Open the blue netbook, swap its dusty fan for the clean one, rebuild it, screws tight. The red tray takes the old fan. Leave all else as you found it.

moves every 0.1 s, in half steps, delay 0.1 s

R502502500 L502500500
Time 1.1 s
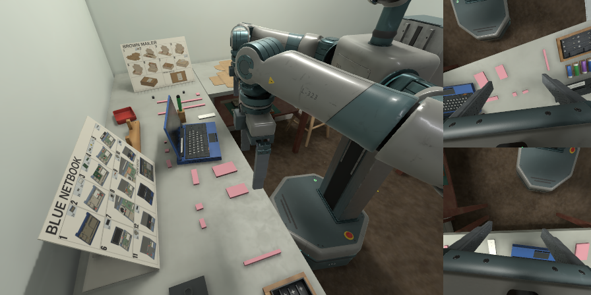C541 R520623475500600500512500401128e534569557 L518601346500600500512500401128e579546287

R502498500 L502498500
R502492500e498490498 L502492500e498490502
R502482500e498480498 L502482500e498480502
R502472500e498470500 L502472500e496470501
R502464500e498462500 L502464500e496462501
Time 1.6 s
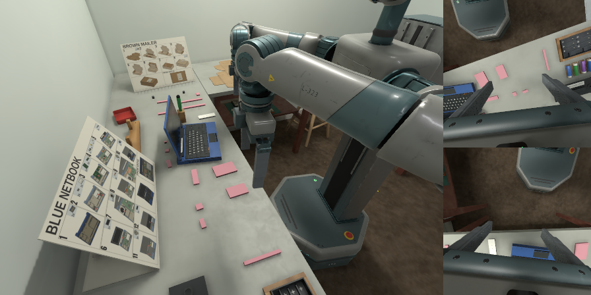C541 R519622475500600500512500401128e534567557 L518599346500600500512500401128e579545287

R502454500e500452500 L502454500e498452502
R502446500e500446498 L502446500e497446504
R502438500e498444498 L504438501e497444504
R502440500e498444498 L504440503e495446503
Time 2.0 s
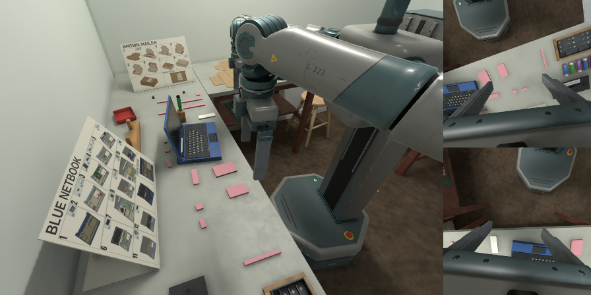C541 R520614475500600500512500401128e534559557 L518591346500600500512500401128e579537287

R502444500e498446498 L502444502e495446503
R502450500e498448498 L502450500e495446503
R502450500e498448498 L502450500e498446502
R502446500e500446498 L502446500e497446504
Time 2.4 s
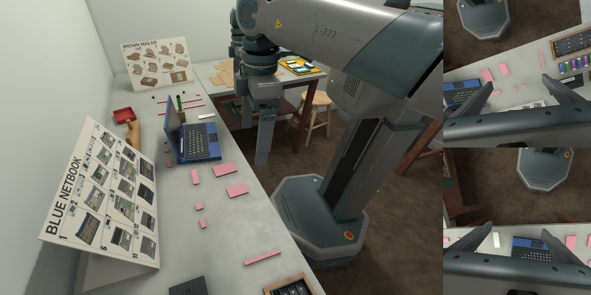C541 R519603475500600500512500401128e534549557 L518580346500600500512500401128e579527287

R504452501e500452498 L502452500e497452504
R502460500e500458500 L502458500e495458503
R502462500e498460500 L502460500e496458501
R502456500e498454500 L502456500e496452501
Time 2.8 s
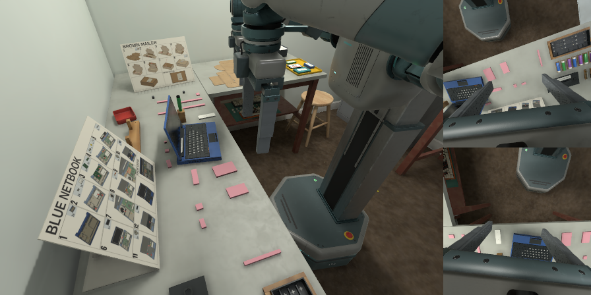C541 R520594475500600500512500401128e534540557 L518571346500600500512500401128e579518288

R502450500e498448500 L504452501e498448502
R504448501e500446498 L504448501e497448504
R504454501e500454498 L502454500e495454503
R502458500e498458500 L502458500e495456503
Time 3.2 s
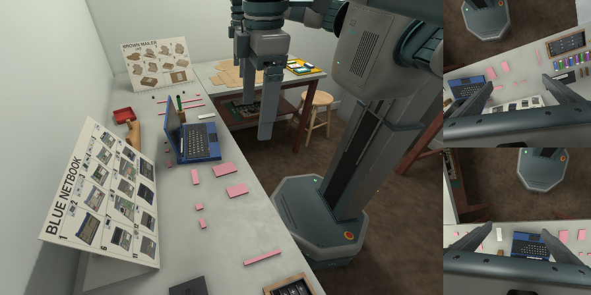C541 R519585475500600500512500401128e534531557 L518562346500600500512500401128e579509287

R502458500e498456498 L502456500e496454501
R502454500e498450498 L502452500e496450501
R502450500e498448498 L502448500e495448503
R502450500e498450498 L504452501e495448503
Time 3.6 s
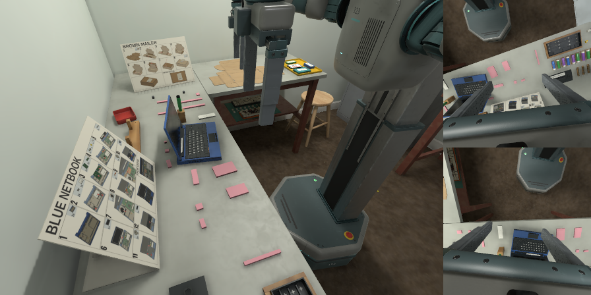C541 R519576475500600500512500401128e534522557 L518554346500600500512500401128e579500287

R502448500e498448498 L504450503e495448503
R502448500e500446498 L502448502e495448503
R502452500e500450500 L502452500e495450503
R504452501e500452500 L502452500e498450502
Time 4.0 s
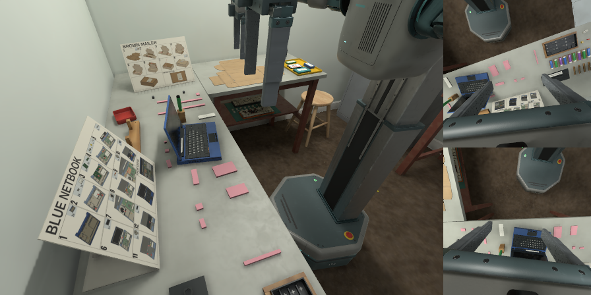C541 R519567474500600500512500401128e534513557 L518544346500600500512500401128e579491287

R504454501e498454500 L504454501e498452502
R502460500e498456500 L504458501e496454501
R502470500e498460500 L502468500e496460501
R502480500 L502480500e496472501
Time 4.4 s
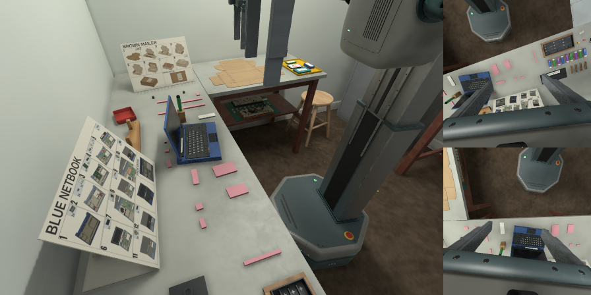C541 R520558474500600500512500401128e534504557 L518536346500600500512500401128e579482287

hold
hold
L502498500
hold
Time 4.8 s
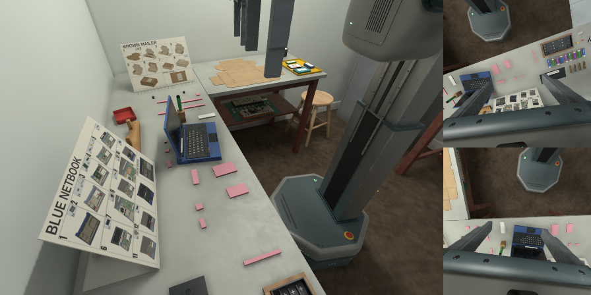C541 R519556474500600500512500401128e534501557 L518533346500600500512500401128e579479287

hold
hold
hold
B506503500
B516509500
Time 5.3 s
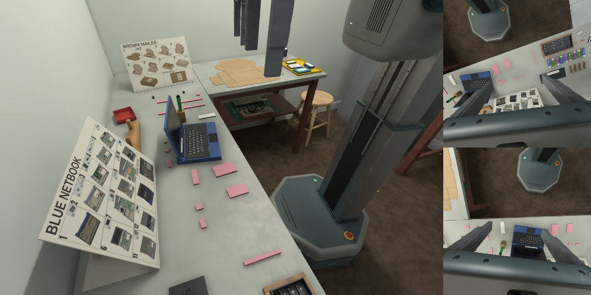C541 R519556474500600500512500401128e534501557 L518533346500600500512500401128e579479287

B527515501
B536519501
B542522501
B544524501
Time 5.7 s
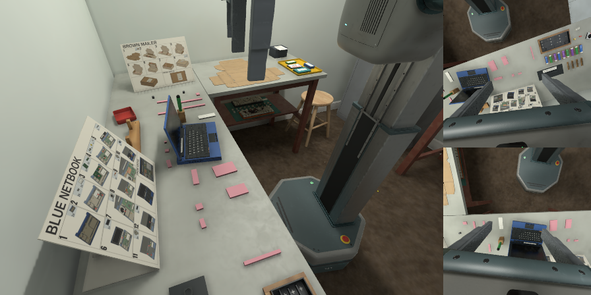C541 R510555468500600500512500401128e523501550 L509533339500600500512500401128e569479280

B542523501
B537520501
R509498506 B528515501
B517509500
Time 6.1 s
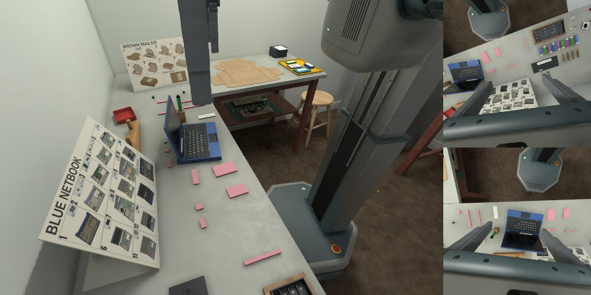C541 R492556454501600500512500401128e506501538 L491533326500600500512500401128e552479268

hold
hold
hold
hold
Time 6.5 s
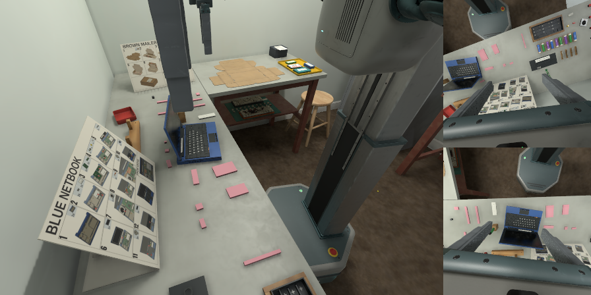C541 R488555452500600500512500401128e502500535 L488533323500600500512500401128e549478265

hold
hold
hold
hold
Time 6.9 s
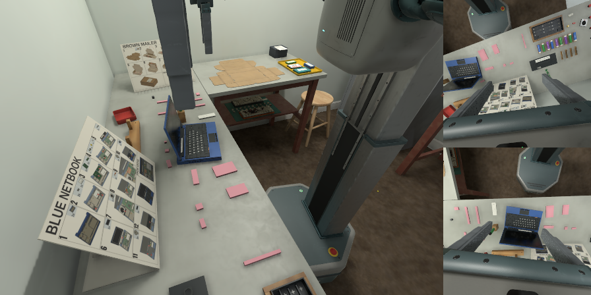C541 R488556452500600500512500401128e502501535 L487533323500600500512500401128e548479265

hold
hold
hold
hold
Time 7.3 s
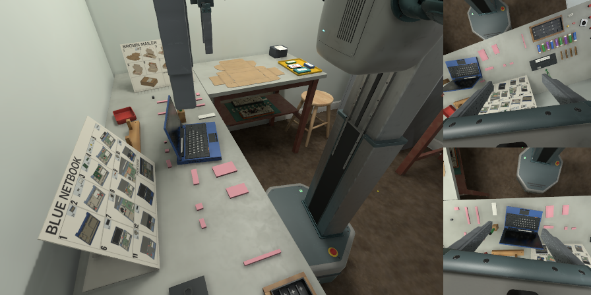C541 R488555452500600500512500401128e502501535 L488533323500600500512500401128e548478265

hold
L500502500500500502500
L496506499497498504500
L490510500494496507500
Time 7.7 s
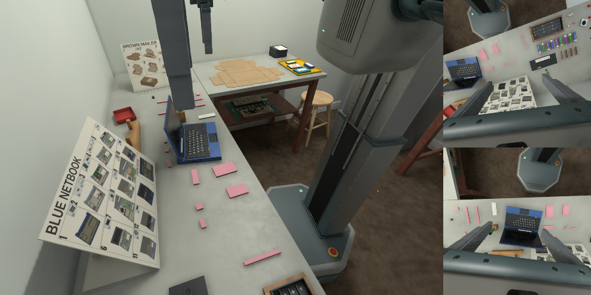C541 R488556452500600500512500401128e502501535 L487533323500600500512500401128e548479265

L484514499494494509500
L478516498494492511500
L474518497493492515500
L468518498490490518500e490494508
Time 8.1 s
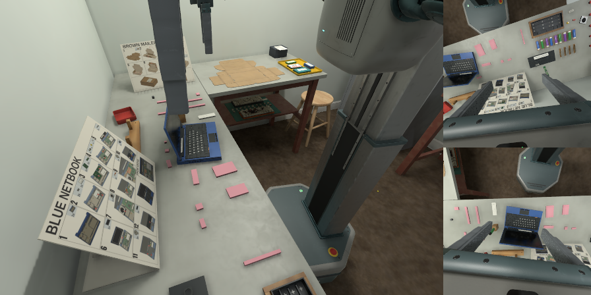C541 R488556452500600500512500401128e502501535 L484536323494600496517497401128e547479266

L462520498490490520500e488494510
L457520499489490524500e487492512
L453522501489490526500e486498509
L450520504490492529500e486498509
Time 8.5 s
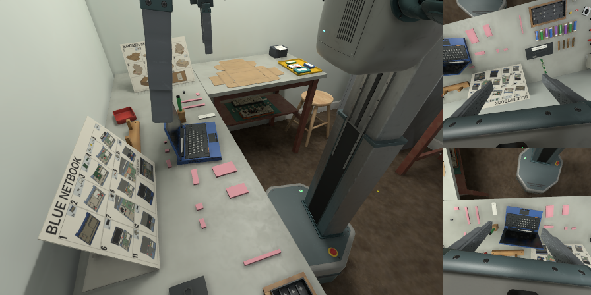C541 R488555452500600500512500401128e502501535 L477539322484598490523494403128e546478267

L445518507491492533500e483498511
L444518513493494535500e485496511
L441514519496496538500e485498511
L440512526498502540500e485502511
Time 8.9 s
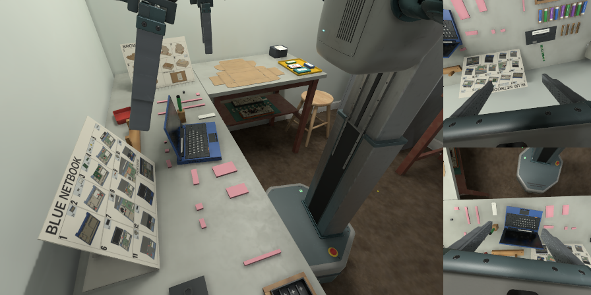C541 R488555452500600500512500401128e502500535 L467542324466592483529493405128e543478269

L439510539504506542500e489504506
L441510551510512543500e491508502
L444508562516522540500e499514496
L453506572521530539500e504522491
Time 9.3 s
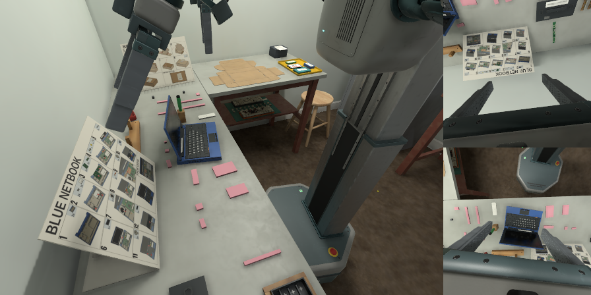C541 R488555452500600500512500401128e502500535 L455544330443581485528502404128e541478270

L461498582523538535500e509526486
L471486594521546535500e509530484
L478470610517556538500e507526487
L486452630510568543500e499522494
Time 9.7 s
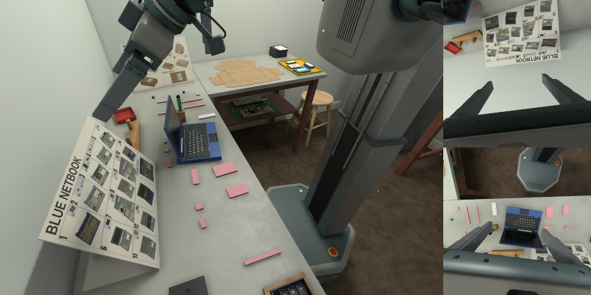C541 R488555452500600500512500401128e502501535 L447544345426566510504518402128e542482268

L498436651501576547500e487520503
L517424667493584554500e480518508
L540420674488588561500e472518517
L567424673485592564500e470518518
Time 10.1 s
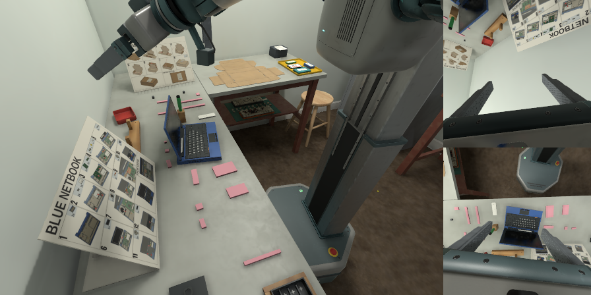C541 R488556452500600500512500401128e502501535 L446534370423544546456515412128e540485269

L595434664482592568500e470518518
L618450651480592569500
L638468634479592571500
L650484616477594573500
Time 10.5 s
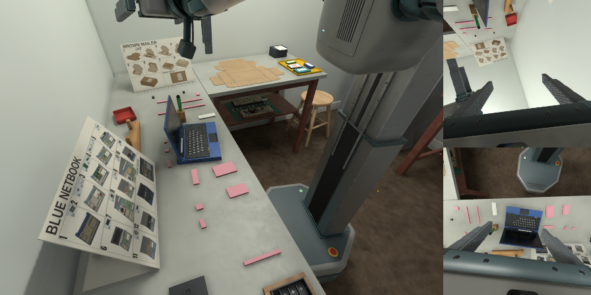C541 R488556452500600500512500401128e502501535 L464521404451523584414473457128e533489273

L660502598477594575500
L662522578476594577500e458524534
L660542555478592579500e458532534
L649560530478590579500e460532535
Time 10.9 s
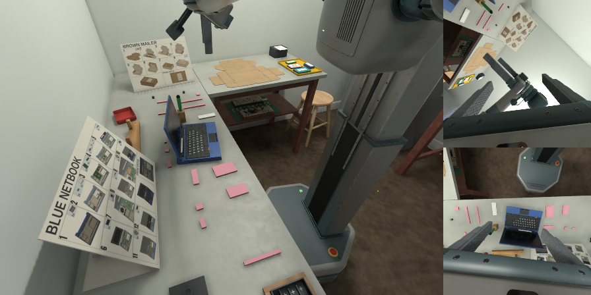C541 R488555452500600500512500401128e502501535 L489521420490523597423436507128e528490277

L633572509478588577500e459528541
L612582490477586575500e461524539
L589590475475582571500e461524541
L567594463476578567500e466522538
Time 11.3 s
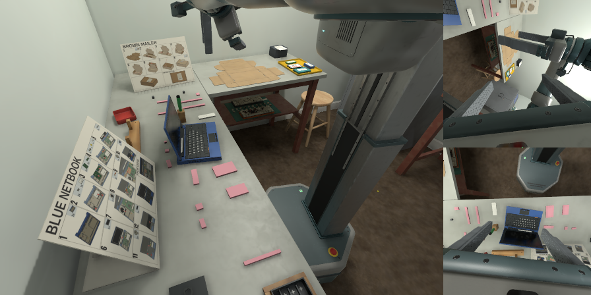C541 R488555452500600500512500401128e502501535 L513533423527541587478414547128e522495284

L544594452477574565500e468524538
L523590446475570560500e470522535
L503584444474564558500e472520535
L487578442475560554500e474518538
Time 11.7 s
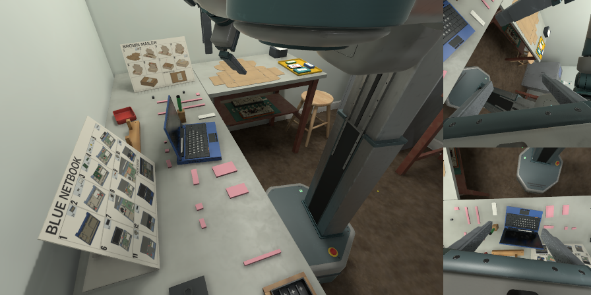C541 R488555452500600500512500401128e502501535 L522550415541567563538425555128e516499290

L475568444474556550500e474522536
L464556448474550546500e477516532
L457548450475544542500e479516532
L454540454476540538500e482516527
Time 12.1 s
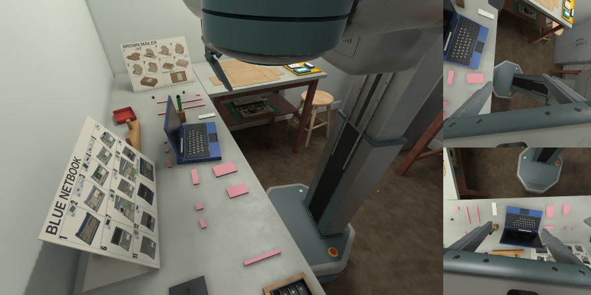C541 R488555452500600500512500401128e502501535 L517564403532589534579456542128e511504298

L452530457476536536500e485512525
L453522462477532532500e485512525
L454516466480526529500e487514524
L457510471481522525500e487512522
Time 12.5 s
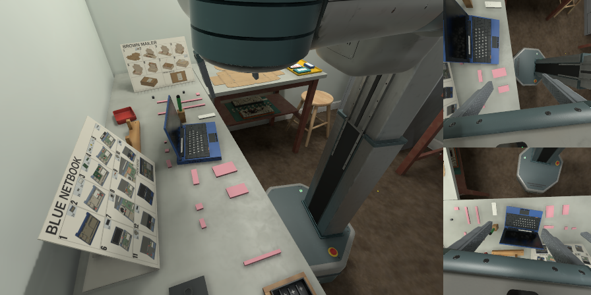C541 R488556452500600500512500401128e502501535 L509569397518597517593477528128e509506301

L464510476483518521500e491508516
L468504479486516518500e491508516
L473502482489512516500e493506513
L480500486489510512500e494504511
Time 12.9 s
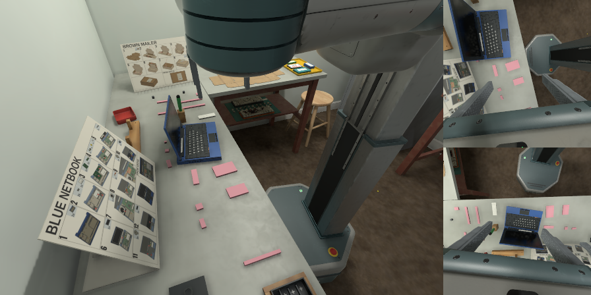C541 R488556452500600500512500401128e502501535 L501570392506600505598493517128e507508304

L487500491492506509500e494502509
L493500494
hold
hold
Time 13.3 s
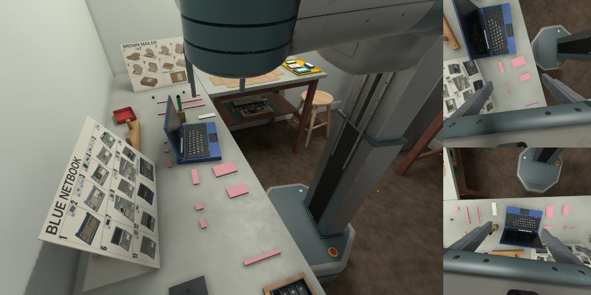C541 R488556452500600500512500401128e502501535 L498570390500600500599499513128e506509306

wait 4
L504502499
hold
hold
hold
R508526500492500498460 L498514518500502500460
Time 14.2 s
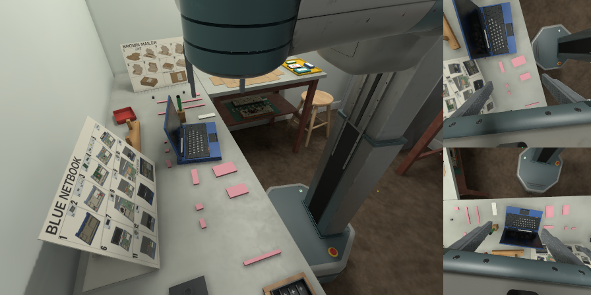C541 R488556452500600500512500401128e502501535 L498570390500600500599500513128e506509306

R512554500482500498460 L494530542500502500460
R516594503472500496460 L486556569500502502460
R515620505464500497460 L480576586500500502460
R513640505464500497460e570586567 L478600587500500502460
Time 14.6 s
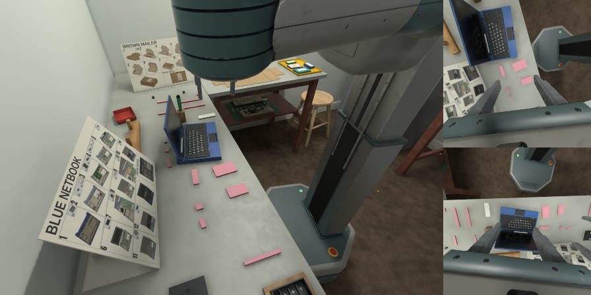C541 R490567452502599488512488401068e506508541 L496577398500600500599500512072e504512312

R510646502468500498460 L476614579500500502467
R504648499476500497460 L476626558
R498648498482500498486 L476634540
R493648496488500500500 L477638524
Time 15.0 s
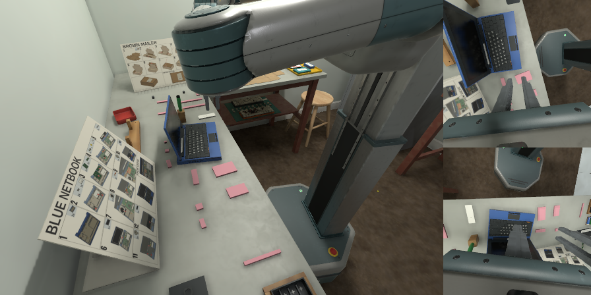C541 R491593453505595470512470405000e518523551 L491597412500600499599500512023e500524327

R488648498e510562492 L477638514
R486644497e500560482 L478634510
R486634497e495556476 L480628506
R488610498 L485606505
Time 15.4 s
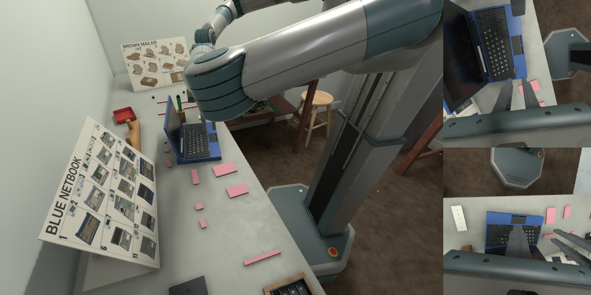C541 R489619453505594466512466407000e521535550 L487622415500600499599500512023e502539333

R492582498 L489578504
R494546499 L494544501
R500520500
R502506498 L500504498502500500500
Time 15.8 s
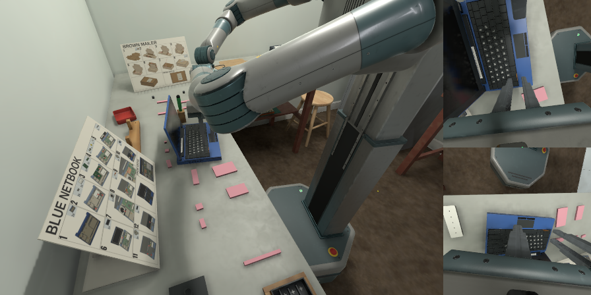C541 R487633453505594466512466407000e520543547 L484635416500600499599500512023e504548336

hold
hold
R500500498
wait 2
R503500496
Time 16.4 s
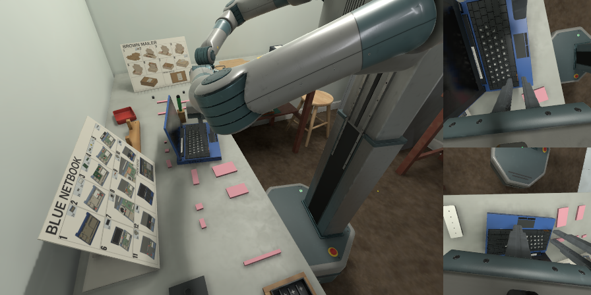C541 R487633453505594466512466407000e520543547 L484635416500600500599500512023e505548336

hold
hold
hold
R504520491 L503520496
R506540483 L503540496
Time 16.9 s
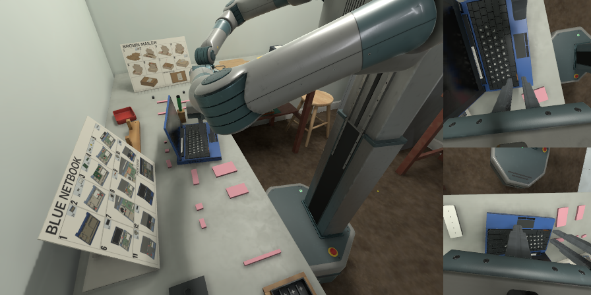C541 R487633452504594466512466407000e520543547 L484635416500600500599500512023e505548336

R505556476 L503552495
R503556476 L503550496
R504550480 L501542496
R505538485500502502500 L502534498
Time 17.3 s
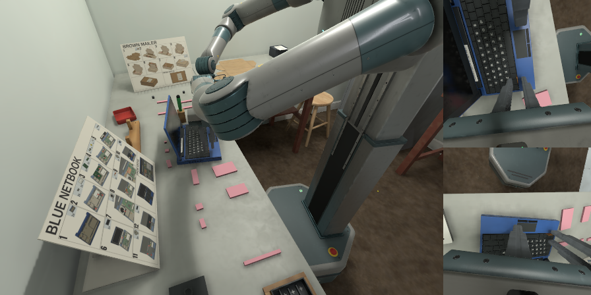C541 R487643449505594466512466407000e519548543 L484644415500600500599500512023e506552337

R504530491 L502522498
R505522495
R503514496
hold
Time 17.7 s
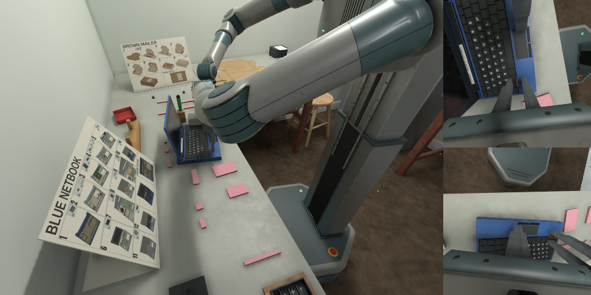C541 R488647447504594466511466407000e519552541 L485647416500600500599500512023e507555338

L500502498500500500476
hold
hold
hold
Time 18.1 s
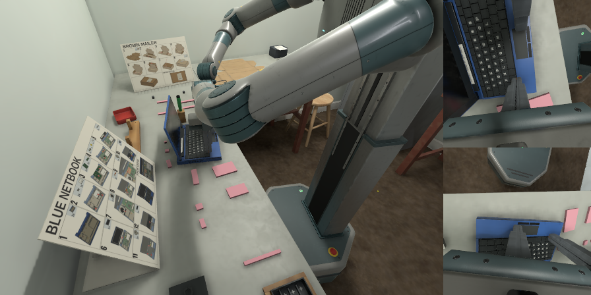C541 R488647447504594466511466407000e519552541 L485648415500600500599500512000e507555338

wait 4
L498500498
hold
hold
L498496498
R502512498 L498494498
L498490498
L500488498
L500490498
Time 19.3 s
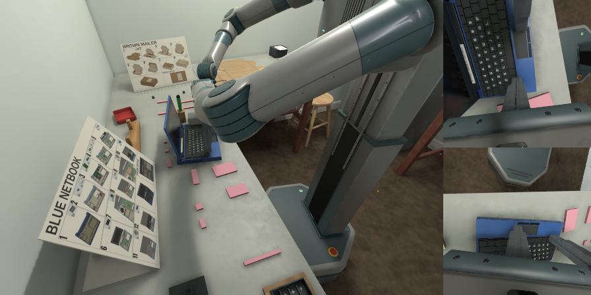C541 R488647447504594466511466407000e519552541 L484646415500600500599500512000e507554338

L502492500
hold
L500498498
hold
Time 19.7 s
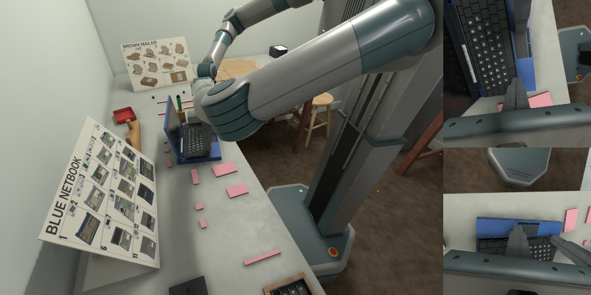C541 R488647447504594466511466407000e519552541 L484645415500600500599500512000e507553338

L500500498
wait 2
R502484498
R502454498 L502498498
R503416496 L503484496
R502392498e490442520 L506470491502500502500
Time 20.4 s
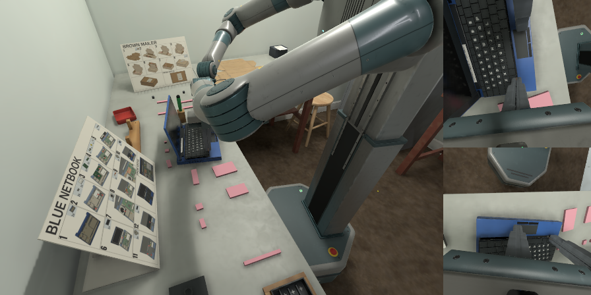C541 R487644447504594466511466407000e519551542 L484645415500600500599500512000e507553337

R504386501 L509472475
R497390505502500498500 L515486456
R483406523507504497500 L521496425
R462424545511510496500 L527500395
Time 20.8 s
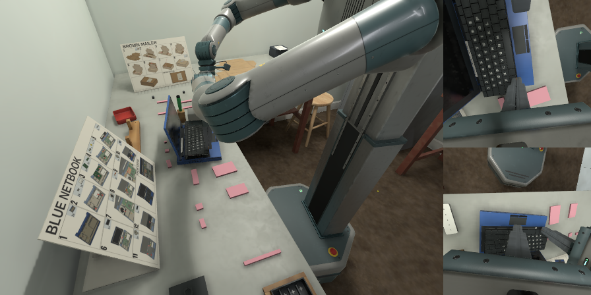C541 R487624448503594466511466407000e518540546 L485640412499600500599501512000e506551332

R443454570517516497500 L534502372
R429480588521520496500 L538502363
R412494600525524497500 L535502358500498498500e547474379
R398500608529528498540 L527502357
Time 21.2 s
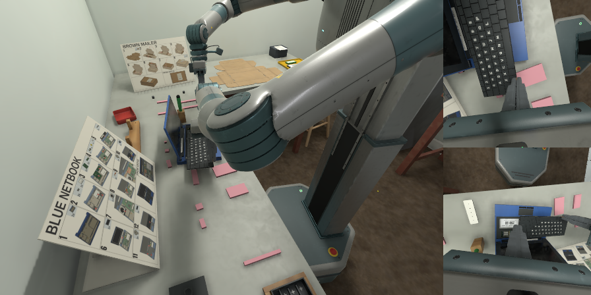C541 R478614459503597475502475403000e518533548 L491640391499600500599501512000e512549312

R386500599531528500540 L515504356500494500500
R381500584530528502535 L505506354500492500500
R396500558524522503500e452486454 L493506354500490500500
R421500537518518504500 L485506354498488498500
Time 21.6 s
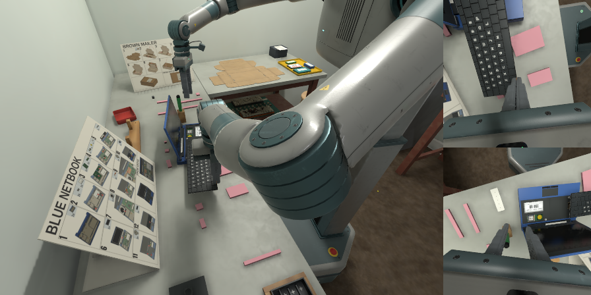C541 R455614479501600493483494402044e511529543 L493641361499600500599501515000e526543285

R455500519512510502500 L481506355498488500500
L478506359500486500500
R495502503 L479506363500488502500e555470442
L479506371500488502500
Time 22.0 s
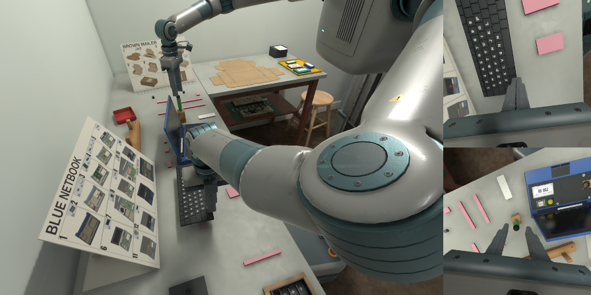C541 R447614483501600500477500403044e508528540 L489642335500600500597500523000e538538272

L483508394500490502500
R502502498 L488516420500492500500
L494532452
L497546473
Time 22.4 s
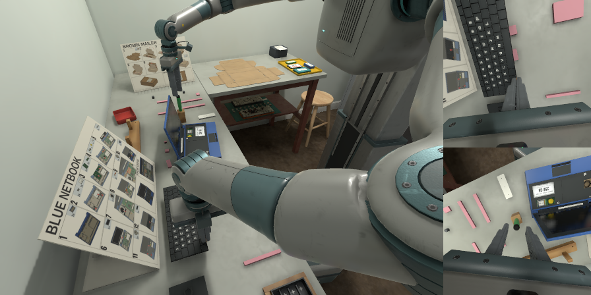C541 R447614483500600500477500403044e508528540 L486643318500600501596500528000e543536268

L500550490
L500542498
L500526500
hold
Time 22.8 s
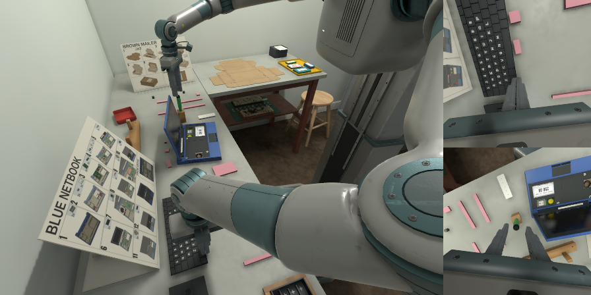C541 R447614483500600500477500403044e508528540 L485651314500600500596500529000e543540269

hold
hold
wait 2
R504502503
hold
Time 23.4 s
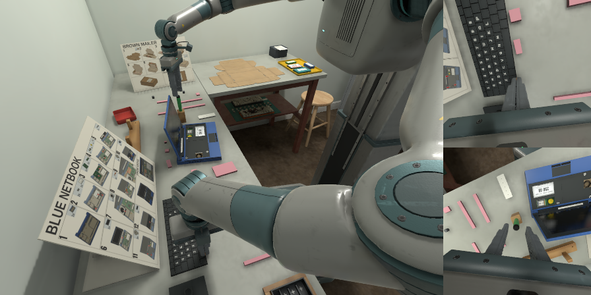C541 R447614483500600500477500403044e508528540 L485653314500600500596500529000e543541270

hold
hold
R500520500500502500500 L502502500500500500524
R500540502500504500500 L502498500
R500556502500504500500 L502480500
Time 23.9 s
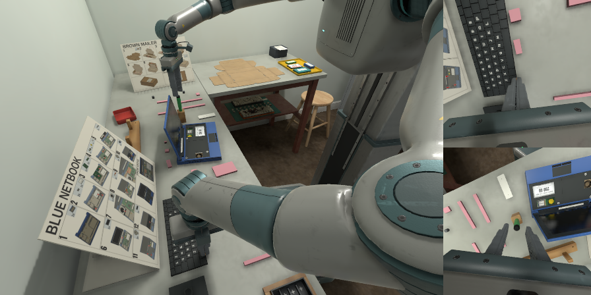C541 R447615483500600500477500403044e508529540 L485653314500600500596500529005e543541270

R497560504500504500500 L502458500
R500558502 L502432500
R502558502 L502418500
R502552500 L502422500e506456483
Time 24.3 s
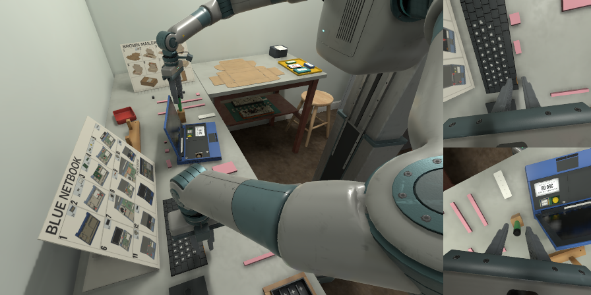C541 R446625483501600500474500403044e508534537 L485646314500600500596500529024e544537268

R502546498500500502500 L502440500e502464488
R502530500 L502466500
hold
hold
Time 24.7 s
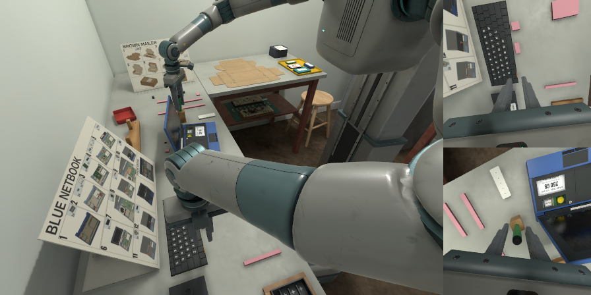C541 R447634483500600500474500403044e508538536 L485634314500600500596500529024e545531265

L502500500
R502500500500500500460
R502500500500500500460
R500500500500500500470
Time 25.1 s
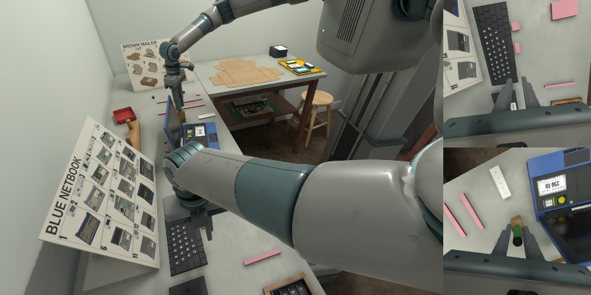C541 R447634483500600500474500403017e508538536 L485634314500600500596500529024e545531265

hold
hold
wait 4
L504500503
hold
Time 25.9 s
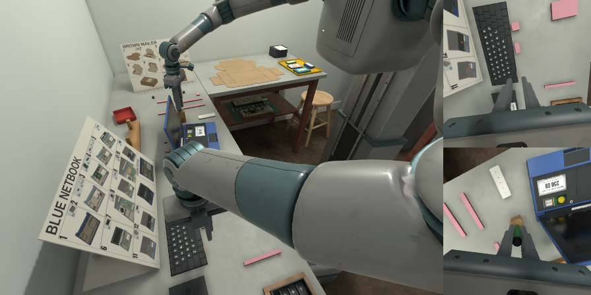C541 R446634483500600500474500403017e508538536 L485634314500600500596500529024e545531265

hold
hold
R504480499
R504458499
R502432500
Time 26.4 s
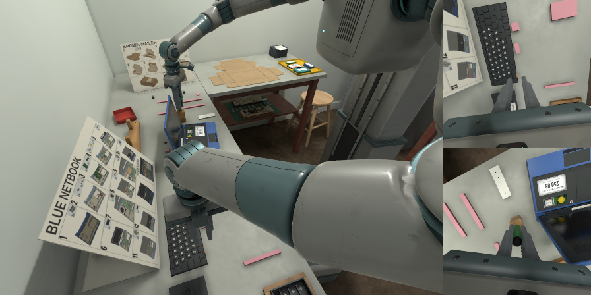C541 R446633483500600500474500403017e508538536 L486634314500600500596500529024e545531265

R502418500
R502414500
R506422499500504500500
R515438497500518500500
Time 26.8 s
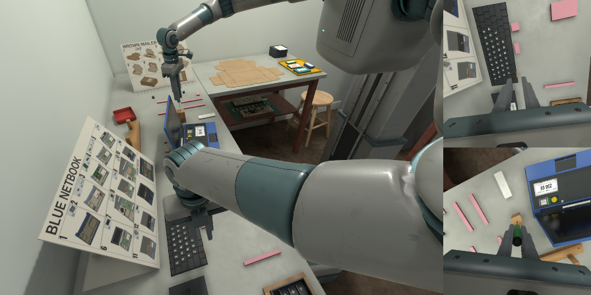C541 R446619483500600500474500403017e508531539 L486634314500600500596500529024e545531265

R528454491500536500500
R543478488500558498500
R553496482500576498500
R562510476500592500500
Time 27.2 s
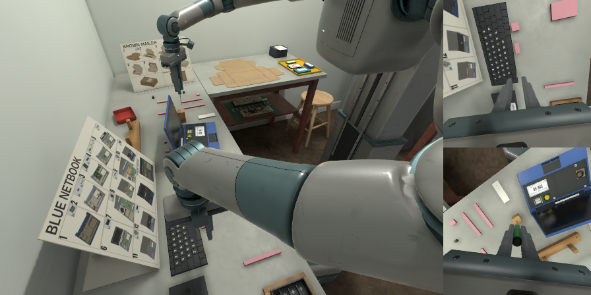C541 R450610482499600500455500411017e510528542 L486634314500600500596500529024e545531265

R565514470498602500500
R561514461498608500500
R553514452498610500500
R543514441500610500500
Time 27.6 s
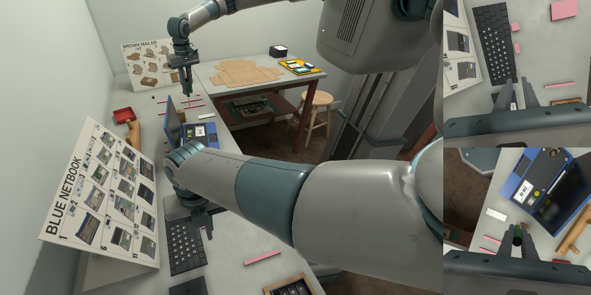C541 R461612477500600500412500453017e513531544 L486634314500600500596500529024e545531265

R534516433500612500500
R527514426500612500500
R528514422498614500500
R526514422498614500500
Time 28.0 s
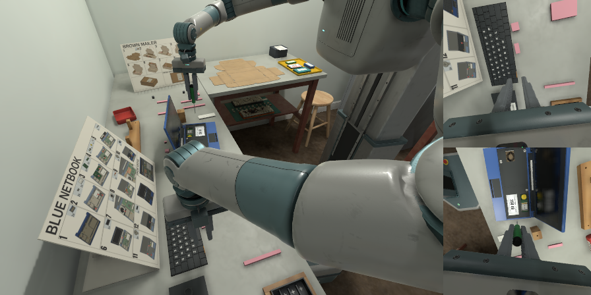C541 R468614465500600500402500522017e510537538 L486634314500600500596500529024e545531265

R526514424500614500500
R526514424500612500500
R526514424500612502500
R526516422500612502500e480544437
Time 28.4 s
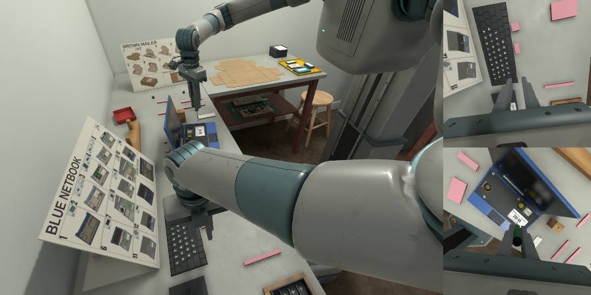C541 R472616451500600500441500581017e505545529 L486634314500600500596500529024e545531265

R526514422500614500500
R526514424500614500500
R526514424500614500500
R527516426500612500500
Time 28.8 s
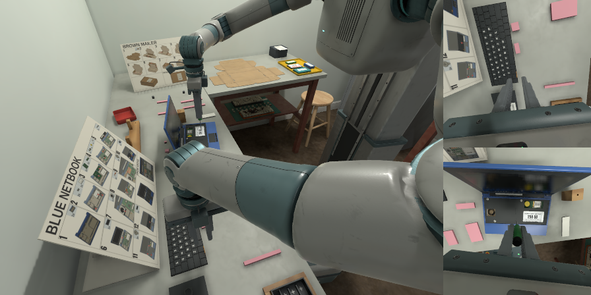C541 R476619436500600500508500600017e503554517 L486634314500600500596500529024e545531265

R525514426500610502500
R525514429500604502500
R521518439500590500500
R517524455500570500500
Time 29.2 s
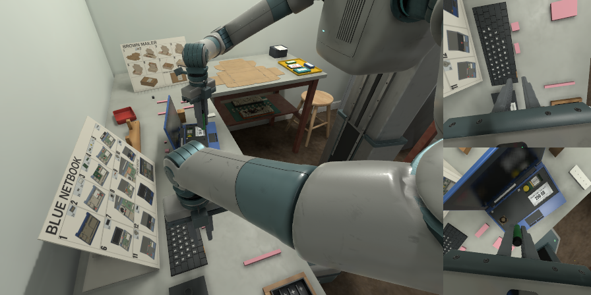C541 R481621423500600500570500571017e503564504 L486634314500600500596500529024e545531265

R512532472500546500500
R507534485500524502500
R503524496500510502500
hold
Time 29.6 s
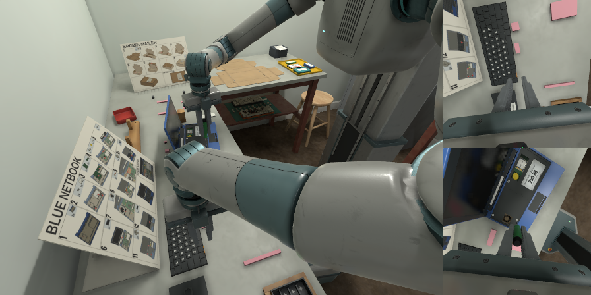C541 R483627416500600500590500543017e505572497 L486634314500600500596500529024e545531265

R502502500
hold
hold
R502506502500536500500
R502512502498564500500
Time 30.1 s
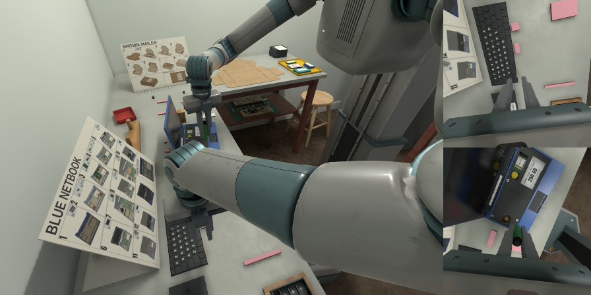C541 R483628416500600500591500542017e505572497 L486634314500600500596500529024e545531265

R502518502498558500500
R502516502500522500500
R502512502502460500500e485480503
R502508500502406500500
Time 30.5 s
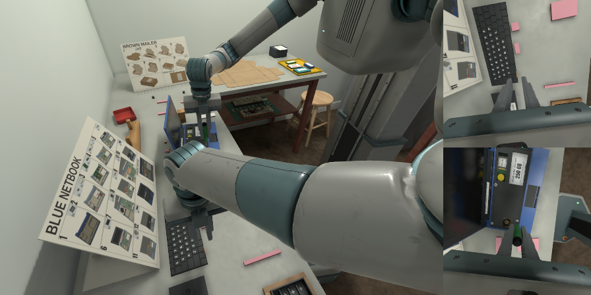C541 R483630416500600500599500514017e508576496 L486634314500600500596500529024e545531265

R502508502500372500500
R502506502500362500500
R502506502500360500500
R502506502500358500500
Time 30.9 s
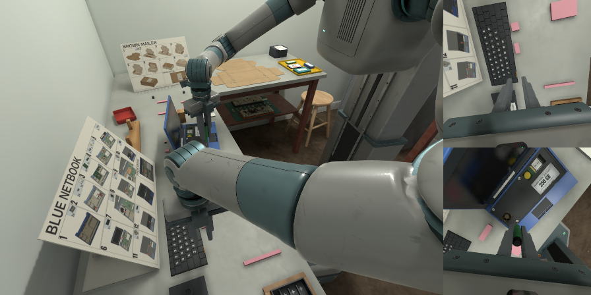C541 R483630416500600500569500573017e503568498 L486634314500600500596500529024e545531265

R500508502500358500500
R500508502500358500500
R500506502498360502500
R502506502498360502500
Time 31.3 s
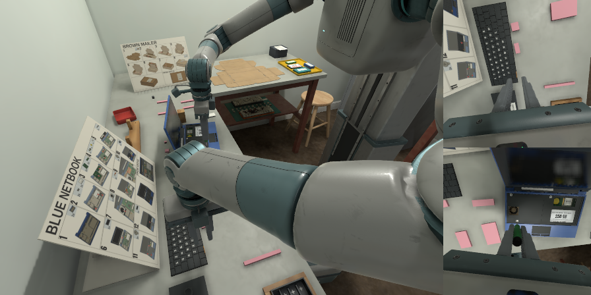C541 R483630416501600501476499597017e497558499 L486634314500600500596500529024e545531265

R502506502498360502500
R502506500500358500500e476452495
R502506500500358500500
R502508500500358500500
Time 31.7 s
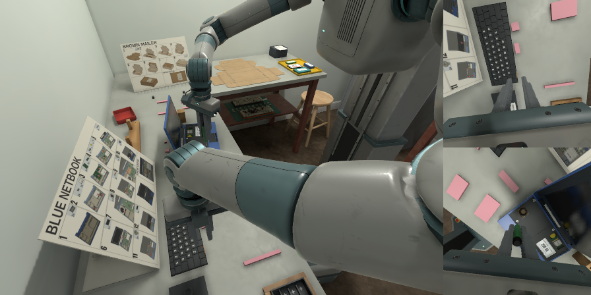C541 R483630416500600500415500553017e494552499 L486634314500600500596500529024e545531265

R502508502500360500500
R502508502500360502500
R502508502500360502500
R502506502500358502500
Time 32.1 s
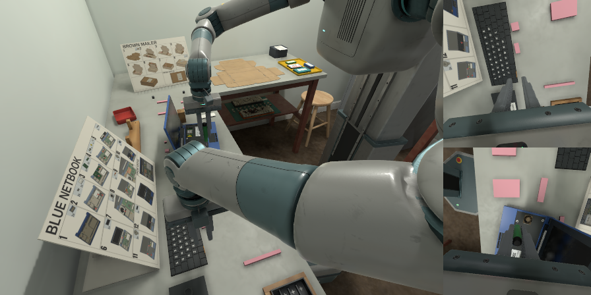C541 R483630416500600500409500458017e490542498 L486634314500600500596500529024e545531265

R500506502500358500500
R500506500500358500500e484460487
R500508500500360500500
R502508500500360502500
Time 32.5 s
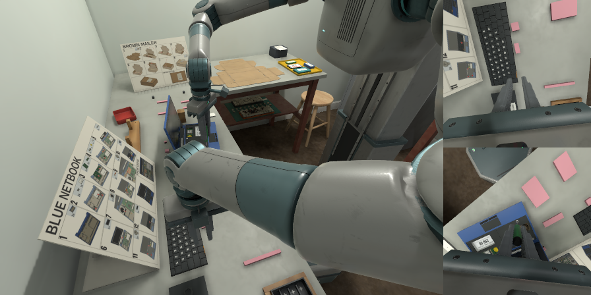C541 R483630416500600500465501406017e488537496 L486634314500600500596500529024e545531265

R502506500498360502500
R502506500498358502500
R500506500500358500500
R500506500500366500500e491466486
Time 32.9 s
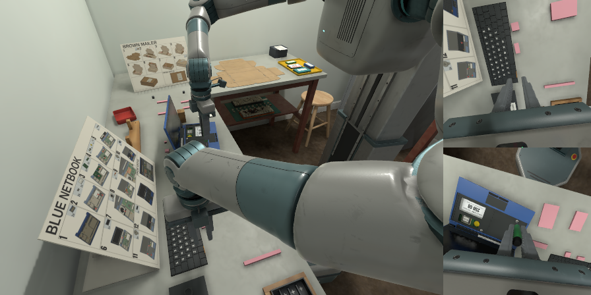C541 R483630416500600500549500413017e486531494 L486634314500600500596500529024e545531265

R502506500500408500500
R502506500498454502500
hold
hold
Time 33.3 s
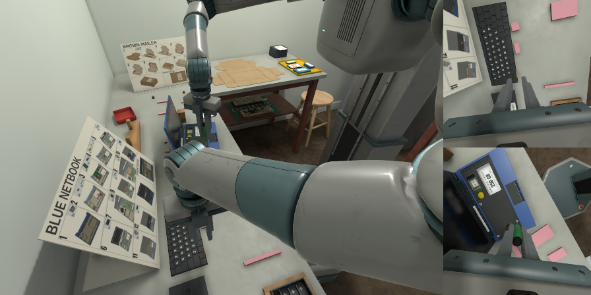C541 R483630416500600501591500458017e485526492 L486634314500600500596500529024e545531265

hold
R500502500
R500496500498508500500
R500496500498548502500
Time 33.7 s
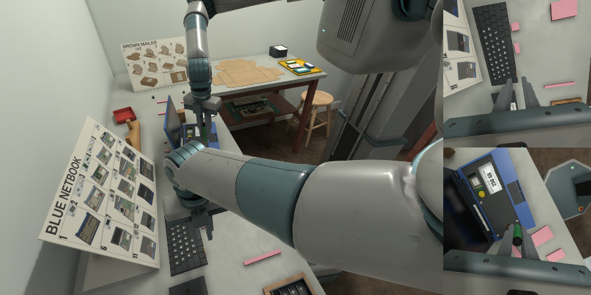C541 R483630416500600500591500459017e485526492 L486634314500600500596500529024e545531265

R504498503500592500500
R504502503500622500500
R502502500500632500500e507526507
R502502500500634500500
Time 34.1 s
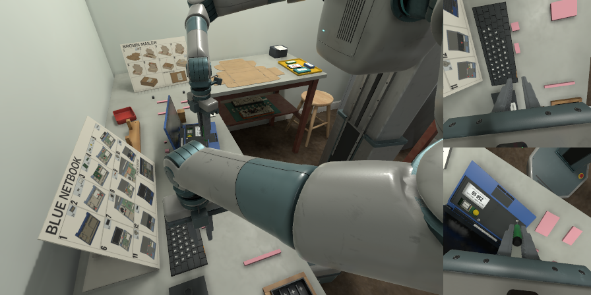C541 R483629416500600500554500416017e485529494 L486634314500600500596500529024e545531265

R502502500500634500500
R502500500500634500500
R502502502500634500500
R502502502500634502500
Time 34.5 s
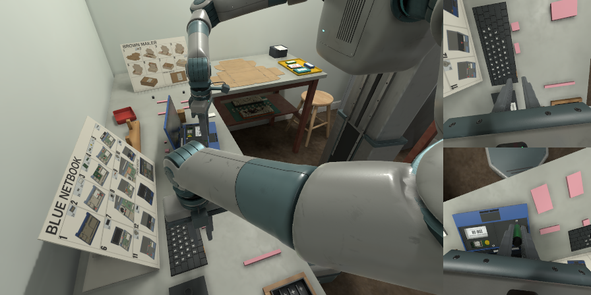C541 R483629415500600500472500404017e487535496 L486634314500600500596500529024e545531265

R502502502500634502500
R502500500500636502500
R502500500500638502500e513532507
R502502500498640500500
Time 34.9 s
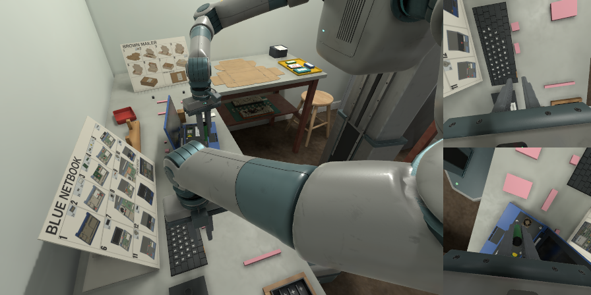C541 R483629416500600500405500468017e490543498 L486634314500600500596500529024e545531265

R502502502498640500500
R502502502500640500500
R502502502500642500500
R502502500502642502500
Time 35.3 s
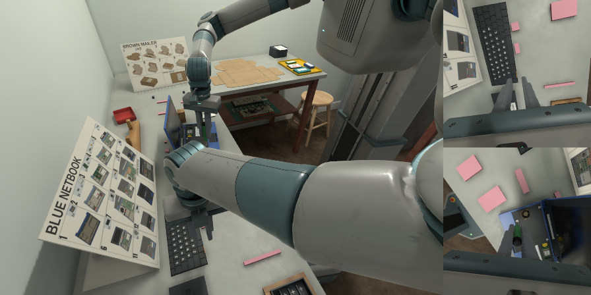C541 R483629416501600500410501544017e493549499 L486634314500600500596500529024e545531265

R502502502500642502500e516536499
R502502500500640500500
R502500502500640500500
R502502502500642500500
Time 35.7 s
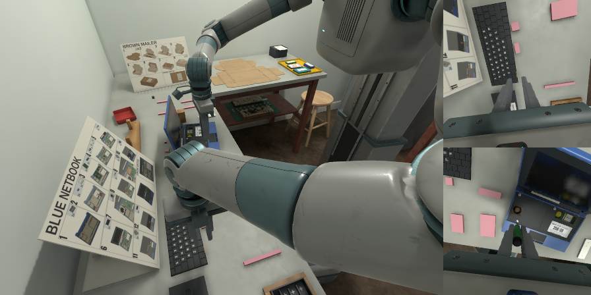C541 R483629416500600500490500599017e497558499 L486634314500600500596500529024e545531265

R502502502500642500500
R502502500500642500500
R502500500500640500500
R502504500502614500500
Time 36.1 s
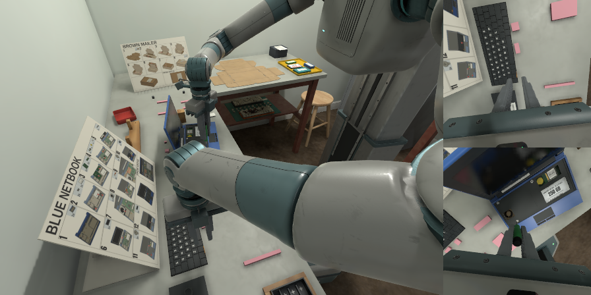C541 R483629416500600499572500570017e503567498 L486634314500600500596500529024e545531265

R502510502502566500500
R502512502502500502500
R502508500500432502500
R502508502500384500500
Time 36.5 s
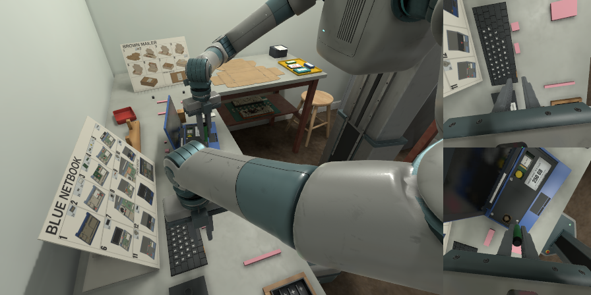C541 R483630416500600500584500554017e504570497 L486634314500600500596500529024e545531265

R502508502500362500500e468446508
R502508502500358500500
R502508502500356502500
R502508502500356502500
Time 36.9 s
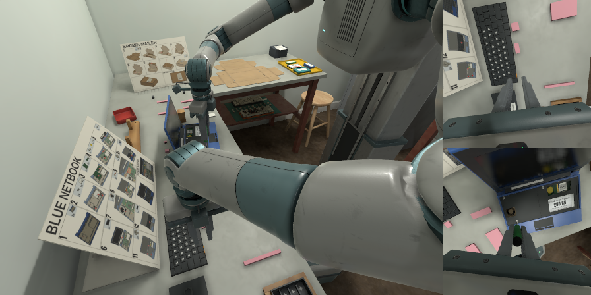C541 R483630416500600500516500599017e499562499 L486634314500600500596500529024e545531265

R500508502500356502500
R500508502500356500500
R500508502500356500500
R500508502500356502500
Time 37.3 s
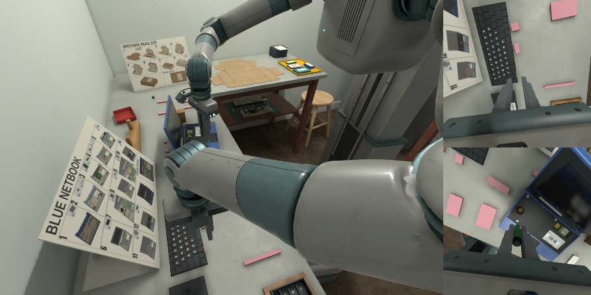C541 R483630416501600500433500574017e495553499 L486634314500600500596500529024e545531265

R502508502498356502500
R500508500498356502500
R500508500500356502500e481456492
R502508500500356500500e480456488
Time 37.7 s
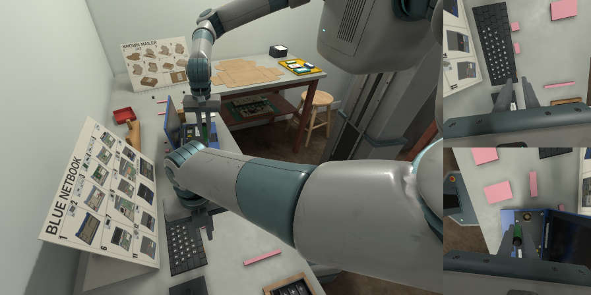C541 R483630416500600500400500494017e492546498 L486634314500600500596500529024e545531265

R502508502500356502500e484460491
R502508502500358502500e486462491
R502508502500360502500
R500508502500362500500
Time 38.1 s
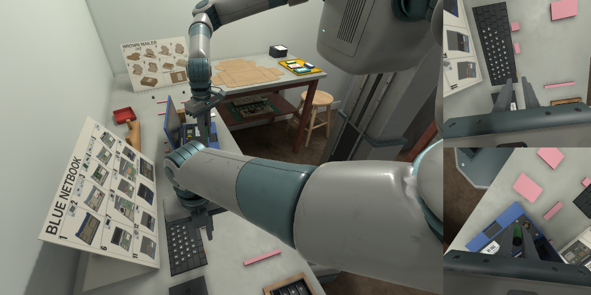C541 R483630416500600500442500419017e488538497 L486634314500600500596500529024e545531265

R500508502500362500500
R500508502500380502500
R502508502498424502500
hold
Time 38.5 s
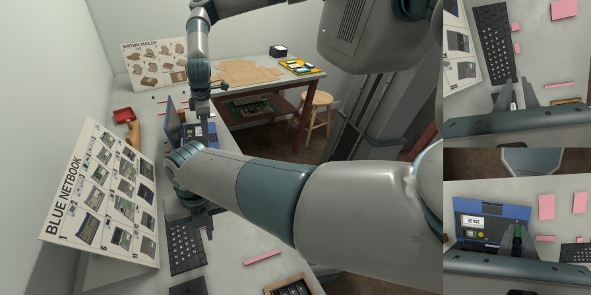C541 R483630416501600501517501401017e486532494 L486634314500600500596500529024e545531265

hold
R500508500500496502500
hold
hold
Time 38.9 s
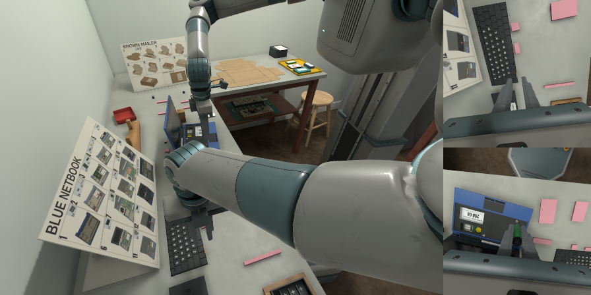C541 R483630416501600501525500403017e486532494 L486634314500600500596500529024e545531265

R500506502498452502500
R500506502498404502500
R500506502498372502500
R500506502500368502500
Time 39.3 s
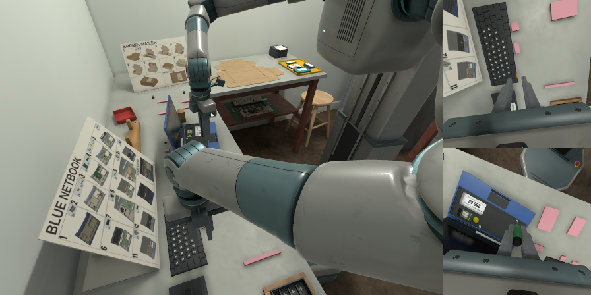C541 R483630416501600500557500418017e486530494 L486634314500600500596500529024e545531265

R500502500500402502500
R500496500
R502496502500520500500e498492498
R502496502500580500500
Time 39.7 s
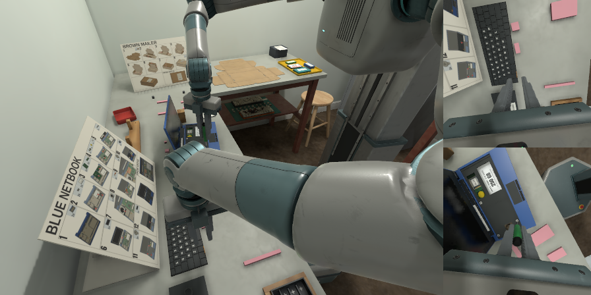C541 R483629415500600500588500453017e484526492 L485634314500600500596500529024e545531265

R502500502500618500500
R502502502500630500500
R502502502498634500500
R502502502500634502500
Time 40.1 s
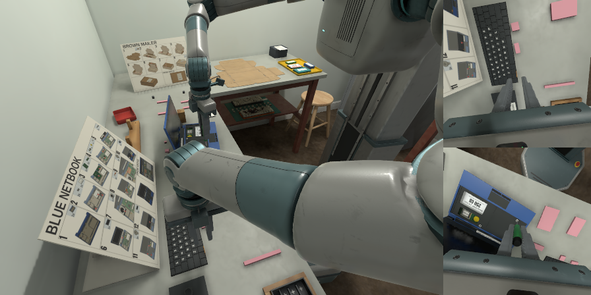C541 R483629416500600500540500408017e485529493 L486634314500600500596500529024e545531265

R504502501500634502500
R502500500500634500500
R502502500498634500500e510528510
R502502502500634500500
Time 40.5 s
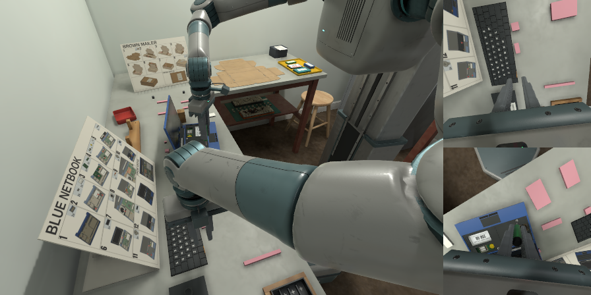C541 R483629416500600500457500410017e487535496 L486634314500600500596500529024e545531265

R502502502500636502500
R502502500500638502500
R502500500500640502500
R502502500498640500500
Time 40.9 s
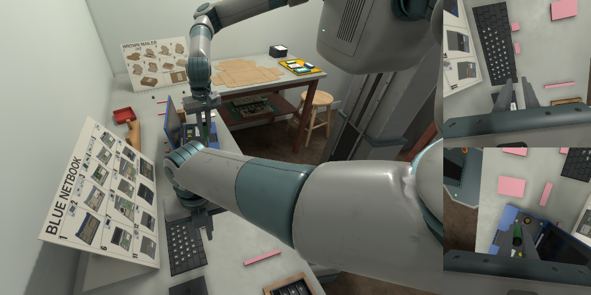C541 R483629416500600500403500475017e490541498 L486634314500600500596500529024e545531265

R502502502500642500500
R502502502500642500500e514534503
R502500500500642500500
R502500500500640502500
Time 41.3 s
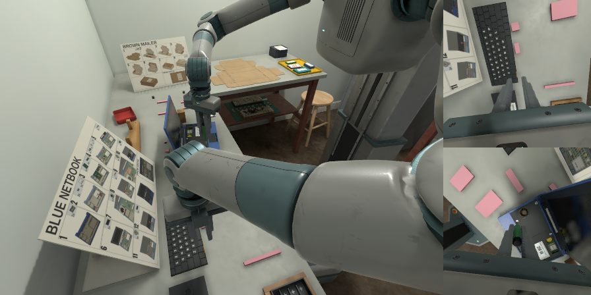C541 R483629416500600500420500560017e493549499 L486634314500600500596500529024e545531265

R502502502500640502500
R502502502500640500500
R502502502500642500500
R502502500500642500500
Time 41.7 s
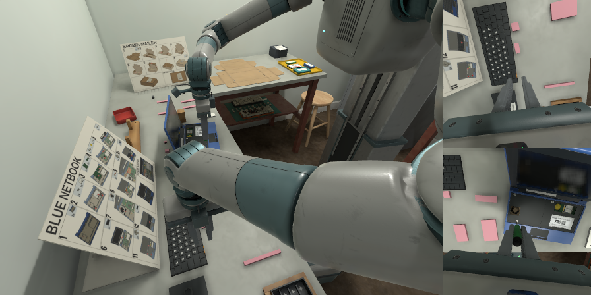C541 R482629416500600500496500600017e496556500 L486634314500600500596500529024e545531265

R502502500500642500500e522542492
R502502502500640500500
R502502502502622500500
R502508500502576500500
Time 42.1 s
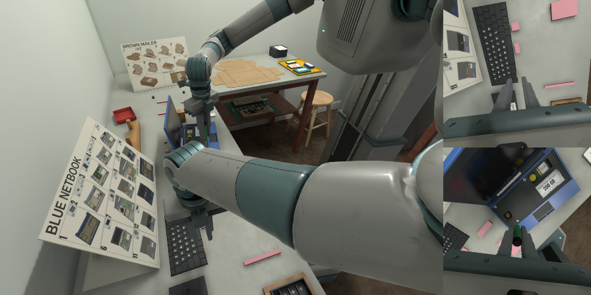C541 R482629416500600499575500566017e501565499 L486634314500600500596500529024e545531265

R502510500500514500500
R502508502500444500500
R502506502500394502500
R502506502500366502500
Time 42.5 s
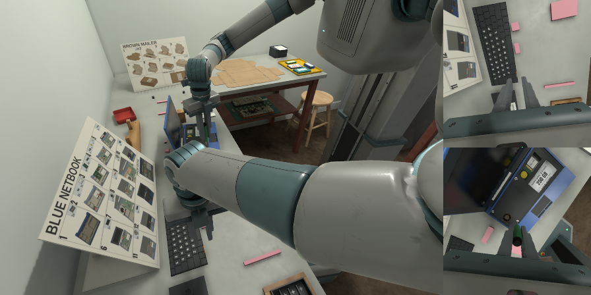C541 R483630416500600500576500565017e502567498 L486634314500600500596500529024e545531265

R502506502500358502500
R500506502500356500500
R500506502502356502500e472448498
R500506502500356502500
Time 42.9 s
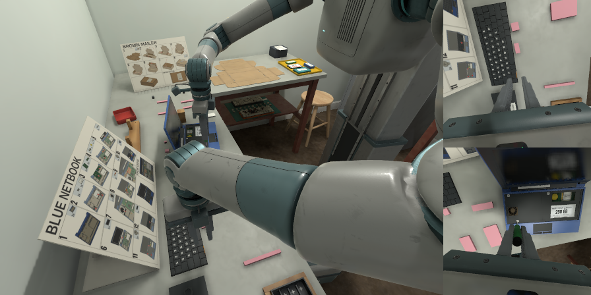C541 R483630415501600500498500600017e498559499 L486634314500600500596500529024e545531265

R500506502500356502500
R504506503500358500500
R502506502500358500500
R501506504500358500500
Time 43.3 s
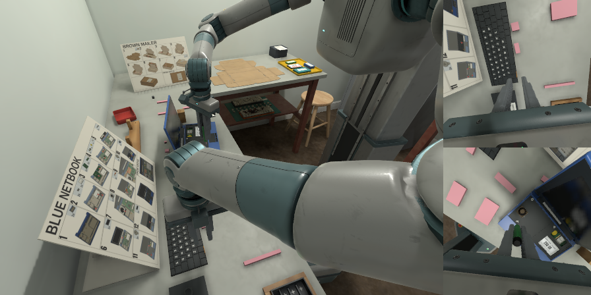C541 R483630415500600500421500561017e493550499 L486634314500600500596500529024e545531265

R501506504500356502500
R501506504500356502500e482456490
R500506502502358502500
R500506502502360502500
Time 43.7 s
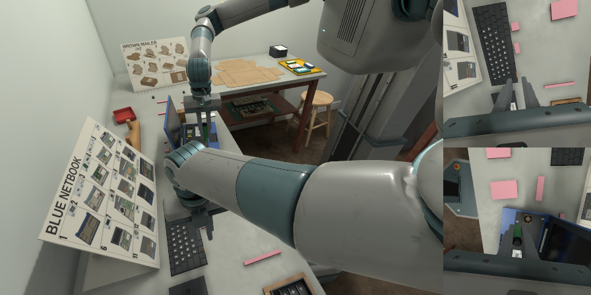C541 R483630416500600500403500476017e490543498 L486634314500600500596500529024e545531265

R502506502500376500500
R502506502500420500500
hold
R502506502500490502500
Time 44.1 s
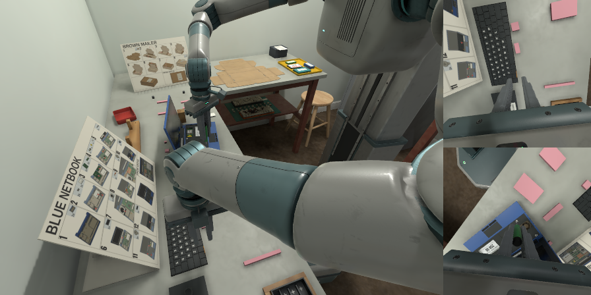C541 R483630415500600500439500421017e488537496 L486634314500600500596500529024e545531265

hold
hold
R499506504500452500500
R499508504500404500500
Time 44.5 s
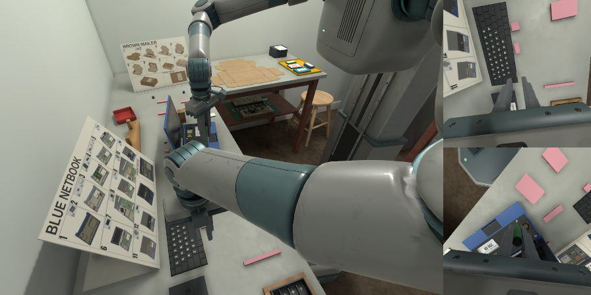C541 R483630415500600500441500419017e488537496 L486634314500600500596500529024e545531265

R499508504500372502500
R501508504500366502500e488464487
R500508502500364502500
R500508502500364502500
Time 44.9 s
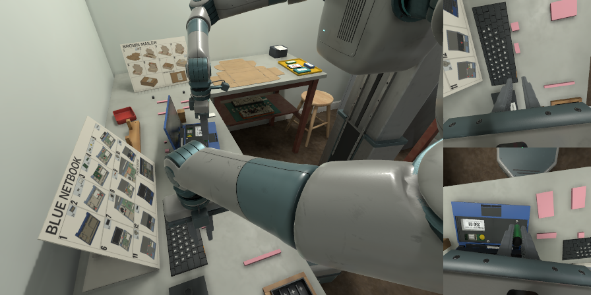C541 R483630416501600500513500401017e486532495 L486634314500600500596500529024e545531265

R500508502500364502500
R500508502499364504500
R500504502499392504500
R500498502500438502500
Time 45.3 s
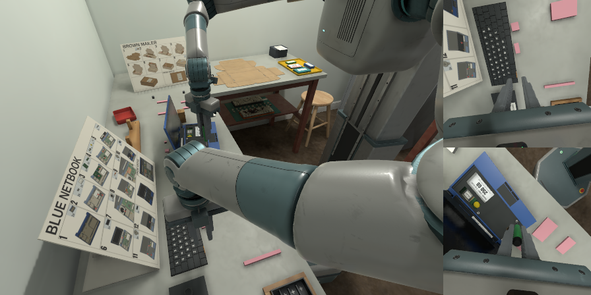C541 R483630416501600500587500450017e484525492 L486634314500600500596500529024e545531265

R500496502500506502500
R502496500500570500500
R504500503500612500500e505518507
R502500502500630500500
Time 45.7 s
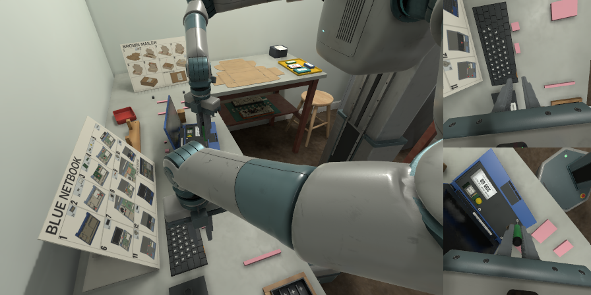C541 R483629416500600500576500435017e484526492 L485634314500600500596500529024e545531265

R502502502500634502500
R502502500498634500500
R502502500498634500500
R502502502500634500500
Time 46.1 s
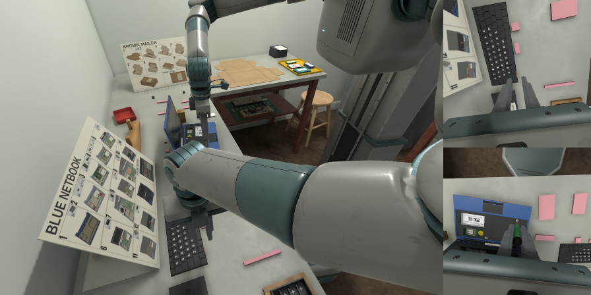C541 R483629416500600500502500400017e486531494 L486634314500600500596500529024e545531265

R502502500500634500500
R502502500500634502500e509526508
R502500502500636502500
R502500502500638502500
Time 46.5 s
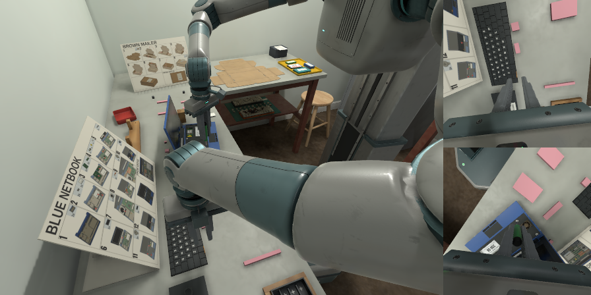C541 R483629416500600500426500432017e488537497 L486634314500600500596500529024e545531265

R502502502500640500500
R502502500500640500500
R502502500500640500500
R502502500500640502500
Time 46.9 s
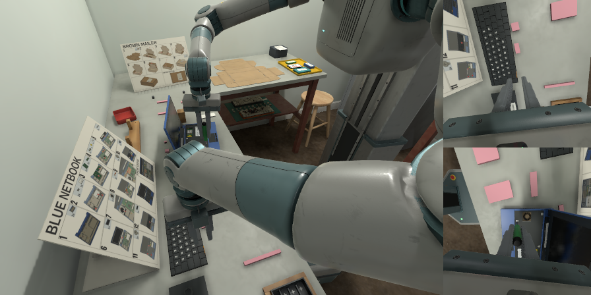C541 R483629416500600500403500525017e491545498 L486634314500600500596500529024e545531265

R500502502500642502500e516536503
R502500502500642502500
R502500502500642500500
R502502500500640500500
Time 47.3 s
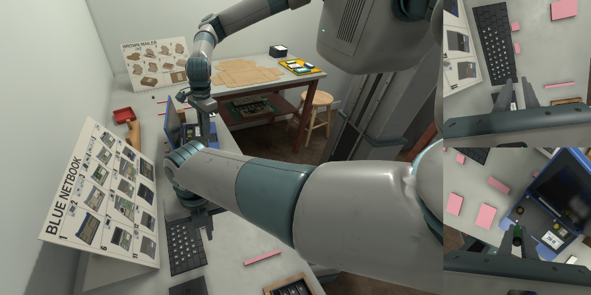C541 R482629416500600500450500586017e494550499 L486634314500600500596500529024e545531265

R502502500500640500500
R502502500500642502500
R502502502500642502500e521540496
R502502502500642500500
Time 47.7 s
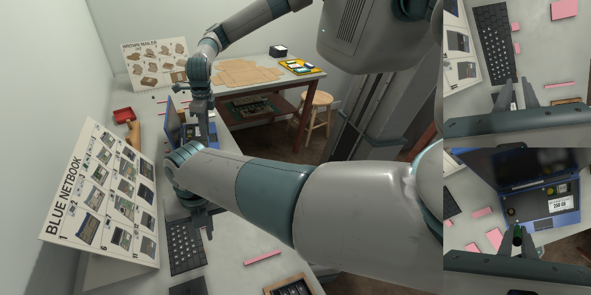C541 R482629416500600500536500593017e498559499 L486634314500600500596500529024e545531265

R502502502500630500500
R502506500500586500500
R502510500500528500500
R502510500500456500500
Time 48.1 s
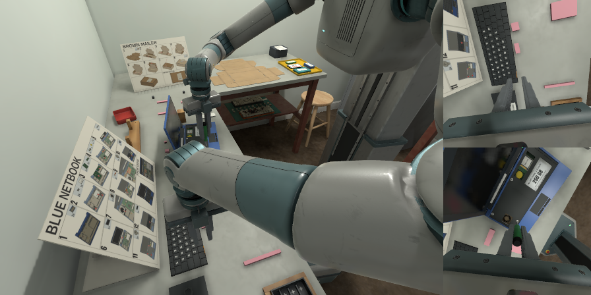C541 R482630416500600500587500549017e502567499 L486634314500600500596500529024e545531265

R502508500500400500500
R502508500500370500500
R502508502500360502500
R502508502500356502500e473450503
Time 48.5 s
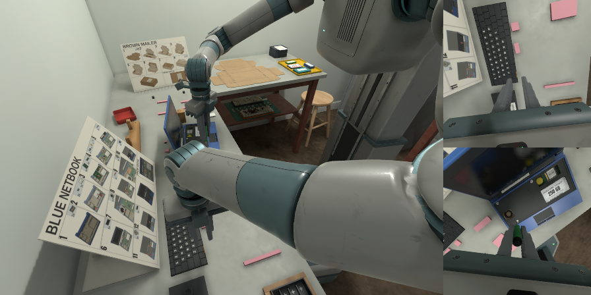C541 R482630416500600500546500589017e500562499 L486634314500600500596500529024e545531265

R502508502500356502500e473448501
R502508502500356502500
R502508502500356502500
R500508502500356502500
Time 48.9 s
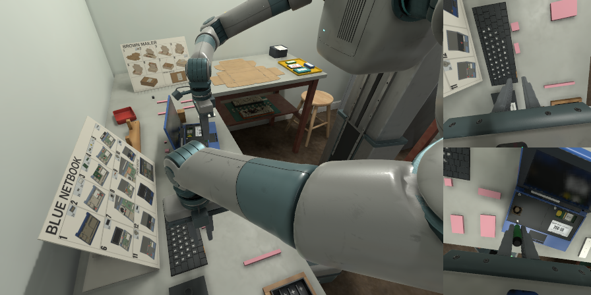C541 R483630415500600500459500591017e495553499 L486634314500600500596500529024e545531265

R500508502500356502500
R500508502500356502500
R502508502500368500500
R501508504500412500500
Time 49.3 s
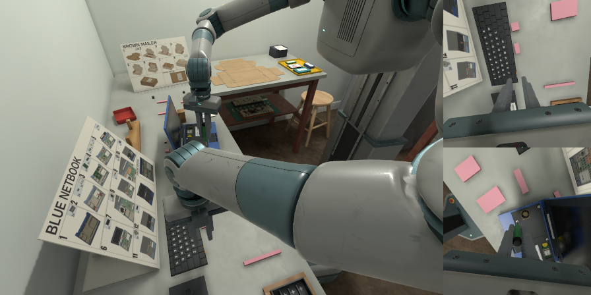C541 R482630415500600500403500525017e492546498 L486634314500600500596500529024e545531265

R501508504500458500500
hold
hold
hold
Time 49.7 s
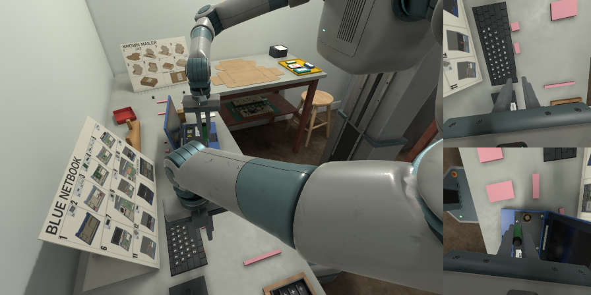C541 R482630415501600500400501498017e490543498 L486634314500600500596500529024e545531265

R501506504502448502500
R503506505500398502500e487468491
R501506504500368502500
R501506504502364502500
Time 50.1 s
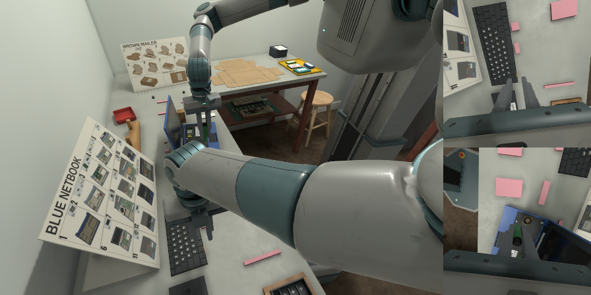C541 R483629416500600499413500451017e489539497 L486634314500600500596500529024e545531265

R501506504502364502500
R502506502500364500500
R501506504500364500500
R501506504500364500500
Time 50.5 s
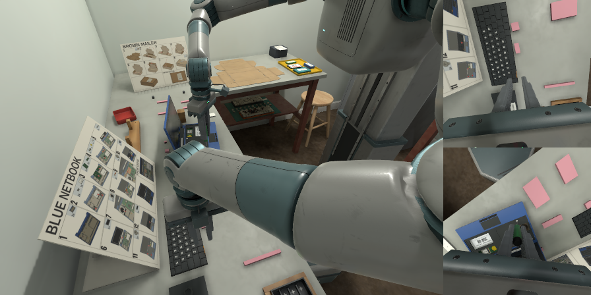C541 R483629416500600500469500405017e487534496 L486634314500600500596500529024e545531265

R501506504502362502500e488464481
R502506502502362502500
R502506502502364502500
R499506504502364502500
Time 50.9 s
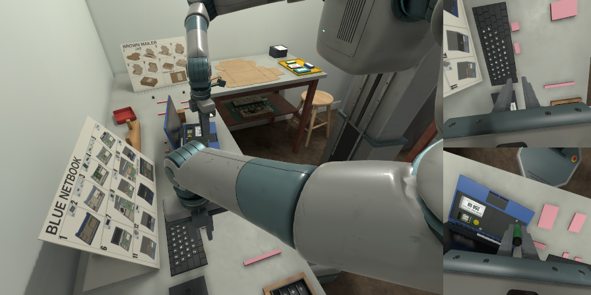C541 R483629416500600500552500414017e485528494 L486634314500600500596500529024e545531265

R499504504500390502500
R499498504500434502500
R502496502500498500500
R502496502500564500500
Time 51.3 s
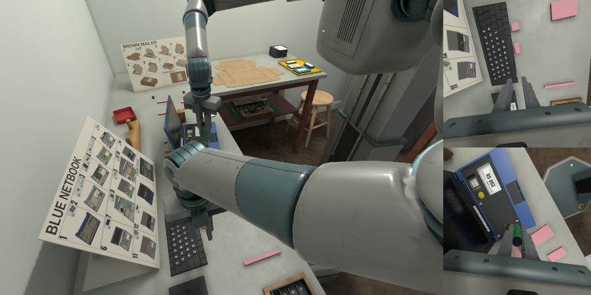C541 R483629416500600500590500457017e484524492 L486634314500600500596500529024e545531265

R502498502500608500500e505518507
R504502503500628500500
R502502500500634500500
R502502500500634500500
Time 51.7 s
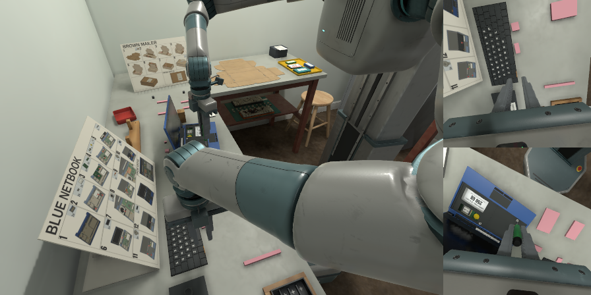C541 R483629416500600500536500407017e485528494 L486634314500600500596500529024e545531265

R502502500500634500500
R502502500500634502500e508526510
R502502502500634502500
R502500502500634500500
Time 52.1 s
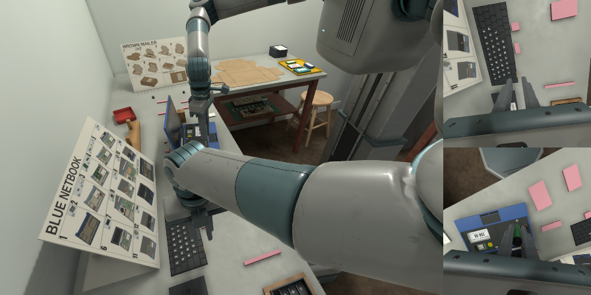C541 R483629416500600500463500407017e486532495 L486634314500600500596500529024e545531265

R502500502498634500500
R502502502498636502500
R502502500500636502500
R502502500500636500500e511532504
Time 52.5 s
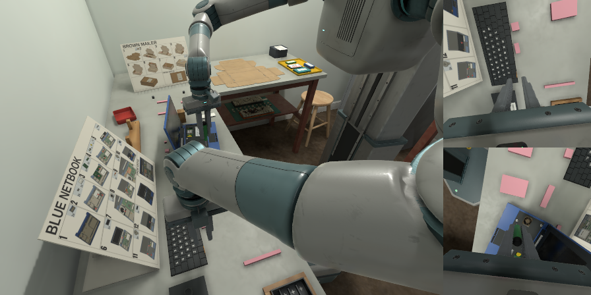C541 R483629416500600500405500468017e489539498 L486634314500600500596500529024e545531265

R502502500500638500500
R502502502500640500500
R502502502500642500500
R502500502500642502500
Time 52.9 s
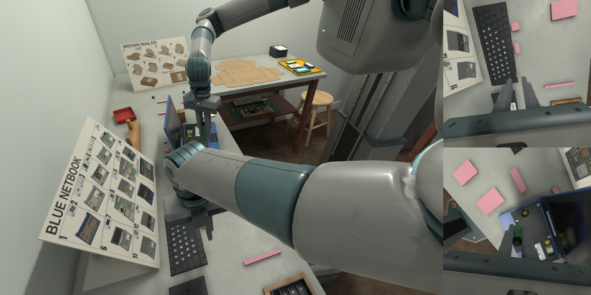C541 R482629416500600500415500552017e491545499 L486634314500600500596500529024e545531265

R502502502500642502500e516536501
R502502500500640502500
R502502500500640500500
R502500500500640500500
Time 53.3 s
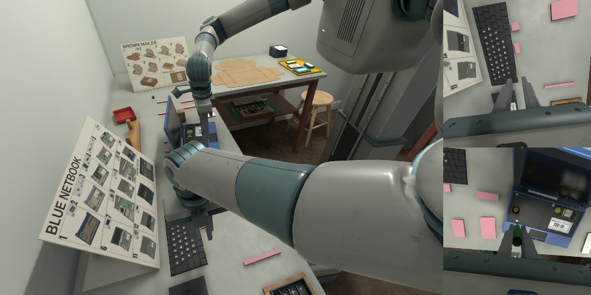C541 R482629416500600500499500600017e496555500 L486634314500600500596500529024e545531265

R502502502500642500500
R502502502500642500500e522542494
R502502502500636500500
R502506500500596500500
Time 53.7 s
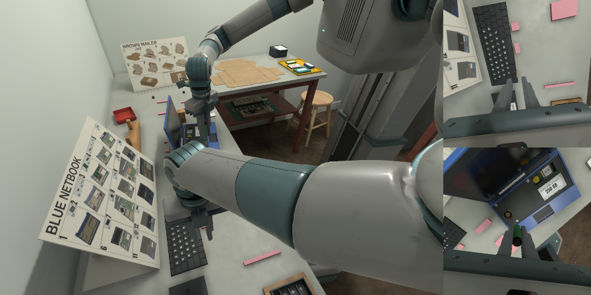C541 R482629416500600500570500572017e499561500 L486634314500600500596500529024e545531265

R502510500500542500500
R502510500500470500500
R502506500500410502500
R502506500500374502500
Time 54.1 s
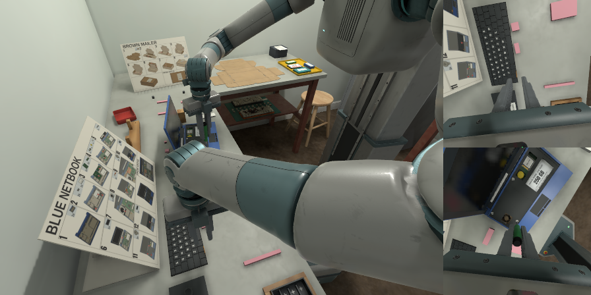C541 R483629416500600500580500559017e501564499 L486634314500600500596500529024e545531265

R502506502500360502500e471450500
R502506502500356500500
R502506502500356500500
R502506502500356500500
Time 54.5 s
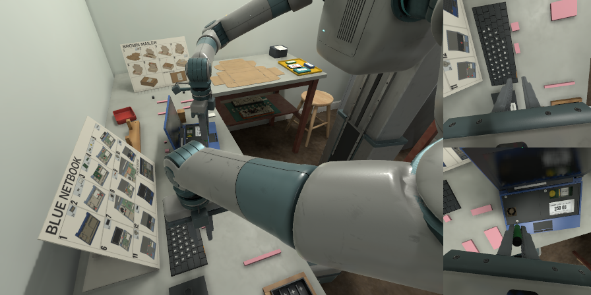C541 R483629416500600500507500600017e496556499 L486634314500600500596500529024e545531265

R502506502500362502500
R502506502500402502500
R502506502500448502500
hold
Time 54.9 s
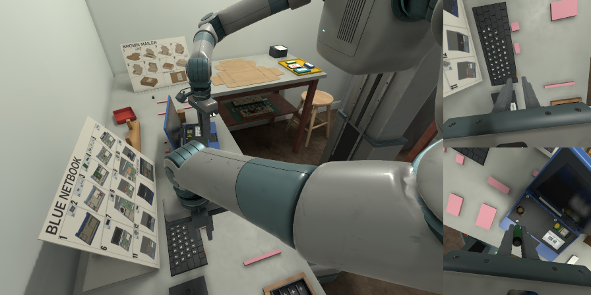C541 R483629416500600500439500579017e493550499 L486634314500600500596500529024e545531265

hold
hold
R500506502500450500500
R500508502500400500500e485466493
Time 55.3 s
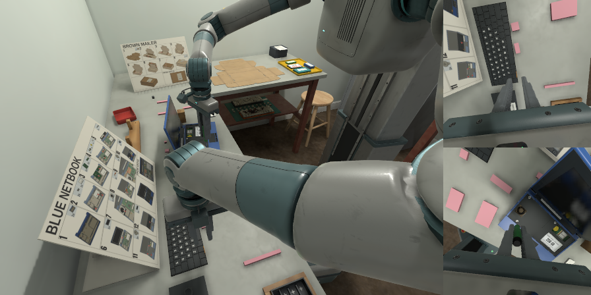C541 R483629416500600500434500575017e493549499 L486634314500600500596500529024e545531265

R502508502500366500500
R502508502500358502500
R502508502500356502500
R502508502500356502500
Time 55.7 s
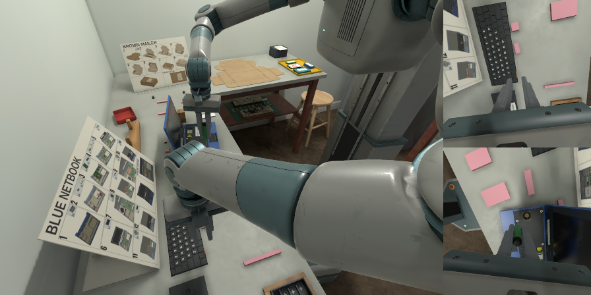C541 R483629416500600500400500505017e490543498 L486634314500600500596500529024e545531265

R500508502500358502500
R500508502500362502500
R500508502500362502500
R500508502500362502500e487462485
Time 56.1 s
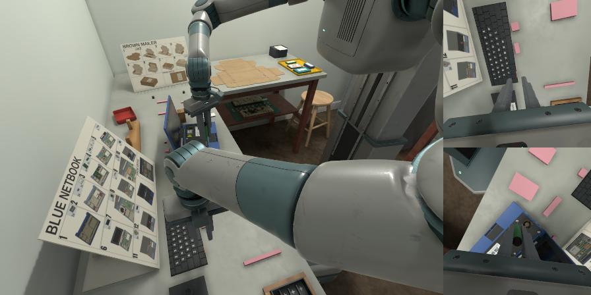C541 R483629416500600500432500426017e488537496 L486634314500600500596500529024e545531265

R500508502500362502500
R501508504500364502500
R502508502500364502500
R502508502500364502500
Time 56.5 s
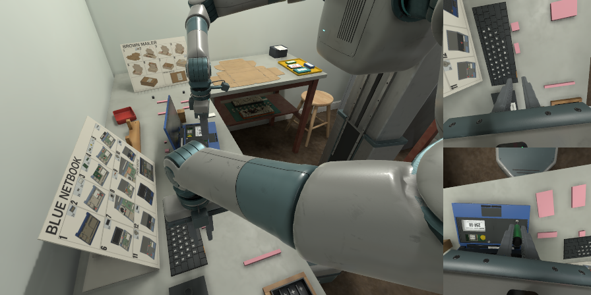C541 R483629416500600500511500401017e486530494 L486634314500600500596500529024e545531265

R500508502500362502500
R500508502500362500500
R500508502500388502500
R502508502500434502500
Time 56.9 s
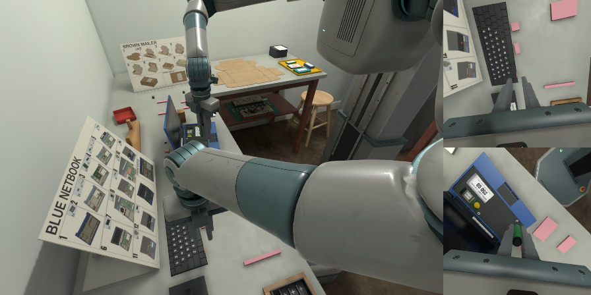C541 R483629416501600500582500443017e484525492 L486634314500600500596500529024e545531265

hold
hold
hold
R499506504
R497504504
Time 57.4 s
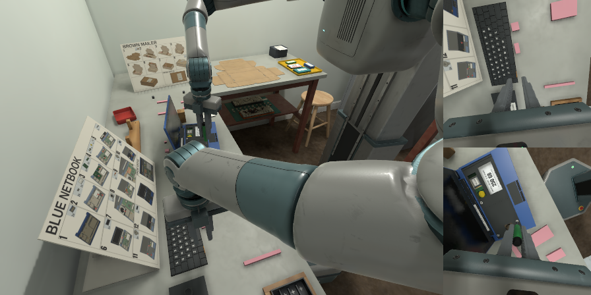C541 R483629416500600500591500459017e484523491 L486634314500600500596500529024e545531265

R495504505
R495504505
R493504505
R495504505
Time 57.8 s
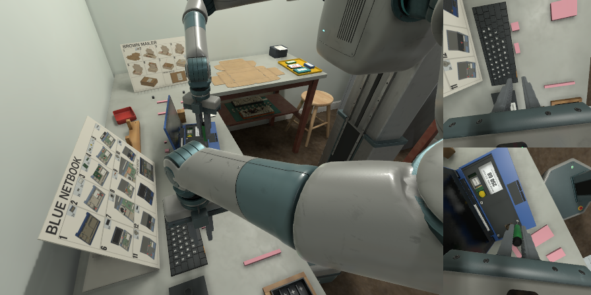C541 R482629416500600500591500459017e484523491 L486634314500600500596500529024e545531265

R493502507
hold
R497496504
R500492502500502500500e498488500
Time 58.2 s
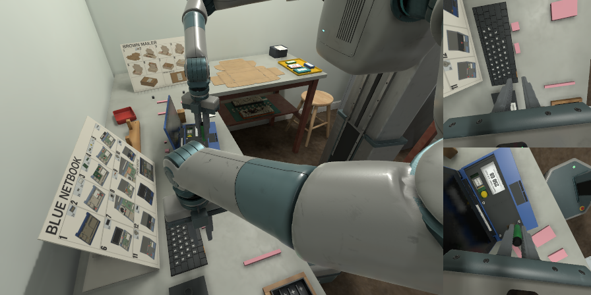C541 R481630417500600500591500459017e484523492 L485634314500600500596500529024e545531265

R500482502500508500500e498480502
R500474502500520500500
R496480499500544500500
R493490496500572500500
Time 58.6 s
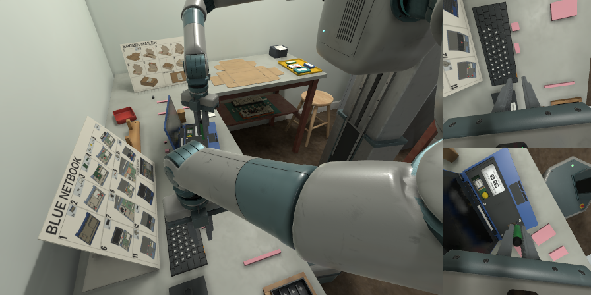C541 R480627417500600500589500454017e484520492 L486634314500600500596500529024e545531265

R491500496500600500500
R489504496500618500500
R487504493498626500500e504522503
R485502493500630500500e502520498
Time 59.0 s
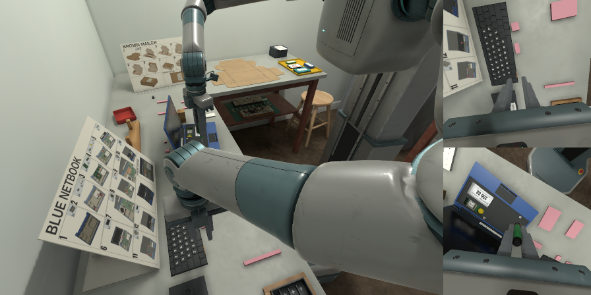C541 R479625416500600500551500414017e484523493 L486634314500600500596500529024e545531265

R485502493500630500500e503522496
R487504493500630500500e504526499
R487502493500630502500e504524499
R487504493500632502500e504524499
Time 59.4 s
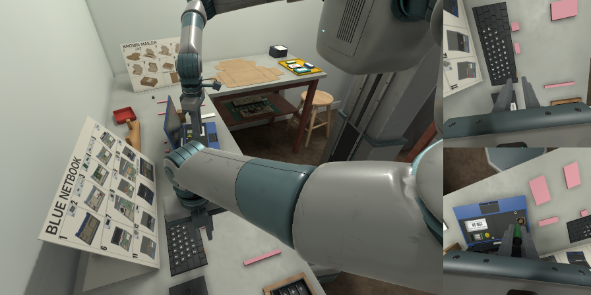C541 R475626414500600500471501404017e485527492 L486634314500600500596500529024e545531265

R487502493500632502500e505524497
R487504493498632502500e505524497
R487504493498630502500
R485504493498630502500
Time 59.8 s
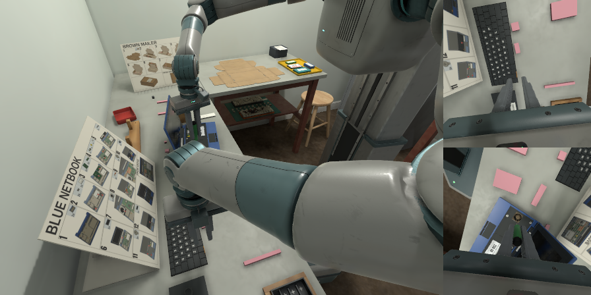C541 R472626413500600500406500467017e486533492 L486634314500600500596500529024e545531265

R485504495500630500500
R487502495500632500500
R487502493500632500500
R487502493500632502500e504522491
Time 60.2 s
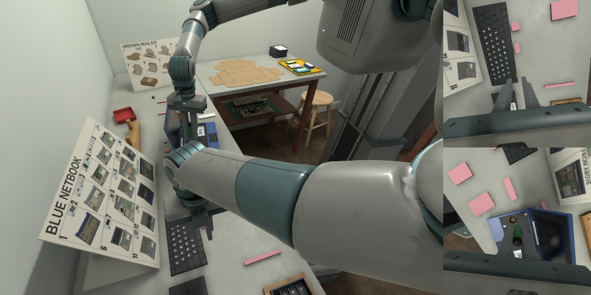C541 R470627412500600500408500538017e487537492 L486634314500600500596500529024e545531265

R487504493500630502500e504522489
R485502493500630502500e504522489
R487502493500630500500e506524489
R487504493500632500500e507526487
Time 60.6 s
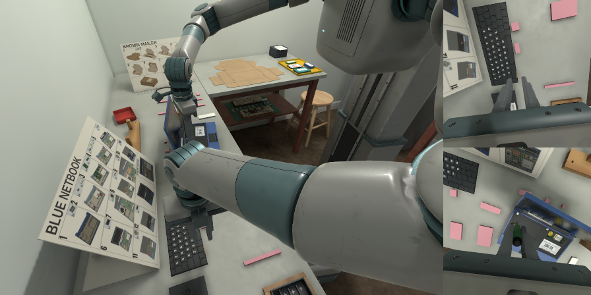C541 R467627410500600500466500594017e488541491 L486634314500600500596500529024e545531265

R487502493500632502500e508526489
R487504495500630502500e508526489
R487502495500630500500e509526487
R487504495500626500500e507526485
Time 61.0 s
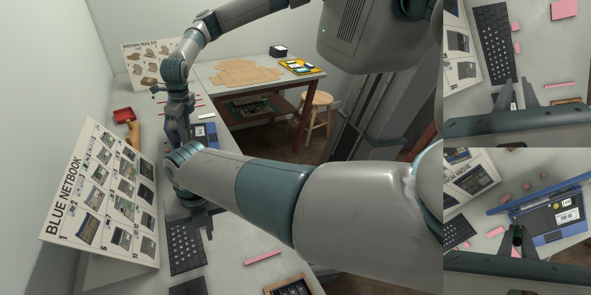C541 R464627409500600500547500588017e489546489 L486634314500600500596500529024e545531265

R489502494500606500500
R493502496500582502500
R496500499500548502500
R500500500
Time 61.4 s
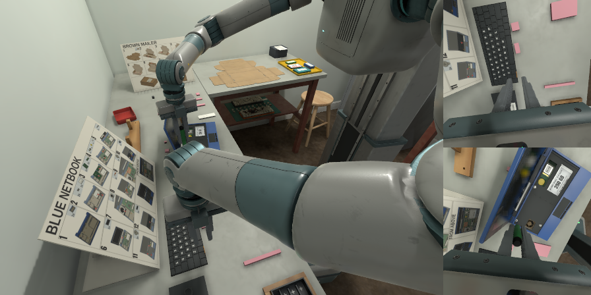C541 R462627407500600500594500534017e491551487 L486634314500600500596500529024e545531265

hold
hold
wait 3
R501500504500502500500
hold
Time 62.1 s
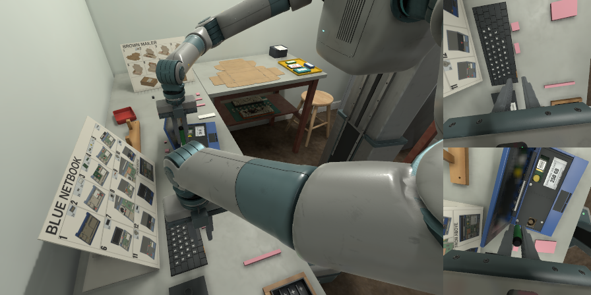C541 R462627407499600500596500530017e491551487 L486634314500600500596500529024e545531265

hold
hold
R504508503498526500500
R504516501498550500500
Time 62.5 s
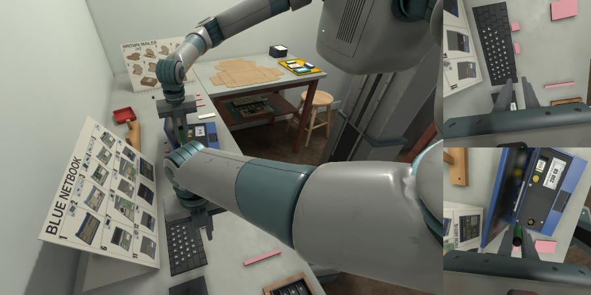C541 R461627408500600500596500528017e491551487 L486634314500600500596500529024e545531265

R504520501500546498500
R502516500500516500500
R500510502500458500500
R502506502500404502500
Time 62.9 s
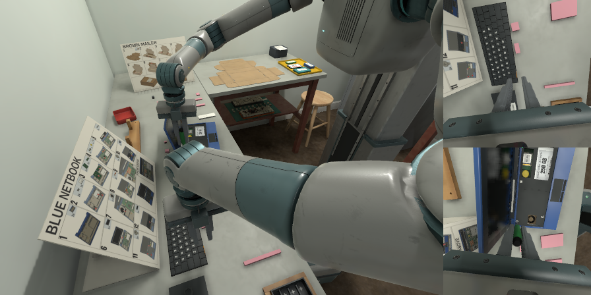C541 R462630408500600500600500506017e492554486 L486634314500600500596500529024e545531265

R502506502500372500500
R502506502500362500500
R502506502500360500500e485466495
R502506502500358502500
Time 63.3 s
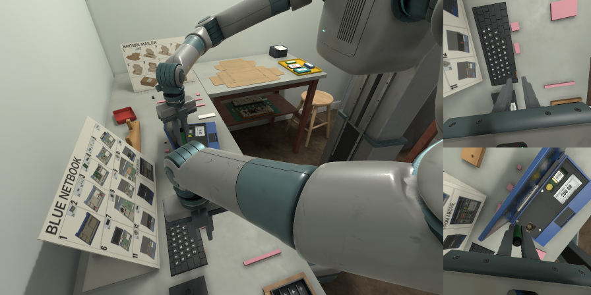C541 R462630407500600500574500568017e490550486 L486634314500600500596500529024e545531265

R502506502500358502500
R502506502500360500500
R502506502500362500500
R502506502500364500500
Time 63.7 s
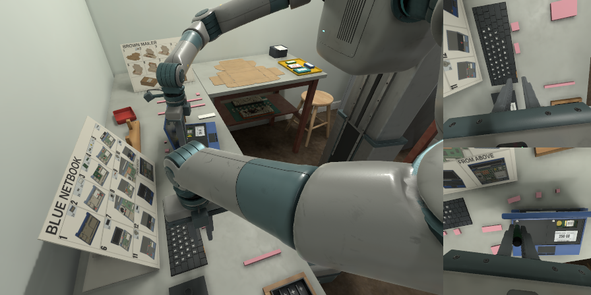C541 R461630407500600500494500600017e488544486 L486634314500600500596500529024e545531265

R504506503500366502500
R504506503500366502500
R504506503500366500500
R502506502500364500500
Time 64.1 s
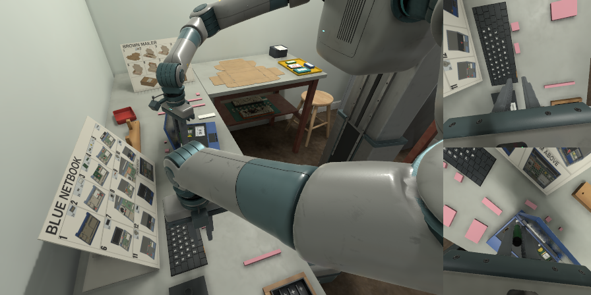C541 R462630407500600500421500562017e487540486 L486634314500600500596500529024e545531265

R502506502500364500500e492476488
R504506503500366500500
R504506503500366502500
R504506503500366502500
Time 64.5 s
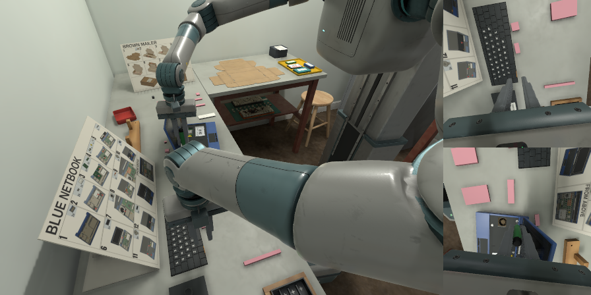C541 R462630407501600499402500482017e485536485 L486634314500600500596500529024e545531265

R502506502502366502500
R502506502502366500500
R502506502502366500500
R501506504500366502500
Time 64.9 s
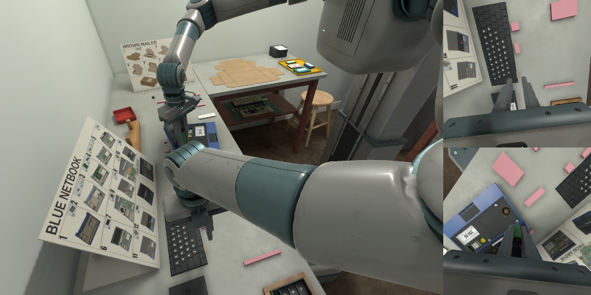C541 R462630407500600500448500415017e485533484 L486634314500600500596500529024e545531265

R501506504500366502500
R501506504500366502500
R502506502500366502500
R502506502502366502500
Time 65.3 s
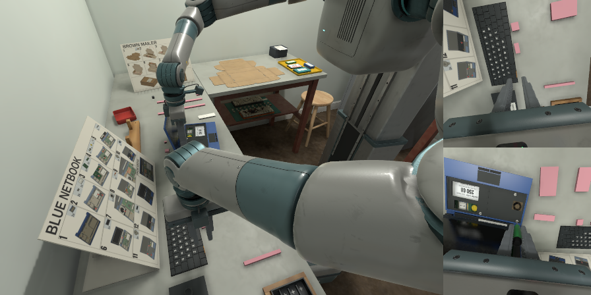C541 R462630407500600499528499404017e484530483 L486634314500600500596500529024e545531265

R502506502500376502500
R502506502500416502500
R502506502500460500500
hold
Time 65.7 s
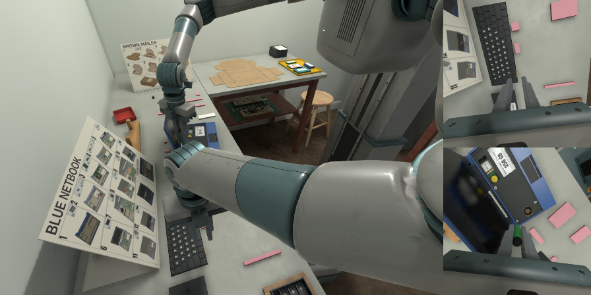C541 R462630407500600500585500448017e483528482 L486634314500600500596500529024e545531265

hold
hold
R502502502
R502496502500506502500e498490500
R502496502500546502500e498494498
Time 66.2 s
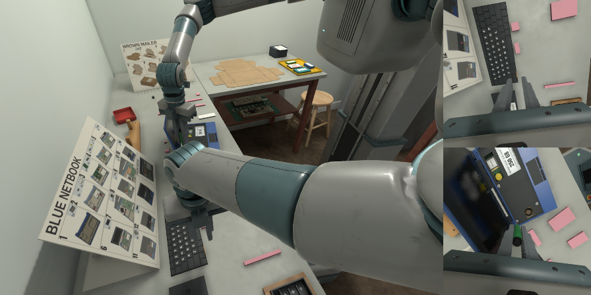C541 R462630407500600500588500452017e483528482 L486634314500600500596500529024e545531265

R502498502500592500500
R502500500500622500500
R502502502500632500500
R502502500500634500500
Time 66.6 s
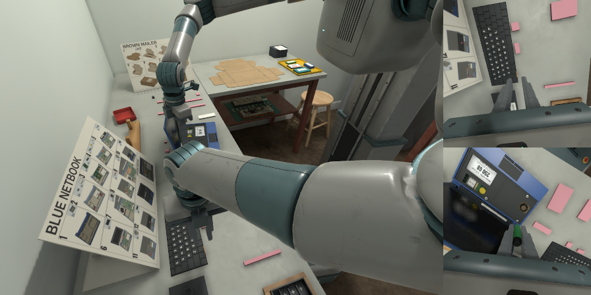C541 R462629407500600500548500412017e483528482 L486634314500600500596500529024e545530265

R502500502498634500500
R502502500500634500500
R502500500500634500500e502510500
R502500500500634500500
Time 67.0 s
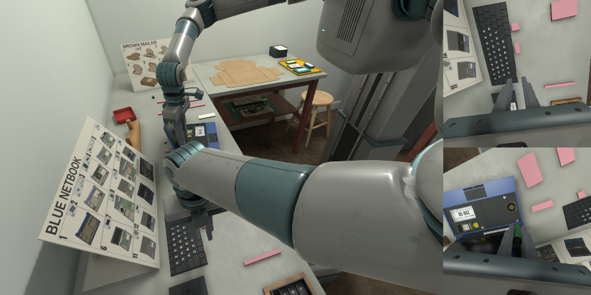C541 R462629407500600500466500406017e484531484 L486634314500600500596500529024e545530265

R502500500500634500500
R504502501500634500500
R502502502500634500500
R502502502500634502500
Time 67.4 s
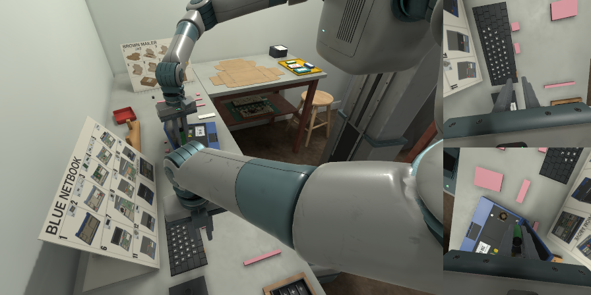C541 R462629407501600500407501464017e485534484 L486634314500600500596500529024e545531265

R502500502500634502500
R504502501500634502500
R502500502500634500500e504516501
R500500502500636500500
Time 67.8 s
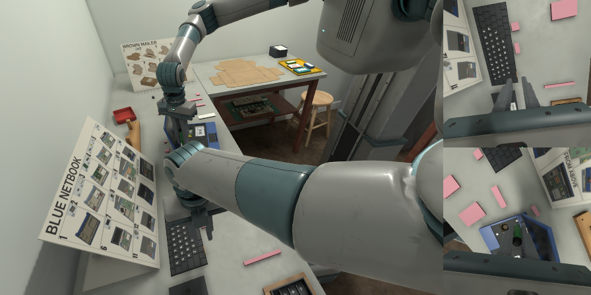C541 R462629407500600500417500555017e486539485 L486634314500600500596500529024e545531265

R500502502500636500500
R502502502500634500500
R502502502500634500500
R504500503500634500500
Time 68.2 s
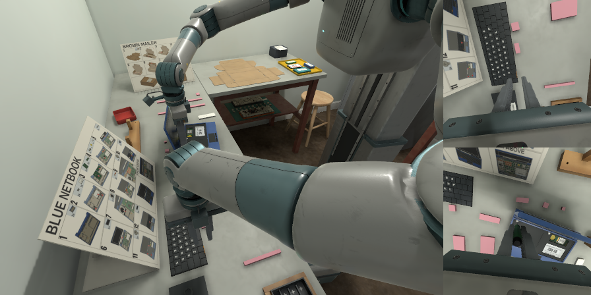C541 R461629407500600500477500597017e487541486 L486634314500600500596500529024e545531265

R502500502500634500500
R504500503502634500500
R502502502502634500500e509522498
R502502500500632500500
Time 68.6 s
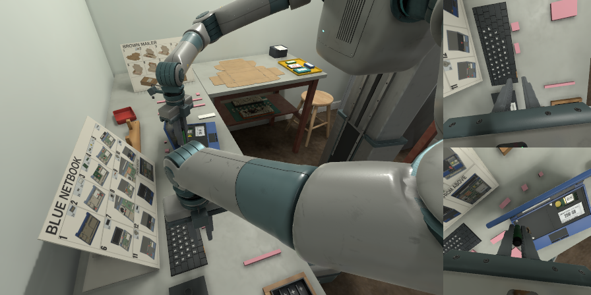C541 R461629408500600500558500581017e489547487 L486634314500600500596500529024e545531265

R502506500500596500500
R502510502
R502510500500478500500
R502508502500418502500
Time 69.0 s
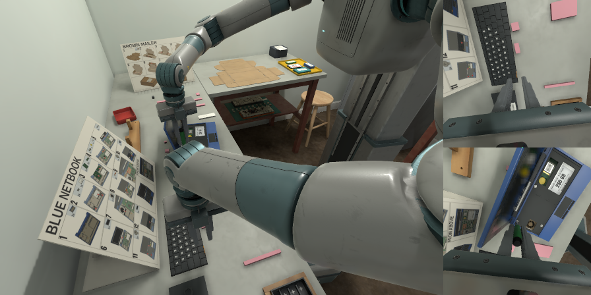C541 R462630407501600500591499542017e491550487 L486634314500600500596500529024e545531265

R502508502500382502500
R502508502500368500500
R502508502500364500500
R502508502500362500500e489470494
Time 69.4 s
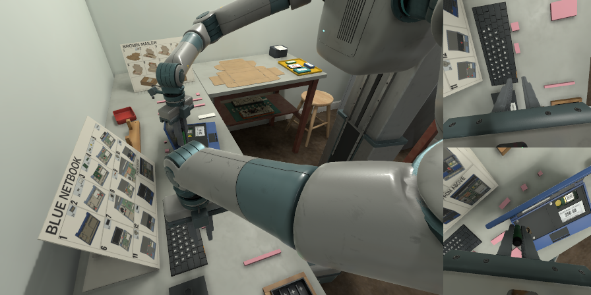C541 R461630407500600500542500591017e489547486 L486634314500600500596500529024e545531265

R504508503500362502500e489468496
R502508502500362500500
R502508502500362500500
R502508502500364500500
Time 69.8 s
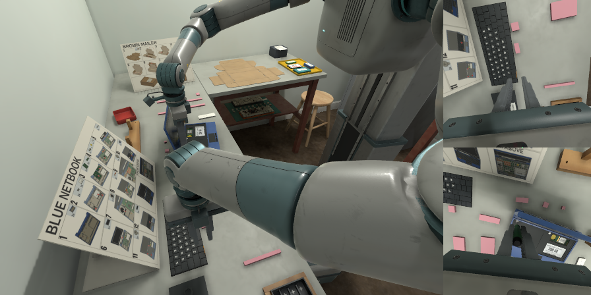C541 R461630407500600500458500591017e487541486 L486634314500600500596500529024e545531265

R504508503500364500500
R504508503500362502500
R504508503500362500500
R504508503500362500500
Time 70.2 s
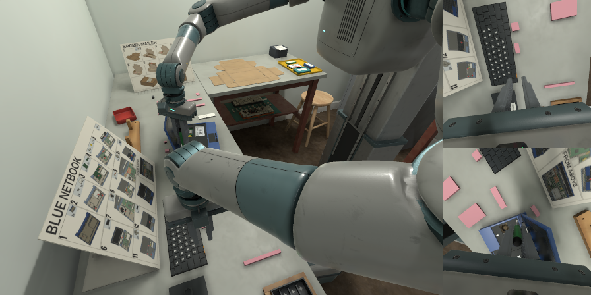C541 R462630407500600500404500528017e486537485 L486634314500600500596500529024e545531265

R501508504500364500500
R501508504500364500500
R501508504500362502500
R501508504502362502500
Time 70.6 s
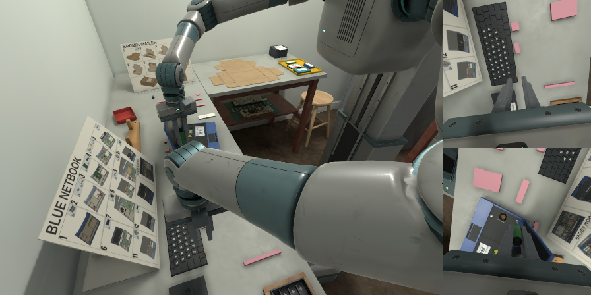C541 R462630407501600499415500447017e485534484 L486634314500600500596500529024e545531265

R502508502502362502500
R501508504502364502500e494480489
R501508504500366502500e495480493
R501508504500402502500
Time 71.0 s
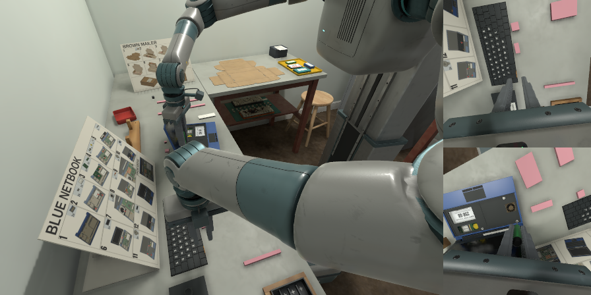C541 R462630407500600500485500401017e484531483 L486634314500600500596500529024e545531265

R499508504500446500500
hold
hold
R502508502
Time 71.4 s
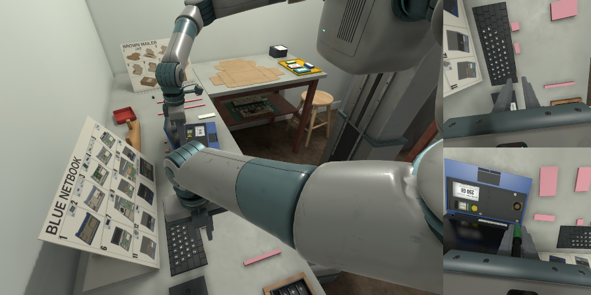C541 R462630407501600500518500402017e484529483 L486634314500600500596500529024e545531265

R502508502500496502500
R502508502500460502500
R501508504500414502500
R499508504500380502500
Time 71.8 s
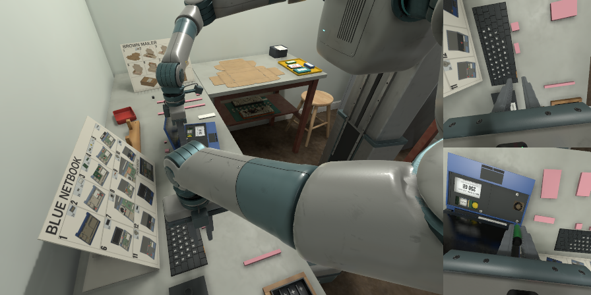C541 R462630407501600500531500405017e484529482 L486634314500600500596500529024e545531265

R499508504500368502500
R500504502500394502500
R500498502500440502500
R502496502500506502500
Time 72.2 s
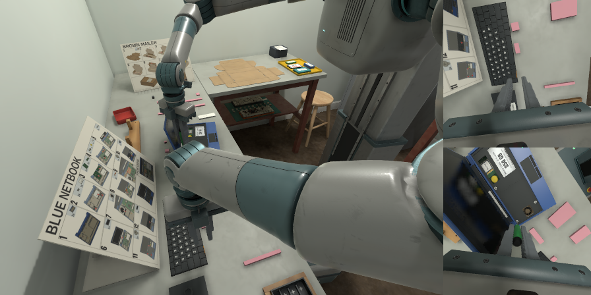C541 R462630407501600500585499448017e483527482 L486634314500600500596500529024e545531265

R502496502500568500500
R504498503500610500500
R502502502500630500500e502510500
R502502500500634500500
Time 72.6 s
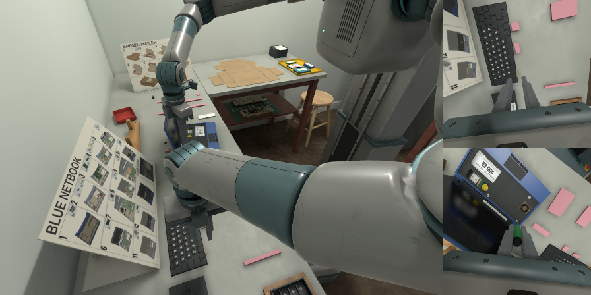C541 R462629408500600500556500417017e483528483 L486634314500600500596500529024e545531265

R502500500500634500500
R502500500500634500500
R502502502500634500500
R502502502500634500500
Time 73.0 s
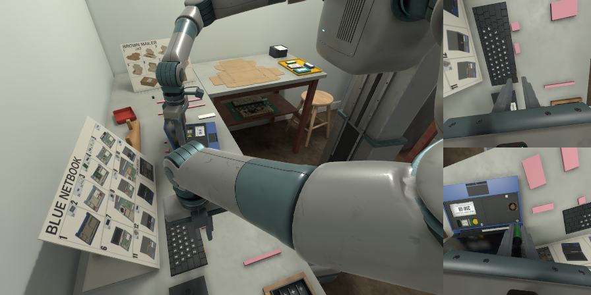C541 R462629407500600500464500407017e484531483 L486634314500600500596500529024e545531265

R502502502500634500500e503510505
R502500500500634500500
R502500500500634502500
R502500500500636502500
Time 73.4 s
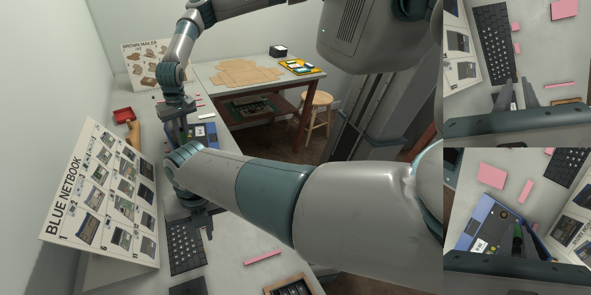C541 R461629407501600500410501456017e484532484 L486634314500600500596500529024e545531265

R502502502500636500500
R502502502500634500500
R502502502500634500500
R502502502500634502500
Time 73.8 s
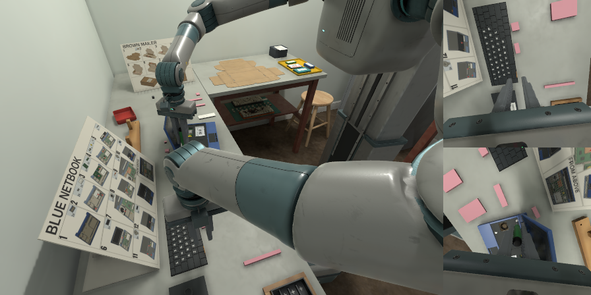C541 R461629407501600500408501539017e485536485 L486634314500600500596500529024e545531265

R502500500500634502500
R504500503500634500500e505516503
R502500502500634500500
R502502502500636500500
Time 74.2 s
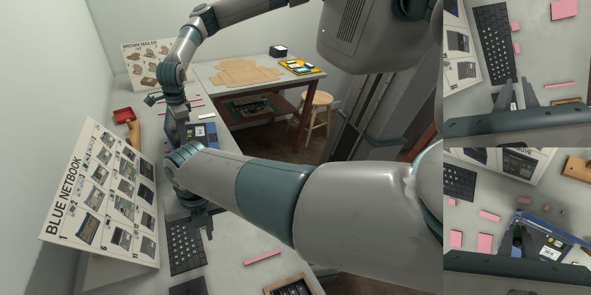C541 R461629407500600500468500595017e487540486 L486634314500600500596500529024e545531265

R502502502500636500500
R502502502500634500500
R502500502500634500500
R502502500500634500500
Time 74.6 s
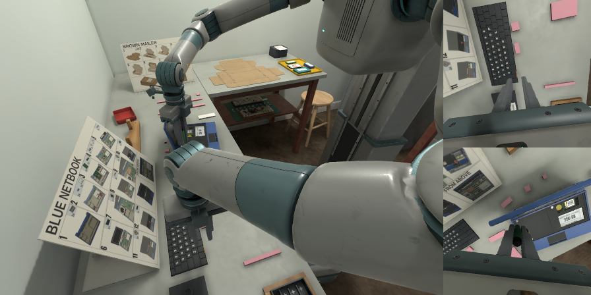C541 R461629407500600500551500586017e488544487 L486634314500600500596500529024e545531265

R502504502500614500500e507518497
R504508501502568500500
R502508502502506500500
R502508500500440500500
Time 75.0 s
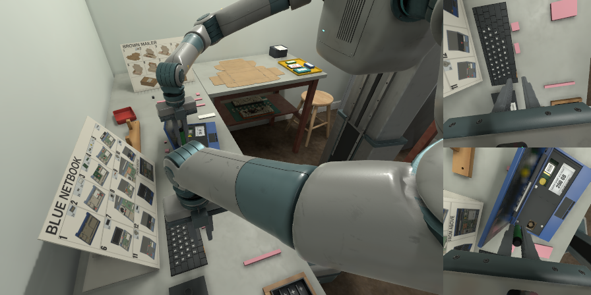C541 R461630408500600500591500542017e490548487 L486634314500600500596500529024e545531265

R502508502498394500500
R502508502500372500500
R504508503500364500500
R504508503500362500500
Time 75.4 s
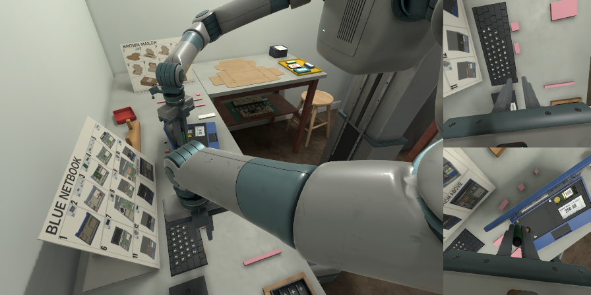C541 R461630407500600500540500592017e488544486 L486634314500600500596500529024e545531265

R504508503500362500500
R504508503500364500500
R504508503500364500500
R503508505500364500500e490474490
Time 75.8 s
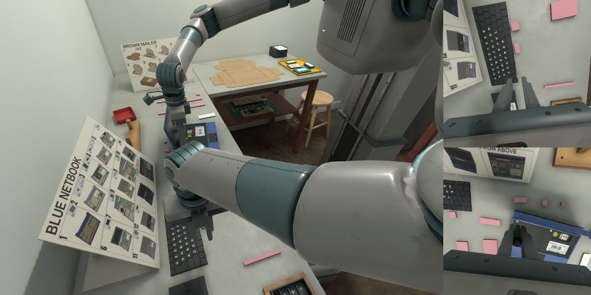C541 R461630407500600500466500594017e487541486 L486634314500600500596500529024e545531265

R503508505502362500500
R503508505502362500500
R501508504502362500500
R501508504500364500500
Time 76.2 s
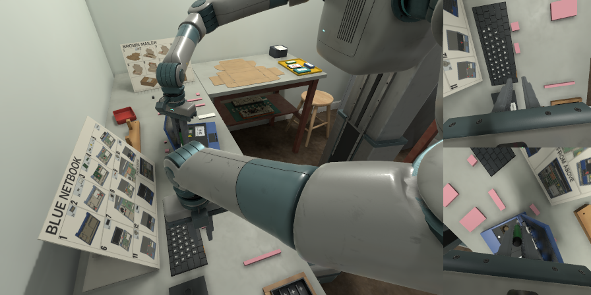C541 R462630407500600500407500536017e486537485 L486634314500600500596500529024e545531265

R501508504500364502500
R501508504500364502500
R501508504502362502500
R499508504502392502500
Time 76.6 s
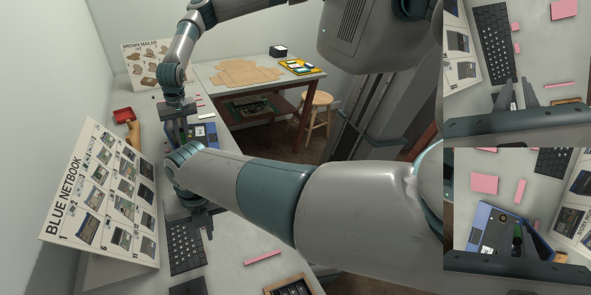C541 R462630407501600499411500454017e485534484 L486634314500600500596500529024e545531265

R499508504502438502500
hold
hold
hold
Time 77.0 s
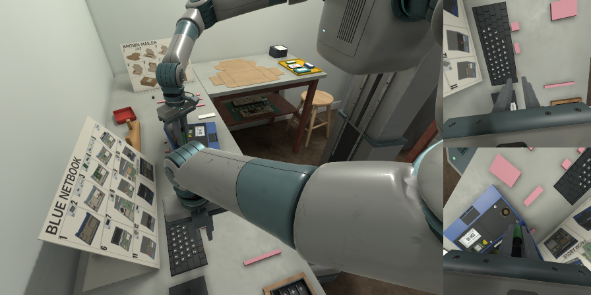C541 R462630407501600500434501425017e484532483 L486634314500600500596500529024e545531265

R499508504500450502500
R499506504500404502500
R499506504500372502500
R499506504500366502500e496484491
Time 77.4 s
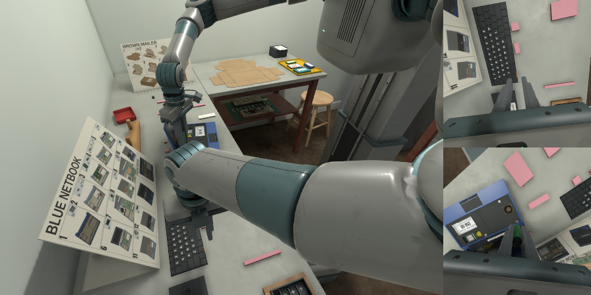C541 R462630407501600500465500406017e484531483 L486634314500600500596500529024e545531265

R499506504500364502500
R501506504500362502500
R501506504500362502500
R501506504500364500500
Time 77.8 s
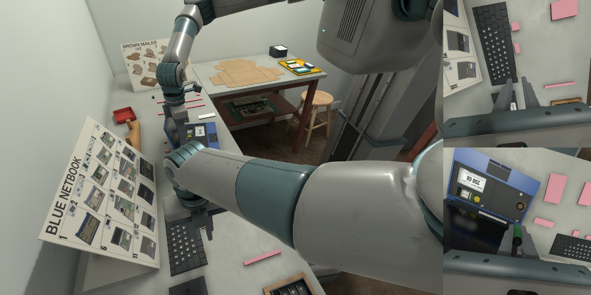C541 R462630407500600499547499412017e483529483 L486634314500600500596500529024e545531265

R501504504502394500500
R501498504502438502500
R501496504502506502500
R502496502500568500500e499500496
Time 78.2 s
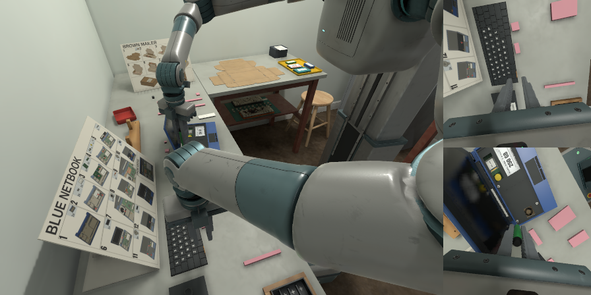C541 R461629408500600500586500448017e483527482 L485634314500600500596500529024e545531265

R502498500500612500500
R504500501500630500500
R504502501500634500500
R502502502500634500500
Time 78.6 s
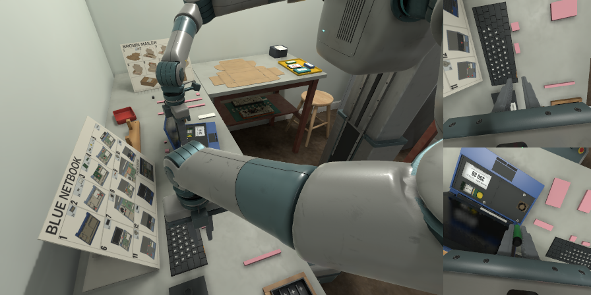C541 R462629407500600500537500407017e483527482 L486634314500600500596500529024e545531265

R502502502498634500500
R502500502500634500500e502512500
R502502500500634500500
R502500500500634500500
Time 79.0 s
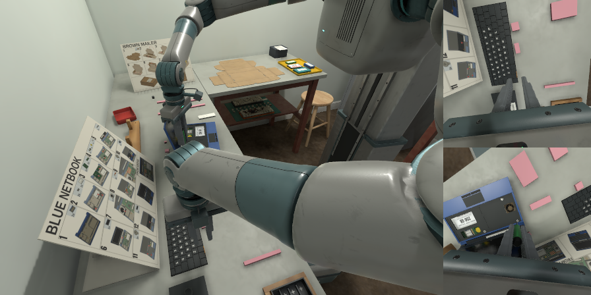C541 R462629408501600500454500411017e484530483 L486634314500600500596500529024e545531265

R502502500500634502500
R502500502500634502500
R502500500500634500500e502512498
R502502502500634500500
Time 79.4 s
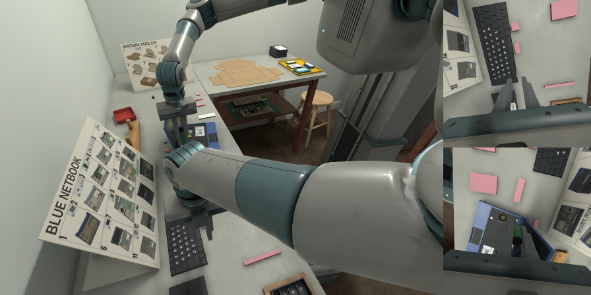C541 R461629407500600500403500476017e485533484 L486634314500600500596500529024e545531265

R502502500500634500500
R502502502500636502500
R502500502500636502500
R502500502500634500500
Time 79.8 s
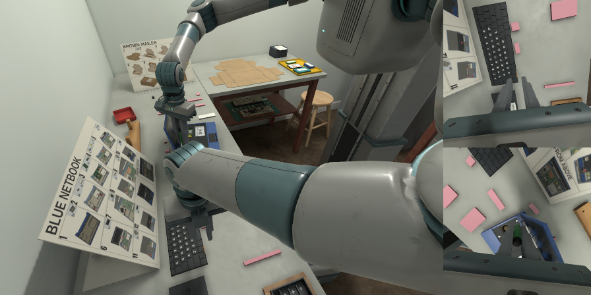C541 R461629407500600500418500558017e485536485 L486634314500600500596500529024e545531265

R502500502500634500500
R502502502500634500500e506518501
R502502502500634500500
R502500502500634500500
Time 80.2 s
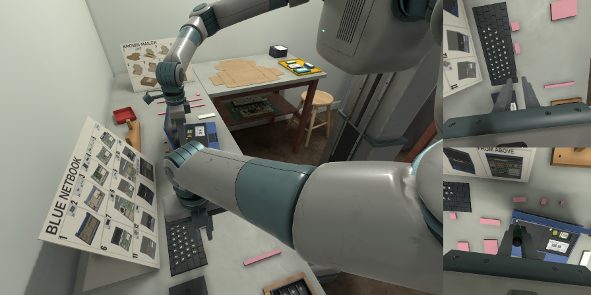C541 R461629407500600500489500599017e487540486 L486634314500600500596500529024e545531265

R502500502500636500500
R502502502500636500500
R502502502500634500500
R502504500502612500500e507518497
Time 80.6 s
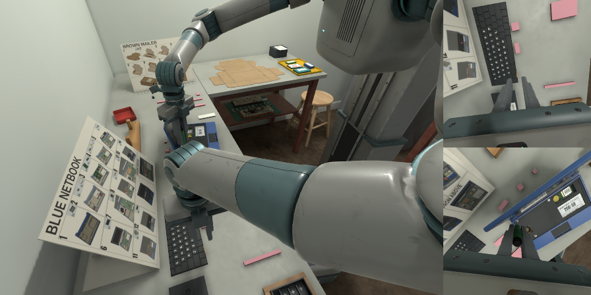C541 R461629408500600499568500573017e488544487 L486634314500600500596500529024e545531265

R502508500502568500500
R504510501500506500500
R502508502500440500500
R502506502500394500500
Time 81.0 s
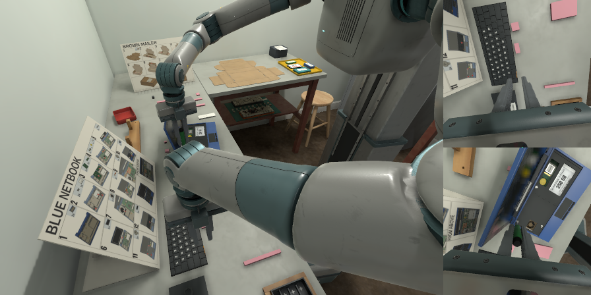C541 R461630407500600500588500547017e489547486 L486634314500600500596500529024e545531265

R502506502500372500500
R504506503500366500500
R504506503500364500500
R504506503500362500500e489470492
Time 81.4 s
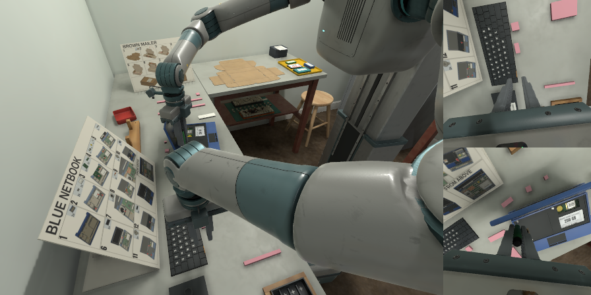C541 R461630407500600500530500596017e488543486 L486634314500600500596500529024e545531265

R504506503500362500500
R503506505500362500500
R503506505502364500500
R501506504502364500500
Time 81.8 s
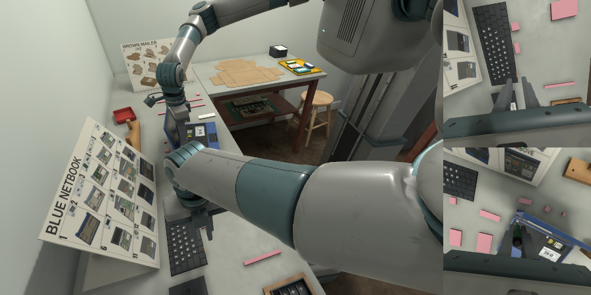C541 R461630407500600499447501585017e486538485 L486634314500600500596500529024e545531265

R502506502500364500500
R502506502500366500500
R504506503500400500500
hold
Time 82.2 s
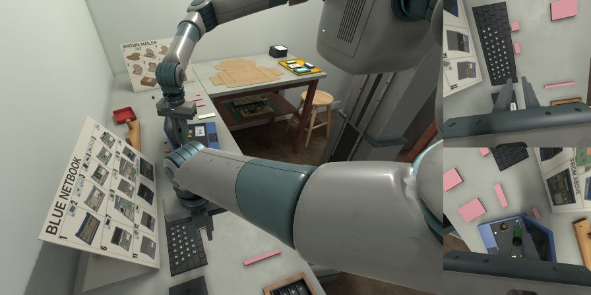C541 R461630407500600500402500518017e485535484 L486634314500600500596500529024e545531265

R501506504500482500500
hold
hold
R504508503502452502500
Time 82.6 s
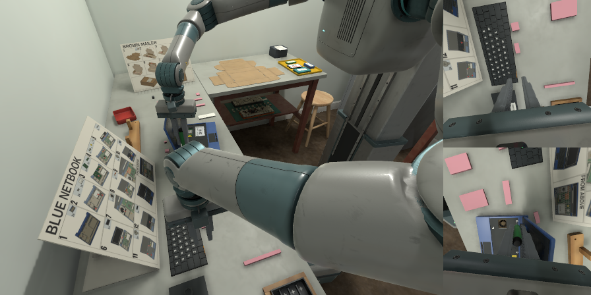C541 R461630407501600499400501505017e485535484 L486634314500600500596500529024e545531265

R504508503502404502500
R503508505502372500500
R501508504500364500500
R501508504500364500500e495480493
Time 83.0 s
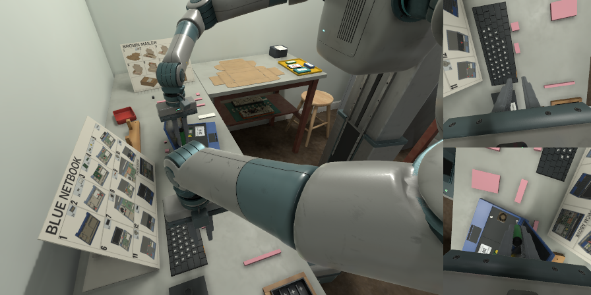C541 R462630407500600500413500450017e485533484 L486634314500600500596500529024e545531265

R503508505502364500500
R501508504502364502500
R501508504502362502500
R501508506500362502500
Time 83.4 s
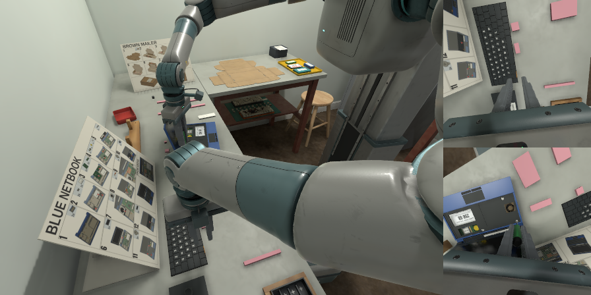C541 R462629407501600500481500402017e484530483 L486634314500600500596500529024e545531265

R501508506500362502500
R499508504502364502500
R499508504502364502500
R499506504502386502500
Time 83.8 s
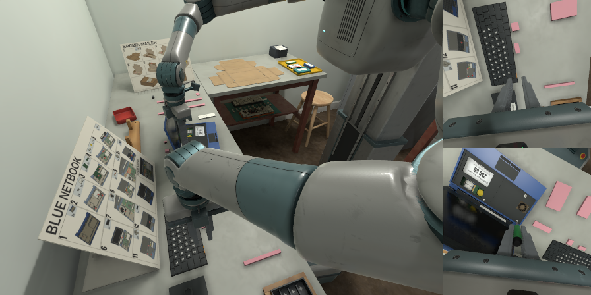C541 R462629407501600500562499421017e483528482 L486634314500600500596500529024e545531265

R499500504500430502500
R499496504500490502500
R502498502500556500500
R504498501500604500500e500502498
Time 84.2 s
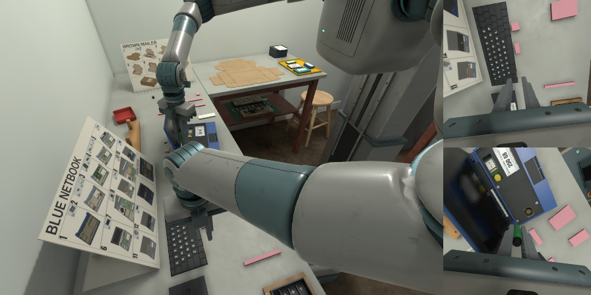C541 R461629408500600500584500446017e483526482 L485634314500600500596500529024e545531265

R504500501500628500500
R502500500500634500500 L502502500
R502502502500634500500
R502502502500634500500
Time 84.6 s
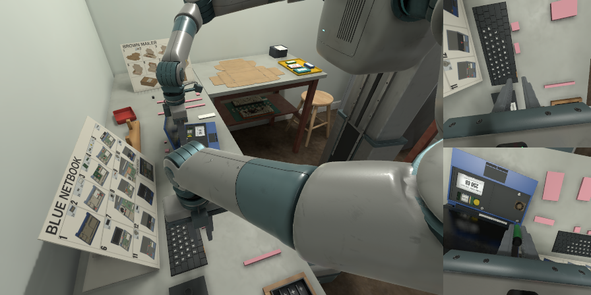C541 R462629407500600500521500402017e483527482 L486634314500600500596500529024e545530265

R502502502500634500500
R502500500500634500500e502510500
R502502502500634500500
R502500500500634502500
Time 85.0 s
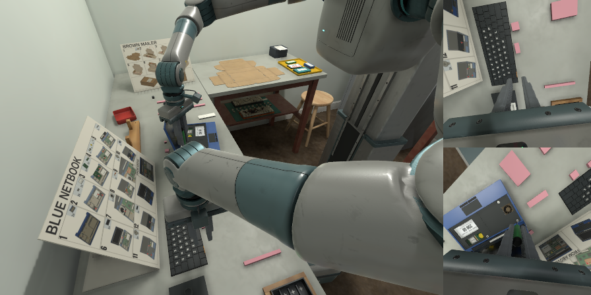C541 R462629408500600500440500420017e484530483 L486634314500600500596500529024e545531265

R502500500500636502500
R502500500500634500500 L502500502
R502502502498634500500
R502502502500634500500
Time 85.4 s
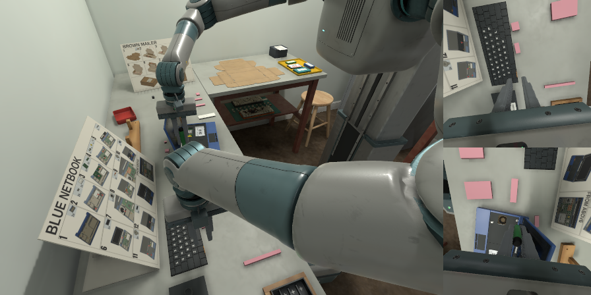C541 R461629407500600500400500493017e485533484 L485634314500600500596500529024e545531265

R502502502500634500500e502514498
R502500502500634500500
R502500500500636502500
R502500502500636500500
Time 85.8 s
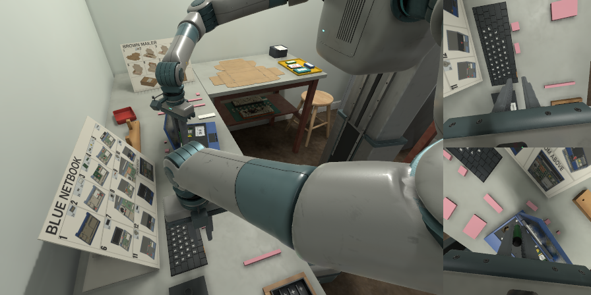C541 R461629407500600500437500578017e486537485 L485634314500600500596500529024e545531265

R502502502500634500500
R502502502500634500500
R504502503502634500500
R502500502502634500500e506518499
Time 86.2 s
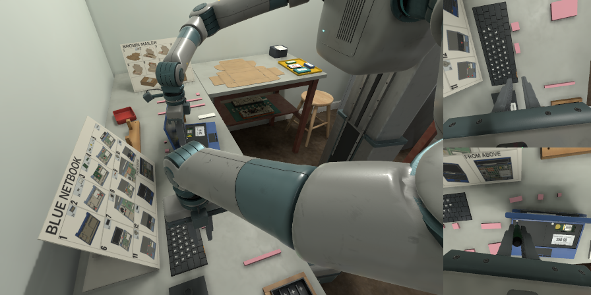C541 R461629408500600500507500600017e487540486 L485634314500600500596500529024e545531265

R502500502500634500500
R502502502500634500500
R502502502500622500500
R504508501500578500500
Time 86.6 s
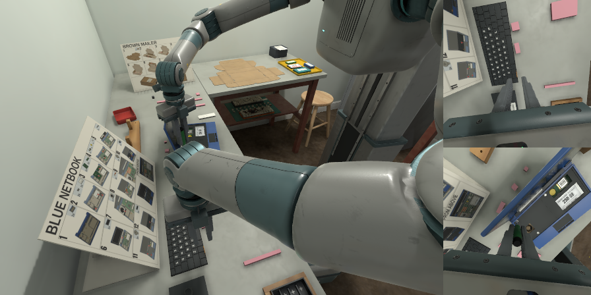C541 R461629408500600500584500554017e489545487 L485634314500600500596500529024e545531265

R502510500500522500500
R502508500500452500500
R502508500500402500500e491478494
R502508500500374500500e489472494
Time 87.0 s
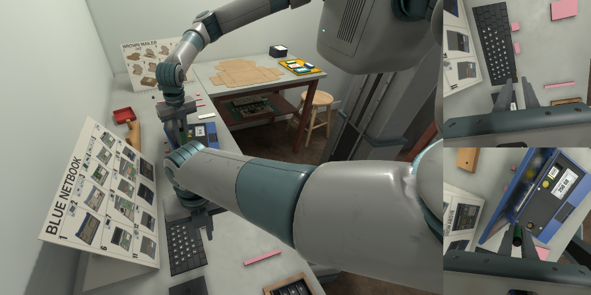C541 R461629408500600500582500557017e489546486 L486634314500600500596500529024e545531265

R504508503500364500500e491476494
R504508503500362500500e493478496
R504508503500362500500e493478494
R504508503500364500500e493478494
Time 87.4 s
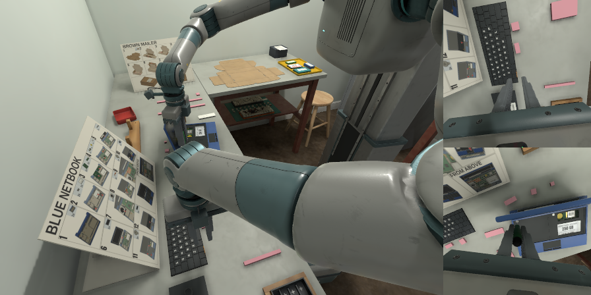C541 R461629407500600500512500599017e487541486 L486634314500600500596500529024e545531265

R504508503500366500500e493480493
R503508505500402500500
R503508505500446500500
hold
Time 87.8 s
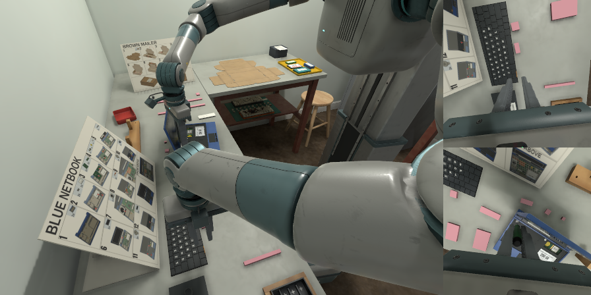C541 R461629407500600499444501583017e486537485 L486634314500600500596500529024e545531265

hold
hold
R503508505502452500500
R503508505502404500500
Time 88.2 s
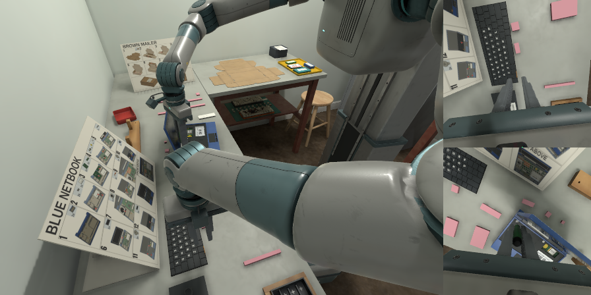C541 R461629407500600499440501580017e486537485 L486634314500600500596500529024e545531265

R503508505502372500500
R503508505502366500500
R503508505502364500500
R503508507502362500500
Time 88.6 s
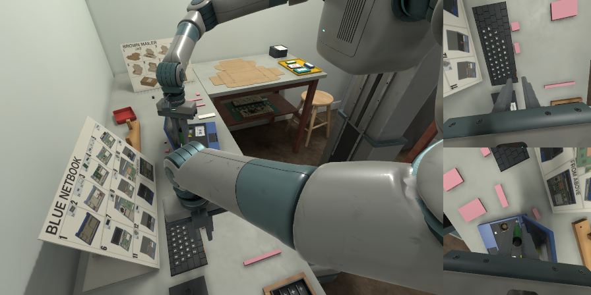C541 R462629407500600499401500516017e485535485 L486634314500600500596500529024e545531265

R501508506502362500500
R501508506502362502500e494480489
R501508506502364502500
R501508504502364502500
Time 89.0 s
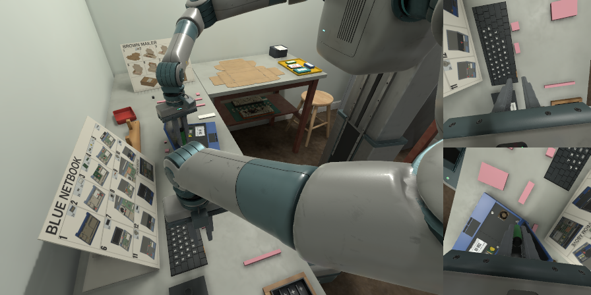C541 R462629407501600499423500436017e484532484 L486634314500600500596500529024e545531265

R501508504502364502500
R501508504502362502500
R501508504500362502500
R501508504500362500500
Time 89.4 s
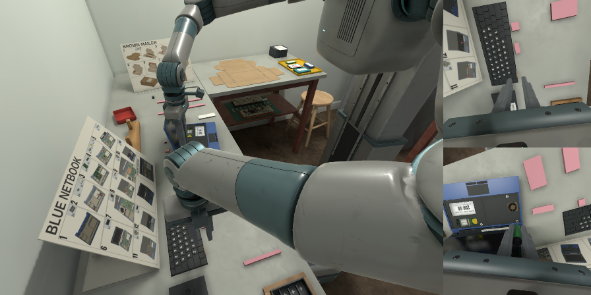C541 R462629407500600500498500400017e484529483 L486634314500600500596500529024e545531265

R499508504500364500500
R501508504500364502500
R501508504500378502500
R502508502500418502500
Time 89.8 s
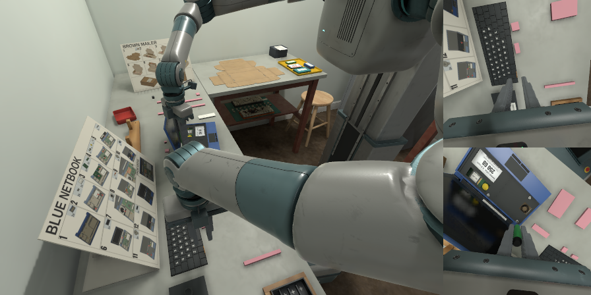C541 R462629408501600500573499432017e483527482 L486634314500600500596500529024e545531265

hold
hold
hold
R504506501
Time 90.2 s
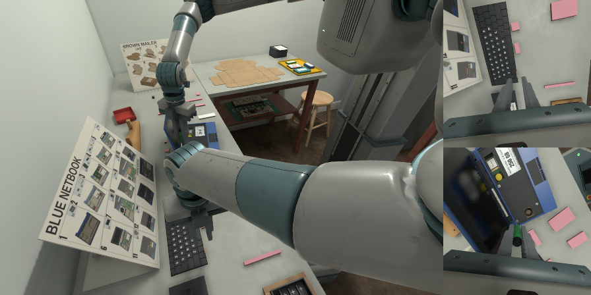C541 R462629408501600500588499452017e483526482 L486634314500600500596500529024e545531265

hold
R506504499
R508504500e499496496
R509504498e499494496
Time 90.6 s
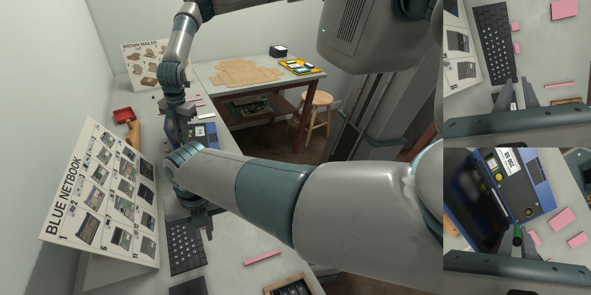C541 R462629407500600500588500452017e483526481 L485634314500600500596500529024e545531265

R511504498
R511504496
R509502498
R509500498
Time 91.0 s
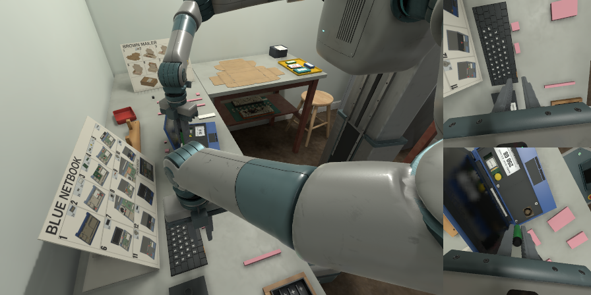C541 R463629407499600500588501452017e483525481 L485634314500600500596500529024e545531265

R509494498
R508482500498506498500
R508474502498518498500
R504480511500546498500
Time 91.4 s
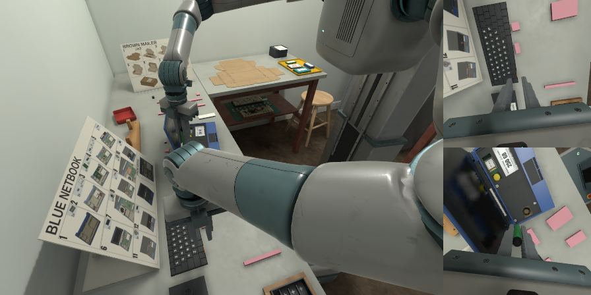C541 R463627407500600500587500450017e483524481 L485634314500600500596500529024e545531265

R501490516500574500500
R497500524500600500500
R496502528500618500500
R498504528500628500500
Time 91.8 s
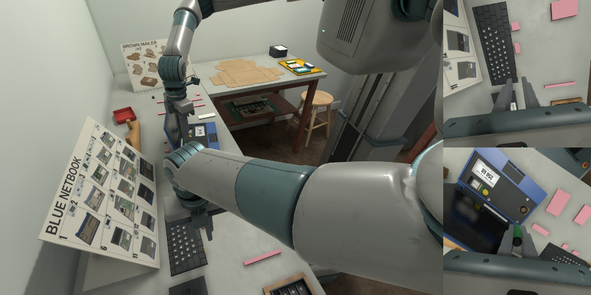C541 R463626410500600500553500415017e483523484 L485634314500600500596500529024e545531265

R498502528500632500500
R496504528500632500500e505510524
R496502528500632500500e505506524
R496502528500632500500e505508524
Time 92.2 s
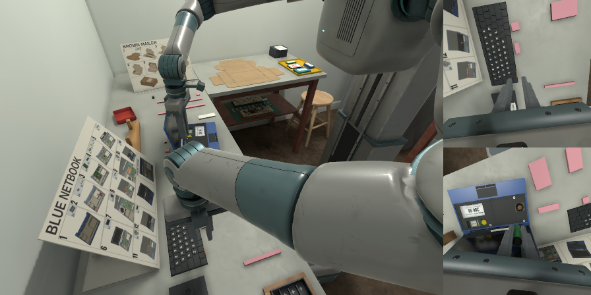C541 R462626414500600500473500404017e484526489 L486634314500600500596500529024e545531265

R498502528500632500500e507512526
R498504528500634500500e507516524
R496504530500634500500e507514524
R496504528500632502500
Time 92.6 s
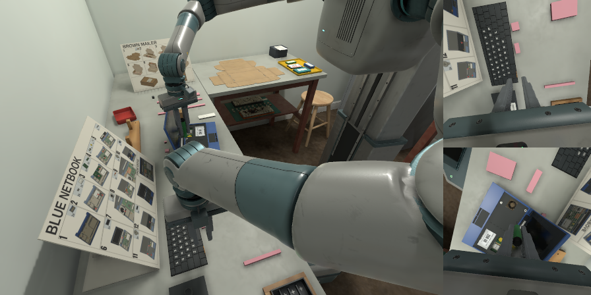C541 R462626419501600500410501457017e485527494 L485634314500600500596500529024e545531265

R496502528500632502500
R498502528500632500500
R496502528500634500500
R496504530500634500500e508512520
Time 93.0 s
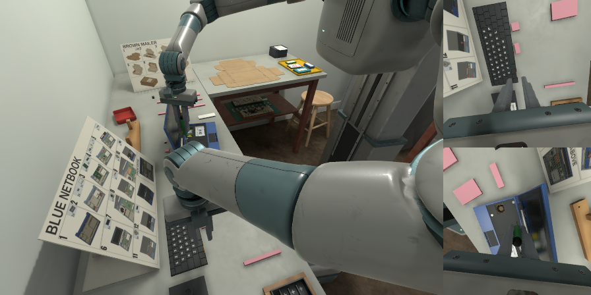C541 R461626424500600500408500538017e487530499 L485634314500600500596500529024e545531265

R496504528500632500500
R498504528500632500500
R498502528500632500500
R496502528500632500500
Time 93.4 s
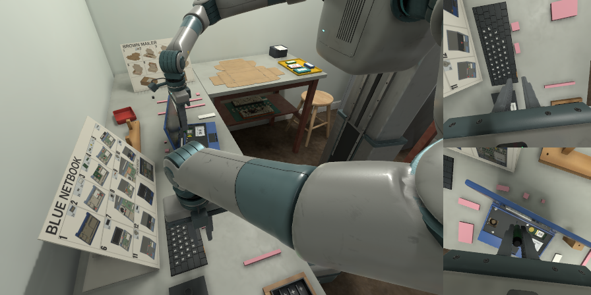C541 R460627429500600500467501595017e489533504 L485634314500600500596500529024e545531265

R498504530502632500500
R498504530502634500500e511514518
R498502528500634500500e511512518
R498502528500632500500
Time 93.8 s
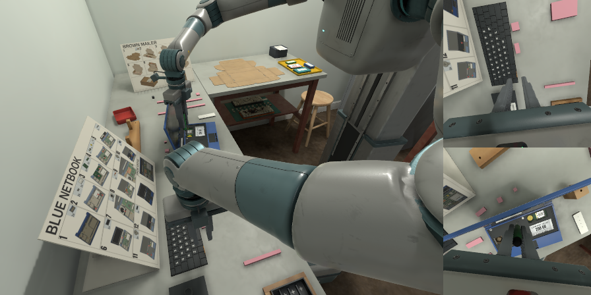C541 R459627434500600500549500587017e492537509 L485634314500600500596500529024e545531265

R497502526500626500500
R500504522500608500500
R498502518500582500500
R500502510500548500500
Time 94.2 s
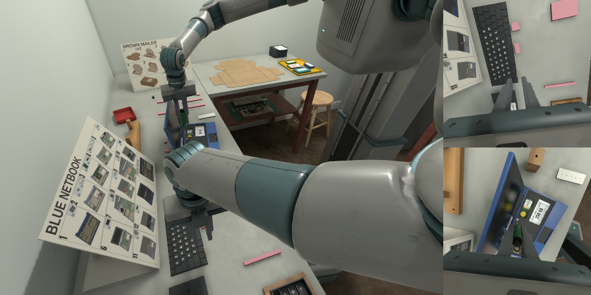C541 R458628439500600500597500525017e495540514 L485634314500600500596500529024e545531265

R501502504500522500500
hold
hold
hold
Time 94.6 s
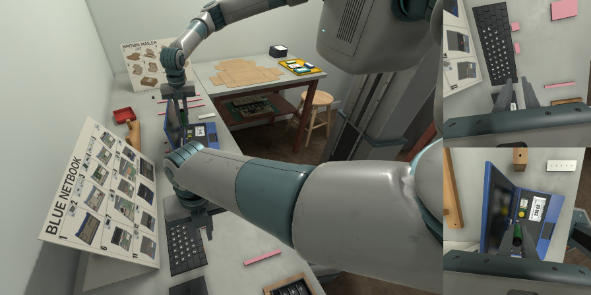C541 R458628440500600500599500515017e495541514 L485634314500600500596500529024e545531265

R502506500500524500500
R502512500500546500500
R502516500500542500500e500510492
R502516500500512500500
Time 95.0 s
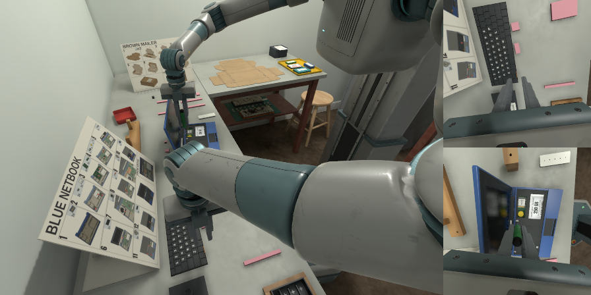C541 R458629440500600500600500498017e496542514 L485634314500600500596500529024e545531265

R502510500500456500500
R502506500500406502500
R502506500500376502500
R502506500500366500500e489476494
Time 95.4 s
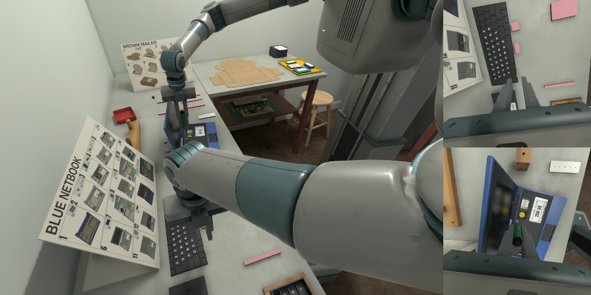C541 R458630440500600500592500539017e495541513 L486634314500600500596500529024e545531265

R502506500500364500500
R504506503500366500500
R504506503500366500500
R504506503500366500500e491482492
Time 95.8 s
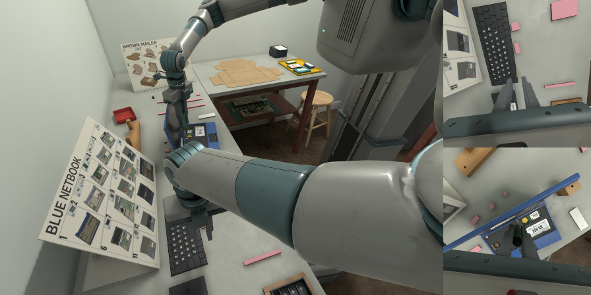C541 R458630439500600500542500591017e494537512 L485634314500600500596500529024e545531265

R504506503500366500500
R504506503500366500500
R504506503500366500500e491480492
R502506502500366500500
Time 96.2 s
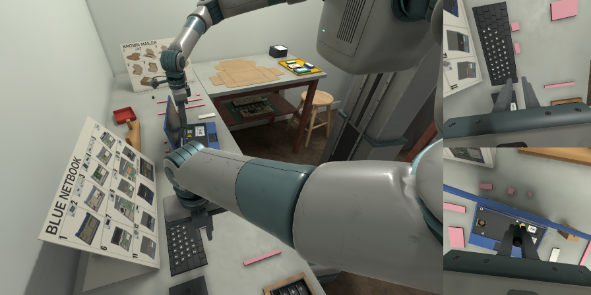C541 R458630439500600500460500592017e492534512 L486634314500600500596500529024e545531265

R502506502500366500500
R502506502502366502500
R502506502500366502500e493482493
R501506504500366502500
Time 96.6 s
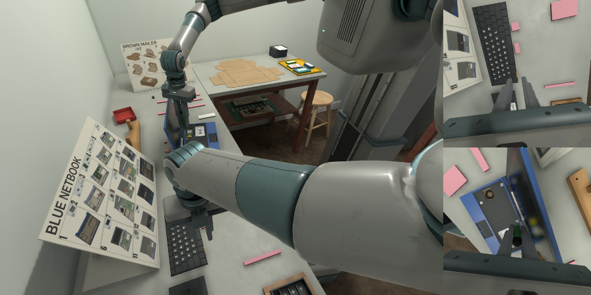C541 R458630439500600500405500531017e491531511 L486634314500600500596500529024e545531265

R501506504500364500500
R502506502502364502500
R502506502502366502500
R502506502502366502500e492484488
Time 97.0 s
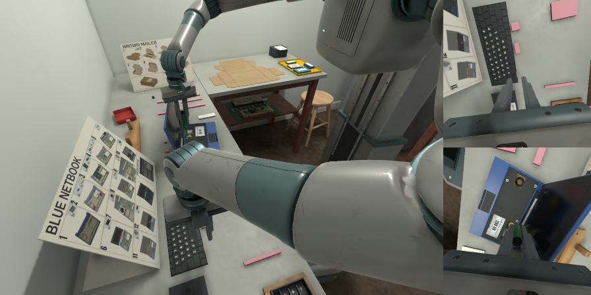C541 R458630439500600500414500450017e490528510 L486634314500600500596500529024e545531265

R502506502500366500500
R502506502500366500500
R502506502500366502500
R502506502500366502500
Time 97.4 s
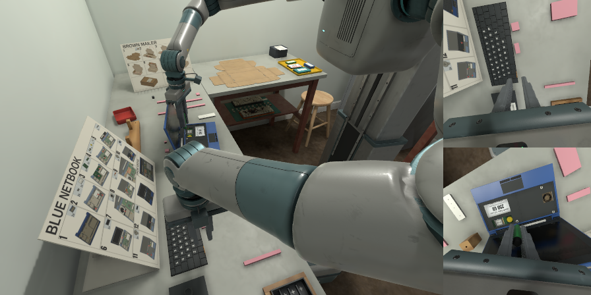C541 R458630439501600500480500402017e489525509 L485634314500600500596500529024e545531265

R502506502500366502500e495486493
R500506502500366500500
R500506502500368500500
R502506502500404502500
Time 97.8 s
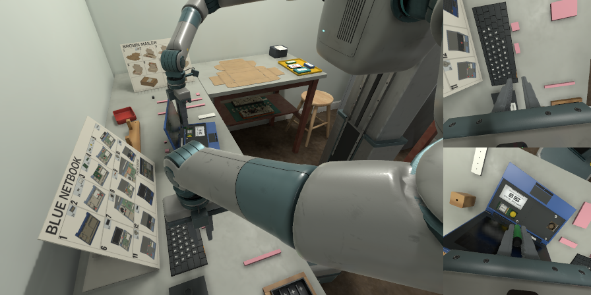C541 R458630440501600500559500420017e489523508 L486634314500600500596500529024e545531265

R502506502500448502500
hold
hold
hold
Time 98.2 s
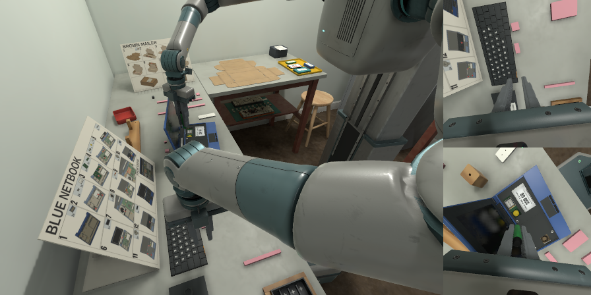C541 R458630440500600500582500443017e488522508 L486634314500600500596500529024e545531265

R502500500
R502496500500508502500
R502496500500548502500
R502498500500592500500e499502496
R504502503500622500500
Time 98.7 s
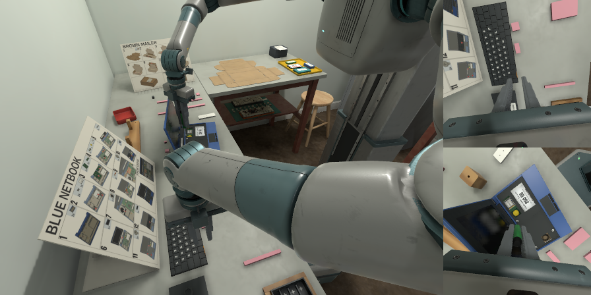C541 R458629439500600500576500435017e488522508 L485634314500600500596500529024e545531265

R502500500500632500500
R502502500500634500500
R502500500498634500500
R502502502498634500500e503510505
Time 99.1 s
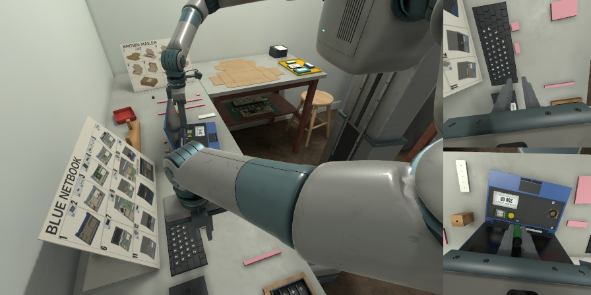C541 R458629439500600500496500400017e489524509 L485634314500600500596500529024e545531265

R502500502500634500500
R502500500500634500500
R502502500500634500500
R502502500500634502500
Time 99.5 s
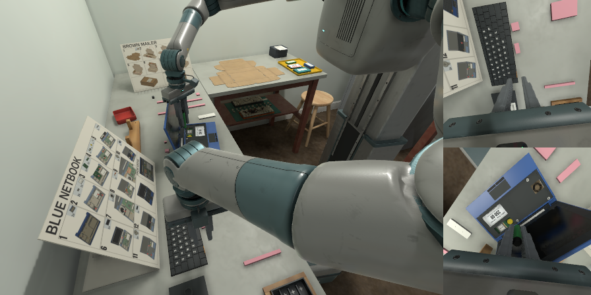C541 R458629439500600500422500437017e490526510 L485634314500600500596500529024e545531265

R502502500500634500500e504512503
R502500500500634500500
R502502500500634500500
R502502500500634502500
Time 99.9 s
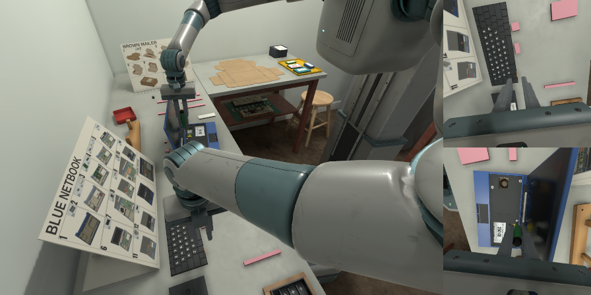C541 R458629439500600500401500517017e491529511 L485634314500600500596500529024e545531265

R502500500500634502500
R502500500500634502500e504514501
R502502502500636500500
R502500502500636500500
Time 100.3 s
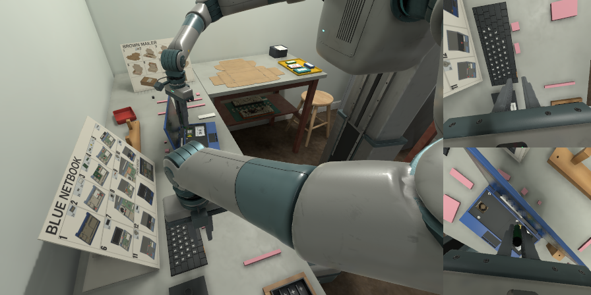C541 R458629439500600500439500579017e492532512 L485634314500600500596500529024e545531265

R502502502500634500500
R502502500500634500500e504516501
R502502500500634500500
R502500500500634500500
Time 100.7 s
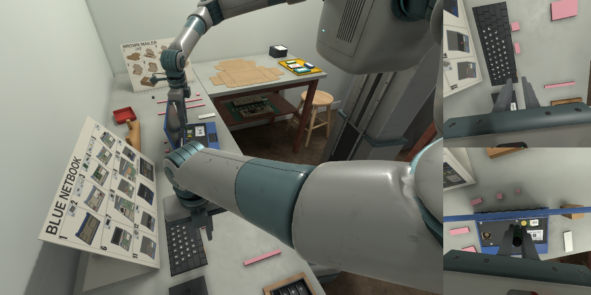C541 R458629440500600500520500598017e493535512 L485634314500600500596500529024e545531265

R504500503500634500500
R502500502500632500500e506518499
R502506500500596500500
R502510500
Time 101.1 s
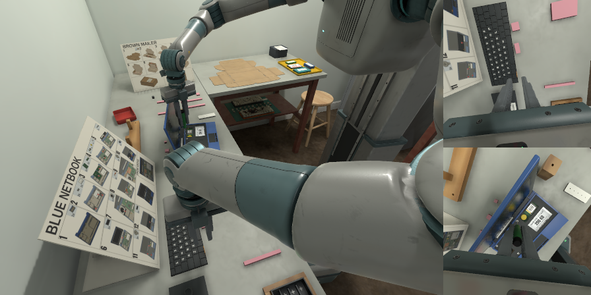C541 R458629440500600500587500550017e494539513 L485634314500600500596500529024e545531265

R502510500500478500500
R502508500500420500500
R502508500500382500500
R502508500500366500500e491480494
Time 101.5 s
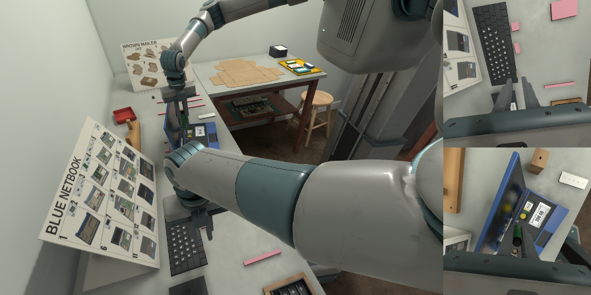C541 R458630440500600500587500549017e494539513 L486634314500600500596500529024e545531265

R502508500500364500500e491474496
R504508503500362500500
R504508503500362500500
R504508503500362500500
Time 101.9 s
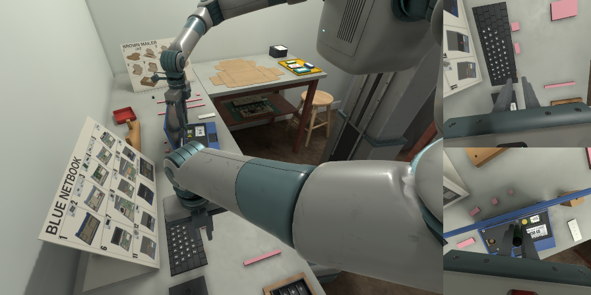C541 R458630439500600500522500598017e492535512 L486634314500600500596500529024e545531265

R504508503500364500500
R504508503500364500500e493480494
R504508503500364500500
R502508502500362500500
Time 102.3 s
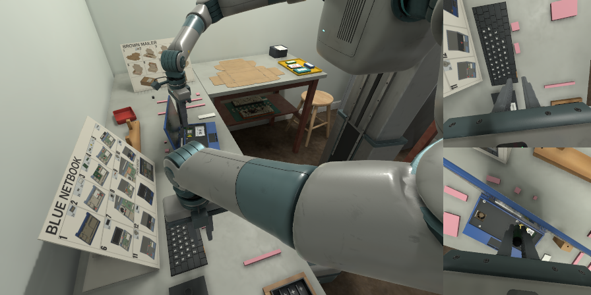C541 R458630439500600500441500581017e492532511 L486634314500600500596500529024e545531265

R502508502502362500500
R502508502502362500500
R501508504500364500500e492484488
R501508504500364500500
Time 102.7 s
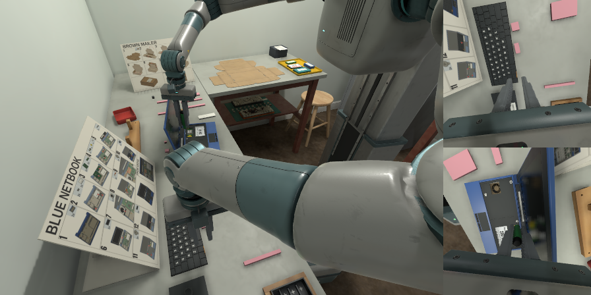C541 R458630439500600500400500508017e490529510 L486634314500600500596500529024e545531265

R501508504500364502500
R502508502502362502500
R502508502502362502500
R502508502502362502500
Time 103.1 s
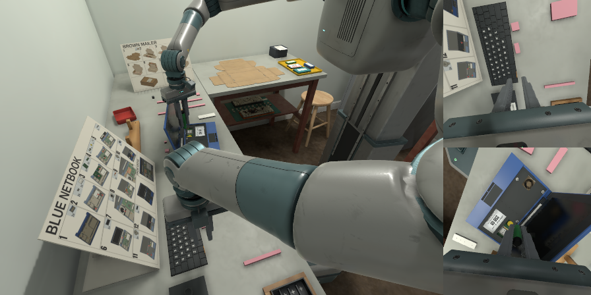C541 R458630439500600500428500430017e490526510 L486634314500600500596500529024e545531265

R499508504500366500500e495486493
R499508504500402500500e495488493
R500508502500448502500
hold
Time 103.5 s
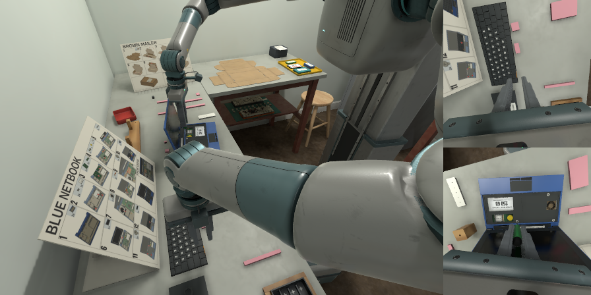C541 R458630439501600500499500400017e489524508 L486634314500600500596500529024e545531265

R502508502500494502500
hold
hold
R500508502500452502500
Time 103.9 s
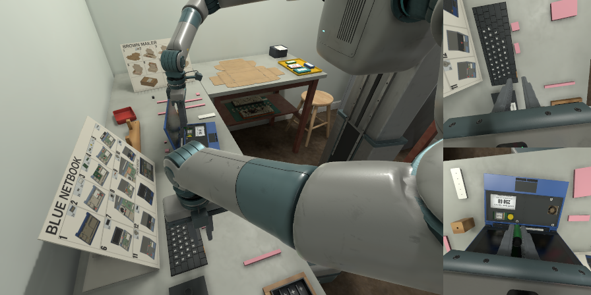C541 R458630439501600500506500400017e489523508 L486634314500600500596500529024e545531265

R500508502500404502500
R500508502500372502500
R500506502500368502500
R500502502500402502500e497486495
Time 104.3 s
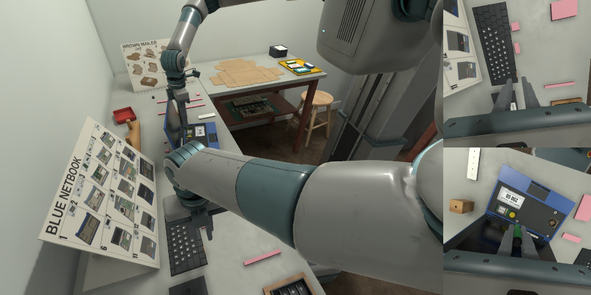C541 R458630439501600500550500414017e488522508 L486634314500600500596500529024e545531265

R500498502
R500496500500520502500
R502496500500580500500
R504500501500618500500
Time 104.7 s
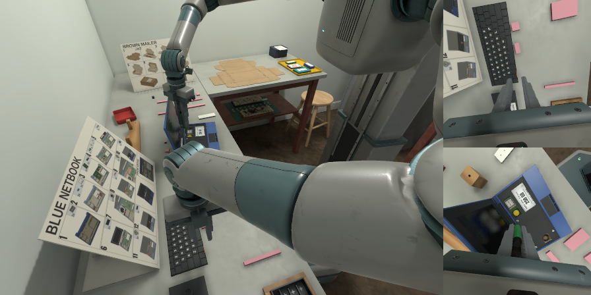C541 R458629439500600500578500437017e488521508 L485634314500600500596500529024e545531265

R504502503500630500500
R502502502500634500500e502512500
R502500500498634500500
R502502500498634500500
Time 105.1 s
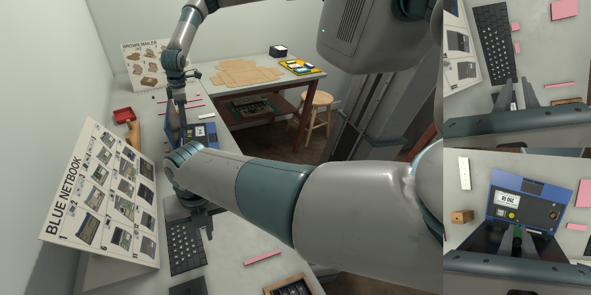C541 R458629440500600500501500400017e489523509 L485634314500600500596500529024e545531265

R502502500500634500500e502512500
R502500500500634500500
R502500500500634500500
R502502500500634502500
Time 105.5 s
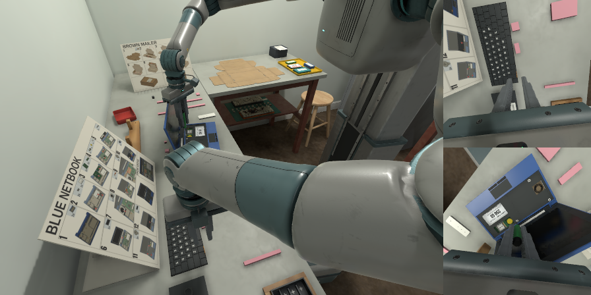C541 R458629439500600500433500426017e489525509 L485634314500600500596500529024e545531265

R502502500500634502500e502512500
R502502500500634502500
R502500500500636500500
R502500502500636500500
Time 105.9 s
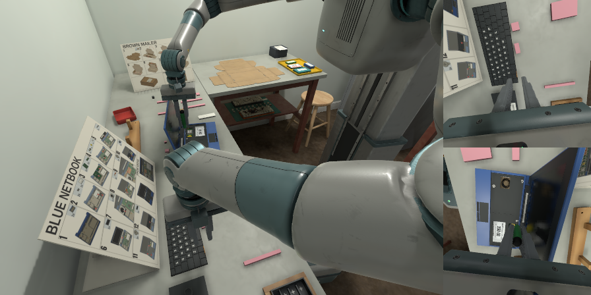C541 R458629439500600500401500513017e490528511 L485634314500600500596500529024e545531265

R502500502500634500500e504516501
R502502502500634502500
R502502500500634502500e504510503
R502502500500634500500
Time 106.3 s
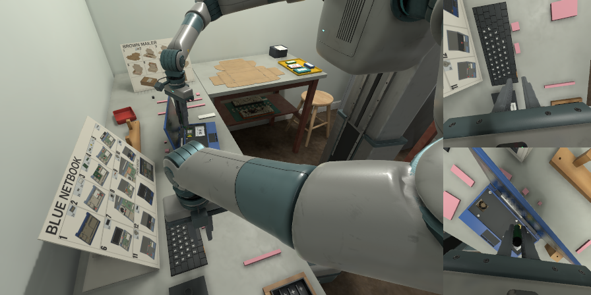C541 R458629439500600500436500577017e491531511 L485634314500600500596500529024e545531265

R502500502500634500500
R502500502500634500500
R502502502500636500500
R502502500500636500500e506518501
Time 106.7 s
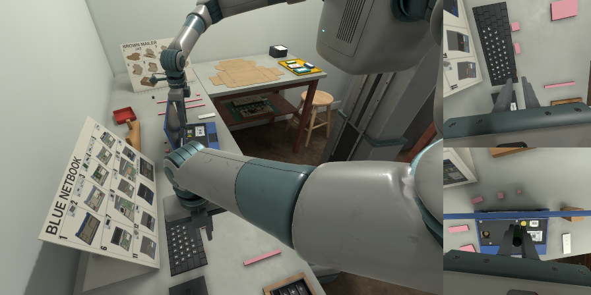C541 R458629440500600500516500599017e492534512 L485634314500600500596500529024e545531265

R502500500500634502500
R504502501500634500500
R502504500500604500500
R502510500500558500500
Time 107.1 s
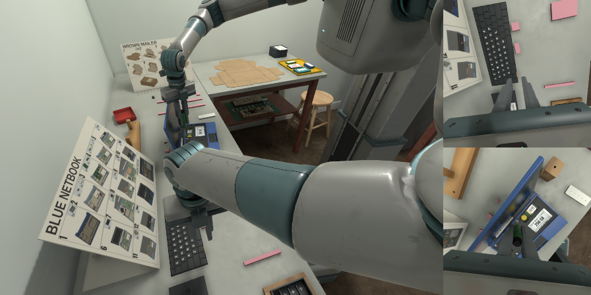C541 R458629440500600500585500553017e494538513 L485634314500600500596500529024e545531265

R502510500500492500500e495496493
R502508500500430500500
R502508500500386500500
R502508500500368500500
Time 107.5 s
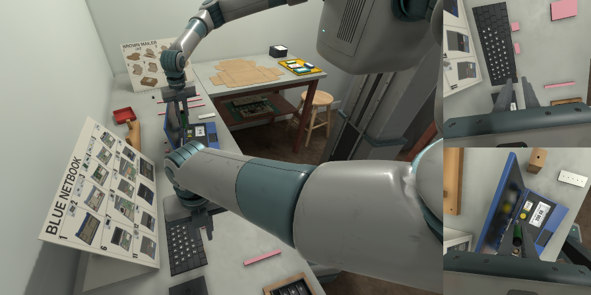C541 R458630440500600500589500546017e494538513 L486634314500600500596500529024e545531265

R502508500500364500500
R502508502500364500500e491480492
R502508502500364500500e491478492
R504508503500362500500e493480494
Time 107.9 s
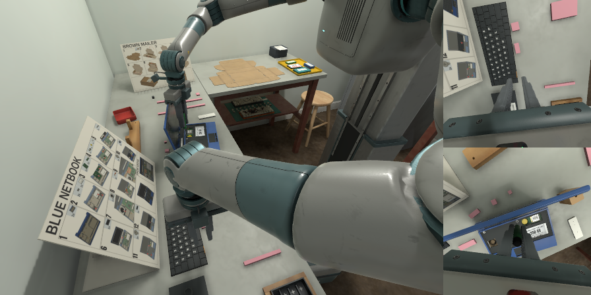C541 R458630439500600500526500597017e492535512 L486634314500600500596500529024e545531265

R504508503500362500500e493480494
R502508502500362500500
R502508502500364500500
R502508502500364500500
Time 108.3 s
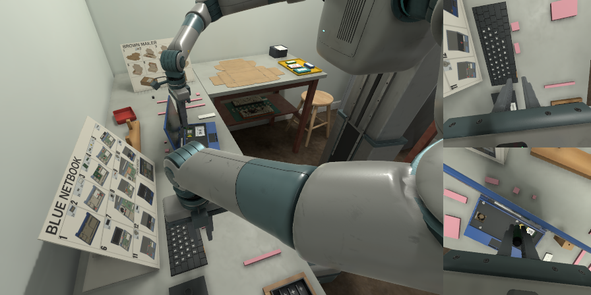C541 R458630439500600500444500583017e491531511 L486634314500600500596500529024e545531265

R502508502500362502500
R501508504500362502500e495484495
R501508504500362502500e493480493
R501508504502364502500
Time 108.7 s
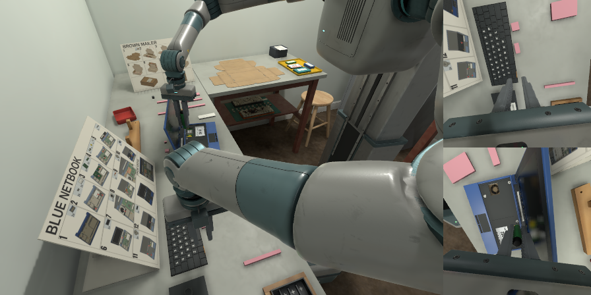C541 R458630439500600500401500512017e490528510 L486634314500600500596500529024e545531265

R502508502502366502500
R500508502502402500500
R500508502502446500500
hold
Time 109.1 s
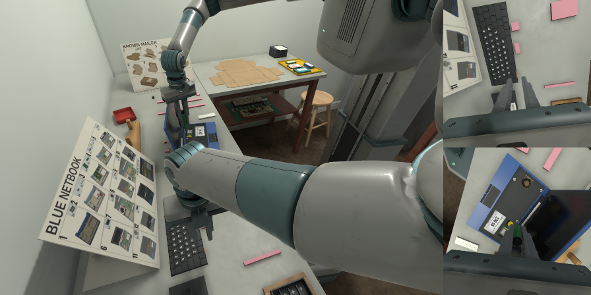C541 R458630439501600500421500439017e489525509 L486634314500600500596500529024e545531265

hold
hold
R499508504500452502500
R499508504498404502500
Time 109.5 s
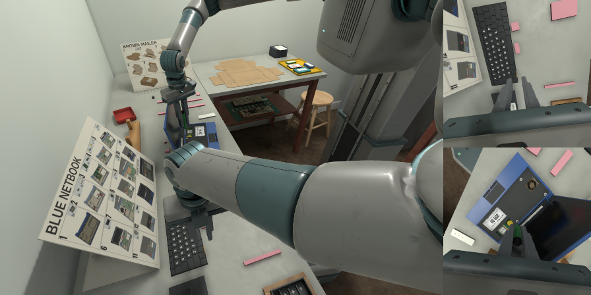C541 R458630439501600501426501432017e489525509 L486634314500600500596500529024e545531265

R499508504500372502500
R499508504500366502500e495486493
R499508504500364502500e495484493
R499508504500364502500e495484493
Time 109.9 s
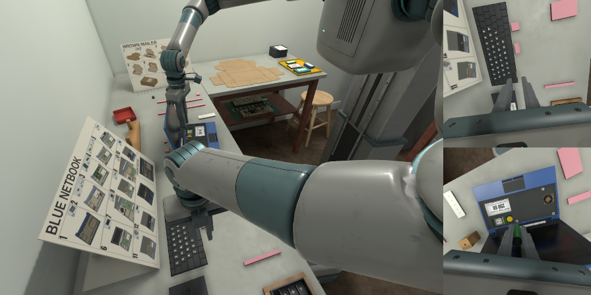C541 R458630439501600500485500401017e489524508 L486634314500600500596500529024e545531265

R500508502500364502500
R500508502500364502500
R500504502500392502500
R500498502500438502500
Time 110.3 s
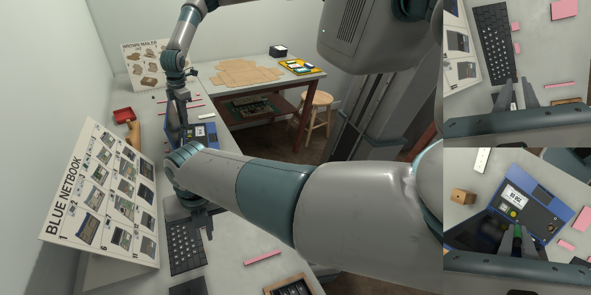C541 R458630440501600500564499423017e488521507 L486634314500600500596500529024e545531265

R500496502500506502500
R502496500500568502500
R504500501500610500500e508530510
R504502501500628500500
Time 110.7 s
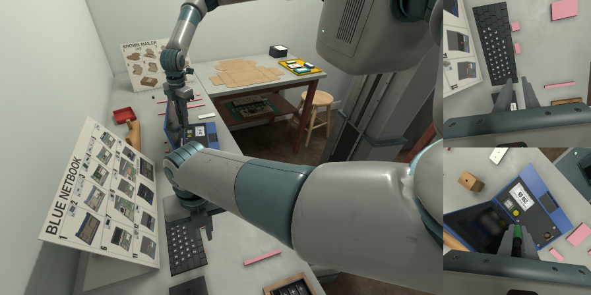C541 R458629440500600500570500428017e488521508 L485634314500600500596500529024e545531265

R502502502500634500500
R502502500500636500500
R502500500500634500500
R502502500500634500500
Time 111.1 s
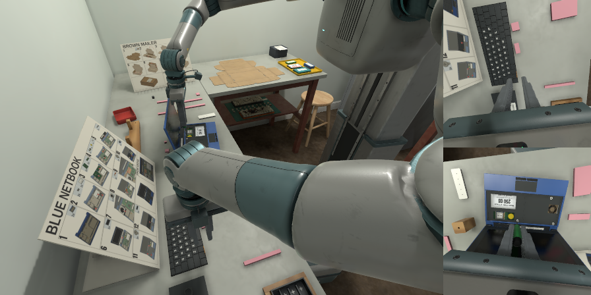C541 R458629440500600500494500400017e490526510 L485634314500600500596500529024e545531265

R502500500500634502500
R502502500500634502500e504514503
R502502500500634502500
R502500500500634500500
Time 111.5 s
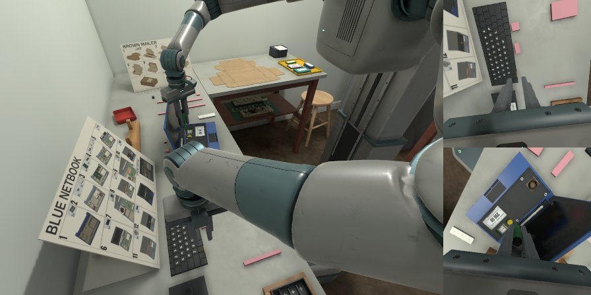C541 R458629439500600500421500438017e491529511 L485634314500600500596500529024e545531265

R502500500498636500500
R502502502500636500500e504514501
R502502502500634502500
R500500500500634502500
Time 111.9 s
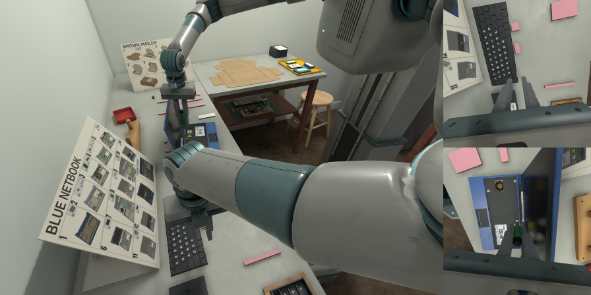C541 R458629439500600500402500520017e492532512 L485634314500600500596500529024e545531265

R502502500500634500500
R502502502500634500500
R502500502500634500500e504518499
R502500502500634500500
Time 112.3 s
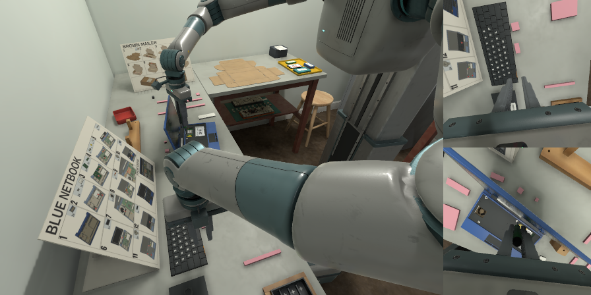C541 R458629440500600500459500591017e493537513 L485634314500600500596500529024e545531265

R502500500500636502500
R504502501500636500500e506516501
R504502501500634500500
R502500500500634500500
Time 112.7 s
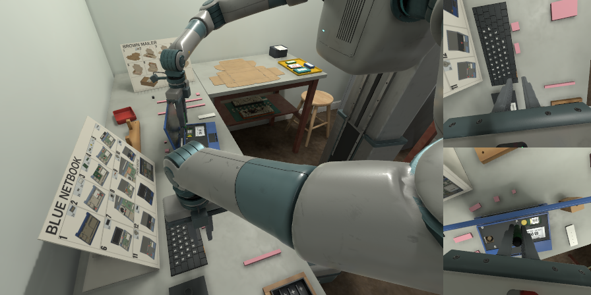C541 R458629440500600500533500594017e495539513 L485634314500600500596500529024e545531265

R502502500500634500500
R502504500500614500500
R502508500500568500500
R502510500500506500500
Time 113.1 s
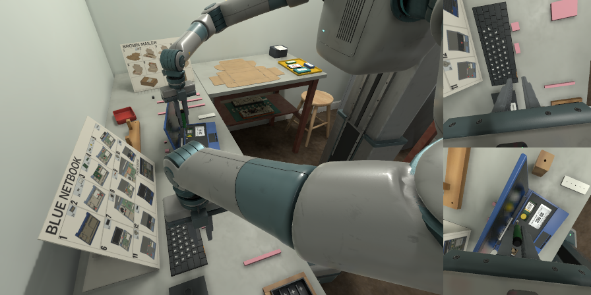C541 R458629440500600500594500535017e496544514 L485634314500600500596500529024e545531265

R502508500500440500500
R502508500500394500500e489480494
R502508500500370500500e489474496
R502508502500364500500e489472496
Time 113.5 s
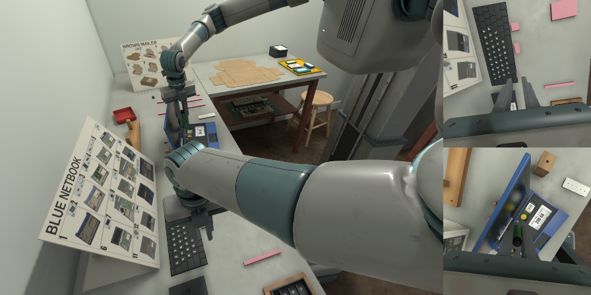C541 R458630440500600500581500559017e496543513 L486634314500600500596500529024e545531265

R502508502500364500500
R504508503500364500500
R504508503500364502500
R504508503500362502500
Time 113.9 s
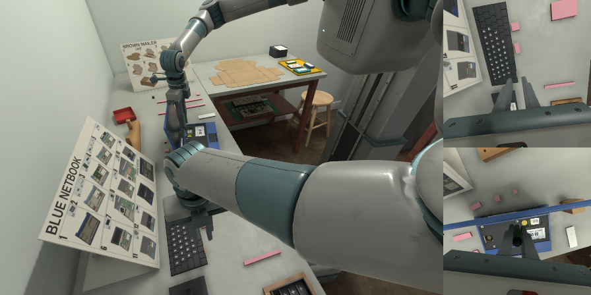C541 R458630439500600500509500600017e494538512 L486634314500600500596500529024e545531265

R502508502500362500500
R501508504502362500500
R501508504502364500500e490478490
R501508504502366502500e491474494
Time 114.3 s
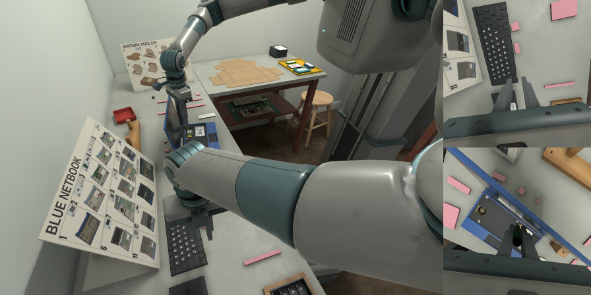C541 R458630439500600500431501572017e493535512 L486634314500600500596500529024e545531265

R501508504502402502500e493486493
R499508504502446500500e497494495
Re499500496
hold
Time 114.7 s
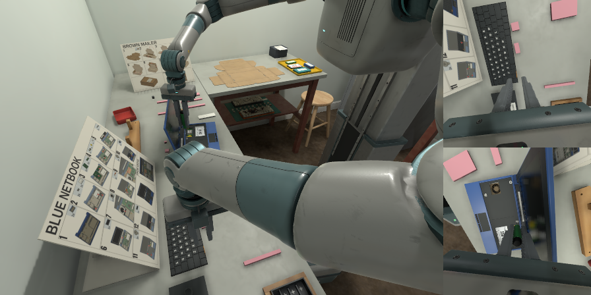C541 R458630439500600500402500518017e492532511 L486634314500600500596500529024e545531265

hold
R501508504500452502500
R501508506500404502500
R501508506500372502500
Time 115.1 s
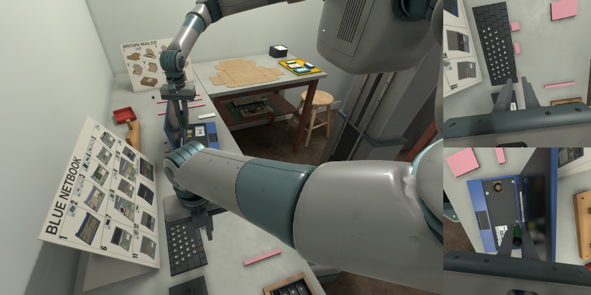C541 R458630439501600500400501508017e491532511 L486634314500600500596500529024e545531265

R499508504502366502500e493482493
R499508504502364502500e492480490
R499508504502364502500e493482493
R499508504500362502500e495484495
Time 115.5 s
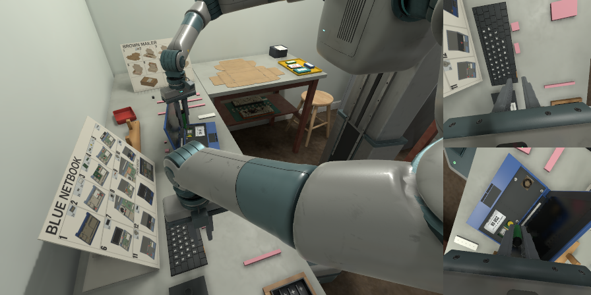C541 R458629439500600500433500426017e490528510 L486634314500600500596500529024e545531265

R501508504500362500500
R501508504502364500500
R501508504502364502500
R501508504502364502500
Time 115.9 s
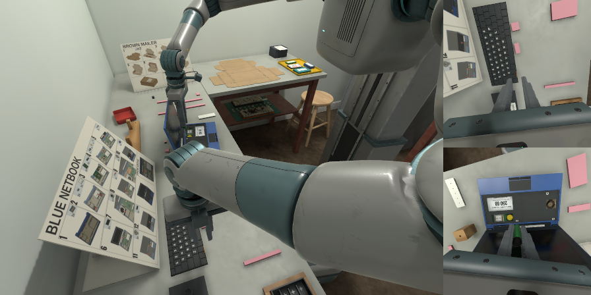C541 R458629439501600499501499400017e490526510 L486634314500600500596500529024e545531265

R501508504502362502500
R501504504502384502500e494484491
R501498504502428502500
R499496504502492500500
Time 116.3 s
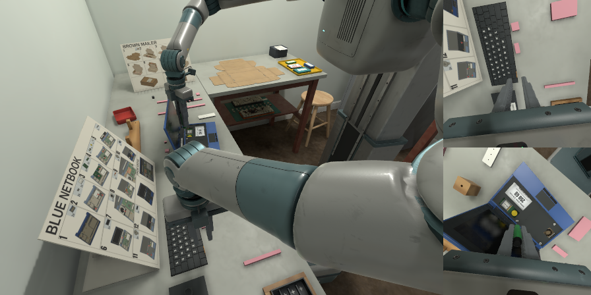C541 R458629439500600500574500433017e489524509 L486634314500600500596500529024e545531265

R502496502500558500500
R502498500500604500500
R504502503500626500500
R502502500500634500500
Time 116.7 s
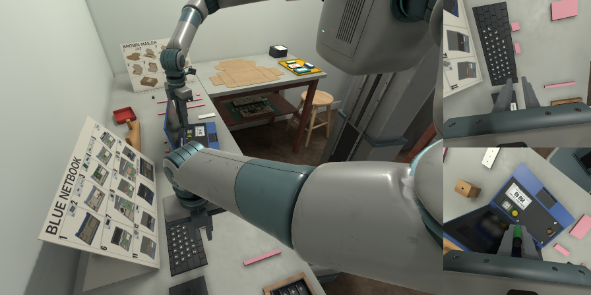C541 R458629440500600500558500419017e489524509 L485634314500600500596500529024e545531265

R502502502498634500500e502510500
R502500500498634502500
R502500500500634502500
R502502500500634500500
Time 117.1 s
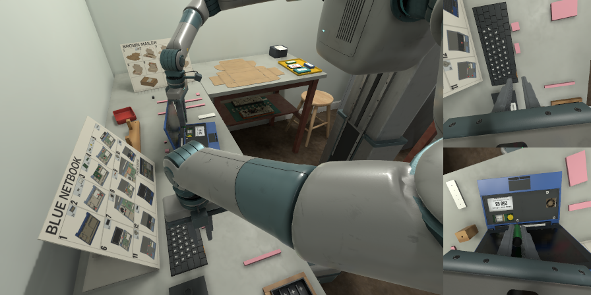C541 R458629440500600500467500406017e490526510 L485634314500600500596500529024e545531265

R502502500500634500500
R502502500500634500500
R502502500500634500500e504512503
R502500502500636502500
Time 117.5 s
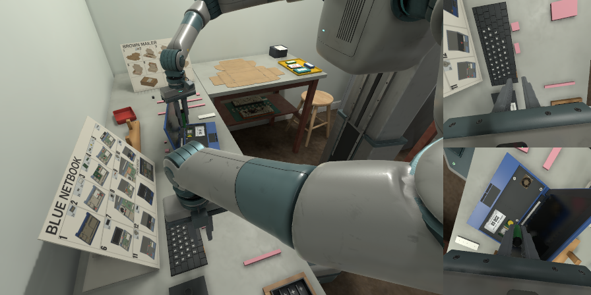C541 R458629440500600500412500453017e491529511 L485634314500600500596500529024e545531265

R502500500500636502500
R502500500500634502500
R502502502500634500500
R500500502500634500500e504514501
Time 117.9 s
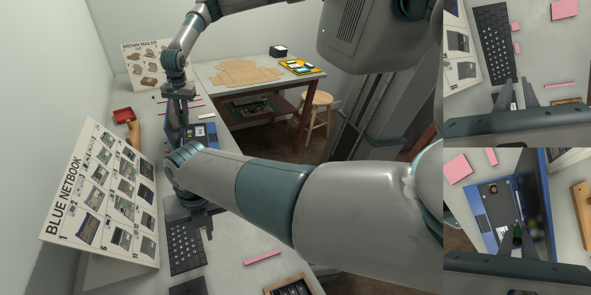C541 R458629440500600500407500536017e492532512 L485634314500600500596500529024e545531265

R502502500500634500500
R502502500500634502500
R502502500500634502500
R502500502500634500500
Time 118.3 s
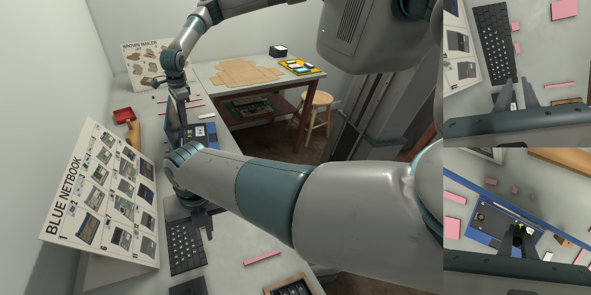C541 R458629440500600500465500594017e493535512 L485634314500600500596500529024e545531265

R504500503500636500500e506516501
R502500500500636500500
R504502501500634500500
R502502500500634500500
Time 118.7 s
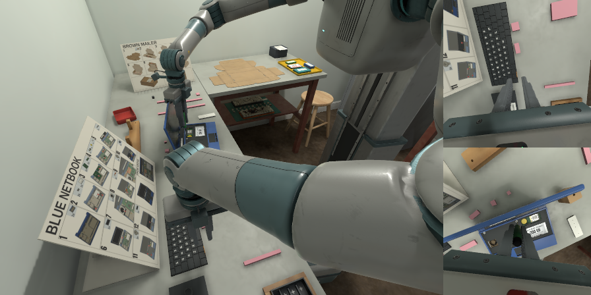C541 R458629440500600500548500587017e494539513 L485634314500600500596500529024e545531265

R502504500500620500500
R502508500500578500500
R502510500500520500500e499502496
R502508500500452500500e493488494
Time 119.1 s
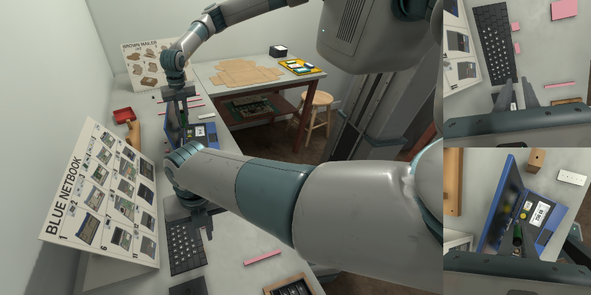C541 R458629440500600500594500533017e496543514 L485634314500600500596500529024e545531265

R502508500500402500500e491482494
R502508500500374500500e491480494
R502508502500366500500e491476496
R504508503500364500500
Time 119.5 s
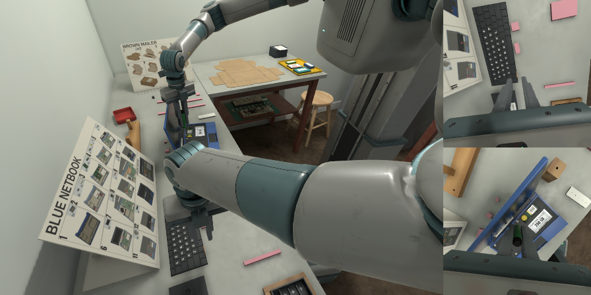C541 R458629439500600500570500571017e495541513 L486634314500600500596500529024e545531265

R504508503500362502500
R504508503500362502500
R501508504502366500500
R501508504502402500500
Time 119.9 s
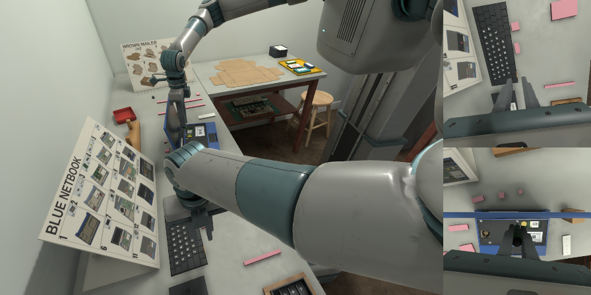C541 R458629439500600499482501598017e493536513 L486634314500600500596500529024e545531265

R501508504502448500500
hold
hold
hold
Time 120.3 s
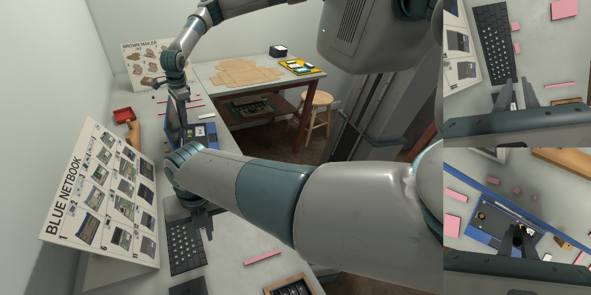C541 R458629439500600500451500587017e493535512 L486634314500600500596500529024e545531265

R501508506502450500500
R501508506502404500500e493482494
R501508506502372502500e491480492
R501508506502366502500e491480492
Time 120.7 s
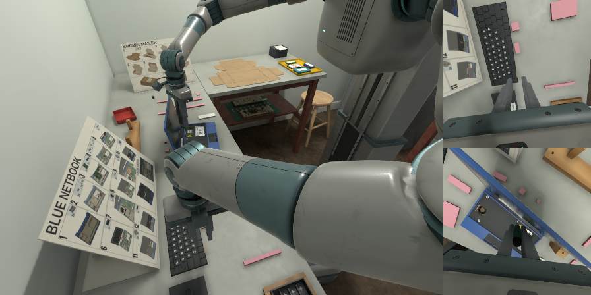C541 R458629439500600500430501572017e492534512 L486634314500600500596500529024e545531265

R501508506502364500500e493482493
R501508506502362500500e492482490
R501508506502362500500e493482493
R504508503500362500500e493484493
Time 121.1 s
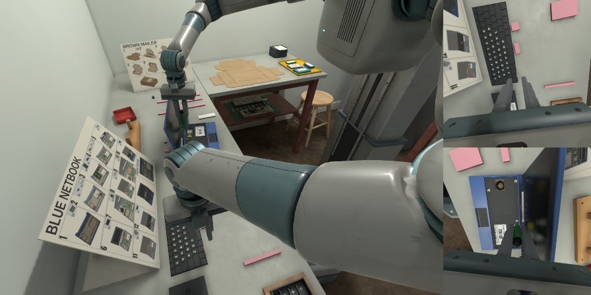C541 R458629439500600500400500496017e491530511 L486634314500600500596500529024e545531265

R503508505502364500500
R503508505502364500500
R503508505502364500500
R501508504502362500500
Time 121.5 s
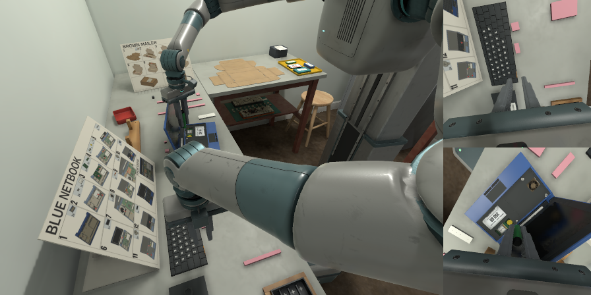C541 R458629439500600500438500422017e490527510 L486634314500600500596500529024e545531265

R501508504502362500500
R501508504502362500500e493484486
R501508506502364502500e494480491
R501508506502364502500
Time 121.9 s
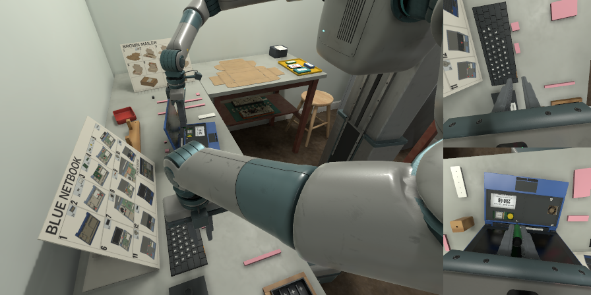C541 R458629439501600499519499402017e489525509 L486634314500600500596500529024e545531265

R501508506502378502500
R501508506502420502500
R501508506502462502500
hold
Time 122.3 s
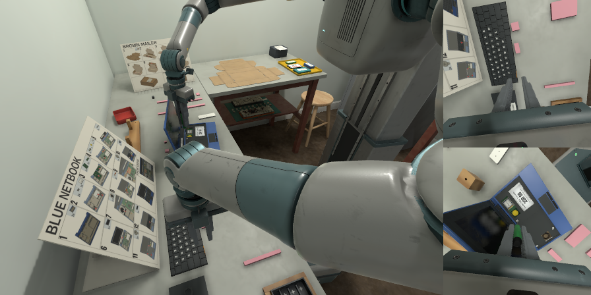C541 R458629439500600499579499439017e489523509 L486634314500600500596500529024e545531265

hold
R499508504
hold
R501506504
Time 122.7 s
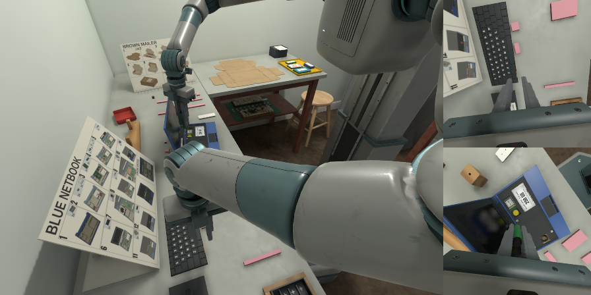C541 R458629439500600499582499443017e489523509 L486634314500600500596500529024e545531265

R504504503
hold
R506504501
R506504501
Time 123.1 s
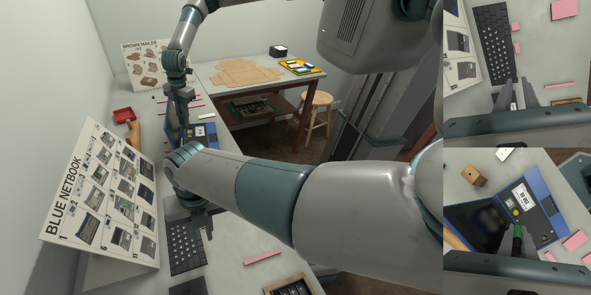C541 R458629439500600500582500443017e489522509 L485634314500600500596500529024e545531265

R508504500
R508504500
R509502498
R509498498
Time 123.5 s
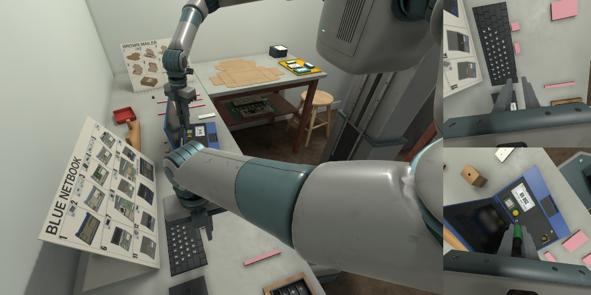C541 R459629439499600500582501443017e489522508 L485634314500600500596500529024e545531265

R508488500
R504464501
R502442509500506500500
R500428529500520498500
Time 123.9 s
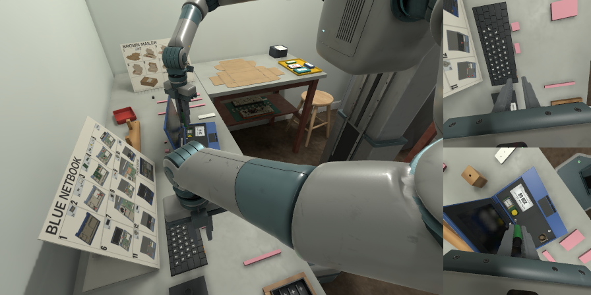C541 R460625439499600500582500443017e489521509 L485634314500600500596500529024e545531265

R501432553500536498500
R500452582500556500500
R497476604500572500500
R487492624500590500500e546492585
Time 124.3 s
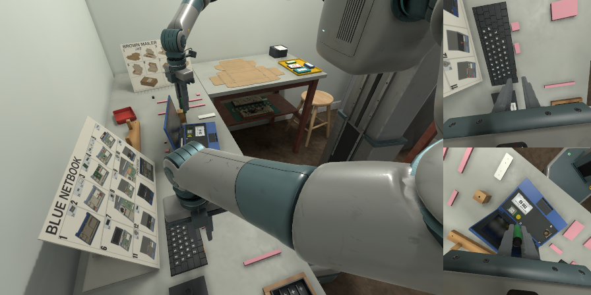C541 R459614449500600500565500424017e492514518 L485634314500600500596500529024e545531265

R472500635500600500500e549492581
R454502634500604500500e545496568
R443502619500598500500e532500545
R444502593500580500500
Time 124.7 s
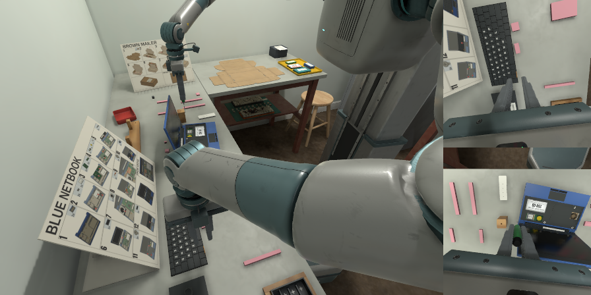C541 R454614473500600500507500400017e501513533 L486634314500600500596500529024e545530265

R457502563502556500500
R475500532502530500500
R491500513
hold
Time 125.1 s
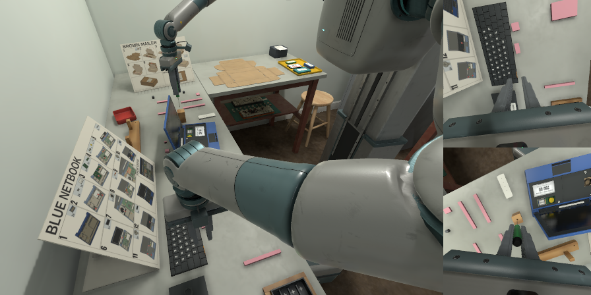C541 R446614484501600500475500403017e504513537 L485634314500600500596500529024e545530265

hold
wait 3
R505500497
hold
hold
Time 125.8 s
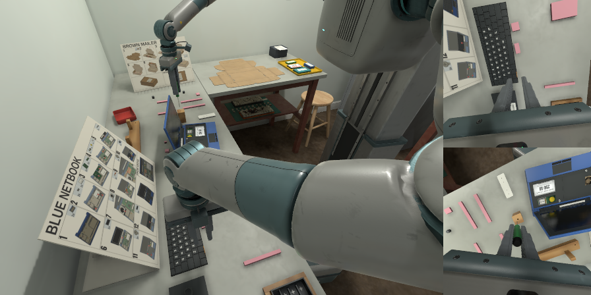C541 R446614484500600500474500403017e504513537 L485634314500600500596500529024e545530265

R502502500
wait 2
R504516499
R507534497
R506550499
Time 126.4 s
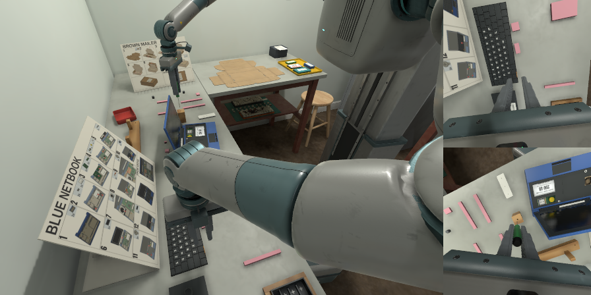C541 R446616483500600500474500403017e503515536 L485634314500600500596500529024e545530265

R504556501500500502500
R502558500
R502558500
R502556500
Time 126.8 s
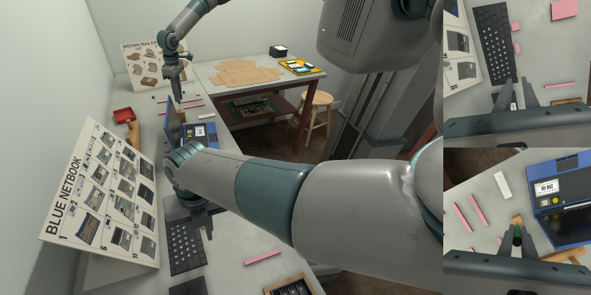C541 R447626483500600500474500403017e502520535 L485634314500600500596500529024e545530265

R502552500
R502534500
R502516500
hold
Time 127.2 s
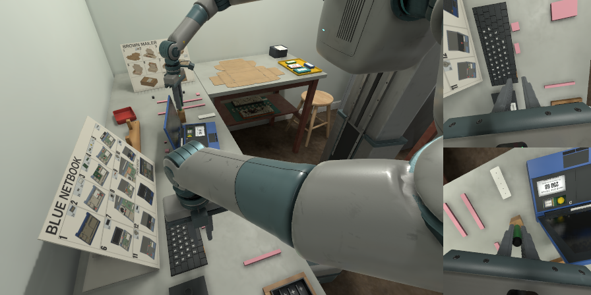C541 R447634483500600500474500403017e502524533 L485634314500600500596500529024e545530265

hold
R502500500500500500527
hold
hold
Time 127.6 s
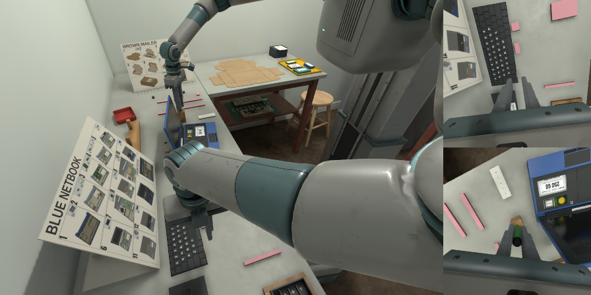C541 R447634483500600500474500403035e502524533 L485634314500600500596500529024e545530265

hold
R502496500
R502474500
R502444500e502464511
R502416500e503450515
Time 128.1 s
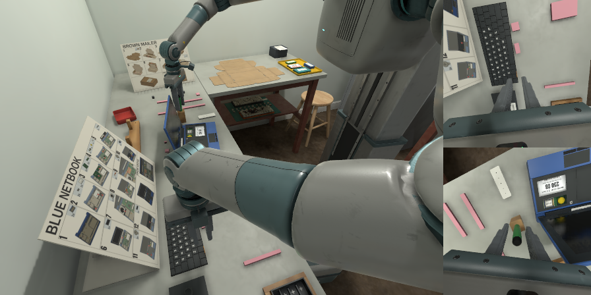C541 R447632483500600500475500403044e502523533 L485634314500600500596500529024e545530265

R504402499e507446518
R512410490498496500500e507454516
R520430480496490499500
R537464461492482498500
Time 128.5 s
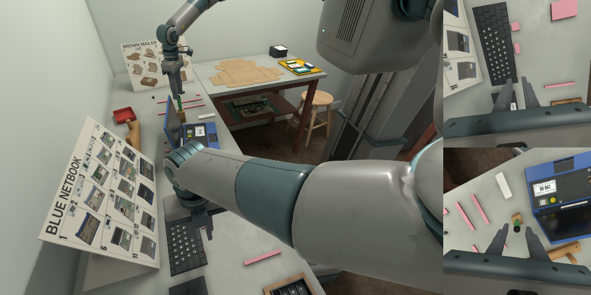C541 R447616483499600500475500403044e504514537 L485634314500600500596500529024e545531265

R552488445490474498500
R561506431488468500500
R558512424488464500460 L503502505500500500538
R538514422487466502460 L503502525
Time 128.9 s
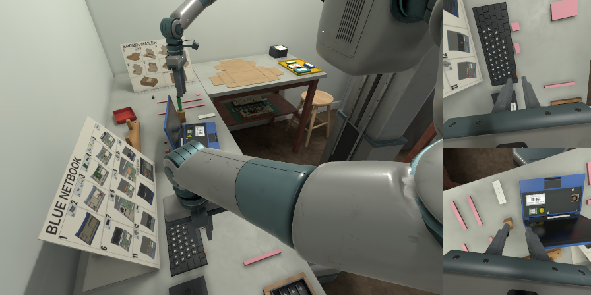C541 R455612474500600494490494401044e505513539 L485634314500600500596500529024e545531265

R518518424488470500464e476516467 L504504552500502500500
R504536442490478500500e477522465 L502504588500504500500
R499556463494486501500e480532467 L503506615500506500500
R501582484e485540472 L505508636500506500500
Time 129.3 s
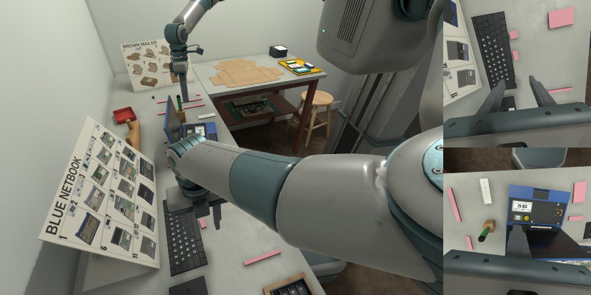C541 R459616459502599487510487401000e501517533 L486634325500600500596500528062e538533271

R501594494e491552476 L506508642500506500500
R502592500e493552476 L505506644500506500500
R502578500e496544481 L505506644500506502500
R502548500 L507506644502506502500
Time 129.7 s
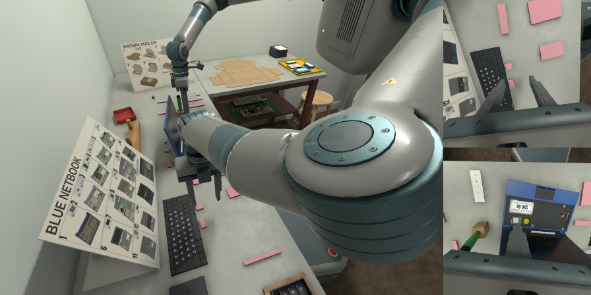C541 R459633458502599486512486402000e500526529 L486635351500600500597500524062e525538285

L507508644502506500500
L505506644500506500500
R502500500 L505508644500508500500e440522616
L505508644
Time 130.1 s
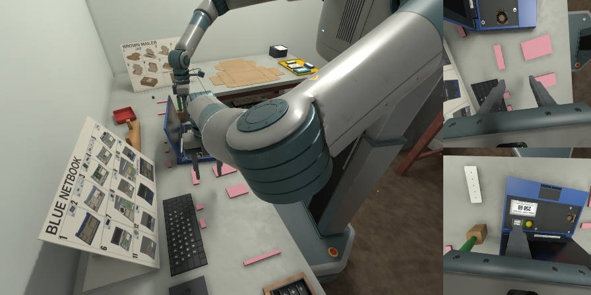C541 R459637458502599486512486402000e500528528 L487636374500600500598500521062e517543299

L505508644502506500500
L506506642502506500500
L506506642500508500500
L507506638500508502500
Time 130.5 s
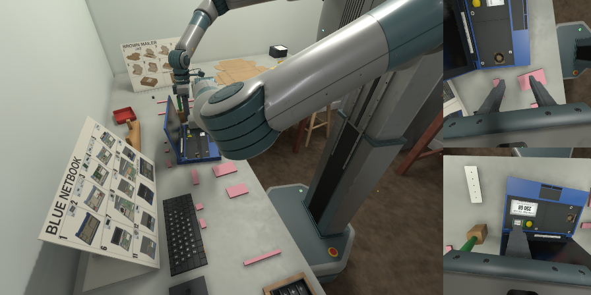C541 R459637458502599486512486402000e500528529 L488638401500600500599500517062e508547322

L506506632
L505504607502504502500
L504502578502504500500
L502502541
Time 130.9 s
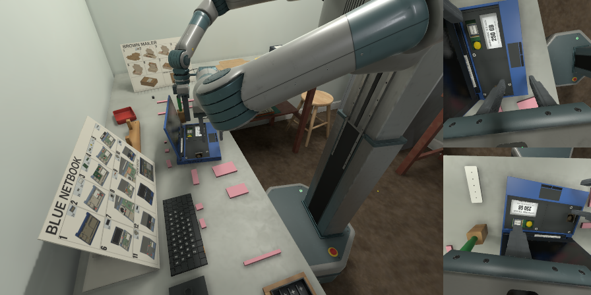C541 R459637459502599486512486402000e500528529 L489639425500600499599500513062e505550344

hold
L502502502
hold
hold
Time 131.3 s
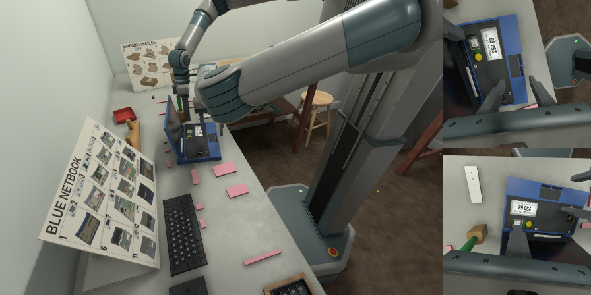C541 R459637458502599486512486402000e500528528 L489639430500600500599500512062e505551349

R503522495 L502524498
R504544493 L501548496
R504560489 L503558496
R502560490 L501548496
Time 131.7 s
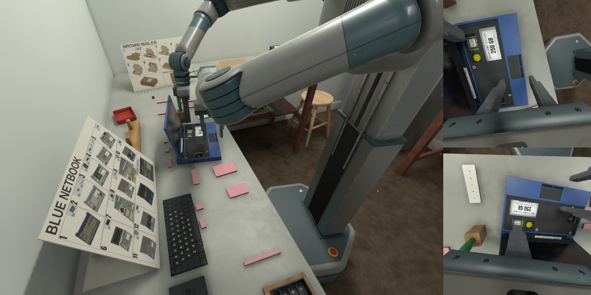C541 R459640458502599486512486402000e499530527 L489643430500600500599500512062e506553350

R502550490 L502528498
R506540493 L502512498
R505530497
R505524497 L502500498500498502460
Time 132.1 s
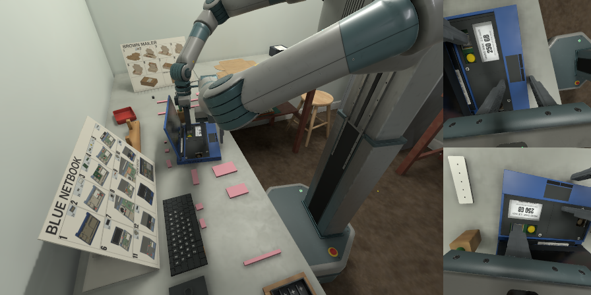C541 R459650456502599486511486402000e499536524 L489649430500600500599500512062e507556351

R505520497 L502500498500498500460
R505526497 L500502500500500500460
L500502500500500500490
L500502500500500500490
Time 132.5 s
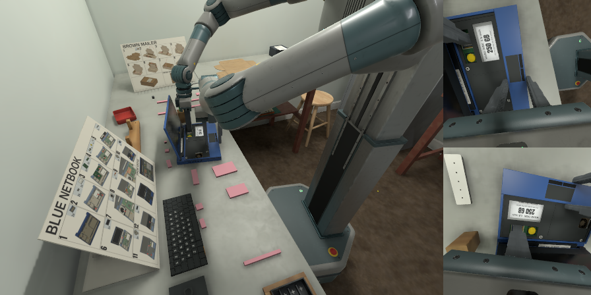C541 R460651456501599486511486402000e499537523 L489649430500600500599500512047e507556351

L500502500500500500490
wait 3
R505526497
hold
hold
L500498498
L500494500
L500492500
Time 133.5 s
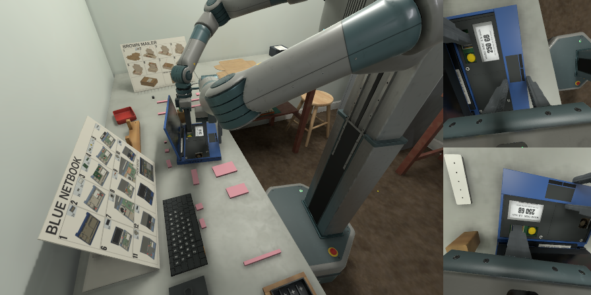C541 R460651456501599487512487402000e499537523 L489649430500600500599500512047e507556351

L500488500
L500490498
L500492498
hold
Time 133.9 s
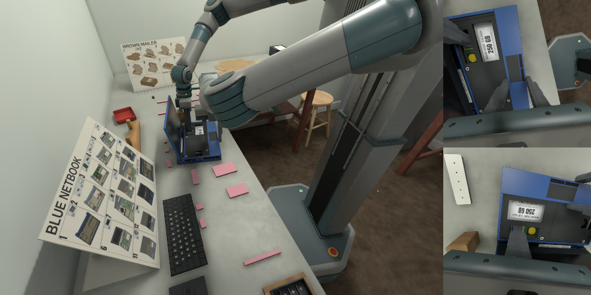C541 R460651456501599487512487402000e499537522 L489646430500600500599500512047e507555351

L500498498
hold
hold
hold
hold
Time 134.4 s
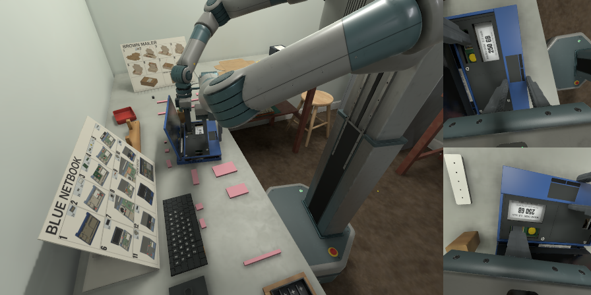C541 R460651456501599487511487402000e498537522 L489646430500600500599500512047e506555351

hold
L498502498
L496502497
hold
L498502498
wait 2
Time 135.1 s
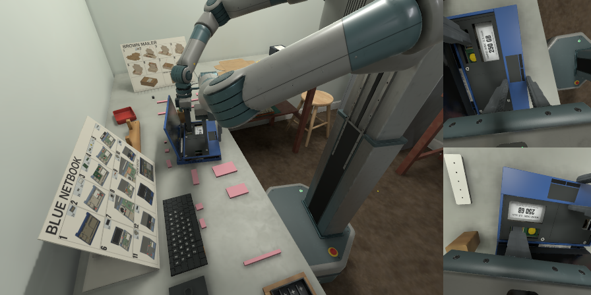C541 R460651456501599487511487402000e498537522 L489646430500600500599500512047e506555351

R504498499
R504470499
R505430497e500452522
R505394497e498430528 L504496499
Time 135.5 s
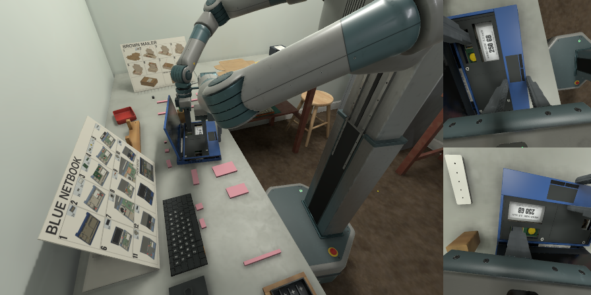C541 R460650456502599487512487402000e499536523 L488646430500600500599500512047e506555351

R506380499 L507484497
R506382499 L506472491
R504392501 L509476475
R503406505500502498500 L519486455
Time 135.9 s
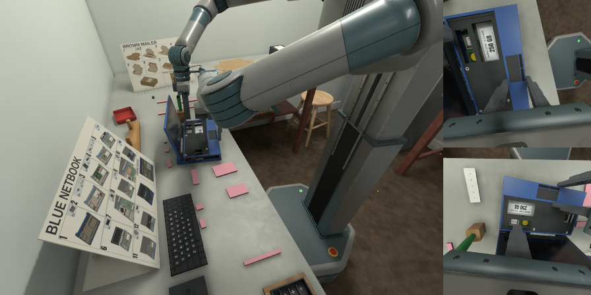C541 R460630456501599486511486402000e499524529 L489644429500600500599501512047e506554349

R505430524503508496500 L532498423
R505452544507514497500 L544502397
R499474567509524498500 L554504376e521490378
R484488580513530498500 L557504369e528486371
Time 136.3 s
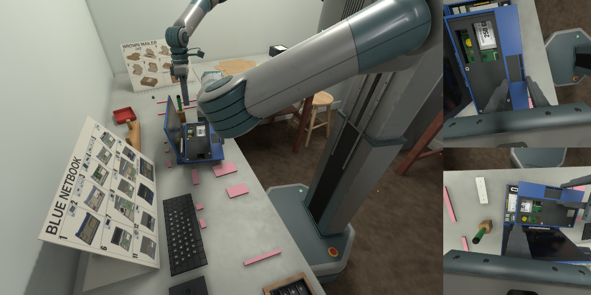C541 R460616460501599488507488401000e502516535 L493642417499600500599501512047e506553336

R460496588515536499500 L560504365e537484369
R440500584515536499540 L560504363e545484368
R438500573512532500540 L559504361
R448500557510526500540 L559504361
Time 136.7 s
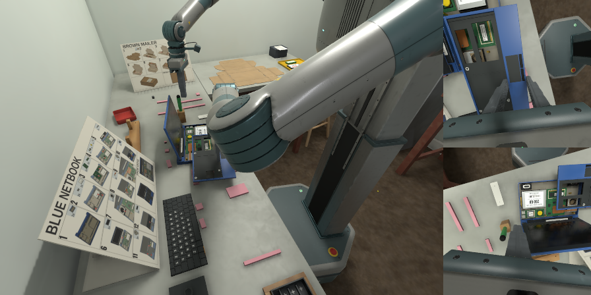C541 R454614475501600495486495401000e505514538 L504642393499600500599501512047e513550312

R468498534508516502513 L558504367
L556504375
L548506395e563476409
R502502500 L537510418e553480431
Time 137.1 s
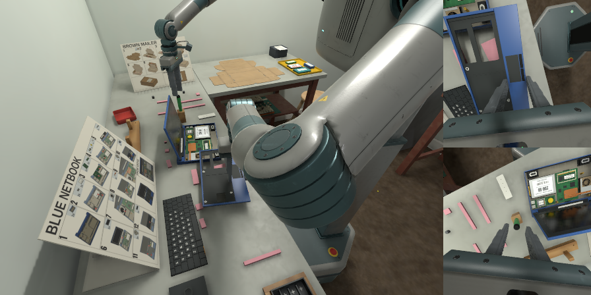C541 R447613483500600500474500403044e504513538 L513643369499600500599501512047e525547289

L523524448e535494460
L514540470e522510484
L507546487e510520500
L503540496e505520505
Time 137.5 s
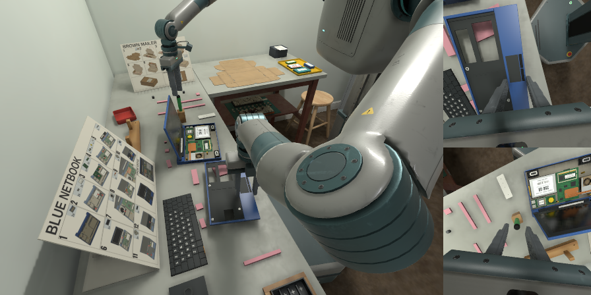C541 R447614483500600500474500403044e504513537 L518646357500600500599500512047e533546280

L502526500e501512504
Le500504502
hold
hold
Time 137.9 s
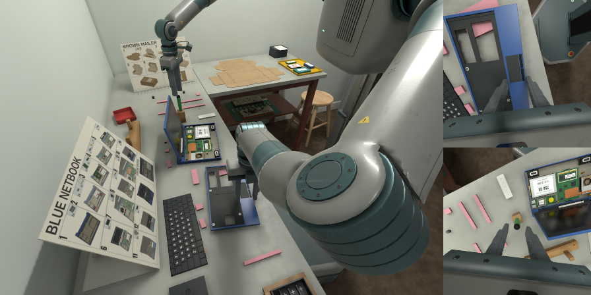C541 R447614483500600500474500403044e504513537 L519651356500600500599500512047e534549281

R502520500 L500506498
R502540500 L500506498500500500515
R502556500e489522483
R500560500 L500500500
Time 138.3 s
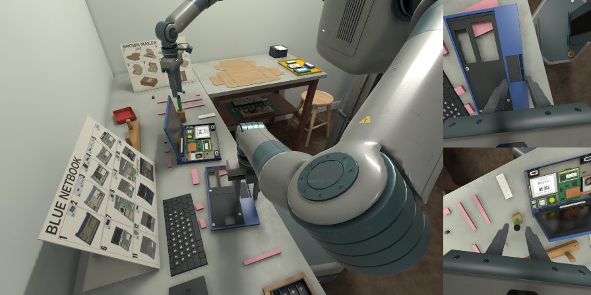C541 R447617483500600500474500403044e504515537 L519651356500600500599500512062e534549281

R500560500 L500482498
R500558500 L500460498
R502554500 L504436493
R504546499 L509424487e501448476
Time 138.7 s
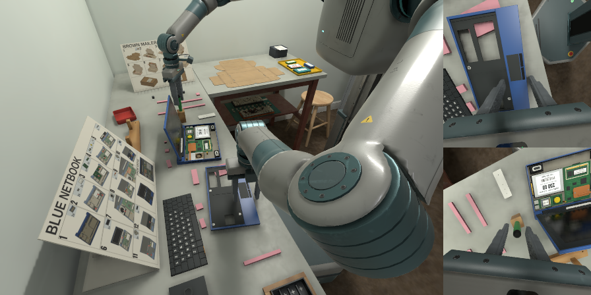C541 R446627483500600500474500403044e502520534 L518648356500600500599500512062e534547280

R504530499 L510430480e506446471
L511446478
L508472481
L504488491
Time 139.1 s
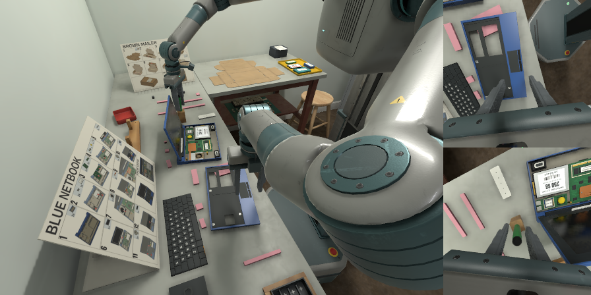C541 R447634483500600500474500403044e501523533 L519636353499600500599501512062e535539275

hold
hold
hold
R502500500500500500460
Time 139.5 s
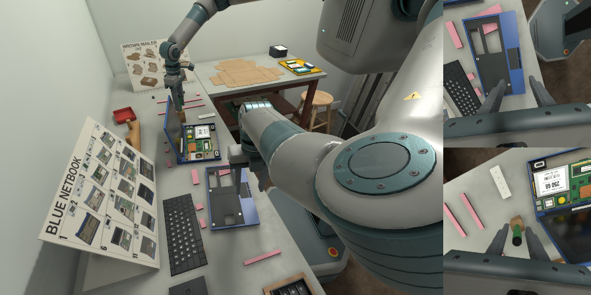C541 R447634483500600500474500403044e501523533 L520634352500600500599500512062e536538274

R502500500500500500460
R502500500500500500471
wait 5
L504500501
hold
hold
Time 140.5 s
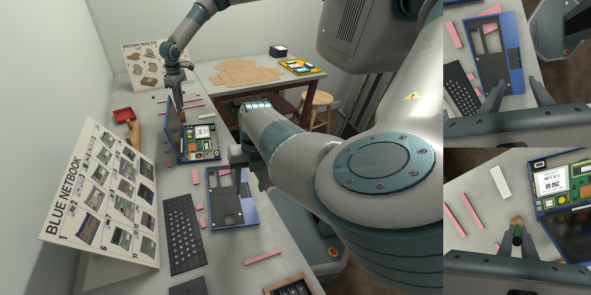C541 R447634483500600500474500403017e502523533 L520634352500600500599500512062e536538274

hold
R502482500
R502458500 L502502500
R500432500
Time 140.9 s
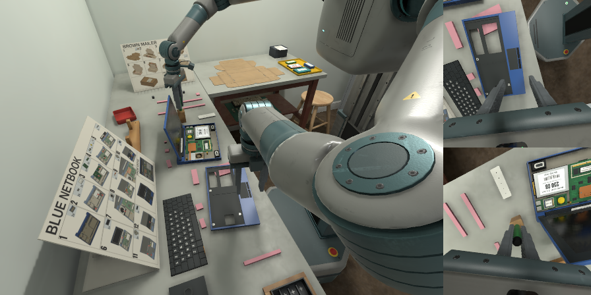C541 R447632484500600500475500403017e502523533 L520634352500600500599500512062e536538274

R502416498
R502412498500502500500
R504418499500506500500
R512438492500520498500
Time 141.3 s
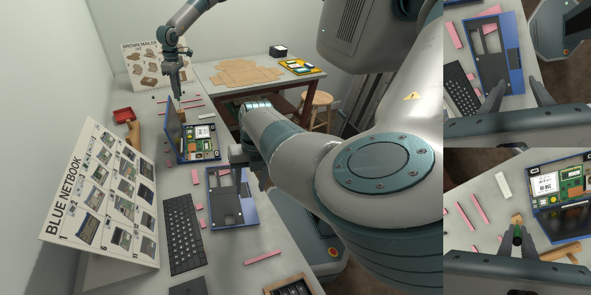C541 R446617483499600500474500404017e503516537 L520634352500600500599500512062e536538274

R520456484500540498500e498474500
R530480473500564500500e495484495
R537496467500582500500e498494498
R544510462498594500500e497504495
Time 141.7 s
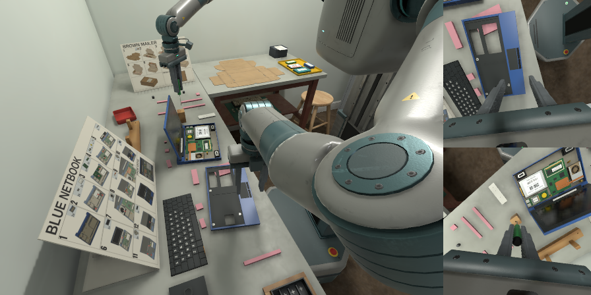C541 R450610480500600500447500415017e504511538 L520634352500600500599500512062e536538274

R545512458498602500500e495506493
R546516454498608500500e489508485
R541514451500610500500
R535514448500612498500
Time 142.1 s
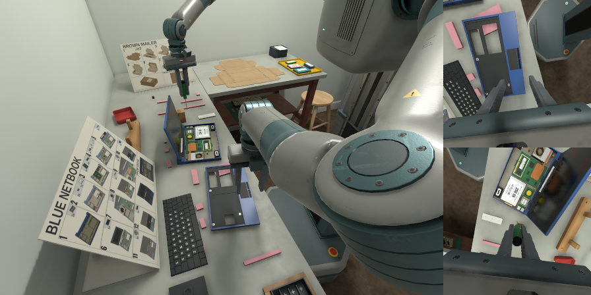C541 R458612472500600500407500464017e504512537 L520634352500600500599500512062e536538274

R528510442498614500500
R524514442498614500500
R519514438500616500500
R515514436500616500500e471518451
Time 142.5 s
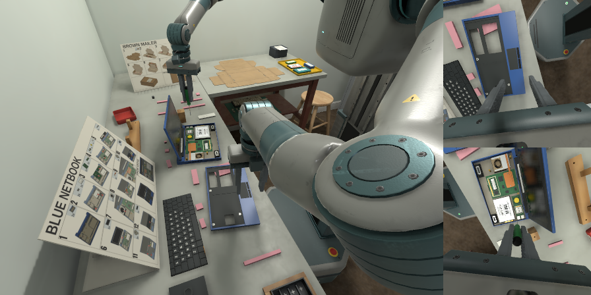C541 R462614462500600500406500535017e500515533 L520634352500600500599500512062e536538274

R510514433500616500500e470516447
R508514432500614502500
R507514434500614502500
R507512434500614502500
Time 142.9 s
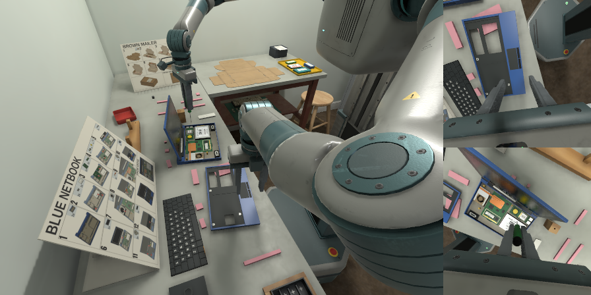C541 R464617450500600500453500588017e495518524 L520634352500600500599500512062e536538274

R507514434498614500500e478524449
R505514434498614500500
R507514434500614500500
R507512434500614500500
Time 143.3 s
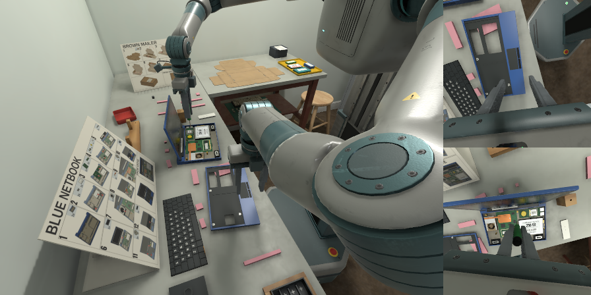C541 R465619438500600499524500597017e491523515 L520634352500600500599500512062e536538274

R507512434500612500500
R507514436500608502500e485528442
R505520444500598500500e488526447
R505528454500582500500
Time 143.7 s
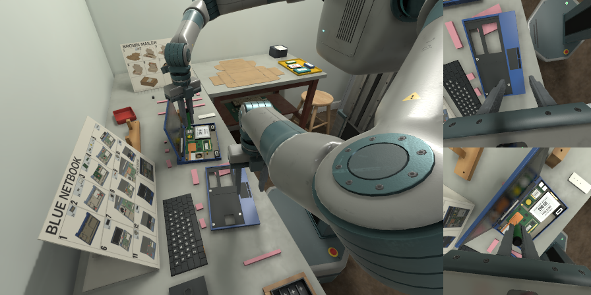C541 R465621426500600500581500559017e489529505 L520634352500600500599500512062e536538274

R504536470500556500500
R503542484500530502500
R503530495500512502500
hold
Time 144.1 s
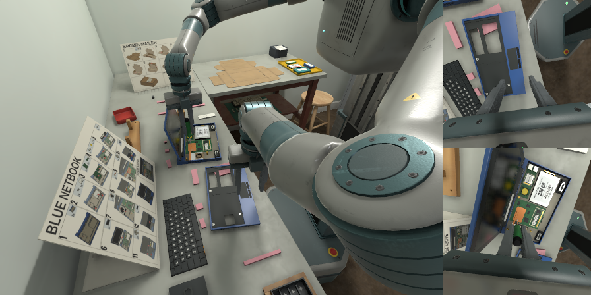C541 R466628420500600500595500530017e488535498 L520634352500600500599500512062e536538274

R502504500
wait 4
R502500502
hold
hold
R502506502500520500500
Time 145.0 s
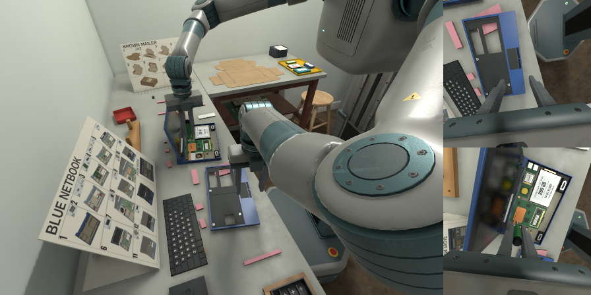C541 R466629420500600500596500529017e488536498 L520634352500600500599500512062e536538274

R502512502500534500500
R504516503500532500500
R502516500500508500500
R502512500500458500500
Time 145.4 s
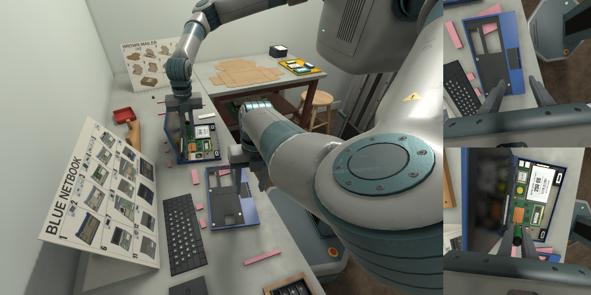C541 R466631421500600500599500514017e489538498 L520634352500600500599500512062e536538274

R502506500500410500500e493482493
R502506500498380500500
R502506500500368500500
R502506500500366502500e492480490
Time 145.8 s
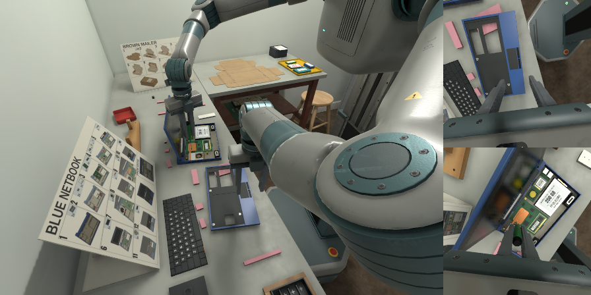C541 R466631420501600500578500563017e488536497 L520634352500600500599500512062e536538274

R504506503500366502500
R502506502500366502500
R502506502500366500500e492478488
R502506502500366500500
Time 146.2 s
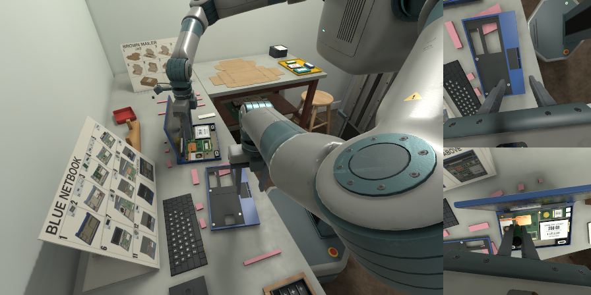C541 R466631420500600500504500600017e487532497 L520634352500600500599500512062e536538274

R502506502500366502500
R502506502500366502500
R502506502500366502500e494482489
R500506502500366502500
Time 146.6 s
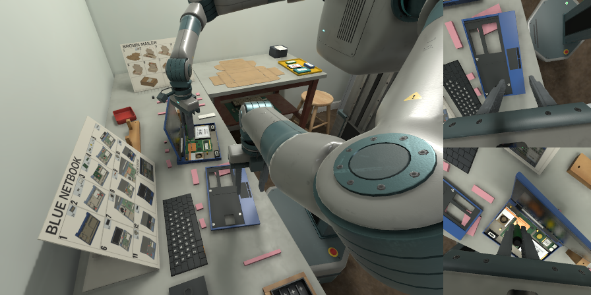C541 R466631420501600500428501570017e486528495 L520634352500600500599500512062e536538274

R500506502500366502500
R500506502500366502500
R500506502500366502500e495484487
R500506502500366502500
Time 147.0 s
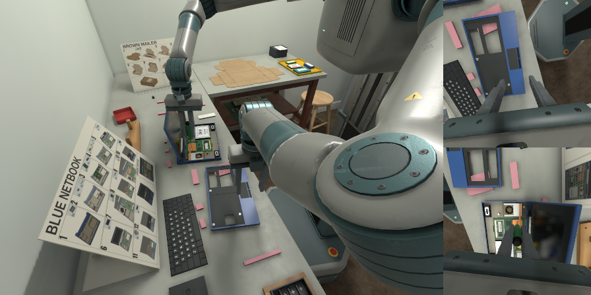C541 R466631420501600499402501483017e485524494 L520634352500600500599500512062e536538274

R500506502500366502500
R502506502500366502500
R502506502499366504500e496488489
R502506502499366504500
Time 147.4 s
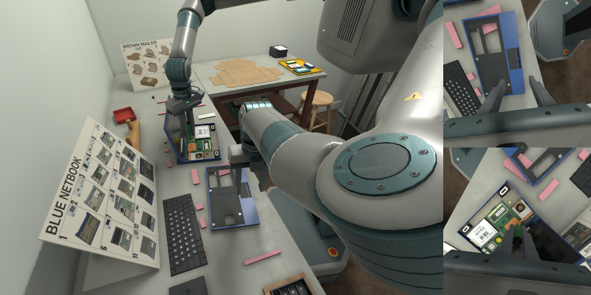C541 R466631420501600500439500421017e484522493 L520634352500600500599500512062e536538274

R500506502500366502500
R500506502502366502500
R500506500502366502500e497490487
R500506500500366502500
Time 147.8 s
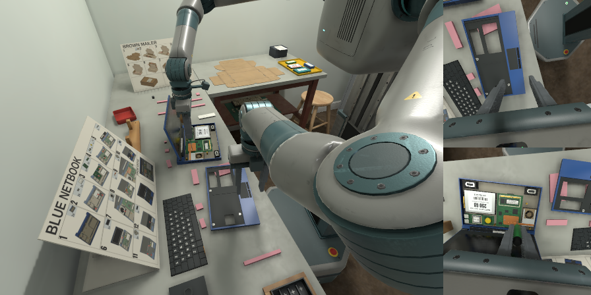C541 R466631420501600500518500402017e484520491 L520634352500600500599500512062e536538274

R500506502500366502500e497490487
R500506502500368502500
R502506502500400502500
R502506502500446502500
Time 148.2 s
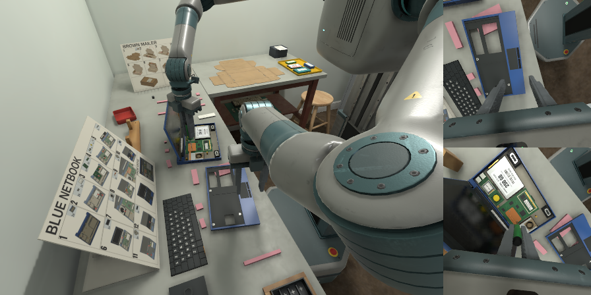C541 R466631420501600500588499452017e483518490 L520634352500600500599500512062e536538274

R502506502500480502500
hold
hold
R502500502
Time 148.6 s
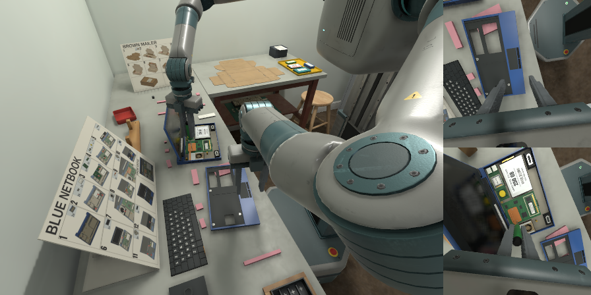C541 R466631420500600500592500460017e483517490 L520634352500600500599500512062e536538274

R502496500500508502500
R500496500500548500500e505524515
R502498500500592500500e511552527
R502502502500622500500
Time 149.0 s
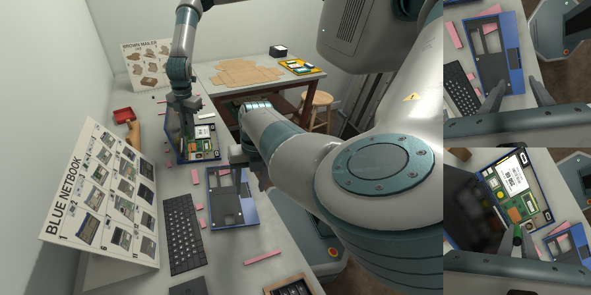C541 R466630420500600500583500445017e483518491 L520634352500600500599500512062e536538274

R502502502500632500500
R502500502500634500500
R502502500500634500500
R502500500500634500500
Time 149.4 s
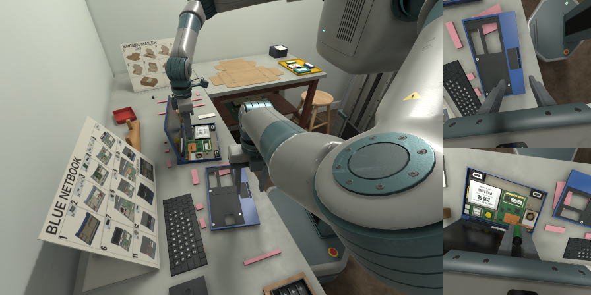C541 R466630421500600500515500401017e485526494 L520634352500600500599500512062e536538274

R502502500500634500500
R502500500500634500500
R502502500500634502500
R502502500500634502500
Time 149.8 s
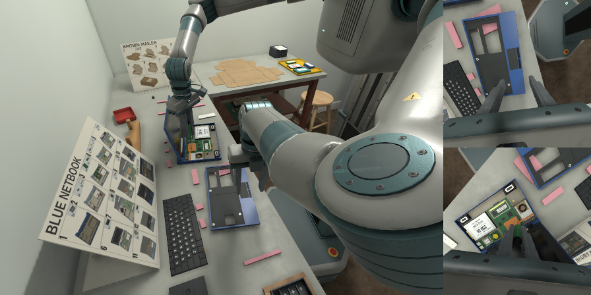C541 R466630420500600500436500423017e486530496 L520634352500600500599500512062e536538274

R502502500498634502500
R502500502498634500500
R502500502498634500500e505520503
R502500500500634500500
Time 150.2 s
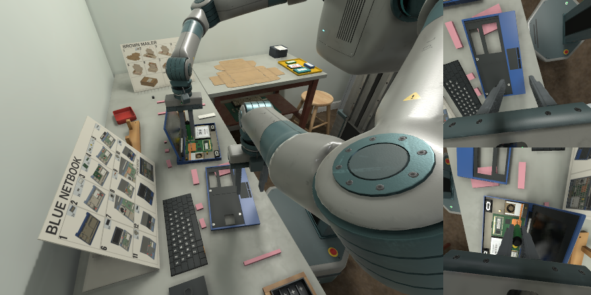C541 R466630420500600499400500498017e488534498 L520634352500600500599500512062e536538274

R502502500500634500500
R502502500500636500500
R502502502500636500500
R502500500500634500500e506522499
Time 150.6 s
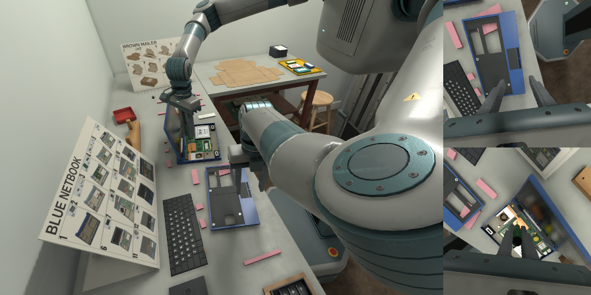C541 R466630420500600500433500574017e489539499 L520634352500600500599500512062e536538274

R502500500500634500500
R502500500500634500500
R502502502500634500500
R504502503500634500500
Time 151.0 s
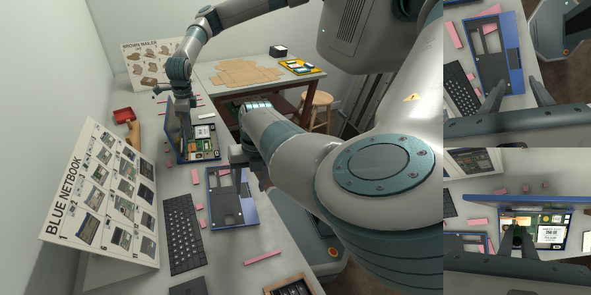C541 R466630420500600500512500599017e491543500 L520634352500600500599500512062e536538274

R502502500500634500500e511526498
R502502500500632500500
R502506500500596500500
R502510500
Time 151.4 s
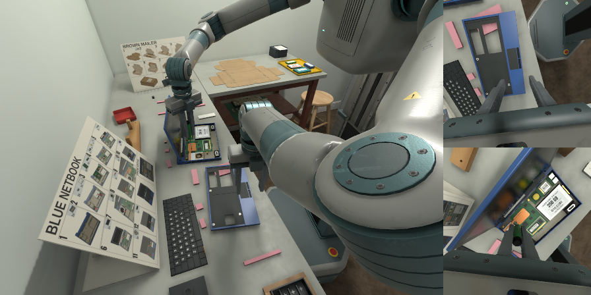C541 R466630420500600499581500558017e493549500 L520634352500600500599500512062e536538274

R502508500502478500500
R502506500500420500500
R502506500500382500500
R504506503500366500500e485468495
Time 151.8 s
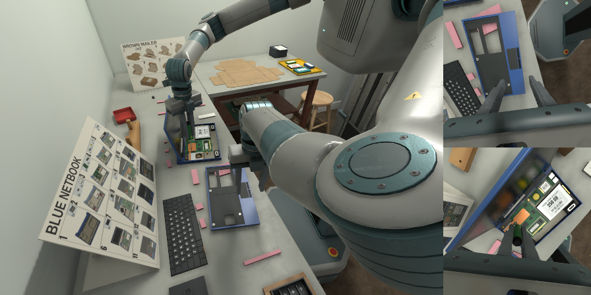C541 R466631420500600500562500578017e493548500 L520634352500600500599500512062e536538274

R504506503500362500500
R504506503500362500500
R502506502500364500500
R502506502502364502500
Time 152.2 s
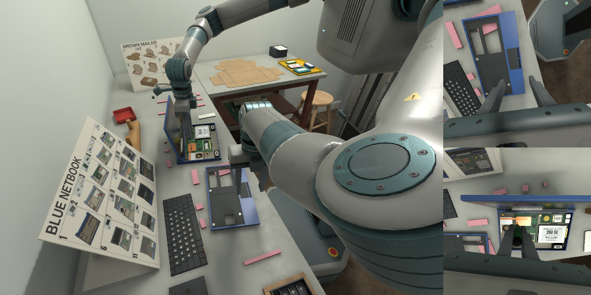C541 R466631420500600499492501600017e491544499 L520634352500600500599500512062e536538274

R502506502502364502500e487470491
R502506502502362502500
R501506504500362500500
R499506504500362500500
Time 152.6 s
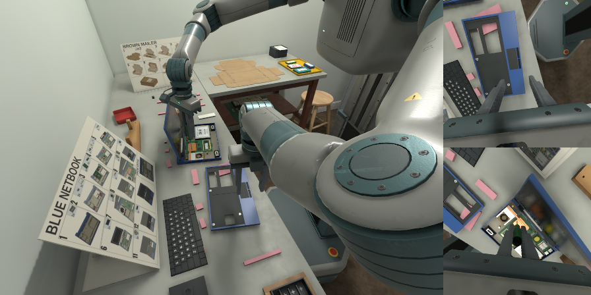C541 R466631420500600500414500550017e488538498 L520634352500600500599500512062e536538274

R499506504500364502500
R502506502502364502500e492476490
R502506502502362502500
R502506502502362500500
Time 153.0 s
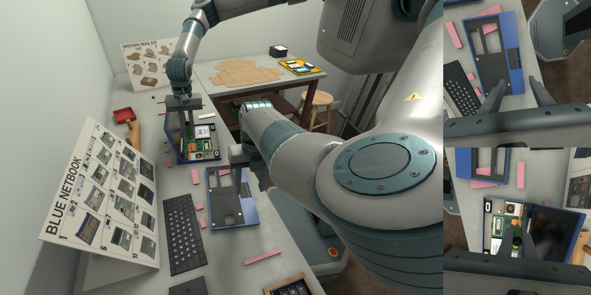C541 R466631420500600500402500479017e488535498 L520634352500600500599500512062e536538274

R502506502500362500500e492474490
R502506502500364500500
R502506502500364502500
R502506502502364502500
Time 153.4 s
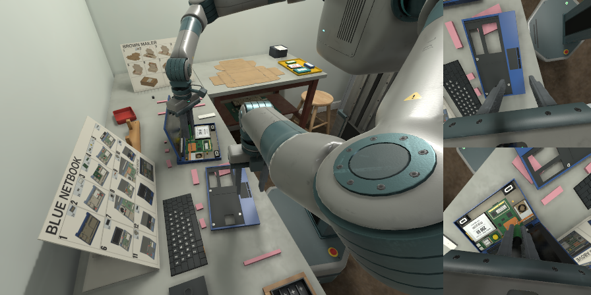C541 R466631420500600499452500412017e486530496 L520634352500600500599500512062e536538274

R502506502502366502500
R502506502502400502500
hold
hold
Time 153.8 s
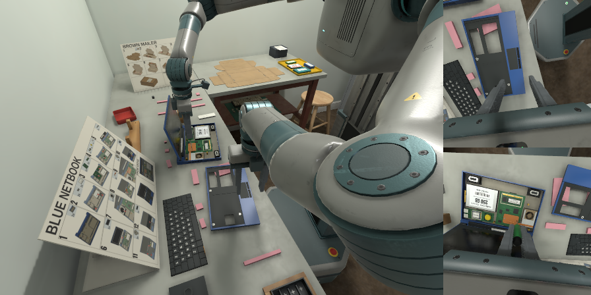C541 R466631420500600500522500402017e485527495 L520634352500600500599500512062e536538274

R499506504500494500500
hold
hold
hold
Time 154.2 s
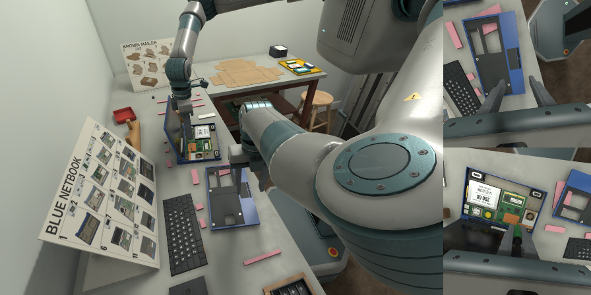C541 R466631420500600500526500403017e485527495 L520634352500600500599500512062e536538274

R504508501500452502500
R504508501500404502500
R504508503500372502500e494480489
R504508503502368500500e495482487
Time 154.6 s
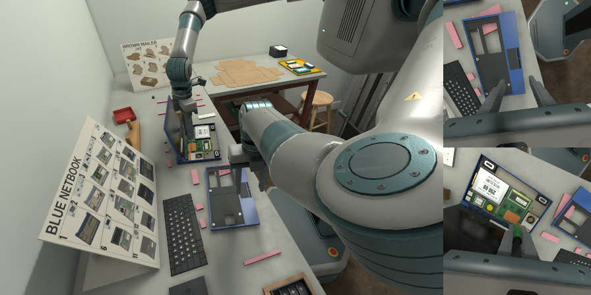C541 R466631420500600499558500419017e485526494 L520634352500600500599500512062e536538274

R502504502502402500500e496488489
R502498502502452500500
R502496502500520500500
R502498502500580500500
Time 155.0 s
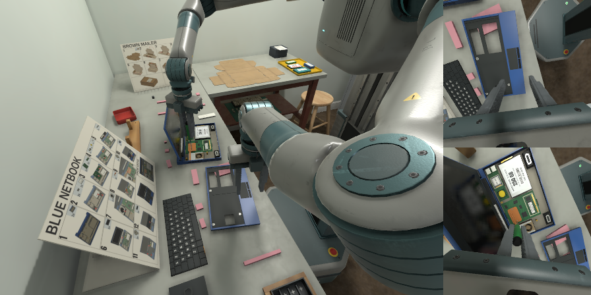C541 R466631420500600500590500457017e484523493 L520634352500600500599500512062e536538274

R504500503500616500500
R504502501500630500500e503512505
R502500500500634500500
R502500500500634500500
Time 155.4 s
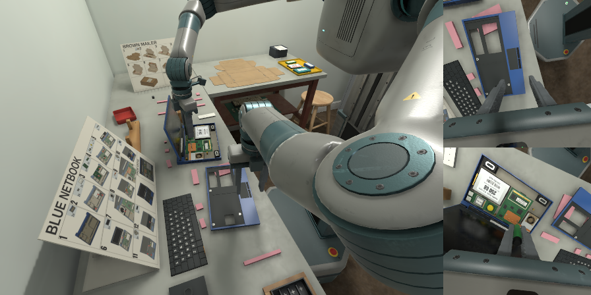C541 R466630421500600500540500409017e485525494 L520634352500600500599500512062e536538274

R502500500500634500500
R502502500500634500500
R502502502500636502500e505516507
R502502502500636502500
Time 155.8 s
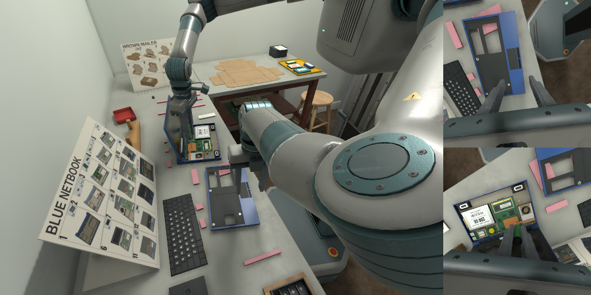C541 R466630420500600500458500409017e486529495 L520634352500600500599500512062e536538274

R502502500498634500500
R502500500498634500500
R502500500500634500500
R502502500500634500500e505518503
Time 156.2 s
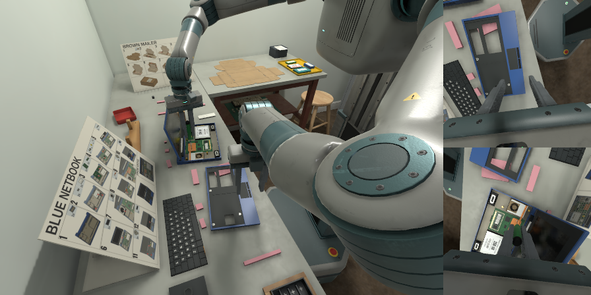C541 R466630420500600500404500473017e487532497 L520634352500600500599500512062e536538274

R502502500500634500500
R502500500500634500500
R502502500500634500500
R502500500500634502500
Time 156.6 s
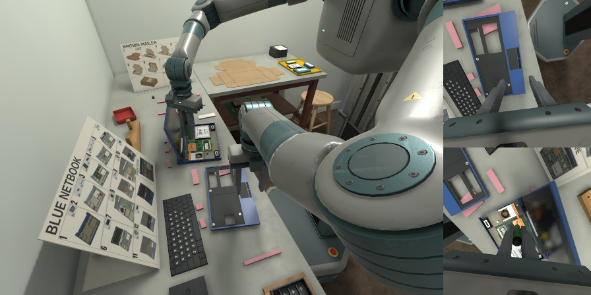C541 R466630420500600500416501554017e488536498 L520634352500600500599500512062e536538274

R502502502500636500500e506520501
R502500502500636500500
R502502502500634500500
R504502501500634500500
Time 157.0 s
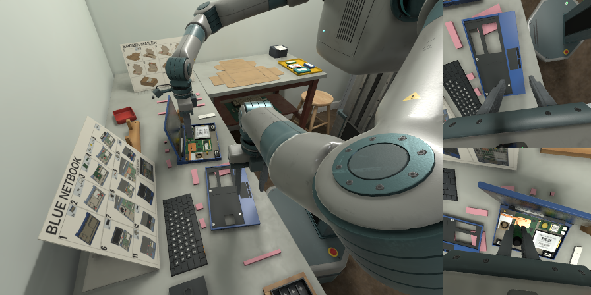C541 R466630421500600499497501600017e490542500 L520634352500600500599500512062e536538274

R502500500500634500500
R502502500500634500500
R502502500500634500500e509526498
R502504500500606500500
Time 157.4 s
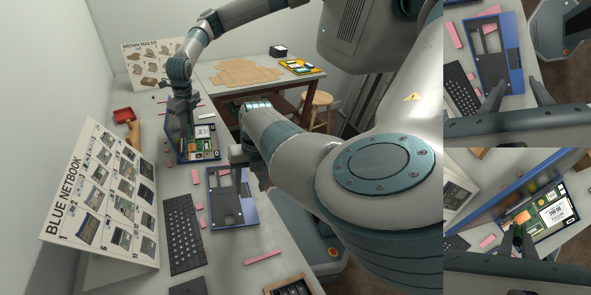C541 R466630421500600499565500576017e492546500 L520634352500600500599500512062e536538274

R502508500500558500500
R502510500500492500500
R502508500500428500500
R502508500500386500500
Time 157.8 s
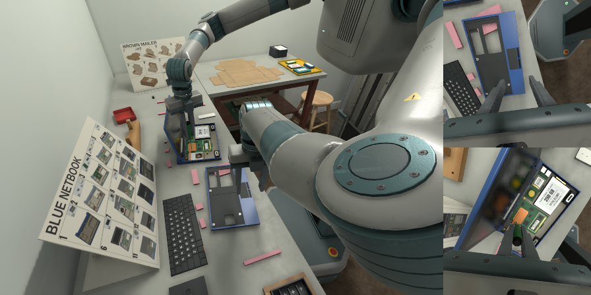C541 R466631420500600500583500556017e493549500 L520634352500600500599500512062e536538274

R502508500500368500500
R502508502500364500500
R502508502500364502500e487468493
R502508502500364502500
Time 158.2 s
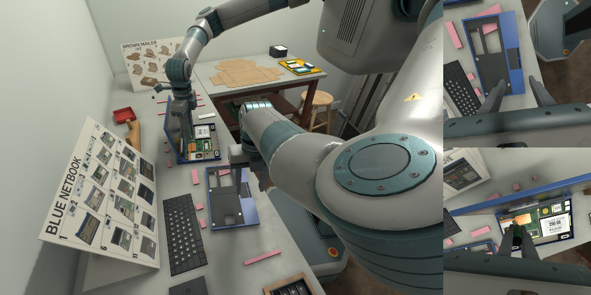C541 R466631420501600500517500598017e491545499 L520634352500600500599500512062e536538274

R502508502500364502500
R502508502500362500500
R502508502500362500500
R502508502500362502500
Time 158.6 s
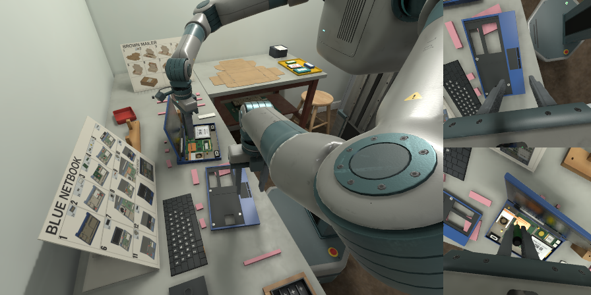C541 R466631420501600500437501578017e489539498 L520634352500600500599500512062e536538274

R502508502500364502500e490474490
R502508502500364502500
R502508502502362502500
R502508502502362502500
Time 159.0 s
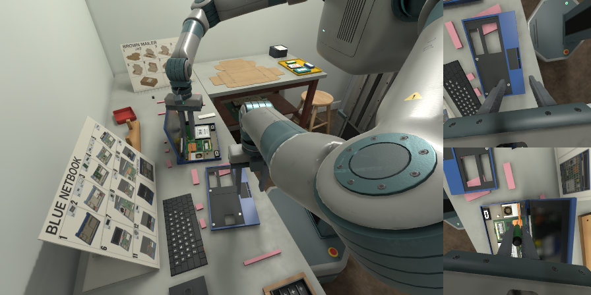C541 R466631420501600499400501504017e487534497 L520634352500600500599500512062e536538274

R502508502500362502500
R500508502500366500500
R500508502500402502500
R500508502500448502500
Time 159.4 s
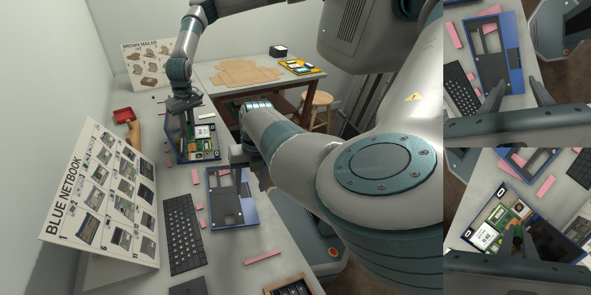C541 R466631420501600500434500425017e486530496 L520634352500600500599500512062e536538274

hold
R500508502500494502500
hold
R502508502500496502500
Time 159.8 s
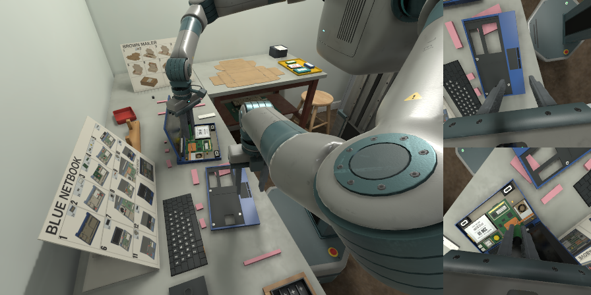C541 R466631420501600500440500420017e486530496 L520634352500600500599500512062e536538274

R500508502500460502500e497490495
R500508502500414502500
R500508502500380502500
R500508502500368502500
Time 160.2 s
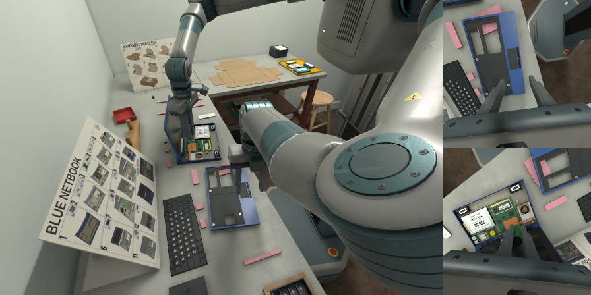C541 R466631420501600500469500405017e486529495 L520634352500600500599500512062e536538274

R500508502500364502500
R500508500500362502500
R502508500500362502500e495482487
R502508500500362502500e495482487
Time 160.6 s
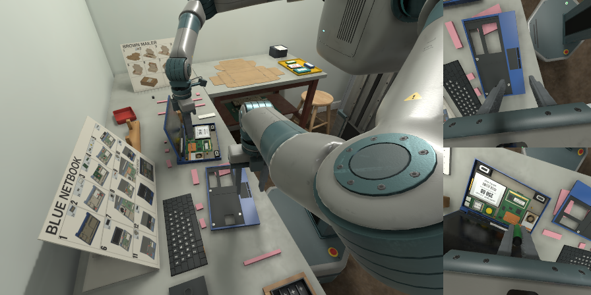C541 R466631420501600500550499414017e485526494 L520634352500600500599500512062e536538274

R502504502500384502500e496484491
R502500502500430502500
R502496502500492502500
R502496502500558502500
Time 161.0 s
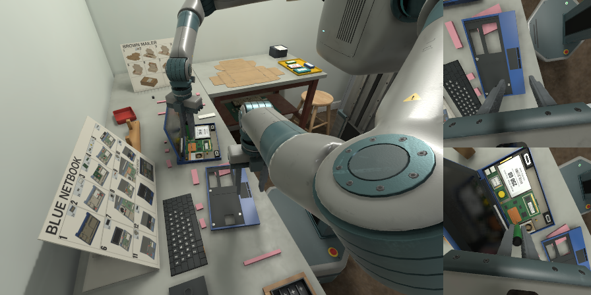C541 R466630421500600500590500456017e484523493 L520634352500600500599500512062e536538274

R502498500500604500500
R502502500500626500500
R502502500500632500500e503512505
R502502500498634500500
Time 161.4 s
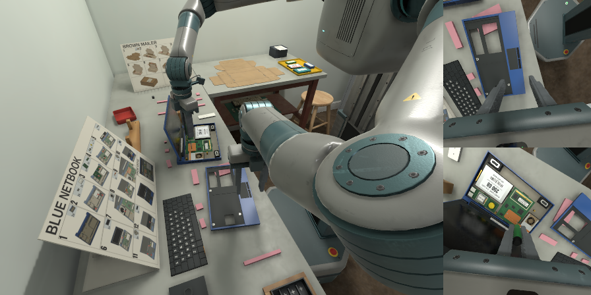C541 R466630420500600500548500412017e485524494 L520634352500600500599500512062e536538274

R502502500498634500500
R502502500500634500500
R502500500500634500500
R502500502500636500500e505514507
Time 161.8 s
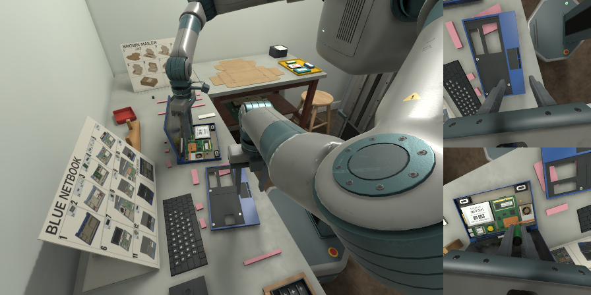C541 R466630420500600500456500410017e486528495 L520634352500600500599500512062e536538274

R502500502500636500500
R502502500500634500500
R502502500500634500500
R502502500500634502500
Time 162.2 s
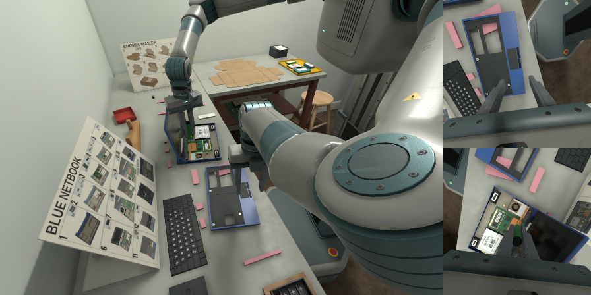C541 R466630421501600500407501464017e486531496 L520634352500600500599500512062e536538274

R502500500500634502500e505518505
R504502501500634500500
R502500500500634500500
R502502500500634500500
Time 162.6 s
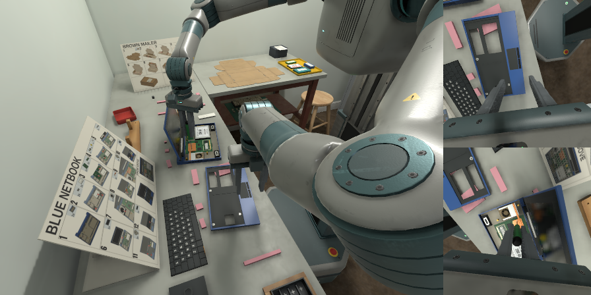C541 R466630420500600500412500547017e488535498 L520634352500600500599500512062e536538274

R502502500500634500500
R502500502500636500500e507520504
R502500502500636502500
R502500502500634502500
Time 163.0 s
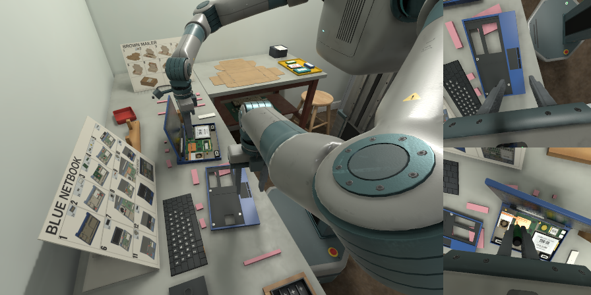C541 R466630420500600500478500598017e489539499 L520634352500600500599500512062e536538274

R502502500500634500500
R502502500500634500500e508524500
R502502500500634500500
R502502500500620500500
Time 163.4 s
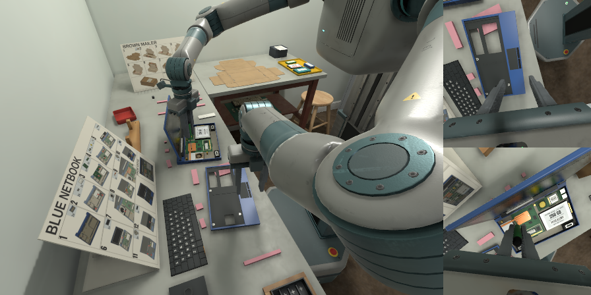C541 R466630420500600500559500581017e491544500 L520634352500600500599500512062e536538274

R502508500500578500500
R502510502500522500500
R502508500500452500500
R502508500500402500500
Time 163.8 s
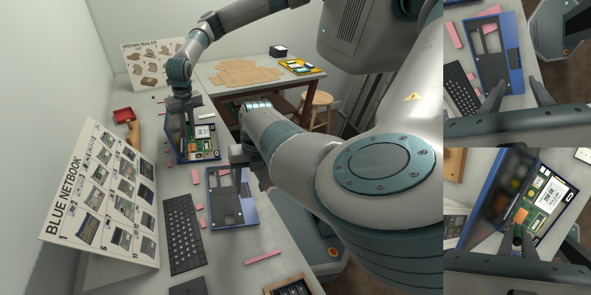C541 R466631420500600500582500557017e492547500 L520634352500600500599500512062e536538274

R502508500500374500500
R502508502500366500500e487470493
R504508503500364500500e487468493
R504508503500362502500e489470496
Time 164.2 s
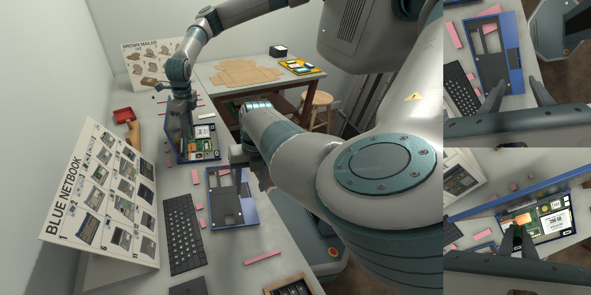C541 R466631420501600499516500599017e490542499 L520634352500600500599500512062e536538274

R504508503500362502500e489472494
R502508502502362502500
R502508502502364502500
R502508502502364502500
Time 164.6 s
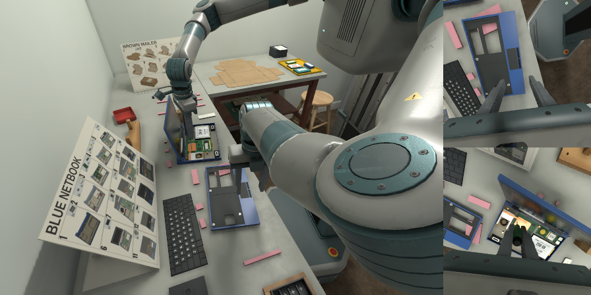C541 R466631420500600499444501583017e489538498 L520634352500600500599500512062e536538274

R501508504500362500500
R499508504500362500500
R499508504502392502500
R500508502502438502500
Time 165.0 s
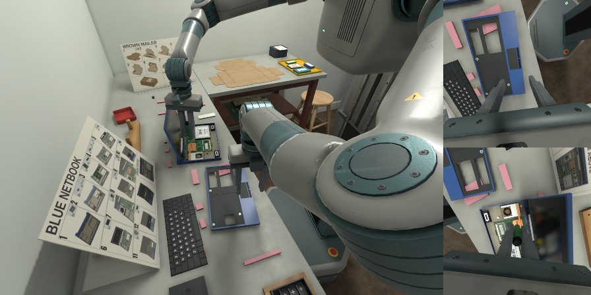C541 R466631420501600499401501513017e487534497 L520634352500600500599500512062e536538274

hold
hold
hold
R499508504500492502500
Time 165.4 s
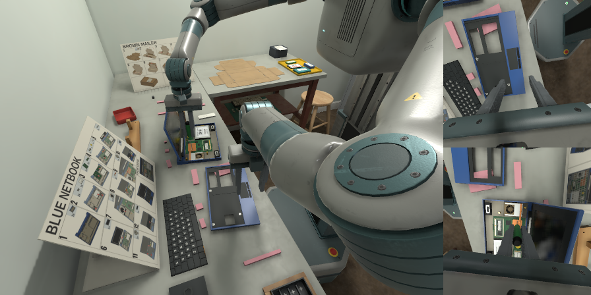C541 R466631420501600500400501496017e487533497 L520634352500600500599500512062e536538274

R499508504500452502500e496488497
R499508504500406502500e495480495
R499508504499376504500e493478493
R502508502500366502500
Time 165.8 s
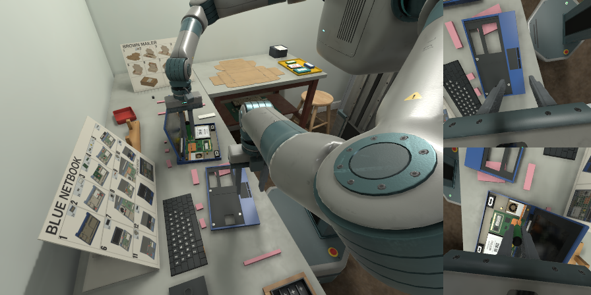C541 R466631420501600500408500462017e487531496 L520634352500600500599500512062e536538274

R502508502502364502500
R502508502502362502500
R502508502502362502500
R501506504502364500500
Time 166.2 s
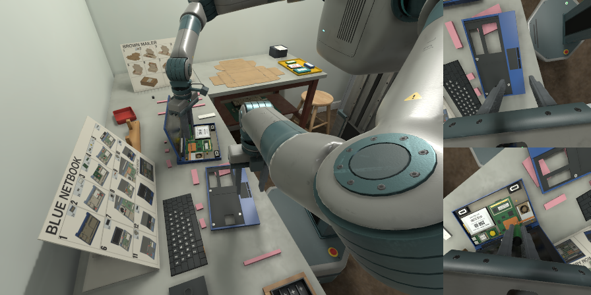C541 R466631420500600499478499402017e485527495 L520634352500600500599500512062e536538274

R501506504502364502500
R501508504502362502500e494478489
R501508504502362502500
R499508504502362502500
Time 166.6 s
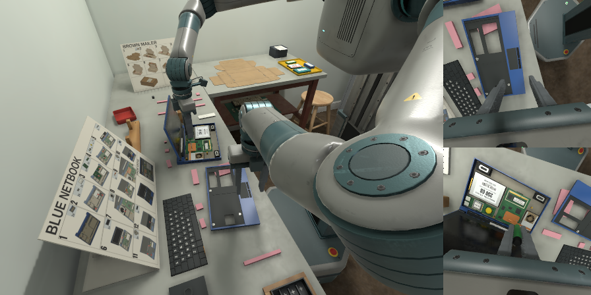C541 R466631420500600499550499414017e485525494 L520634352500600500599500512062e536538274

R499504504502384502500
R499498504502430502500
R500496502502492502500
R502496502500558500500
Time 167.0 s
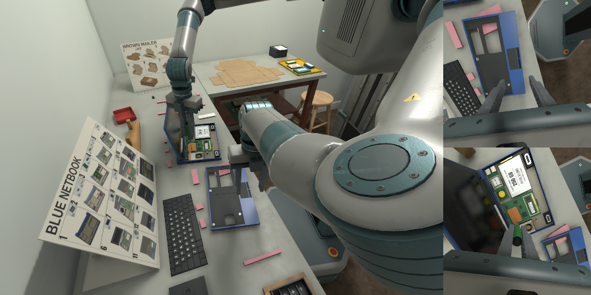C541 R466630421500600500591500458017e484522493 L520634352500600500599500512062e536538274

R504498501498604500500
R504500501498628500500e503514505
R502502500500634500500
R500502500500634500500
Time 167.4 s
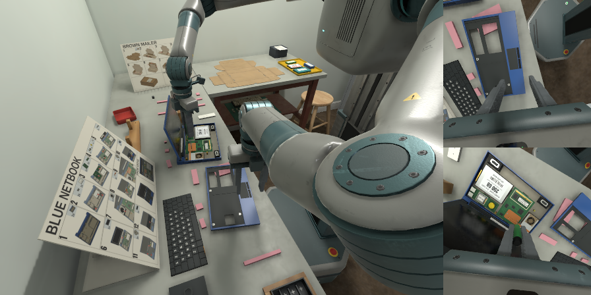C541 R466630421500600500548500412017e485524494 L520634352500600500599500512062e536538274

R502502500500634500500
R502502502498634500500e503514505
R502500500498634500500
R502502500498634500500
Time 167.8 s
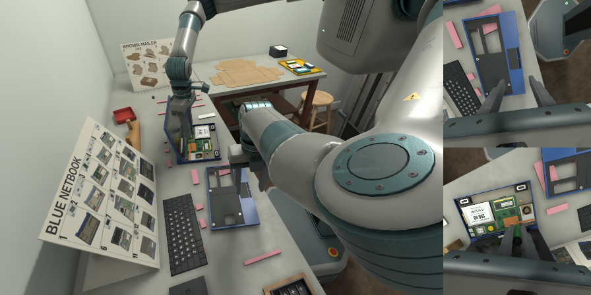C541 R466630421500600500465500406017e485527495 L520634352500600500599500512062e536538274

R502502500500634500500
R502500502500634500500
R502500502500634500500
R504502503500634500500e505518505
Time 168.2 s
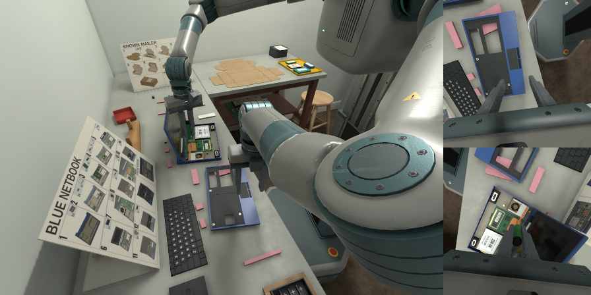C541 R466630421500600500407500464017e486530496 L520634352500600500599500512062e536538274

R502502500500634500500
R502502500500634500500
R502500500500636500500
R502500500500636500500e505518503
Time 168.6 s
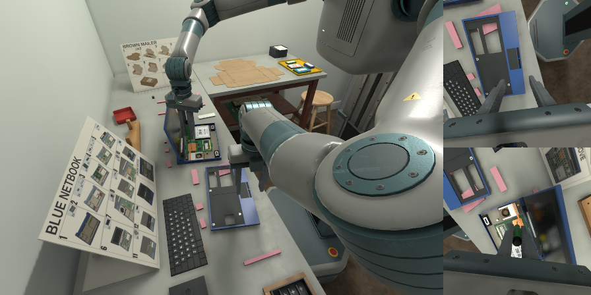C541 R466630421500600500412500547017e487534498 L520634352500600500599500512062e536538274

R502502500500634500500
R502500500500634502500
R502500500500634500500
R502502500500634500500
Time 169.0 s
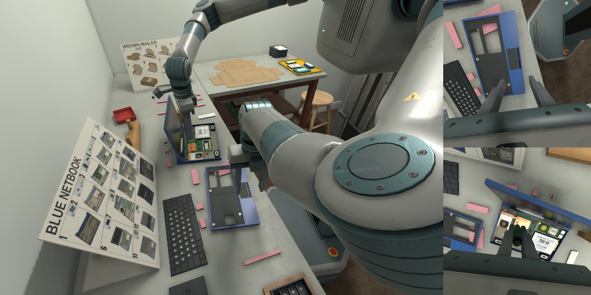C541 R466630421500600500478500597017e489538499 L520634352500600500599500512062e536538274

R502502502500634500500e508526500
R502502502500634500500
R502500502500634500500
R502504500500622500500e507522497
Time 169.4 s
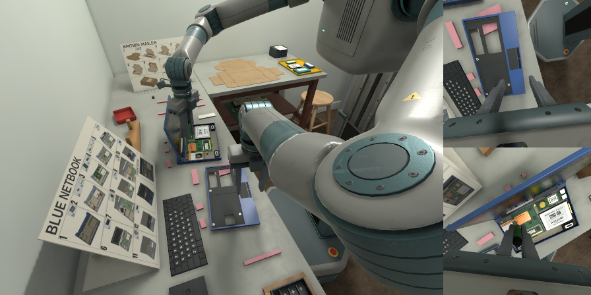C541 R466630421500600499559501581017e491543500 L520634352500600500599500512062e536538274

R502508500502578500500
R502510500502522500500
R502508500500452500500
R502508500500402500500
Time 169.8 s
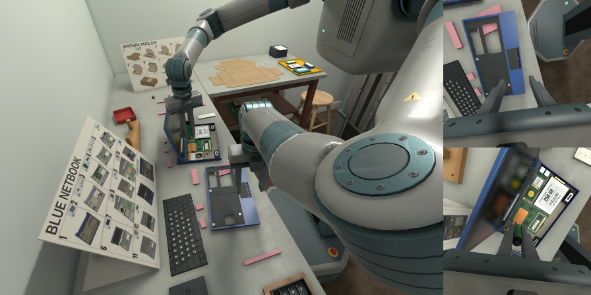C541 R466631421500600500586500552017e492546499 L520634352500600500599500512062e536538274

R502508500500374500500
R504506501500364500500
R504506503500362500500e489472494
R504508503500362500500
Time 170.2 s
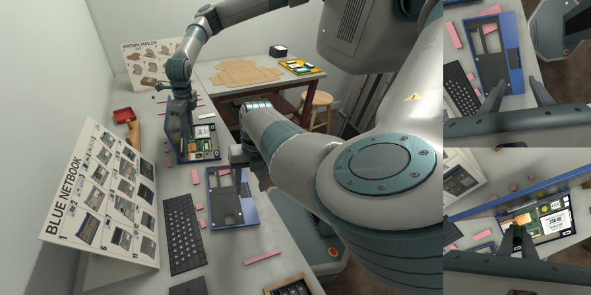C541 R466630420500600500526500597017e490542499 L520634352500600500599500512062e536538274

R504508503500364500500
R503508505502366500500
R503508505502402500500
R501508504502448500500
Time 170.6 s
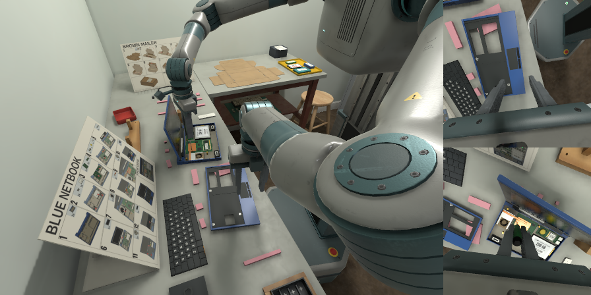C541 R466630420500600499446501584017e489538498 L520634352500600500599500512062e536538274

R501508504502482500500
hold
hold
R501506506502450500500e495486495
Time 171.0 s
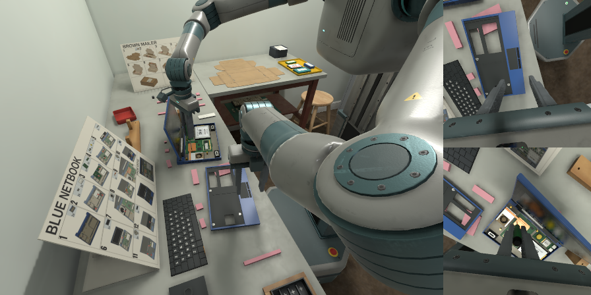C541 R466630420500600499435501576017e488537498 L520634352500600500599500512062e536538274

R501506506502404500500
R501506506502372502500
R504506503500366502500
R503506505502364502500e492476490
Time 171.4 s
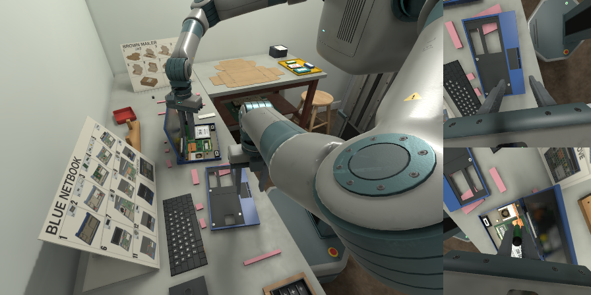C541 R466630420500600499404500529017e487534497 L520634352500600500599500512062e536538274

R501506504502362500500
R502506502502362500500
R502506502502362500500
R504506503502364500500
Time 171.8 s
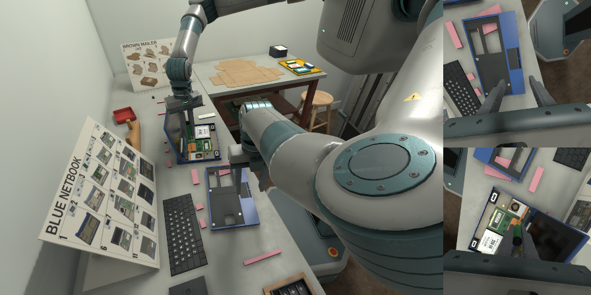C541 R466630420500600499421500438017e486529496 L520634352500600500599500512062e536538274

R503506505502364500500e494482489
R501506504502364500500
R501506504502362500500
R501506504502362500500e495482487
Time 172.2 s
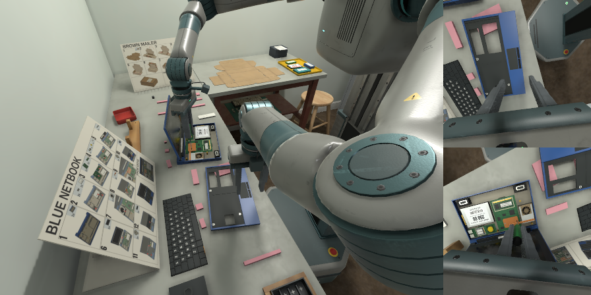C541 R466630420500600499484499401017e485527495 L520634352500600500599500512062e536538274

R501506504502362502500
R501506504502364502500
R501506504502364502500
R501506504502378502500
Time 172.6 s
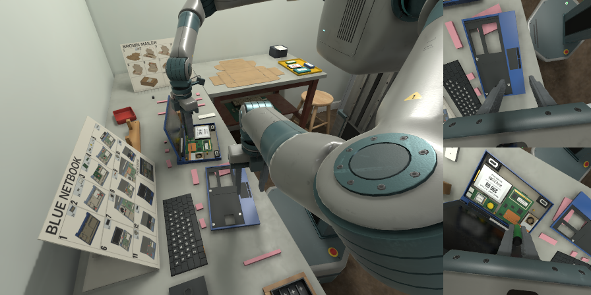C541 R466630420500600499564499423017e485524494 L520634352500600500599500512062e536538274

R501506504502420502500e496488489
R499506504502462502500
hold
hold
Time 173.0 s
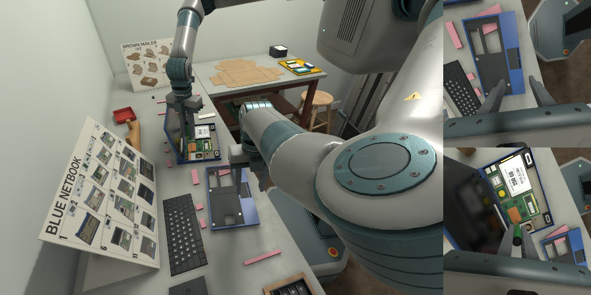C541 R466630420500600499591499459017e484522493 L520634352500600500599500512062e536538274

hold
R501506504
R504504503
R505504503
R506504501
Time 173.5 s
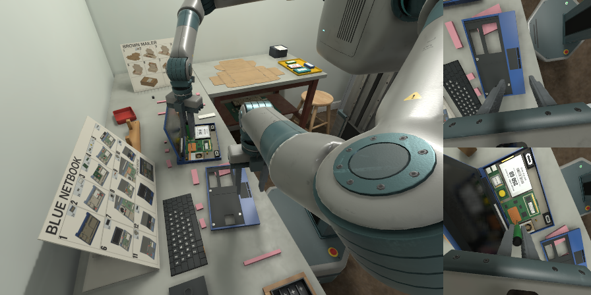C541 R466630420500600499591500459017e484521493 L520634352500600500599500512062e536538274

R508504502
R508504500
R510504500
R510502500500498498500
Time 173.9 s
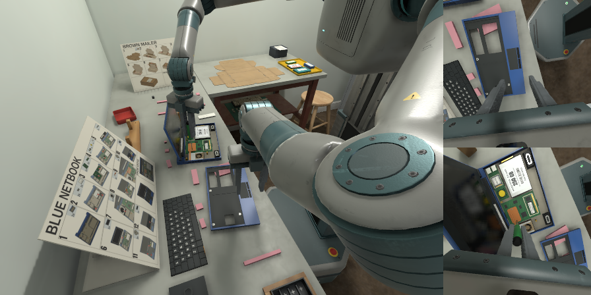C541 R467630420499600500591501459017e484521492 L520634352500600500599500512062e536538274

R510500500
R508496500500500498500
R504484501500508498500
R502474502500520500500
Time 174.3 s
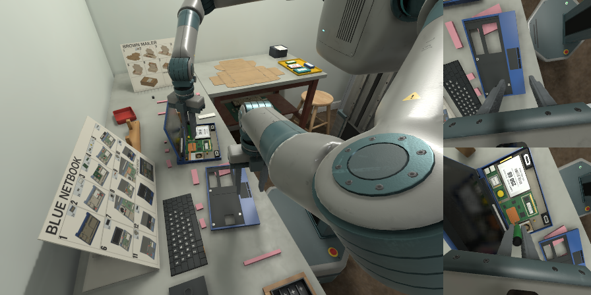C541 R468630420500600500591500459017e484521492 L520634352500600500599500512062e536538274

R501478504500546500500
R501490506500574500500
R500498508500600500500
R500502510500618500500e503508513
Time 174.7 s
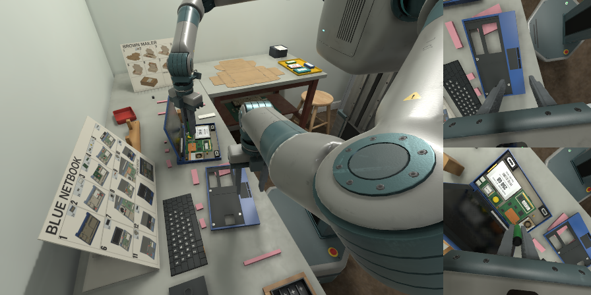C541 R468627421500600500573500431017e484520494 L520634352500600500599500512062e536538274

R500504510498628500500e503508513
R500504510498632500500e505512515
R500502510500632500500
R500502510500632500500
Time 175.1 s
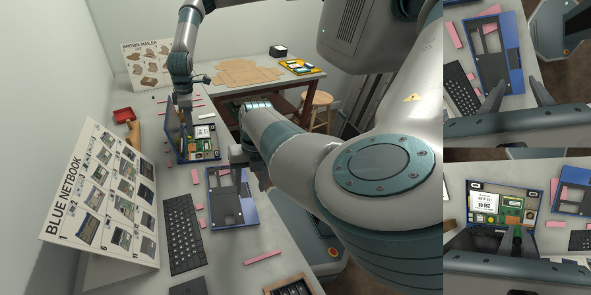C541 R467627422500600500501500400017e485522496 L520634352500600500599500512062e536538274

R498504510500632500500
R498504510500632500500
R500504512500632500500
R500502512500634500500e506516511
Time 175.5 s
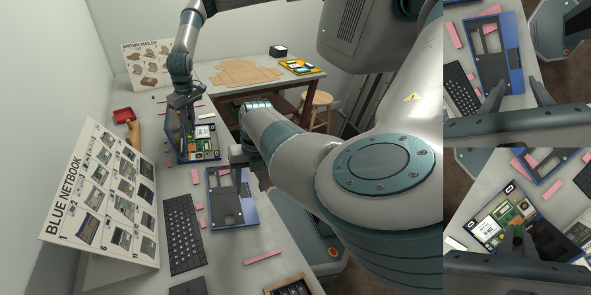C541 R467627424500600500426500433017e486526499 L520634352500600500599500512062e536538274

R500504510500634500500e506514511
R498502510500632502500e506514511
R498502510500632502500e506518509
R500502510500632500500e508520512
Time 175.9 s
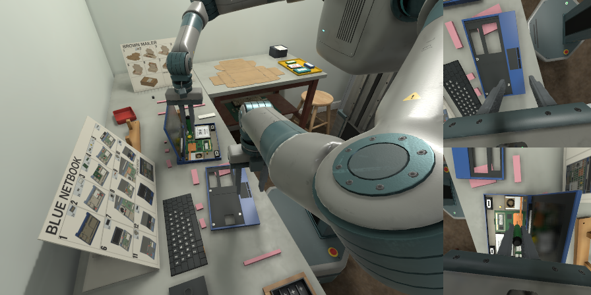C541 R466628426500600500401500510017e487528502 L520634352500600500599500512062e536538274

R500504510500632500500e508520512
R500504512500632500500e508522510
R500504510500634500500e510522512
R500502510500634500500e510522512
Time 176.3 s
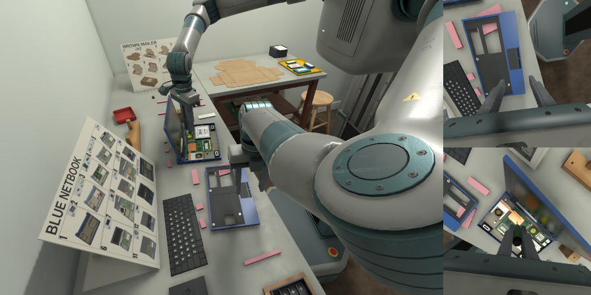C541 R466628428500600500441500581017e489532504 L520634352500600500599500512062e536538274

R498502510500632502500e508520510
R498504510500632502500
R500504510500632500500
R500504510500632500500
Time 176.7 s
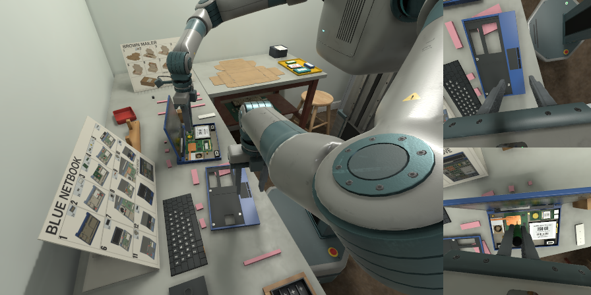C541 R465628429500600500522500598017e491536507 L520634352500600500599500512062e536538274

R500502510500632500500e509522506
R500502510500628500500e509520506
R498502508500608500500e507514506
R500502508500582500500
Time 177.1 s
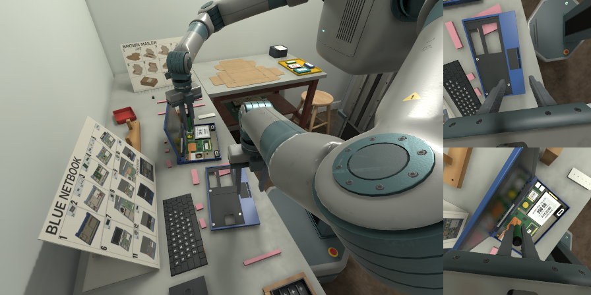C541 R465629431500600500586500551017e493541509 L520634352500600500599500512062e536538274

R501502504500548500500
R502502502500522500500
hold
hold
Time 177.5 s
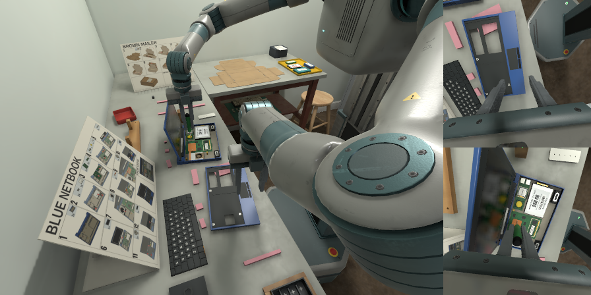C541 R464629432500600500597500524017e494543509 L520634352500600500599500512062e536538274

R502500500500500500500
R502500500500504500500
R502506498500522500500
R504512499500540500500
R504516499500534500500
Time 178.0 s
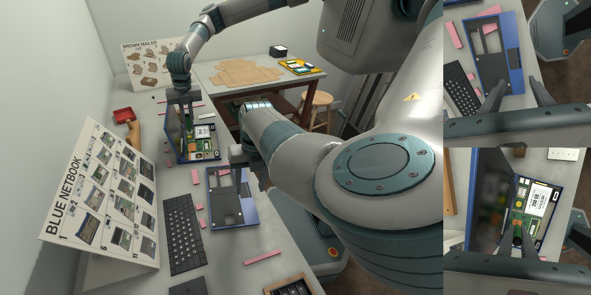C541 R464629432500600500598500519017e494543509 L520634352500600500599500512062e536538274

R502516500500510500500
R500510500500456500500
R502508500500406500500
R502508500500374502500e489474496
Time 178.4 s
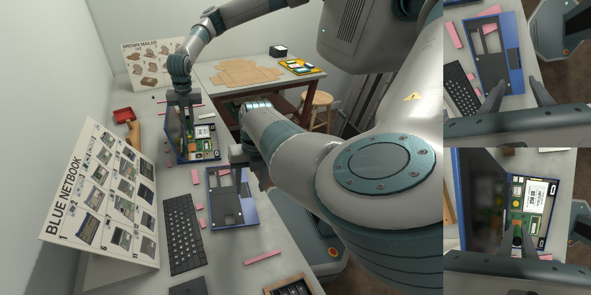C541 R465631431500600500598500521017e494544508 L520634352500600500599500512062e536538274

R502508500500362500500e487470493
R502508500500360500500e487472491
R502508500500360500500e489476492
R502508500500362502500e491478494
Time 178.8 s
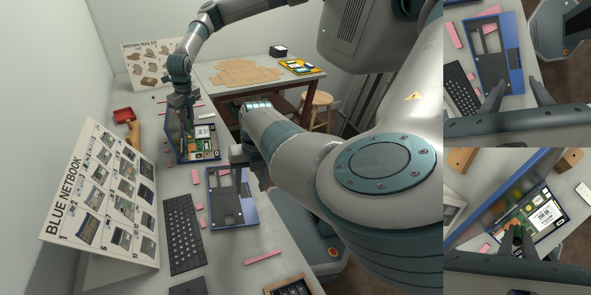C541 R465631431500600500558500581017e492540508 L520634352500600500599500512062e536538274

R502508502500362502500e491478494
R502508502500364500500e491476494
R502508502500366500500e491478492
R502508500500366500500e492482490
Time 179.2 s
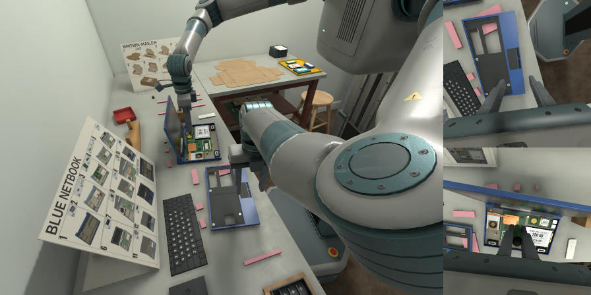C541 R465631431500600500476500597017e491535507 L520634352500600500599500512062e536538274

R502508500500366502500e492480490
R502508502500366502500
R502508502500366500500
R502508502500366500500
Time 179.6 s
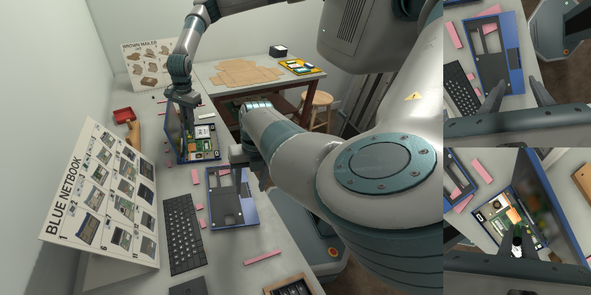C541 R465631431500600500412500547017e489531506 L520634352500600500599500512062e536538274

R502508502500366500500
R502508502500366500500
R502508502500366502500e492480488
R502508502500366502500
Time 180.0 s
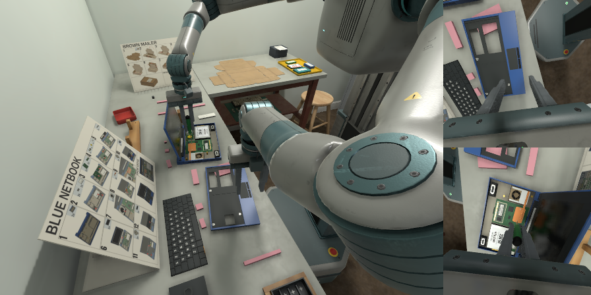C541 R465631431501600500406500465017e488528505 L520634352500600500599500512062e536538274

R502508500500366502500
R502508500502366500500
R502508500500366500500
R502508502500366500500e494484489
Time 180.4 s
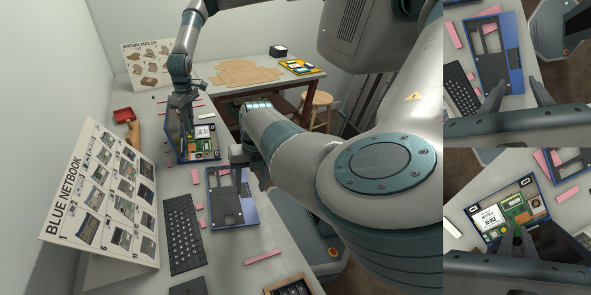C541 R465631431500600500463500407017e487525503 L520634352500600500599500512062e536538274

R502508502500366502500e494484489
R502508502500366502500e494482489
R502508500500366502500
R502508500500374500500
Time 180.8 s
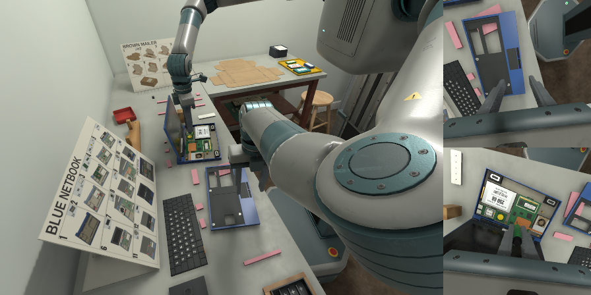C541 R465631431500600500545500411017e486521502 L520634352500600500599500512062e536538274

R502508500500412502500
R502508500500456502500
hold
hold
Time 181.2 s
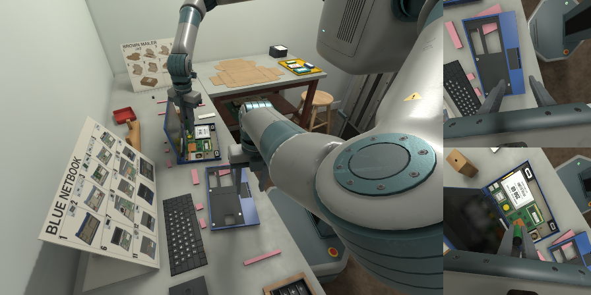C541 R465631431500600500587500450017e486520501 L520634352500600500599500512062e536538274

hold
R502502502
R502496502500508500500
R502496500500546500500e506522511
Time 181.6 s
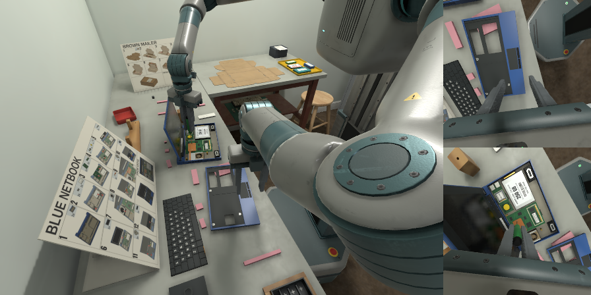C541 R465631431500600500587500451017e486520501 L520634352500600500599500512062e536538274

R502496500500592500500
R502500500500622500500
R502500502500632500500
R502502500500634500500
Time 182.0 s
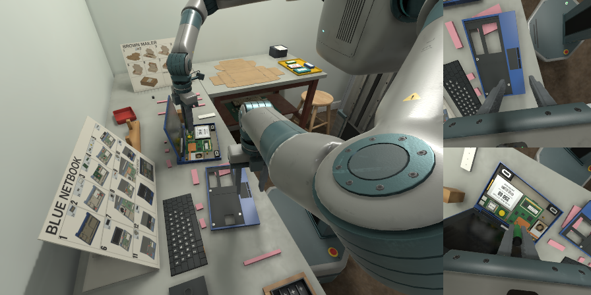C541 R465630431500600500547500412017e487523503 L520634352500600500599500512062e536538274

R502502500498634500500
R502502500500634502500
R502502500500634500500
R502502500500634500500
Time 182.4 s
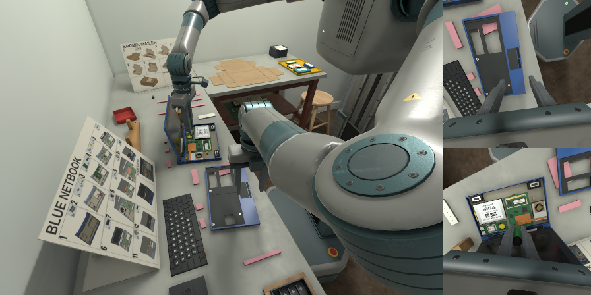C541 R465630431500600500465500406017e488527505 L520634352500600500599500512062e536538274

R502500500500634500500
R502502502500634502500e505516505
R502500500500634502500
R502502500500634500500
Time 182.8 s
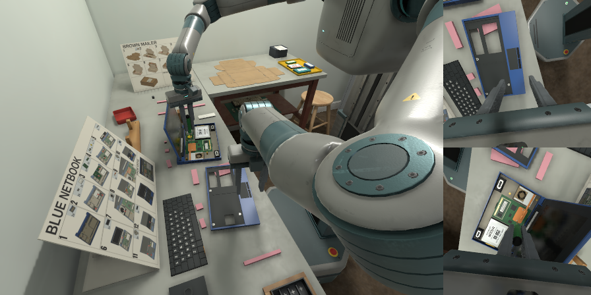C541 R464630431500600500406500465017e489531506 L520634352500600500599500512062e536538274

R502502500498634500500
R502502500500634500500
R502500500500634502500e507520504
R502500500500634502500
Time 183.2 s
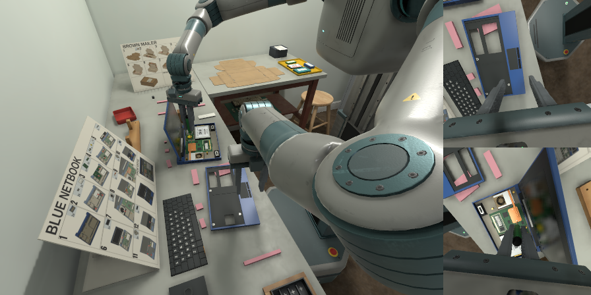C541 R465630431500600500418500557017e491537508 L520634352500600500599500512062e536538274

R502500500500634500500
R502502500500636500500
R502502500500636500500e506522499
R502502502500634500500
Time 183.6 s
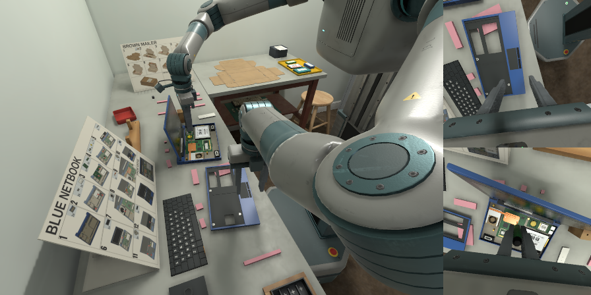C541 R465630431500600500478500598017e493540508 L520634352500600500599500512062e536538274

R502500500500634500500
R502500500500634500500
R502502500500634500500
R502502502500632500500e509524498
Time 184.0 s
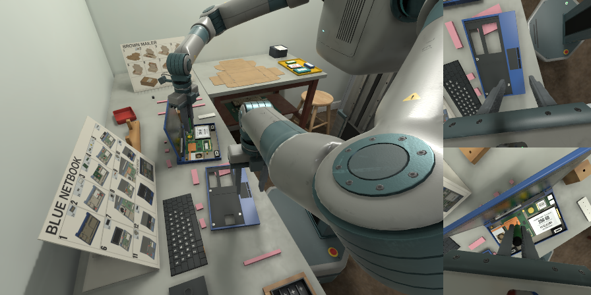C541 R465630431500600500559500581017e495545509 L520634352500600500599500512062e536538274

R502506502500596500500
R502508500
R502510500500478500500
R502506498500420500500
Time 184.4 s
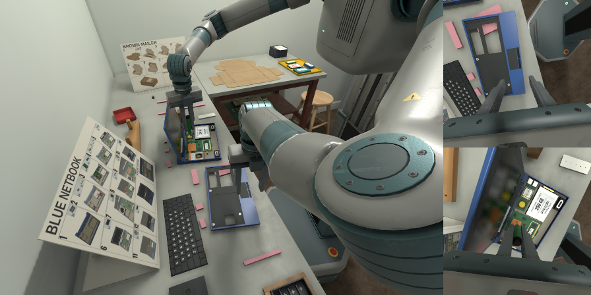C541 R465631431500600500591500541017e496548509 L520634352500600500599500512062e536538274

R502506500500382500500
R502506500500368500500e487470495
R502506500500364500500
R504506501500362502500
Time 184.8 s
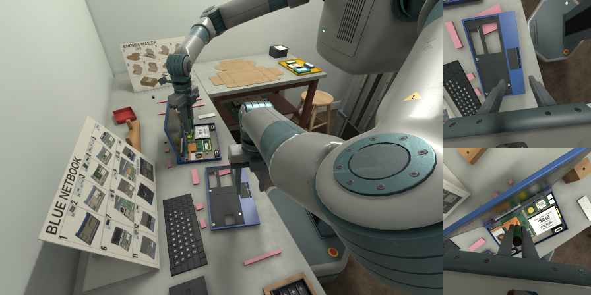C541 R464631431500600500543500590017e495545509 L520634352500600500599500512062e536538274

R504506501500362502500
R504506503500362500500
R502506502500364500500e487472491
R502506502500364500500
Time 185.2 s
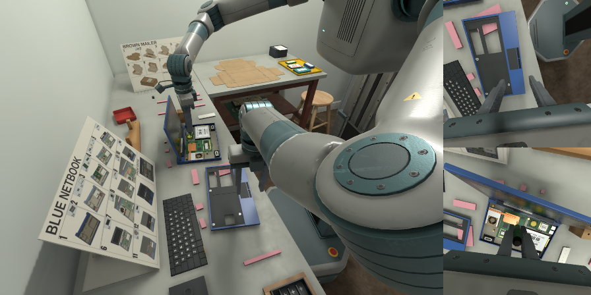C541 R465631431500600500459500591017e493540508 L520634352500600500599500512062e536538274

R502506502500364500500
R502506502502364500500
R502506502502364502500
R502506502502362502500e490474490
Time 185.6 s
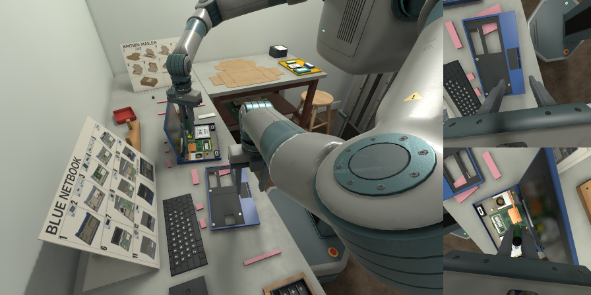C541 R465631431500600500405501530017e491536507 L520634352500600500599500512062e536538274

R502506502500362500500
R502506502500362500500
R502506502500364500500
R502506500502364502500
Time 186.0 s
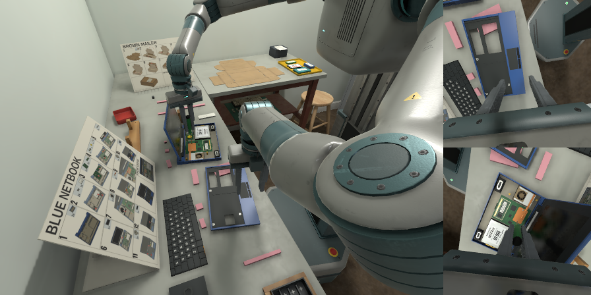C541 R465631431501600499421500438017e489531506 L520634352500600500599500512062e536538274

R502506500502364502500e491478486
R502506502500364502500
R500506502500366500500
R500506502500402500500
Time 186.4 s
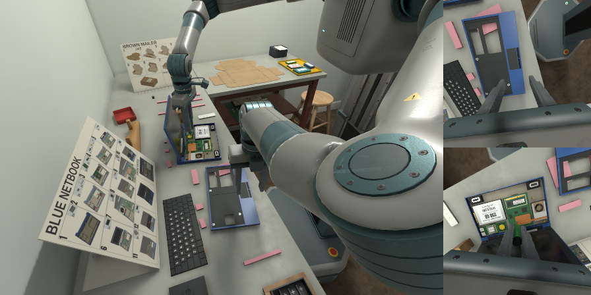C541 R465631431500600500484500401017e488528505 L520634352500600500599500512062e536538274

R502506500500446500500
R502506500
hold
R502506500500498502500
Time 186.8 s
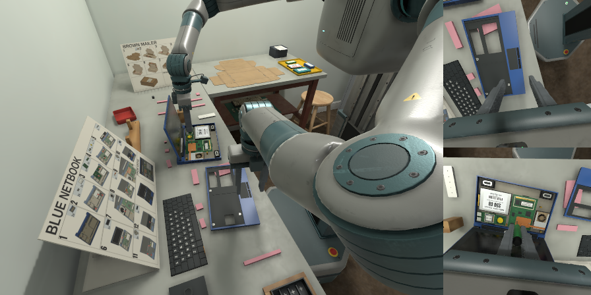C541 R465631431501600500517500401017e488526504 L520634352500600500599500512062e536538274

hold
hold
R500506500500452500500
R500506500500404500500e496488491
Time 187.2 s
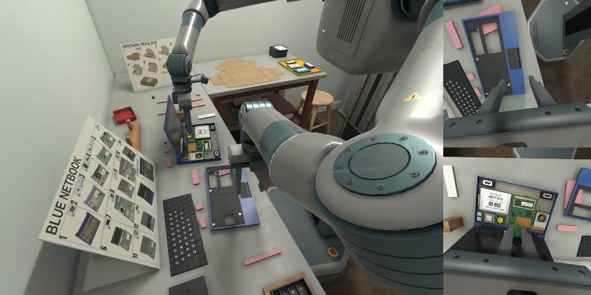C541 R465631431500600500519500402017e488526504 L520634352500600500599500512062e536538274

R502508500500374502500
R502506500500370502500
R502502500500402502500
R502496500
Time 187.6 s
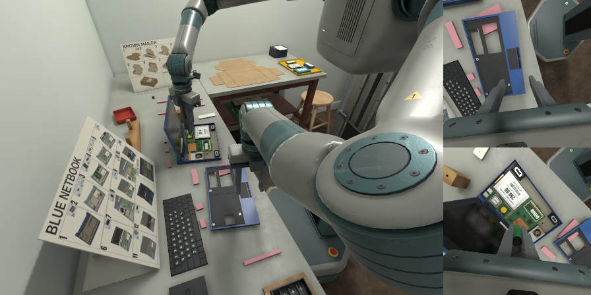C541 R465631431500600500580500440017e487524503 L520634352500600500599500512062e536538274

R502496502500520500500e500494502
R502498502500580500500
R502500500500618500500
R502500500500630500500
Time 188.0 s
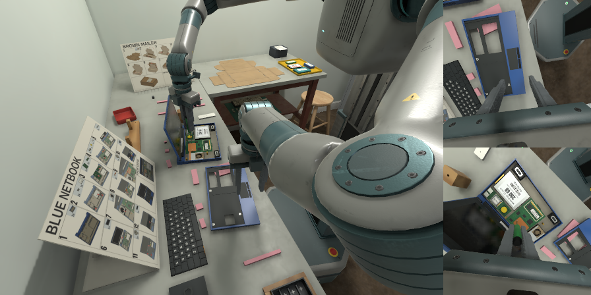C541 R465630431500600500568500426017e487523503 L520634352500600500599500512062e536538274

R502502500498634500500e505514507
R502502500500634500500
R502500500500634500500
R502500500500634500500
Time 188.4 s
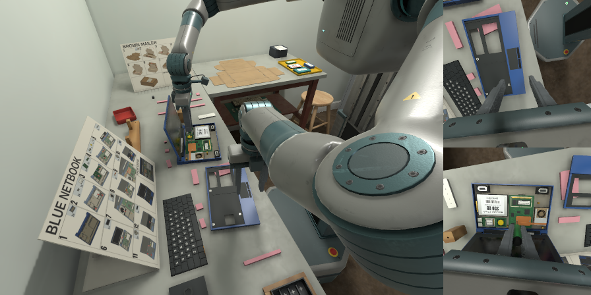C541 R464630431500600500490500401017e488526504 L520634352500600500599500512062e536538274

R502502500500634502500
R502502500500634502500
R502502500500634502500e505516505
R502502502500634500500
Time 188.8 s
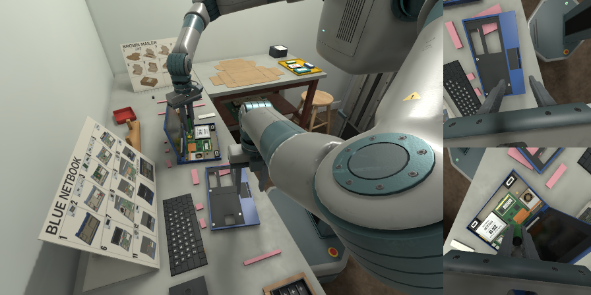C541 R465630431500600500418500442017e489530506 L520634352500600500599500512062e536538274

R502500500498634500500
R502502500498636500500
R502500500500636500500e505518503
R502500500500634500500
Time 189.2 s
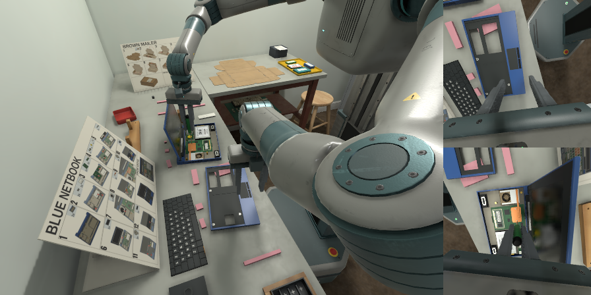C541 R464630431500600499406500534017e491534507 L520634352500600500599500512062e536538274

R502500500500634500500
R502502500500634500500
R502502500500634500500
R502502502502634500500e506522499
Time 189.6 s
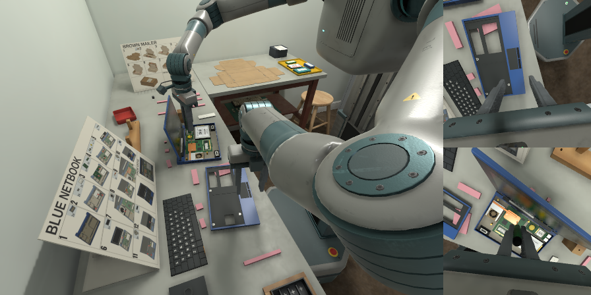C541 R465630431500600499454501589017e492537508 L520634352500600500599500512062e536538274

R502500500502634500500
R502500500500634500500
R502500500500634502500
R504502503500636500500e510526500
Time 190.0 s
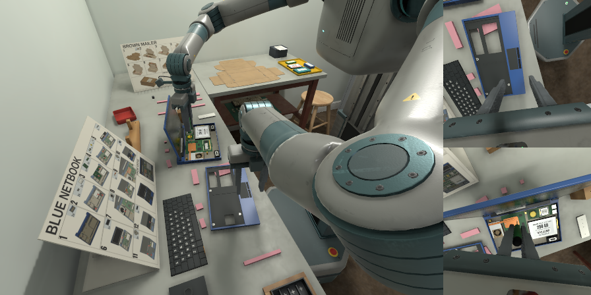C541 R464630431500600500537500593017e493542509 L520634352500600500599500512062e536538274

R502502500500634500500
R502506500500606500500
R502510500500558500500
R502510500500492500500
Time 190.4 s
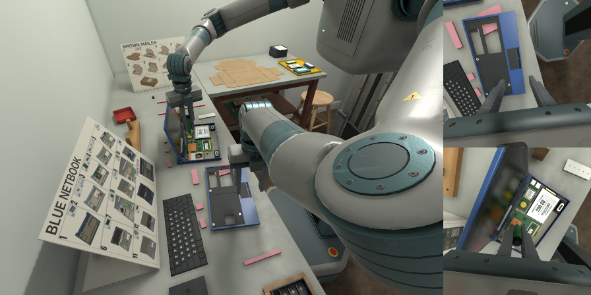C541 R465631431500600500591500541017e496548509 L520634352500600500599500512062e536538274

R502506500500428500500
R502506500500386500500e487472495
R502508500500368500500
R502508500500364502500
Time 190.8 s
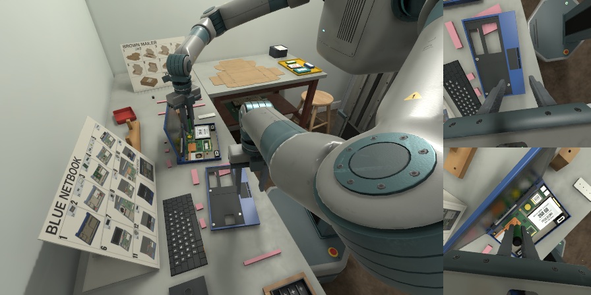C541 R465631431500600500564500577017e495546509 L520634352500600500599500512062e536538274

R502506502500364502500
R502506502500364502500e489472496
R502506502500364500500
R502506502500362500500
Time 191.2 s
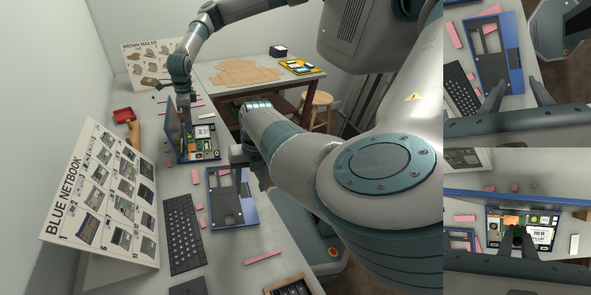C541 R465631431500600500484500599017e493541508 L520634352500600500599500512062e536538274

R502506500500362502500
R502508500500362502500e489472492
R502508500500362502500
R500508500500364500500
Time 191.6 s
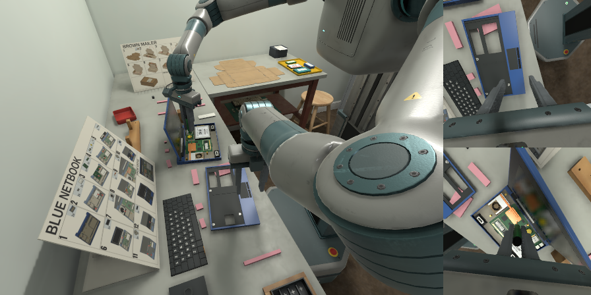C541 R465631431500600500415500553017e491536507 L520634352500600500599500512062e536538274

R500506500500364500500
R502506500500362500500
R502506500500362502500
R502506500500366502500
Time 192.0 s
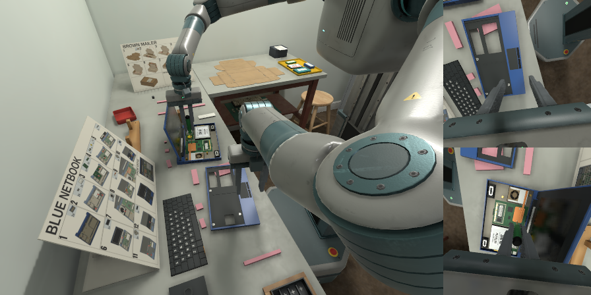C541 R465631431501600500404501471017e489532506 L520634352500600500599500512062e536538274

R502506502500402502500e495484495
R502508502500446500500
hold
hold
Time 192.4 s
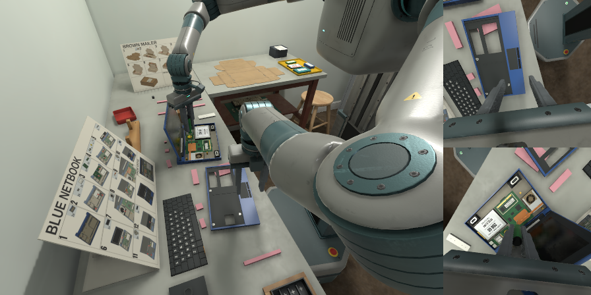C541 R465631431500600500433500426017e488529505 L520634352500600500599500512062e536538274

hold
R502506500500452502500
R502506500500404500500
R502506500500372500500
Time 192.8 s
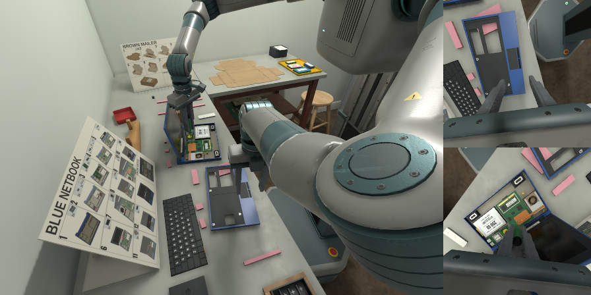C541 R465631431500600500454500411017e488528504 L520634352500600500599500512062e536538274

R502506502500366500500e494480491
R502506502500364500500
R502506500500362500500
R502506500500362500500
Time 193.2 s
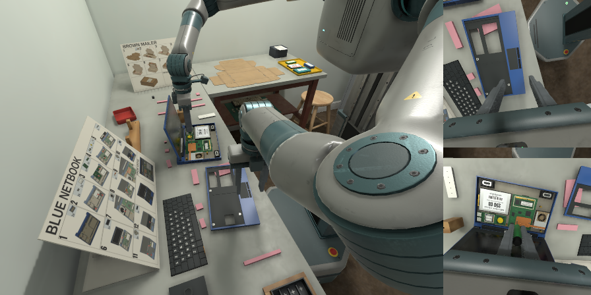C541 R465631431500600500526500403017e487525504 L520634352500600500599500512062e536538274

R502506500500364502500
R502504502500392502500e495484493
R502498502500438502500
R502496502500506500500
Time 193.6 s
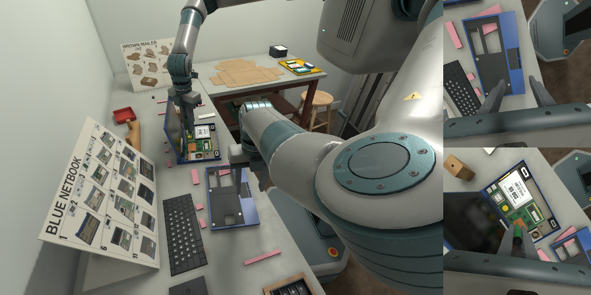C541 R465631431500600500585500447017e487522502 L520634352500600500599500512062e536538274

R502496500500570500500
R502500500500612500500
R502500500500628500500
R502502502500632500500e503512505
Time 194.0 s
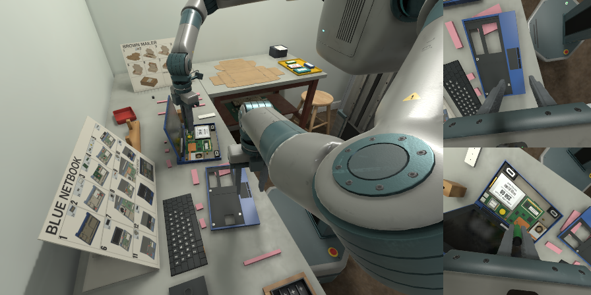C541 R464630431500600500555500416017e487523503 L520634352500600500599500512062e536538274

R502502500498634500500
R502502500500634500500
R502500500500634500500
R502500500500634500500
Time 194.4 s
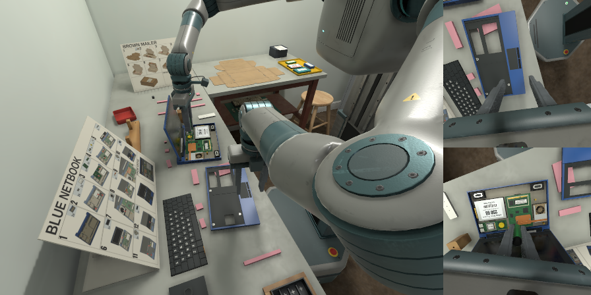C541 R464630431500600500473500404017e488526504 L520634352500600500599500512062e536538274

R502502500500636500500e505516505
R502502500500636502500
R502500500500634502500
R504502501500634500500
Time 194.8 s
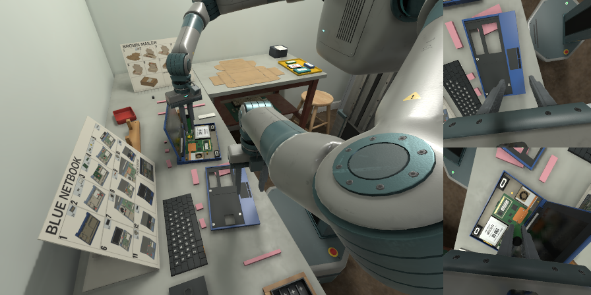C541 R464630431500600500410500457017e489529505 L520634352500600500599500512062e536538274

R502500502500634500500
R502502500500634500500e505518503
R502502500500634502500
R502500500500634502500
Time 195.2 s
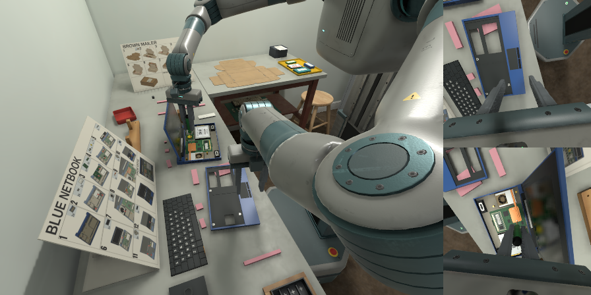C541 R465630431500600500408500540017e490533507 L520634352500600500599500512062e536538274

R502500500500634502500
R502500500500634500500e506520501
R502502500500636500500
R502502500500636500500
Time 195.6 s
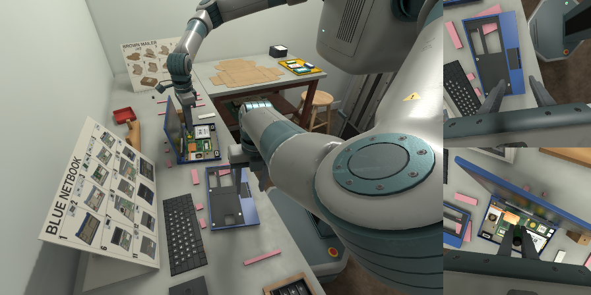C541 R465630431500600500470500595017e492537508 L520634352500600500599500512062e536538274

R502502500500634500500
R502502500500634500500e508522502
R502500500500634500500
R502500502500634500500
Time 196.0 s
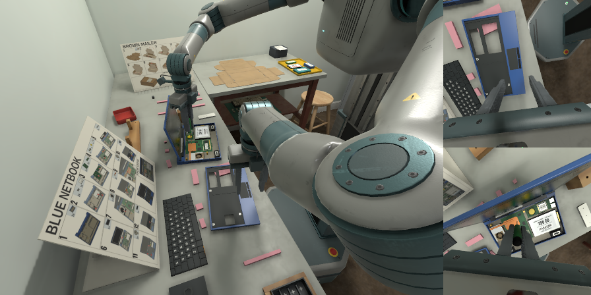C541 R464630431500600500552500585017e493542509 L520634352500600500599500512062e536538274

R502504500500614500500
R502508500500568500500
R502510500500506500500
R502508500500440500500
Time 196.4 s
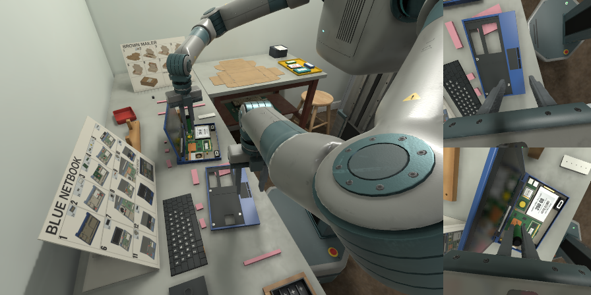C541 R464631431500600500591500541017e495546509 L520634352500600500599500512062e536538274

R502506500500394500500e489476494
R502506500500372500500
R502506502500366500500
R504506503500364502500e489472496
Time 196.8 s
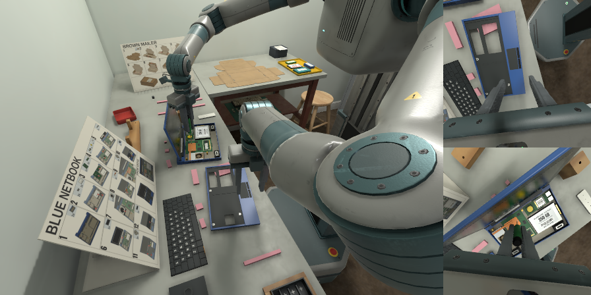C541 R464631431501600500550500587017e494543508 L520634352500600500599500512062e536538274

R504506503500362502500
R502506502500362502500
R502506502502362500500
R502506502502364502500
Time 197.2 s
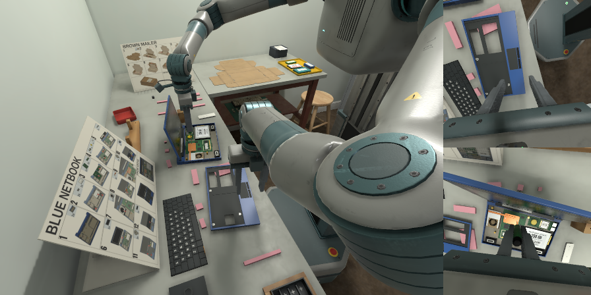C541 R465631431500600499467501595017e492538508 L520634352500600500599500512062e536538274

R502506502500364502500e489474492
R502506502500362502500
R500506502500366500500
R500506500502400500500
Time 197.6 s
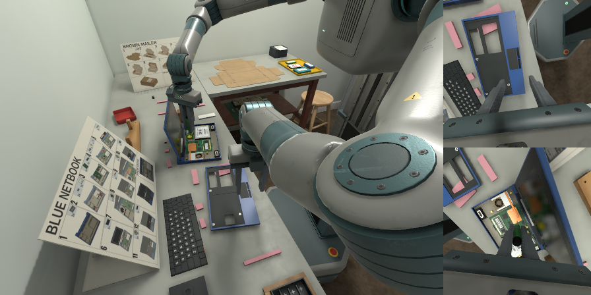C541 R465631431500600499407500538017e490534507 L520634352500600500599500512062e536538274

hold
R502508502500482502500
hold
hold
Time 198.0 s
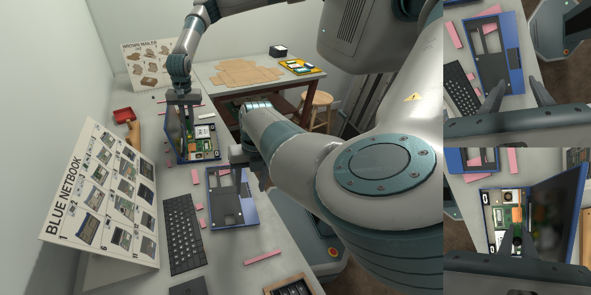C541 R465631431501600500400501506017e489532506 L520634352500600500599500512062e536538274

R500506502500450502500
R500506500500404502500e492484488
R500506500502372502500
R500506500500366502500
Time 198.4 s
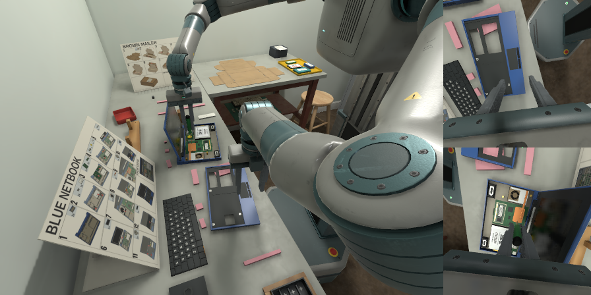C541 R465631431500600500404500470017e489531506 L520634352500600500599500512062e536538274

R500506502500364502500
R500506502500362500500
R502506500500362502500e492478488
R502506500500362502500
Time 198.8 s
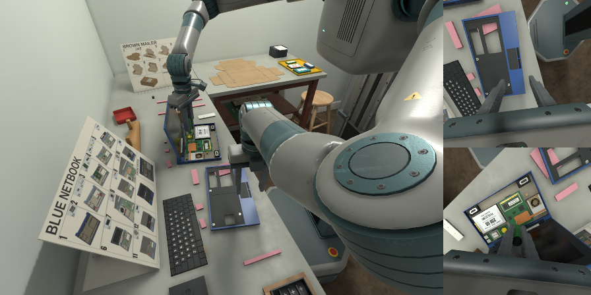C541 R465631431501600500459500409017e488527505 L520634352500600500599500512062e536538274

R502506500500364502500
R500506500500364500500
R500506500500364500500
R502506500500362502500
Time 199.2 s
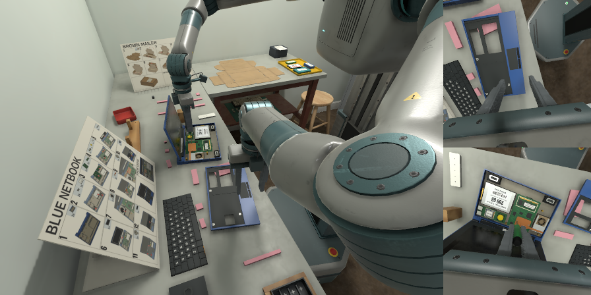C541 R465631431501600500542500409017e487524503 L520634352500600500599500512062e536538274

R502504500500384502500e496486491
R502498502500428502500
R502496502500490500500
R502496502500558500500
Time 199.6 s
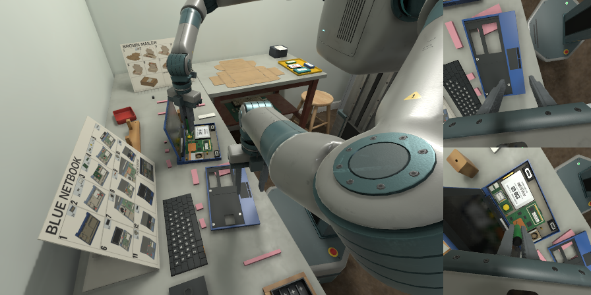C541 R464630431500600500586500450017e486521502 L520634352500600500599500512062e536538274

R502498500500606500500
R502500500500628500500e503512505
R502502500500632500500
R502502500500634500500
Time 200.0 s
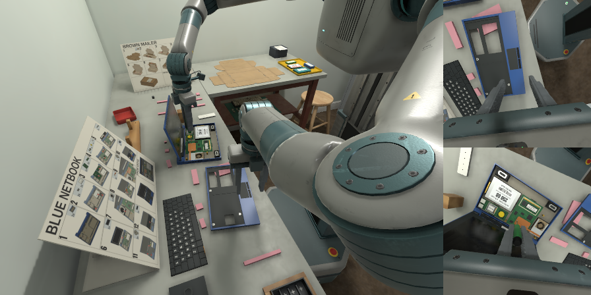C541 R464630431500600500540500408017e487523503 L520634352500600500599500512062e536538274

R502502500500634500500
R502500500500634502500e503512505
R502500500500634502500
R502502500500634500500
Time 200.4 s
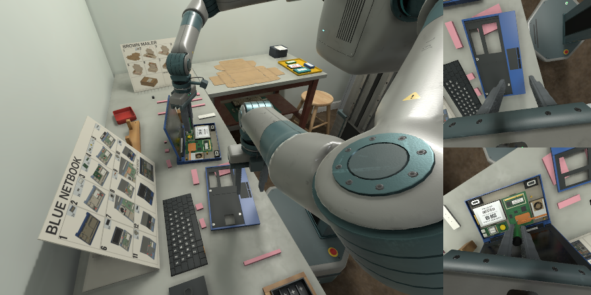C541 R464630431500600500457500410017e488526504 L520634352500600500599500512062e536538274

R502502500498634500500
R502502500500634500500
R502500500500634502500e505516505
R502502500500636500500
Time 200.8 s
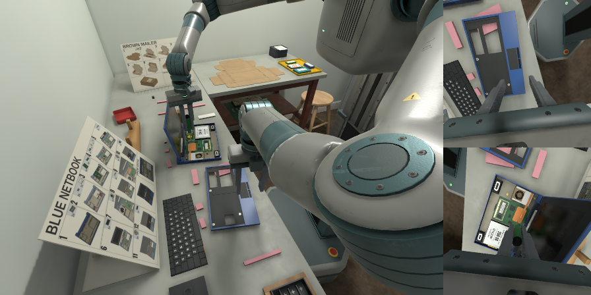C541 R464630431500600500404500473017e489529506 L520634352500600500599500512062e536538274

R502500500500636502500
R502502500500634500500e505518503
R502502500500634500500
R502500500500634500500
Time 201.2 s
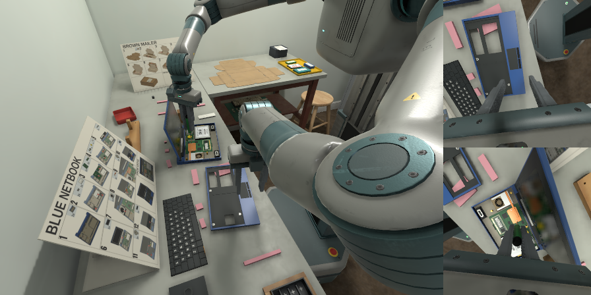C541 R464630431500600500416500555017e490533507 L520634352500600500599500512062e536538274

R502500500500634500500
R502500502500634502500
R502502500500634500500e507520504
R502502500500634500500
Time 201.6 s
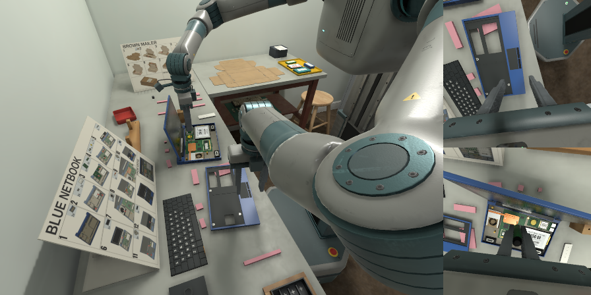C541 R464630431500600500486500599017e492537508 L520634352500600500599500512062e536538274

R502502500500636500500
R504502503500636500500
R502500500500634500500e508522500
R502502500500620500500
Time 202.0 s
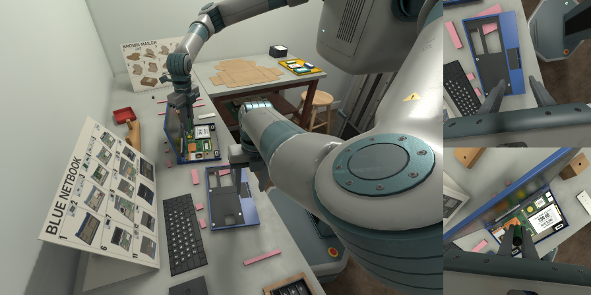C541 R464630431500600500566500575017e493542509 L520634352500600500599500512062e536538274

R502506500502578500500
R502512500502522500500
R502508500500452500500
R502506500500402500500
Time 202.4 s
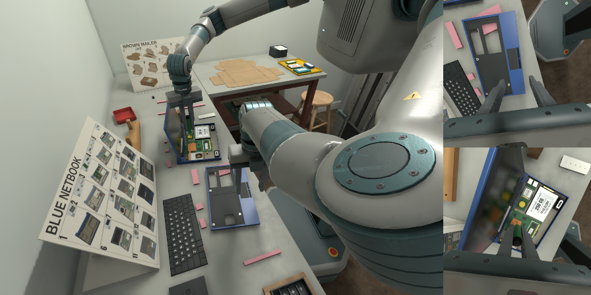C541 R465631431500600500587500549017e494544508 L520634352500600500599500512062e536538274

R502506500500374500500
R502506500500364500500e487472493
R502506502500362500500
R502506502500362500500
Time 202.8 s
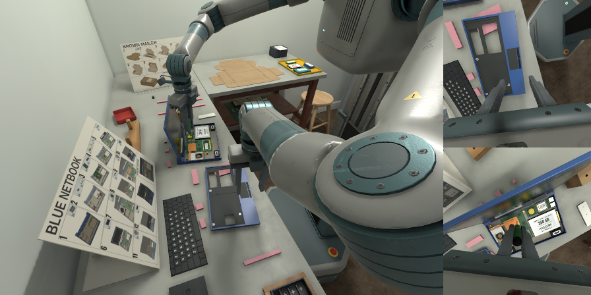C541 R464630431500600500535499594017e493541508 L520634352500600500599500512062e536538274

R502506502500364500500
R502506502500366500500e489474492
R502506502500402502500
R502506502500446502500
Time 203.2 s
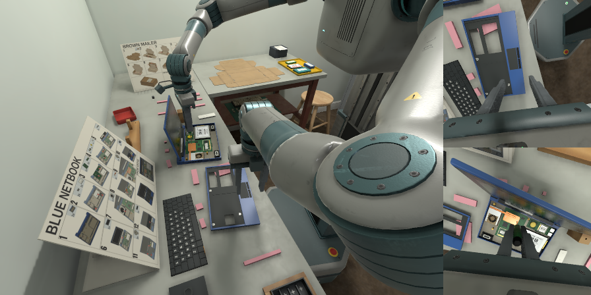C541 R464630431500600500449500586017e491536507 L520634352500600500599500512062e536538274

hold
hold
hold
R502508500500452500500
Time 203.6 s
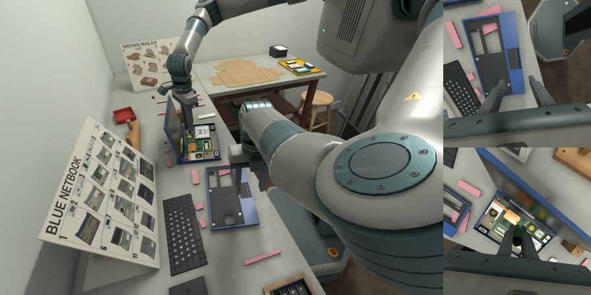C541 R465630431500600500442500581017e491535507 L520634352500600500599500512062e536538274

R502508500500404500500
R502508500500372500500
R502508502500366500500e491476492
R502508502500364502500e491476492
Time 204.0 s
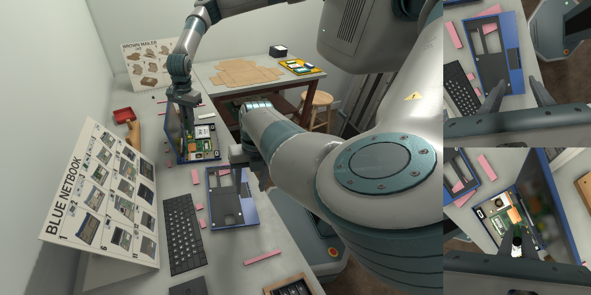C541 R465630431501600500404501528017e490532506 L520634352500600500599500512062e536538274

R502508502500364502500e492478490
R502508502500362502500e492482488
R502508502502362500500e492482488
R502508502502362500500e492480488
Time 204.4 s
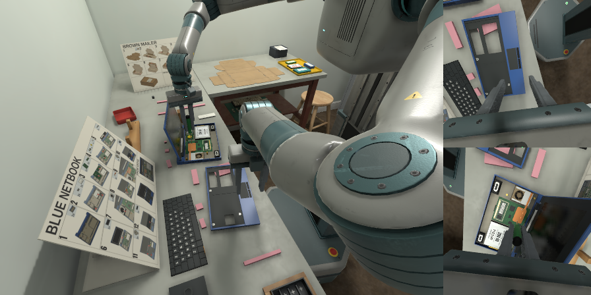C541 R465630431500600500411500455017e489529505 L520634352500600500599500512062e536538274

R502508502500364502500
R502508502500364502500
R502508502500362500500
R502508500502362500500
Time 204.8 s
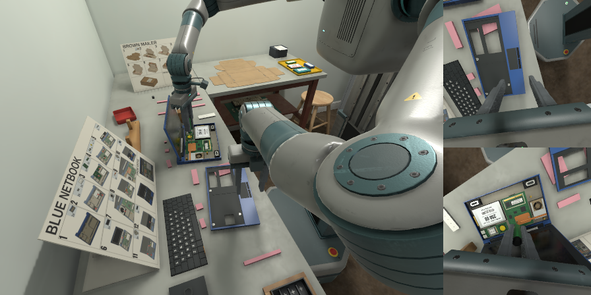C541 R465630431500600500475500403017e488525504 L520634352500600500599500512062e536538274

R502508500502362500500
R502508500500364502500e494482489
R502508502500364502500
R502508502500378502500
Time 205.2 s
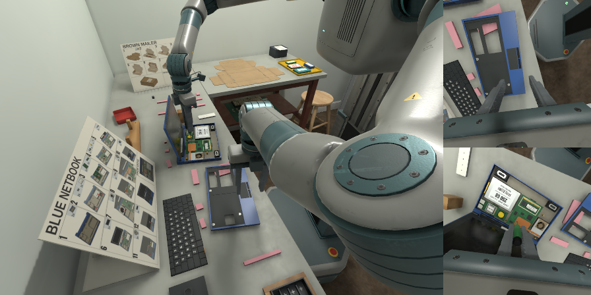C541 R465630431500600500557500418017e487523502 L520634352500600500599500512062e536538274

R502508502500420500500
R502508502500462500500
hold
hold
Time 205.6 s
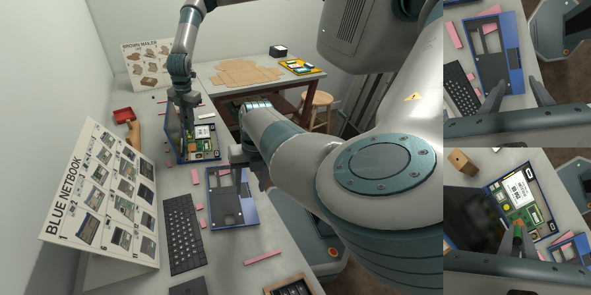C541 R465630431500600500587500451017e486521501 L520634352500600500599500512062e536538274

hold
R504506501
R504504499
R506504499
R509504498
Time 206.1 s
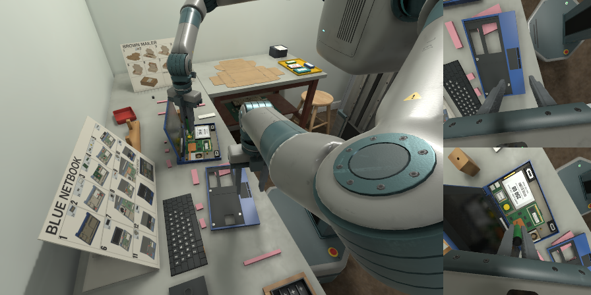C541 R465630431500600500587500451017e486521501 L520634352500600500599500512062e536538274

R509504498
R511504496
R511502496
R511502496
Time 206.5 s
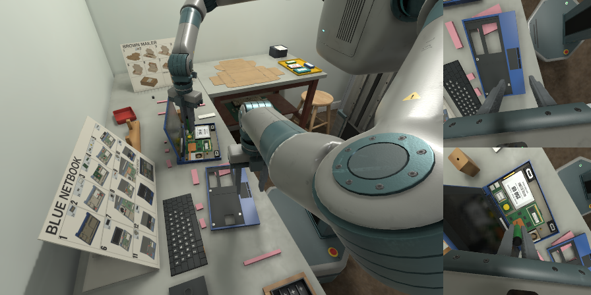C541 R465630431499600501587501451017e486520501 L520634352500600500599500512062e536538274

R511500496
R511492496 L501502504500500500477
R511472496 L487504522
R510450500 L471508543
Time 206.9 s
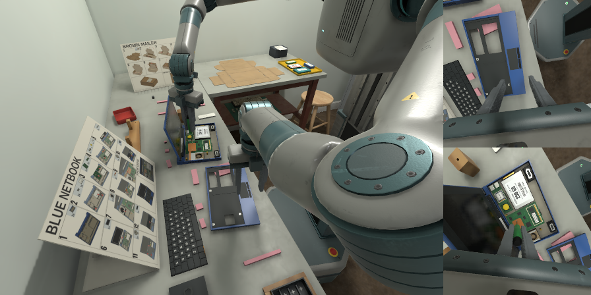C541 R466630431498600501587502451017e486520501 L520634352500600500599500512047e536538274

R509432518498502498500 L446512573500500502500
R515428536500506500500 L429516596e422518590
R522442562500512500500 L420518610e417518608
R530462582500516498500 L415516617500500502500e422518615
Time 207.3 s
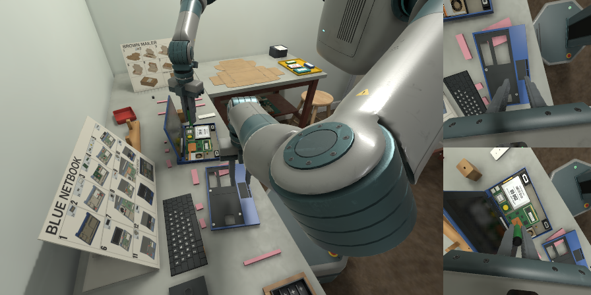C541 R468619433500600500587500450017e487513506 L511636363500600500599500512039e526541285

R540482604500520498500 L415516617e429518618
R545490617500524498500 L415518617
R550494626500526500500e566486616 L413518617
R551496631500526500500e575488613 L415518617501500504500
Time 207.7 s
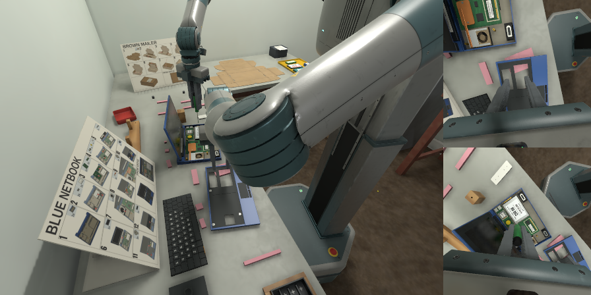C541 R474614450500600500580500440017e495509524 L495639385500600500599500512039e513545307

R553496631500526498500e584488611 L413518617
R553496631502526498500 L413516615
R553494629502528498500 L416516611499500504500
R551494629502526500500 L421516606
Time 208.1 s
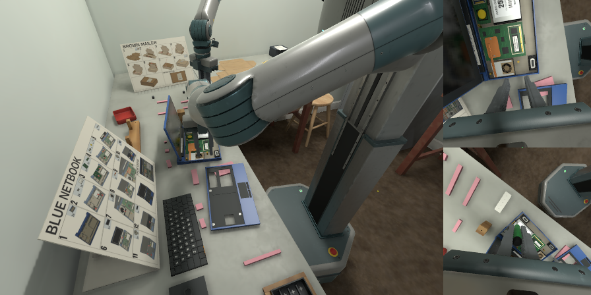C541 R483613474500600499569499428017e511507545 L479642407499600500599501512039e506548330

R550494626500526500500 L435514587
R547496618500524500500 L452510564
R538496593502520498500 L473506533
R529496567502514498500
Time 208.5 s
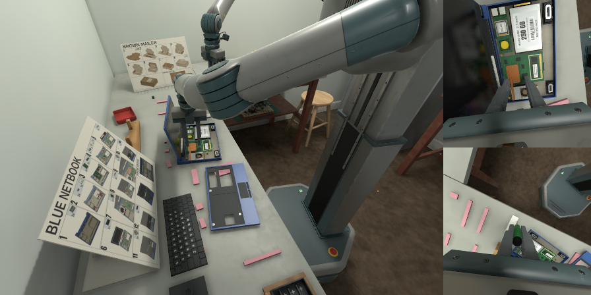C541 R492612498500600499556499417017e533508563 L467645424499600499599501512039e504549352

R515498536
R507500514502504500500 L499502496
hold
hold
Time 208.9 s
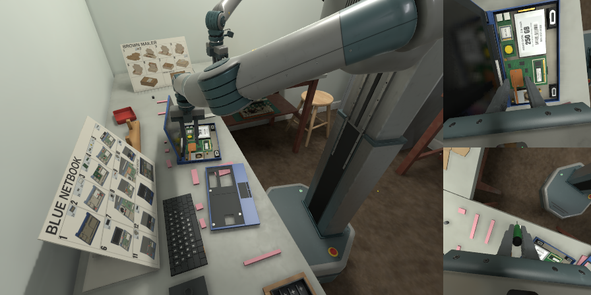C541 R495611507500600500550500414017e542509568 L465645425498600499599502512039e504550354

hold
hold
hold
R501500496 L501500496
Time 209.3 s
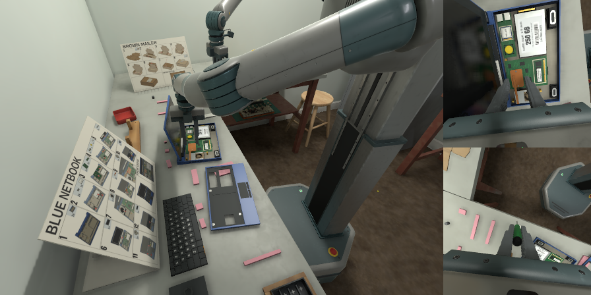C541 R496611507500600500550500413017e543509568 L465645426498600499599503512039e504550354

hold
hold
hold
L503514496
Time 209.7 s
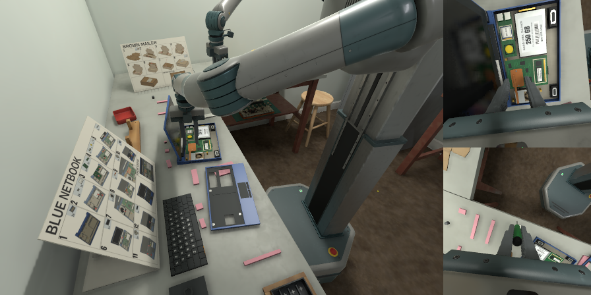C541 R495611507500600500550500413017e542509568 L465645425498600499599503512039e504550354

L503528496
L503538496
L502534498502500502500
L502522498
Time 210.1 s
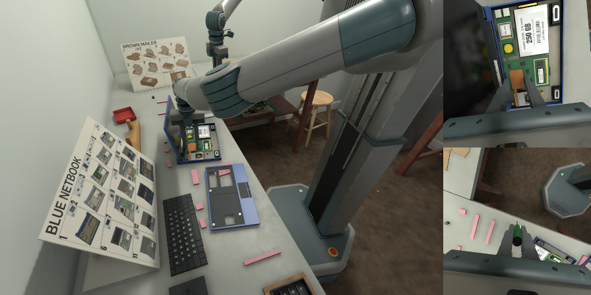C541 R495611507500600500550500413017e542509568 L465650425498600499599502512039e505552355

R503500496
hold
hold
L502500500500500500461
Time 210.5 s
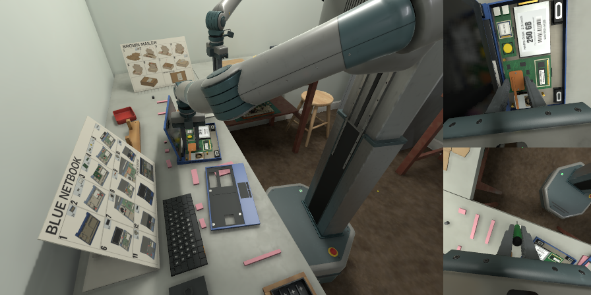C541 R495611507500600500550500413017e542509568 L465651425497600500599503512039e506553355

hold
hold
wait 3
L502496498
L502488498
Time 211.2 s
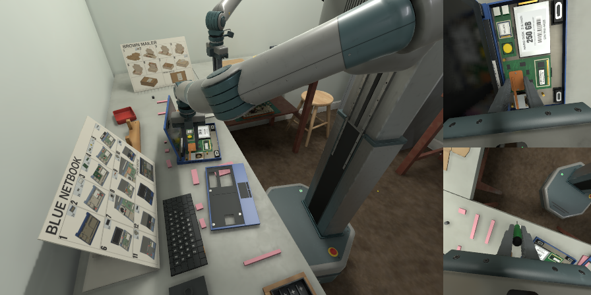C541 R495611507500600500550500413017e542509568 L465651425497600500599503512033e506553355

L502478498
L502474498
R502500498 L502480498
hold
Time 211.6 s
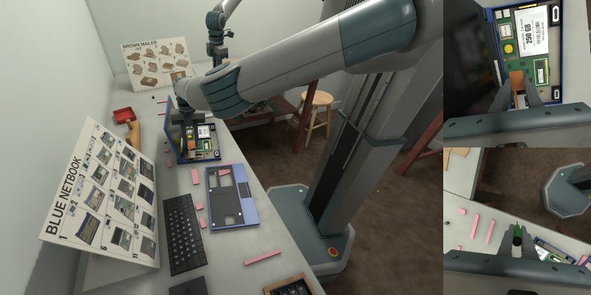C541 R495611507500600500550500413017e542509568 L465648425497600500599503512033e505552354

hold
hold
L503484495
L504470489
L512472472
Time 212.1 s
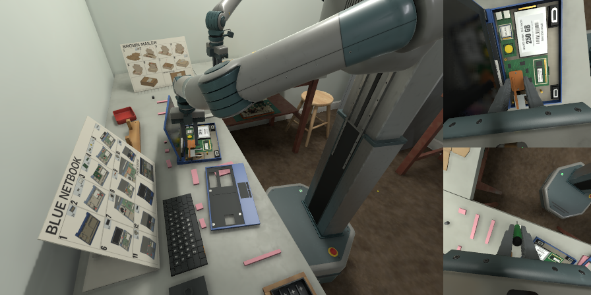C541 R495611507500600500550500413017e542509568 L465646425497600500599503512033e504550354

L520486451
L533496419500504498500
L538500391500510498500
L532502372500538498500
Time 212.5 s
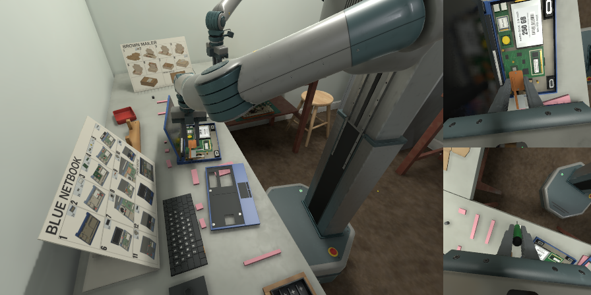C541 R495611507500600500550500413017e542509568 L469642415497600500599503511033e504547338

L520504369498570498500
L502504388498596498500
L487506412498606498500e506462442
L473504433500608498500e496456469
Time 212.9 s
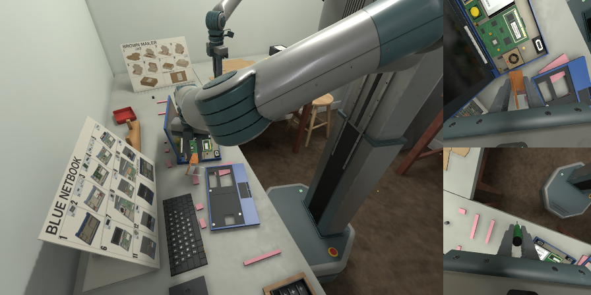C541 R495611507500600500550500413017e542509568 L472643395497600501597503475033e506544322

L463504443500608500500
L459504451500600502500
L459508461500590502500
L467522473500568502500
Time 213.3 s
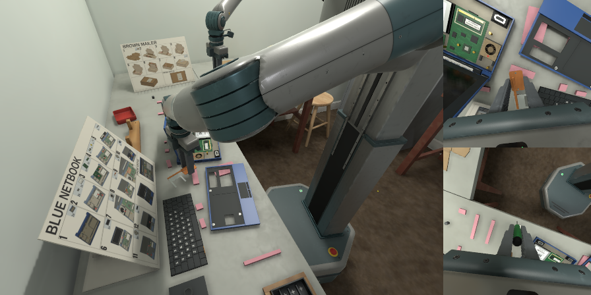C541 R495611507500600500550500413017e542509568 L466644384499600502560502420033e506538317

L478544485500542502500
L491556492500522500500
L496550497
L500534498
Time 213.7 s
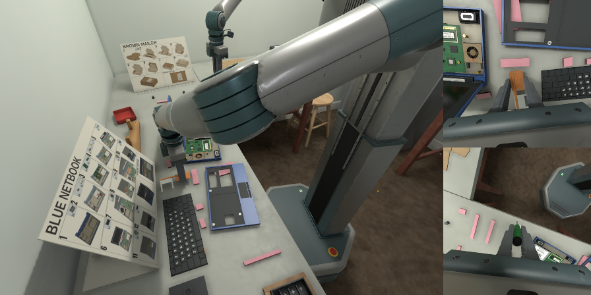C541 R495611507500600500550500413017e542509568 L460651380500600503530503405033e506543321

L502516498500500502500
hold
hold
L502504498500500500512
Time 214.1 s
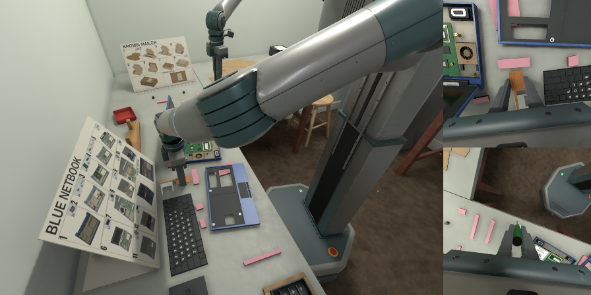C541 R495611507500600500550500413017e542509568 L460654380499600502530503405033e507544321

hold
hold
hold
hold
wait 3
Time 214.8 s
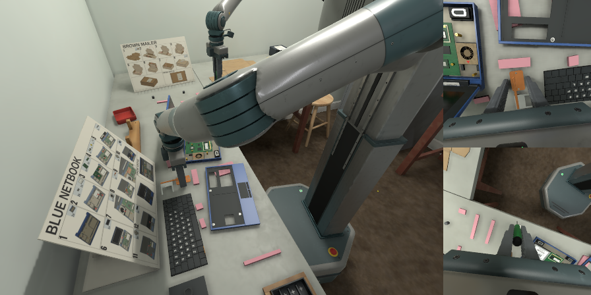C541 R495611507500600500550500413017e542509568 L460654381499600502529503404044e507544321

hold
L505486497
L506462499500496500500
L514446509502480500500
L530448524500458498500
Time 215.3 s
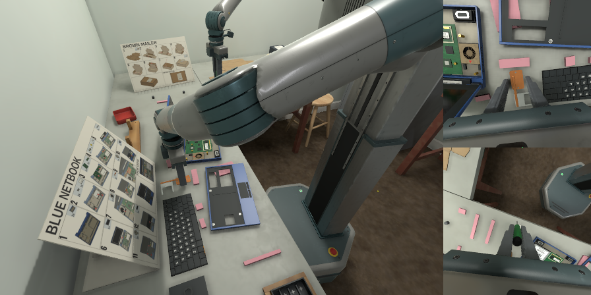C541 R495611507500600500550500413017e542509568 L461650381499600502531503405045e506542320

L548466543500434498500e503506496
L560484555498414498500e515550505
L559496569498398498500e529590516
L549500579498388498500e535610540
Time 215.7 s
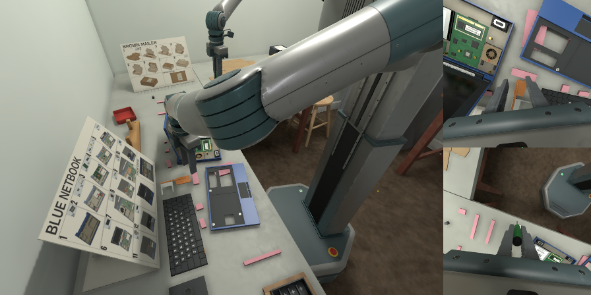C541 R495611507500600500550500413017e542509568 L469644389499600502568502427045e507542318

L531502588500386498508e524594562
L513502588498390498500
L499504577498408500500
L496506558500434500500
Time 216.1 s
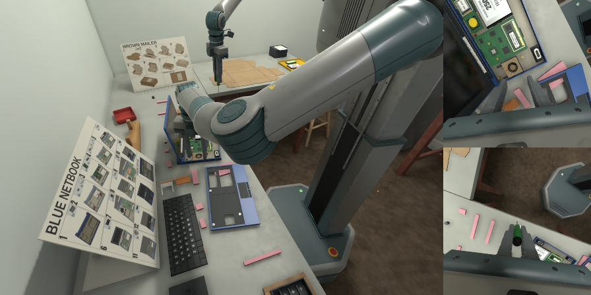C541 R495611507500600500550500413017e542509568 L474644404500600500599500488053e511559328

L499508533500462502500
hold
L502502502
hold
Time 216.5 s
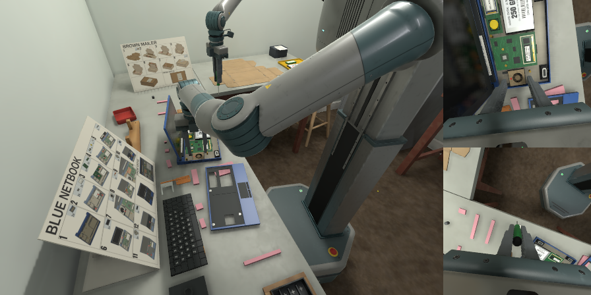C541 R495611507500600500550500413017e542509568 L473645410500600500599500512053e511562336

L502502500500500500500
hold
hold
L502516498
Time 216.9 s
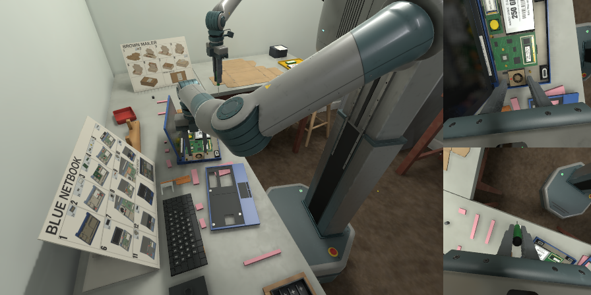C541 R495611507500600500550500413017e542509568 L473645411500600500599500512053e511562336

L502532498
L502540498
L502534498
L500522498
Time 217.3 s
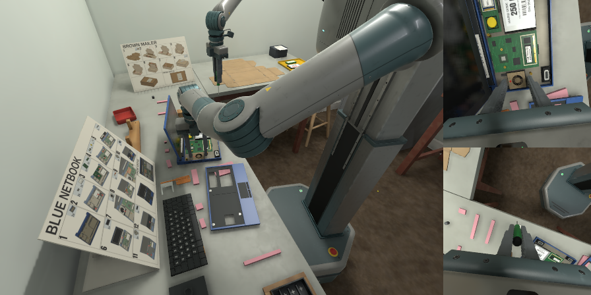C541 R495611507500600500550500413017e542509568 L473650411500600500599500512053e512564337

hold
hold
hold
L502500498502498500460
L502500498502498500460
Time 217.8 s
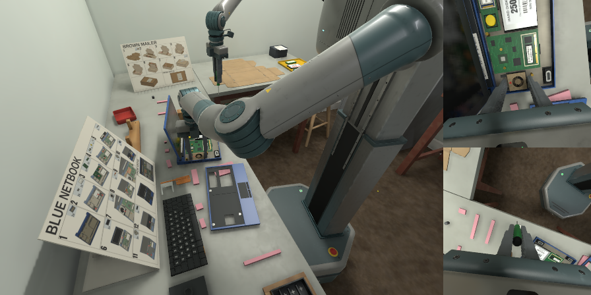C541 R495611507500600500550500413017e542509568 L473652411500600500599500512053e513565338

L502500498500500500460
L502500498500500500490
L502500498500500500490
L502502498500500500490
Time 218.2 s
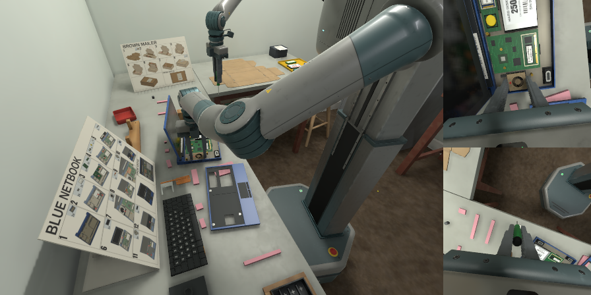C541 R495611507500600500550500413017e542509568 L473652411500600500599500512045e513565338

hold
hold
L502500498
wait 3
L500476498
L501450496
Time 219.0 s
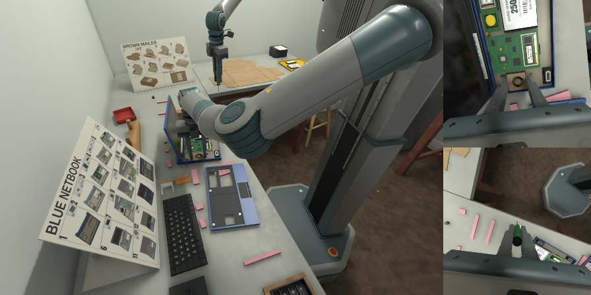C541 R495611507500600500550500413017e542509568 L473652411500600500599500512045e513565338

L503422484500492500500
L506408469500484500500
L509404445500472500500
L508408422500462498500
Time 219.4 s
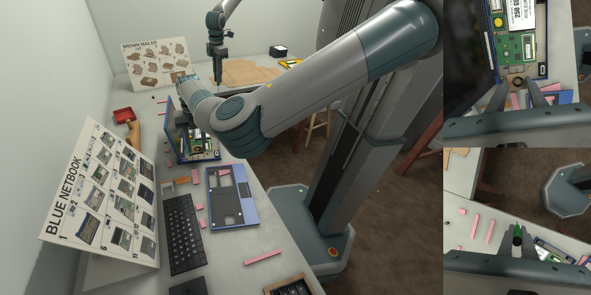C541 R495611507500600500550500413017e542509568 L474637407499600500598501519045e511560332

L499412406500452498500
L486412399500446498500
L469410400500444498500
L456412403498444498500
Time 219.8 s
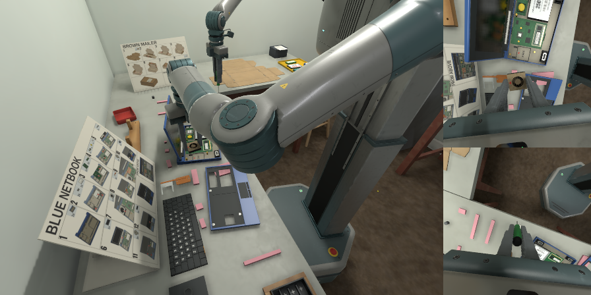C541 R495611507500600500550500413017e542509568 L472621391500600501588500547045e512553317

L449414410498446500500
L448420416498450500500
L457434430500460500500
L470452447500470500500
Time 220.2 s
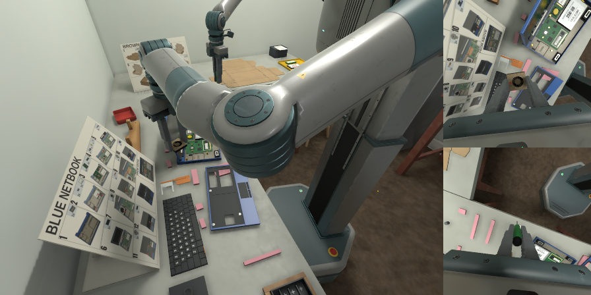C541 R495611507500600500550500413017e542509568 L463605375500600500568500574045e513544307

L484474470500482500500
L495490487
hold
hold
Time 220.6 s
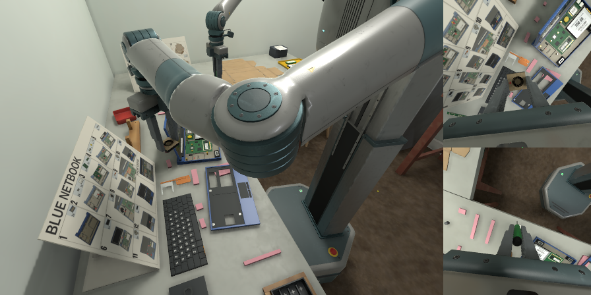C541 R495611507500600500550500413017e542509568 L459600370500600501559499580045e513540304

hold
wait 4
B502497498
B509490493
B517479485
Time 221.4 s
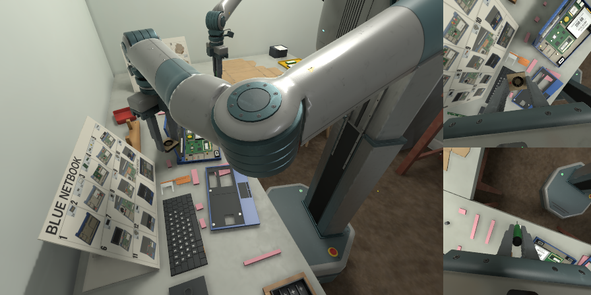C541 R495611507500600500550500413017e542509569 L459600370500600501560499580045e512540304

L497504505498500500500 B525468478
B531460473
B535455469
B537454468
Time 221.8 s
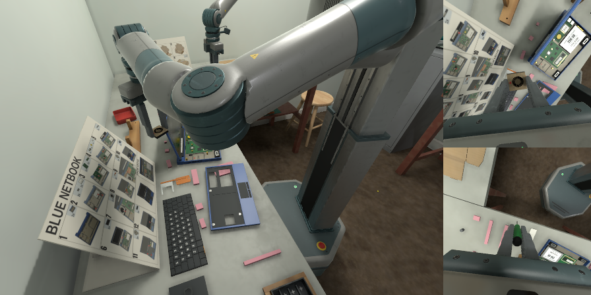C541 R490611526500600500544500410017e540509584 L445600391500600501565499576045e494541323

B535456469
B531461472
B525468477
B518477484
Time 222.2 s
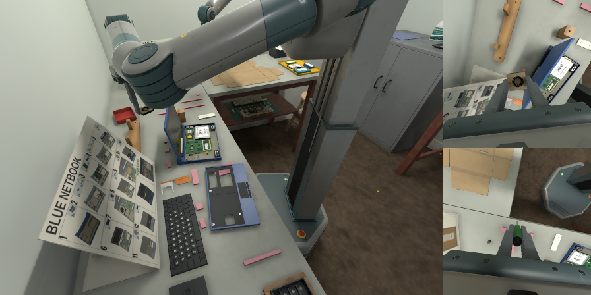C541 R483611555500600500536500407017e540509608 L426601426500600500571500570045e469540352

B509488491
B506494494
B511491492
L499502496502500500500 B522483487
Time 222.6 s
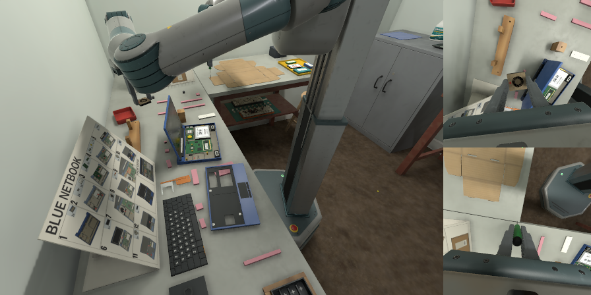C541 R483611566500600500532500405017e539509617 L421600439500600500574500567045e461541362

L496504511 B532475480
B539467473
B543462470
B545461469
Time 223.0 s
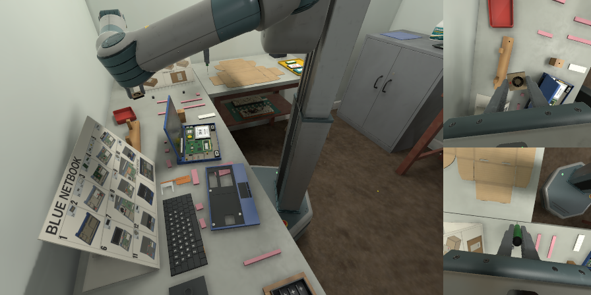C541 R477611582500600501527501404017e538509630 L408601458500600501578499563045e443541382

B543464470
B539468474
B532473478
B523481484
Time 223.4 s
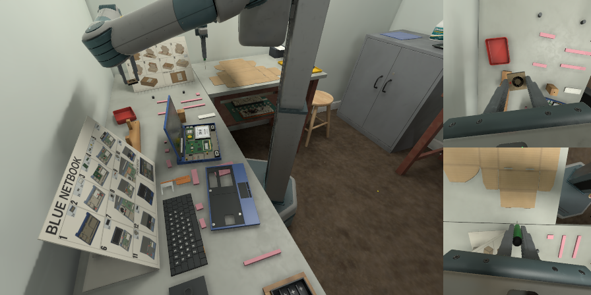C541 R472612609500600500518500402017e537509651 L392601493500600500583500556045e420540412

B512490491
hold
hold
hold
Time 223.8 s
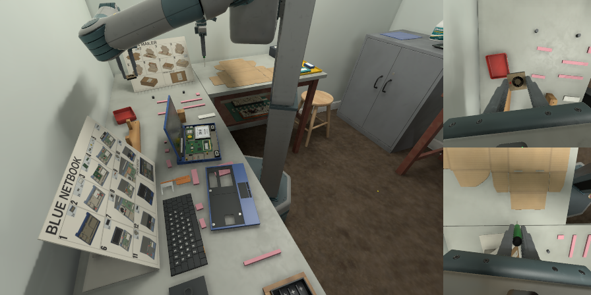C541 R471611618500600500515500401017e538509658 L388600504500600500585500553045e413540422

hold
hold
hold
hold
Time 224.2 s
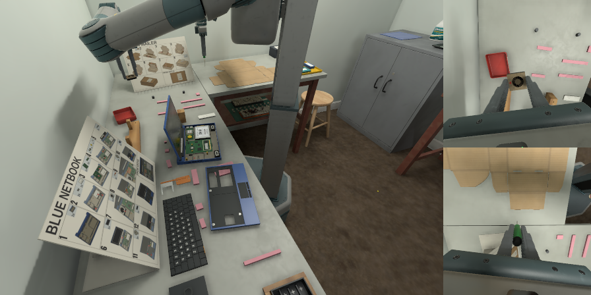C541 R471611618500600500515500401017e537509658 L388601504500600500585500553045e413541422

hold
hold
hold
hold
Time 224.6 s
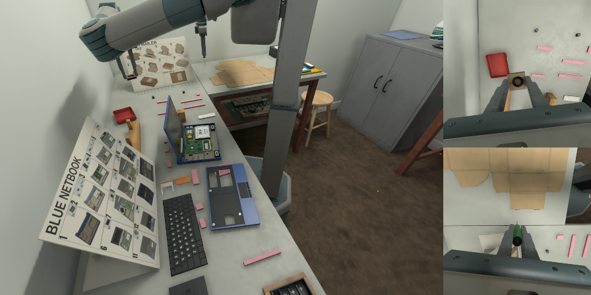C541 R471611618500600500515500401017e537509658 L388600504500600500585500553045e413540422

hold
L491520492
L478542487
L461574482
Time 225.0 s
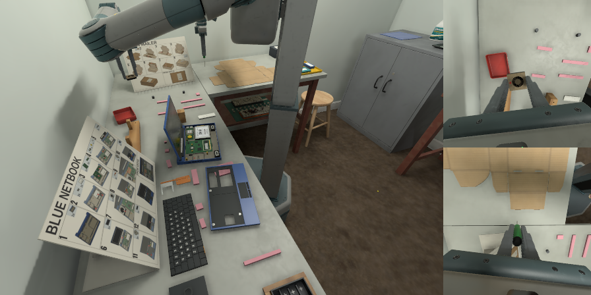C541 R471611618500600500515500401017e537509658 L387601504500600500585500553045e413541422

L449594477
L442610474
L438616473
L438614473
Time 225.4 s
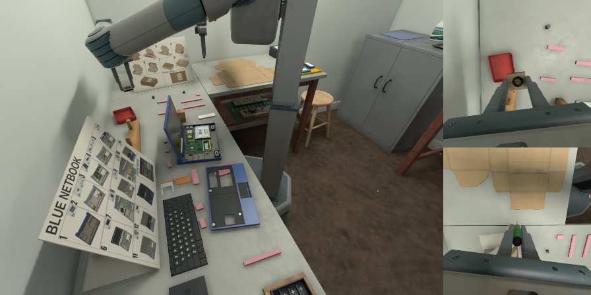C541 R471611618500600500515500401017e537509658 L379617500501600500585499553045e415546423

L442606474
L453588478
L464564485
L482536490
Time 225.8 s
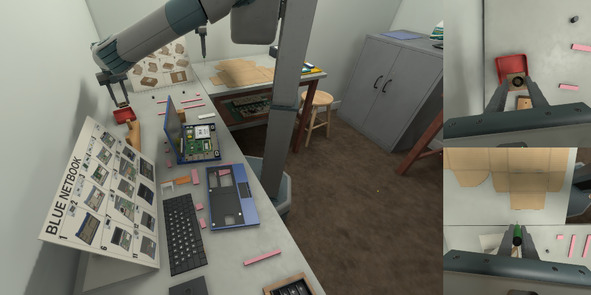C541 R471611618500600500515500401017e537509658 L368636496501600500585499553045e417553429

L493516494
hold
hold
hold
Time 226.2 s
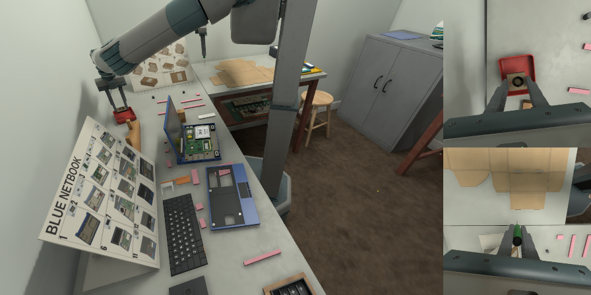C541 R471611618500600500515500401017e537509658 L365641495500600500585500553045e418555430

hold
hold
L502498500
hold
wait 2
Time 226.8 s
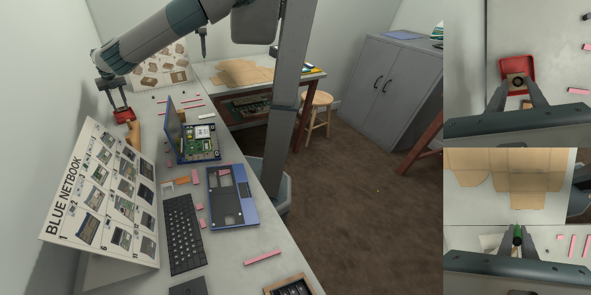C541 R471611618500600500515500401017e537509658 L365640495500600500585500553045e418554430

L505512503
L511522508
L511538508
L505546503
L504550499
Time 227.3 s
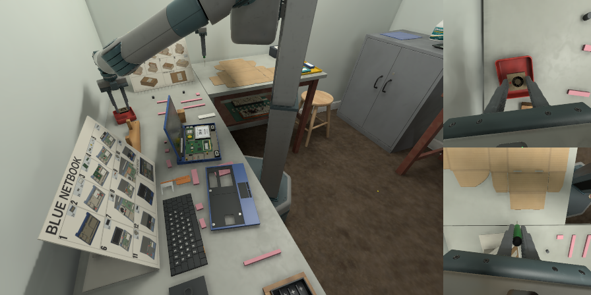C541 R471611618500600500515500401017e537509658 L366645497500600500585500553045e419557433

L503546496
L501530496500502502500
hold
hold
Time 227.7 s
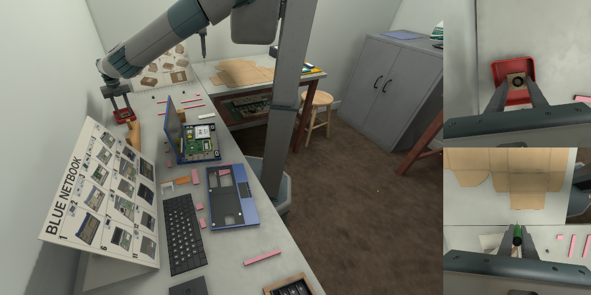C541 R471611618500600500515500401017e537509658 L366652497500600500585500553045e420559435

hold
L502502498500500500510
L502502498500500500509
hold
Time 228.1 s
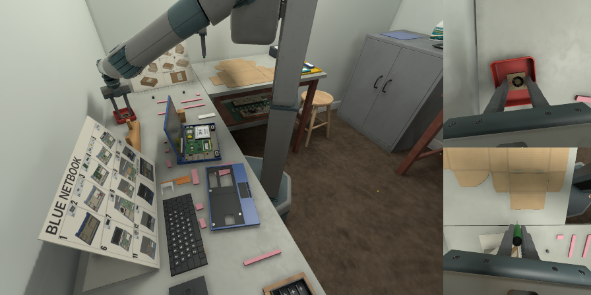C541 R471611618500600500515500401017e537509658 L366652497500600500585500552050e420560435

L502500498
L502486498
L502462498
L500432498
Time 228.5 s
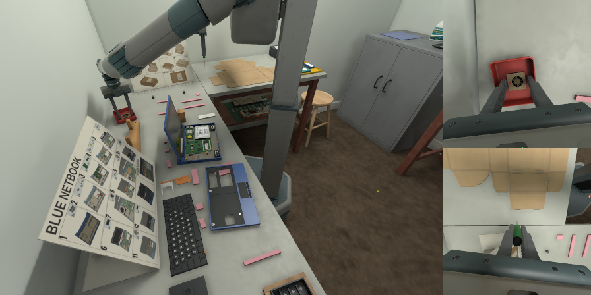C541 R471611618500600500515500401017e537509658 L367651497500600500585500552054e420559435

L501408496
L505392495
L510386490
L526386483500500498500
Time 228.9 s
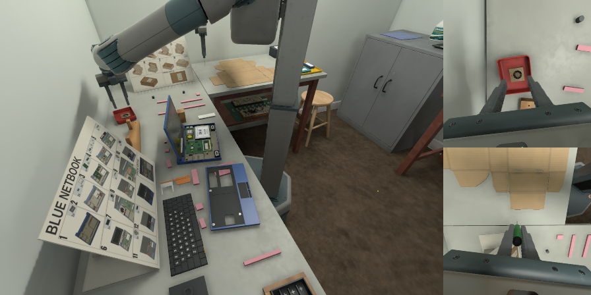C541 R471611618500600500515500401017e537509658 L367634497499600500585501552054e417553429

L545388468
L564394454
L581400443500498498500
L592410431500494498500
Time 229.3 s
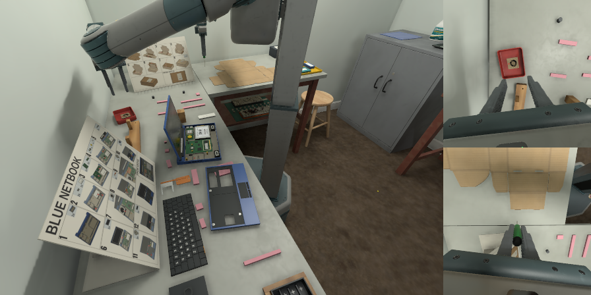C541 R471611618500600500515500401017e537509658 L375613491499600500585501552054e415544417

L596420420498488498500
L594436407499480496500
L591454394499472496500
L587470383501464496500
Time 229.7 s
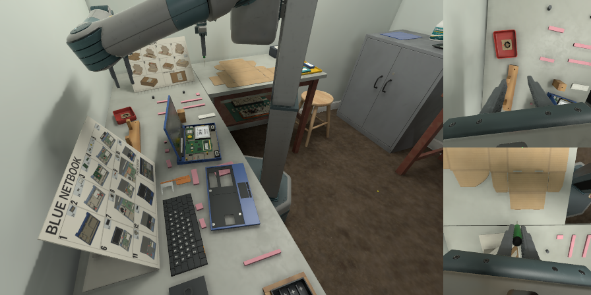C541 R471611618500600500515500401017e537509658 L392599477499600500580501560054e419539398

L582486376500456498500
L579494373498450498500
L577500371499448496500
L577500373499448496500
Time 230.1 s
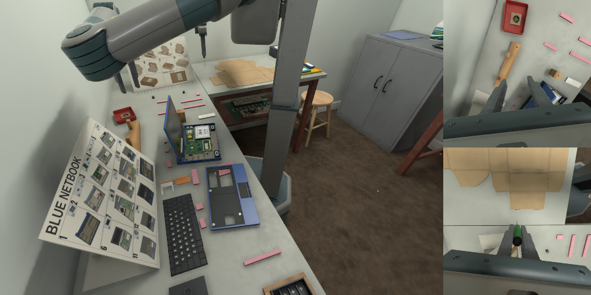C541 R471611618500600500515500401017e537509658 L406596454499600500561501579054e430537376

L577500371500448498500
L577500371500448498500
L575500370500448498500
L575500372498448498500
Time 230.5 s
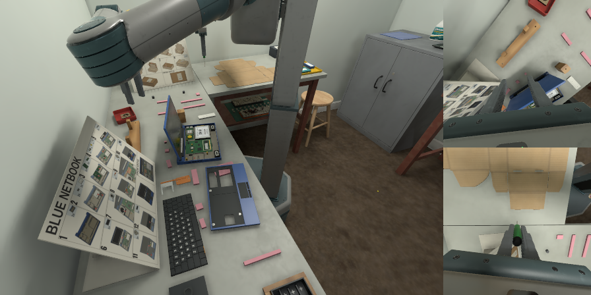C541 R471611618500600500515500401017e537509658 L419595431499600501532499595054e448531354

L575500374498448498500
L575500374500448500500
L573502372500448500500
L571506372500448500500
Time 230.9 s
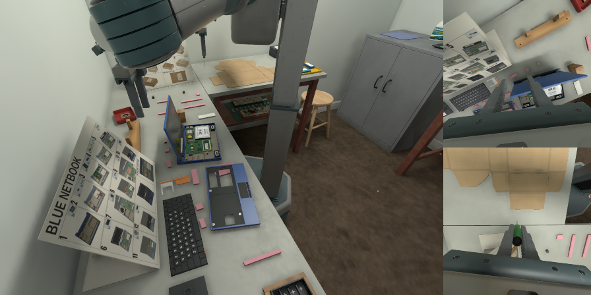C541 R471611618500600500515500401017e537509658 L432595407499600500499500600054e472517337

L569512371500448498500
L565518370500448498500e624406482
L561526370498448500500
L557532369498448500500
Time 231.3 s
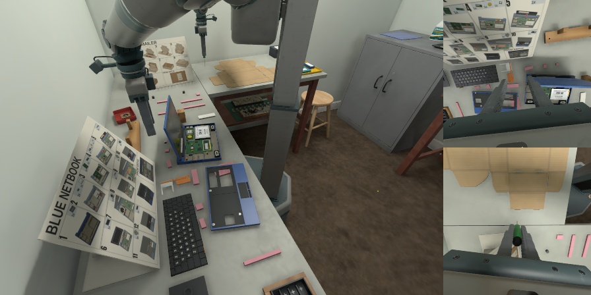C541 R471611618500600500515500401017e537509658 L445598384500600501466499594054e497497330

L555536368498448500500
L553538368500448500500
L551540368500446500500
L551542370498448500500
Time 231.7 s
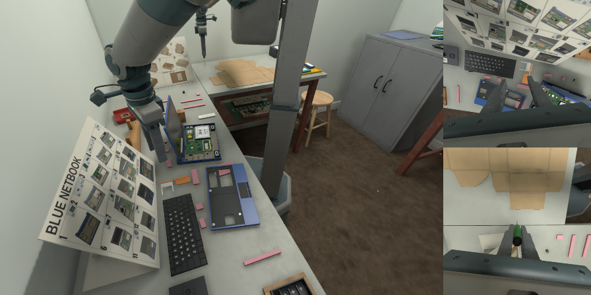C541 R471611618500600500515500401017e537509658 L454604360500600501437499578054e513485330

L548542373498450500500e534488503
L543536388498456502510
L534528413498464502500
L524518444498478500500
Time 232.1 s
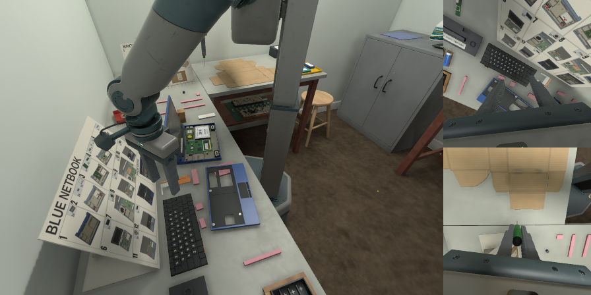C541 R471611618500600500515500401017e537509658 L463612336500600501415500553064e520482331

L512508472
L506504491500496500500
hold
hold
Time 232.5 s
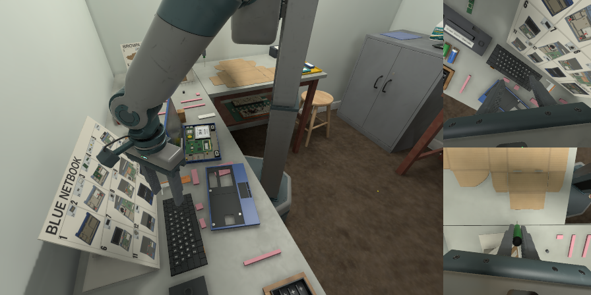C541 R471611618500600500515500401017e537509658 L464613332500600501413500549064e520482331

L502500500
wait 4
L502502502
hold
L502502502
hold
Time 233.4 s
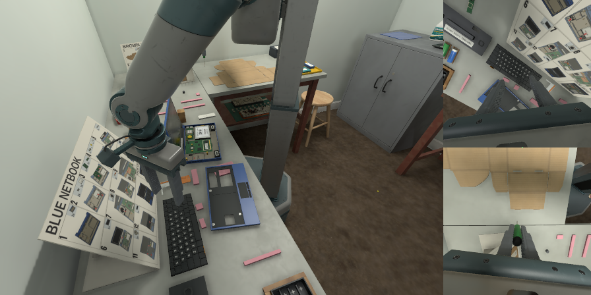C541 R471611618500600500515500401017e537509658 L464613332500600500412500548064e520482331

hold
B497502502
B490508507
B479517514
B469525521
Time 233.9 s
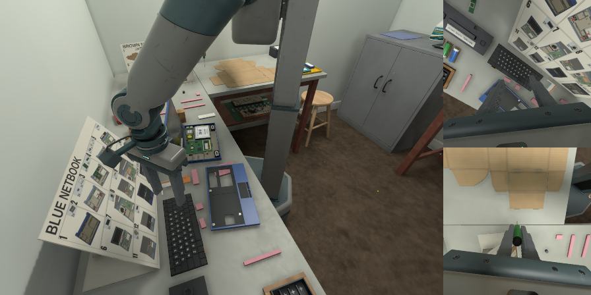C541 R471612616500600500516500401017e537509656 L466612331500600500412500548064e523482329

B461532527
B455536530
B453537531
B455535531
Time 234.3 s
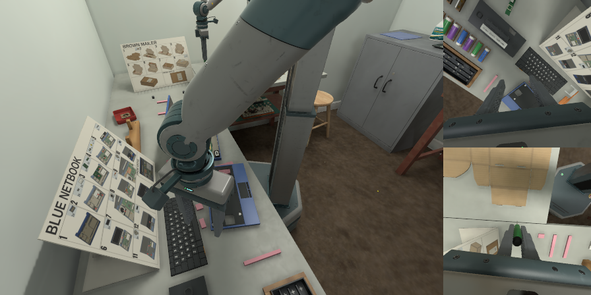C541 R475611592500600500523500403017e537509638 L492613308500600500409500541064e548482311

B459532529
B466527524
B475520518
B485512510
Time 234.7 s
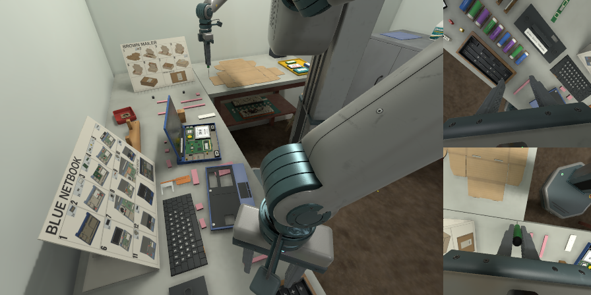C541 R481610565500600501532501405017e538509616 L525613283499600501405499532064e582482291

B493506505
B493508506
B486518513
B477529519
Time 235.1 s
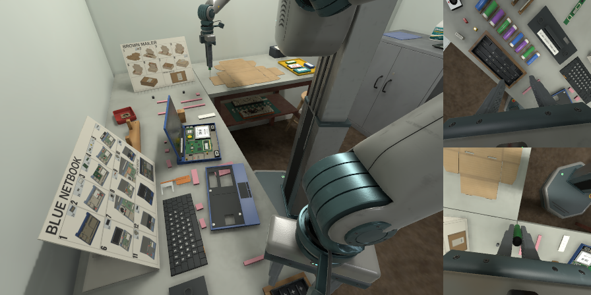C541 R482612561500600500534500406017e538509613 L531612280500600500405500530064e586483289

B469537525
B463543529
B460545531
B461544530
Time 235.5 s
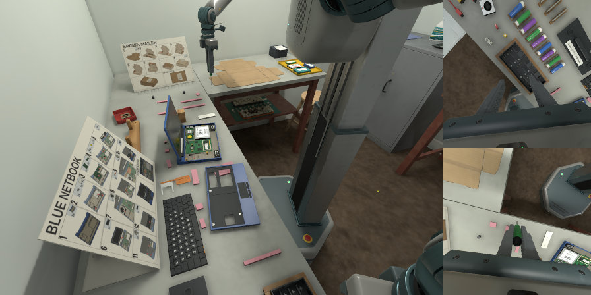C541 R486611536500600500541500409017e539509593 L557613260500600501403500523064e611482274

B464540529
B470535525
B477527520
B485518513
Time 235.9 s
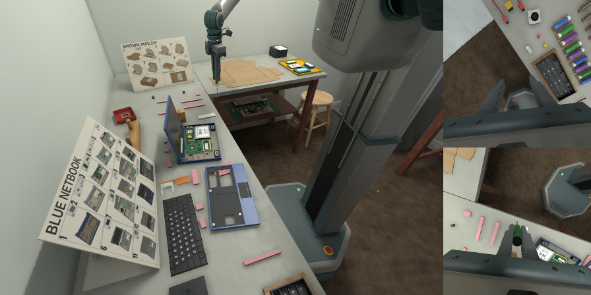C541 R495611507500600501549501413017e542509567 L591613238500600501401499514064e646482256

hold
hold
hold
hold
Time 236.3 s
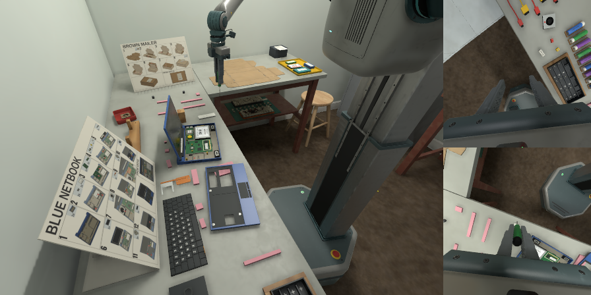C541 R496611503500600500551500414017e542509565 L596613236500600500401500512064e649482255

hold
hold
hold
hold
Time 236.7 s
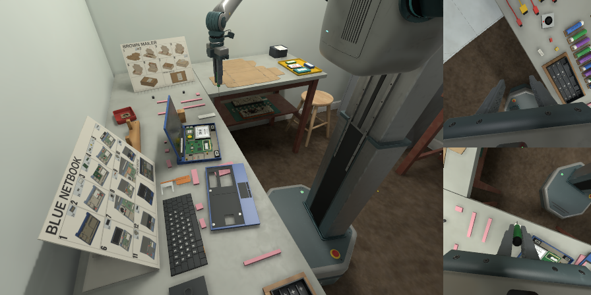C541 R496611503500600500551500414017e542509565 L596613236500600501401500512064e649482255

hold
L484508489
L467518471
L445532450
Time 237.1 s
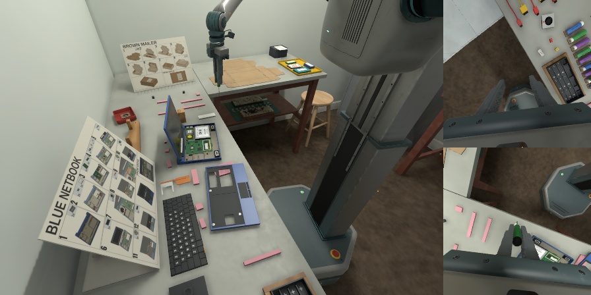C541 R496611503500600500551500414017e542509565 L595613235500600500401500512064e648483255

L427542436
L413550425
L406550422498502500500
L404550419
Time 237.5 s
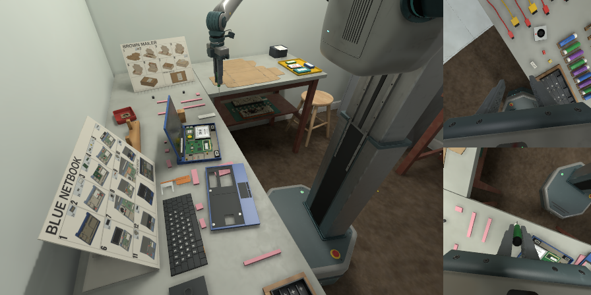C541 R496611503500600500551500414017e542509565 L583620224500600501401500512064e637493248

L406550420
L412548423
L417546428
L431544439
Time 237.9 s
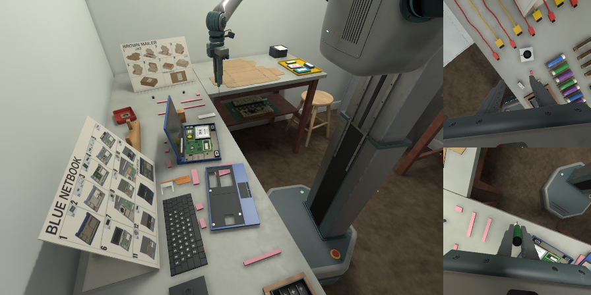C541 R496611503500600500551500414017e542509565 L565629210500600501401500513064e621507243

L446546452
L467548471
L485548485
L497534493
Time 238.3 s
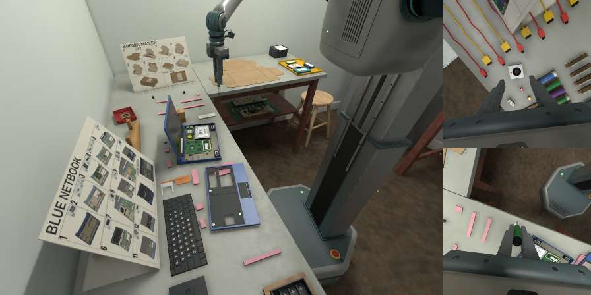C541 R496611503500600500551500414017e542509565 L554637200500600501401500513064e607519243

hold
hold
hold
hold
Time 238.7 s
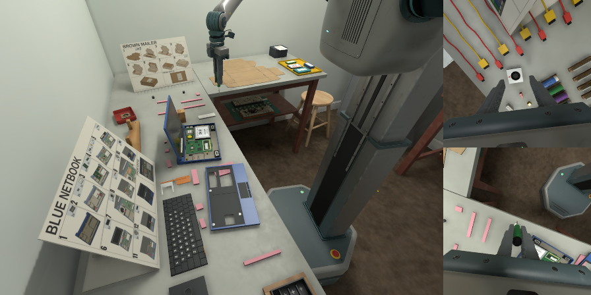C541 R496611503500600500551500414017e542509565 L553641199500600500401500513064e604522243

hold
hold
L502500500
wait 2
L504518501500500500489
L508536500500498500500
L511546498
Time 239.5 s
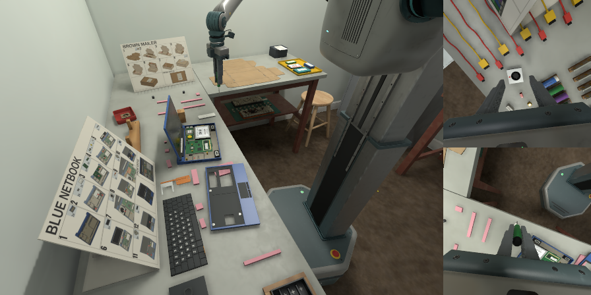C541 R496611503500600500551500414017e542509565 L554642199500600500401500513053e604522243

L509546498500498500500
L506540499
L502532500
L502518500
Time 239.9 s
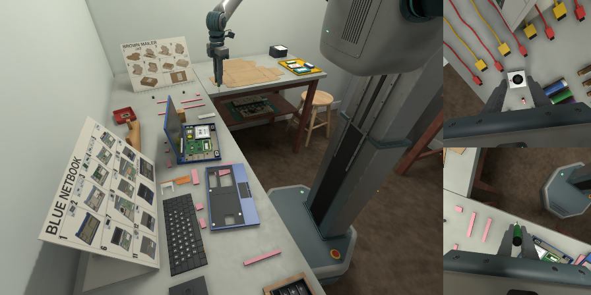C541 R496611503500600500551500414017e542509565 L555651199500600501401500512053e600529244

L502508500
hold
hold
L502500502498500500460
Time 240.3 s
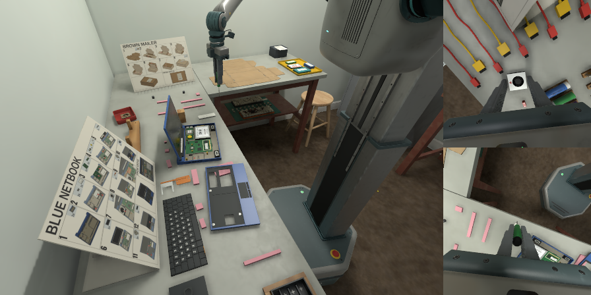C541 R496611503500600500551500414017e542509565 L555653199500600500401500512053e599530245

L502500502498498500460
L502500502500500502460
L502500500500500502490
L502500500500500500490
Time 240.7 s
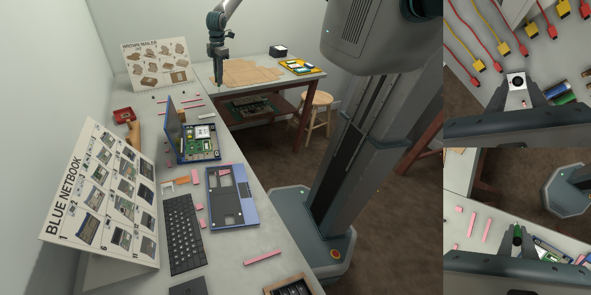C541 R496611503500600500551500414017e542509565 L555653199500600500401500512045e600529244

L500500500500500500490
hold
hold
hold
hold
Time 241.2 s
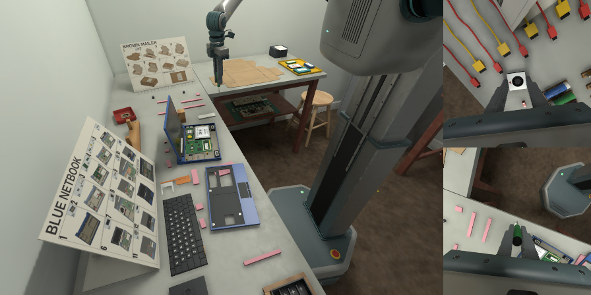C541 R496611503500600500551500414017e542509565 L555653199500600500401500512045e600530245

hold
L502474502
L501446504
L497420514500504500500
L491416533500512500500
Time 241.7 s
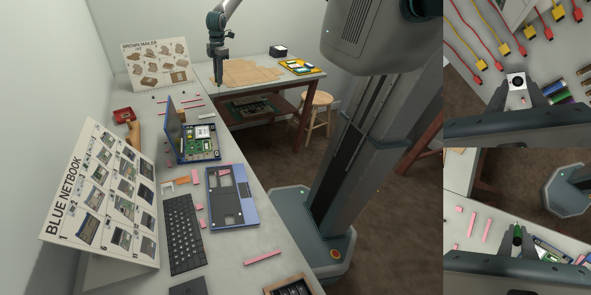C541 R496611503500600500551500414017e542509565 L555647199500600499401500512045e602526244

L480434559500522500500
L469460583502532500500
L460482608502542500500
L452494625502550500500
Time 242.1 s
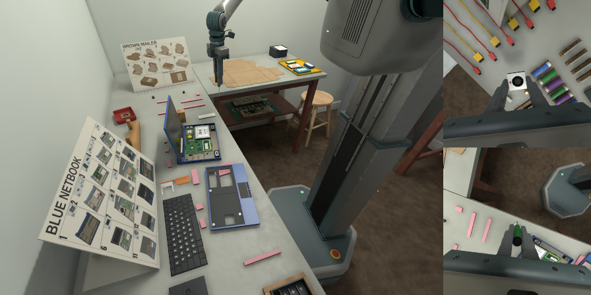C541 R496611503500600500551500414017e542509565 L550636210500600499404500527045e609517243

L448498636502552500500
L447500642502554500500
L446500644500556500500
L448502645500556498500e461520500
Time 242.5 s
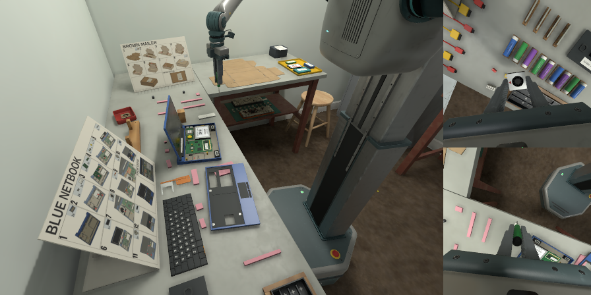C541 R496611503500600500551500414017e542509565 L541635235500600499418500557045e609516243

L446502644502556500500e449522502
L445500642502554500500e442530505
L447500642502556500500e435534507
L447502642500556500500
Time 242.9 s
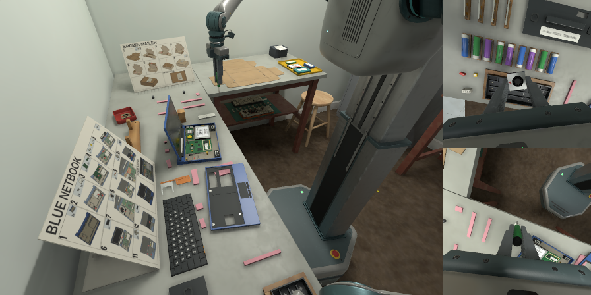C541 R496611503500600500551500414017e542509565 L531635261500600499443500582045e601521243

L447502642500556500500
L447502642502554500500
L447500642502554500500
L447500642502554500500e393542535
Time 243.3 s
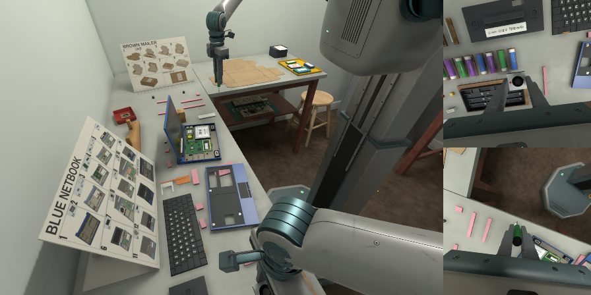C541 R496611503500600500551500414017e542509565 L521635287500600500475500597045e587529246

L446500644502556500500
L447502642500556500500
L447502642500556500500
L447502642500556500500
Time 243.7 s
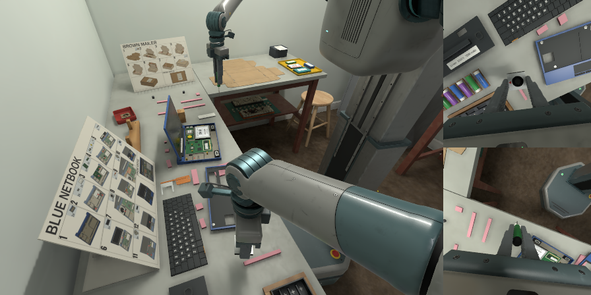C541 R496611503500600500551500414017e542509565 L511635313500600500511500599045e567537253

L447500642502554500500e380532580
L449502643502554500500e380524588
L447500640500556500500
L447500640500556500500
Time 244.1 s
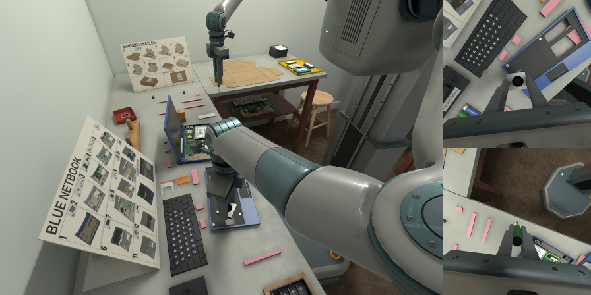C541 R496611503500600500551500414017e542509565 L501635339500600500544500590045e545544268

L447500640502556502500
L447502642502554502500
L447500640502554502500
L447500642500556502500
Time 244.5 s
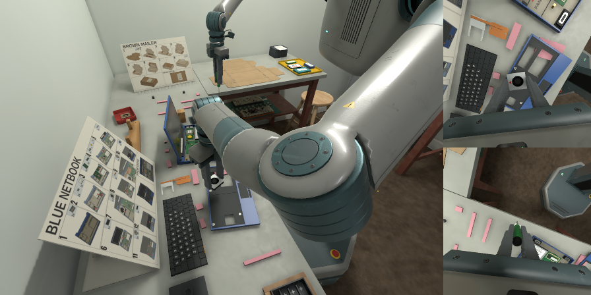C541 R496611503500600500551500414017e542509565 L491636366500600500573500568045e527547287

L447500640500556500500e421492635
L447502640502556500500
L449500632502552502500
L455502621502548502500
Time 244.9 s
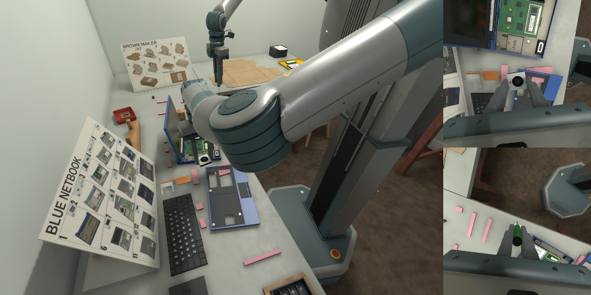C541 R496611503500600500551500414017e543509565 L481636392501600500592499539045e512547312

L463516601502540502500
L470532580502532502500
L481548551502520502500
L490554527502512502500
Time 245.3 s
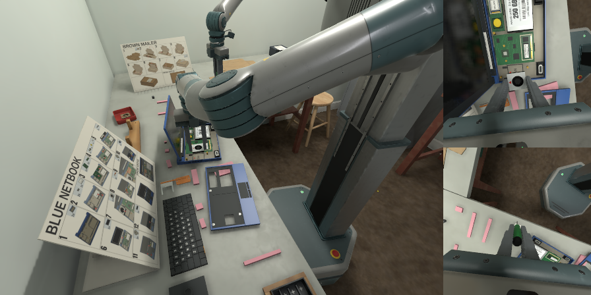C541 R496611503500600500551500414017e542509565 L474639410501600500599499515045e507548333

L498542508
hold
hold
hold
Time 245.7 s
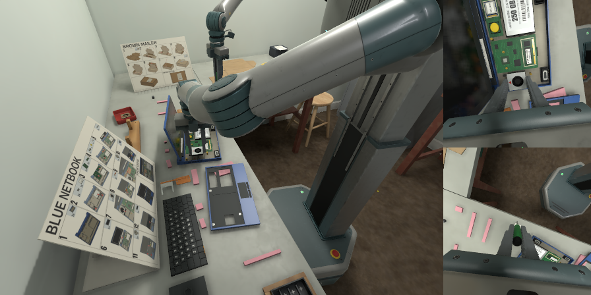C541 R496611503500600500551500414017e542509565 L473645412500600500599500511045e507552339

hold
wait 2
L503502496
hold
L503502496
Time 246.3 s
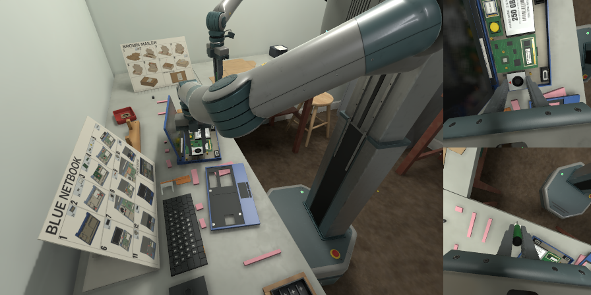C541 R496611503500600500551500414017e542509565 L473646412500600500599500511045e507552338

hold
hold
L504514493
L504528489
L504532489
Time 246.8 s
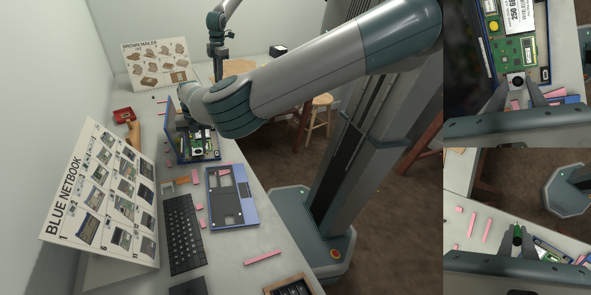C541 R496611503500600500551500414017e542509565 L473647411500600500599500511045e508552338

L503524495500500500500
L502518498
L504516501
hold
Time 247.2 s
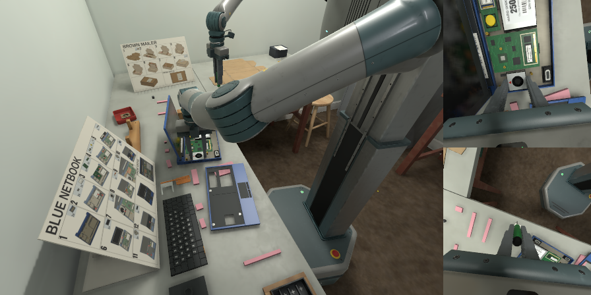C541 R496611503500600500551500414017e542509565 L473652411500600500599500511045e509555339

L502506498
hold
hold
L502502498
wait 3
L502500498
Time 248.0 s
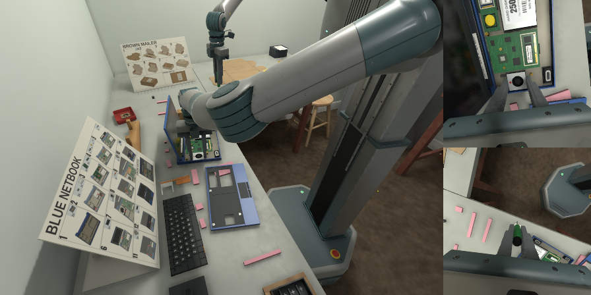C541 R496611503500600500551500414017e542509565 L473652411500600500599500511045e509555339

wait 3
L502500498500500500510
L502500498500500500508
hold
L502488498
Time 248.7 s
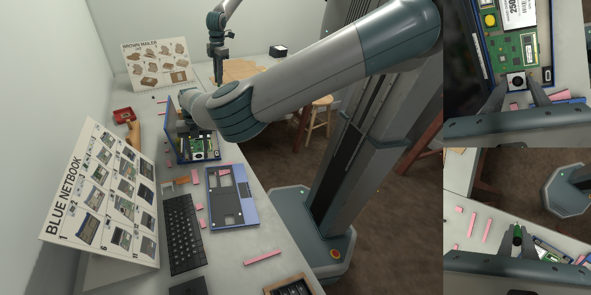C541 R496611503500600500551500414017e542509565 L474652411500600500599500511053e509555339

L502470498
L504456491500506500500
L504454478500518500500
L506466460500540500500
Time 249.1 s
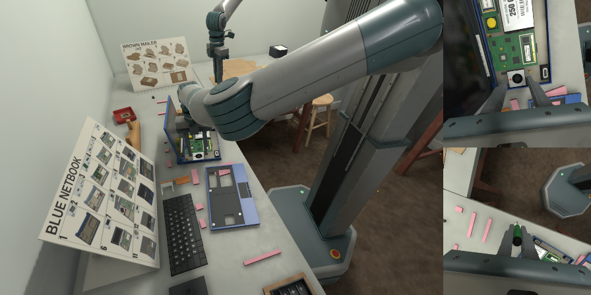C541 R496611503500600500551500414017e542509565 L474646410500600500600500509053e508553337

L508484442500560500500
L503496427502582500500
L495500415502598500495
L477500412502606500500
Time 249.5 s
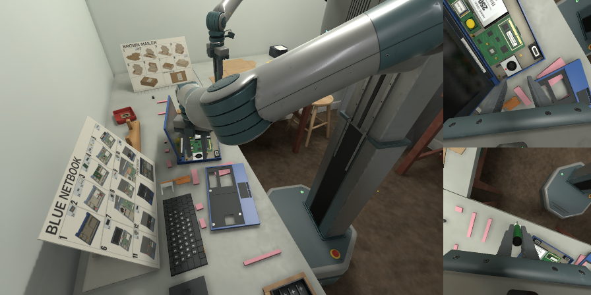C541 R496611503500600500551500414017e542509565 L474643399500600501595501469051e507547328

L457500420502606500500
L447502432502600502500e494464478
L444500444502588502500
L456506454500570502500
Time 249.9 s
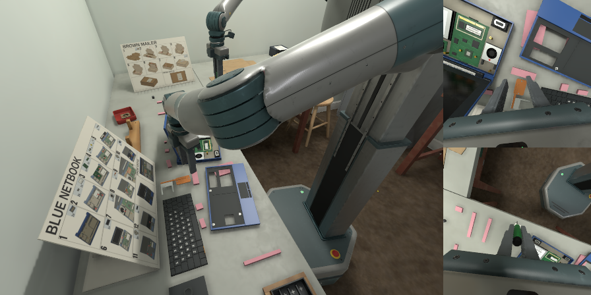C541 R496611503500600500551500414017e542509565 L466643386499600502556502417048e508542319

L470514467500548502500
L486518481500528502500
L494514491
L498506498500504500500
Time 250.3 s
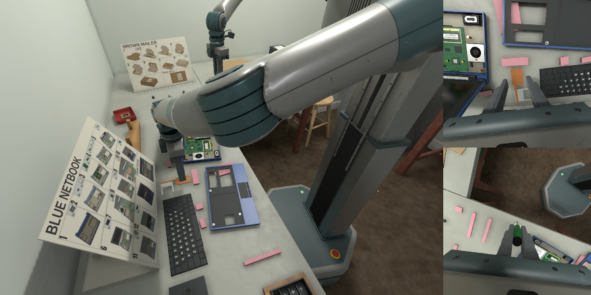C541 R496611503500600500551500414017e542509565 L461645380499600502530502405048e508540318

hold
hold
hold
L504520499500500502491
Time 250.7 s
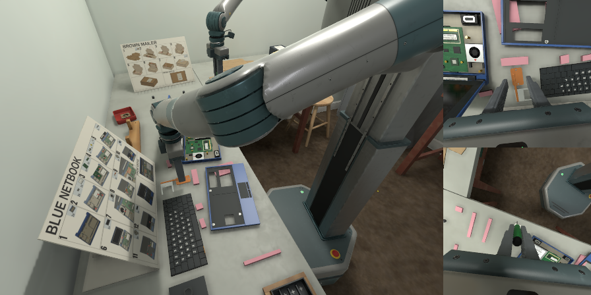C541 R496611503500600500551500414017e542509565 L460645380500600502530502405048e508541318

L504538499500502502500
L506548499
R502500498 L502540500
L502524500
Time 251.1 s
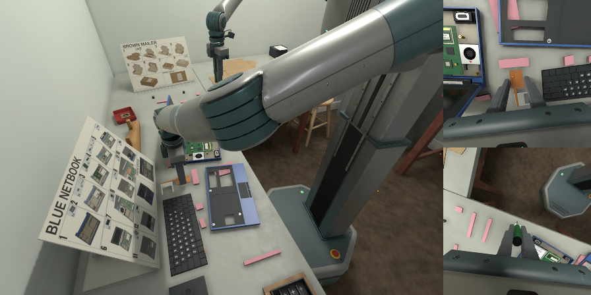C541 R496611503500600500551500414017e542509565 L461652380499600502529502404039e508544320

hold
L502504498
hold
L502502498500500500461
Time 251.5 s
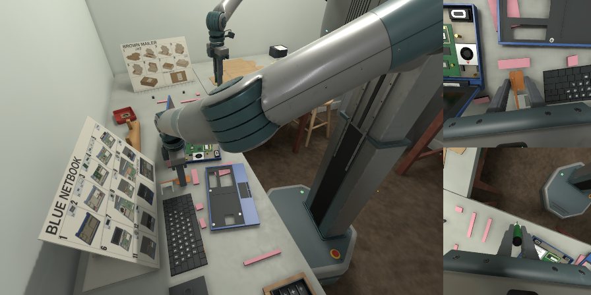C541 R496611503500600500551500414017e543509565 L461654380499600502529502404039e509546321

hold
hold
hold
hold
hold
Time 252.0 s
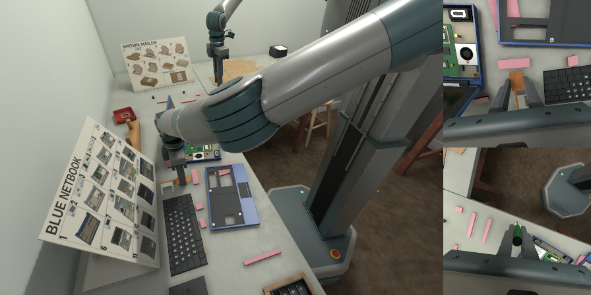C541 R496611503500600500551500414017e543509565 L460654380499600502529502404033e509546321

L504478499502496500500
L508456502502490500500
L517450508500470500500
L531462517500448500500
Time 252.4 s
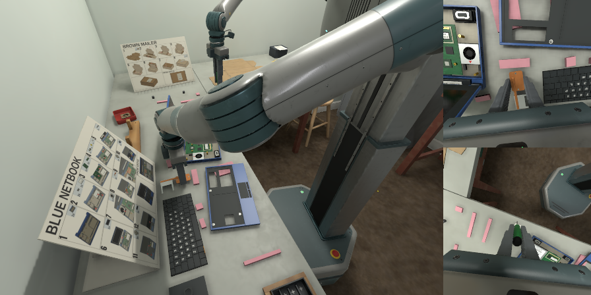C541 R496611503500600500551500414017e543509565 L461650381499600503531503405033e508544319

L543482527498424500500
L547492538500406500500
L543500550500396498500
L535502558500392498500
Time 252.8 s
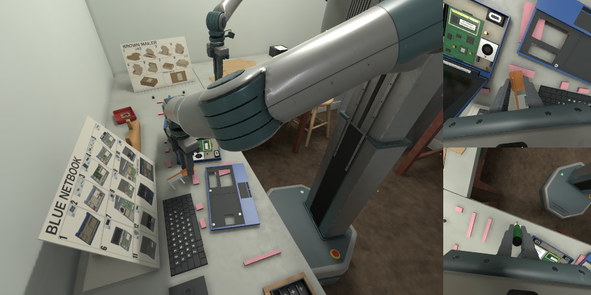C541 R496611503500600500551500414017e543509565 L467645385498600501568502427033e508542318

L526502573500392500500
L517500587502394502500
L499500606502416502500
L480500620500444502500
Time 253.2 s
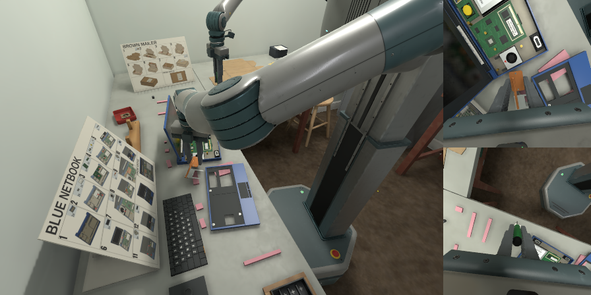C541 R496611503500600500551500414017e542509565 L472645398498600500599502486033e508548326

L470500618500470502500
L467500601
L473504570
L483508542
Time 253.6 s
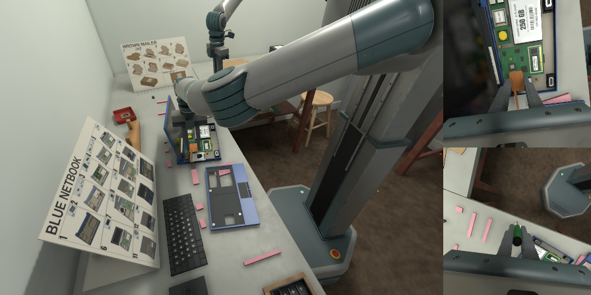C541 R496611503500600500551500414017e542509565 L468645419498600499599502512033e507551348

L492508519
L499504506
hold
hold
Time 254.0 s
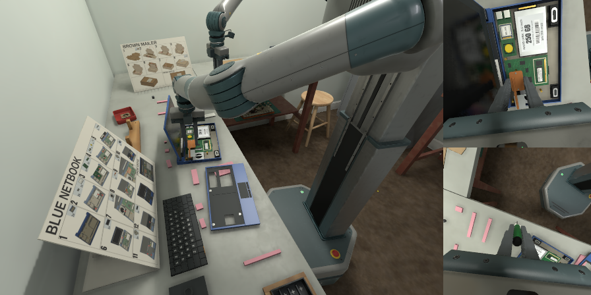C541 R496611503500600500551500414017e542509565 L465646425497600499599503512033e507552355

hold
L502510498
L502522498
L502526498
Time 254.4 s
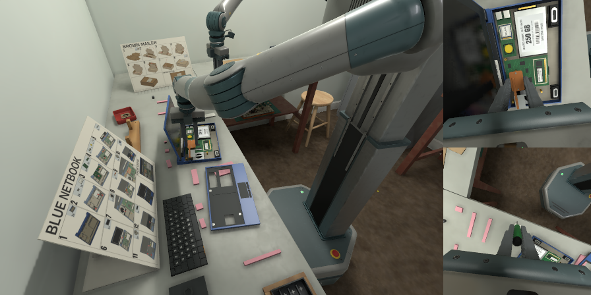C541 R496611503500600500551500414017e542509565 L465647425497600499599503512033e507552355

L500522498
L500516498
L502514498
L502512498
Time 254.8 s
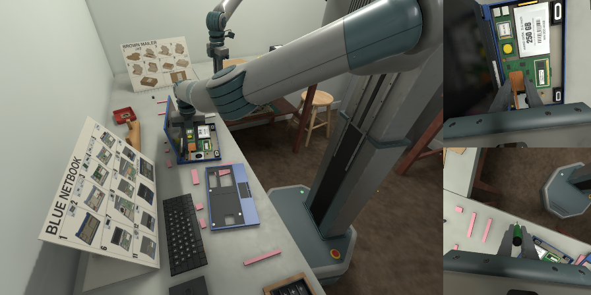C541 R496611503500600500551500414017e542509565 L465651425497600499599503512033e508554357

L502514498
L502518498
L502520498
hold
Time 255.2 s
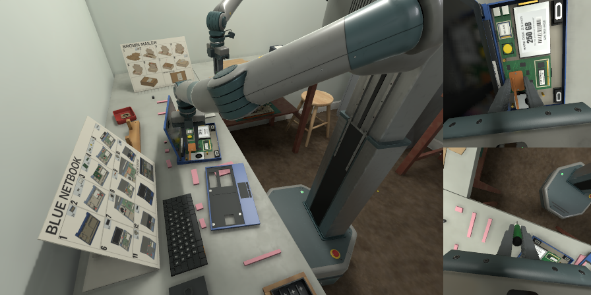C541 R496611503500600500551500414017e542509565 L465651425497600499599503512033e508554357

hold
hold
L502510498
L502502498500502498510
L502500498500502500506
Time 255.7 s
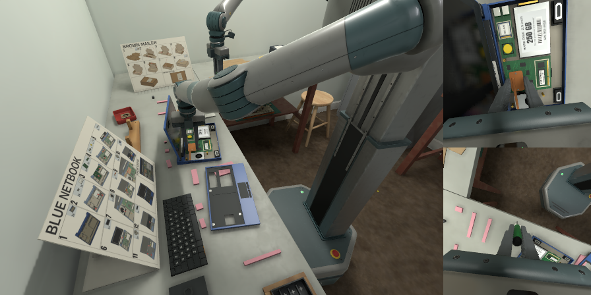C541 R496611503500600500551500414017e542509565 L465651425497600499599503512035e508554358

L502494498
L500474498502500502500
L505450495
L516436481
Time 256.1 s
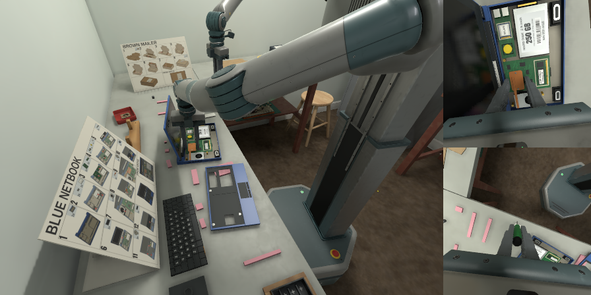C541 R496611503500600500551500414017e542509565 L465647425497600500599503512039e507552355

L530436461500500498500
L547456438
R501500494 L561474419
R495504474 L578490399e510488382
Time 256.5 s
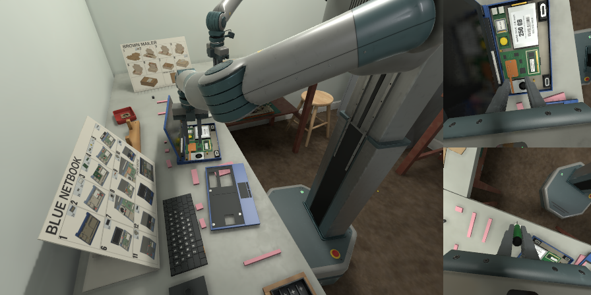C541 R496611503500600500551500414017e542509565 L471639418497600500599503512039e505548345

R486506450 L587492385500500498523e518486373
R474512419 L592494378
R463514392 L595494376
R458518375 L597494375499500496500
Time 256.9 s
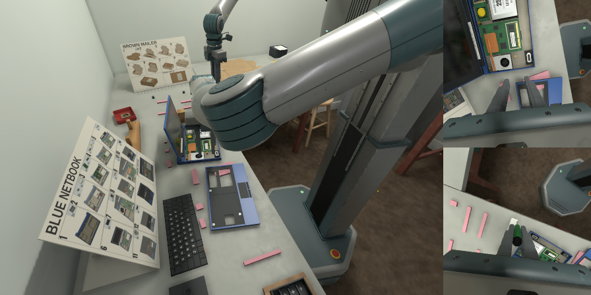C541 R492612493500600500551500414017e534509560 L486637397497600500599503511039e508545321

R455518368e382508400 L597494375
R457518369e389506394 L597494377499498496500
R457518369 L598494377
R458518367 L596494379499500496500
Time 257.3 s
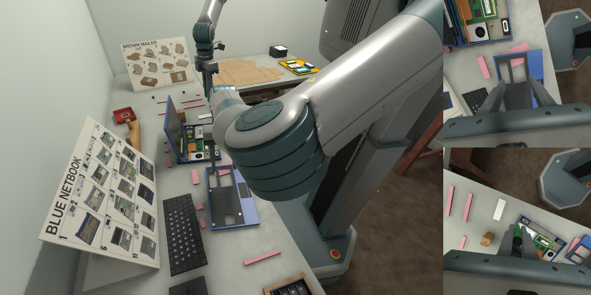C541 R483616467500600501551500414017e508511538 L505635372498600500599502512062e521543292

R456518366 L591494386e579476392
R454518366 L574496405e569474414
R455518368 L555498430
R456518375 L532500462
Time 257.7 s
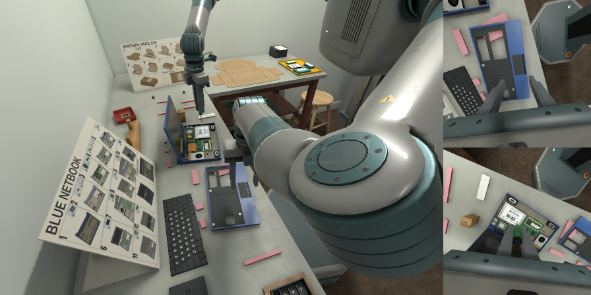C541 R475619445501600501551500414017e496513521 L517634355499600500599501512062e532540278

R460518384
R467522403
R474526425
R485536452
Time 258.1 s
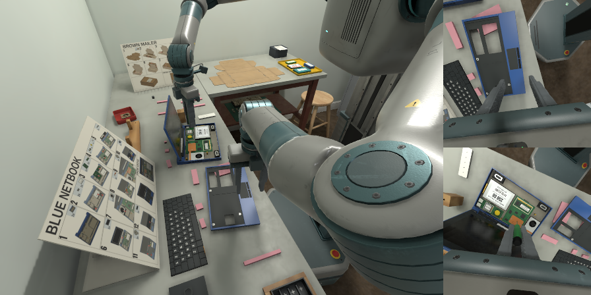C541 R468623425501600501551500414017e487518500 L520634352500600500599500512062e536539274

R491542474
R498534489
R500516498
hold
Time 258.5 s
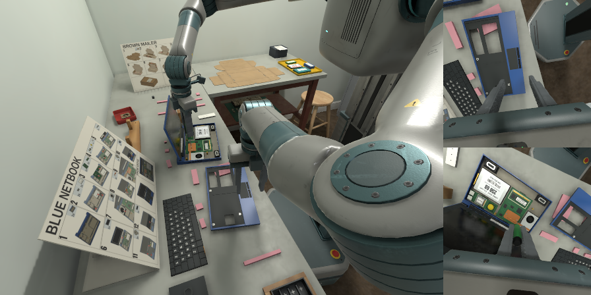C541 R466629420500600500551500414017e486523493 L520634352500600500599500512062e536539274

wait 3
R502502502
R501502504
hold
L502502502
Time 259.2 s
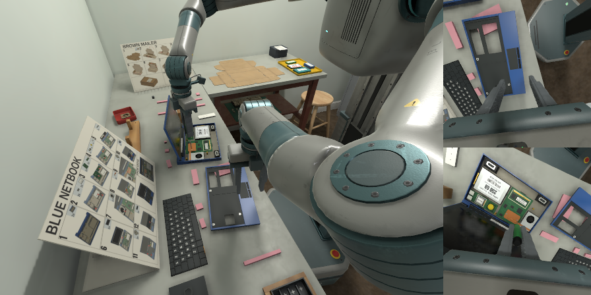C541 R466629420500600500551500414017e486523493 L520634352500600500599500512062e536539274

hold
hold
hold
R504504501500452500500
R504508501500410500500e496490489
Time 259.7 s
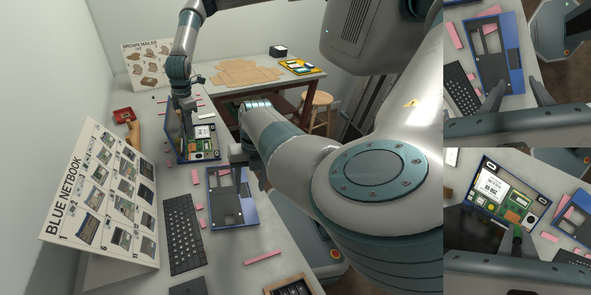C541 R466629420500600500551500414017e486523493 L520634352500600500599500512062e536539274

R504512501500416500500
R502514500500462500500
R502512500500530500500
R502510500500588502500
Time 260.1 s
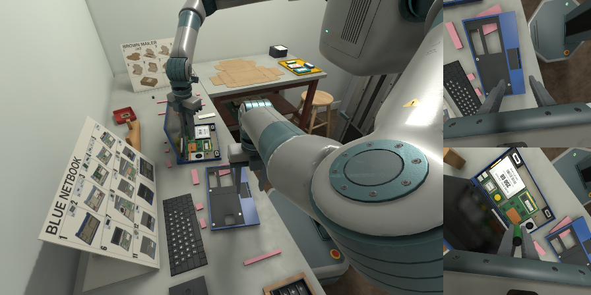C541 R466630420500600500582500443017e486522492 L520634352500600500599500512062e536539274

R502510500500622502500
R502510502498634502500
R502510502498638502500e505520507
R502510502498638502500e505518507
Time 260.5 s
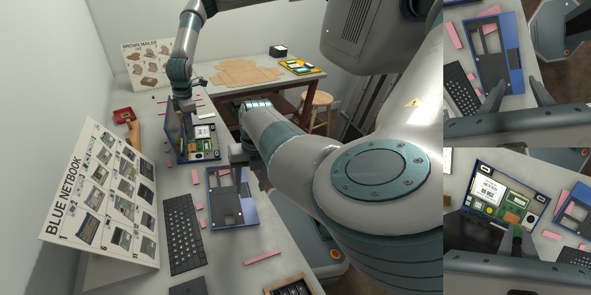C541 R466630420500600501532501405017e486525493 L520634352500600500599500512062e536539274

R500510502500638502500e505522505
R500510502500638500500e505522505
R500510502500638502500
R502510502500638502500
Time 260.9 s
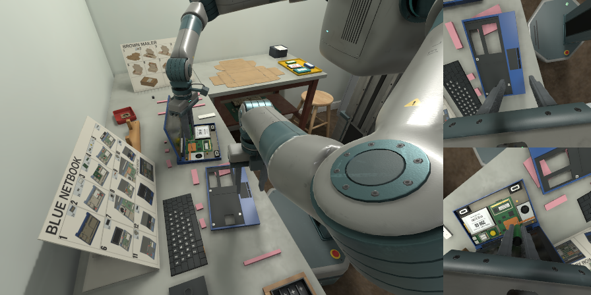C541 R466630420501600501449501414017e487528494 L520634352500600500599500512062e536539274

R502510502500638502500
R502510502500640502500
R502510502500640502500
R502510502500638502500e507522506
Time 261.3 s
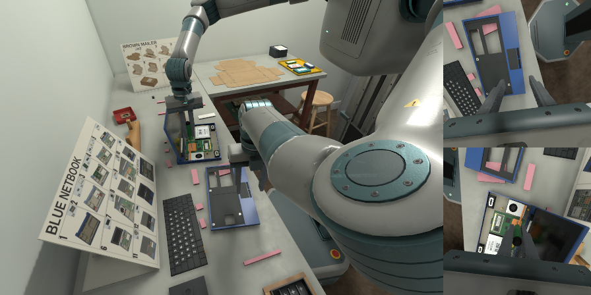C541 R466630420500600500402501482017e488532496 L520634352500600500599500512062e536539274

R502510502500638502500
R502510502500638502500
R502510502500638502500
R501510504500638500500
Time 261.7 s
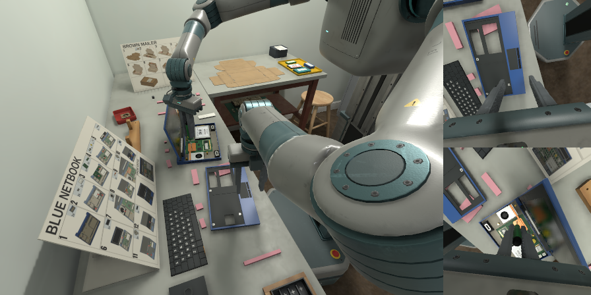C541 R466631420500600500423500563017e489536497 L520634352500600500599500512062e536539274

R502510502500638500500e509528504
R502510502500638500500e509526504
R504510503500638502500e510528502
R504510503500640502500e512530502
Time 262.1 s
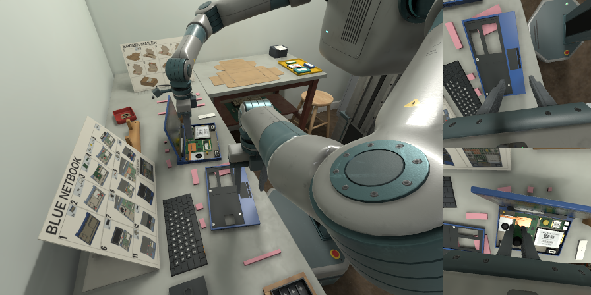C541 R466631420500600500508500600017e492541498 L520634352500600500599500512062e536539274

R504510503500640500500
R502510502500638500500
R502510502500638500500
R502510502500634500500
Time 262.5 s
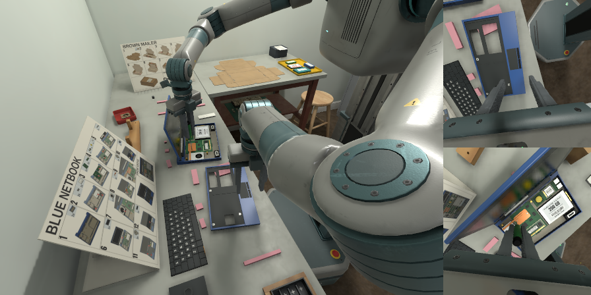C541 R466631420500600500574500567017e493545498 L520634352500600500599500512062e536539274

R504510503498596500500
R504510503498550500500
hold
R502510500500504500500
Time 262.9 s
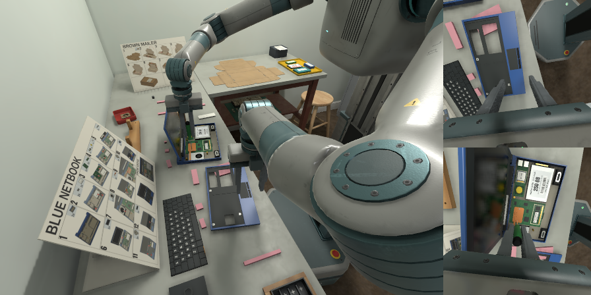C541 R466631420500600500599500511017e495550499 L520634352500600500599500512062e536539274

hold
hold
R504504501e498494502
R504496501500496500500
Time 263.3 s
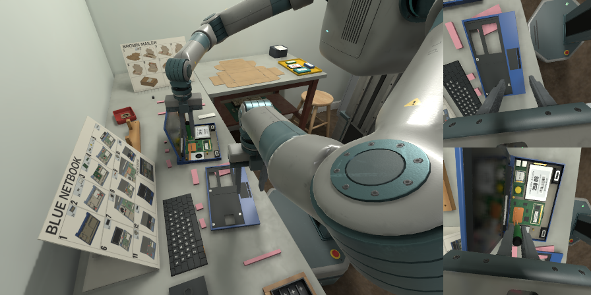C541 R466631420500600501600500510017e495550498 L520634352500600500599500512062e536539274

R504496501500458500500
R502496502500414500500
R502500502500382500500
R502500502500370500500
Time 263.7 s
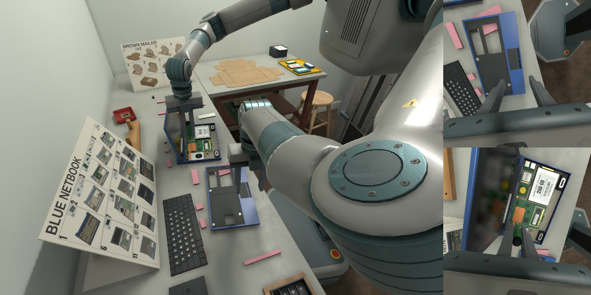C541 R466630420500600501594500534017e494548499 L520634352500600500599500512062e536539274

R502502500498366500500e487468495
R502500500498366500500
R502500500500366500500
R502500500500366500500
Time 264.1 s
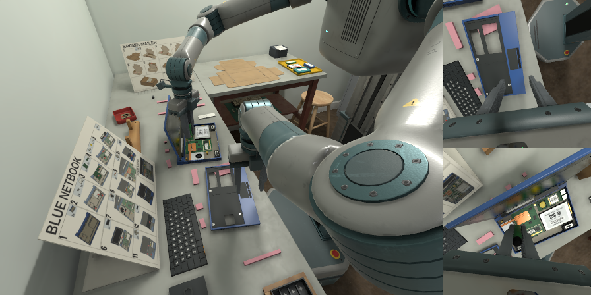C541 R466630420500600500538500592017e492543499 L520634352500600500599500512062e536539274

R502500500500366500500
R502500500500366500500e489472494
R502502500500366500500
R502500500500364500500
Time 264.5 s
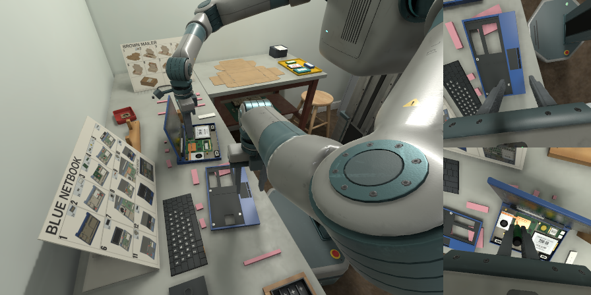C541 R466630420500600500456500590017e490538498 L520634352500600500599500512062e536539274

R502500500500364498500
R502500500500366498500
R502502500500366500500e491472492
R502502500500366500500
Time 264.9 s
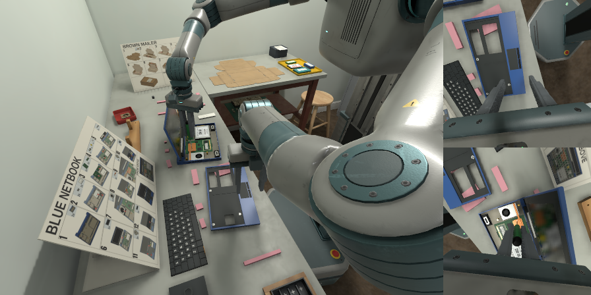C541 R466630420500600500403500525017e489534497 L520634352500600500599500512062e536539274

R502500500500366500500
R502500502500366498500
R502500502500366498500
R502500502500366500500
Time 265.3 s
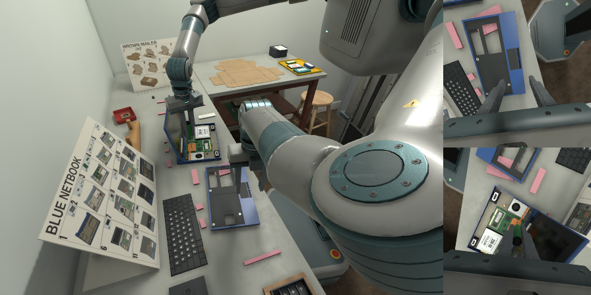C541 R466630420500600500417500444017e488530495 L520634352500600500599500512062e536539274

R502502500500366500500
R502500500500364500500e493478486
R502500500500364500500
R502500500500366500500
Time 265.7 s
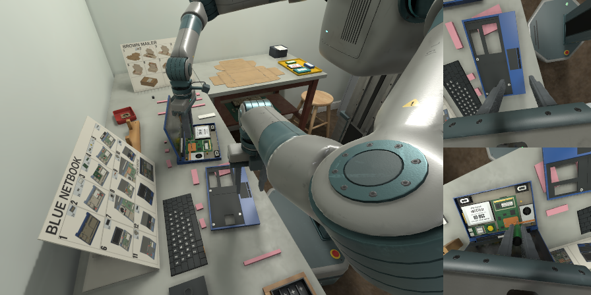C541 R466630420500600500488500401017e487527494 L520634352500600500599500512062e536539274

R502502500500368500500
R502504500500400500500
R502510500500446500500
R502510500500514500500
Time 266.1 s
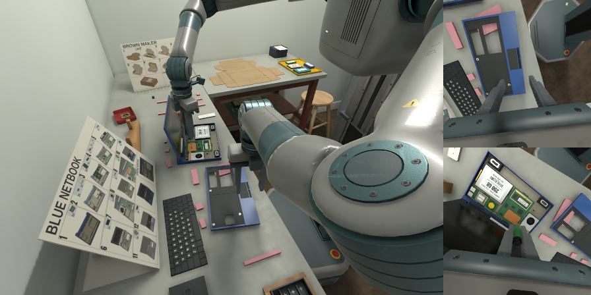C541 R466630420500600500566500425017e486524493 L520634352500600500599500512062e536539274

R502508502500576500500
R502508502500616500500e503512505
R502508502500632500500
R502508502500636502500
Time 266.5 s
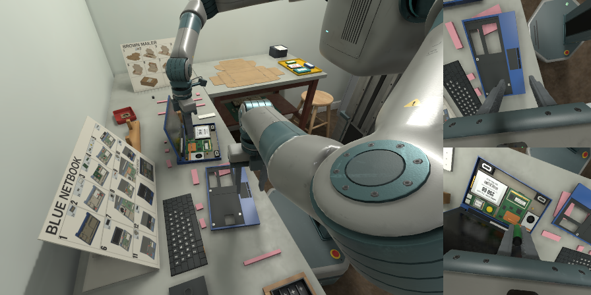C541 R466631420500600500536500407017e486525493 L520634352500600500599500512062e536539274

R502508502500638502500
R502508502500638502500
R502508502500638500500
R502508502500638500500e505518505
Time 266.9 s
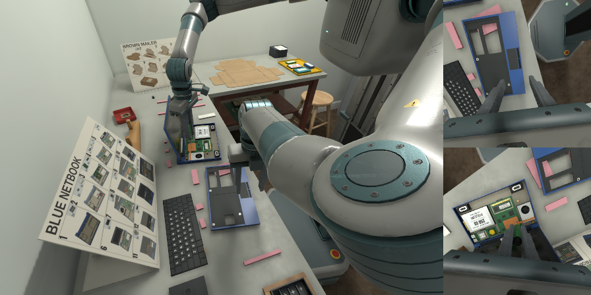C541 R466631420500600501453500412017e487528494 L520634352500600500599500512062e536539274

R502508502500638502500
R504508503500636502500
R504508503500636502500
R502508502500636500500
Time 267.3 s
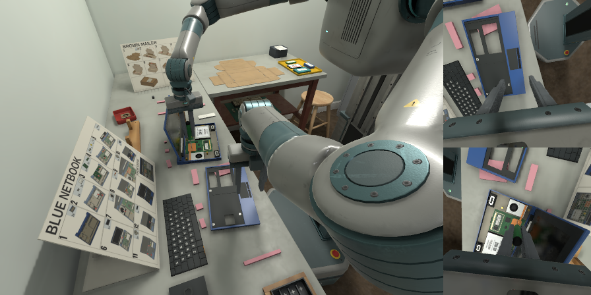C541 R466631420500600501403500477017e488532495 L520634352500600500599500512062e536540274

R502508502500638500500
R502508502500638502500
R504508503500638502500e510524510
R504508503500638502500e509524506
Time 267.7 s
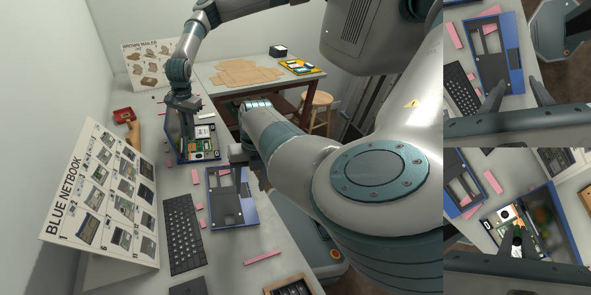C541 R466631420500600501419500558017e490536497 L520634352500600500599500512062e536539274

R502508502500638502500e509524504
R502508502500636500500e510528502
R502508502500636500500e511530504
R502508502500636500500e511530504
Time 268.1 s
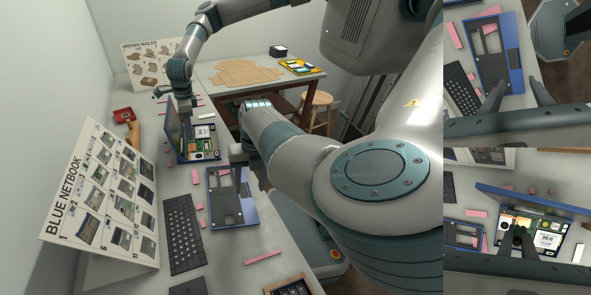C541 R466631420500600500491500600017e491540498 L520634352500600500599500512062e536539274

R502508502500604502500
R502508502500558502500
hold
R502508502500506500500
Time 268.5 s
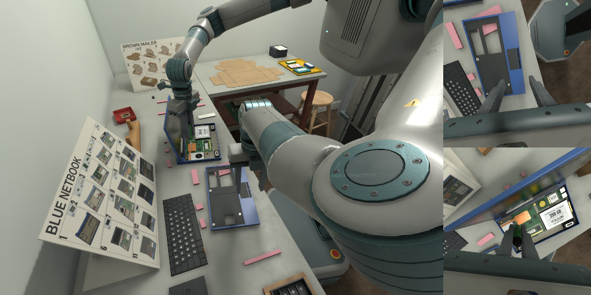C541 R466631420500600500553500585017e493544498 L520634352500600500599500512062e536539274

hold
hold
R502508502500536500500
R502508502500582502500
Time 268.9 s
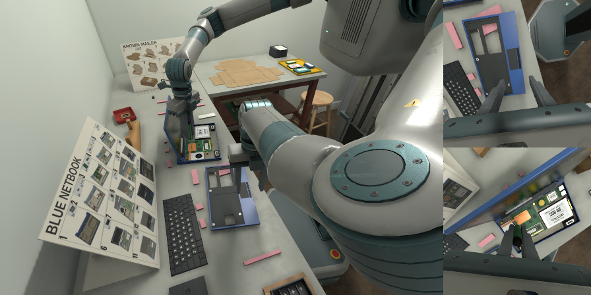C541 R466631420500600500555500584017e493544498 L520634352500600500599500512062e536539274

R502508502500618502500
R502508502500632502500
R502506502500610500500e510524500
R502498502500566500500
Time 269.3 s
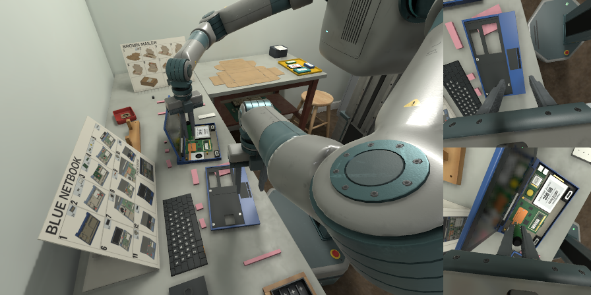C541 R466631420500600500593500537017e495549499 L520634352500600500599500512062e536539274

R502496500500502500500
R502496500500438500500
R504500501500392500500
R502500500500372500500
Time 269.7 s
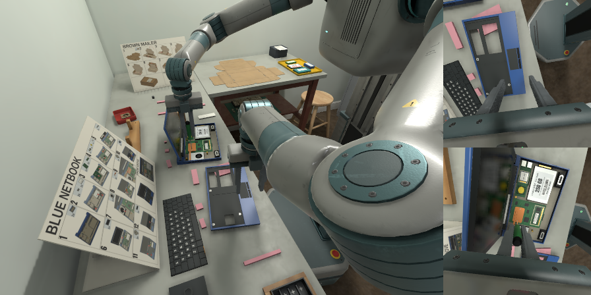C541 R466630420500600500594500535017e494548499 L520634352500600500599500512062e536539274

R502500502500366500500e486466497
R502500502498366500500
R502500502498366500500
R502502500500366500500
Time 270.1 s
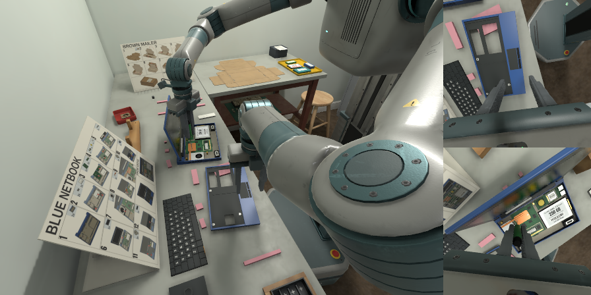C541 R466630420500600500546500589017e493544499 L520634352500600500599500512062e536539274

R502500500500366500500
R502500500500366500500e487470491
R502500500500366500500
R502502500500366500500
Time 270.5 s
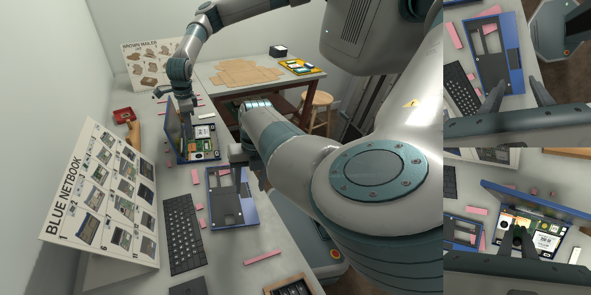C541 R466630420500600500463500593017e491539498 L520634352500600500599500512062e536539274

R502500500500366500500
R502500500500366498500
R502500500500366498500e491472492
R502502500500364500500
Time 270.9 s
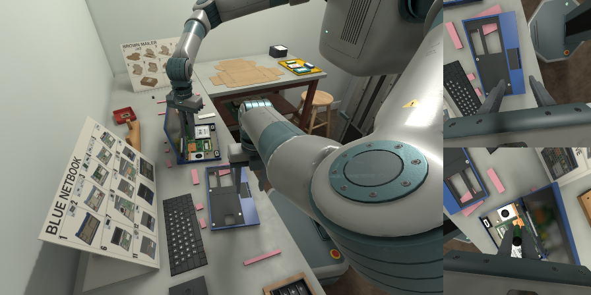C541 R466630420500600500403500524017e489534497 L520634352500600500599500512062e536539274

R502500500500364500500
R502500500500366500500
R502500502500366498500
R502500500500366500500e493476493
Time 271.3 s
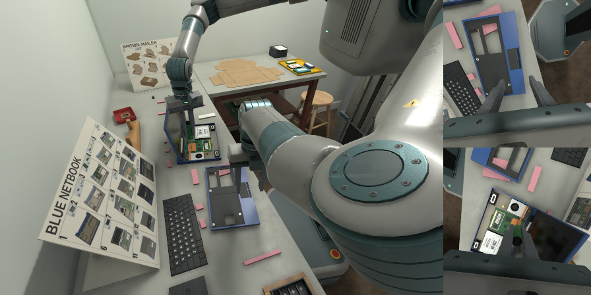C541 R466630420500600500413500451017e488531496 L520634352500600500599500512062e536539274

R502500500500366500500
R502502500500366500500
R502500502500366500500
R502500500500366500500
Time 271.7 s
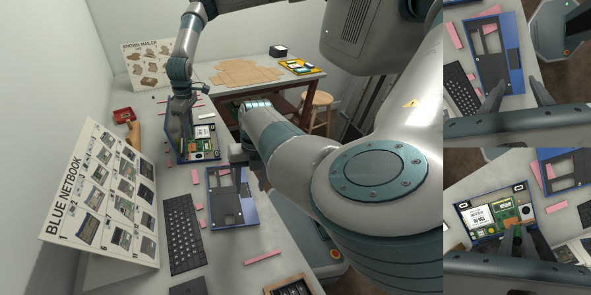C541 R466630420500600500479500402017e487527494 L520634352500600500599500512062e536539274

R504502501500364500500
R502504500502382500500
R502508500502426500500e496490489
R502510500500486500500e498498491
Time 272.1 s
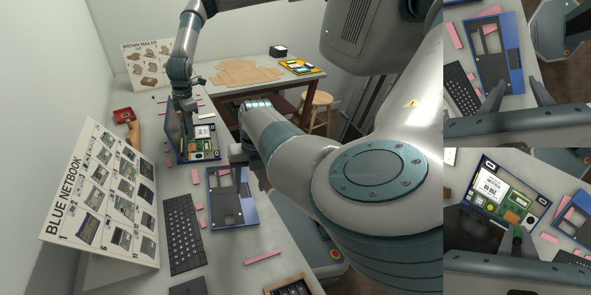C541 R466630420500600500558500419017e486525493 L520634352500600500599500512062e536539274

R502508500500554500500
R502508502500604500500
R502508502500628500500
R502508502498636502500
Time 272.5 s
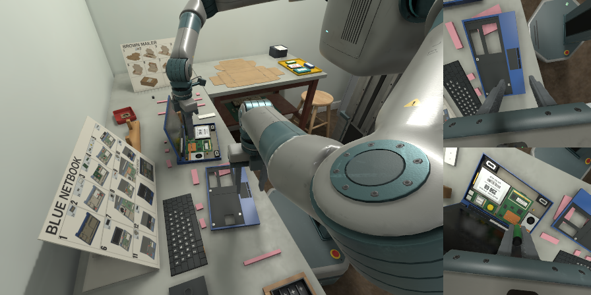C541 R466631420500600501534501406017e486526493 L520634352500600500599500512062e536539274

R502508502498636502500
R502508502500638502500e505520505
R502508502500638502500e505520505
R502508502500638500500e505520505
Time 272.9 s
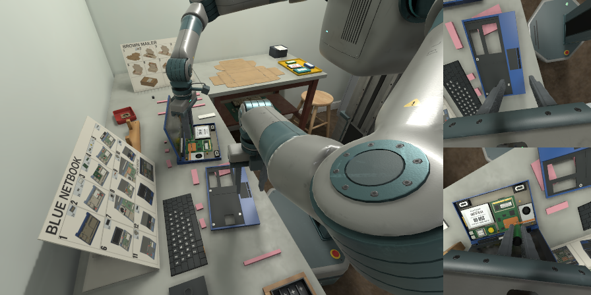C541 R466631420500600500461500408017e487529494 L520634352500600500599500512062e536539274

R502508502500636502500
R502508502500636502500
R502508502500638502500
R502508502498638502500
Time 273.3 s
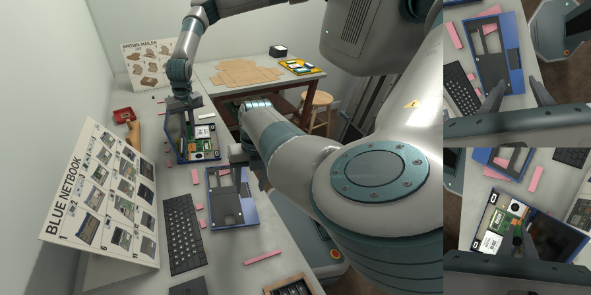C541 R466631420500600501405500469017e488532495 L520634352500600500599500512062e536540274

R502508502498638502500e509524508
R502508502500638502500
R502508502500638500500
R502508502500636500500
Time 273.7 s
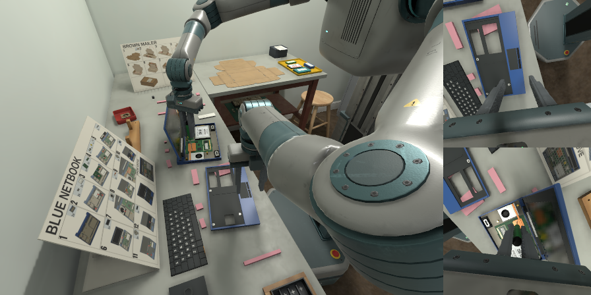C541 R466631420500600500414500551017e490536497 L520634352500600500599500512062e536539274

R502508502500612500500
R504508503500566502500
hold
R502508502500508500500
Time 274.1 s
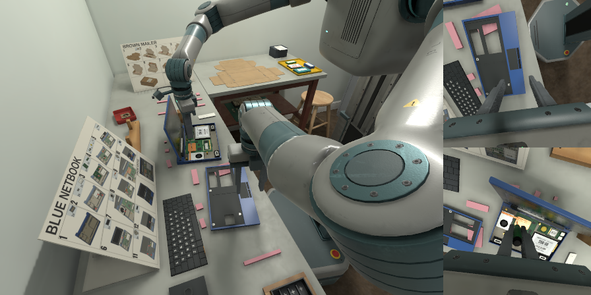C541 R466631420500600500466500594017e491540498 L520634352500600500599500512062e536539274

R502508502
hold
hold
R504508503500548502500
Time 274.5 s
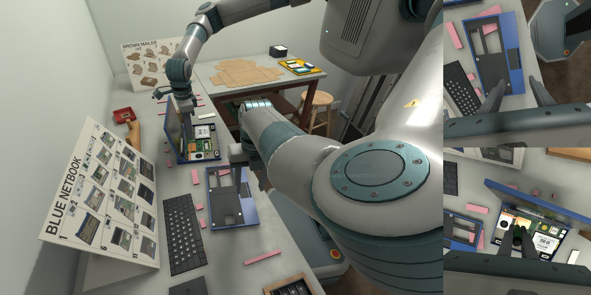C541 R466631420500600500469500595017e491540498 L520634352500600500599500512062e536539274

R504510503500596502500e506518501
R502510502500628500500
R502510502500636500500
R502510502500638500500
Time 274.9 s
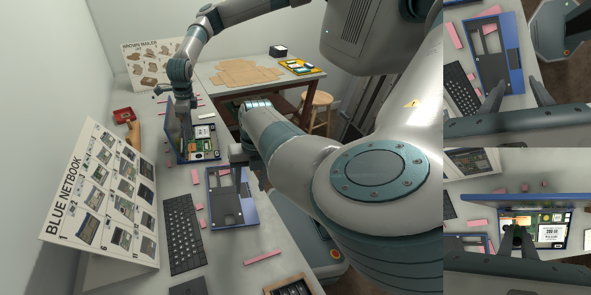C541 R466631420500600500514500599017e492542498 L520634352500600500599500512062e536540274

R504510503500638502500
R504510503500636502500e514530503
R502510502500636500500
R502506502498608500500
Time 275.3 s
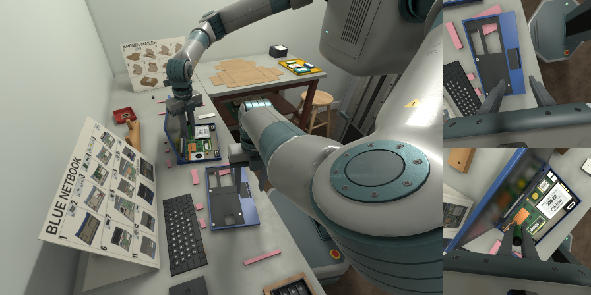C541 R466631420499600501584500554017e494548499 L520634352500600500599500512062e536539274

R502500502498562500500
R504496503500494500500
R502498500500432500500
R502498500500390500500
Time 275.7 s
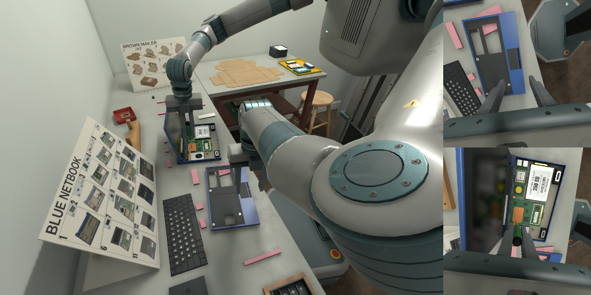C541 R466631420500600500599500515017e496551499 L520634352500600500599500512062e536539274

R502502500500372500500e486468497
R502500502500366500500
R502500502500366500500
R502500500500366500500
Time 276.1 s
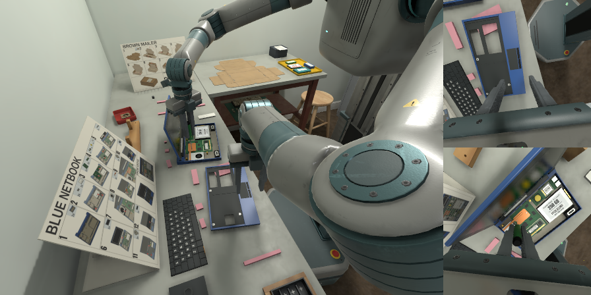C541 R466630420500600501553500585017e493544499 L520634352500600500599500512062e536539274

R502500500500366500500
R502500500500366500500e487468493
R502500500498366498500
R502500500500366498500
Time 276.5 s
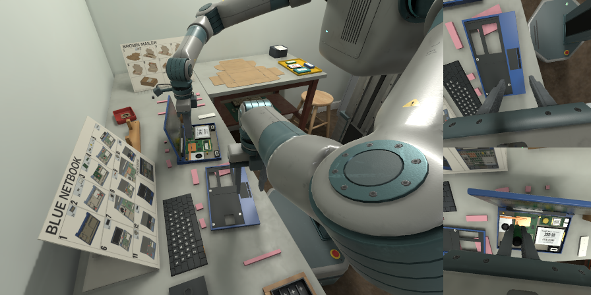C541 R466630420500600501472499596017e491539498 L520634352500600500599500512062e536539274

R502502500500366500500
R502502500500364500500
R502500500500364500500
R502500502500366500500e490472490
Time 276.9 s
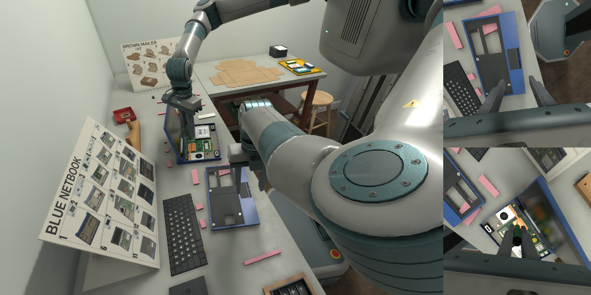C541 R466630420500600500414500551017e490536497 L520634352500600500599500512062e536539274

R502500500500366500500
R502502500500366498500
R502500500500366498500
R502500502500366498500
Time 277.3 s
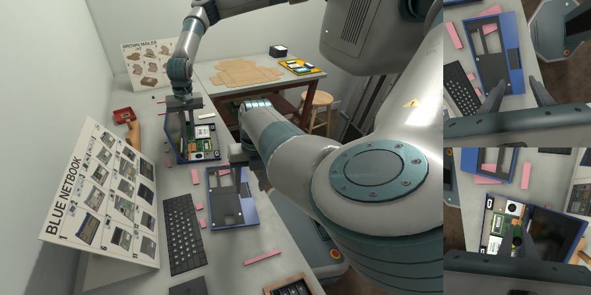C541 R466630420500600500405500468017e488532496 L520634352500600500599500512062e536539274

R502500502500366500500
R502500500500366500500e494480491
R504502501500366500500
R502500500500364500500
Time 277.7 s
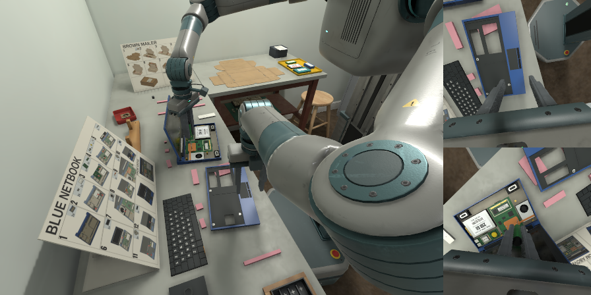C541 R466630420500600500461500408017e487529495 L520634352500600500599500512062e536539274

R502500500500364500500
R502500500500366500500e494476491
R502504500500388500500
R502508500500432500500
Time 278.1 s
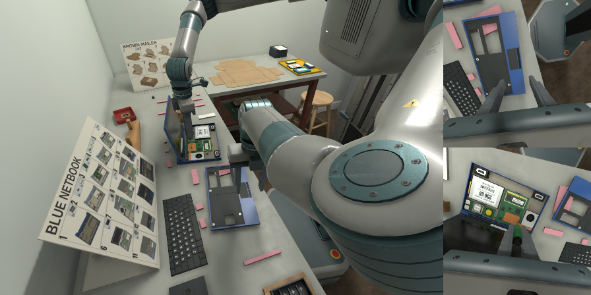C541 R466630420500600500544500410017e486525494 L520634352500600500599500512062e536539274

R502510500500494500500
R502510502500560500500
R502510502500606500500
R502510502500628500500
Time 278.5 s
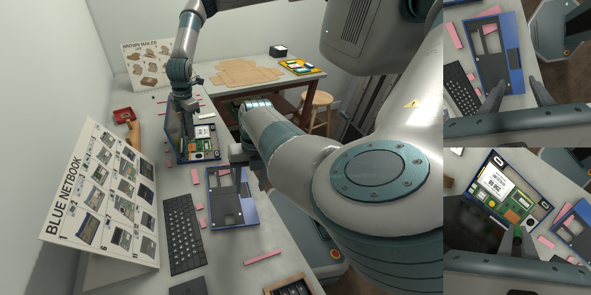C541 R466631420500600500557500418017e486525493 L520634352500600500599500512062e536539274

R502510502500636500500
R502510502500638500500
R504510503500638502500e505520505
R504510503500636502500
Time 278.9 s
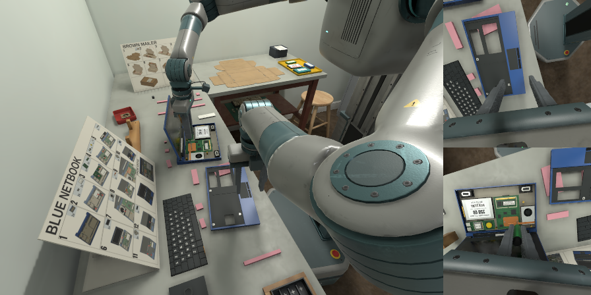C541 R466631420500600501479501402017e487528494 L520634352500600500599500512062e536540274

R504510503500636502500
R502510502500638500500
R502510502498638500500
R502510502498638500500
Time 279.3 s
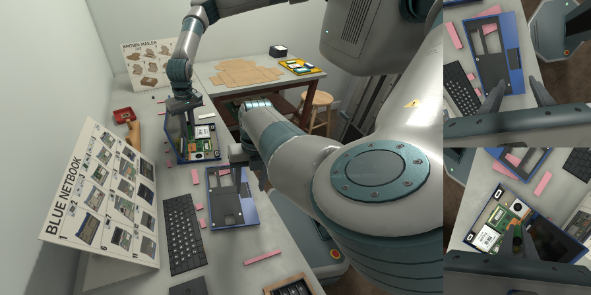C541 R466631420500600501413500451017e488532495 L520634352500600500599500512062e536540274

R504510503500634502500e509522508
R504510503500598502500
R504510503500552500500
hold
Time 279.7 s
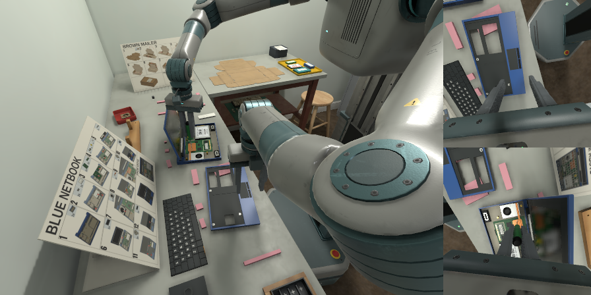C541 R466631420500600501404500527017e489535496 L520634352500600500599500512062e536539274

R502510502500506500500
hold
hold
R504508503500548500500
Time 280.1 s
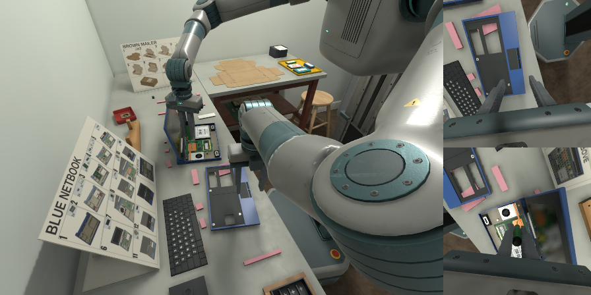C541 R466631420500600500406500535017e489535497 L520634352500600500599500512062e536539274

R504508503500596500500
R504508503500628500500
R504508503500636502500
R504508503500638502500e509526504
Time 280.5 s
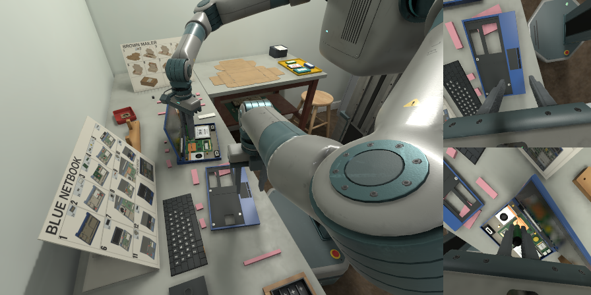C541 R466631420500600500440500580017e491540498 L520634352500600500599500512062e536539274

R502508502500638500500e510528502
R502508502500638500500e510528502
R502508502500636500500e512530502
R502508502500636502500e512530502
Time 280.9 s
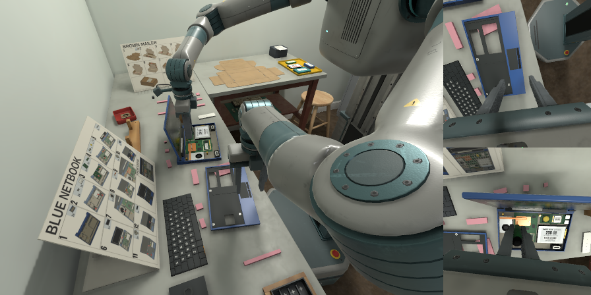C541 R466631420500600500510500599017e492543498 L520634352500600500599500512062e536539274

R502508502500638500500e512532500
R502508502500638500500e514534501
R502508502500638500500e514532501
R504506503500616502500
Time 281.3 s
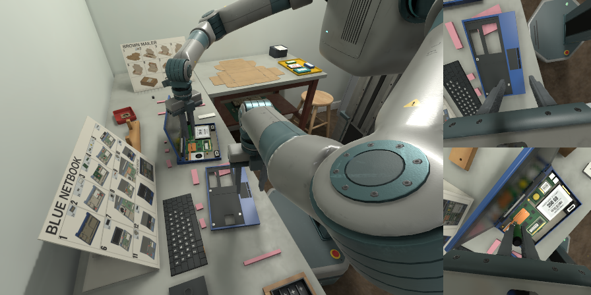C541 R466631420500600500582499558017e494548499 L520634352500600500599500512062e536540274

R504500503500572502500
R502496502500510500500
R502496502500442498500
R500498500500396500500
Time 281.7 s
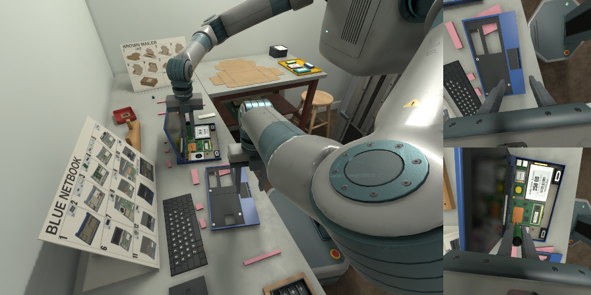C541 R466631420500600500599500513017e496551499 L520634352500600500599500512062e536539274

R502502500500372500500
R502502500500368500500
R502500500500366500500e486466497
R502500500498366500500
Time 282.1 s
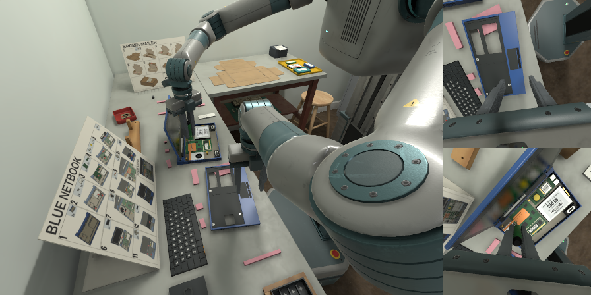C541 R466630420500600501557500582017e493545499 L520634352500600500599500512062e536539274

R502500500498366500500
R502502502500366500500
R502500500500366500500
R502500500500366500500e487470491
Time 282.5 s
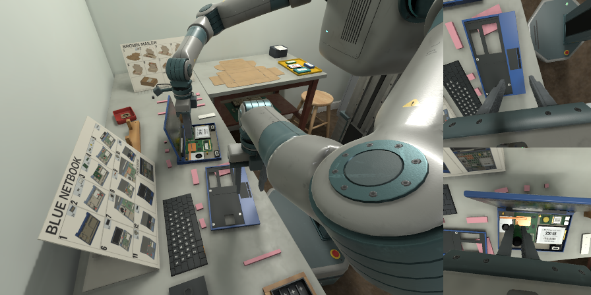C541 R466630420500600500486500599017e492542498 L520634352500600500599500512062e536539274

R502500500500366500500
R504500503500364500500
R502500500500364500500
R502500500500366498500
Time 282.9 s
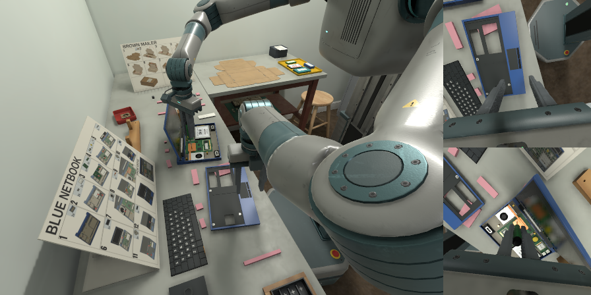C541 R466630420500600500416500555017e490537498 L520634352500600500599500512062e536540274

R502500500500366498500
R502502500500366500500e492476490
R502502500500366500500
R502500500500366500500
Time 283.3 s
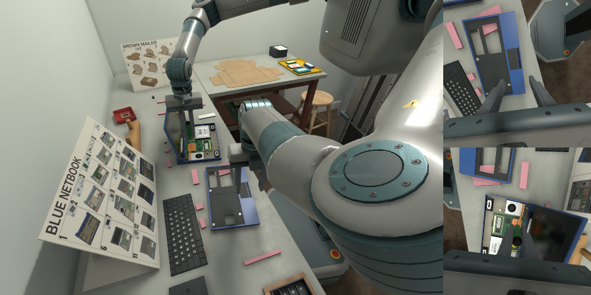C541 R466630420500600500404500473017e489533496 L520634352500600500599500512062e536539274

R502500502500366498500
R502500500500366500500
R502500502500366500500e492476488
R504502501500364500500
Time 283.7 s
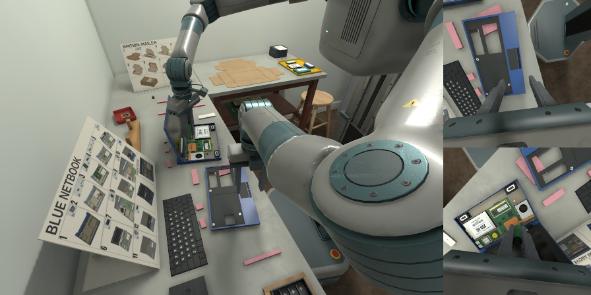C541 R466630420500600500457500410017e487529495 L520634352500600500599500512062e536539274

R502500500500364500500
R502500500500366500500
R502502500500380500500
R502508500500422500500
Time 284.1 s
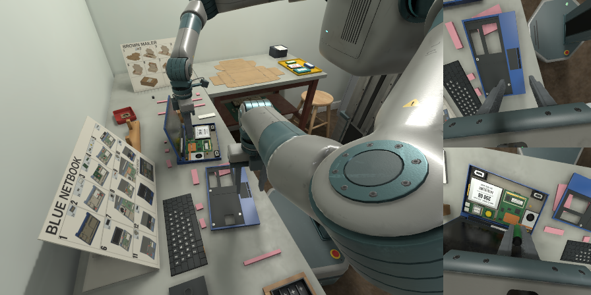C541 R466630420500600500540500409017e486526494 L520634352500600500599500512062e536539274

R502510500500478500500
R502510500500544500500
R502508502500590500500
R502508502500616500500e503512505
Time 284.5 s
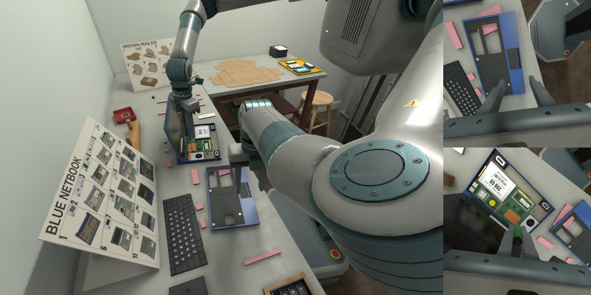C541 R466631420500600500560500420017e486525493 L520634352500600500599500512062e536539274

R502508502500624500500
R502508502500626500500
R502508502500626502500
R502508502500626502500
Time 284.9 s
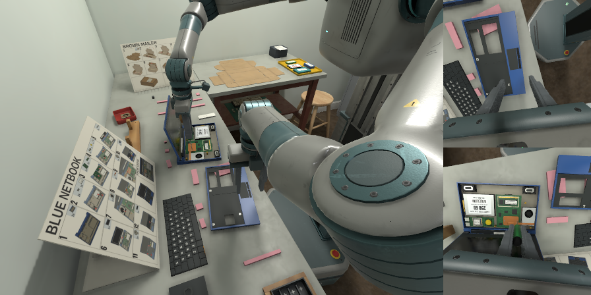C541 R466631420501600500491500400017e487528494 L520634352500600500599500512062e536540274

R502508502500614502500
R502508502500576500500
hold
hold
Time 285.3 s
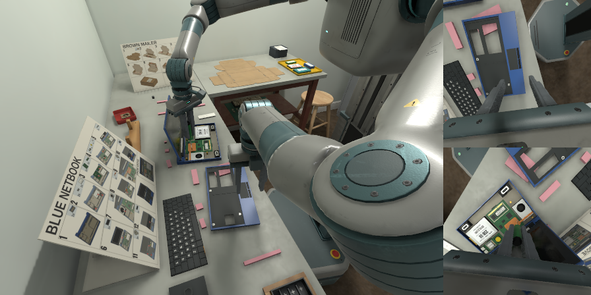C541 R466631420500600500431500428017e488531495 L520634352500600500599500512062e536539274

hold
R502508502500546502500
R502508502500588502500
R502508502500618500500e505518503
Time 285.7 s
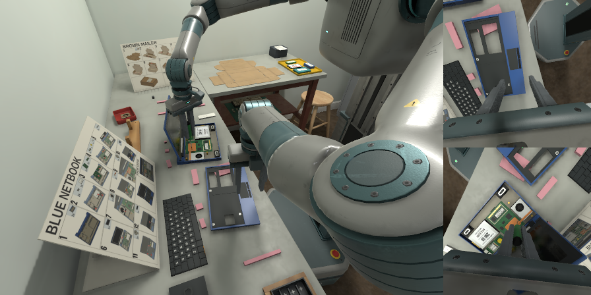C541 R466631420500600500423500436017e488531495 L520634352500600500599500512062e536539274

R502508502500624500500e505518503
R502508502500626500500e507520506
R504508503500626502500e509524508
R504508503500628502500e509526506
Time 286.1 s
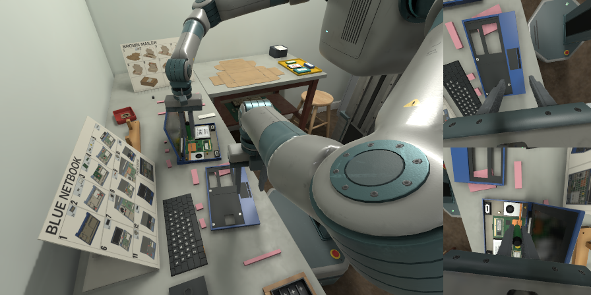C541 R466631420500600501400500505017e489534496 L520634352500600500599500512062e536539274

R504510503500624502500e509526506
R502510502500614500500
R502510502500602500500
R502508502500594500500
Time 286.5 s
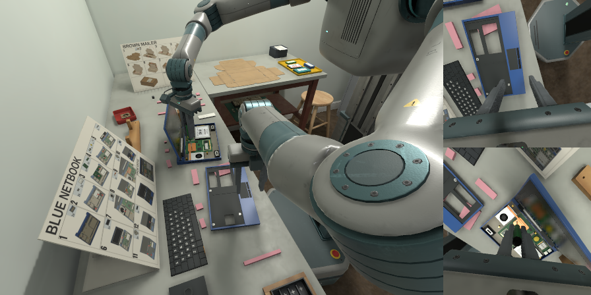C541 R466631420500600500431500573017e490538497 L520634352500600500599500512062e536539274

R504508503500592500500
R504508503500590500500
R504508503500590500500
R504508503500590500500
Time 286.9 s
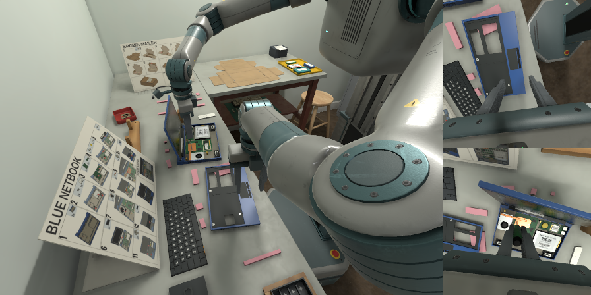C541 R466631420500600500482500598017e492542498 L520634352500600500599500512062e536539274

R504508503500588500500e507516504
R504508503500570500500
R502502500500498500500
hold
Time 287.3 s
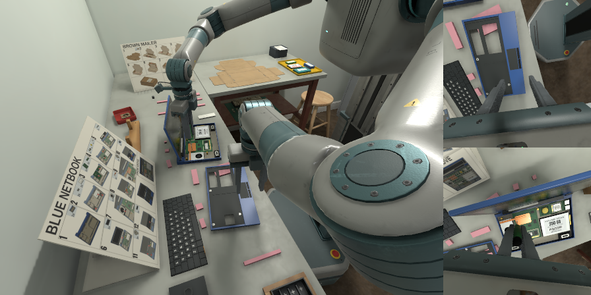C541 R466631420500600500533500594017e493545498 L520634352500600500599500512062e536539274

hold
hold
hold
R502488502500492500500
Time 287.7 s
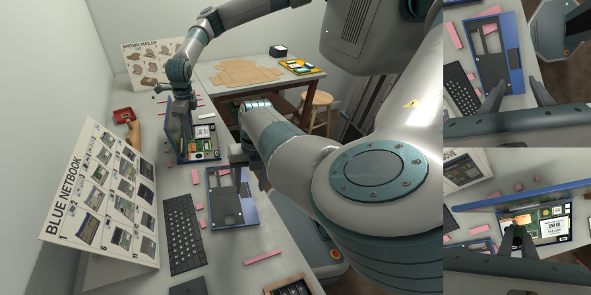C541 R466631420500600501522499598017e493544498 L520634352500600500599500512062e536539274

R502476502500480500500
R501476504500456500500
R500488508500428500500
R502500511500400500500
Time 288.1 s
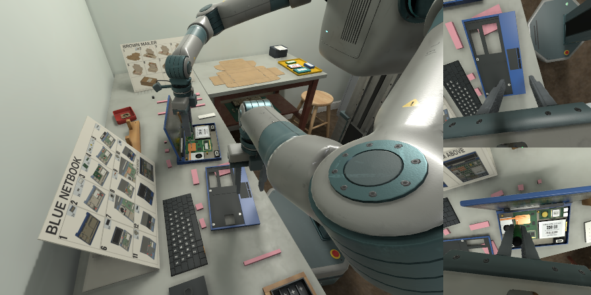C541 R466628420500600501509499600017e492542499 L520634352500600500599500512062e536539274

R500502512498382500500
R500502512498374500500
R500502512500372500500
R500502512500370500500
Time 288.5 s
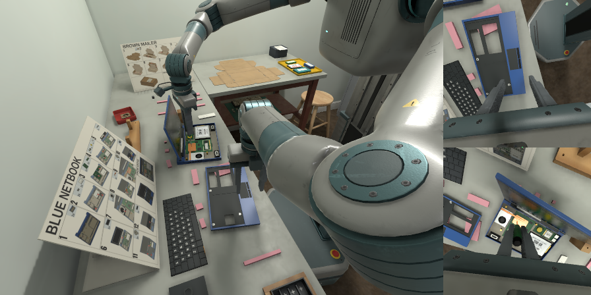C541 R466628422500600500444500583017e491538500 L520634352500600500599500512062e536539274

R500502512500368500500e492472500
R502502513500368500500e492474498
R502500513500370500500e494474501
R502502513500370500500e495474503
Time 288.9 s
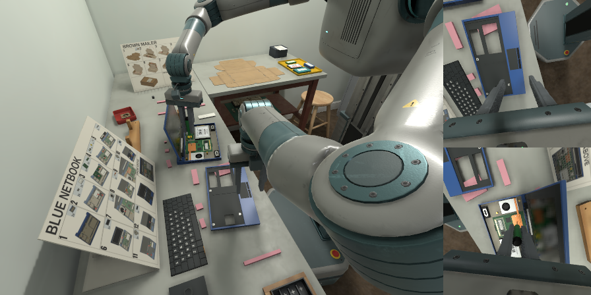C541 R465628425500600500401500514017e490534501 L520634352500600500599500512062e536540274

R500502512500370500500e496478501
R500502512500370500500e496480501
R500502512500370498500
R502502513500368500500
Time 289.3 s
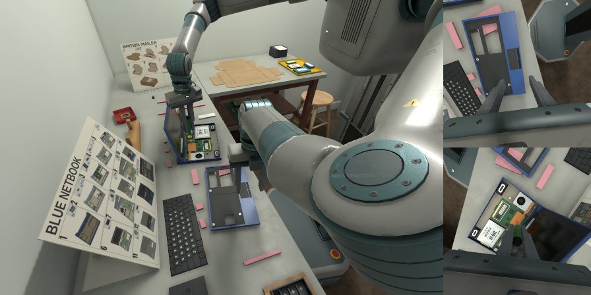C541 R465628427500600500423500437017e490530502 L520634352500600500599500512062e536539274

R502502513500368500500
R502502513500370500500
R500502512500370500500
R500502512500370502500e496478499
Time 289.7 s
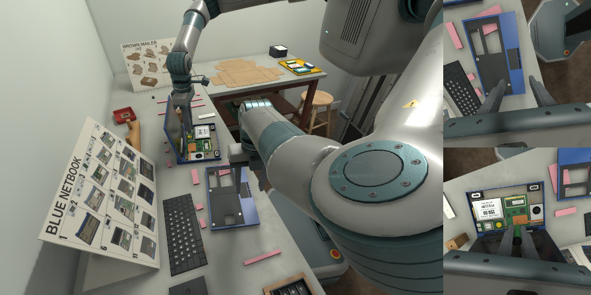C541 R465628429500600500495500400017e489527503 L520634352500600500599500512062e536540274

R502502513502374502500
R502500509502394502500
R503500507502418500500
R501502504500452500500
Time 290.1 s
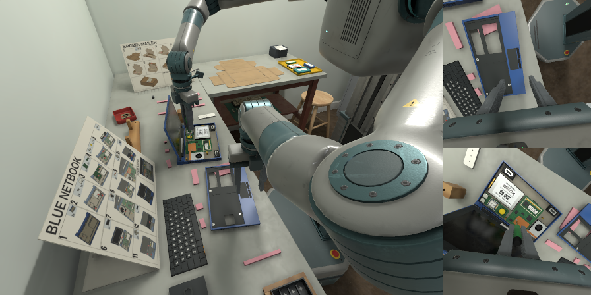C541 R465629431499600500566500425017e489523503 L520634352500600500599500512062e536539274

hold
hold
hold
R502500500500500500500
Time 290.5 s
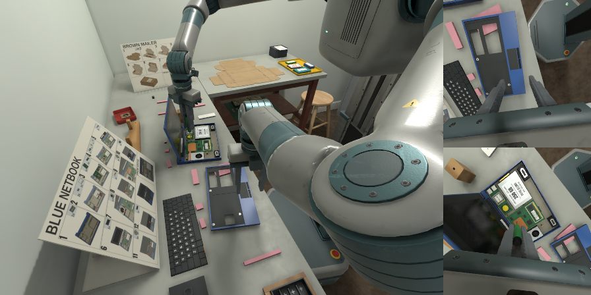C541 R465629431500600500581500441017e489523503 L520634352500600500599500512062e536540274

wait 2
R502506500500484500500
R502512498500472500500
R504516499500474500500
R502516500500494500500
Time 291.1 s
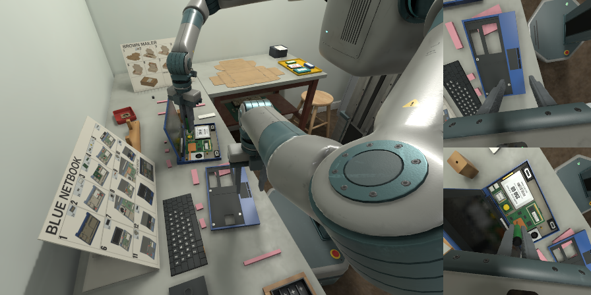C541 R465630431500600500586500450017e489523503 L520634352500600500599500512062e536540274

R502510502500544500500
R502508502500592500500
R502508502500622500500e504516503
R502508502500630500500e504516503
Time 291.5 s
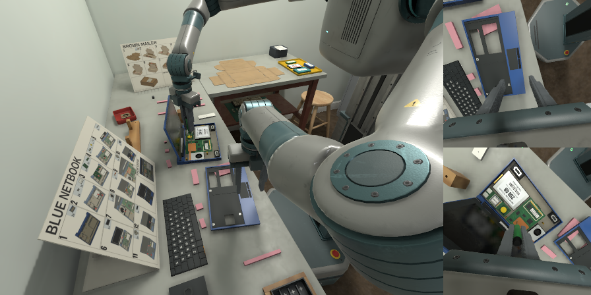C541 R465630431500600500566500425017e489525503 L520634352500600500599500512062e536540274

R502508502500634500500e505518505
R502508502500634500500e505524503
R502508502500634500500e505522503
R504508503498634500500
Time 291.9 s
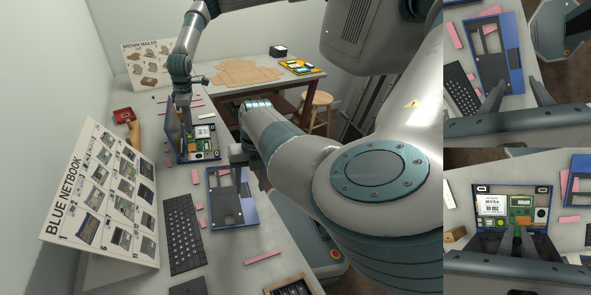C541 R464630431500600500489500401017e490527504 L520634352500600500599500512062e536540274

R504508503498634502500
R504508501498634502500
R502508500498634500500
R502508500498634500500e507524504
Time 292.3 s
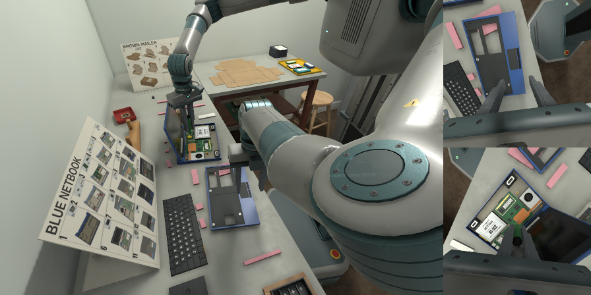C541 R465630431499600500419500442017e491531505 L520634352500600500599500512062e536539274

R502508500498634500500e507522504
R502508500498636500500e507522504
R502508500498636500500
R502508500498634502500
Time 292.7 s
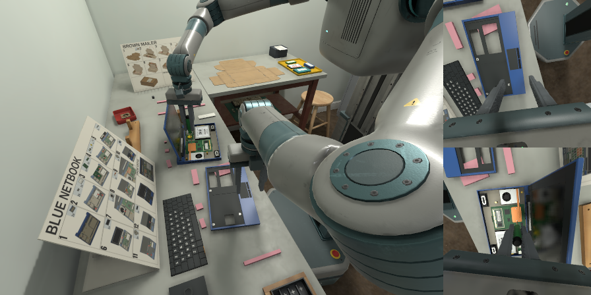C541 R465630431500600501403500522017e492535506 L520634352500600500599500512062e536539274

R502508500498634502500
R502508500498638502500
R502508500498640502500e510528502
R502508500500640500500e510526502
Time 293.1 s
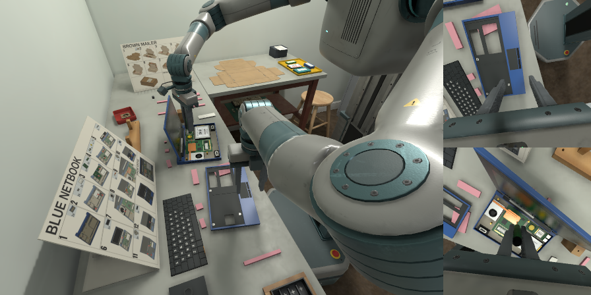C541 R465631431500600500453500588017e494540507 L520634352500600500599500512062e536539274

R500508500498640500500e510528500
R500508500498642500500e510528500
R502508500500642502500e512532500
R502508500500642502500e514534501
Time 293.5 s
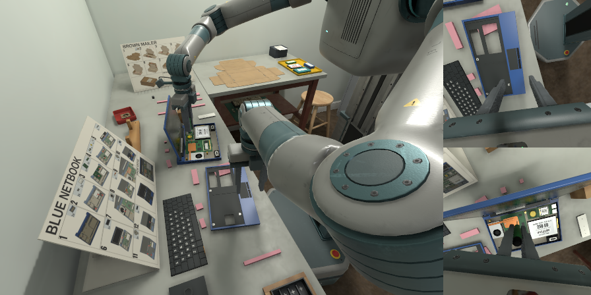C541 R465631431500600500548500588017e496545508 L520634352500600500599500512062e536539274

R502508500500640502500e516536501
R502508502498640500500e515534499
R502508502498626500500
R502508502500584500500
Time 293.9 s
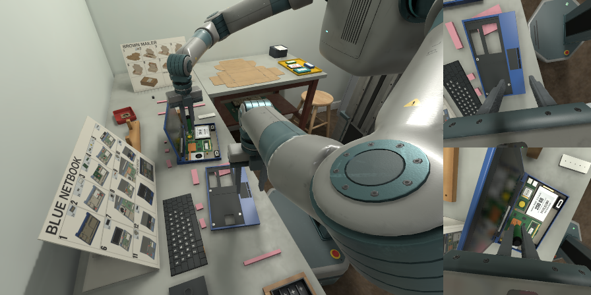C541 R465631431500600500598500521017e499551508 L520634352500600500599500512062e536539274

R502508500
hold
hold
hold
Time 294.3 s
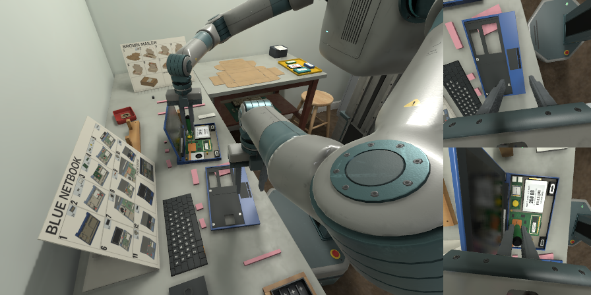C541 R465631431500600500600500505017e500552508 L520634352500600500599500512062e536539274

R502502502
R502496502498494502500
R502496502500454500500
R502498500500408500500
R502500500500378500500
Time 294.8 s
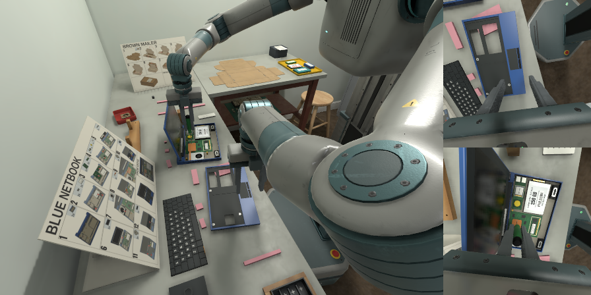C541 R465630431500600500598500522017e499552508 L520634352500600500599500512062e536540274

R502500500500368500500e484464499
R502500500500366500500
R500500502500366500500
R502500500500366500500
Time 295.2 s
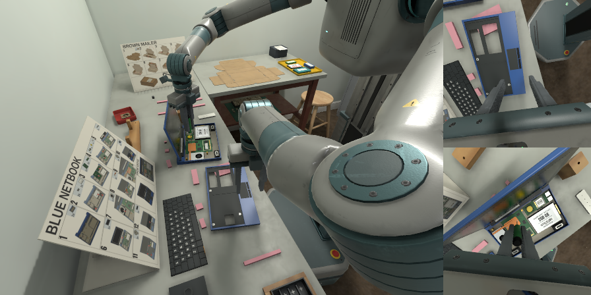C541 R465630431500600500550500587017e497546508 L520634352500600500599500512062e536539274

R502500500500366500500
R502500500500366500500
R502502500500366500500e489470496
R502500500498366500500
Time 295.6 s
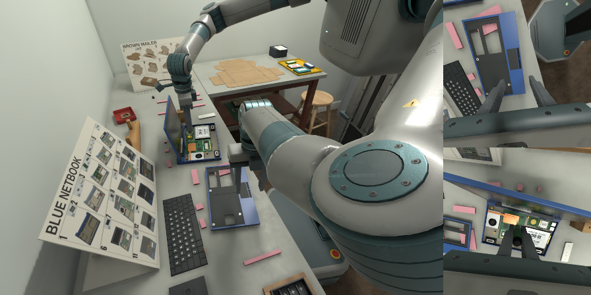C541 R465630431500600500468500595017e495542508 L520634352500600500599500512062e536539274

R502500500498366500500
R502500500500366500500
R502502500500366500500
R502500500500366500500
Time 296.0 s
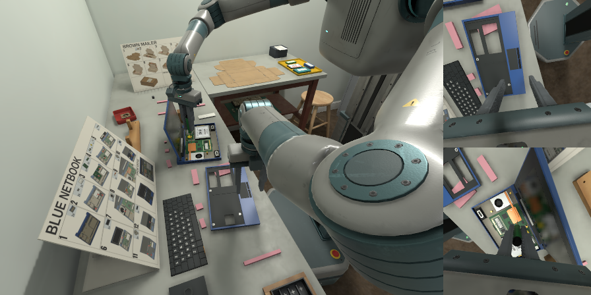C541 R465630431500600500408500538017e493537507 L520634352500600500599500512062e536539274

R502500500500366500500e489472492
R502500500500366500500
R502500500500364500500
R502502500500364500500
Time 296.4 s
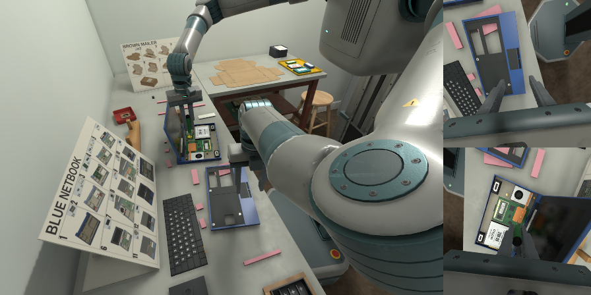C541 R465630431500600500411500455017e492533506 L520634352500600500599500512062e536539274

R502500500500366500500
R502500500500366500500e490476488
R502500502502366500500
R502500500500366500500
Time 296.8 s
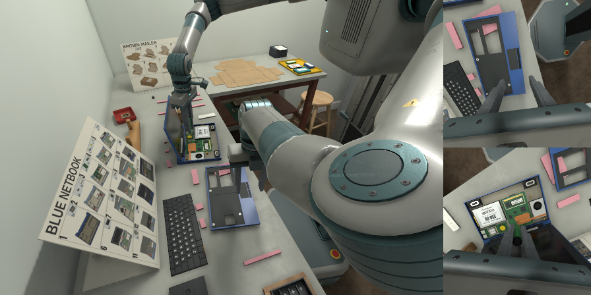C541 R465630431500600500475500403017e491529505 L520634352500600500599500512062e536539274

R502502500500366500500
R502502500500368500500
R502504500500404502500
R502510500
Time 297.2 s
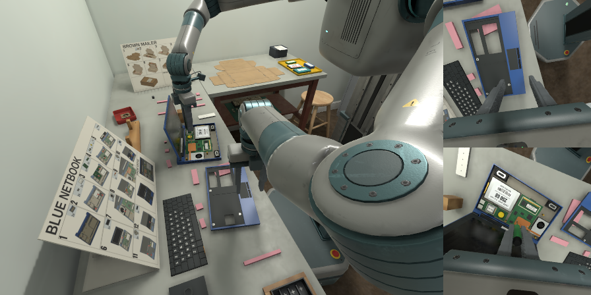C541 R464630431500600500555500416017e489526504 L520634352500600500599500512062e536539274

R502510500500522500500
R502508500500580500500e502510500
R502508500500618500500e504514503
R502508502500632500500e505518505
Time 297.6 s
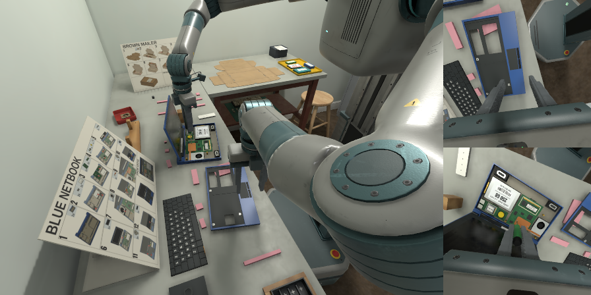C541 R465631431500600500539500408017e489526503 L520634352500600500599500512062e536539274

R502508502500638500500e507520507
R502508502500638500500
R502508500500638502500
R502508500500636502500
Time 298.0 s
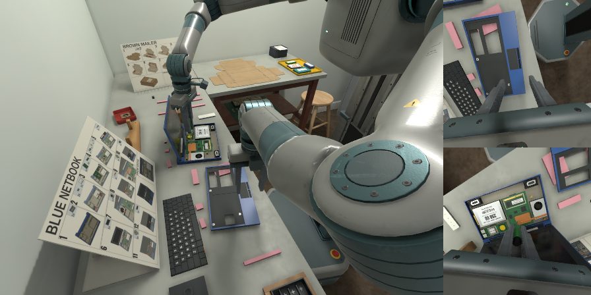C541 R465631431500600501447501415017e491530504 L520634352500600500599500512062e536539274

R502508500498636502500
R502508502498638502500
R502508502498638502500e509522508
R502508500498638502500
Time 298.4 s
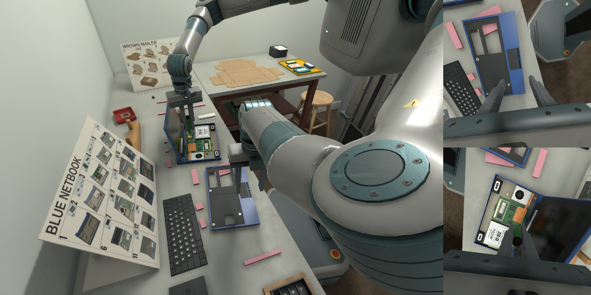C541 R465631431500600501404500473017e492534505 L520634352500600500599500512062e536539274

R502508500498638502500
R502508500500638502500
R502508500498636502500
R502508500498636502500e509526504
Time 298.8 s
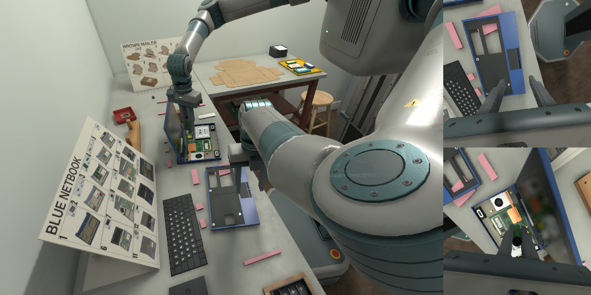C541 R465631431500600501417500555017e493538507 L520634352500600500599500512062e536539274

R502508500498636502500e509524504
R502508500498638500500
R500508500498638500500
R502508500500638500500
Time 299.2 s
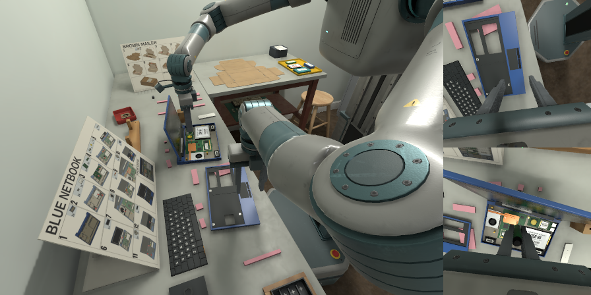C541 R465631431500600500487500599017e495542507 L520634352500600500599500512062e536540274

R502508500500634502500
R502508500500598502500
R502508502498552502500
R502508502498520500500
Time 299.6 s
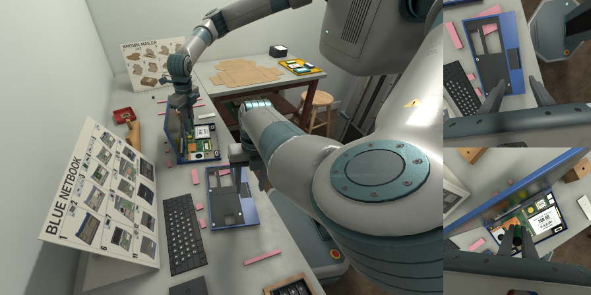C541 R465631431500600500555500583017e497547508 L520634352500600500599500512062e536539274

hold
R502508500500502500500
R502508500500504500500
R502508500500540500500e502506498
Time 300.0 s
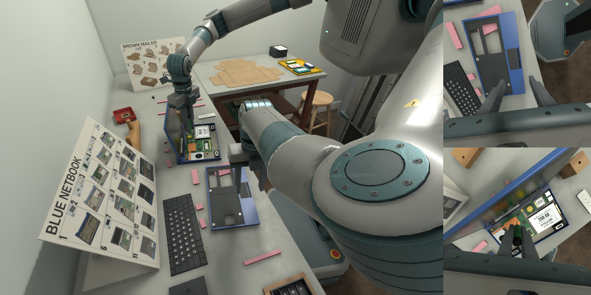C541 R465631431500600500559500581017e498548508 L520634352500600500599500512062e536539274

R502508500500586502500e506516499
R502508500500622502500e511526498
R502508500500634502500e515532499
R502504502498606500500
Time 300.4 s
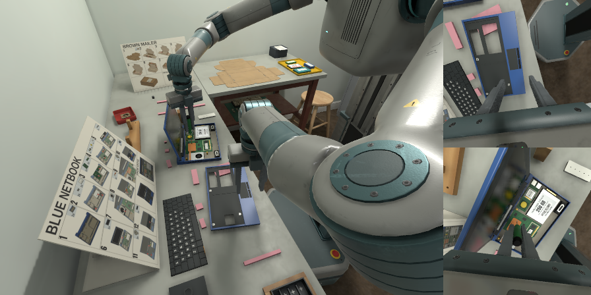C541 R465631431500600500592500540017e498550508 L520634352500600500599500512062e536540274

R502498502
R502496502500488500500
R502498500500426500500
R502500500500386500500
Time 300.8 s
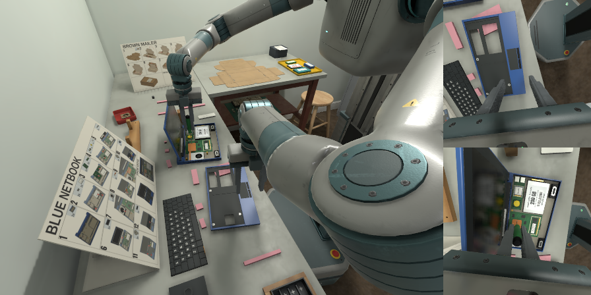C541 R465630431500600500598500517017e500552508 L520634352500600500599500512062e536539274

R502500500500372500500
R502500500500368500500e484464499
R502500500500366500500
R500500500500366500500
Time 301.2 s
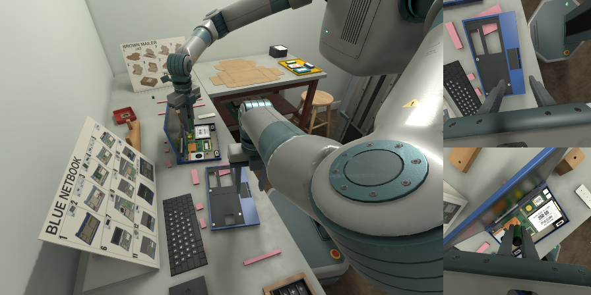C541 R465630431500600500556500583017e498548508 L520634352500600500599500512062e536539274

R502500500500366500500
R502500500500366500500
R502500500500366500500
R502502500498366500500e489470496
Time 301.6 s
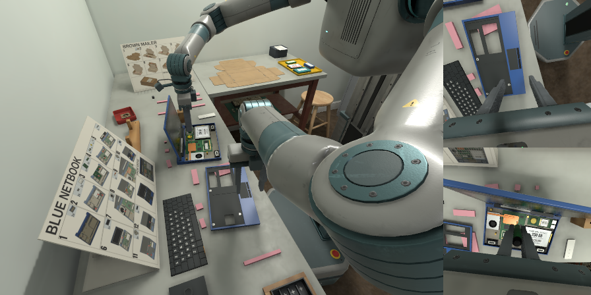C541 R465630431500600500474500597017e495542508 L520634352500600500599500512062e536539274

R502502500498364500500
R502500502500364500500
R502500500500366500500
R502500500500366500500
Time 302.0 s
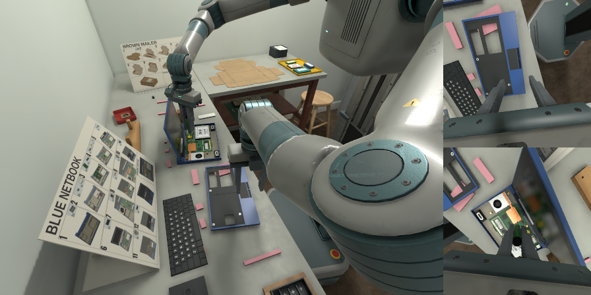C541 R465630431500600500410500544017e494537507 L520634352500600500599500512062e536539274

R502500500500366500500
R502500500500366500500e489474492
R502500500500366500500
R502500500500366500500
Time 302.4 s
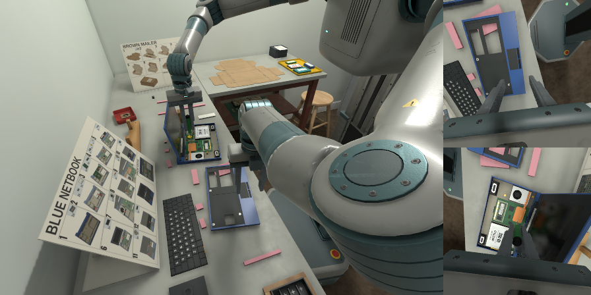C541 R465630431500600500408500461017e492534506 L520634352500600500599500512062e536539274

R502500500500366500500
R502500500500366500500
R502502500500364500500e492476490
R502502500502364500500
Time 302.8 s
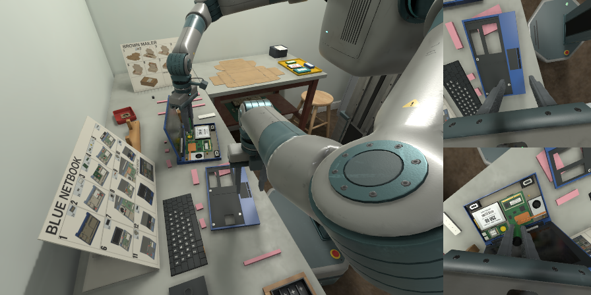C541 R465630431500600500469500405017e491530505 L520634352500600500599500512062e536540274

R502500500502366500500
R502500500500366500500
R502502500500392500500
R502510500500436500500
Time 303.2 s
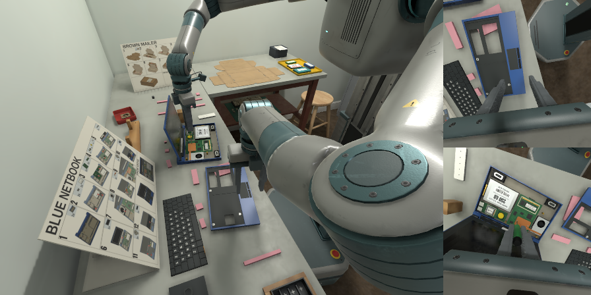C541 R464630431500600500550500414017e490526504 L520634352500600500599500512062e536539274

R502512500500500500500
R502508502500564502500
R502508502500610502500e504514503
R502508502500630502500e505516505
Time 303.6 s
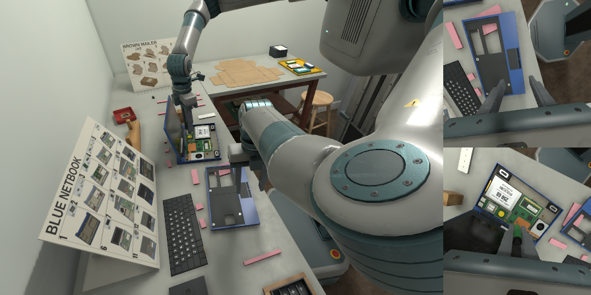C541 R465631431500600500535500406017e490527504 L520634352500600500599500512062e536539274

R502508502500636500500e505522503
R502508502500638500500e507524506
R502508502498638500500e507526506
R502508502498638502500e507524506
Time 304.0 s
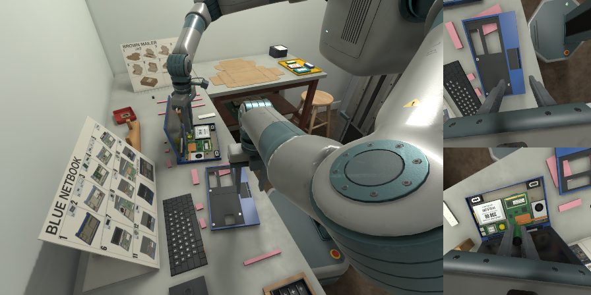C541 R465631431500600501463501407017e490529504 L520634352500600500599500512062e536539274

R502508502498636502500e509524508
R502508500500636502500e509526506
R502508500500638500500e509526506
R502508500498638500500e509526506
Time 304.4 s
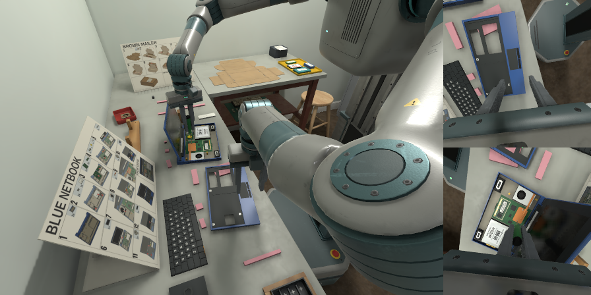C541 R465631431500600501403500477017e492534506 L520634352500600500599500512062e536539274

R502508502498638502500
R502508500498636502500
R502508500500638502500
R502508500500638502500
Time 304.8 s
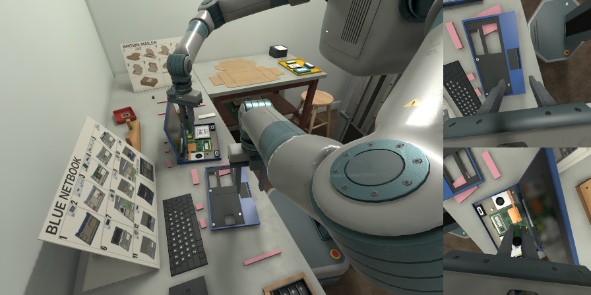C541 R465631431500600500413500550017e493537507 L520634352500600500599500512062e536539274

R502508500500636502500
R502508502498602502500e507518504
R502508502498558500500
hold
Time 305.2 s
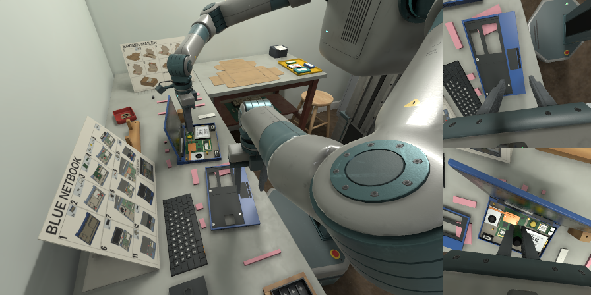C541 R465631431500600500469500595017e495542507 L520634352500600500599500512062e536539274

hold
hold
R502508500500548502500
R502508500500596502500
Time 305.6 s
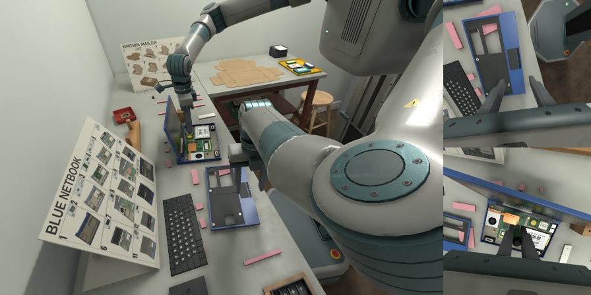C541 R465631431500600500475500597017e495542508 L520634352500600500599500512062e536539274

R502508500500628502500
R500508502498636500500
R500508502498636500500
R502508502500636502500e513530498
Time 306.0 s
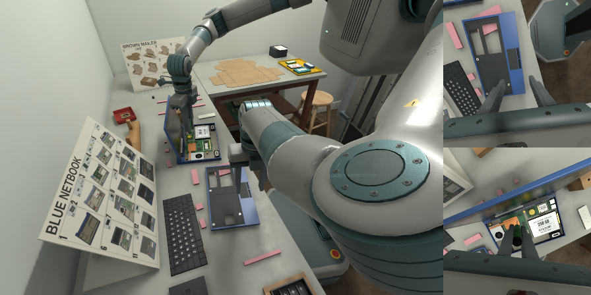C541 R465631431501600500558500582017e498548508 L520634352500600500599500512062e536539274

R502508500500638502500e513528498
R502508500500640502500e513530497
R500504500500608500500
R500498500500558500500
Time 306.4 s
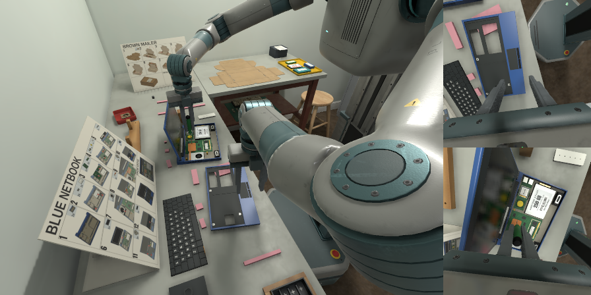C541 R465631431500600500598500521017e499552508 L520634352500600500599500512062e536539274

R502496502500488500500
R504498503500428500500
R504500501500386500500
R502500500498370500500
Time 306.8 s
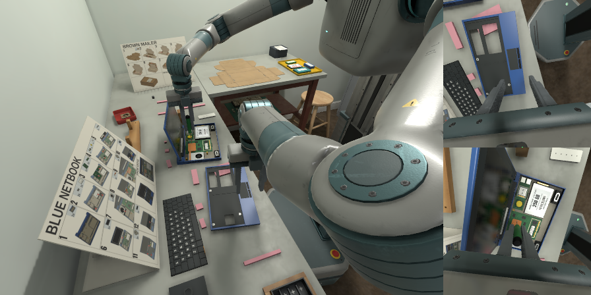C541 R465630431500600500594500534017e500552508 L520634352500600500599500512062e536539274

R500500500500366500500e484466499
R502500500500366500500
R502500500500366502500
R502500500500366500500
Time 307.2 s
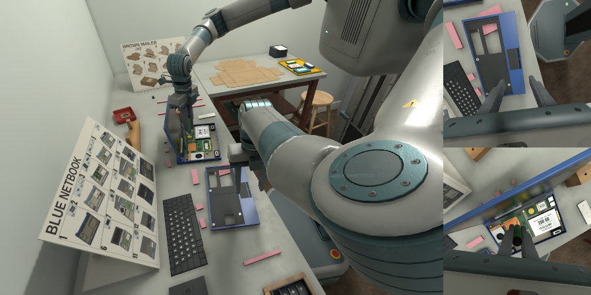C541 R465630431500600500537500593017e497547508 L520634352500600500599500512062e536540274

R502500502500366500500
R500500500500366500500e487468495
R502502500500366500500
R502500500500366500500
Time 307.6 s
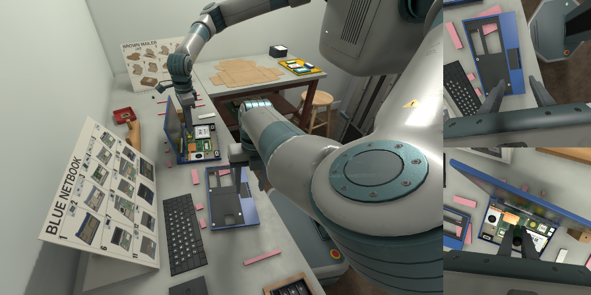C541 R464630431499600500445500583017e495540508 L520634352500600500599500512062e536540274

R504500501500366500500
R502500500500366500500
R502502500500366498500
R502500500500366500500e488472489
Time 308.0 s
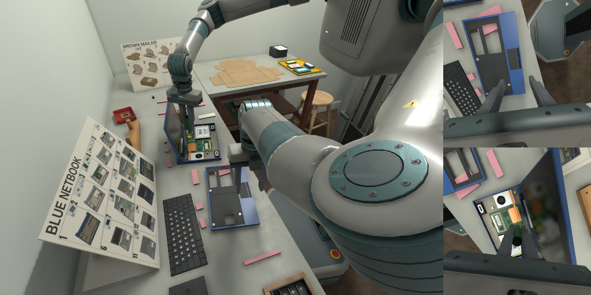C541 R465630431500600500403500524017e494537507 L520634352500600500599500512062e536540274

R502500500500366500500
R502500500500364500500
R502500500500364500500
R502500500500366500500
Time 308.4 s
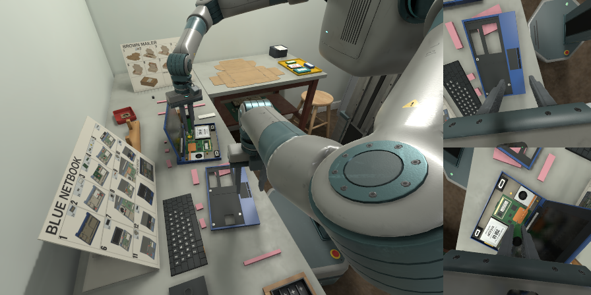C541 R464630431500600500425500434017e492532506 L520634352500600500599500512062e536540274

R502500500500366500500
R502502500502366500500e492476490
R502502502502366500500
R502500500500366500500
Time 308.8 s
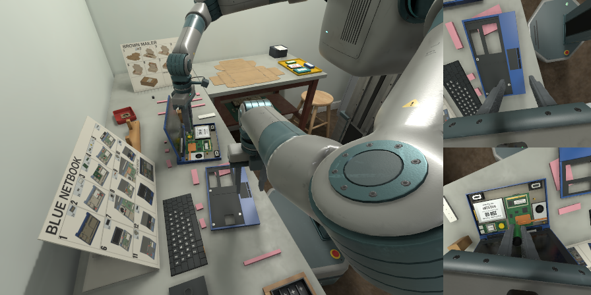C541 R465630431500600500490500401017e491530505 L520634352500600500599500512062e536540274

R502500500500366500500
R502504500500390500500
R502508500500436500500
R502510500500500500500
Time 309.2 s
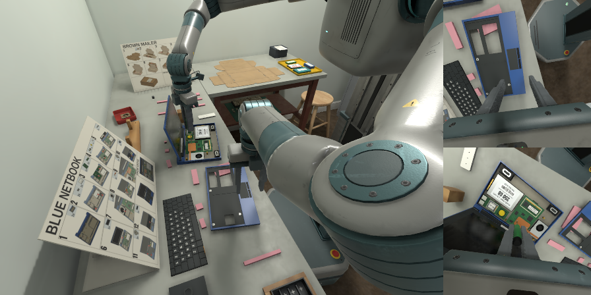C541 R465631431500600500561500421017e490526504 L520634352500600500599500512062e536539274

R502508500500566502500e500506498
R502508500500610502500
R502508502500630500500
R502508502500636500500
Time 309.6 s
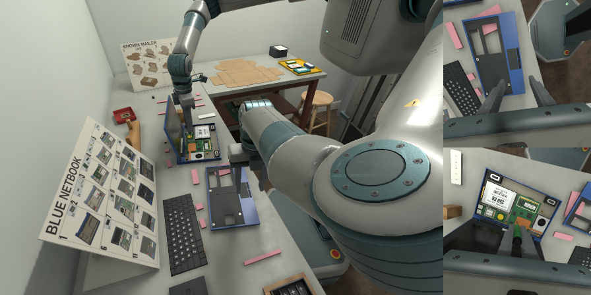C541 R465631431500600500525500403017e490527504 L520634352500600500599500512062e536539274

R502508502498636500500
R502508502500638502500
R502508502500638502500
R502508500500638502500e507520506
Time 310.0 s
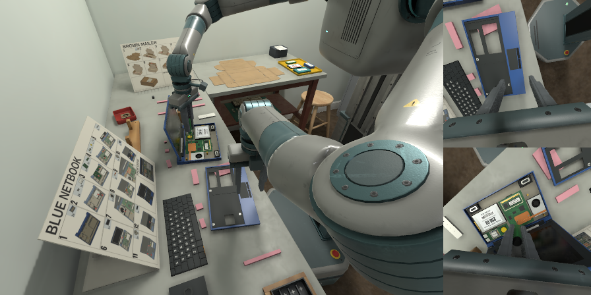C541 R465631431500600500444500417017e491531505 L520634352500600500599500512062e536540274

R502508502498636502500
R502508502498636502500
R502508502498638502500
R502508500500632500500
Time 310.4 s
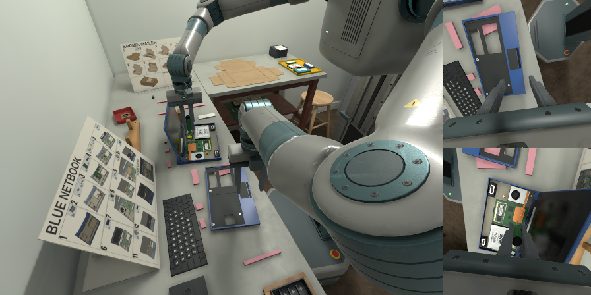C541 R465631431500600500401500488017e492535506 L520634352500600500599500512062e536539274

R502508500500594500500
R502508500500550500500
hold
hold
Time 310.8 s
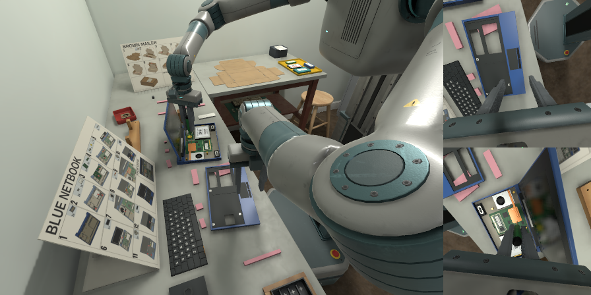C541 R465631431500600501408500539017e494538507 L520634352500600500599500512062e536539274

hold
R502508502500548502500e502506500
R502510500500596502500e506516501
R502510500500628502500e509524504
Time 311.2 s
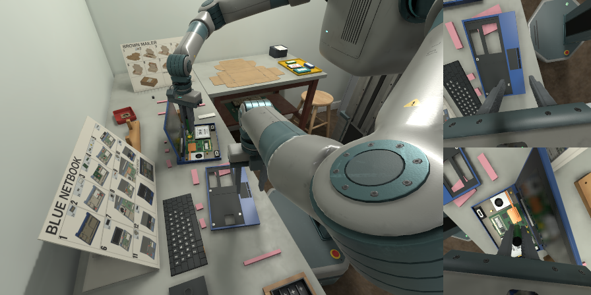C541 R465631431500600500415500553017e494539507 L520634352500600500599500512062e536539274

R500510502500634502500e510526502
R500510502498636502500
R500510502498638502500
R502510502500638502500
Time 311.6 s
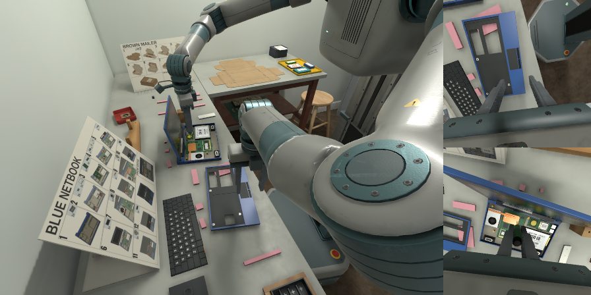C541 R465631431500600500482500598017e495542507 L520634352500600500599500512062e536539274

R502510500500638502500
R502510500500636502500
R502510500500638502500e513530498
R500510502498638500500
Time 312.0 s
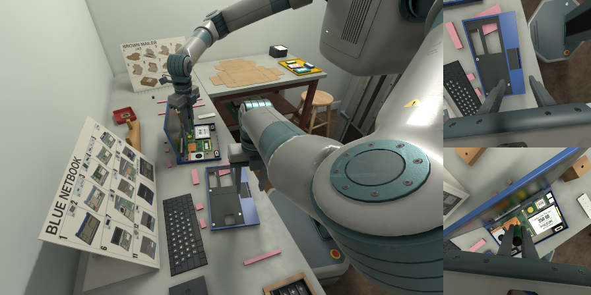C541 R465631431500600500563500578017e498548508 L520634352500600500599500512062e536539274

R500510502498640500500
R502506502500616500500
R502500500500570502500
R502496500500504502500
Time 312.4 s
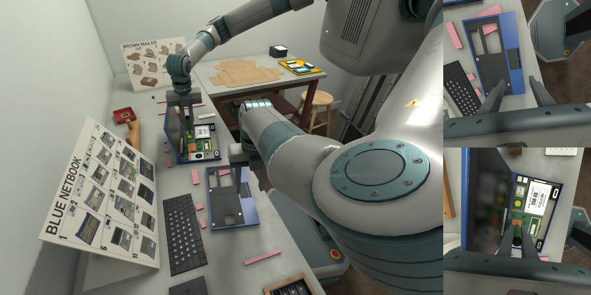C541 R465631431500600500599500511017e500553508 L520634352500600500599500512062e536539274

R502498500500438502500
R502498500500392500500
R502500500500372500500e482464498
R502500500500366500500
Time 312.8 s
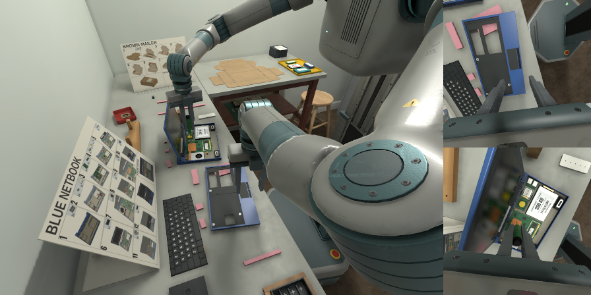C541 R465630431500600500587500549017e500552508 L520634352500600500599500512062e536539274

R502500502500366500500
R502500502500366500500
R502502500500366500500
R502500500500366500500
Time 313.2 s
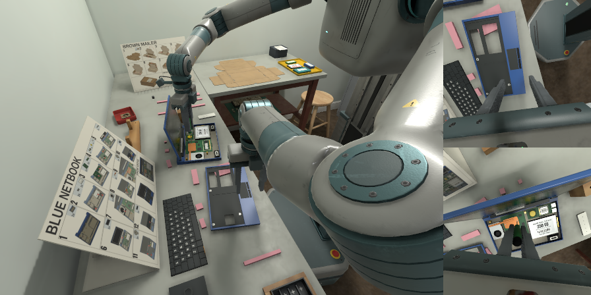C541 R464630431500600500510500600017e496545508 L520634352500600500599500512062e536540274

R502502500500366500500e487468495
R502500500500366500500
R502500500500366500500
R502500500500366500500
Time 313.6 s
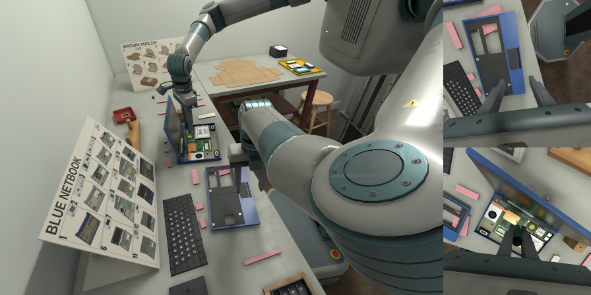C541 R465630431500600500440500580017e495541508 L520634352500600500599500512062e536539274

R502500500500366500500
R502500500500366500500
R502502500500366500500e489474492
R502502500500364500500
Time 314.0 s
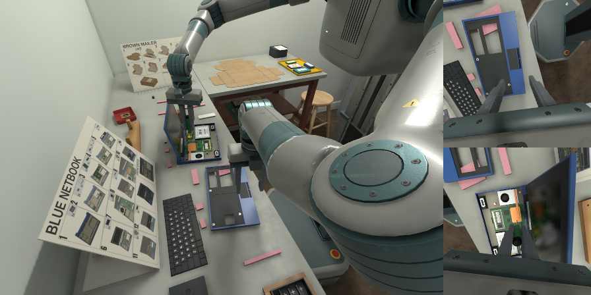C541 R465630431500600500400500507017e493537507 L520634352500600500599500512062e536539274

R502500500500364500500
R502500500500366500500
R502500500500366500500
R502500500500366500500
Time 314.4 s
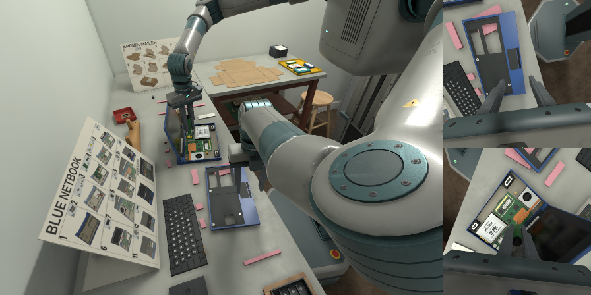C541 R465630431500600499429499429017e492533506 L520634352500600500599500512062e536539274

R502500500502366500500e490476488
R502500500502366500500
R502502500502366500500
R502500500500366500500
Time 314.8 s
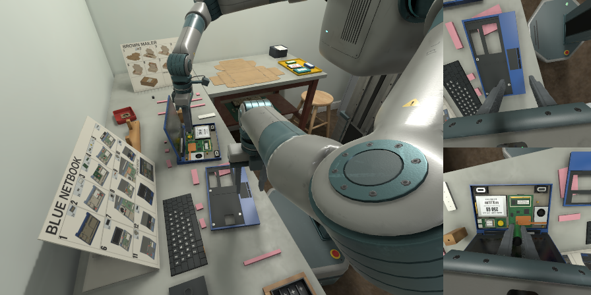C541 R464630431500600500507500400017e490529505 L520634352500600500599500512062e536539274

R502502500500382500500
R502508502500426500500
R502510500500484500500
R502510500500548500500e500506498
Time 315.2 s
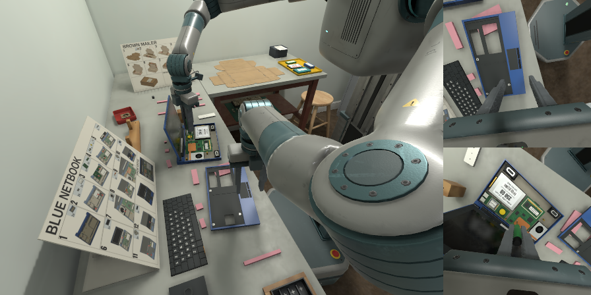C541 R464631431500600500564500423017e490527504 L520634352500600500599500512062e536539274

R502510500500594500500e502510500
R502510500500618500500
R502510500500626500500
R502510500500626502500
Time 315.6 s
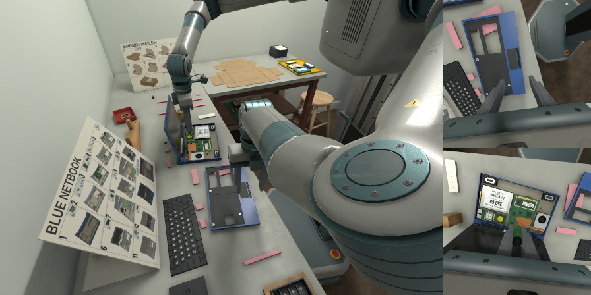C541 R464631431500600501514501401017e490528504 L520634352500600500599500512062e536540274

R502510500498626502500
R502510500498626502500
R502510502498610502500
R502510500498570502500
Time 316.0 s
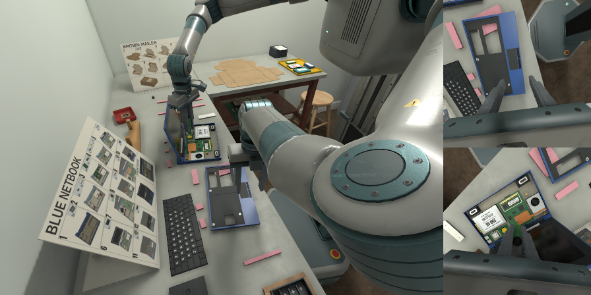C541 R465631431500600501440501420017e491532505 L520634352500600500599500512062e536540274

R502510500498532502500
hold
hold
hold
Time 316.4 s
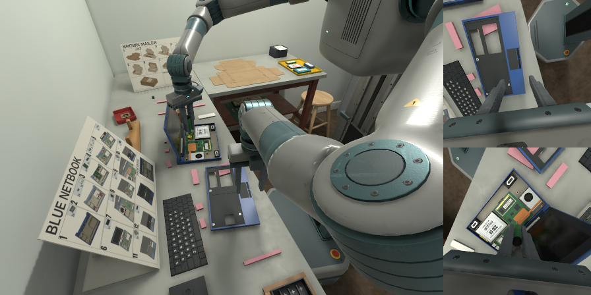C541 R465631431500600501425500434017e492533505 L520634352500600500599500512062e536539274

R502508500498546502500e502506500
R500508500498590502500e504514501
R500508500498618502500e507518506
R500508500498624502500
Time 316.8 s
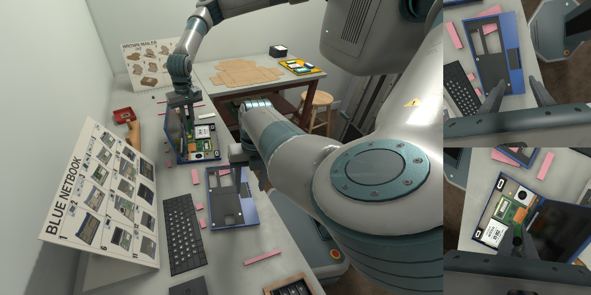C541 R465631431500600500407500463017e492534506 L520634352500600500599500512062e536539274

R504508503500626500500
R504508503500626500500
R504508501500626500500
R504508501500624500500
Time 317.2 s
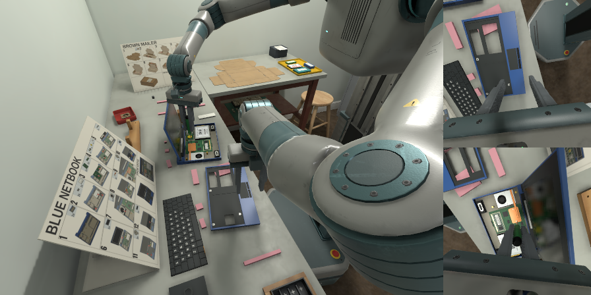C541 R464631431500600500408500539017e493538507 L520634352500600500599500512062e536539274

R504508501498614500500
R504508501498602500500e508520502
R502508500498594500500e506516501
R502508500498590500500
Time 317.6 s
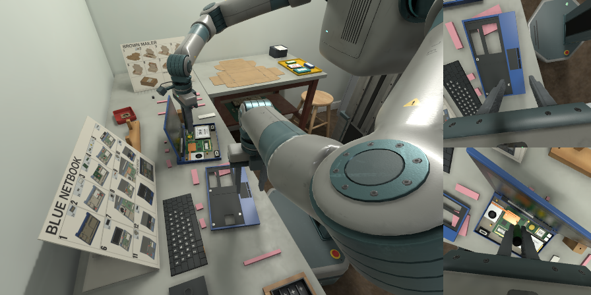C541 R464631431500600500454500589017e495542507 L520634352500600500599500512062e536539274

R502508500500590500500
R502508500500590502500
R504508501500592502500
R504508501500588502500
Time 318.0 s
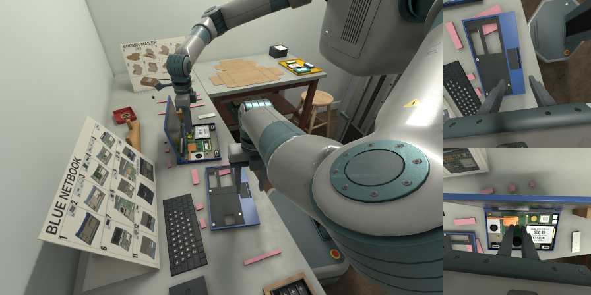C541 R464631431500600500507500600017e496545507 L520634352500600500599500512062e536539274

R502508500498570500500
R502508502498550500500
R502502500500494500500
hold
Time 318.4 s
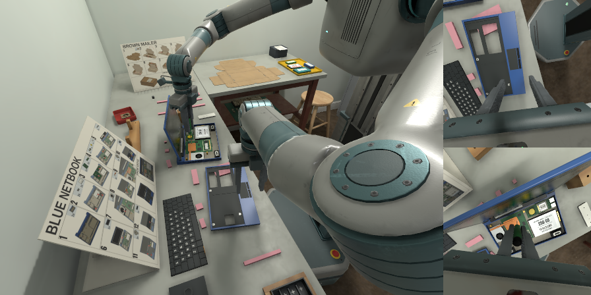C541 R464631431500600500545500589017e498548508 L520634352500600500599500512062e536539274

hold
hold
hold
R502474500
R501448504500494500500
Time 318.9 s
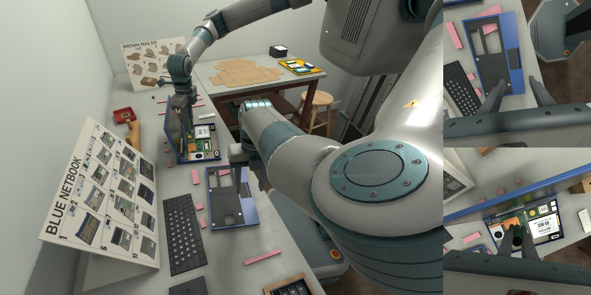C541 R465631431500600500535500594017e497548508 L520634352500600500599500512062e536540274

R503420517500474500500
R507416534500448500500 L502504502
R514436554500416500500 L500516510
R517464569500392498500 L496530518
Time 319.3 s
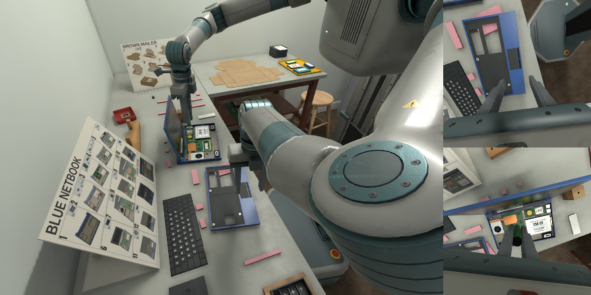C541 R465619434499600500521500598017e497541512 L520634352500600500599500512062e536540274

R517486575502380498500e520458561 L496538522
R515494577502378498500e524458562 L494538521
R515496577502378498500e525456558 L499528514
R517496575500378498500e529458559
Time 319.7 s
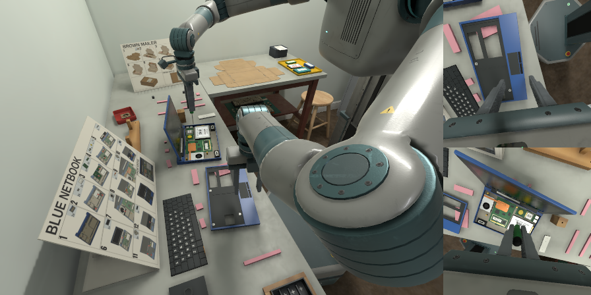C541 R467614447499600500451499587017e501533524 L519639356500600500599500512062e534544278

R517498575500378498500e531460557 L502504502
R517496575500378500500
R517496575500378500500
R515496575500380498500
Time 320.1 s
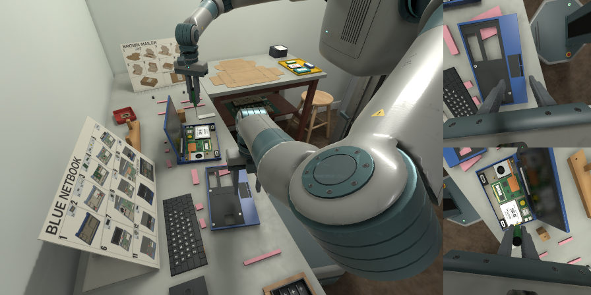C541 R470613460499600500404499528017e507526535 L519641357500600500599500512062e533545279

R516498573502382498500
R516498573502384498500
R516498571500384500500e542476545 L502502498
R516498573500382500500e542474543
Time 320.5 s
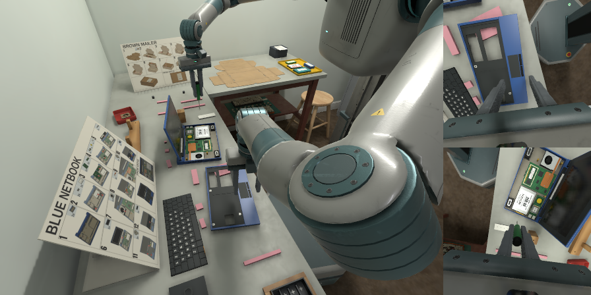C541 R473612474500600500411500455017e515522544 L518641357500600500599500512062e533545279

R516496573500382500500
R516496571502384500500
R517496569502384500500
R515498566502388500500
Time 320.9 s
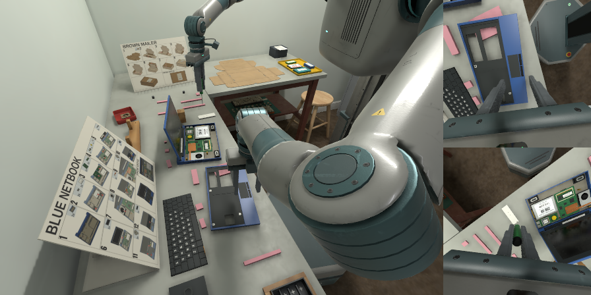C541 R476612489500600500473500404017e526518555 L519641357500600500599500512062e533545279

R513498558500404500500
R511498545500426500500
R507500526502458500500
R504500509502482500500
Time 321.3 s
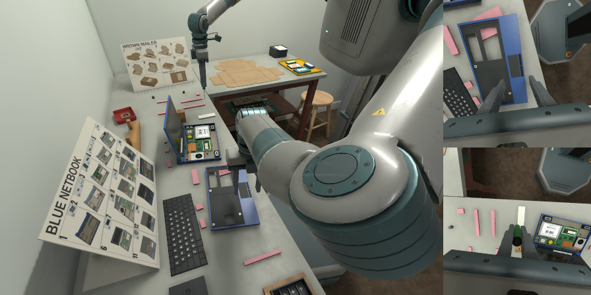C541 R478611498500600499525499403017e532517559 L519641357500600500599500512062e533545279

hold
R502500498500498500500
hold
R502500500
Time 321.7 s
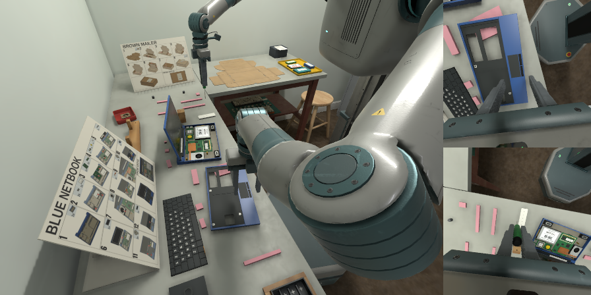C541 R478611499500600500533500406017e532517559 L518641357500600500599500512062e533545279

hold
L502506498
L502520498
L502536498502500500500
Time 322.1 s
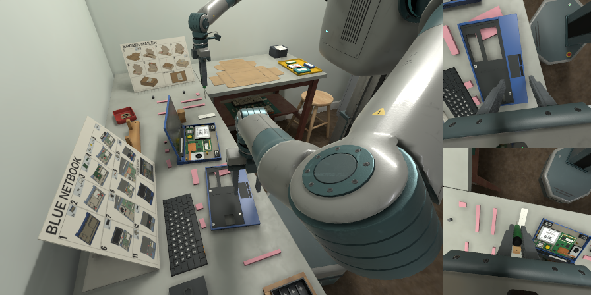C541 R478611500500600500533500406017e533517559 L519641357500600500599500512062e533545279

L502542498
L500540498502500502500
L500534498502500502500
L502528498
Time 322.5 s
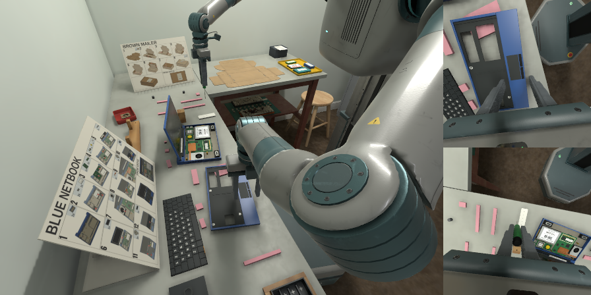C541 R478611500500600500533500406017e533517559 L518648356500600500599500512062e535549279

L502518498
hold
hold
L502500500500500500460
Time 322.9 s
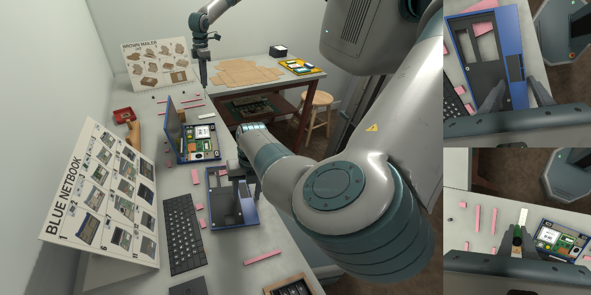C541 R478611500500600500533500406017e533517559 L519651356499600501599501512062e536551280

L502500500500500500460
L500500500500500500490
L500502500500500500490
L502502500500500500490
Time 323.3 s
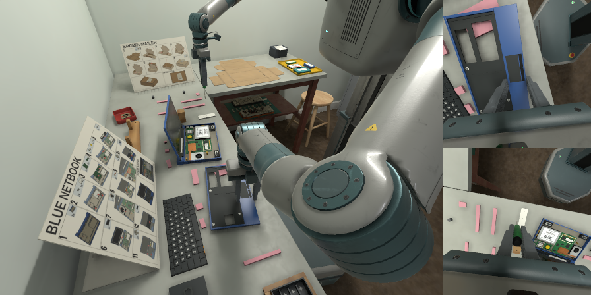C541 R478611500500600500533500406017e533517559 L519651356499600501599500512047e535551280

hold
L502500498
hold
hold
hold
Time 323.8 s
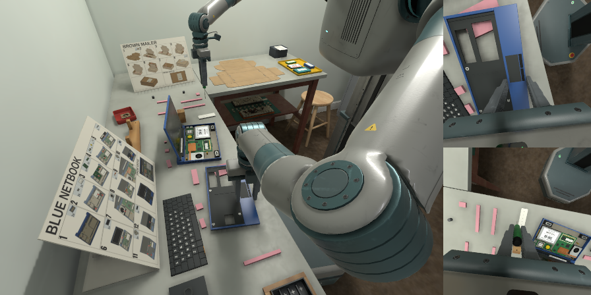C541 R478611500500600500533500406017e533517559 L518651356500600501599500512047e535551280

hold
hold
L502480502
L500460508
L498454528e473476513
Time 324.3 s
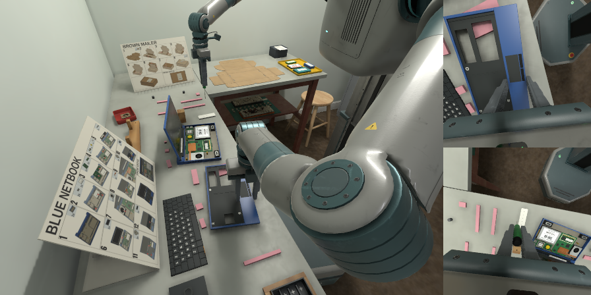C541 R478611500500600500533500406017e533517559 L518649357499600501599500512047e535550280

L495464552
L490480582
L485490605
L483498625
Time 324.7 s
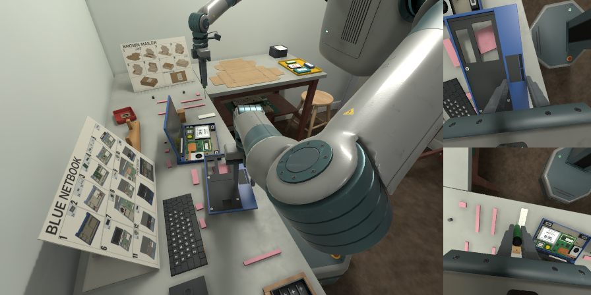C541 R478611500500600500533500406017e533517559 L517643367500600501599500512047e529549285

L482500637e436528624
L481502641e440524633
L481500643
L481500643
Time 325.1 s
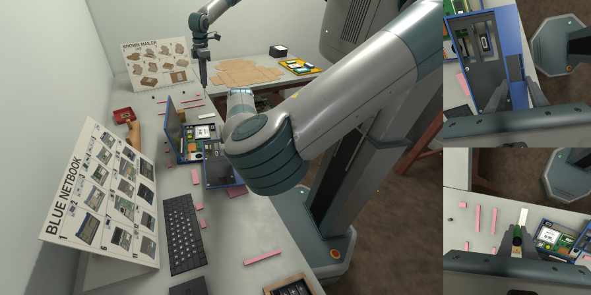C541 R478611500500600500533500406017e533517559 L513643396500600500599500512047e515555314

L481500643
L480500639
L483500631
L488500608
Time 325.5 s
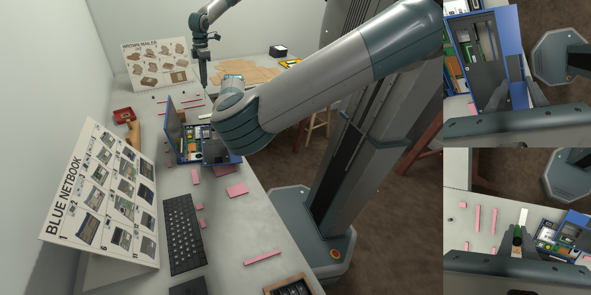C541 R478611500500600500533500406017e533517559 L510643419500600500599500512047e511558333

L490498580500500502500
L495498544
hold
hold
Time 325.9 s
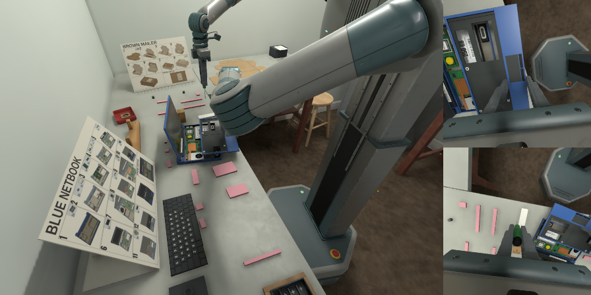C541 R478611500500600500533500406017e532517559 L508643432500600499599500512047e510559349

hold
hold
hold
hold
L476502495
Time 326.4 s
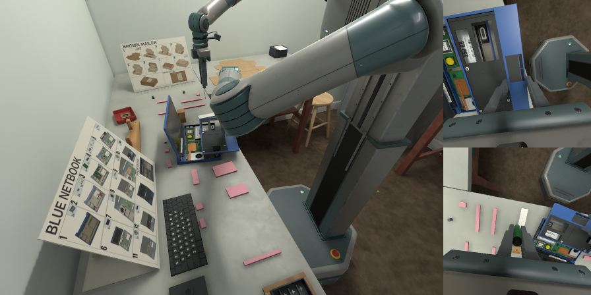C541 R478611500500600500533500406017e532517559 L508643432500600500599500512047e510559349

L451502492
L429502488
L423502486
L431506488
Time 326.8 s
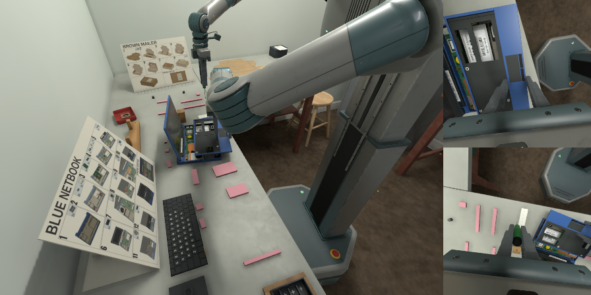C541 R478611500500600500533500406017e532517559 L499643431500600499599500512047e510557349

L445510491
L469518494
L486526497
L498526498
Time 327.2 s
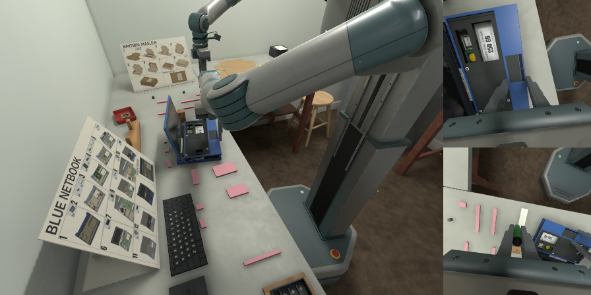C541 R478611500500600500533500406017e532517559 L489646430500600500599500512047e509557350

L500522498
hold
hold
L502504500502500500500
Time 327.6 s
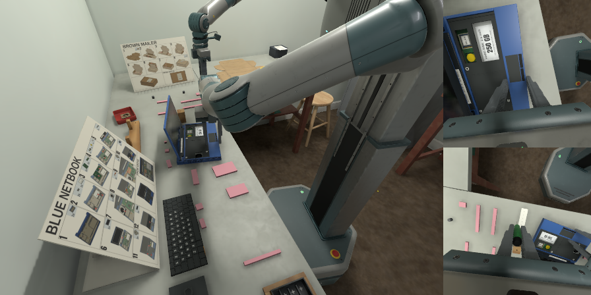C541 R478611500500600500533500406017e532517559 L489649430500600499599500512047e510558351

hold
hold
L502500498
hold
hold
L502500498500500500500
L502502498500500500513
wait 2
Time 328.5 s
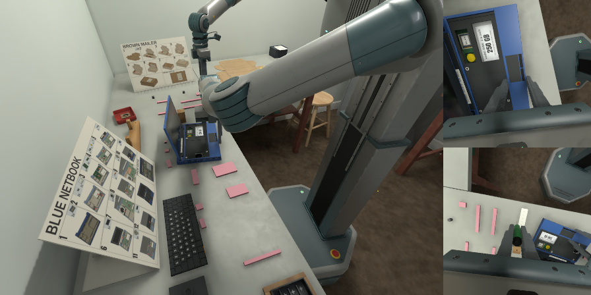C541 R478611500500600500533500406017e532517559 L489649430500600499599500512055e510558351

hold
hold
L500492500
L495484503
L476484507
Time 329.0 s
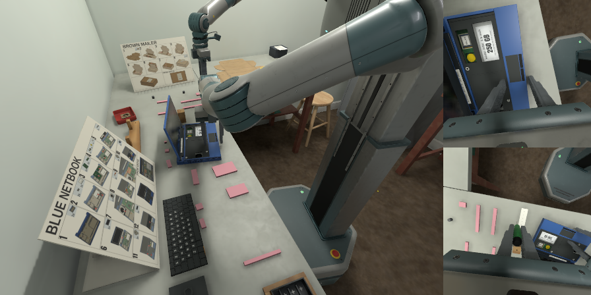C541 R478611500500600500533500406017e532517559 L488648430500600500599500512060e509557351

L456492516
L434498521
L425500526502500500480
L437504520
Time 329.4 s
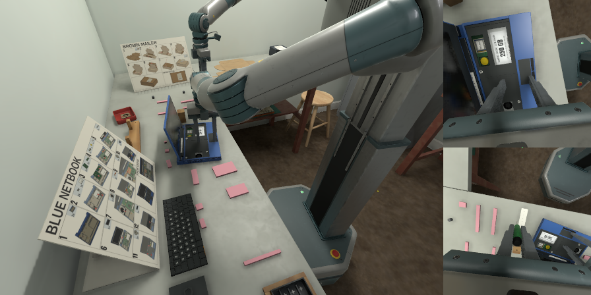C541 R478611500500600500533500406017e532517559 L480647433500600499599500512059e509556356

L459510512
L483516503
L496518499
L501520496500500502500
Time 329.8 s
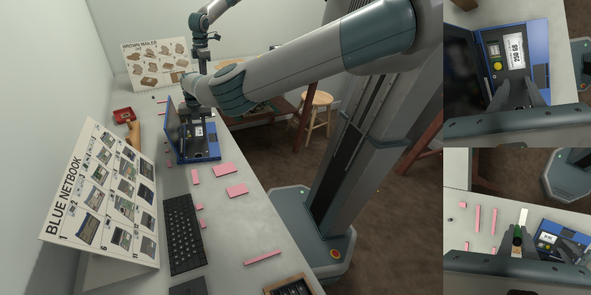C541 R478611500500600500533500406017e532517559 L473648436500600500599500512040e509555363

L505522497
L505524497
hold
hold
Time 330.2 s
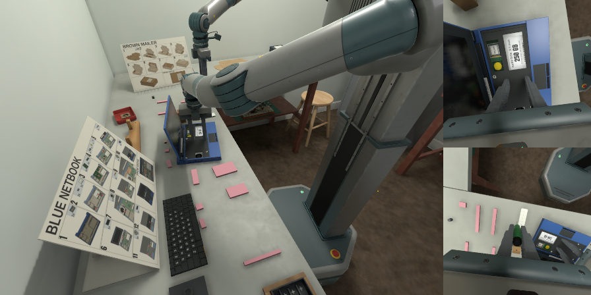C541 R478611500500600500533500406017e532516559 L473649436500600500599500512039e510556364

hold
L505498497
L504474493
L506450479
L508436461
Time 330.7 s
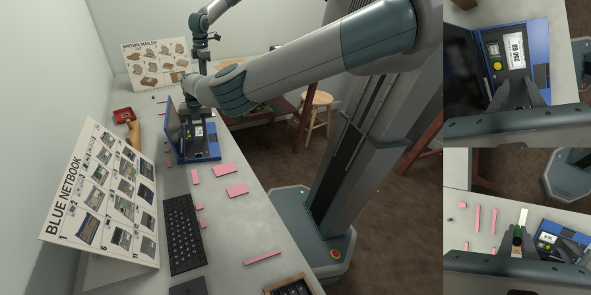C541 R478612500500600500533500406017e532517559 L473648435500600500599500512040e509555363

L511452435500498500500
L512472413500496500500
L514488391500494498500
L516494373500494498500
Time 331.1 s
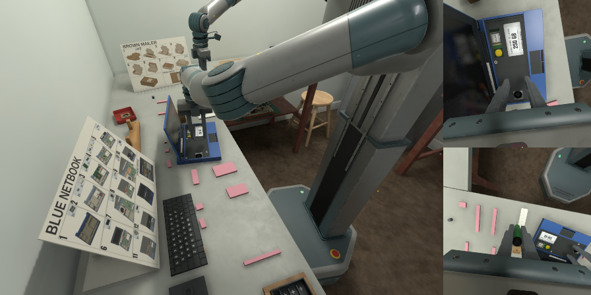C541 R478611500500600500533500406017e533517559 L474639425499600500599501513040e506550349

L516496360500494498500
R504500493 L517494357500494500484
R506504473500496500500 L519494359500494500500
R506508442500492500500 L519496359498494498500
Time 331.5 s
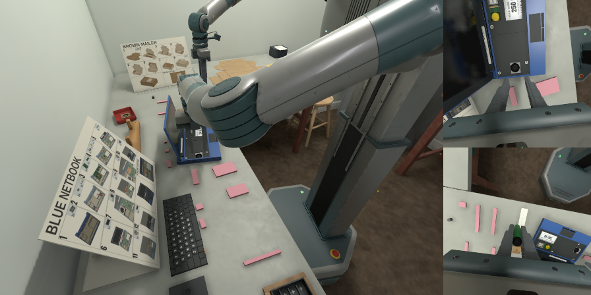C541 R478611499500600500533500406017e532517559 L476637401499600501599501517028e509548325

R507514405500488500500 L519496359498494498500
R509516375500486500500 L517496357498494498500
R511518355500484500500e407522418 L517496357500494500500
R512518349500482500500e405522407 L519496357500494500500
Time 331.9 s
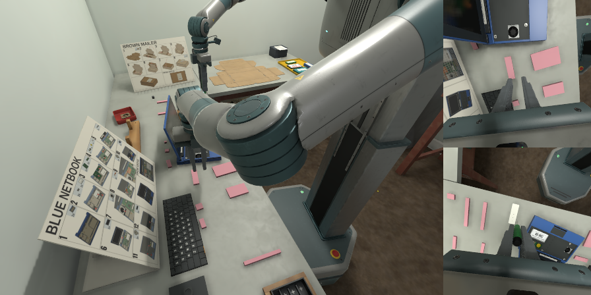C541 R479613485500600500539500408017e523519552 L479636376499600500598501520024e516545302

R512520349500482500500e407524397 L519496357500494500500
R512520349500482502500e412526390 L519494359500494498500
R512520349498482502500 L519494359498494498500
R512520349498482500500 L516494360500494500500
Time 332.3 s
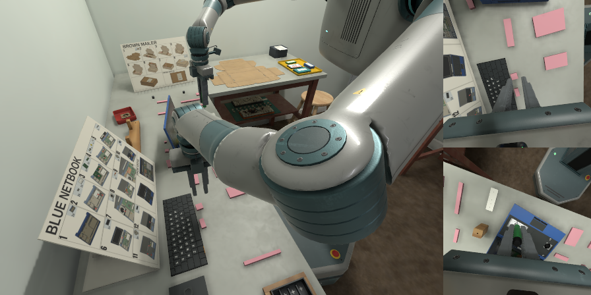C541 R480617454500600500551500414017e502525529 L482635346500600501597500524024e531540279

R512520351498482500500 L515496364500494500500
R513520358500482502500 L516496371500494500500
R511518378500484502500 L515496395
R509520404500488502500 L512498423498498500500
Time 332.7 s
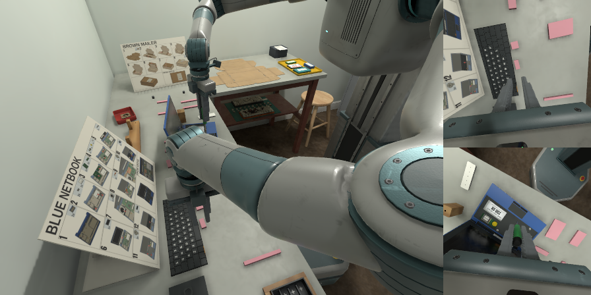C541 R482620430500600500559500419017e493530511 L484634324500600501596500528024e541537268

R506530438498492500500 L506500458498498500500
R505540466 L503500484
R503532486
hold
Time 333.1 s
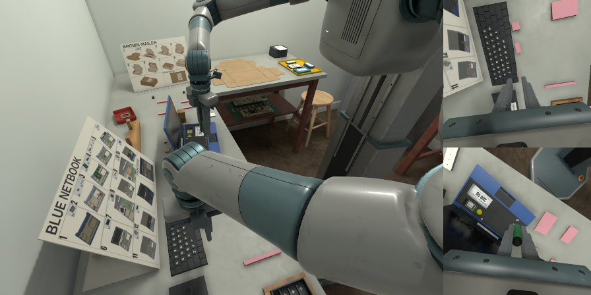C541 R483625416500600500564500423017e489534497 L485634314500600500596500529024e547535264

R502504500
hold
hold
hold
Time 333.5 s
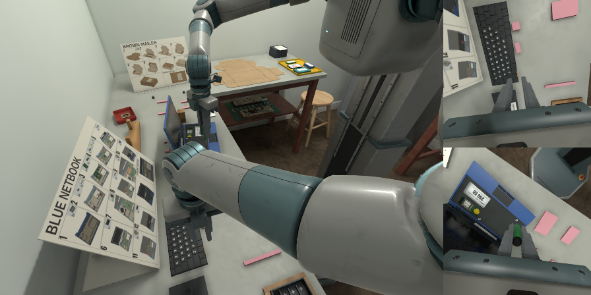C541 R483627415500600500564500423017e490536497 L485634314500600500596500529024e547535264

hold
L502500502
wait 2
R500506502500452502500
R500512502500410502500
R500516502500416500500
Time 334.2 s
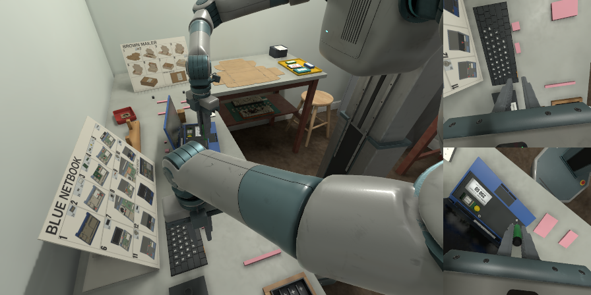C541 R483628416500600500576500435017e489535497 L485634314500600500596500529024e546535264

R504518503500460500500
R502512502500530500500
R502510502500586500500
R502510502500622500500
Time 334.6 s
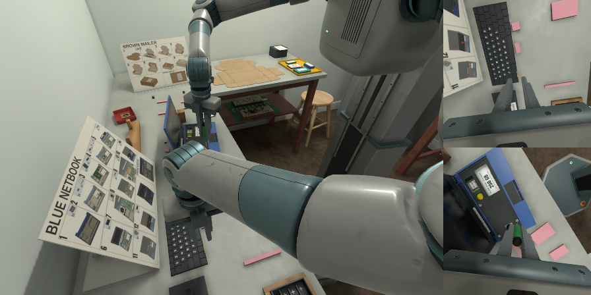C541 R483629415500600500579500439017e489536496 L485634314500600500596500529024e546535264

R502510502500634500500e511532508
R502510502498638500500
R504510503498638500500
R504510503498638500500
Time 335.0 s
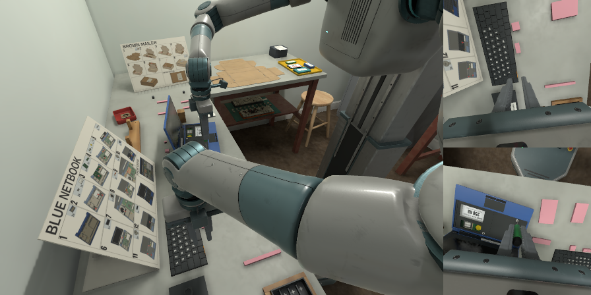C541 R482629416500600500517500401017e491540497 L485634314500600500596500529024e546535264

R504510503498638500500
R504510501498638500500
R502510500498638500500
R502510500498638500500
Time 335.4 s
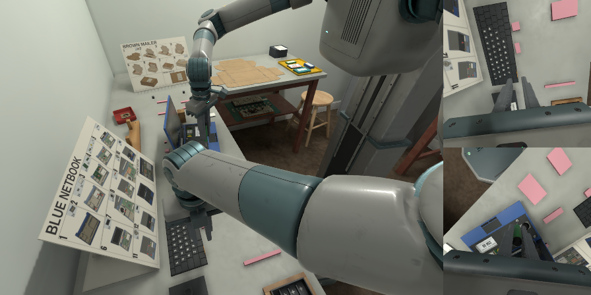C541 R482629416499600501437500423017e493547498 L485634314500600500596500529024e546535264

R502510500498638500500
R502510500498638502500
R502510500498640502500
R502510500498640502500
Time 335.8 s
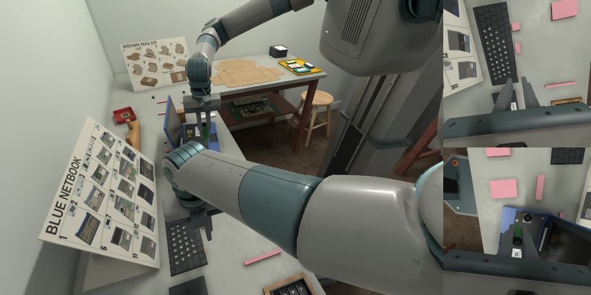C541 R483629416500600501400500508017e498556498 L485634314500600500596500529024e546535264

R502510500498638502500
R502510500498638502500
R502510500498638502500
R502510500498638502500
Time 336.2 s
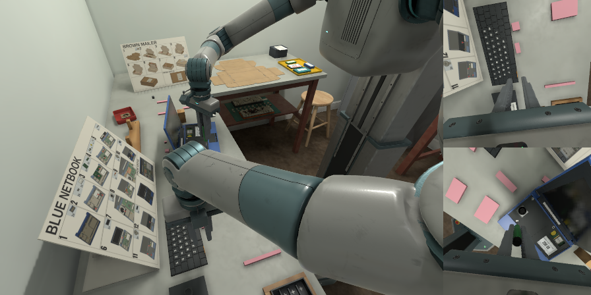C541 R483629416500600501441499581017e502564498 L485634314500600500596500529024e546535264

R502510500498638502500
R502510500498638502500
R502510500498638502500
R502510500498638502500
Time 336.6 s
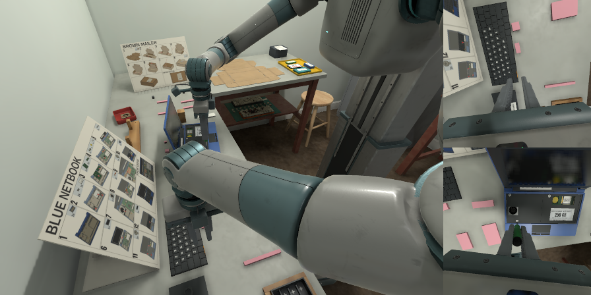C541 R483629416500600501512499599017e506571496 L485634314500600500596500529024e546535264

R502510502498638502500
R502510502498638502500
R502510500498634500500
R502510500498596500500
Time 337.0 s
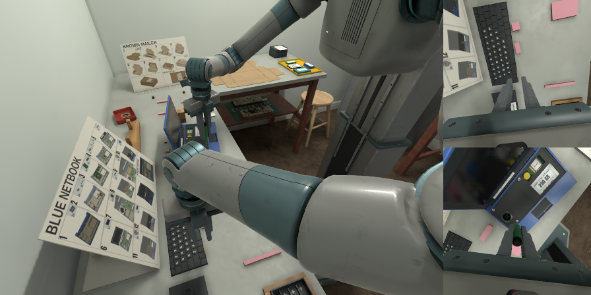C541 R483629416500600501583500556017e513580493 L485634314500600500596500529024e546535264

R502510500498550500500
hold
hold
hold
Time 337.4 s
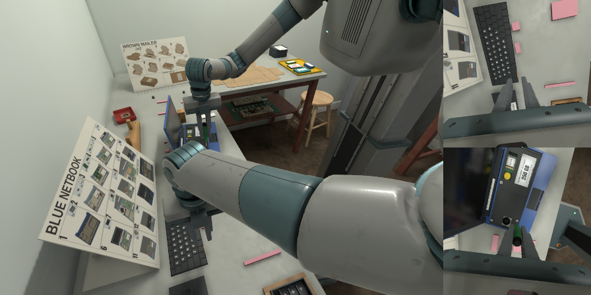C541 R483629416500600501596500527017e516584490 L485634314500600500596500529024e546535264

R502502500e494490509
R502496500498494502500e481476514
R502496502498454500500e466456526
R502496502500408500500
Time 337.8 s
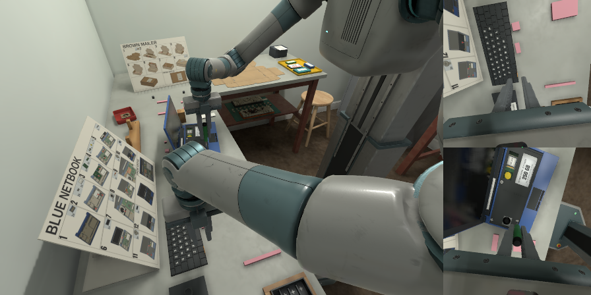C541 R483629415499600500595501531017e515583491 L485634314500600500596500529024e546535264

R504500503500376500500
R504500503500364500500
R502500502500362500500
R502500502500360500500
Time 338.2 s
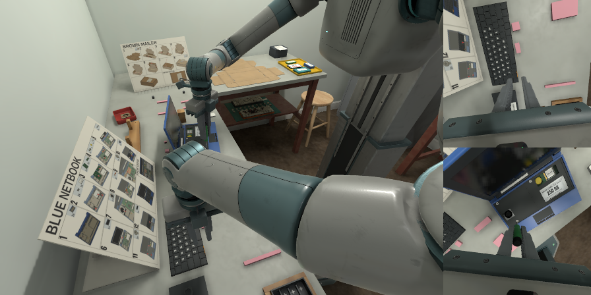C541 R483629416499600500537500593017e507571497 L485634314500600500596500529024e546535264

R502502500500360498500
R502500500500358498500
R502500502500358498500
R502500502500358500500
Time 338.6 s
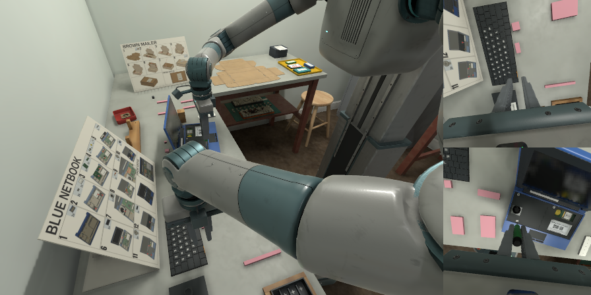C541 R483629416499600501451499587017e501562498 L485634314500600500596500529024e546535264

R502500500500360500500
R502500500500360500500
R502500500500360498500
R502502502500358498500
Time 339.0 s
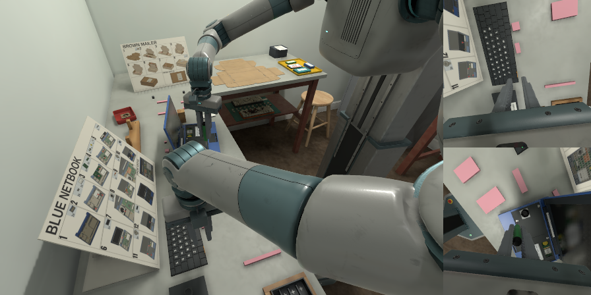C541 R483629416499600500401499516017e497554499 L485634314500600500596500529024e546535264

R502502502500358498500
R502500502500358500500
R502500502500360500500
R502500502500360500500
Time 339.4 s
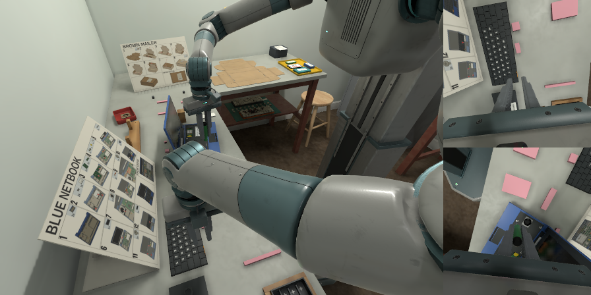C541 R483629416499600500419500441017e494548499 L485634314500600500596500529024e546535264

R502502500500360500500
R502500500500358500500
R502500500500360500500
R502500500502364500500
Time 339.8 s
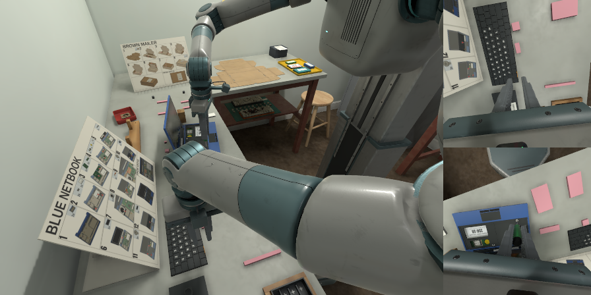C541 R483629416499600500495500400017e492542498 L485634314500600500596500529024e546535264

R502500500502366500500
R502500500502368500500
R502506502500400500500
R502510502500446500500
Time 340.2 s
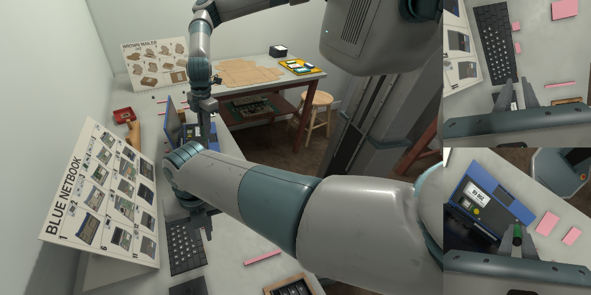C541 R483629415499600500571500430017e489535496 L485634314500600500596500529024e546535264

R502510502500514500500e500502498
R502508502500576500500e504516499
R502508502500616500500
R502508502498632500500
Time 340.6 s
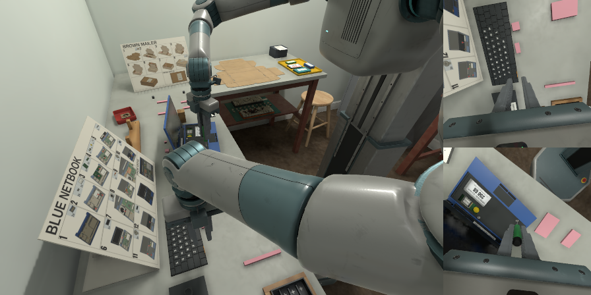C541 R483629416500600500560501420017e489535496 L485634314500600500596500529024e546535264

R502508502498638500500
R502508502498642500500
R502508502498644500500
R502508500498644500500
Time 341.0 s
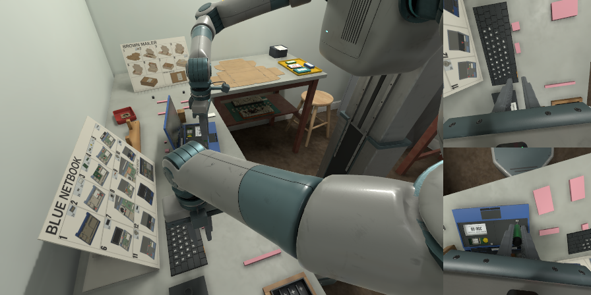C541 R482629416500600500479500402017e491541497 L485634314500600500596500529024e546535264

R502508500498644500500
R502508500498644500500
R502508500498644502500
R502508500498644502500
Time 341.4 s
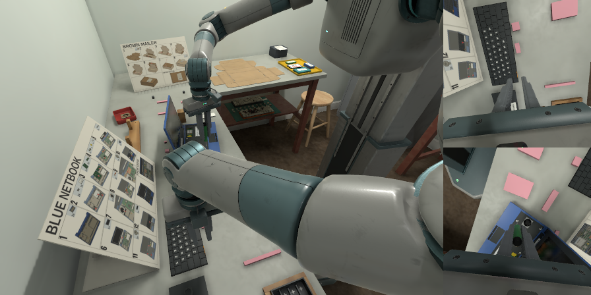C541 R482629416500600501410500456017e494548498 L485634314500600500596500529024e546535264

R502508500498644502500
R502508500498644500500e522542502
R504508503498644500500
R504508503498644500500
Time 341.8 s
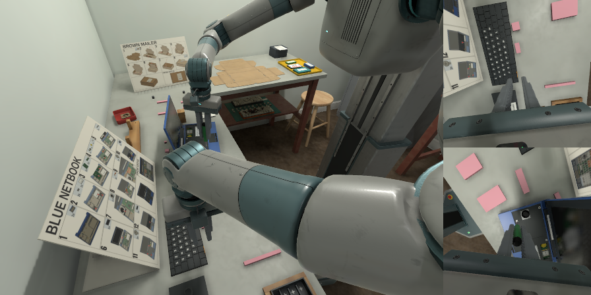C541 R482629415500600500409500542017e498556499 L485634314500600500596500529024e546535264

R504508503500644500500
R504508501500644500500
R504508501498644500500
R504508501498644500500
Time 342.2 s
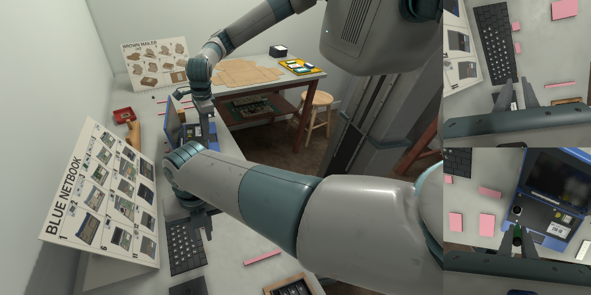C541 R482629416499600501476499597017e503564498 L485634314500600500596500529024e546535264

R502508500498618500500
R502508502500570500500
hold
hold
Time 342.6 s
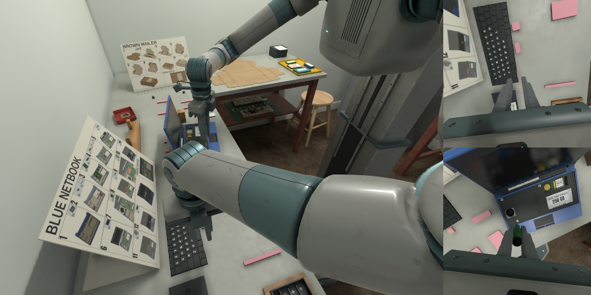C541 R482629415499600500538500593017e507572496 L485634314500600500596500529024e546535264

R504508503
hold
R504508503500528500500
R504508503500576500500
R504508503500616500500
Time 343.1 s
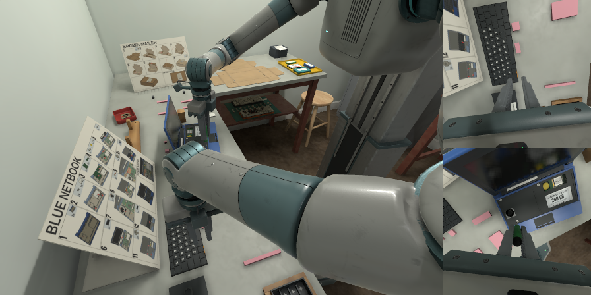C541 R482629415499600500543500590017e508572496 L485634314500600500596500529024e546535264

R504508503498636500500
R504504503498616500500e530538484
R504498503498570500500
R502496502498504498500e482476511
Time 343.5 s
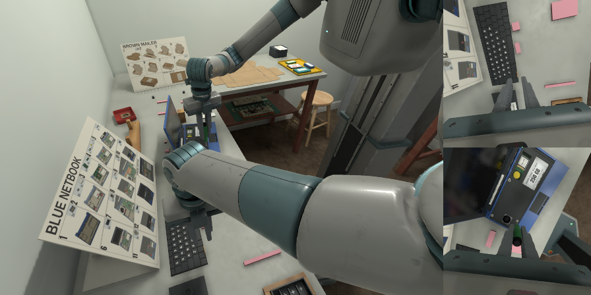C541 R483629416499600500592501538017e514580493 L485634314500600500596500529024e546535264

R502496502500438500500e461450521
R502498502500390500500
R504502501500368498500
R502500502500362498500
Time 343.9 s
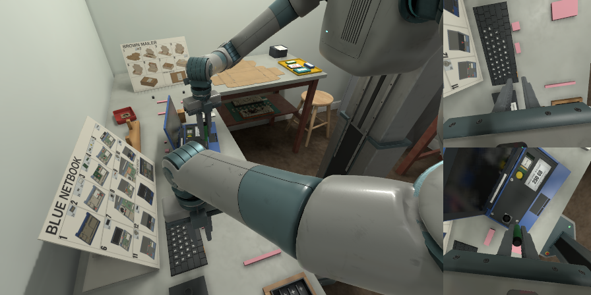C541 R483629416499600500580500559017e509574495 L485634314500600500596500529024e546535264

R502500502500360500500
R502500502498360500500
R502500502498358500500
R502500500500358500500
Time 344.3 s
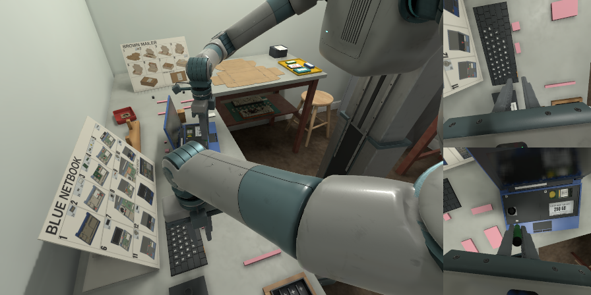C541 R483629416500600500505500600017e503565498 L485634314500600500596500529024e546535264

R502500500500358500500
R502502500500360500500
R502500502500360498500
R502500502500360498500
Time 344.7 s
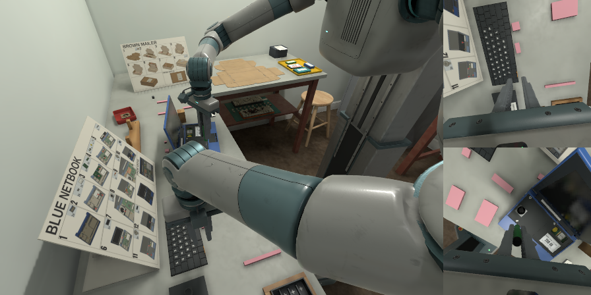C541 R483629416499600500418499557017e498555499 L485634314500600500596500529024e546535264

R502500502500358500500
R502502500500358500500
R502500500500358500500
R502500500500360500500
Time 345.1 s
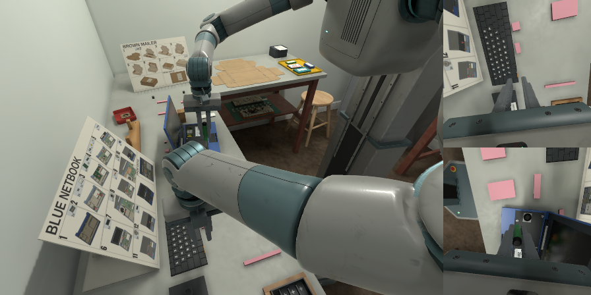C541 R483629416499600500402499482017e495549499 L485634314500600500596500529024e546535264

R502500502500360500500
R502502502500360500500
R502500500500362498500e482456488
R502500500500364500500
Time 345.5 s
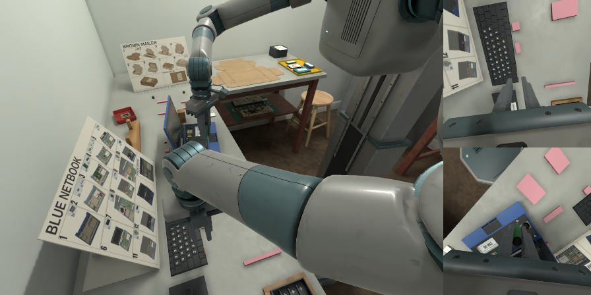C541 R483629416499600500452499412017e492543498 L485634314500600500596500529024e546535264

R502500500500366500500
R502502502500366500500
R502500502502366500500
R502502502502376500500
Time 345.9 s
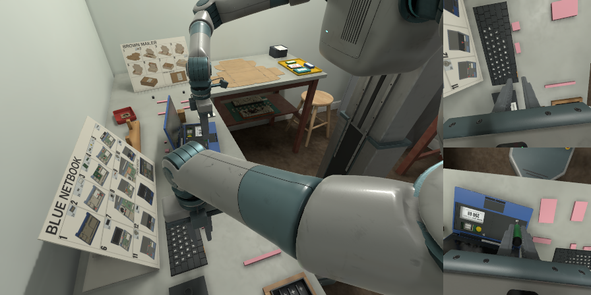C541 R483629416500600499535499406017e489536497 L485634314500600500596500529024e546535264

R502506500500418500500
R502510500500472500500
R502510500500542500500
R502508502500594500500
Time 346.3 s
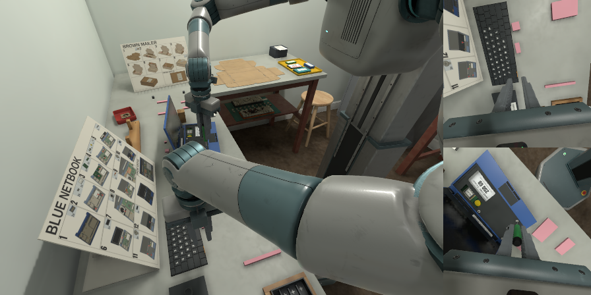C541 R483629416500600500579500439017e488532495 L485634314500600500596500529024e546535264

R502508502498624500500
R502508502498634500500
R502508502500640502500e513534509
R502508502500642502500e513534509
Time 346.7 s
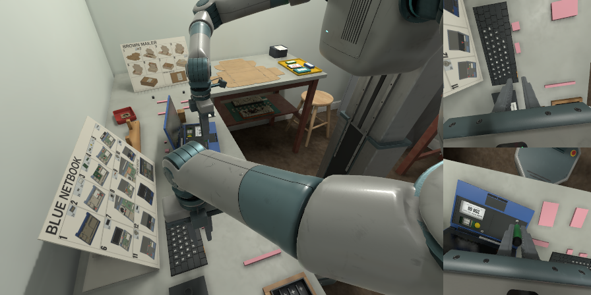C541 R483629416500600500525500403017e490537496 L485634314500600500596500529024e546535264

R502508502498644500500e514536509
R502508502498644500500
R502508502498644500500
R502508502500644502500
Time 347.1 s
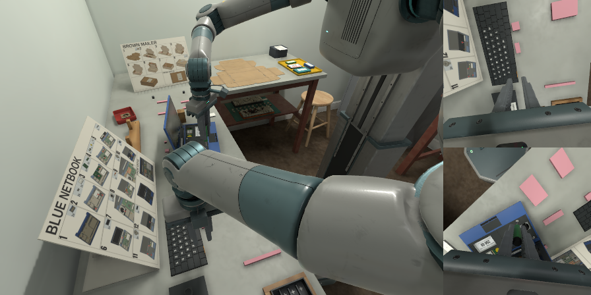C541 R483629416500600500432500427017e493545498 L485634314500600500596500529024e546535264

R502508502500644500500
R502508502500644500500
R502508502498644502500
R504508503498644502500
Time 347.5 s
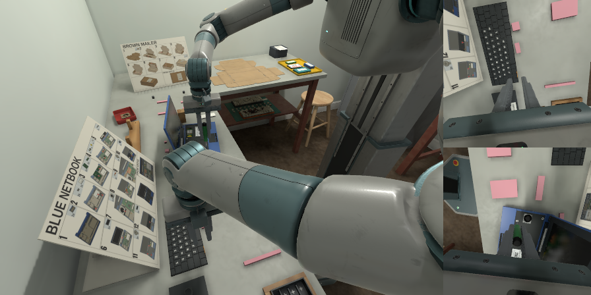C541 R483629416500600501400500497017e495551498 L485634314500600500596500529024e546535264

R504508503498644502500
R502508502498638500500
R502508500500600500500
R502508500500552500500
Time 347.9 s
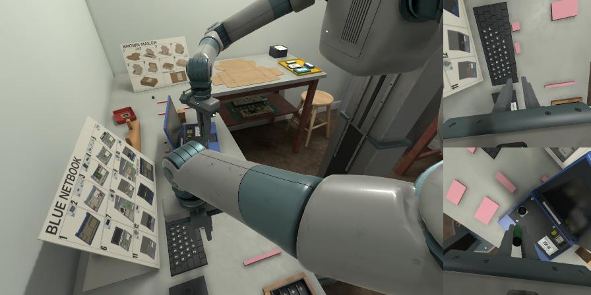C541 R483629416500600500434500575017e500559499 L485634314500600500596500529024e546535264

hold
hold
hold
R502508502498552500500
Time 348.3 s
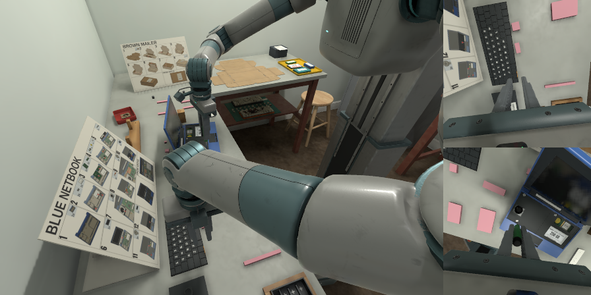C541 R483629416500600500452499588017e501561498 L485634314500600500596500529024e546535264

R502508502498602500500
R502508502500634500500
R502508500500640500500
R502508500500644500500
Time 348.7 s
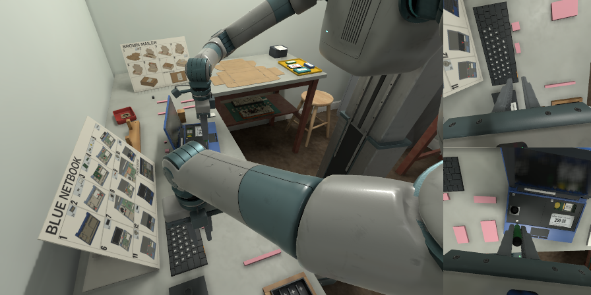C541 R483629416500600500499500600017e504566498 L485634314500600500596500529024e546535264

R502508500498644502500
R504508501498644502500
R504508503498636500500e534546484
R504502503500594500500
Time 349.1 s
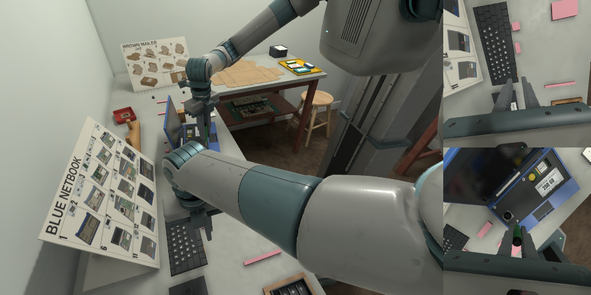C541 R482629416499600500577500564017e510575495 L485634314500600500596500529024e546535264

R504498503500540498500
R502496502500466500500
R502498502500408500500
R502500502500372500500
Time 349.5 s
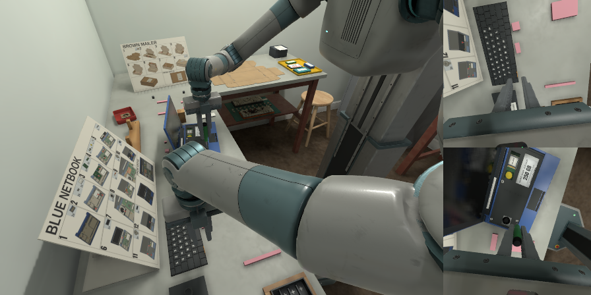C541 R483629416500600500593500536017e512578494 L485634314500600500596500529024e546535264

R502502500500362500500
R502500502498360500500
R502500500498360498500
R502500502500360498500
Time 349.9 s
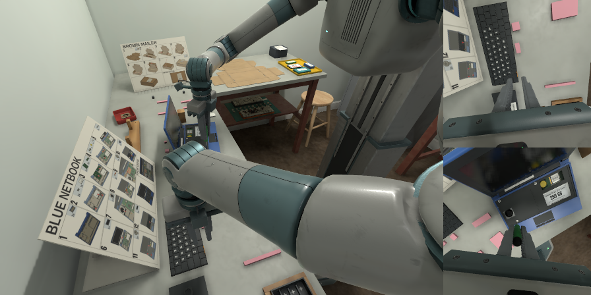C541 R483629416499600500525500597017e504567498 L485634314500600500596500529024e546535264

R502500502500358500500
R502500502500358500500
R502500500500358500500
R502500500500360500500
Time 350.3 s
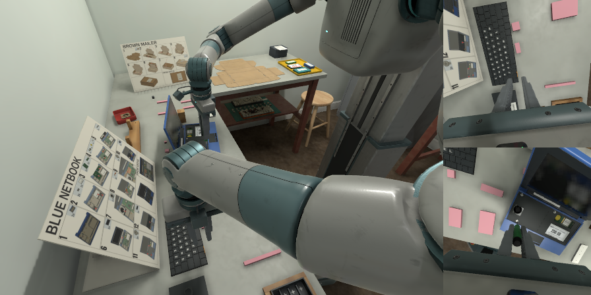C541 R483629416500600500449500586017e500560499 L485634314500600500596500529024e546535264

R502500500500360500500
R502500502500360498500
R502502502500358498500
R502502502500358498500
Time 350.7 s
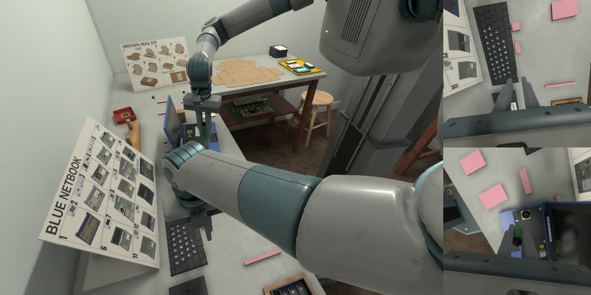C541 R483629416499600500401499514017e496552499 L485634314500600500596500529024e546535264

R502500500500358500500
R502500500500360500500
R502500502500360500500
R502500502500362500500
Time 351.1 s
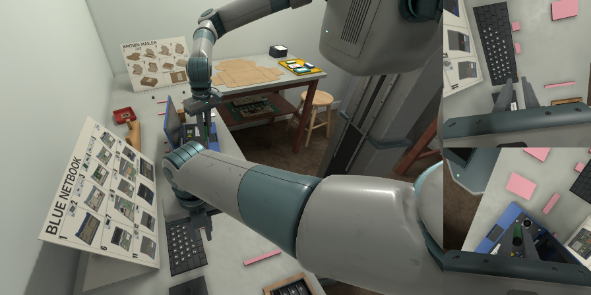C541 R483629416499600500427500431017e493545498 L485634314500600500596500529024e546535264

R502500500500364500500
R502500500500364500500e483458484
R502500500500366500500
R502500500500366500500
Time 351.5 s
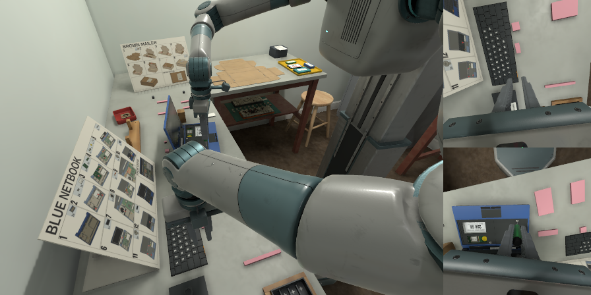C541 R483629416500600500506500400017e490538497 L485634314500600500596500529024e546535264

R502502500500368500500
R502506502502398500500
R502510502
R502510502500516500500
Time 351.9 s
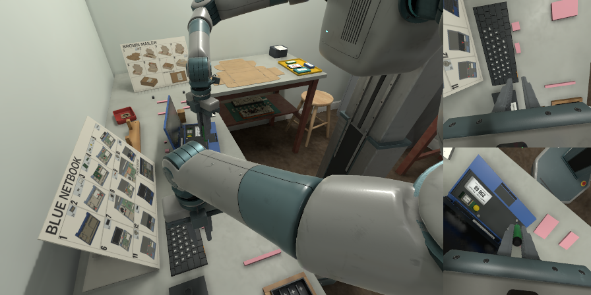C541 R483629416500600500576500434017e488533495 L485634314500600500596500529024e546535264

R502508502500576500500
R502508502498616500500
R502508502498632500500
R502508502498638500500
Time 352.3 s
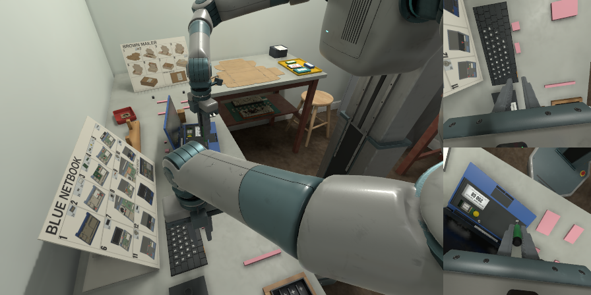C541 R483629416500600500552501415017e489535495 L485634314500600500596500529024e546535264

R502508502498642500500
R502508502500644500500
R502508500500644500500
R502508500500644500500e517540508
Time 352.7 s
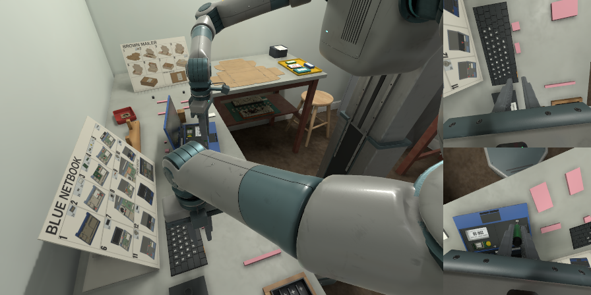C541 R483629416500600500468500405017e492542497 L485634314500600500596500529024e546535264

R504508503498644502500e517538508
R504508503498644502500
R502508502498644502500
R502508502498618500500
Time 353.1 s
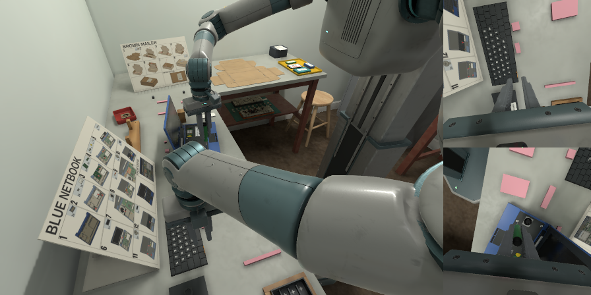C541 R483630416500600501406500466017e494549498 L485634314500600500596500529024e546535264

R502508502498570500500
hold
hold
hold
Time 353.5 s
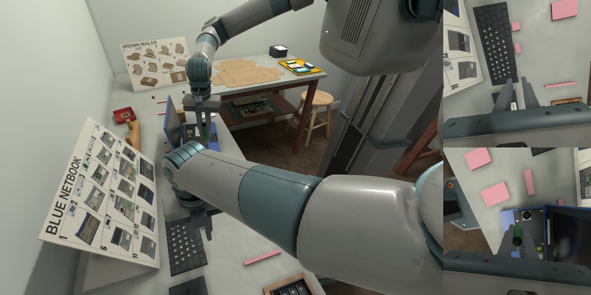C541 R483630416500600500401500517017e497553499 L485634314500600500596500529024e546535264

R502510500500552500500
R502510500500602500500
R502510500500634502500
R502510502498642502500
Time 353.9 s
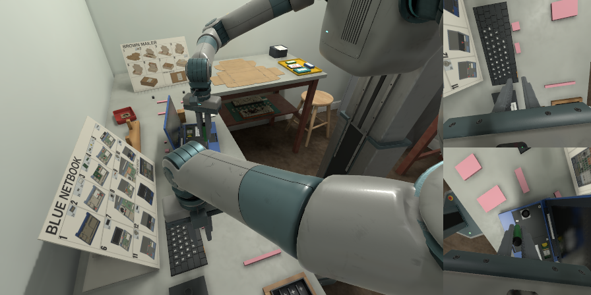C541 R483630416500600501410500543017e498556498 L485634314500600500596500529024e546535264

R502510502498644502500
R502510502498644502500
R502510502500644500500
R502510502500644500500
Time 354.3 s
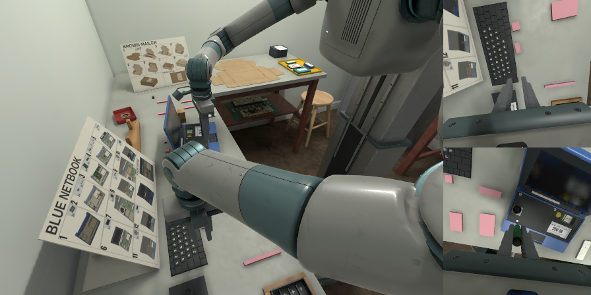C541 R483630416500600500476500597017e502564498 L485634314500600500596500529024e546535264

R502510502498646500500
R502510502498646502500
R502510502500644502500
R502508500500636500500
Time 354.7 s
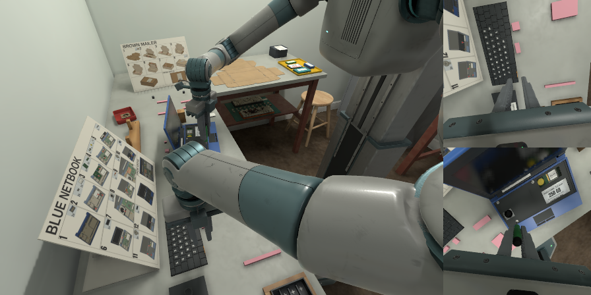C541 R483630416500600500561500579017e508573496 L485634314500600500596500529024e546535264

R502502502498594500500
R502498502498540500500
R502498502498466500500
R502498502500408500500
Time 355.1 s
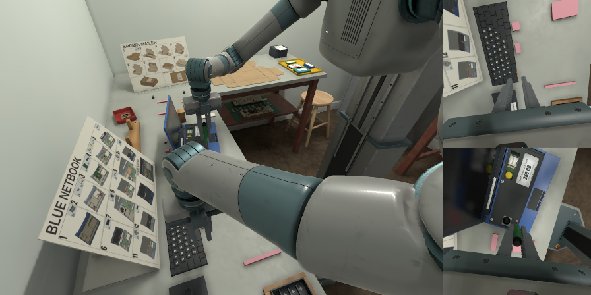C541 R483629416500600500596500530017e513580493 L485634314500600500596500529024e546535264

R502500502500374500500
R502500502500362500500
R502500502500360500500
R502500500500358500500
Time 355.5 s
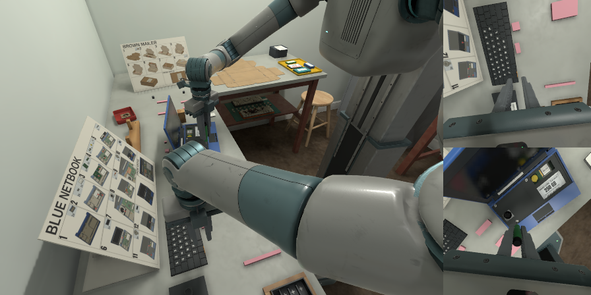C541 R482629416500600500555500583017e508573496 L485634314500600500596500529024e546535264

R504500501498358500500
R502500502498358500500
R502500502500360500500
R502500500500360500500e471446502
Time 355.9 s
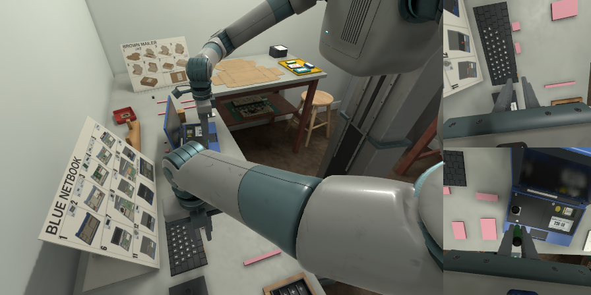C541 R483629416500600500469500595017e502564499 L485634314500600500596500529024e546535264

R504502501500360498500
R502500502500358498500
R502502502500358500500
R502500502500360500500
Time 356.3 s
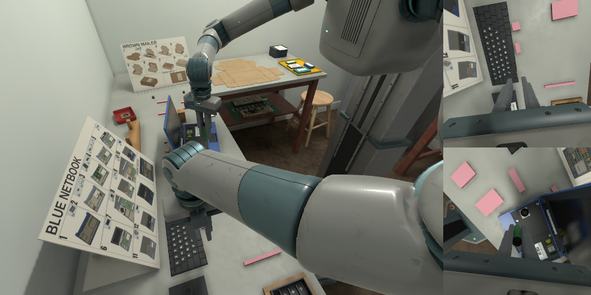C541 R483629416500600500407500536017e497554499 L485634314500600500596500529024e546535264

R502500502500360500500
R502500500500360500500
R502500500500358498500
R502500500500358500500
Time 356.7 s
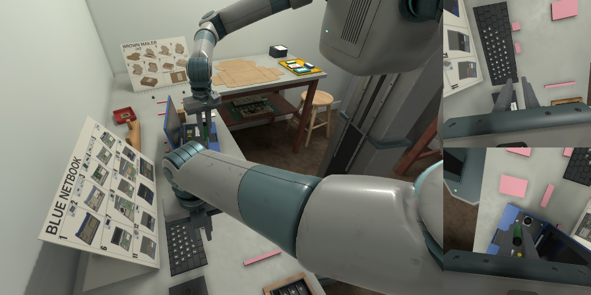C541 R483629416499600500420500440017e493545498 L485634314500600500596500529024e546535264

R500500500500360500500
R502502500500364500500
R502500500500366500500
R502500502500366500500
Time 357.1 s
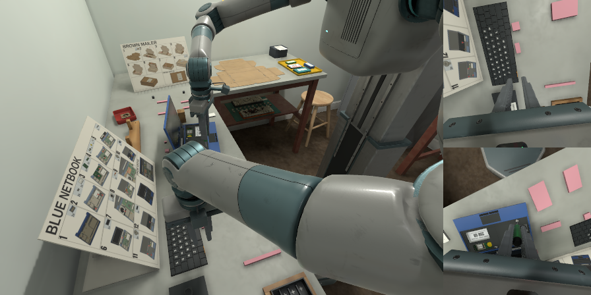C541 R483629416500600500485500401017e491540498 L485634314500600500596500529024e546535264

R502500502500366500500
R502500502502368500500e485460485
R502504500502400500500
R502510500500446500500
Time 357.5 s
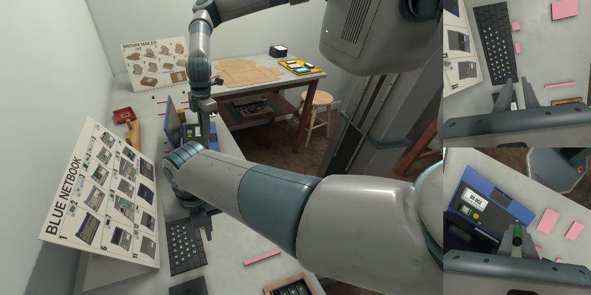C541 R483629416500600500564500423017e489534496 L485634314500600500596500529024e546535264

R502512500500512500500
R502510502500570500500
R502510502500608500500
R502510502498622500500
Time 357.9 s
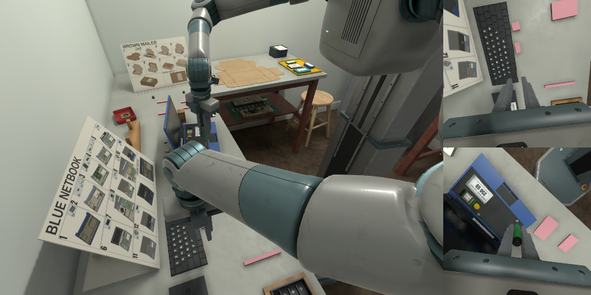C541 R483630416500600501569501427017e488534495 L485633314500600500596500529024e546535264

R502510502498626500500
R502510502498626502500
R502510502498626502500
R502510502498626500500
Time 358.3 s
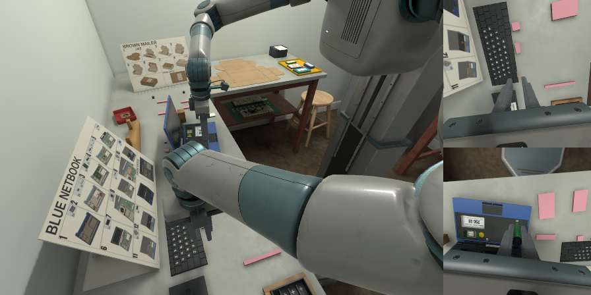C541 R483630416500600500499500400017e491540497 L485634314500600500596500529024e546535264

R502510502498596500500
R502510502500554500500
hold
hold
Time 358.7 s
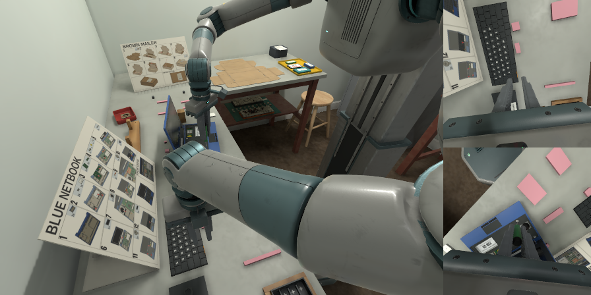C541 R483630416500600500443500418017e493544498 L485634314500600500596500529024e546535264

hold
R502508502500544500500
R502508502500588502500
R504508503500618502500
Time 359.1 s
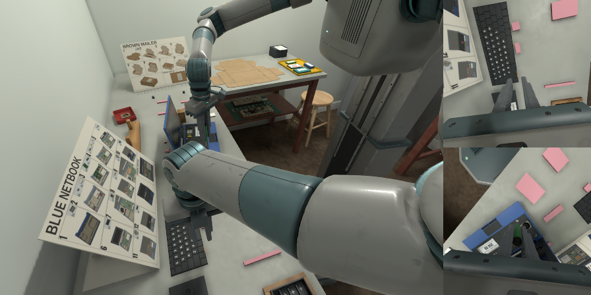C541 R482630416500600501430501429017e493547498 L485634314500600500596500529024e546535264

R502508502498626502500e517534506
R502508502498626500500
R502508502498626500500
R502508500500626502500
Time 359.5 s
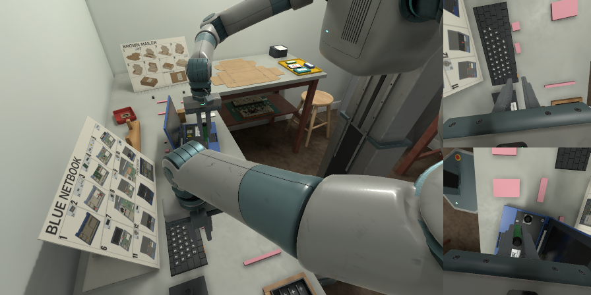C541 R483630416500600500401500488017e496551499 L485633314500600500596500529024e546535264

R502508500500626502500
R502508502498614502500
R502508502498602502500
R502508502498594500500
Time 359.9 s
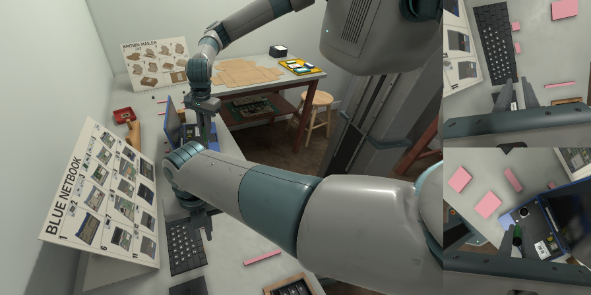C541 R483630416500600501420499560017e499558498 L485634314500600500596500529024e546535264

R502508502500592500500
R502508500500592500500
R504508501500590500500
R504508503498590502500
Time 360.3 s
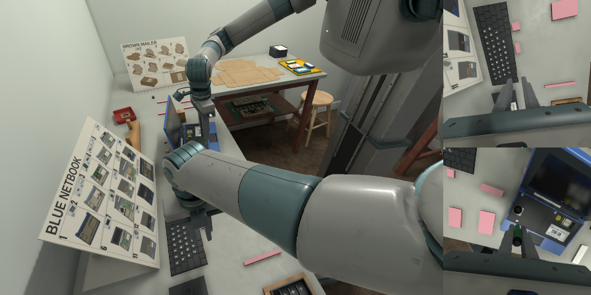C541 R482630416500600501465500594017e502563498 L485634314500600500596500529024e546535264

R504508503498588502500
R502508502498570500500
R502508502500552500500
R502508502500538500500
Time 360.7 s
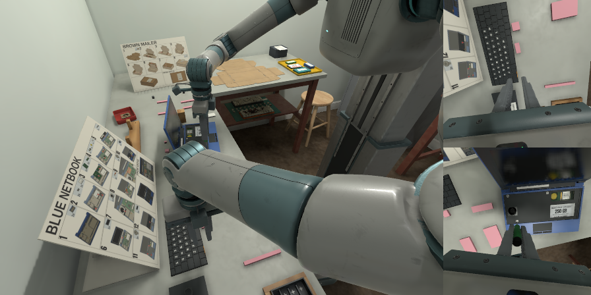C541 R483630416499600500516500599017e506569497 L485634314500600500596500529024e546535264

R502502500500492500500
hold
hold
hold
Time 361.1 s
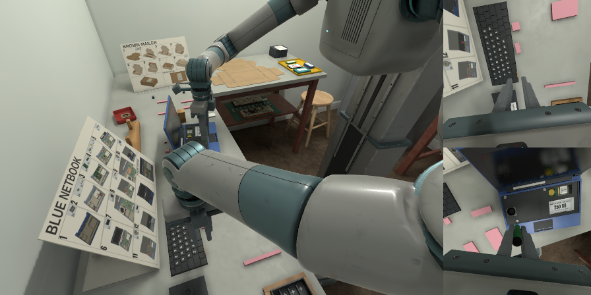C541 R483630416500600500520500598017e506569497 L485634314500600500596500529024e546535264

hold
R500488502500492500500
R498476500500478500500
R492478498500450500500
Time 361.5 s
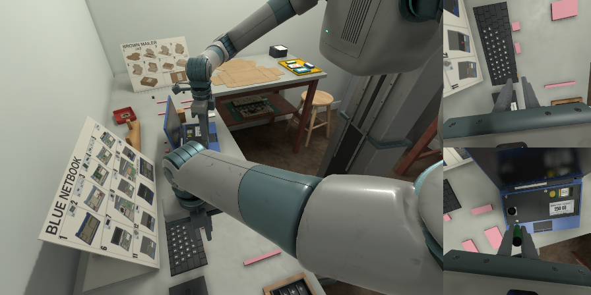C541 R482628416500600500516500599017e505569497 L485634314500600500596500529024e546535264

R487490495500420500500
R483500494500394500500
R479502494500380500500
R479502492500372500500
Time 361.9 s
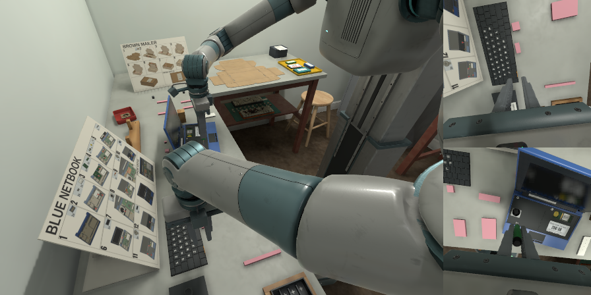C541 R480626414500600500464499593017e501563497 L485634314500600500596500529024e546535264

R479500492498370500500
R479500492498368500500
R479502492500368500500
R479502492500368500500
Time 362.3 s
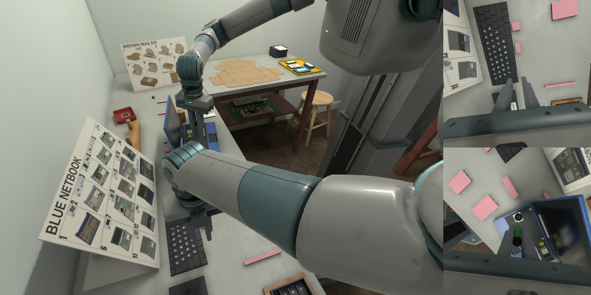C541 R475627413500600500407500536017e496555496 L485634314500600500596500529024e546535264

R479502492500368500500
R477502491500370500500
R479502492500370500500
R479502494500368500500
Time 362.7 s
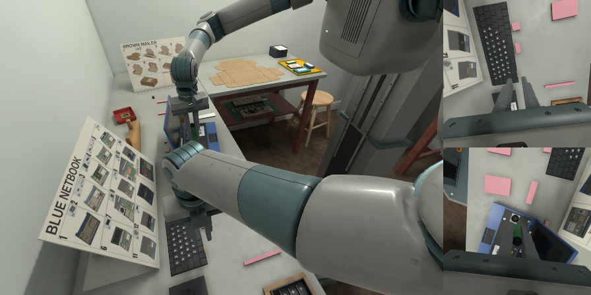C541 R471627411500600500410500456017e493548493 L485634314500600500596500529024e546535264

R479502494500368500500
R479502492500368500500
R480502490500368500500e475434472
R480502490500370500500e466398458
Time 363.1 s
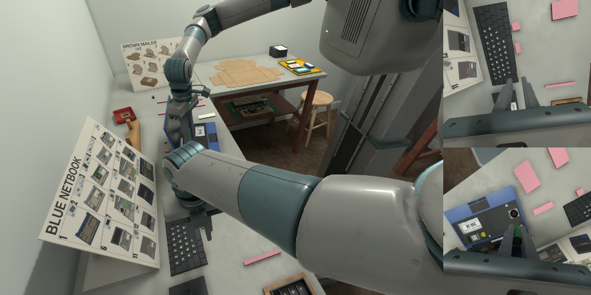C541 R467627409500600500473500404017e490542490 L485634314500600500596500529024e546535264

R477500493500372502500e471408461
R479500494500380500500e484446468
R484500497500396500500
R488500498500420500500
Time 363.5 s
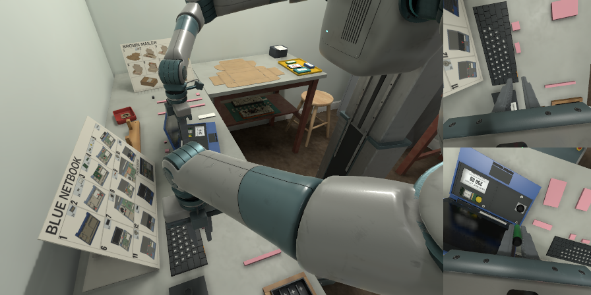C541 R463628408500600500549500413017e485527484 L485634314500600500596500529024e546535264

R494502499500452500500
hold
R502500502500494502500
R502500502
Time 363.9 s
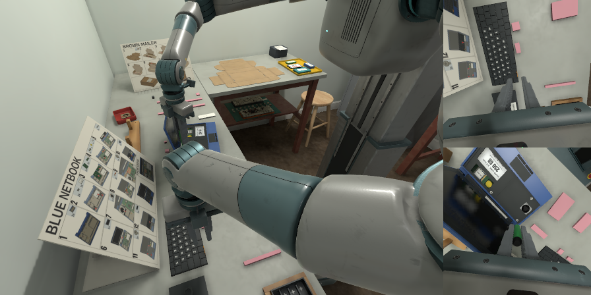C541 R462628407500600500572500431017e484526482 L485634314500600500596500529024e546535264

hold
R502502502500492500500
R502506502500464500500
R502512500500442500500
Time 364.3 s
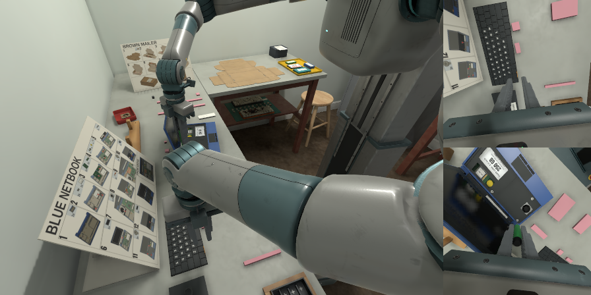C541 R461628407499600500575500434017e484526482 L485634314500600500596500529024e546535264

R502516500500452500500
R502516500500486500500
R502510502500544500500
R502510502500594500500
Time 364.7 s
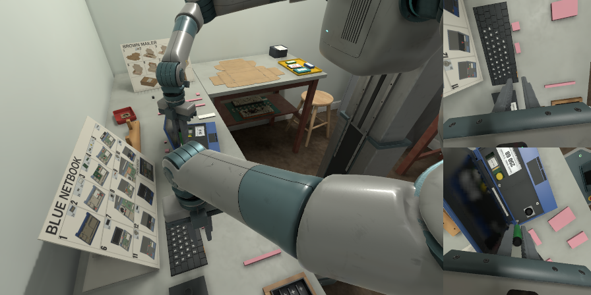C541 R461629407500600500587500451017e484527481 L485633314500600500596500529024e546535264

R502510502500624500500
R502510502498632500500
R502510502498634500500
R502510502498634502500e503514505
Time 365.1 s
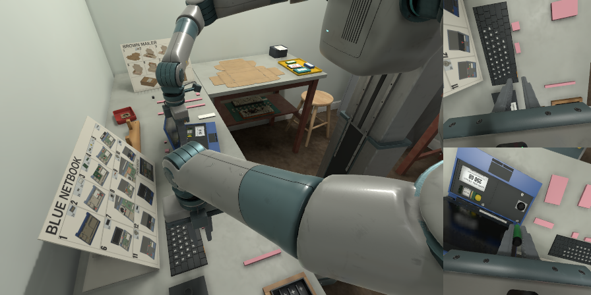C541 R461629407500600500531500405017e485529482 L485634314500600500596500529024e546535264

R502510502498634502500
R502510502498634500500
R502510500498636500500
R502510500500636500500
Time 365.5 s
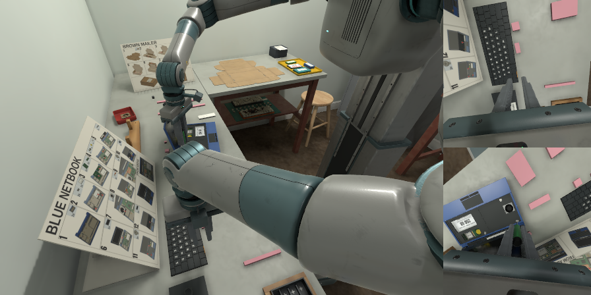C541 R461629407500600500450500413017e486531483 L485634314500600500596500529024e546535264

R502510500500636502500
R502510502498634502500
R502510502498634502500
R500510502498634502500e505520503
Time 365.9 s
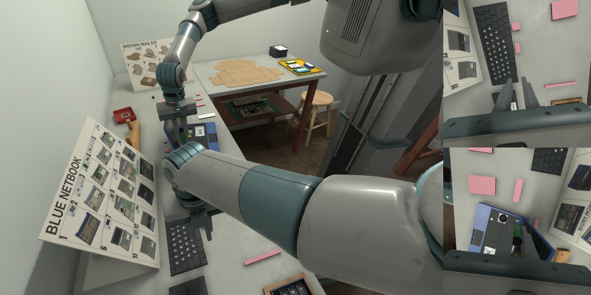C541 R462629407500600500402500480017e486535483 L485634314500600500596500529024e546535264

R500510502500636502500
R500510502500636502500
R500510502500636502500
R502510502500634502500
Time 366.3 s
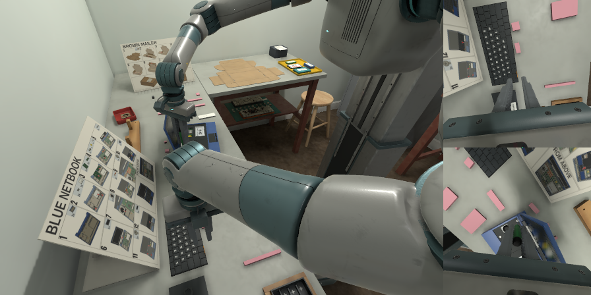C541 R462629407501600500420500560017e487538484 L485634314500600500596500529024e546535264

R502510502500634502500
R502510502500638502500
R502510502500640502500
R502510502498642502500e510526502
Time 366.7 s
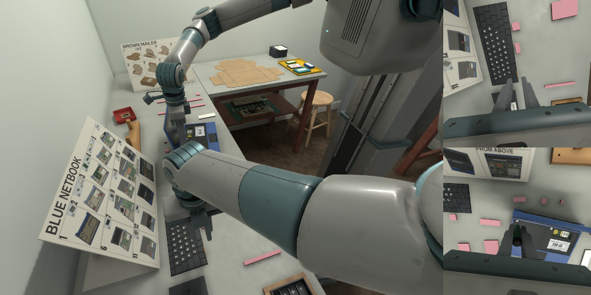C541 R462629407500600500503500600017e490544485 L485634314500600500596500529024e546535264

R502510502498642502500
R502510502498642500500
R500510502500642500500
R500510502500642500500
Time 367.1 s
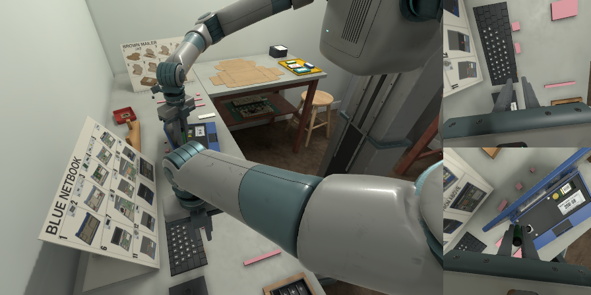C541 R462629407500600500572500569017e491547486 L485634314500600500596500529024e546535264

R502510502500626500500
R502510502500582502500
R502510502498538502500
hold
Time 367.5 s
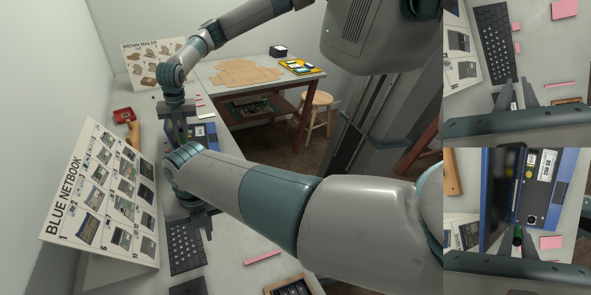C541 R462629407500600500600500510017e493553485 L485634314500600500596500529024e546535264

hold
R502510502500502500500
hold
hold
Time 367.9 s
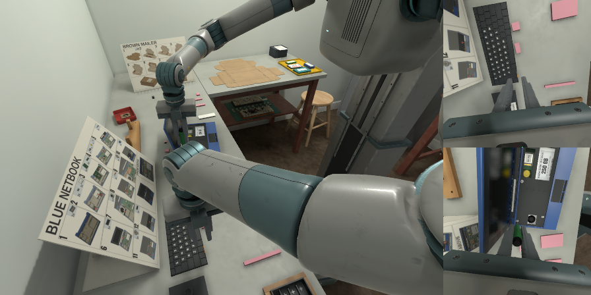C541 R461629407500600500600500507017e493553486 L485634314500600500596500529024e546535264

R502502502
R502496502500494502500
R502496502500454502500
R502496502500408500500
R502500502500378500500e484464497
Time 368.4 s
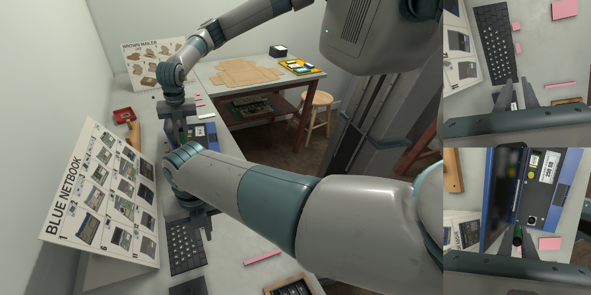C541 R461629407500600500597500524017e493552486 L485634314500600500596500529024e546535264

R502500500500368500500
R502500502500366500500
R502500500500366500500
R502500500500366500500
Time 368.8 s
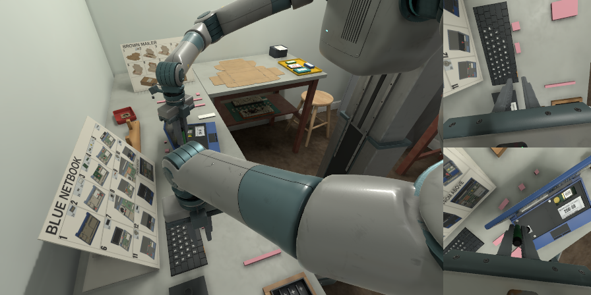C541 R461629407500600500548500588017e491546486 L485634314500600500596500529024e546535264

R504502501500366500500
R502500502498366500500
R502500502498366500500
R502500502500366500500
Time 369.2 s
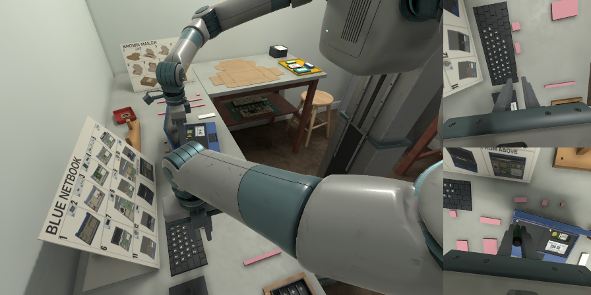C541 R462629407500600500465500594017e489542485 L485634314500600500596500529024e546535264

R502500502500366500500
R502502500500366500500
R502500500500366500500e491474492
R502500502500366500500
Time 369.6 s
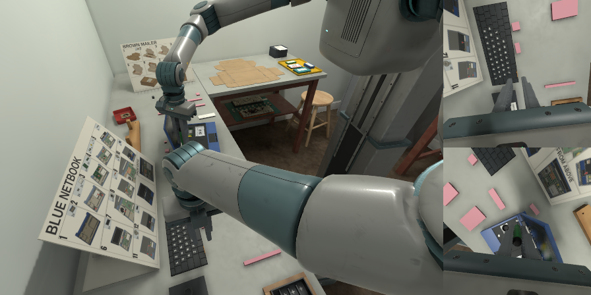C541 R461629407500600500407500536017e488538485 L485634314500600500596500529024e546535264

R502500502500366500500
R502500502500366500500
R502500500500364500500
R502502500500364500500
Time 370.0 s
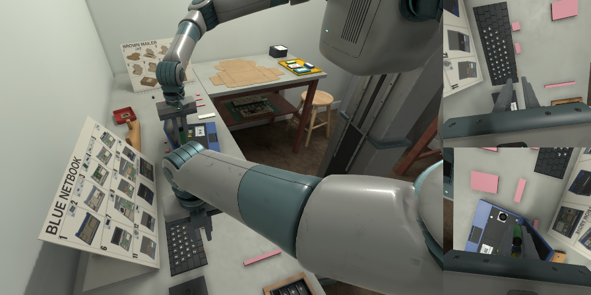C541 R461629407500600500412500453017e486534484 L485634314500600500596500529024e546535264

R502500500500366500500
R502500500500366500500
R502502502500366500500
R502502502500366500500e494482489
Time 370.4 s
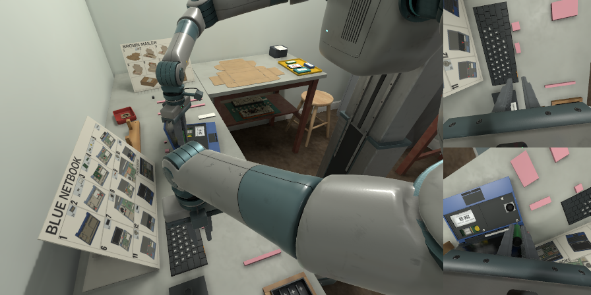C541 R461629407500600500478500403017e486531483 L485634314500600500596500529024e546535264

R502500502500366500500
R502500500500368500500
R504506503500404500500
R502510502
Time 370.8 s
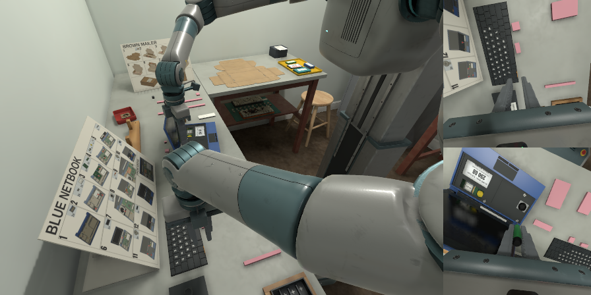C541 R461629407500600500557500418017e485528482 L485634314500600500596500529024e546535264

R502510502500522502500
R502508502500580502500
R502508502500618500500
R500508502500634500500
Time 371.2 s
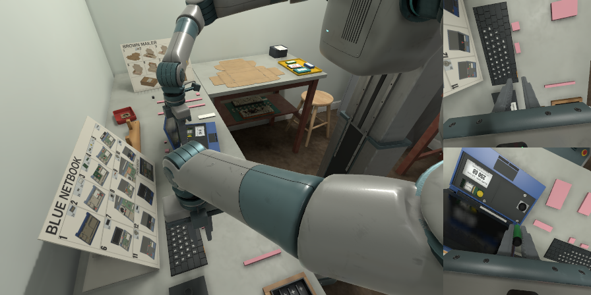C541 R462629407500600500541500409017e485529482 L485634314500600500596500529024e546535264

R502508502500638500500e504516503
R502508502500638502500e505514507
R502508502498636502500e505516507
R502508502498636502500
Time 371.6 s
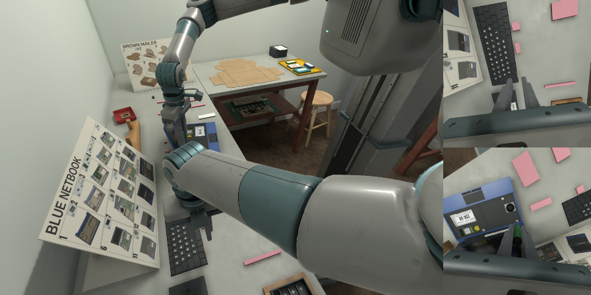C541 R462629407500600500459500409017e485531482 L485634314500600500596500529024e546535264

R502508502500636502500
R502508502500638500500
R502508502500638500500
R502508502498638502500
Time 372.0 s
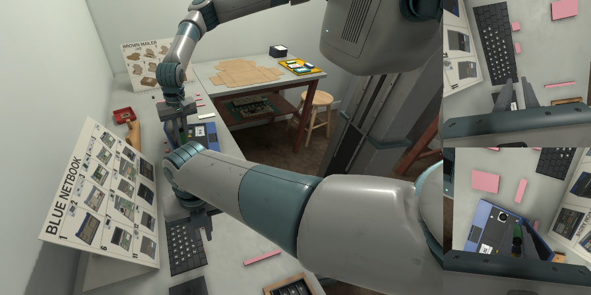C541 R462629407500600500404501471017e486534483 L485634314500600500596500529024e546535264

R502508502500636502500
R502508502500636502500
R502508502500638500500e506522499
R502508502500638500500
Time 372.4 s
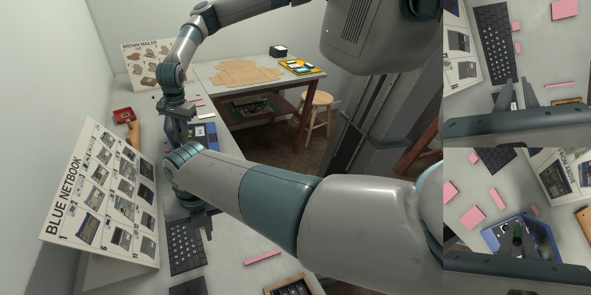C541 R462629407500600500415500553017e488539484 L485634314500600500596500529024e546535264

R502508502500638502500
R502508502500636502500
R502508502500636502500
R502508502498638500500
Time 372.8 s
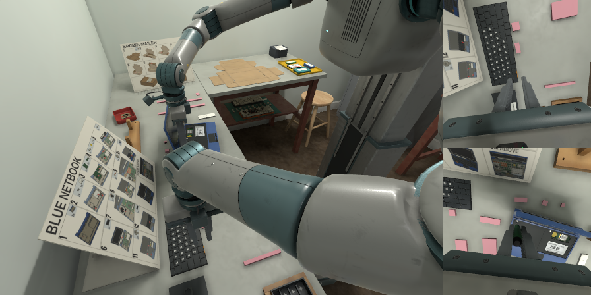C541 R462629407500600500484500599017e489542485 L485634314500600500596500529024e546535264

R502508502498634500500
R502508502500600500500
R502508502500554502500
hold
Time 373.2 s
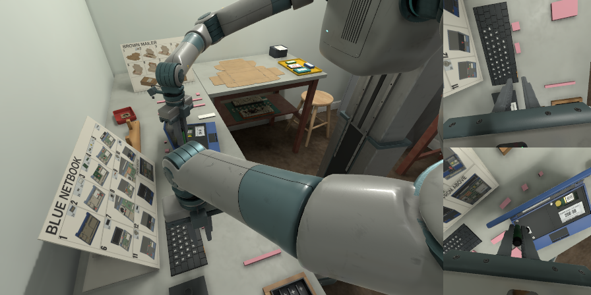C541 R461629407500600500553500585017e491547486 L485634314500600500596500529024e546535264

hold
hold
R502508502500548500500e502506498
R502510502500596500500
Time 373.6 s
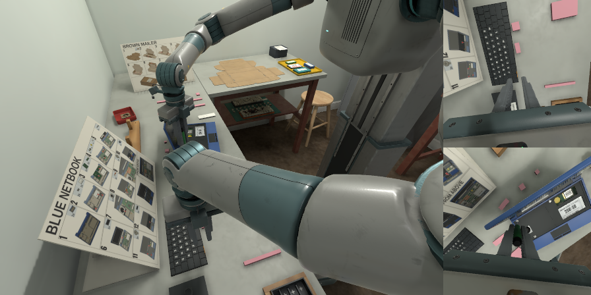C541 R461629407500600500558500582017e491548486 L485634314500600500596500529024e546535264

R502510502500628500500
R502508502500632502500
R502504502500598502500
R502498502
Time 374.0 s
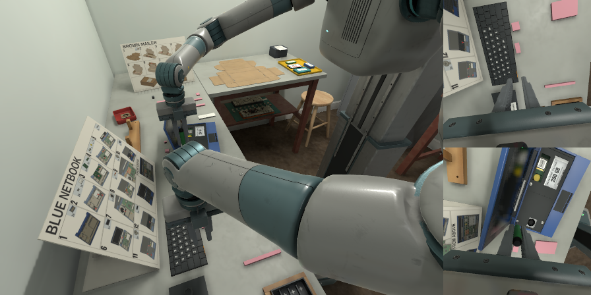C541 R461629407500600500598500521017e493552485 L485634314500600500596500529024e546535264

R502496502498480500500
R502498502498422500500
R502500502500384500500
R502500500500370502500
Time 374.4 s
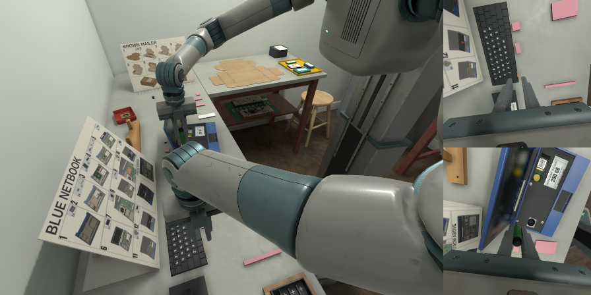C541 R461629407500600500592500538017e493552486 L485634314500600500596500529024e546535264

R504500501500366500500e485466495
R502500502500366500500
R502500502500366500500
R502500502498366500500
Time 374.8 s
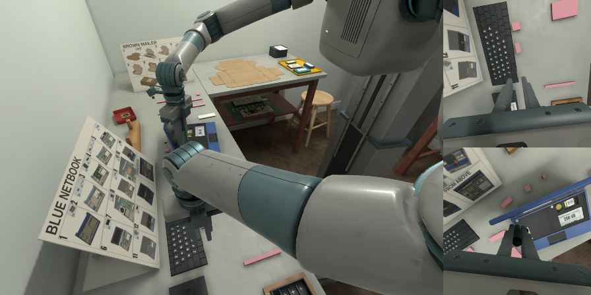C541 R461629407500600500533500595017e490546486 L485634314500600500596500529024e546535264

R502500502498366500500
R502500502500366500500
R502502500500366502500
R502500500500364502500
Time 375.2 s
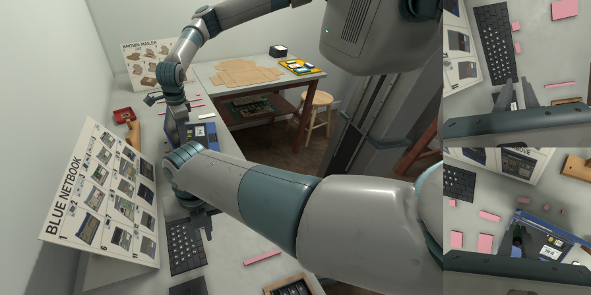C541 R461629407500600500450500587017e489542486 L485634314500600500596500529024e546535264

R502502502500364500500e491472494
R502500502500366500500
R502500502500366500500
R502500500500366500500
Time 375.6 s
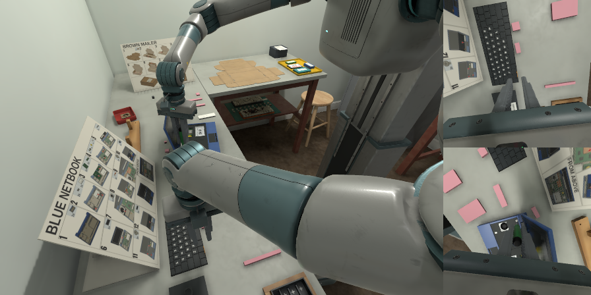C541 R461629407500600500402500519017e487537485 L485634314500600500596500529024e546535264

R502500500500366500500
R502502500500366500500
R502502500500366500500
R502500502500366500500
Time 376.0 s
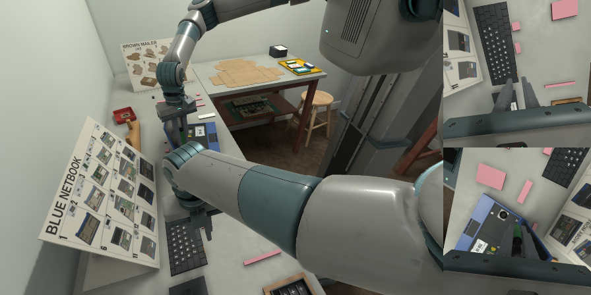C541 R461629407500600500421500439017e486534484 L485634314500600500596500529024e546535264

R502500502500364500500
R504500503500364500500e494478491
R504500501500366500500
R502500500500366502500
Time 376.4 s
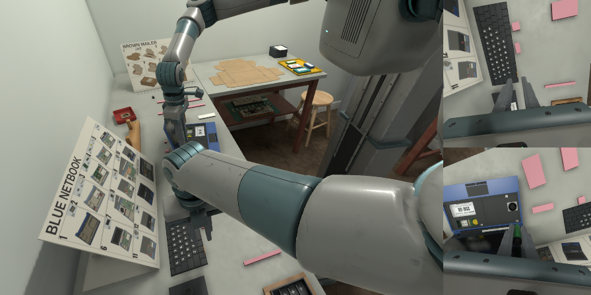C541 R461629407500600500495500400017e485531483 L485634314500600500596500529024e546535264

R502502500500366502500
R502504502502394500500
R502508502500442500500
R502510502500508500500
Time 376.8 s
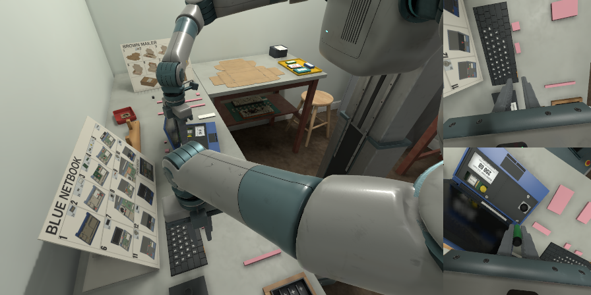C541 R461629407500600500564500423017e485528482 L485634314500600500596500529024e546535264

R502510502500572500500
R502510502500614500500
R502510502500632500500
R502510502500636502500
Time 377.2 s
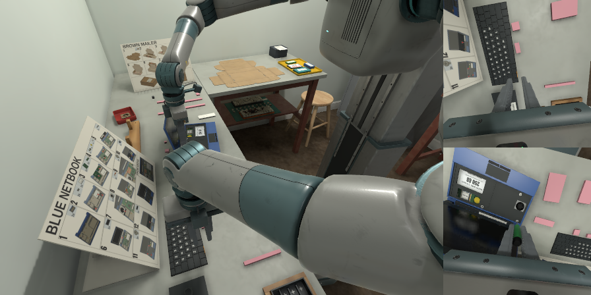C541 R461629407500600500525500403017e485530482 L485634314500600500596500529024e546535264

R502510502500636502500e505516505
R502510502498636502500e505514507
R502510502498638502500
R502510502498638502500
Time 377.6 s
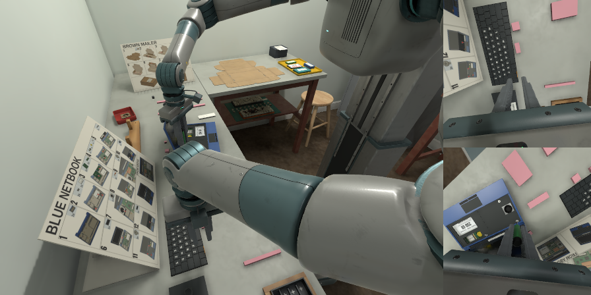C541 R462629407500600500444500417017e486532483 L485634314500600500596500529024e546535264

R502510502500638500500
R502510502500636500500
R502510502500636502500
R502510502500638502500
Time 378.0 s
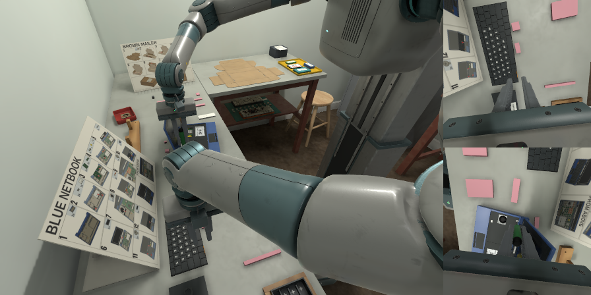C541 R461629407501600501401501488017e487535483 L485634314500600500596500529024e546535264

R502510502498638502500
R502510502498638502500
R502510502500636502500
R502510502500634500500e508522502
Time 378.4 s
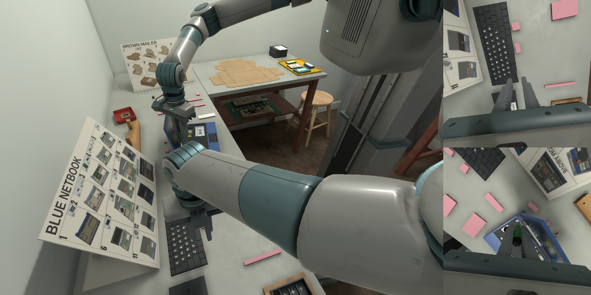C541 R462629407500600500426500567017e488540485 L485634314500600500596500529024e546535264

R502510502500598500500
R502510502500554502500
hold
hold
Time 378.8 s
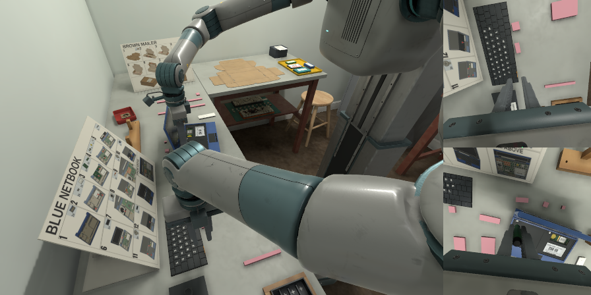C541 R462629407500600500471500596017e489542485 L485634314500600500596500529024e546535264

hold
R502508502500548500500
R502508502500596500500
R502508502500628502500
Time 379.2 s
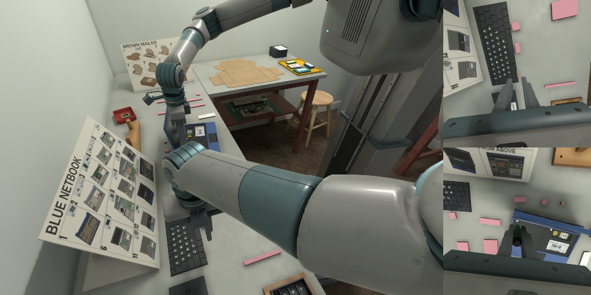C541 R461629407500600500486500599017e489543485 L485634314500600500596500529024e546535264

R502508502500636502500
R502508502498636502500
R502508502498636502500
R502508502498636500500
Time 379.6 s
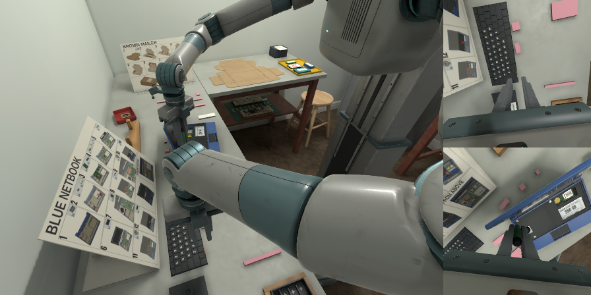C541 R461629407500600500564500577017e491548485 L485634314500600500596500529024e546535264

R502508502500638500500e513530498
R502504502500608500500e509520498
R502498502500562500500
R502496502500494500500
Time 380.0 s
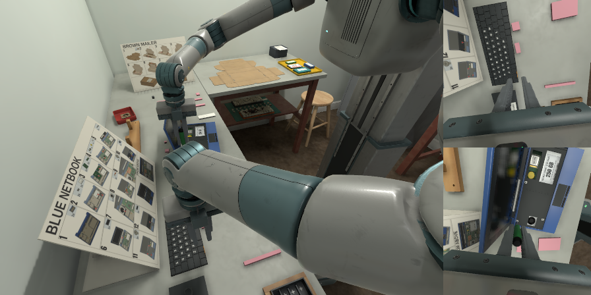C541 R461629407500600500599500513017e493553485 L485634314500600500596500529024e546535264

R502498502500432500500
R502500502500388502500
R502500502498372502500
R504500501498366500500
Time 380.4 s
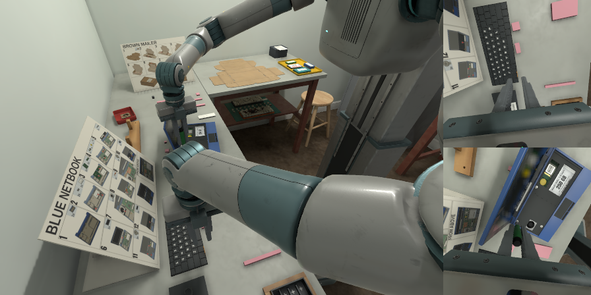C541 R461629407500600500579500562017e492550486 L485634314500600500596500529024e546535264

R502500502500366500500
R502500500500366500500
R502500500500366500500
R502500500500366500500e489468496
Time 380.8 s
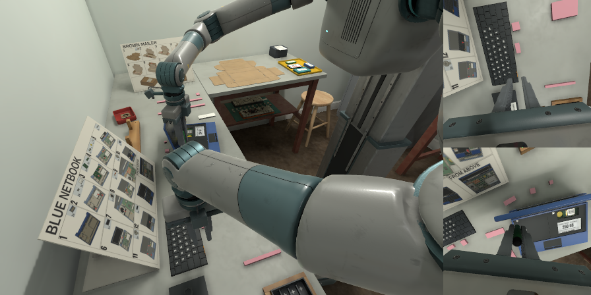C541 R461629407500600500516500599017e490546486 L485634314500600500596500529024e546535264

R502502502500366500500
R502500502500366500500
R502502502500366500500
R502500502498366500500
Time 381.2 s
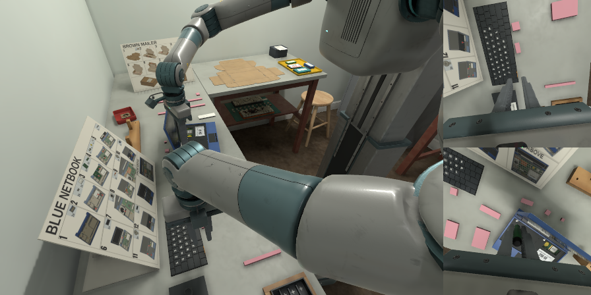C541 R461629407500600500436500577017e488541485 L485634314500600500596500529024e546535264

R502500500498366500500
R502500502500364500500
R502500502500364500500
R504502501500366500500
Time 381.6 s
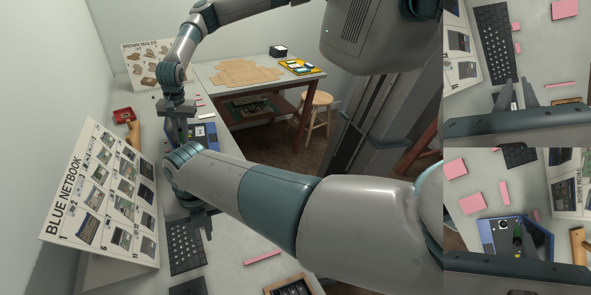C541 R461629407500600500400500491017e487536485 L485634314500600500596500529024e546535264

R502500500500366500500e492476490
R502500500500366500500
R502500500500366500500
R502500502500366500500
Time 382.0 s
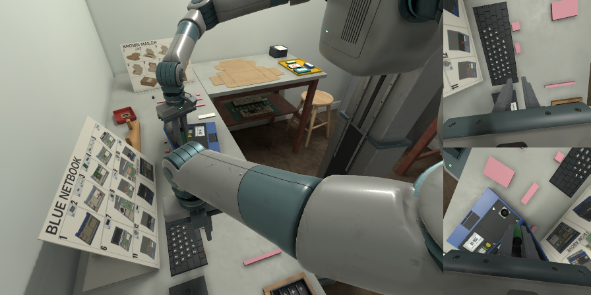C541 R461629407500600500433500426017e486533484 L485634314500600500596500529024e546535264

R502502502500366500500
R502500502500366500500
R502500500500364500500
R502500500500364502500
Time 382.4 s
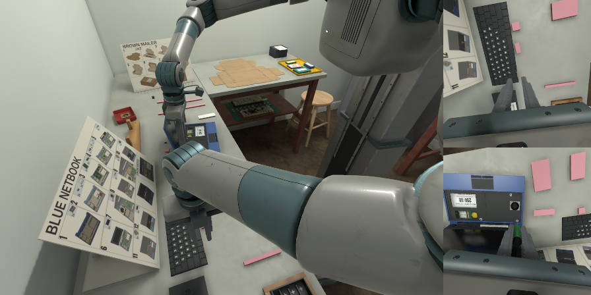C541 R461629407500600500511500401017e485531483 L485634314500600500596500529024e546535264

R502504500500386502500e496484491
R502508502500432500500
R502510502500494500500
R502508502500560500500
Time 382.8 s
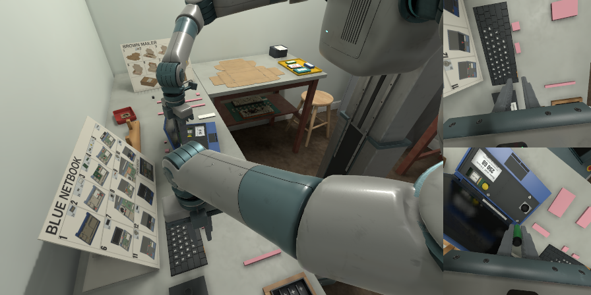C541 R461629407500600500565500424017e485528482 L485634314500600500596500529024e546535264

R502508502500606500500
R502508502500630500500
R502508502500636500500
R502508502500636502500
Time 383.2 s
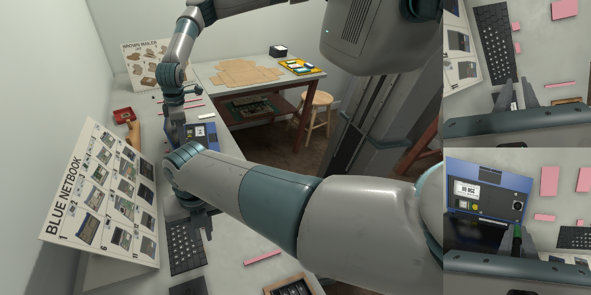C541 R461629407500600501509500400017e485530482 L485634314500600500596500529024e546535264

R502508502498636502500
R502508502498638502500
R502508502498638502500
R502508502500638502500
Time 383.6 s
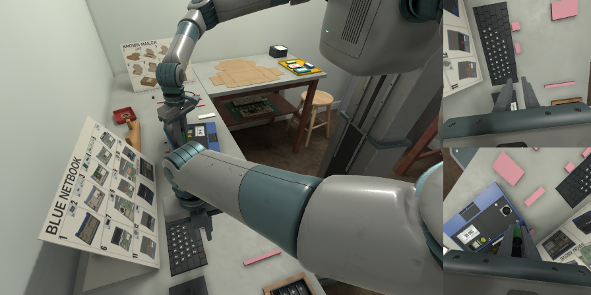C541 R461630407500600500431500428017e486533483 L485634314500600500596500529024e546535264

R502508502498638502500e505520503
R502508502498638502500e505518503
R502508502498634502500
R502508502500598500500
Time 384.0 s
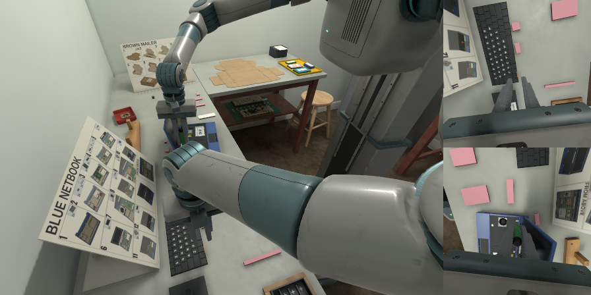C541 R462630407500600500400500505017e487536484 L485634314500600500596500529024e546535264

R500508502500552500500
hold
R502508502500506502500
hold
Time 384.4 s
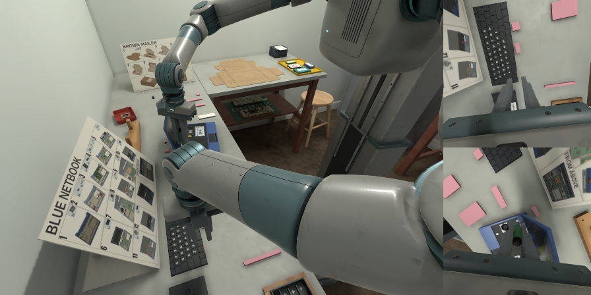C541 R461630407501600500407501536017e488538484 L485634314500600500596500529024e546535264

hold
R502510502500548502500
R502510502500596502500
R502510502500628502500
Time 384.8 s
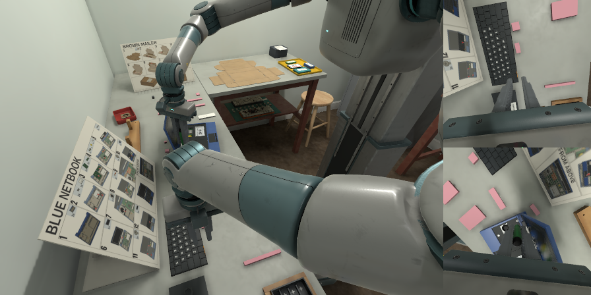C541 R462630407500600500414500551017e488539484 L485634314500600500596500529024e546535264

R500510502500636502500
R500510502500636502500
R500510502500636502500
R502510502498638502500
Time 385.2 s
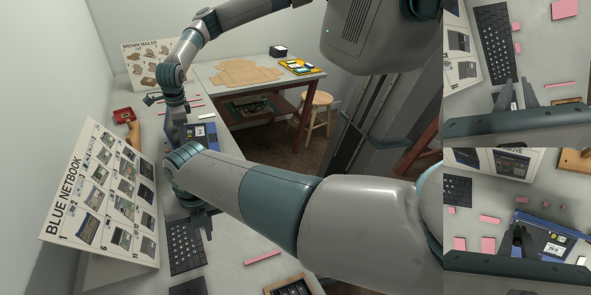C541 R461630407501600501480500598017e489543485 L485634314500600500596500529024e546535264

R502510502498638502500e511526506
R502510502498638502500
R502510502500636500500
R502510502500638500500
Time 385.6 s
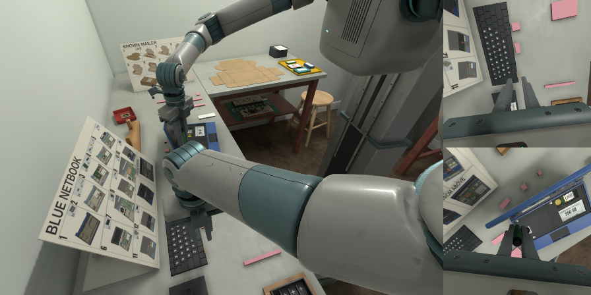C541 R461630407500600500561500579017e491548486 L485634314500600500596500529024e546535264

R502510502500640500500
R502506502500616502500
R502500502500570502500
R502498502500504502500
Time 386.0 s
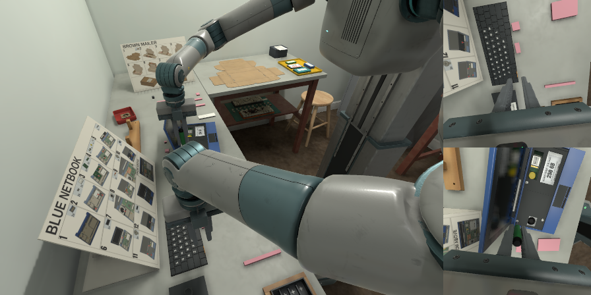C541 R461630407500600500599500511017e494554485 L485634314500600500596500529024e546535264

R502498502500438500500
R502498500500392500500
R502500502500372500500
R502500502498366500500
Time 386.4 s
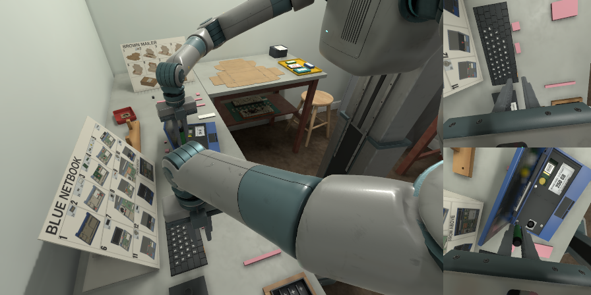C541 R461629407500600500586500551017e493552486 L485634314500600500596500529024e546535264

R502502502498366500500
R502500502500366500500e486466497
R502500502500366500500
R502498500500366500500
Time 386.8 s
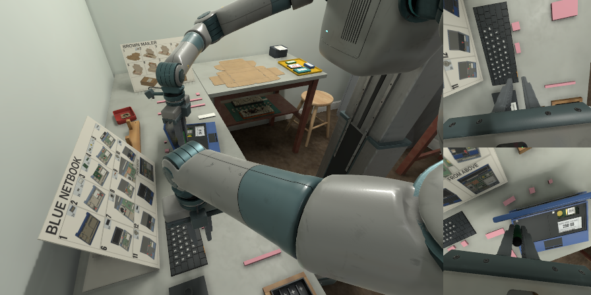C541 R461629407500600500518500598017e491547486 L485634314500600500596500529024e546535264

R502500500500366500500
R502500500500366500500
R504502503500366500500
R502500502498366500500
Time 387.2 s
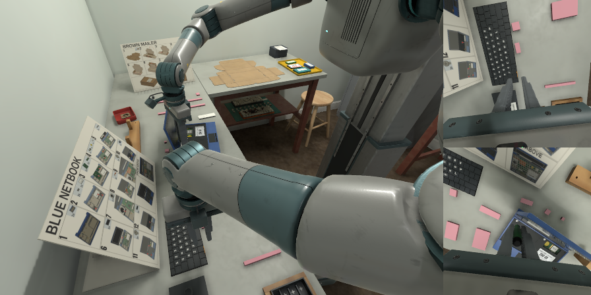C541 R461629407500600500438500578017e489542485 L485634314500600500596500529024e546535264

R502502502498366500500
R502500502500366500500e491474492
R502500502500366500500
R502500500500364500500
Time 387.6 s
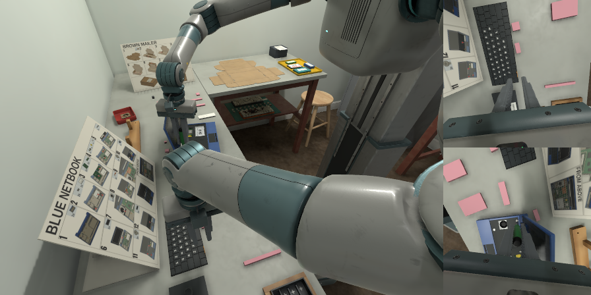C541 R461629407500600500400500505017e487538485 L485634314500600500596500529024e546535264

R502502500500364500500
R502500500500366500500
R502500500500366500500
R502500502500366500500
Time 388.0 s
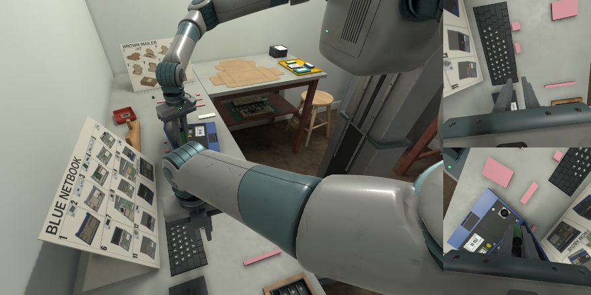C541 R461629407500600500431500428017e486534484 L485634314500600500596500529024e546535264

R502500502500366500500
R502502502500366500500e494482489
R502502500500366500500
R502500500500364500500
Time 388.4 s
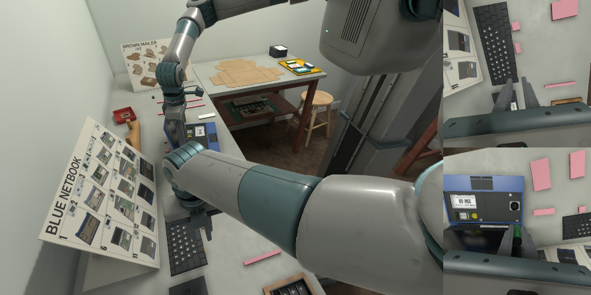C541 R461629407500600500509500400017e486531483 L485634314500600500596500529024e546535264

R502502500500382502500
R504508503500426502500
R504510503500486500500
R502510502500550500500
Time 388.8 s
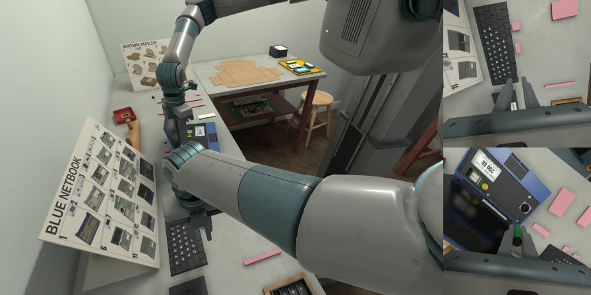C541 R461630407500600500566500425017e485529482 L485634314500600500596500529024e546535264

R502510502500594500500
R502510502500618500500
R502510502498624500500e504514503
R502510502498626500500
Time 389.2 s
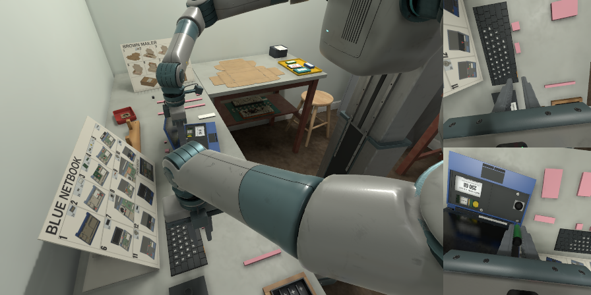C541 R461630407500600501506501400017e485531482 L485634314500600500596500529024e546535264

R502510502498626500500
R502510502498628500500
R502510502498612502500
R502510502500570502500
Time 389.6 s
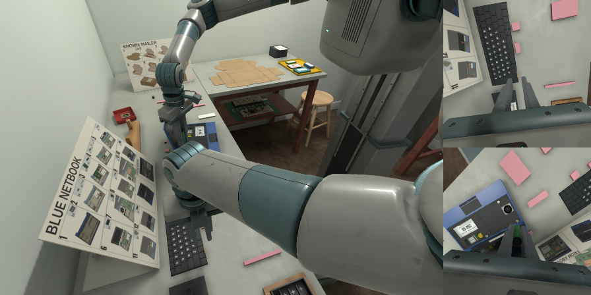C541 R461630407501600500442501419017e486533483 L485634314500600500596500529024e546535264

hold
hold
hold
R502508500498546502500
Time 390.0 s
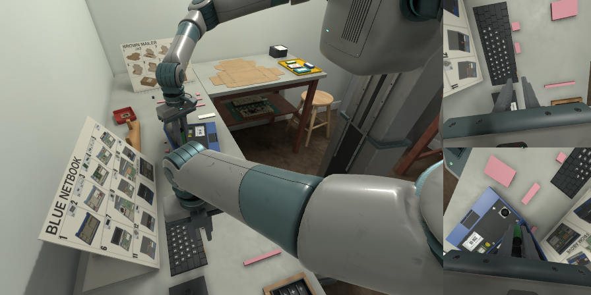C541 R461630407500600500427501432017e486534483 L485634314500600500596500529024e546535264

R502508500498590502500
R502508500498618502500
R500508500498624500500
R500508500498626502500
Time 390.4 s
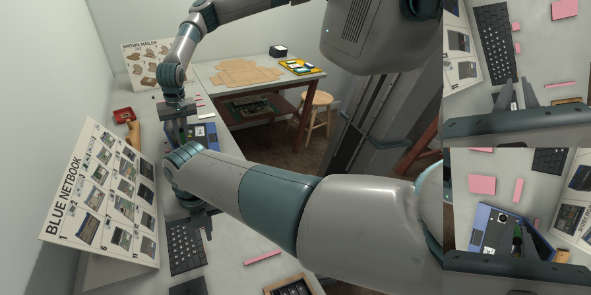C541 R462630407500600500402500478017e487536484 L485634314500600500596500529024e546535264

R500508500500628502500e506520501
R504508503500628502500e505518503
R504508503500624500500
R502508502498614500500
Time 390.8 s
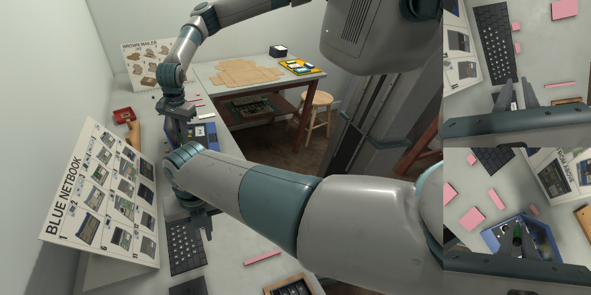C541 R461630407500600500416500554017e488539484 L485634314500600500596500529024e546535264

R502508502498602500500
R502508502498594500500
R504508503500592500500
R504508501500590500500
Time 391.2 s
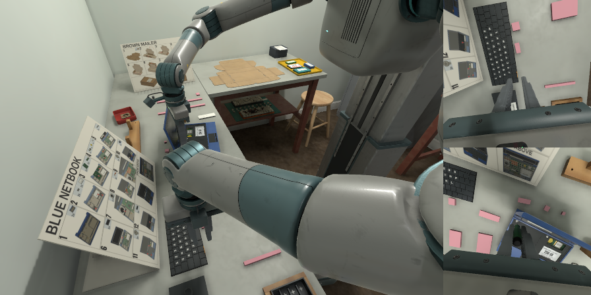C541 R461630407500600500464500593017e489543485 L485634314500600500596500529024e546535264

R504508501500586500500
R502508500498570500500
R502508502498552500500
R502508502500538500500
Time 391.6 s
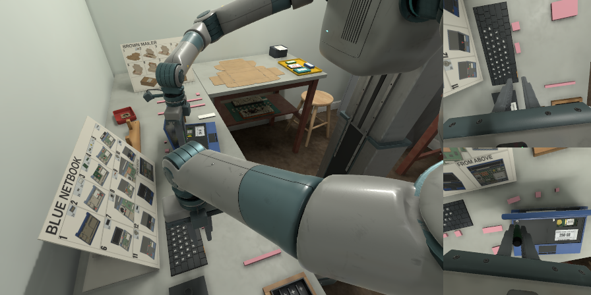C541 R461630407500600500512500599017e490546485 L485634314500600500596500529024e546535264

R502502502500494500500
hold
hold
hold
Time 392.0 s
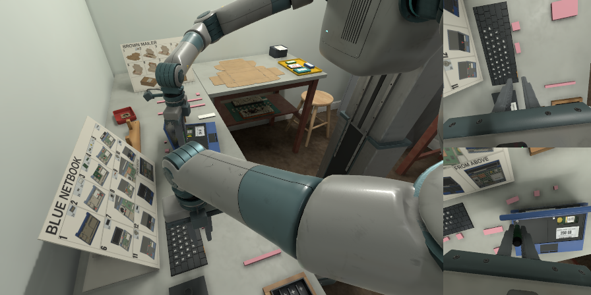C541 R461630407500600500512500599017e490546485 L485634314500600500596500529024e546535264

hold
R502488502500492500500
R501476506500478500500
R499476514500450500500
R499490524500422500500
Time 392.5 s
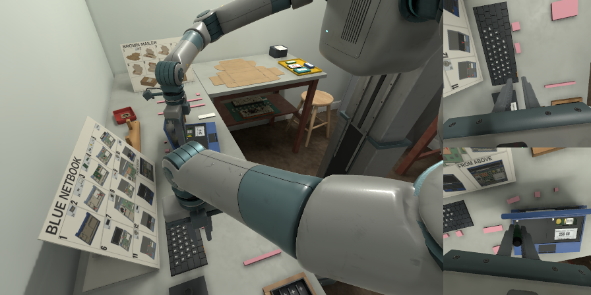C541 R461628407500600500507500600017e490545486 L485634314500600500596500529024e546535264

R498498530500396500500
R499502535500380500500
R499502536500372500500
R497502536500370500500
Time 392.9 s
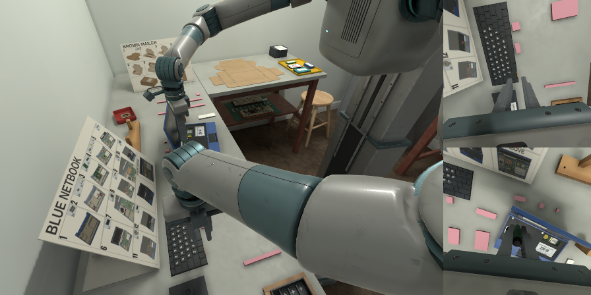C541 R461626412500600500450500586017e489541490 L485634314500600500596500529024e546535264

R499502536498368500500
R499502536500368500500
R499502536500368500500e498472522
R498504538500370498500e498472520
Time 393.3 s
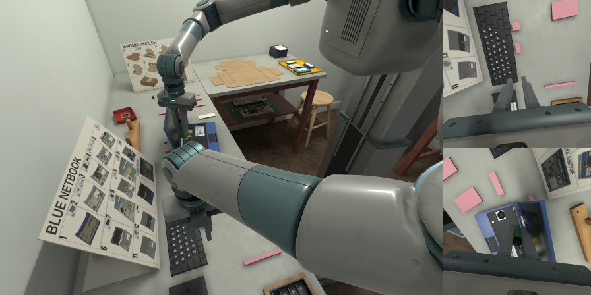C541 R460627419500600500402500521017e489537495 L485634314500600500596500529024e546535264

R496502538500370498500e500476520
R499502536500370500500e501476523
R499502536500368500500
R499502536500368500500
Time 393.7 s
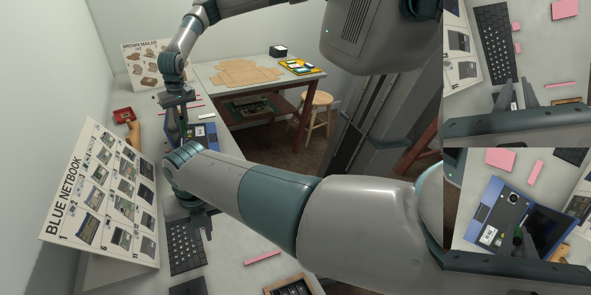C541 R459627425500600500419500442017e490532500 L485634314500600500596500529024e546535264

R499502536500368500500
R497502536500370500500
R497502536500370500500
R497502536500370500500
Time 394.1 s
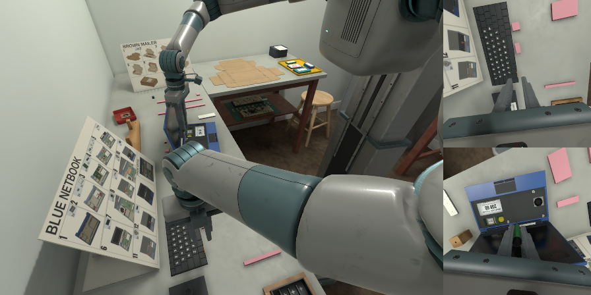C541 R459627432500600500488500401017e490529505 L485634314500600500596500529024e546535264

R499504535502376500500
R500502529502394500500e502482513
R500502522500420500500e500484508
R499500514500454500500
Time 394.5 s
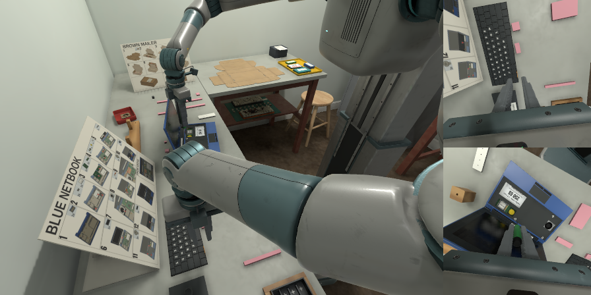C541 R458628438500600500561500421017e491526508 L485634314500600500596500529024e546535264

hold
hold
hold
R504506499500490500500
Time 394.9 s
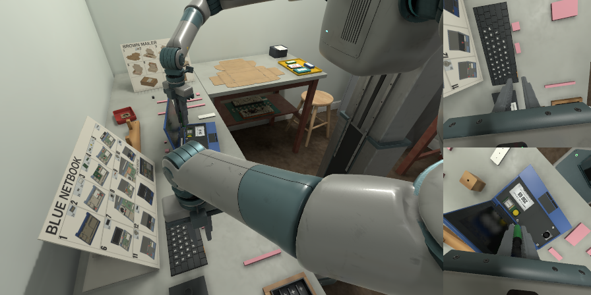C541 R458628439500600500576500435017e491524509 L485634314500600500596500529024e546535264

R504510499500482500500
R504514501
R502516500500500502500
R502512500500544502500
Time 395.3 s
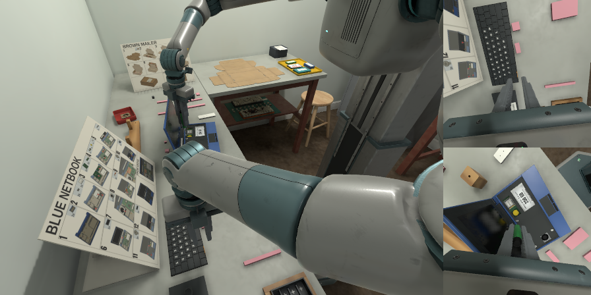C541 R458629439500600500581500441017e491525508 L485634314500600500596500529024e546535264

R502510500500590502500
R502510502498622500500
R500510502498632500500
R502510502498634500500
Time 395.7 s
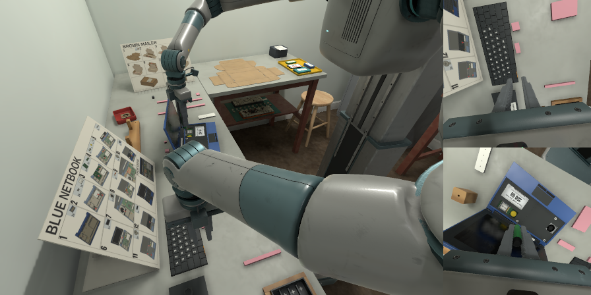C541 R458629439500600501547501412017e492527509 L485634314500600500596500529024e546535264

R502510500500634502500e504516501
R502510500500634502500e505516503
R502510502498634502500e505518503
R502510502498634502500e507520506
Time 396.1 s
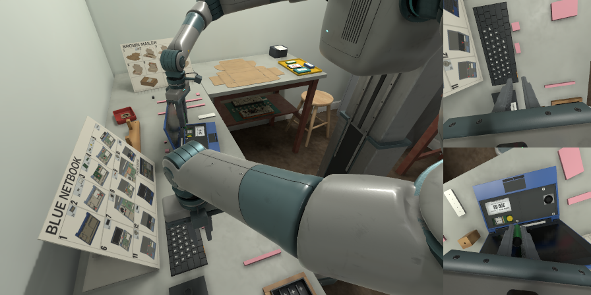C541 R458629439500600501466501406017e493530509 L485634314500600500596500529024e546535264

R502510502498634502500
R502510500500634500500
R502510500500634500500
R502510500500634502500
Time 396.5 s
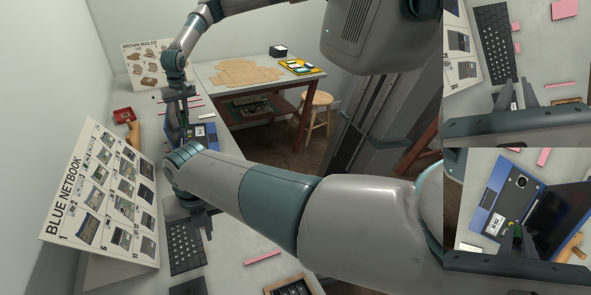C541 R458629439500600500407500463017e494533510 L485634314500600500596500529024e546535264

R502510502498634502500
R502510502498634502500e507520504
R502510502498636502500
R502510500500636502500
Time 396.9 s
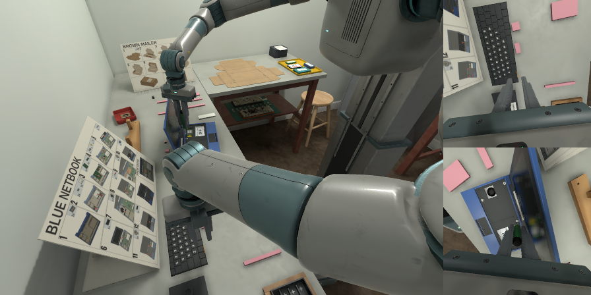C541 R458629439500600500410500544017e495537511 L485634314500600500596500529024e546535264

R502510500500634502500
R502510502498634502500
R502510502498634502500e510526502
R502510502498634502500e506520499
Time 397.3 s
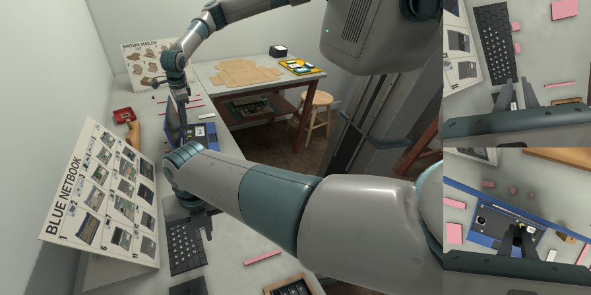C541 R458629439500600500484500599017e497542512 L485634314500600500596500529024e546535264

R502510500500636500500e507524495
R502510500500640500500e509528496
R502510500500640500500e511530498
R502510502498640502500
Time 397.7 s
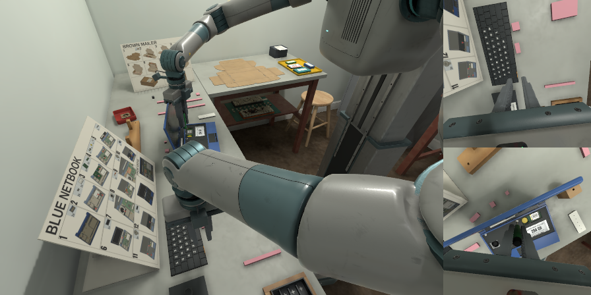C541 R458629439500600501555499583017e498544512 L485634314500600500596500529024e546535264

R502510502498640502500
R502510502498634502500
R502510500500592500500
R502510500500546500500
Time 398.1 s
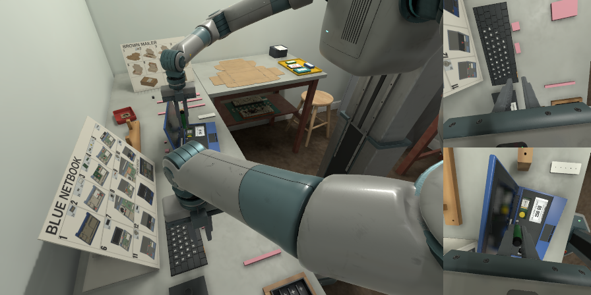C541 R458629439500600500599500512017e500550512 L485634314500600500596500529024e546535264

hold
hold
hold
R502502502
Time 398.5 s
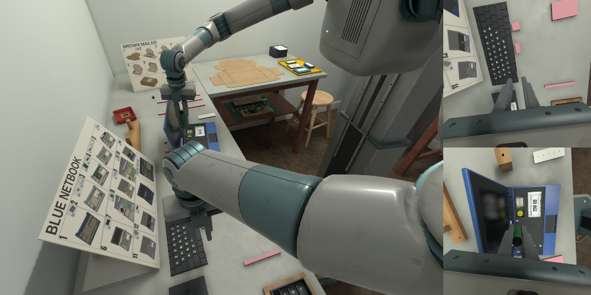C541 R458629439500600501600500492017e501551512 L485634314500600500596500529024e546535264

R502496500498494500500
R502496500500454500500
R502496500500408500500e488474498
R502500500500378500500
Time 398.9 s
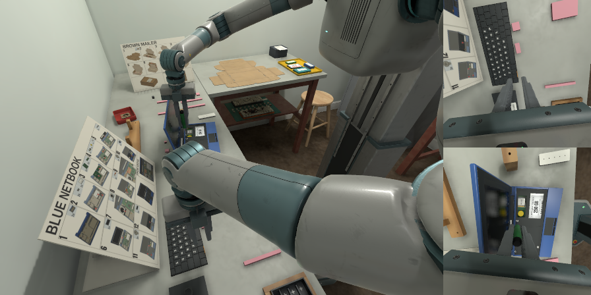C541 R458629439500600500600500509017e501550512 L485634314500600500596500529024e546535264

R502500502500368500500
R502502502500366500500
R502500502498366502500
R502500500498366500500e488472498
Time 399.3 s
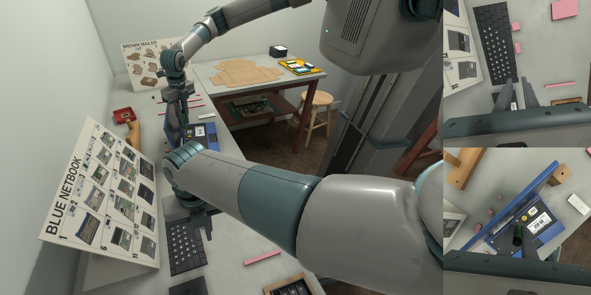C541 R458629439500600500552500585017e498545512 L485634314500600500596500529024e546535264

R502500500500366500500
R502500500500366500500
R502500500500366500500
R502500500500366500500
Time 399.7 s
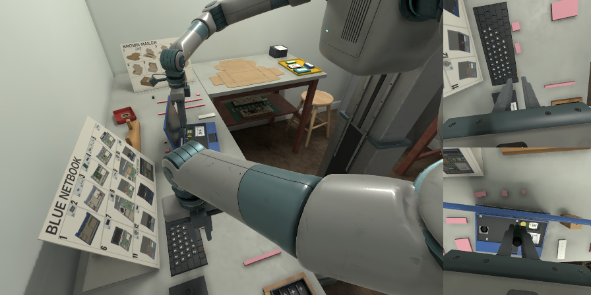C541 R458629439500600500480500598017e497541512 L485634314500600500596500529024e546535264

R502500500500366500500
R502502500500366500500e489476494
R502502500500366500500
R502500500500366500500
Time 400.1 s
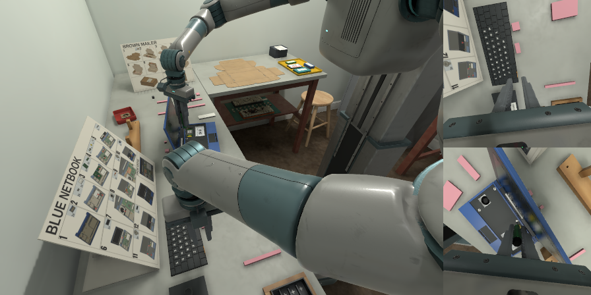C541 R458629439500600500413500550017e496537512 L485634314500600500596500529024e546535264

R502500500500366500500
R502500502500366500500
R502502502500364500500
R502500500500364500500e491478492
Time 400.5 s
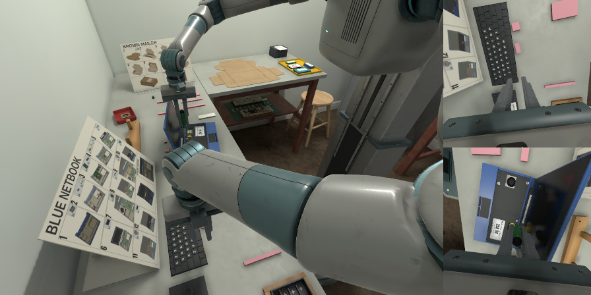C541 R458629439500600500410500457017e494533511 L485634314500600500596500529024e546535264

R502500500500366498500
R502500500500366500500
R502502502500366500500
R502500500500366500500
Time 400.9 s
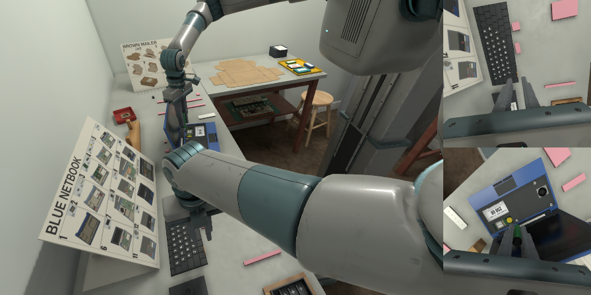C541 R458629439500600500473500404017e493530510 L485634314500600500596500529024e546535264

R504502501502366500500
R502500500502368500500e492480490
R502504500500404500500
R502510500
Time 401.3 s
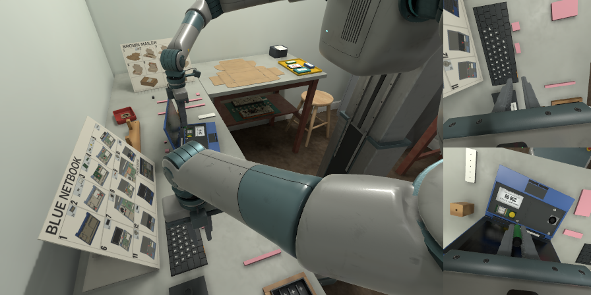C541 R458629439500600500543500410017e492528509 L485634314500600500596500529024e546535264

R502512500500522500500
R502508502500580500500
R502508502500618500500
R502508502500634500500
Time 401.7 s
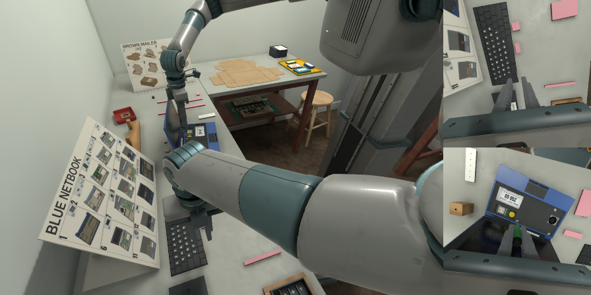C541 R458629439500600500527500404017e492528509 L485633314500600500596500529024e546535264

R504508503500636500500e505516503
R504508503500638502500e505516503
R504508501500638502500e505518503
R502508500500638500500e506522501
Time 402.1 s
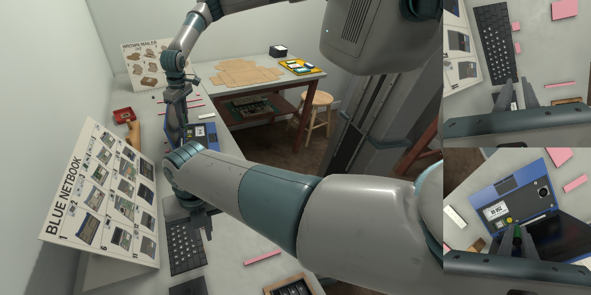C541 R458629439500600501445500416017e493530510 L485634314500600500596500529024e546535264

R502508500498636500500e507522504
R502508500498636500500e507522504
R502508500498636502500e509522506
R502508500498638502500e509524506
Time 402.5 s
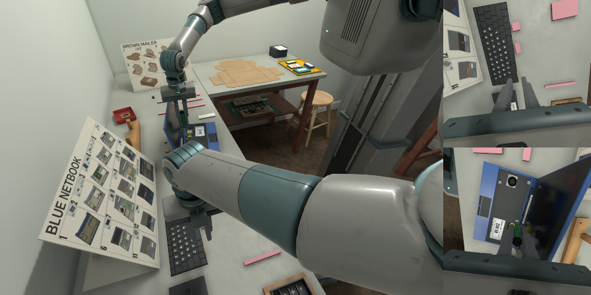C541 R458629439500600501401500486017e494534510 L485634314500600500596500529024e546535264

R502508500498638502500e509524504
R504508503500638500500e508524502
R504508503500636500500e508524502
R504508503500636500500e508526500
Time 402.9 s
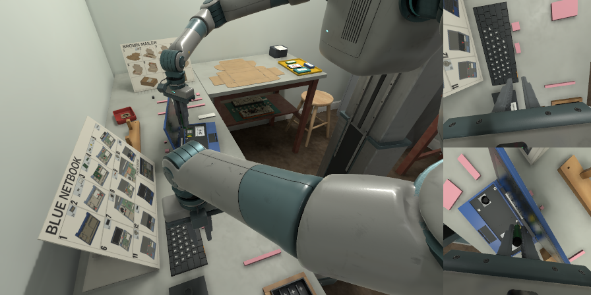C541 R458629439500600500425500566017e495537511 L485634314500600500596500529024e546535264

R504508503500638500500e510526502
R504508503498638500500e510528500
R504508501498638500500e510526500
R504508501498636500500
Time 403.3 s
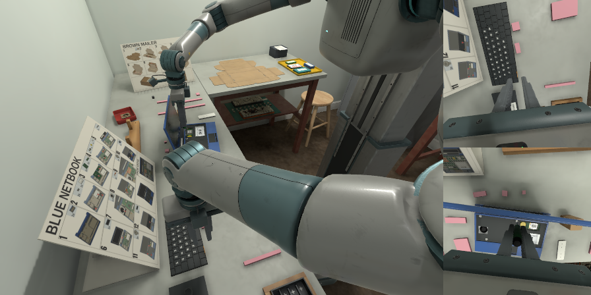C541 R458629439500600500500500600017e497541512 L485634314500600500596500529024e546535264

R504508501498634500500
R502508500498598500500
R502508500498554500500
hold
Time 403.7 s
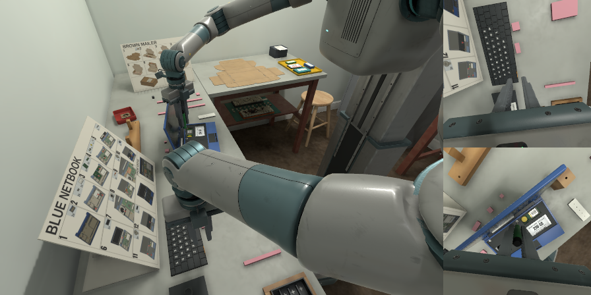C541 R458629439500600500566500575017e499545512 L485634314500600500596500529024e546535264

hold
hold
R502508498500548502500
R502508498500596502500
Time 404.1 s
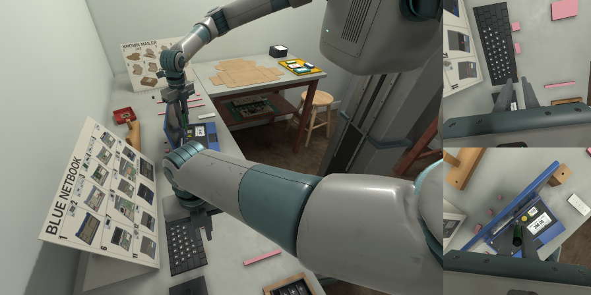C541 R458629439500600500570499571017e499546512 L485634314500600500596500529024e546535264

R502508498498628502500
R502508500498632502500e510524500
R502504500498598502500
R502498500498550500500
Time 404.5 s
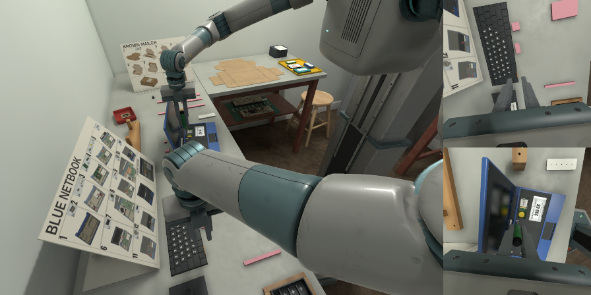C541 R458629439500600501600500505017e500550511 L485634314500600500596500529024e546535264

R502496500498480500500
R502496500498420500500
R502498500500382500500
R502500500500370500500
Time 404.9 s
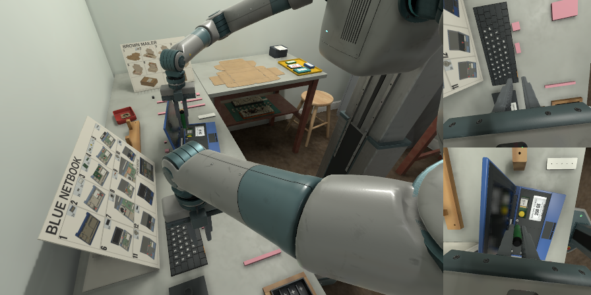C541 R458629439500600500597500524017e500549512 L485634314500600500596500529024e546535264

R502502500500366500500
R502502502500366500500
R502502502500366500500e488470500
R502500502498366502500
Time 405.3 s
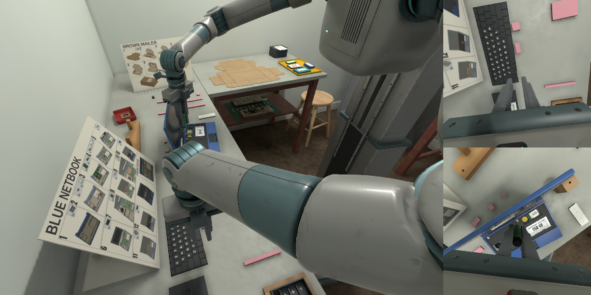C541 R458629439500600501537499593017e498544512 L485634314500600500596500529024e546535264

R502500500498366500500
R502500500500366500500
R502500500500366500500
R502500500500366500500
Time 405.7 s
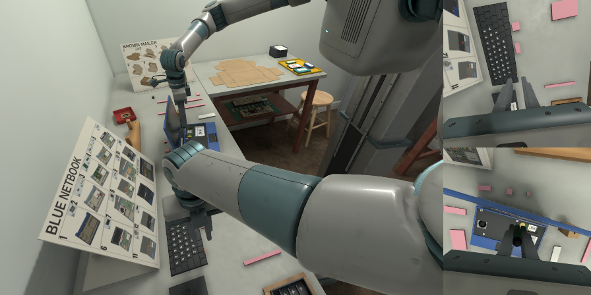C541 R458629439500600500464500593017e497541512 L485634314500600500596500529024e546535264

R502500500500366500500e489474494
R502502500500366500500
R502500500500366500500
R502500500500366500500
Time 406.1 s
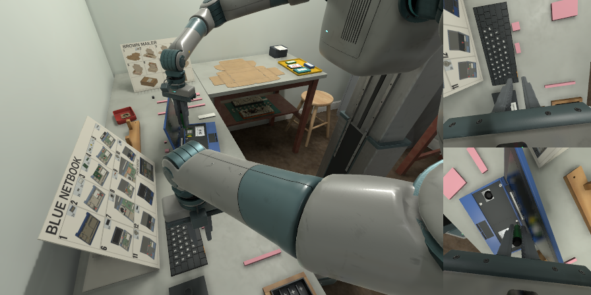C541 R458629439500600500406500535017e495537512 L485634314500600500596500529024e546535264

R502500500500364500500
R502500500500364500500
R502502500500366500500e491478492
R502500502500366500500
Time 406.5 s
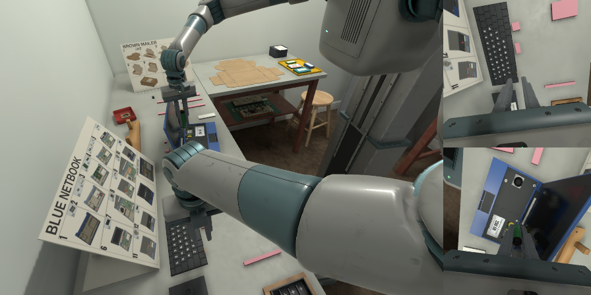C541 R458629439500600500413500451017e494534511 L485634314500600500596500529024e546535264

R502500502500366500500
R502500502500366500500
R502500500500366500500
R504502501502366500500
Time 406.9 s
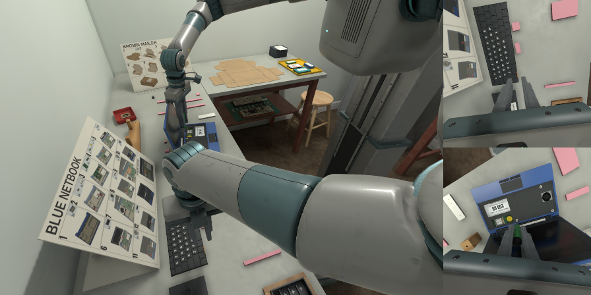C541 R458629439500600500479499402017e493530510 L485634314500600500596500529024e546535264

R502502500502366500500
R502504500500394500500
R502508500500440500500e494490491
R502510500500508500500e497500493
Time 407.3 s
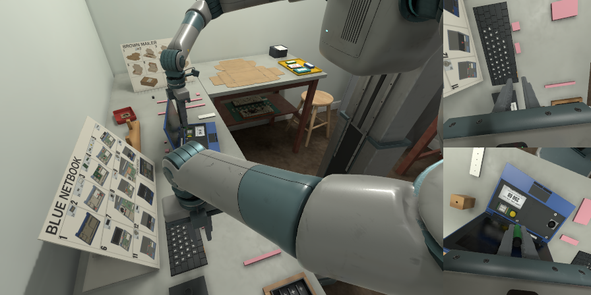C541 R458629439500600500551500414017e492528509 L485634314500600500596500529024e546535264

R502508500500572500500e501512496
R502508500500614502500e504518501
R502508500500632502500e505520503
R502508502498636502500e505520503
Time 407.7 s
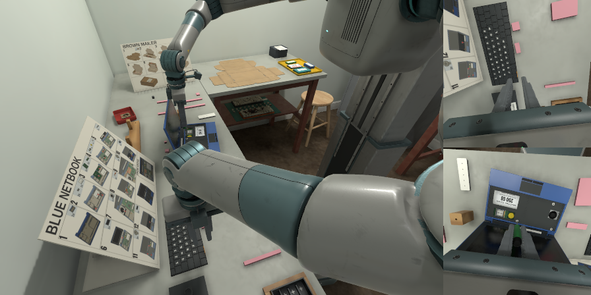C541 R458629439500600501510501401017e492528509 L485634314500600500596500529024e546535264

R502508502498636502500
R502508502498636502500
R502508500498636500500
R502508500498638500500
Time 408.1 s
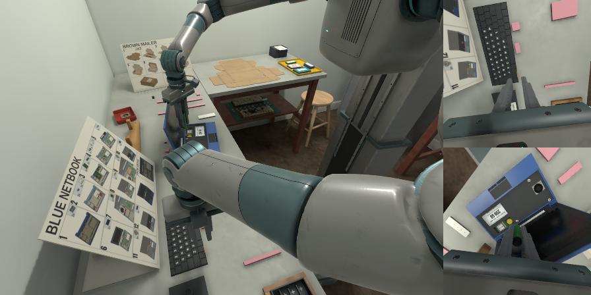C541 R458629439500600501425500434017e494532510 L485634314500600500596500529024e546535264

R502508500498638500500
R502508500500638502500e506520501
R502508500500638502500e507520504
R502508500498636502500e507520504
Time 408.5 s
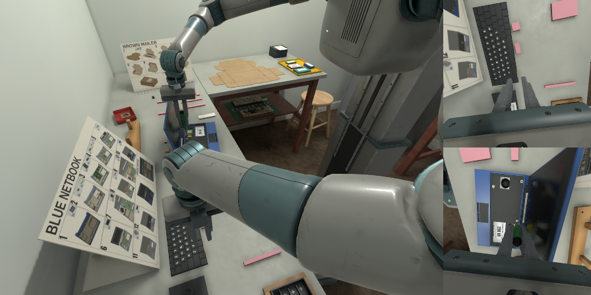C541 R458629439500600501400500503017e494535511 L485634314500600500596500529024e546535264

R502508500498636502500
R502508500498638502500
R502508500498638502500
R502508500498634502500
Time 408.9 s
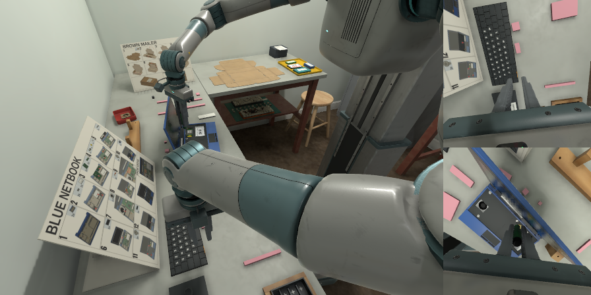C541 R458629439500600501437499578017e496539511 L485634314500600500596500529024e546535264

R502508502498598500500
R502508500498554500500
hold
hold
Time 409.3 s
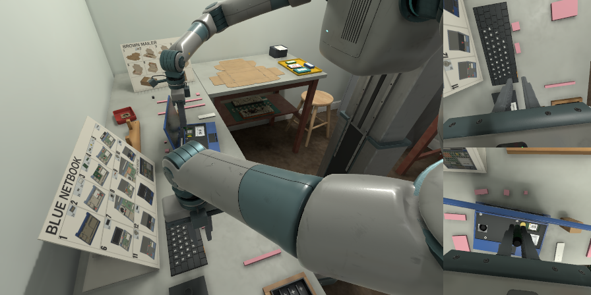C541 R458629439500600500485500599017e497542512 L485634314500600500596500529024e546535264

hold
R504508501498548502500
R504510501498596502500e506514501
R502510500498628502500
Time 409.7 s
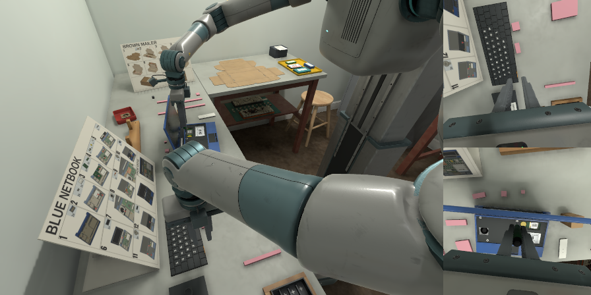C541 R458629439500600501502499600017e497543512 L485634314500600500596500529024e546535264

R502510500498634500500
R502510500498636500500
R502510500498636500500
R502510500498638502500
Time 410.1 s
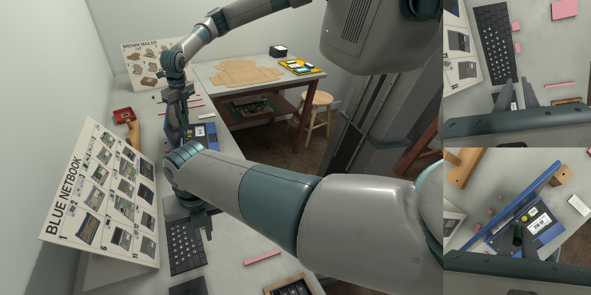C541 R458629439500600501582499557017e499548512 L485634314500600500596500529024e546535264

R502510500498638502500e513528498
R502506500498608502500
R502498500498560500500
R502496500498494500500
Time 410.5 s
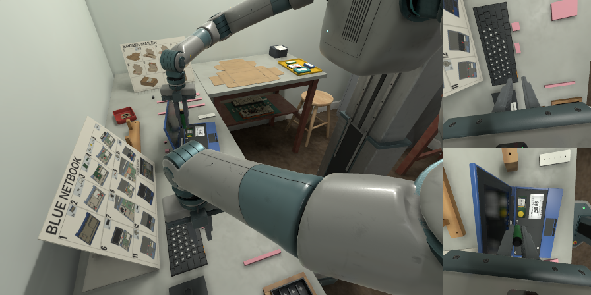C541 R458629439500600501600500497017e501551512 L485634314500600500596500529024e546535264

R502498500500432500500
R504500501500390500500
R504500501500372500500
R502500502500366500500
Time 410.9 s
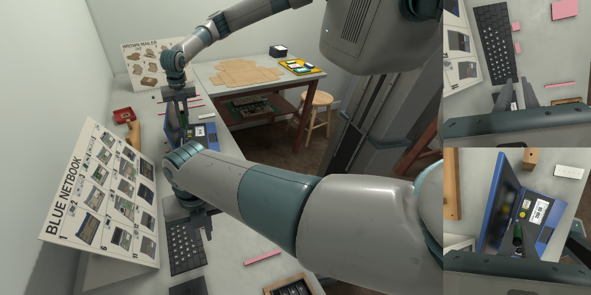C541 R458629439500600500592500539017e500549512 L485634314500600500596500529024e546535264

R500500502500366500500
R500500500500366500500e486470497
R502502500498366500500
R502500500498364500500
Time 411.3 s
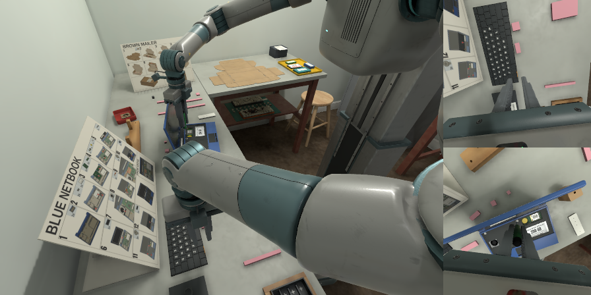C541 R458629439500600501531499595017e498545512 L485634314500600500596500529024e546535264

R504502503500366500500
R502500502500366502500
R502502500500366500500
R502500500500366500500e487472493
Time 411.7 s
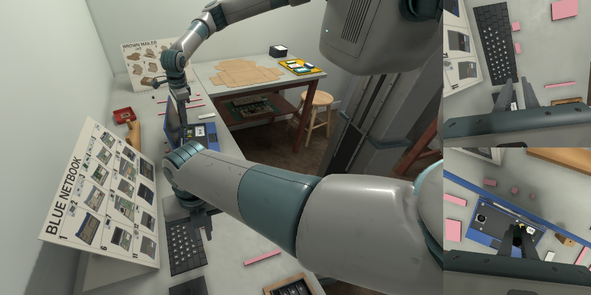C541 R458629439500600500449500586017e497541512 L485634314500600500596500529024e546535264

R502500498500366500500
R502500500500366500500
R502500500500364500500
R502500502500364500500
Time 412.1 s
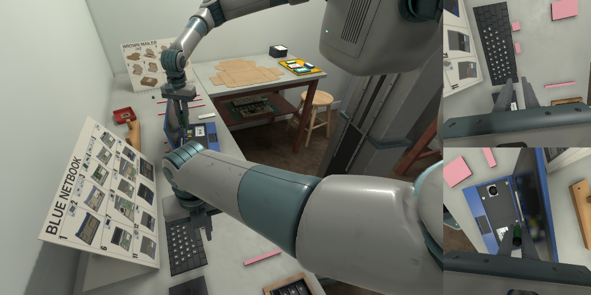C541 R458629439500600500402500518017e495536511 L485634314500600500596500529024e546535264

R502500500500366500500
R502502500500366498500
R502500500500366500500e490478490
R502500502500366500500
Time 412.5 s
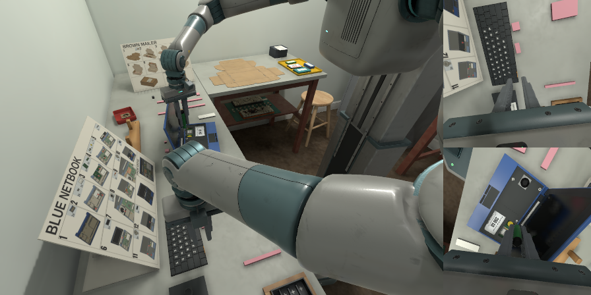C541 R458629439500600500422500437017e494533511 L485634314500600500596500529024e546535264

R502500500500366500500
R504500501500366500500
R502500500500364500500
R502502500500364500500
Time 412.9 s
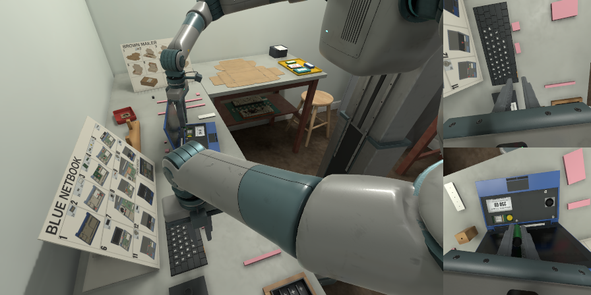C541 R458629439500600500496500400017e493530510 L485634314500600500596500529024e546535264

R502504500502386500500
R502508500502432500500
R502510500500494500500e497500493
R502510502500560502500e500506498
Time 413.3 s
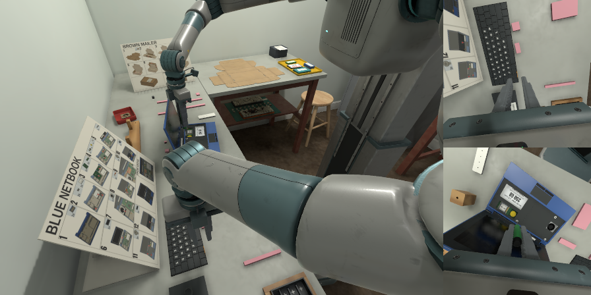C541 R458629439500600501554500416017e492528509 L485634314500600500596500529024e546535264

R502510502500606502500e504510503
R502510502500630502500
R502510502498636500500
R502510502498638500500
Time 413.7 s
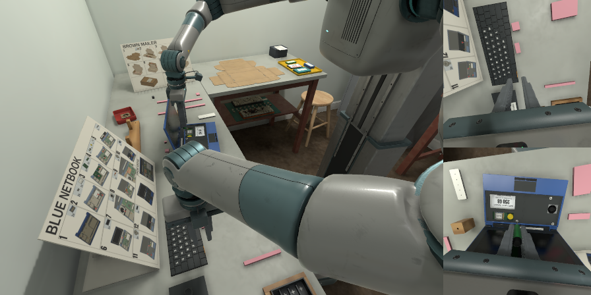C541 R458630439500600501483501401017e493530509 L485634314500600500596500529024e546535264

R502510502498638502500
R502510500500638502500
R502510500500636500500
R502510502498636500500e506520501
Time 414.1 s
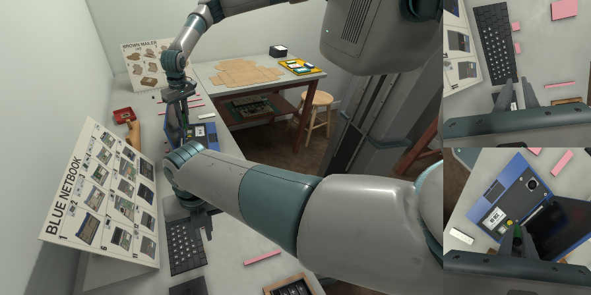C541 R458630439500600501414500448017e494534510 L485634314500600500596500529024e546535264

R504510503498638502500
R504510501498638502500
R504510501500634502500
R502510500498598500500
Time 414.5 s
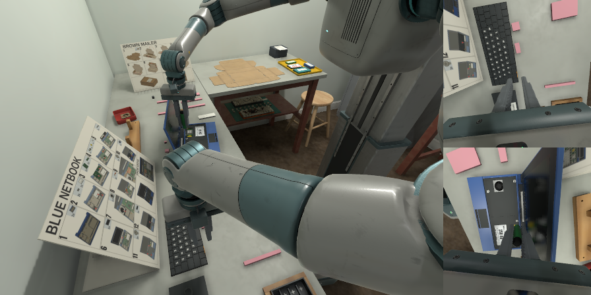C541 R458630439500600501402499520017e495536511 L485634314500600500596500529024e546535264

R502510500498554500500
hold
hold
hold
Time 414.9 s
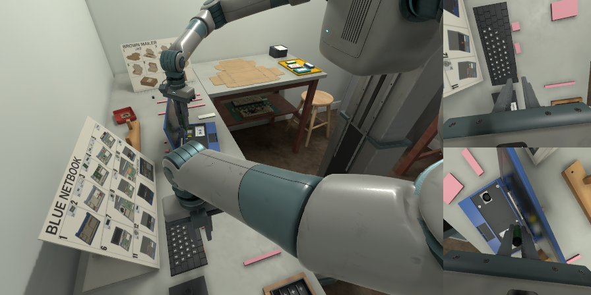C541 R458630439500600501414500551017e495538511 L485634314500600500596500529024e546535264

R504508501498548500500
R504508501498596502500
R504508501498628502500e507518504
R502508500498636502500
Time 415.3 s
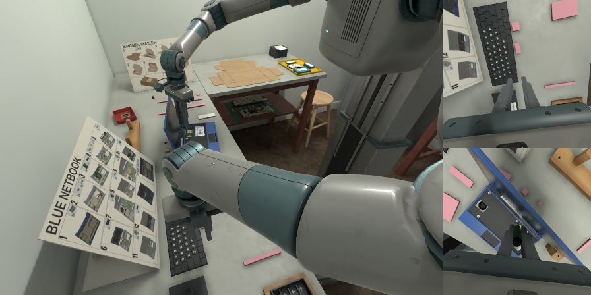C541 R458630439500600501437499578017e496540511 L485634314500600500596500529024e546535264

R502508500498636500500
R502508500498636500500
R502508500498638502500
R502508500498638502500
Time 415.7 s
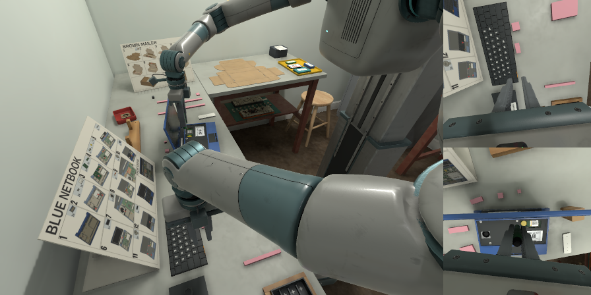C541 R458630439500600501517499599017e497543511 L485634314500600500596500529024e546535264

R502508500498638502500
R502508500498638502500e511526498
R502508500498638500500
R502508500498636500500
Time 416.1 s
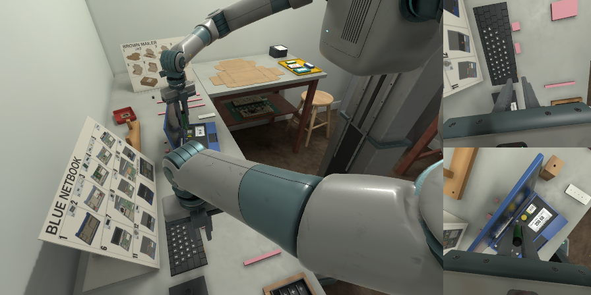C541 R458630439500600501586500552017e500548512 L485633314500600500596500529024e546535264

R502506500498616500500
R502500500500572502500
R502496500500510502500
R502496500498442500500
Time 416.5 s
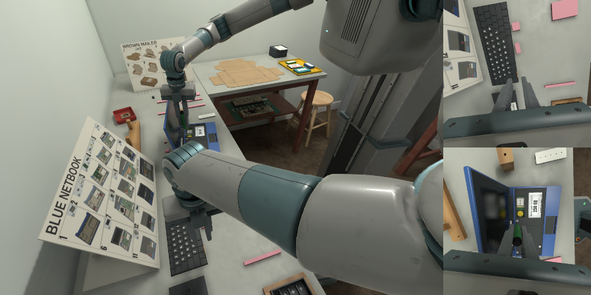C541 R458630439500600501600500494017e501552511 L485634314500600500596500529024e546535264

R502498500498396500500
R502502500500374500500
R504502501500368500500e486468499
R502500500500366500500
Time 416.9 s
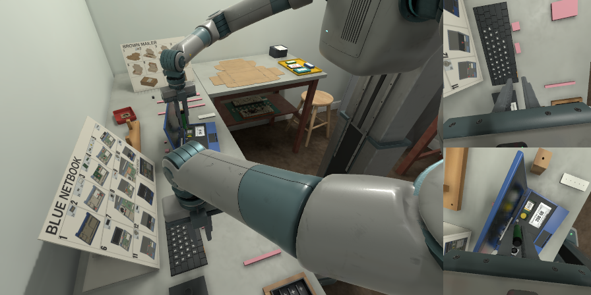C541 R458629439500600500578500563017e500548512 L485634314500600500596500529024e546535264

R502500502500366500500
R502500502500364500500
R502500502500364500500
R502500500498366500500
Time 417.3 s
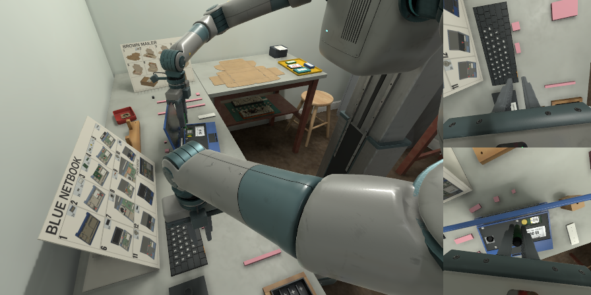C541 R458629439500600500514500599017e498544512 L485634314500600500596500529024e546535264

R502502500500366500500
R502500500500366500500e489472496
R502502500500366500500
R502500500500366500500
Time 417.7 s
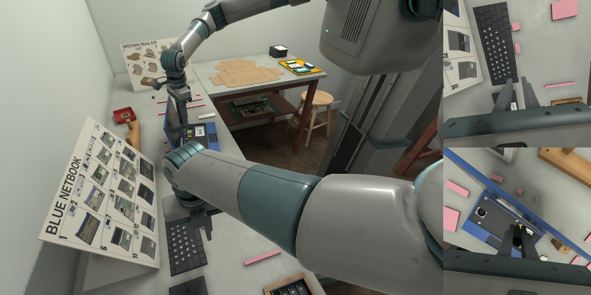C541 R458629439500600500435500576017e497540512 L485634314500600500596500529024e546535264

R504502501500366500500
R502500500500366500500
R502500500500366500500
R502500502500366500500
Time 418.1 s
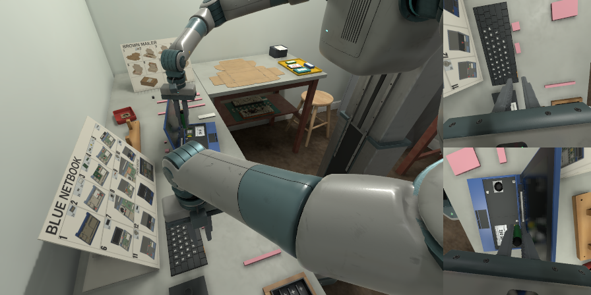C541 R458629439500600500400500490017e495536511 L485634314500600500596500529024e546535264

R502500502500364500500e489476492
R502502500500364500500
R502500500500366500500
R502500500500366498500
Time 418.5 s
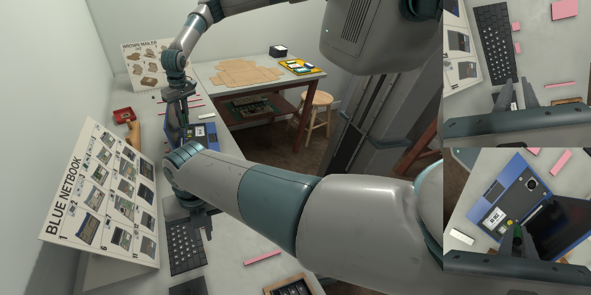C541 R458629439500600500434499425017e494532511 L485634314500600500596500529024e546535264

R502500502502366500500
R502500500500366500500
R502500500500366500500
R504504501500380500500e492484490
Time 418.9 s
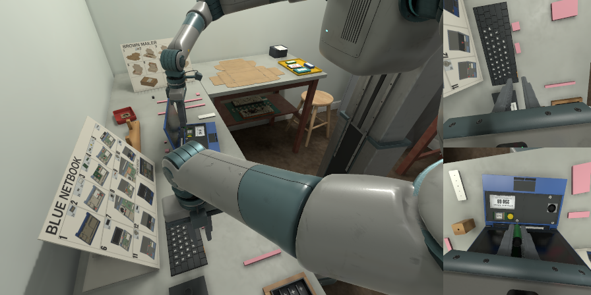C541 R458629439500600500513500401017e493530510 L485634314500600500596500529024e546535264

R502508500500422500500
R502510500500478500500
R502508500500542500500
R502508500500590502500
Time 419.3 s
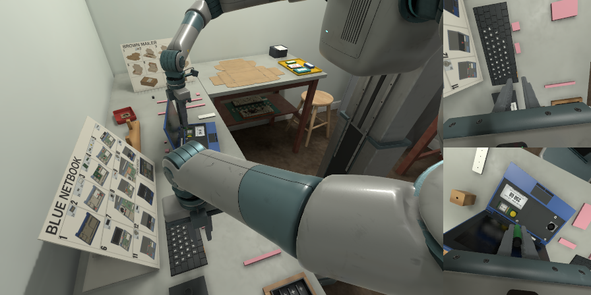C541 R458630439500600500550500414017e492528509 L485634314500600500596500529024e546535264

R502508500500616502500
R502508502500624500500
R502508502498626500500
R502508502498628502500
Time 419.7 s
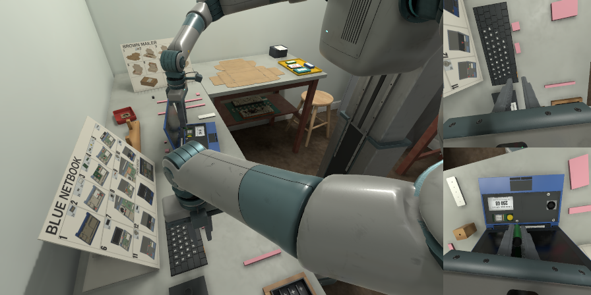C541 R458630439500600501483501401017e493530509 L485634314500600500596500529024e546535264

R502508500500628502500e505514503
R502508500500614502500
R502508500498574500500
hold
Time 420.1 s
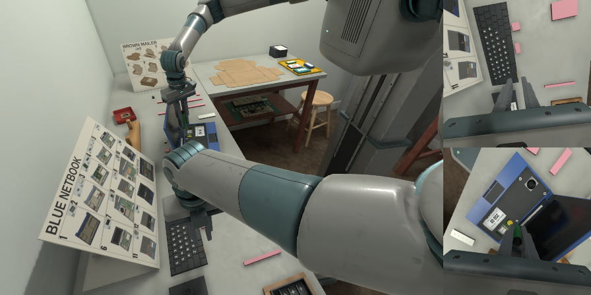C541 R458630439500600501421500438017e494533510 L485634314500600500596500529024e546535264

hold
hold
R502508500500546502500
R502510500500590500500
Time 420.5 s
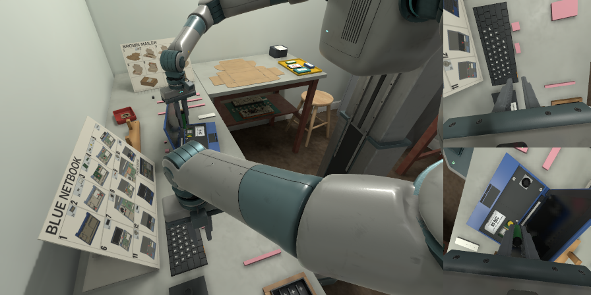C541 R458630439500600500416500446017e494533510 L485634314500600500596500529024e546535264

R502510500500618500500
R502510502498624502500
R504510501498626502500
R504510503498628502500
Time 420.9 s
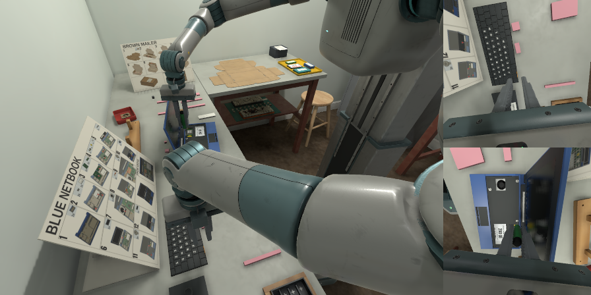C541 R458630439500600501401500513017e495536510 L485634314500600500596500529024e546535264

R502510500498628502500e508520502
R502508500498624502500
R502508500498614500500
R502510500498602500500
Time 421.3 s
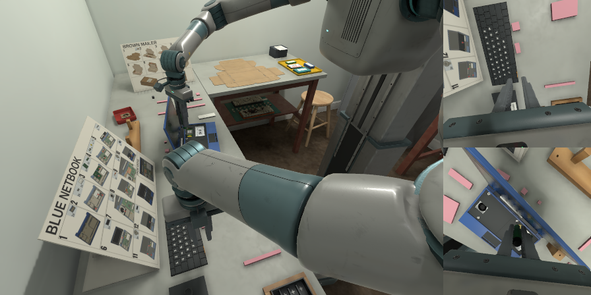C541 R458630439500600501445499584017e496540511 L485634314500600500596500529024e546535264

R502510500498594500500
R504510501498592502500
R504510501500592502500
R504510501498588500500
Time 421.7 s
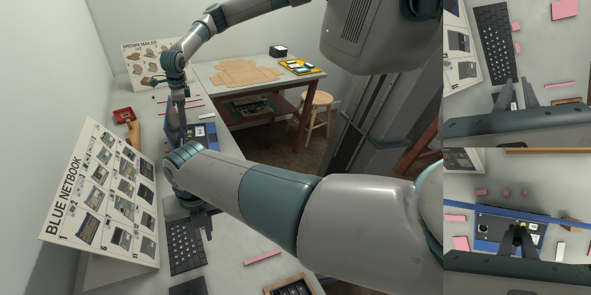C541 R458630439500600501493499600017e497543512 L485634314500600500596500529024e546535264

R502510502498570500500
R502510502498550500500e502506500
R502502500500490500500e497498495
hold
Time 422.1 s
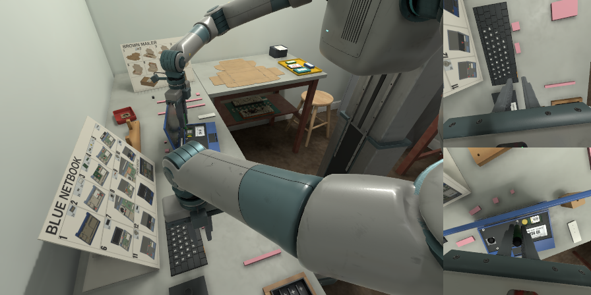C541 R458630439500600500530500595017e499545512 L485634314500600500596500529024e546535264

hold
hold
hold
R502480502
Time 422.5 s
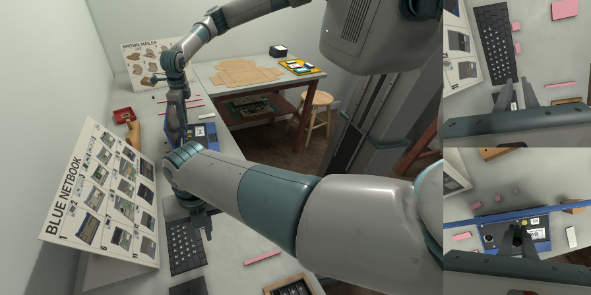C541 R458630439500600501519499598017e498545512 L485634314500600500596500529024e546535264

R502456502500498500500
R500428510500484500500
R500420520500464500500 L502504500
R496436538500434500500 L502522500
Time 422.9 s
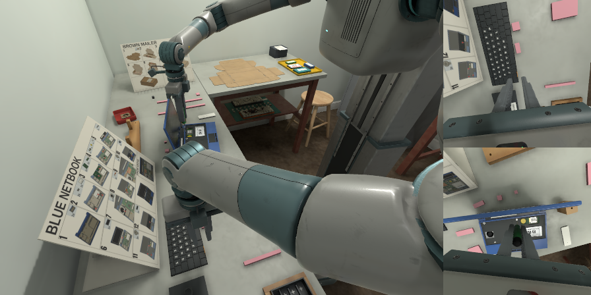C541 R458621440500600500513500599017e498542513 L485634314500600500596500529024e546535264

R495462552500410498500 L502542502
R494486560500394498500 L504552503
R491494564500386498500 L502552500
R491500564500382500500 L502534500
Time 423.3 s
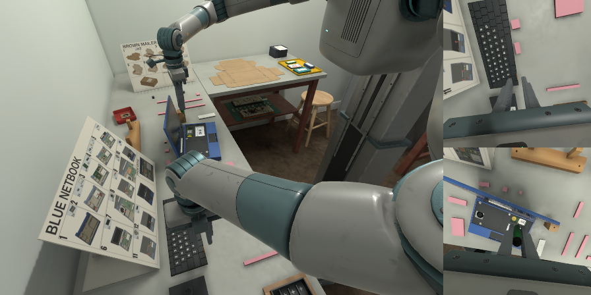C541 R456614451500600500449500586017e500533522 L485642314500600500596500529024e546539266

R491500564500382500500e517474538
R493502564500382500500e517474536
R491500564500382500500e518476534
R491502564500382500500e516480530
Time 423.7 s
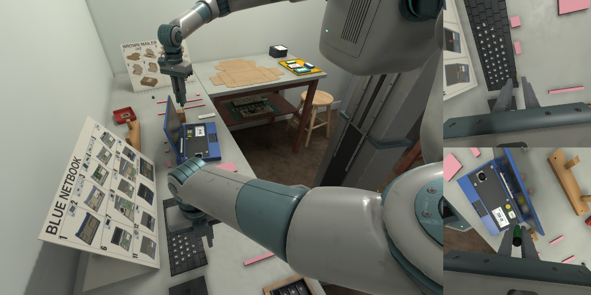C541 R455614461500600500407500537017e503530528 L485644314500600500596500529024e546540266

R487500563500382500500
R484500560500382500500
R480502557500382500500
R479502555502384500500
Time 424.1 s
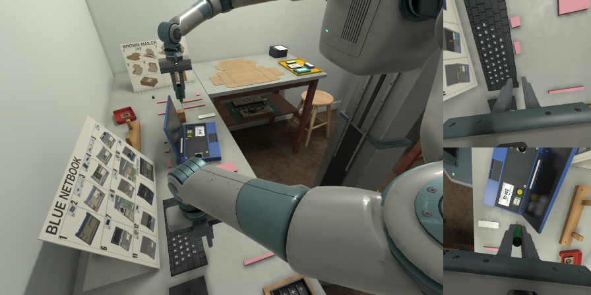C541 R452614472500600500407500464017e506526534 L485644314500600500596500529024e546540266

R473500552502386500500
R472500547500392502500
R474500540500410502500
R480502529502432502500
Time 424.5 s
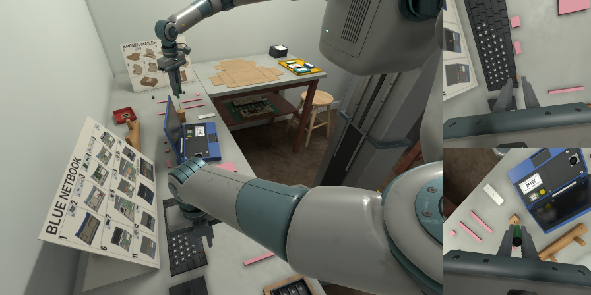C541 R447614481500600499452499412017e508525537 L485644314500600500596500529024e546540266

R489500516502462500500
hold
R502500502500496500500
hold
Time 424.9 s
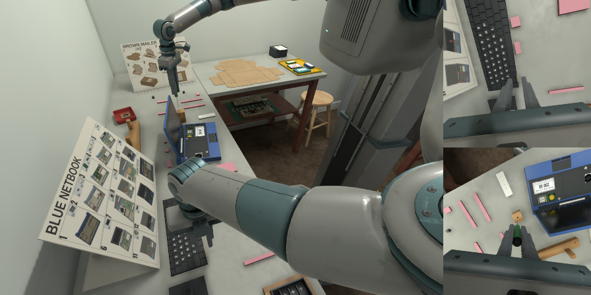C541 R445614484500600500473500404017e508524537 L485644314500600500596500529024e546540266

hold
hold
hold
L502502498
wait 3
R511502496 L500522498
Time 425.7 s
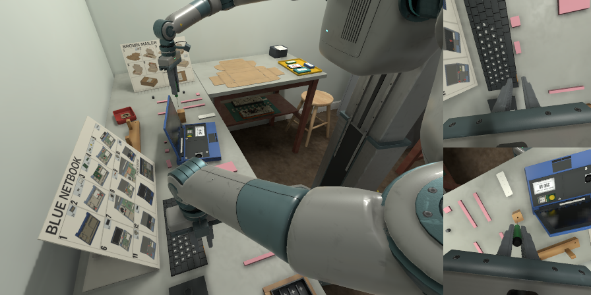C541 R445614484500600500474500404017e509524537 L485644314500600500596500529024e546540266

R518506493500498500500 L500542498
R515522495 L502552500
R509538498 L502544500
R504550499e493518486 L500526500
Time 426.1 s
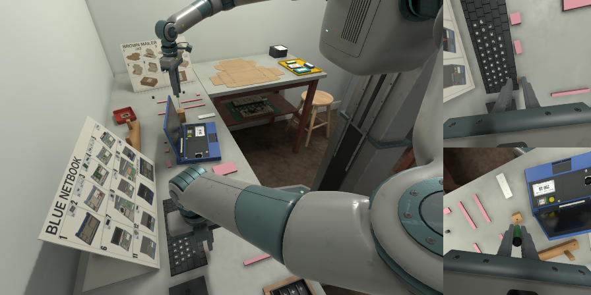C541 R447615483500600500474500403017e509525538 L485649314500600500596500529024e545543268

R502554498e491518484
R502556500 L502504500
R502556500 L504502499500500500476
R502552500
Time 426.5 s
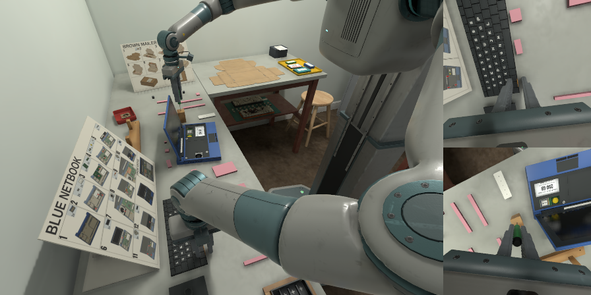C541 R447625483500600500474500403017e508529535 L485653314500600500596500529024e545545269

R502548500 L502500500
R502532500
hold
hold
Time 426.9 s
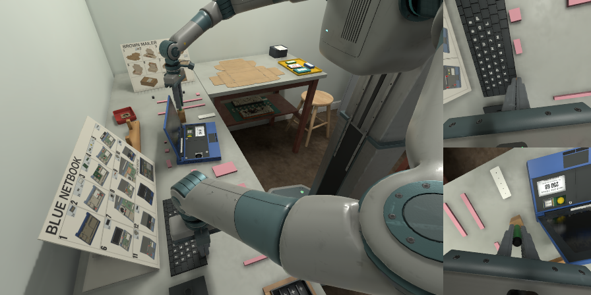C541 R447634483500600500475500403017e508533533 L485653314500600500596500529000e545545269

hold
hold
hold
R500500500500500500527 L502476502
R500496500 L504452509
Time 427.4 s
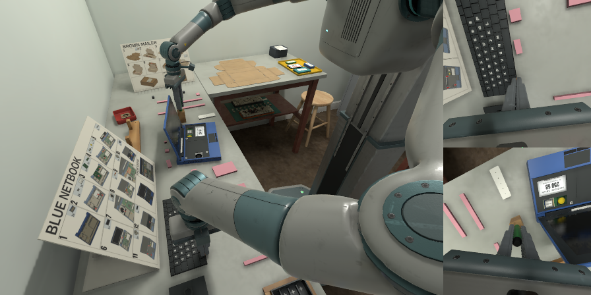C541 R447634483500600500475500403022e508533533 L485653314500600500596500529000e545545269

R502478498 L508442532500502500500
R504454499 L512450560500506500500
R502426500 L517470589500508500500e464496525
R502408502 L522488613500510500500e453508539
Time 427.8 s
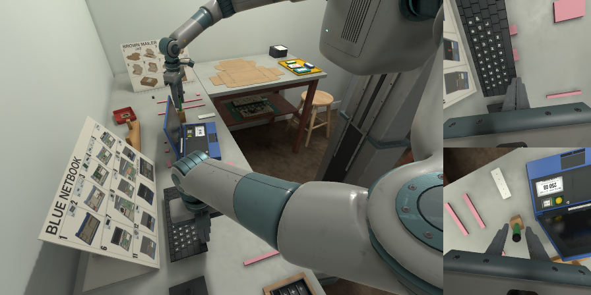C541 R447628483500600500475500403044e508531534 L486643321500600500596500527000e544541268

R501406506 L526498632500512500500
R500416508500500500536 L528500644500512500500
R499432514 L528500651502514500500
R497446516 L526500652502512500500
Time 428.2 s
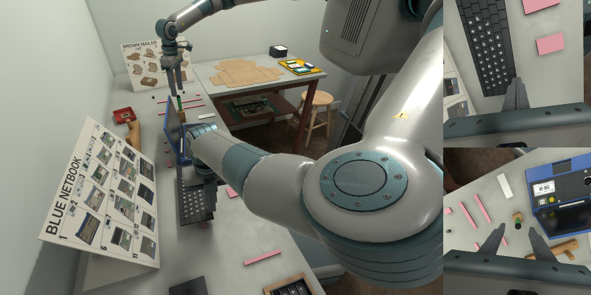C541 R447612484499600500474499403077e509524538 L491642345500600499598500520000e535544277

R497468514 L518500653502512500500
R501486506 L508500653502510500500e433526611
L494502652
R502500500 L481500651502504500500
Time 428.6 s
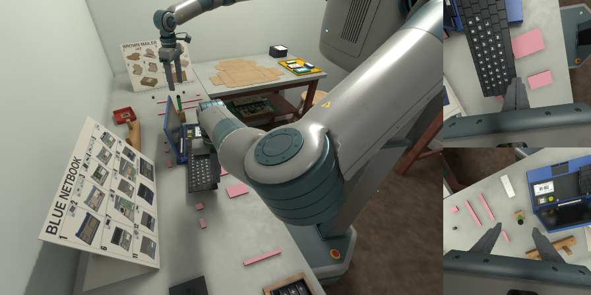C541 R446606486499600500474499403080e510521540 L493642373500600500599500513000e524551294

L471500651
L466500646
L469500634
L473500615
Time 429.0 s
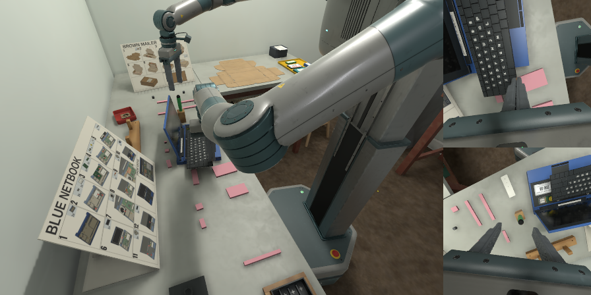C541 R446606487499600500474500403080e510520540 L488642400501600500599499512000e513555319

L479502582
L488506551
L495506524
hold
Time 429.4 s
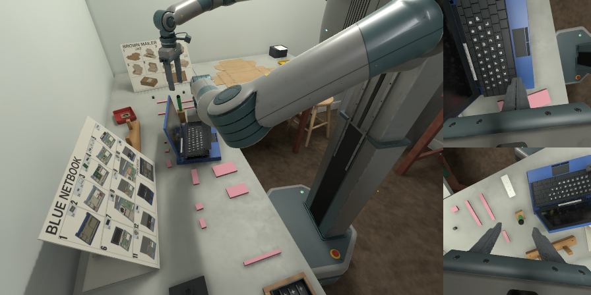C541 R446606487499600500474499403080e510520540 L485643415501600500599499512000e510556336

hold
hold
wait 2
R503500496
L500500498500500502500
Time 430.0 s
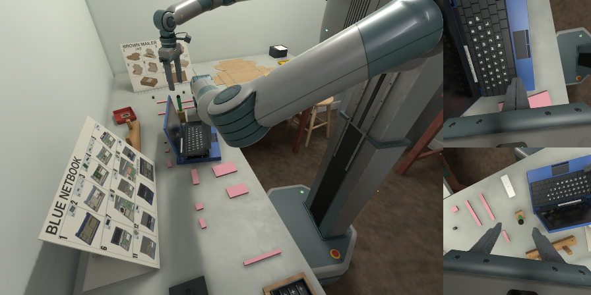C541 R446606487499600500474499403080e510520540 L484643416500600500599500512000e510556337

hold
hold
L502500498
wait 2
L503512496
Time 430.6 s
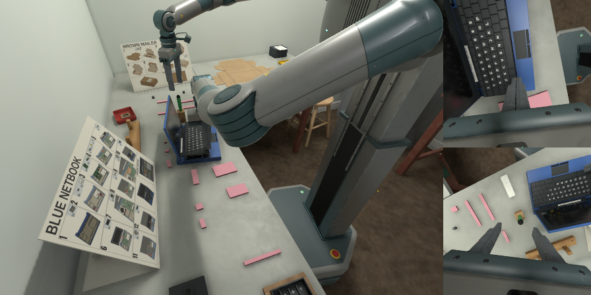C541 R446606486499600500474500403080e510520540 L484643416500600500599500512000e510556337

L503522496
L503526496
L502520498
L502512498
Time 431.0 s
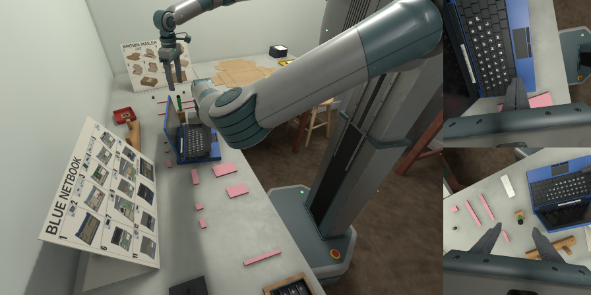C541 R446606486499600500474500403080e510520540 L484647415500600500599500512000e511558337

hold
hold
L502504498500500500520
hold
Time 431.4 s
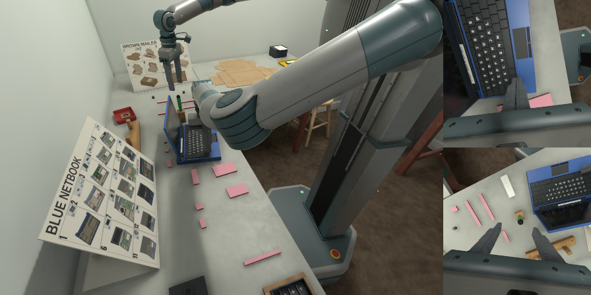C541 R446606486499600500474499403080e510520540 L484647415500600500599500512000e511558337

hold
hold
L500500498
L500486500
L498474502
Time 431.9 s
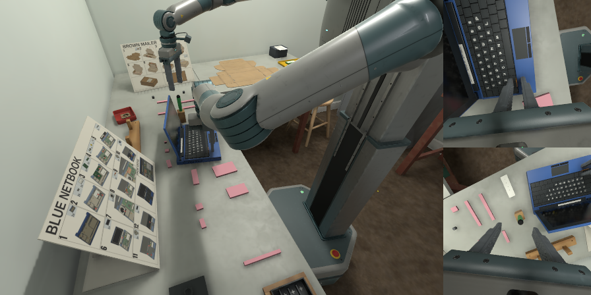C541 R446606486499600500474499403080e510521540 L485647415500600500599500512020e511558337

L489474516
L477486534
L457496563
L442500584
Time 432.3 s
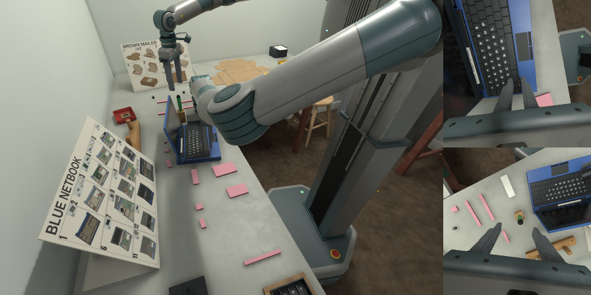C541 R446606486499600500474500403080e510521540 L482644418500600500599500512020e510556340

L442500586
L451502572
L466510546
L481522523
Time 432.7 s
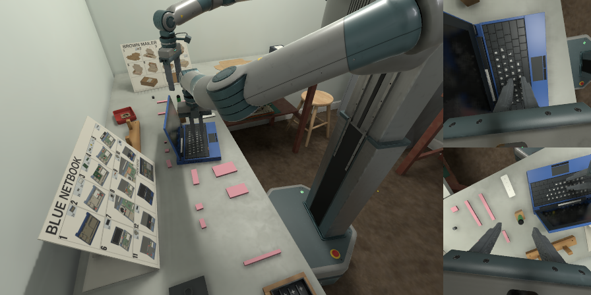C541 R446606487499600500474499403080e510520540 L471644434501600500599499512020e509554362

L494528507
L500526500
L502522498
L504522499
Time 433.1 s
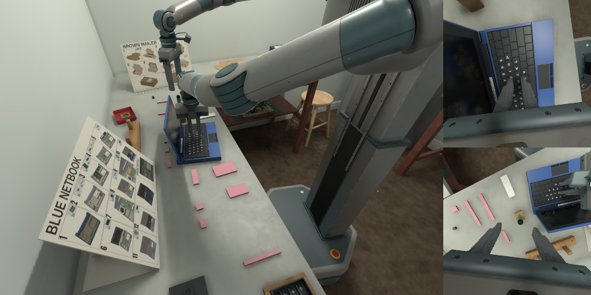C541 R446606486499600500474500403080e510520540 L470647436500600500599500512020e510556365

hold
hold
L504522499
hold
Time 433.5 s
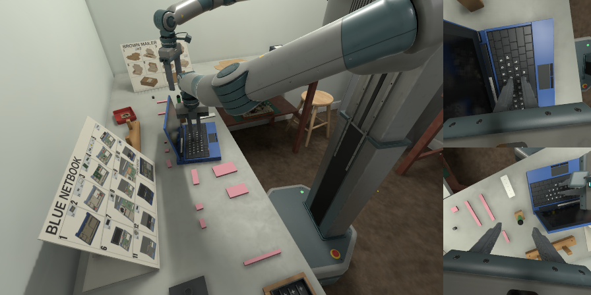C541 R446606486499600500474499403080e510521540 L470648436500600500599500512020e511556366

hold
L504496499
L509472498
L522446490
L540430482
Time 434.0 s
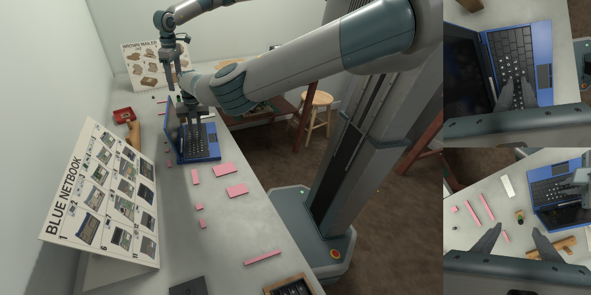C541 R446607486500600500474500403080e510521540 L470645436500600500599500512020e510556365

R505496497500500500500 L568438469
L589450463
L607458456
R502502498 L616458452498500498540
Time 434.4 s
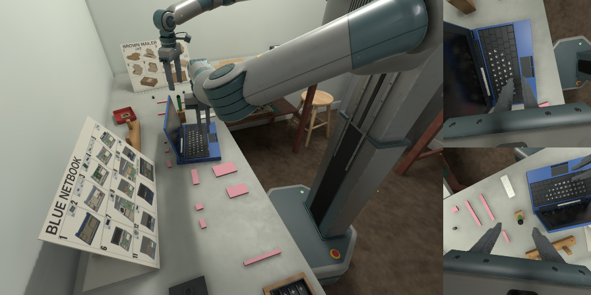C541 R446606486500600499474499403080e510520540 L482634431499600500599501512020e507552352

L621458449498500498540
L623458447498500498540
L623458447498500498519
L618460451
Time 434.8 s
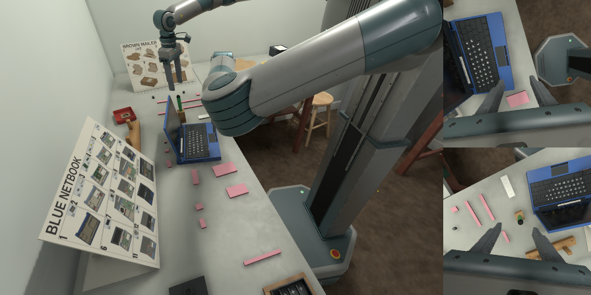C541 R446606486500600499474499403080e510520540 L504626422499600500599501512079e507551339

L598468459
L576476468
L545488481
L522496490
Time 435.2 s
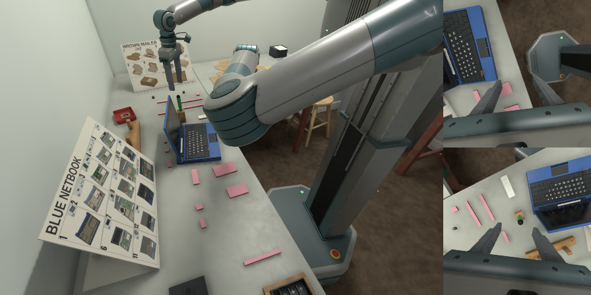C541 R446606486500600499474499403080e510521540 L520620415499600500599501512080e508551332

hold
L502500498500500498500
hold
hold
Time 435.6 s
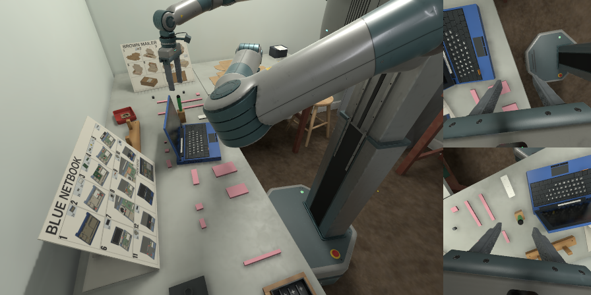C541 R446606486500600499474499403080e510521540 L521620415500600500599500512080e509551331

L502502498
hold
hold
hold
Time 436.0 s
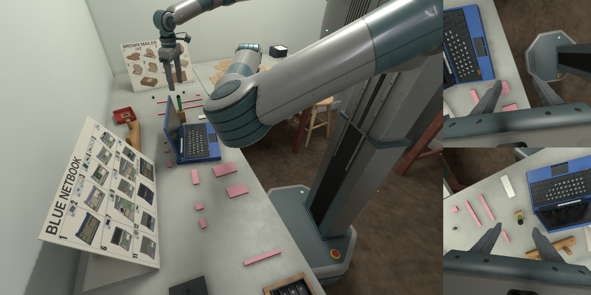C541 R446606486500600499474499403080e510521540 L521620415500600500599500512080e509551331

hold
hold
hold
hold
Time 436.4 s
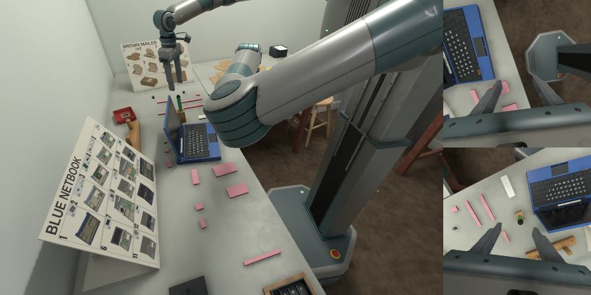C541 R446606486500600499474499403080e510521540 L521620415500600500599500512080e509551331

done
